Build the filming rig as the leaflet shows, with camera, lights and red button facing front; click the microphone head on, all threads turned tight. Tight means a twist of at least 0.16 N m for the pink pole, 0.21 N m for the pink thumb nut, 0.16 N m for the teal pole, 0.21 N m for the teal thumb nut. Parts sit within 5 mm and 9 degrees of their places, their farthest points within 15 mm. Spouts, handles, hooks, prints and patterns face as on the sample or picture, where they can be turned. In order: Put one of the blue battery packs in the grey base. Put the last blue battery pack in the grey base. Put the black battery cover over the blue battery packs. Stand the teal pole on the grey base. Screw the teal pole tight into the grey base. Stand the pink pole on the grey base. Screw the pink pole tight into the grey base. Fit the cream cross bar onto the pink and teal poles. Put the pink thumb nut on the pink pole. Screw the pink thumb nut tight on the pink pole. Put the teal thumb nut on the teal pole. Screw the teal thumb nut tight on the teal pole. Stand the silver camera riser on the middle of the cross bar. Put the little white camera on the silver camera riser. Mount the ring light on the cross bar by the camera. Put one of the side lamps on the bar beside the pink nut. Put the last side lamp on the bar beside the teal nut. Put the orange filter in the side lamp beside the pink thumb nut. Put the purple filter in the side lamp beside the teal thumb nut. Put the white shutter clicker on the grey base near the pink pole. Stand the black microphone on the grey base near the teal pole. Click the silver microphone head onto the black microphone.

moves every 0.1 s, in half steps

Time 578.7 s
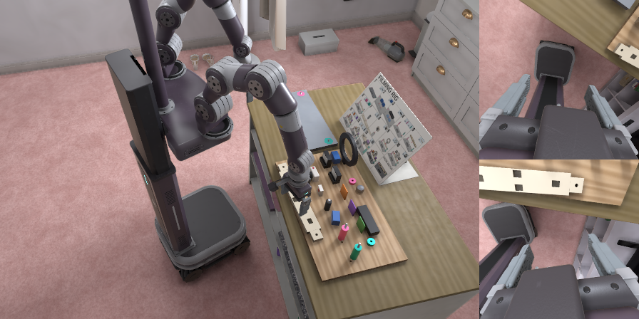C550 R543779435500600500551500414094e515662460 L500763561499600500551501414094e464646568

R497498501 L497498501
R498498508
R499498520500502500500
R500498538500504500500 L499500502
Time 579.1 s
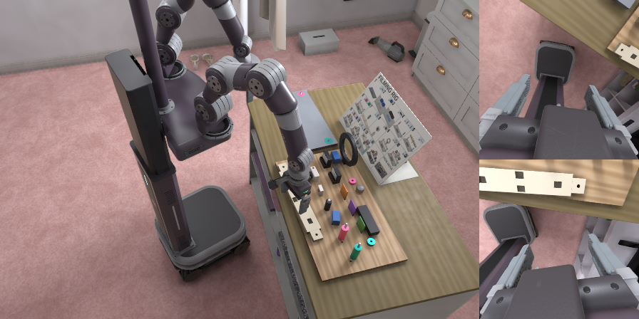C550 R543779438500600500550500413094e515661461 L500763561499600500551501414094e464646568

R499498558500506500500
R501498577500508500500
R501498593500508500500
R502498600501508498500
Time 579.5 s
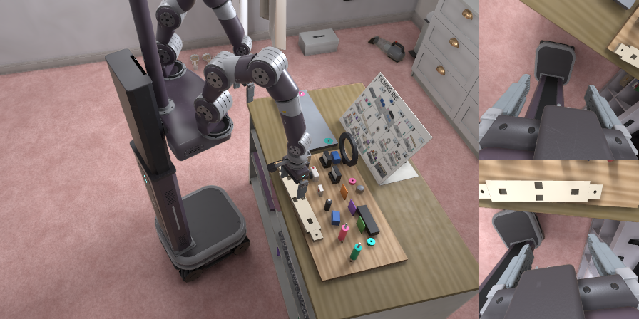C550 R544779456500600499545499411094e517659470 L500763561499600500551501414094e464646568

R501498602501510498500
R500498604502510501500
R502498605503510499500
R503498603503510499500
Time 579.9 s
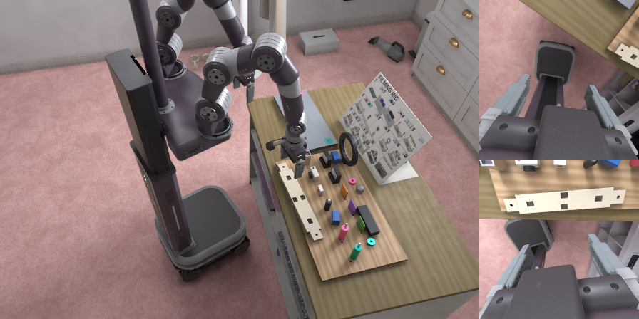C550 R544779478501600499538499408094e518657483 L500763561499600500551501414094e464646568

R500498604503510499500
R501498602503510499500
R500498604502510501500
R500498595502508501500
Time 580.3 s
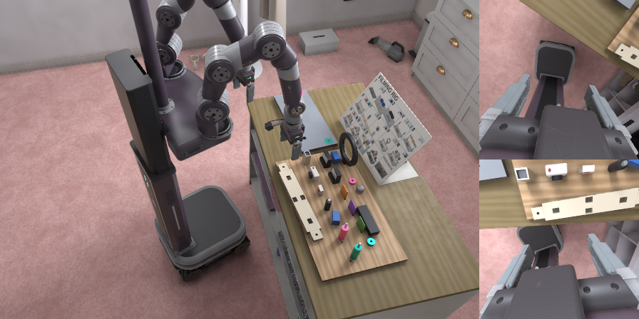C550 R545779500500600499531499405094e519656497 L500763561499600500551501414094e464646568

R501498581503506499500
R501498564503506499500
R501498541
R499498524503502499500
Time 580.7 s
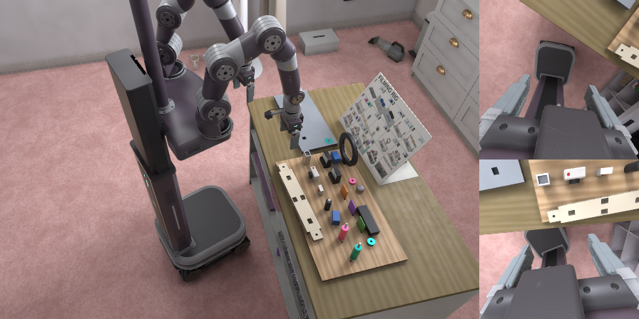C550 R546779512500600499528499404094e519657506 L500763561499600500551501414094e464646568

hold
hold
hold
hold
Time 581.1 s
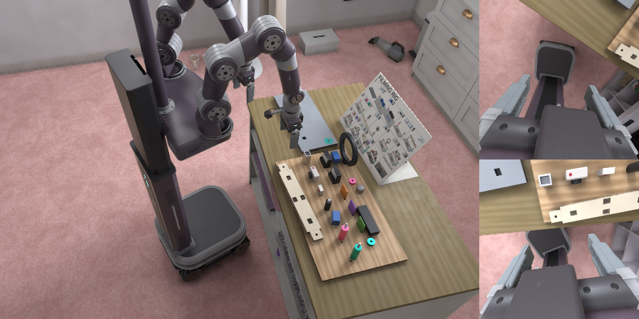C550 R545779513501600500527500404094e519657506 L500763561499600500551501414094e464646568

hold
hold
R497496501
hold
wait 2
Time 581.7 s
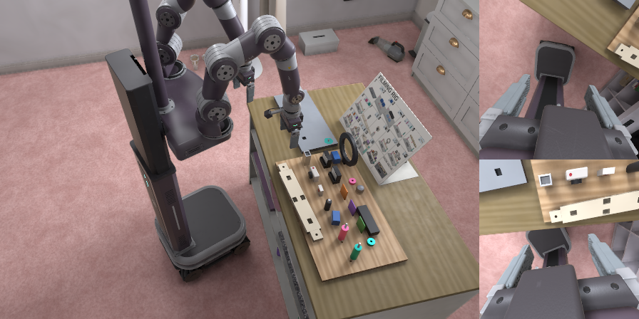C550 R545778513501600500527500404094e518657506 L500763561499600500551501414094e464646568

B500496497
B499486491
B497474483
B496462475
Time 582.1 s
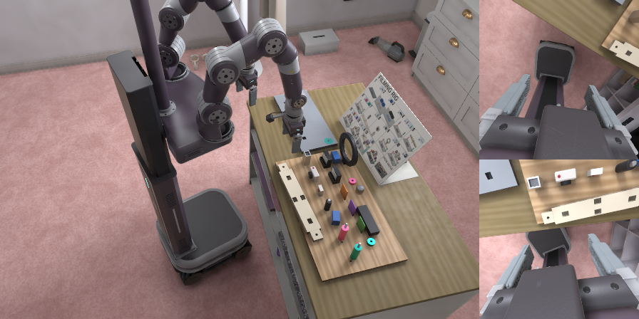C550 R548778503501600499524499403094e520657499 L504763553499600500548500412094e468646562

B495451467
B494444463
B494440461
B494442461
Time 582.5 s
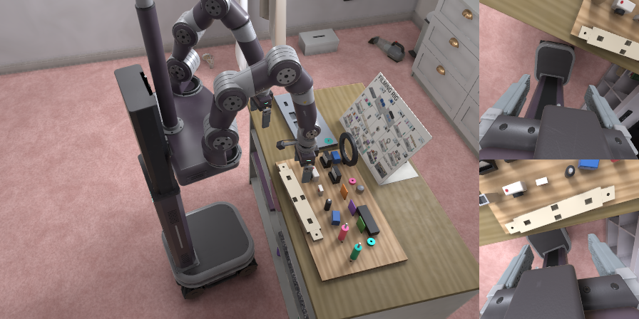C550 R555778467501600500513500401094e526657468 L517763521499600501538501407094e481646537

B494444462
B494450466
B495459473
B497471481
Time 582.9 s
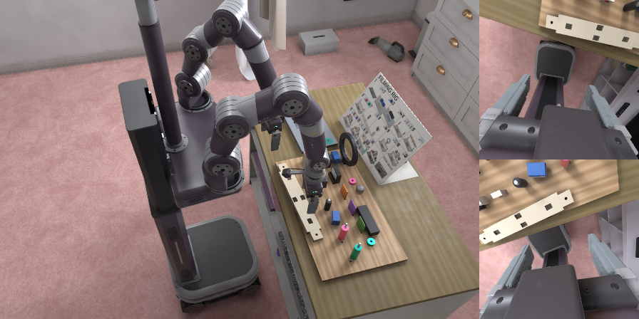C550 R556778436501600501503501400094e528657439 L524763494499600501528501404094e490646513

B499484489
hold
hold
hold
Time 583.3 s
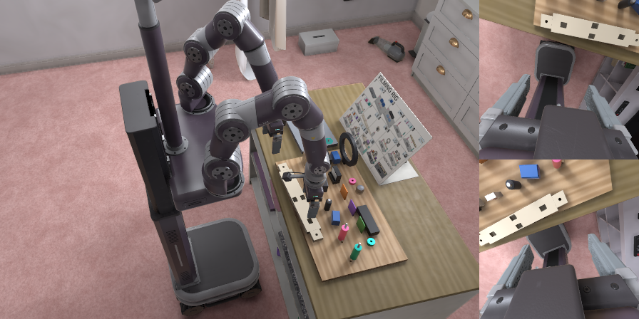C550 R556778435501600500502500400094e528657434 L525763493499600500527500404094e492646508

hold
hold
hold
hold
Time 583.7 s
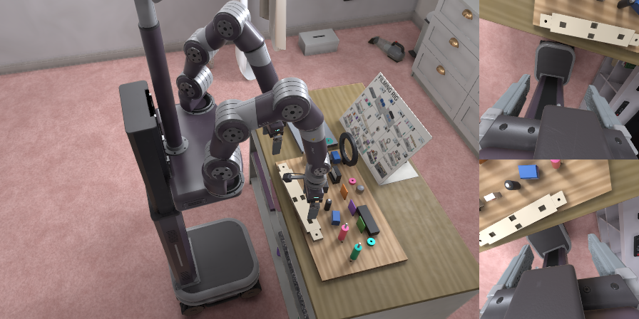C550 R557778433501600500502500400094e529657434 L525763492499600501527501404094e492646508

hold
L508504506
L521512511501502498500
L541522517501502494500
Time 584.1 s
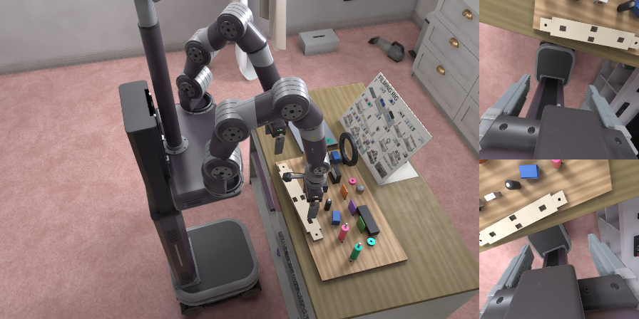C550 R556778434501600500502500400094e529657434 L529765493500600501527501404094e494647508

L560532524502502492494
L578544532503504490500
L592552539504504488494
L598554542502504488500
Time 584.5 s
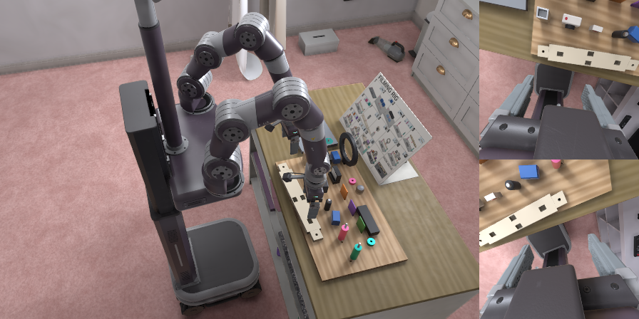C550 R557778434501600500502500400094e529657434 L547775500506600502524501403082e507656509

L601556544502504488494
L599556544503504486500
L598558546504506484494
L598560546504506484500
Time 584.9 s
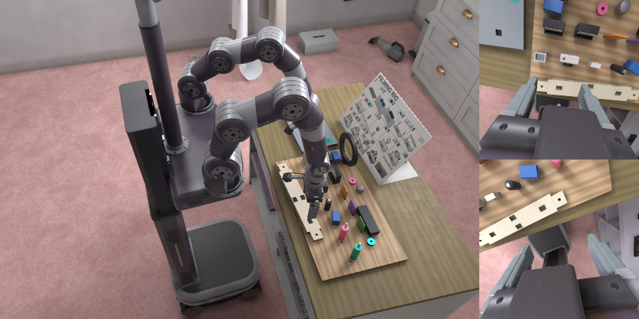C550 R557778434501600500502500400094e529657434 L569789510515599504520500402070e521671514

L595560547503504486500
L595562547503504486500
L592564548503504486500
L588570548501506485500
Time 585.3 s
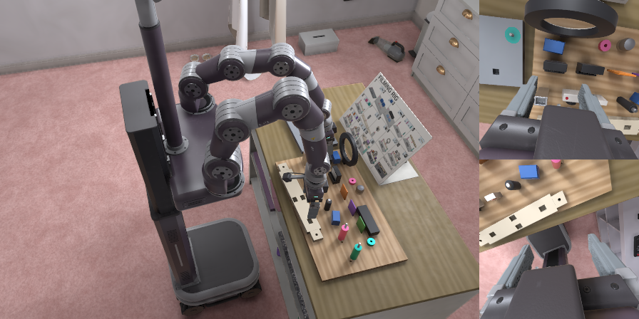C550 R557778434501600500502500400094e528657434 L589803520523597504517500402070e531689519

L583570545501506485497
L567566537502504488500
L546558528503502490500
L527544517
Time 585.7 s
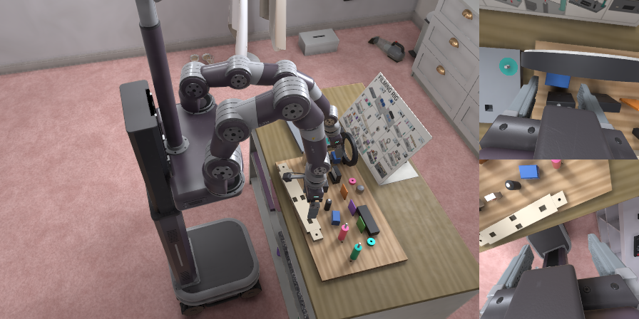C550 R557778434501600500502500400094e528657434 L602817527530595505515500401067e536710524

L513530509501500494500
L504514505
L500502500
hold
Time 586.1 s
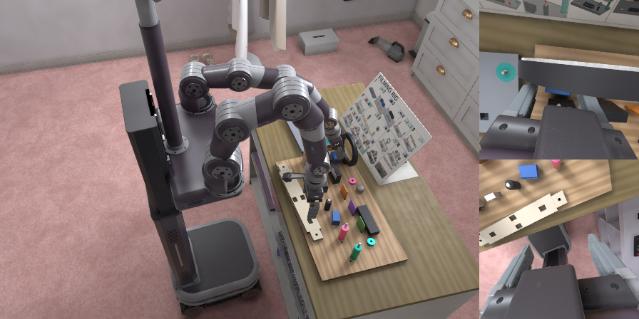C550 R556778434501600500502500400094e528657434 L603821528532595505515500401067e536715525

hold
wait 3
L496496503
hold
hold
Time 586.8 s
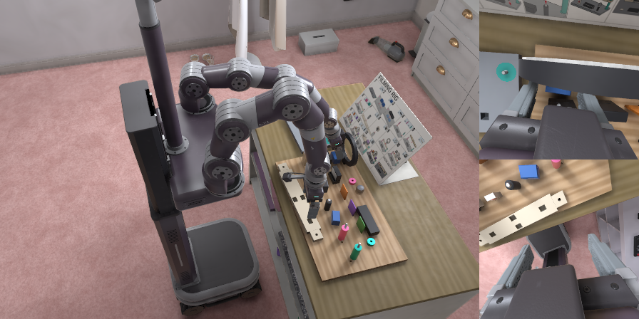C550 R557778434501600500502500400094e528657434 L603820528532595505515500401067e536715525

hold
L496506498
L497514496
L497524496500502500500
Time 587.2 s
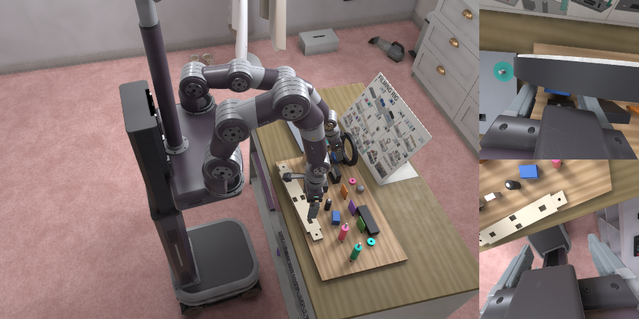C550 R556778434501600500502500400094e528657434 L603823527532595505515500401067e536717525

L498528499
L497526501
L497516501
L498508499
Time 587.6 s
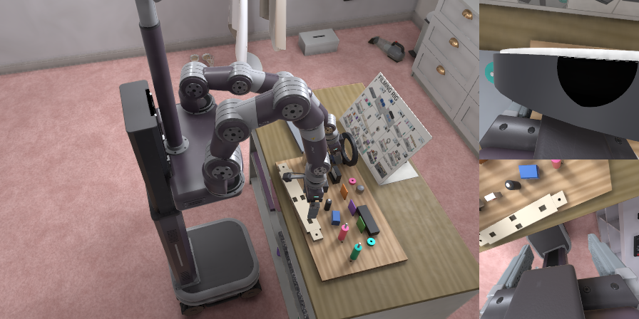C550 R557778434501600500502500400094e528657434 L603828527531595505514500401067e536723525

hold
L497498501
L497498501500500500460
L497498501500500500460
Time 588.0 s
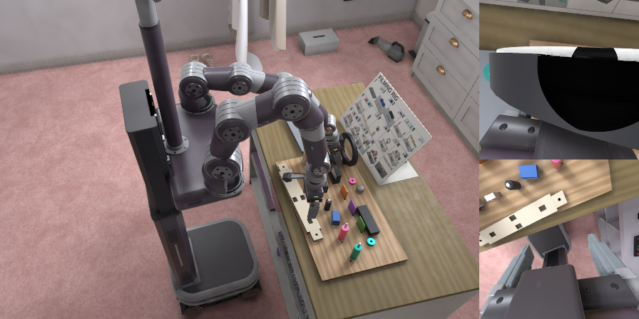C550 R556778434501600500502500400094e528657434 L603828527532595505514500401051e536723525

L497498501500500500460
L497498501500500500490
L497498501500500500490
L497498501500500500490
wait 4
L497486501
L497472501
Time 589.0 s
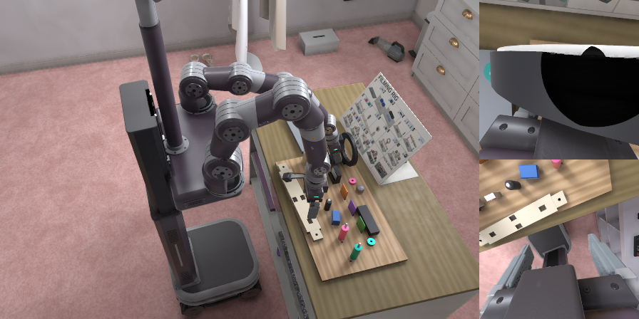C550 R557778434501600500502500400094e528657434 L602827527531595505514501401049e536722525

L499450502
L495432504
L488412510
L478402520500498500500
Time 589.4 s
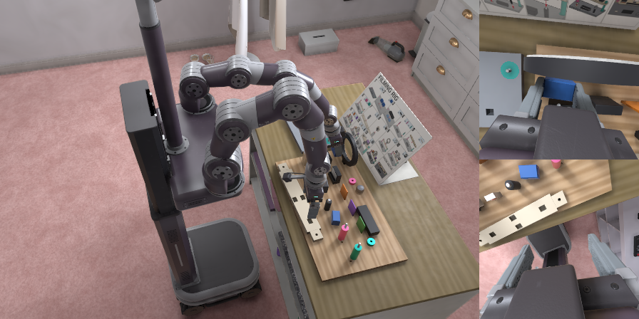C550 R557778434501600500502500400094e528657434 L602814528532595505514500401049e536707525

L461410541499496502500
L447432563499496502500
L439470583500496500500
L435504595500496500500
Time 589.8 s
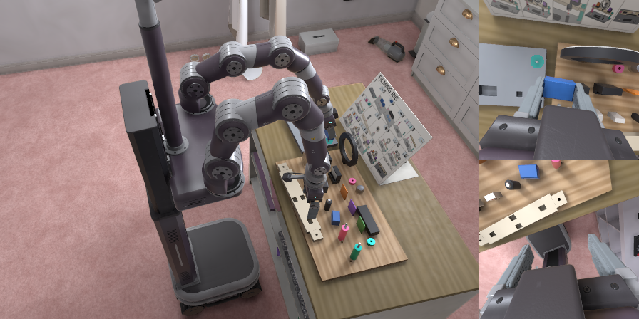C550 R556778434501600500502500400094e528657434 L592800540532595505516500401049e531690533

L441524600499496502500
L447530601501494503500
L449532602502494501500
L449532602503496499500
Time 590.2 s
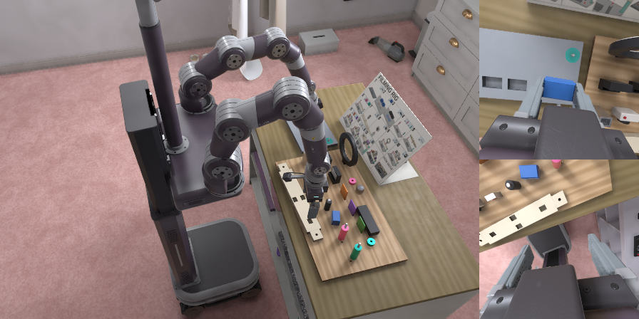C550 R557778434501600500502500400094e528657434 L581806562531595506520499402049e527692547

L448532604503496499500
L451532603500494500500
L454536598
L455538591502496501500
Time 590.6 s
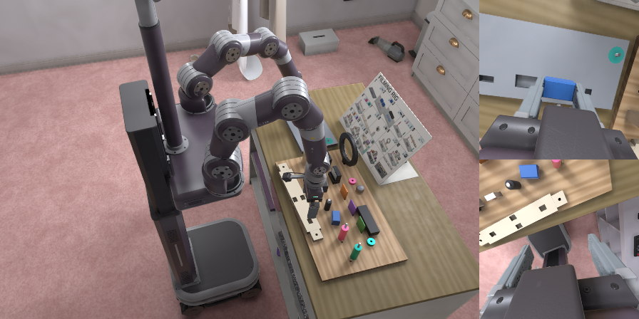C550 R556778434501600500502500400094e528657434 L570814584531595506523499403049e519701561

L460536576503496499500
L468532558
L479526536502498501500
L486520518
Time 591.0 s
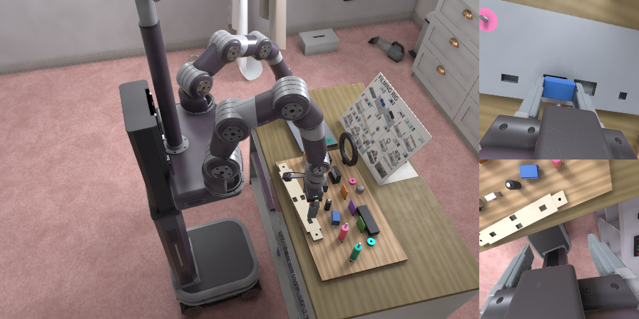C550 R556778434501600500502500400094e528657434 L564822597531595508525499403049e514709569

hold
L497500501
hold
hold
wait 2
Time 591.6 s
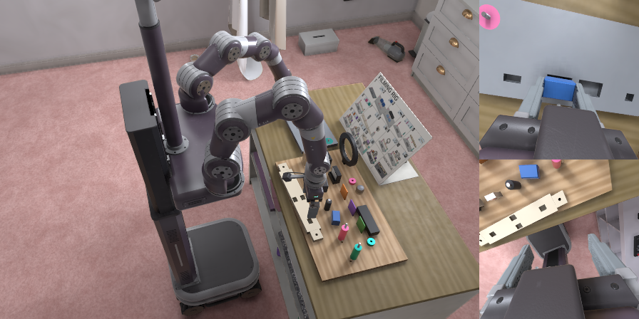C550 R556778434501600500502500400094e528657434 L563823599530595508526500403049e514711570

L499496497
L500496496
hold
L498498499
hold
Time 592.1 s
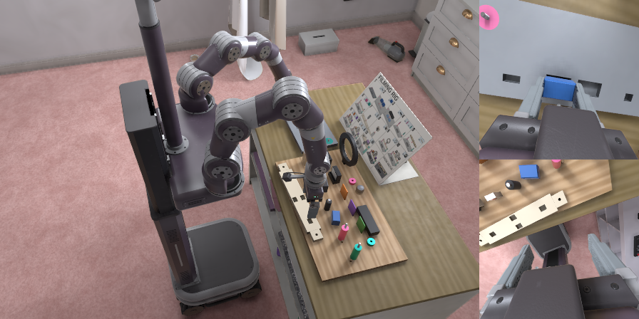C550 R556778434501600500502500400094e528657434 L563823598530595508526500403049e514711570

hold
L498500499
L498504499501500498500
L498506499
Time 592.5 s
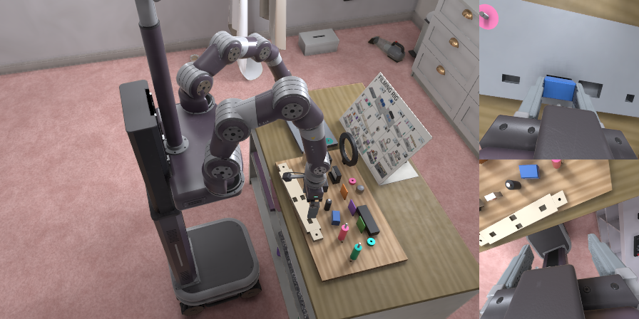C550 R556778434501600500502500400094e528657434 L563824598531595508526500403049e514712569

L498506499
L496508498
L498508499
L498508499
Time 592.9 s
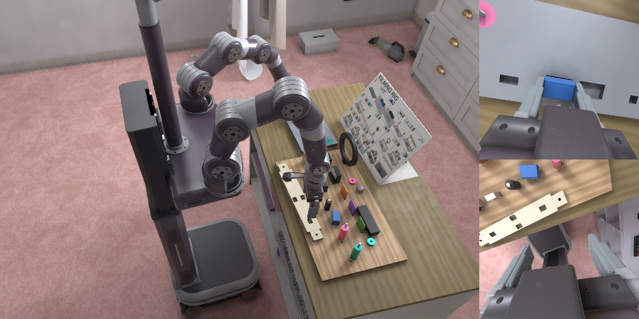C550 R556778434501600500502500400094e528657434 L563826598531595508526500403049e514714569

L498508499
L498508499501500498500
L498506499
L496510498
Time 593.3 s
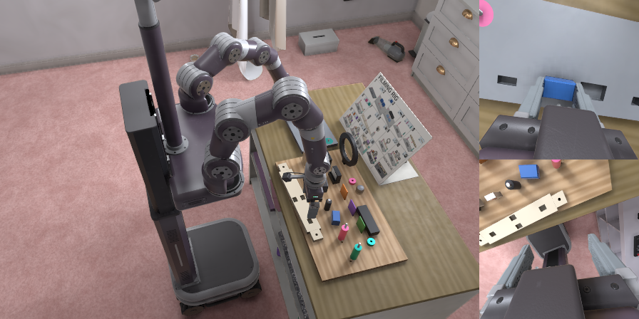C550 R556778434501600500502500400094e529657434 L563828598532594509526500403049e513716569

L498512499
L498514499
L498516499
L498514499
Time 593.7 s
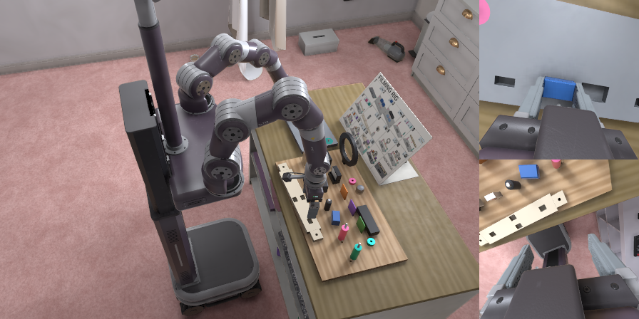C550 R556778434501600500502500400094e529657434 L563830598532594509526500403049e514718569

hold
hold
L496504498
L496500498500500500514
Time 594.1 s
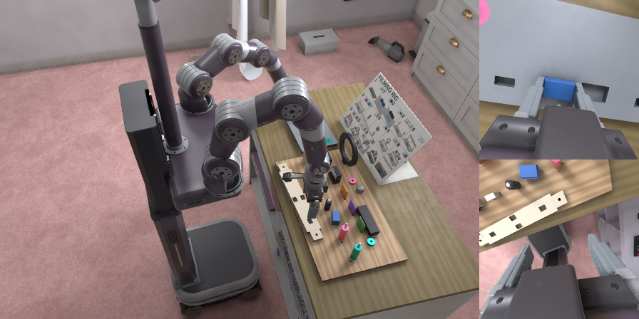C550 R557778434501600500502500400094e529657434 L563830598532594509526500403052e513718569

L496498498
hold
hold
L498496499
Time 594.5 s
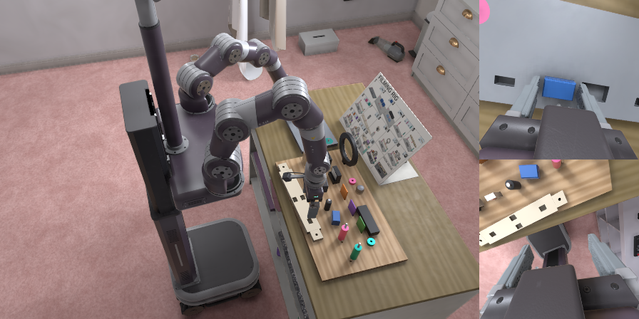C550 R556778434501600500502500400094e528657434 L563830598532594508526500403063e513718569

L498488499
L497478496
L492464494499500502500
Re500500500 L484452487497502505500e510440503
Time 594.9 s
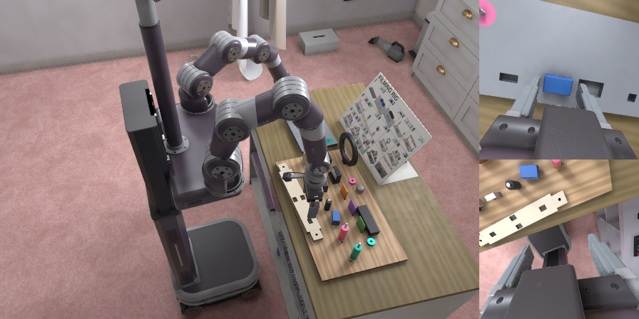C550 R556778434501600500502500400094e528657434 L562824597531595508526500403063e513713569

Re498500499 L463448467496504516500e515424501
L443452450494506524500
L430460439492508528500
L428466438492508528500
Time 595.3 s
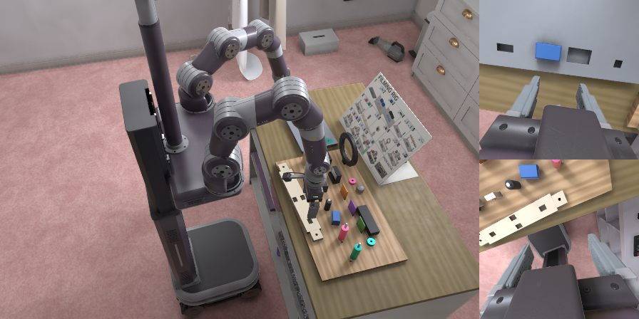C550 R556778434501600500502500400094e528657434 L550815587515599503521500402063e516696568

L437472447493508526500
L448478457495506522500
L462486469498504517500
L476492481499502511500
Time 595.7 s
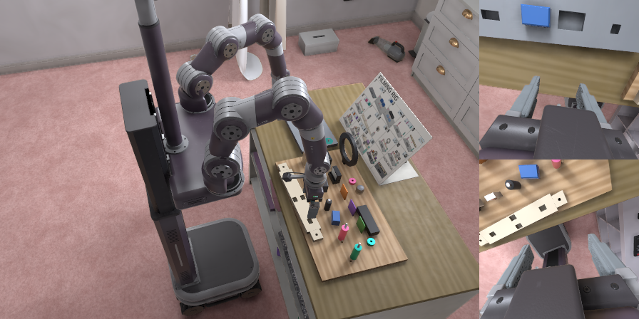C550 R556778434501600500502500400094e528657434 L541811579501600500517500401063e516689564

L487496491
hold
hold
hold
B500500497
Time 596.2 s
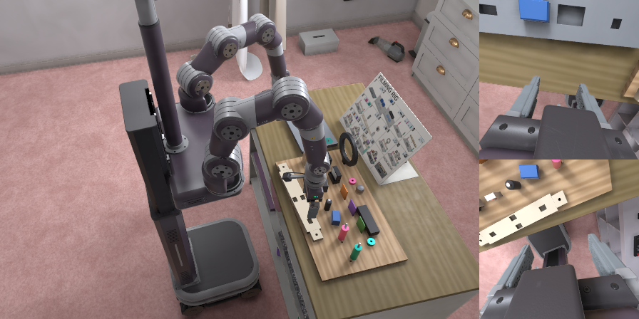C550 R556778434501600500502500400094e528657434 L540810578500600500517500401063e516688563

B500500489
B500500478
L499498497 B500500467
B499499457
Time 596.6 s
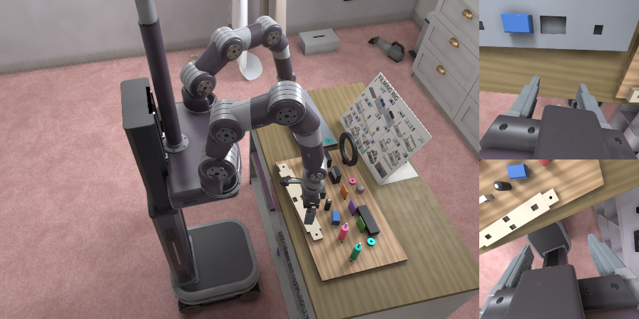C550 R553778426501600500494500400094e526657430 L547810571500600500509500400063e522688559

B499499447
B499499438
B499500432
B499500428
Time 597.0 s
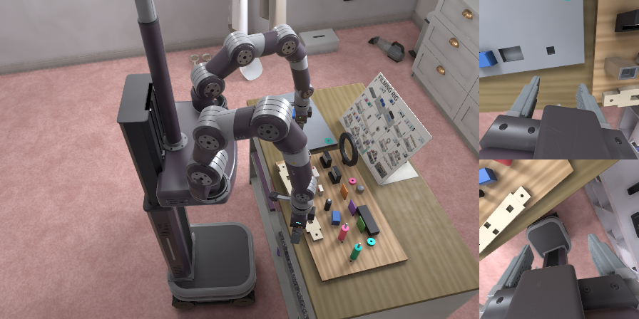C550 R541778408501600500475500403094e516657417 L564810551500600500490500401063e536688546

B500499425
B500499423
B499499423
B499500424
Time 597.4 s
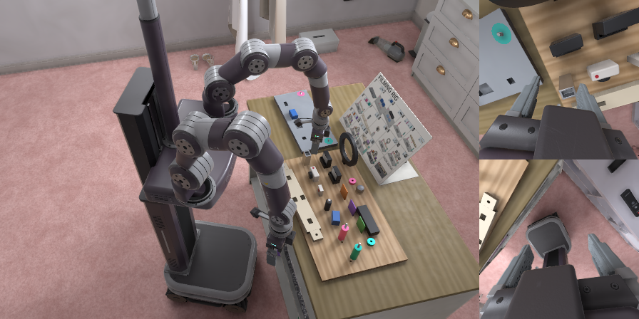C550 R523778389501600500453500412094e501657405 L578811523500600500467500406063e550688525

B499500428
B499499435
B499499441
B500500450
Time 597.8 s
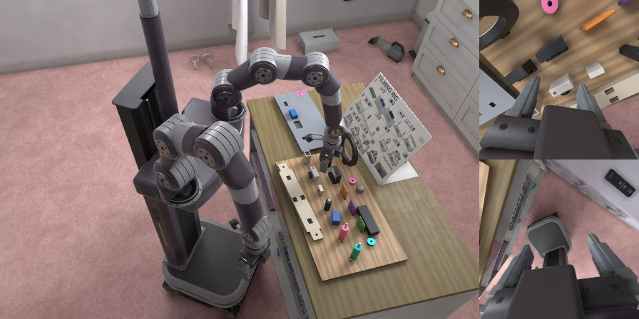C550 R505778378501600500437500422094e485657397 L585810499500600500450500414063e557688505

B500500459
B500499470
B499499481
B500500491
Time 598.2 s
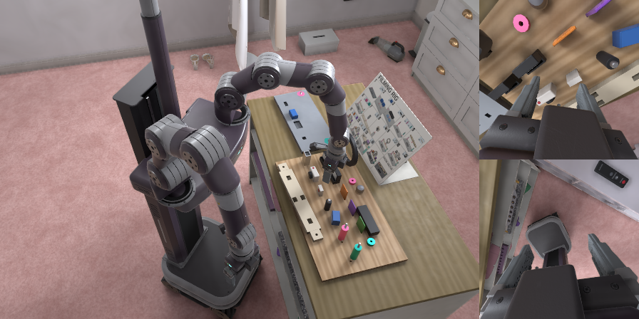C550 R497778374501600500431500428094e477657394 L586810488500600500443500418063e560688494

B501501489
B503502474
B504502456
B506503445
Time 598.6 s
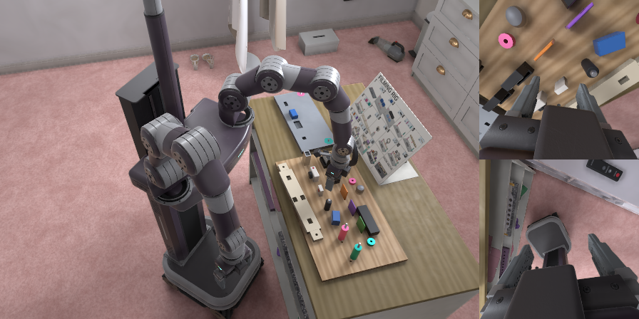C550 R489778371500600499424500434094e472657392 L589811475500600500435500424063e562688486

B507503440
B506503443
B504502454
B503502470
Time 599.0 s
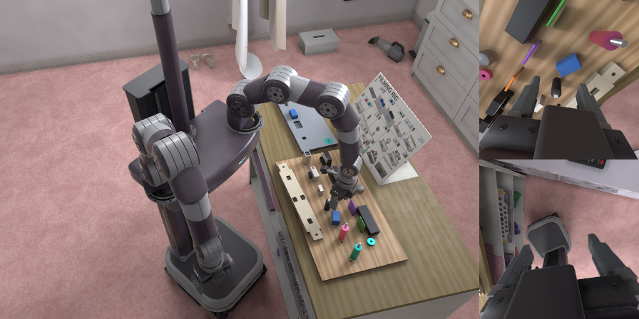C550 R475778366500600499415500447094e461657390 L590810454500600500424500435063e565688468

B501501488
hold
hold
hold
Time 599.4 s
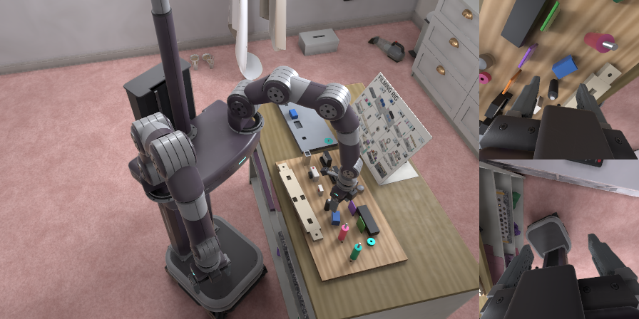C550 R474778366500600499415500448094e460657390 L590810453500600500423500436063e565688466

hold
L498500499500504500500
L498500499500510500497
L498502499500518500500
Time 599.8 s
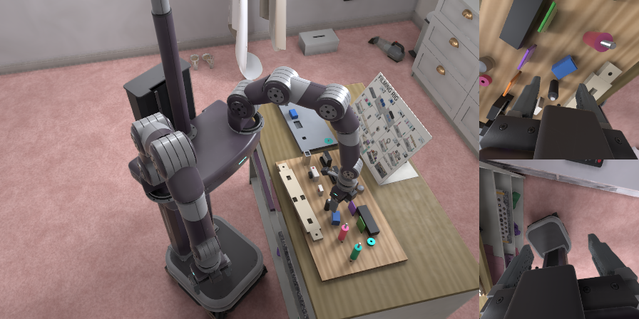C550 R474778366500600499415500448094e460657390 L590811453500600500420500440060e565688466

L498504499500526500494
L497506496500534500500
L498508495500540500494
L497510492500548500500
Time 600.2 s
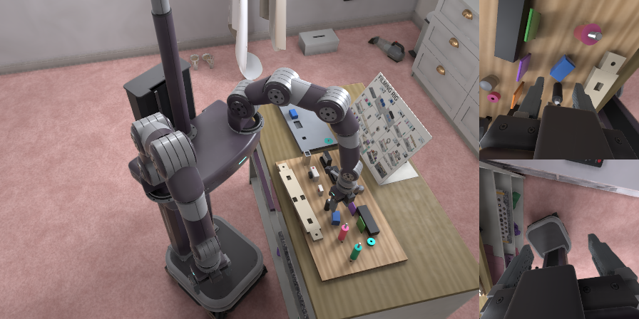C550 R474778366500600499415500448094e460657390 L590813452499600500407500464050e566690465

L497512492500554500500
L498512495500552500500
L497514496500544500500
L497518496500536500500
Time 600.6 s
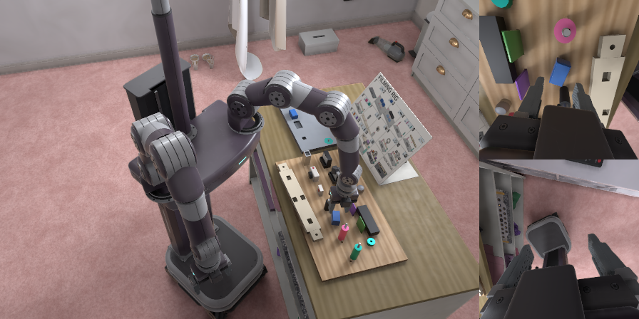C550 R474778366500600499415500448094e460657390 L589816450499600501400499500050e566693463

L498520495500528500497
L497520496500520500497
L498518499499512497500
L499512502
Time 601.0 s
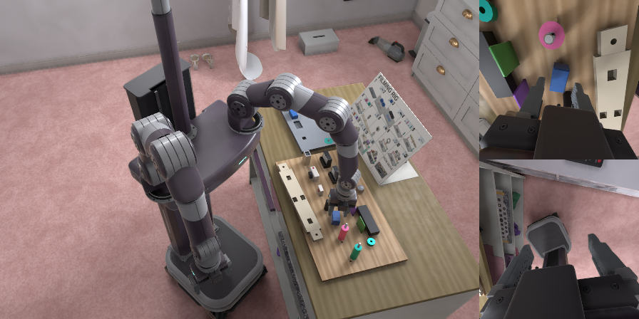C550 R474778366500600499415500448094e460657390 L589821449499600501401499513047e567698462

L499502502
hold
hold
L497506501
L497516501499500502500
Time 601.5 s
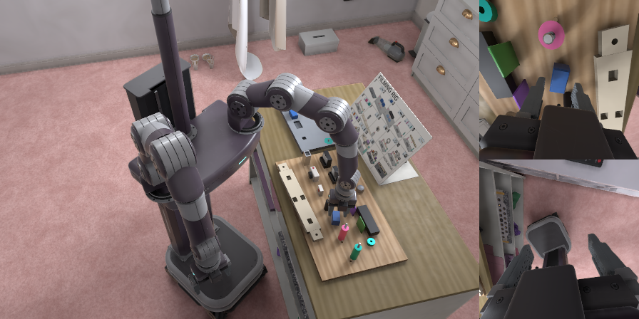C550 R474778366500600499415500448094e460657390 L589822449500600500401500513047e567699462

L499524502
L500530500
L497526501
L499518502
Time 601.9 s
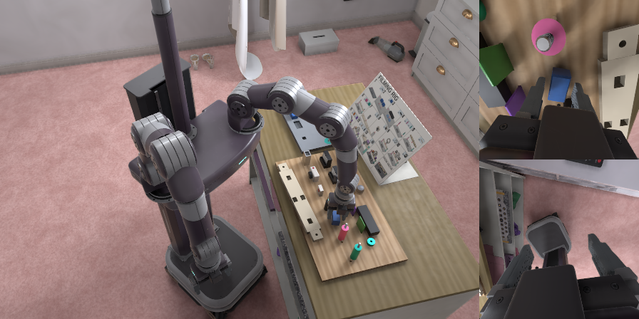C550 R474778366500600499415500448094e460657390 L589828449499600500401499513047e568705462

L499508502
hold
hold
L497498501500500500460
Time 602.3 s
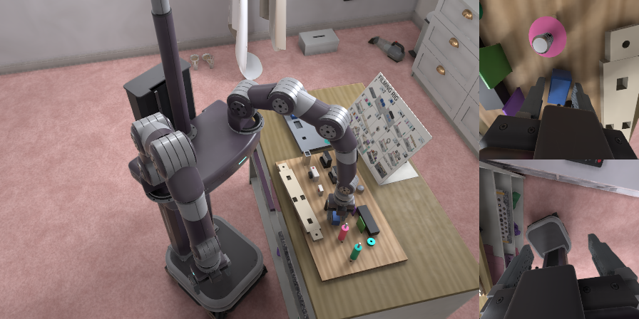C550 R474778366500600499415500448094e460657390 L589829450499600500401499513047e568706462

L497498501500500500460
L499498502500500500460
hold
hold
hold
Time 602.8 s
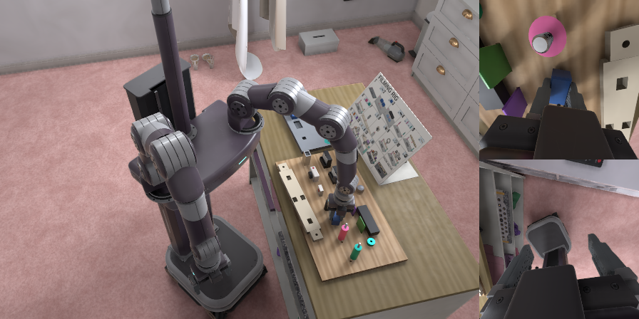C550 R474778366500600499415500448094e460657390 L589829450499600500401499513029e568706462

L499488502
L499472502
L502452505
L506432514
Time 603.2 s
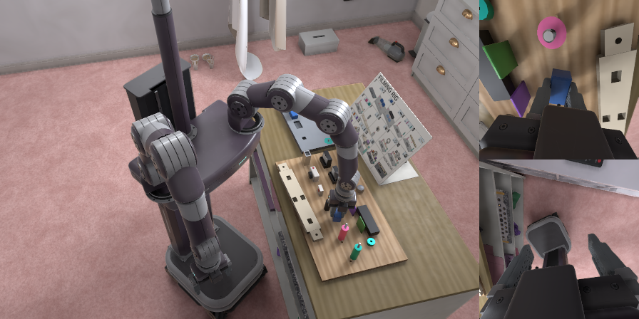C550 R474778366500600499415500448094e460657390 L590822450499600500401499513029e567700463

L515420532500498500500
L524414553500496500500
L531424575502494501500
L535440593502492501500
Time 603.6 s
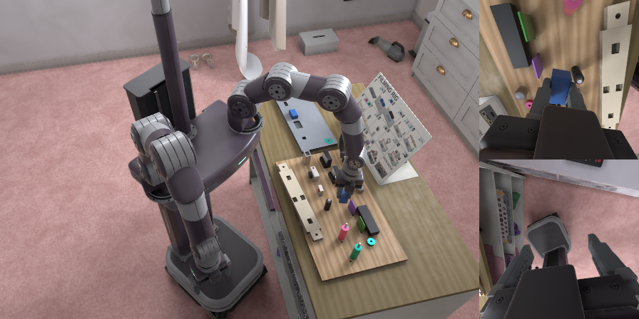C550 R474778366500600499415500448094e460657390 L595805463499600500401499510029e567685472

L533458605502492501500
L530470612500490500500
L521484617501490498500
L507494621503490499500
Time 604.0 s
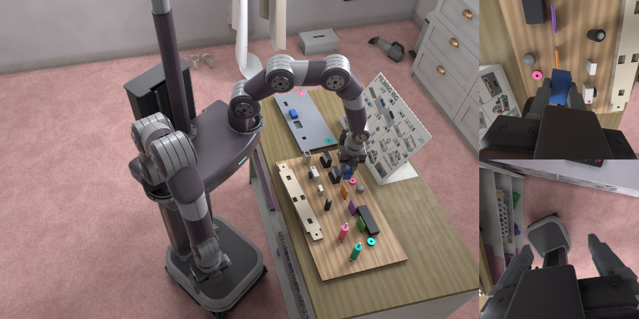C550 R474778366500600499415500448094e460657390 L601800487499600499400499503029e569680489

L496502620503490499500
L490508619502490501500
L480514616502490501500
L473518617503490499500
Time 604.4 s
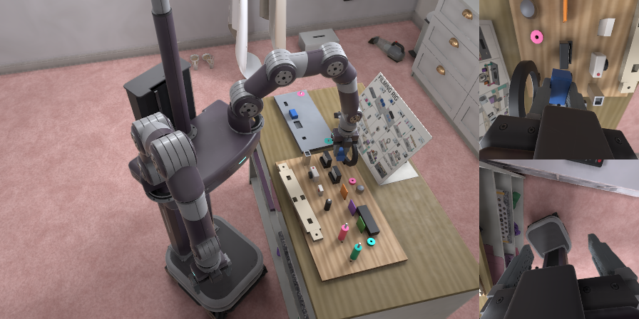C550 R474778366500600499415500448094e460657390 L598802512499600499400499496029e569681506

L465522615501490498500
L460524612500490500500
L456524610502490501500
L453524608503490499500
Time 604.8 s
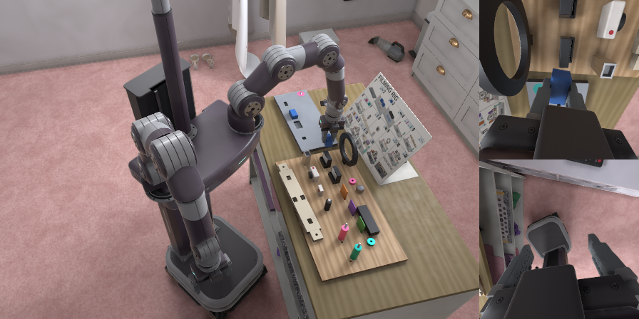C550 R474778366500600499415500448094e460657390 L590808536499600499401499489029e566685524

L447526606503490499500
L446528605502490501500
L444528604502490501500
L446528605503490499500
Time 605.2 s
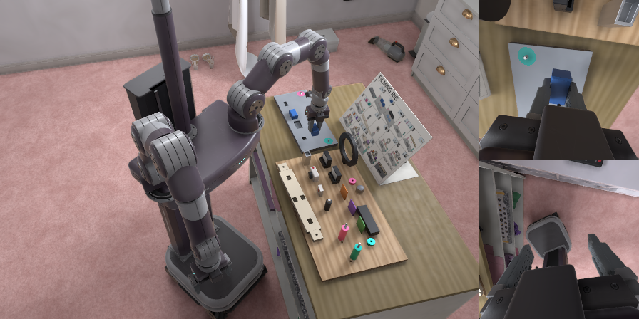C550 R474778366500600499415500448094e460657390 L579814558499600499402499481029e559691541

L447530603503490499500
L449530598502492501500
L457528583502492501500
L465528567502494501500
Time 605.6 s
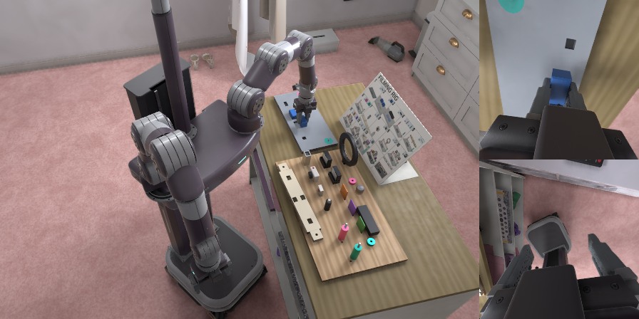C550 R474778366500600499415500448094e460657390 L569821578499600498403499476029e550699554

L477524544503496499500
L485518524
L493508510
hold
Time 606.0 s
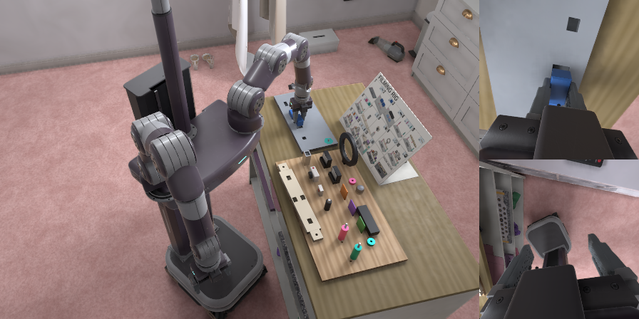C550 R474778366500600499415500448094e460657390 L567824582500600499403500474029e547704558

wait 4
L501498498
hold
hold
L498498499
hold
hold
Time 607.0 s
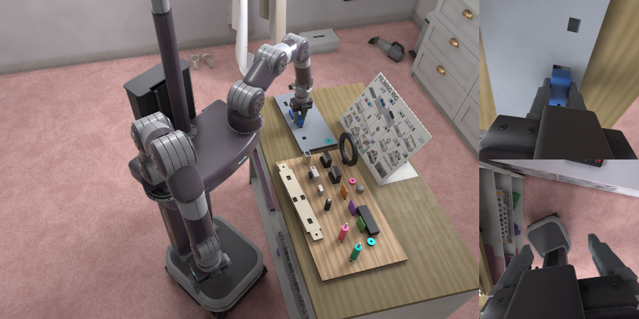C550 R474778366500600499415500448094e460657390 L567824582500600499403500474029e548704558

L498502499
L498506499
L498508499
L498506499
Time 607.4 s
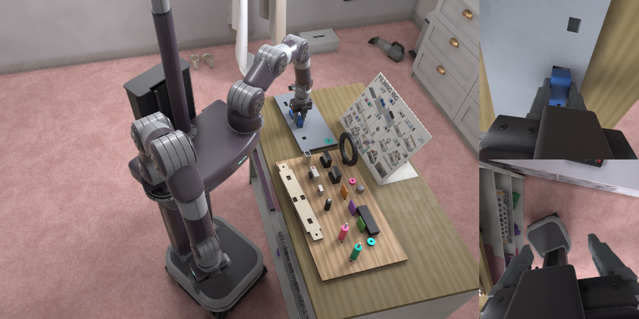C550 R474778366500600499415500448094e460657390 L567826582500600499403499474029e548706558

L498506499
L498508499502498501500
L498508499
L499508497500500500500
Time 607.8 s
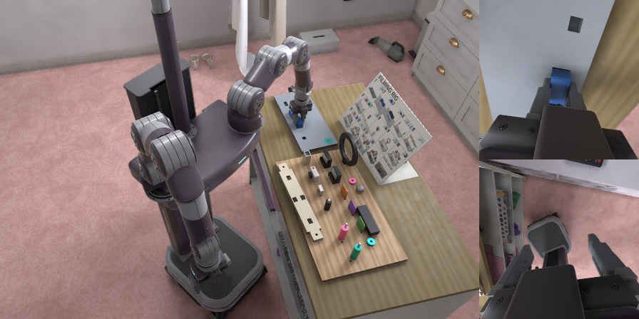C550 R474778366500600499415500448094e460657390 L567828582499600500404499473029e548708558

L500508500
L498512499
L498512499
L498514499
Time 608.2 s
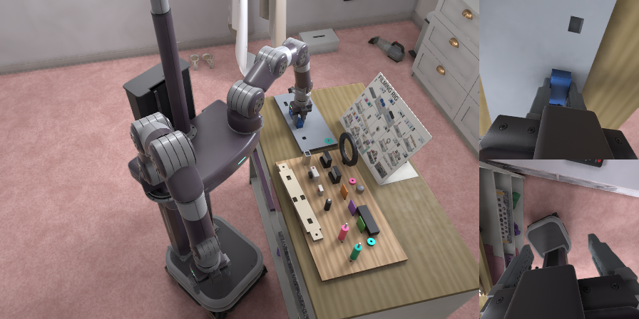C550 R474778366500600499415500448094e460657390 L567829582499600500404499474029e548709558

L498514499
L498514499
hold
hold
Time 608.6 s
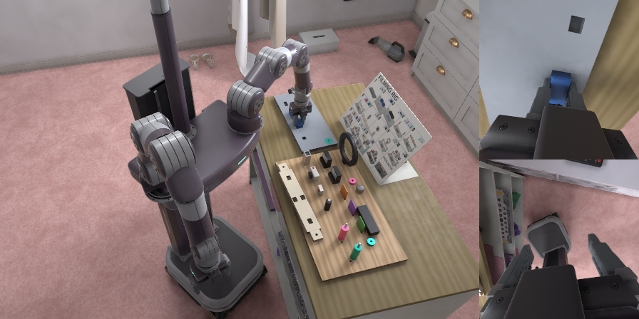C550 R474778366500600499415500448094e460657390 L567831582499600500404499474029e548711558

hold
L498504499
L498500499500500500514
hold
L498498499
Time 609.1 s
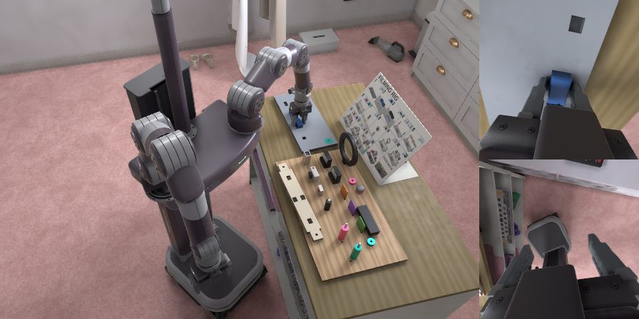C550 R474778366500600499415500448094e460657390 L567831582499600499404499474043e548711558

hold
hold
L498486499
L500474496
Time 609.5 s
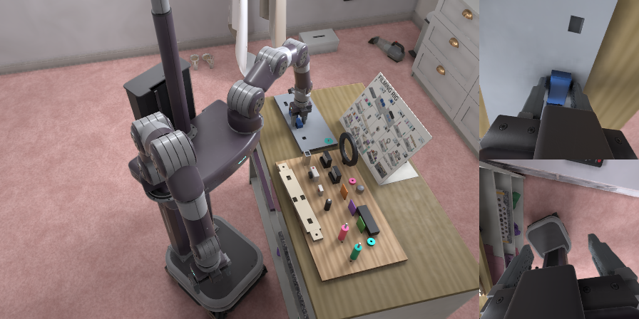C550 R474778366500600499415500448094e460657390 L567830582499600500404499474043e548709558

L507460483
L517452464
L530456434500502500500
L539466408
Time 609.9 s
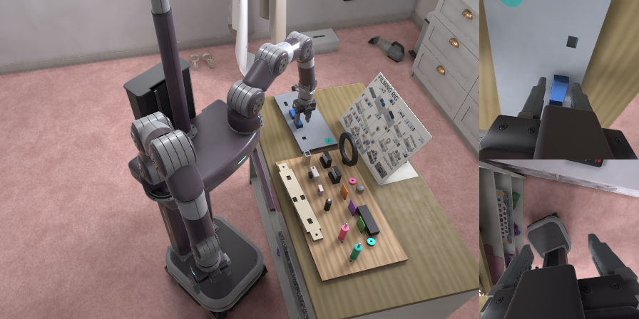C550 R474778366500600499415500448094e460657390 L571821574499600500403499474043e551699553

L543472396
L541476391
L540480388
L538482387498502499500
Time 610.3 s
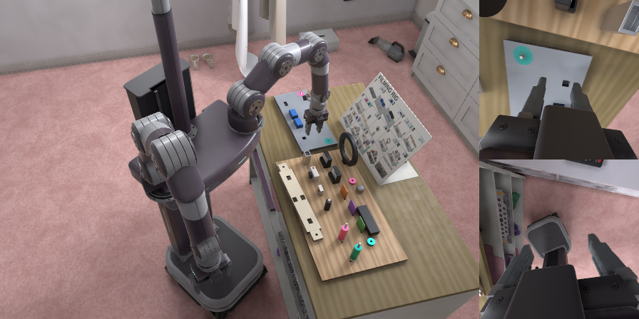C550 R474778366500600499415500448094e460657390 L580816551499600501403499474043e561692538

L536484383
L535484385
L535484385498502499500
L535486385
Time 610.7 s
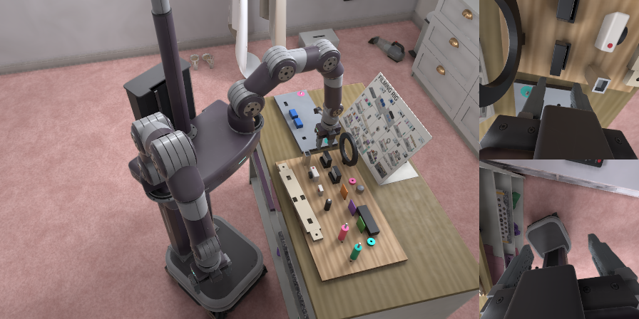C550 R474778366500600499415500448094e460657390 L588812527499600501403500476043e568688520

L536486383497502501500
L535488385
L537490386
L539492385
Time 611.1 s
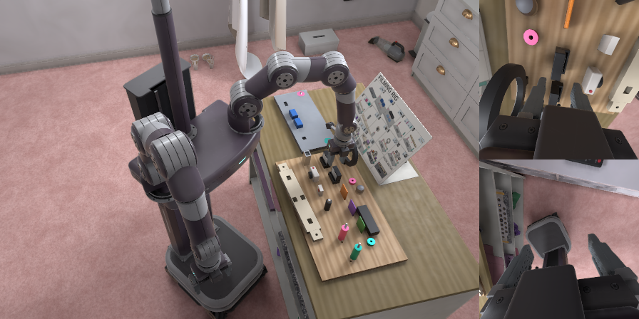C550 R474778366500600499415500448094e460657390 L596810502499600501403499477043e571687501

L541494386498502499500
L544498385
L546502389
L550508391
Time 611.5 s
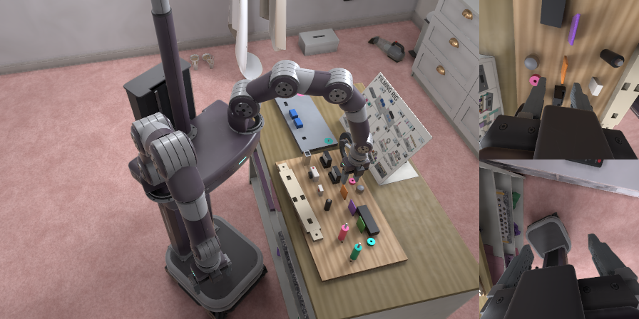C550 R474778366500600499415500448094e460657390 L606810478499600501403499478043e573691484

L552518396496502498500
L552530405
L543540426
L530546450
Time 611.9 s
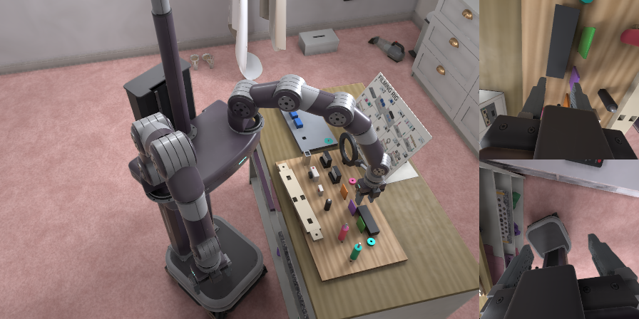C550 R474778366500600499415500448094e460657390 L617816458499600501402499479043e575705473

L516540474
L506530489
L502516496
hold
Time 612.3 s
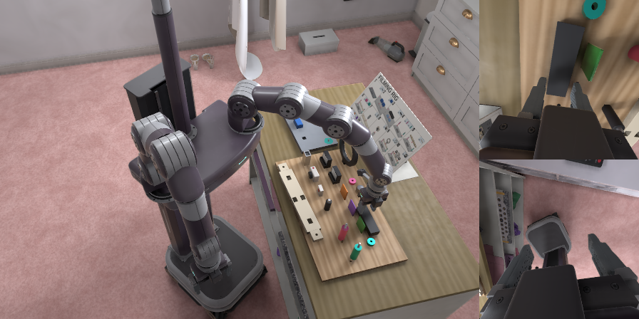C550 R474778366500600499415500448094e460657390 L619823454499600500402499478043e575714471

hold
hold
L499506502
L499516502
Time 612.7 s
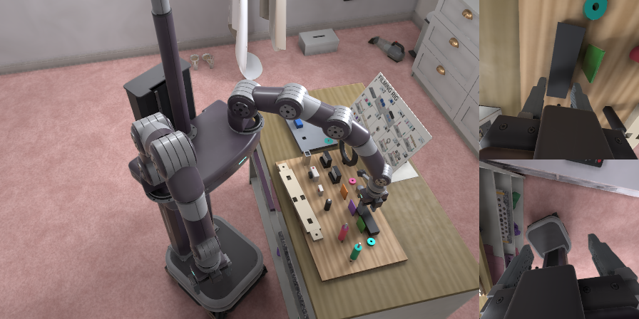C550 R474778366500600499415500448094e460657390 L619825454499600500402499478043e575715471

L497526501
L497532501
L497528501
L497518501
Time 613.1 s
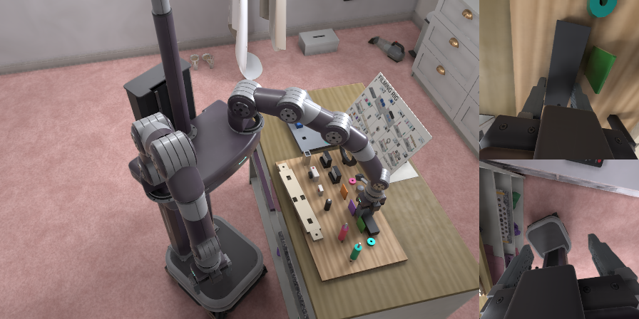C550 R474778366500600499415500448094e460657390 L619831454499600500402499478043e575722471

L500508500
hold
hold
L497496501500502500466
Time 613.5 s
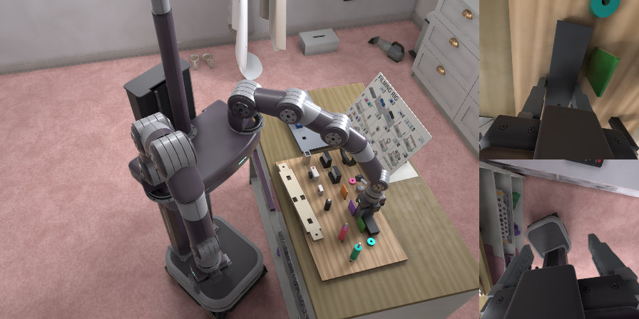C550 R474778366500600499415500448094e460657390 L619832454499600500402499479043e575723471

hold
hold
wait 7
L496484503
L496468503
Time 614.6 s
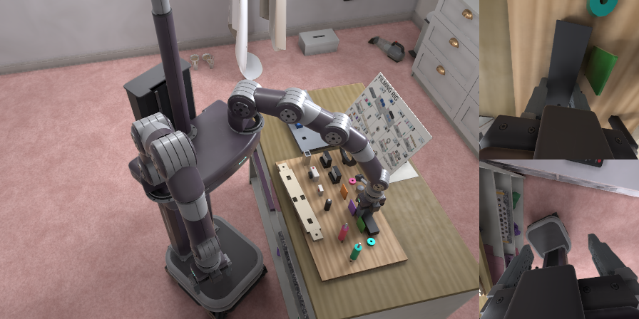C550 R474778366500600499415500448094e460657390 L619831454499600500402500479038e575722471

L495446506
L488428514
L476420537
L462426561
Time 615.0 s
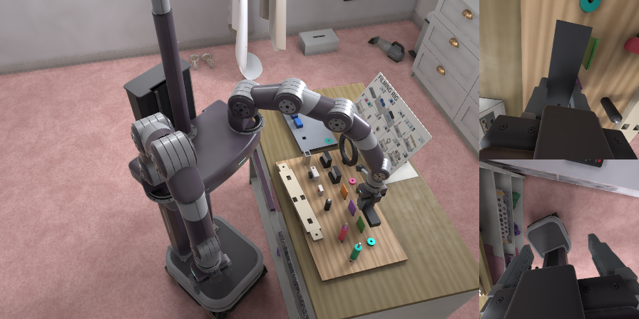C550 R474778366500600499415500448094e460657390 L617817458500600500402500479038e575705473

L450452587501498503500
L443480606
L443496615
L446500616502498501500
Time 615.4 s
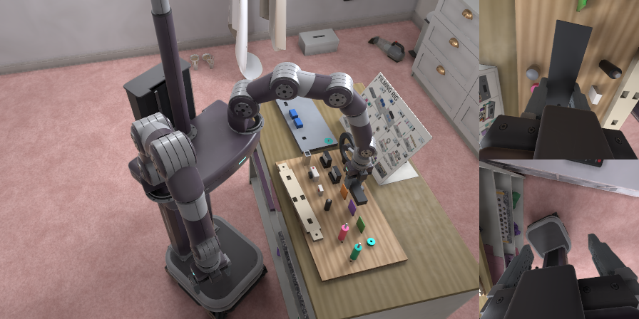C550 R474778366500600499415500448094e460657390 L606811479499600499402499478038e573692485

L450500618
L453498617
L453498620
L456498619
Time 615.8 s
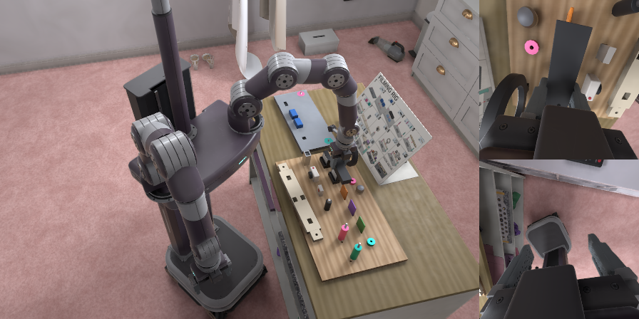C550 R474778366500600499415500448094e460657390 L596811504499600499403499478038e571688503

L458498620502498501500
L460498621
L461498622
L461500619
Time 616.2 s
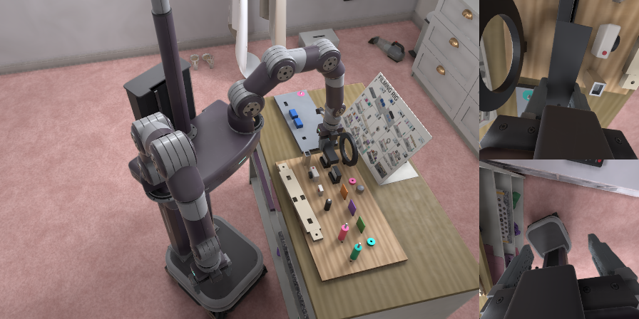C550 R474778366500600499415500448094e460657390 L588811530499600499403499477038e566687522

L460500621502498501500
L461502622
L459504623
L458504620503498499500
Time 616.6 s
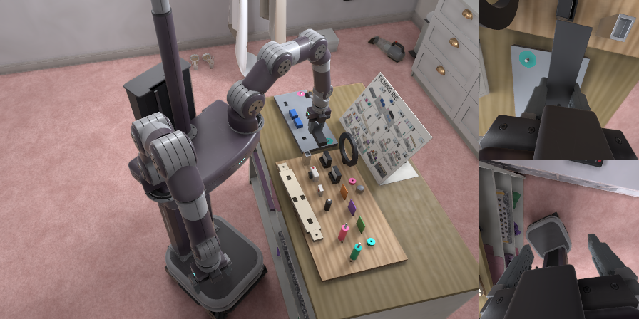C550 R474778366500600499415500448094e460657390 L580811555499600499403499476038e558689540

L456506619
L454508618
L454512618
L454518611502498501500
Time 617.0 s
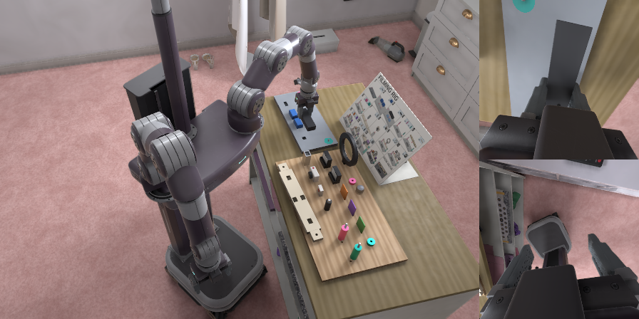C550 R474778366500600499415500448094e460657390 L571814581500600499403500475038e548695555

L457524592
L464528574
L476528546
L486524522
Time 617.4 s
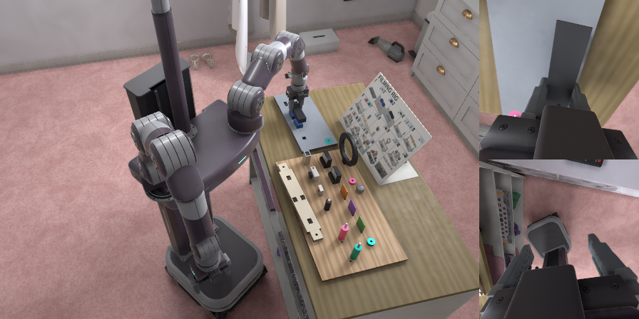C550 R474778366500600499415500448094e460657390 L563820597500600499403499474038e542705563

L494514508
hold
hold
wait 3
L501498498
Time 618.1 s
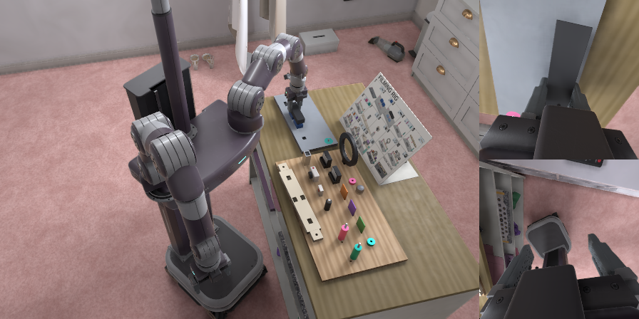C550 R474778366500600499415500448094e460657390 L563822598499600499403499474038e541707563

hold
hold
hold
L498500499
L499504497
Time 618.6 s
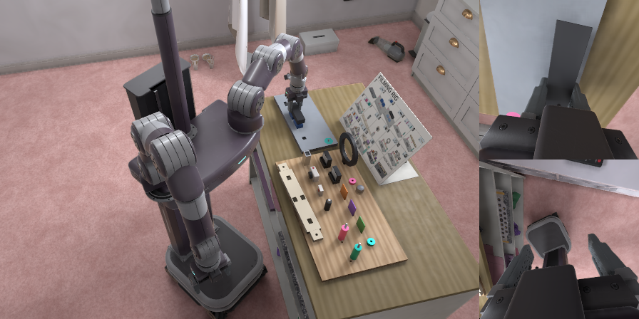C550 R474778366500600499415500448094e460657390 L563822598499600499403499474038e542708563

L499508497
L498508499
L498508499
L499510497
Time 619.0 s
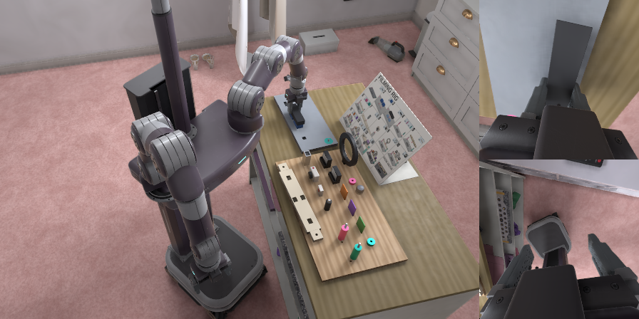C550 R474778366500600499415500448094e460657390 L563824597499600499403499474038e542710563

L499510497
L498508499
L498508499
L498508499
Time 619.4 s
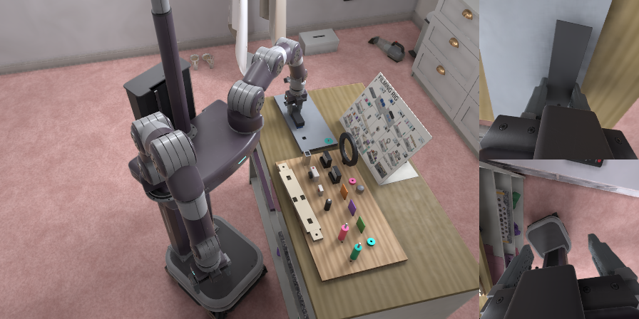C550 R474778366500600499415500448094e460657390 L563827597499600499403499474038e542712563

L498508499
L498508499
L499510497
L501510498
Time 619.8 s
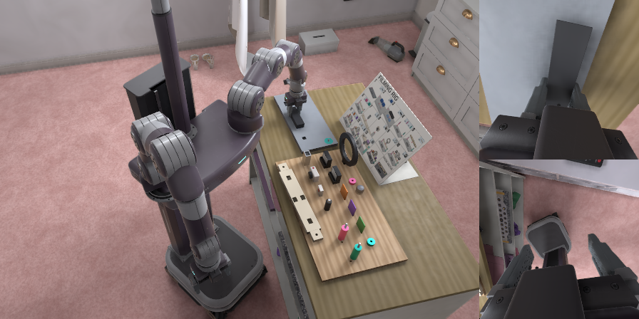C550 R474778366500600499415500448094e460657390 L563829597499600499403499474038e542714563

L500508500
L498506499
L498504499
hold
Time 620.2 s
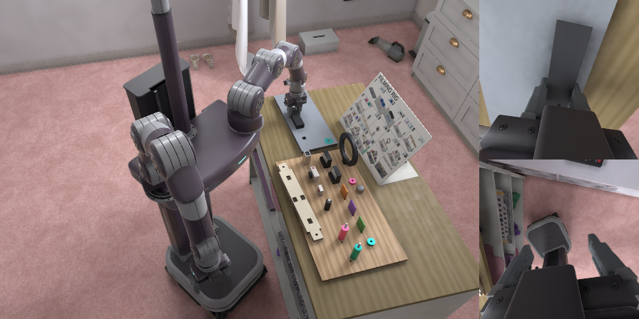C550 R474778366500600499415500448094e460657390 L563830597499600499403499474038e542716563

hold
L499502497
L499498497500500500513
hold
hold
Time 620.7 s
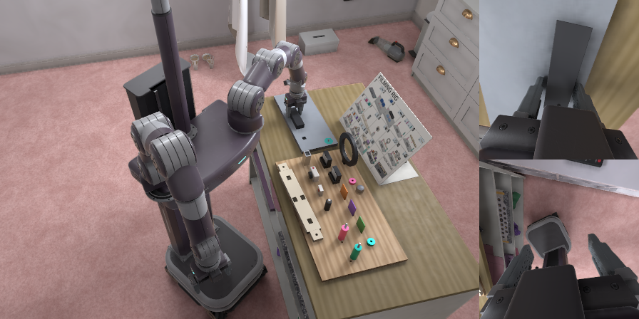C550 R474778366500600499415500448094e460657390 L563830597499600499403499474051e542716563

L498496499
L498494499
L498486499
L500474496
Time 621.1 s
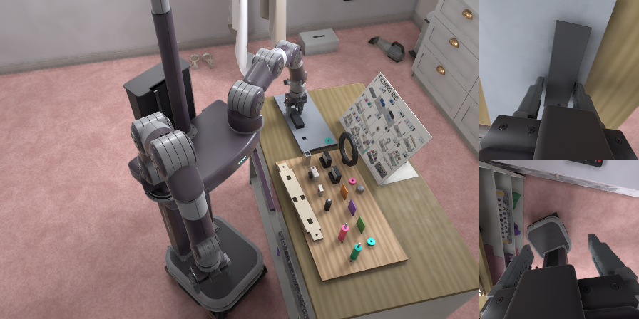C550 R474778366500600499415500448094e460657390 L563829597499600499403499474051e542714563

L508458484500494500500
L518448466500484500500
L531450440500470500500
L543462417498460499500
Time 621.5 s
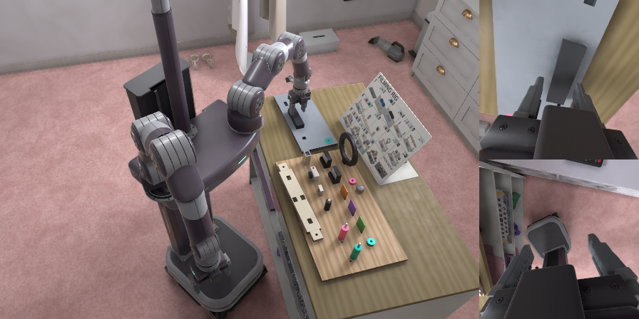C550 R474778366500600499415500448094e460657390 L567820590500600500407500462051e545703559

L551470402498454499500
L551474393500450500500
L552476387499448502500
Re499500502 L549478388497448501500e548466437
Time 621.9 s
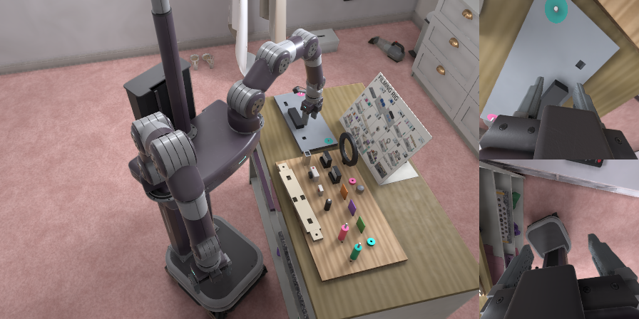C550 R474778366500600499415500448094e460657390 L578814568499600501427500432051e555694547

L546480386498446499500
L544482385498444499497
L540482383498446499500
L539482381498446499500
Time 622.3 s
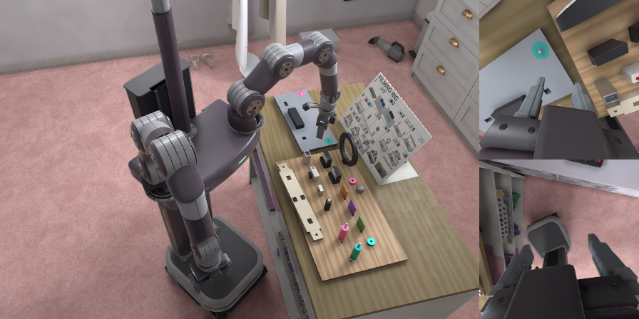C550 R474778366500600499415500448094e460657390 L588810544499600501461500408048e564688531

L535484381498446499500
L532484382498446499500
L530484382496444498500
L527484379496444498500
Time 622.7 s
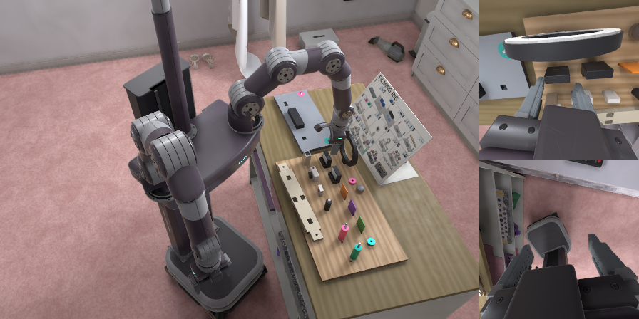C550 R474778366500600499415500448094e460657391 L595807518499600501501501400048e569684513

L523484377498444499497
L521486378498444499500
L520486380498444499500
L516486378498444499500
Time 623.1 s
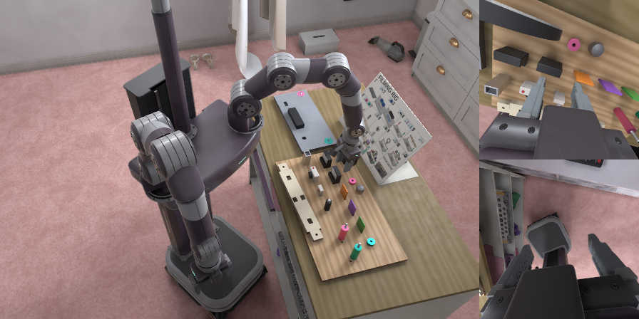C550 R474778366500600499415500448094e460657391 L601804492499600501542502409045e571683494

L512486378498446499500
L510486377498444499500
L505488377497444501500
L504490376496446498500
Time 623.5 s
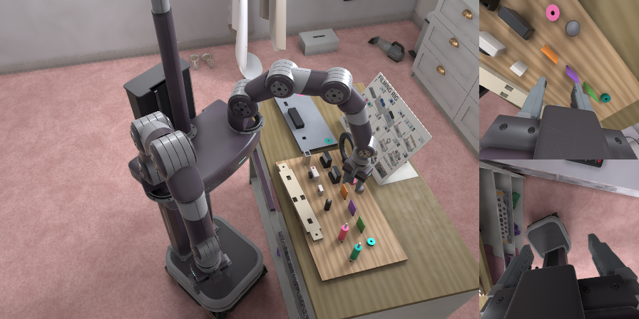C550 R474778366500600499415500448094e460657391 L603801466499600502576502435045e569684476

L501490377496446498500
L499490376498444499500
L494492377497444501500
L491494378498446499500
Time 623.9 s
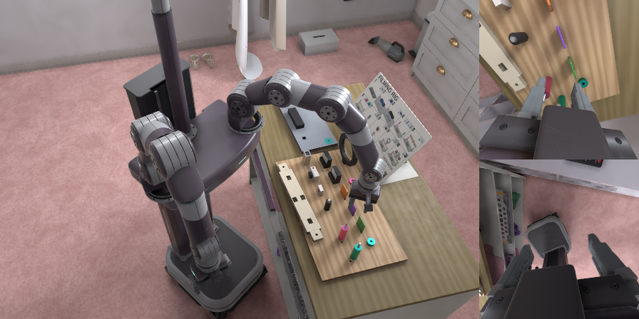C550 R474778366500600499415500448094e460657391 L603800439499600501596501471045e565688461

L490496384498450499500
L489500395498454499500
L490504416498462499500
L491506435498472499500
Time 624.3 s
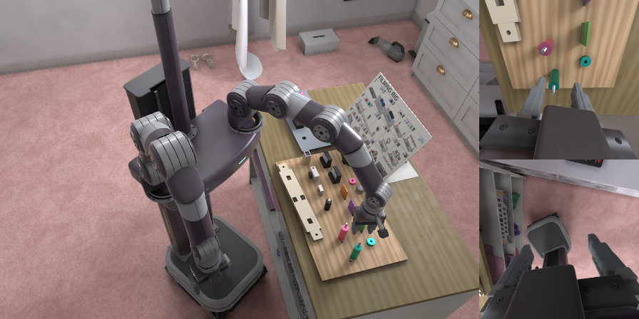C550 R474778366500600499415500448094e460657391 L601800417499600502600501505045e561696449

L494510456498480499500
L494512472498488499500
L496508487
L499500497498498499500
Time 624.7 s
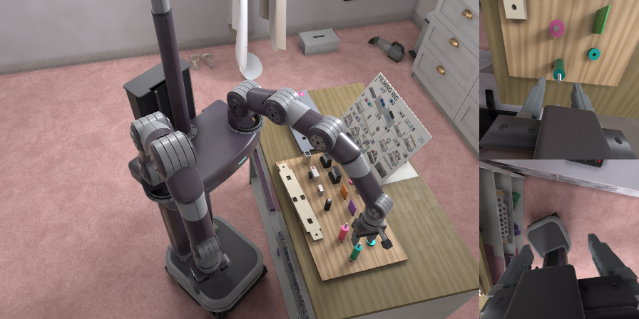C550 R474778366500600499415500448094e460657391 L600802410500600502599500515045e560702446

hold
hold
hold
hold
L498500504
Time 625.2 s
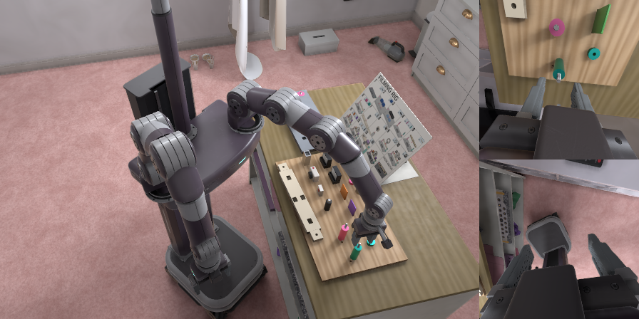C550 R474778366500600499415500448094e460657391 L600802410500600501599500516045e560701446

hold
hold
hold
L499508502
L498520504499500502500
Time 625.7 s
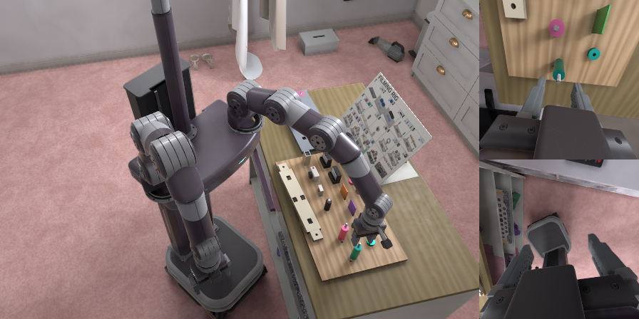C550 R474778366500600499415500448094e460657391 L600803410500600501599500516045e560702446

L498534504
L499546502
L498550499
L497546501
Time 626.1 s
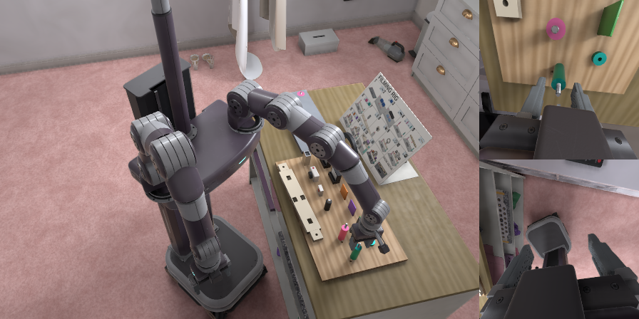C550 R474778366500600499415500448094e460657391 L600813410499600501599501516045e561711446

L496536503
L499524502
L500510500
L499502502
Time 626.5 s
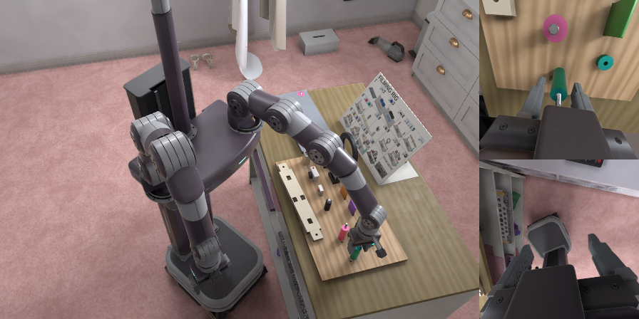C550 R474778366500600499415500448094e460657391 L600819410499600501599501516045e561717446

hold
L499498502500500500460
L499498502500500500460
L499498502500500500467
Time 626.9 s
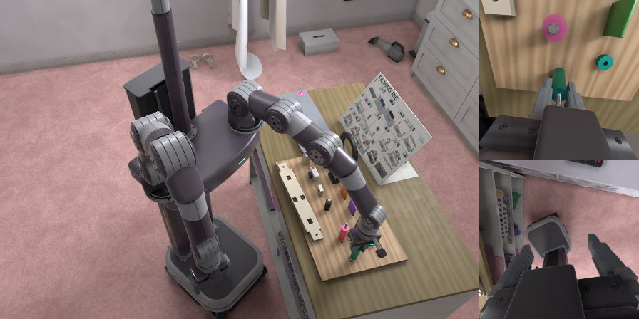C550 R474778366500600499415500448094e460657391 L600819410499600501599501516025e561717446

hold
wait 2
L499486502
L498474504
L501456507
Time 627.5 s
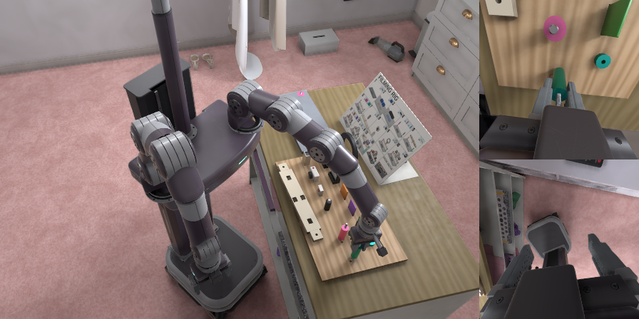C550 R474778366500600499415500448094e460657391 L600816410499600501599501516025e561714446

L506444514500496500500
L519434537500488500500
L530430563500478500500
L534440592500470500500
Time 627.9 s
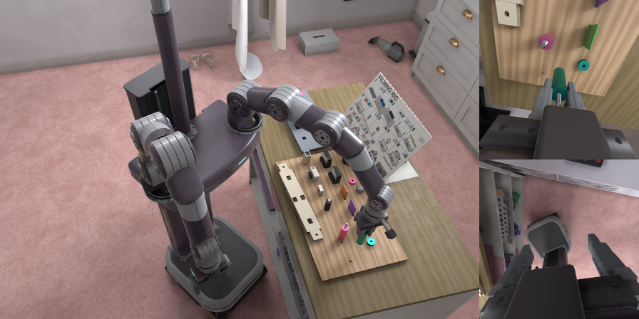C550 R474778366500600499415500448094e460657391 L605802420499600500596501527025e563700450

L531452609502466501500
L520464618502462501500
L509474622502460501500
L496482624502460501500
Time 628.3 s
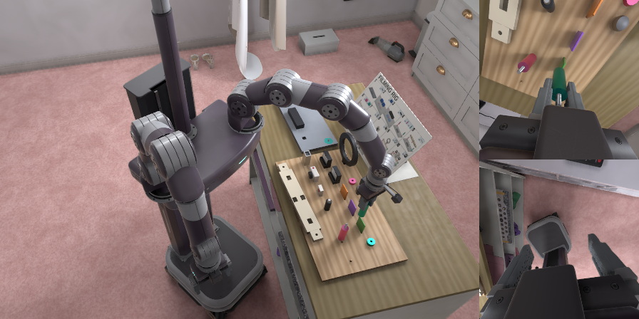C550 R474778366500600499415500448094e460657391 L609795445499600500585501553025e567687465

L485488625503460499500
L476492625503460499500
L468494623502460501500
L462496620502460501500
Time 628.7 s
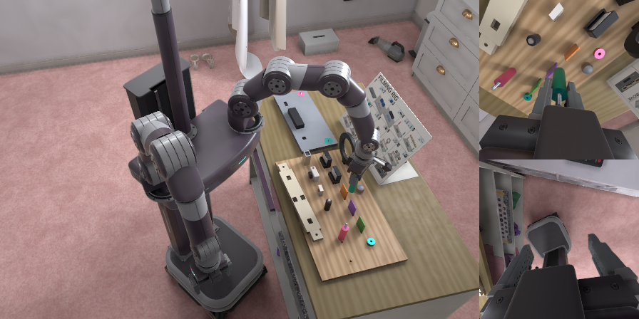C550 R474778366500600499415500448094e460657391 L603794471499600500565501576025e567678480

L461500622502460501500
L460502621500460500500
L461502619500460500500
L464504621502460501500
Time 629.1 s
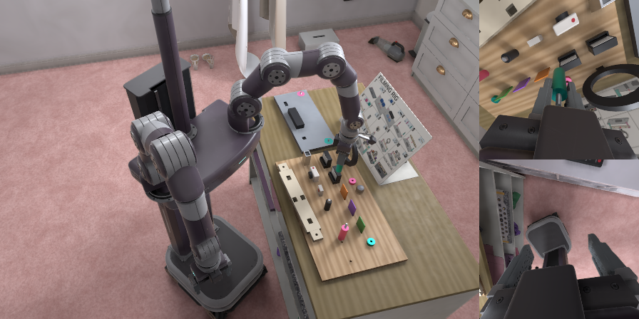C550 R474778366500600499415500448094e460657390 L595795497500600499540501592025e565674496

L468506623502460501500
L474508624502458501500
L481510623502458501500
L495514623502460501500
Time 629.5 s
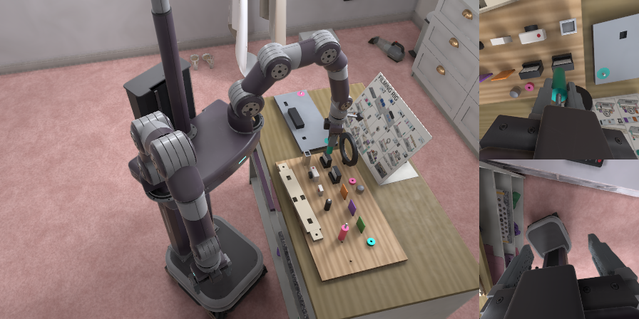C550 R474778366500600499415500448094e460657390 L591797523499600498510502599025e564675514

L506520623502460501500
L518526617503462499500
L527532609503464499500
L532538591503470499500
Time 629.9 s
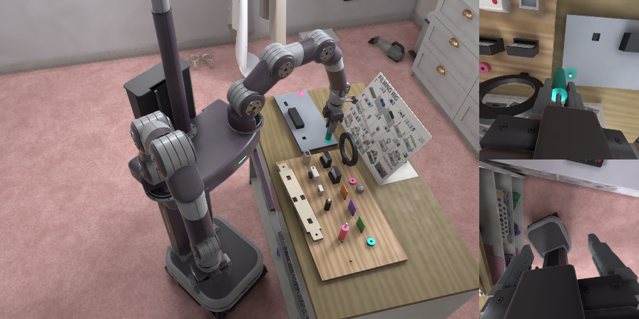C550 R474778366500600499415500448094e460657390 L596804548499600498483501598025e564684530

L529540567503478499500
L518534539503488499500
L509528518503494499500
L503514506
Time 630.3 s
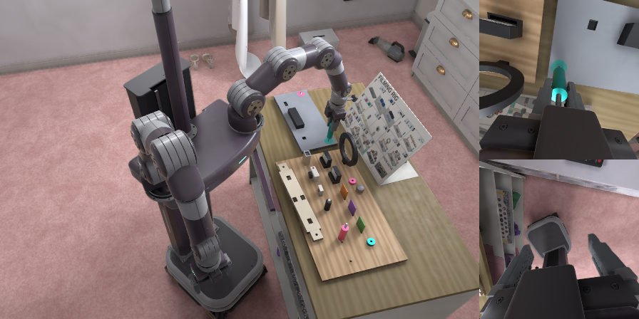C550 R474778366500600499415500448094e460657390 L599811555499600499474500597025e566695535

hold
hold
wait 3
L496496498
hold
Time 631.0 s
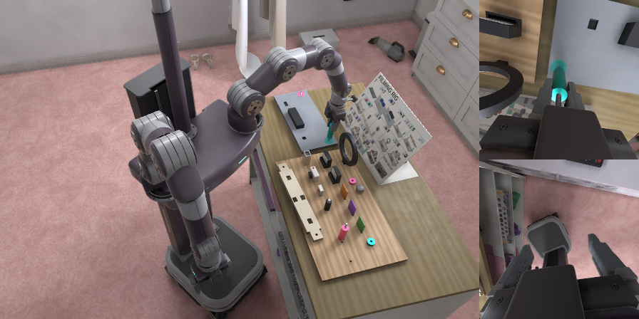C550 R474778366500600499415500448094e460657390 L600811555499600500474500597025e566696535

hold
L498498499
hold
hold
L498500499
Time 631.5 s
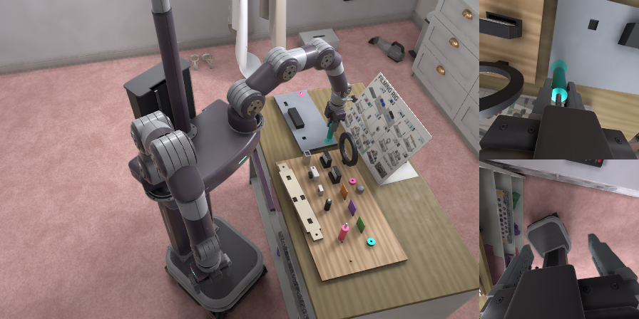C550 R474778366500600499415500448094e460657390 L600811555499600500474500597025e566696535

L496504498
L496508498
L498508499
L498508499
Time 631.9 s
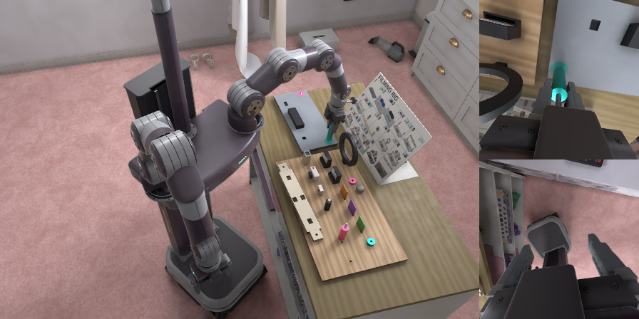C550 R474778366500600499415500448094e460657390 L600814555499600500474500597025e566697535

L497506501
L496508500
L496508498
L498508499
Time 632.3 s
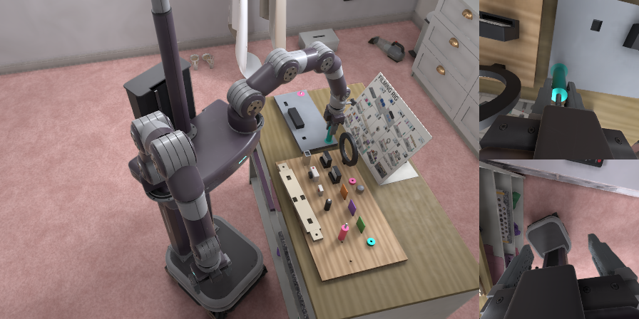C550 R474778366500600499415500448094e460657390 L599816554499600500474500597025e567699536

L500506500
L497502501
hold
hold
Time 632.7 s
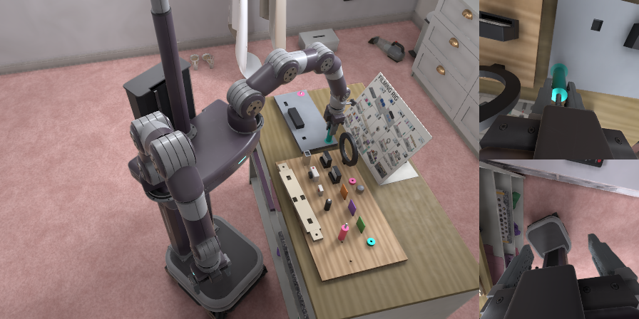C550 R474778366500600499415500448094e460657390 L599816554499600500474500597025e567700536

L500498500
hold
hold
hold
L498498499
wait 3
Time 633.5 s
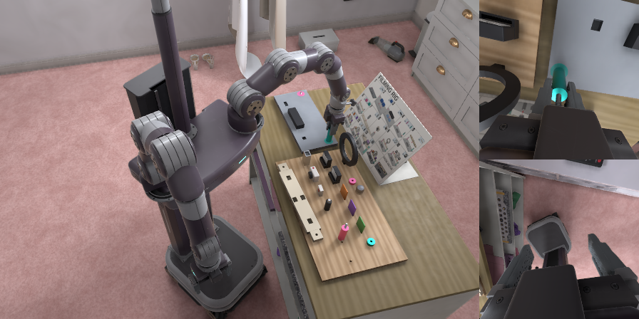C550 R474778366500600499415500448094e460657390 L599816554499600500474500597025e567700536

L498500499500544500500
L498502499500588500500
L498502499498604499500
L498502499498606499500
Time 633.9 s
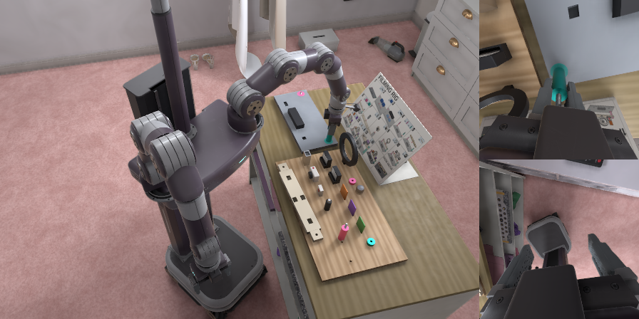C550 R474778366500600499415500448094e460657390 L599816555499600500526501597025e567700536

L498502499500606500500
L498502499499606502500
L498502499497606501500
L498502499499608502500
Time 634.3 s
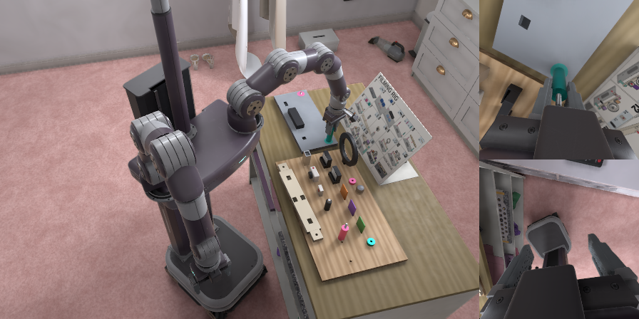C550 R474778366500600499415500448094e460657390 L599816555499600500587501550025e567700536

L498502499499608502500
L498502499499608502500
L498502499499606502500
L498502499499606502500
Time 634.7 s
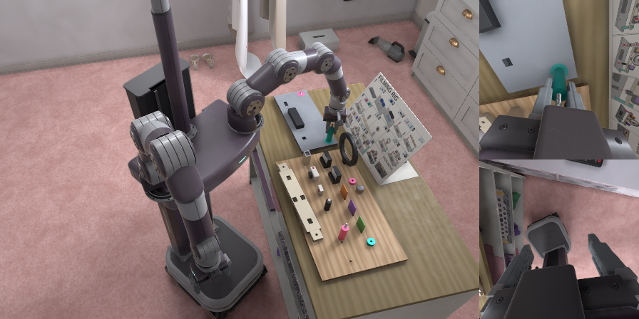C550 R474778366500600499415500448094e460657390 L599816555499600500596501472025e567700536

L498502499499606502500
L498502499499606502500
L498502499499608502500
L497502501499608502500
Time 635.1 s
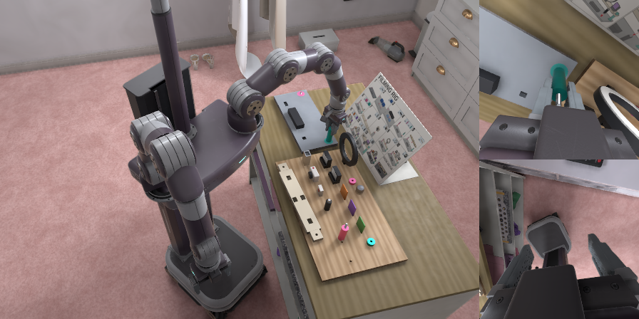C550 R474778366500600499415500448094e460657390 L599816554499600500546500411025e567700536

L497502501499606502500
L497502501501606503500
L498502499502606501500
L497502501500608500500
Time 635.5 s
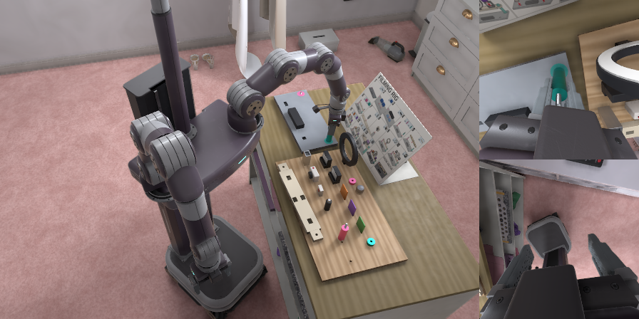C550 R474778366500600499415500448094e460657390 L599816554499600500470500405025e567700536

L497502501500608500500
L497502501502606501500
L497502501502606501500
L497502501500606500500
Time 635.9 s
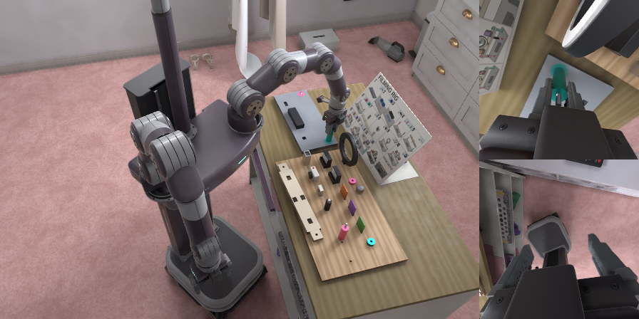C550 R474778366500600499415500448094e460657390 L599816554499600500410499456025e567700536

L497502501500606500500
L497502501500606500500
L497502501500606500500
L498502499500604500500
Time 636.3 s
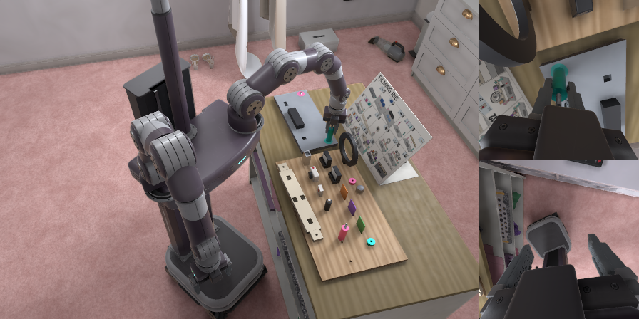C550 R474778366500600499415500448094e460657390 L599816554499600499406499533025e567701536

L498502499500582500500
L497502501500558500500
L497502501500530500500
L497502501500510500500
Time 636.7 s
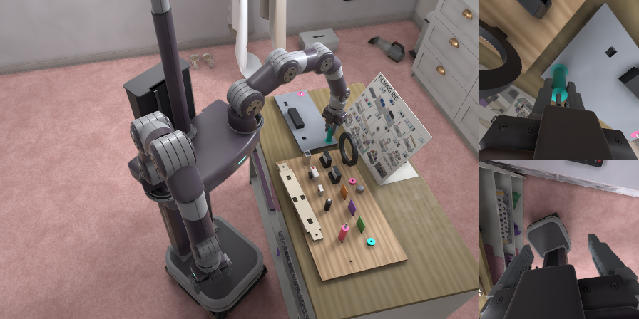C550 R474778366500600499415500448094e460657390 L599817554499600500429500571025e567701536

hold
hold
L497498501
hold
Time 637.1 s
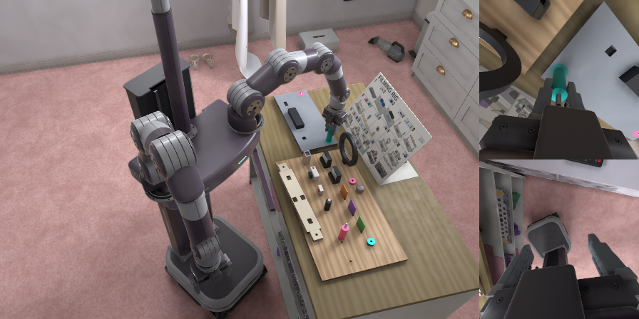C550 R474778366500600499415500448094e460657390 L599817554499600499430500572025e567700536

hold
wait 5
L497496501500500500510
L497498501
hold
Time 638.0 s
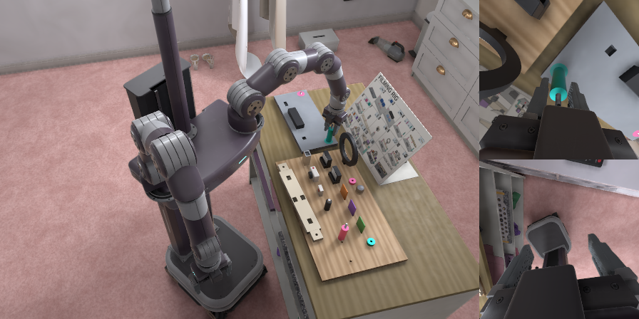C550 R474778366500600499415500448094e460657390 L599817555499600499430500572035e566700536

hold
hold
L498498499500472500500
L498502499500426500500
L498502499500400500500
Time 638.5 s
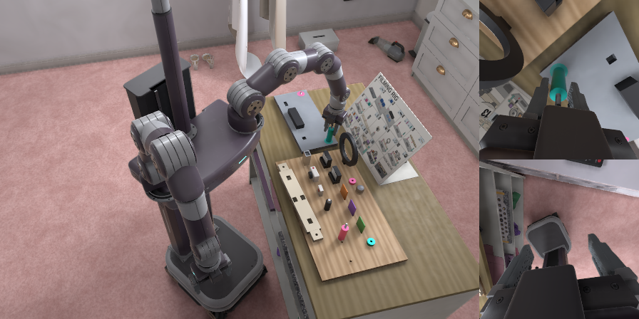C550 R474778366500600499415500448094e460657390 L599817555499600499414500551035e567701536

L498500499500392500500
L498498499502392501500
L498498499502390501500
L498498499500392500500
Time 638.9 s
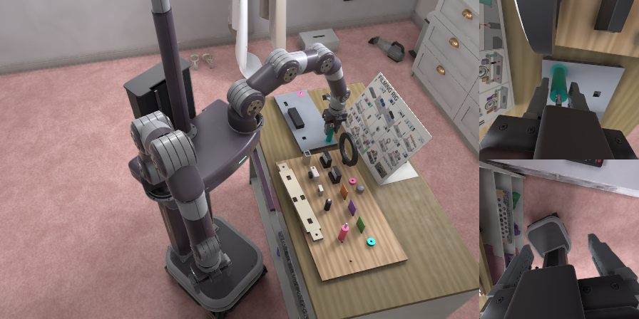C550 R474778366500600499415500448094e460657390 L599817554499600500404499471035e567701536

L497498501500392500500
L497498501500390500500
L498498499502390501500
L498498499502390501500
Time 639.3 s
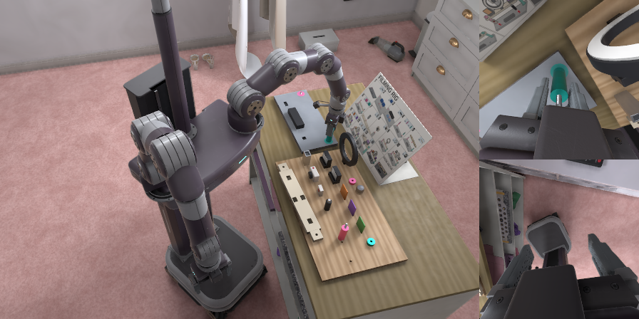C550 R474778366500600499415500448094e460657390 L599817555498600500456499410035e567701536

L498496499501392498500
L497498501501392498500
L497498501500390500500
L498498499500390500500
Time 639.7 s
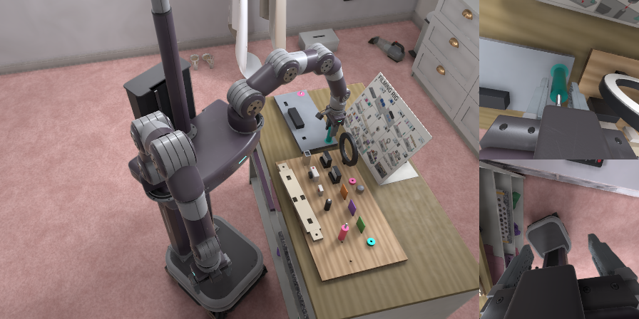C550 R474778366500600499415500448094e460657390 L599817555499600500537500407035e567701536

L498498499500392500500
L498496499500392500500
L498496499500390500500
L498498499500392500500
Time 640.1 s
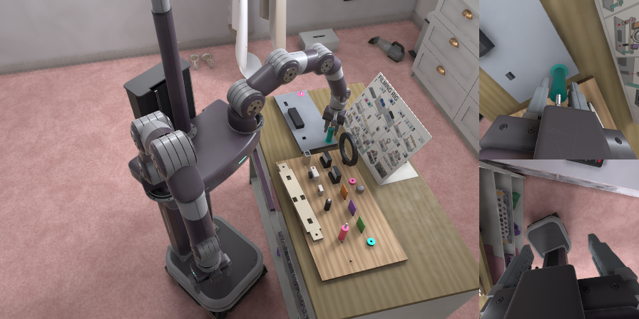C550 R474778366500600499415500448094e460657390 L599817554498600499593501463035e567701536

L497498501500390500500
L497498501502390501500
L498498499503390499500
L496498498501392498500
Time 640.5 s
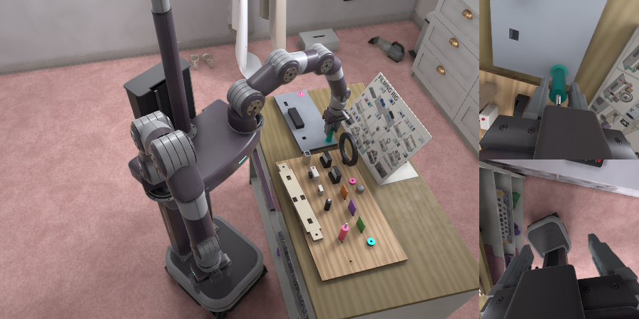C550 R474778366500600499415500448094e460657390 L599817555498600500590502545035e567701536

L496498498500392500500
L498498499500390500500
L500498500501392498500
L497498501500406500500
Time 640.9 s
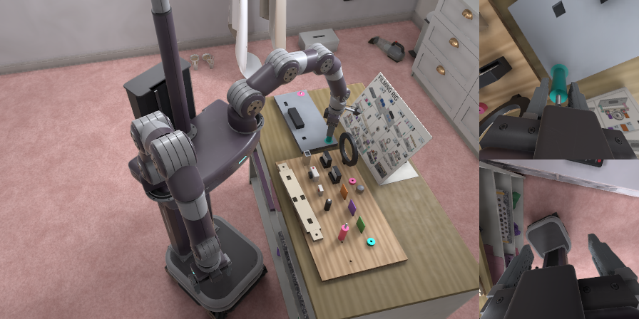C550 R474778366500600499415500448094e460657390 L599817554499600499528501596035e566701536

L498496499500432500500
L498496499502458501500
hold
hold
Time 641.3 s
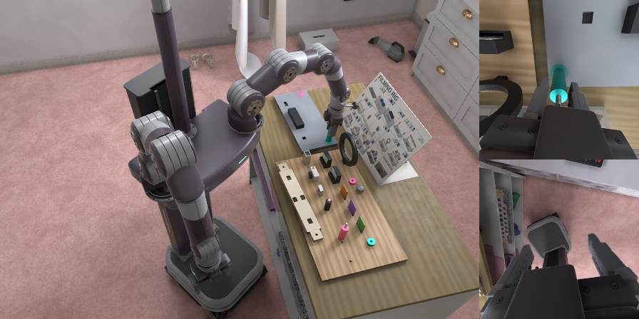C550 R474778366500600499415500448094e460657390 L599817554498600499494500600035e567701536

L498498499501500498481
hold
hold
hold
L497498501500502500500
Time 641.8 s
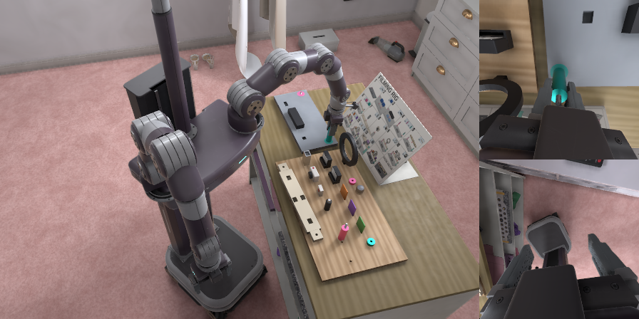C550 R474778366500600499415500448094e460657390 L599817554499600500494500600025e567701536

L497498501500530500500
L498498499498574499500
L498498499498600499500
L498498499498608499500
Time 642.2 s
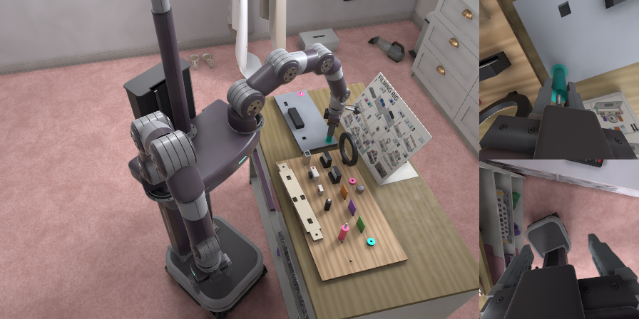C550 R474778366500600499415500448094e460657390 L599817554499600500539501592025e567701536

L498498499497610501500
L497498501497608501500
L497498501497608501500
L497498501499608502500
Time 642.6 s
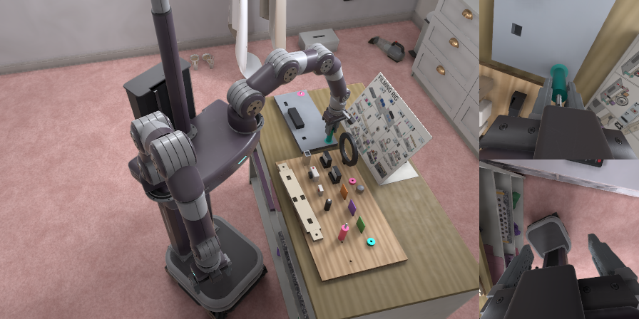C550 R474778366500600499415500448094e460657390 L599817554499600500594501534025e566701536

L497498501499610502500
L497498501499612502500
L497498501499610502500
L497498501499608502500
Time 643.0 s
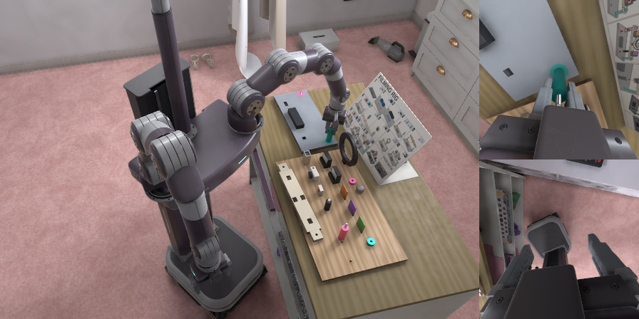C550 R474778366500600499415500448094e460657390 L599817554499600500588501453025e566701536

L497498501499610502500
L497498501499610502500
L497498501499610502500
L497498501501608503500
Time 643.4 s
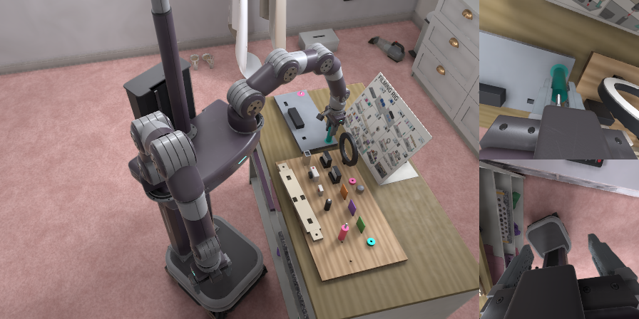C550 R474778366500600499415500448094e460657390 L599817554500600500524500403025e566701536

L497498501501608503500
L497498501501610503500
L497498501502610501500
L497498501500608500500
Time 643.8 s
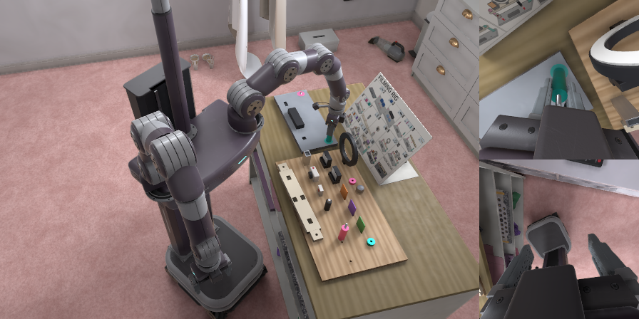C550 R474778366500600499415500448094e460657390 L599817554499600500445499416025e566701536

L498498499500608500500
L498498499500610500500
L498498499500608500500
L498498499500608500500
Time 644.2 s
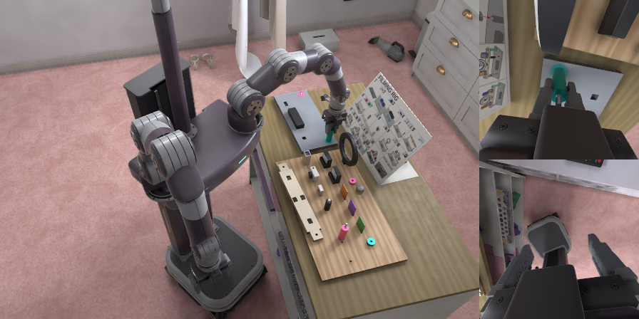C550 R474778366500600499415500448094e460657390 L599817554499600500401499483025e566701536

L497498501500610500500
L497498501500608500500
L498498499500594500500
L498498499500570500500
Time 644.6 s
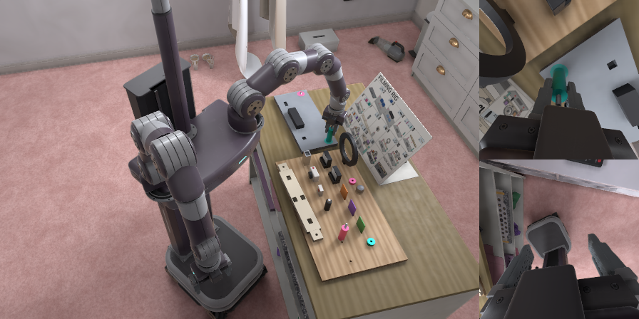C550 R474778366500600499415500448094e460657390 L599817554499600500418500557025e566701536

L498498499500540500500
L498498499500518500500
hold
hold
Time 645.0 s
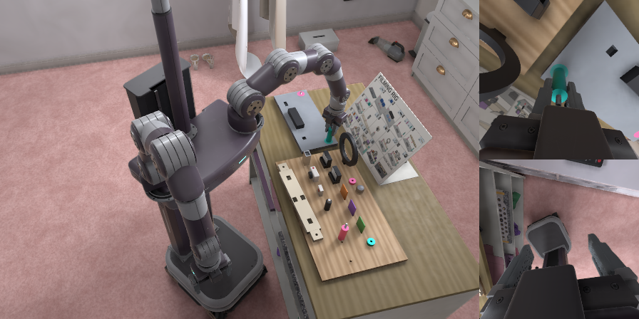C550 R474778366500600499415500448094e460657390 L599817554499600500430500572025e566701536

L497498501500498500510
hold
L498498499500500500500
hold
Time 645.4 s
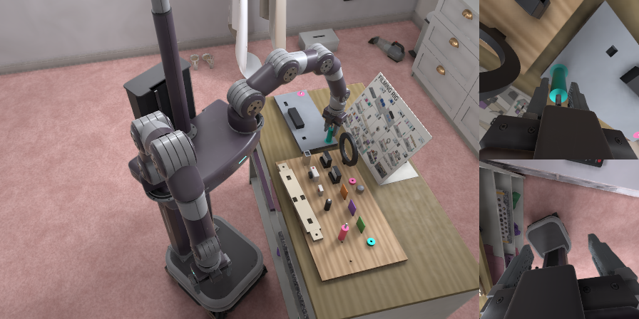C550 R474778366500600499415500448094e460657390 L599818555499600500430500572035e566701536

L498498499500490500500
L497498501500450500500
L497498501500410500500
L498498499500394500500
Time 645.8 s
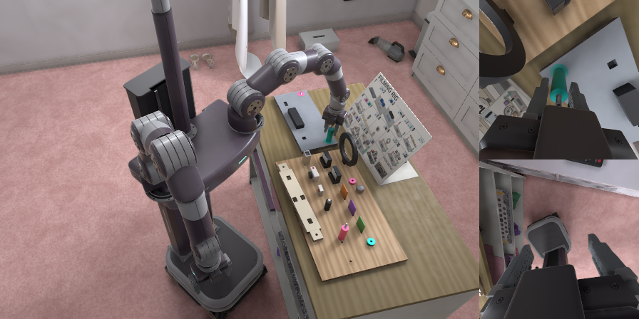C550 R474778366500600499415500448094e460657390 L599818555499600499410499543035e566702536

L498498499500390500500
L498496499502388501500
L496496500502390501500
L496498498500390500500
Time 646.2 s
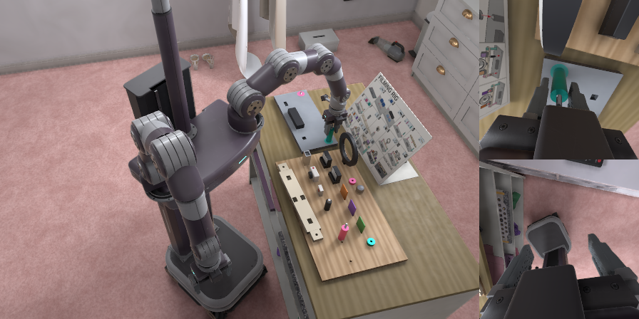C550 R474778366500600499415500448094e460657390 L599817555499600500407499462035e567701535

L497498501500390500500
L497498501500390500500
L498498499502390501500
L498498499502390501500
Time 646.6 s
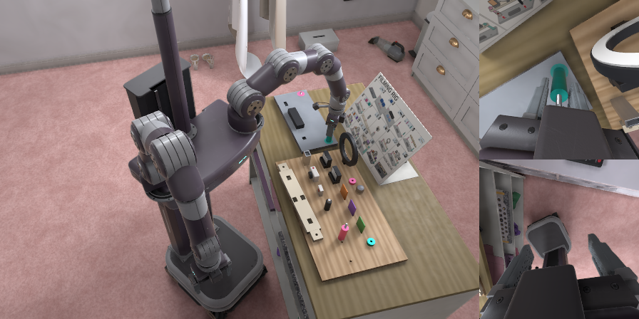C550 R474778366500600499415500448094e460657390 L599818555498600500466499406035e567702535

L498498499501390498500
L498498499501390498500
L497496501500392500500
L497496501500392500500
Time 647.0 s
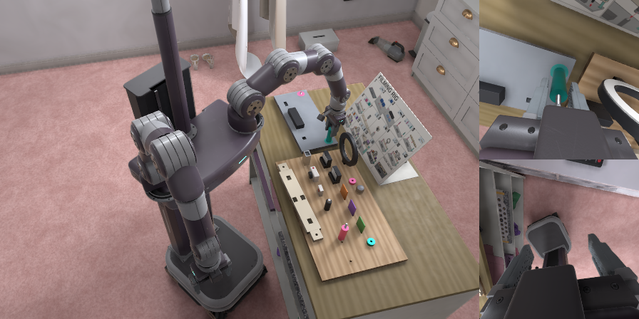C550 R474778366500600499415500448094e460657390 L599817555499600500546501411035e567701535

L498498499500392500500
L498498499500392500500
L498498499500390500500
L498498499500390500500
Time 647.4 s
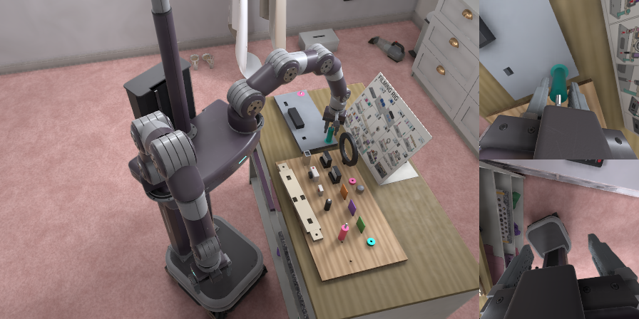C550 R474778366500600499415500448094e460657390 L599817555498600499597502474035e566702536

L498498499501392498500
L497498501503392499500
L497498501500390500500
L498496499500392500500
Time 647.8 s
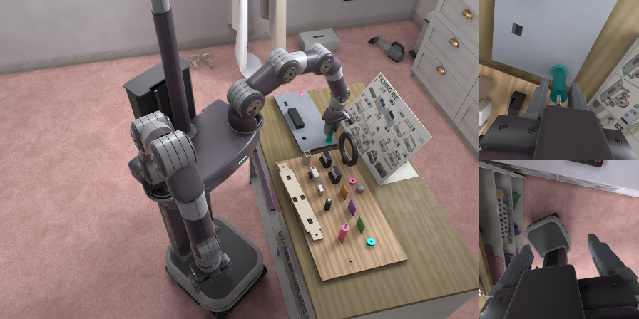C550 R474778366500600499415500448094e460657390 L599818555498600499585502553035e566702536

L498496499500390500500
L498498499500392500500
L498498499502396501500
L498498499503420499500
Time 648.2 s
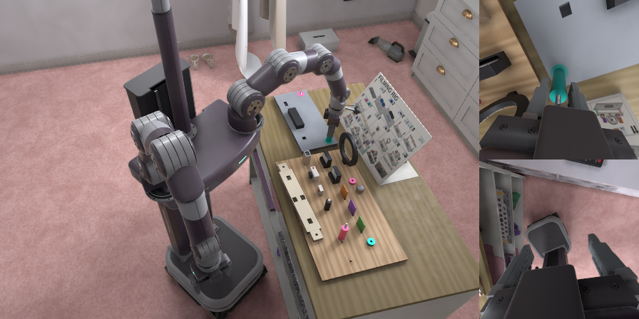C550 R474778366500600499415500448094e460657390 L599817555498600499520501598035e566702536

L498498499501444498500
L498498499500472500500
hold
hold
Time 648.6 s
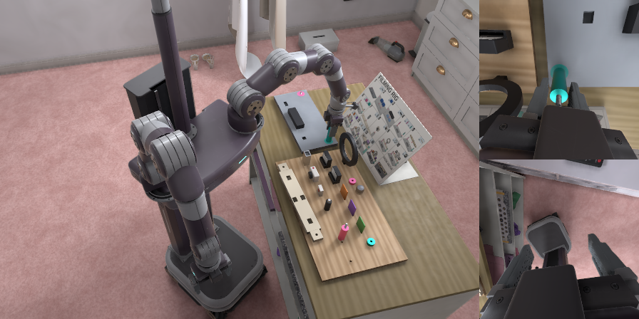C550 R474778366500600499415500448094e460657390 L599818554499600499494501600035e566702536

L497498501500500500481
hold
hold
hold
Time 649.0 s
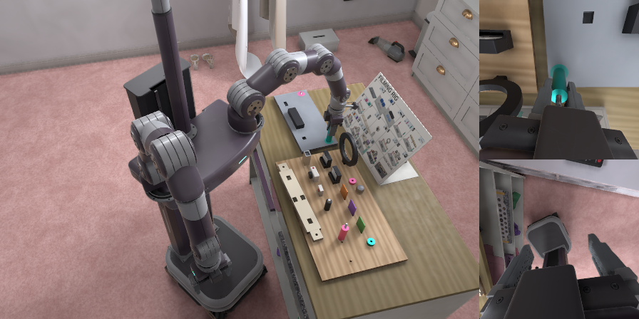C550 R474778366500600499415500448094e460657390 L599818554498600499493501600025e566702536

L498496499500512500500
L498496499500552500500
L498496499498590499500
L497496501498606499500
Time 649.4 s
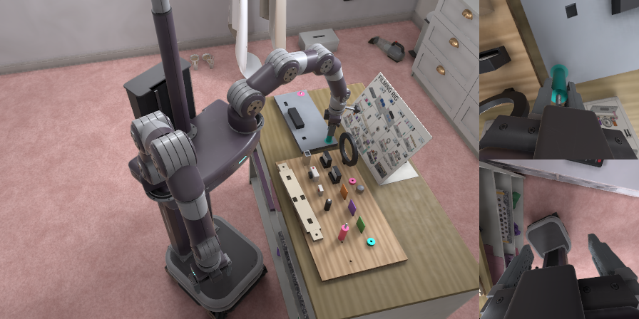C550 R474778366500600499415500448094e460657390 L599818554498600500530501595025e566702535

L497496501498608499500
L497496501498608499500
L498496499498610499500
L498496499497610501500
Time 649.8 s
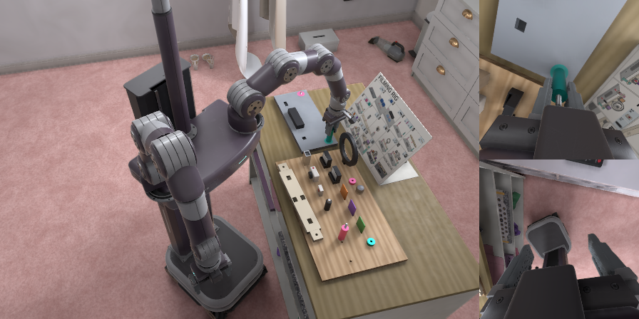C550 R474778366500600499415500448094e460657390 L599818554499600500590501543025e566702535

L498496499497608501500
L497496501497608501500
L497496501497610501500
L497496501499610502500
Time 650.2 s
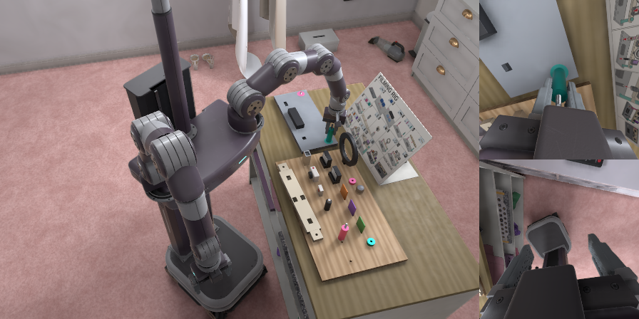C550 R474778366500600499415500448094e460657390 L599818554499600500593501463025e566702535

L497496501499610502500
L497496501499610502500
L497496501499608502500
L497496501499610502500
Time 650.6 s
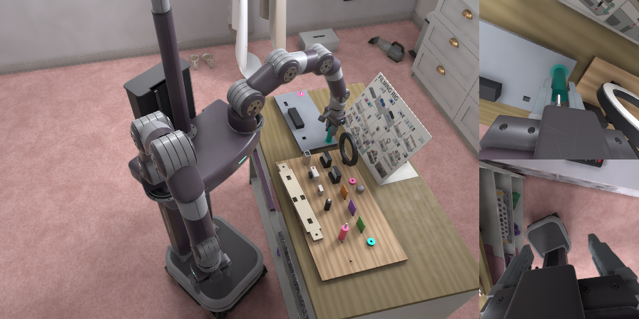C550 R474778366500600499415500448094e460657390 L599818554499600500536500407025e566702536

L498496499499610502500
L498496499499610502500
L498496499500610500500
L497496501500608500500
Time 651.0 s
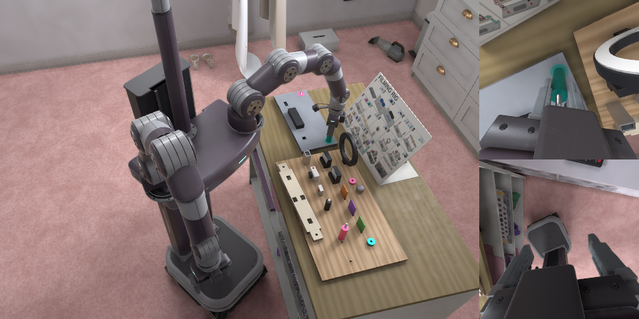C550 R474778366500600499415500448094e460657390 L599818554499600500455500411025e566702536

L497496501500610500500
L498496499500610500500
L498496499500608500500
L498496499500608500500
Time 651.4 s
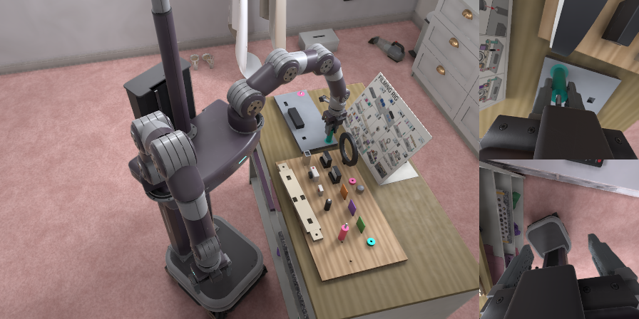C550 R474778366500600499415500448094e460657390 L599818555499600500404499473025e566702536

L498496499500610500500
L498496499500610500500
L498496499500604500500
L498496499500582500500
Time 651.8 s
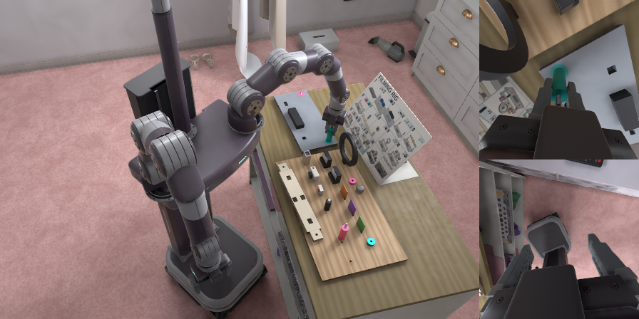C550 R474778366500600499415500448094e460657390 L599818555499600500414500551025e566702536

L498496499500556500500
L497496501500528500500
L497496501500508500500
hold
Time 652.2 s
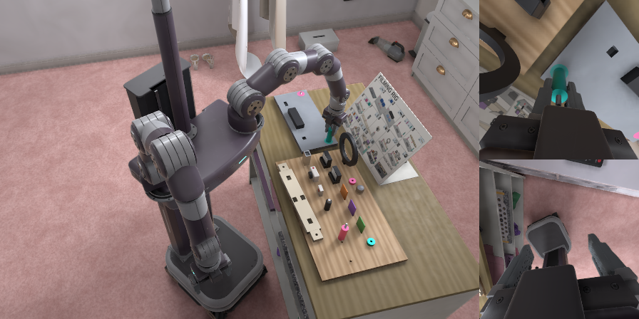C550 R474778366500600499415500448094e460657390 L599818554499600500430500571025e566702536

hold
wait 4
L497494501500500500510
hold
hold
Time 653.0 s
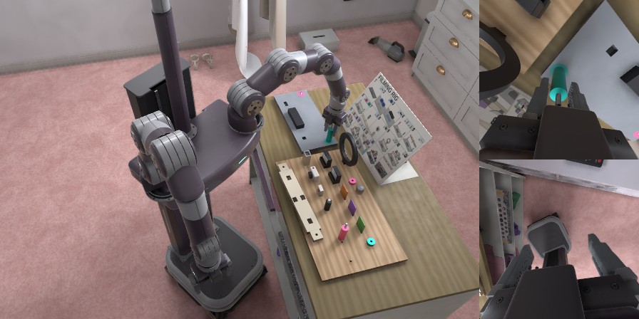C550 R474778366500600499415500448094e460657390 L599817555500600500430500571035e566701536

hold
L496500498500490500500
L498500499500450500500
L498498499500410500500
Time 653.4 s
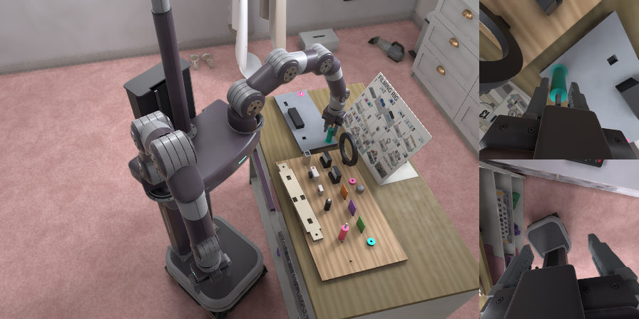C550 R474778366500600499415500448094e460657390 L599818555499600500414500551035e566702536

L498496499500394500500
L498496499500390500500
L497498501500390500500
L497498501500390500500
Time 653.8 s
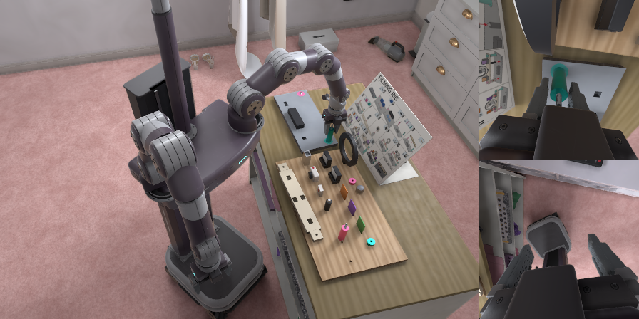C550 R474778366500600499415500448094e460657390 L599817555499600500404499472035e566701536

L498498499500390500500
L498498499502390501500
L496498498502392501500
L496496500500392500500
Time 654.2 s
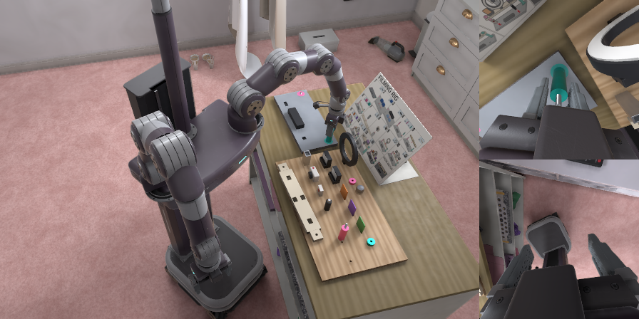C550 R474778366500600499415500448094e460657390 L599818555499600500456500410035e566702535

L497496501500390500500
L500498500500392500500
L498498499500392500500
L498498499500392500500
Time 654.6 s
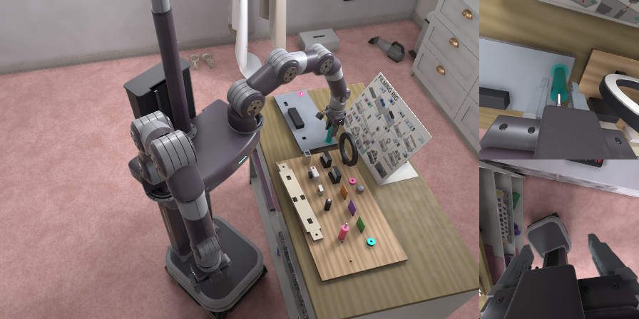C550 R474778366500600499415500448094e460657390 L599817555498600500537500407035e566702535

L497498501501392498500
L497498501501392498500
L498496499500390500500
L498496499500390500500
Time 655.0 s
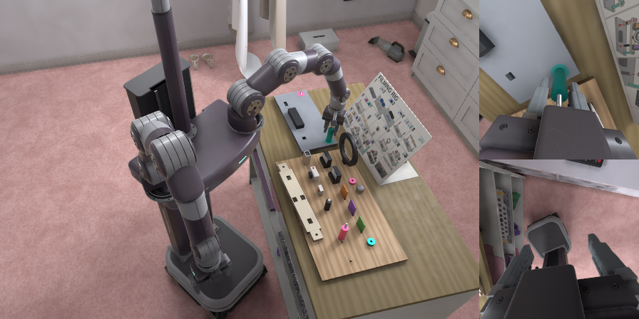C550 R474778366500600499415500448094e460657390 L599817555498600500593501464035e566702536

L498498499500390500500
L498498499500390500500
L498498499500390500500
L498498499502392501500
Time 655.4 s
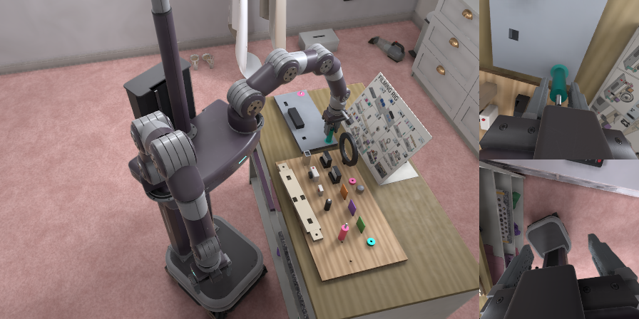C550 R474778366500600499415500448094e460657390 L599818555498600499589502545035e566702536

L498498499502390501500
L498498499501392498500
L497498501501390498500
L497496501500396500500
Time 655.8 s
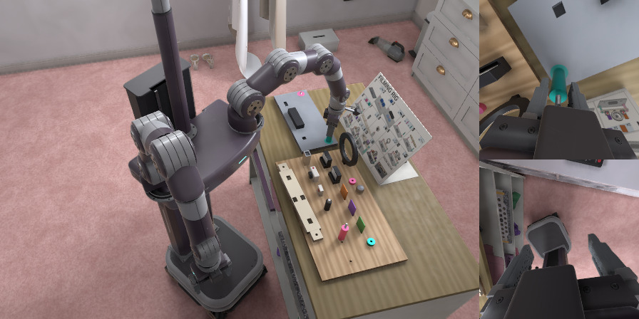C550 R474778366500600499415500448094e460657390 L599818555499600499528501596035e566702536

L498496499500420500500
L498498499500446500500
L498498499500474500500
hold
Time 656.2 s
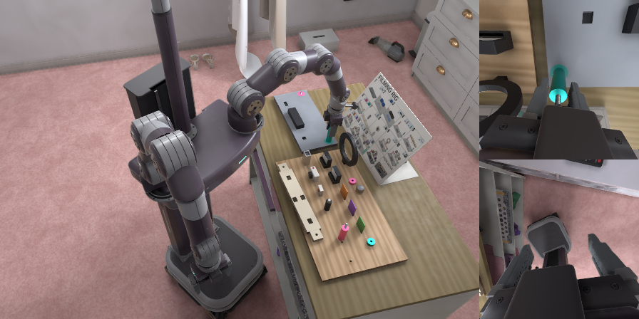C550 R474778366500600499415500448094e460657390 L599817555499600499494501600035e566702536

hold
L497498501500500500481
hold
hold
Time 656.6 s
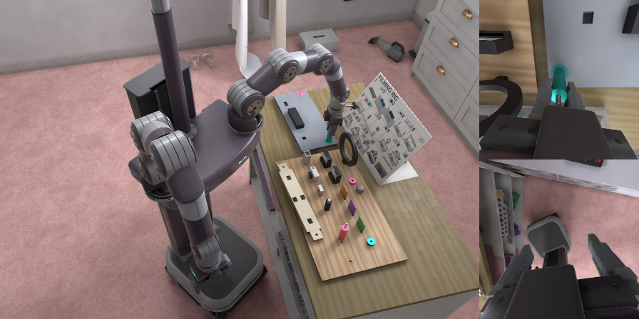C550 R474778366500600499415500448094e460657390 L599817554499600499494501600025e566702536

hold
L499498502501510498500
L499498502501550498500
L499498502500590500500
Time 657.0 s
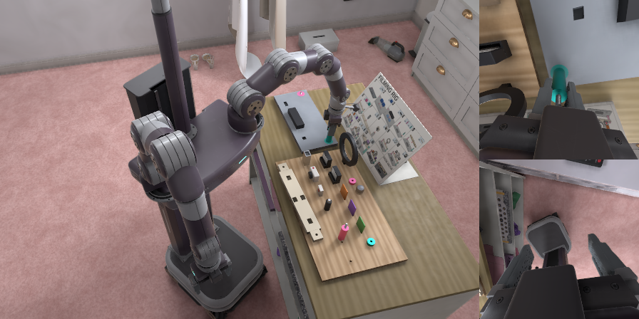C550 R474778366500600499415500448094e460657390 L599817554499600499519501598025e566702536

L497498501500608500500
L497498501500612500500
L497498501498612499500
L497498501498608499500
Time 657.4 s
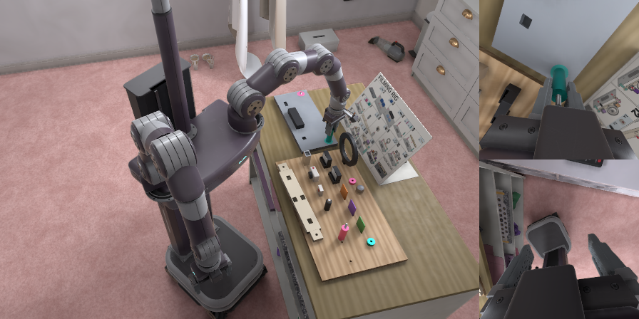C550 R474778366500600499415500448094e460657390 L599818555499600500585501552025e566702536

L498498499498608499500
L498498499498610499500
L497498501498610499500
L497498501500608500500
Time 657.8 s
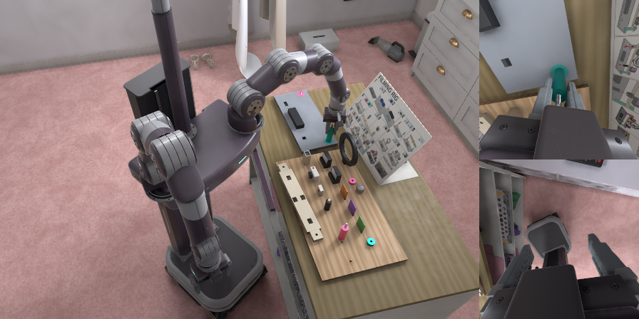C550 R474778366500600499415500448094e460657390 L599818555499600500596501472025e566702536

L497498501499610502500
L496498500499610502500
L496498500500608500500
L496498500499610502500
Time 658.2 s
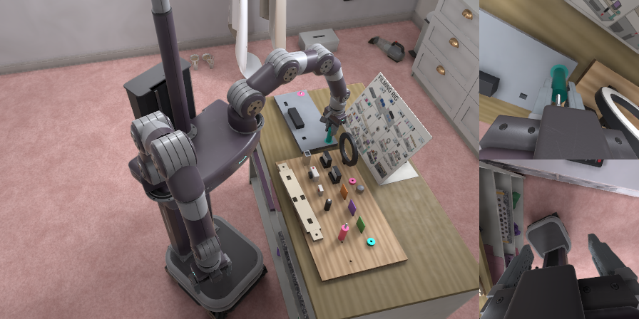C550 R474778366500600499415500448094e460657390 L600818555499600500545500411025e566702535

L496498500499608502500
L496498500500610500500
L496498500500610500500
L496498500499608502500
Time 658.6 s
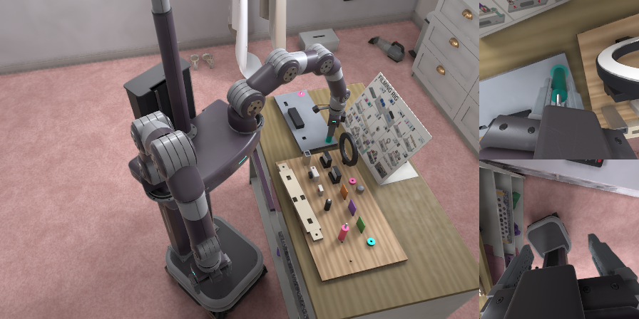C550 R474778366500600499415500448094e460657390 L600818554499600500464500407025e566702535

L496498503499608502500
L496498503500608500500
L496498503500608500500
L496498503500610500500
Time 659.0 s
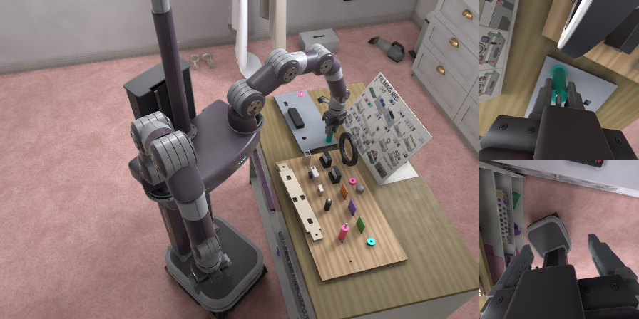C550 R474778366500600499415500448094e460657390 L599818554499600500407499463025e566702536

L496498503500610500500
L496498503500610500500
L496498503500610500500
L497498501500604500500
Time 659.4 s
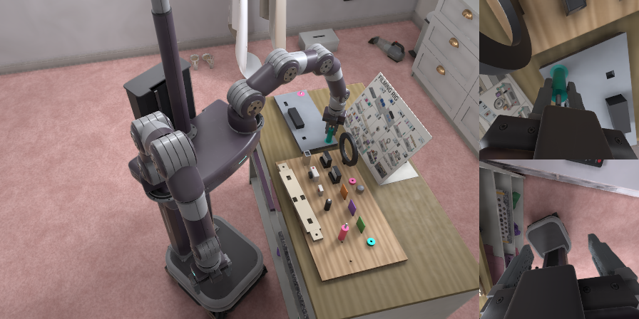C550 R474778366500600499415500448094e460657390 L599818554500600500410500543025e566702536

L497498501500582500500
L497498501500556500500
L497498501499528502500
hold
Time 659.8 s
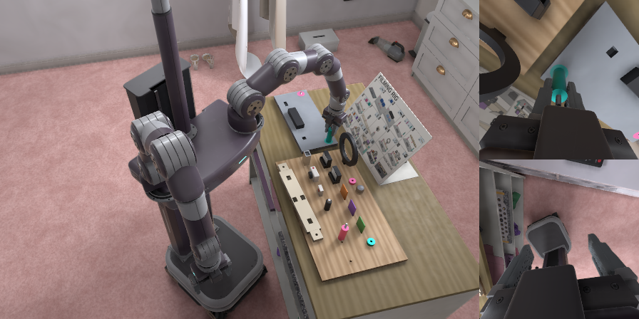C550 R474778366500600499415500448094e460657390 L599818554499600500430500571025e566702536

hold
L499498502500500500510
hold
L497498501
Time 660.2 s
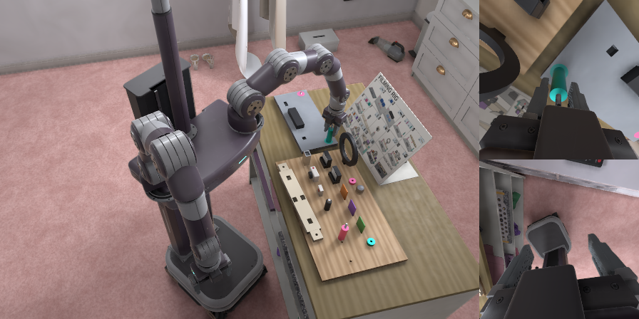C550 R474778366500600499415500448094e460657390 L599818555500600500430500572035e566702536

hold
L498498499500490500500
L498496499500452500500
L498496499500416500500
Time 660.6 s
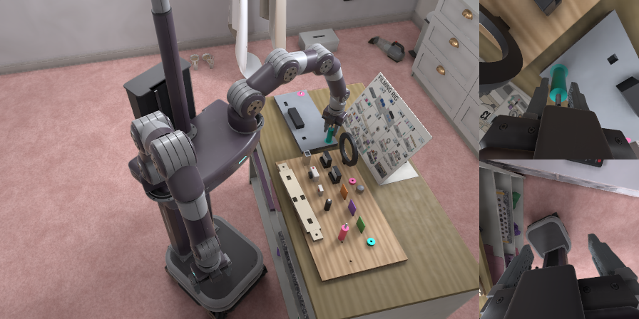C550 R474778366500600499415500448094e460657390 L599818555499600500415500553035e566702536

L497498501500400500500
L497498501500398500500
L498498499500398500500
L498498499500398500500
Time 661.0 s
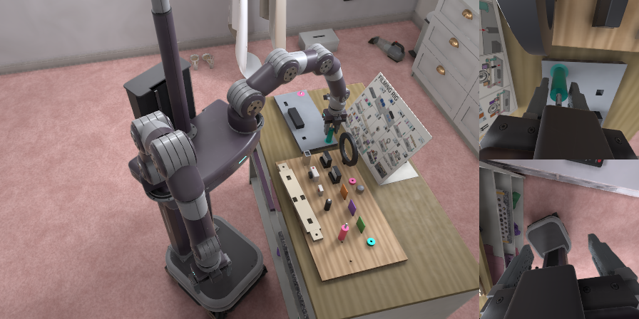C550 R474778366500600499415500448094e460657390 L599818555499600500402499479035e566702536

L498498499502400501500
L498498499502400501500
L498498499500398500500
L497498501500398500500
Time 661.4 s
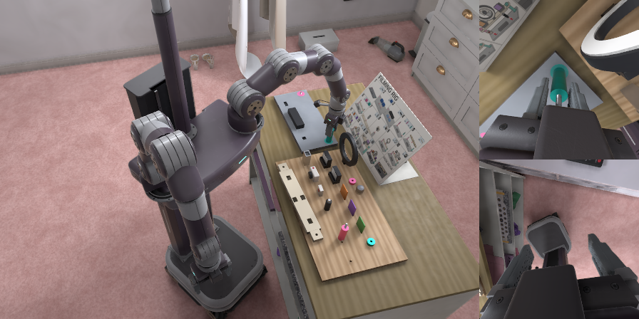C550 R474778366500600499415500448094e460657390 L599818555499600500444499417035e566702535

L497498501500398500500
L497496501500398500500
L496496498500400500500
L496498498500400500500
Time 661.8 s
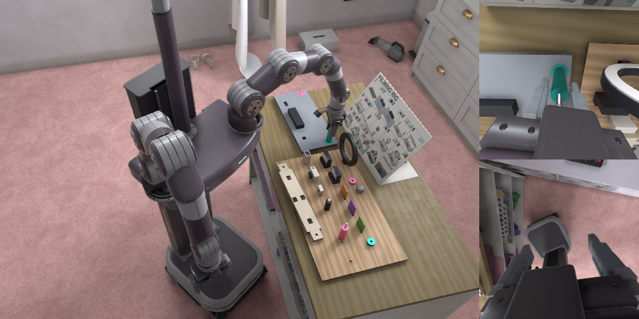C550 R474778366500600499415500448094e460657390 L599818555498600500517500402035e566702536

L498498499502400501500
L499498502502402501500
L498498499501424498500
L496498498501450498500
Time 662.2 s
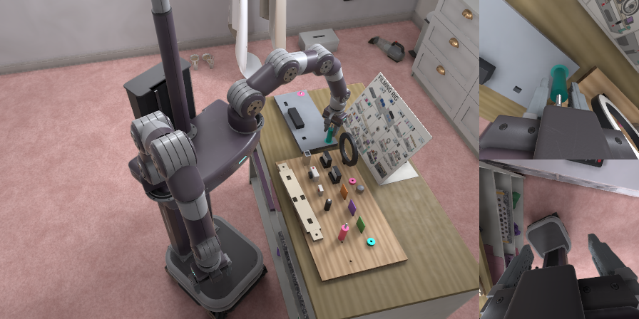C550 R474778366500600499415500448094e460657390 L599818555498600500573501431035e566702535

L498496499500474500500
hold
L497498501
L497498501500502500481
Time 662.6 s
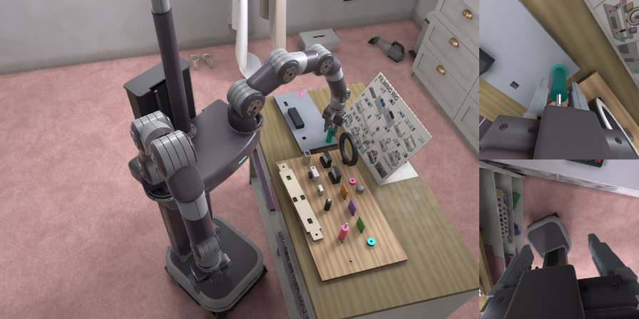C550 R474778366500600499415500448094e460657390 L599818555498600500577501437035e566702535

hold
L498498499
hold
hold
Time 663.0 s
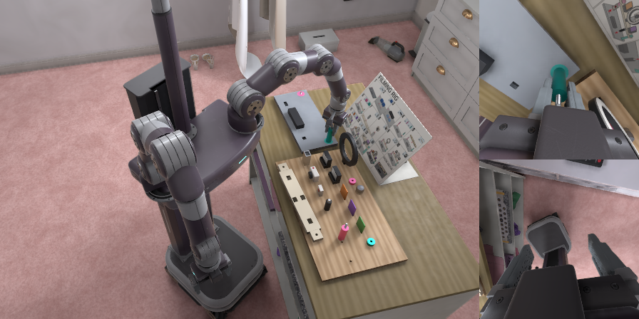C550 R474778366500600499415500448094e460657390 L599818555498600500577501436025e566702535

hold
L497498501500510500500
L497498501500548500500
L497498501500588500500
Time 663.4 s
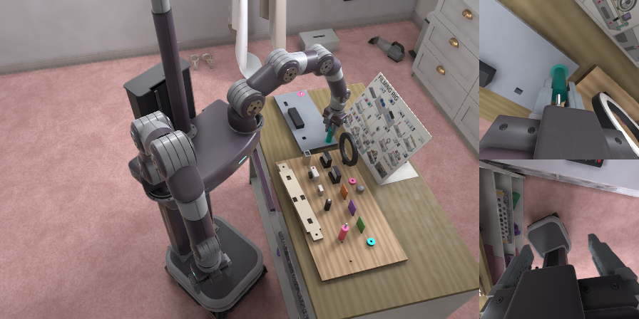C550 R474778366500600499415500448094e460657390 L599818555498600500559501419025e566702535

L497498501500606500500
L497498501498610499500
L497498501498608499500
L497498501500608500500
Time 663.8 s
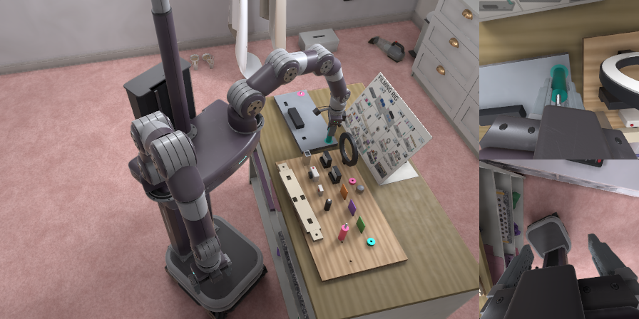C550 R474778366500600499415500448094e460657390 L599818554499600500482500402025e566702535

L497498501500608500500
L497498501500608500500
L497498501500608500500
L496498503500610500500
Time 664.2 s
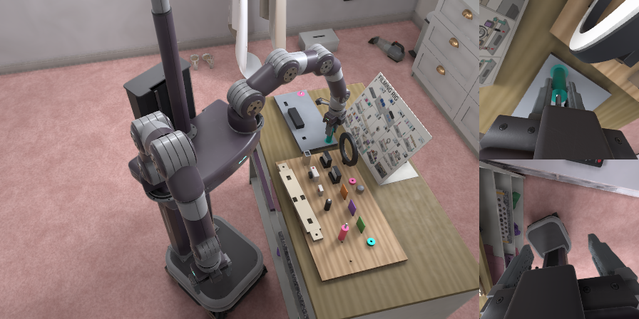C550 R474778366500600499415500448094e460657390 L599818554499600500416499446025e566702535

L496498503500608500500
L496498503499602502500
L497498501499582502500
L497498501500554500500
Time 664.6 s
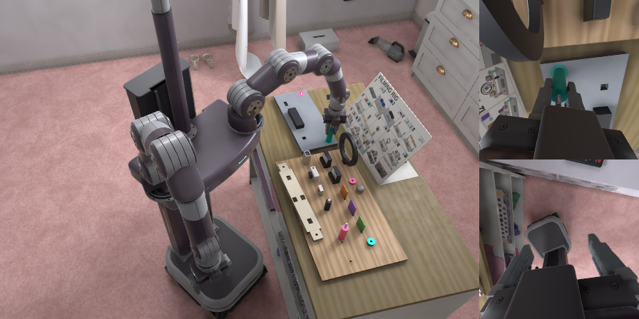C550 R474778366500600499415500448094e460657390 L599818554499600500400499510025e566702535

L497498501500530500500
hold
hold
L496498503500500500514
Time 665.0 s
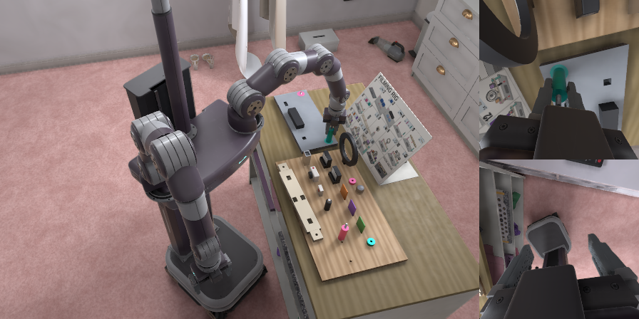C550 R474778366500600499415500448094e460657390 L599818554499600500402499518025e566702535

L496496503
L497494501
L498484499
L498472499
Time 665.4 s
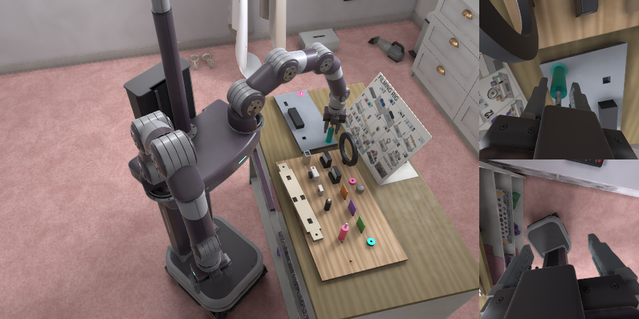C550 R474778366500600499415500448094e460657390 L599816555499600500402499518039e566701535

L498452499
L496434495
L485424477499492502500
L475426453499482502500
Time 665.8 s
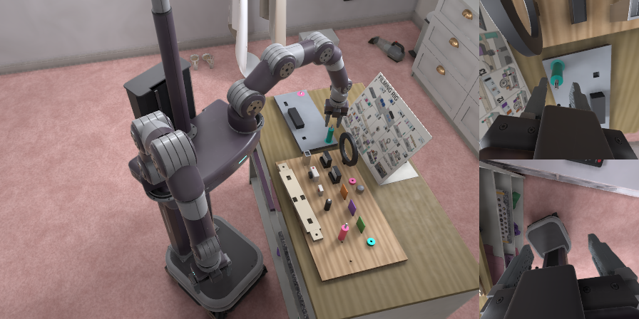C550 R474778366500600499415500448094e460657390 L598802551499600500401499514039e564689533

L467444424500470500500
L464466400498460499500
L475480388497456501500
L488488384499454502503
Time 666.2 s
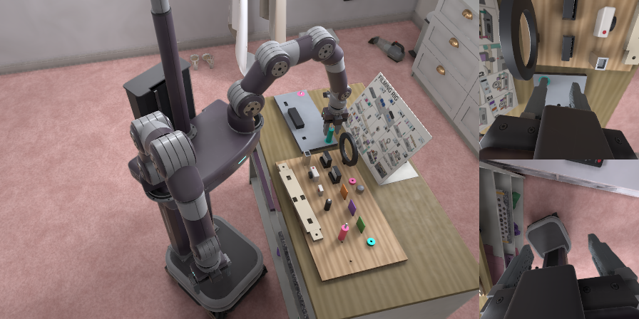C550 R474778366500600499415500448094e460657390 L592795530500600500401500485039e561676521

L500494383499454502500
L508498380497454501500
L516498382497456501500
L522500383498456499500
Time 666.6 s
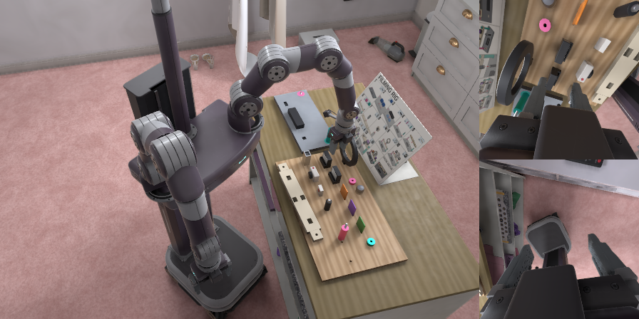C550 R474778366500600499415500448094e460657391 L595794505499600501412500453042e564674504

L524502384498454499500
L526502385498454499500
L527502383498456499500
L522504383498456499500
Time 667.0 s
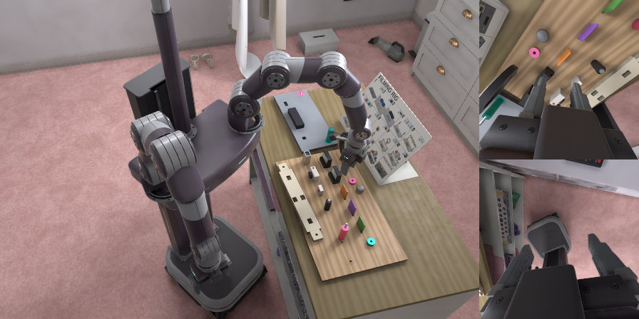C550 R474778366500600499415500448094e460657391 L601795480499600502432501426042e566677488

L517506380498454499503
L510506381496454498500
L498508382496454500500
L487508385497454501500
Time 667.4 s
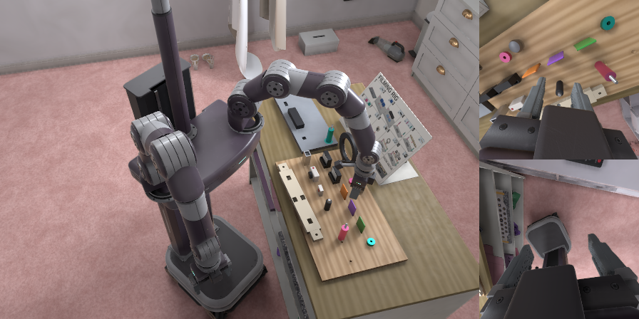C550 R474778366500600499415500448094e460657391 L603797455499600501461501408045e565682473

L474510390498456499500
L463512397498460499500
L458514415498466499500
L460514434498474499500
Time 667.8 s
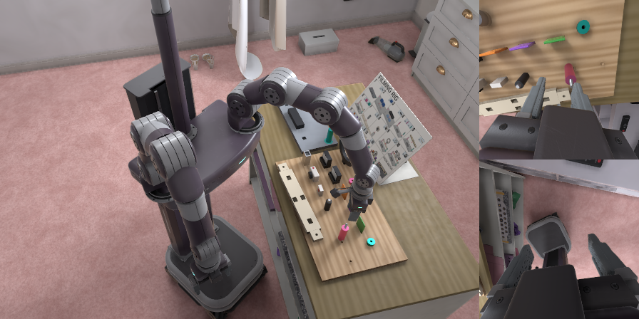C550 R474778366500600499415500448094e460657391 L595800435500600502488502401045e561686459

L470514458498482499500
L481514476497490501500
L489508490
hold
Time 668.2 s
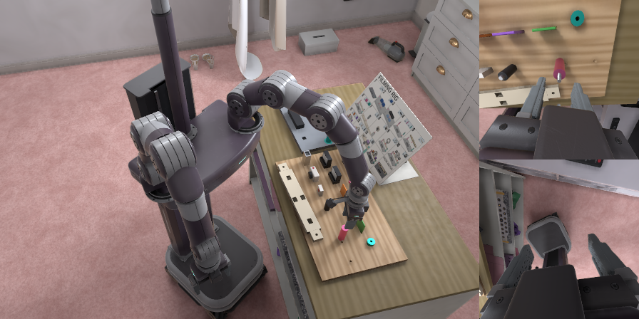C550 R474778366500600499415500448094e460657391 L592802430499600501495501400045e559688455

L499498502500500500500
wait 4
L499500502
hold
L499500502
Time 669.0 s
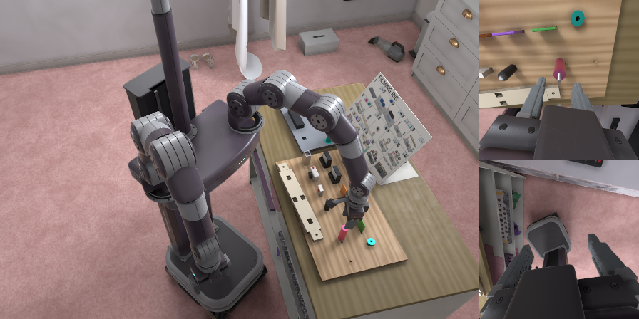C550 R474778366500600499415500448094e460657391 L592802430499600501495501400045e559689455

hold
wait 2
L499506502
L500518500
L499532502
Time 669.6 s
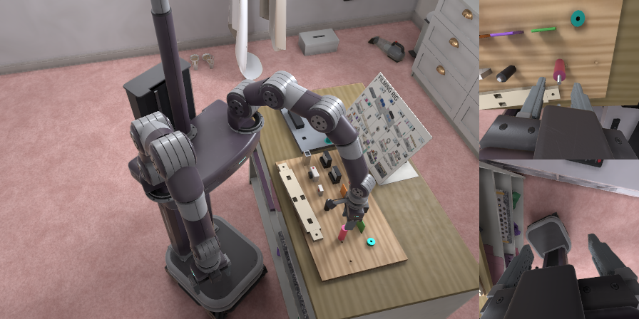C550 R474778366500600499415500448094e460657391 L592804430499600501495501400045e560690455

L499544502
L499550502
L499550502
L499546502
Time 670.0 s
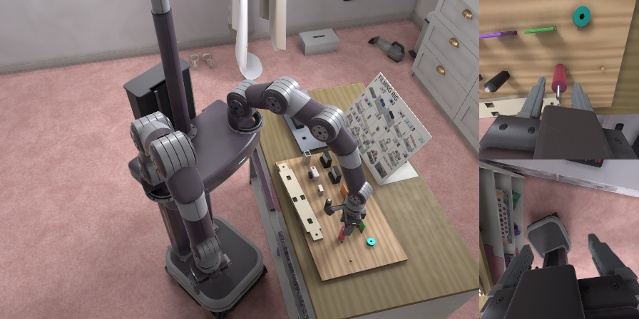C550 R474778366500600499415500448094e460657391 L592815430499600501495501400045e561700453

L499542502
L497532501
L497522501
hold
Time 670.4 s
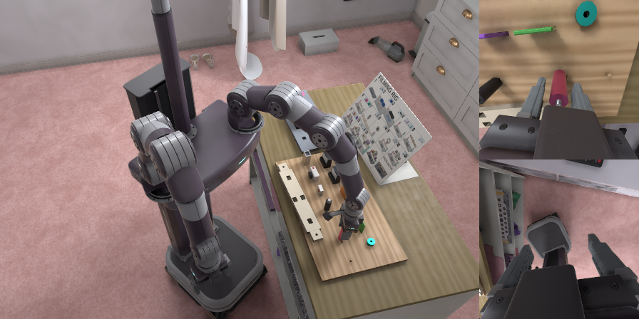C550 R474778366500600499415500448094e460657391 L592823430499600501495501400045e562707453

L499500502498500499500
L499498502
L499498502500500500460
L500498500500500500460
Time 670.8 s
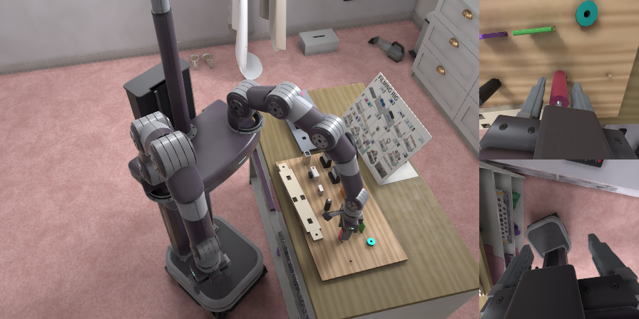C550 R474778366500600499415500448094e460657391 L592823430499600501495501400043e562707453

L500498500500500500460
L499498502500500500490
L497498501500500500490
L497498501500500500490
hold
hold
L499498502
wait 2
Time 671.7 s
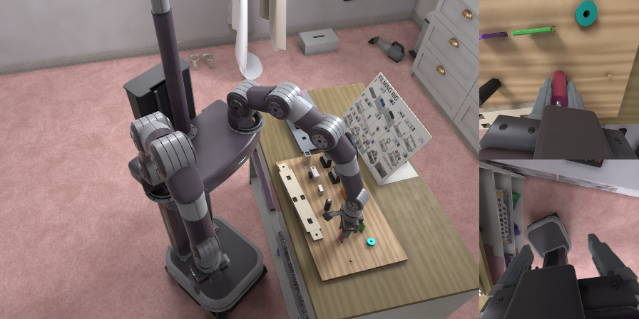C550 R474778366500600499415500448094e460657391 L592823430499600501495501400025e562707453

L499490502
L499480502
L499468502
L499458502
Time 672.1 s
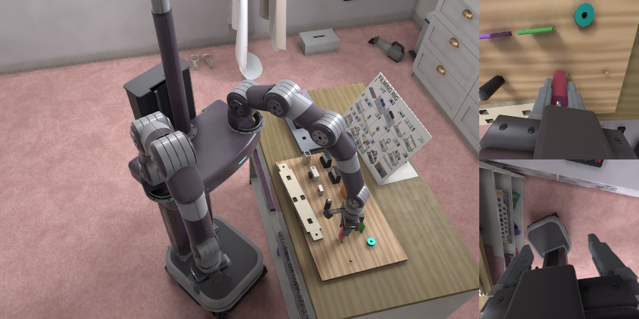C550 R474778366500600499415500448094e460657391 L592818430499600501495501400025e562703453

L499446502
L497436501
L497434501
L499442502500500500500
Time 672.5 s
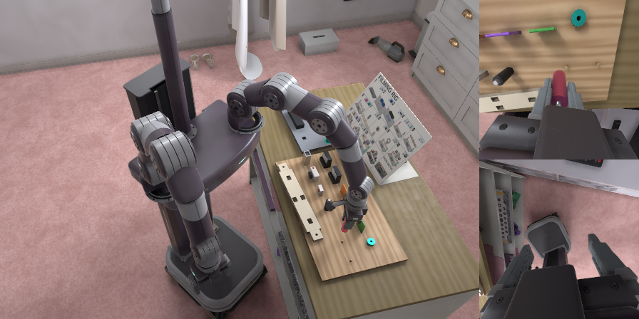C550 R474778366500600499415500448094e460657391 L592805430500600501495501400025e560692454

L499458502
L500472500
L500484500
hold
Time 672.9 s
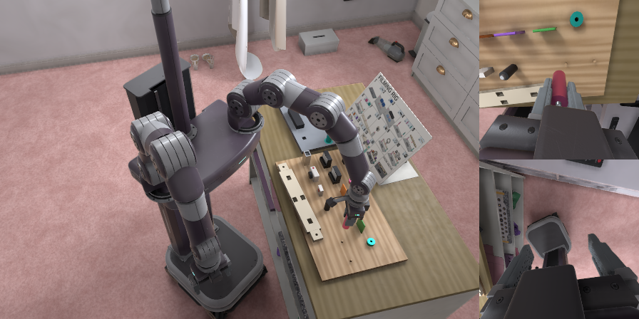C550 R474778366500600499415500448094e460657391 L592801430499600501495501400025e559687455

hold
hold
B497502500
B489508500
B477516499
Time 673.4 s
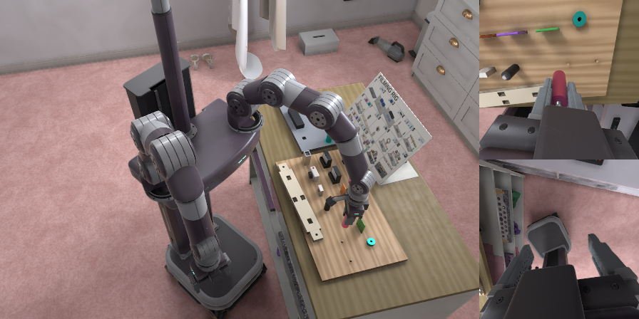C550 R473779368500600500415500448094e459657393 L592801432499600501495501400025e558687458

B466524498
B458531498
L497496510 B454534498
B453534498
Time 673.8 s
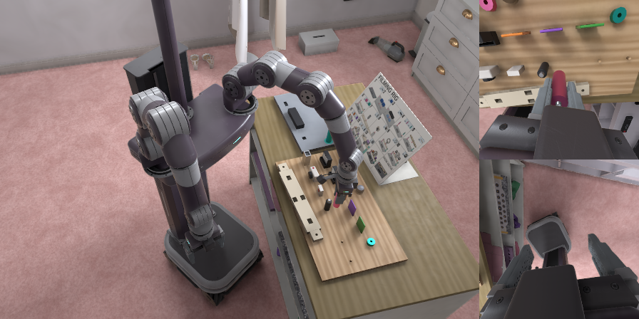C550 R468778393500600499414500448094e455656414 L587800456500600500494500400025e554687478

B455532499
B460529499
B468523499
B479515499
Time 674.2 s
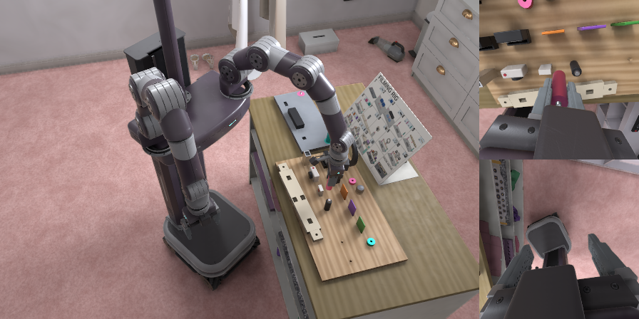C550 R464778412500600499414500449094e451657435 L583801475499600500494500400025e550688499

B490507499
hold
hold
hold
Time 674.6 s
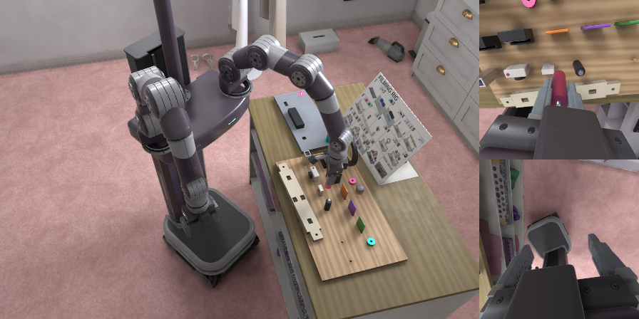C550 R464779413500600500414500449094e450657438 L583801475499600501493501400025e550687501

hold
hold
hold
hold
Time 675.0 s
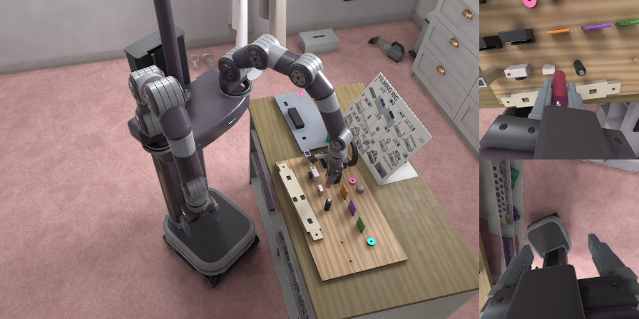C550 R464778414500600499414500449094e450657438 L583801476499600501494501400025e550687502

hold
hold
L500492509500496500500
L500486518500490500500
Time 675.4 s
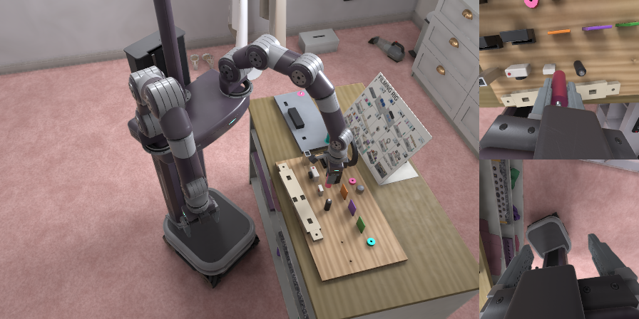C550 R464778413500600499414500449094e450657438 L583800477499600501496501400025e550687502

L503484529500484500500
L507486539500476500500
L507488551500468500500
L510488564500460500500
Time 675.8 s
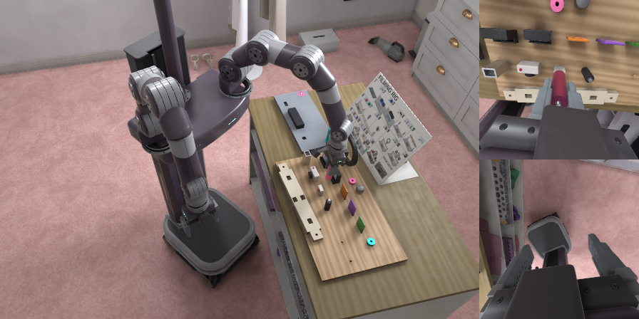C550 R464778413500600499414500449094e450657438 L585797486499600500516500401025e551683507

L510490580500450500500
L511492591500442500500
L511494600502436501500
L513494606503432499500
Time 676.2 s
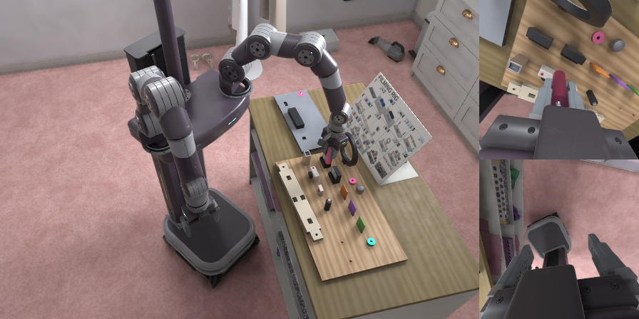C550 R464778413500600499414500449094e450657438 L587796506499600500558501419025e554679519

L511496609503432499500
L506498609500430500500
L505496608500430500500
L504498610503430499500
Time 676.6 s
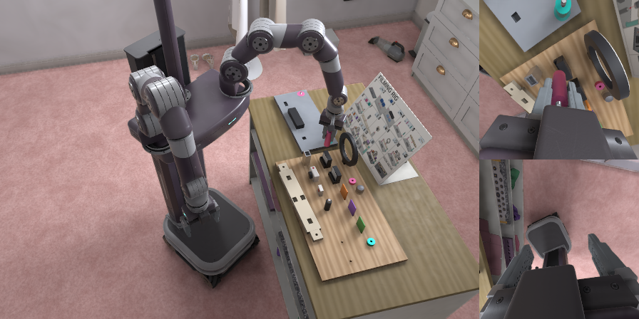C550 R464778413500600499414500449094e450657438 L589796530499600499591500460025e556677534

L503500612503428499500
L502498609502430501500
L499498610502428501500
L497500609503430499500
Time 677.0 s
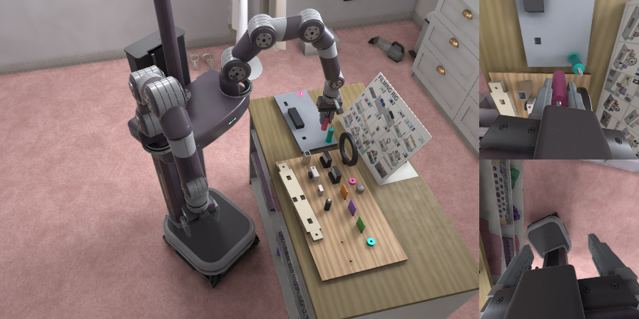C550 R464778413500600499414500449094e450657438 L589796553499600499599501512025e557677549

L495500610503430499500
L492500611502428501500
L491502608502430501500
L491504608503430499500
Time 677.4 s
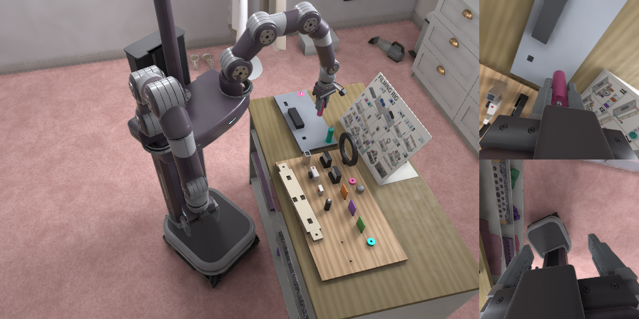C550 R464778413500600499414500449094e450657438 L588797577499600499579502561025e556679565

L488504611503428499500
L486506610503428499500
L484508609502430501500
L482508608503430499500
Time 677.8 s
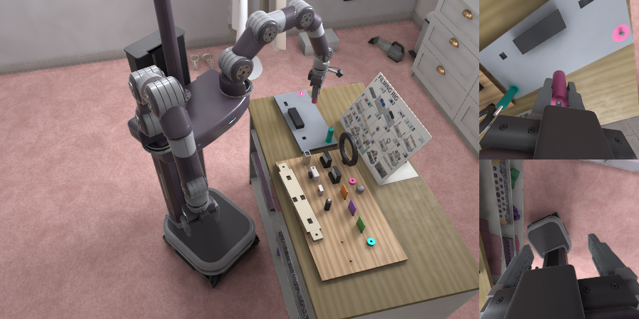C550 R464778413500600499414500449094e450657438 L585799601499600499536501593025e552683579

L480512607503430499500
L479514606502430501500
L480518600502434501500
L480522591503440499500
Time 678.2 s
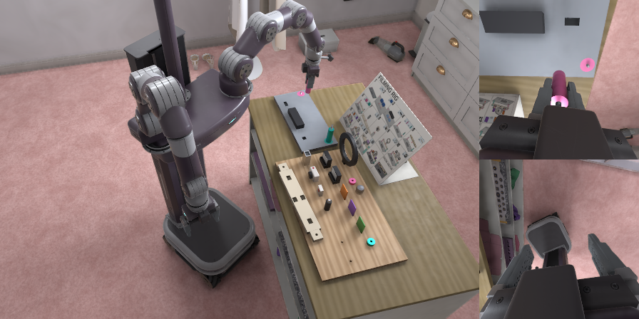C550 R464778414500600499414500449094e450657438 L581804623499600499485501599025e548691592

L481526580503448499500
L483528568503456499500
L486532553503464499500
L490534542503472499500
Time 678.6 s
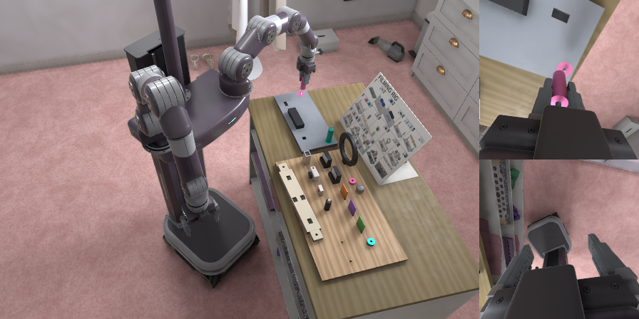C550 R464778414500600499414500449094e450657438 L577811637499600499455500589025e545702601

L493532526500482500500
L497526510500492500500
L499514502
hold
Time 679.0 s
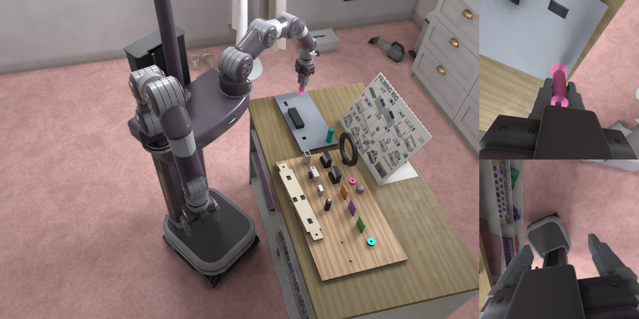C550 R464778414500600499414500449094e450657438 L577816639499600499450500587025e544709603

hold
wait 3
L499496497
hold
hold
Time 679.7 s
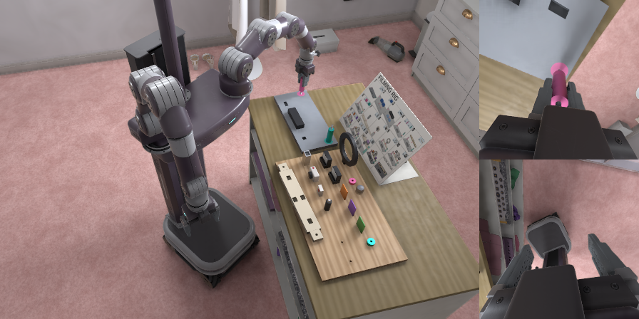C550 R464778414500600499414500449094e450657438 L577816639499600499450500587025e544709603

hold
L498500499
L496504498501500498500
L496506498
L496506498
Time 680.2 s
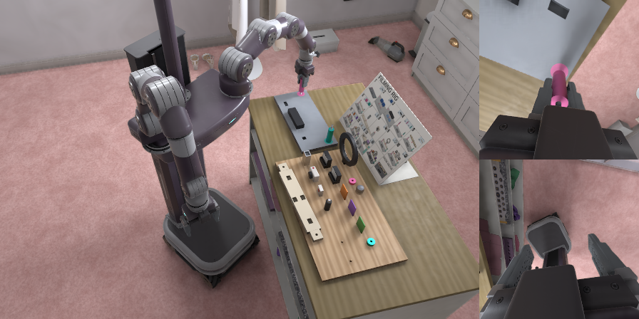C550 R464778414500600499414500449094e450657438 L577817639500600500450500587025e544709603

L496506498
L498508499
L498508499
L498506499501500498500
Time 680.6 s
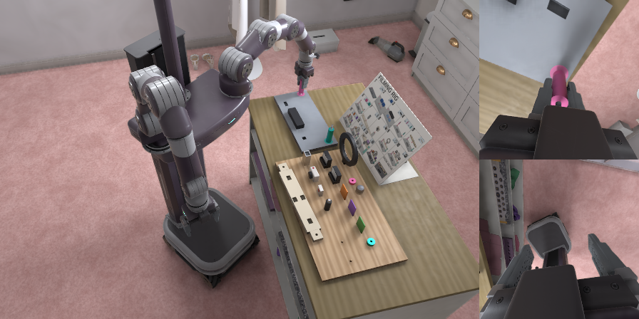C550 R464778414500600499414500449094e450657438 L576819639500600499450500587025e544711603

L498506499
L498508499
L498504499
L498502499
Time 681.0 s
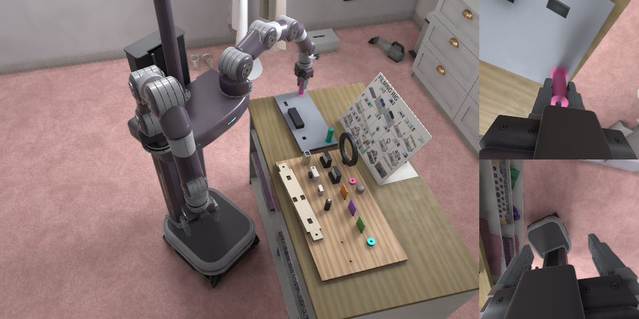C550 R464778413500600499414500449094e450657438 L576820639500600500450500587025e544713603

hold
hold
L498498499
hold
hold
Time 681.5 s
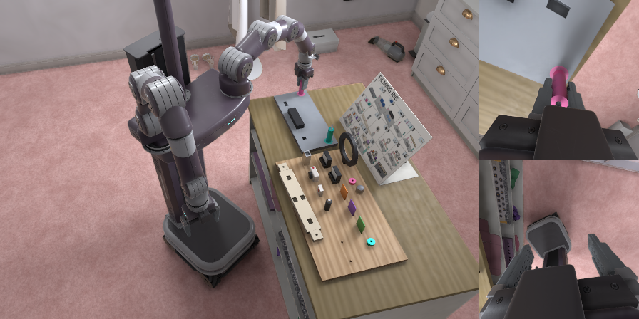C550 R464778414500600499414500449094e450657438 L576820639500600500450500587025e544712603

hold
L498496499
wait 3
L498500499500544500500
L498502499500588500500
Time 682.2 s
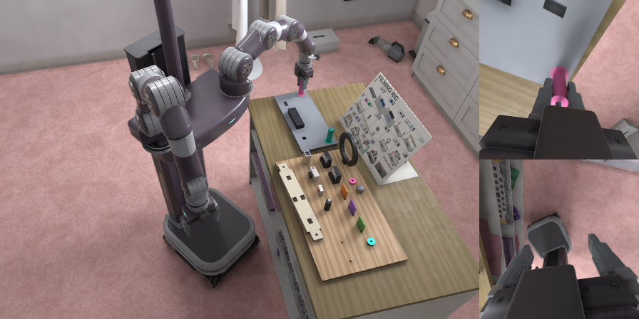C550 R464778413500600499414500449094e450657438 L576820639500600500462500592025e544712603

L498502499500602500500
L498502499500604500500
L498502499500606500500
L498502499500606500500
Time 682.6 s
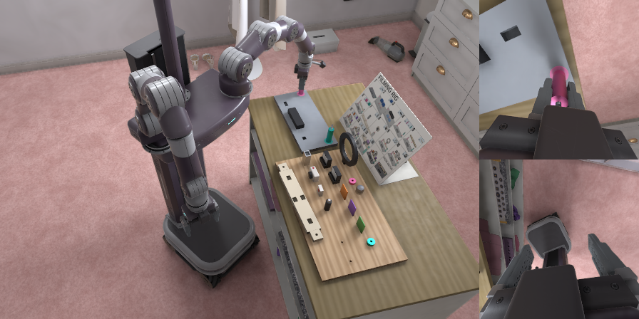C550 R464778414500600499414500449094e450657438 L576820639500600499538501593025e544713603

L498502499500606500500
L496502498500606500500
L496502498501606498500
L496502498500604500500
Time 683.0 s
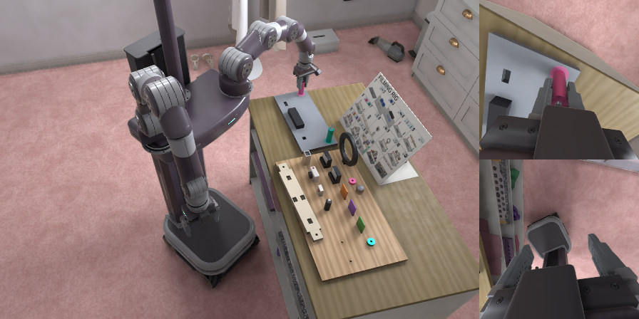C550 R464778414500600499414500449094e450657438 L576821639500600499592501538025e544713603

L496502498500606500500
L496502498501604498500
L496502498501606498500
L496502498501606498500
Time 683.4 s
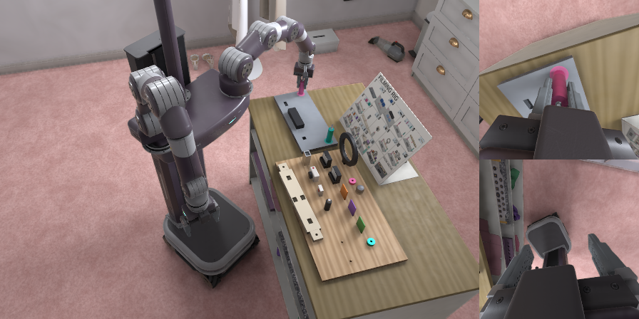C550 R464778413500600499414500449094e450657438 L576821639499600499592500461025e544713603

L496502498501604498500
L496502498501604498500
L496502498501606498500
L496502498501606498500
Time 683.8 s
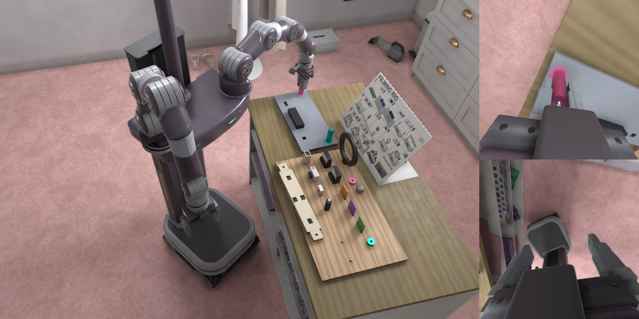C550 R464778413500600499414500449094e450657438 L576821639499600499538500407025e544713603

L496502498501606498500
L496502498501604498500
L496502498501604498500
L496502498500606500500
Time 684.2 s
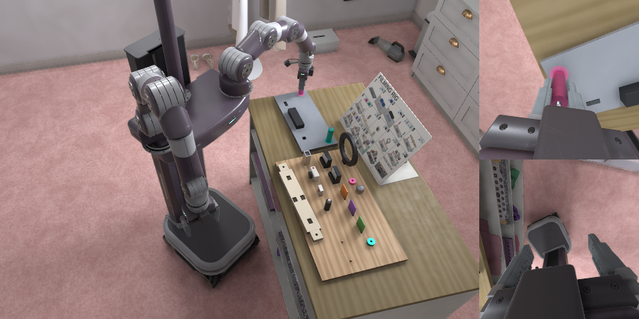C550 R464778413500600499414500449094e450657438 L576821639499600500461499408025e544713603

L496502498500606500500
L496502498500604500500
L496502498500604500500
L496502498500606500500
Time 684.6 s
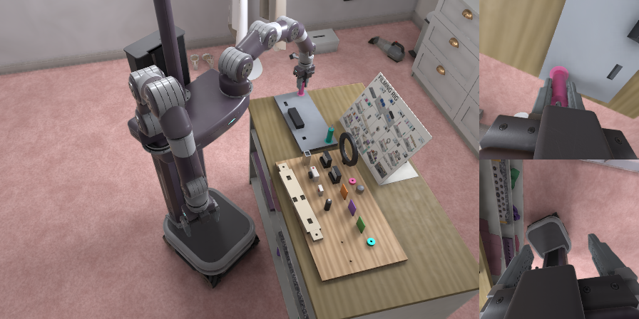C550 R464778413500600499414500449094e450657438 L576821639499600500407499463025e544713603

L498502499500606500500
L498502499500602500500
L498502499500580500500
L498502499500558500500
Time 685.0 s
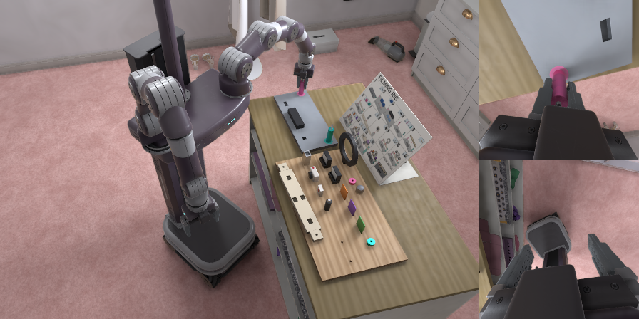C550 R464778413500600499414500449094e450657438 L576821639500600500406500533025e544713603

L498502499500530500500
hold
hold
L498498499
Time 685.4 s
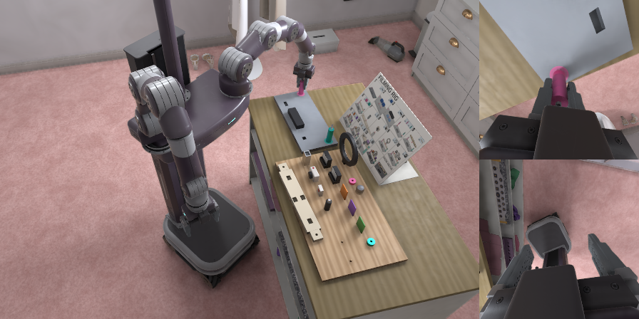C550 R464778413500600499414500449094e450657438 L576821639500600500411500545025e544713603

hold
hold
hold
L498496499
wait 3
L498496499500500500510
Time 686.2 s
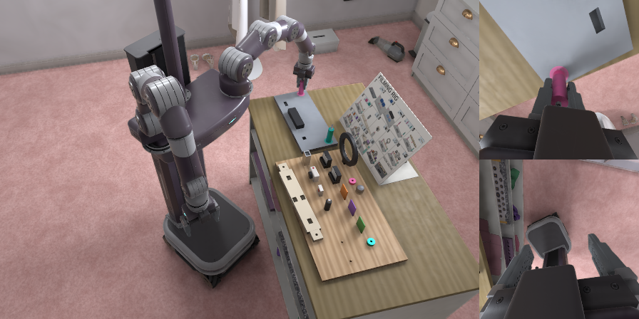C550 R464778414500600499414500449094e450657438 L576821639500600500411500545025e544713603

L498498499
hold
hold
hold
L498500499500472500500
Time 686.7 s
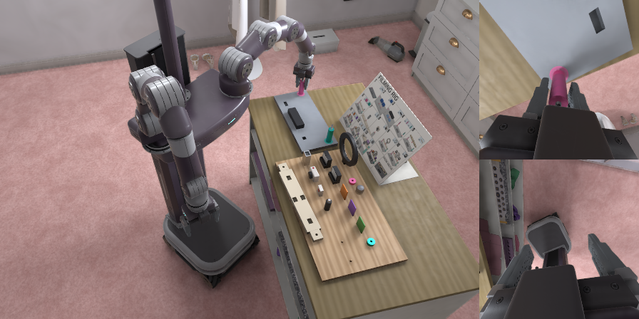C550 R464778414500600499414500449094e450657438 L576821639500600500411500545035e544713603

L498502499500428500500
L498502499500398500500
L498500499500390500500
L496498498500392500500
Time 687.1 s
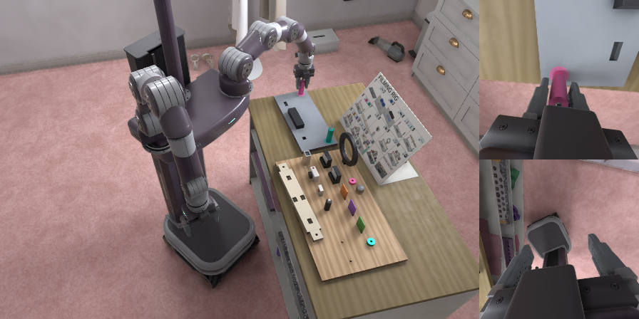C550 R464778414500600499414500449094e450657438 L576821639499600500402499480035e544714603

L496498498500392500500
L498498499500392500500
L498498499500392500500
L498498499500392500500
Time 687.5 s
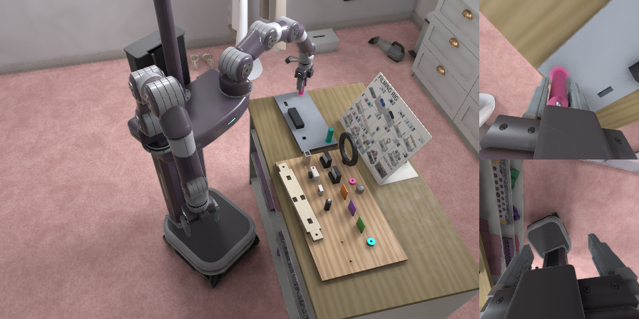C550 R464778414500600499414500449094e450657438 L576821639499600500448499415035e544714603

L498498499500392500500
L499498497500390500500
L499498497500392500500
L498498499500390500500
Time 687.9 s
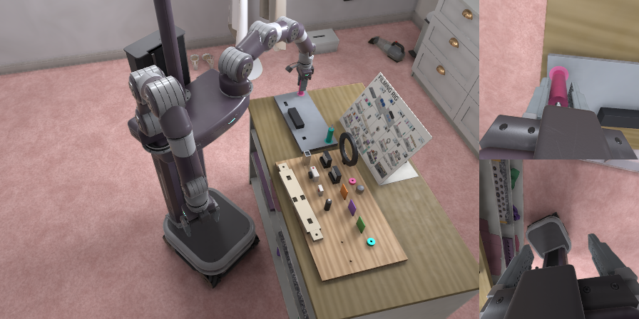C550 R464778414500600499414500449094e450657438 L576821639499600499527500404035e544714603

L498498499501392498500
L498498499501390498500
L498498499498392499500
L498498499498390499500
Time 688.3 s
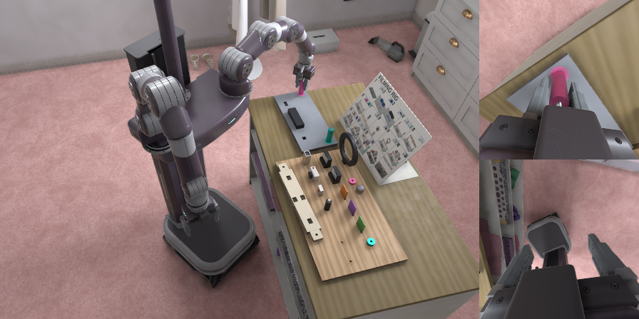C550 R464778414500600499414500449094e450657438 L576821639499600499589500455035e544714603

L498498499500392500500
L500496500500392500500
L500496500500392500500
L498498499500392500500
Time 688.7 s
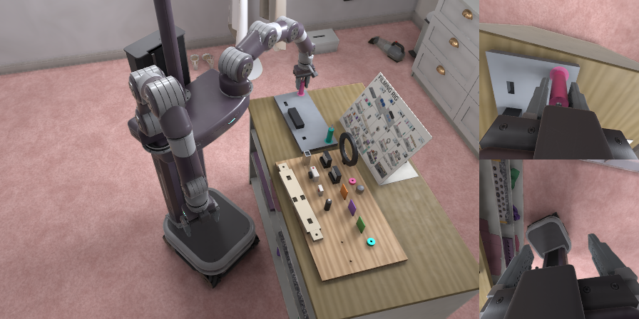C550 R464778414500600499414500449094e450657438 L576821639500600499594501535035e544714603

L498498499500390500500
L498498499500390500500
L498498499501390498500
L498498499501392498500
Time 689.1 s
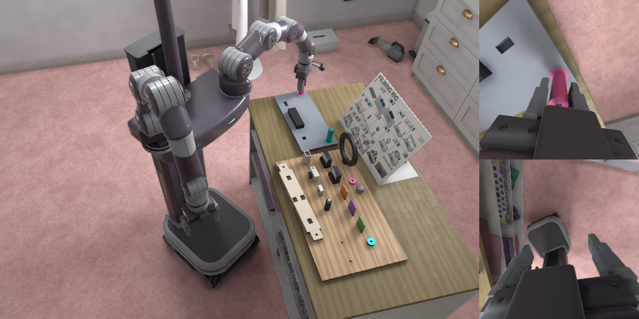C550 R464778414500600499414500449094e450657438 L576821639500600499537501593035e544713603

L498498499500392500500
L500498500500408500500
L500498500500432500500
L498498499500460500500
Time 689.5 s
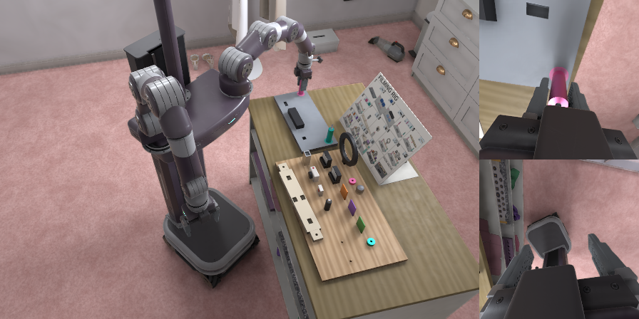C550 R464778414500600499414500449094e450657438 L576821639500600500470500596035e544713603

L498498499500484500500
hold
L498498499500500500481
hold
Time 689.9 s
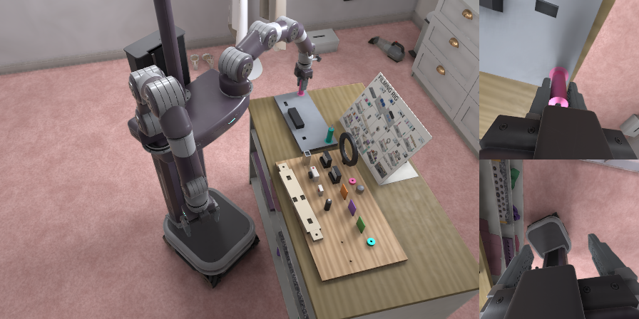C550 R464778414500600499414500449094e450657438 L576821639500600500463500593025e544713603

L498498499
hold
hold
L498498499500530500500
L498498499500574500500
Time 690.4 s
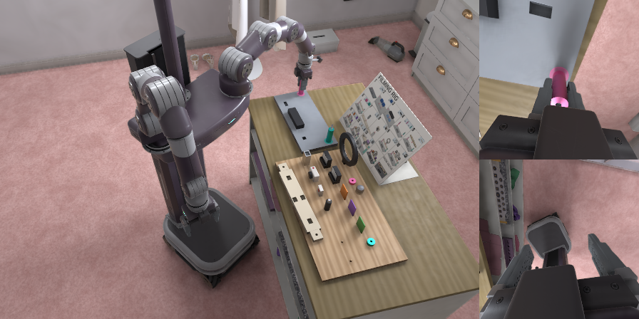C550 R464778414500600499414500449094e450657438 L576821639500600500480500598025e544713603

L498498499500602500500
L498498499500608500500
L498498499500608500500
L498498499500610500500
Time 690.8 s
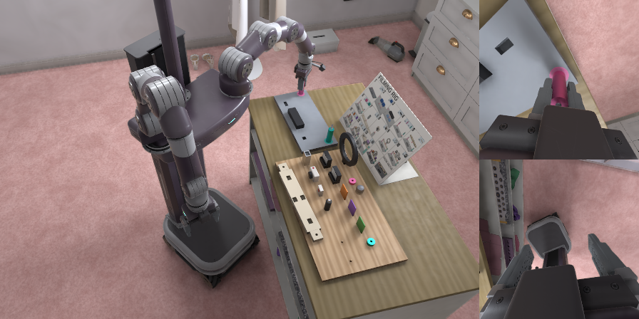C550 R464778414500600499414500449094e450657438 L576821639500600499557501582025e544714603

L498498499500610500500
L498498499500610500500
L496498498500608500500
L496498498500610500500
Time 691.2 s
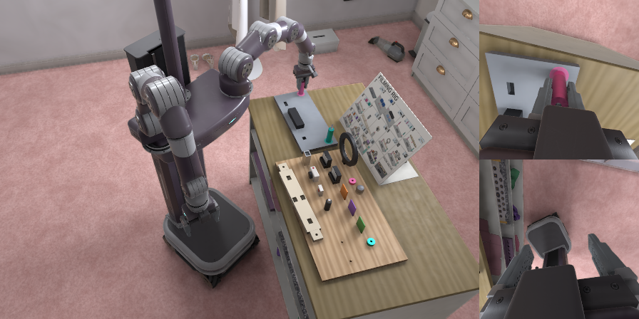C550 R464778414500600499414500449094e450657438 L576822639499600499599501514025e544714603

L496498498500608500500
L496498498500610500500
L496498498500610500500
L496498498500610500500
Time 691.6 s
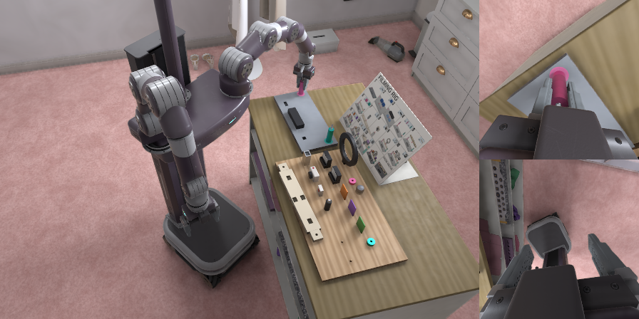C550 R464778414500600499414500449094e450657438 L576822639499600499577500436025e544714603

L496498498500610500500
L496498498500610500500
L496498498500610500500
L496498498500610500500
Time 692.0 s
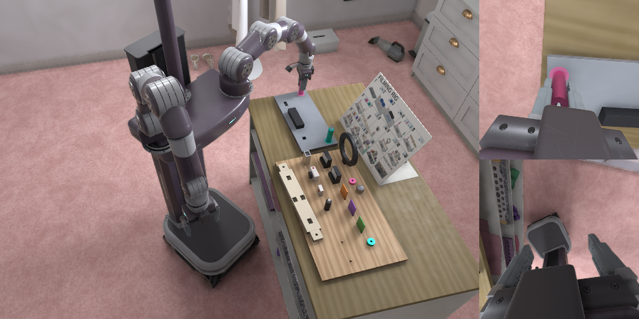C550 R464778414500600499414500449094e450657438 L576822639499600500504500400025e544714603

L496498498500608500500
L496498498500608500500
L496498498500610500500
L496498498500610500500
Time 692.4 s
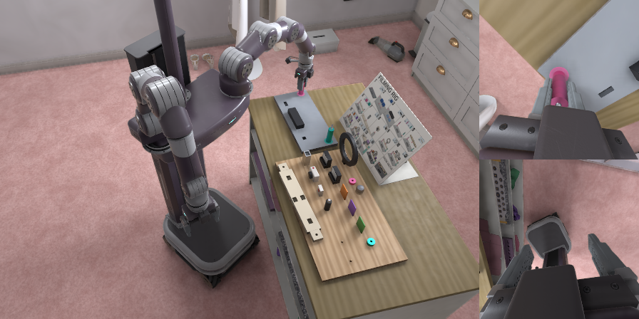C550 R464778414500600499414500449094e450657438 L576822639499600500430499429025e544714603

L496498498500610500500
L496498498500608500500
L498498499500608500500
L498498499500610500500
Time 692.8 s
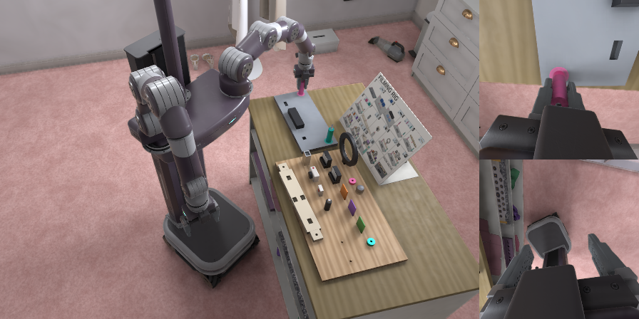C550 R464778414500600499414500449094e450657438 L576822639500600500400500504025e544714603

L498498499500594500500
L498498499500568500500
L498498499500540500500
hold
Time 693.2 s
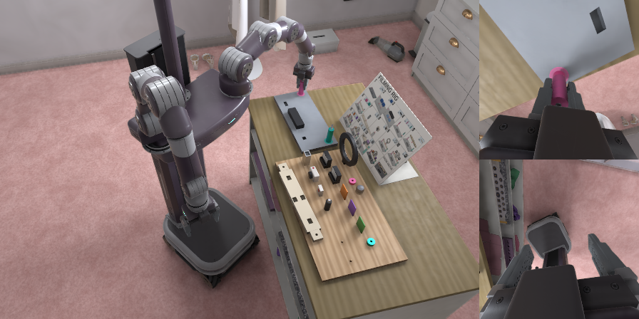C550 R464778414500600499414500449094e450657438 L576822639500600500411500546025e544714603

hold
L498498499500500500510
hold
hold
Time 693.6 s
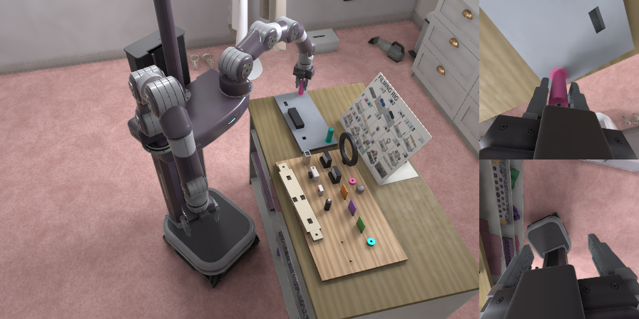C550 R464778414500600499414500449094e450657438 L576822639500600500412500547035e544714603

L498496499500472500500
L498496499500426500500
L498498499500398500500
L498498499500392500500
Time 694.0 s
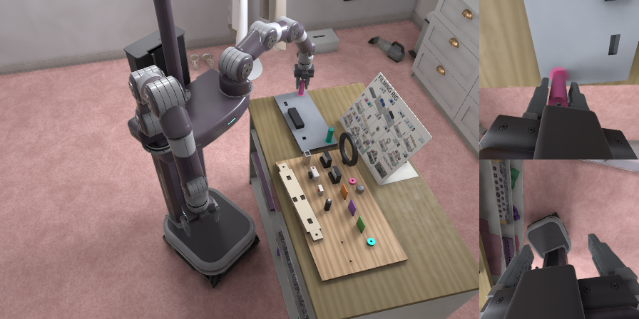C550 R464778414500600499414500449094e450657438 L576822639499600500400499492035e544714603

L498498499500390500500
L498498499500390500500
L498498499500390500500
L498498499500390500500
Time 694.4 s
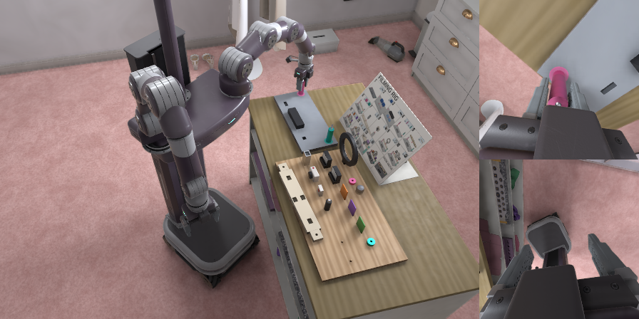C550 R464778414500600499414500449094e450657438 L576822639499600500439499421035e544714603

L498498499500392500500
L498498499500390500500
L498498499500392500500
L498498499500390500500
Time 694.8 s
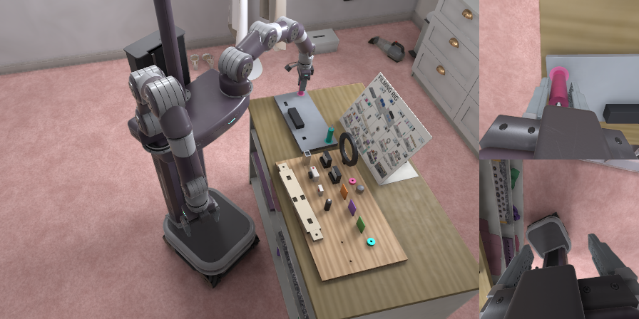C550 R464778414500600499414500449094e450657438 L576822639499600500516500401035e544714603

L498498499500392500500
L498498499498390499500
L498496499498392499500
L498496499500390500500
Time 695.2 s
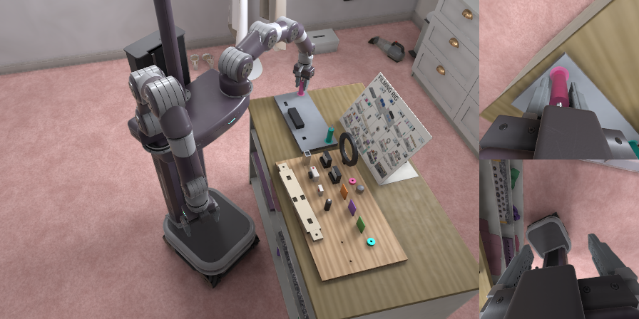C550 R464778414500600499414500449094e450657438 L576822639499600499584500445035e544714603

L498498499500390500500
L499498497500390500500
L499498497500390500500
L498498499500390500500
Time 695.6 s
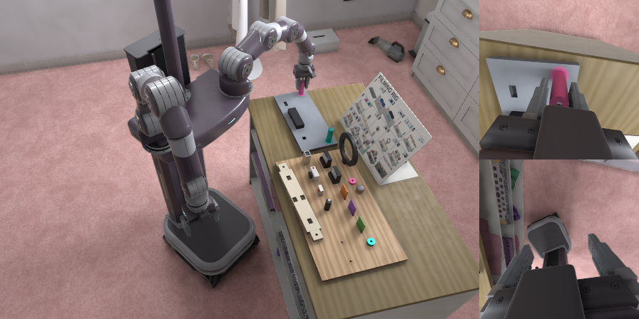C550 R464778414500600499414500449094e450657438 L576822638500600499597501525035e544714603

L498498499500392500500
L500498500500390500500
L500498500500392500500
L498498499500392500500
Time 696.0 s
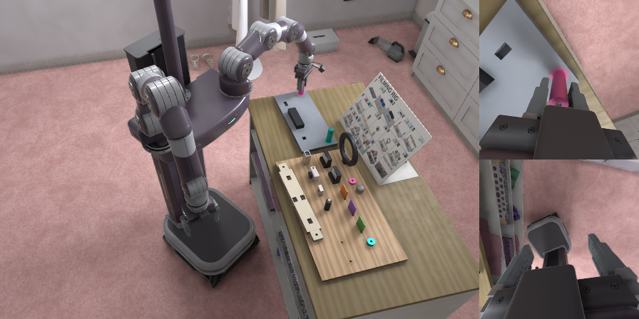C550 R464778414500600499414500449094e450657438 L576822639500600499547501588035e544714603

L498498499501390498500
L498498499501392498500
L498498499500408500500
L498498499500430500500
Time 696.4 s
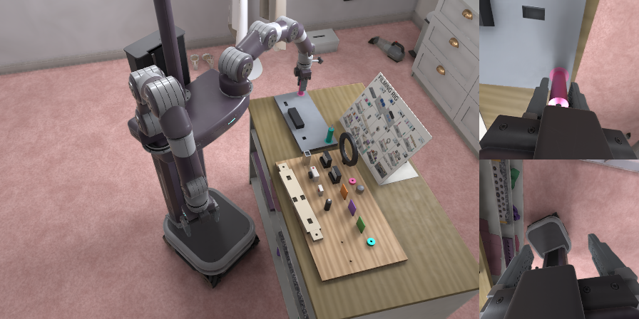C550 R464778414500600499414500449094e450657438 L576822639500600500475501597035e544713603

L498498499500458500500
hold
hold
L500496500500500500481
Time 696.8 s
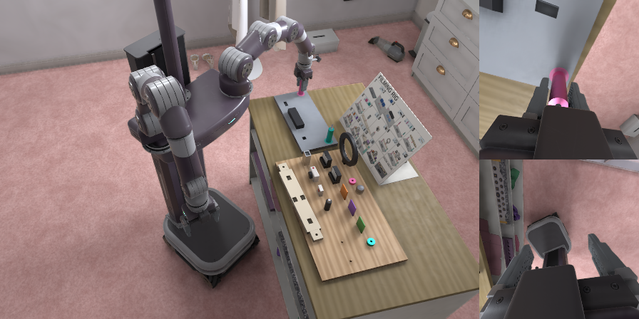C550 R464778414500600499414500449094e450657438 L576822639500600500463501593034e544713603

hold
hold
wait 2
L498498499500530500500
L498498499500574500500
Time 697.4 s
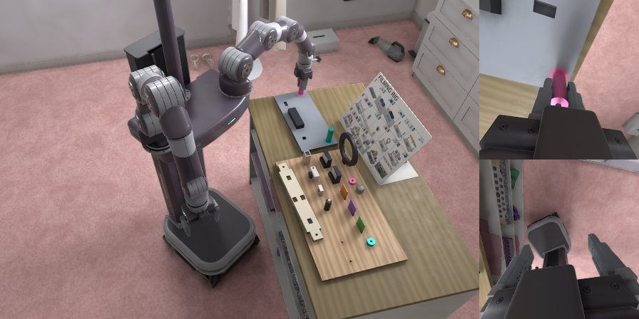C550 R464778414500600499414500449094e450657438 L576822639500600500472500596025e544714603

L498498499500600500500
L498498499500608500500
L498498499500610500500
L499498497500610500500
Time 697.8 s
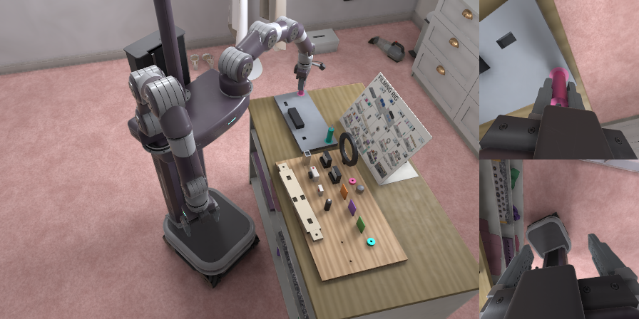C550 R464778414500600499414500449094e450657438 L576822639500600499548501588025e544714603

L499498497500610500500
L499498497501608498500
L499498497501610498500
L497498496500610500500
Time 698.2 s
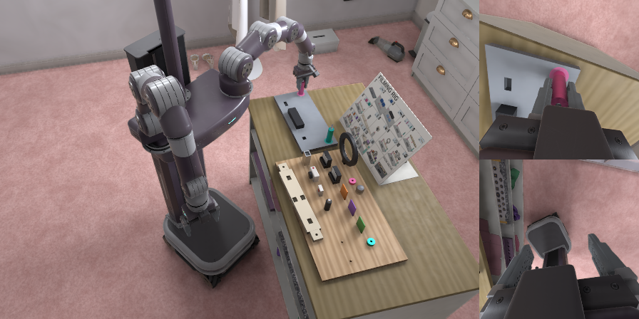C550 R464778414500600499414500449094e450657438 L576822639500600499597501524025e544714603

L497498496500610500500
L497498496501610498500
L497498496501608498500
L497498496500610500500
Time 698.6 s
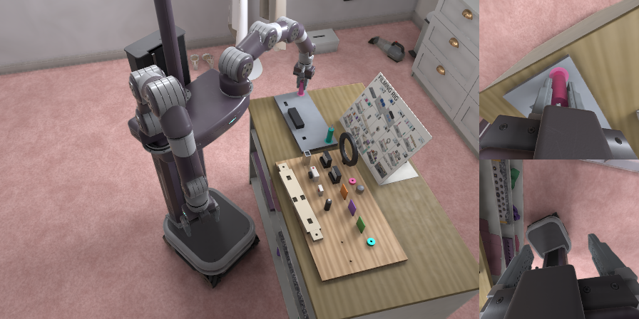C550 R464778414500600499414500449094e450657438 L577822639499600499583500445025e544714603

L496498498500610500500
L496498498500608500500
L496498498500608500500
L496498498500610500500
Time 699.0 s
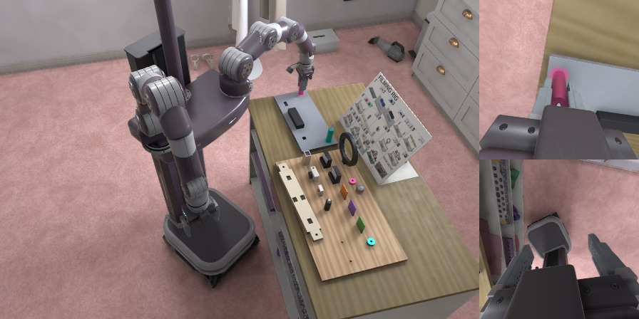C550 R464778413500600499414500449094e450657438 L577822639499600499515500401025e545714603

L496498498500610500500
L496498498500610500500
L496498498500608500500
L496498500500610500500
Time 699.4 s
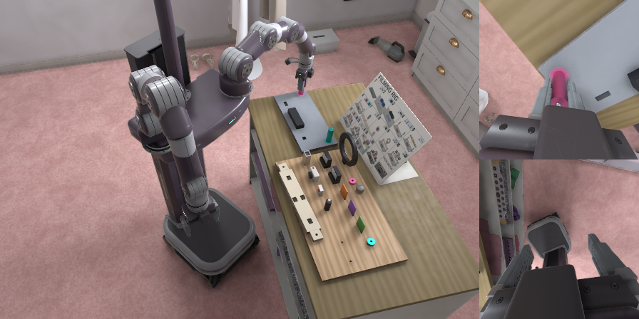C550 R464778413500600499414500449094e450657438 L577822639499600500438499422025e545714603

L496498500500610500500
L496498500500610500500
L497498501500608500500
L497498501500608500500
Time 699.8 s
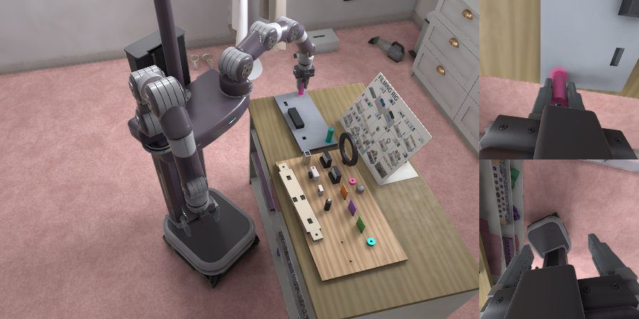C550 R464778413500600499414500449094e450657438 L576822639499600500400499492025e544714603

L497498501500594500500
L497498501500570500500
L497498501500542500500
hold
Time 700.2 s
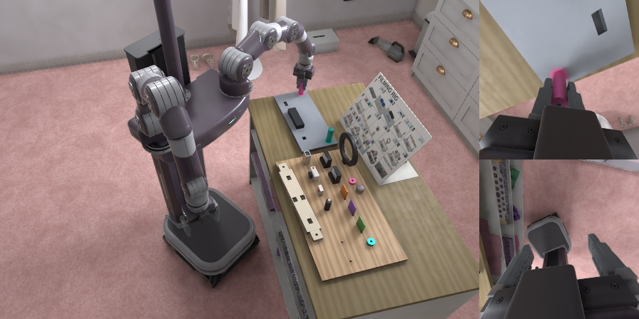C550 R464778413500600499414500449094e450657438 L576822639500600500411500545025e544714603

L497498501500504500500
hold
L498498499500498500510
hold
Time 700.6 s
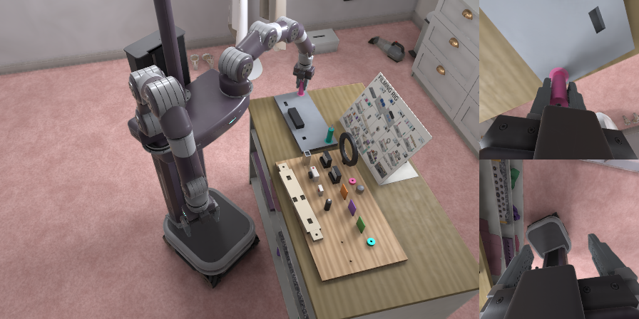C550 R464778413500600499414500449094e450657438 L576822639500600500412500547035e544714603

hold
L498498499500472500500
L498498499500426500500
L498496499500400500500
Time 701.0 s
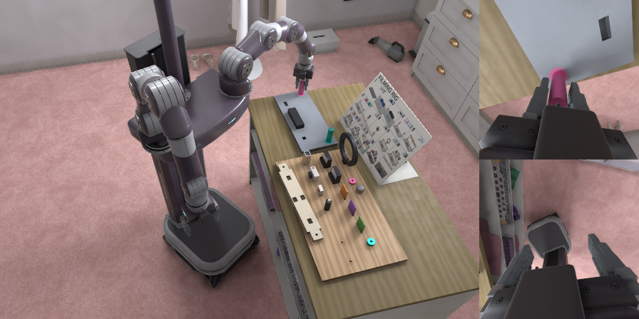C550 R464778414500600499414500449094e450657438 L576822639500600500402500522035e544714603

L500496500500392500500
L498498499500392500500
L498498499500390500500
L498498499500390500500
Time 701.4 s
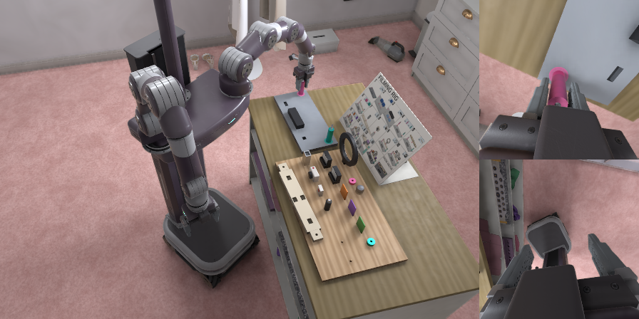C550 R464778414500600499414500449094e450657438 L576822639499600500418499443035e544714603

L498498499500392500500
L498498499500392500500
L498498499500390500500
L498498499500390500500
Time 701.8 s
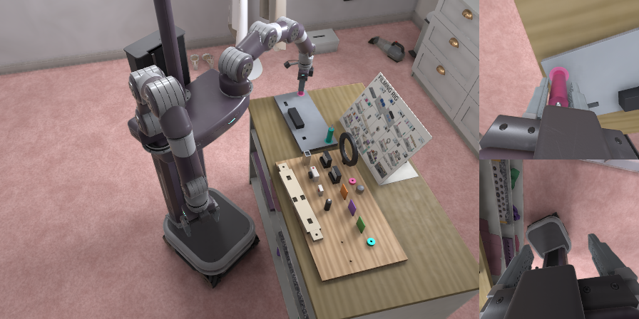C550 R464778414500600499414500449094e450657438 L576822639499600500486500401035e544714603

L498498499500390500500
L498498499500392500500
L498498499498392499500
L498498499498390499500
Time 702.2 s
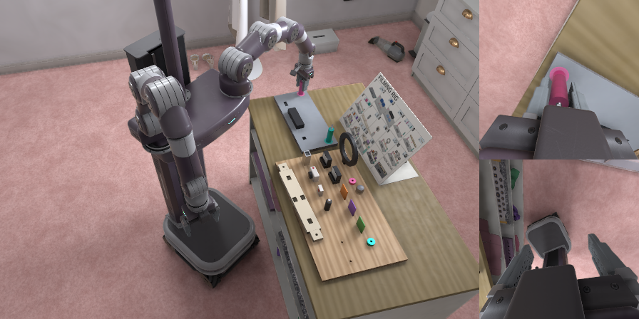C550 R464778414500600499414500449094e450657438 L576822639499600499563500423035e544714603

L498498499500390500500
L498498499500390500500
L499498497500392500500
L498496499500390500500
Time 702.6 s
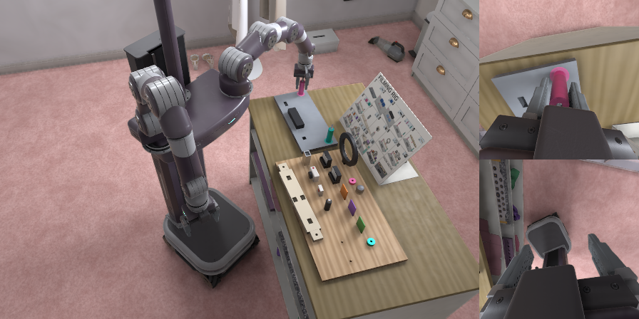C550 R464778414500600499414500449094e450657438 L576822639499600499600501495035e544714603

L498496499500392500500
L498498499500390500500
L498498499500392500500
L500498500500392500500
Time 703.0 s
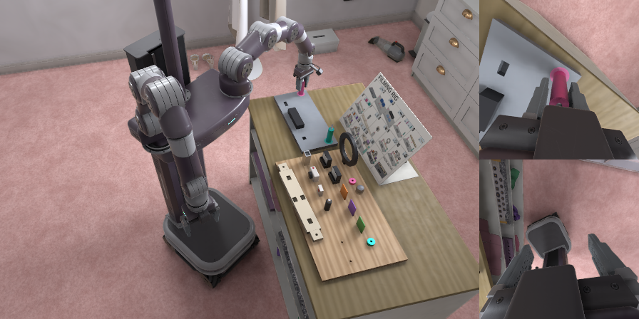C550 R464778414500600499414500449094e450657438 L576822639500600499572501570035e544714603

L500498500500390500500
L498498499500390500500
L498498499500390500500
L498498499500406500500
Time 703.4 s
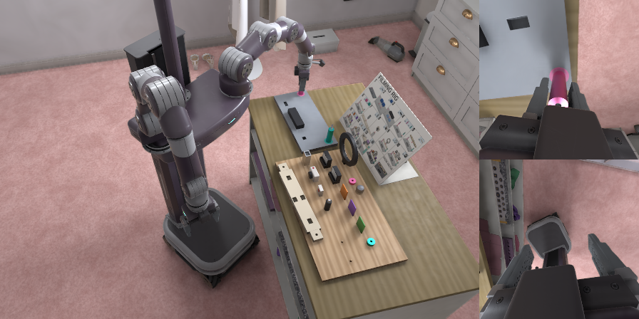C550 R464778414500600499414500449094e450657438 L576822639500600499496501600035e544714603

L498498499500432500500
L498498499502460501500
hold
hold
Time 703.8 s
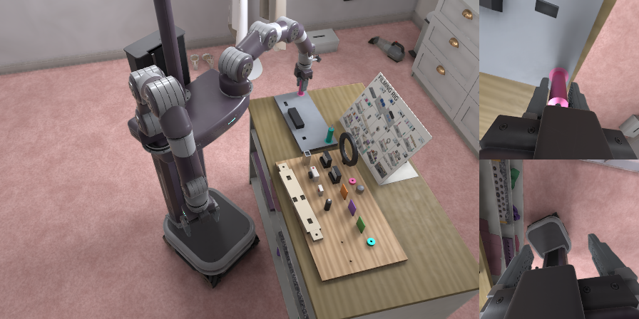C550 R464778414500600499414500449094e450657438 L576822639500600500463500593035e544714603

L499496497501500498481
hold
L498498499
hold
hold
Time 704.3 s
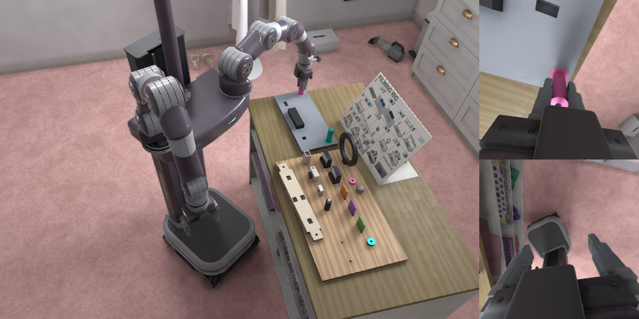C550 R464778414500600499414500449094e450657438 L576822639500600500463500593025e544713603

L498498499500530500500
L498498499500574500500
L498498499500600500500
L498498499500608500500
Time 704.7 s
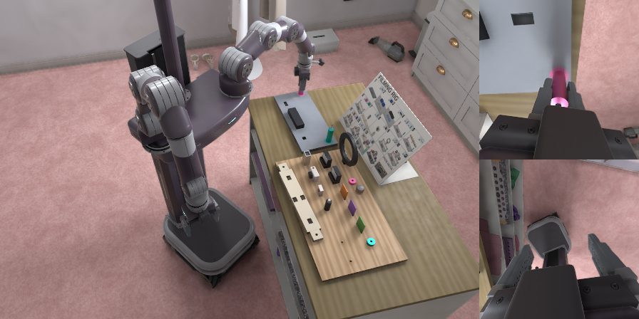C550 R464778414500600499414500449094e450657438 L576822639500600500508500600025e544714603

L498498499500610500500
L499498497500610500500
L499498497500610500500
L499498497500610500500
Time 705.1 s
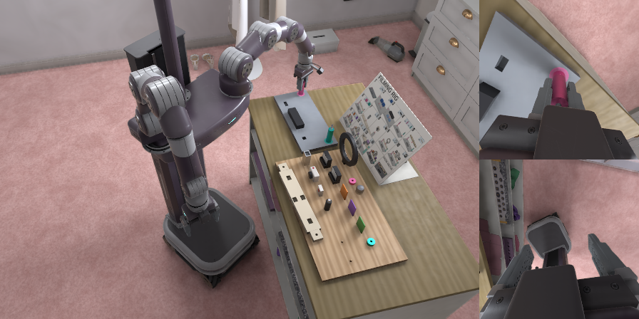C550 R464778414500600499414500449094e450657438 L576822639500600499579501561025e544714603

L499498497500608500500
L497498496500610500500
L497498496500610500500
L497498496500610500500
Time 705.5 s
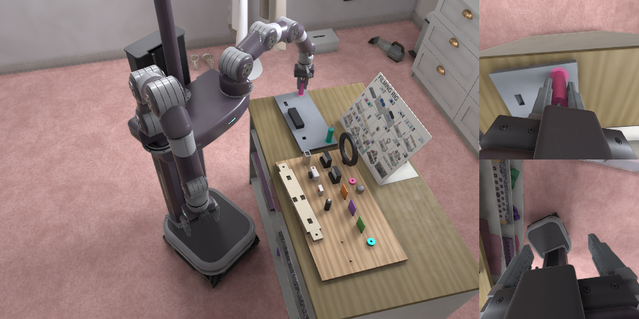C550 R464778414500600499414500449094e450657438 L576822639499600499599500483025e544714603

L497498496501608498500
L496498498501608498500
L496498498501610498500
L496498498501610498500
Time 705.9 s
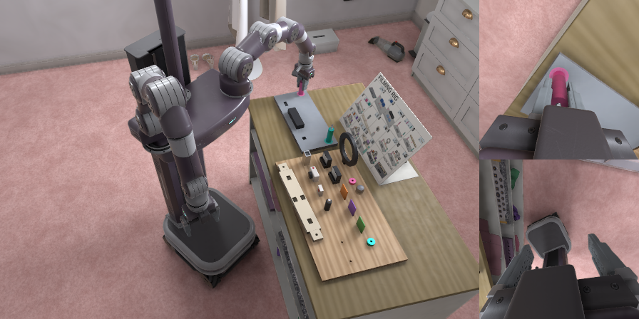C550 R464778414500600499414500449094e450657438 L577822639499600499554500416025e544714603

L496498498501608498500
L496498498501610498500
L496498498501610498500
L496498498501610498500
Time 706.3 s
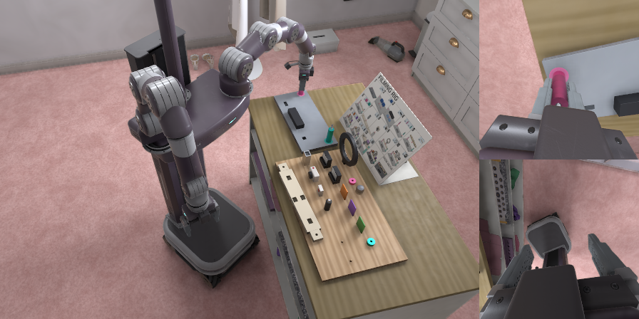C550 R464778413500600499414500449094e450657438 L577822639499600500475499403025e545714603

L496498498501610498500
L496498500501608498500
L496498500501608498500
L496498500500610500500
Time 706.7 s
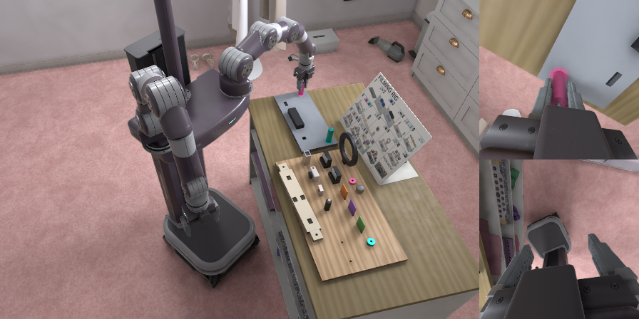C550 R464778413500600499414500449094e450657438 L576822639499600500412499453025e545714603

L497498501500608500500
L497498501500610500500
L497498501500594500500
L497498501500570500500
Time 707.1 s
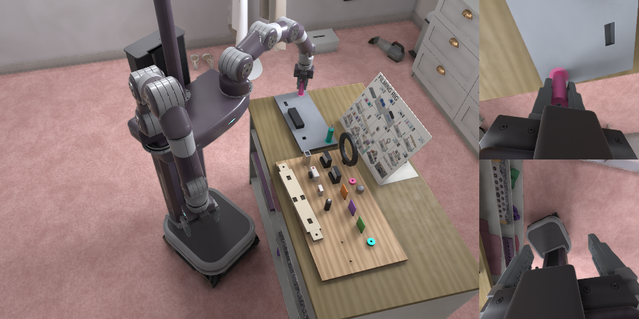C550 R464778413500600499414500449094e450657438 L576822639500600500404499528025e544714603

L497498501500542500500
hold
hold
L498498499500500500510
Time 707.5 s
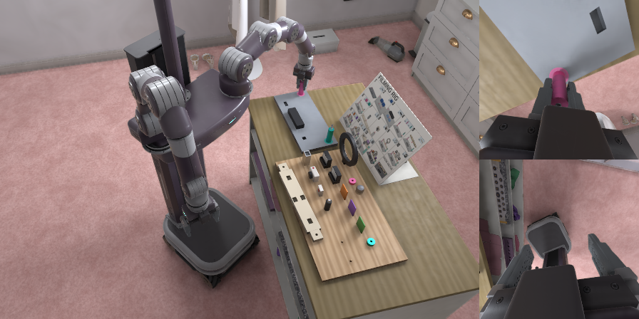C550 R464778413500600499414500449094e450657438 L576822639500600500411500546025e544714603

hold
hold
L498498499500472500500
L498498499498430499500
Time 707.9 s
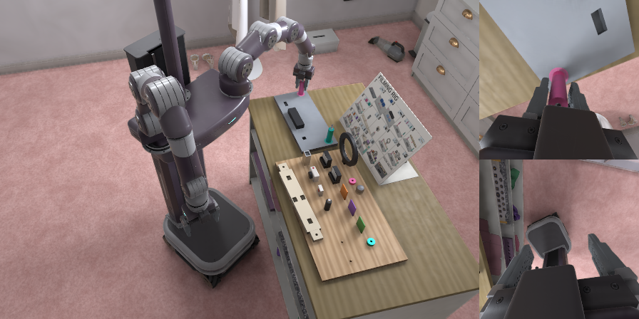C550 R464778414500600499414500449094e450657438 L576822639500600500408500538035e544714603

L498498499500404500500
L498498499500396500500
L498498499500396500500
L498496499500396500500
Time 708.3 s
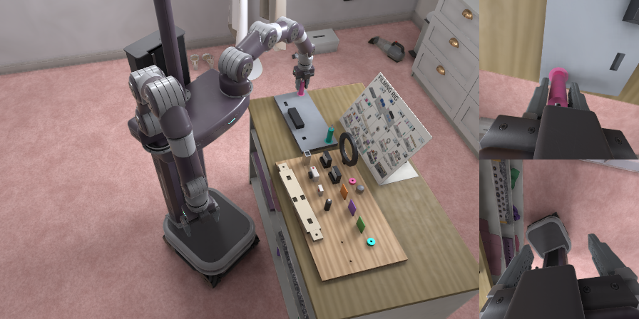C550 R464778414500600499414500449094e450657438 L576822639499600500406499465035e544714603

L498496499500398500500
L498498499500396500500
L498498499500396500500
L498498499500396500500
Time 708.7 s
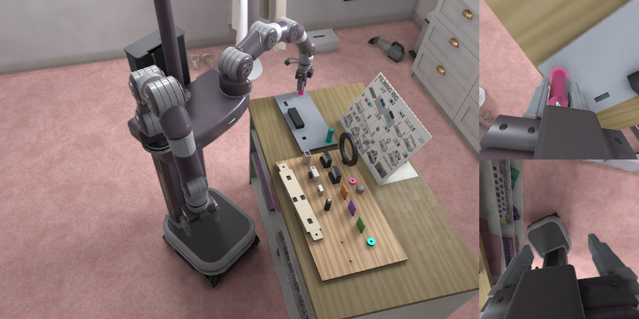C550 R464778414500600499414500449094e450657438 L576822639499600500458500409035e544714603

L498498499500396500500
L498498499500396500500
L498498499498396499500
L498498499498396499500
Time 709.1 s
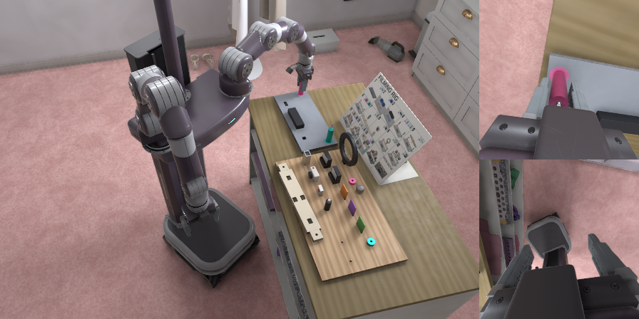C550 R464778414500600499414500449094e450657438 L576822639499600499535500406035e544714603

L498498499500398500500
L499498497500398500500
L499498497500410500500
L498498499500434500500
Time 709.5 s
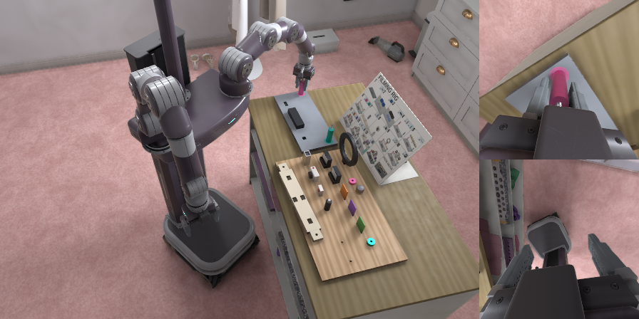C550 R464778414500600499414500449094e450657438 L576822639499600499589500455035e544714603

L498498499500462500500
hold
hold
L500498500500500500481
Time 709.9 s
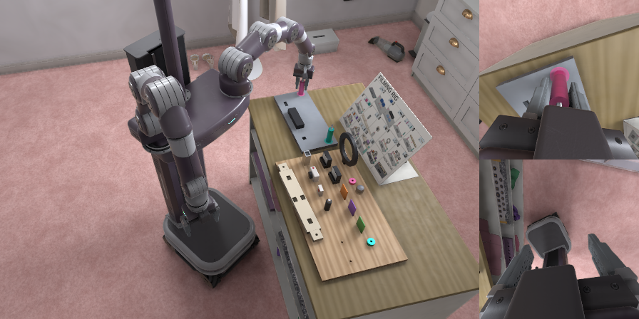C550 R464778414500600499414500449094e450657438 L576822639499600499596500471035e544714603

hold
hold
hold
hold
L498498499501526498500
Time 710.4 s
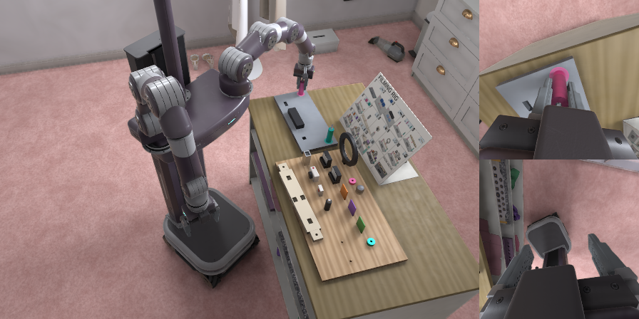C550 R464778414500600499414500449094e450657438 L576822639499600499595500468025e544715603

L498498499501564498500
L498498499500588500500
L498498499500594500500
L498498499501598498500
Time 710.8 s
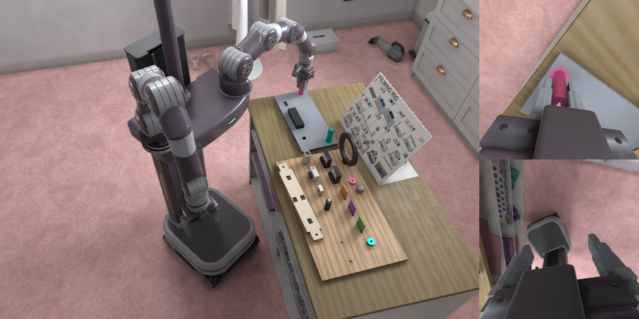C550 R464778414500600499414500449094e450657438 L576822639499600499556500417025e544715603

L498498499500598500500
L498498499500596500500
L498498499501594498500
L498498499500596500500
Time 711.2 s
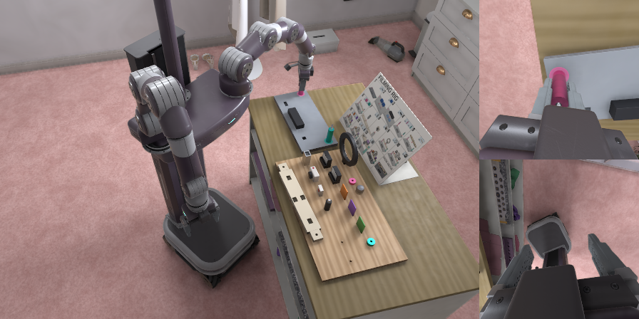C550 R464778414500600499414500449094e450657438 L576822639499600500486499401025e544714603

L498498499500596500500
L498498499500594500500
L498498499500596500500
L498498499500596500500
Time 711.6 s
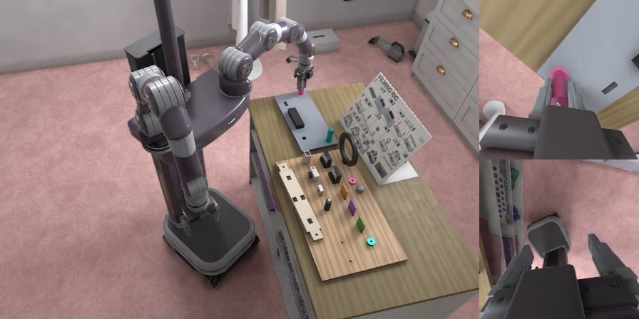C550 R464778414500600499414500449094e450657438 L576822639499600500424499436025e545714603

L498498499500594500500
L498498499500582500500
L498498499500562500500
L496498498500536500500
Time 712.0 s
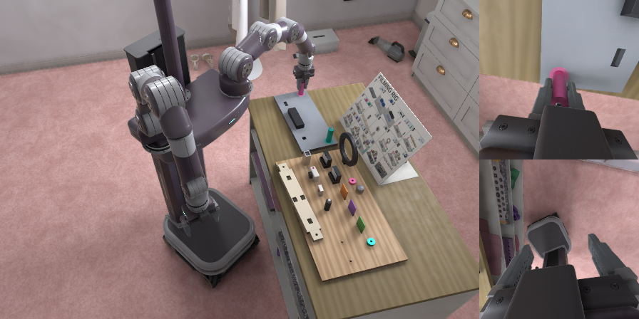C550 R464778414500600499414500449094e450657438 L576822639499600500401499483025e544714603

L496498498500516500500
hold
hold
L497498496500502500514
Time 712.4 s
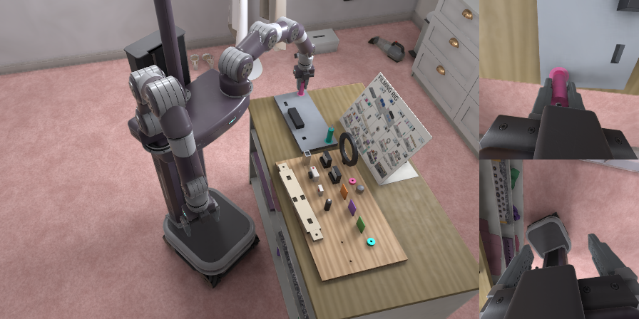C550 R464778414500600499414500449094e450657438 L576822639499600500401499487026e544714603

hold
L500496500
hold
L498496499
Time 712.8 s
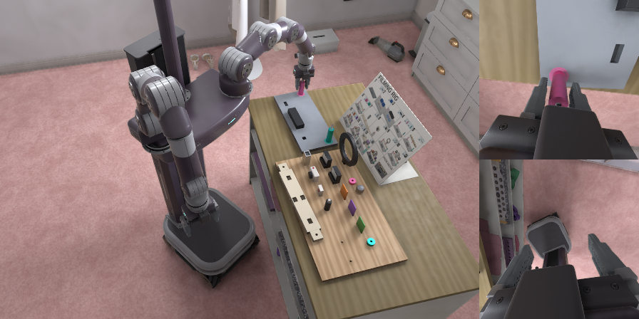C550 R464778414500600499414500449094e450657438 L576822639499600500401499488039e545714603

L498486499
L498470499
L498446499
L499428497
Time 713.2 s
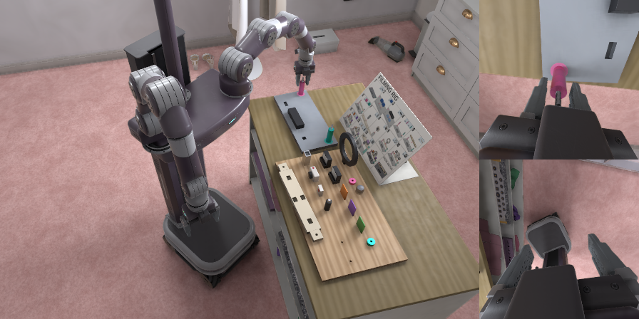C550 R464778414500600499414500449094e450657438 L576814639500600500401500488039e544708603

L503414486
L513410466500498500500
L526432432
L535462401497496501504
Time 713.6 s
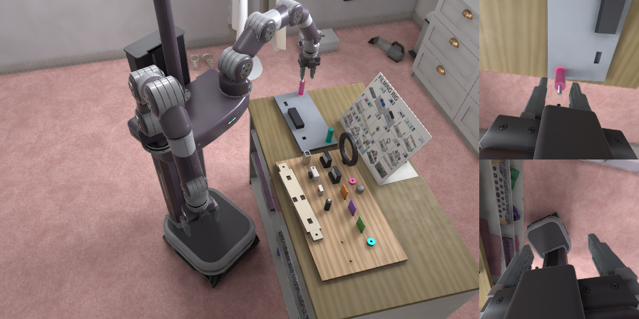C550 R464778414500600499414500449094e450657438 L580799629500600501401500487039e545691597

L538480387
L536488383499496502507
L529494380
L524496380498498499505
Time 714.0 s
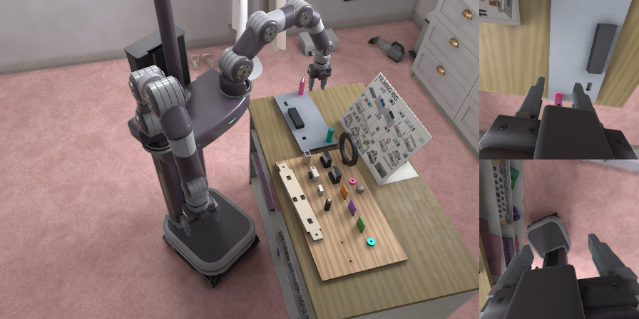C550 R464778413500600499414500449094e450657438 L588796604499600501401499484053e552684583

L519498381498496499500
L513502379498496499505
L507504378498496499500
L503504377497496501505
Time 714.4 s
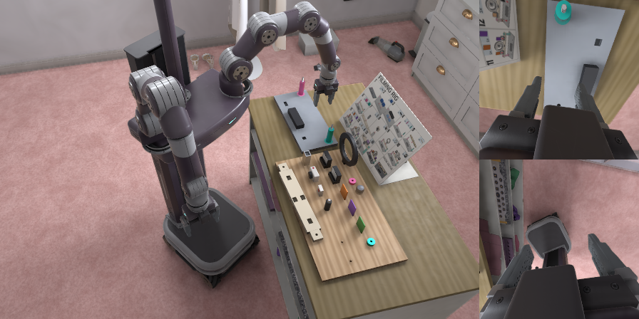C550 R464778413500600499414500449094e450657438 L591797578499600501402500481063e556680568

L496504378
L491506378498498499505
L487506378498496499500
L481506380498496499505
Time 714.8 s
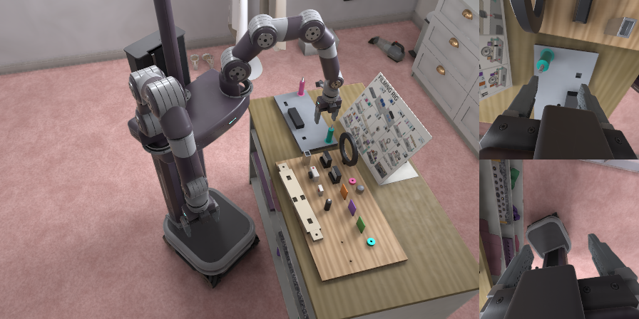C550 R464778413500600499414500449094e450657438 L589799552499600501402500479073e558679551

L474508381498496499500
L470510381497496501503
L466512383
L460514387497498501500
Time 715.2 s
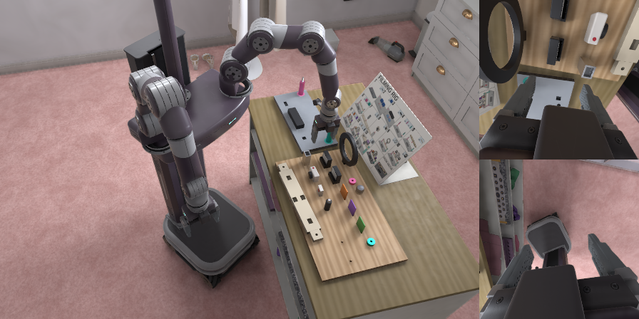C550 R464778413500600499414500449094e450657438 L583801527499600502403500477076e557679534

L457516388498496499500
L454518388
L449520390497498501500
L445522393497496501500
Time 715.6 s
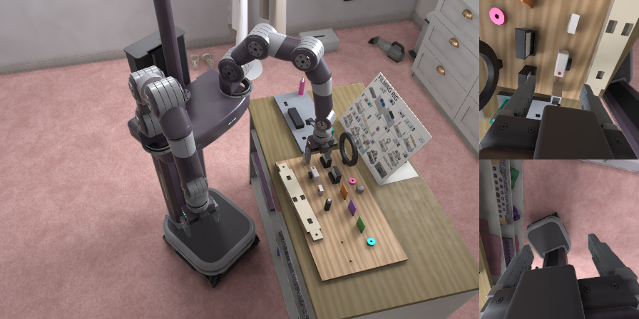C550 R464778413500600499414500449094e450657438 L573805503500600502403500475076e552682516

L443528396
L441534402497498501500
L441542406497496501500
L443548414
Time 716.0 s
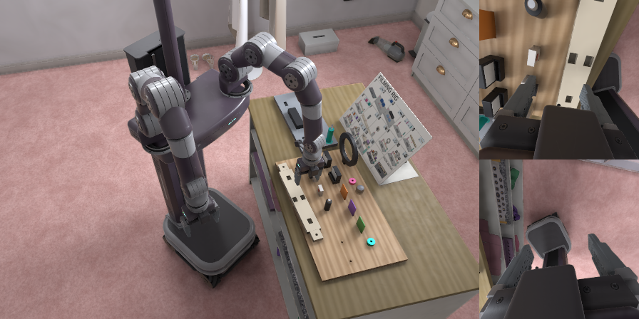C550 R464778413500600499414500449094e450657438 L561814482500600502404500472076e545689500

L454552436
L467552456
L481542476
L491530491
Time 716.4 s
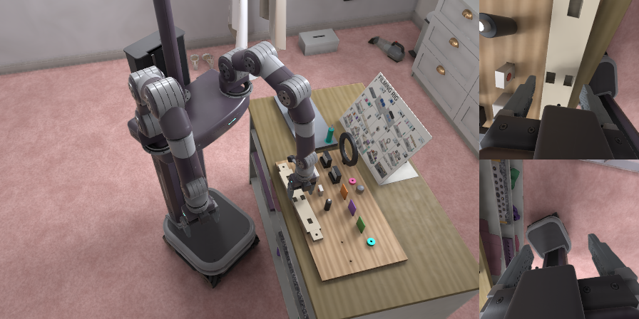C550 R464778413500600499414500449094e450657438 L555824474500600502404500472076e540699491

L496514498
hold
hold
hold
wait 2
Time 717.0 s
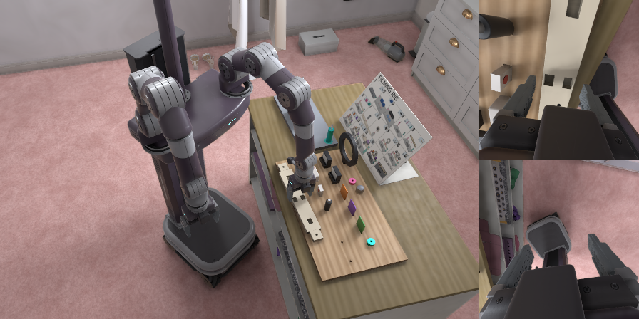C550 R464778413500600499414500449094e450657438 L555825474500600501404500472076e540701491

L501500503
hold
hold
L499500502
L499506502500498500500
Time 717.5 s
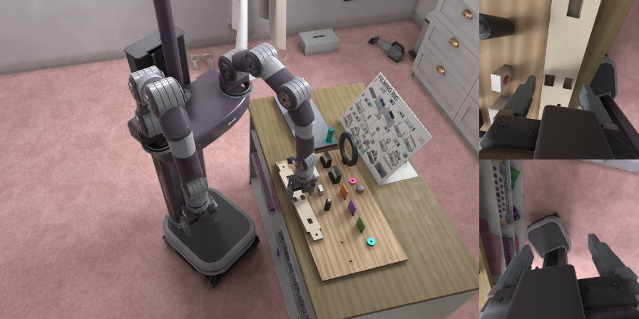C550 R464778413500600499414500449094e450657438 L555825474500600501404500472076e541701491

L499512502
L499522502
L499528502
L499524502
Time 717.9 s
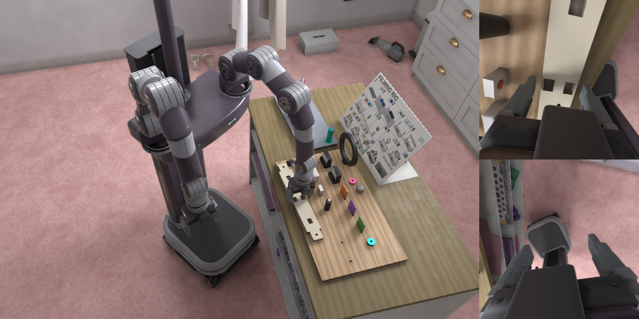C550 R464778413500600499414500449094e450657438 L555830474499600501404500471076e541706490

L499516502
L499508502
hold
hold
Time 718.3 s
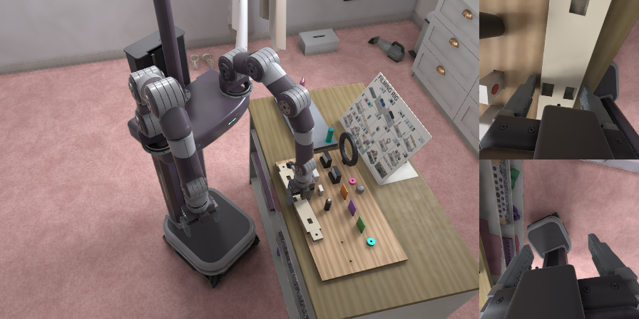C550 R464778413500600499414500449094e450657438 L555832474499600501404500471076e541708490

L499498502500500500460
L499498502500500500460
L500498500500500500468
hold
hold
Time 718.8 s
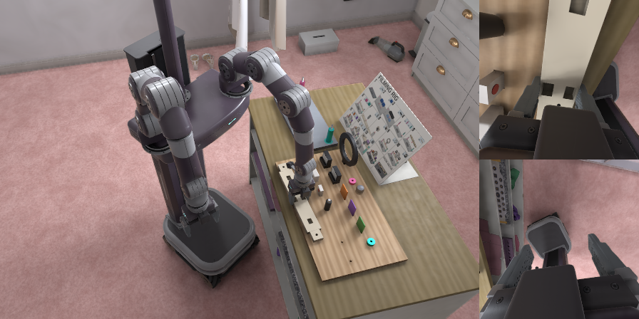C550 R464778413500600499414500449094e450657438 L555832474499600501404500472059e541708490

L499498502
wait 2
L499486502
L501470503
L506446510
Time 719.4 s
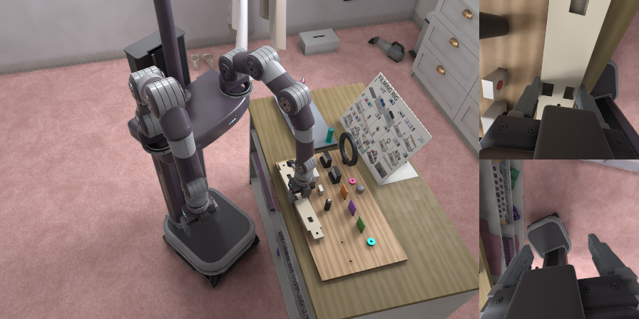C550 R464778413500600499414500449094e450657438 L556828474499600501404500472059e541706490

L513426518
L529414535
L544410554500500500500
L553416572
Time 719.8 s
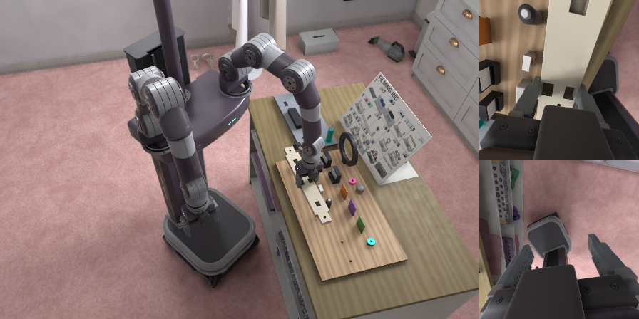C550 R464778413500600499414500449094e450657438 L563810483500600500404500472059e544690498

L557428586
L557438595
L555446598
L551452605
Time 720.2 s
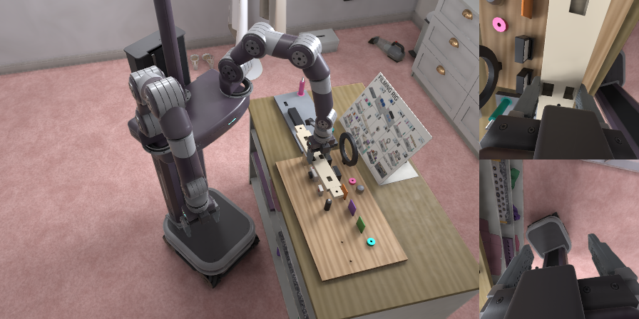C550 R464778413500600499414500449094e450657438 L575798503499600500404499472059e549678514

L545458609501502498500
L538462614
L534466617
L528470620
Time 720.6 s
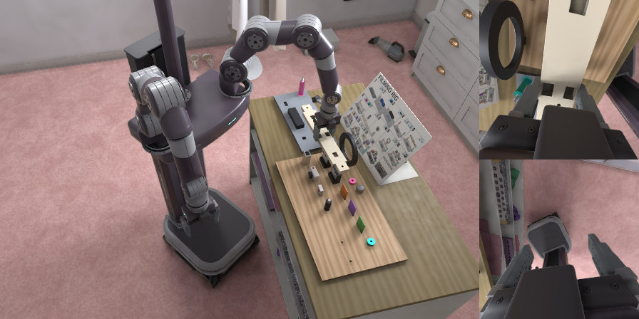C550 R464778413500600499414500449094e450657438 L583791527499600499404499473059e552671532

L523472620
L518474622
L515476623
L512480624502500501500
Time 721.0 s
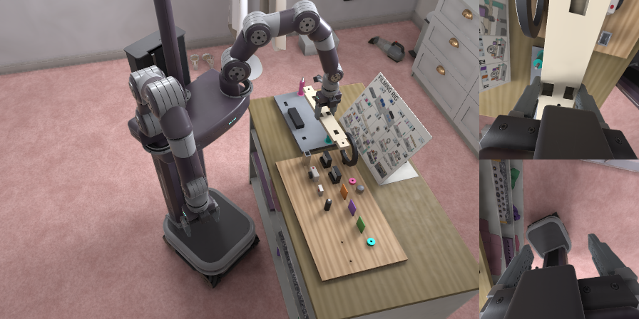C550 R464778413500600499414500449094e450657438 L587787554499600499404499473059e552669549

L507486625
L503492625503500499500
L503500625
L500514622
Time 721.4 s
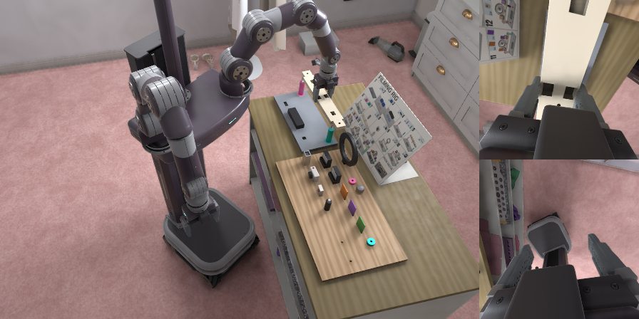C550 R464778413500600499414500449094e450657438 L588787580499600499404499474059e551671565

L498530612
L498544587
L497552557
L499544529
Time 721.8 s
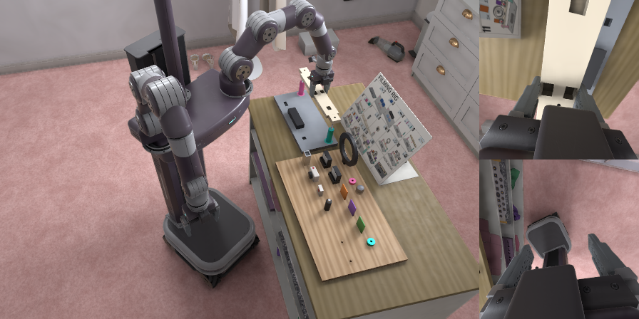C550 R464778414500600499414500449094e450657438 L588797596499600500404499474059e553681577

L499530511
L496512503
L497500501
hold
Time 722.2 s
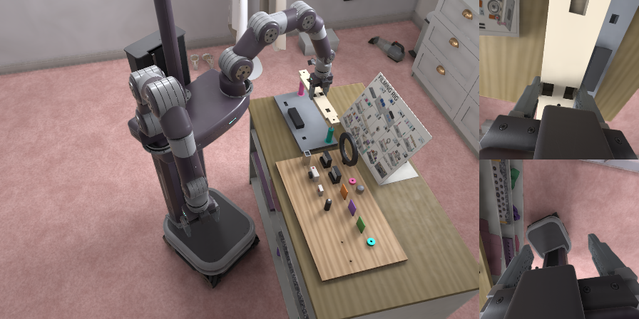C550 R464778413500600499414500449094e450657438 L588801597499600500404499473059e554685578

hold
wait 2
L496494498
L495494497
hold
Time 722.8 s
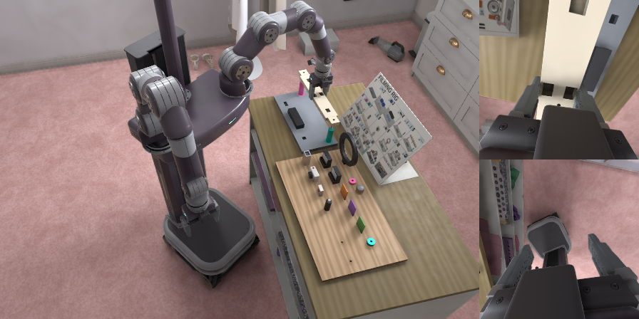C550 R464778413500600499414500449094e450657438 L588801597499600500404499473059e554685578

hold
hold
L497498501
L497502501
L497506501
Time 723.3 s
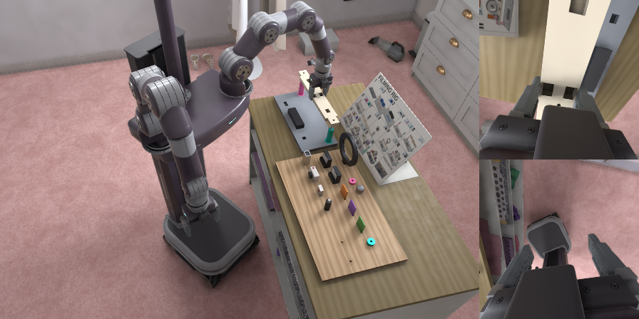C550 R464778413500600499414500449094e450657438 L588802597499600500404499473059e554685578

L496506500
L496506500503500499500
L498506499
L498506499500502500500
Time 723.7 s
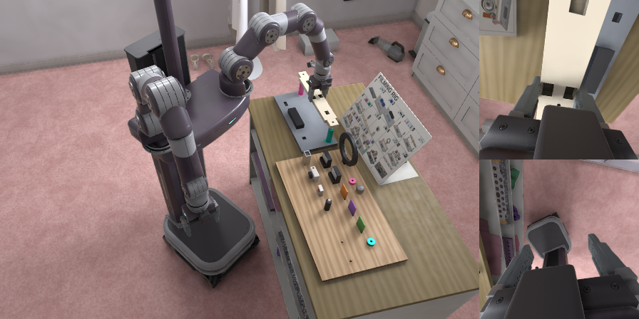C550 R464778413500600499414500449094e450657438 L588804597499600501404499474059e555687578

L498506499
L497506501
L497506501
L498506499
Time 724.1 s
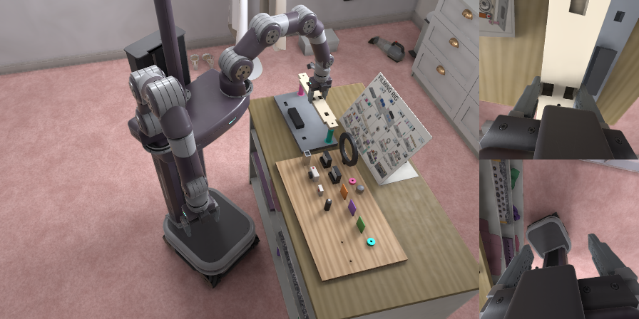C550 R464778413500600499414500449094e450657438 L588807597499600501403499474059e555689579

L498506499
L498506499
L497506501
L497506501
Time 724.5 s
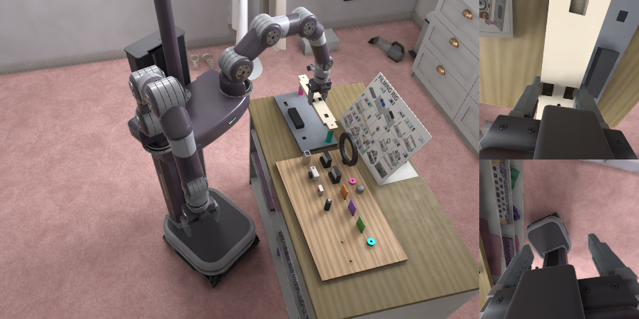C550 R464778413500600499414500449094e450657438 L588809597499600501403499474059e556691579

L496506498
L496506498
L498506499
L497502501
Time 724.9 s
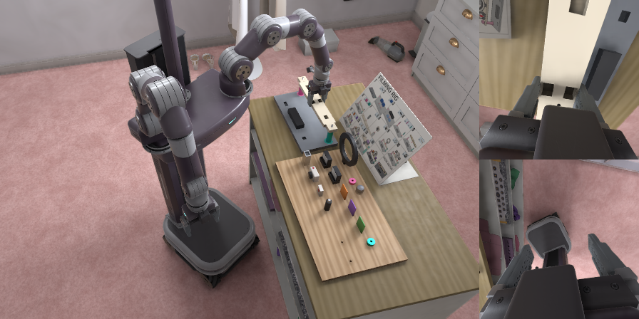C550 R464778413500600499414500449094e450657438 L588811597499600501403499474059e556693579

L497500501
hold
hold
L497500501500500500513
L497496501
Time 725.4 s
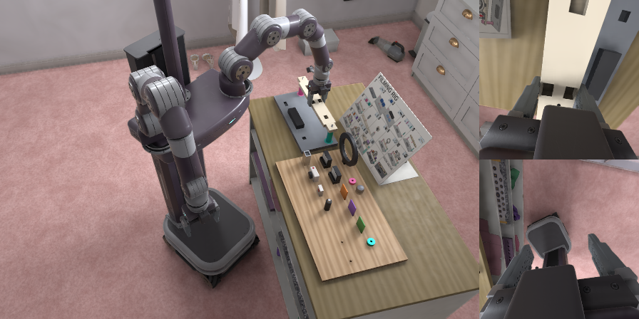C550 R464778413500600499414500449094e450657438 L588811597499600501403499474071e556694580

L498486499
L499474497
L500458487
L505446469500498500500
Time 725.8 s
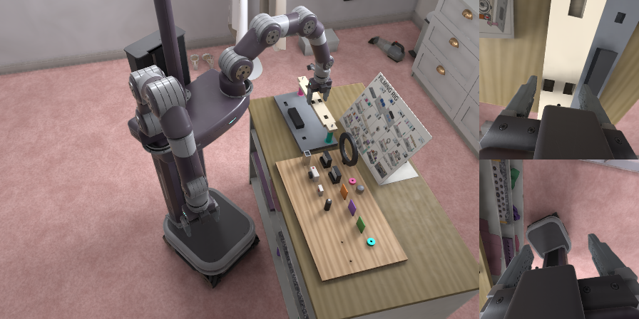C550 R464778414500600499414500449094e450657438 L588806596499600501403499474072e556689578

L515448440
L524454415500496500494
L531460401500496500500
L535468394498496499495
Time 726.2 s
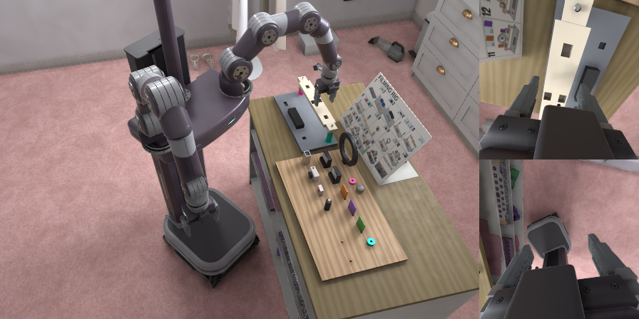C550 R464778413500600499414500449094e450657438 L593796580499600502404500472066e557680566

L537474393497496501500
L539474394497494501495
L537478393
L537480391498496499495
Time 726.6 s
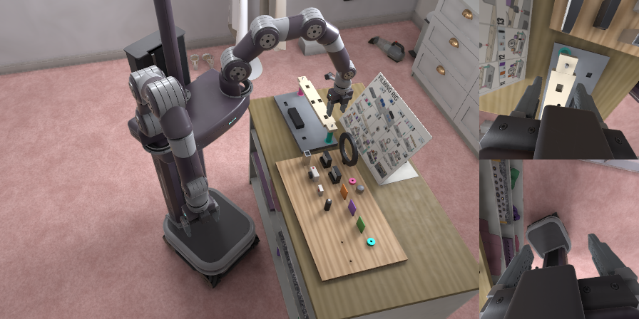C550 R464778413500600499414500449094e450657438 L602791557499600501405499468056e560678552

L537480391498494499500
L534480391498494499496
L532480390498496499500
L529482389498496499500
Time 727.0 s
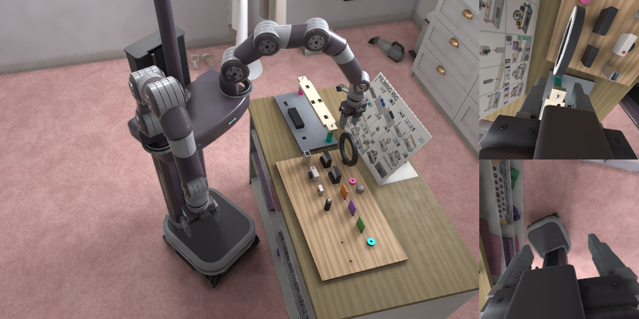C550 R464778413500600499414500449094e450657438 L610787533499600502406500465047e562680538

L524488389498496499500
L520498387498496499500
L514524395498496499500
L508552407498496499500
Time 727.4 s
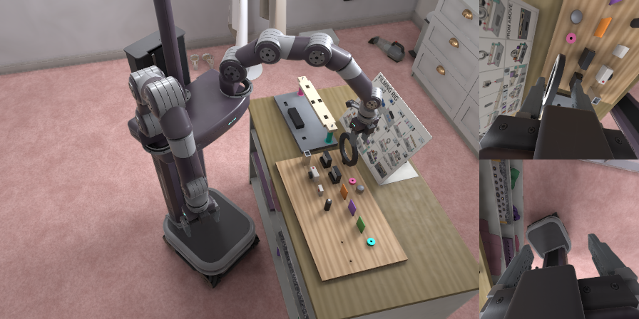C550 R464778413500600499414500449094e450657438 L615788509499600502408500462047e563686524

L505580426
L501598446496498498500
L499606468
L498606481498498499500
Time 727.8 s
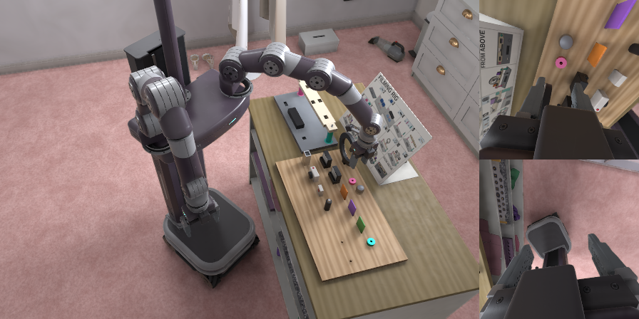C550 R464778413500600499414500449094e450657438 L615807497499600501408500460047e566706517

L497592492
L498574499
L497552501
L499532502
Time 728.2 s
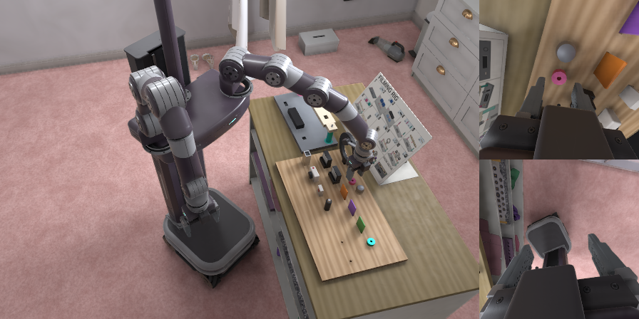C550 R464778413500600499414500449094e450657438 L615824496499600501409499459047e566722516

L499516502
hold
hold
hold
hold
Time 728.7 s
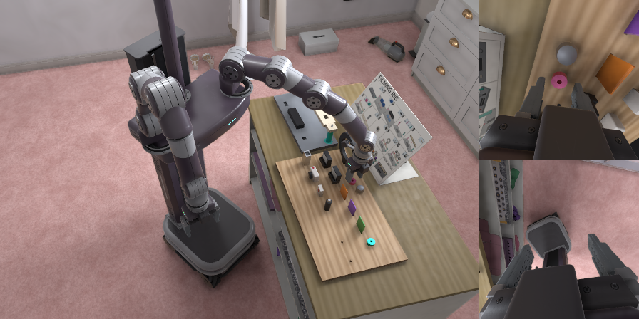C550 R464778413500600499414500449094e450657438 L615826496499600501409500459047e565725516

L498504499
L498512499
L497520501
L497522501
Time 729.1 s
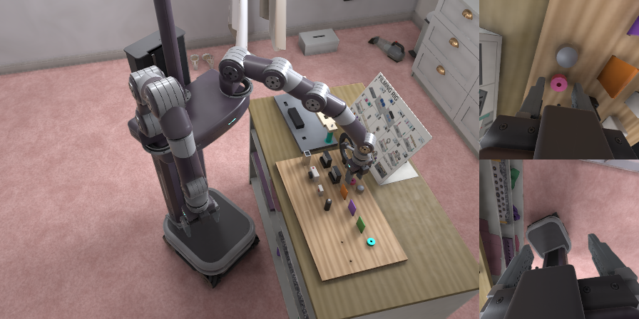C550 R464778413500600499414500449094e450657438 L615829496499600501409499459047e565728516

L497520501
L497514501
L497506501
hold
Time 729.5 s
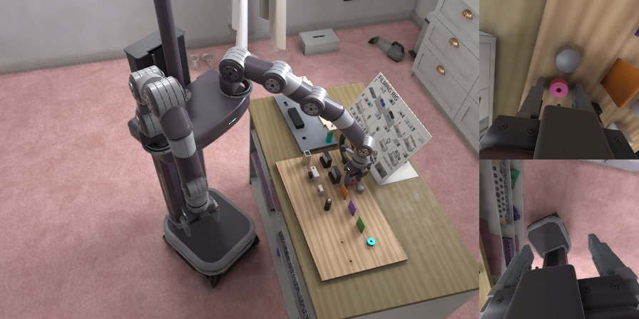C550 R464778413500600499414500449094e450657438 L615833496499600501409500459047e564733516

hold
L497496501498500499460
L497498501498500499460
L499498502500500500460
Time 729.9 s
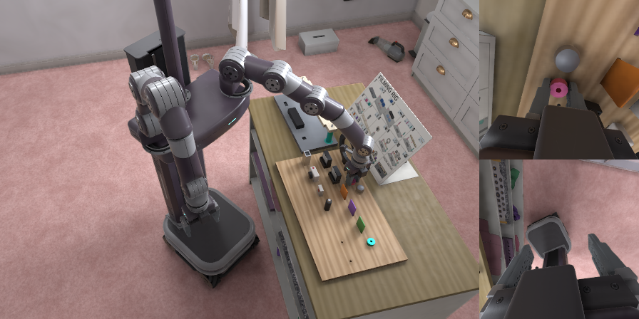C550 R464778413500600499414500449094e450657438 L615833496500600500409500459028e564732516

L499498502500500500490
L498498499500500500490
L497498501500500500490
hold
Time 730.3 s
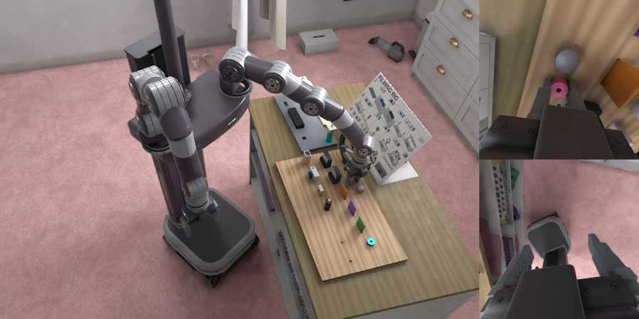C550 R464778413500600499414500449094e450657438 L615833496499600500409499459028e564733516

hold
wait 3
L497486501
L497470501
L500446500
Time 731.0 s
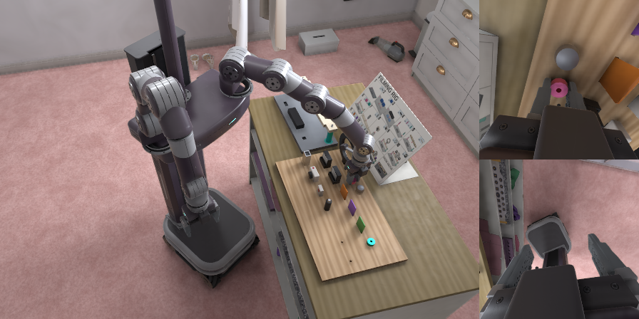C550 R464778413500600499414500449094e450657438 L615830496500600500409500459028e565729516

L497428501
L497406501
L497388501
L495380504
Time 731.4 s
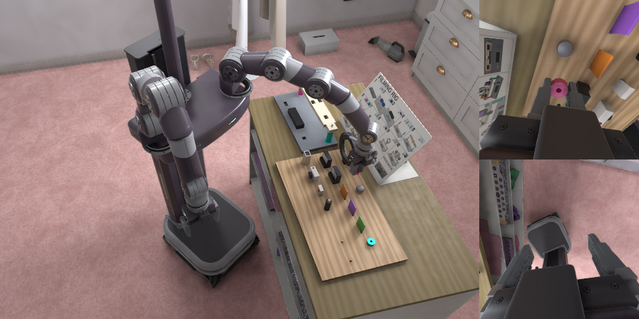C550 R464778413500600499414500449094e450657438 L615811495500600500409500459028e566709516

L494380511502496501500
L492388529502484501500
L487406552501470503500
L482442574499456502500
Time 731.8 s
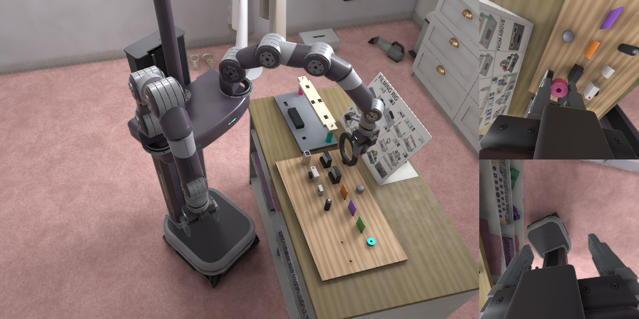C550 R464778413500600499414500449094e450657438 L614788501500600500414500449028e562687520

L474476593499446502500
L470496606502438501500
L468502614502432501500
L469504617502430501500
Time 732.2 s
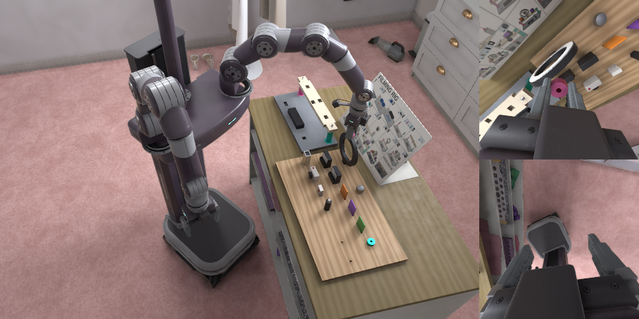C550 R464778413500600499414500449094e450657438 L608785523500600500445500417028e560678533

L468504618502430501500
L467504620502430501500
L466504618500430500500
L466504618500430500500
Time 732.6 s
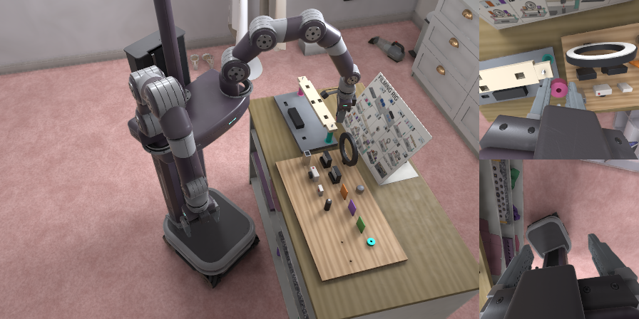C550 R464778413500600499414500449094e450657438 L601787548500600499494499400028e558674547

L466504618502430501500
L468504618502430501500
L467504620502430501500
L468506618502430501500
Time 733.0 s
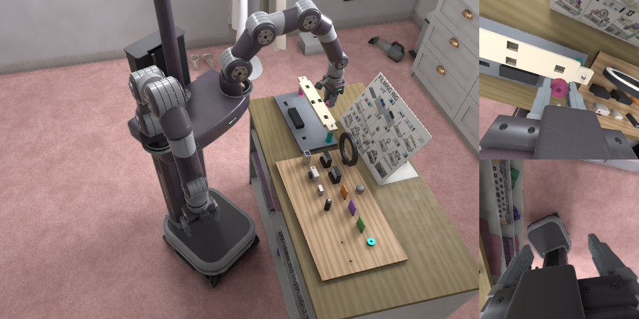C550 R464778413500600499414500449094e450657438 L594788573499600499545499411028e555674563

L467506620502428501500
L466508618503430499500
L466508618503432499500
L467508620502430501500
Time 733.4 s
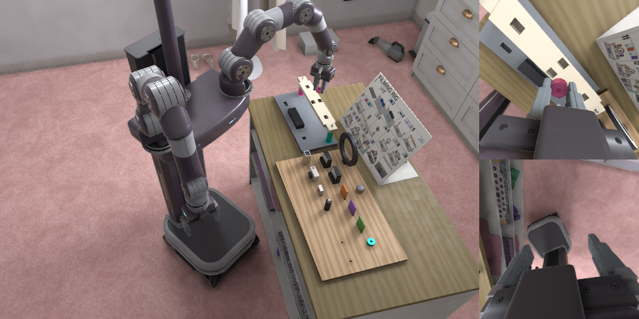C550 R464778413500600499414500449094e450657438 L587790599500600499584500445028e550677578

L468512618502430501500
L469514612502434501500
L471514604503438499500
L474516593503446499500
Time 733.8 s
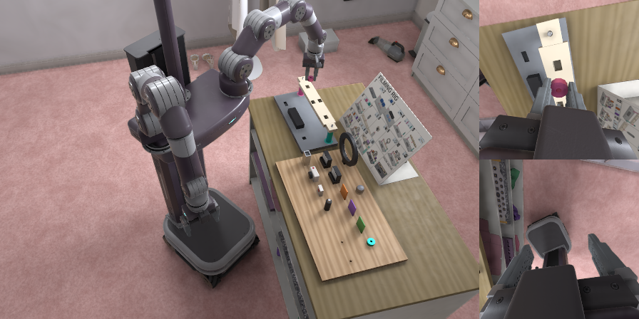C550 R464778414500600499414500449094e450657438 L581793623499600499600501492028e546684592

L478518577502454501500
L481518562502462501500
L486520549503472499500
L491520531503482499500
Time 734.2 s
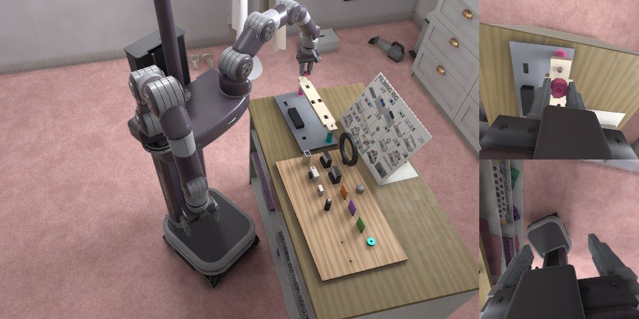C550 R464778414500600499414500449094e450657438 L577798636499600499598501520028e543692600

L495518518503488499500
L496510507
hold
L498498499500500500500
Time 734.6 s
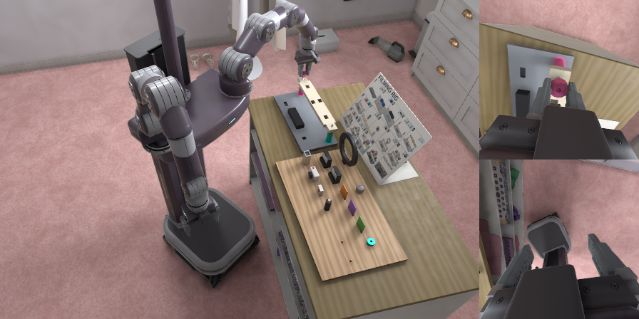C550 R464778413500600499414500449094e450657438 L577801639499600500597501526028e543695601

hold
hold
L498502499
L498506499
L498508499
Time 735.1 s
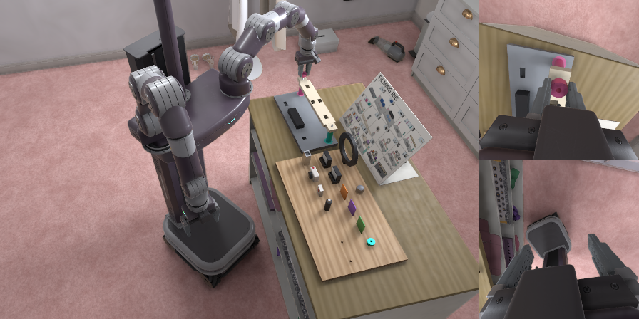C550 R464778414500600499414500449094e450657438 L577802639499600500597501526028e543696601

L498508499
L498506499
L498506499
L498508499
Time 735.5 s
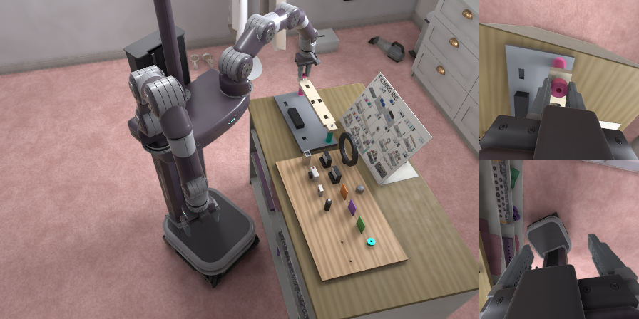C550 R464778414500600499414500449094e450657438 L577804639499600500597501526028e543698601

L498508499
L498506499
L498506499
hold
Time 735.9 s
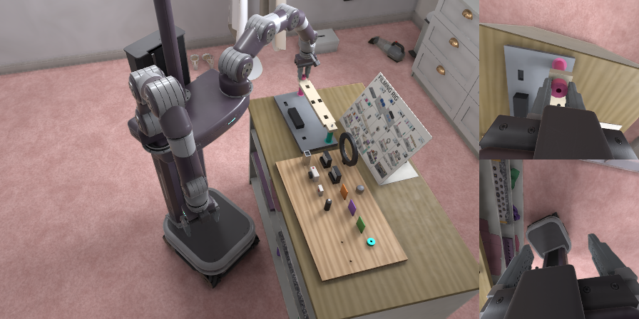C550 R464778413500600499414500449094e450657438 L576805639499600500597501526027e543699602

hold
hold
L500498500
hold
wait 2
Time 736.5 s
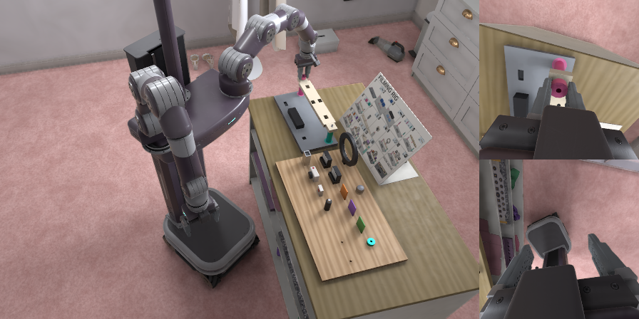C550 R464778414500600499414500449094e450657438 L576805639499600500597501526027e543700602

L498500499500546500500
L498502499500592500500
L498504499500606500500
L498504499500608500500
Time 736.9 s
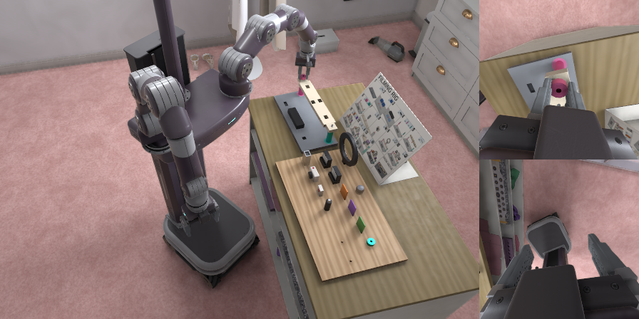C550 R464778413500600499414500449094e450657438 L577805639499600500596501473027e543700602

L498502499500608500500
L498502499500610500500
L498502499499610502500
L498502499500608500500
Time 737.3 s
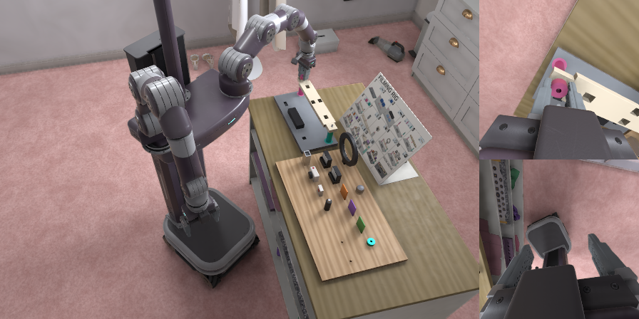C550 R464778413500600499414500449094e450657438 L577805639499600500545500411027e543700602

L498502499500608500500
L498502499500610500500
L498502499500610500500
L497502501500608500500
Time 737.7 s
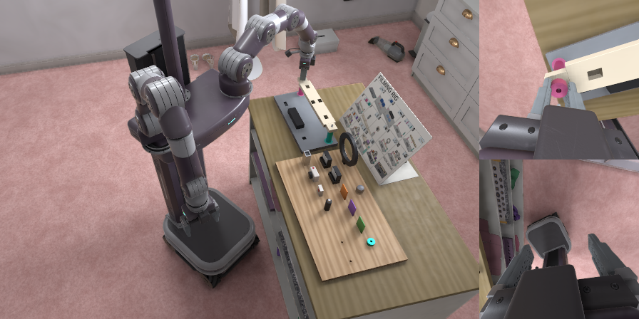C550 R464778413500600499414500449094e450657438 L577805639499600499466499406027e543700602

L497504501500610500500
L497504501500610500500
L497504501500610500500
L499504502500610500500
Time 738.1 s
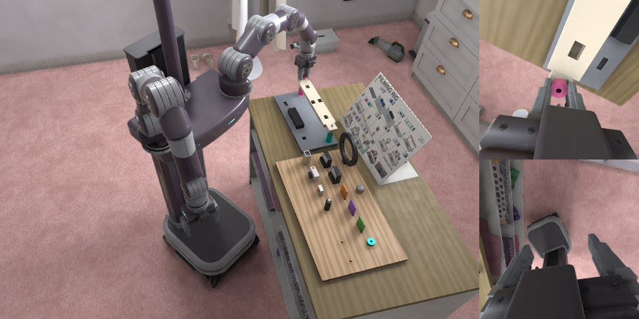C550 R464778413500600499414500449094e450657438 L577805639499600499408499462027e543700602

L499502502500608500500
L499502502500606500500
L499502502500586500500
L499502502500560500500
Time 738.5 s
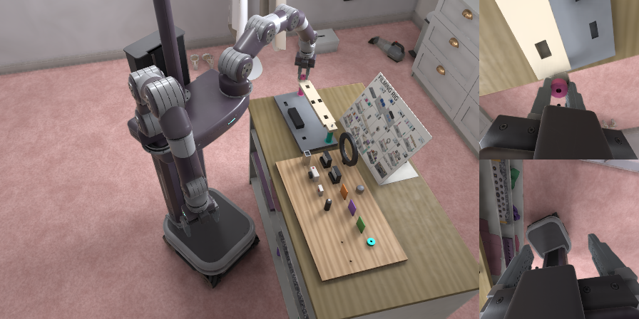C550 R464778413500600499414500449094e450657438 L576805639499600499406500534027e543700602

L499502502500530500500
L499502502501510498500
hold
hold
L500498500500500500500
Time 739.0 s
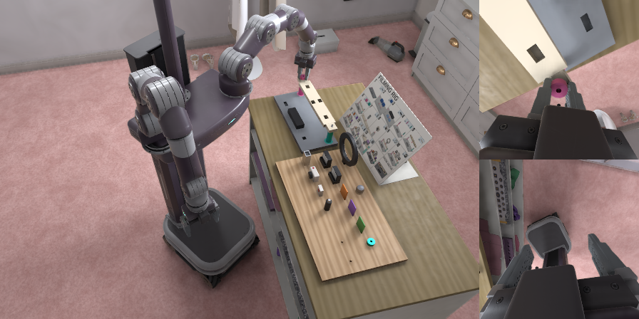C550 R464778413500600499414500449094e450657438 L576805639499600499412500547027e543700602

hold
hold
hold
L498498499
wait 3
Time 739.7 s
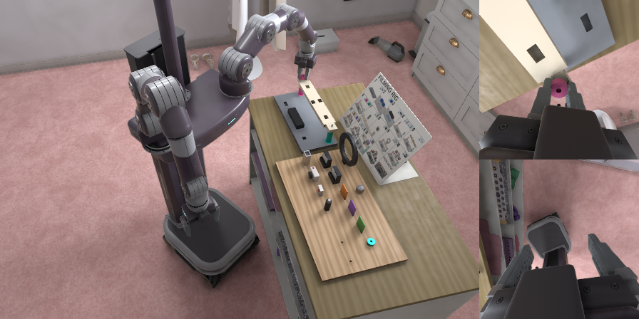C550 R464778414500600499414500449094e450657438 L576805639499600499412500547027e543699602

L498498499500500500511
hold
hold
L498500499500472500500
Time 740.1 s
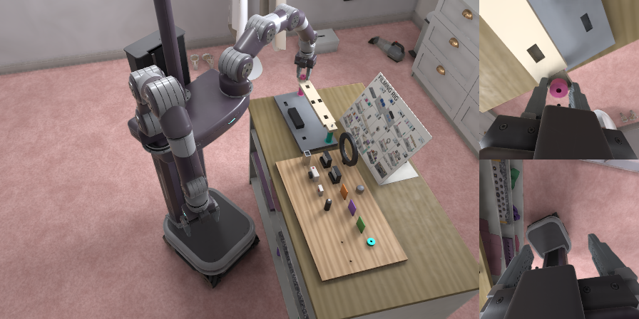C550 R464778414500600499414500449094e450657438 L576806639499600499410500544038e543699602

L500502500500428500500
L500502500502400501500
L498500499502392501500
L498498499500392500500
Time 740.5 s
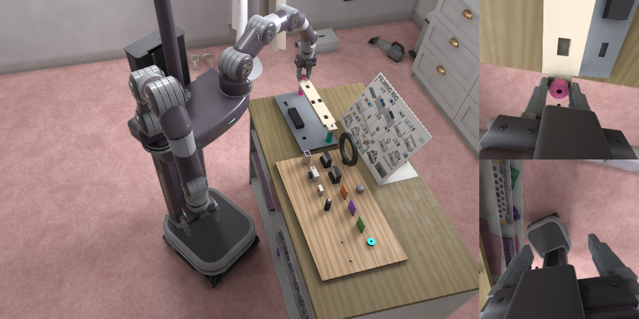C550 R464778414500600499414500449094e450657438 L577806639499600500404499473038e544700602

L498498499500394500500
L498498499500392500500
L498498499500392500500
L498498499500392500500
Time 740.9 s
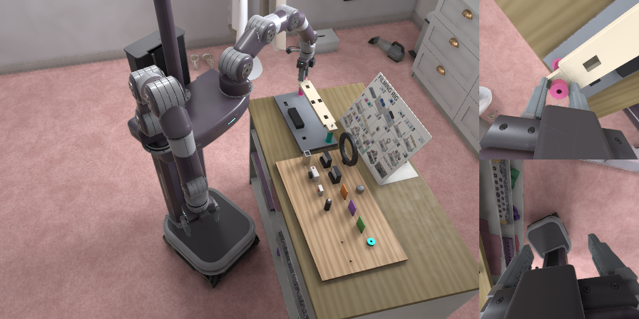C550 R464778414500600499414500449094e450657438 L577806639499600499454499411038e543700602

L498498499500392500500
L498498499500392500500
L498498499500394500500
L498498499502392501500
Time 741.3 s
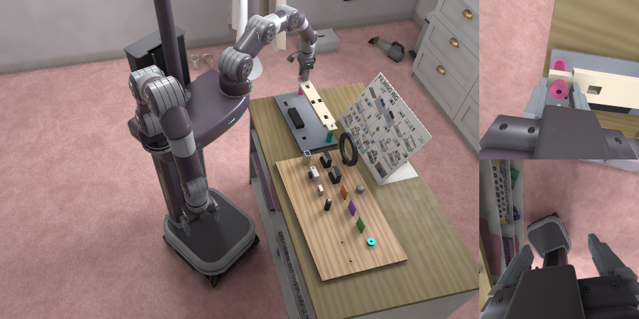C550 R464778414500600499414500449094e450657438 L577806639499600499533500406038e543700602

L498498499502390501500
L498498499500392500500
L498498499501392498500
L498498499501394498500
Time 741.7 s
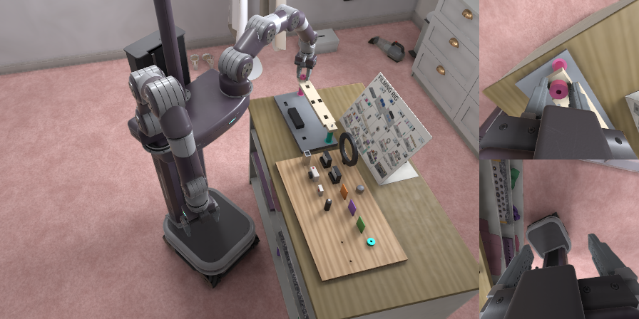C550 R464778414500600499414500449094e450657438 L577806639499600500592501460038e544700602

L498496499500394500500
L498496499500392500500
L498498499500392500500
L498498499500394500500
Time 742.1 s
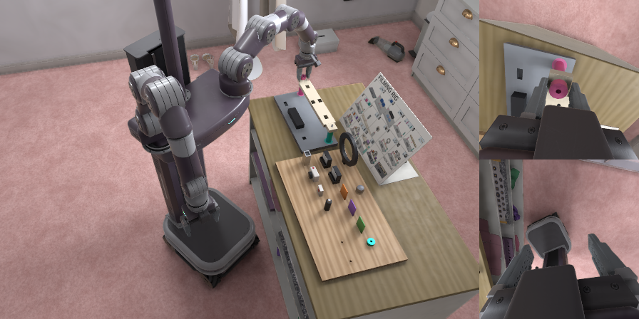C550 R464778414500600499414500449094e450657438 L576806639499600499592502539038e544700602

L498498499501392498500
L499498497501392498500
L498498499500392500500
L498498499500392500500
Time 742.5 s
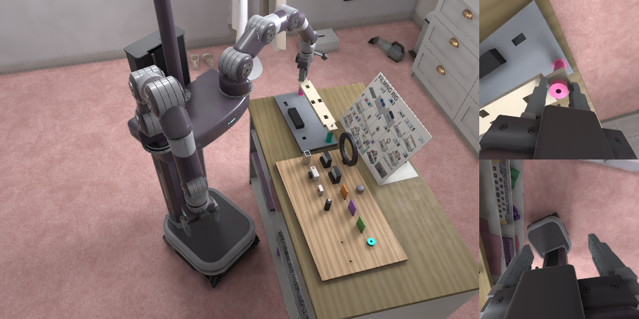C550 R464778414500600499414500449094e450657438 L576806639499600499534501594038e543700602

L498498499500392500500
L498498499500406500500
L500498500501432498500
L500498500501462498500
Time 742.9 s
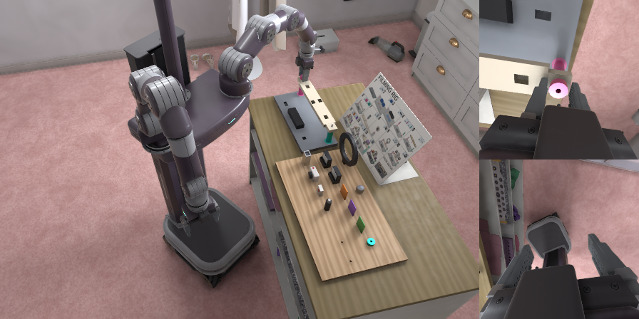C550 R464778414500600499414500449094e450657438 L577806639500600499473501596038e543700602

L498498499500484500500
hold
L498498499500500500481
hold
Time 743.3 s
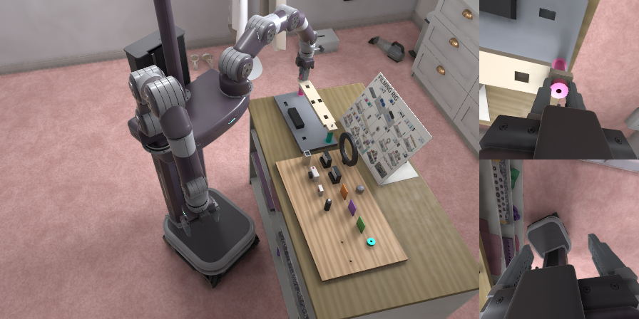C550 R464778413500600499414500449094e450657438 L577806639500600499470501595027e543700602

hold
hold
L498498499500502500500
L498498499500530500500
L498498499500572500500
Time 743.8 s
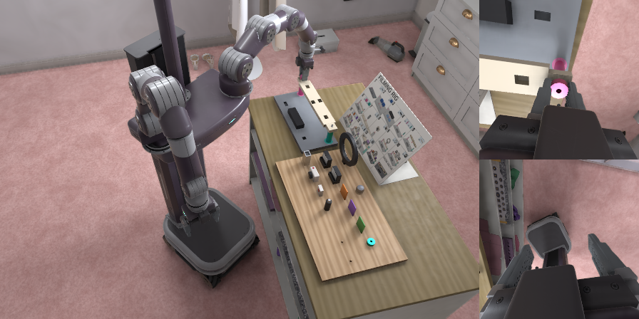C550 R464778414500600499414500449094e450657438 L577806639499600499486501599027e543700602

L498498499500598500500
L498498499500608500500
L497498501500608500500
L497498501500608500500
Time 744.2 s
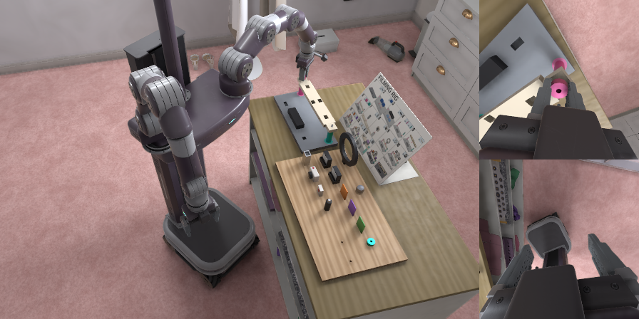C550 R464778413500600499414500449094e450657438 L577806639499600499561501579027e543700602

L497498501500608500500
L497498501500608500500
L499498502500608500500
L499498502500608500500
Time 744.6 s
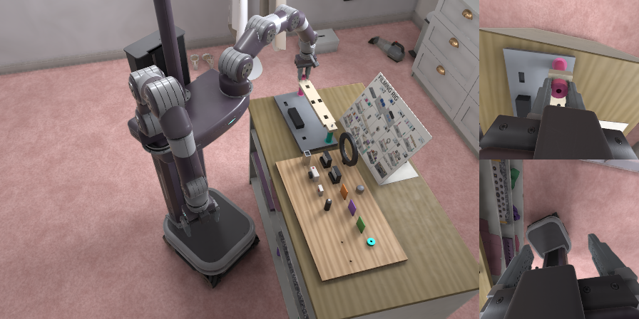C550 R464778413500600499414500449094e450657438 L577806639499600499600501509027e544700602

L499498502500608500500
L499498502500608500500
L499498502500608500500
L499498502500608500500
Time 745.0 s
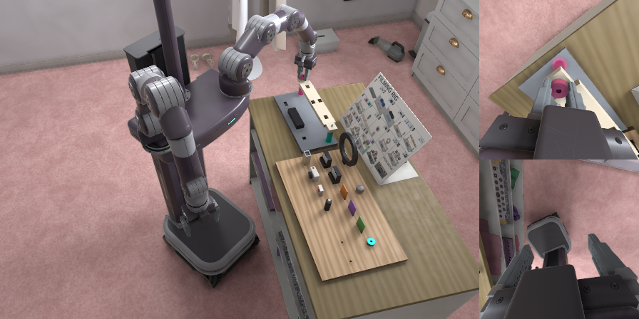C550 R464778413500600499414500449094e450657438 L576806639499600499575500434027e544700602

L499498502500610500500
L500498500500608500500
L500498500500606500500
L500498500500606500500
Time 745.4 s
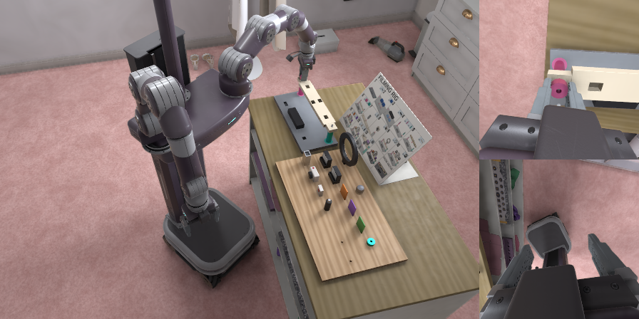C550 R464778414500600499414500449094e450657438 L576806639499600500504500400027e543700602

L500498500500608500500
L500498500500610500500
L500498500500608500500
L500498500500606500500
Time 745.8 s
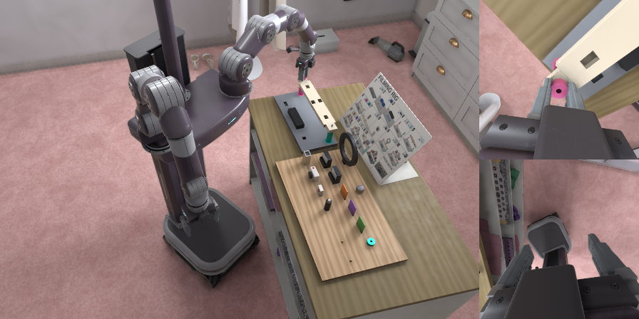C550 R464778414500600499414500449094e450657438 L576806639499600500429499429027e543700602

L500498500500608500500
L500498500500608500500
L501498498500608500500
L499498497500608500500
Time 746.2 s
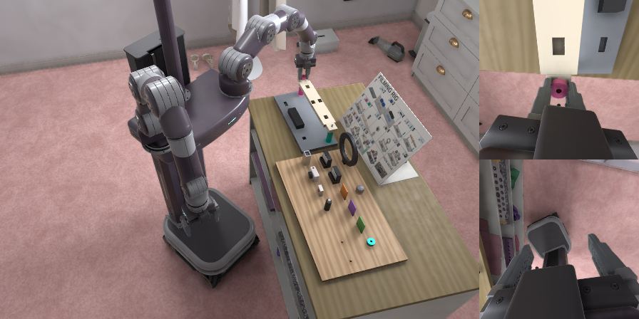C550 R464778414500600499414500449094e450657438 L577806639499600500400499503027e544700602

L498498499500592500500
L498498499500568500500
L498498499500540500500
L498498499500518500500
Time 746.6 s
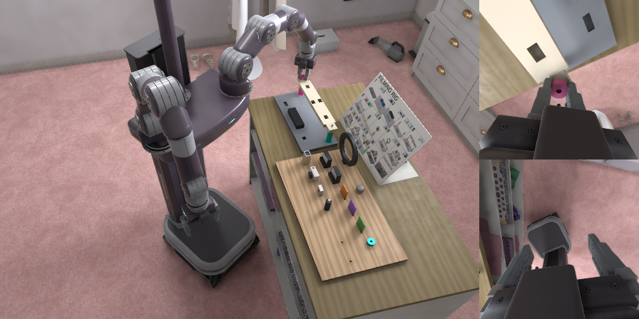C550 R464778414500600499414500449094e450657438 L577806639500600500411500545027e543700602

hold
hold
L498498499500498500511
hold
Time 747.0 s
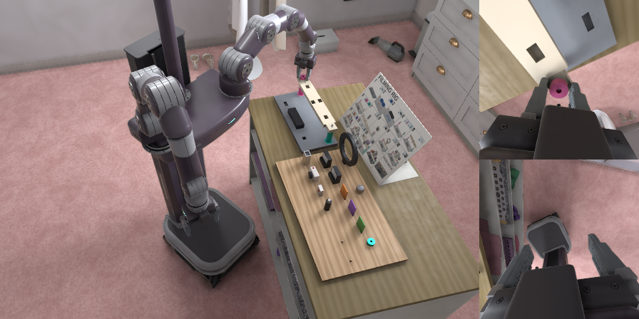C550 R464778414500600499414500449094e450657438 L577806639500600500411500545038e543700602

hold
hold
L498498499500490500500
L498498499500452500500
L498498499500412500500
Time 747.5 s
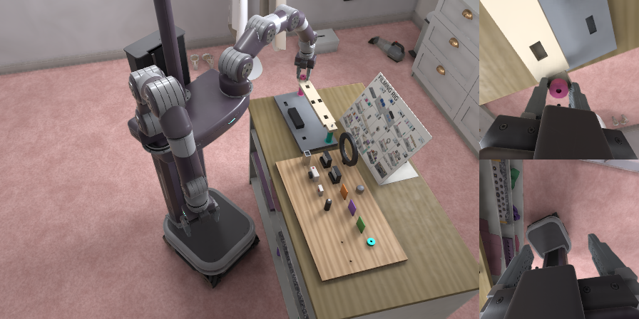C550 R464778414500600499414500449094e450657438 L577807639500600500405500531038e543700602

L499496497500394500500
L499496497500394500500
L498498499500392500500
L498498499500390500500
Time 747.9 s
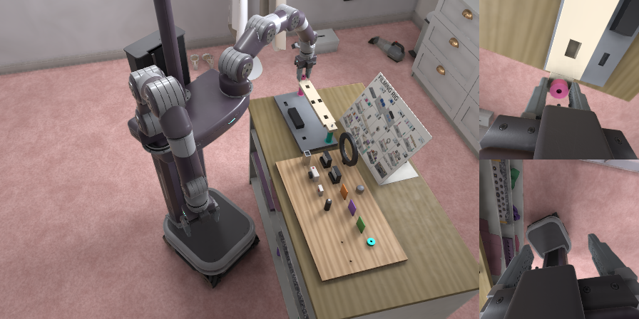C550 R464778414500600499414500449094e450657438 L577806639500600500412499452038e543700602

L498498499500394500500
L498498499500392500500
L498498499500390500500
L498498499500390500500
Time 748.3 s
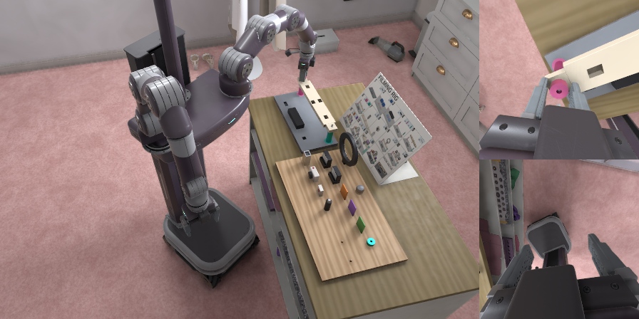C550 R464778414500600499414500449094e450657438 L577806639499600500475500403038e543700602

L498498499500394500500
L498498499500394500500
L498498499500394500500
L498498499500392500500
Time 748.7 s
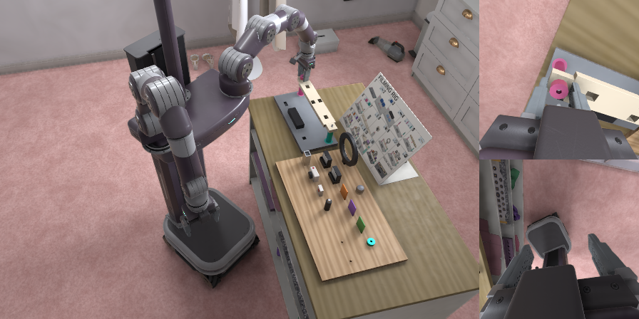C550 R464778414500600499414500449094e450657438 L577806639499600500553500415038e544700602

L498498499500392500500
L498498499500392500500
L498498499500392500500
L498498499501390498500
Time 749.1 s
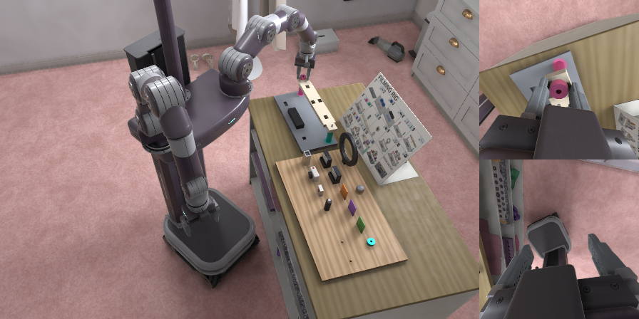C550 R464778414500600499414500449094e450657438 L576806639499600499598501480038e544701602

L500498500501392498500
L498496499500392500500
L498498499500392500500
L498498499500392500500
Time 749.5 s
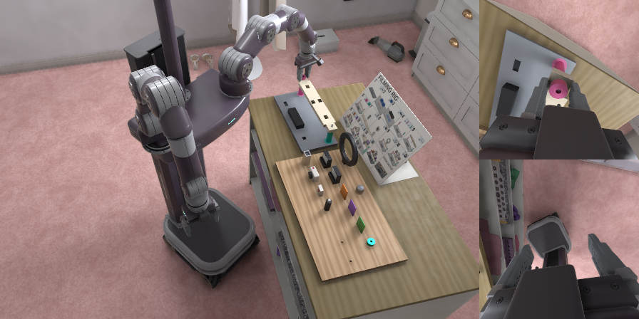C550 R464778414500600499414500449094e450657438 L577806639499600499581501559038e544700602

L498498499500394500500
L498498499501392498500
L498498499501392498500
L498496499500400500500
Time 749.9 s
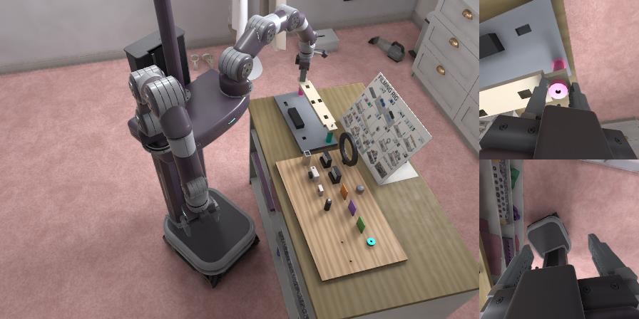C550 R464778414500600499414500449094e450657438 L577806639500600499513501599038e543700602

L499498497500420500500
L499498497500446500500
L498498499500472500500
hold
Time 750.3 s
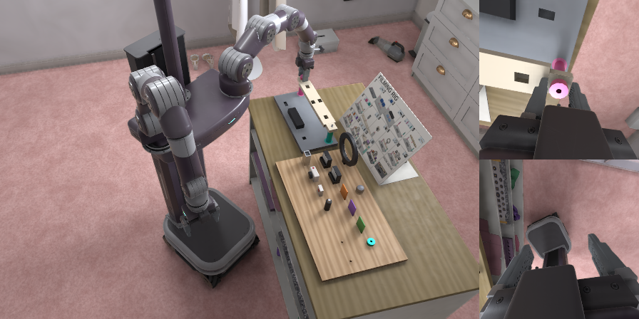C550 R464778414500600499414500449094e450657438 L577806639500600499470501595038e543700602

hold
L498498499500500500481
hold
hold
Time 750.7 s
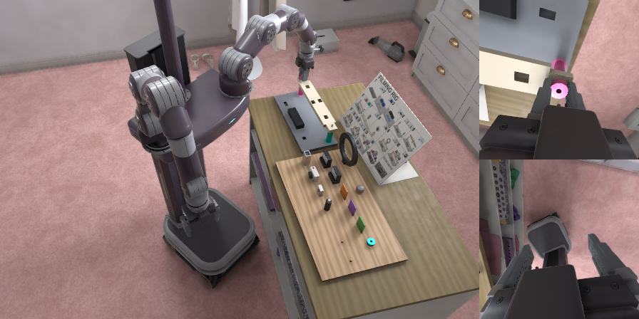C550 R464778413500600499414500449094e450657438 L577806639500600499469500595027e543700602

hold
L498498499500510500500
L498498499500550500490
L498498499500590500500
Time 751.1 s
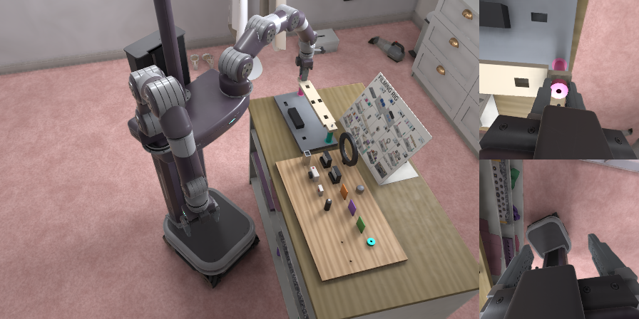C550 R464778414500600499414500449094e450657438 L577806639499600499494501600027e543700602

L498498499500606500500
L498498499500608500500
L498498499500608500500
L498498499500608500500
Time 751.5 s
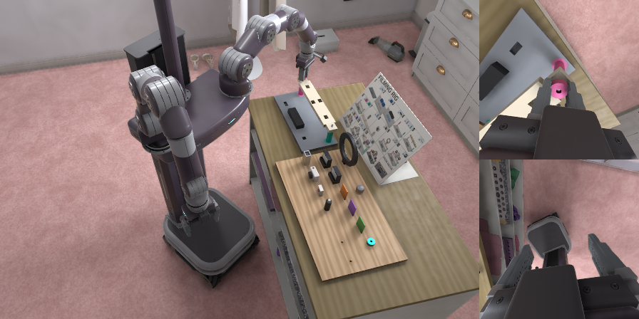C550 R464778414500600499414500449094e450657438 L577806639499600499568501573027e544700602

L497498501500608500500
L499498502500610500500
L500498500500608500500
L500498500500606500500
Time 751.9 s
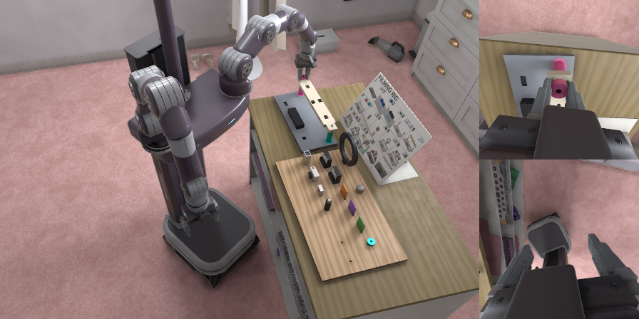C550 R464778413500600499414500449094e450657438 L576807639499600499600501499027e544700602

L499498502500606500500
L499498502500608500500
L500498500500608500500
L500498500500608500500
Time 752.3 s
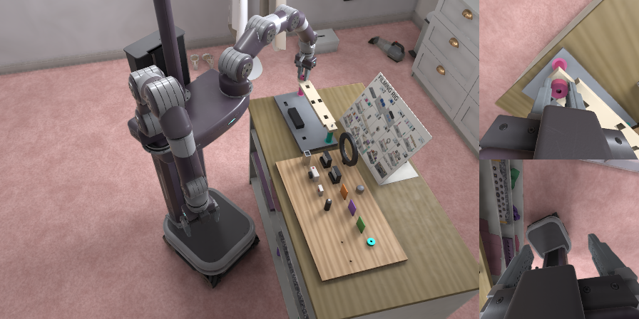C550 R464778413500600499414500449094e450657438 L576807639499600499568500427027e544701602

L500498500500606500500
L500498500500608500500
L500498500500608500500
L500498500500608500500
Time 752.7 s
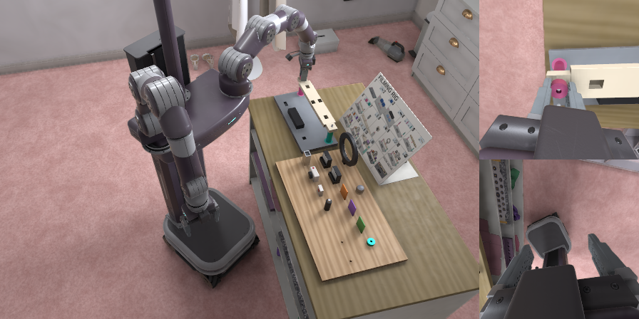C550 R464778414500600499414500449094e450657438 L576807639499600499494499400027e544700602

L500498500500608500500
L500498500500608500500
L500498500500608500500
L500498500500608500500
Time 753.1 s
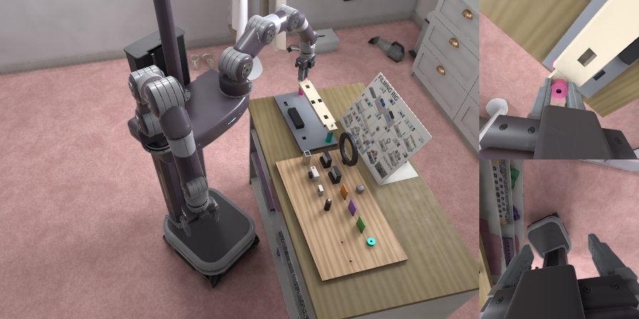C550 R464778414500600499414500449094e450657438 L576807639499600500423499437027e544701602

L500498500500608500500
L500498500500608500500
L500498500500608500500
L498498499500602500500
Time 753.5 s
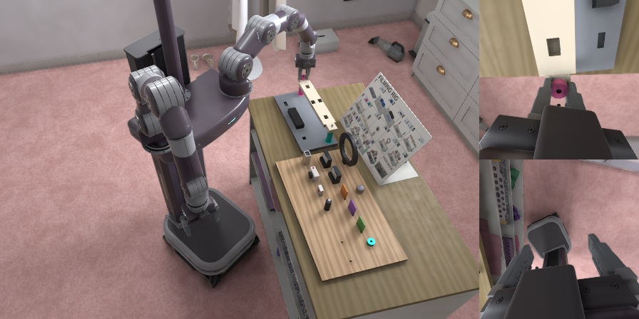C550 R464778414500600499414500449094e450657438 L577807639499600500401499513027e544701602

L498498499500580500500
L498498499500554500500
L498498499500528500500
hold
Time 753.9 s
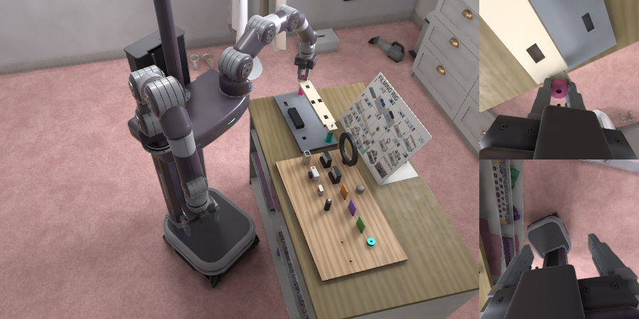C550 R464778414500600499414500449094e450657438 L577807639499600500411500546027e543700602

hold
L498498499500500500512
hold
hold
hold
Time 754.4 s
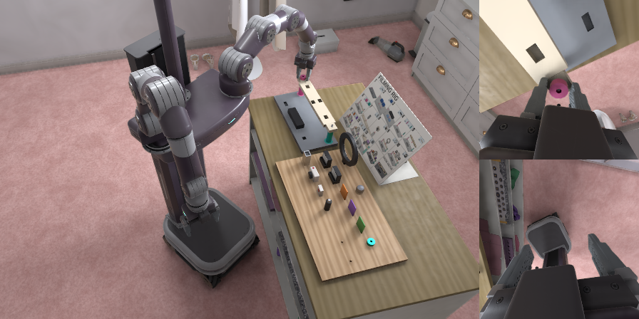C550 R464778414500600499414500449094e450657438 L577807639499600499411500546039e543700602

L498498499500488500500
L498498499500450500500
L498498499500412500500
L498498499500396500500
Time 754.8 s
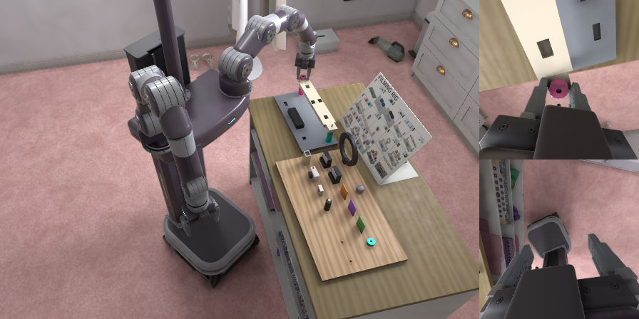C550 R464778414500600499414500449094e450657438 L577807639499600499401499512039e543701602

L498498499500392500500
L498498499500392500500
L498496499500392500500
L498496499500390500500
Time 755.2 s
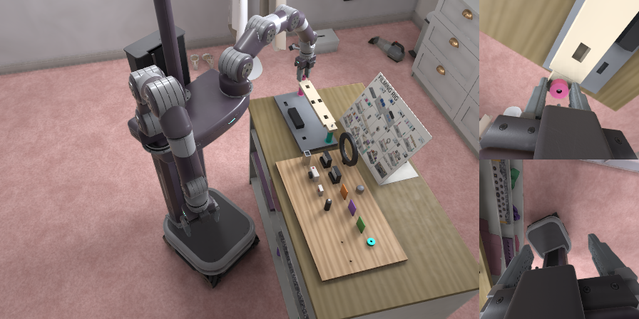C550 R464778414500600499414500449094e450657438 L576807639500600499423499436039e543700602

L499498497500392500500
L499498497500392500500
L498498499500394500500
L498498499500392500500
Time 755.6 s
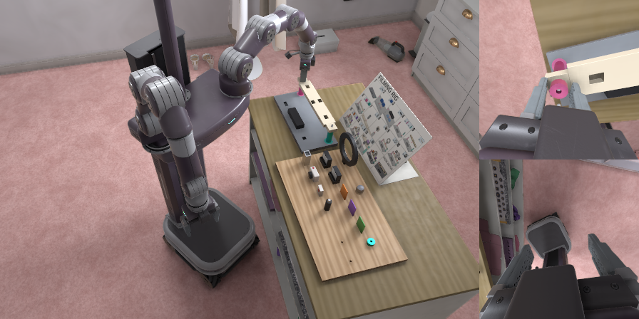C550 R464778414500600499414500449094e450657438 L577807639500600500494500400039e543700602

L498498499500392500500
L498498499500392500500
L498498499500392500500
L498498499500394500500
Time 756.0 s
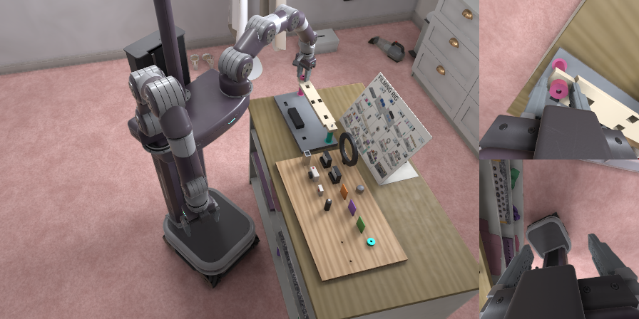C550 R464778414500600499414500449094e450657438 L577807639499600500569500428039e544700602

L498498499500394500500
L498498499500392500500
L498498499500392500500
L500498500500392500500
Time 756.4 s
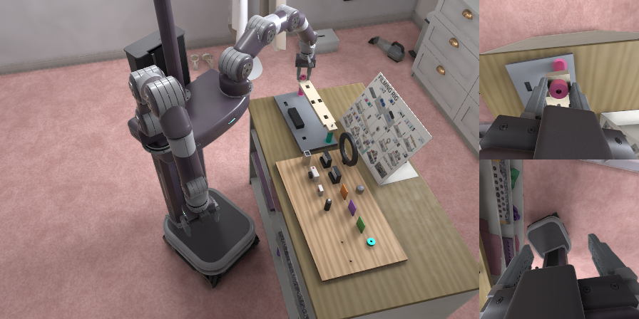C550 R464778414500600499414500449094e450657438 L576807639499600499600501501039e544701602

L500498500501392498500
L498498499501392498500
L498496499500392500500
L498496499500394500500
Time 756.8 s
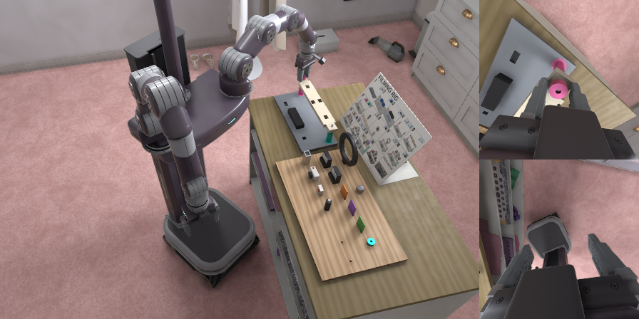C550 R464778414500600499414500449094e450657438 L577807639499600499568501574039e544701602

L498498499500392500500
L498498499500392500500
L498498499500398500500
L498498499502420501500
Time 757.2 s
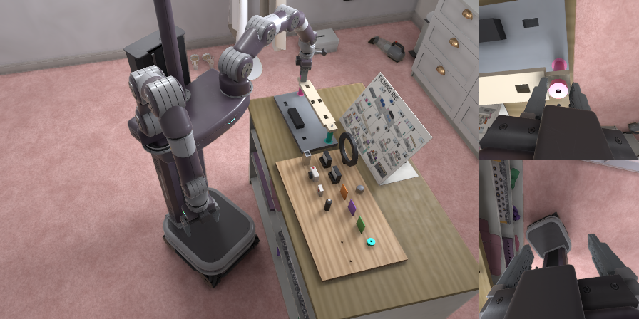C550 R464778414500600499414500449094e450657438 L577807639499600499494501600039e543701602

L498498499502446501500
L499498497501474498500
hold
L498498499500500500500
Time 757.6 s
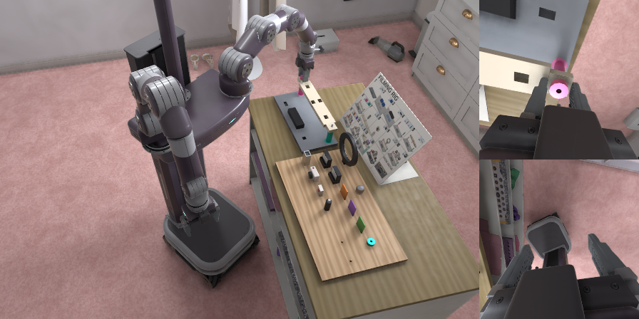C550 R464778414500600499414500449094e450657438 L577807639500600500469500595039e543700602

L498498499500500500481
hold
hold
hold
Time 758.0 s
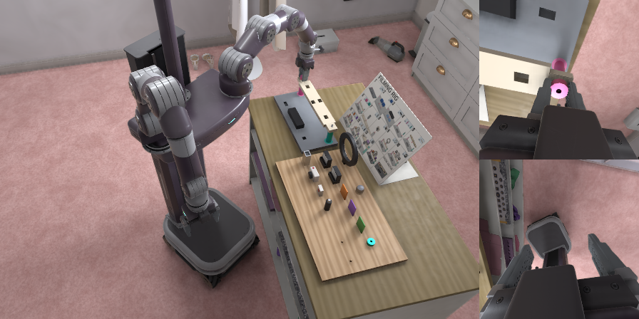C550 R464778414500600499414500449094e450657438 L577807639500600500469500595027e543700602

L498498499500510500500
L498498499500550500500
L498498499500590500490
L498498499500606500500
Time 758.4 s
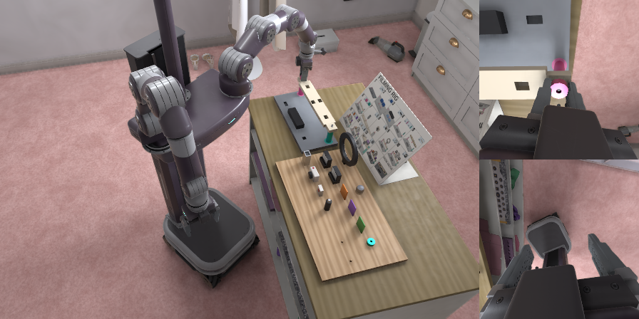C550 R464778414500600499414500449094e450657438 L577807639500600500504501600027e543700602

L498498499500608500500
L498498499500608500500
L497498501500608500500
L497498501500608500500
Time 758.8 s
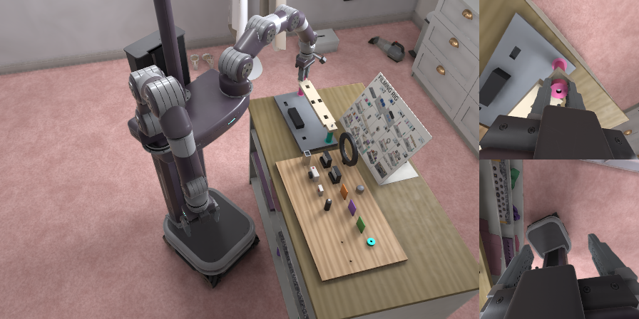C550 R464778413500600499414500449094e450657438 L577807639500600499576501565027e543700602

L499498502500608500500
L499498502500608500500
L500498500500608500500
L500498500500608500500
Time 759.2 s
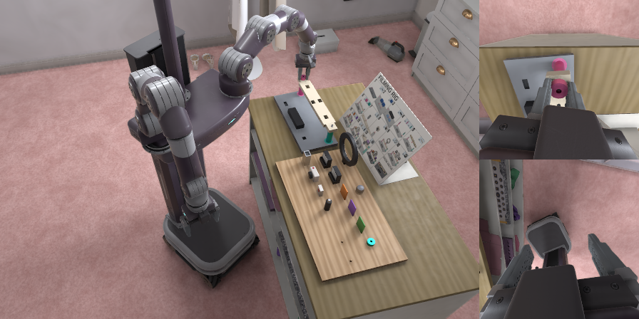C550 R464778413500600499414500449094e450657438 L576807639499600499599501489027e544701602

L499498502500608500500
L499498502500606500500
L500498500500608500500
L500498500500608500500
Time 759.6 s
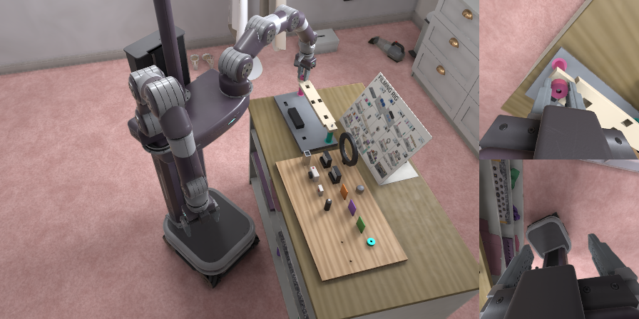C550 R464778413500600499414500449094e450657438 L576807639499600499560500420027e544701602

L500498500500608500500
L500498500500608500500
L500498500500608500500
L500498500500608500500
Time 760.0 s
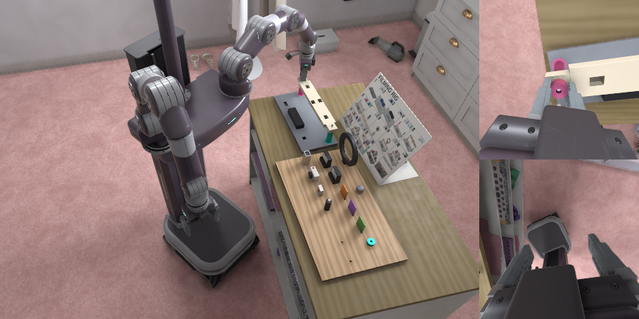C550 R464778414500600499414500449094e450657438 L576807639499600499483499401027e544701602

L500498500500608500500
L500498500500608500500
L500498500500608500500
L500498500500606500500
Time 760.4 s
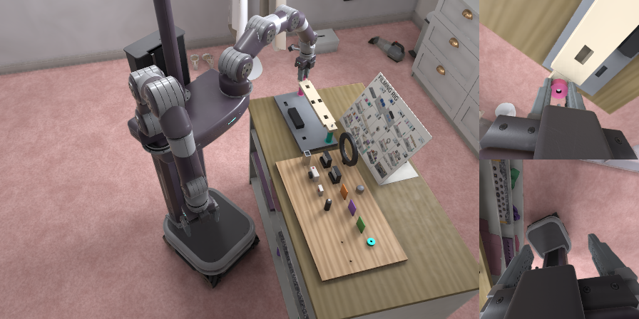C550 R464778414500600499414500449094e450657438 L576807639499600500416499445027e544701602

L500498500500608500500
L500498500500610500500
L498498499500604500500
L498498499500580500500
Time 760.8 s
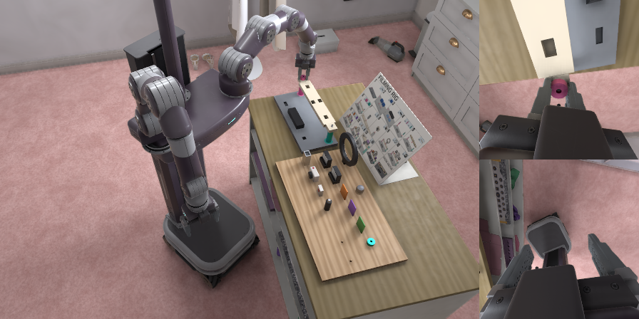C550 R464778414500600499414500449094e450657438 L577807639499600500403499522027e544701602

L498498499500554500500
L498498499500526500500
L498498499500508500500
hold
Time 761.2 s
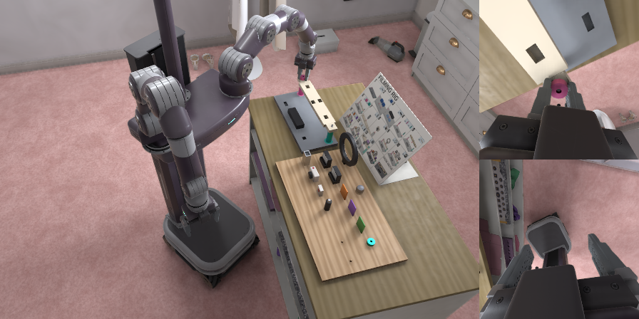C550 R464778414500600499414500449094e450657438 L577807639499600500411500546027e544701602

hold
L498498499500500500511
hold
hold
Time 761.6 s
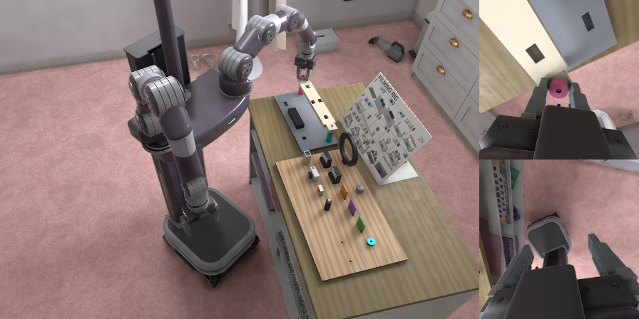C550 R464778414500600499414500449094e450657438 L577807639500600500411500546038e543701602

hold
L498498499500488500500
L498498499500450500500
L498498499500412500500
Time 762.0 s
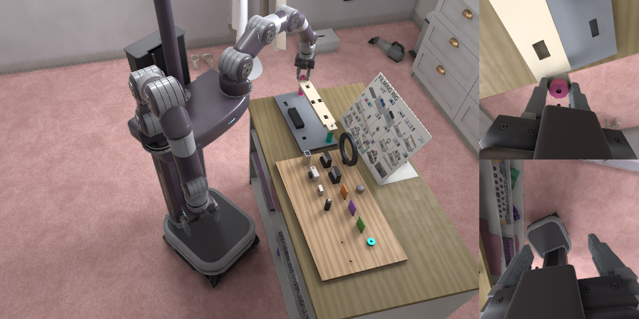C550 R464778414500600499414500449094e450657438 L577807639499600500402500522038e543701602

L498496499500396500500
L498496499500392500500
L498498499500392500500
L499498497500392500500
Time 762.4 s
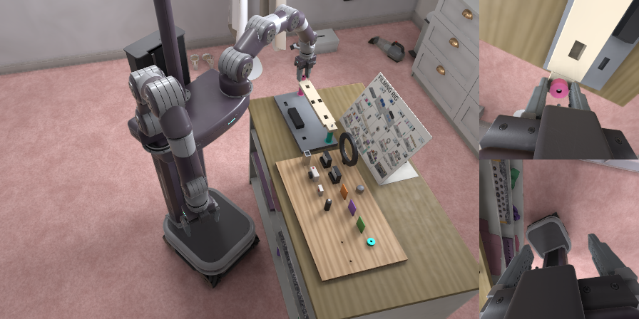C550 R464778414500600499414500449094e450657438 L576807639499600500417499444038e543701602

L498498499500392500500
L498498499500392500500
L498498499500392500500
L498498499500392500500
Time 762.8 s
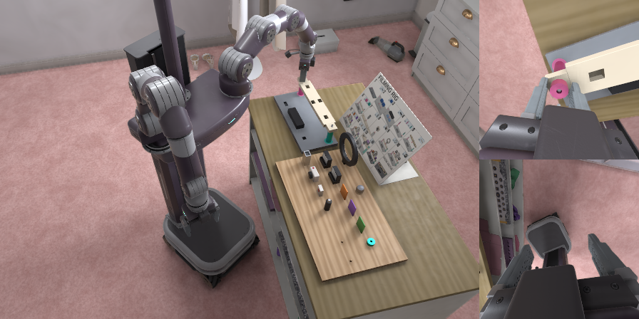C550 R464778414500600499414500449094e450657438 L577807639499600500484500401038e544701602

L498498499500394500500
L498498499500392500500
L498498499500392500500
L498498499500392500500
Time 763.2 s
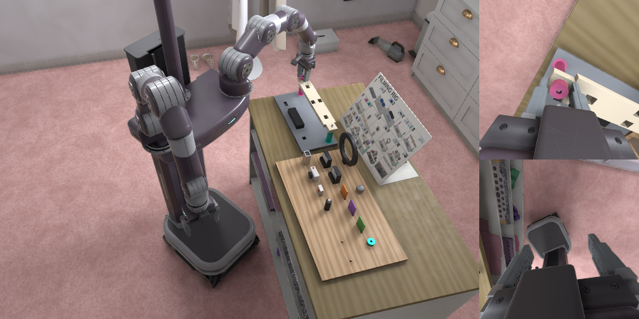C550 R464778414500600499414500449094e450657438 L576807639499600500561500421038e544701602

L498498499500392500500
L498498499500394500500
L500498500500394500500
L500498500500392500500
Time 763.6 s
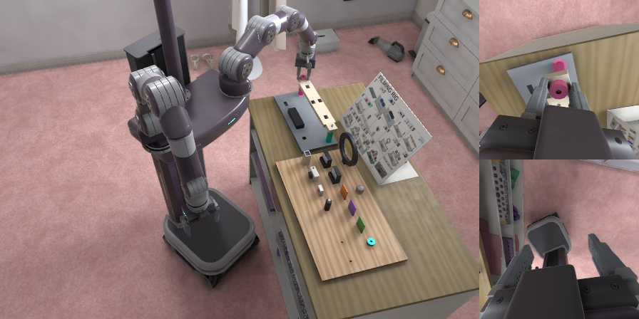C550 R464778414500600499414500449094e450657438 L577807639499600499599501490038e544701602

L499496497501392498500
L498496499501390498500
L498498499500394500500
L498498499500394500500
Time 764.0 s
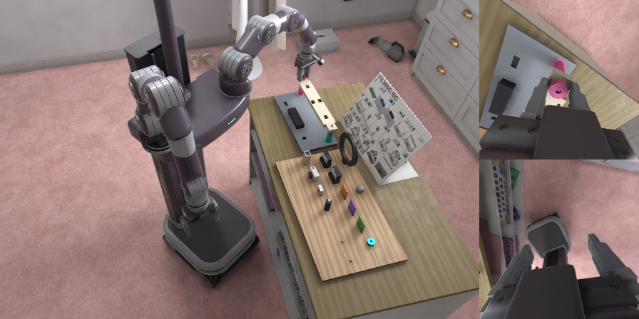C550 R464778414500600499414500449094e450657438 L577807639499600499575501566038e544701602

L498498499500392500500
L498498499500392500500
L498498499500392500500
L498498499502398501500
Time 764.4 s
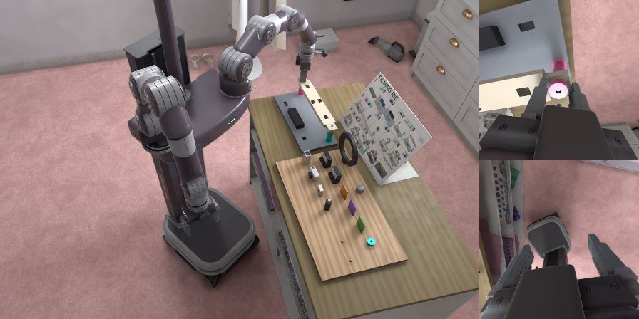C550 R464778414500600499414500449094e450657438 L576807639499600499504501600038e543701602

L498498499502420501500
L499498497501446498500
L498498499501474498500
L498498499500492500500
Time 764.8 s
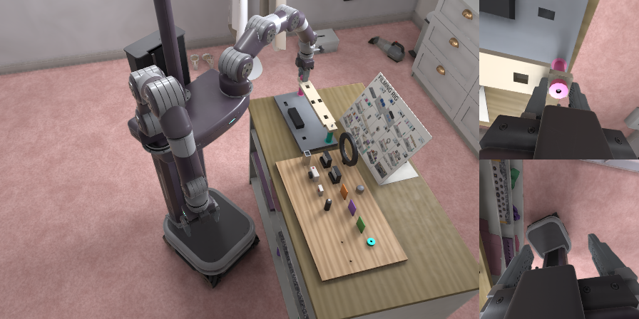C550 R464778414500600499414500449094e450657438 L577807639500600500470500595038e543701602

hold
L498498499500500500482
hold
hold
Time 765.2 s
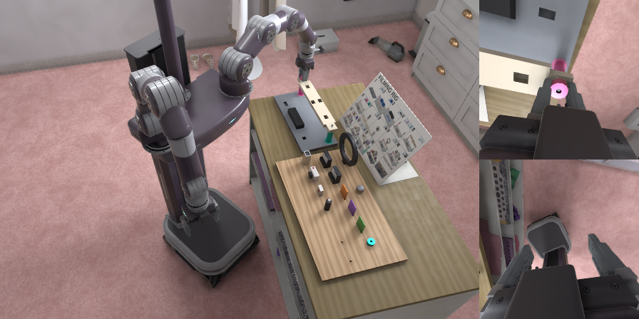C550 R464778413500600499414500449094e450657438 L577807639499600500469500595027e544701602

hold
L498498499500510500500
L498498499500550500500
L498498499500588500490
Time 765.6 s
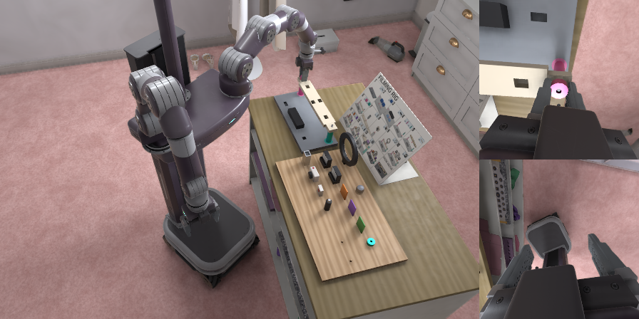C550 R464778414500600499414500449094e450657438 L577807639499600500494500600027e544701602

L498498499500602500500
L498498499500604500500
L498498499500606500500
L497498501500606500500
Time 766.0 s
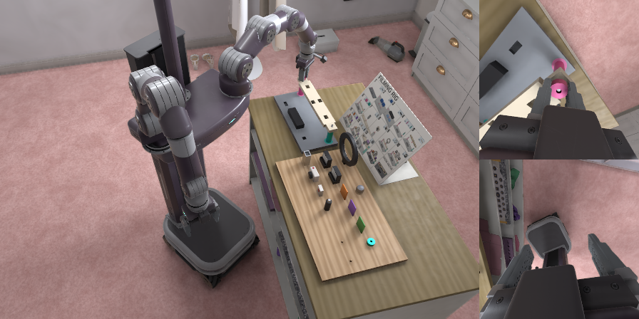C550 R464778413500600499414500449094e450657438 L577807639499600500567501574027e544701602

L497498501500606500500
L497498501500606500500
L499498502500606500500
L499498502500604500500
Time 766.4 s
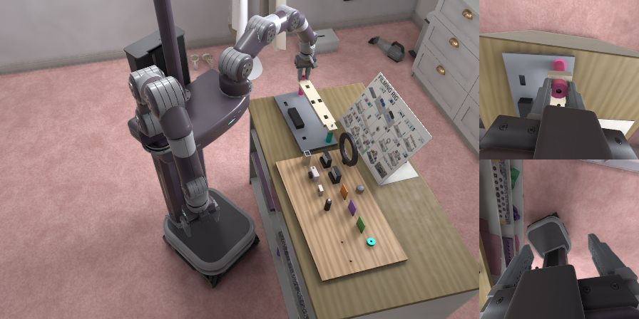C550 R464778413500600499414500449094e450657438 L576807639499600499600501503027e544701602

L499498502500604500500
L499498502500606500500
L499498502500606500500
L500498500500604500500
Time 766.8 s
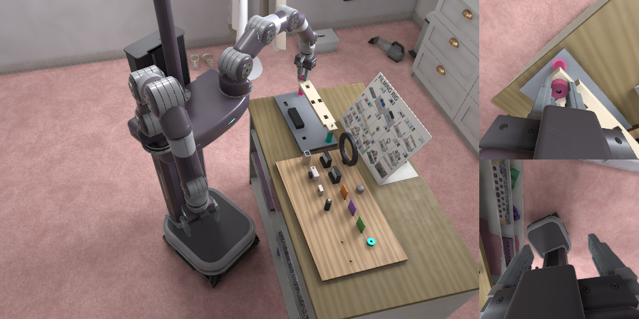C550 R464778413500600499414500449094e450657438 L576807639499600499572500431027e543701602

L500498500500606500500
L500498500500606500500
L500498500500606500500
L500498500500606500500
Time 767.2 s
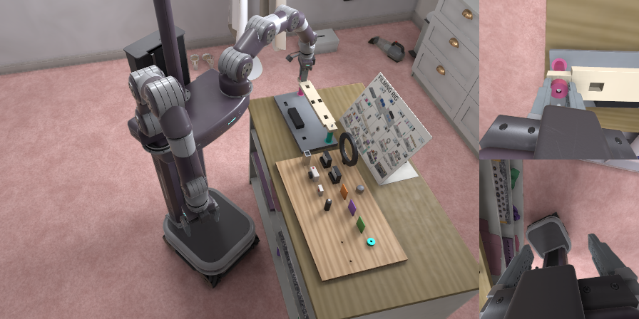C550 R464778414500600499414500449094e450657438 L576807639499600499500499400027e544701602

L500498500500606500500
L500498500500606500500
L500498500500606500500
L500498500500600500500
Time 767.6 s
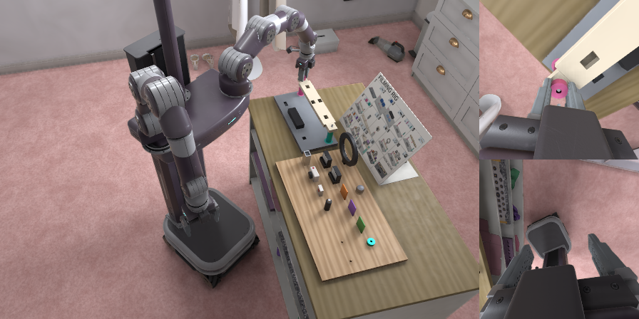C550 R464778414500600499414500449094e450657438 L576807639499600499429499430027e544701602

L500498500500578500500
L500498500500554500500
L500498500500526500500
L500498500500508500500
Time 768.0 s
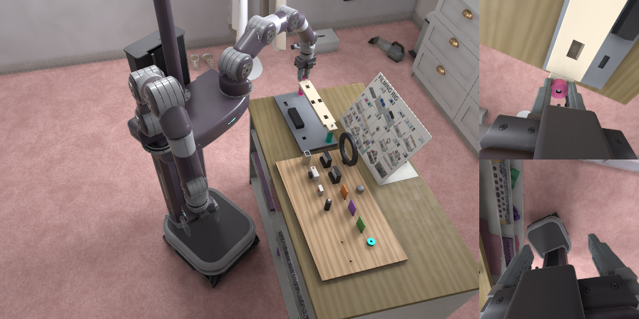C550 R464778414500600499414500449094e450657438 L576807639499600499410499457027e544701602

hold
hold
L500498500500516500500
L500498500500532500500
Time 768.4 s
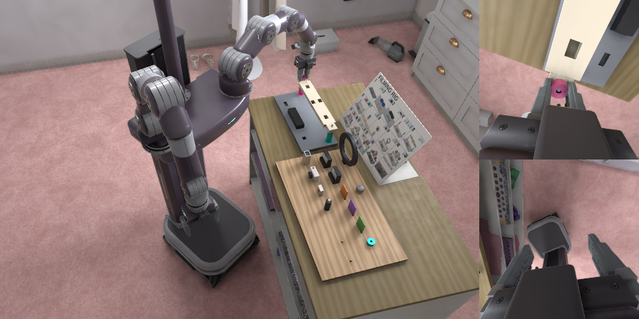C550 R464778414500600499414500449094e450657438 L576807639499600499406499465027e544701602

L500498500500524500500
hold
hold
L500498500501502498516
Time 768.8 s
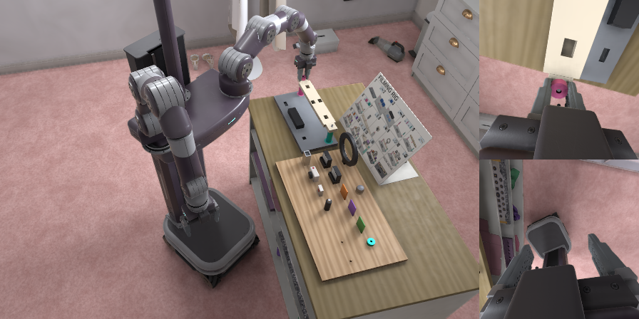C550 R464778414500600499414500449094e450657438 L576807639499600499404499471027e544701602

hold
hold
hold
L496494498
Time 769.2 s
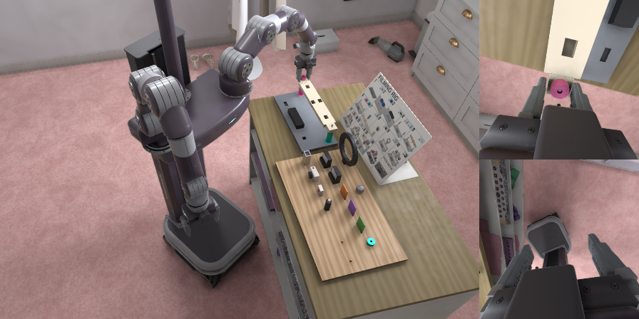C550 R464778414500600499414500449094e450657438 L577807639500600500404500472043e544701602

L496488498
L497480496
L499470497
L500460500
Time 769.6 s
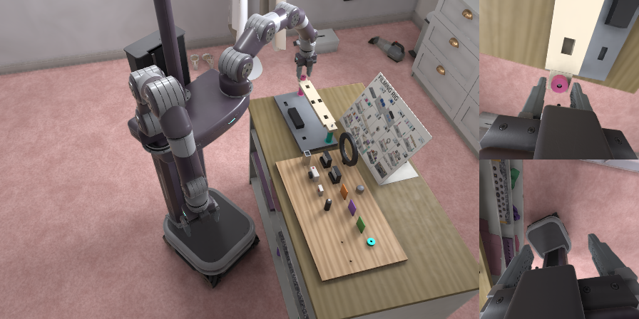C550 R464778414500600499414500449094e450657438 L577802639500600500404500472043e543697601

L498466499
L498474499
hold
L498496499
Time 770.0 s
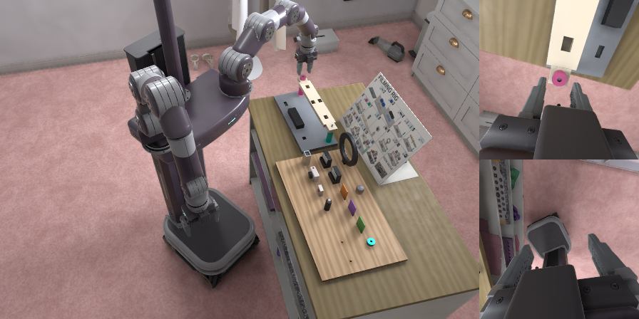C550 R464778414500600499414500449094e450657438 L577798639500600500404500472043e543693601

hold
hold
B501500499
B508496495
B521489487
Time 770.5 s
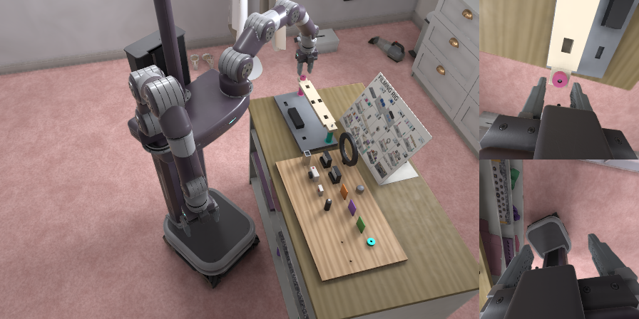C550 R463778413500600499414500449094e450657437 L578798638500600499404500472043e543693599

B535482479
B544478473
B547476471
B544477472
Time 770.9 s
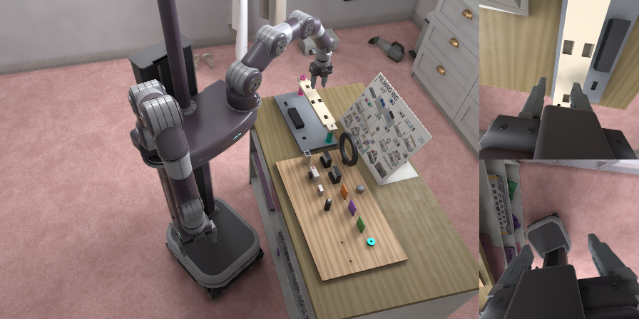C550 R462778392500600499410500456094e450657418 L593798608499600500402499480043e555693573

B536482477
B523489485
B511495493
B510495494
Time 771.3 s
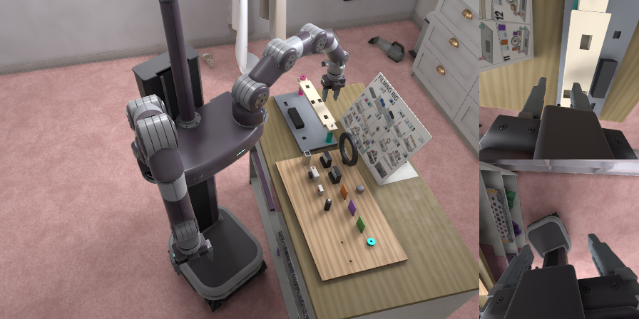C550 R459778380500600500408500460094e448657407 L600798589499600500401500485043e562694556

B519492488
B526489484
B522490486
B512495493
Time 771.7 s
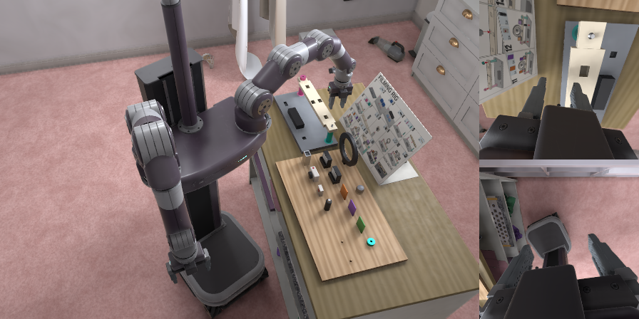C550 R458778370500600499407500464094e448657397 L607798574499600500401499488043e567693542

hold
hold
hold
hold
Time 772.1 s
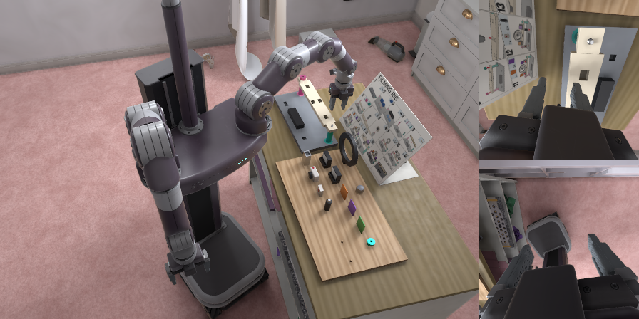C550 R457777372500600499407500464094e448657397 L607799575500600499401500489043e567694542

hold
hold
hold
hold
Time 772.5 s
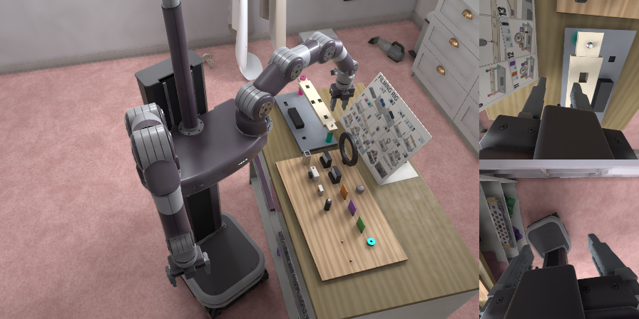C550 R458778370500600499407500464094e448657397 L607798573500600500401500489043e567693541

hold
L497486496
L498472486500496500500
L501460464500488500500
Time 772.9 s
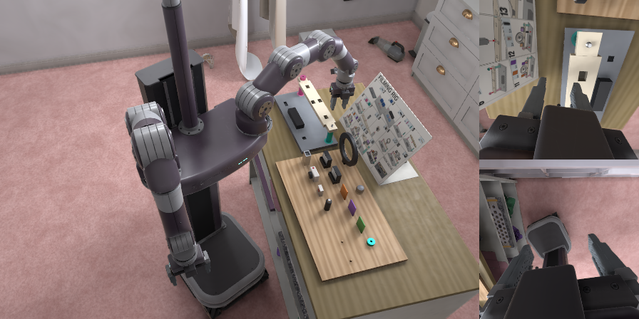C550 R458778371500600499407500464094e448657397 L607796572500600500401500487043e567691541

L503458443500478500500
L506460415500468500500
L506470393500460500500
L507480382500456500500
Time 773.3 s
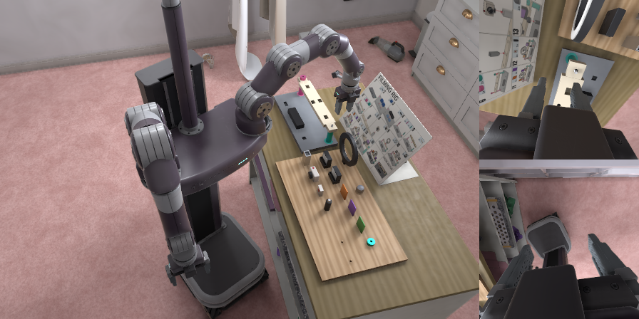C550 R457778371500600499407500464094e448657397 L609788555500600501406500466043e567679530

L508486376497454501500
L508492376497456501500
L506498375497454501503
L508500376498452499500
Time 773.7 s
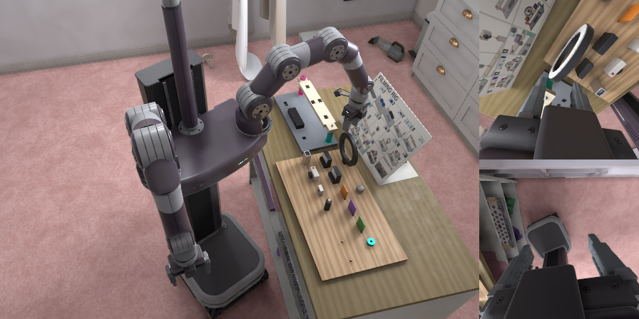C550 R458778370500600499407500464094e448657397 L611786528499600501423500436046e570674515

L508502376498454499500
L508504376498454499500
L506506375497454501500
L506508375497454501500
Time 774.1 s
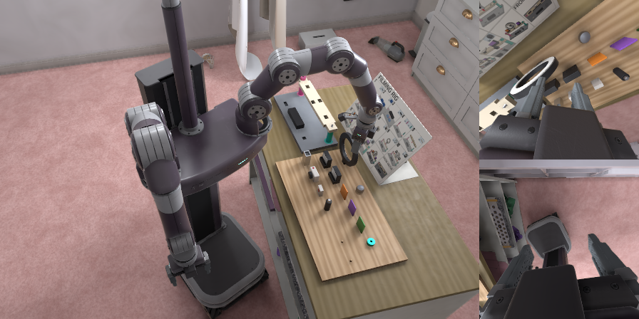C550 R458778370500600499407500464094e448657397 L613787502499600501450500413046e572673499

L507510378498454499500
L507512378498454499500
L508516376498454499500
L509520378498456499500
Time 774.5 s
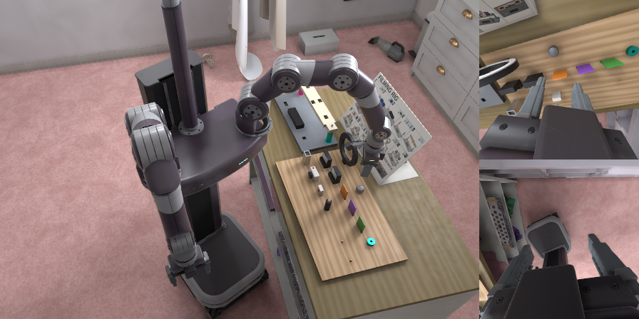C550 R458778370500600499407500464094e448657397 L615790475499600502483501402046e574677483

L507524378498454499500
L507530382498456499500
L508538380496456498500
L508548385496458498500
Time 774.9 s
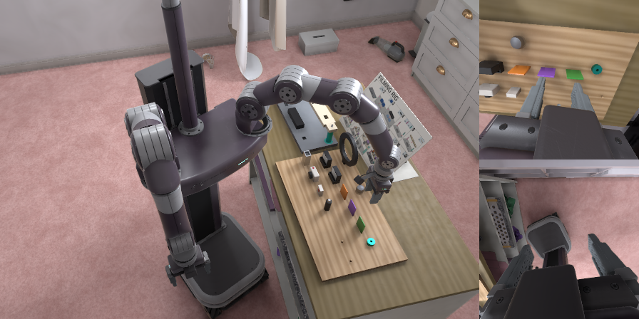C550 R457778370500600499407500464094e448657397 L617797449499600502516502401046e575687467

L506558393498460499500
L505572403498464499500
L506582420497470496500
L504582445497480496500
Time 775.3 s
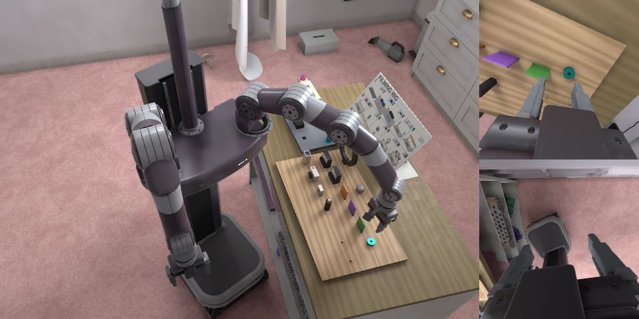C550 R457778370500600499407500464094e448657397 L619813429499600502542502409046e575708455

L500574469498488499500
L501556485498494499500
L501538494
L498518499
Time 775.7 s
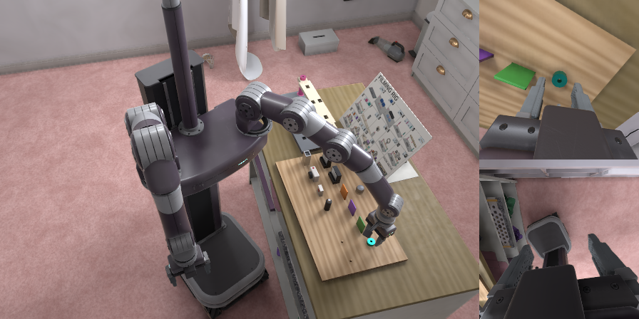C550 R457778370500600499407500464094e448657397 L619825424499600502547502412046e574724453

hold
hold
L500504500
L500512500498500499500
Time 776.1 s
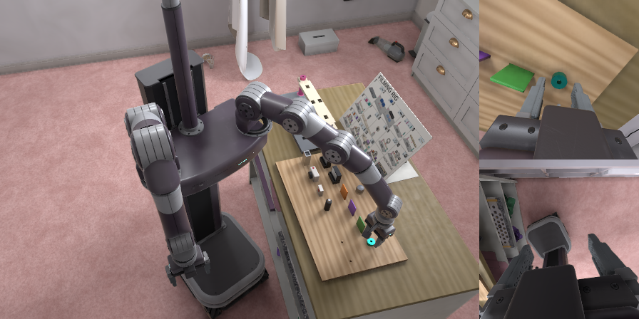C550 R457778370500600499407500464094e448657397 L619827424499600501547501412046e574725453

L499518502
L499524502498498499500
L499520502
L499514502
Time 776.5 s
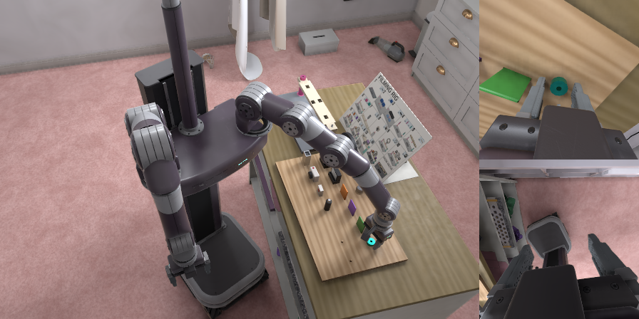C550 R457778370500600499407500464094e448657397 L619832424500600500548500412046e574730454

hold
hold
L497498501
L497498501500500500460
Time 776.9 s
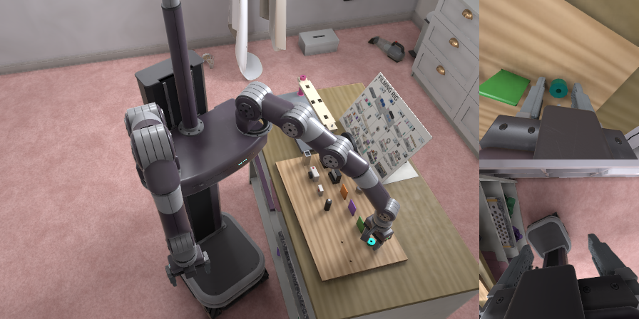C550 R457778370500600499407500464094e448657397 L619833424500600500548500412046e574732454

L497498501500500500460
L497498501500500500460
L497498501500500500490
L499498502500500500490
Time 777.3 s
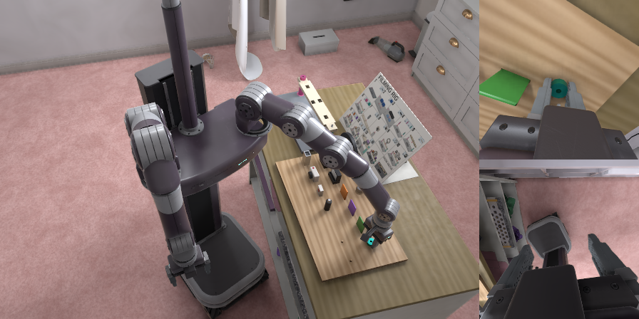C550 R457778370500600499407500464094e448657397 L619833424500600500548500412027e573732454

L499498502500500500490
hold
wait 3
L499486502
L499472502
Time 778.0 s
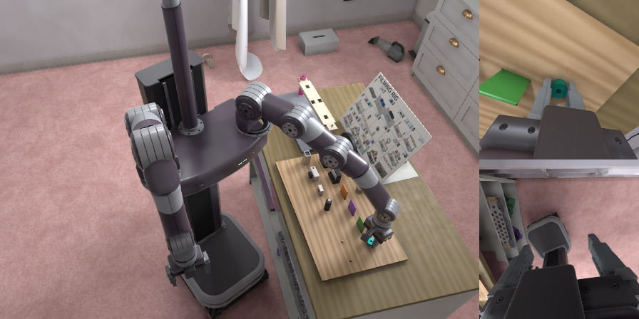C550 R457778370500600499407500464094e448657397 L619832424500600500548500412027e574731454

L496452507500496500500
L494432515500492500500
L493414530500482500500
L489406546502472501500
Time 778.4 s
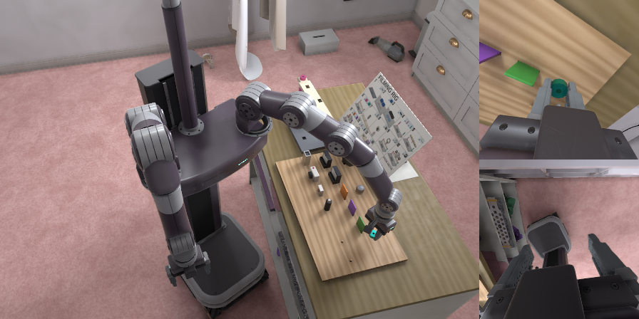C550 R458778370500600499407500464094e448657397 L619818427501600500554499416027e575713454

L486412562502460501500
L483422577501452503500
L482434592501444503500
L480444600502438501500
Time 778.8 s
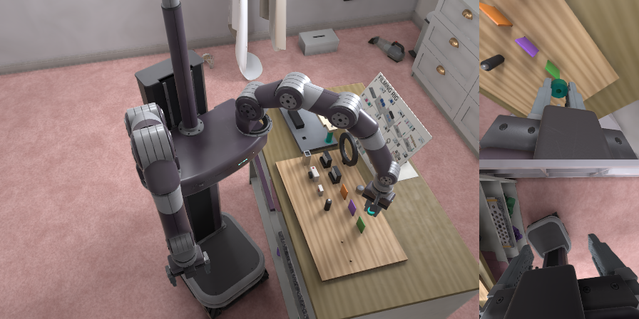C550 R457778370500600499407500464094e448657397 L616802443500600500579499439027e574691463

L475452604502434501500
L472458610502430501500
L471468609501430503500
L471472609501430503500
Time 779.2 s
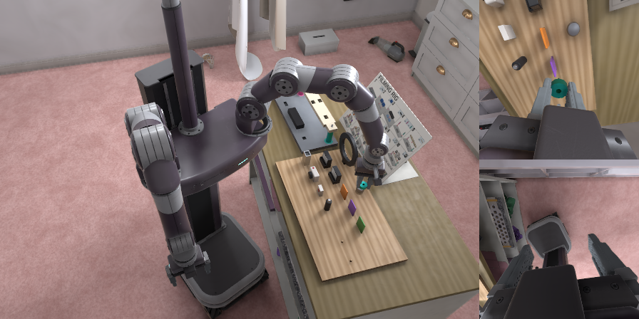C550 R457778370500600499407500464094e448657397 L610793466500600500599500486027e572678477

L472476610502430501500
L471480611502428501500
L472484610502430501500
L474486611502430501500
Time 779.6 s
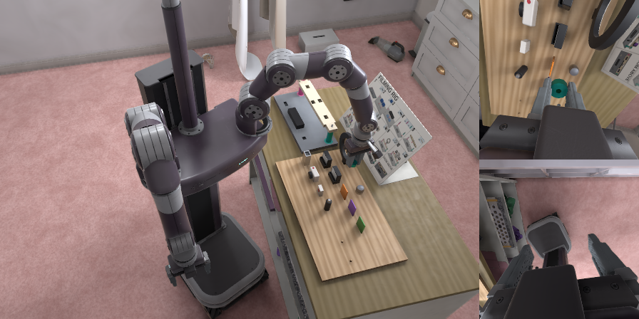C550 R457778370500600499407500464094e448657397 L605789489500600500593500537027e569671491

L475488613502428501500
L478490612502430501500
L480494612502430501500
L483496611502430501500
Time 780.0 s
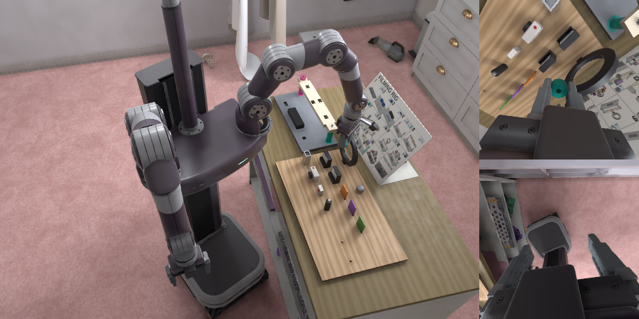C550 R458778370500600499407500464094e448657397 L600787513500600499561501579027e566669506

L488500613502430501500
L492504611502432501500
L495508605504434500500
L499514597504440500500
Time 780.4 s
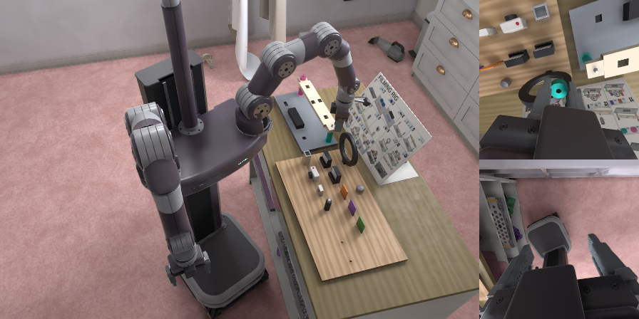C550 R458778370500600499407500464094e448657397 L598788536499600500515500599027e564672520

L501520584502448501500
L502526573502456501500
L502534557503466499500
L503540542501474498500
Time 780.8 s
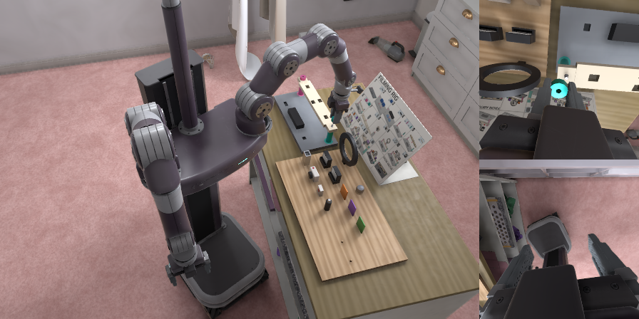C550 R458778371500600499407500464094e448657397 L599794551498600500481500598027e565680530

L502536526501484498500
L501528512
L498514504503498499500
hold
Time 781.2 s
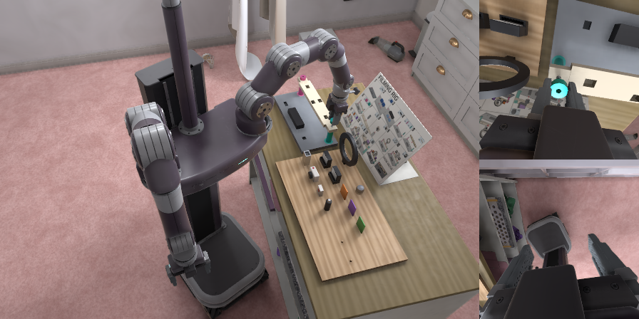C550 R458778371500600499407500464094e448657397 L600801555499600500474499597027e567685533

L498498499500500500500
hold
hold
L498502499
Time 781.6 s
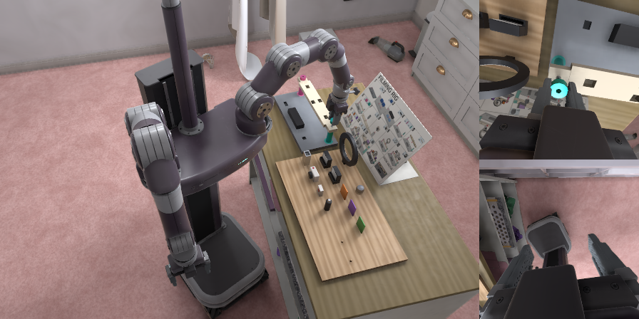C550 R458778371500600499407500464094e448657397 L600801555499600500474499597027e567686533

L496506498
L496506498
L498506499
L498506499498500499500
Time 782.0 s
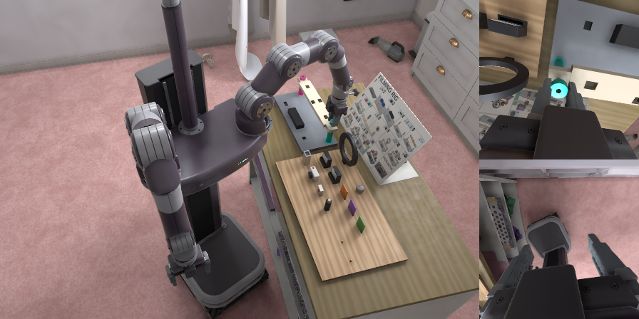C550 R458778370500600499407500464094e448657397 L599803555499600500474499597027e567687533

L498508499
L498508499
L498508499
L498508499
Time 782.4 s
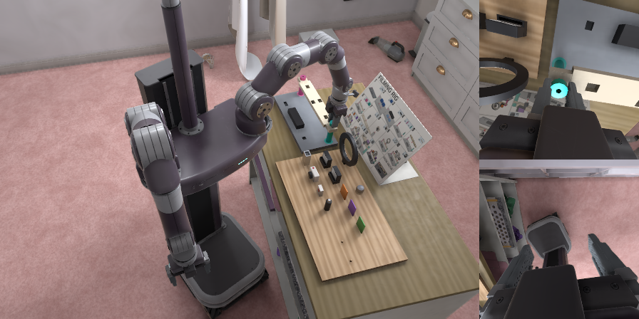C550 R457778370500600499407500464094e448657397 L599804555499600499474500597027e567689534

L498512499
hold
hold
L500498500
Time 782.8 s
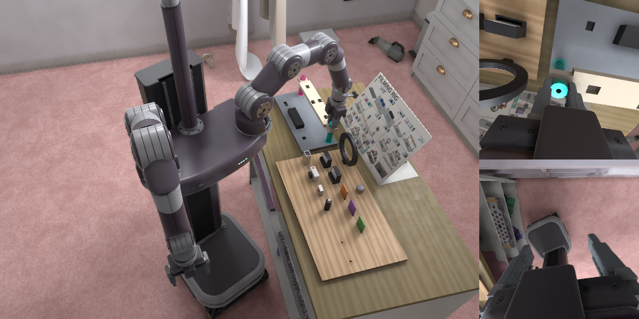C550 R457778370500600499407500464094e448657397 L599805554499600500474500597027e568689534

hold
hold
hold
L498498499
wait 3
L498498499500508500500
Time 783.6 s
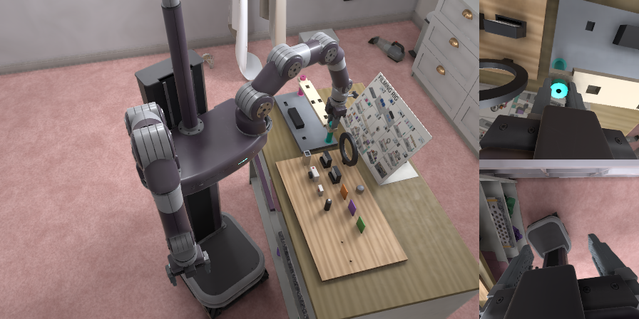C550 R457778371500600499407500464094e448657397 L599805554499600500474500597027e568689534

L500500500500544500500
L500502500500582500500
L500502500500600500500
L500502500500606500500
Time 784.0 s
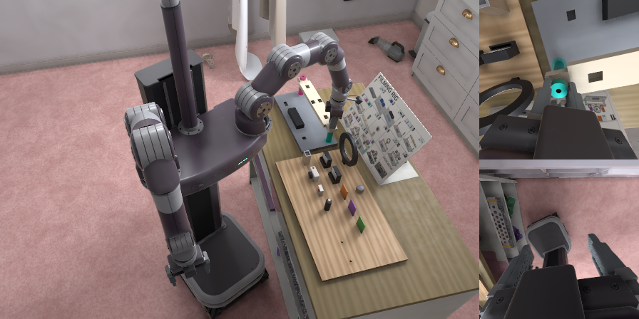C550 R457778370500600499407500464094e448657397 L599805555499600500525500597027e568690534

L500502500500606500500
L498502499500604500500
L499502497500604500500
L499502497500606500500
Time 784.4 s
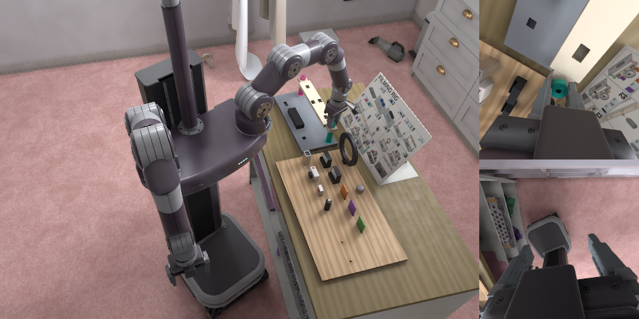C550 R457778371500600499407500464094e448657397 L599805555499600500586501551027e568689534

L499502497500606500500
L499502497500606500500
L498502499500606500500
L498502499500606500500
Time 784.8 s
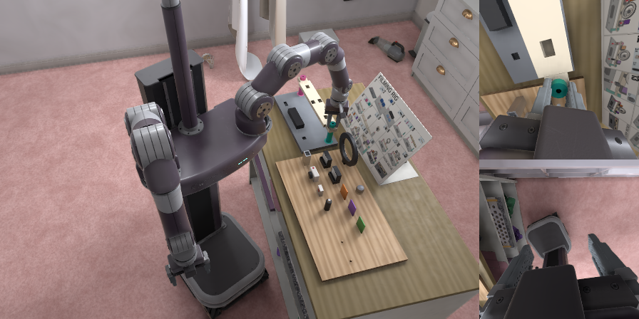C550 R457778371500600499407500464094e448657397 L600805555499600500596501474027e568689534

L498502499500606500500
L496502498500606500500
L496502498500606500500
L496502498500604500500
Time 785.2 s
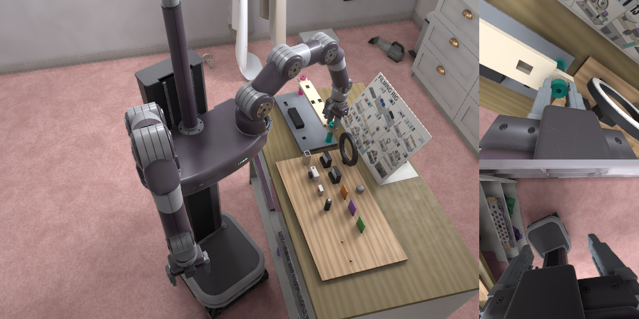C550 R457778370500600499407500464094e448657397 L600805555500600500549500413027e568689534

L496502498500606500500
L496502498500606500500
L496502498500604500500
L496502498500606500500
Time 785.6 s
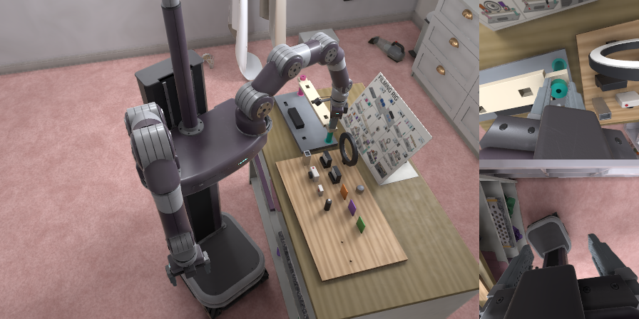C550 R457778370500600499407500464094e448657397 L600806554500600500472499404027e568689534

L496502500500604500500
L497502501500606500500
L497502501500606500500
L497502501500606500500
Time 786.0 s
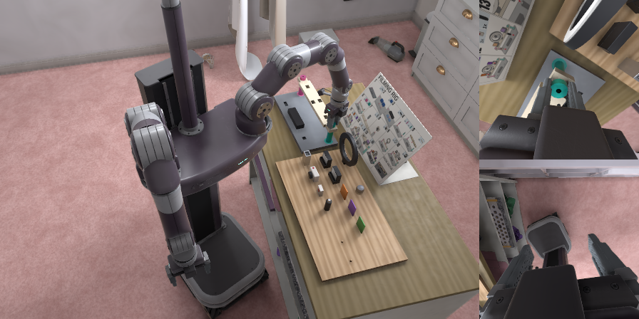C550 R457778370500600499407500464094e448657397 L600806554499600499412499452027e568690534

L497502501500606500500
L497502501500606500500
L497502501500604500500
L497502501500602500500
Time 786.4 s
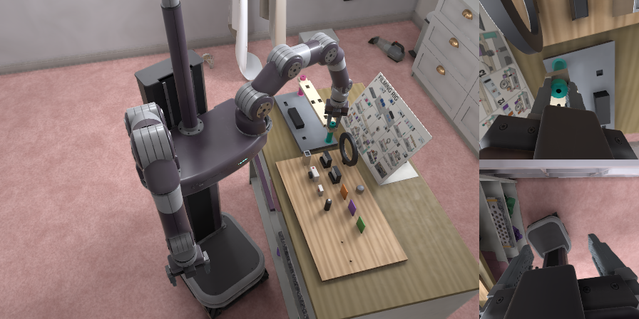C550 R457778370500600499407500464094e448657397 L599806554499600499404499528027e568690534

L497502501500582500500
L499502502500556500500
L499502502500530500500
hold
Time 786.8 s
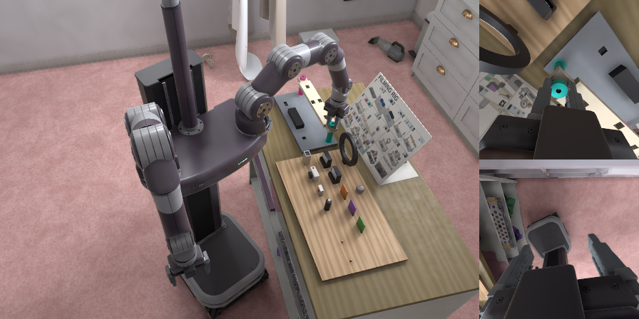C550 R457778370500600499407500464094e448657397 L599806554499600499426500567027e568690534

hold
L500498500
hold
hold
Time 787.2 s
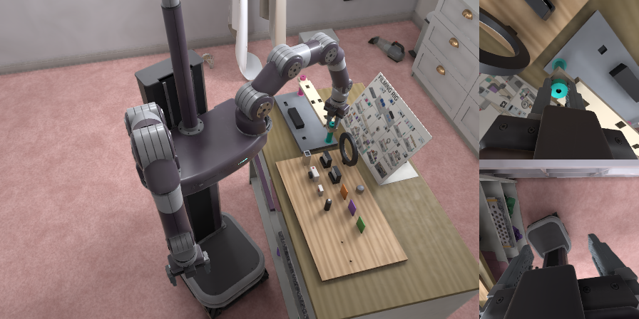C550 R457778371500600499407500464094e448657397 L599806554499600499426500568027e568690534

hold
L498498499
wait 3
L498498499500500500512
hold
hold
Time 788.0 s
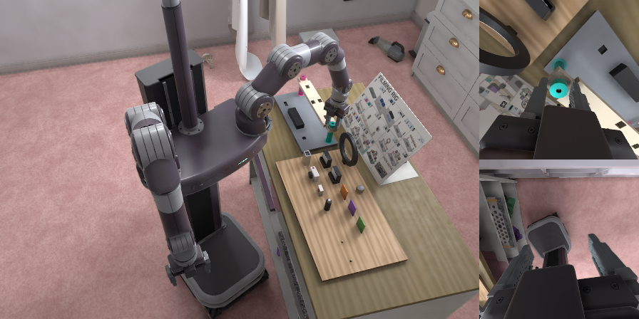C550 R458778371500600499407500464094e448657397 L599806554499600499426500568039e568689534

L498500499500472500500
L497500501500428500500
L497500501500400500500
L498500499500392500500
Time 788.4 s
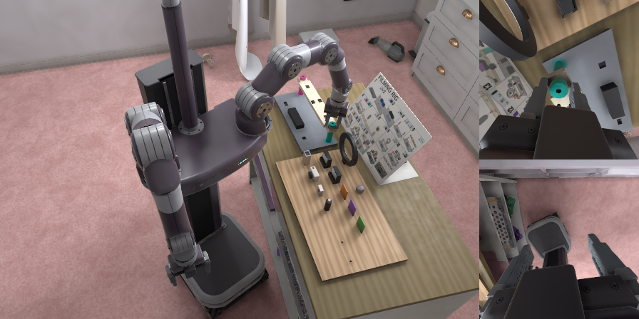C550 R458778371500600499407500464094e448657397 L599806555499600499404499528039e568690534

L498498499500392500500
L498498499502392501500
L498498499502394501500
L498498499500392500500
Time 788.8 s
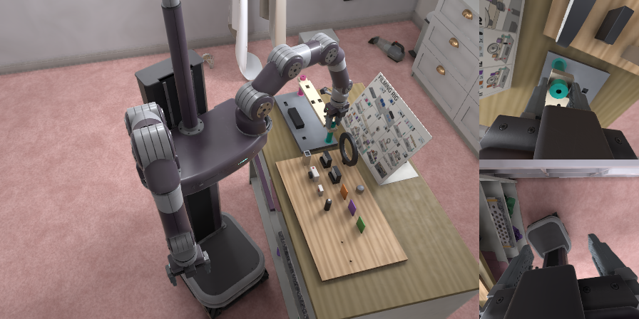C550 R458778371500600499407500464094e448657397 L600806554499600500414499450039e568690534

L498498499500392500500
L497498501500392500500
L498498499500392500500
L498498499500392500500
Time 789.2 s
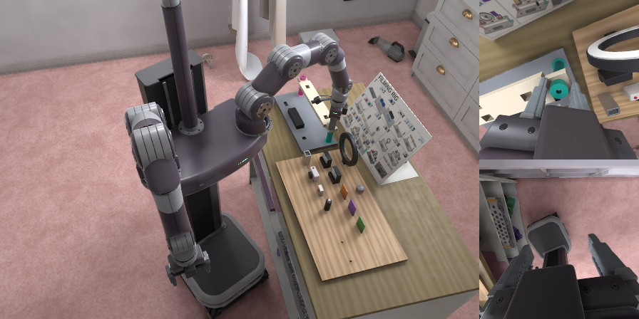C550 R458778371500600499407500464094e448657397 L600806555499600499478499402039e568690534

L498498499500394500500
L498498499501392498500
L498498499501392498500
L498496499500392500500
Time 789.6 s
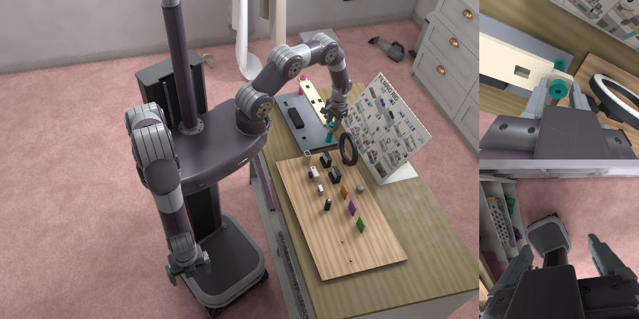C550 R458778371500600499407500464094e448657397 L600806554500600500555500417039e568690534

L497496501500390500500
L497498501500392500500
L496498498500392500500
L498498499500394500500
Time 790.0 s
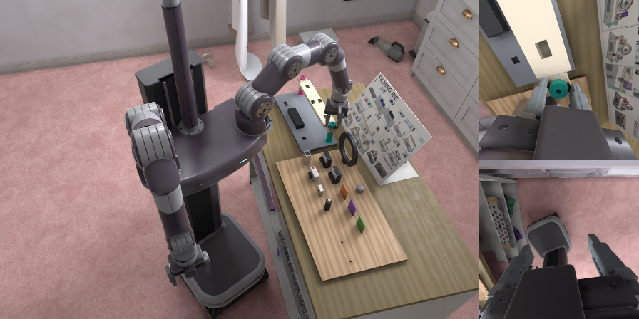C550 R458778371500600499407500464094e448657397 L600806555499600500599501485039e568690534

L498498499500394500500
L498498499501392498500
L498498499501392498500
L498498499500392500500
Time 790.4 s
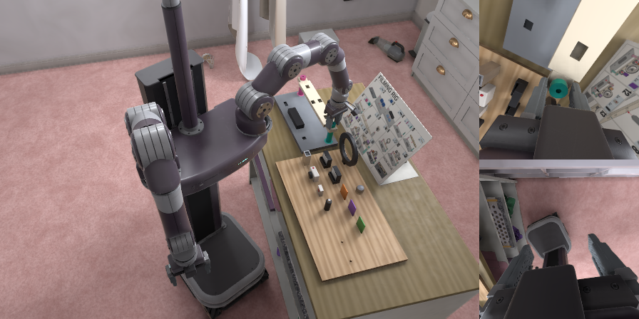C550 R458778371500600499407500464094e448657397 L600806554499600500579501562039e568690534

L497498501500394500500
L498498499500394500500
L498498499500410500500
L498498499501432498500
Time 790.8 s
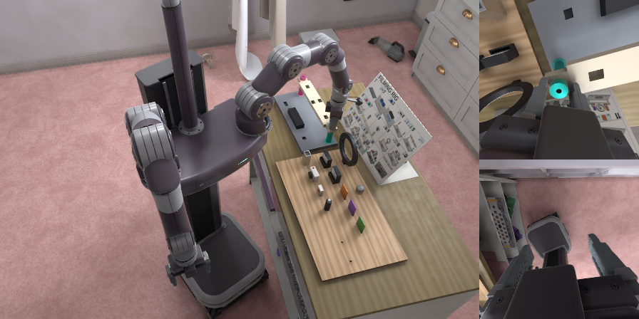C550 R458778371500600499407500464094e448657397 L600806554499600499514501599039e568690534

L498496499501460498500
L496496498500484500500
hold
L497498501500500500481
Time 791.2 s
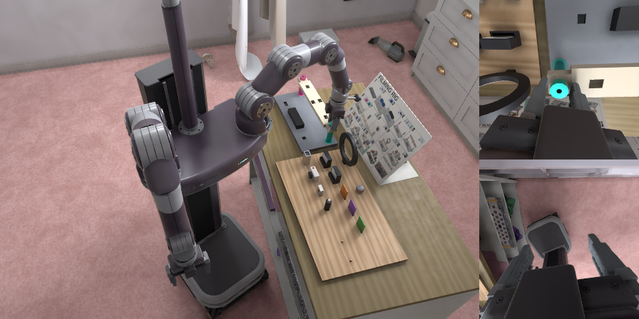C550 R457778370500600499407500464094e448657397 L599806554499600500496500600039e568690534

hold
L498498499
hold
hold
L498498499500528500490
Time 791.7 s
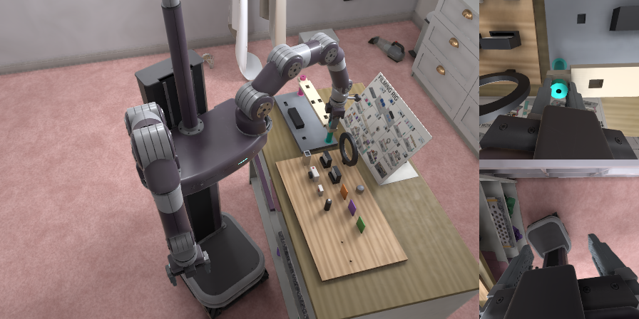C550 R458778371500600499407500464094e448657397 L599806555499600500498500600027e568690534

L498498499500572500500
L498498499500600500500
L498498499500606500500
L498498499500608500500
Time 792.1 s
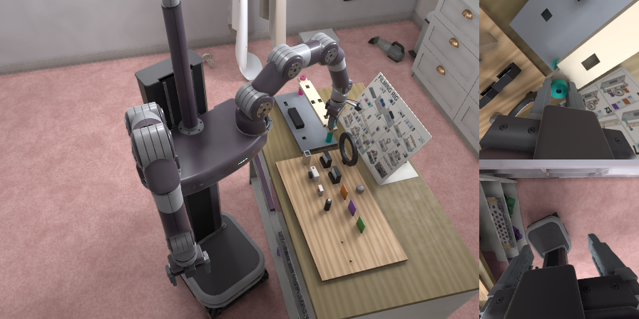C550 R458778371500600499407500464094e448657397 L599806555499600500566501575027e568690534

L498498499500608500500
L498498499500606500500
L498498499500606500500
L498498499500608500500
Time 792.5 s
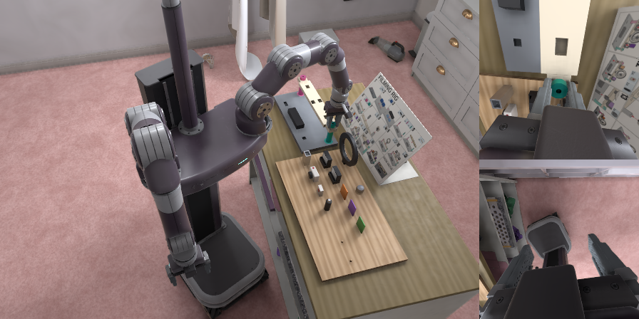C550 R458778371500600499407500464094e448657397 L599806555499600500600501504027e568690534

L498498499500610500500
L498498499500608500500
L498498499500608500500
L498498499500608500500
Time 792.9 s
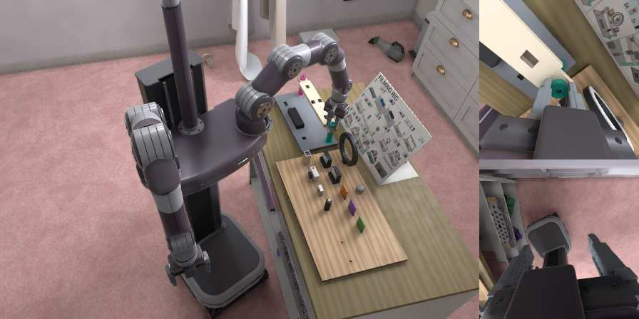C550 R458778371500600499407500464094e448657397 L600806555499600500571500430027e568690534

L498498499500608500500
L498498499500608500500
L498498499500608500500
L498498499500608500500
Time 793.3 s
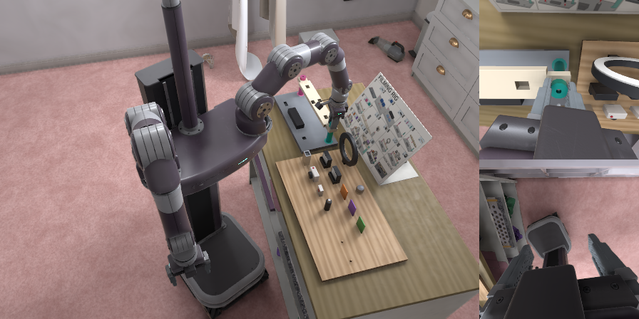C550 R458778371500600499407500464094e448657397 L600806555499600500497500400027e568690534

L498498499500608500500
L498498499500610500500
L498498499500608500500
L498498499500606500500
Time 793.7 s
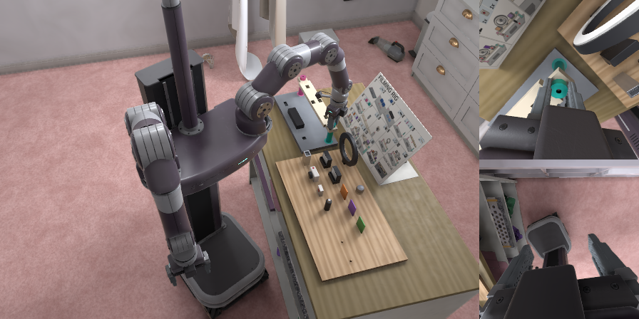C550 R457778371500600499407500464094e448657397 L600806554499600500425499434027e568690534

L498498499500608500500
L498498499500608500500
L498498499500608500500
L498498499500608500500
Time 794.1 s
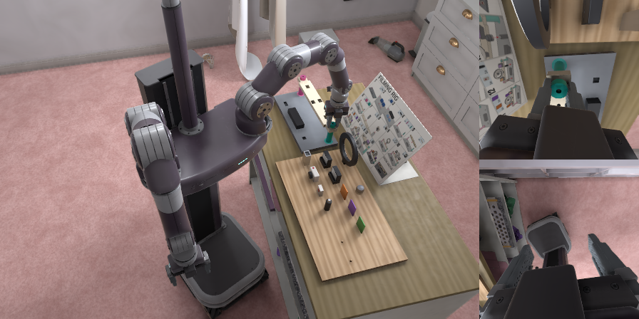C550 R457778371500600499407500464094e448657397 L599806554499600499400499509027e568690534

L498498499500610500500
L498498499500594500500
L498498499500568500500
L498498499500540500500
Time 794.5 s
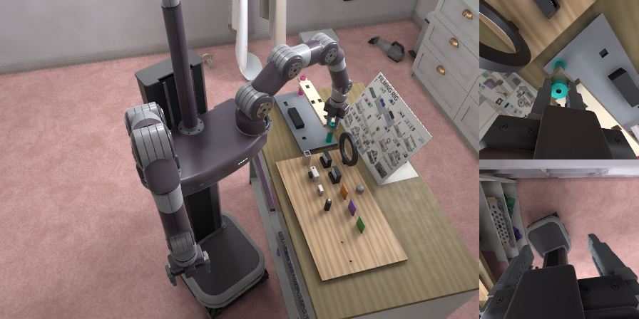C550 R457778371500600499407500464094e448657397 L599806554499600499424500565027e568690534

hold
hold
L498498499500500500512
hold
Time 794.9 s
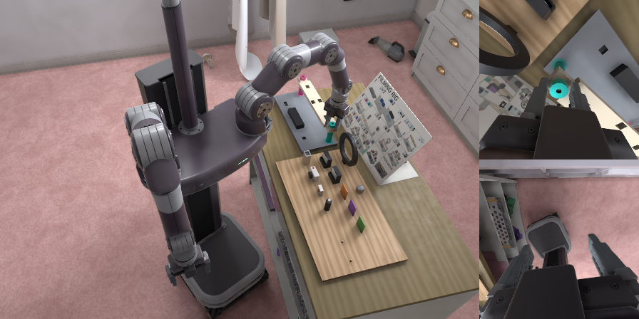C550 R458778371500600499407500464094e448657397 L600806554499600499426500567039e568690534

hold
L498498499500472500500
L497498501500428500500
L497498501500400500500
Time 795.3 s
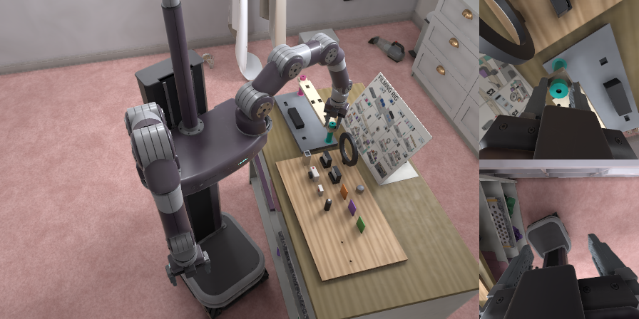C550 R458778370500600499407500464094e448657397 L599806555499600499407499538039e568690534

L498498499500394500500
L498498499500392500500
L498498499502394501500
L498498499502392501500
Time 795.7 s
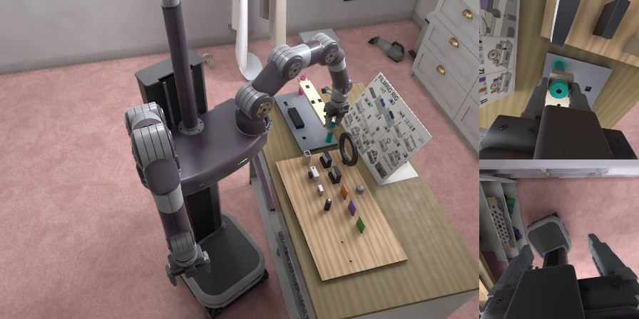C550 R458778371500600499407500464094e448657397 L600806555499600500409499458039e568690534

L498498499500392500500
L498498499500394500500
L498498499500394500500
L498496499500392500500
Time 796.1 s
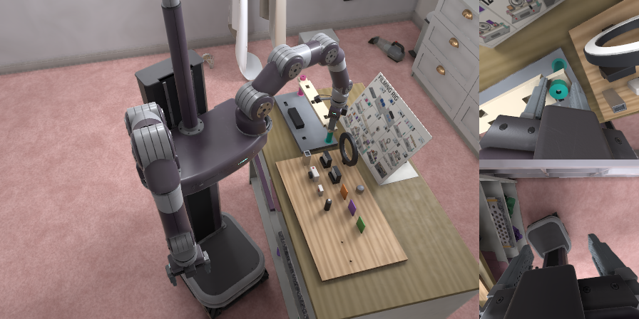C550 R458778371500600499407500464094e448657397 L600806554499600500468499405039e568690534

L497496501500392500500
L497498501500392500500
L498498499501392498500
L498498499501392498500
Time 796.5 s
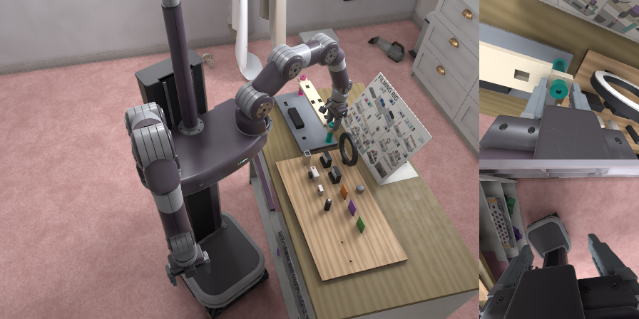C550 R458778371500600499407500464094e448657397 L600806555499600500548500412039e568690534

L496498498500392500500
L496498498500394500500
L498498499500392500500
L498498499500392500500
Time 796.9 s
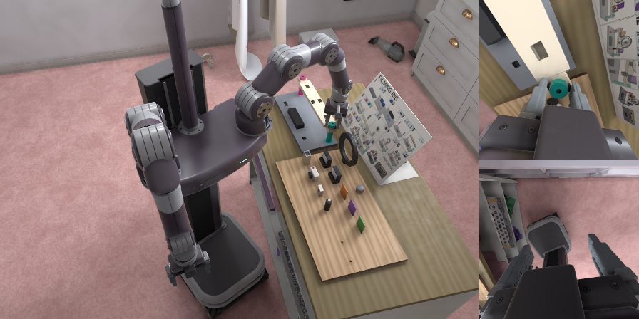C550 R458778370500600499407500464094e448657397 L599806554499600500597501475039e568690534

L498498499500392500500
L498498499501394498500
L497498501501392498500
L497496501500394500500
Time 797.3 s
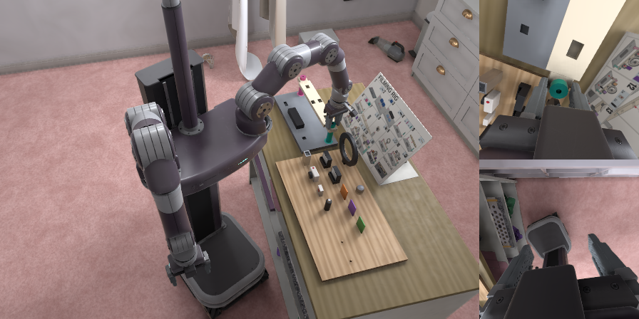C550 R458778370500600499407500464094e448657397 L599806555499600500585501553039e568690534

L498496499500392500500
L498498499500392500500
L498498499500392500500
L498498499501408498500
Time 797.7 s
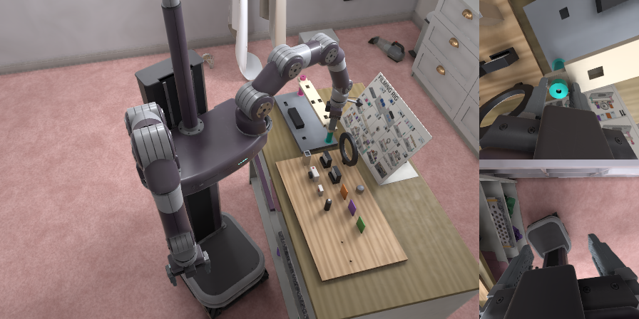C550 R458778371500600499407500464094e448657397 L600806555499600500521501598039e568690534

L498498499501434498500
L498498499500460500500
L498498499500484500500
hold
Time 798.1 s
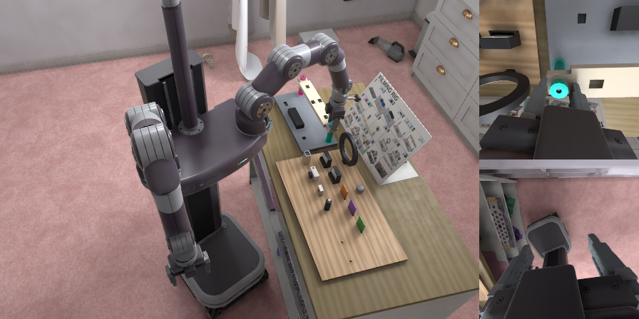C550 R458778371500600499407500464094e448657397 L600806554499600500495500600039e568690534

L498498499500500500481
hold
hold
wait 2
L498498499500528500490
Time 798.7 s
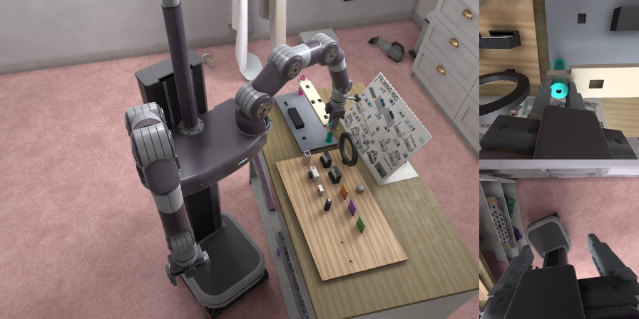C550 R458778371500600499407500464094e448657397 L600806555499600500495500600027e568690534

L498498499500572500500
L498498499500600500500
L498498499500608500500
L498498499500606500500
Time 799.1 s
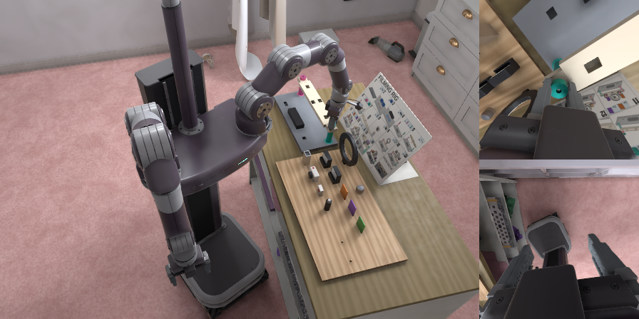C550 R457778371500600499407500464094e448657397 L600806554499600500558501581027e568690534

L498498499500608500500
L498498499500608500500
L498498499500608500500
L498498499500606500500
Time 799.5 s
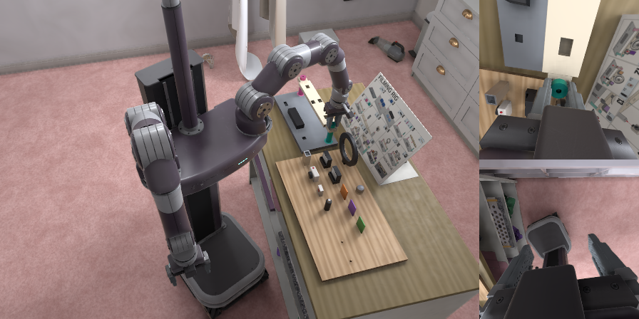C550 R457778371500600499407500464094e448657397 L599806554499600500599501513027e568690534

L498498499500608500500
L498498499500610500500
L498498499500608500500
L498498499500608500500
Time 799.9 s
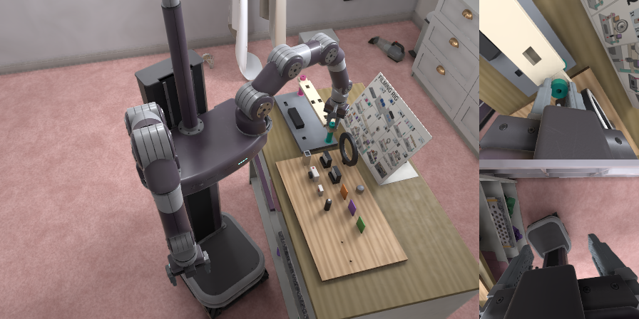C550 R457778371500600499407500464094e448657397 L599806554499600500578501437027e568690534

L498498499500608500500
L498498499500608500500
L498498499500606500500
L498498499500608500500
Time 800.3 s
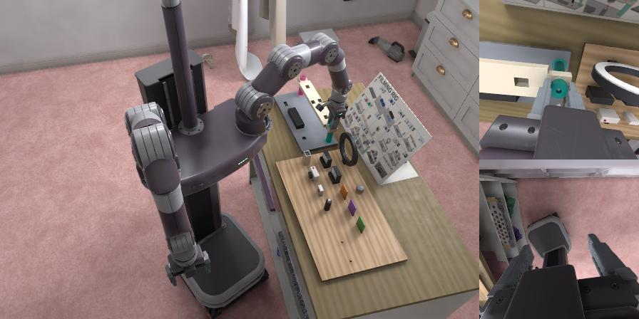C550 R457778371500600499407500464094e448657397 L599807555499600500508500400027e568690534

L498498499500608500500
L498498499500608500500
L498498499500610500500
L498498499500608500500
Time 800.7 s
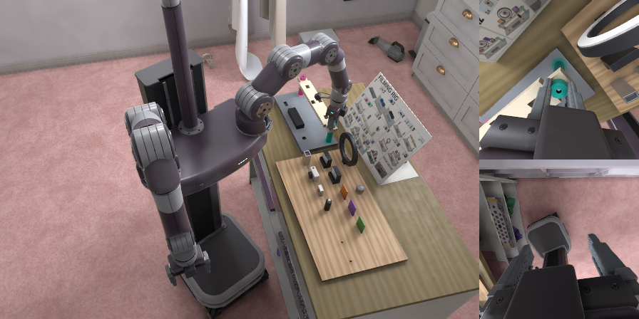C550 R457778371500600499407500464094e448657397 L599807555499600500432499427027e568690534

L498498499500608500500
L498498499500608500500
L498498499500606500500
L498498499500606500500
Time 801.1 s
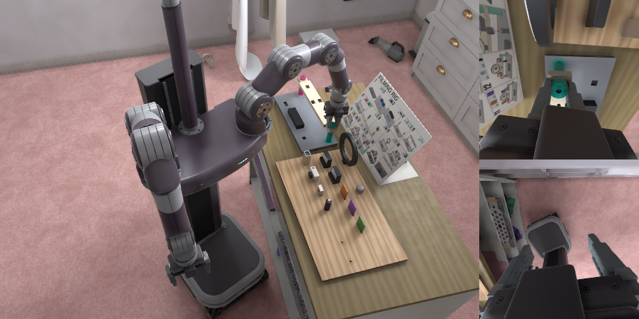C550 R458778371500600499407500464094e448657397 L599807555499600500400499499027e568690534

L498498499500608500500
L498498499500592500500
L498498499500570500500
L498498499500540500500
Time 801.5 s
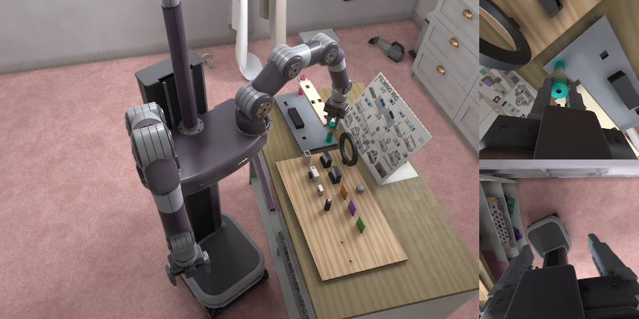C550 R458778371500600499407500464094e448657397 L600807555499600500422500562027e568690534

hold
hold
L498498499500500500512
hold
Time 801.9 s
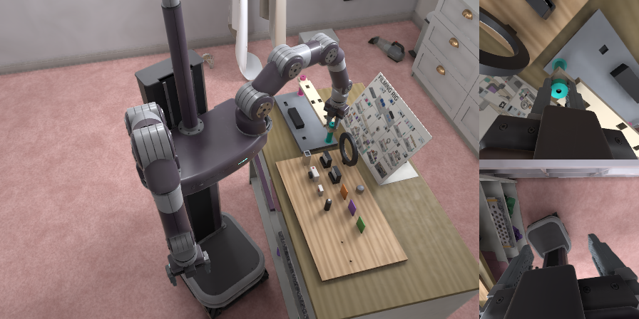C550 R458778371500600499407500464094e448657397 L600807555499600499426500568029e568690534

hold
hold
hold
L498498499500472500500
L498498499500428500500
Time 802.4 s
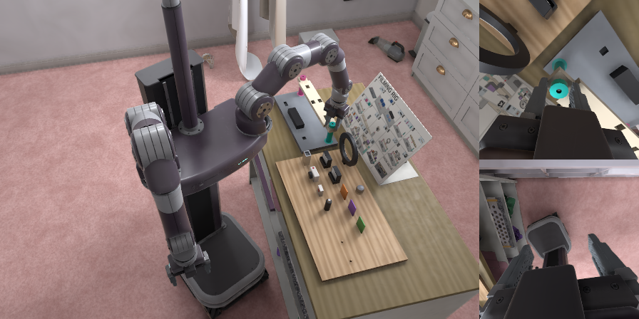C550 R458778371500600499407500464094e448657397 L600807555499600499421500561039e568690534

L498496499500400500500
L498496499500394500500
L496498500500392500500
L496498500500392500500
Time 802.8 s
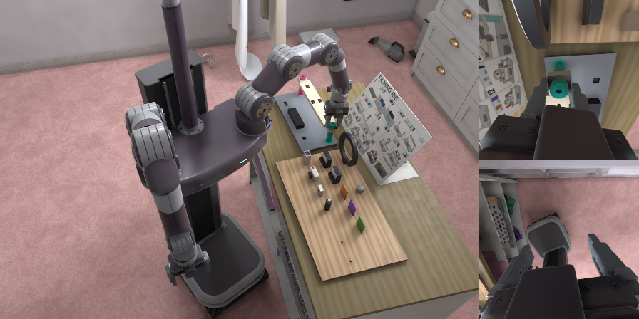C550 R458778370500600499407500464094e448657397 L599807554499600499401499488039e568690534

L498498499500392500500
L498498499500392500500
L498498499500392500500
L498498499500392500500
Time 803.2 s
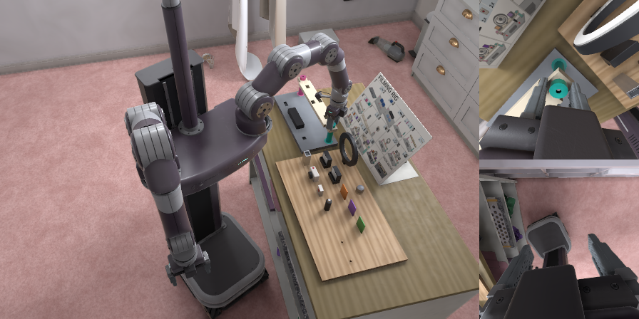C550 R458778371500600499407500464094e448657397 L599807554500600499441499419039e568690534

L498498499500392500500
L498498499500392500500
L498498499500394500500
L498498499500392500500
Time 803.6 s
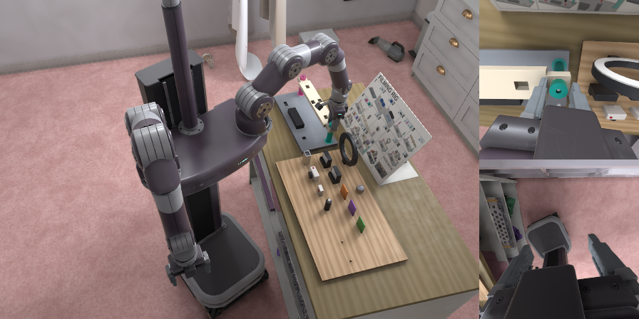C550 R458778371500600499407500464094e448657397 L599807554499600500518500402039e568690534

L498498499500392500500
L498498499500392500500
L497496501500390500500
L497496501500392500500
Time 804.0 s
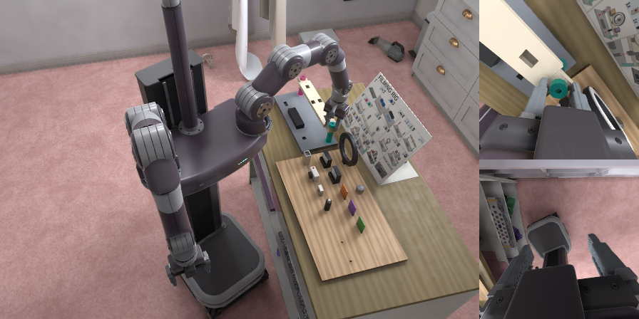C550 R458778371500600499407500464094e448657397 L599807554499600500584501446039e568690534

L498498499500392500500
L498498499500392500500
L498498499501392498500
L498498499501392498500
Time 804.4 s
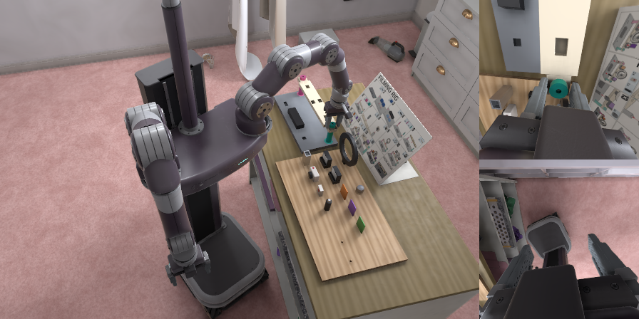C550 R458778371500600499407500464094e448657397 L600807555499600500597501524039e568690534

L498498499500390500500
L498498499500390500500
L498498499500394500500
L498498499500392500500
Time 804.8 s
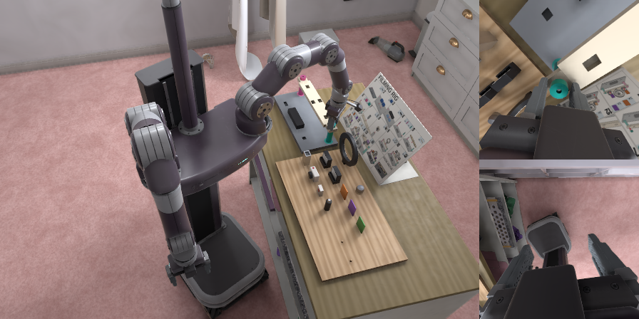C550 R458778371500600499407500464094e448657397 L600807554499600500548501588039e568690534

L497496501501408498500
L497496501501434498500
L498498499500460500500
hold
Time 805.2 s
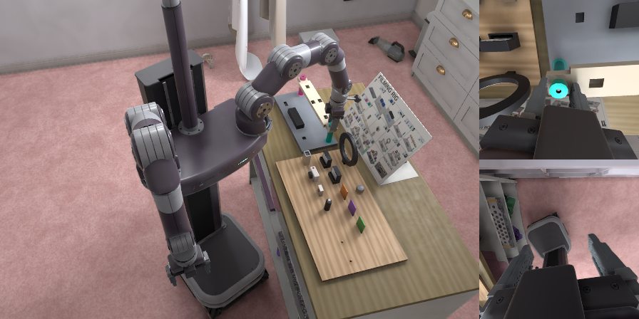C550 R457778370500600499407500464094e448657397 L599807555499600500497500600039e568690534

hold
L498498499500500500481
hold
hold
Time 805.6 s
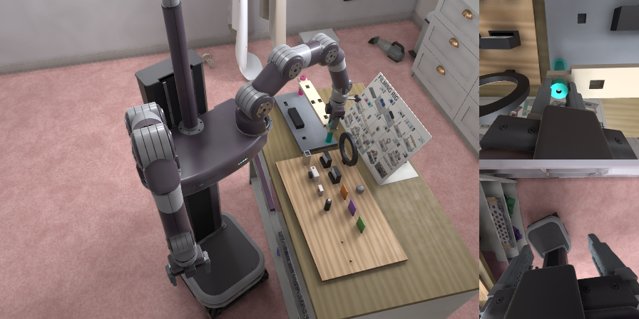C550 R458778371500600499407500464094e448657397 L600807554499600499496500600027e568690534

hold
hold
L498496499500528500500
L498496499500572500490
L498498499500600500500
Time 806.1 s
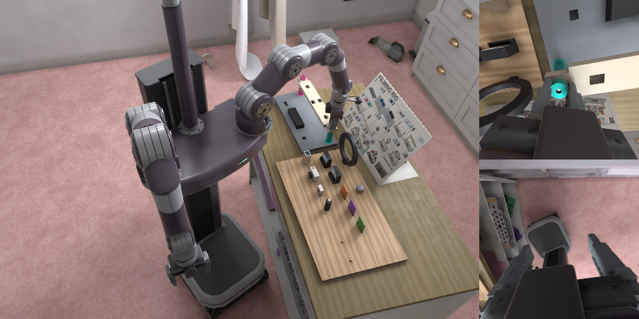C550 R458778371500600499407500464094e448657397 L600807554499600500521501598027e568690534

L498498499500608500500
L498498499500608500500
L498496499500608500500
L498496499500608500500
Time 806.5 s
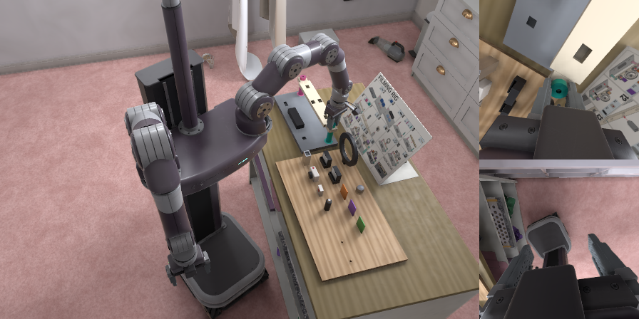C550 R457778371500600499407500464094e448657397 L600807554499600500586501552027e568690534

L497496501500608500500
L497496501500608500500
L498496499500608500500
L498498499500608500500
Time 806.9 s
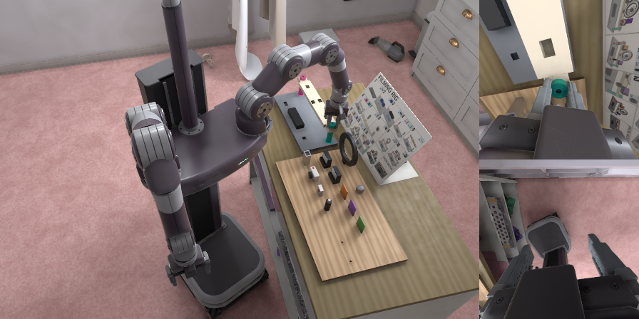C550 R458778370500600499407500464094e448657397 L599807554499600500596501473027e568690534

L498498499500608500500
L498498499500608500500
L498498499500608500500
L498498499500610500500
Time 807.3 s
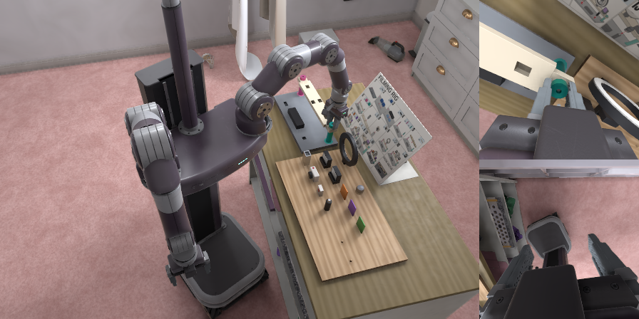C550 R457778371500600499407500464094e448657397 L599807554499600500546500411027e568690534

L498498499500608500500
L498498499500606500500
L498496499499608502500
L498496499499608502500
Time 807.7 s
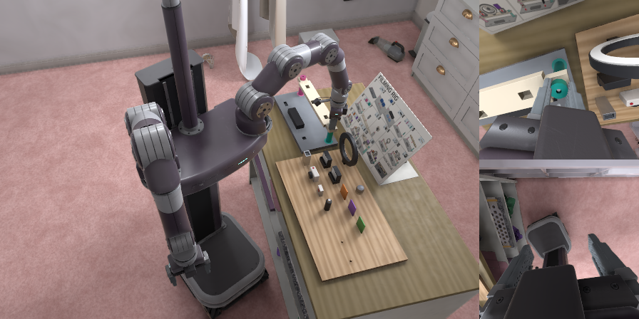C550 R457778371500600499407500464094e448657397 L599807555499600500467500406027e568690534

L498496499500608500500
L498496499500608500500
L498498499500608500500
L498498499500606500500
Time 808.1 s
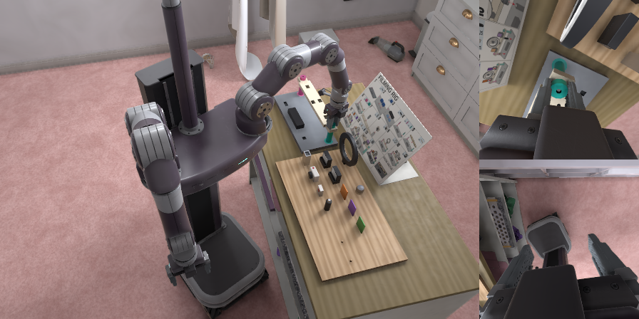C550 R457778371500600499407500464094e448657397 L599807555500600500408499460027e568690534

L498498499500608500500
L498498499500608500500
L498498499500606500500
L498498499500590500500
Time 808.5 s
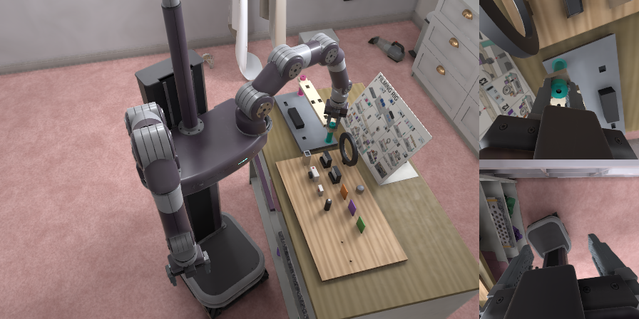C550 R457778371500600499407500464094e448657397 L600807555499600499408500539027e568690534

L498496499500568500500
L498496499500542500500
L498496499500516500500
hold
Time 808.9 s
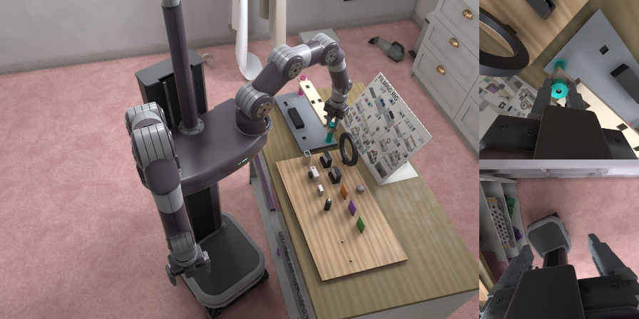C550 R458778371500600499407500464094e448657397 L600807555499600499426500568027e568690534

hold
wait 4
L499496497500500500512
hold
L496496498
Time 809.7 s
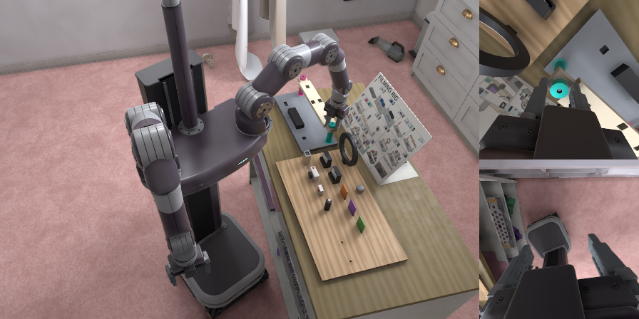C550 R457778370500600499407500464094e448657397 L600807554499600500426500568039e568690534

hold
L497498501500490500500
L500498500500454500500
L498498499500418500500
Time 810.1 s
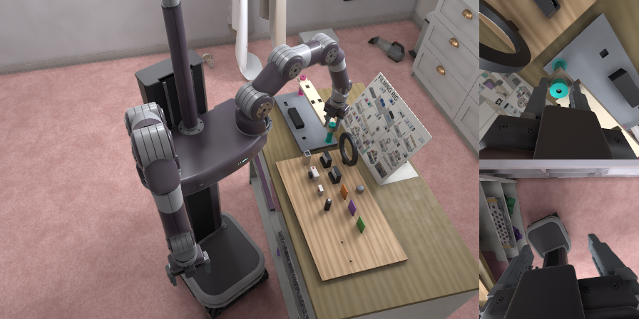C550 R458778371500600499407500464094e448657397 L600807554499600499417500556039e568690534

L498498499500404500500
L498498499500402500500
L498498499500402500500
L498498499500400500500
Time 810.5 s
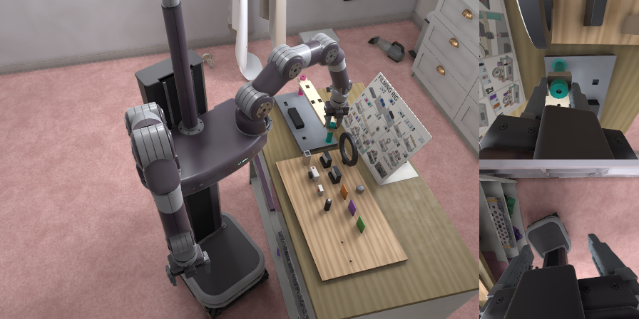C550 R457778370500600499407500464094e448657397 L600807554499600499401499485039e568690534

L497498501500402500500
L497498501500400500500
L498498499500402500500
L498498499500402500500
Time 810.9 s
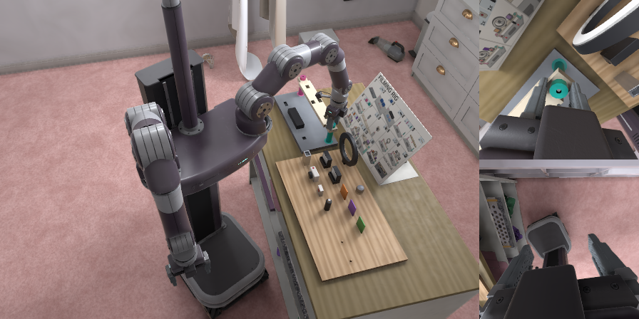C550 R458778371500600499407500464094e448657397 L600807554500600499437499422039e568690534

L498496499500400500500
L498496499500400500500
L498498499500402500500
L498498499500402500500
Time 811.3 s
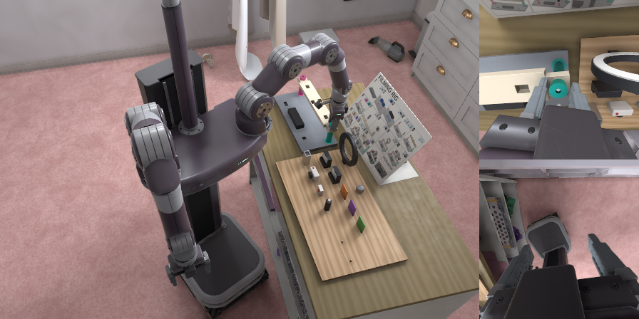C550 R458778370500600499407500464094e448657397 L600807554499600500508500400039e568690534

L498498499500400500500
L498498499500400500500
L498498499500402500500
L497498501500402500500
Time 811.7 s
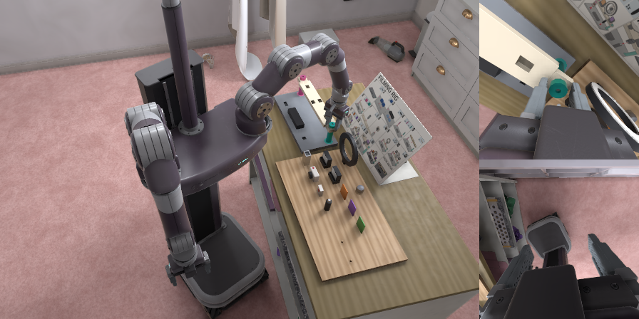C550 R458778371500600499407500464094e448657397 L600807554499600500574501432039e568690534

L497498501500400500500
L498498499500406500500
L498496499501426498500
L498496499501450498500
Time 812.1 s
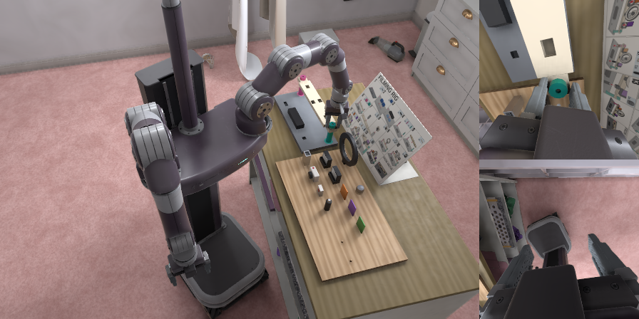C550 R458778371500600499407500464094e448657397 L600807554499600500600501493039e568690534

L496498498500474500500
hold
hold
L500498500500502500481
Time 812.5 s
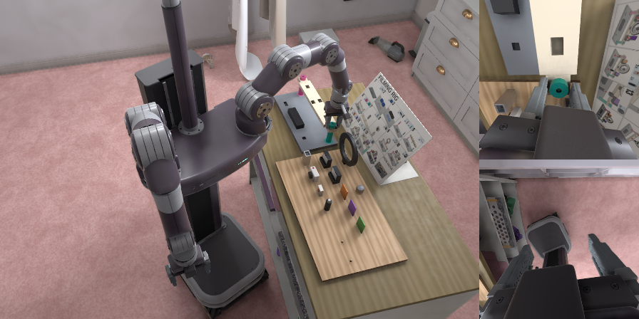C550 R458778371500600499407500464094e448657397 L599807554499600500600501505039e568690534

hold
hold
hold
L498496499501508498500
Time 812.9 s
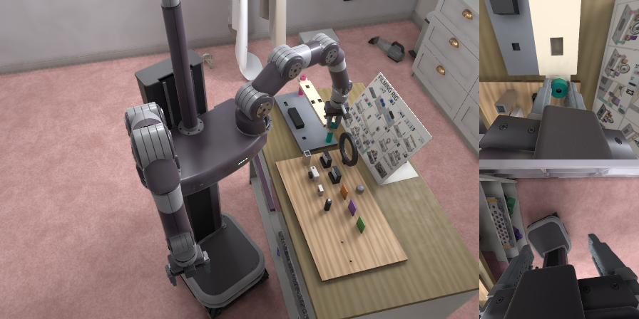C550 R457778371500600499407500464094e448657397 L599807554499600500600501504027e568690534

L498496499501544498500
L498498499500580500490
L498498499500594500500
L498496499500596500500
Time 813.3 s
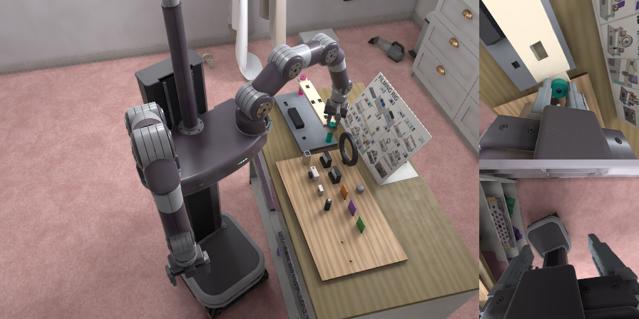C550 R457778371500600499407500464094e448657397 L599807554499600500590501456027e568690534

L500496500500598500500
L500498500498596499500
L500498500498596499500
L500498500500596500500
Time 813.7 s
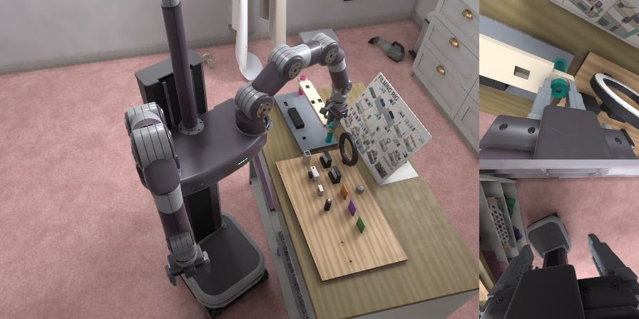C550 R457778370500600499407500464094e448657397 L599807554499600500537500407027e568690534

L501498498500596500500
L501498498500596500500
L499498497500598500500
L499496497500596500500
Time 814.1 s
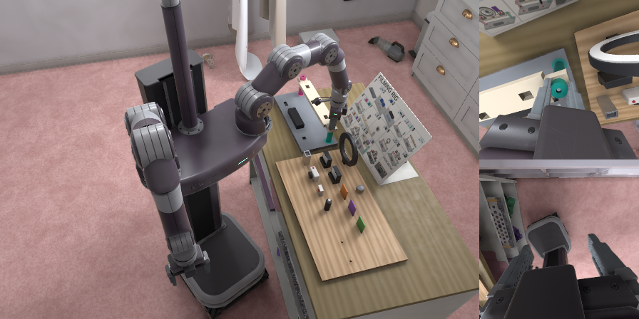C550 R457778371500600499407500464094e448657397 L599807555499600500464500407027e568690534

L499496497500596500500
L499498497500592500500
L499496497499574502500
L499496497499548502500
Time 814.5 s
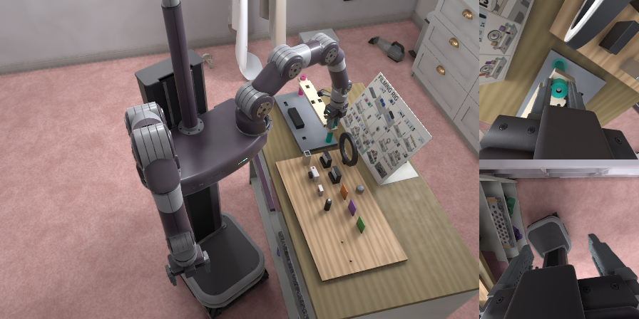C550 R457778371500600499407500464094e448657397 L599807555499600500415499447027e568690534

L499496497500524500500
hold
hold
L499496497500514500500
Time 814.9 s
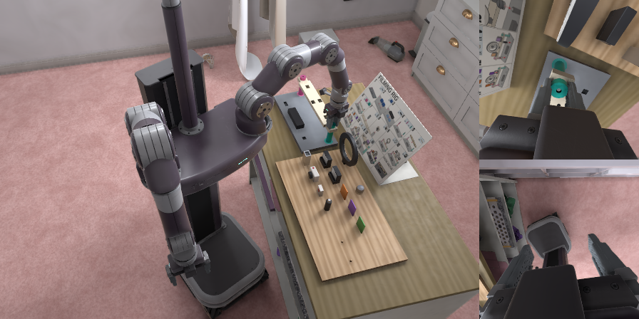C550 R457778371500600499407500464094e448657397 L599807555499600500410499457027e568690534

L499496497500528500500
L499496497500528500500
L499496497500518500500
L499496497500510500500
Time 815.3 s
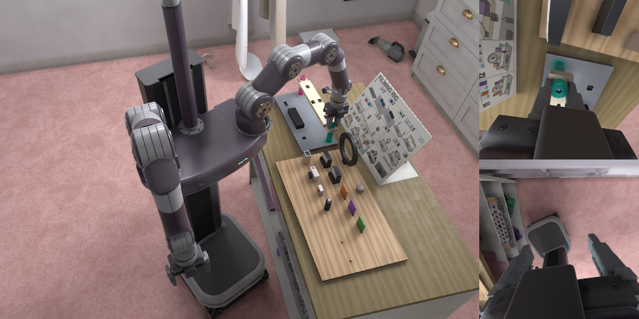C550 R457778371500600499407500464094e448657397 L599807555499600500404499474027e568690534

hold
hold
L499496497500512500500
L499496497500522500500
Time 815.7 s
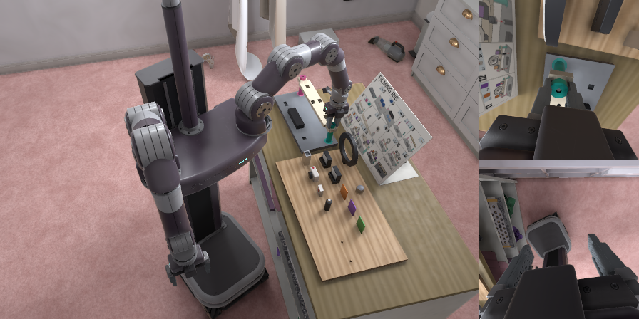C550 R457778371500600499407500464094e448657397 L599807555499600500402499478027e568690534

L499496497500516500500
hold
hold
L499496497500502500516
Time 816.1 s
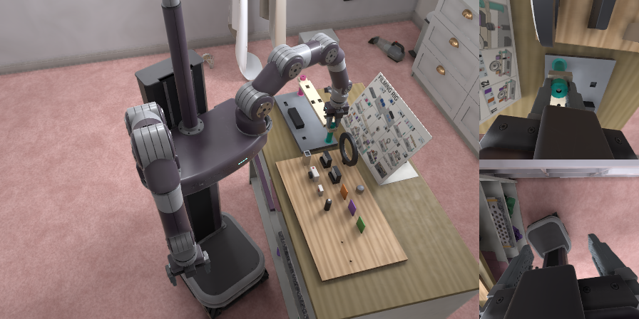C550 R457778371500600499407500464094e448657397 L599807555499600500401499485027e568690534

hold
hold
hold
L498494499
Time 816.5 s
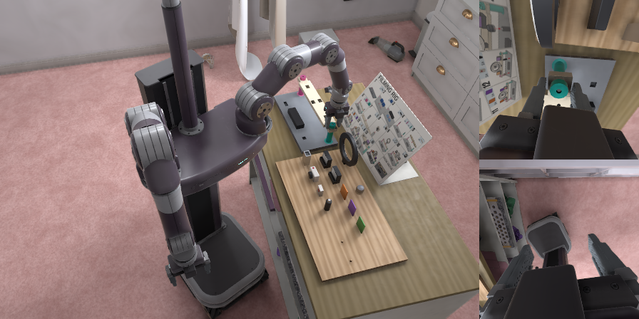C550 R457778370500600499407500464094e448657397 L600807554499600500401499485043e568690534

L497486501
L498476499
L496464498
L496462498
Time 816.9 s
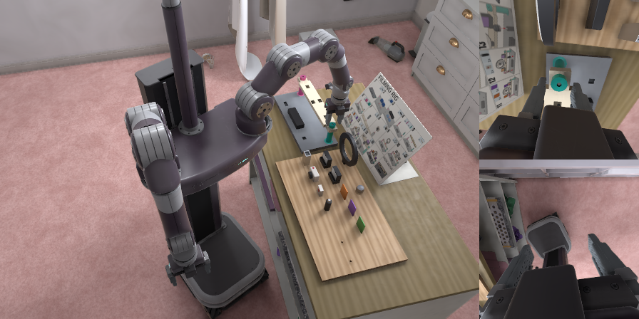C550 R457778370500600499407500464094e448657397 L600801554500600500401500485043e567686533

L498470499
L498482499
hold
hold
hold
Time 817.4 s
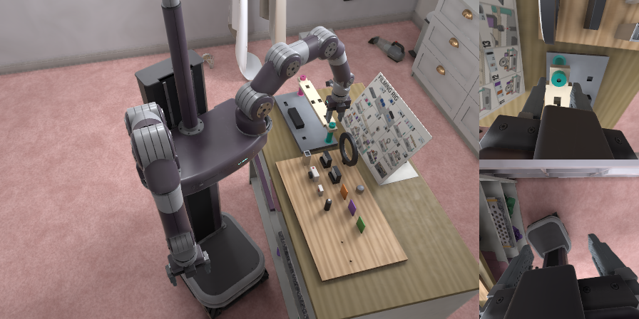C550 R458778370500600499407500464094e448657397 L600798554499600500401499485043e566683533

hold
hold
L497498501
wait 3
B497500500
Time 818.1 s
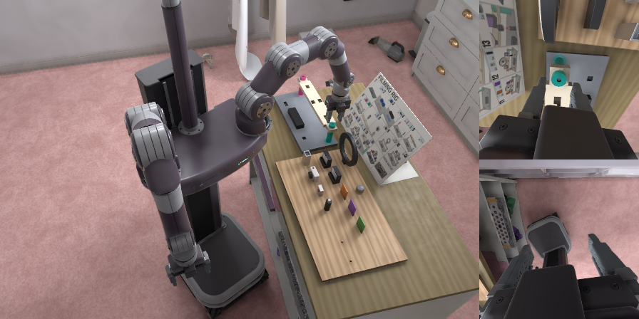C550 R458778371500600499407500464094e448657397 L600798555499600500401499485043e566683533

B487502500
B473504500
B460506500
B451507500
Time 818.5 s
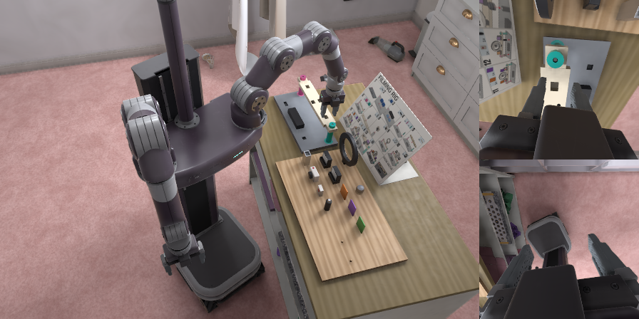C550 R451778382500600499407500464094e443657407 L593798566499600500401499485043e561683542

B443508500
B440509500
B441509500
B446508500
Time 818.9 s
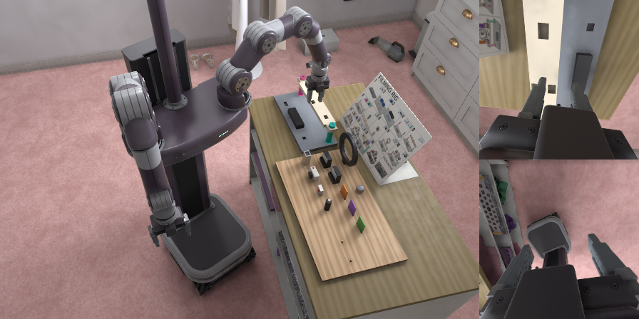C550 R439778406500600499407500464094e431657429 L581798590499600500401499485043e549683565

B454506500
B464505501
B477503501
hold
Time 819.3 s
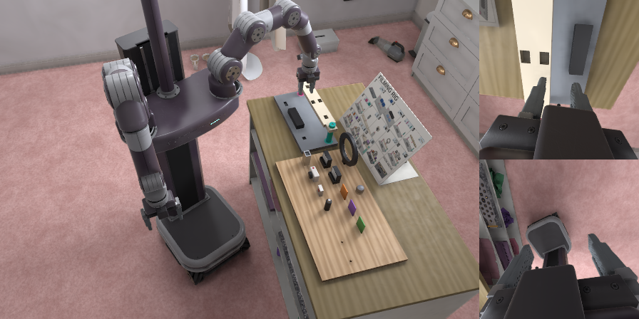C550 R432778418500600499407500464094e423657443 L574798602500600499401499485043e541683579

hold
hold
hold
hold
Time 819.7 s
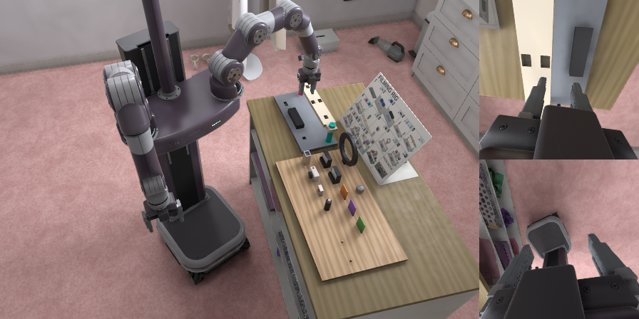C550 R433778417500600499407500464094e423657443 L575798601499600500401499485043e541683579

hold
hold
hold
L499498497
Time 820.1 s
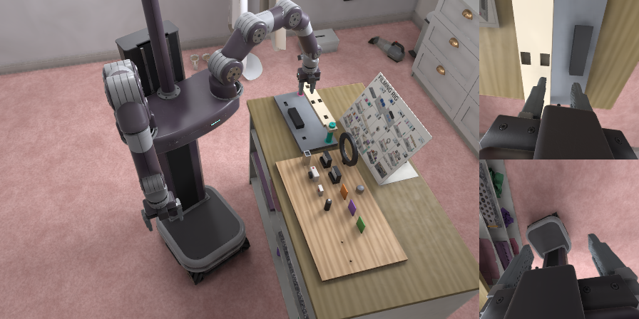C550 R433778417500600499407500464094e423657444 L575798601499600500401499485043e541683580

hold
L498498499
L500492491
L502488479
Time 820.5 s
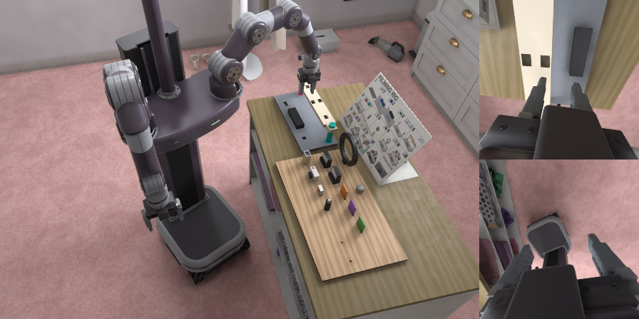C550 R433778417500600499407500464094e423657444 L575797600499600500401499485043e541683579

L508492459500498500500
L512496438
L513504414500498500500
L512510398500498500500
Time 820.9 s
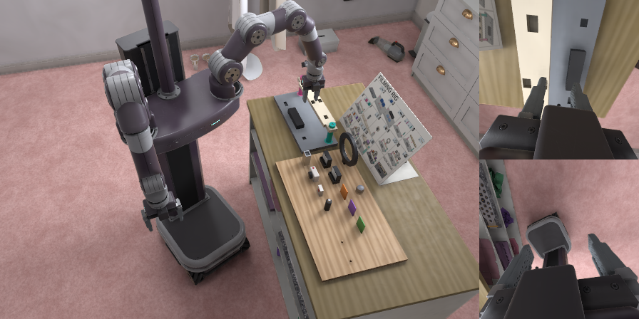C550 R433778417500600499407500464094e423657444 L578798585499600500401499484043e544681571

L507512391498496499500
L501514386
L494516386498498499500
L487518385500498500500
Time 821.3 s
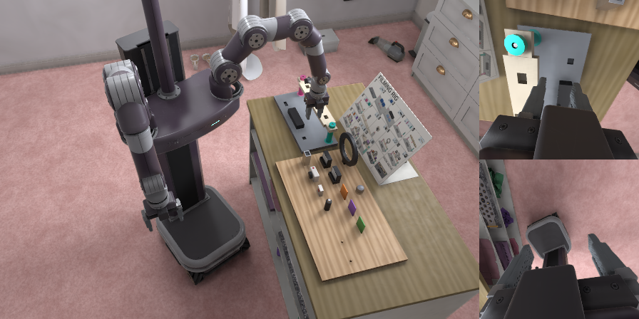C550 R433778417500600499407500464094e423657444 L578801561499600501402499482043e548681557

L482520387498496499500
L478522387498496499500
L472522393
L469524398497498501500
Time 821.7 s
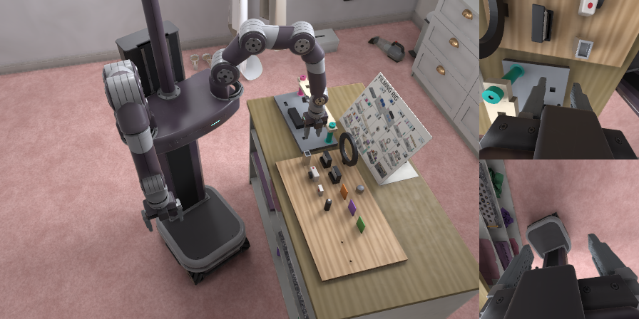C550 R433778417500600499407500464094e423657444 L573806537499600501402499480043e550683540

L470524415
L475524435498498499500
L482520457
L490516477
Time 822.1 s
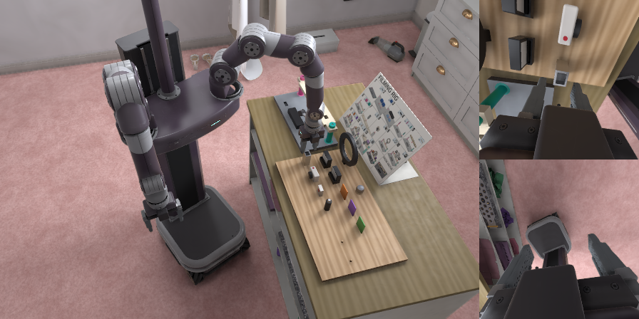C550 R433778417500600499407500464094e423657444 L569811524499600501402499478043e549686529

L496510491
hold
hold
hold
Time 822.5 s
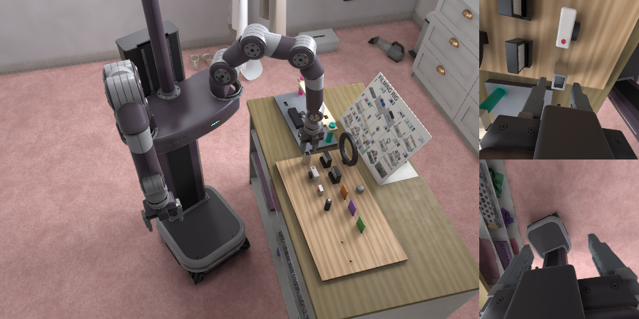C550 R433778417500600499407500464094e423657444 L569812523499600500402499478043e550688528

L497498501
L497500501
L497506501500498500500
L499516502
L499528502
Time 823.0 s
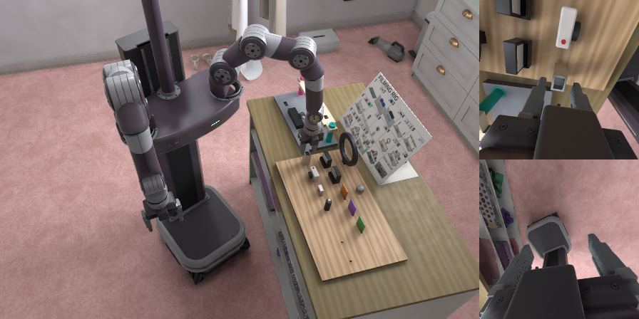C550 R433778417500600499407500464094e423657444 L569814523499600500403499477043e550690528

L497536501498500499500
L497530501
L499520502
L497510501
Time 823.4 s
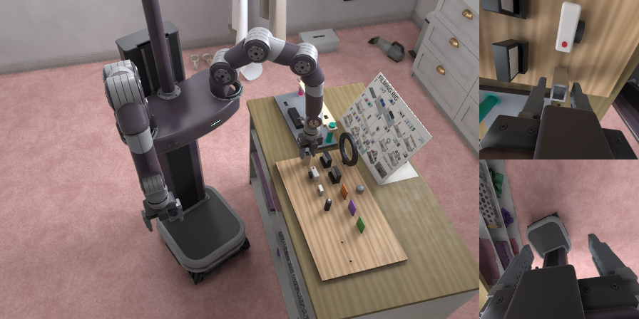C550 R433778417500600499407500464094e423657444 L569821524499600500403499477043e552696528

hold
hold
L499498502500500500460
L499498502500500500460
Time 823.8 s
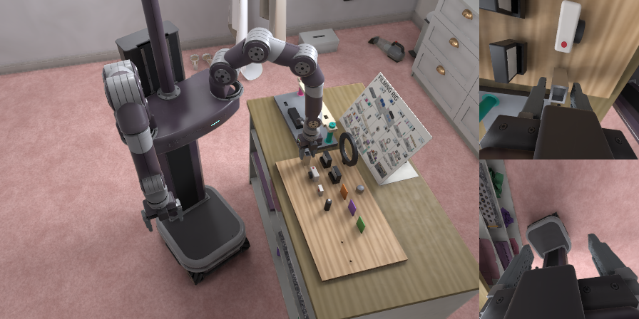C550 R433778417500600499407500464094e423657444 L569822524499600500403499477031e552696528

L497498501500500500469
hold
hold
hold
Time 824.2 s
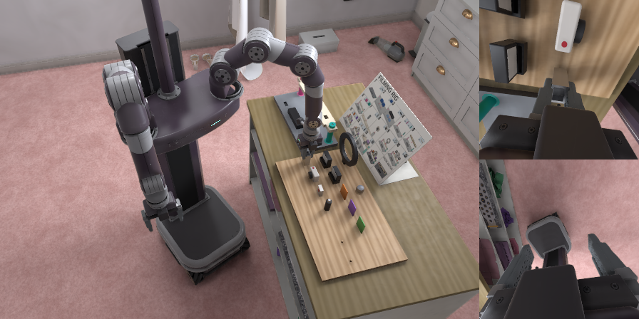C550 R433778417500600499407500464094e423657444 L569822524499600500403499477024e552696528

L498488499
L500476500
L499460502
L498446504
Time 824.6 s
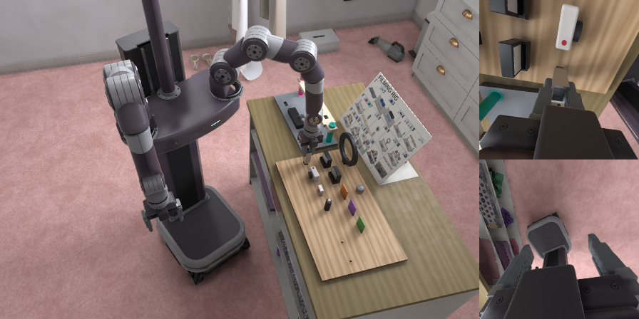C550 R433778417500600499407500464094e423657444 L569816524499600500403499477024e551692528

L501428507
L503412515
L508404531
L513404549500498500500
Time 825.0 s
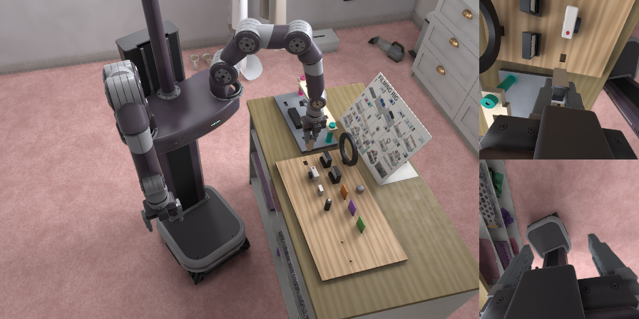C550 R433778417500600499407500464094e423657444 L570797529500600499403500477024e545676532

L520424574
L528448593
L532470607
L535486611502498501500
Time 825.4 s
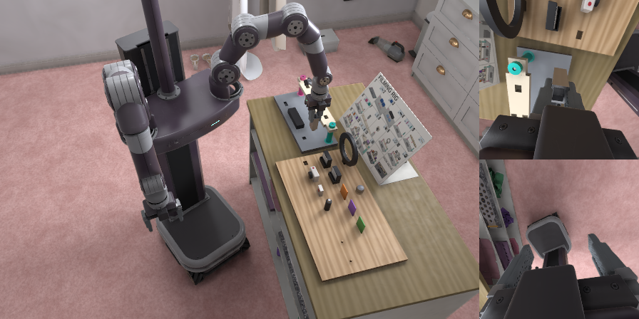C550 R433778417500600499407500464094e423657444 L577787548499600499403499476024e542668545

L534494612
L534492612
L533492614
L532494611503498499500
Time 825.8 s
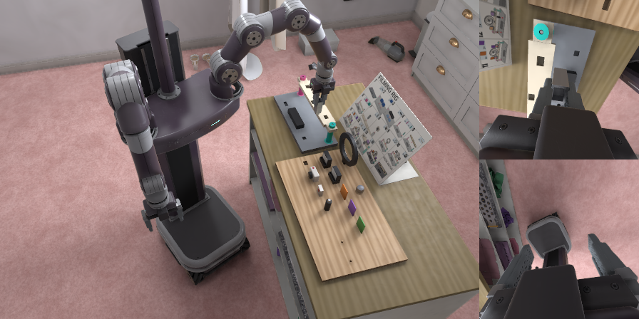C550 R433778417500600499407500464094e423657444 L584786572499600499403498476024e544672559

L532498611
L530500603
L525504590
L520508571501498498500
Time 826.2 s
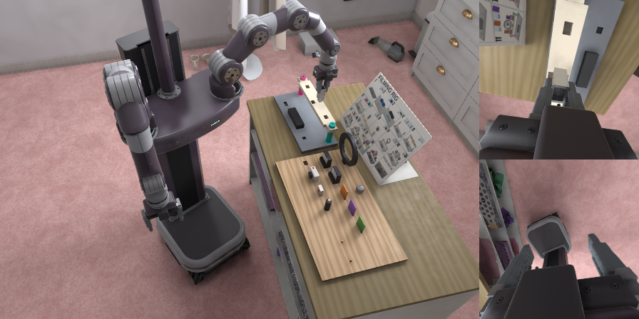C550 R433778417500600499407500464094e423657444 L591787593498600499403498475024e546680571

L514512548
L507512526
L501508512
hold
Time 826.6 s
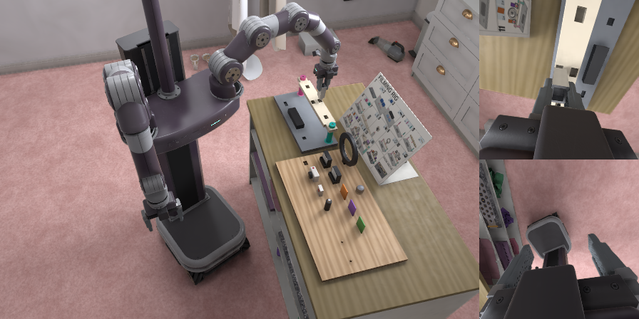C550 R433778417500600499407500464094e423657444 L592790598499600499403499474024e547685575

hold
hold
L498498499
L498502499
L498506499
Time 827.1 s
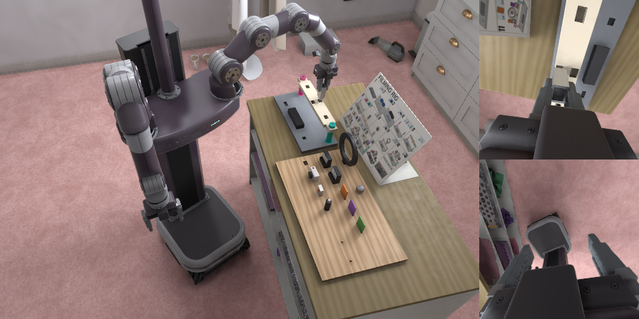C550 R433778417500600499407500464094e423657444 L592791598499600499403499474024e547685575

L498508499
L498508499
L497508501
L497506501501500498500
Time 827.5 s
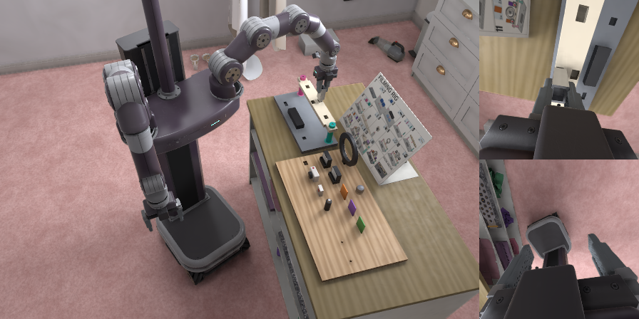C550 R433778417500600499407500464094e423657444 L592793598499600499403499474024e548687575

L498506499
L496506498
L498508499
L498512499
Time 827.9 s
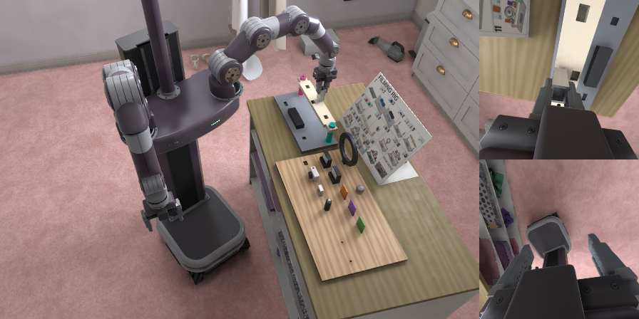C550 R433778417500600499407500464094e423657444 L592794598500600500403500474024e548688575

L498512499
L497512501
L497512501
L498512499
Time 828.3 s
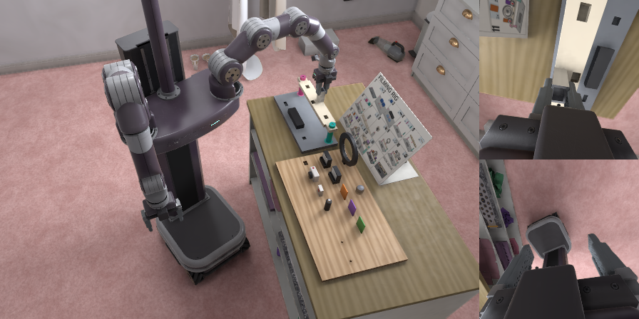C550 R433778417500600499407500464094e423657444 L592796598500600500403500474024e548689576

L498508499
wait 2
L498502499
L498498499500500500513
hold
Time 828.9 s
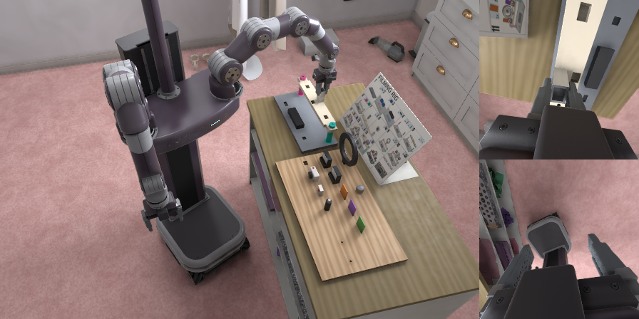C550 R433778417500600499407500464094e423657444 L592796598499600500403499474037e549689576

hold
hold
L497494501
L497484501
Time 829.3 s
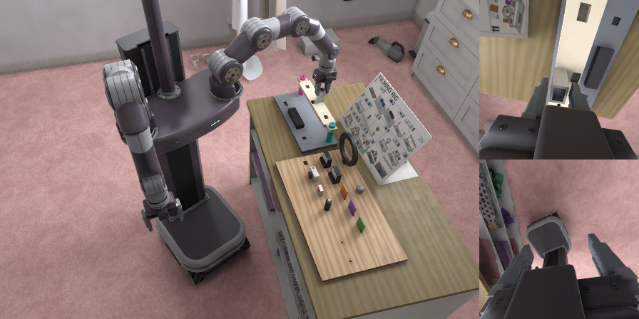C550 R433778417500600499407500464094e423657444 L592796598499600500403499474037e548689576

L498472499
L495454488500496500500
L493442474500488500503
L488456444500474500500
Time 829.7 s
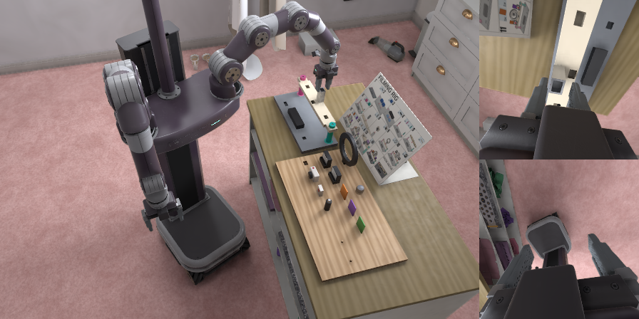C550 R433778417500600499407500464094e423657444 L592787596500600500405500470040e546681573

L482480414500462500509
L478504394499452502500
L478520385497446501508
L478530385498446499500
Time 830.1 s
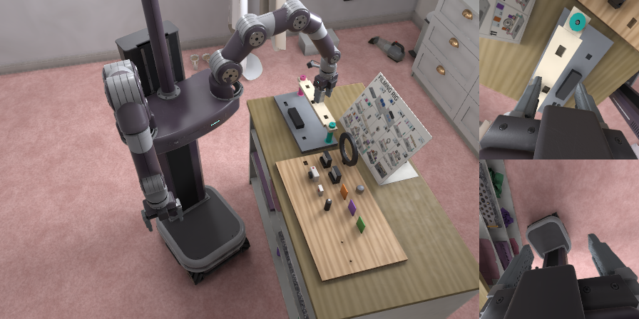C550 R433778417500600499407500464094e423657444 L588787574500600500420500440057e546675561

L477536384500446500508
L475538383499446502500
L475540383497448501508
L478542387498448499500
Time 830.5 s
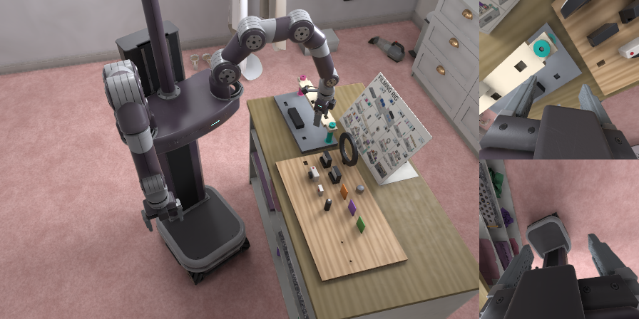C550 R433778417500600499407500464094e423657444 L583795549499600501450500413073e549677547

L477544384498446499500
L478544387498448499500
L478546387498448499500
L477546393498450499500
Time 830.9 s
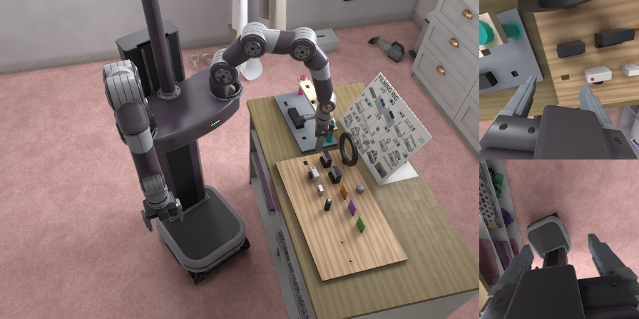C550 R433778417500600499407500464094e423657444 L579805525499600502488501401073e550684530

L479546401498454499503
L482542417498462499500
L485538434498470499500
L491530457496480500500
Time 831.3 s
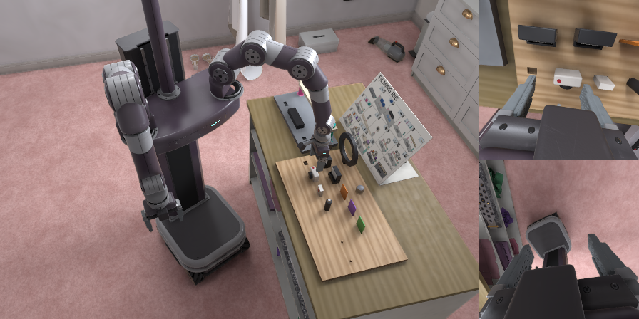C550 R433778417500600499407500464094e423657444 L575814507499600502517502402076e550693516

L494524477497488501500
L497512492498496499500
hold
L498498499
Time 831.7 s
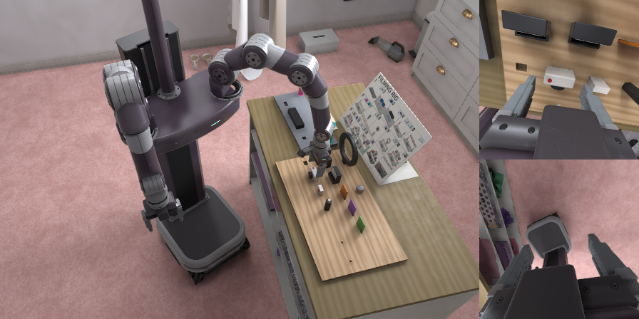C550 R433778417500600499407500464094e423657444 L575818503499600501522501403076e550696514

hold
L498500499
L499510502
L499520502
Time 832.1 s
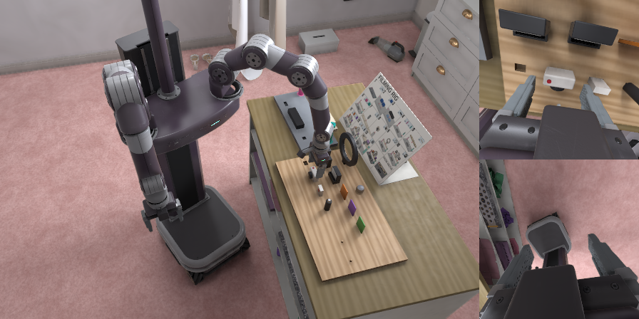C550 R433778417500600499407500464094e423657444 L575820503499600501522501403076e550697514

L498530499
L497538501
L499534502
L499524502
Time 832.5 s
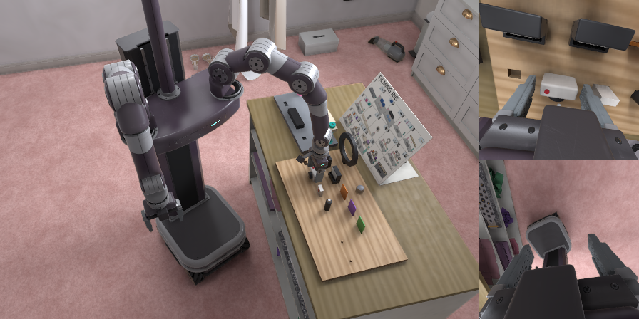C550 R433778417500600499407500464094e423657444 L575827503499600501522501403076e551704514

L497510501
hold
hold
L500498500500500500460
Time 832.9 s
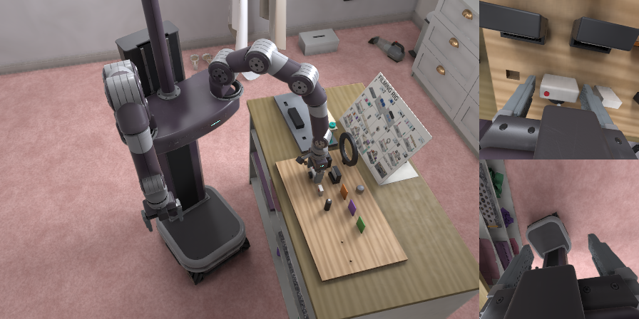C550 R433778417500600499407500464094e423657444 L575828503499600501522501403076e551705513

L500498500500500500460
L500498500500500500463
L497498501
hold
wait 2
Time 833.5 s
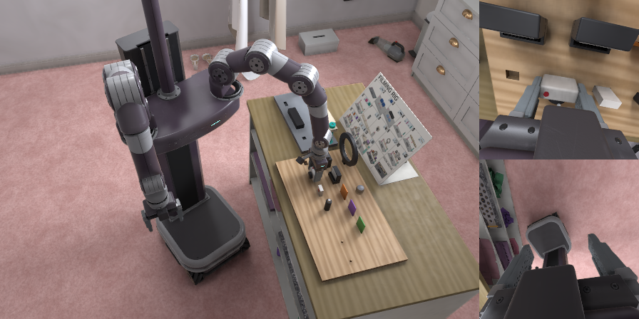C550 R433778417500600499407500464094e423657444 L575828503499600501522501403057e551705513

L499488502
L499476502
L499460502
L498448508
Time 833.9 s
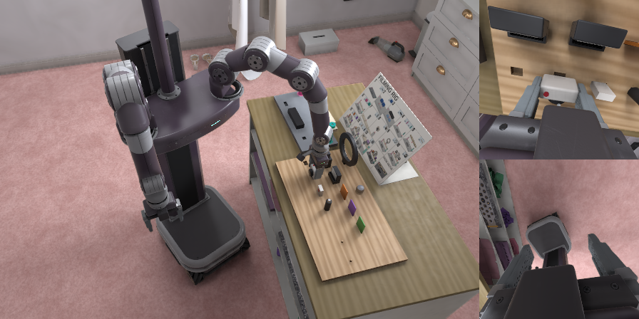C550 R433778417500600499407500464094e423657444 L575822504499600501522501403057e551701514

L503436529
L508432554500498500500
L513436579
L516444596
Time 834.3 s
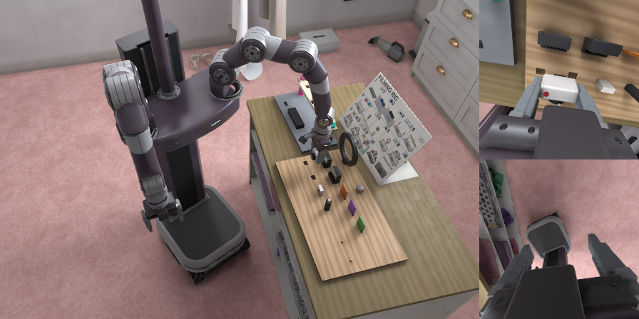C550 R433778417500600499407500464094e423657444 L577808516500600500523500403057e550688522

L518448604
L519448607
L517450606502498501500
L517448606
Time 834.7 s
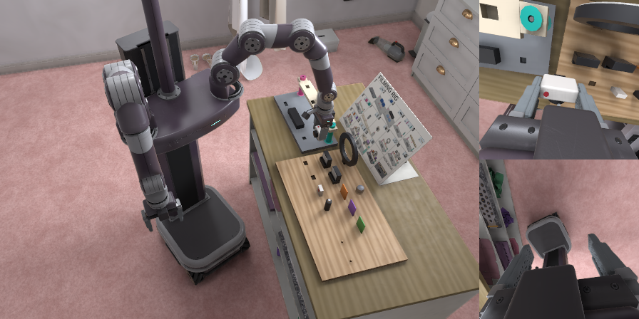C550 R433778417500600499407500464094e423657444 L582798539499600499524500403057e549679538

L517448606
L517448606
L517448606502498501500
L517450606
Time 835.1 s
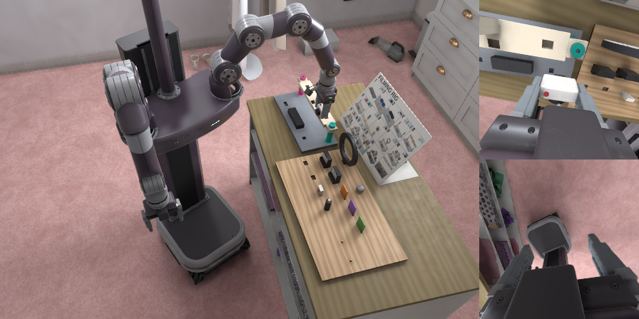C550 R433778417500600499407500464094e423657444 L586787561499600499524500403057e546673552

L519452607
L518454609
L517460606
L516468603501498498500
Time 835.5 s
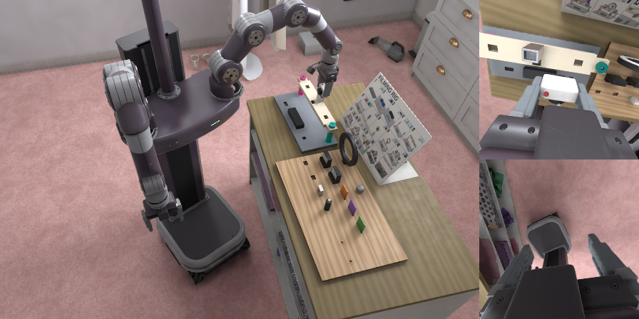C550 R433778417500600499407500464094e423657444 L590778584499600499525500403057e544672564

L516482591
L511496574
L507510547
L502516522
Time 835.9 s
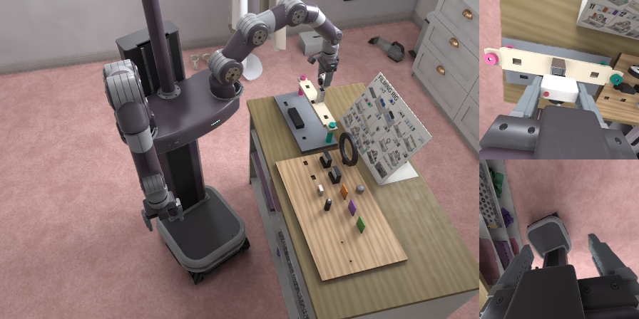C550 R433778417500600499407500464094e423657444 L592778598499600499525499403057e544676573

L499510506
hold
hold
hold
hold
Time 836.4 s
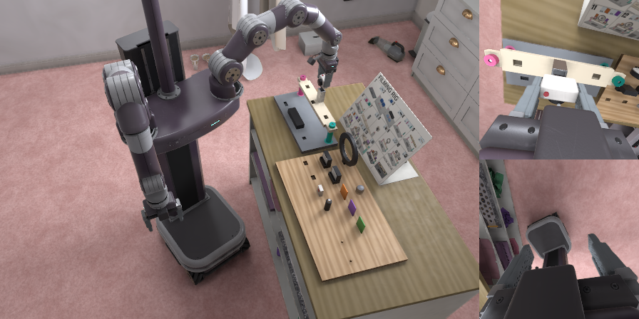C550 R433778417500600499407500464094e423657444 L592779598500600500525500403057e544677573

L500502500500498500500
L500506500
L498508499
L497508501503498499500
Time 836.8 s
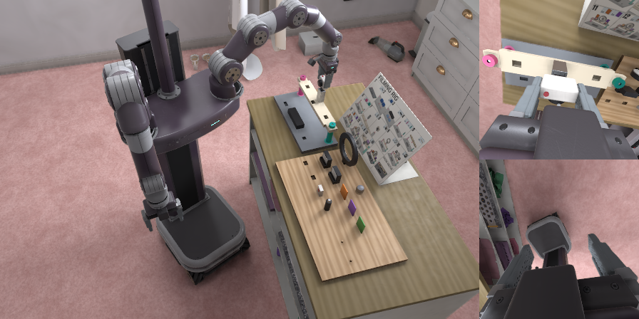C550 R433778417500600499407500464094e423657444 L592781598499600500526500403057e545679574

L497506501
L498506499
L498508499
L497508501
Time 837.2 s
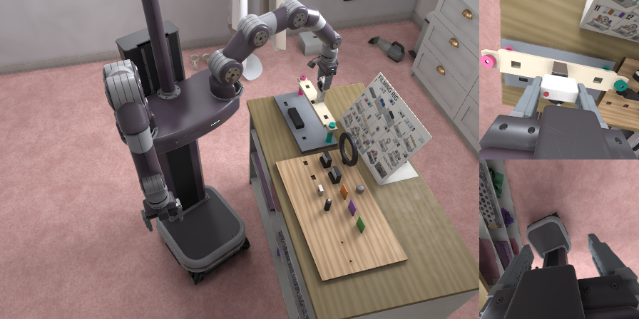C550 R433778417500600499407500464094e423657444 L592783598500600501527501404057e546680574

L497508501
L498508499
L498510499
L498512499
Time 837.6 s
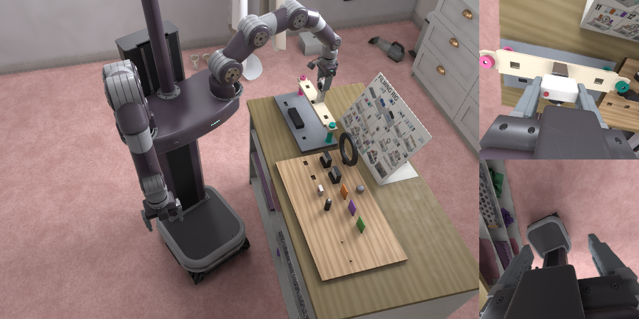C550 R433778417500600499407500464094e423657444 L592785598500600501527501404057e546681574

L497514501
L497512501
L498510499
hold
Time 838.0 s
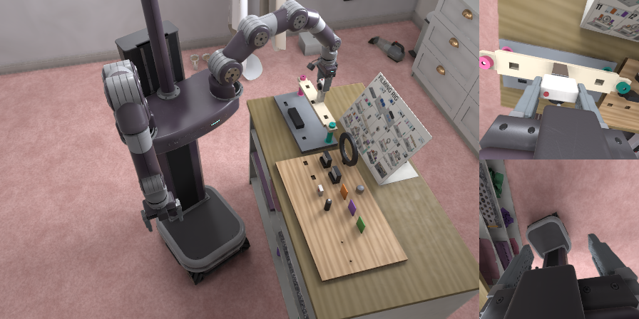C550 R433778417500600499407500464094e423657444 L592786598500600501527501404057e546682574

hold
hold
L497504501
L497500501500500500514
L498498499
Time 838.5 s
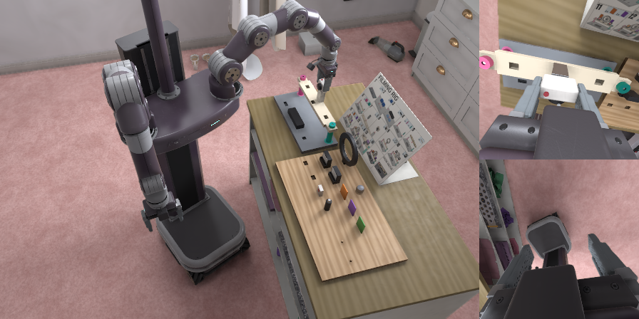C550 R433778417500600499407500464094e423657444 L592786598500600501527501404062e546682574

hold
hold
L496496500
L497486501
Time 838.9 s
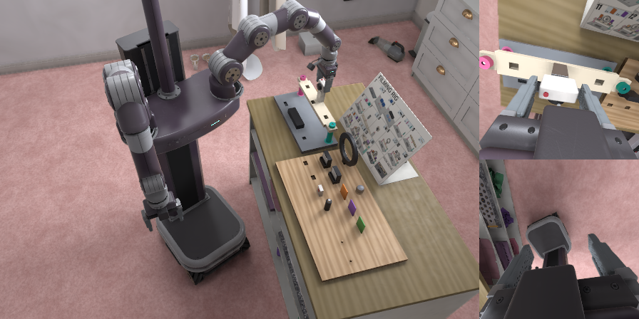C550 R433778417500600499407500464094e423657444 L592786598500600501527501404071e546681574

L498474499
L500456496500504500500
L502444488500508500500
L506452467500520500500
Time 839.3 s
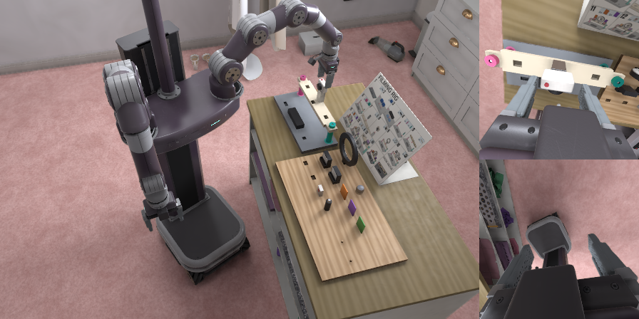C550 R433778417500600499407500464094e423657444 L593777597500600501524501403071e544676572

L512470446500534500492
L518486426499544502500
L522496414499552502487
L523506404499560502500
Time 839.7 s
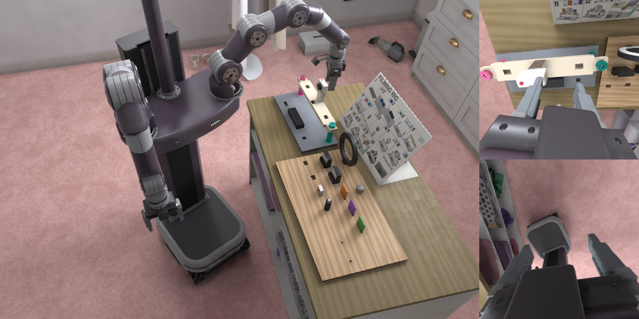C550 R433778417500600499407500464094e423657444 L597774582499600501493501400053e546672564

L525510396498564499490
L526514394498566499500
L525516391498568499492
L527518392498566499500
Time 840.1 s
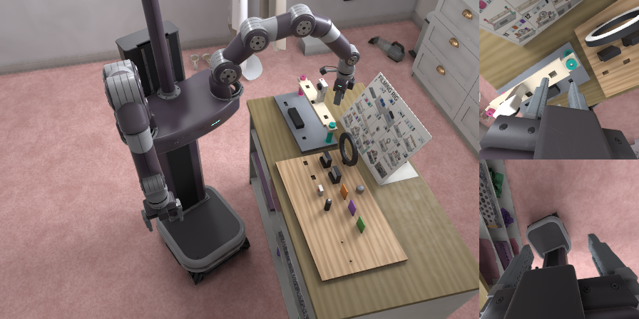C550 R433778417500600499407500464094e423657444 L603777559499600501446500416035e550675551

L528520395500564500500
L524520402500560500500
L521520412498556499500
L517520423498548499500
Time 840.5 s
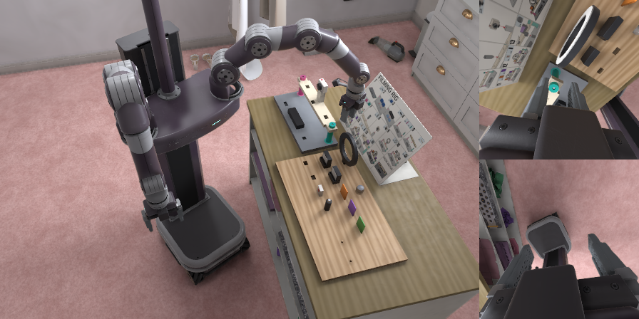C550 R433778417500600499407500464094e423657444 L609782538499600501414500449035e554681539

L516518434498540499500
L513518448498532499500
L510518460498526499500
L505516473498518499500
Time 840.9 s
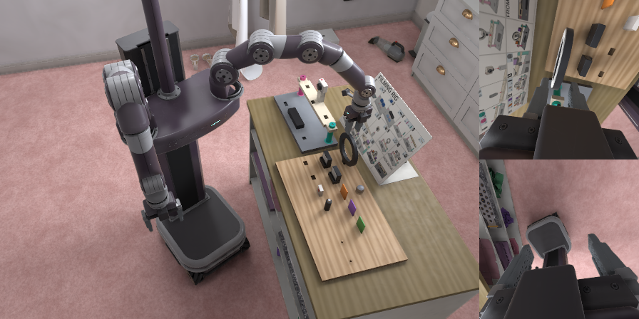C550 R433778417500600499407500464094e423657444 L612786526499600501404499473035e557687533

L502514483498510499500
L501508494
hold
hold
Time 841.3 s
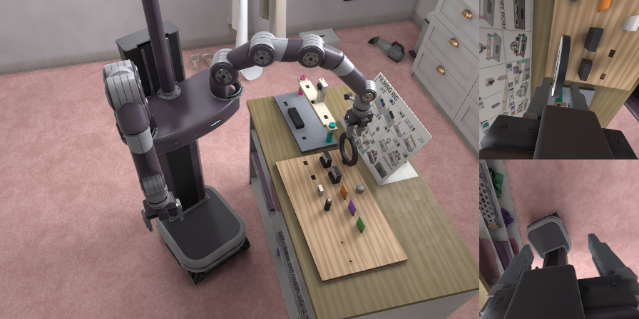C550 R433778417500600499407500464094e423657444 L613789524499600500403499477035e558690532

hold
hold
L496506500
L496516500
L497528501
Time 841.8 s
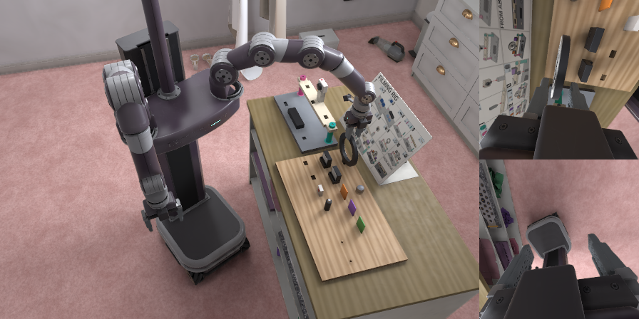C550 R433778417500600499407500464094e423657444 L613791523499600500403499477035e558691531

L498536499
L497532501
L497520501
L497508501
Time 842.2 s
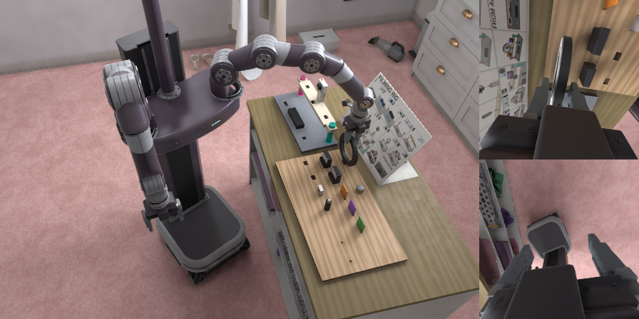C550 R433778417500600499407500464094e423657444 L613798523499600500403499477035e559696531

hold
hold
L498496499501500498465
hold
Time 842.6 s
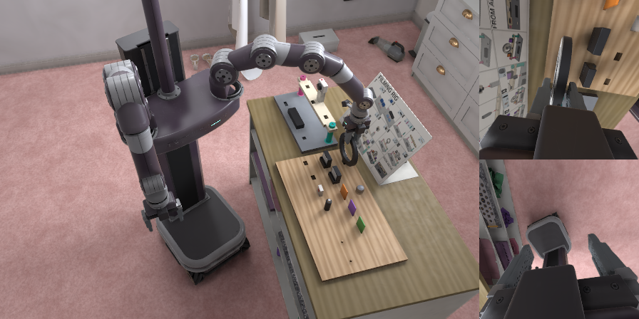C550 R433778417500600499407500464094e423657444 L612798523500600500403500477016e559696531

L497498501500500500500
hold
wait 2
L497488501
L497474501
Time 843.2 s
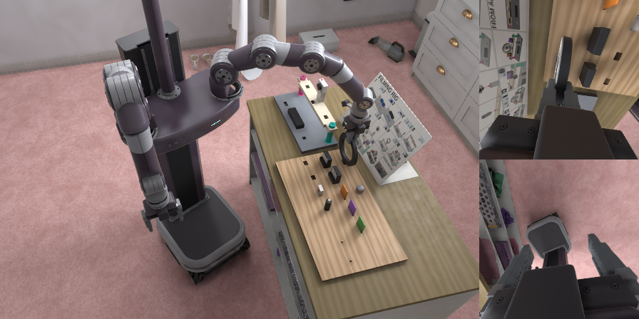C550 R433778417500600499407500464094e423657444 L612797523499600500403499477015e559696531

L497458501
L496444503
L493422505500492500500
L486412513500480500500
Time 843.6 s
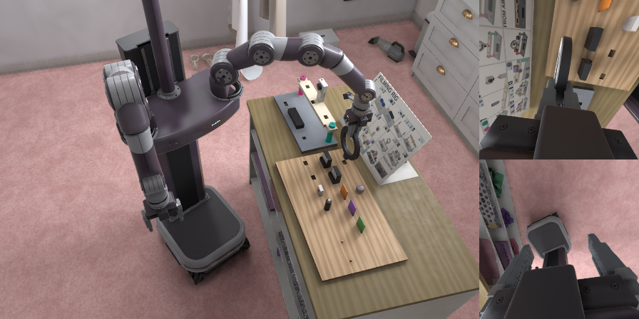C550 R433778417500600499407500464094e423657444 L612786524500600500403500475015e556687532

L476426524500466500500
L467448533500452500500
L462464539499442502500
L459472544501436503500
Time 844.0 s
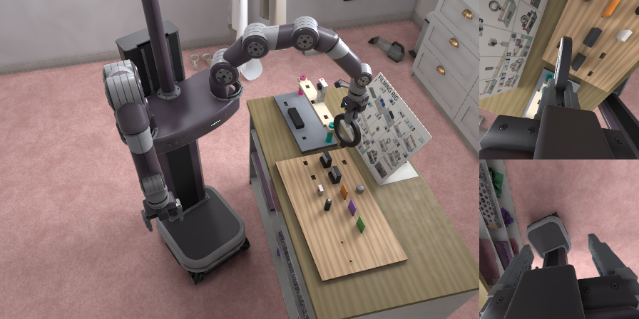C550 R433778417500600499407500464094e423657444 L606773530500600500417500444015e551674536

L453474548501432503500
L450474548500430500500
L448472548500428500500
L450472548502428501500
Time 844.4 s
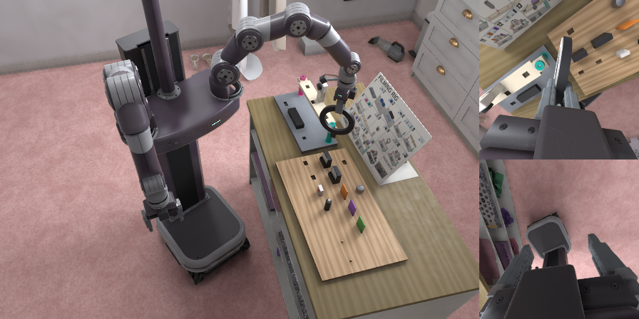C550 R433778417500600499407500464094e423657444 L597768540500600500456500410015e544665541

L453474548501428503500
L455474549499430502500
L456474549500430500500
L458474550500428500500
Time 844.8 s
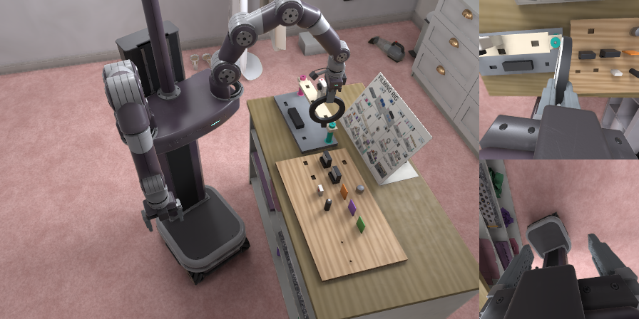C550 R433778417500600499407500464094e423657444 L587763551500600500508500400015e536658546

L462474552502428501500
L467476555502430501500
L471478555500430500500
L475480557500428500500
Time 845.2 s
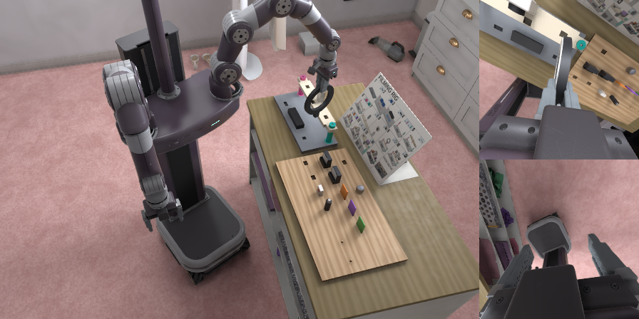C550 R433778417500600499407500464094e423657444 L580758562499600500558500419015e530653552

L480482560500430500500
L486484562500430500500
L494488564502430501500
L500492565502432501500
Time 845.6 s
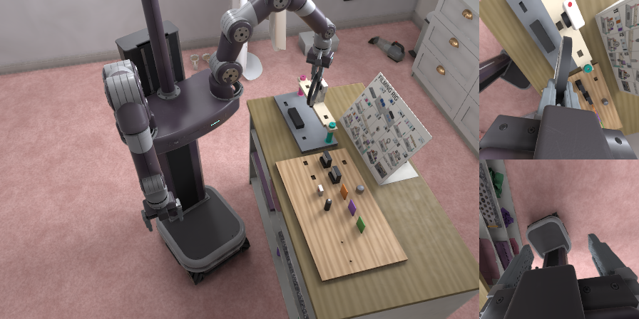C550 R433778417500600499407500464094e423657444 L577755576499600500592501461015e528653558

L506498562500436500500
L510506559500442500500
L513514554501448498500
L514520548503456499500
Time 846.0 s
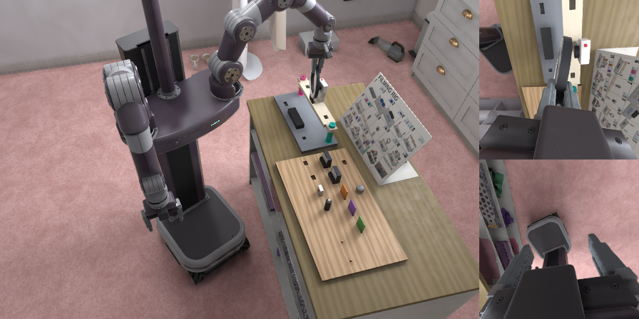C550 R433778417500600499407500464094e423657444 L580757589499600499600501505015e531657565

L512532538502466501500
L510540528500474500500
L507538517501484498500
L501528507
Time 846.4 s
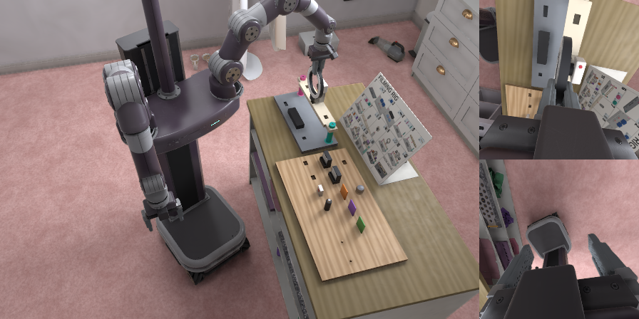C550 R433778417500600499407500464094e423657444 L582765595498600499597502525015e535663570

L499512502
hold
hold
hold
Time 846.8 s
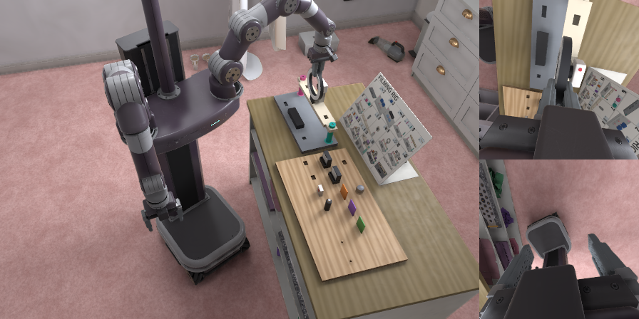C550 R433778417500600499407500464094e423657444 L582767596499600500597501525015e536664570

L498498499
L501500498
L504504500500498500500
L504504500
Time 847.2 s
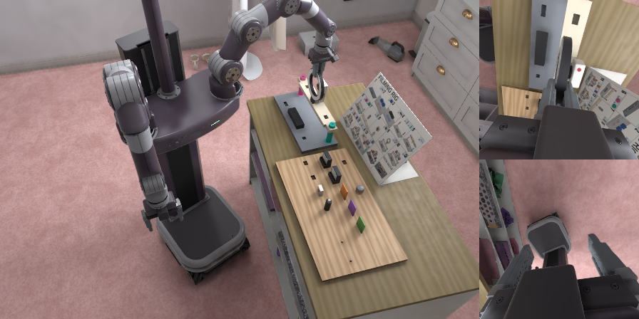C550 R433778417500600499407500464094e423657444 L583768596498600500597502526015e537665570

L504504502503500499500
L502506501
L498508499
L498508499
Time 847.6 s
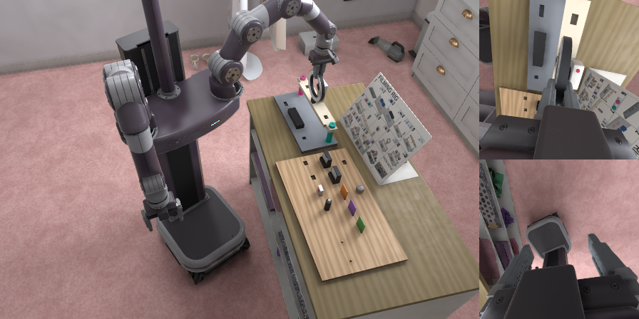C550 R433778417500600499407500464094e423657444 L584770596499600501597501526015e538667570

L497508501
L497512501
L497514501500500500500
L497514501
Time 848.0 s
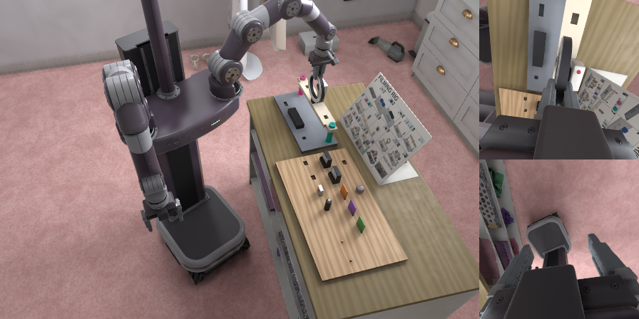C550 R433778417500600499407500464094e423657444 L584771596499600500597501526015e538668571

L497514501
hold
L498508499
hold
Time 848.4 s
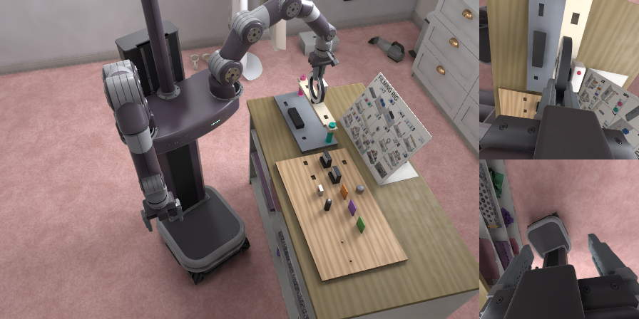C550 R433778417500600499407500464094e423657444 L584772596499600500597501526015e539668571

hold
L497502501
L497500501500500500513
hold
hold
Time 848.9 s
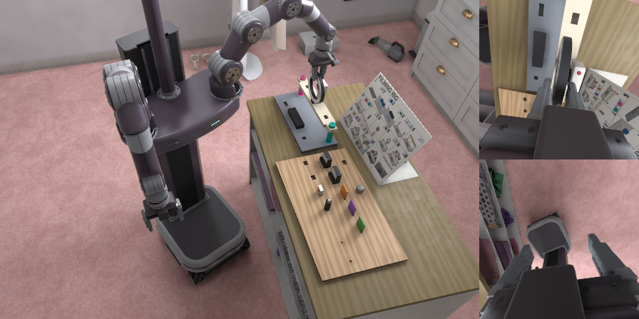C550 R433778417500600499407500464094e423657444 L584772596499600500597501526028e539668571

hold
L496494498
L498484499
L498470499
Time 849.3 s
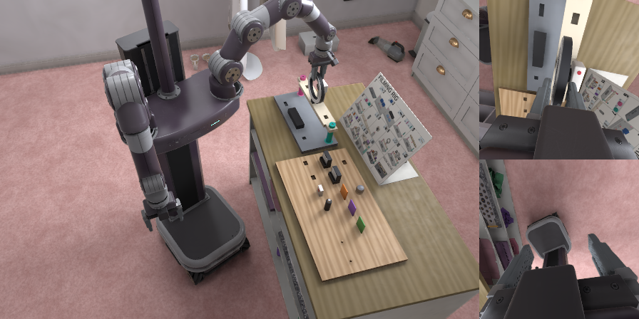C550 R433778417500600499407500464094e423657444 L584771596499600500597501526028e538668571

L498450495500504500500
L499440488500512500500
L500452473500526500500
L503472459500540500500
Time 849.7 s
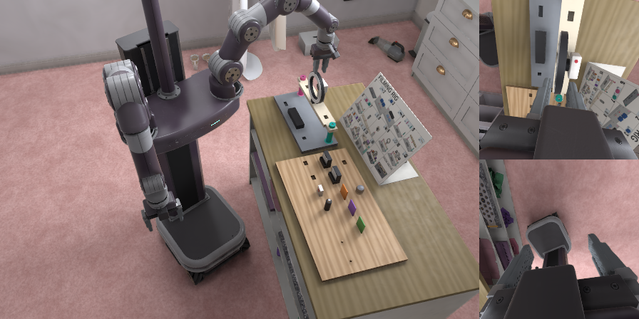C550 R433778417500600499407500464094e423657444 L584761593499600501599501516028e535661567

L507494447499550502500
L509510439499560502503
L507524429498570499500
L508530423498576499500
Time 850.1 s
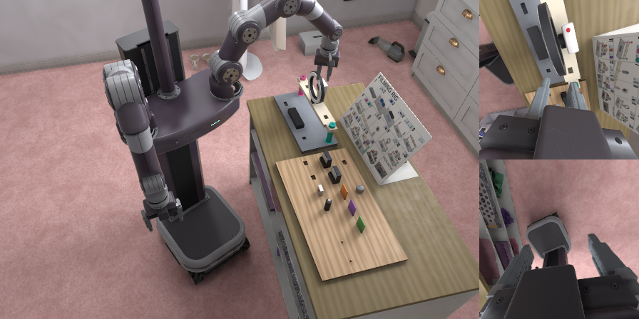C550 R433778417500600499407500464094e423657444 L586763580499600501596501471031e536661561

L507536420500578500500
L508540419498580499500
L509546417498582499500
L511548418498580499504
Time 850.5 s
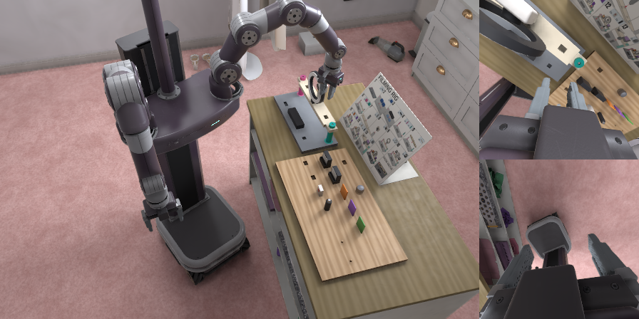C550 R433778417500600499407500464094e423657444 L589772562499600501562501421031e541664553

L509550417498582499500
L508552419498582499500
L511552418500582500500
L509554417500582500500
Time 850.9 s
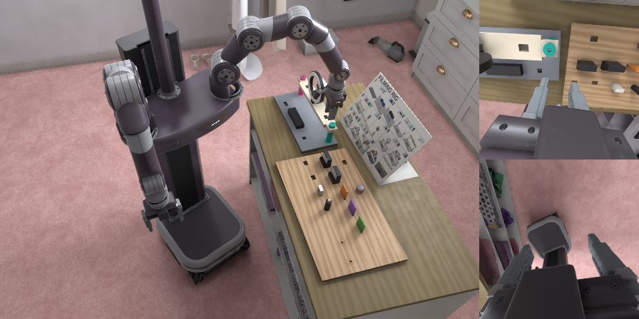C550 R433778417500600499407500464094e423657444 L591783544499600501504501400035e547672543

L509556417498582499500
L511556418498580499503
L510556420498580499500
L509554421498578499500
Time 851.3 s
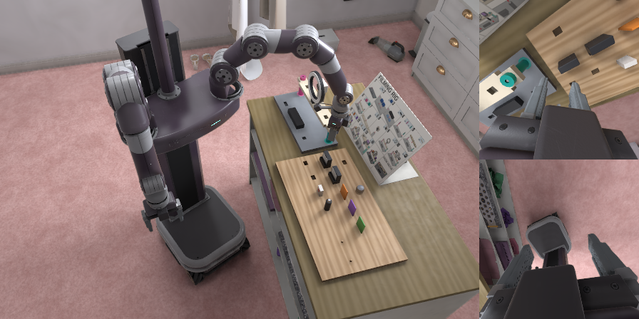C550 R433778417500600499407500464094e423657444 L594796526499600501445500416038e552683532

L508550428498572499500
L509546435498564499500
L508542446498556499500
L506540454498548499500
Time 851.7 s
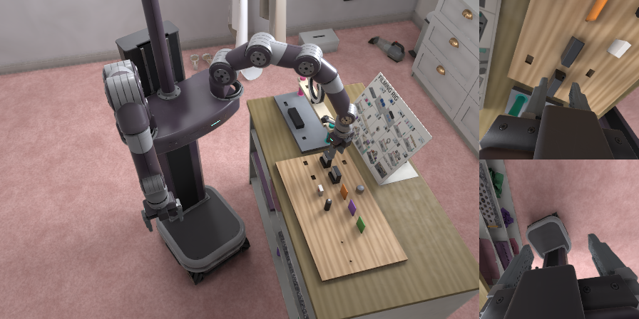C550 R433778417500600499407500464094e423657444 L596807511499600501412499453038e555694522

L505532464498538499500
L503528472498528499500
L501522480499520497500
L500516487499512497500
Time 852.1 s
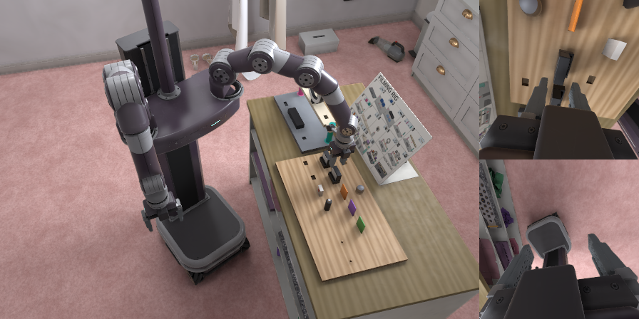C550 R433778417500600499407500464094e423657444 L597814505499600501403499475038e556702518

L498508495
L498502499
L499498502500500500500
hold
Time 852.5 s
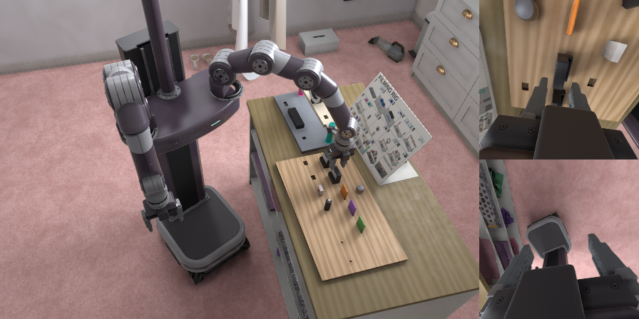C550 R433778417500600499407500464094e423657444 L597815504499600501403500477038e556703518

hold
hold
hold
L497506501
L497514501
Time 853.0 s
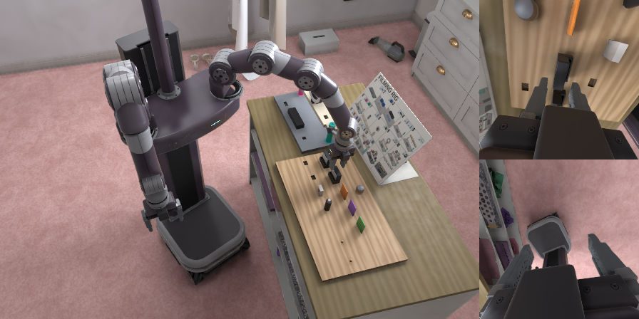C550 R433778417500600499407500464094e423657444 L597816504499600501403499477038e556704518

L497524501
L498528499
L497526501500502500500
L499516502
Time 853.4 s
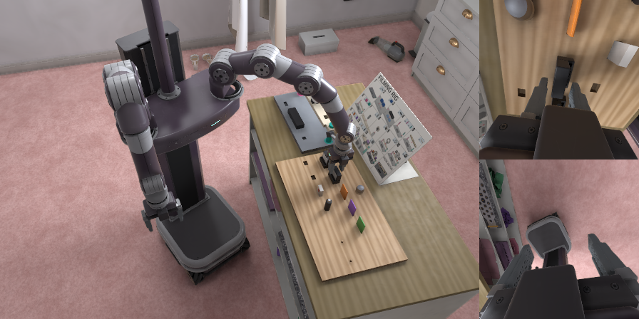C550 R433778417500600499407500464094e423657444 L597822504499600501402499478038e556709517

L500506500498500499500
hold
L497498501
L497498501500500500462
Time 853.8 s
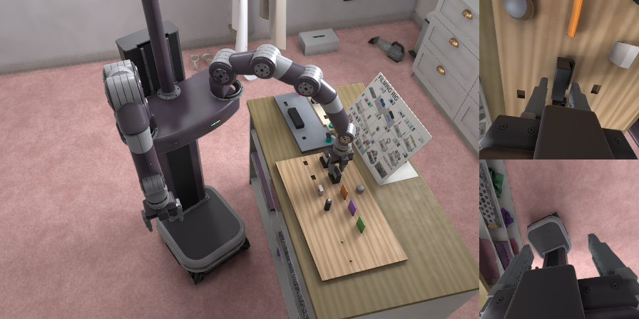C550 R433778417500600499407500464094e423657444 L597823504499600500402499478038e557710518

hold
hold
hold
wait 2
L497486501
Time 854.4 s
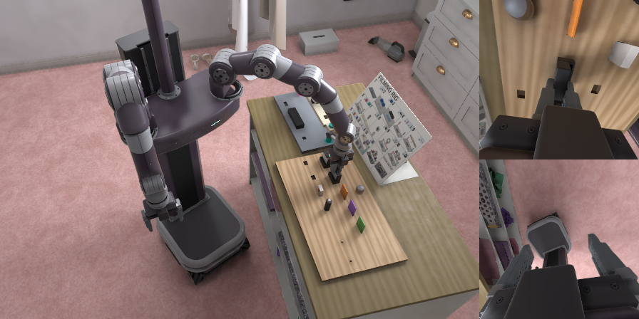C550 R433778417500600499407500464094e423657444 L597823504499600500402499478019e557710518

L497474501
L499458502
L498444504
L499424511
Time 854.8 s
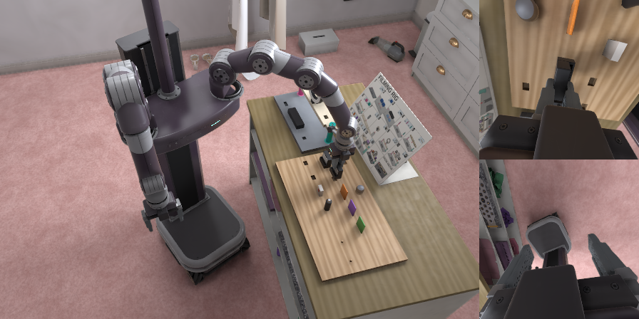C550 R433778417500600499407500464094e423657444 L597813504499600500402499478019e556703518

L499406520
L499398536
L500396552
L494404569
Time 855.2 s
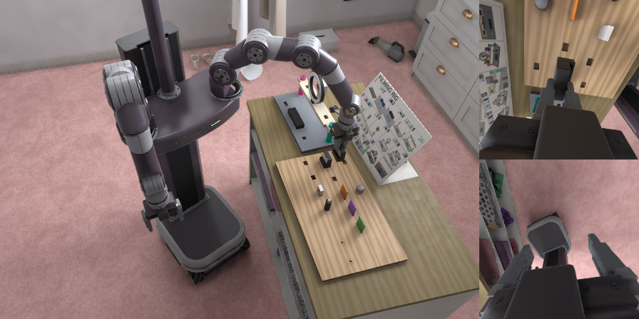C550 R433778417500600499407500464094e423657444 L598791513500600500402500478019e552685524

L487412581502498501500
L477426592
L467436598
L459444600
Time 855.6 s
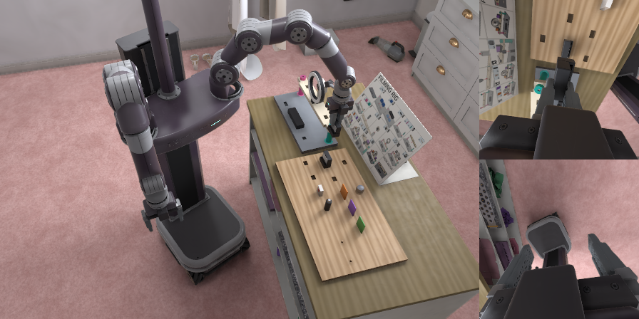C550 R433778417500600499407500464094e423657444 L592776533500600500403500477019e546669535

L453452599
L448456599
L444456599502498501500
L442456598
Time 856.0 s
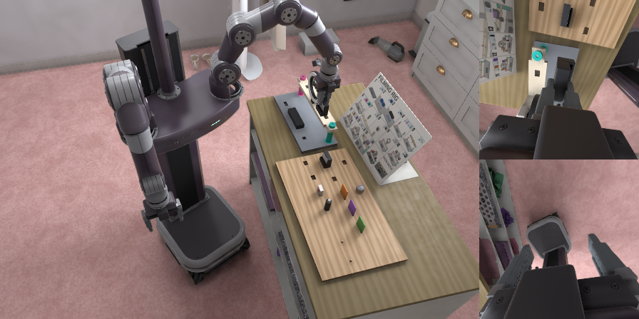C550 R433778417500600499407500464094e423657444 L581767554500600500403500476019e536659547

L443456601
L447456601
L451454603501498503500
L459454605
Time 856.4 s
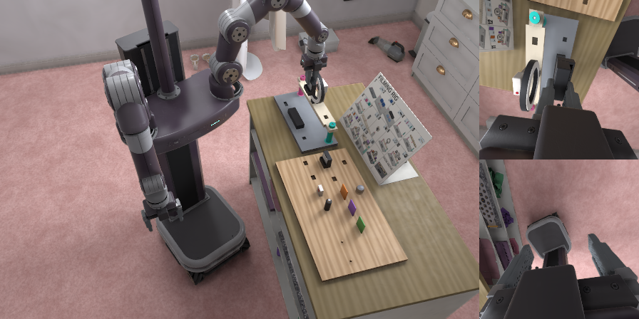C550 R433778417500600499407500464094e423657444 L571757576500600499403499476019e525652557

L467456607
L479456611
L491460613
L508476615502498501500
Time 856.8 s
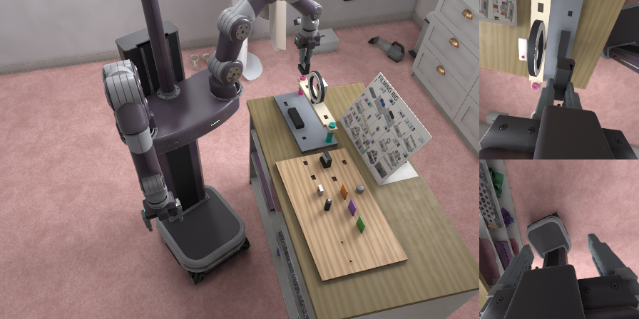C550 R433778417500600499407500464094e423657444 L567749599499600499403499475019e521650566

L525496612
L536526604
L542556589
L540582570
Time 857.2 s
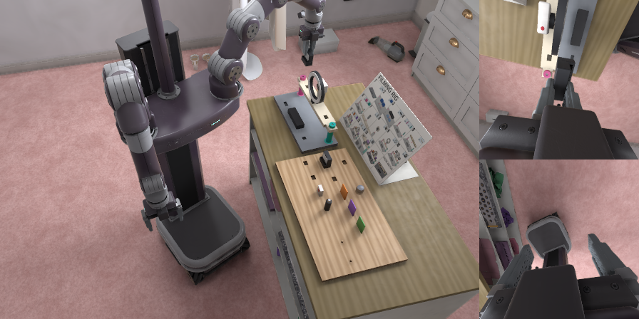C550 R433778417500600499407500464094e423657444 L575757620498600499403498475019e529662580

L534598552
L524606533
L515606519
L508596511
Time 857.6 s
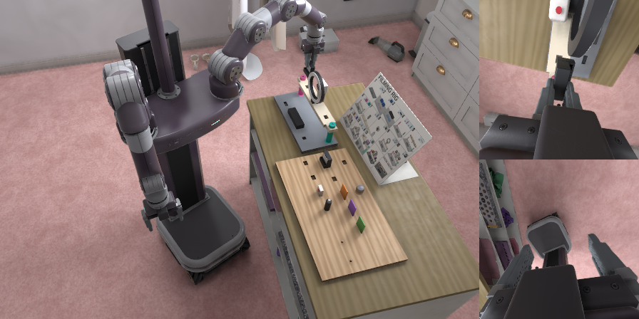C550 R433778417500600499407500464094e423657444 L580780626498600499403498475019e537681589

L504578505
L500556500
L498534499
L498514499
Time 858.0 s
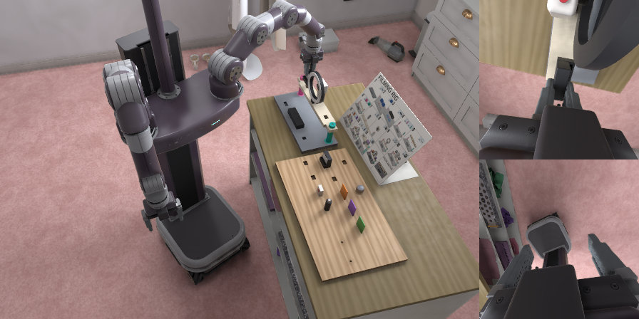C550 R433778417500600499407500464094e423657443 L580790627499600499403499475019e539690591

L498502499
hold
hold
L498502499
L498504499
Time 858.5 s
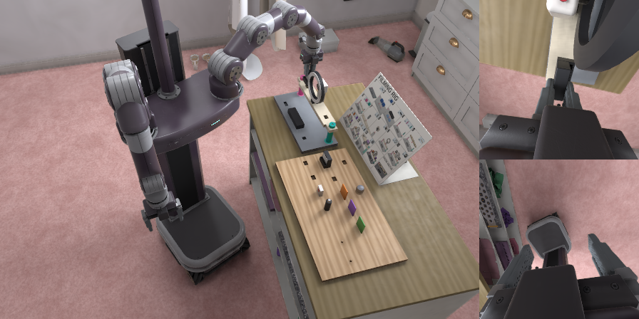C550 R433778417500600499407500464094e423657444 L580791627499600499403499475019e540691591

L498506499
L498508499
L498508499
L498508499501498498500
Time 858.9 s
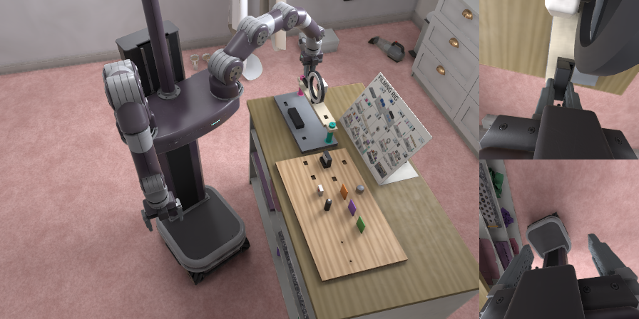C550 R433778417500600499407500464094e423657444 L580793627499600500403499475019e540692591

L498508499
L498508499
L498508499
L498508499
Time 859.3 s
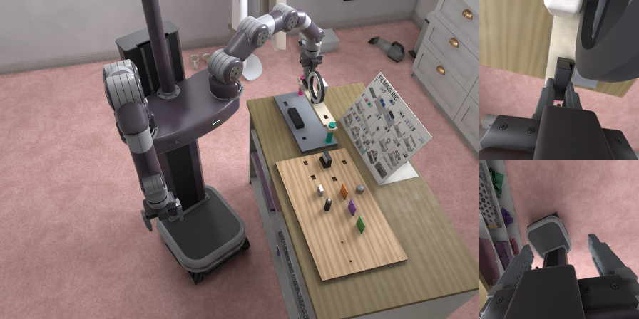C550 R433778417500600499407500464094e423657444 L580795627500600500403499474019e540694591

L498510499
L498512499
L498512499
L498514499
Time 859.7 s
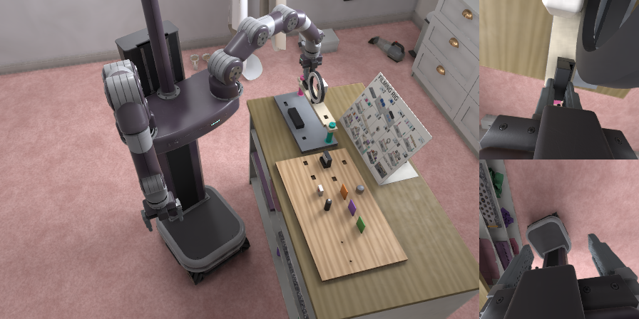C550 R433778417500600499407500464094e423657444 L580797627500600500403499474019e540695592

L498512499
hold
hold
L498504499
L498500499500500500514
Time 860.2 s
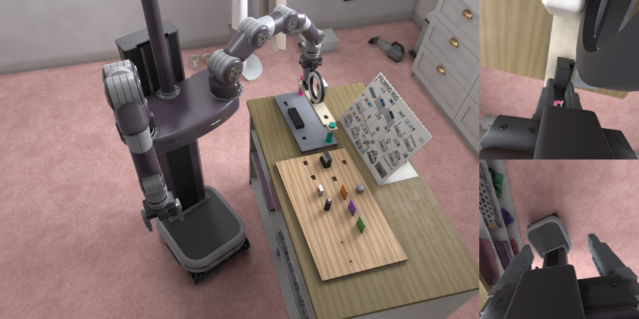C550 R433778417500600499407500464094e423657444 L580797627499600500403499474019e540695592

hold
L498498499
hold
L498494499
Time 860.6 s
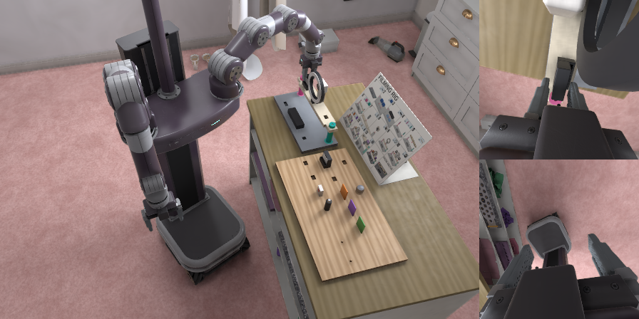C550 R433778417500600499407500464094e423657444 L580797627499600500403499474033e540695592

L498486499
L498472499
L496452498
L494430495500498500500
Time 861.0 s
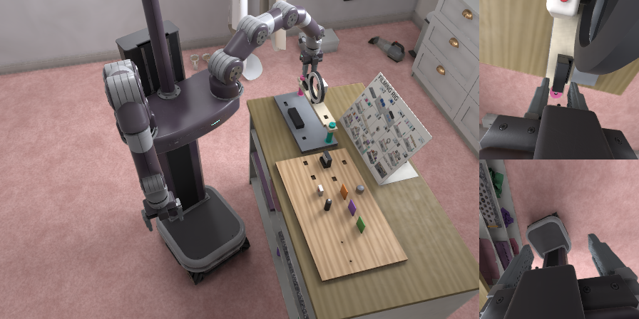C550 R433778417500600499407500464094e423657444 L580790627500600500404499474033e539691591

L485410485500490500500
L476400472500480500500
L466406457499468502500
L458422442499458502500
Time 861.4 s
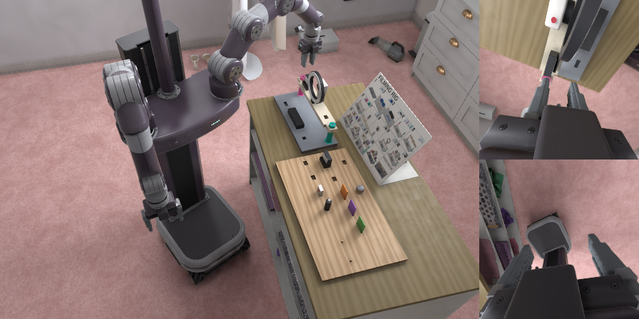C550 R433778417500600499407500464094e423657444 L575770620500600500410500456033e534673585

L457446430497446501500
L460468421497438501500
L467486411499430502500
L475500406499424502503
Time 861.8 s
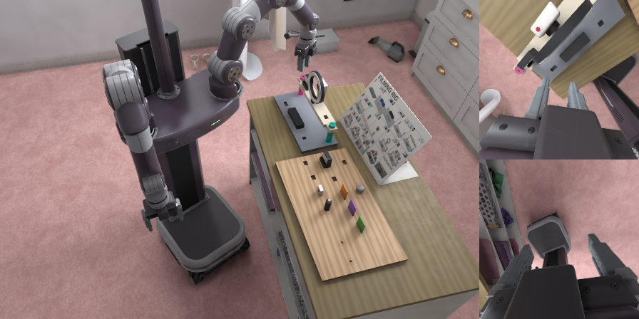C550 R433778417500600499407500464094e423657444 L567764602500600501441500419033e527659574

L487514403497422501500
L499526402497420501500
L510536402498420499500
L519542402498420499500
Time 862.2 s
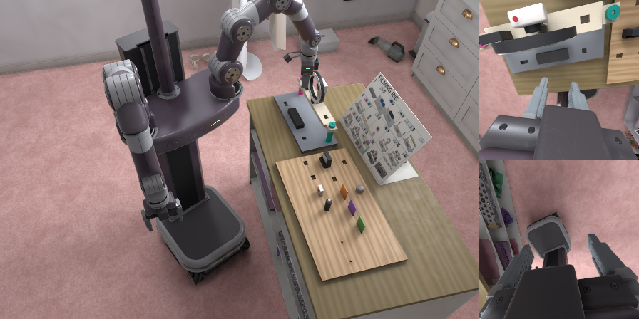C550 R433778417500600499407500464094e423657444 L568771581500600501496501400036e529658564

L527546404497420501500
L533552407498420499500
L539554408498420499500
L543554405498418499503
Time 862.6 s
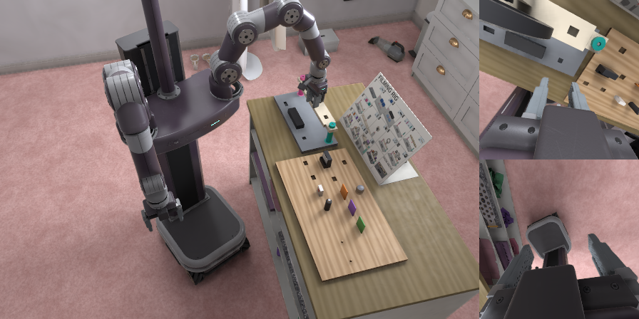C550 R433778417500600499407500464094e423657444 L576782561499600500553501415036e538665554

L544556406498418499500
L544558406499418497500
L542560407499422497500
L537558411499426497500
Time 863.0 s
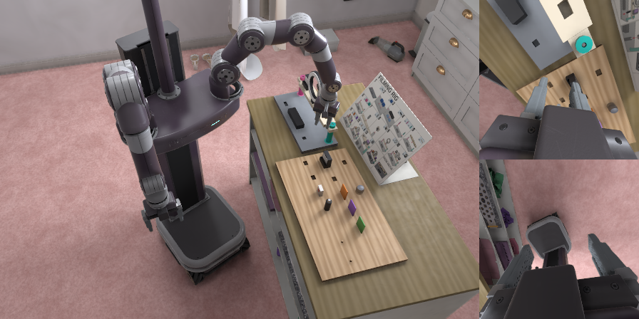C550 R433778417500600499407500464094e423657444 L586795541498600501592502460039e548676543

L531556419498430499500
L526552428498438499500
L519546438499448497500
L512544446499454497500
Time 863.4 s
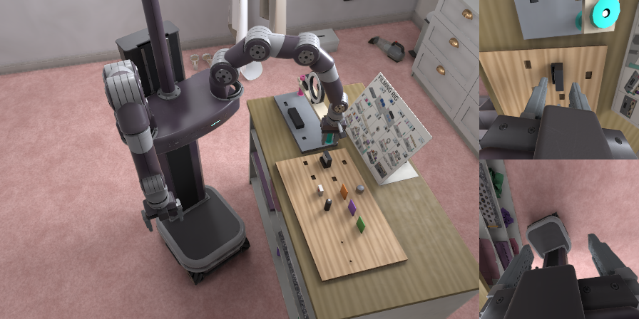C550 R433778417500600499407500464094e423657444 L591806526498600501600502503039e554688532

L507542456499462497500
L504538466499472497500
L502532479499482497500
L499524488498490499500
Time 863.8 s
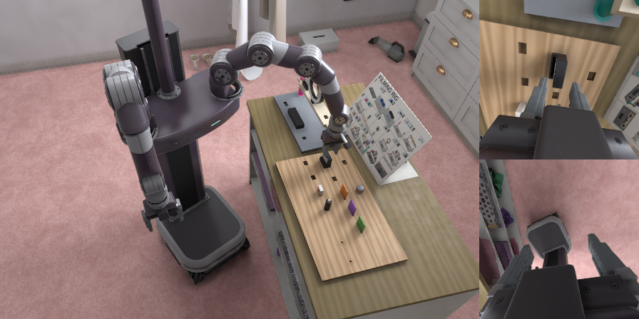C550 R433778417500600499407500464094e423657444 L592814520499600501598501521039e556697527

L498512495498494499500
hold
hold
L497506501
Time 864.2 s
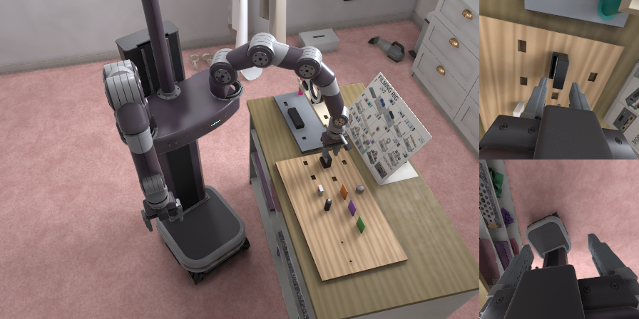C550 R433778417500600499407500464094e423657444 L592815519499600500597501523039e556698527

L497514501500502500500
L497522501
L500526500
L497526501
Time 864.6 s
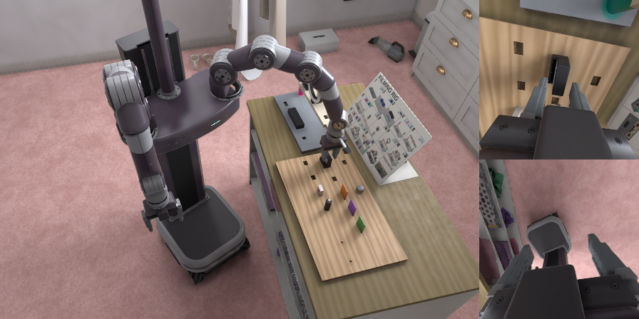C550 R433778417500600499407500464094e423657444 L592821519499600501597501522039e557703527

L497518501
hold
L497500501
L497498501501500498461
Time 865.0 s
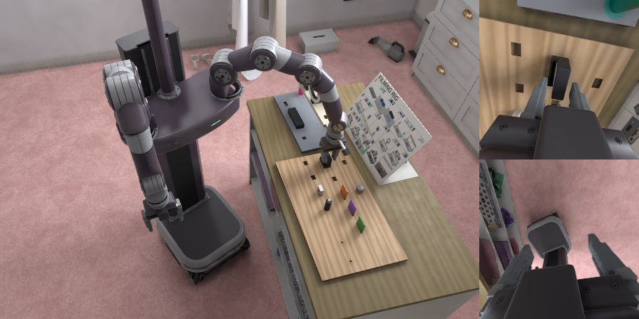C550 R433778417500600499407500464094e423657444 L592823520499600501597501522036e557705527

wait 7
L499498502
hold
hold
L499488502
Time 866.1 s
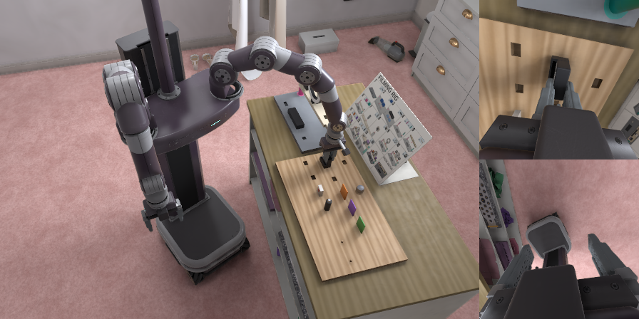C550 R433778417500600499407500464094e423657444 L592823520499600501597501522019e557705527

L499474502
L497460501
L499446502
L499426506
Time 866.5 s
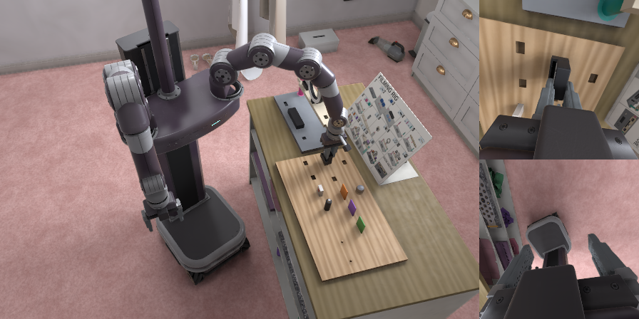C550 R433778417500600499407500464094e423657444 L592815520500600501597500522019e556698527

L498408512499500502500
L500396522
L500394538
L504406561
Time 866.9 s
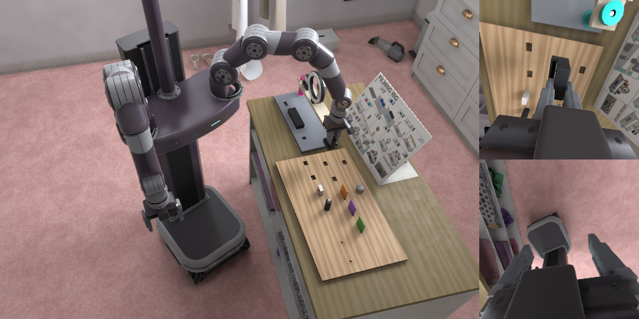C550 R433778417500600499407500464094e423657444 L593794525500600500597500522019e551681532

L507424582500498500500
L509452599
L510478611502498501500
L510498616502496501500
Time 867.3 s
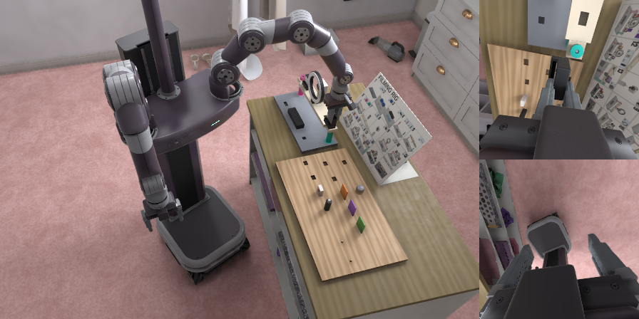C550 R433778417500600499407500464094e423657444 L595783545499600500597501523019e548673544

L507510612
L506520593
L503526572502498501500
L502526544
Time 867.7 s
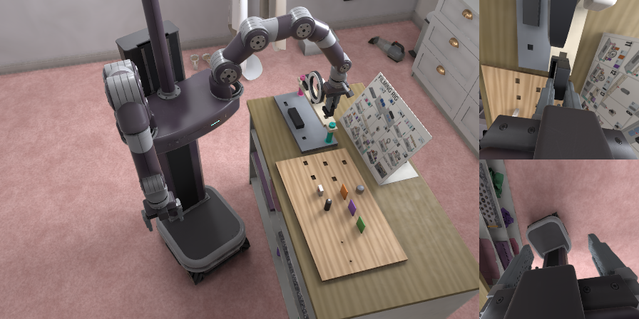C550 R433778417500600499407500464094e423657444 L596787565499600500597501525019e550678555

L501522521
L499512506
hold
L497498501
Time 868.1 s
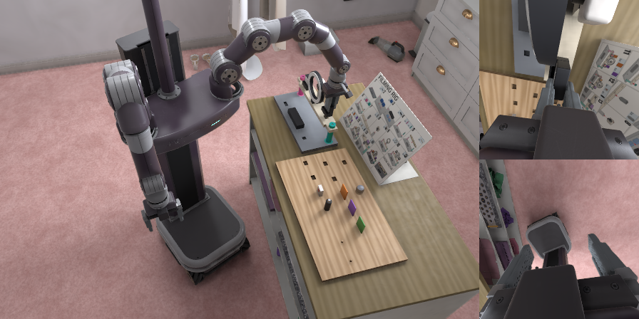C550 R433778417500600499407500464094e423657444 L597791567499600500597501526019e551681557

hold
hold
L497500501
L498504499
L496508498
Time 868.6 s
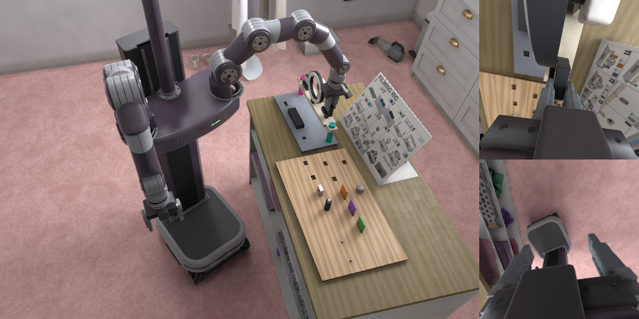C550 R433778417500600499407500464094e423657444 L597791567499600500597501526019e551682557

L496508500
L496508500
L496508500
L496508500
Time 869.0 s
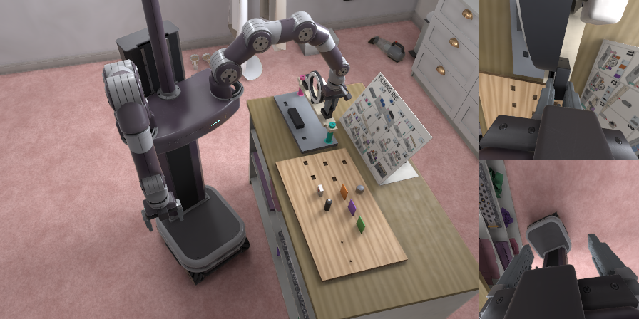C550 R433778417500600499407500464094e423657444 L596794567499600500597501526019e552684557

L497506501
L498506499
L498508499
L497512501
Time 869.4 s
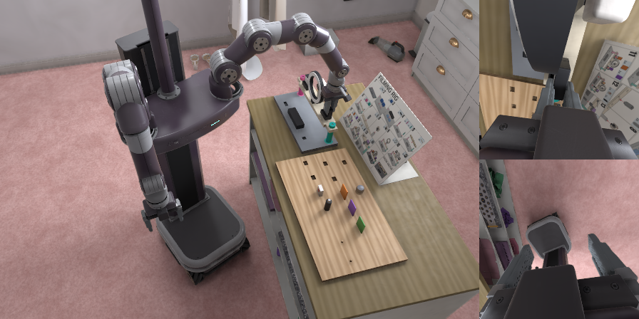C550 R433778417500600499407500464094e423657444 L596795567499600500597501526019e553685557

L499512502
L499512502
L499512502
hold
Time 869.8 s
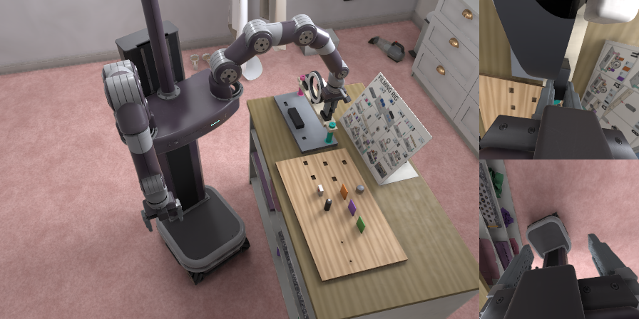C550 R433778417500600499407500464094e423657444 L596797567498600500597502526019e553686557

L497508501
hold
hold
L497502501
L497500501500500500514
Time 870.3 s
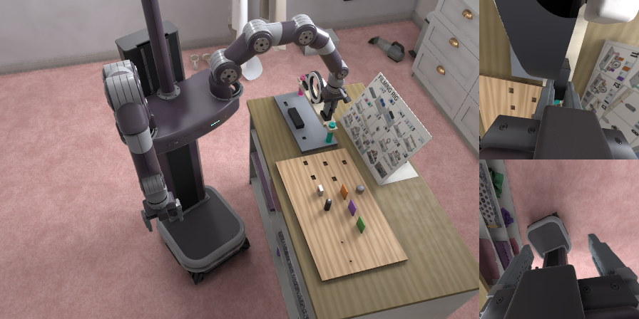C550 R433778417500600499407500464094e423657444 L596797567499600500597501526020e553686557

L497498501
hold
hold
L497494501
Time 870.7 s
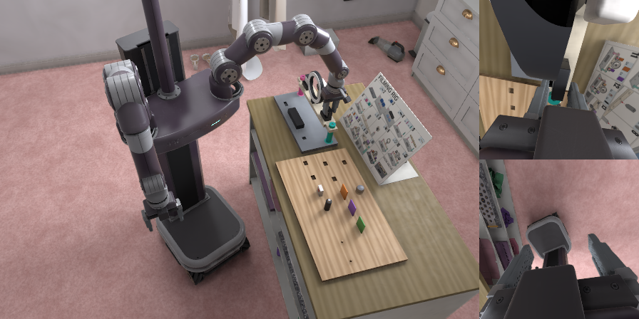C550 R433778417500600499407500464094e423657444 L596797567498600500597501526033e553686557

L498486499
L499472497
L499458484
L499452463
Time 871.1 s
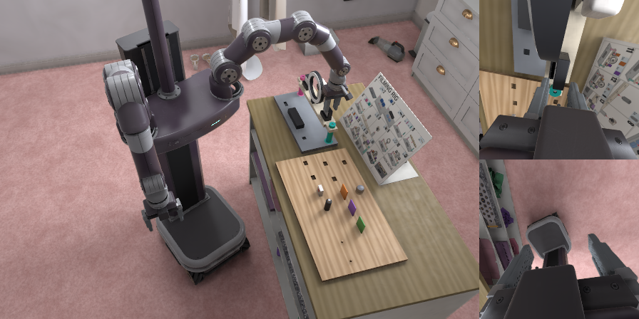C550 R433778417500600499407500464094e423657444 L597791565499600500597501526033e552682556

L501468428500502500500
L503494398500502500496
L506512384
L506524384498500499495
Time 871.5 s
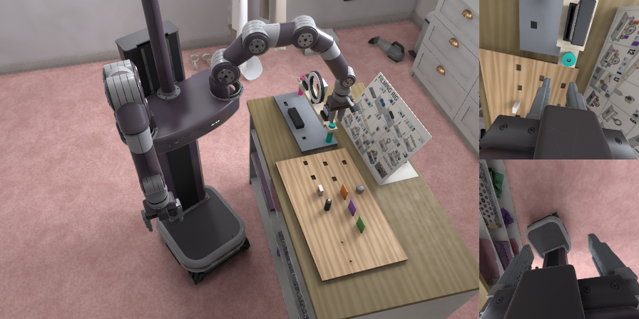C550 R433778417500600499407500464094e423657444 L598790543499600501597501525026e552680544

L506530384498502499500
L506534384
L505536386
L506538384498500499497
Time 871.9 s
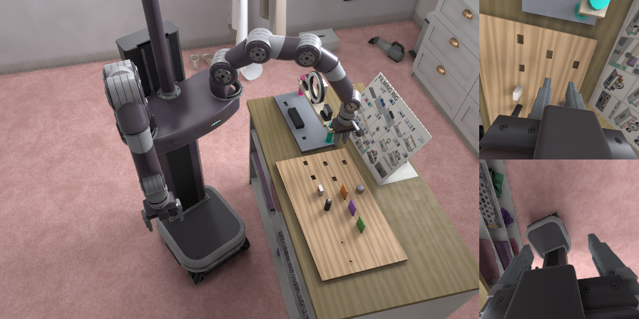C550 R433778417500600499407500464094e423657444 L600798518499600501597501524023e554687529

L505538386496502498500
L505540386
L505542390
L506544393
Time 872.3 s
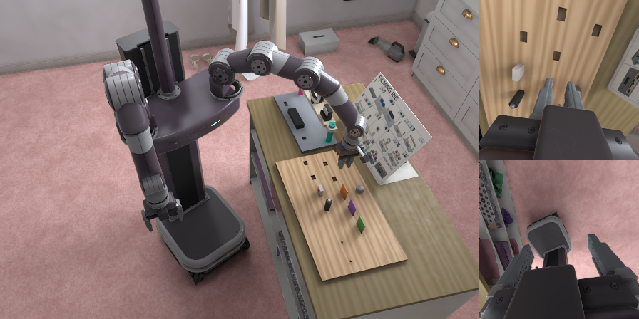C550 R433778417500600499407500464094e423657444 L602807493499600501597501523023e555700514

L504540410
L503538429498502499500
L502530454
L499524475
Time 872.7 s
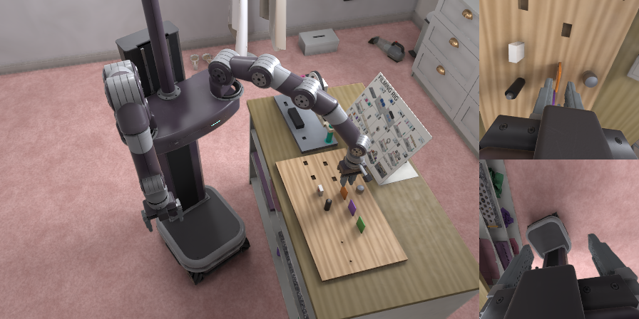C550 R433778417500600499407500464094e423657444 L602815480499600501598501522023e554714506

L500512491
hold
hold
hold
L497506501
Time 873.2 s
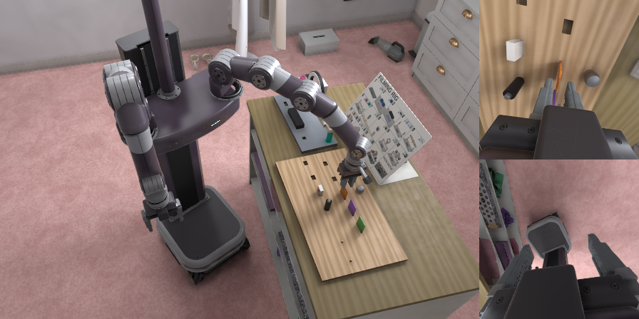C550 R433778417500600499407500464094e423657444 L602816479499600500597501522023e554716505

L497514501
L497522501
L498526499
L498524499
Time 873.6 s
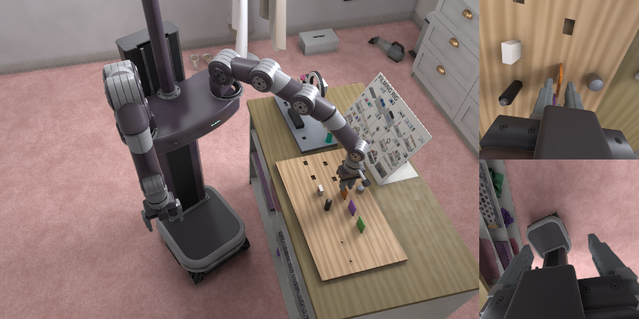C550 R433778417500600499407500464094e423657444 L602821479499600500597501522023e553722505

L497516501
hold
L497500501
L497498501
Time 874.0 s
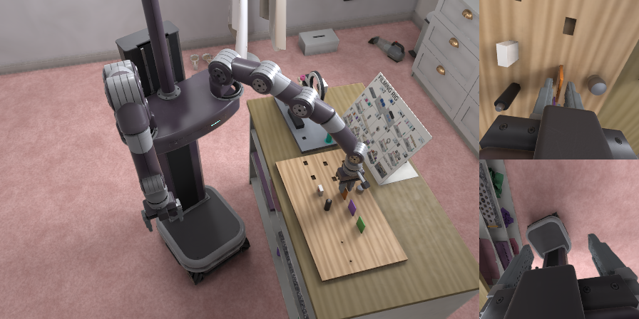C550 R433778417500600499407500464094e423657444 L602823479499600500597501522023e553724505

L497498501501500498477
hold
L499496502500500500500
hold
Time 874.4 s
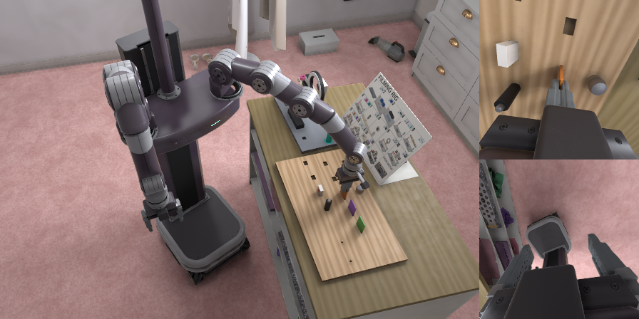C550 R433778417500600499407500464094e423657444 L602823479500600501597500522004e553724505

hold
L497498501
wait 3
L497486501
L499474502
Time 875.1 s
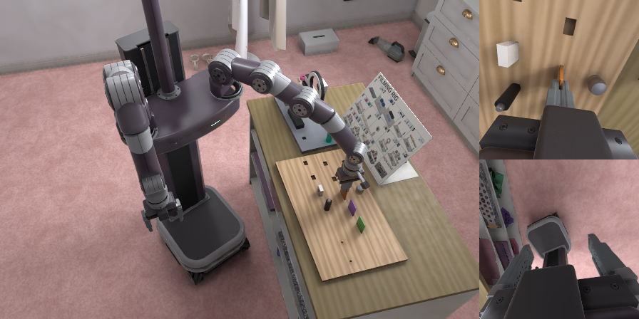C550 R433778417500600499407500464094e423657444 L602822479500600501597500522004e553723505

L498458504
L496444512
L491428531
L485420555
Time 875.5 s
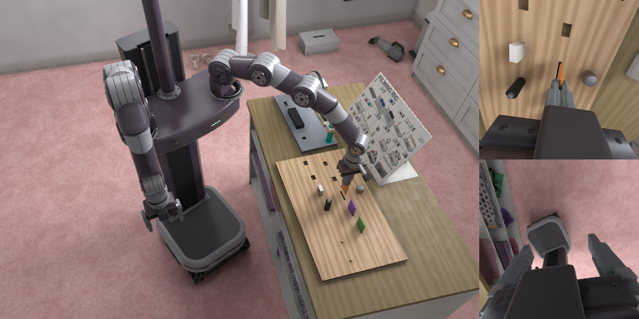C550 R433778417500600499407500464094e423657444 L602811482500600500597500522004e554709507

L478424581
L472436598
L465442606501498503500
L464444605
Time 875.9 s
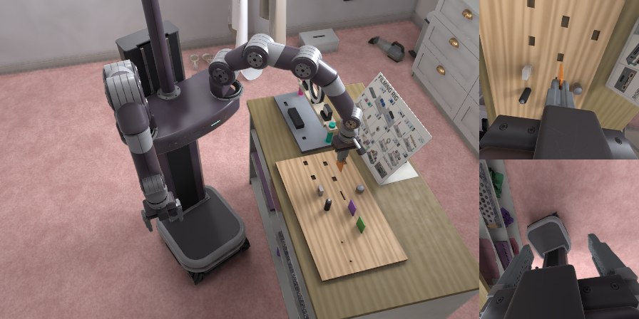C550 R433778417500600499407500464094e423657444 L596797501500600500597500523004e552688518

L461444606
L459444605
L457446604
L455444605
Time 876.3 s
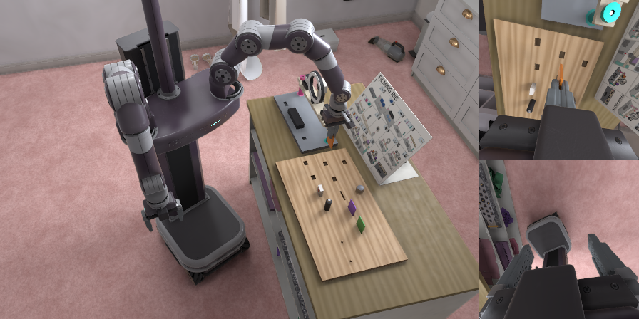C550 R433778417500600499407500464094e423657444 L588785523500600499597500523004e546672531

L455444605501498503500
L457444604
L460446603
L461444606
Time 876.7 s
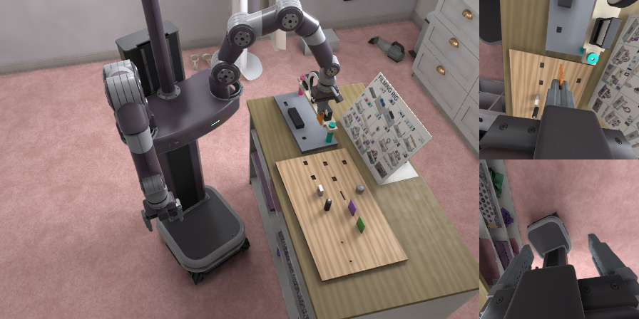C550 R433778417500600499407500464094e423657444 L579773545499600499597501524004e536660544

L464444608
L466444609
L471444609
L477444610
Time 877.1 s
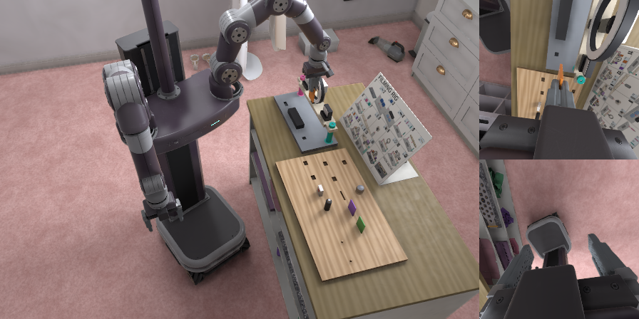C550 R433778417500600499407500464094e423657444 L573761568499600499597501524004e527653555

L483446611501498503500
L490446614
L497454614
L504464617
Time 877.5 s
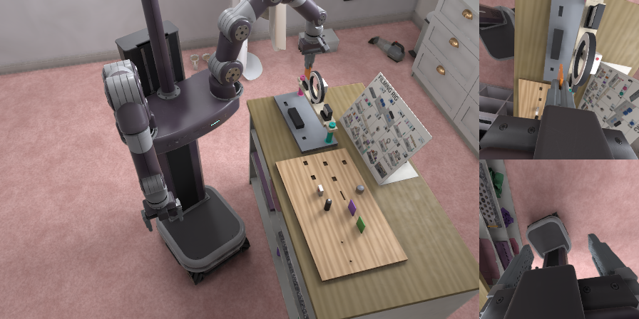C550 R433778417500600499407500464094e423657444 L570750592498600498597502525004e523651565

L514488620
L522516615
L524552598502498501500
L523582577
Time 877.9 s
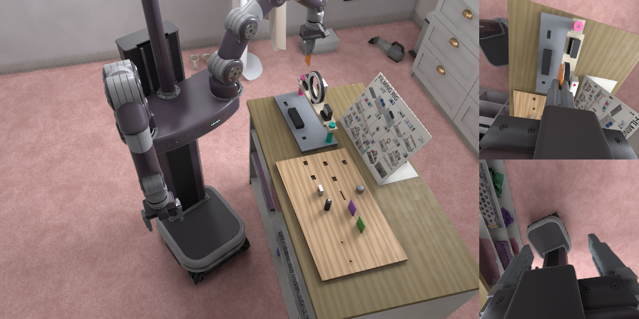C550 R433778417500600499407500464094e423657444 L574753615497600497597503525004e529662579

L516598551
L509600527504500497500
L502584513
L500566504
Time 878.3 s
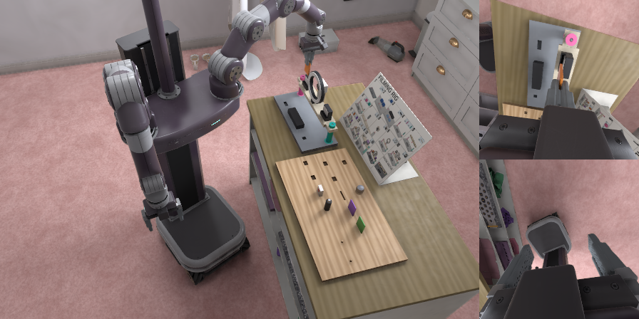C550 R433778417500600499407500464094e423657444 L577774623498600498597503526004e535676586

L499554502
L500548500
L500538500
L498526499
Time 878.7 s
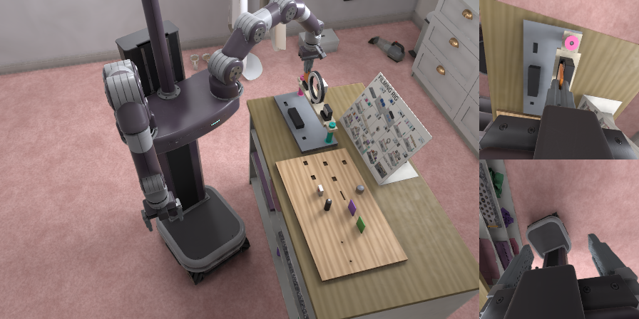C550 R433778417500600499407500464094e423657444 L577785623498600499597502526004e537683588

L496514498
hold
hold
hold
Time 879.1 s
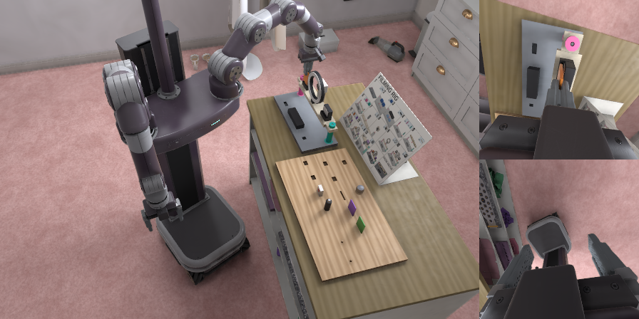C550 R433778417500600499407500464094e423657444 L577787623498600499597502526004e538684589

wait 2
L500500500
L503502499502500501500
L503506499
L501508498502500501500
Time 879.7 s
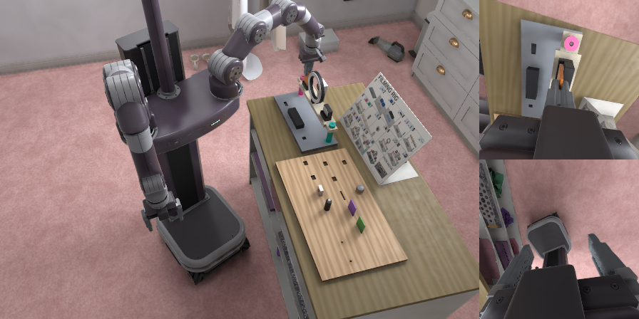C550 R433778417500600499407500464094e423657444 L578788623497600500597503526004e538685589

L500508500
L500508500
L498508499
L498510499
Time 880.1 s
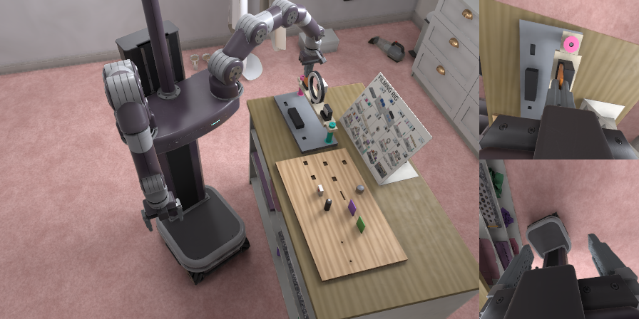C550 R433778417500600499407500464094e423657444 L578790623497600500597503526004e539687589

L498510499
L498508499
L498506499
hold
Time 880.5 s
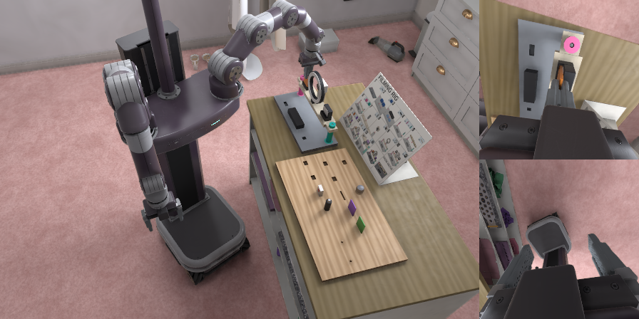C550 R433778417500600499407500464094e423657444 L578792623497600500597503526004e539689589

hold
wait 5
L498496499500500500514
hold
L498498499
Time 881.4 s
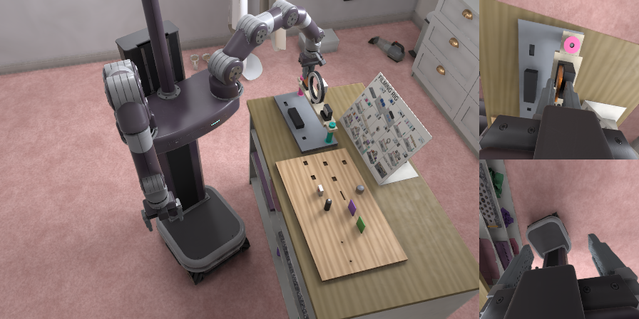C550 R433778417500600499407500464094e423657444 L578792623497600500597503526018e539689589

hold
L498492499
L498482499
L497464496
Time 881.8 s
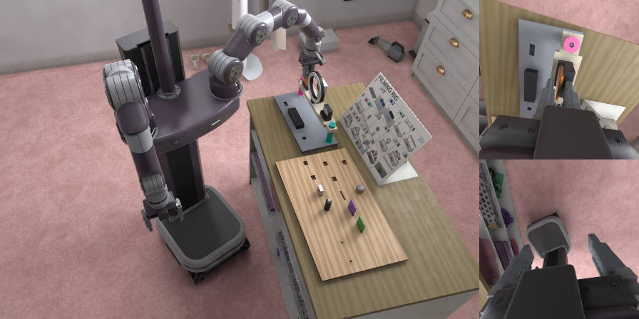C550 R433778417500600499407500464094e423657444 L578791623497600500597503526018e539688589

L496442495
L490422488500502500500
L482406477500504500500
L472406458500508500500
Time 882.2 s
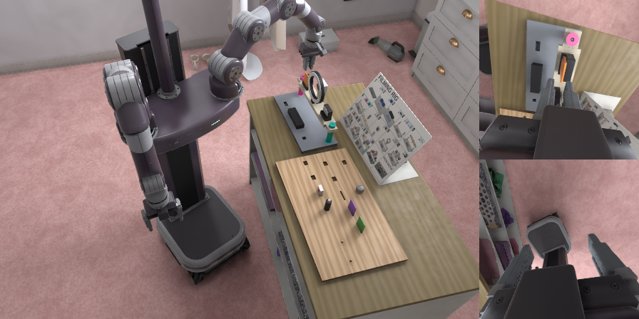C550 R433778417500600499407500464094e423657444 L576775621498600501597502524018e535675585

L461416437499514502500
L457440414499518502500
L462470399497522501500
L474496390497526501500
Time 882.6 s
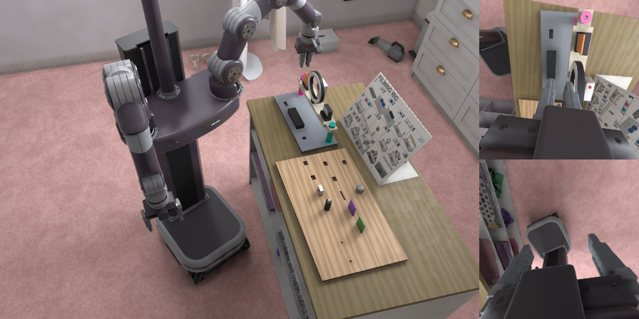C550 R433778417500600499407500464094e423657444 L568762604498600501599502512018e527659572

L488518388497528501500
L505534390497526501500
L520546393497526501500
L530552398498526499500
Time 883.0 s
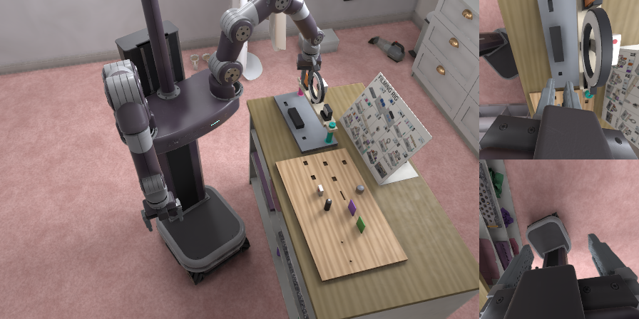C550 R433778417500600499407500464094e423657444 L569769580498600501600502492018e529658562

L539556403498526499500
L543558405498524499500
L545560409498524499500
L549560410496524498500
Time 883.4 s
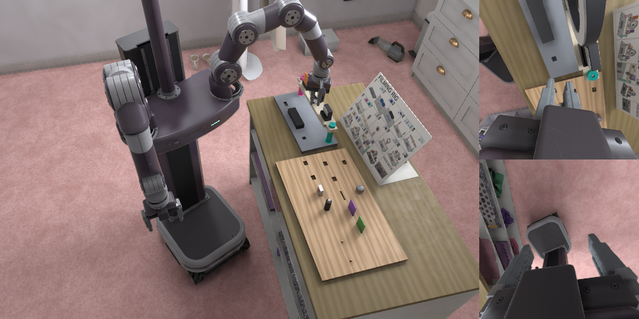C550 R433778417500600499407500464094e423657444 L579781560498600502596502473018e540666552

L551562411496524498500
L548562412498524499500
L545564413499522497500
L541566413497522496500
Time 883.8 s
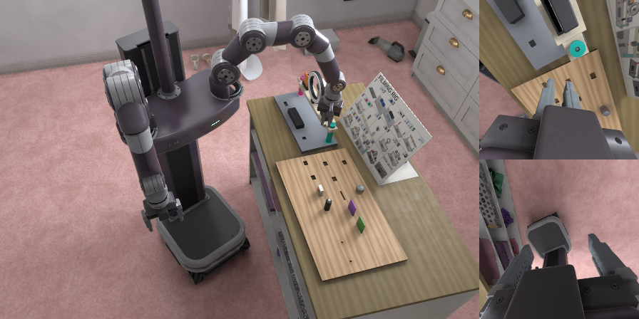C550 R433778417500600499407500464094e423657444 L590795542498600501590502457018e550680541

L535568415496522498500
L527566426498520499500
L517560441499516497500
L508548459497510496500
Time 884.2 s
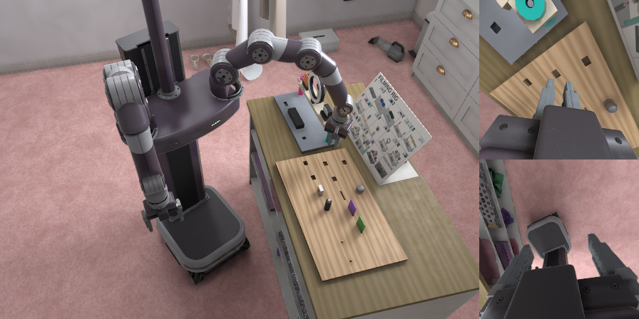C550 R433778417500600499407500464094e423657444 L596809526498600501583502445018e556695531

L501536476498506499500
L498520490
L499506497
hold
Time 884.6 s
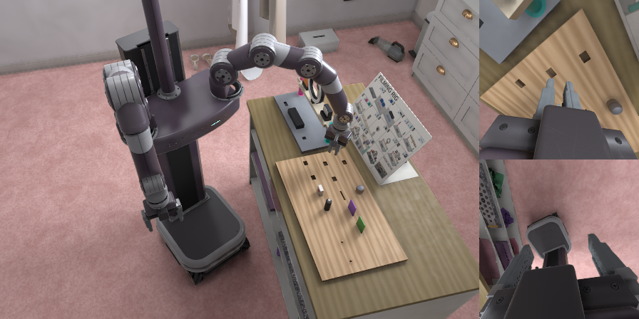C550 R433778417500600499407500464094e423657444 L597814522498600500582502443018e557700529

hold
hold
B504498500
B514494500
B528487500
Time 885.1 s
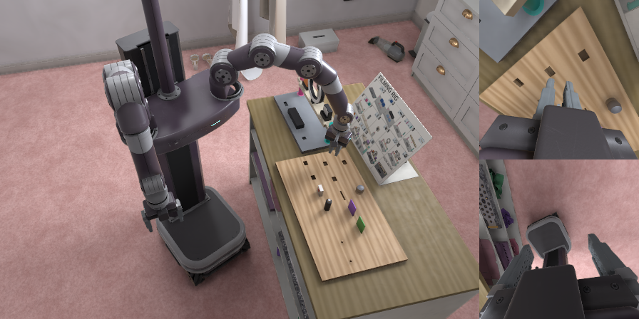C550 R433778416500600499407500464094e424657441 L597814521499600500582501443018e558700527

L499500493 B540482500
B547478500
B548477499
B545479499
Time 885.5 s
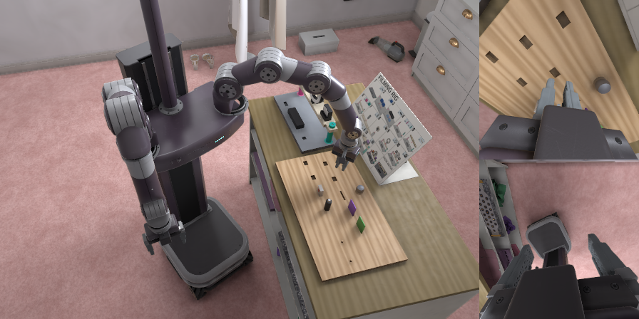C550 R438778393500600499407500464094e428657420 L601815498499600500582501443018e562700506

B535485500
L497496510498500499500 B522490500
hold
hold
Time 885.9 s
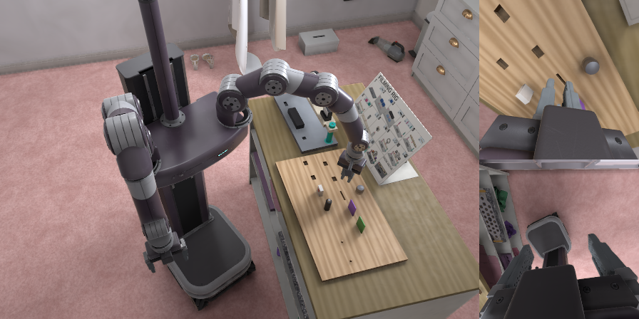C550 R440779382500600500407500464094e430656409 L604814487499600501582501442018e564699495

hold
hold
hold
hold
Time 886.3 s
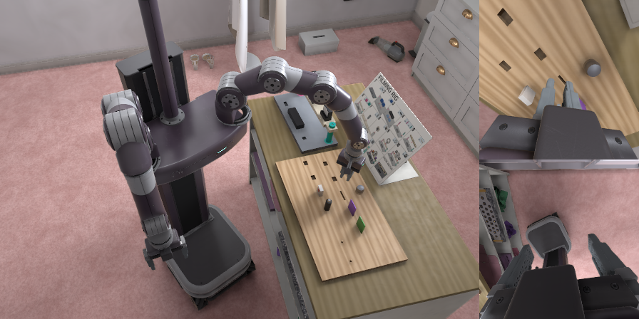C550 R440778383500600499407500464094e430657409 L603814488499600500582501442018e564700495

hold
hold
hold
hold
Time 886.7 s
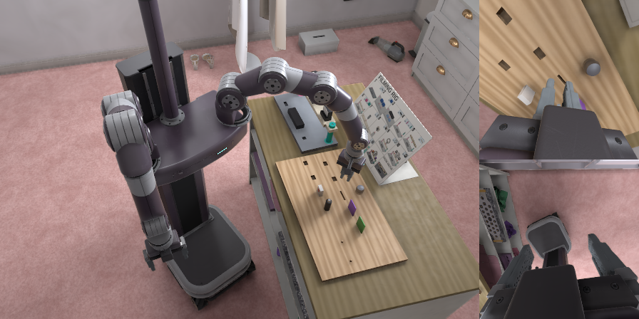C550 R439778383500600499407500464094e430657409 L603814488499600500582501442018e564700495

L498498495500496500500
L500496487500490500500
L502494479500482500500
L501494471500476500503
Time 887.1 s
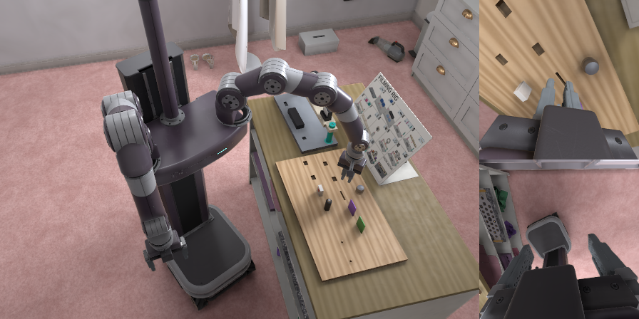C550 R440778383500600499407500464094e430657409 L604814485499600500586501449018e564700493

L502492461500466500500
L503490452501458498500
L505490442501450498500
L506492436498446499500
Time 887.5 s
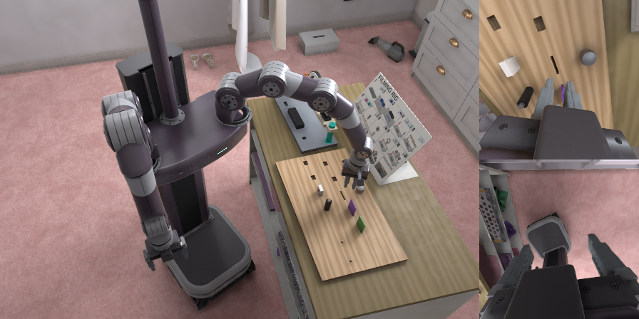C550 R440778383500600499407500464094e430657409 L605813475499600501597501478021e563701487

L504494439498450499500
L505496446500454500503
L504502457500462500500
L501508467498472499500
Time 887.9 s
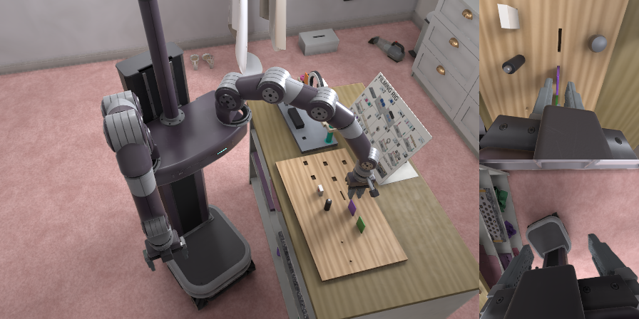C550 R440778383500600499407500464094e430657409 L607813463499600501599501512024e562705480

L499514479498482499500
L502514488499488497500
L498510495
hold
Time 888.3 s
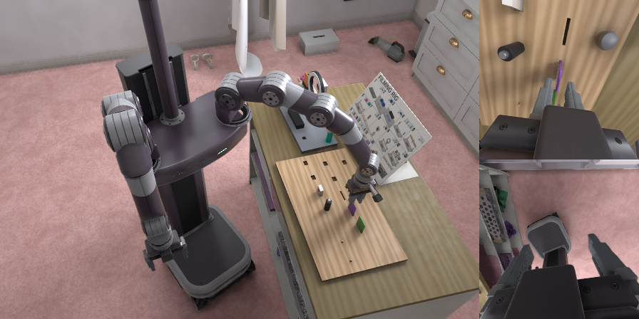C550 R440778383500600499407500464094e430657409 L607816459500600501597500522024e562708478

L496498503500500500500
hold
L499500502
L499506502
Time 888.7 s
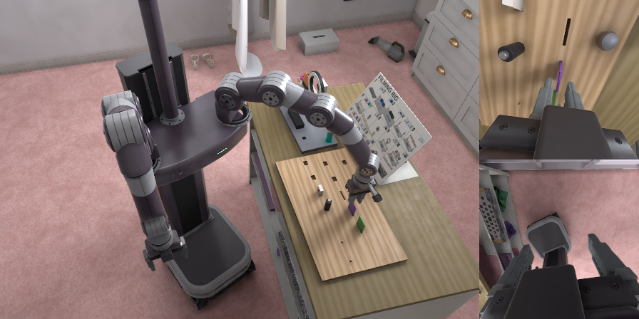C550 R440778383500600499407500464094e430657409 L607816460500600501597500522024e562708478

L497512501499500502500
L497520501
L498524499
L500522500
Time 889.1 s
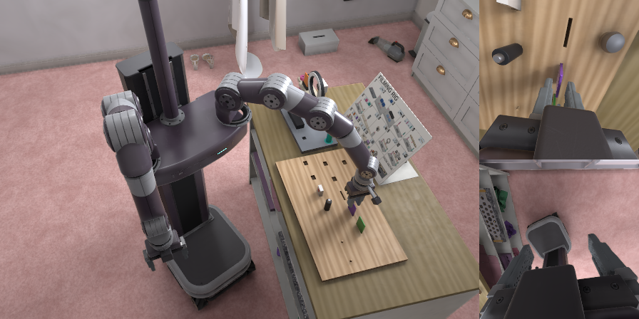C550 R440778383500600499407500464094e430657409 L607820460499600500597501522024e562713478

L497516501
hold
L497500501
hold
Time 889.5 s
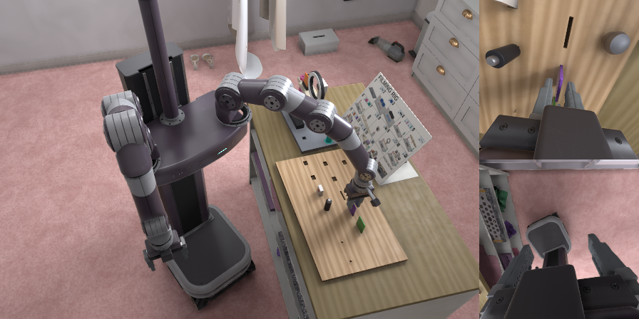C550 R440778383500600499407500464094e430657409 L607823460499600500597501522024e562715478

L499498502500500500476
hold
hold
hold
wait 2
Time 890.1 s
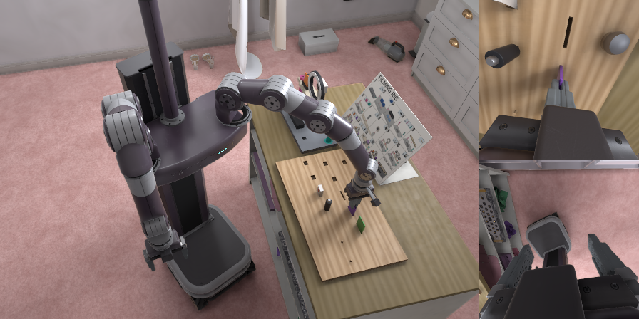C550 R440778383500600499407500464094e430657409 L607823460499600500597501522004e562715478

L497486501
L497474501
L498458504
L496444512
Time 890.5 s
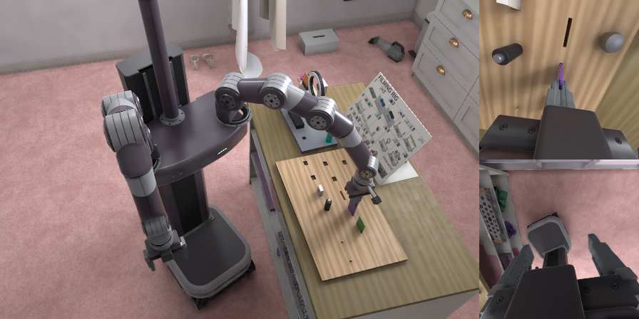C550 R440778383500600499407500464094e430657409 L607818460499600500597501522004e562710478

L491436538
L488434566
L486438592
L483446606
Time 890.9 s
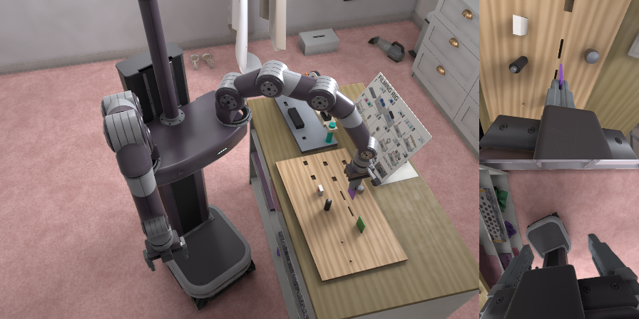C550 R440778383500600499407500464094e430657409 L605805473499600500597501522004e561694486

L482452612
L483454615501498503500
L484454613
L482452612
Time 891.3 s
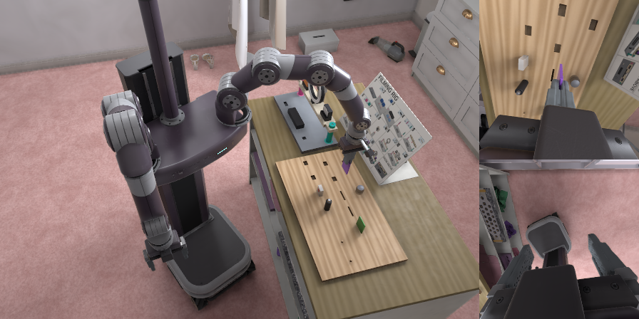C550 R440778383500600499407500464094e430657409 L602794497499600499597502523004e559682502

L482452612
L481452614502498501500
L481454614
L481454614
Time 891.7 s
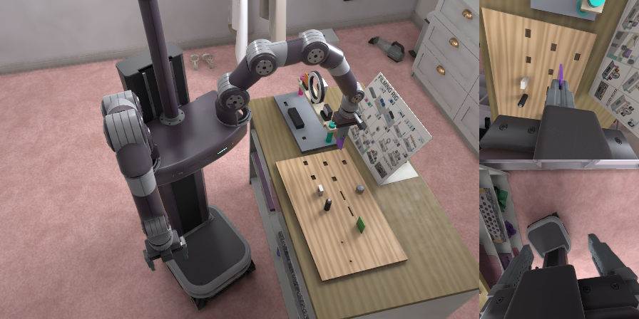C550 R440778383500600499407500464094e430657409 L599784521499600499597502524004e554674516

L482456617
L482458617503498504500
L481462619
L482468617
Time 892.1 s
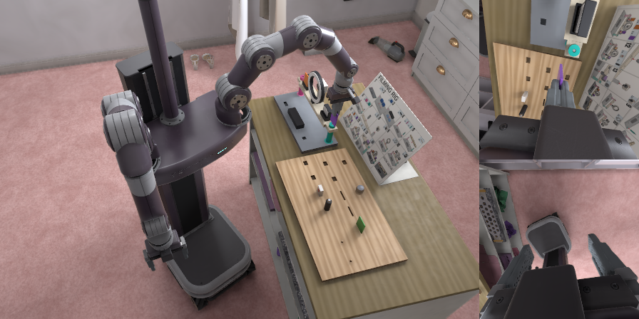C550 R440778383500600499407500464094e430657409 L595776546497600499597503525004e549670529

L482480612
L484494604
L488518575
L491536543
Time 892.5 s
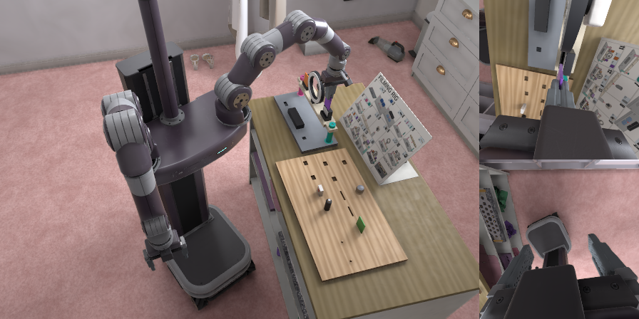C550 R439778383500600499407500464094e430657409 L592775567497600499597503525004e547673540

L495544518
L498542504500498500500
L497536501
L497528501
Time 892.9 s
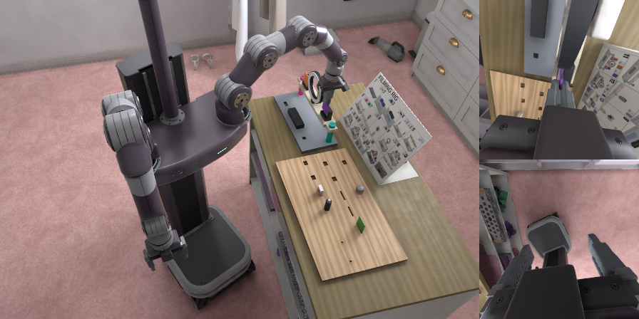C550 R440778383500600499407500464094e430657409 L592784569497600499597503526004e549680543

L498514499
hold
hold
hold
L497500501
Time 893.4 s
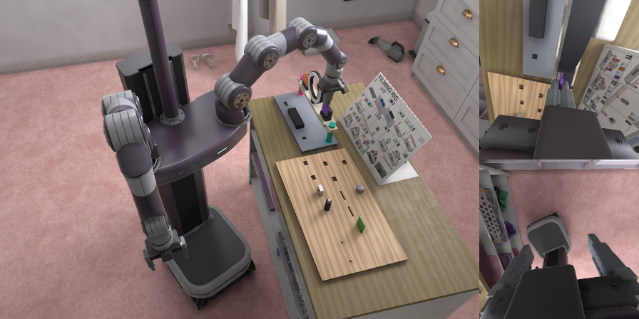C550 R440778383500600499407500464094e430657409 L592786569497600499597503526004e550681543

L502504501501502498500
L502508501
L500508500
L500508500
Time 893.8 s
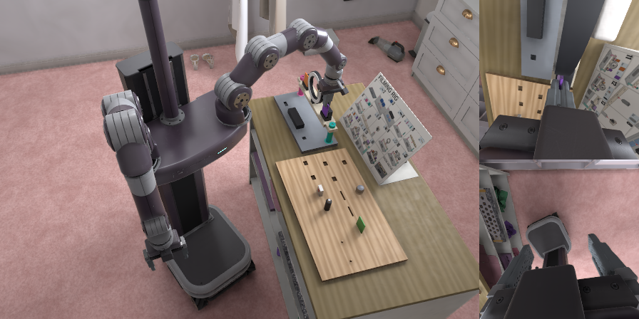C550 R440778383500600499407500464094e430657409 L592788569497600499597503525004e550682544

L498508499
L498508499
L498508499
L498508499
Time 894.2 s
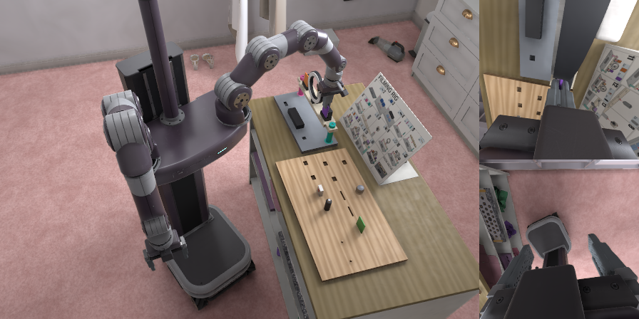C550 R440778383500600499407500464094e430657409 L592791569497600499597503525004e551684544

L497508501
L497506501
hold
hold
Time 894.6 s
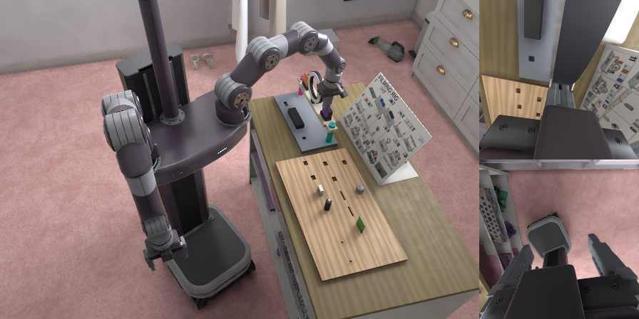C550 R440778383500600499407500464094e430657409 L592792569498600499597502525004e551685544

L498498499502500501514
hold
hold
hold
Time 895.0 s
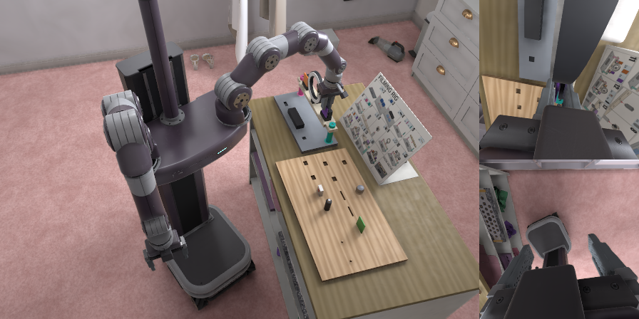C550 R440778383500600499407500464094e430657409 L592792569497600500597503525018e552685544

L498496499
L498486499
L496474498
L497460489
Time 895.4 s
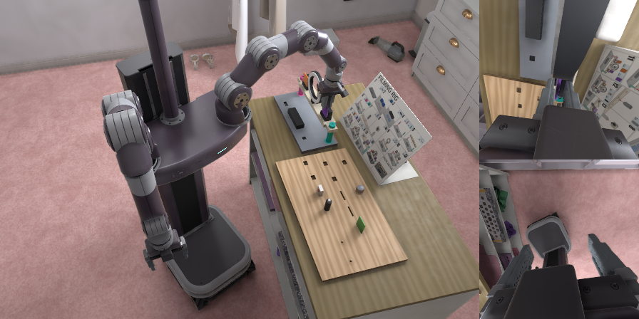C550 R440778383500600499407500464094e430657409 L592790569497600500597503525018e551683543

L494452472
L491466439
L486490409498502499505
L485512395
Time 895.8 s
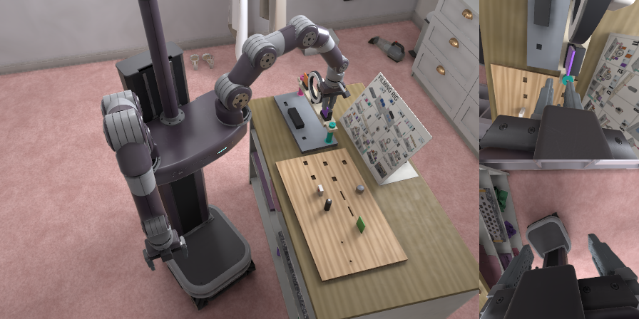C550 R439778383500600499407500464094e430657409 L591784557498600500597502524023e549675536

L484524392500502500503
L481534393500504500500
L482536396498504499503
L480540395
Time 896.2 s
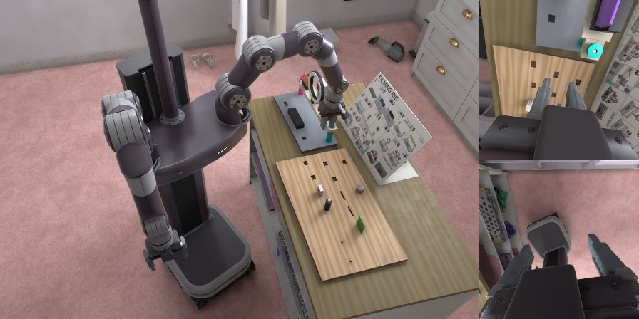C550 R440778383500600499407500464094e430657409 L588790534498600501598502522029e552674524

L480542395498502499503
L480544395498502499500
L481546398498502499500
L482546400498502499500
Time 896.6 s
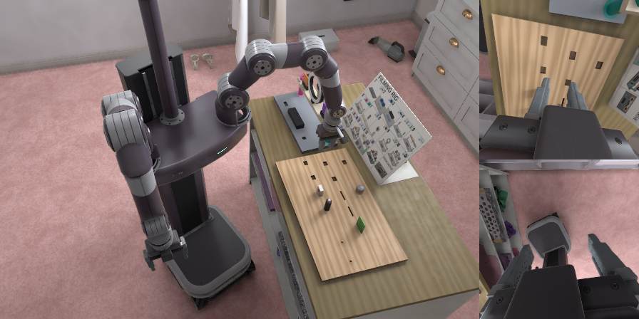C550 R440778383500600499407500464094e430657409 L584800512498600501598502521032e555679510

L482548400498502499500
L481550402498502499500
L481550411498502499500
L483546428497502496500
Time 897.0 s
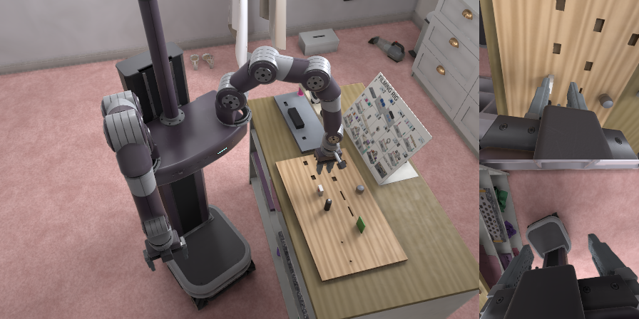C550 R440778383500600499407500464094e430657409 L580811491498600501598502519032e557688495

L487544443
L493534465498502499500
L495524484
L498512495
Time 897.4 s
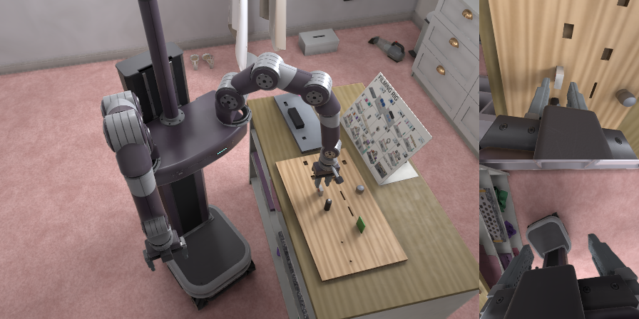C550 R440778383500600499407500464094e430657409 L578819483499600501598501518032e557695488

hold
hold
hold
L497506501
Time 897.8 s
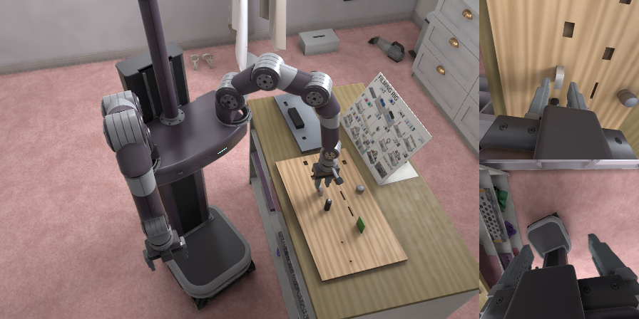C550 R440778383500600499407500464094e430657409 L579819482499600501598501518032e558695488

L497518501
L497528501
L497534501
L499530502
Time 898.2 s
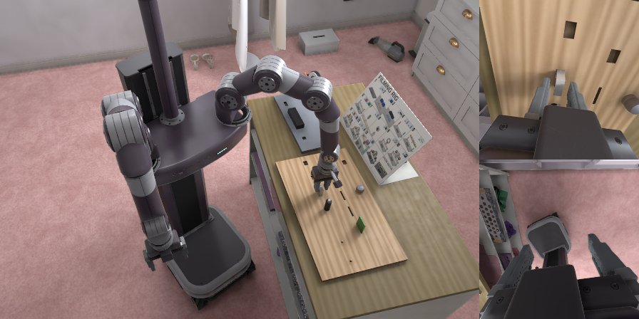C550 R440778383500600499407500464094e430657409 L578825482499600501598501518032e559701488

L499520502
L497510501
hold
hold
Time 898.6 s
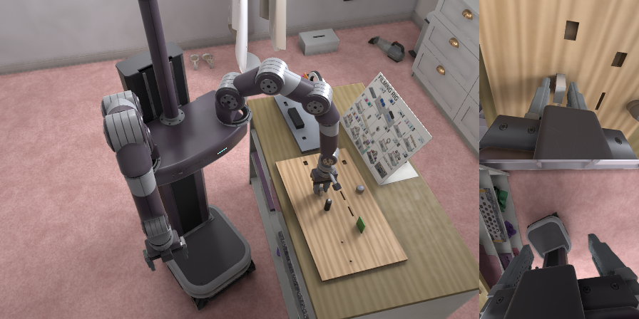C550 R440778383500600499407500464094e430657409 L578829482499600501598501518032e559704488

L500496500498500499468
hold
hold
hold
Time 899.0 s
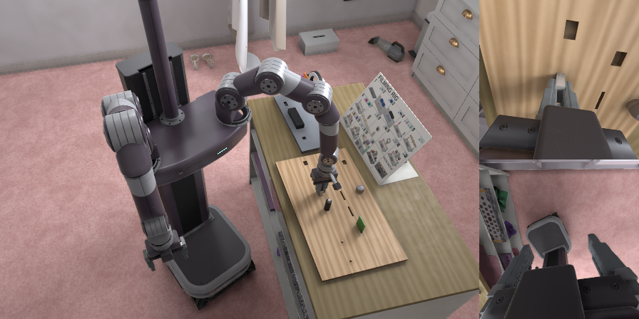C550 R440778383500600499407500464094e430657409 L578829482499600500598501518013e559704488

L497498501
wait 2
L497488501
L497476501
L498462504
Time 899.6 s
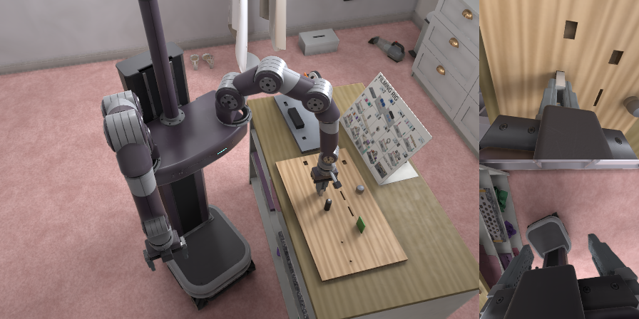C550 R440778383500600499407500464094e430657409 L578825482499600500598501518013e559702488

L499450511
L500442534
L501444564
L500460590502498501500
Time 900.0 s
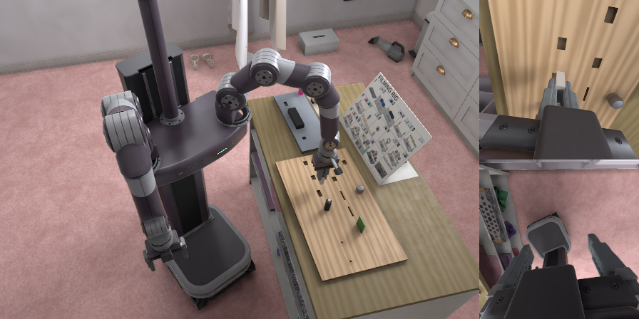C550 R439778383500600499407500464094e430657409 L579814492500600499598500518013e557691494

L499478610
L495490619502498501500
L493492618
L487492620502498501500
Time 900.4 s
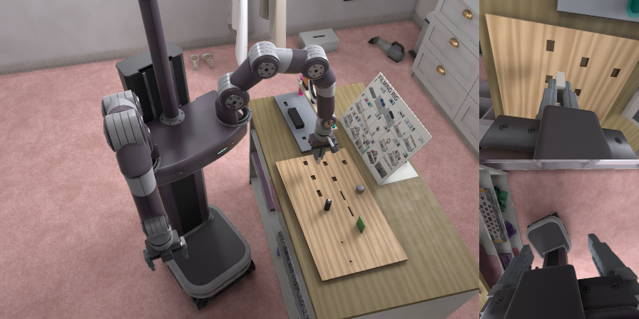C550 R440778383500600499407500464094e430657409 L578811517499600499598501519013e557687512

L483492620
L479490618502498501500
L477490619
L473490617503498499500
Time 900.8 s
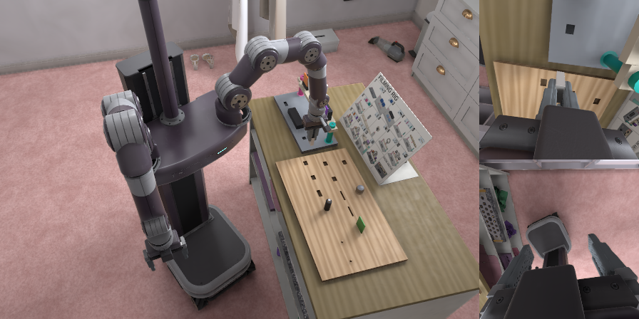C550 R440778383500600499407500464094e430657409 L574810542499600499598501521013e553686531

L471492616503498499500
L470492618502498501500
L470492615502498501500
L470494615502498501500
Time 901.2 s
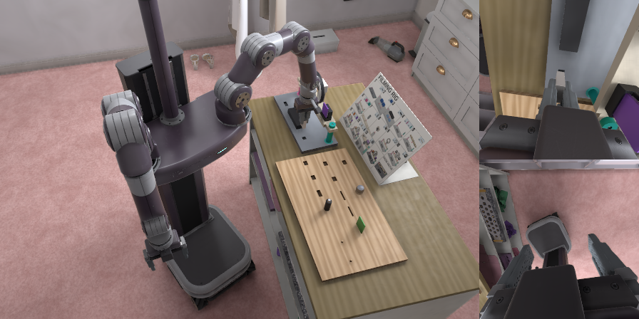C550 R440778383500600499407500464094e430657409 L568808566500600499598501522013e545687547

L468496614502498501500
L469496617
L470500615502498501500
L470506615502496501500
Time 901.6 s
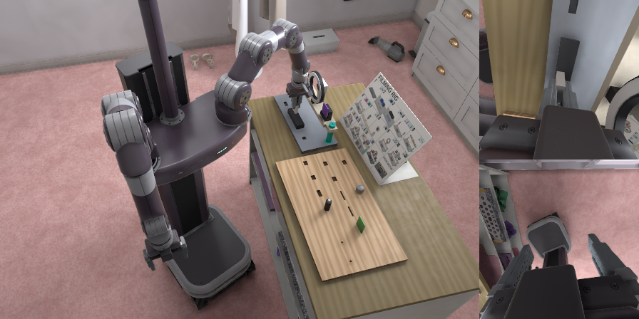C550 R439778383500600499407500464094e430657409 L561808591499600498597501524013e538691561

L471510613
L473518612
L477528605503498499500
L483538581
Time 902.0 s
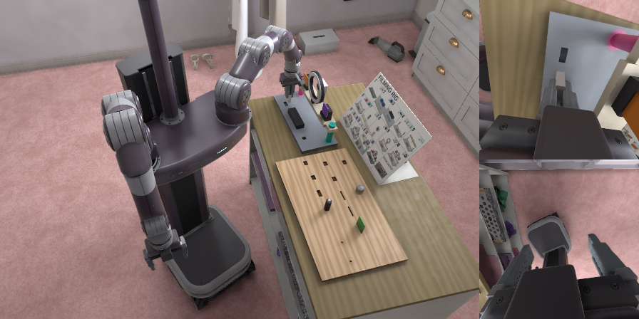C550 R439778383500600499407500464094e430657409 L556813614499600498597501525013e531704572

L488544557
L492538532
L498528512
L499514502
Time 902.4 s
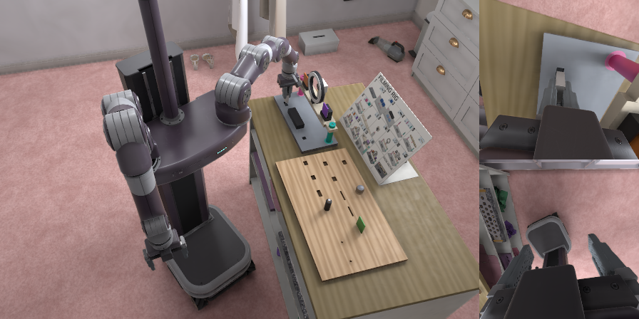C550 R439778383500600499407500464094e430657409 L555821620499600499597501525013e529717575

hold
hold
L498500499
L500504500
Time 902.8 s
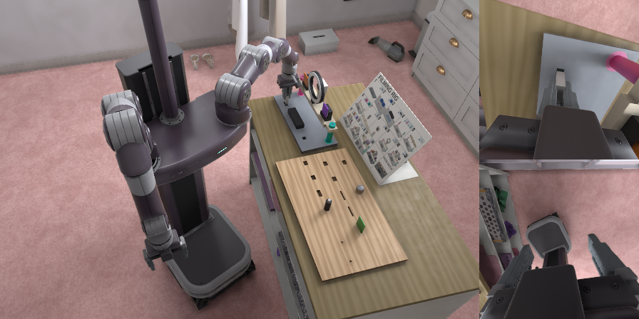C550 R439778383500600499407500464094e430657409 L555821620500600499597501525013e529718575

L501506498500498500500
L499508497
L499508497
L499508497498500499500
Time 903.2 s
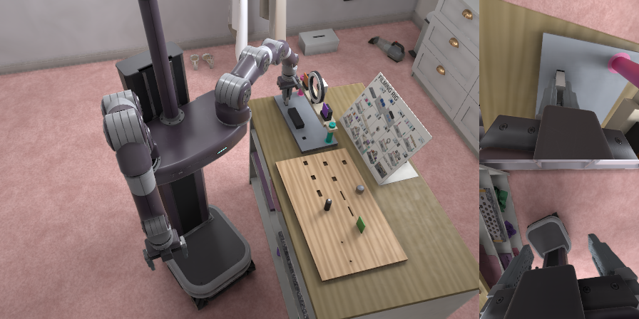C550 R439778383500600499407500464094e430657409 L555824620500600499597501526013e529720575

L499508497
L498508499500500500500
L500508500
L500508500
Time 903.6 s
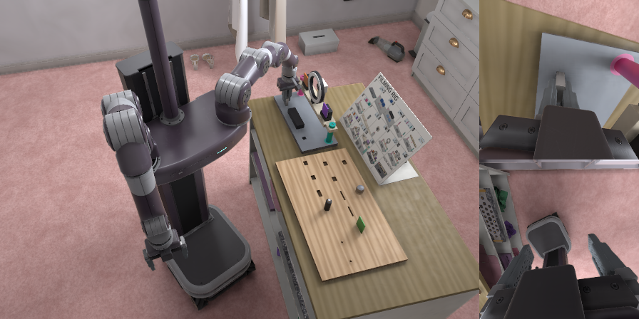C550 R439778383500600499407500464094e430657409 L555826620499600499597501526013e529723575

L498508499
L498508499
L499508497
L499508497
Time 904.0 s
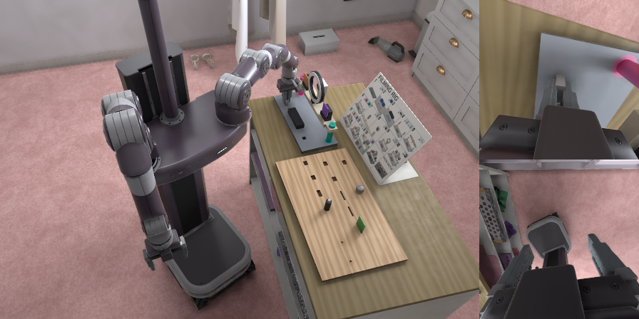C550 R439778383500600499407500464094e430657409 L555828620499600499596501526013e529726574

L498508499
L498510499
hold
hold
L499504497
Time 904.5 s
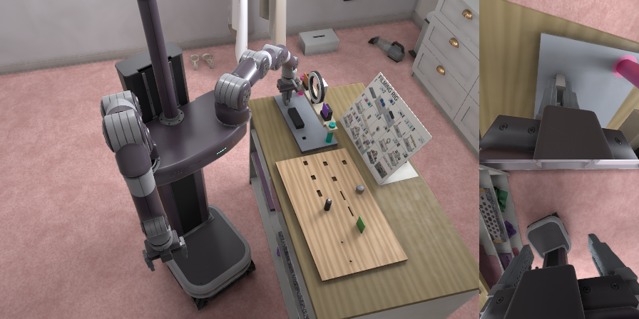C550 R439778383500600499407500464094e430657409 L555828620499600499597501526013e529726574

L499500497500500500514
hold
L498498499
hold
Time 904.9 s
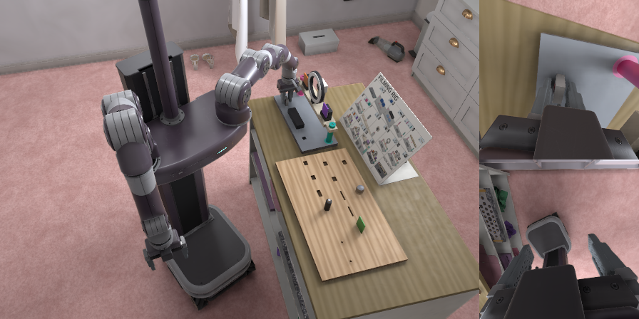C550 R440778383500600499407500464094e430657409 L555828620499600499597501526027e529726574

L499494497
L499486497
L500472496
L501456485
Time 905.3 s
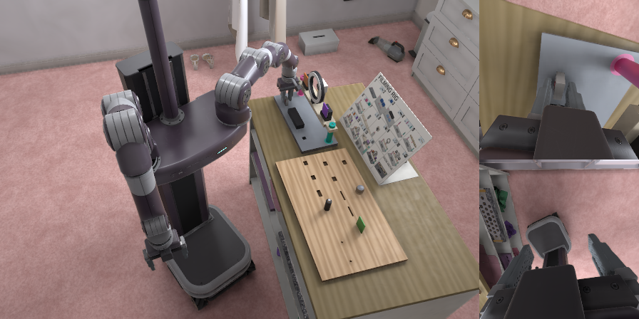C550 R439778383500600499407500464094e430657409 L555825620499600499597501526027e529722575

L504444466
L511450431
L519462399498502499503
L525472382
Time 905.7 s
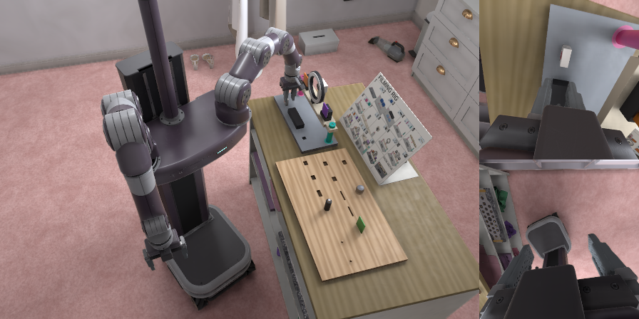C550 R439778383500600499407500464094e430657409 L558815607500600499597500526029e533704570

L527482379
L530486378499502502500
L530488378499502502504
L530490378
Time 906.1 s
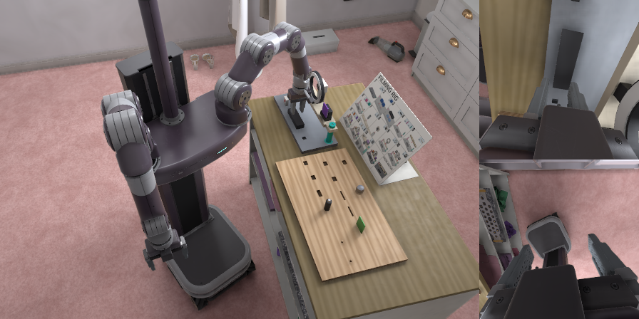C550 R440778383500600499407500464094e430657409 L564812581499600500597501525034e541693557

L531492379
L530492381498502499500
L530494381498502499504
L530494378
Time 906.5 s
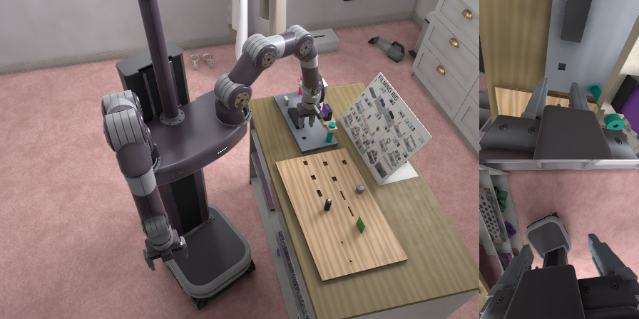C550 R440778383500600499407500464094e430657409 L571810555499600500597501524038e549688542

L530494378498502499500
L527496379
L527496379498502499504
L525496378
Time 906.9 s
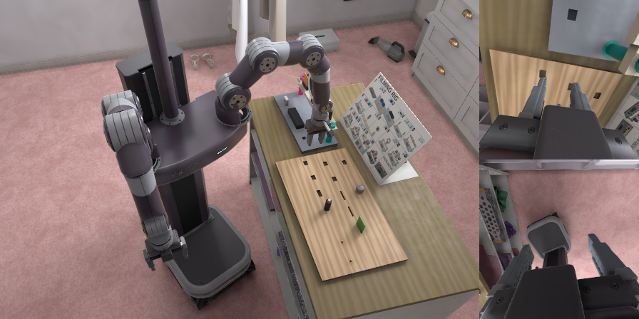C550 R440778383500600499407500464094e430657409 L578809529499600501597500523042e555686523

L522498376
L519498377
L516498378497502501500
L513498376
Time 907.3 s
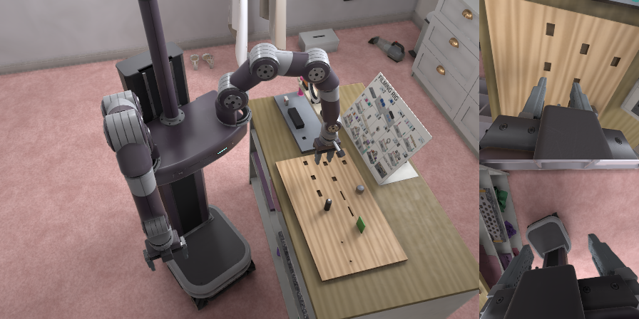C550 R440778383500600499407500464094e430657409 L582809503499600501597501522042e558686504

L508500376
L504502376498502499500
L501504381
L497506397
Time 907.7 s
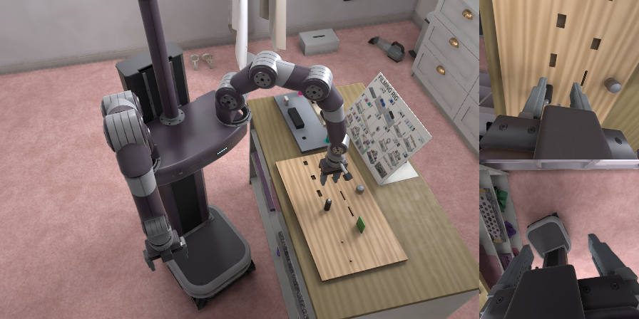C550 R440778383500600499407500464094e430657409 L584810477499600501598501521042e556689486

L494508416
L495510444
L498510465
L498508486
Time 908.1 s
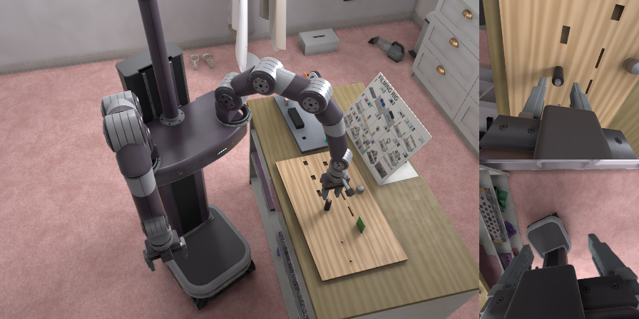C550 R439778383500600499407500464094e430657409 L583812464499600501598501521042e555692477

L497502496
hold
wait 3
L499498502
L501498503
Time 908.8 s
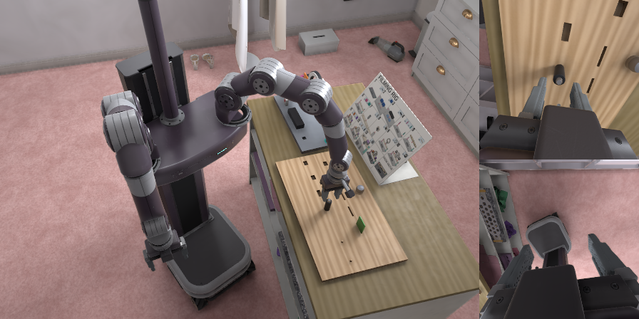C550 R440778383500600499407500464094e430657409 L583813463499600500598501521042e555693477

hold
hold
hold
L497510501
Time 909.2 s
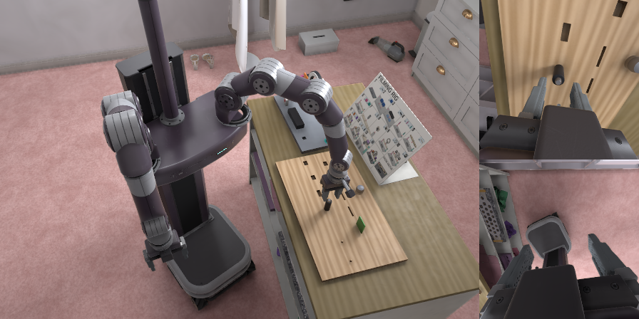C550 R440778383500600499407500464094e430657409 L583813463499600500598501521042e555693477

L496524500500502500500
L498538499
L498544499
L497538501
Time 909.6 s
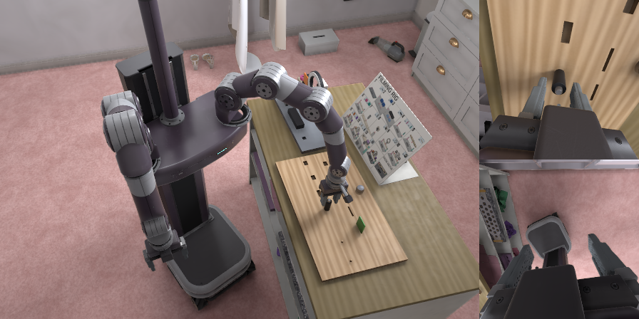C550 R440778383500600499407500464094e430657409 L583822463499600501598501520042e556700476

L497526501
L499512502
hold
hold
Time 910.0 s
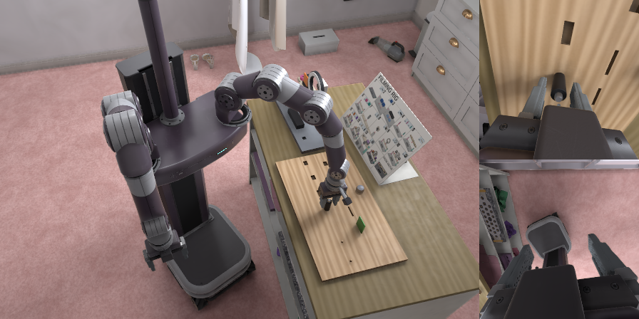C550 R439778383500600499407500464094e430657409 L583824463499600500598501520042e557704476

L497498501499500497460
L497498501500500500460
L499498502500500500460
hold
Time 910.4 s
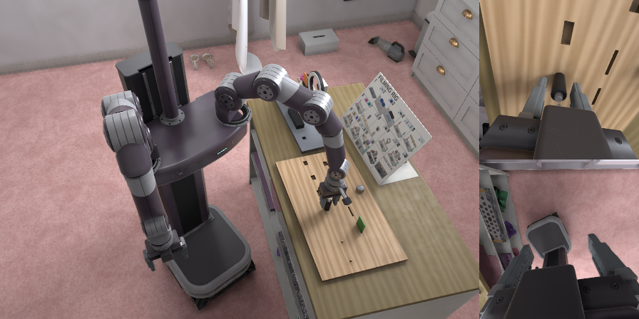C550 R440778383500600499407500464094e430657409 L583825463500600500598500520036e557703476

hold
L497498501500500500477
hold
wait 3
L497486501
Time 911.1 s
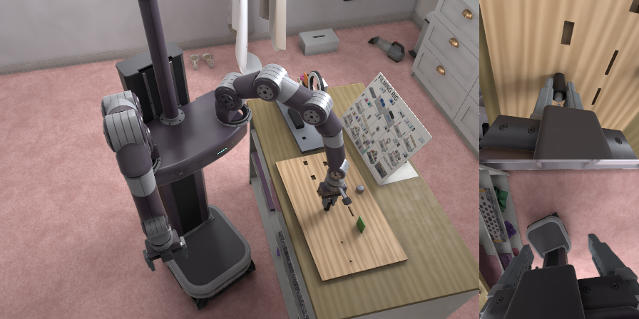C550 R440778383500600499407500464094e430657409 L583825463500600500598500520022e557703476

L499474502
L499458502
L502446510
L509442539
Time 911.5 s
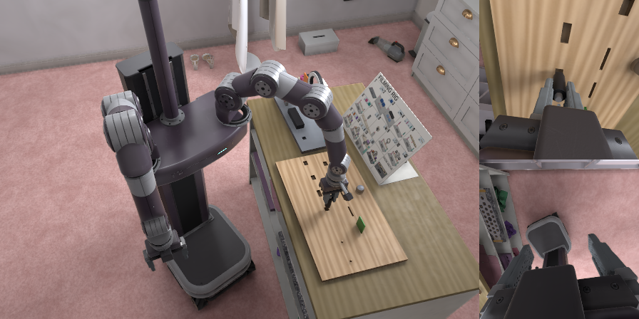C550 R440778383500600499407500464094e430657409 L583817464500600500598500520022e555696477

L516448569
L518468595500498500500
L519486616502498501500
L513496622502498501500
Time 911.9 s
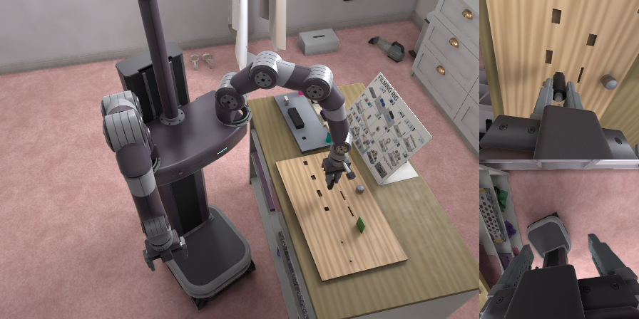C550 R439778383500600499407500464094e430657409 L587809483499600499598501521022e558689491

L508498624
L500496626503498499500
L493496627
L485498625502498501500
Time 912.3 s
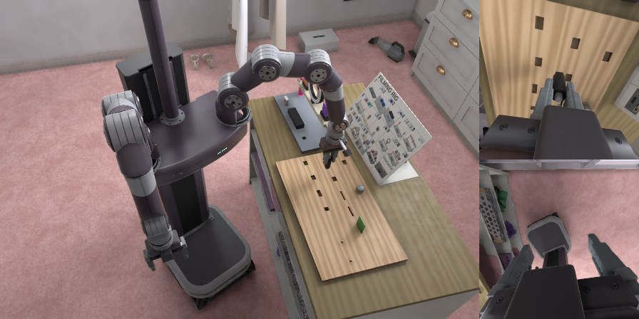C550 R440778383500600499407500464094e430657409 L588809509500600499597501523022e559687509

L478498621
L470500622500498500500
L465504619503496499500
L458508616
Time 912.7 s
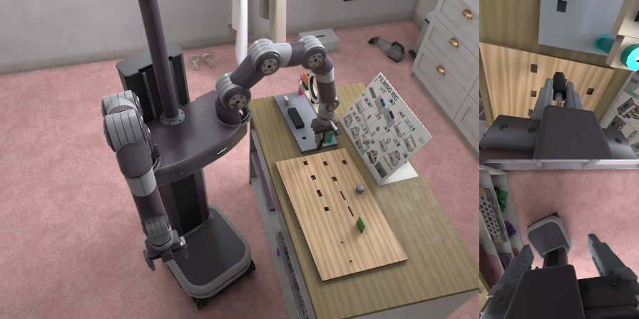C550 R440778383500600499407500464094e430657409 L582809535500600499597501525022e556687528

L455512609
L457520591502498501500
L462526573
L475526543
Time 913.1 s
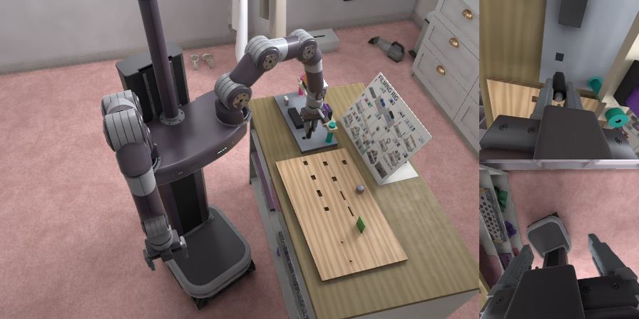C550 R440778383500600499407500464094e430657409 L574813555499600499597501526022e551691542

L486522522
L494512508
hold
hold
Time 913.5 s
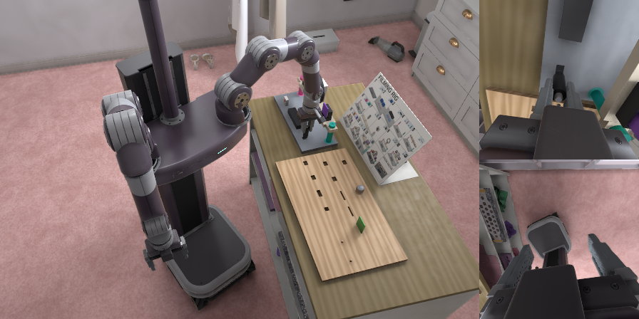C550 R440778383500600499407500464094e430657409 L572817558499600500597501526022e550694544

hold
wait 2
L498502504498502499500
L497506505498504499500
L497506505500506500500
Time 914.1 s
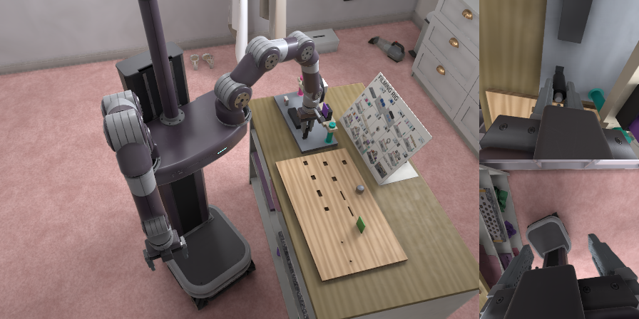C550 R440778383500600499407500464094e430657409 L572818559500600499597501524022e550695545

L496506507501506498500
L496506507501504498500
L497506505500504500500
L496508503
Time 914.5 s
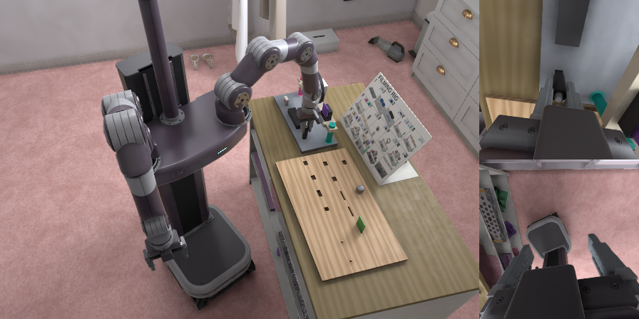C550 R440778383500600499407500464094e430657409 L572819560500600499598500521022e550697546

L497508501
L498508499
L498508499
L498510499
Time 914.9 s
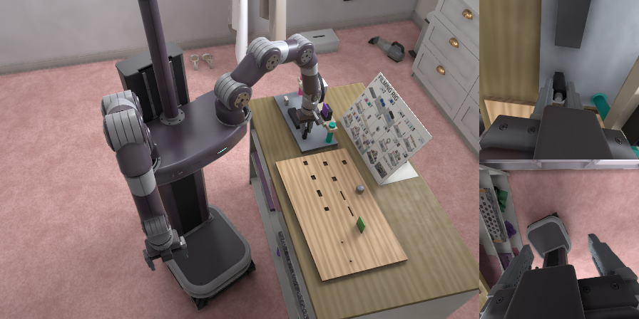C550 R439778383500600499407500464094e430657409 L572822560500600499598501520022e550699547

L498512499
L500514500
L500512500
L498508499
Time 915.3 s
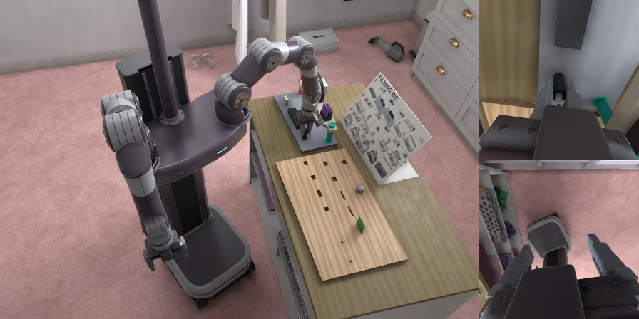C550 R439778383500600499407500464094e430657409 L572823560499600499598501520022e550701547

hold
hold
L500504500
L500500500500500500514
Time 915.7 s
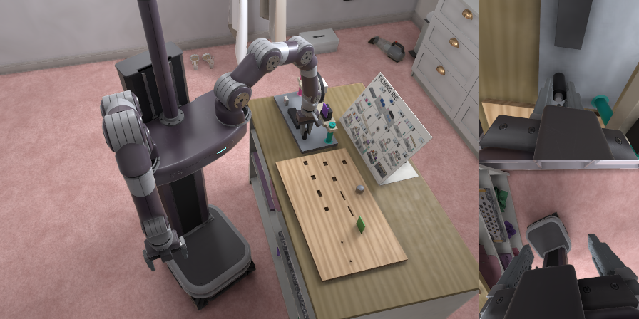C550 R439778383500600499407500464094e430657409 L571823560500600499598500520022e550701547

L498498499
hold
hold
L497496501
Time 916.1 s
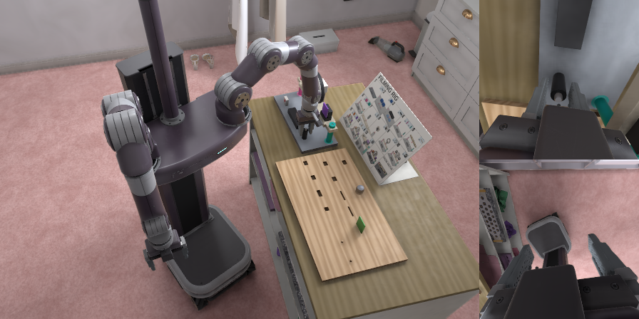C550 R440778383500600499407500464094e430657409 L572823560500600499598500520036e550700547

L500486500
L500472500
L498452499
L499436493
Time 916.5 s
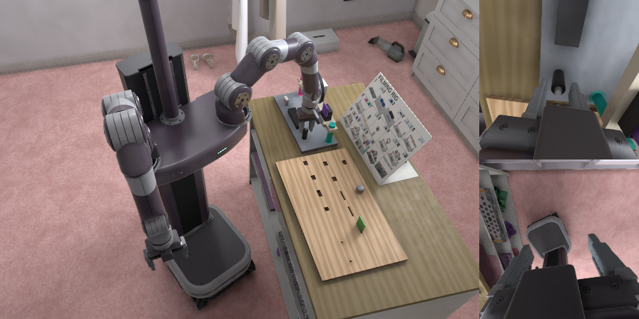C550 R440778383500600499407500464094e430657409 L572818560500600499598500520036e549695546

L514426473
L528424449500500500503
L545448426
L557472408499500502504
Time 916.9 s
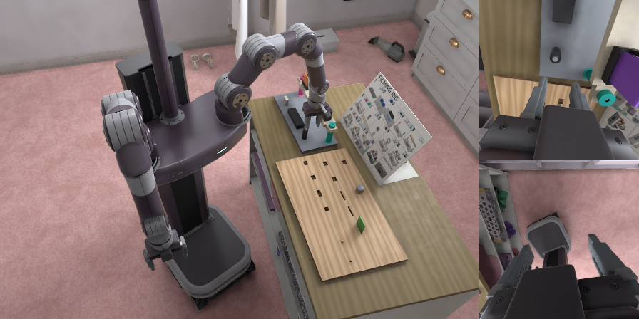C550 R439778383500600499407500464094e430657409 L578803550500600500598500520039e550683537

L561494401
L561506399498500499503
L562514397498500499500
L561518399498500499504
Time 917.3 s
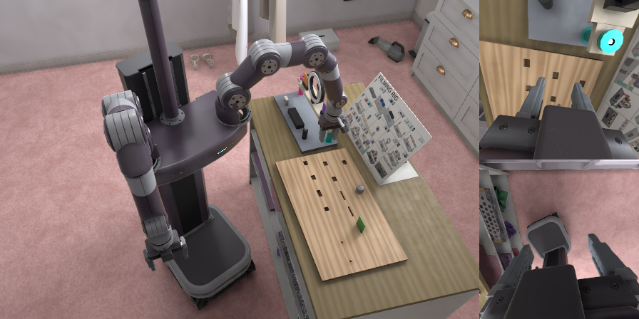C550 R440778383500600499407500464094e430657409 L592804529499600500598501520046e558686522

L561524401
L561526401
L560526402
L559528404
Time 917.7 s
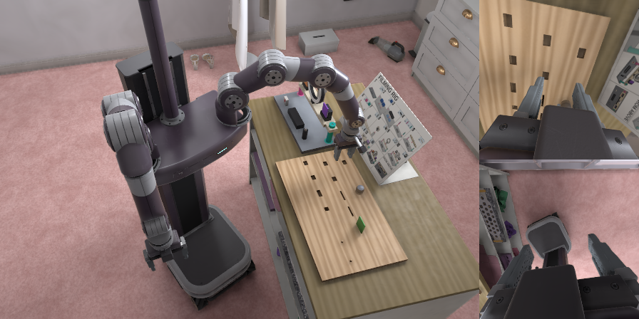C550 R440778383500600499407500464094e430657409 L605810508499600501598501520050e564696508

L557530403
L555532407498498499500
L547532423
L536528440
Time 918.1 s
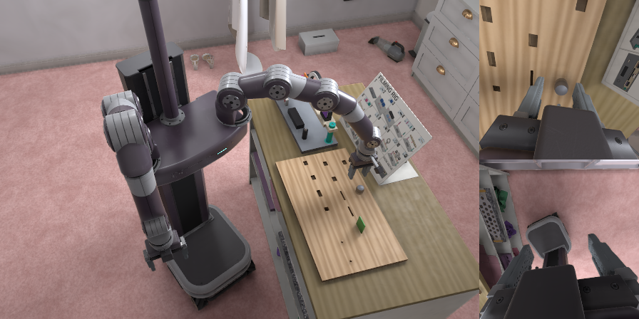C550 R440778383500600499407500464094e430657409 L617817489498600501598501521050e568711497

L523524460
L512520477
L503512490
hold
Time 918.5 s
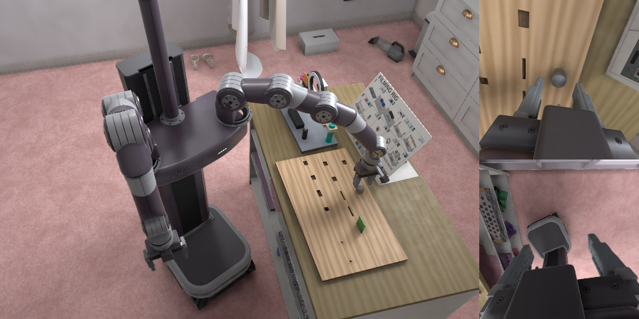C550 R440778383500600499407500464094e430657409 L621821484499600500598501521050e568720494

L498498499
hold
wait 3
L496498500
hold
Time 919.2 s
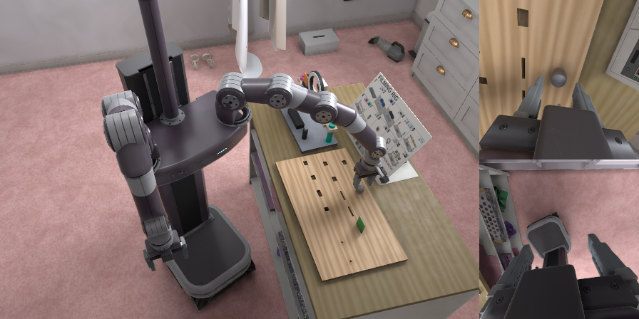C550 R440778383500600499407500464094e430657409 L620821483499600500598501521050e568720493

hold
hold
L497508501
L496520500
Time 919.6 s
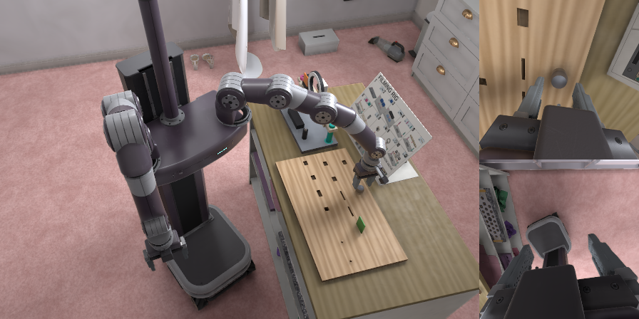C550 R440778383500600499407500464094e430657409 L620823483499600500598501521050e568721493

L496534498
L498542499
L497538501
L499524502
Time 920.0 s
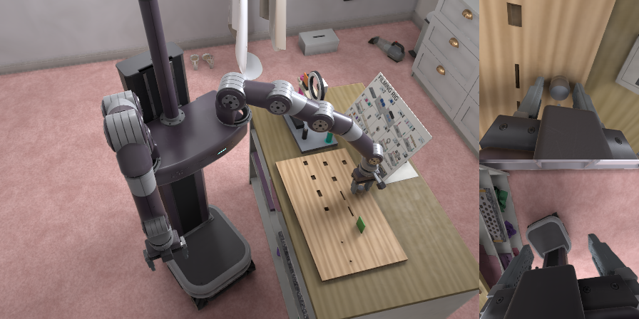C550 R440778383500600499407500464094e430657409 L620831483499600500598501521050e567730493

L499510502
L497502501
hold
L498496499501500498460
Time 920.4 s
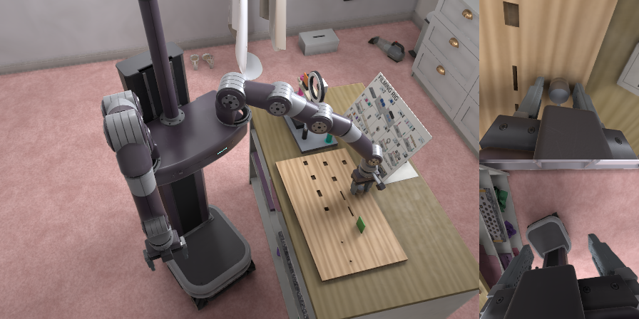C550 R440778383500600499407500464094e430657409 L620832483499600500598501521049e566733494

L498496499501500498460
L497498501500500500471
L497498501
hold
hold
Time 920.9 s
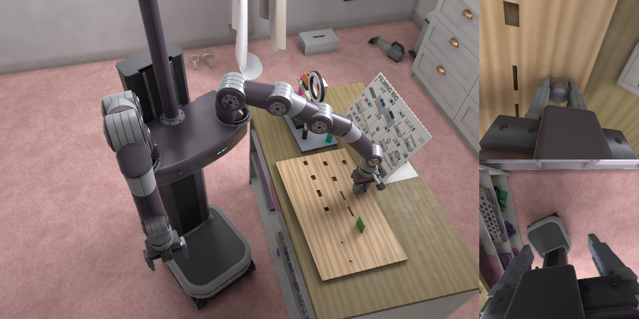C550 R440778383500600499407500464094e430657409 L620832483499600500598501521032e566732493

L497486501
L495472504
L484460521
L471454543
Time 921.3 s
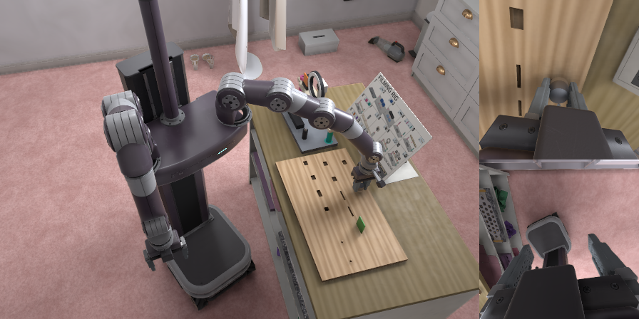C550 R440778383500600499407500464094e430657409 L619828485500600500598500521031e567724494

L455454569
L441460587
L436464597501498503500
L434464601501496503500
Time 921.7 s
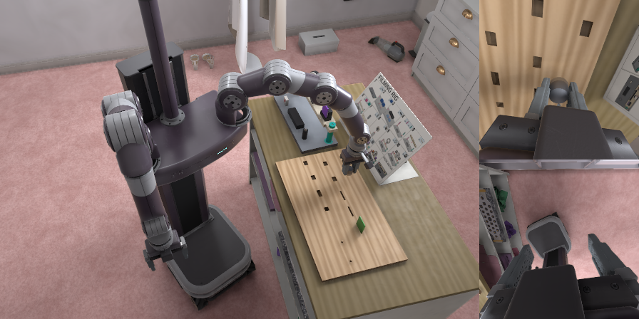C550 R440778383500600499407500464094e430657409 L608819502500600500598500522031e566706504

L435466599
L436466602502498501500
L436466602
L434468601
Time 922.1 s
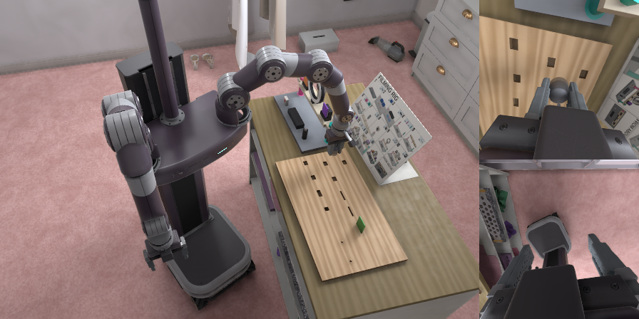C550 R440778383500600499407500464094e430657409 L595812523500600499597500524031e561693519

L434470601502498501500
L434472601
L433478603501498503500
L436486597
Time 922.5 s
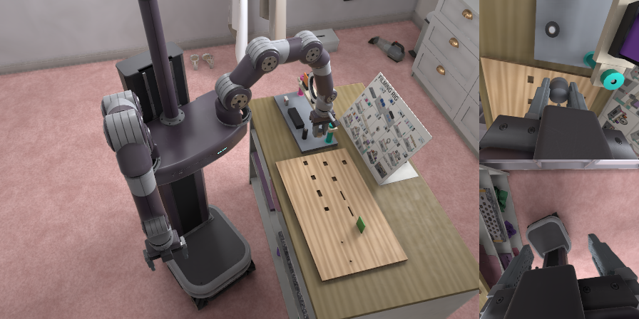C550 R440778383500600499407500464094e430657409 L581806545500600499597500525031e553686534

L445500584
L456514567502498501500
L472522542
L485522519
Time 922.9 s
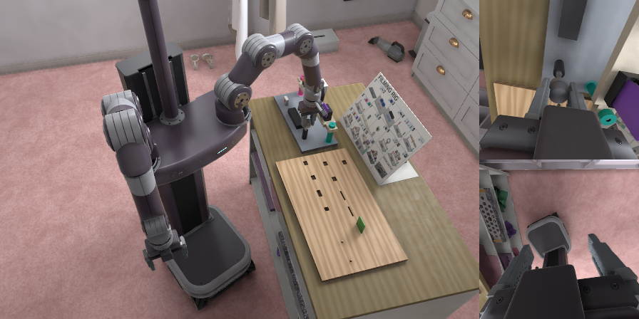C550 R439778383500600499407500464094e430657409 L572809559500600499597501526031e548687544

L495514506
hold
hold
hold
L497500501
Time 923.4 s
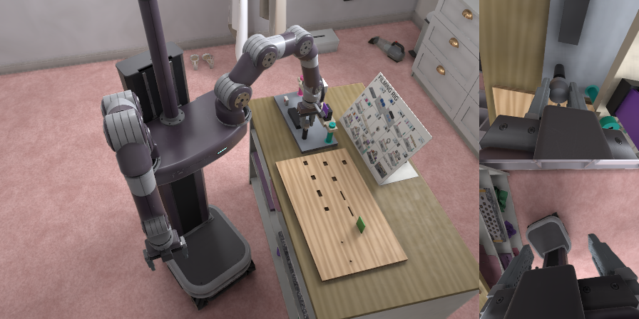C550 R440778383500600499407500464094e430657409 L571811560499600500597501526031e548689545

L498504499
L500506500
L500508500
L498508499
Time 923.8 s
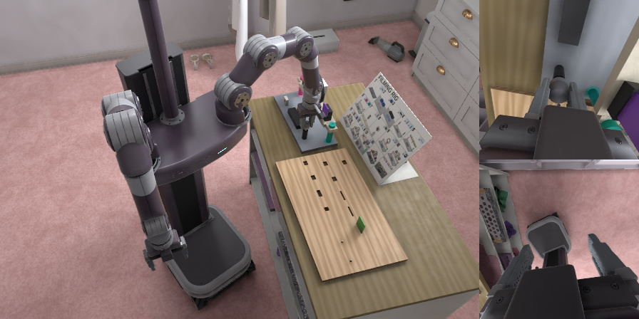C550 R440778383500600499407500464094e430657409 L572813560499600500597501526031e548691545

L498508499
L498508499
L498508499
L498508499
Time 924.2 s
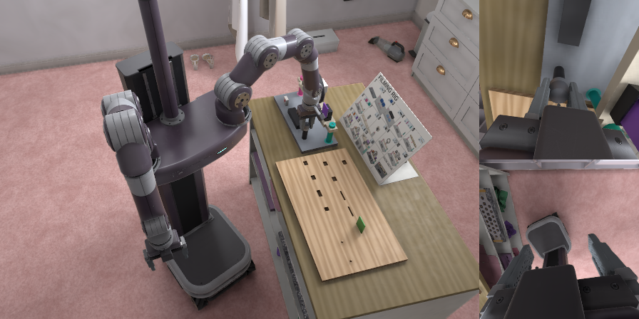C550 R440778383500600499407500464094e430657409 L572815560499600500597501526031e549692545

L498510499
L498512499
L498516499
L498518499
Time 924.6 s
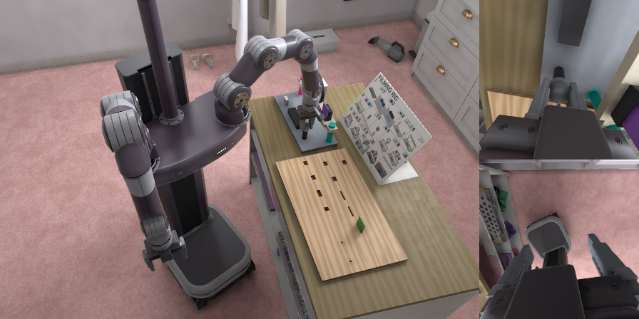C550 R439778383500600499407500464094e430657409 L572815560500600500597500526031e549693545

L498522499
L497526501
L497526501
L496522498
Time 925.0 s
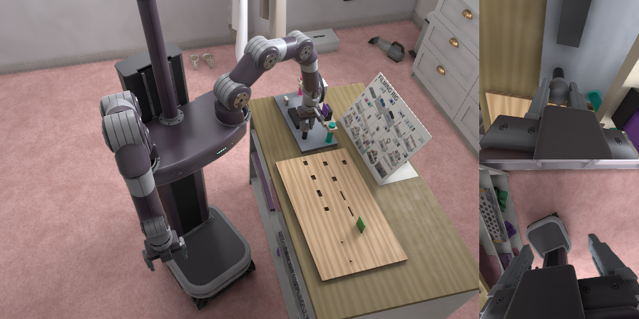C550 R439778383500600499407500464094e430657409 L572816560500600500597500526032e549695546

hold
hold
L496522498
hold
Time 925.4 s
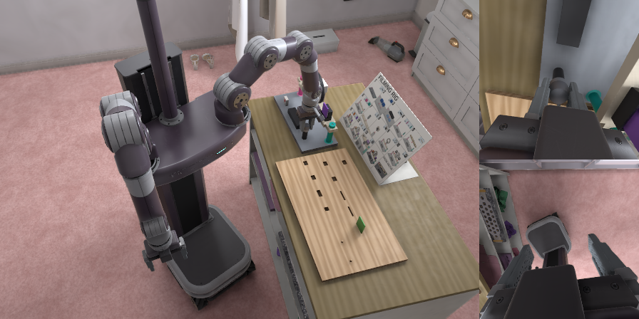C550 R439778383500600499407500464094e430657409 L572816560500600500597500526032e549695546

L496516498
L495504497
L495498497498500504515
L496498498
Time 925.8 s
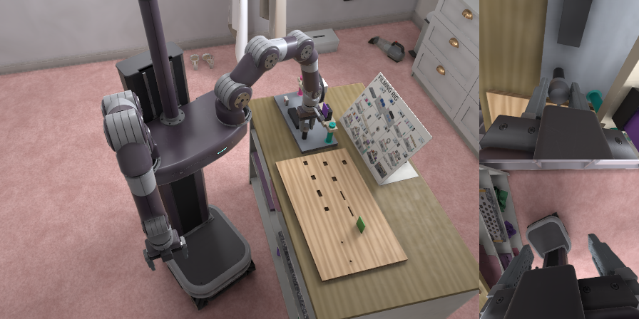C550 R440778383500600499407500464094e430657409 L572816560499600500597501526046e549694546

hold
L496496498500500500500
L496490498
L498480499
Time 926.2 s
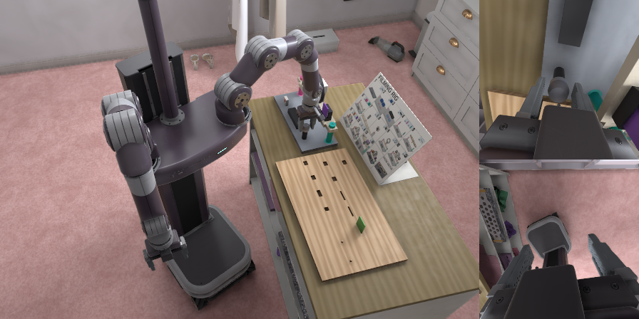C550 R440778383500600499407500464094e430657409 L571815560499600500597501526047e549694545

L497462501
L491442500500498500500
L467432503500492500521
L429436506500484500500
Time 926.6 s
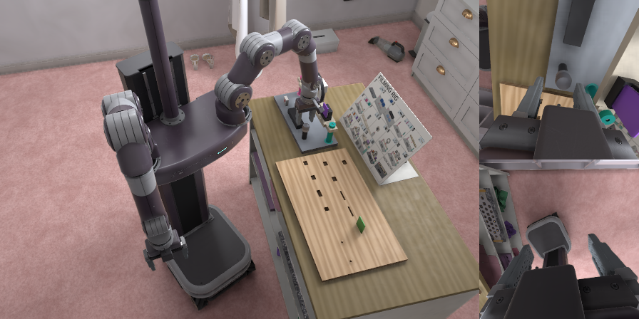C550 R440778383500600499407500464094e430657409 L567803560499600500595501530066e545683544

L401446507500476500540
L388458507500474500500
L392468505499476502500
L409476502499478502500
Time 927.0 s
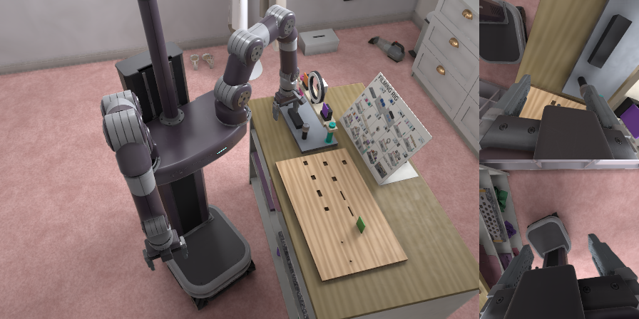C550 R439778383500600499407500464094e430657409 L545794562500600500589500547092e531671547

L432484501499484502500
L452490497499490502500
L471496499499494502500
hold
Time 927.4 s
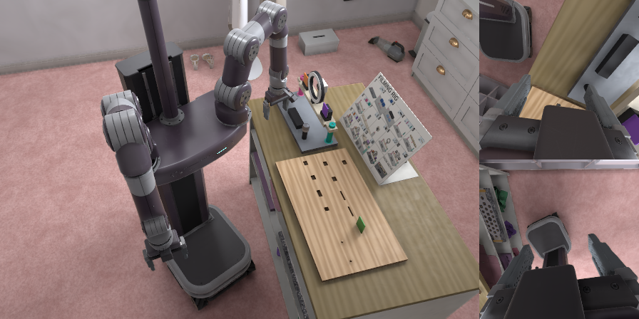C550 R439778383500600499407500464094e430657409 L536793562500600499585501553092e524667548

hold
hold
L498498499
hold
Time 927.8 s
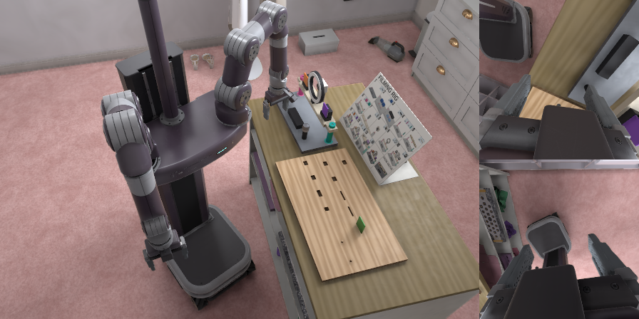C550 R439778383500600499407500464094e430657409 L536793562500600499585501553092e524668548

hold
hold
hold
hold
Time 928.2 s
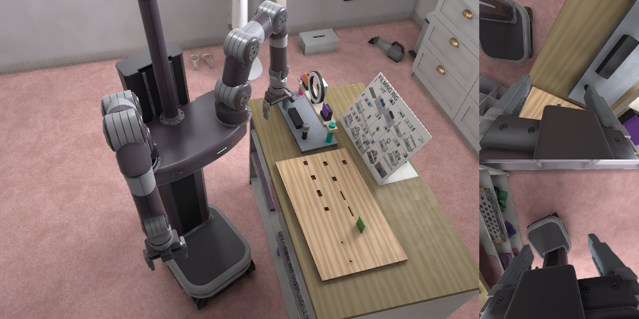C550 R439778383500600499407500464094e430657409 L536793562499600499585501553092e524667548

hold
hold
hold
hold
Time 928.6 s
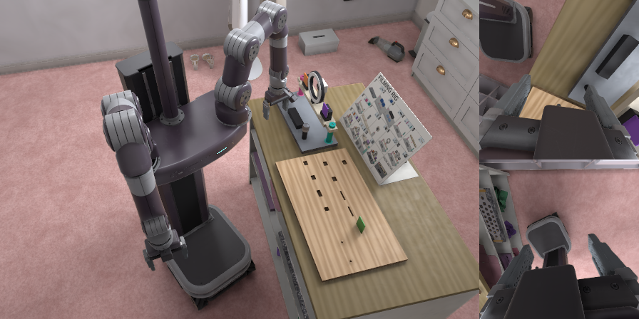C550 R439778383500600499407500464094e430657409 L536793562499600499585501553092e524667548

done
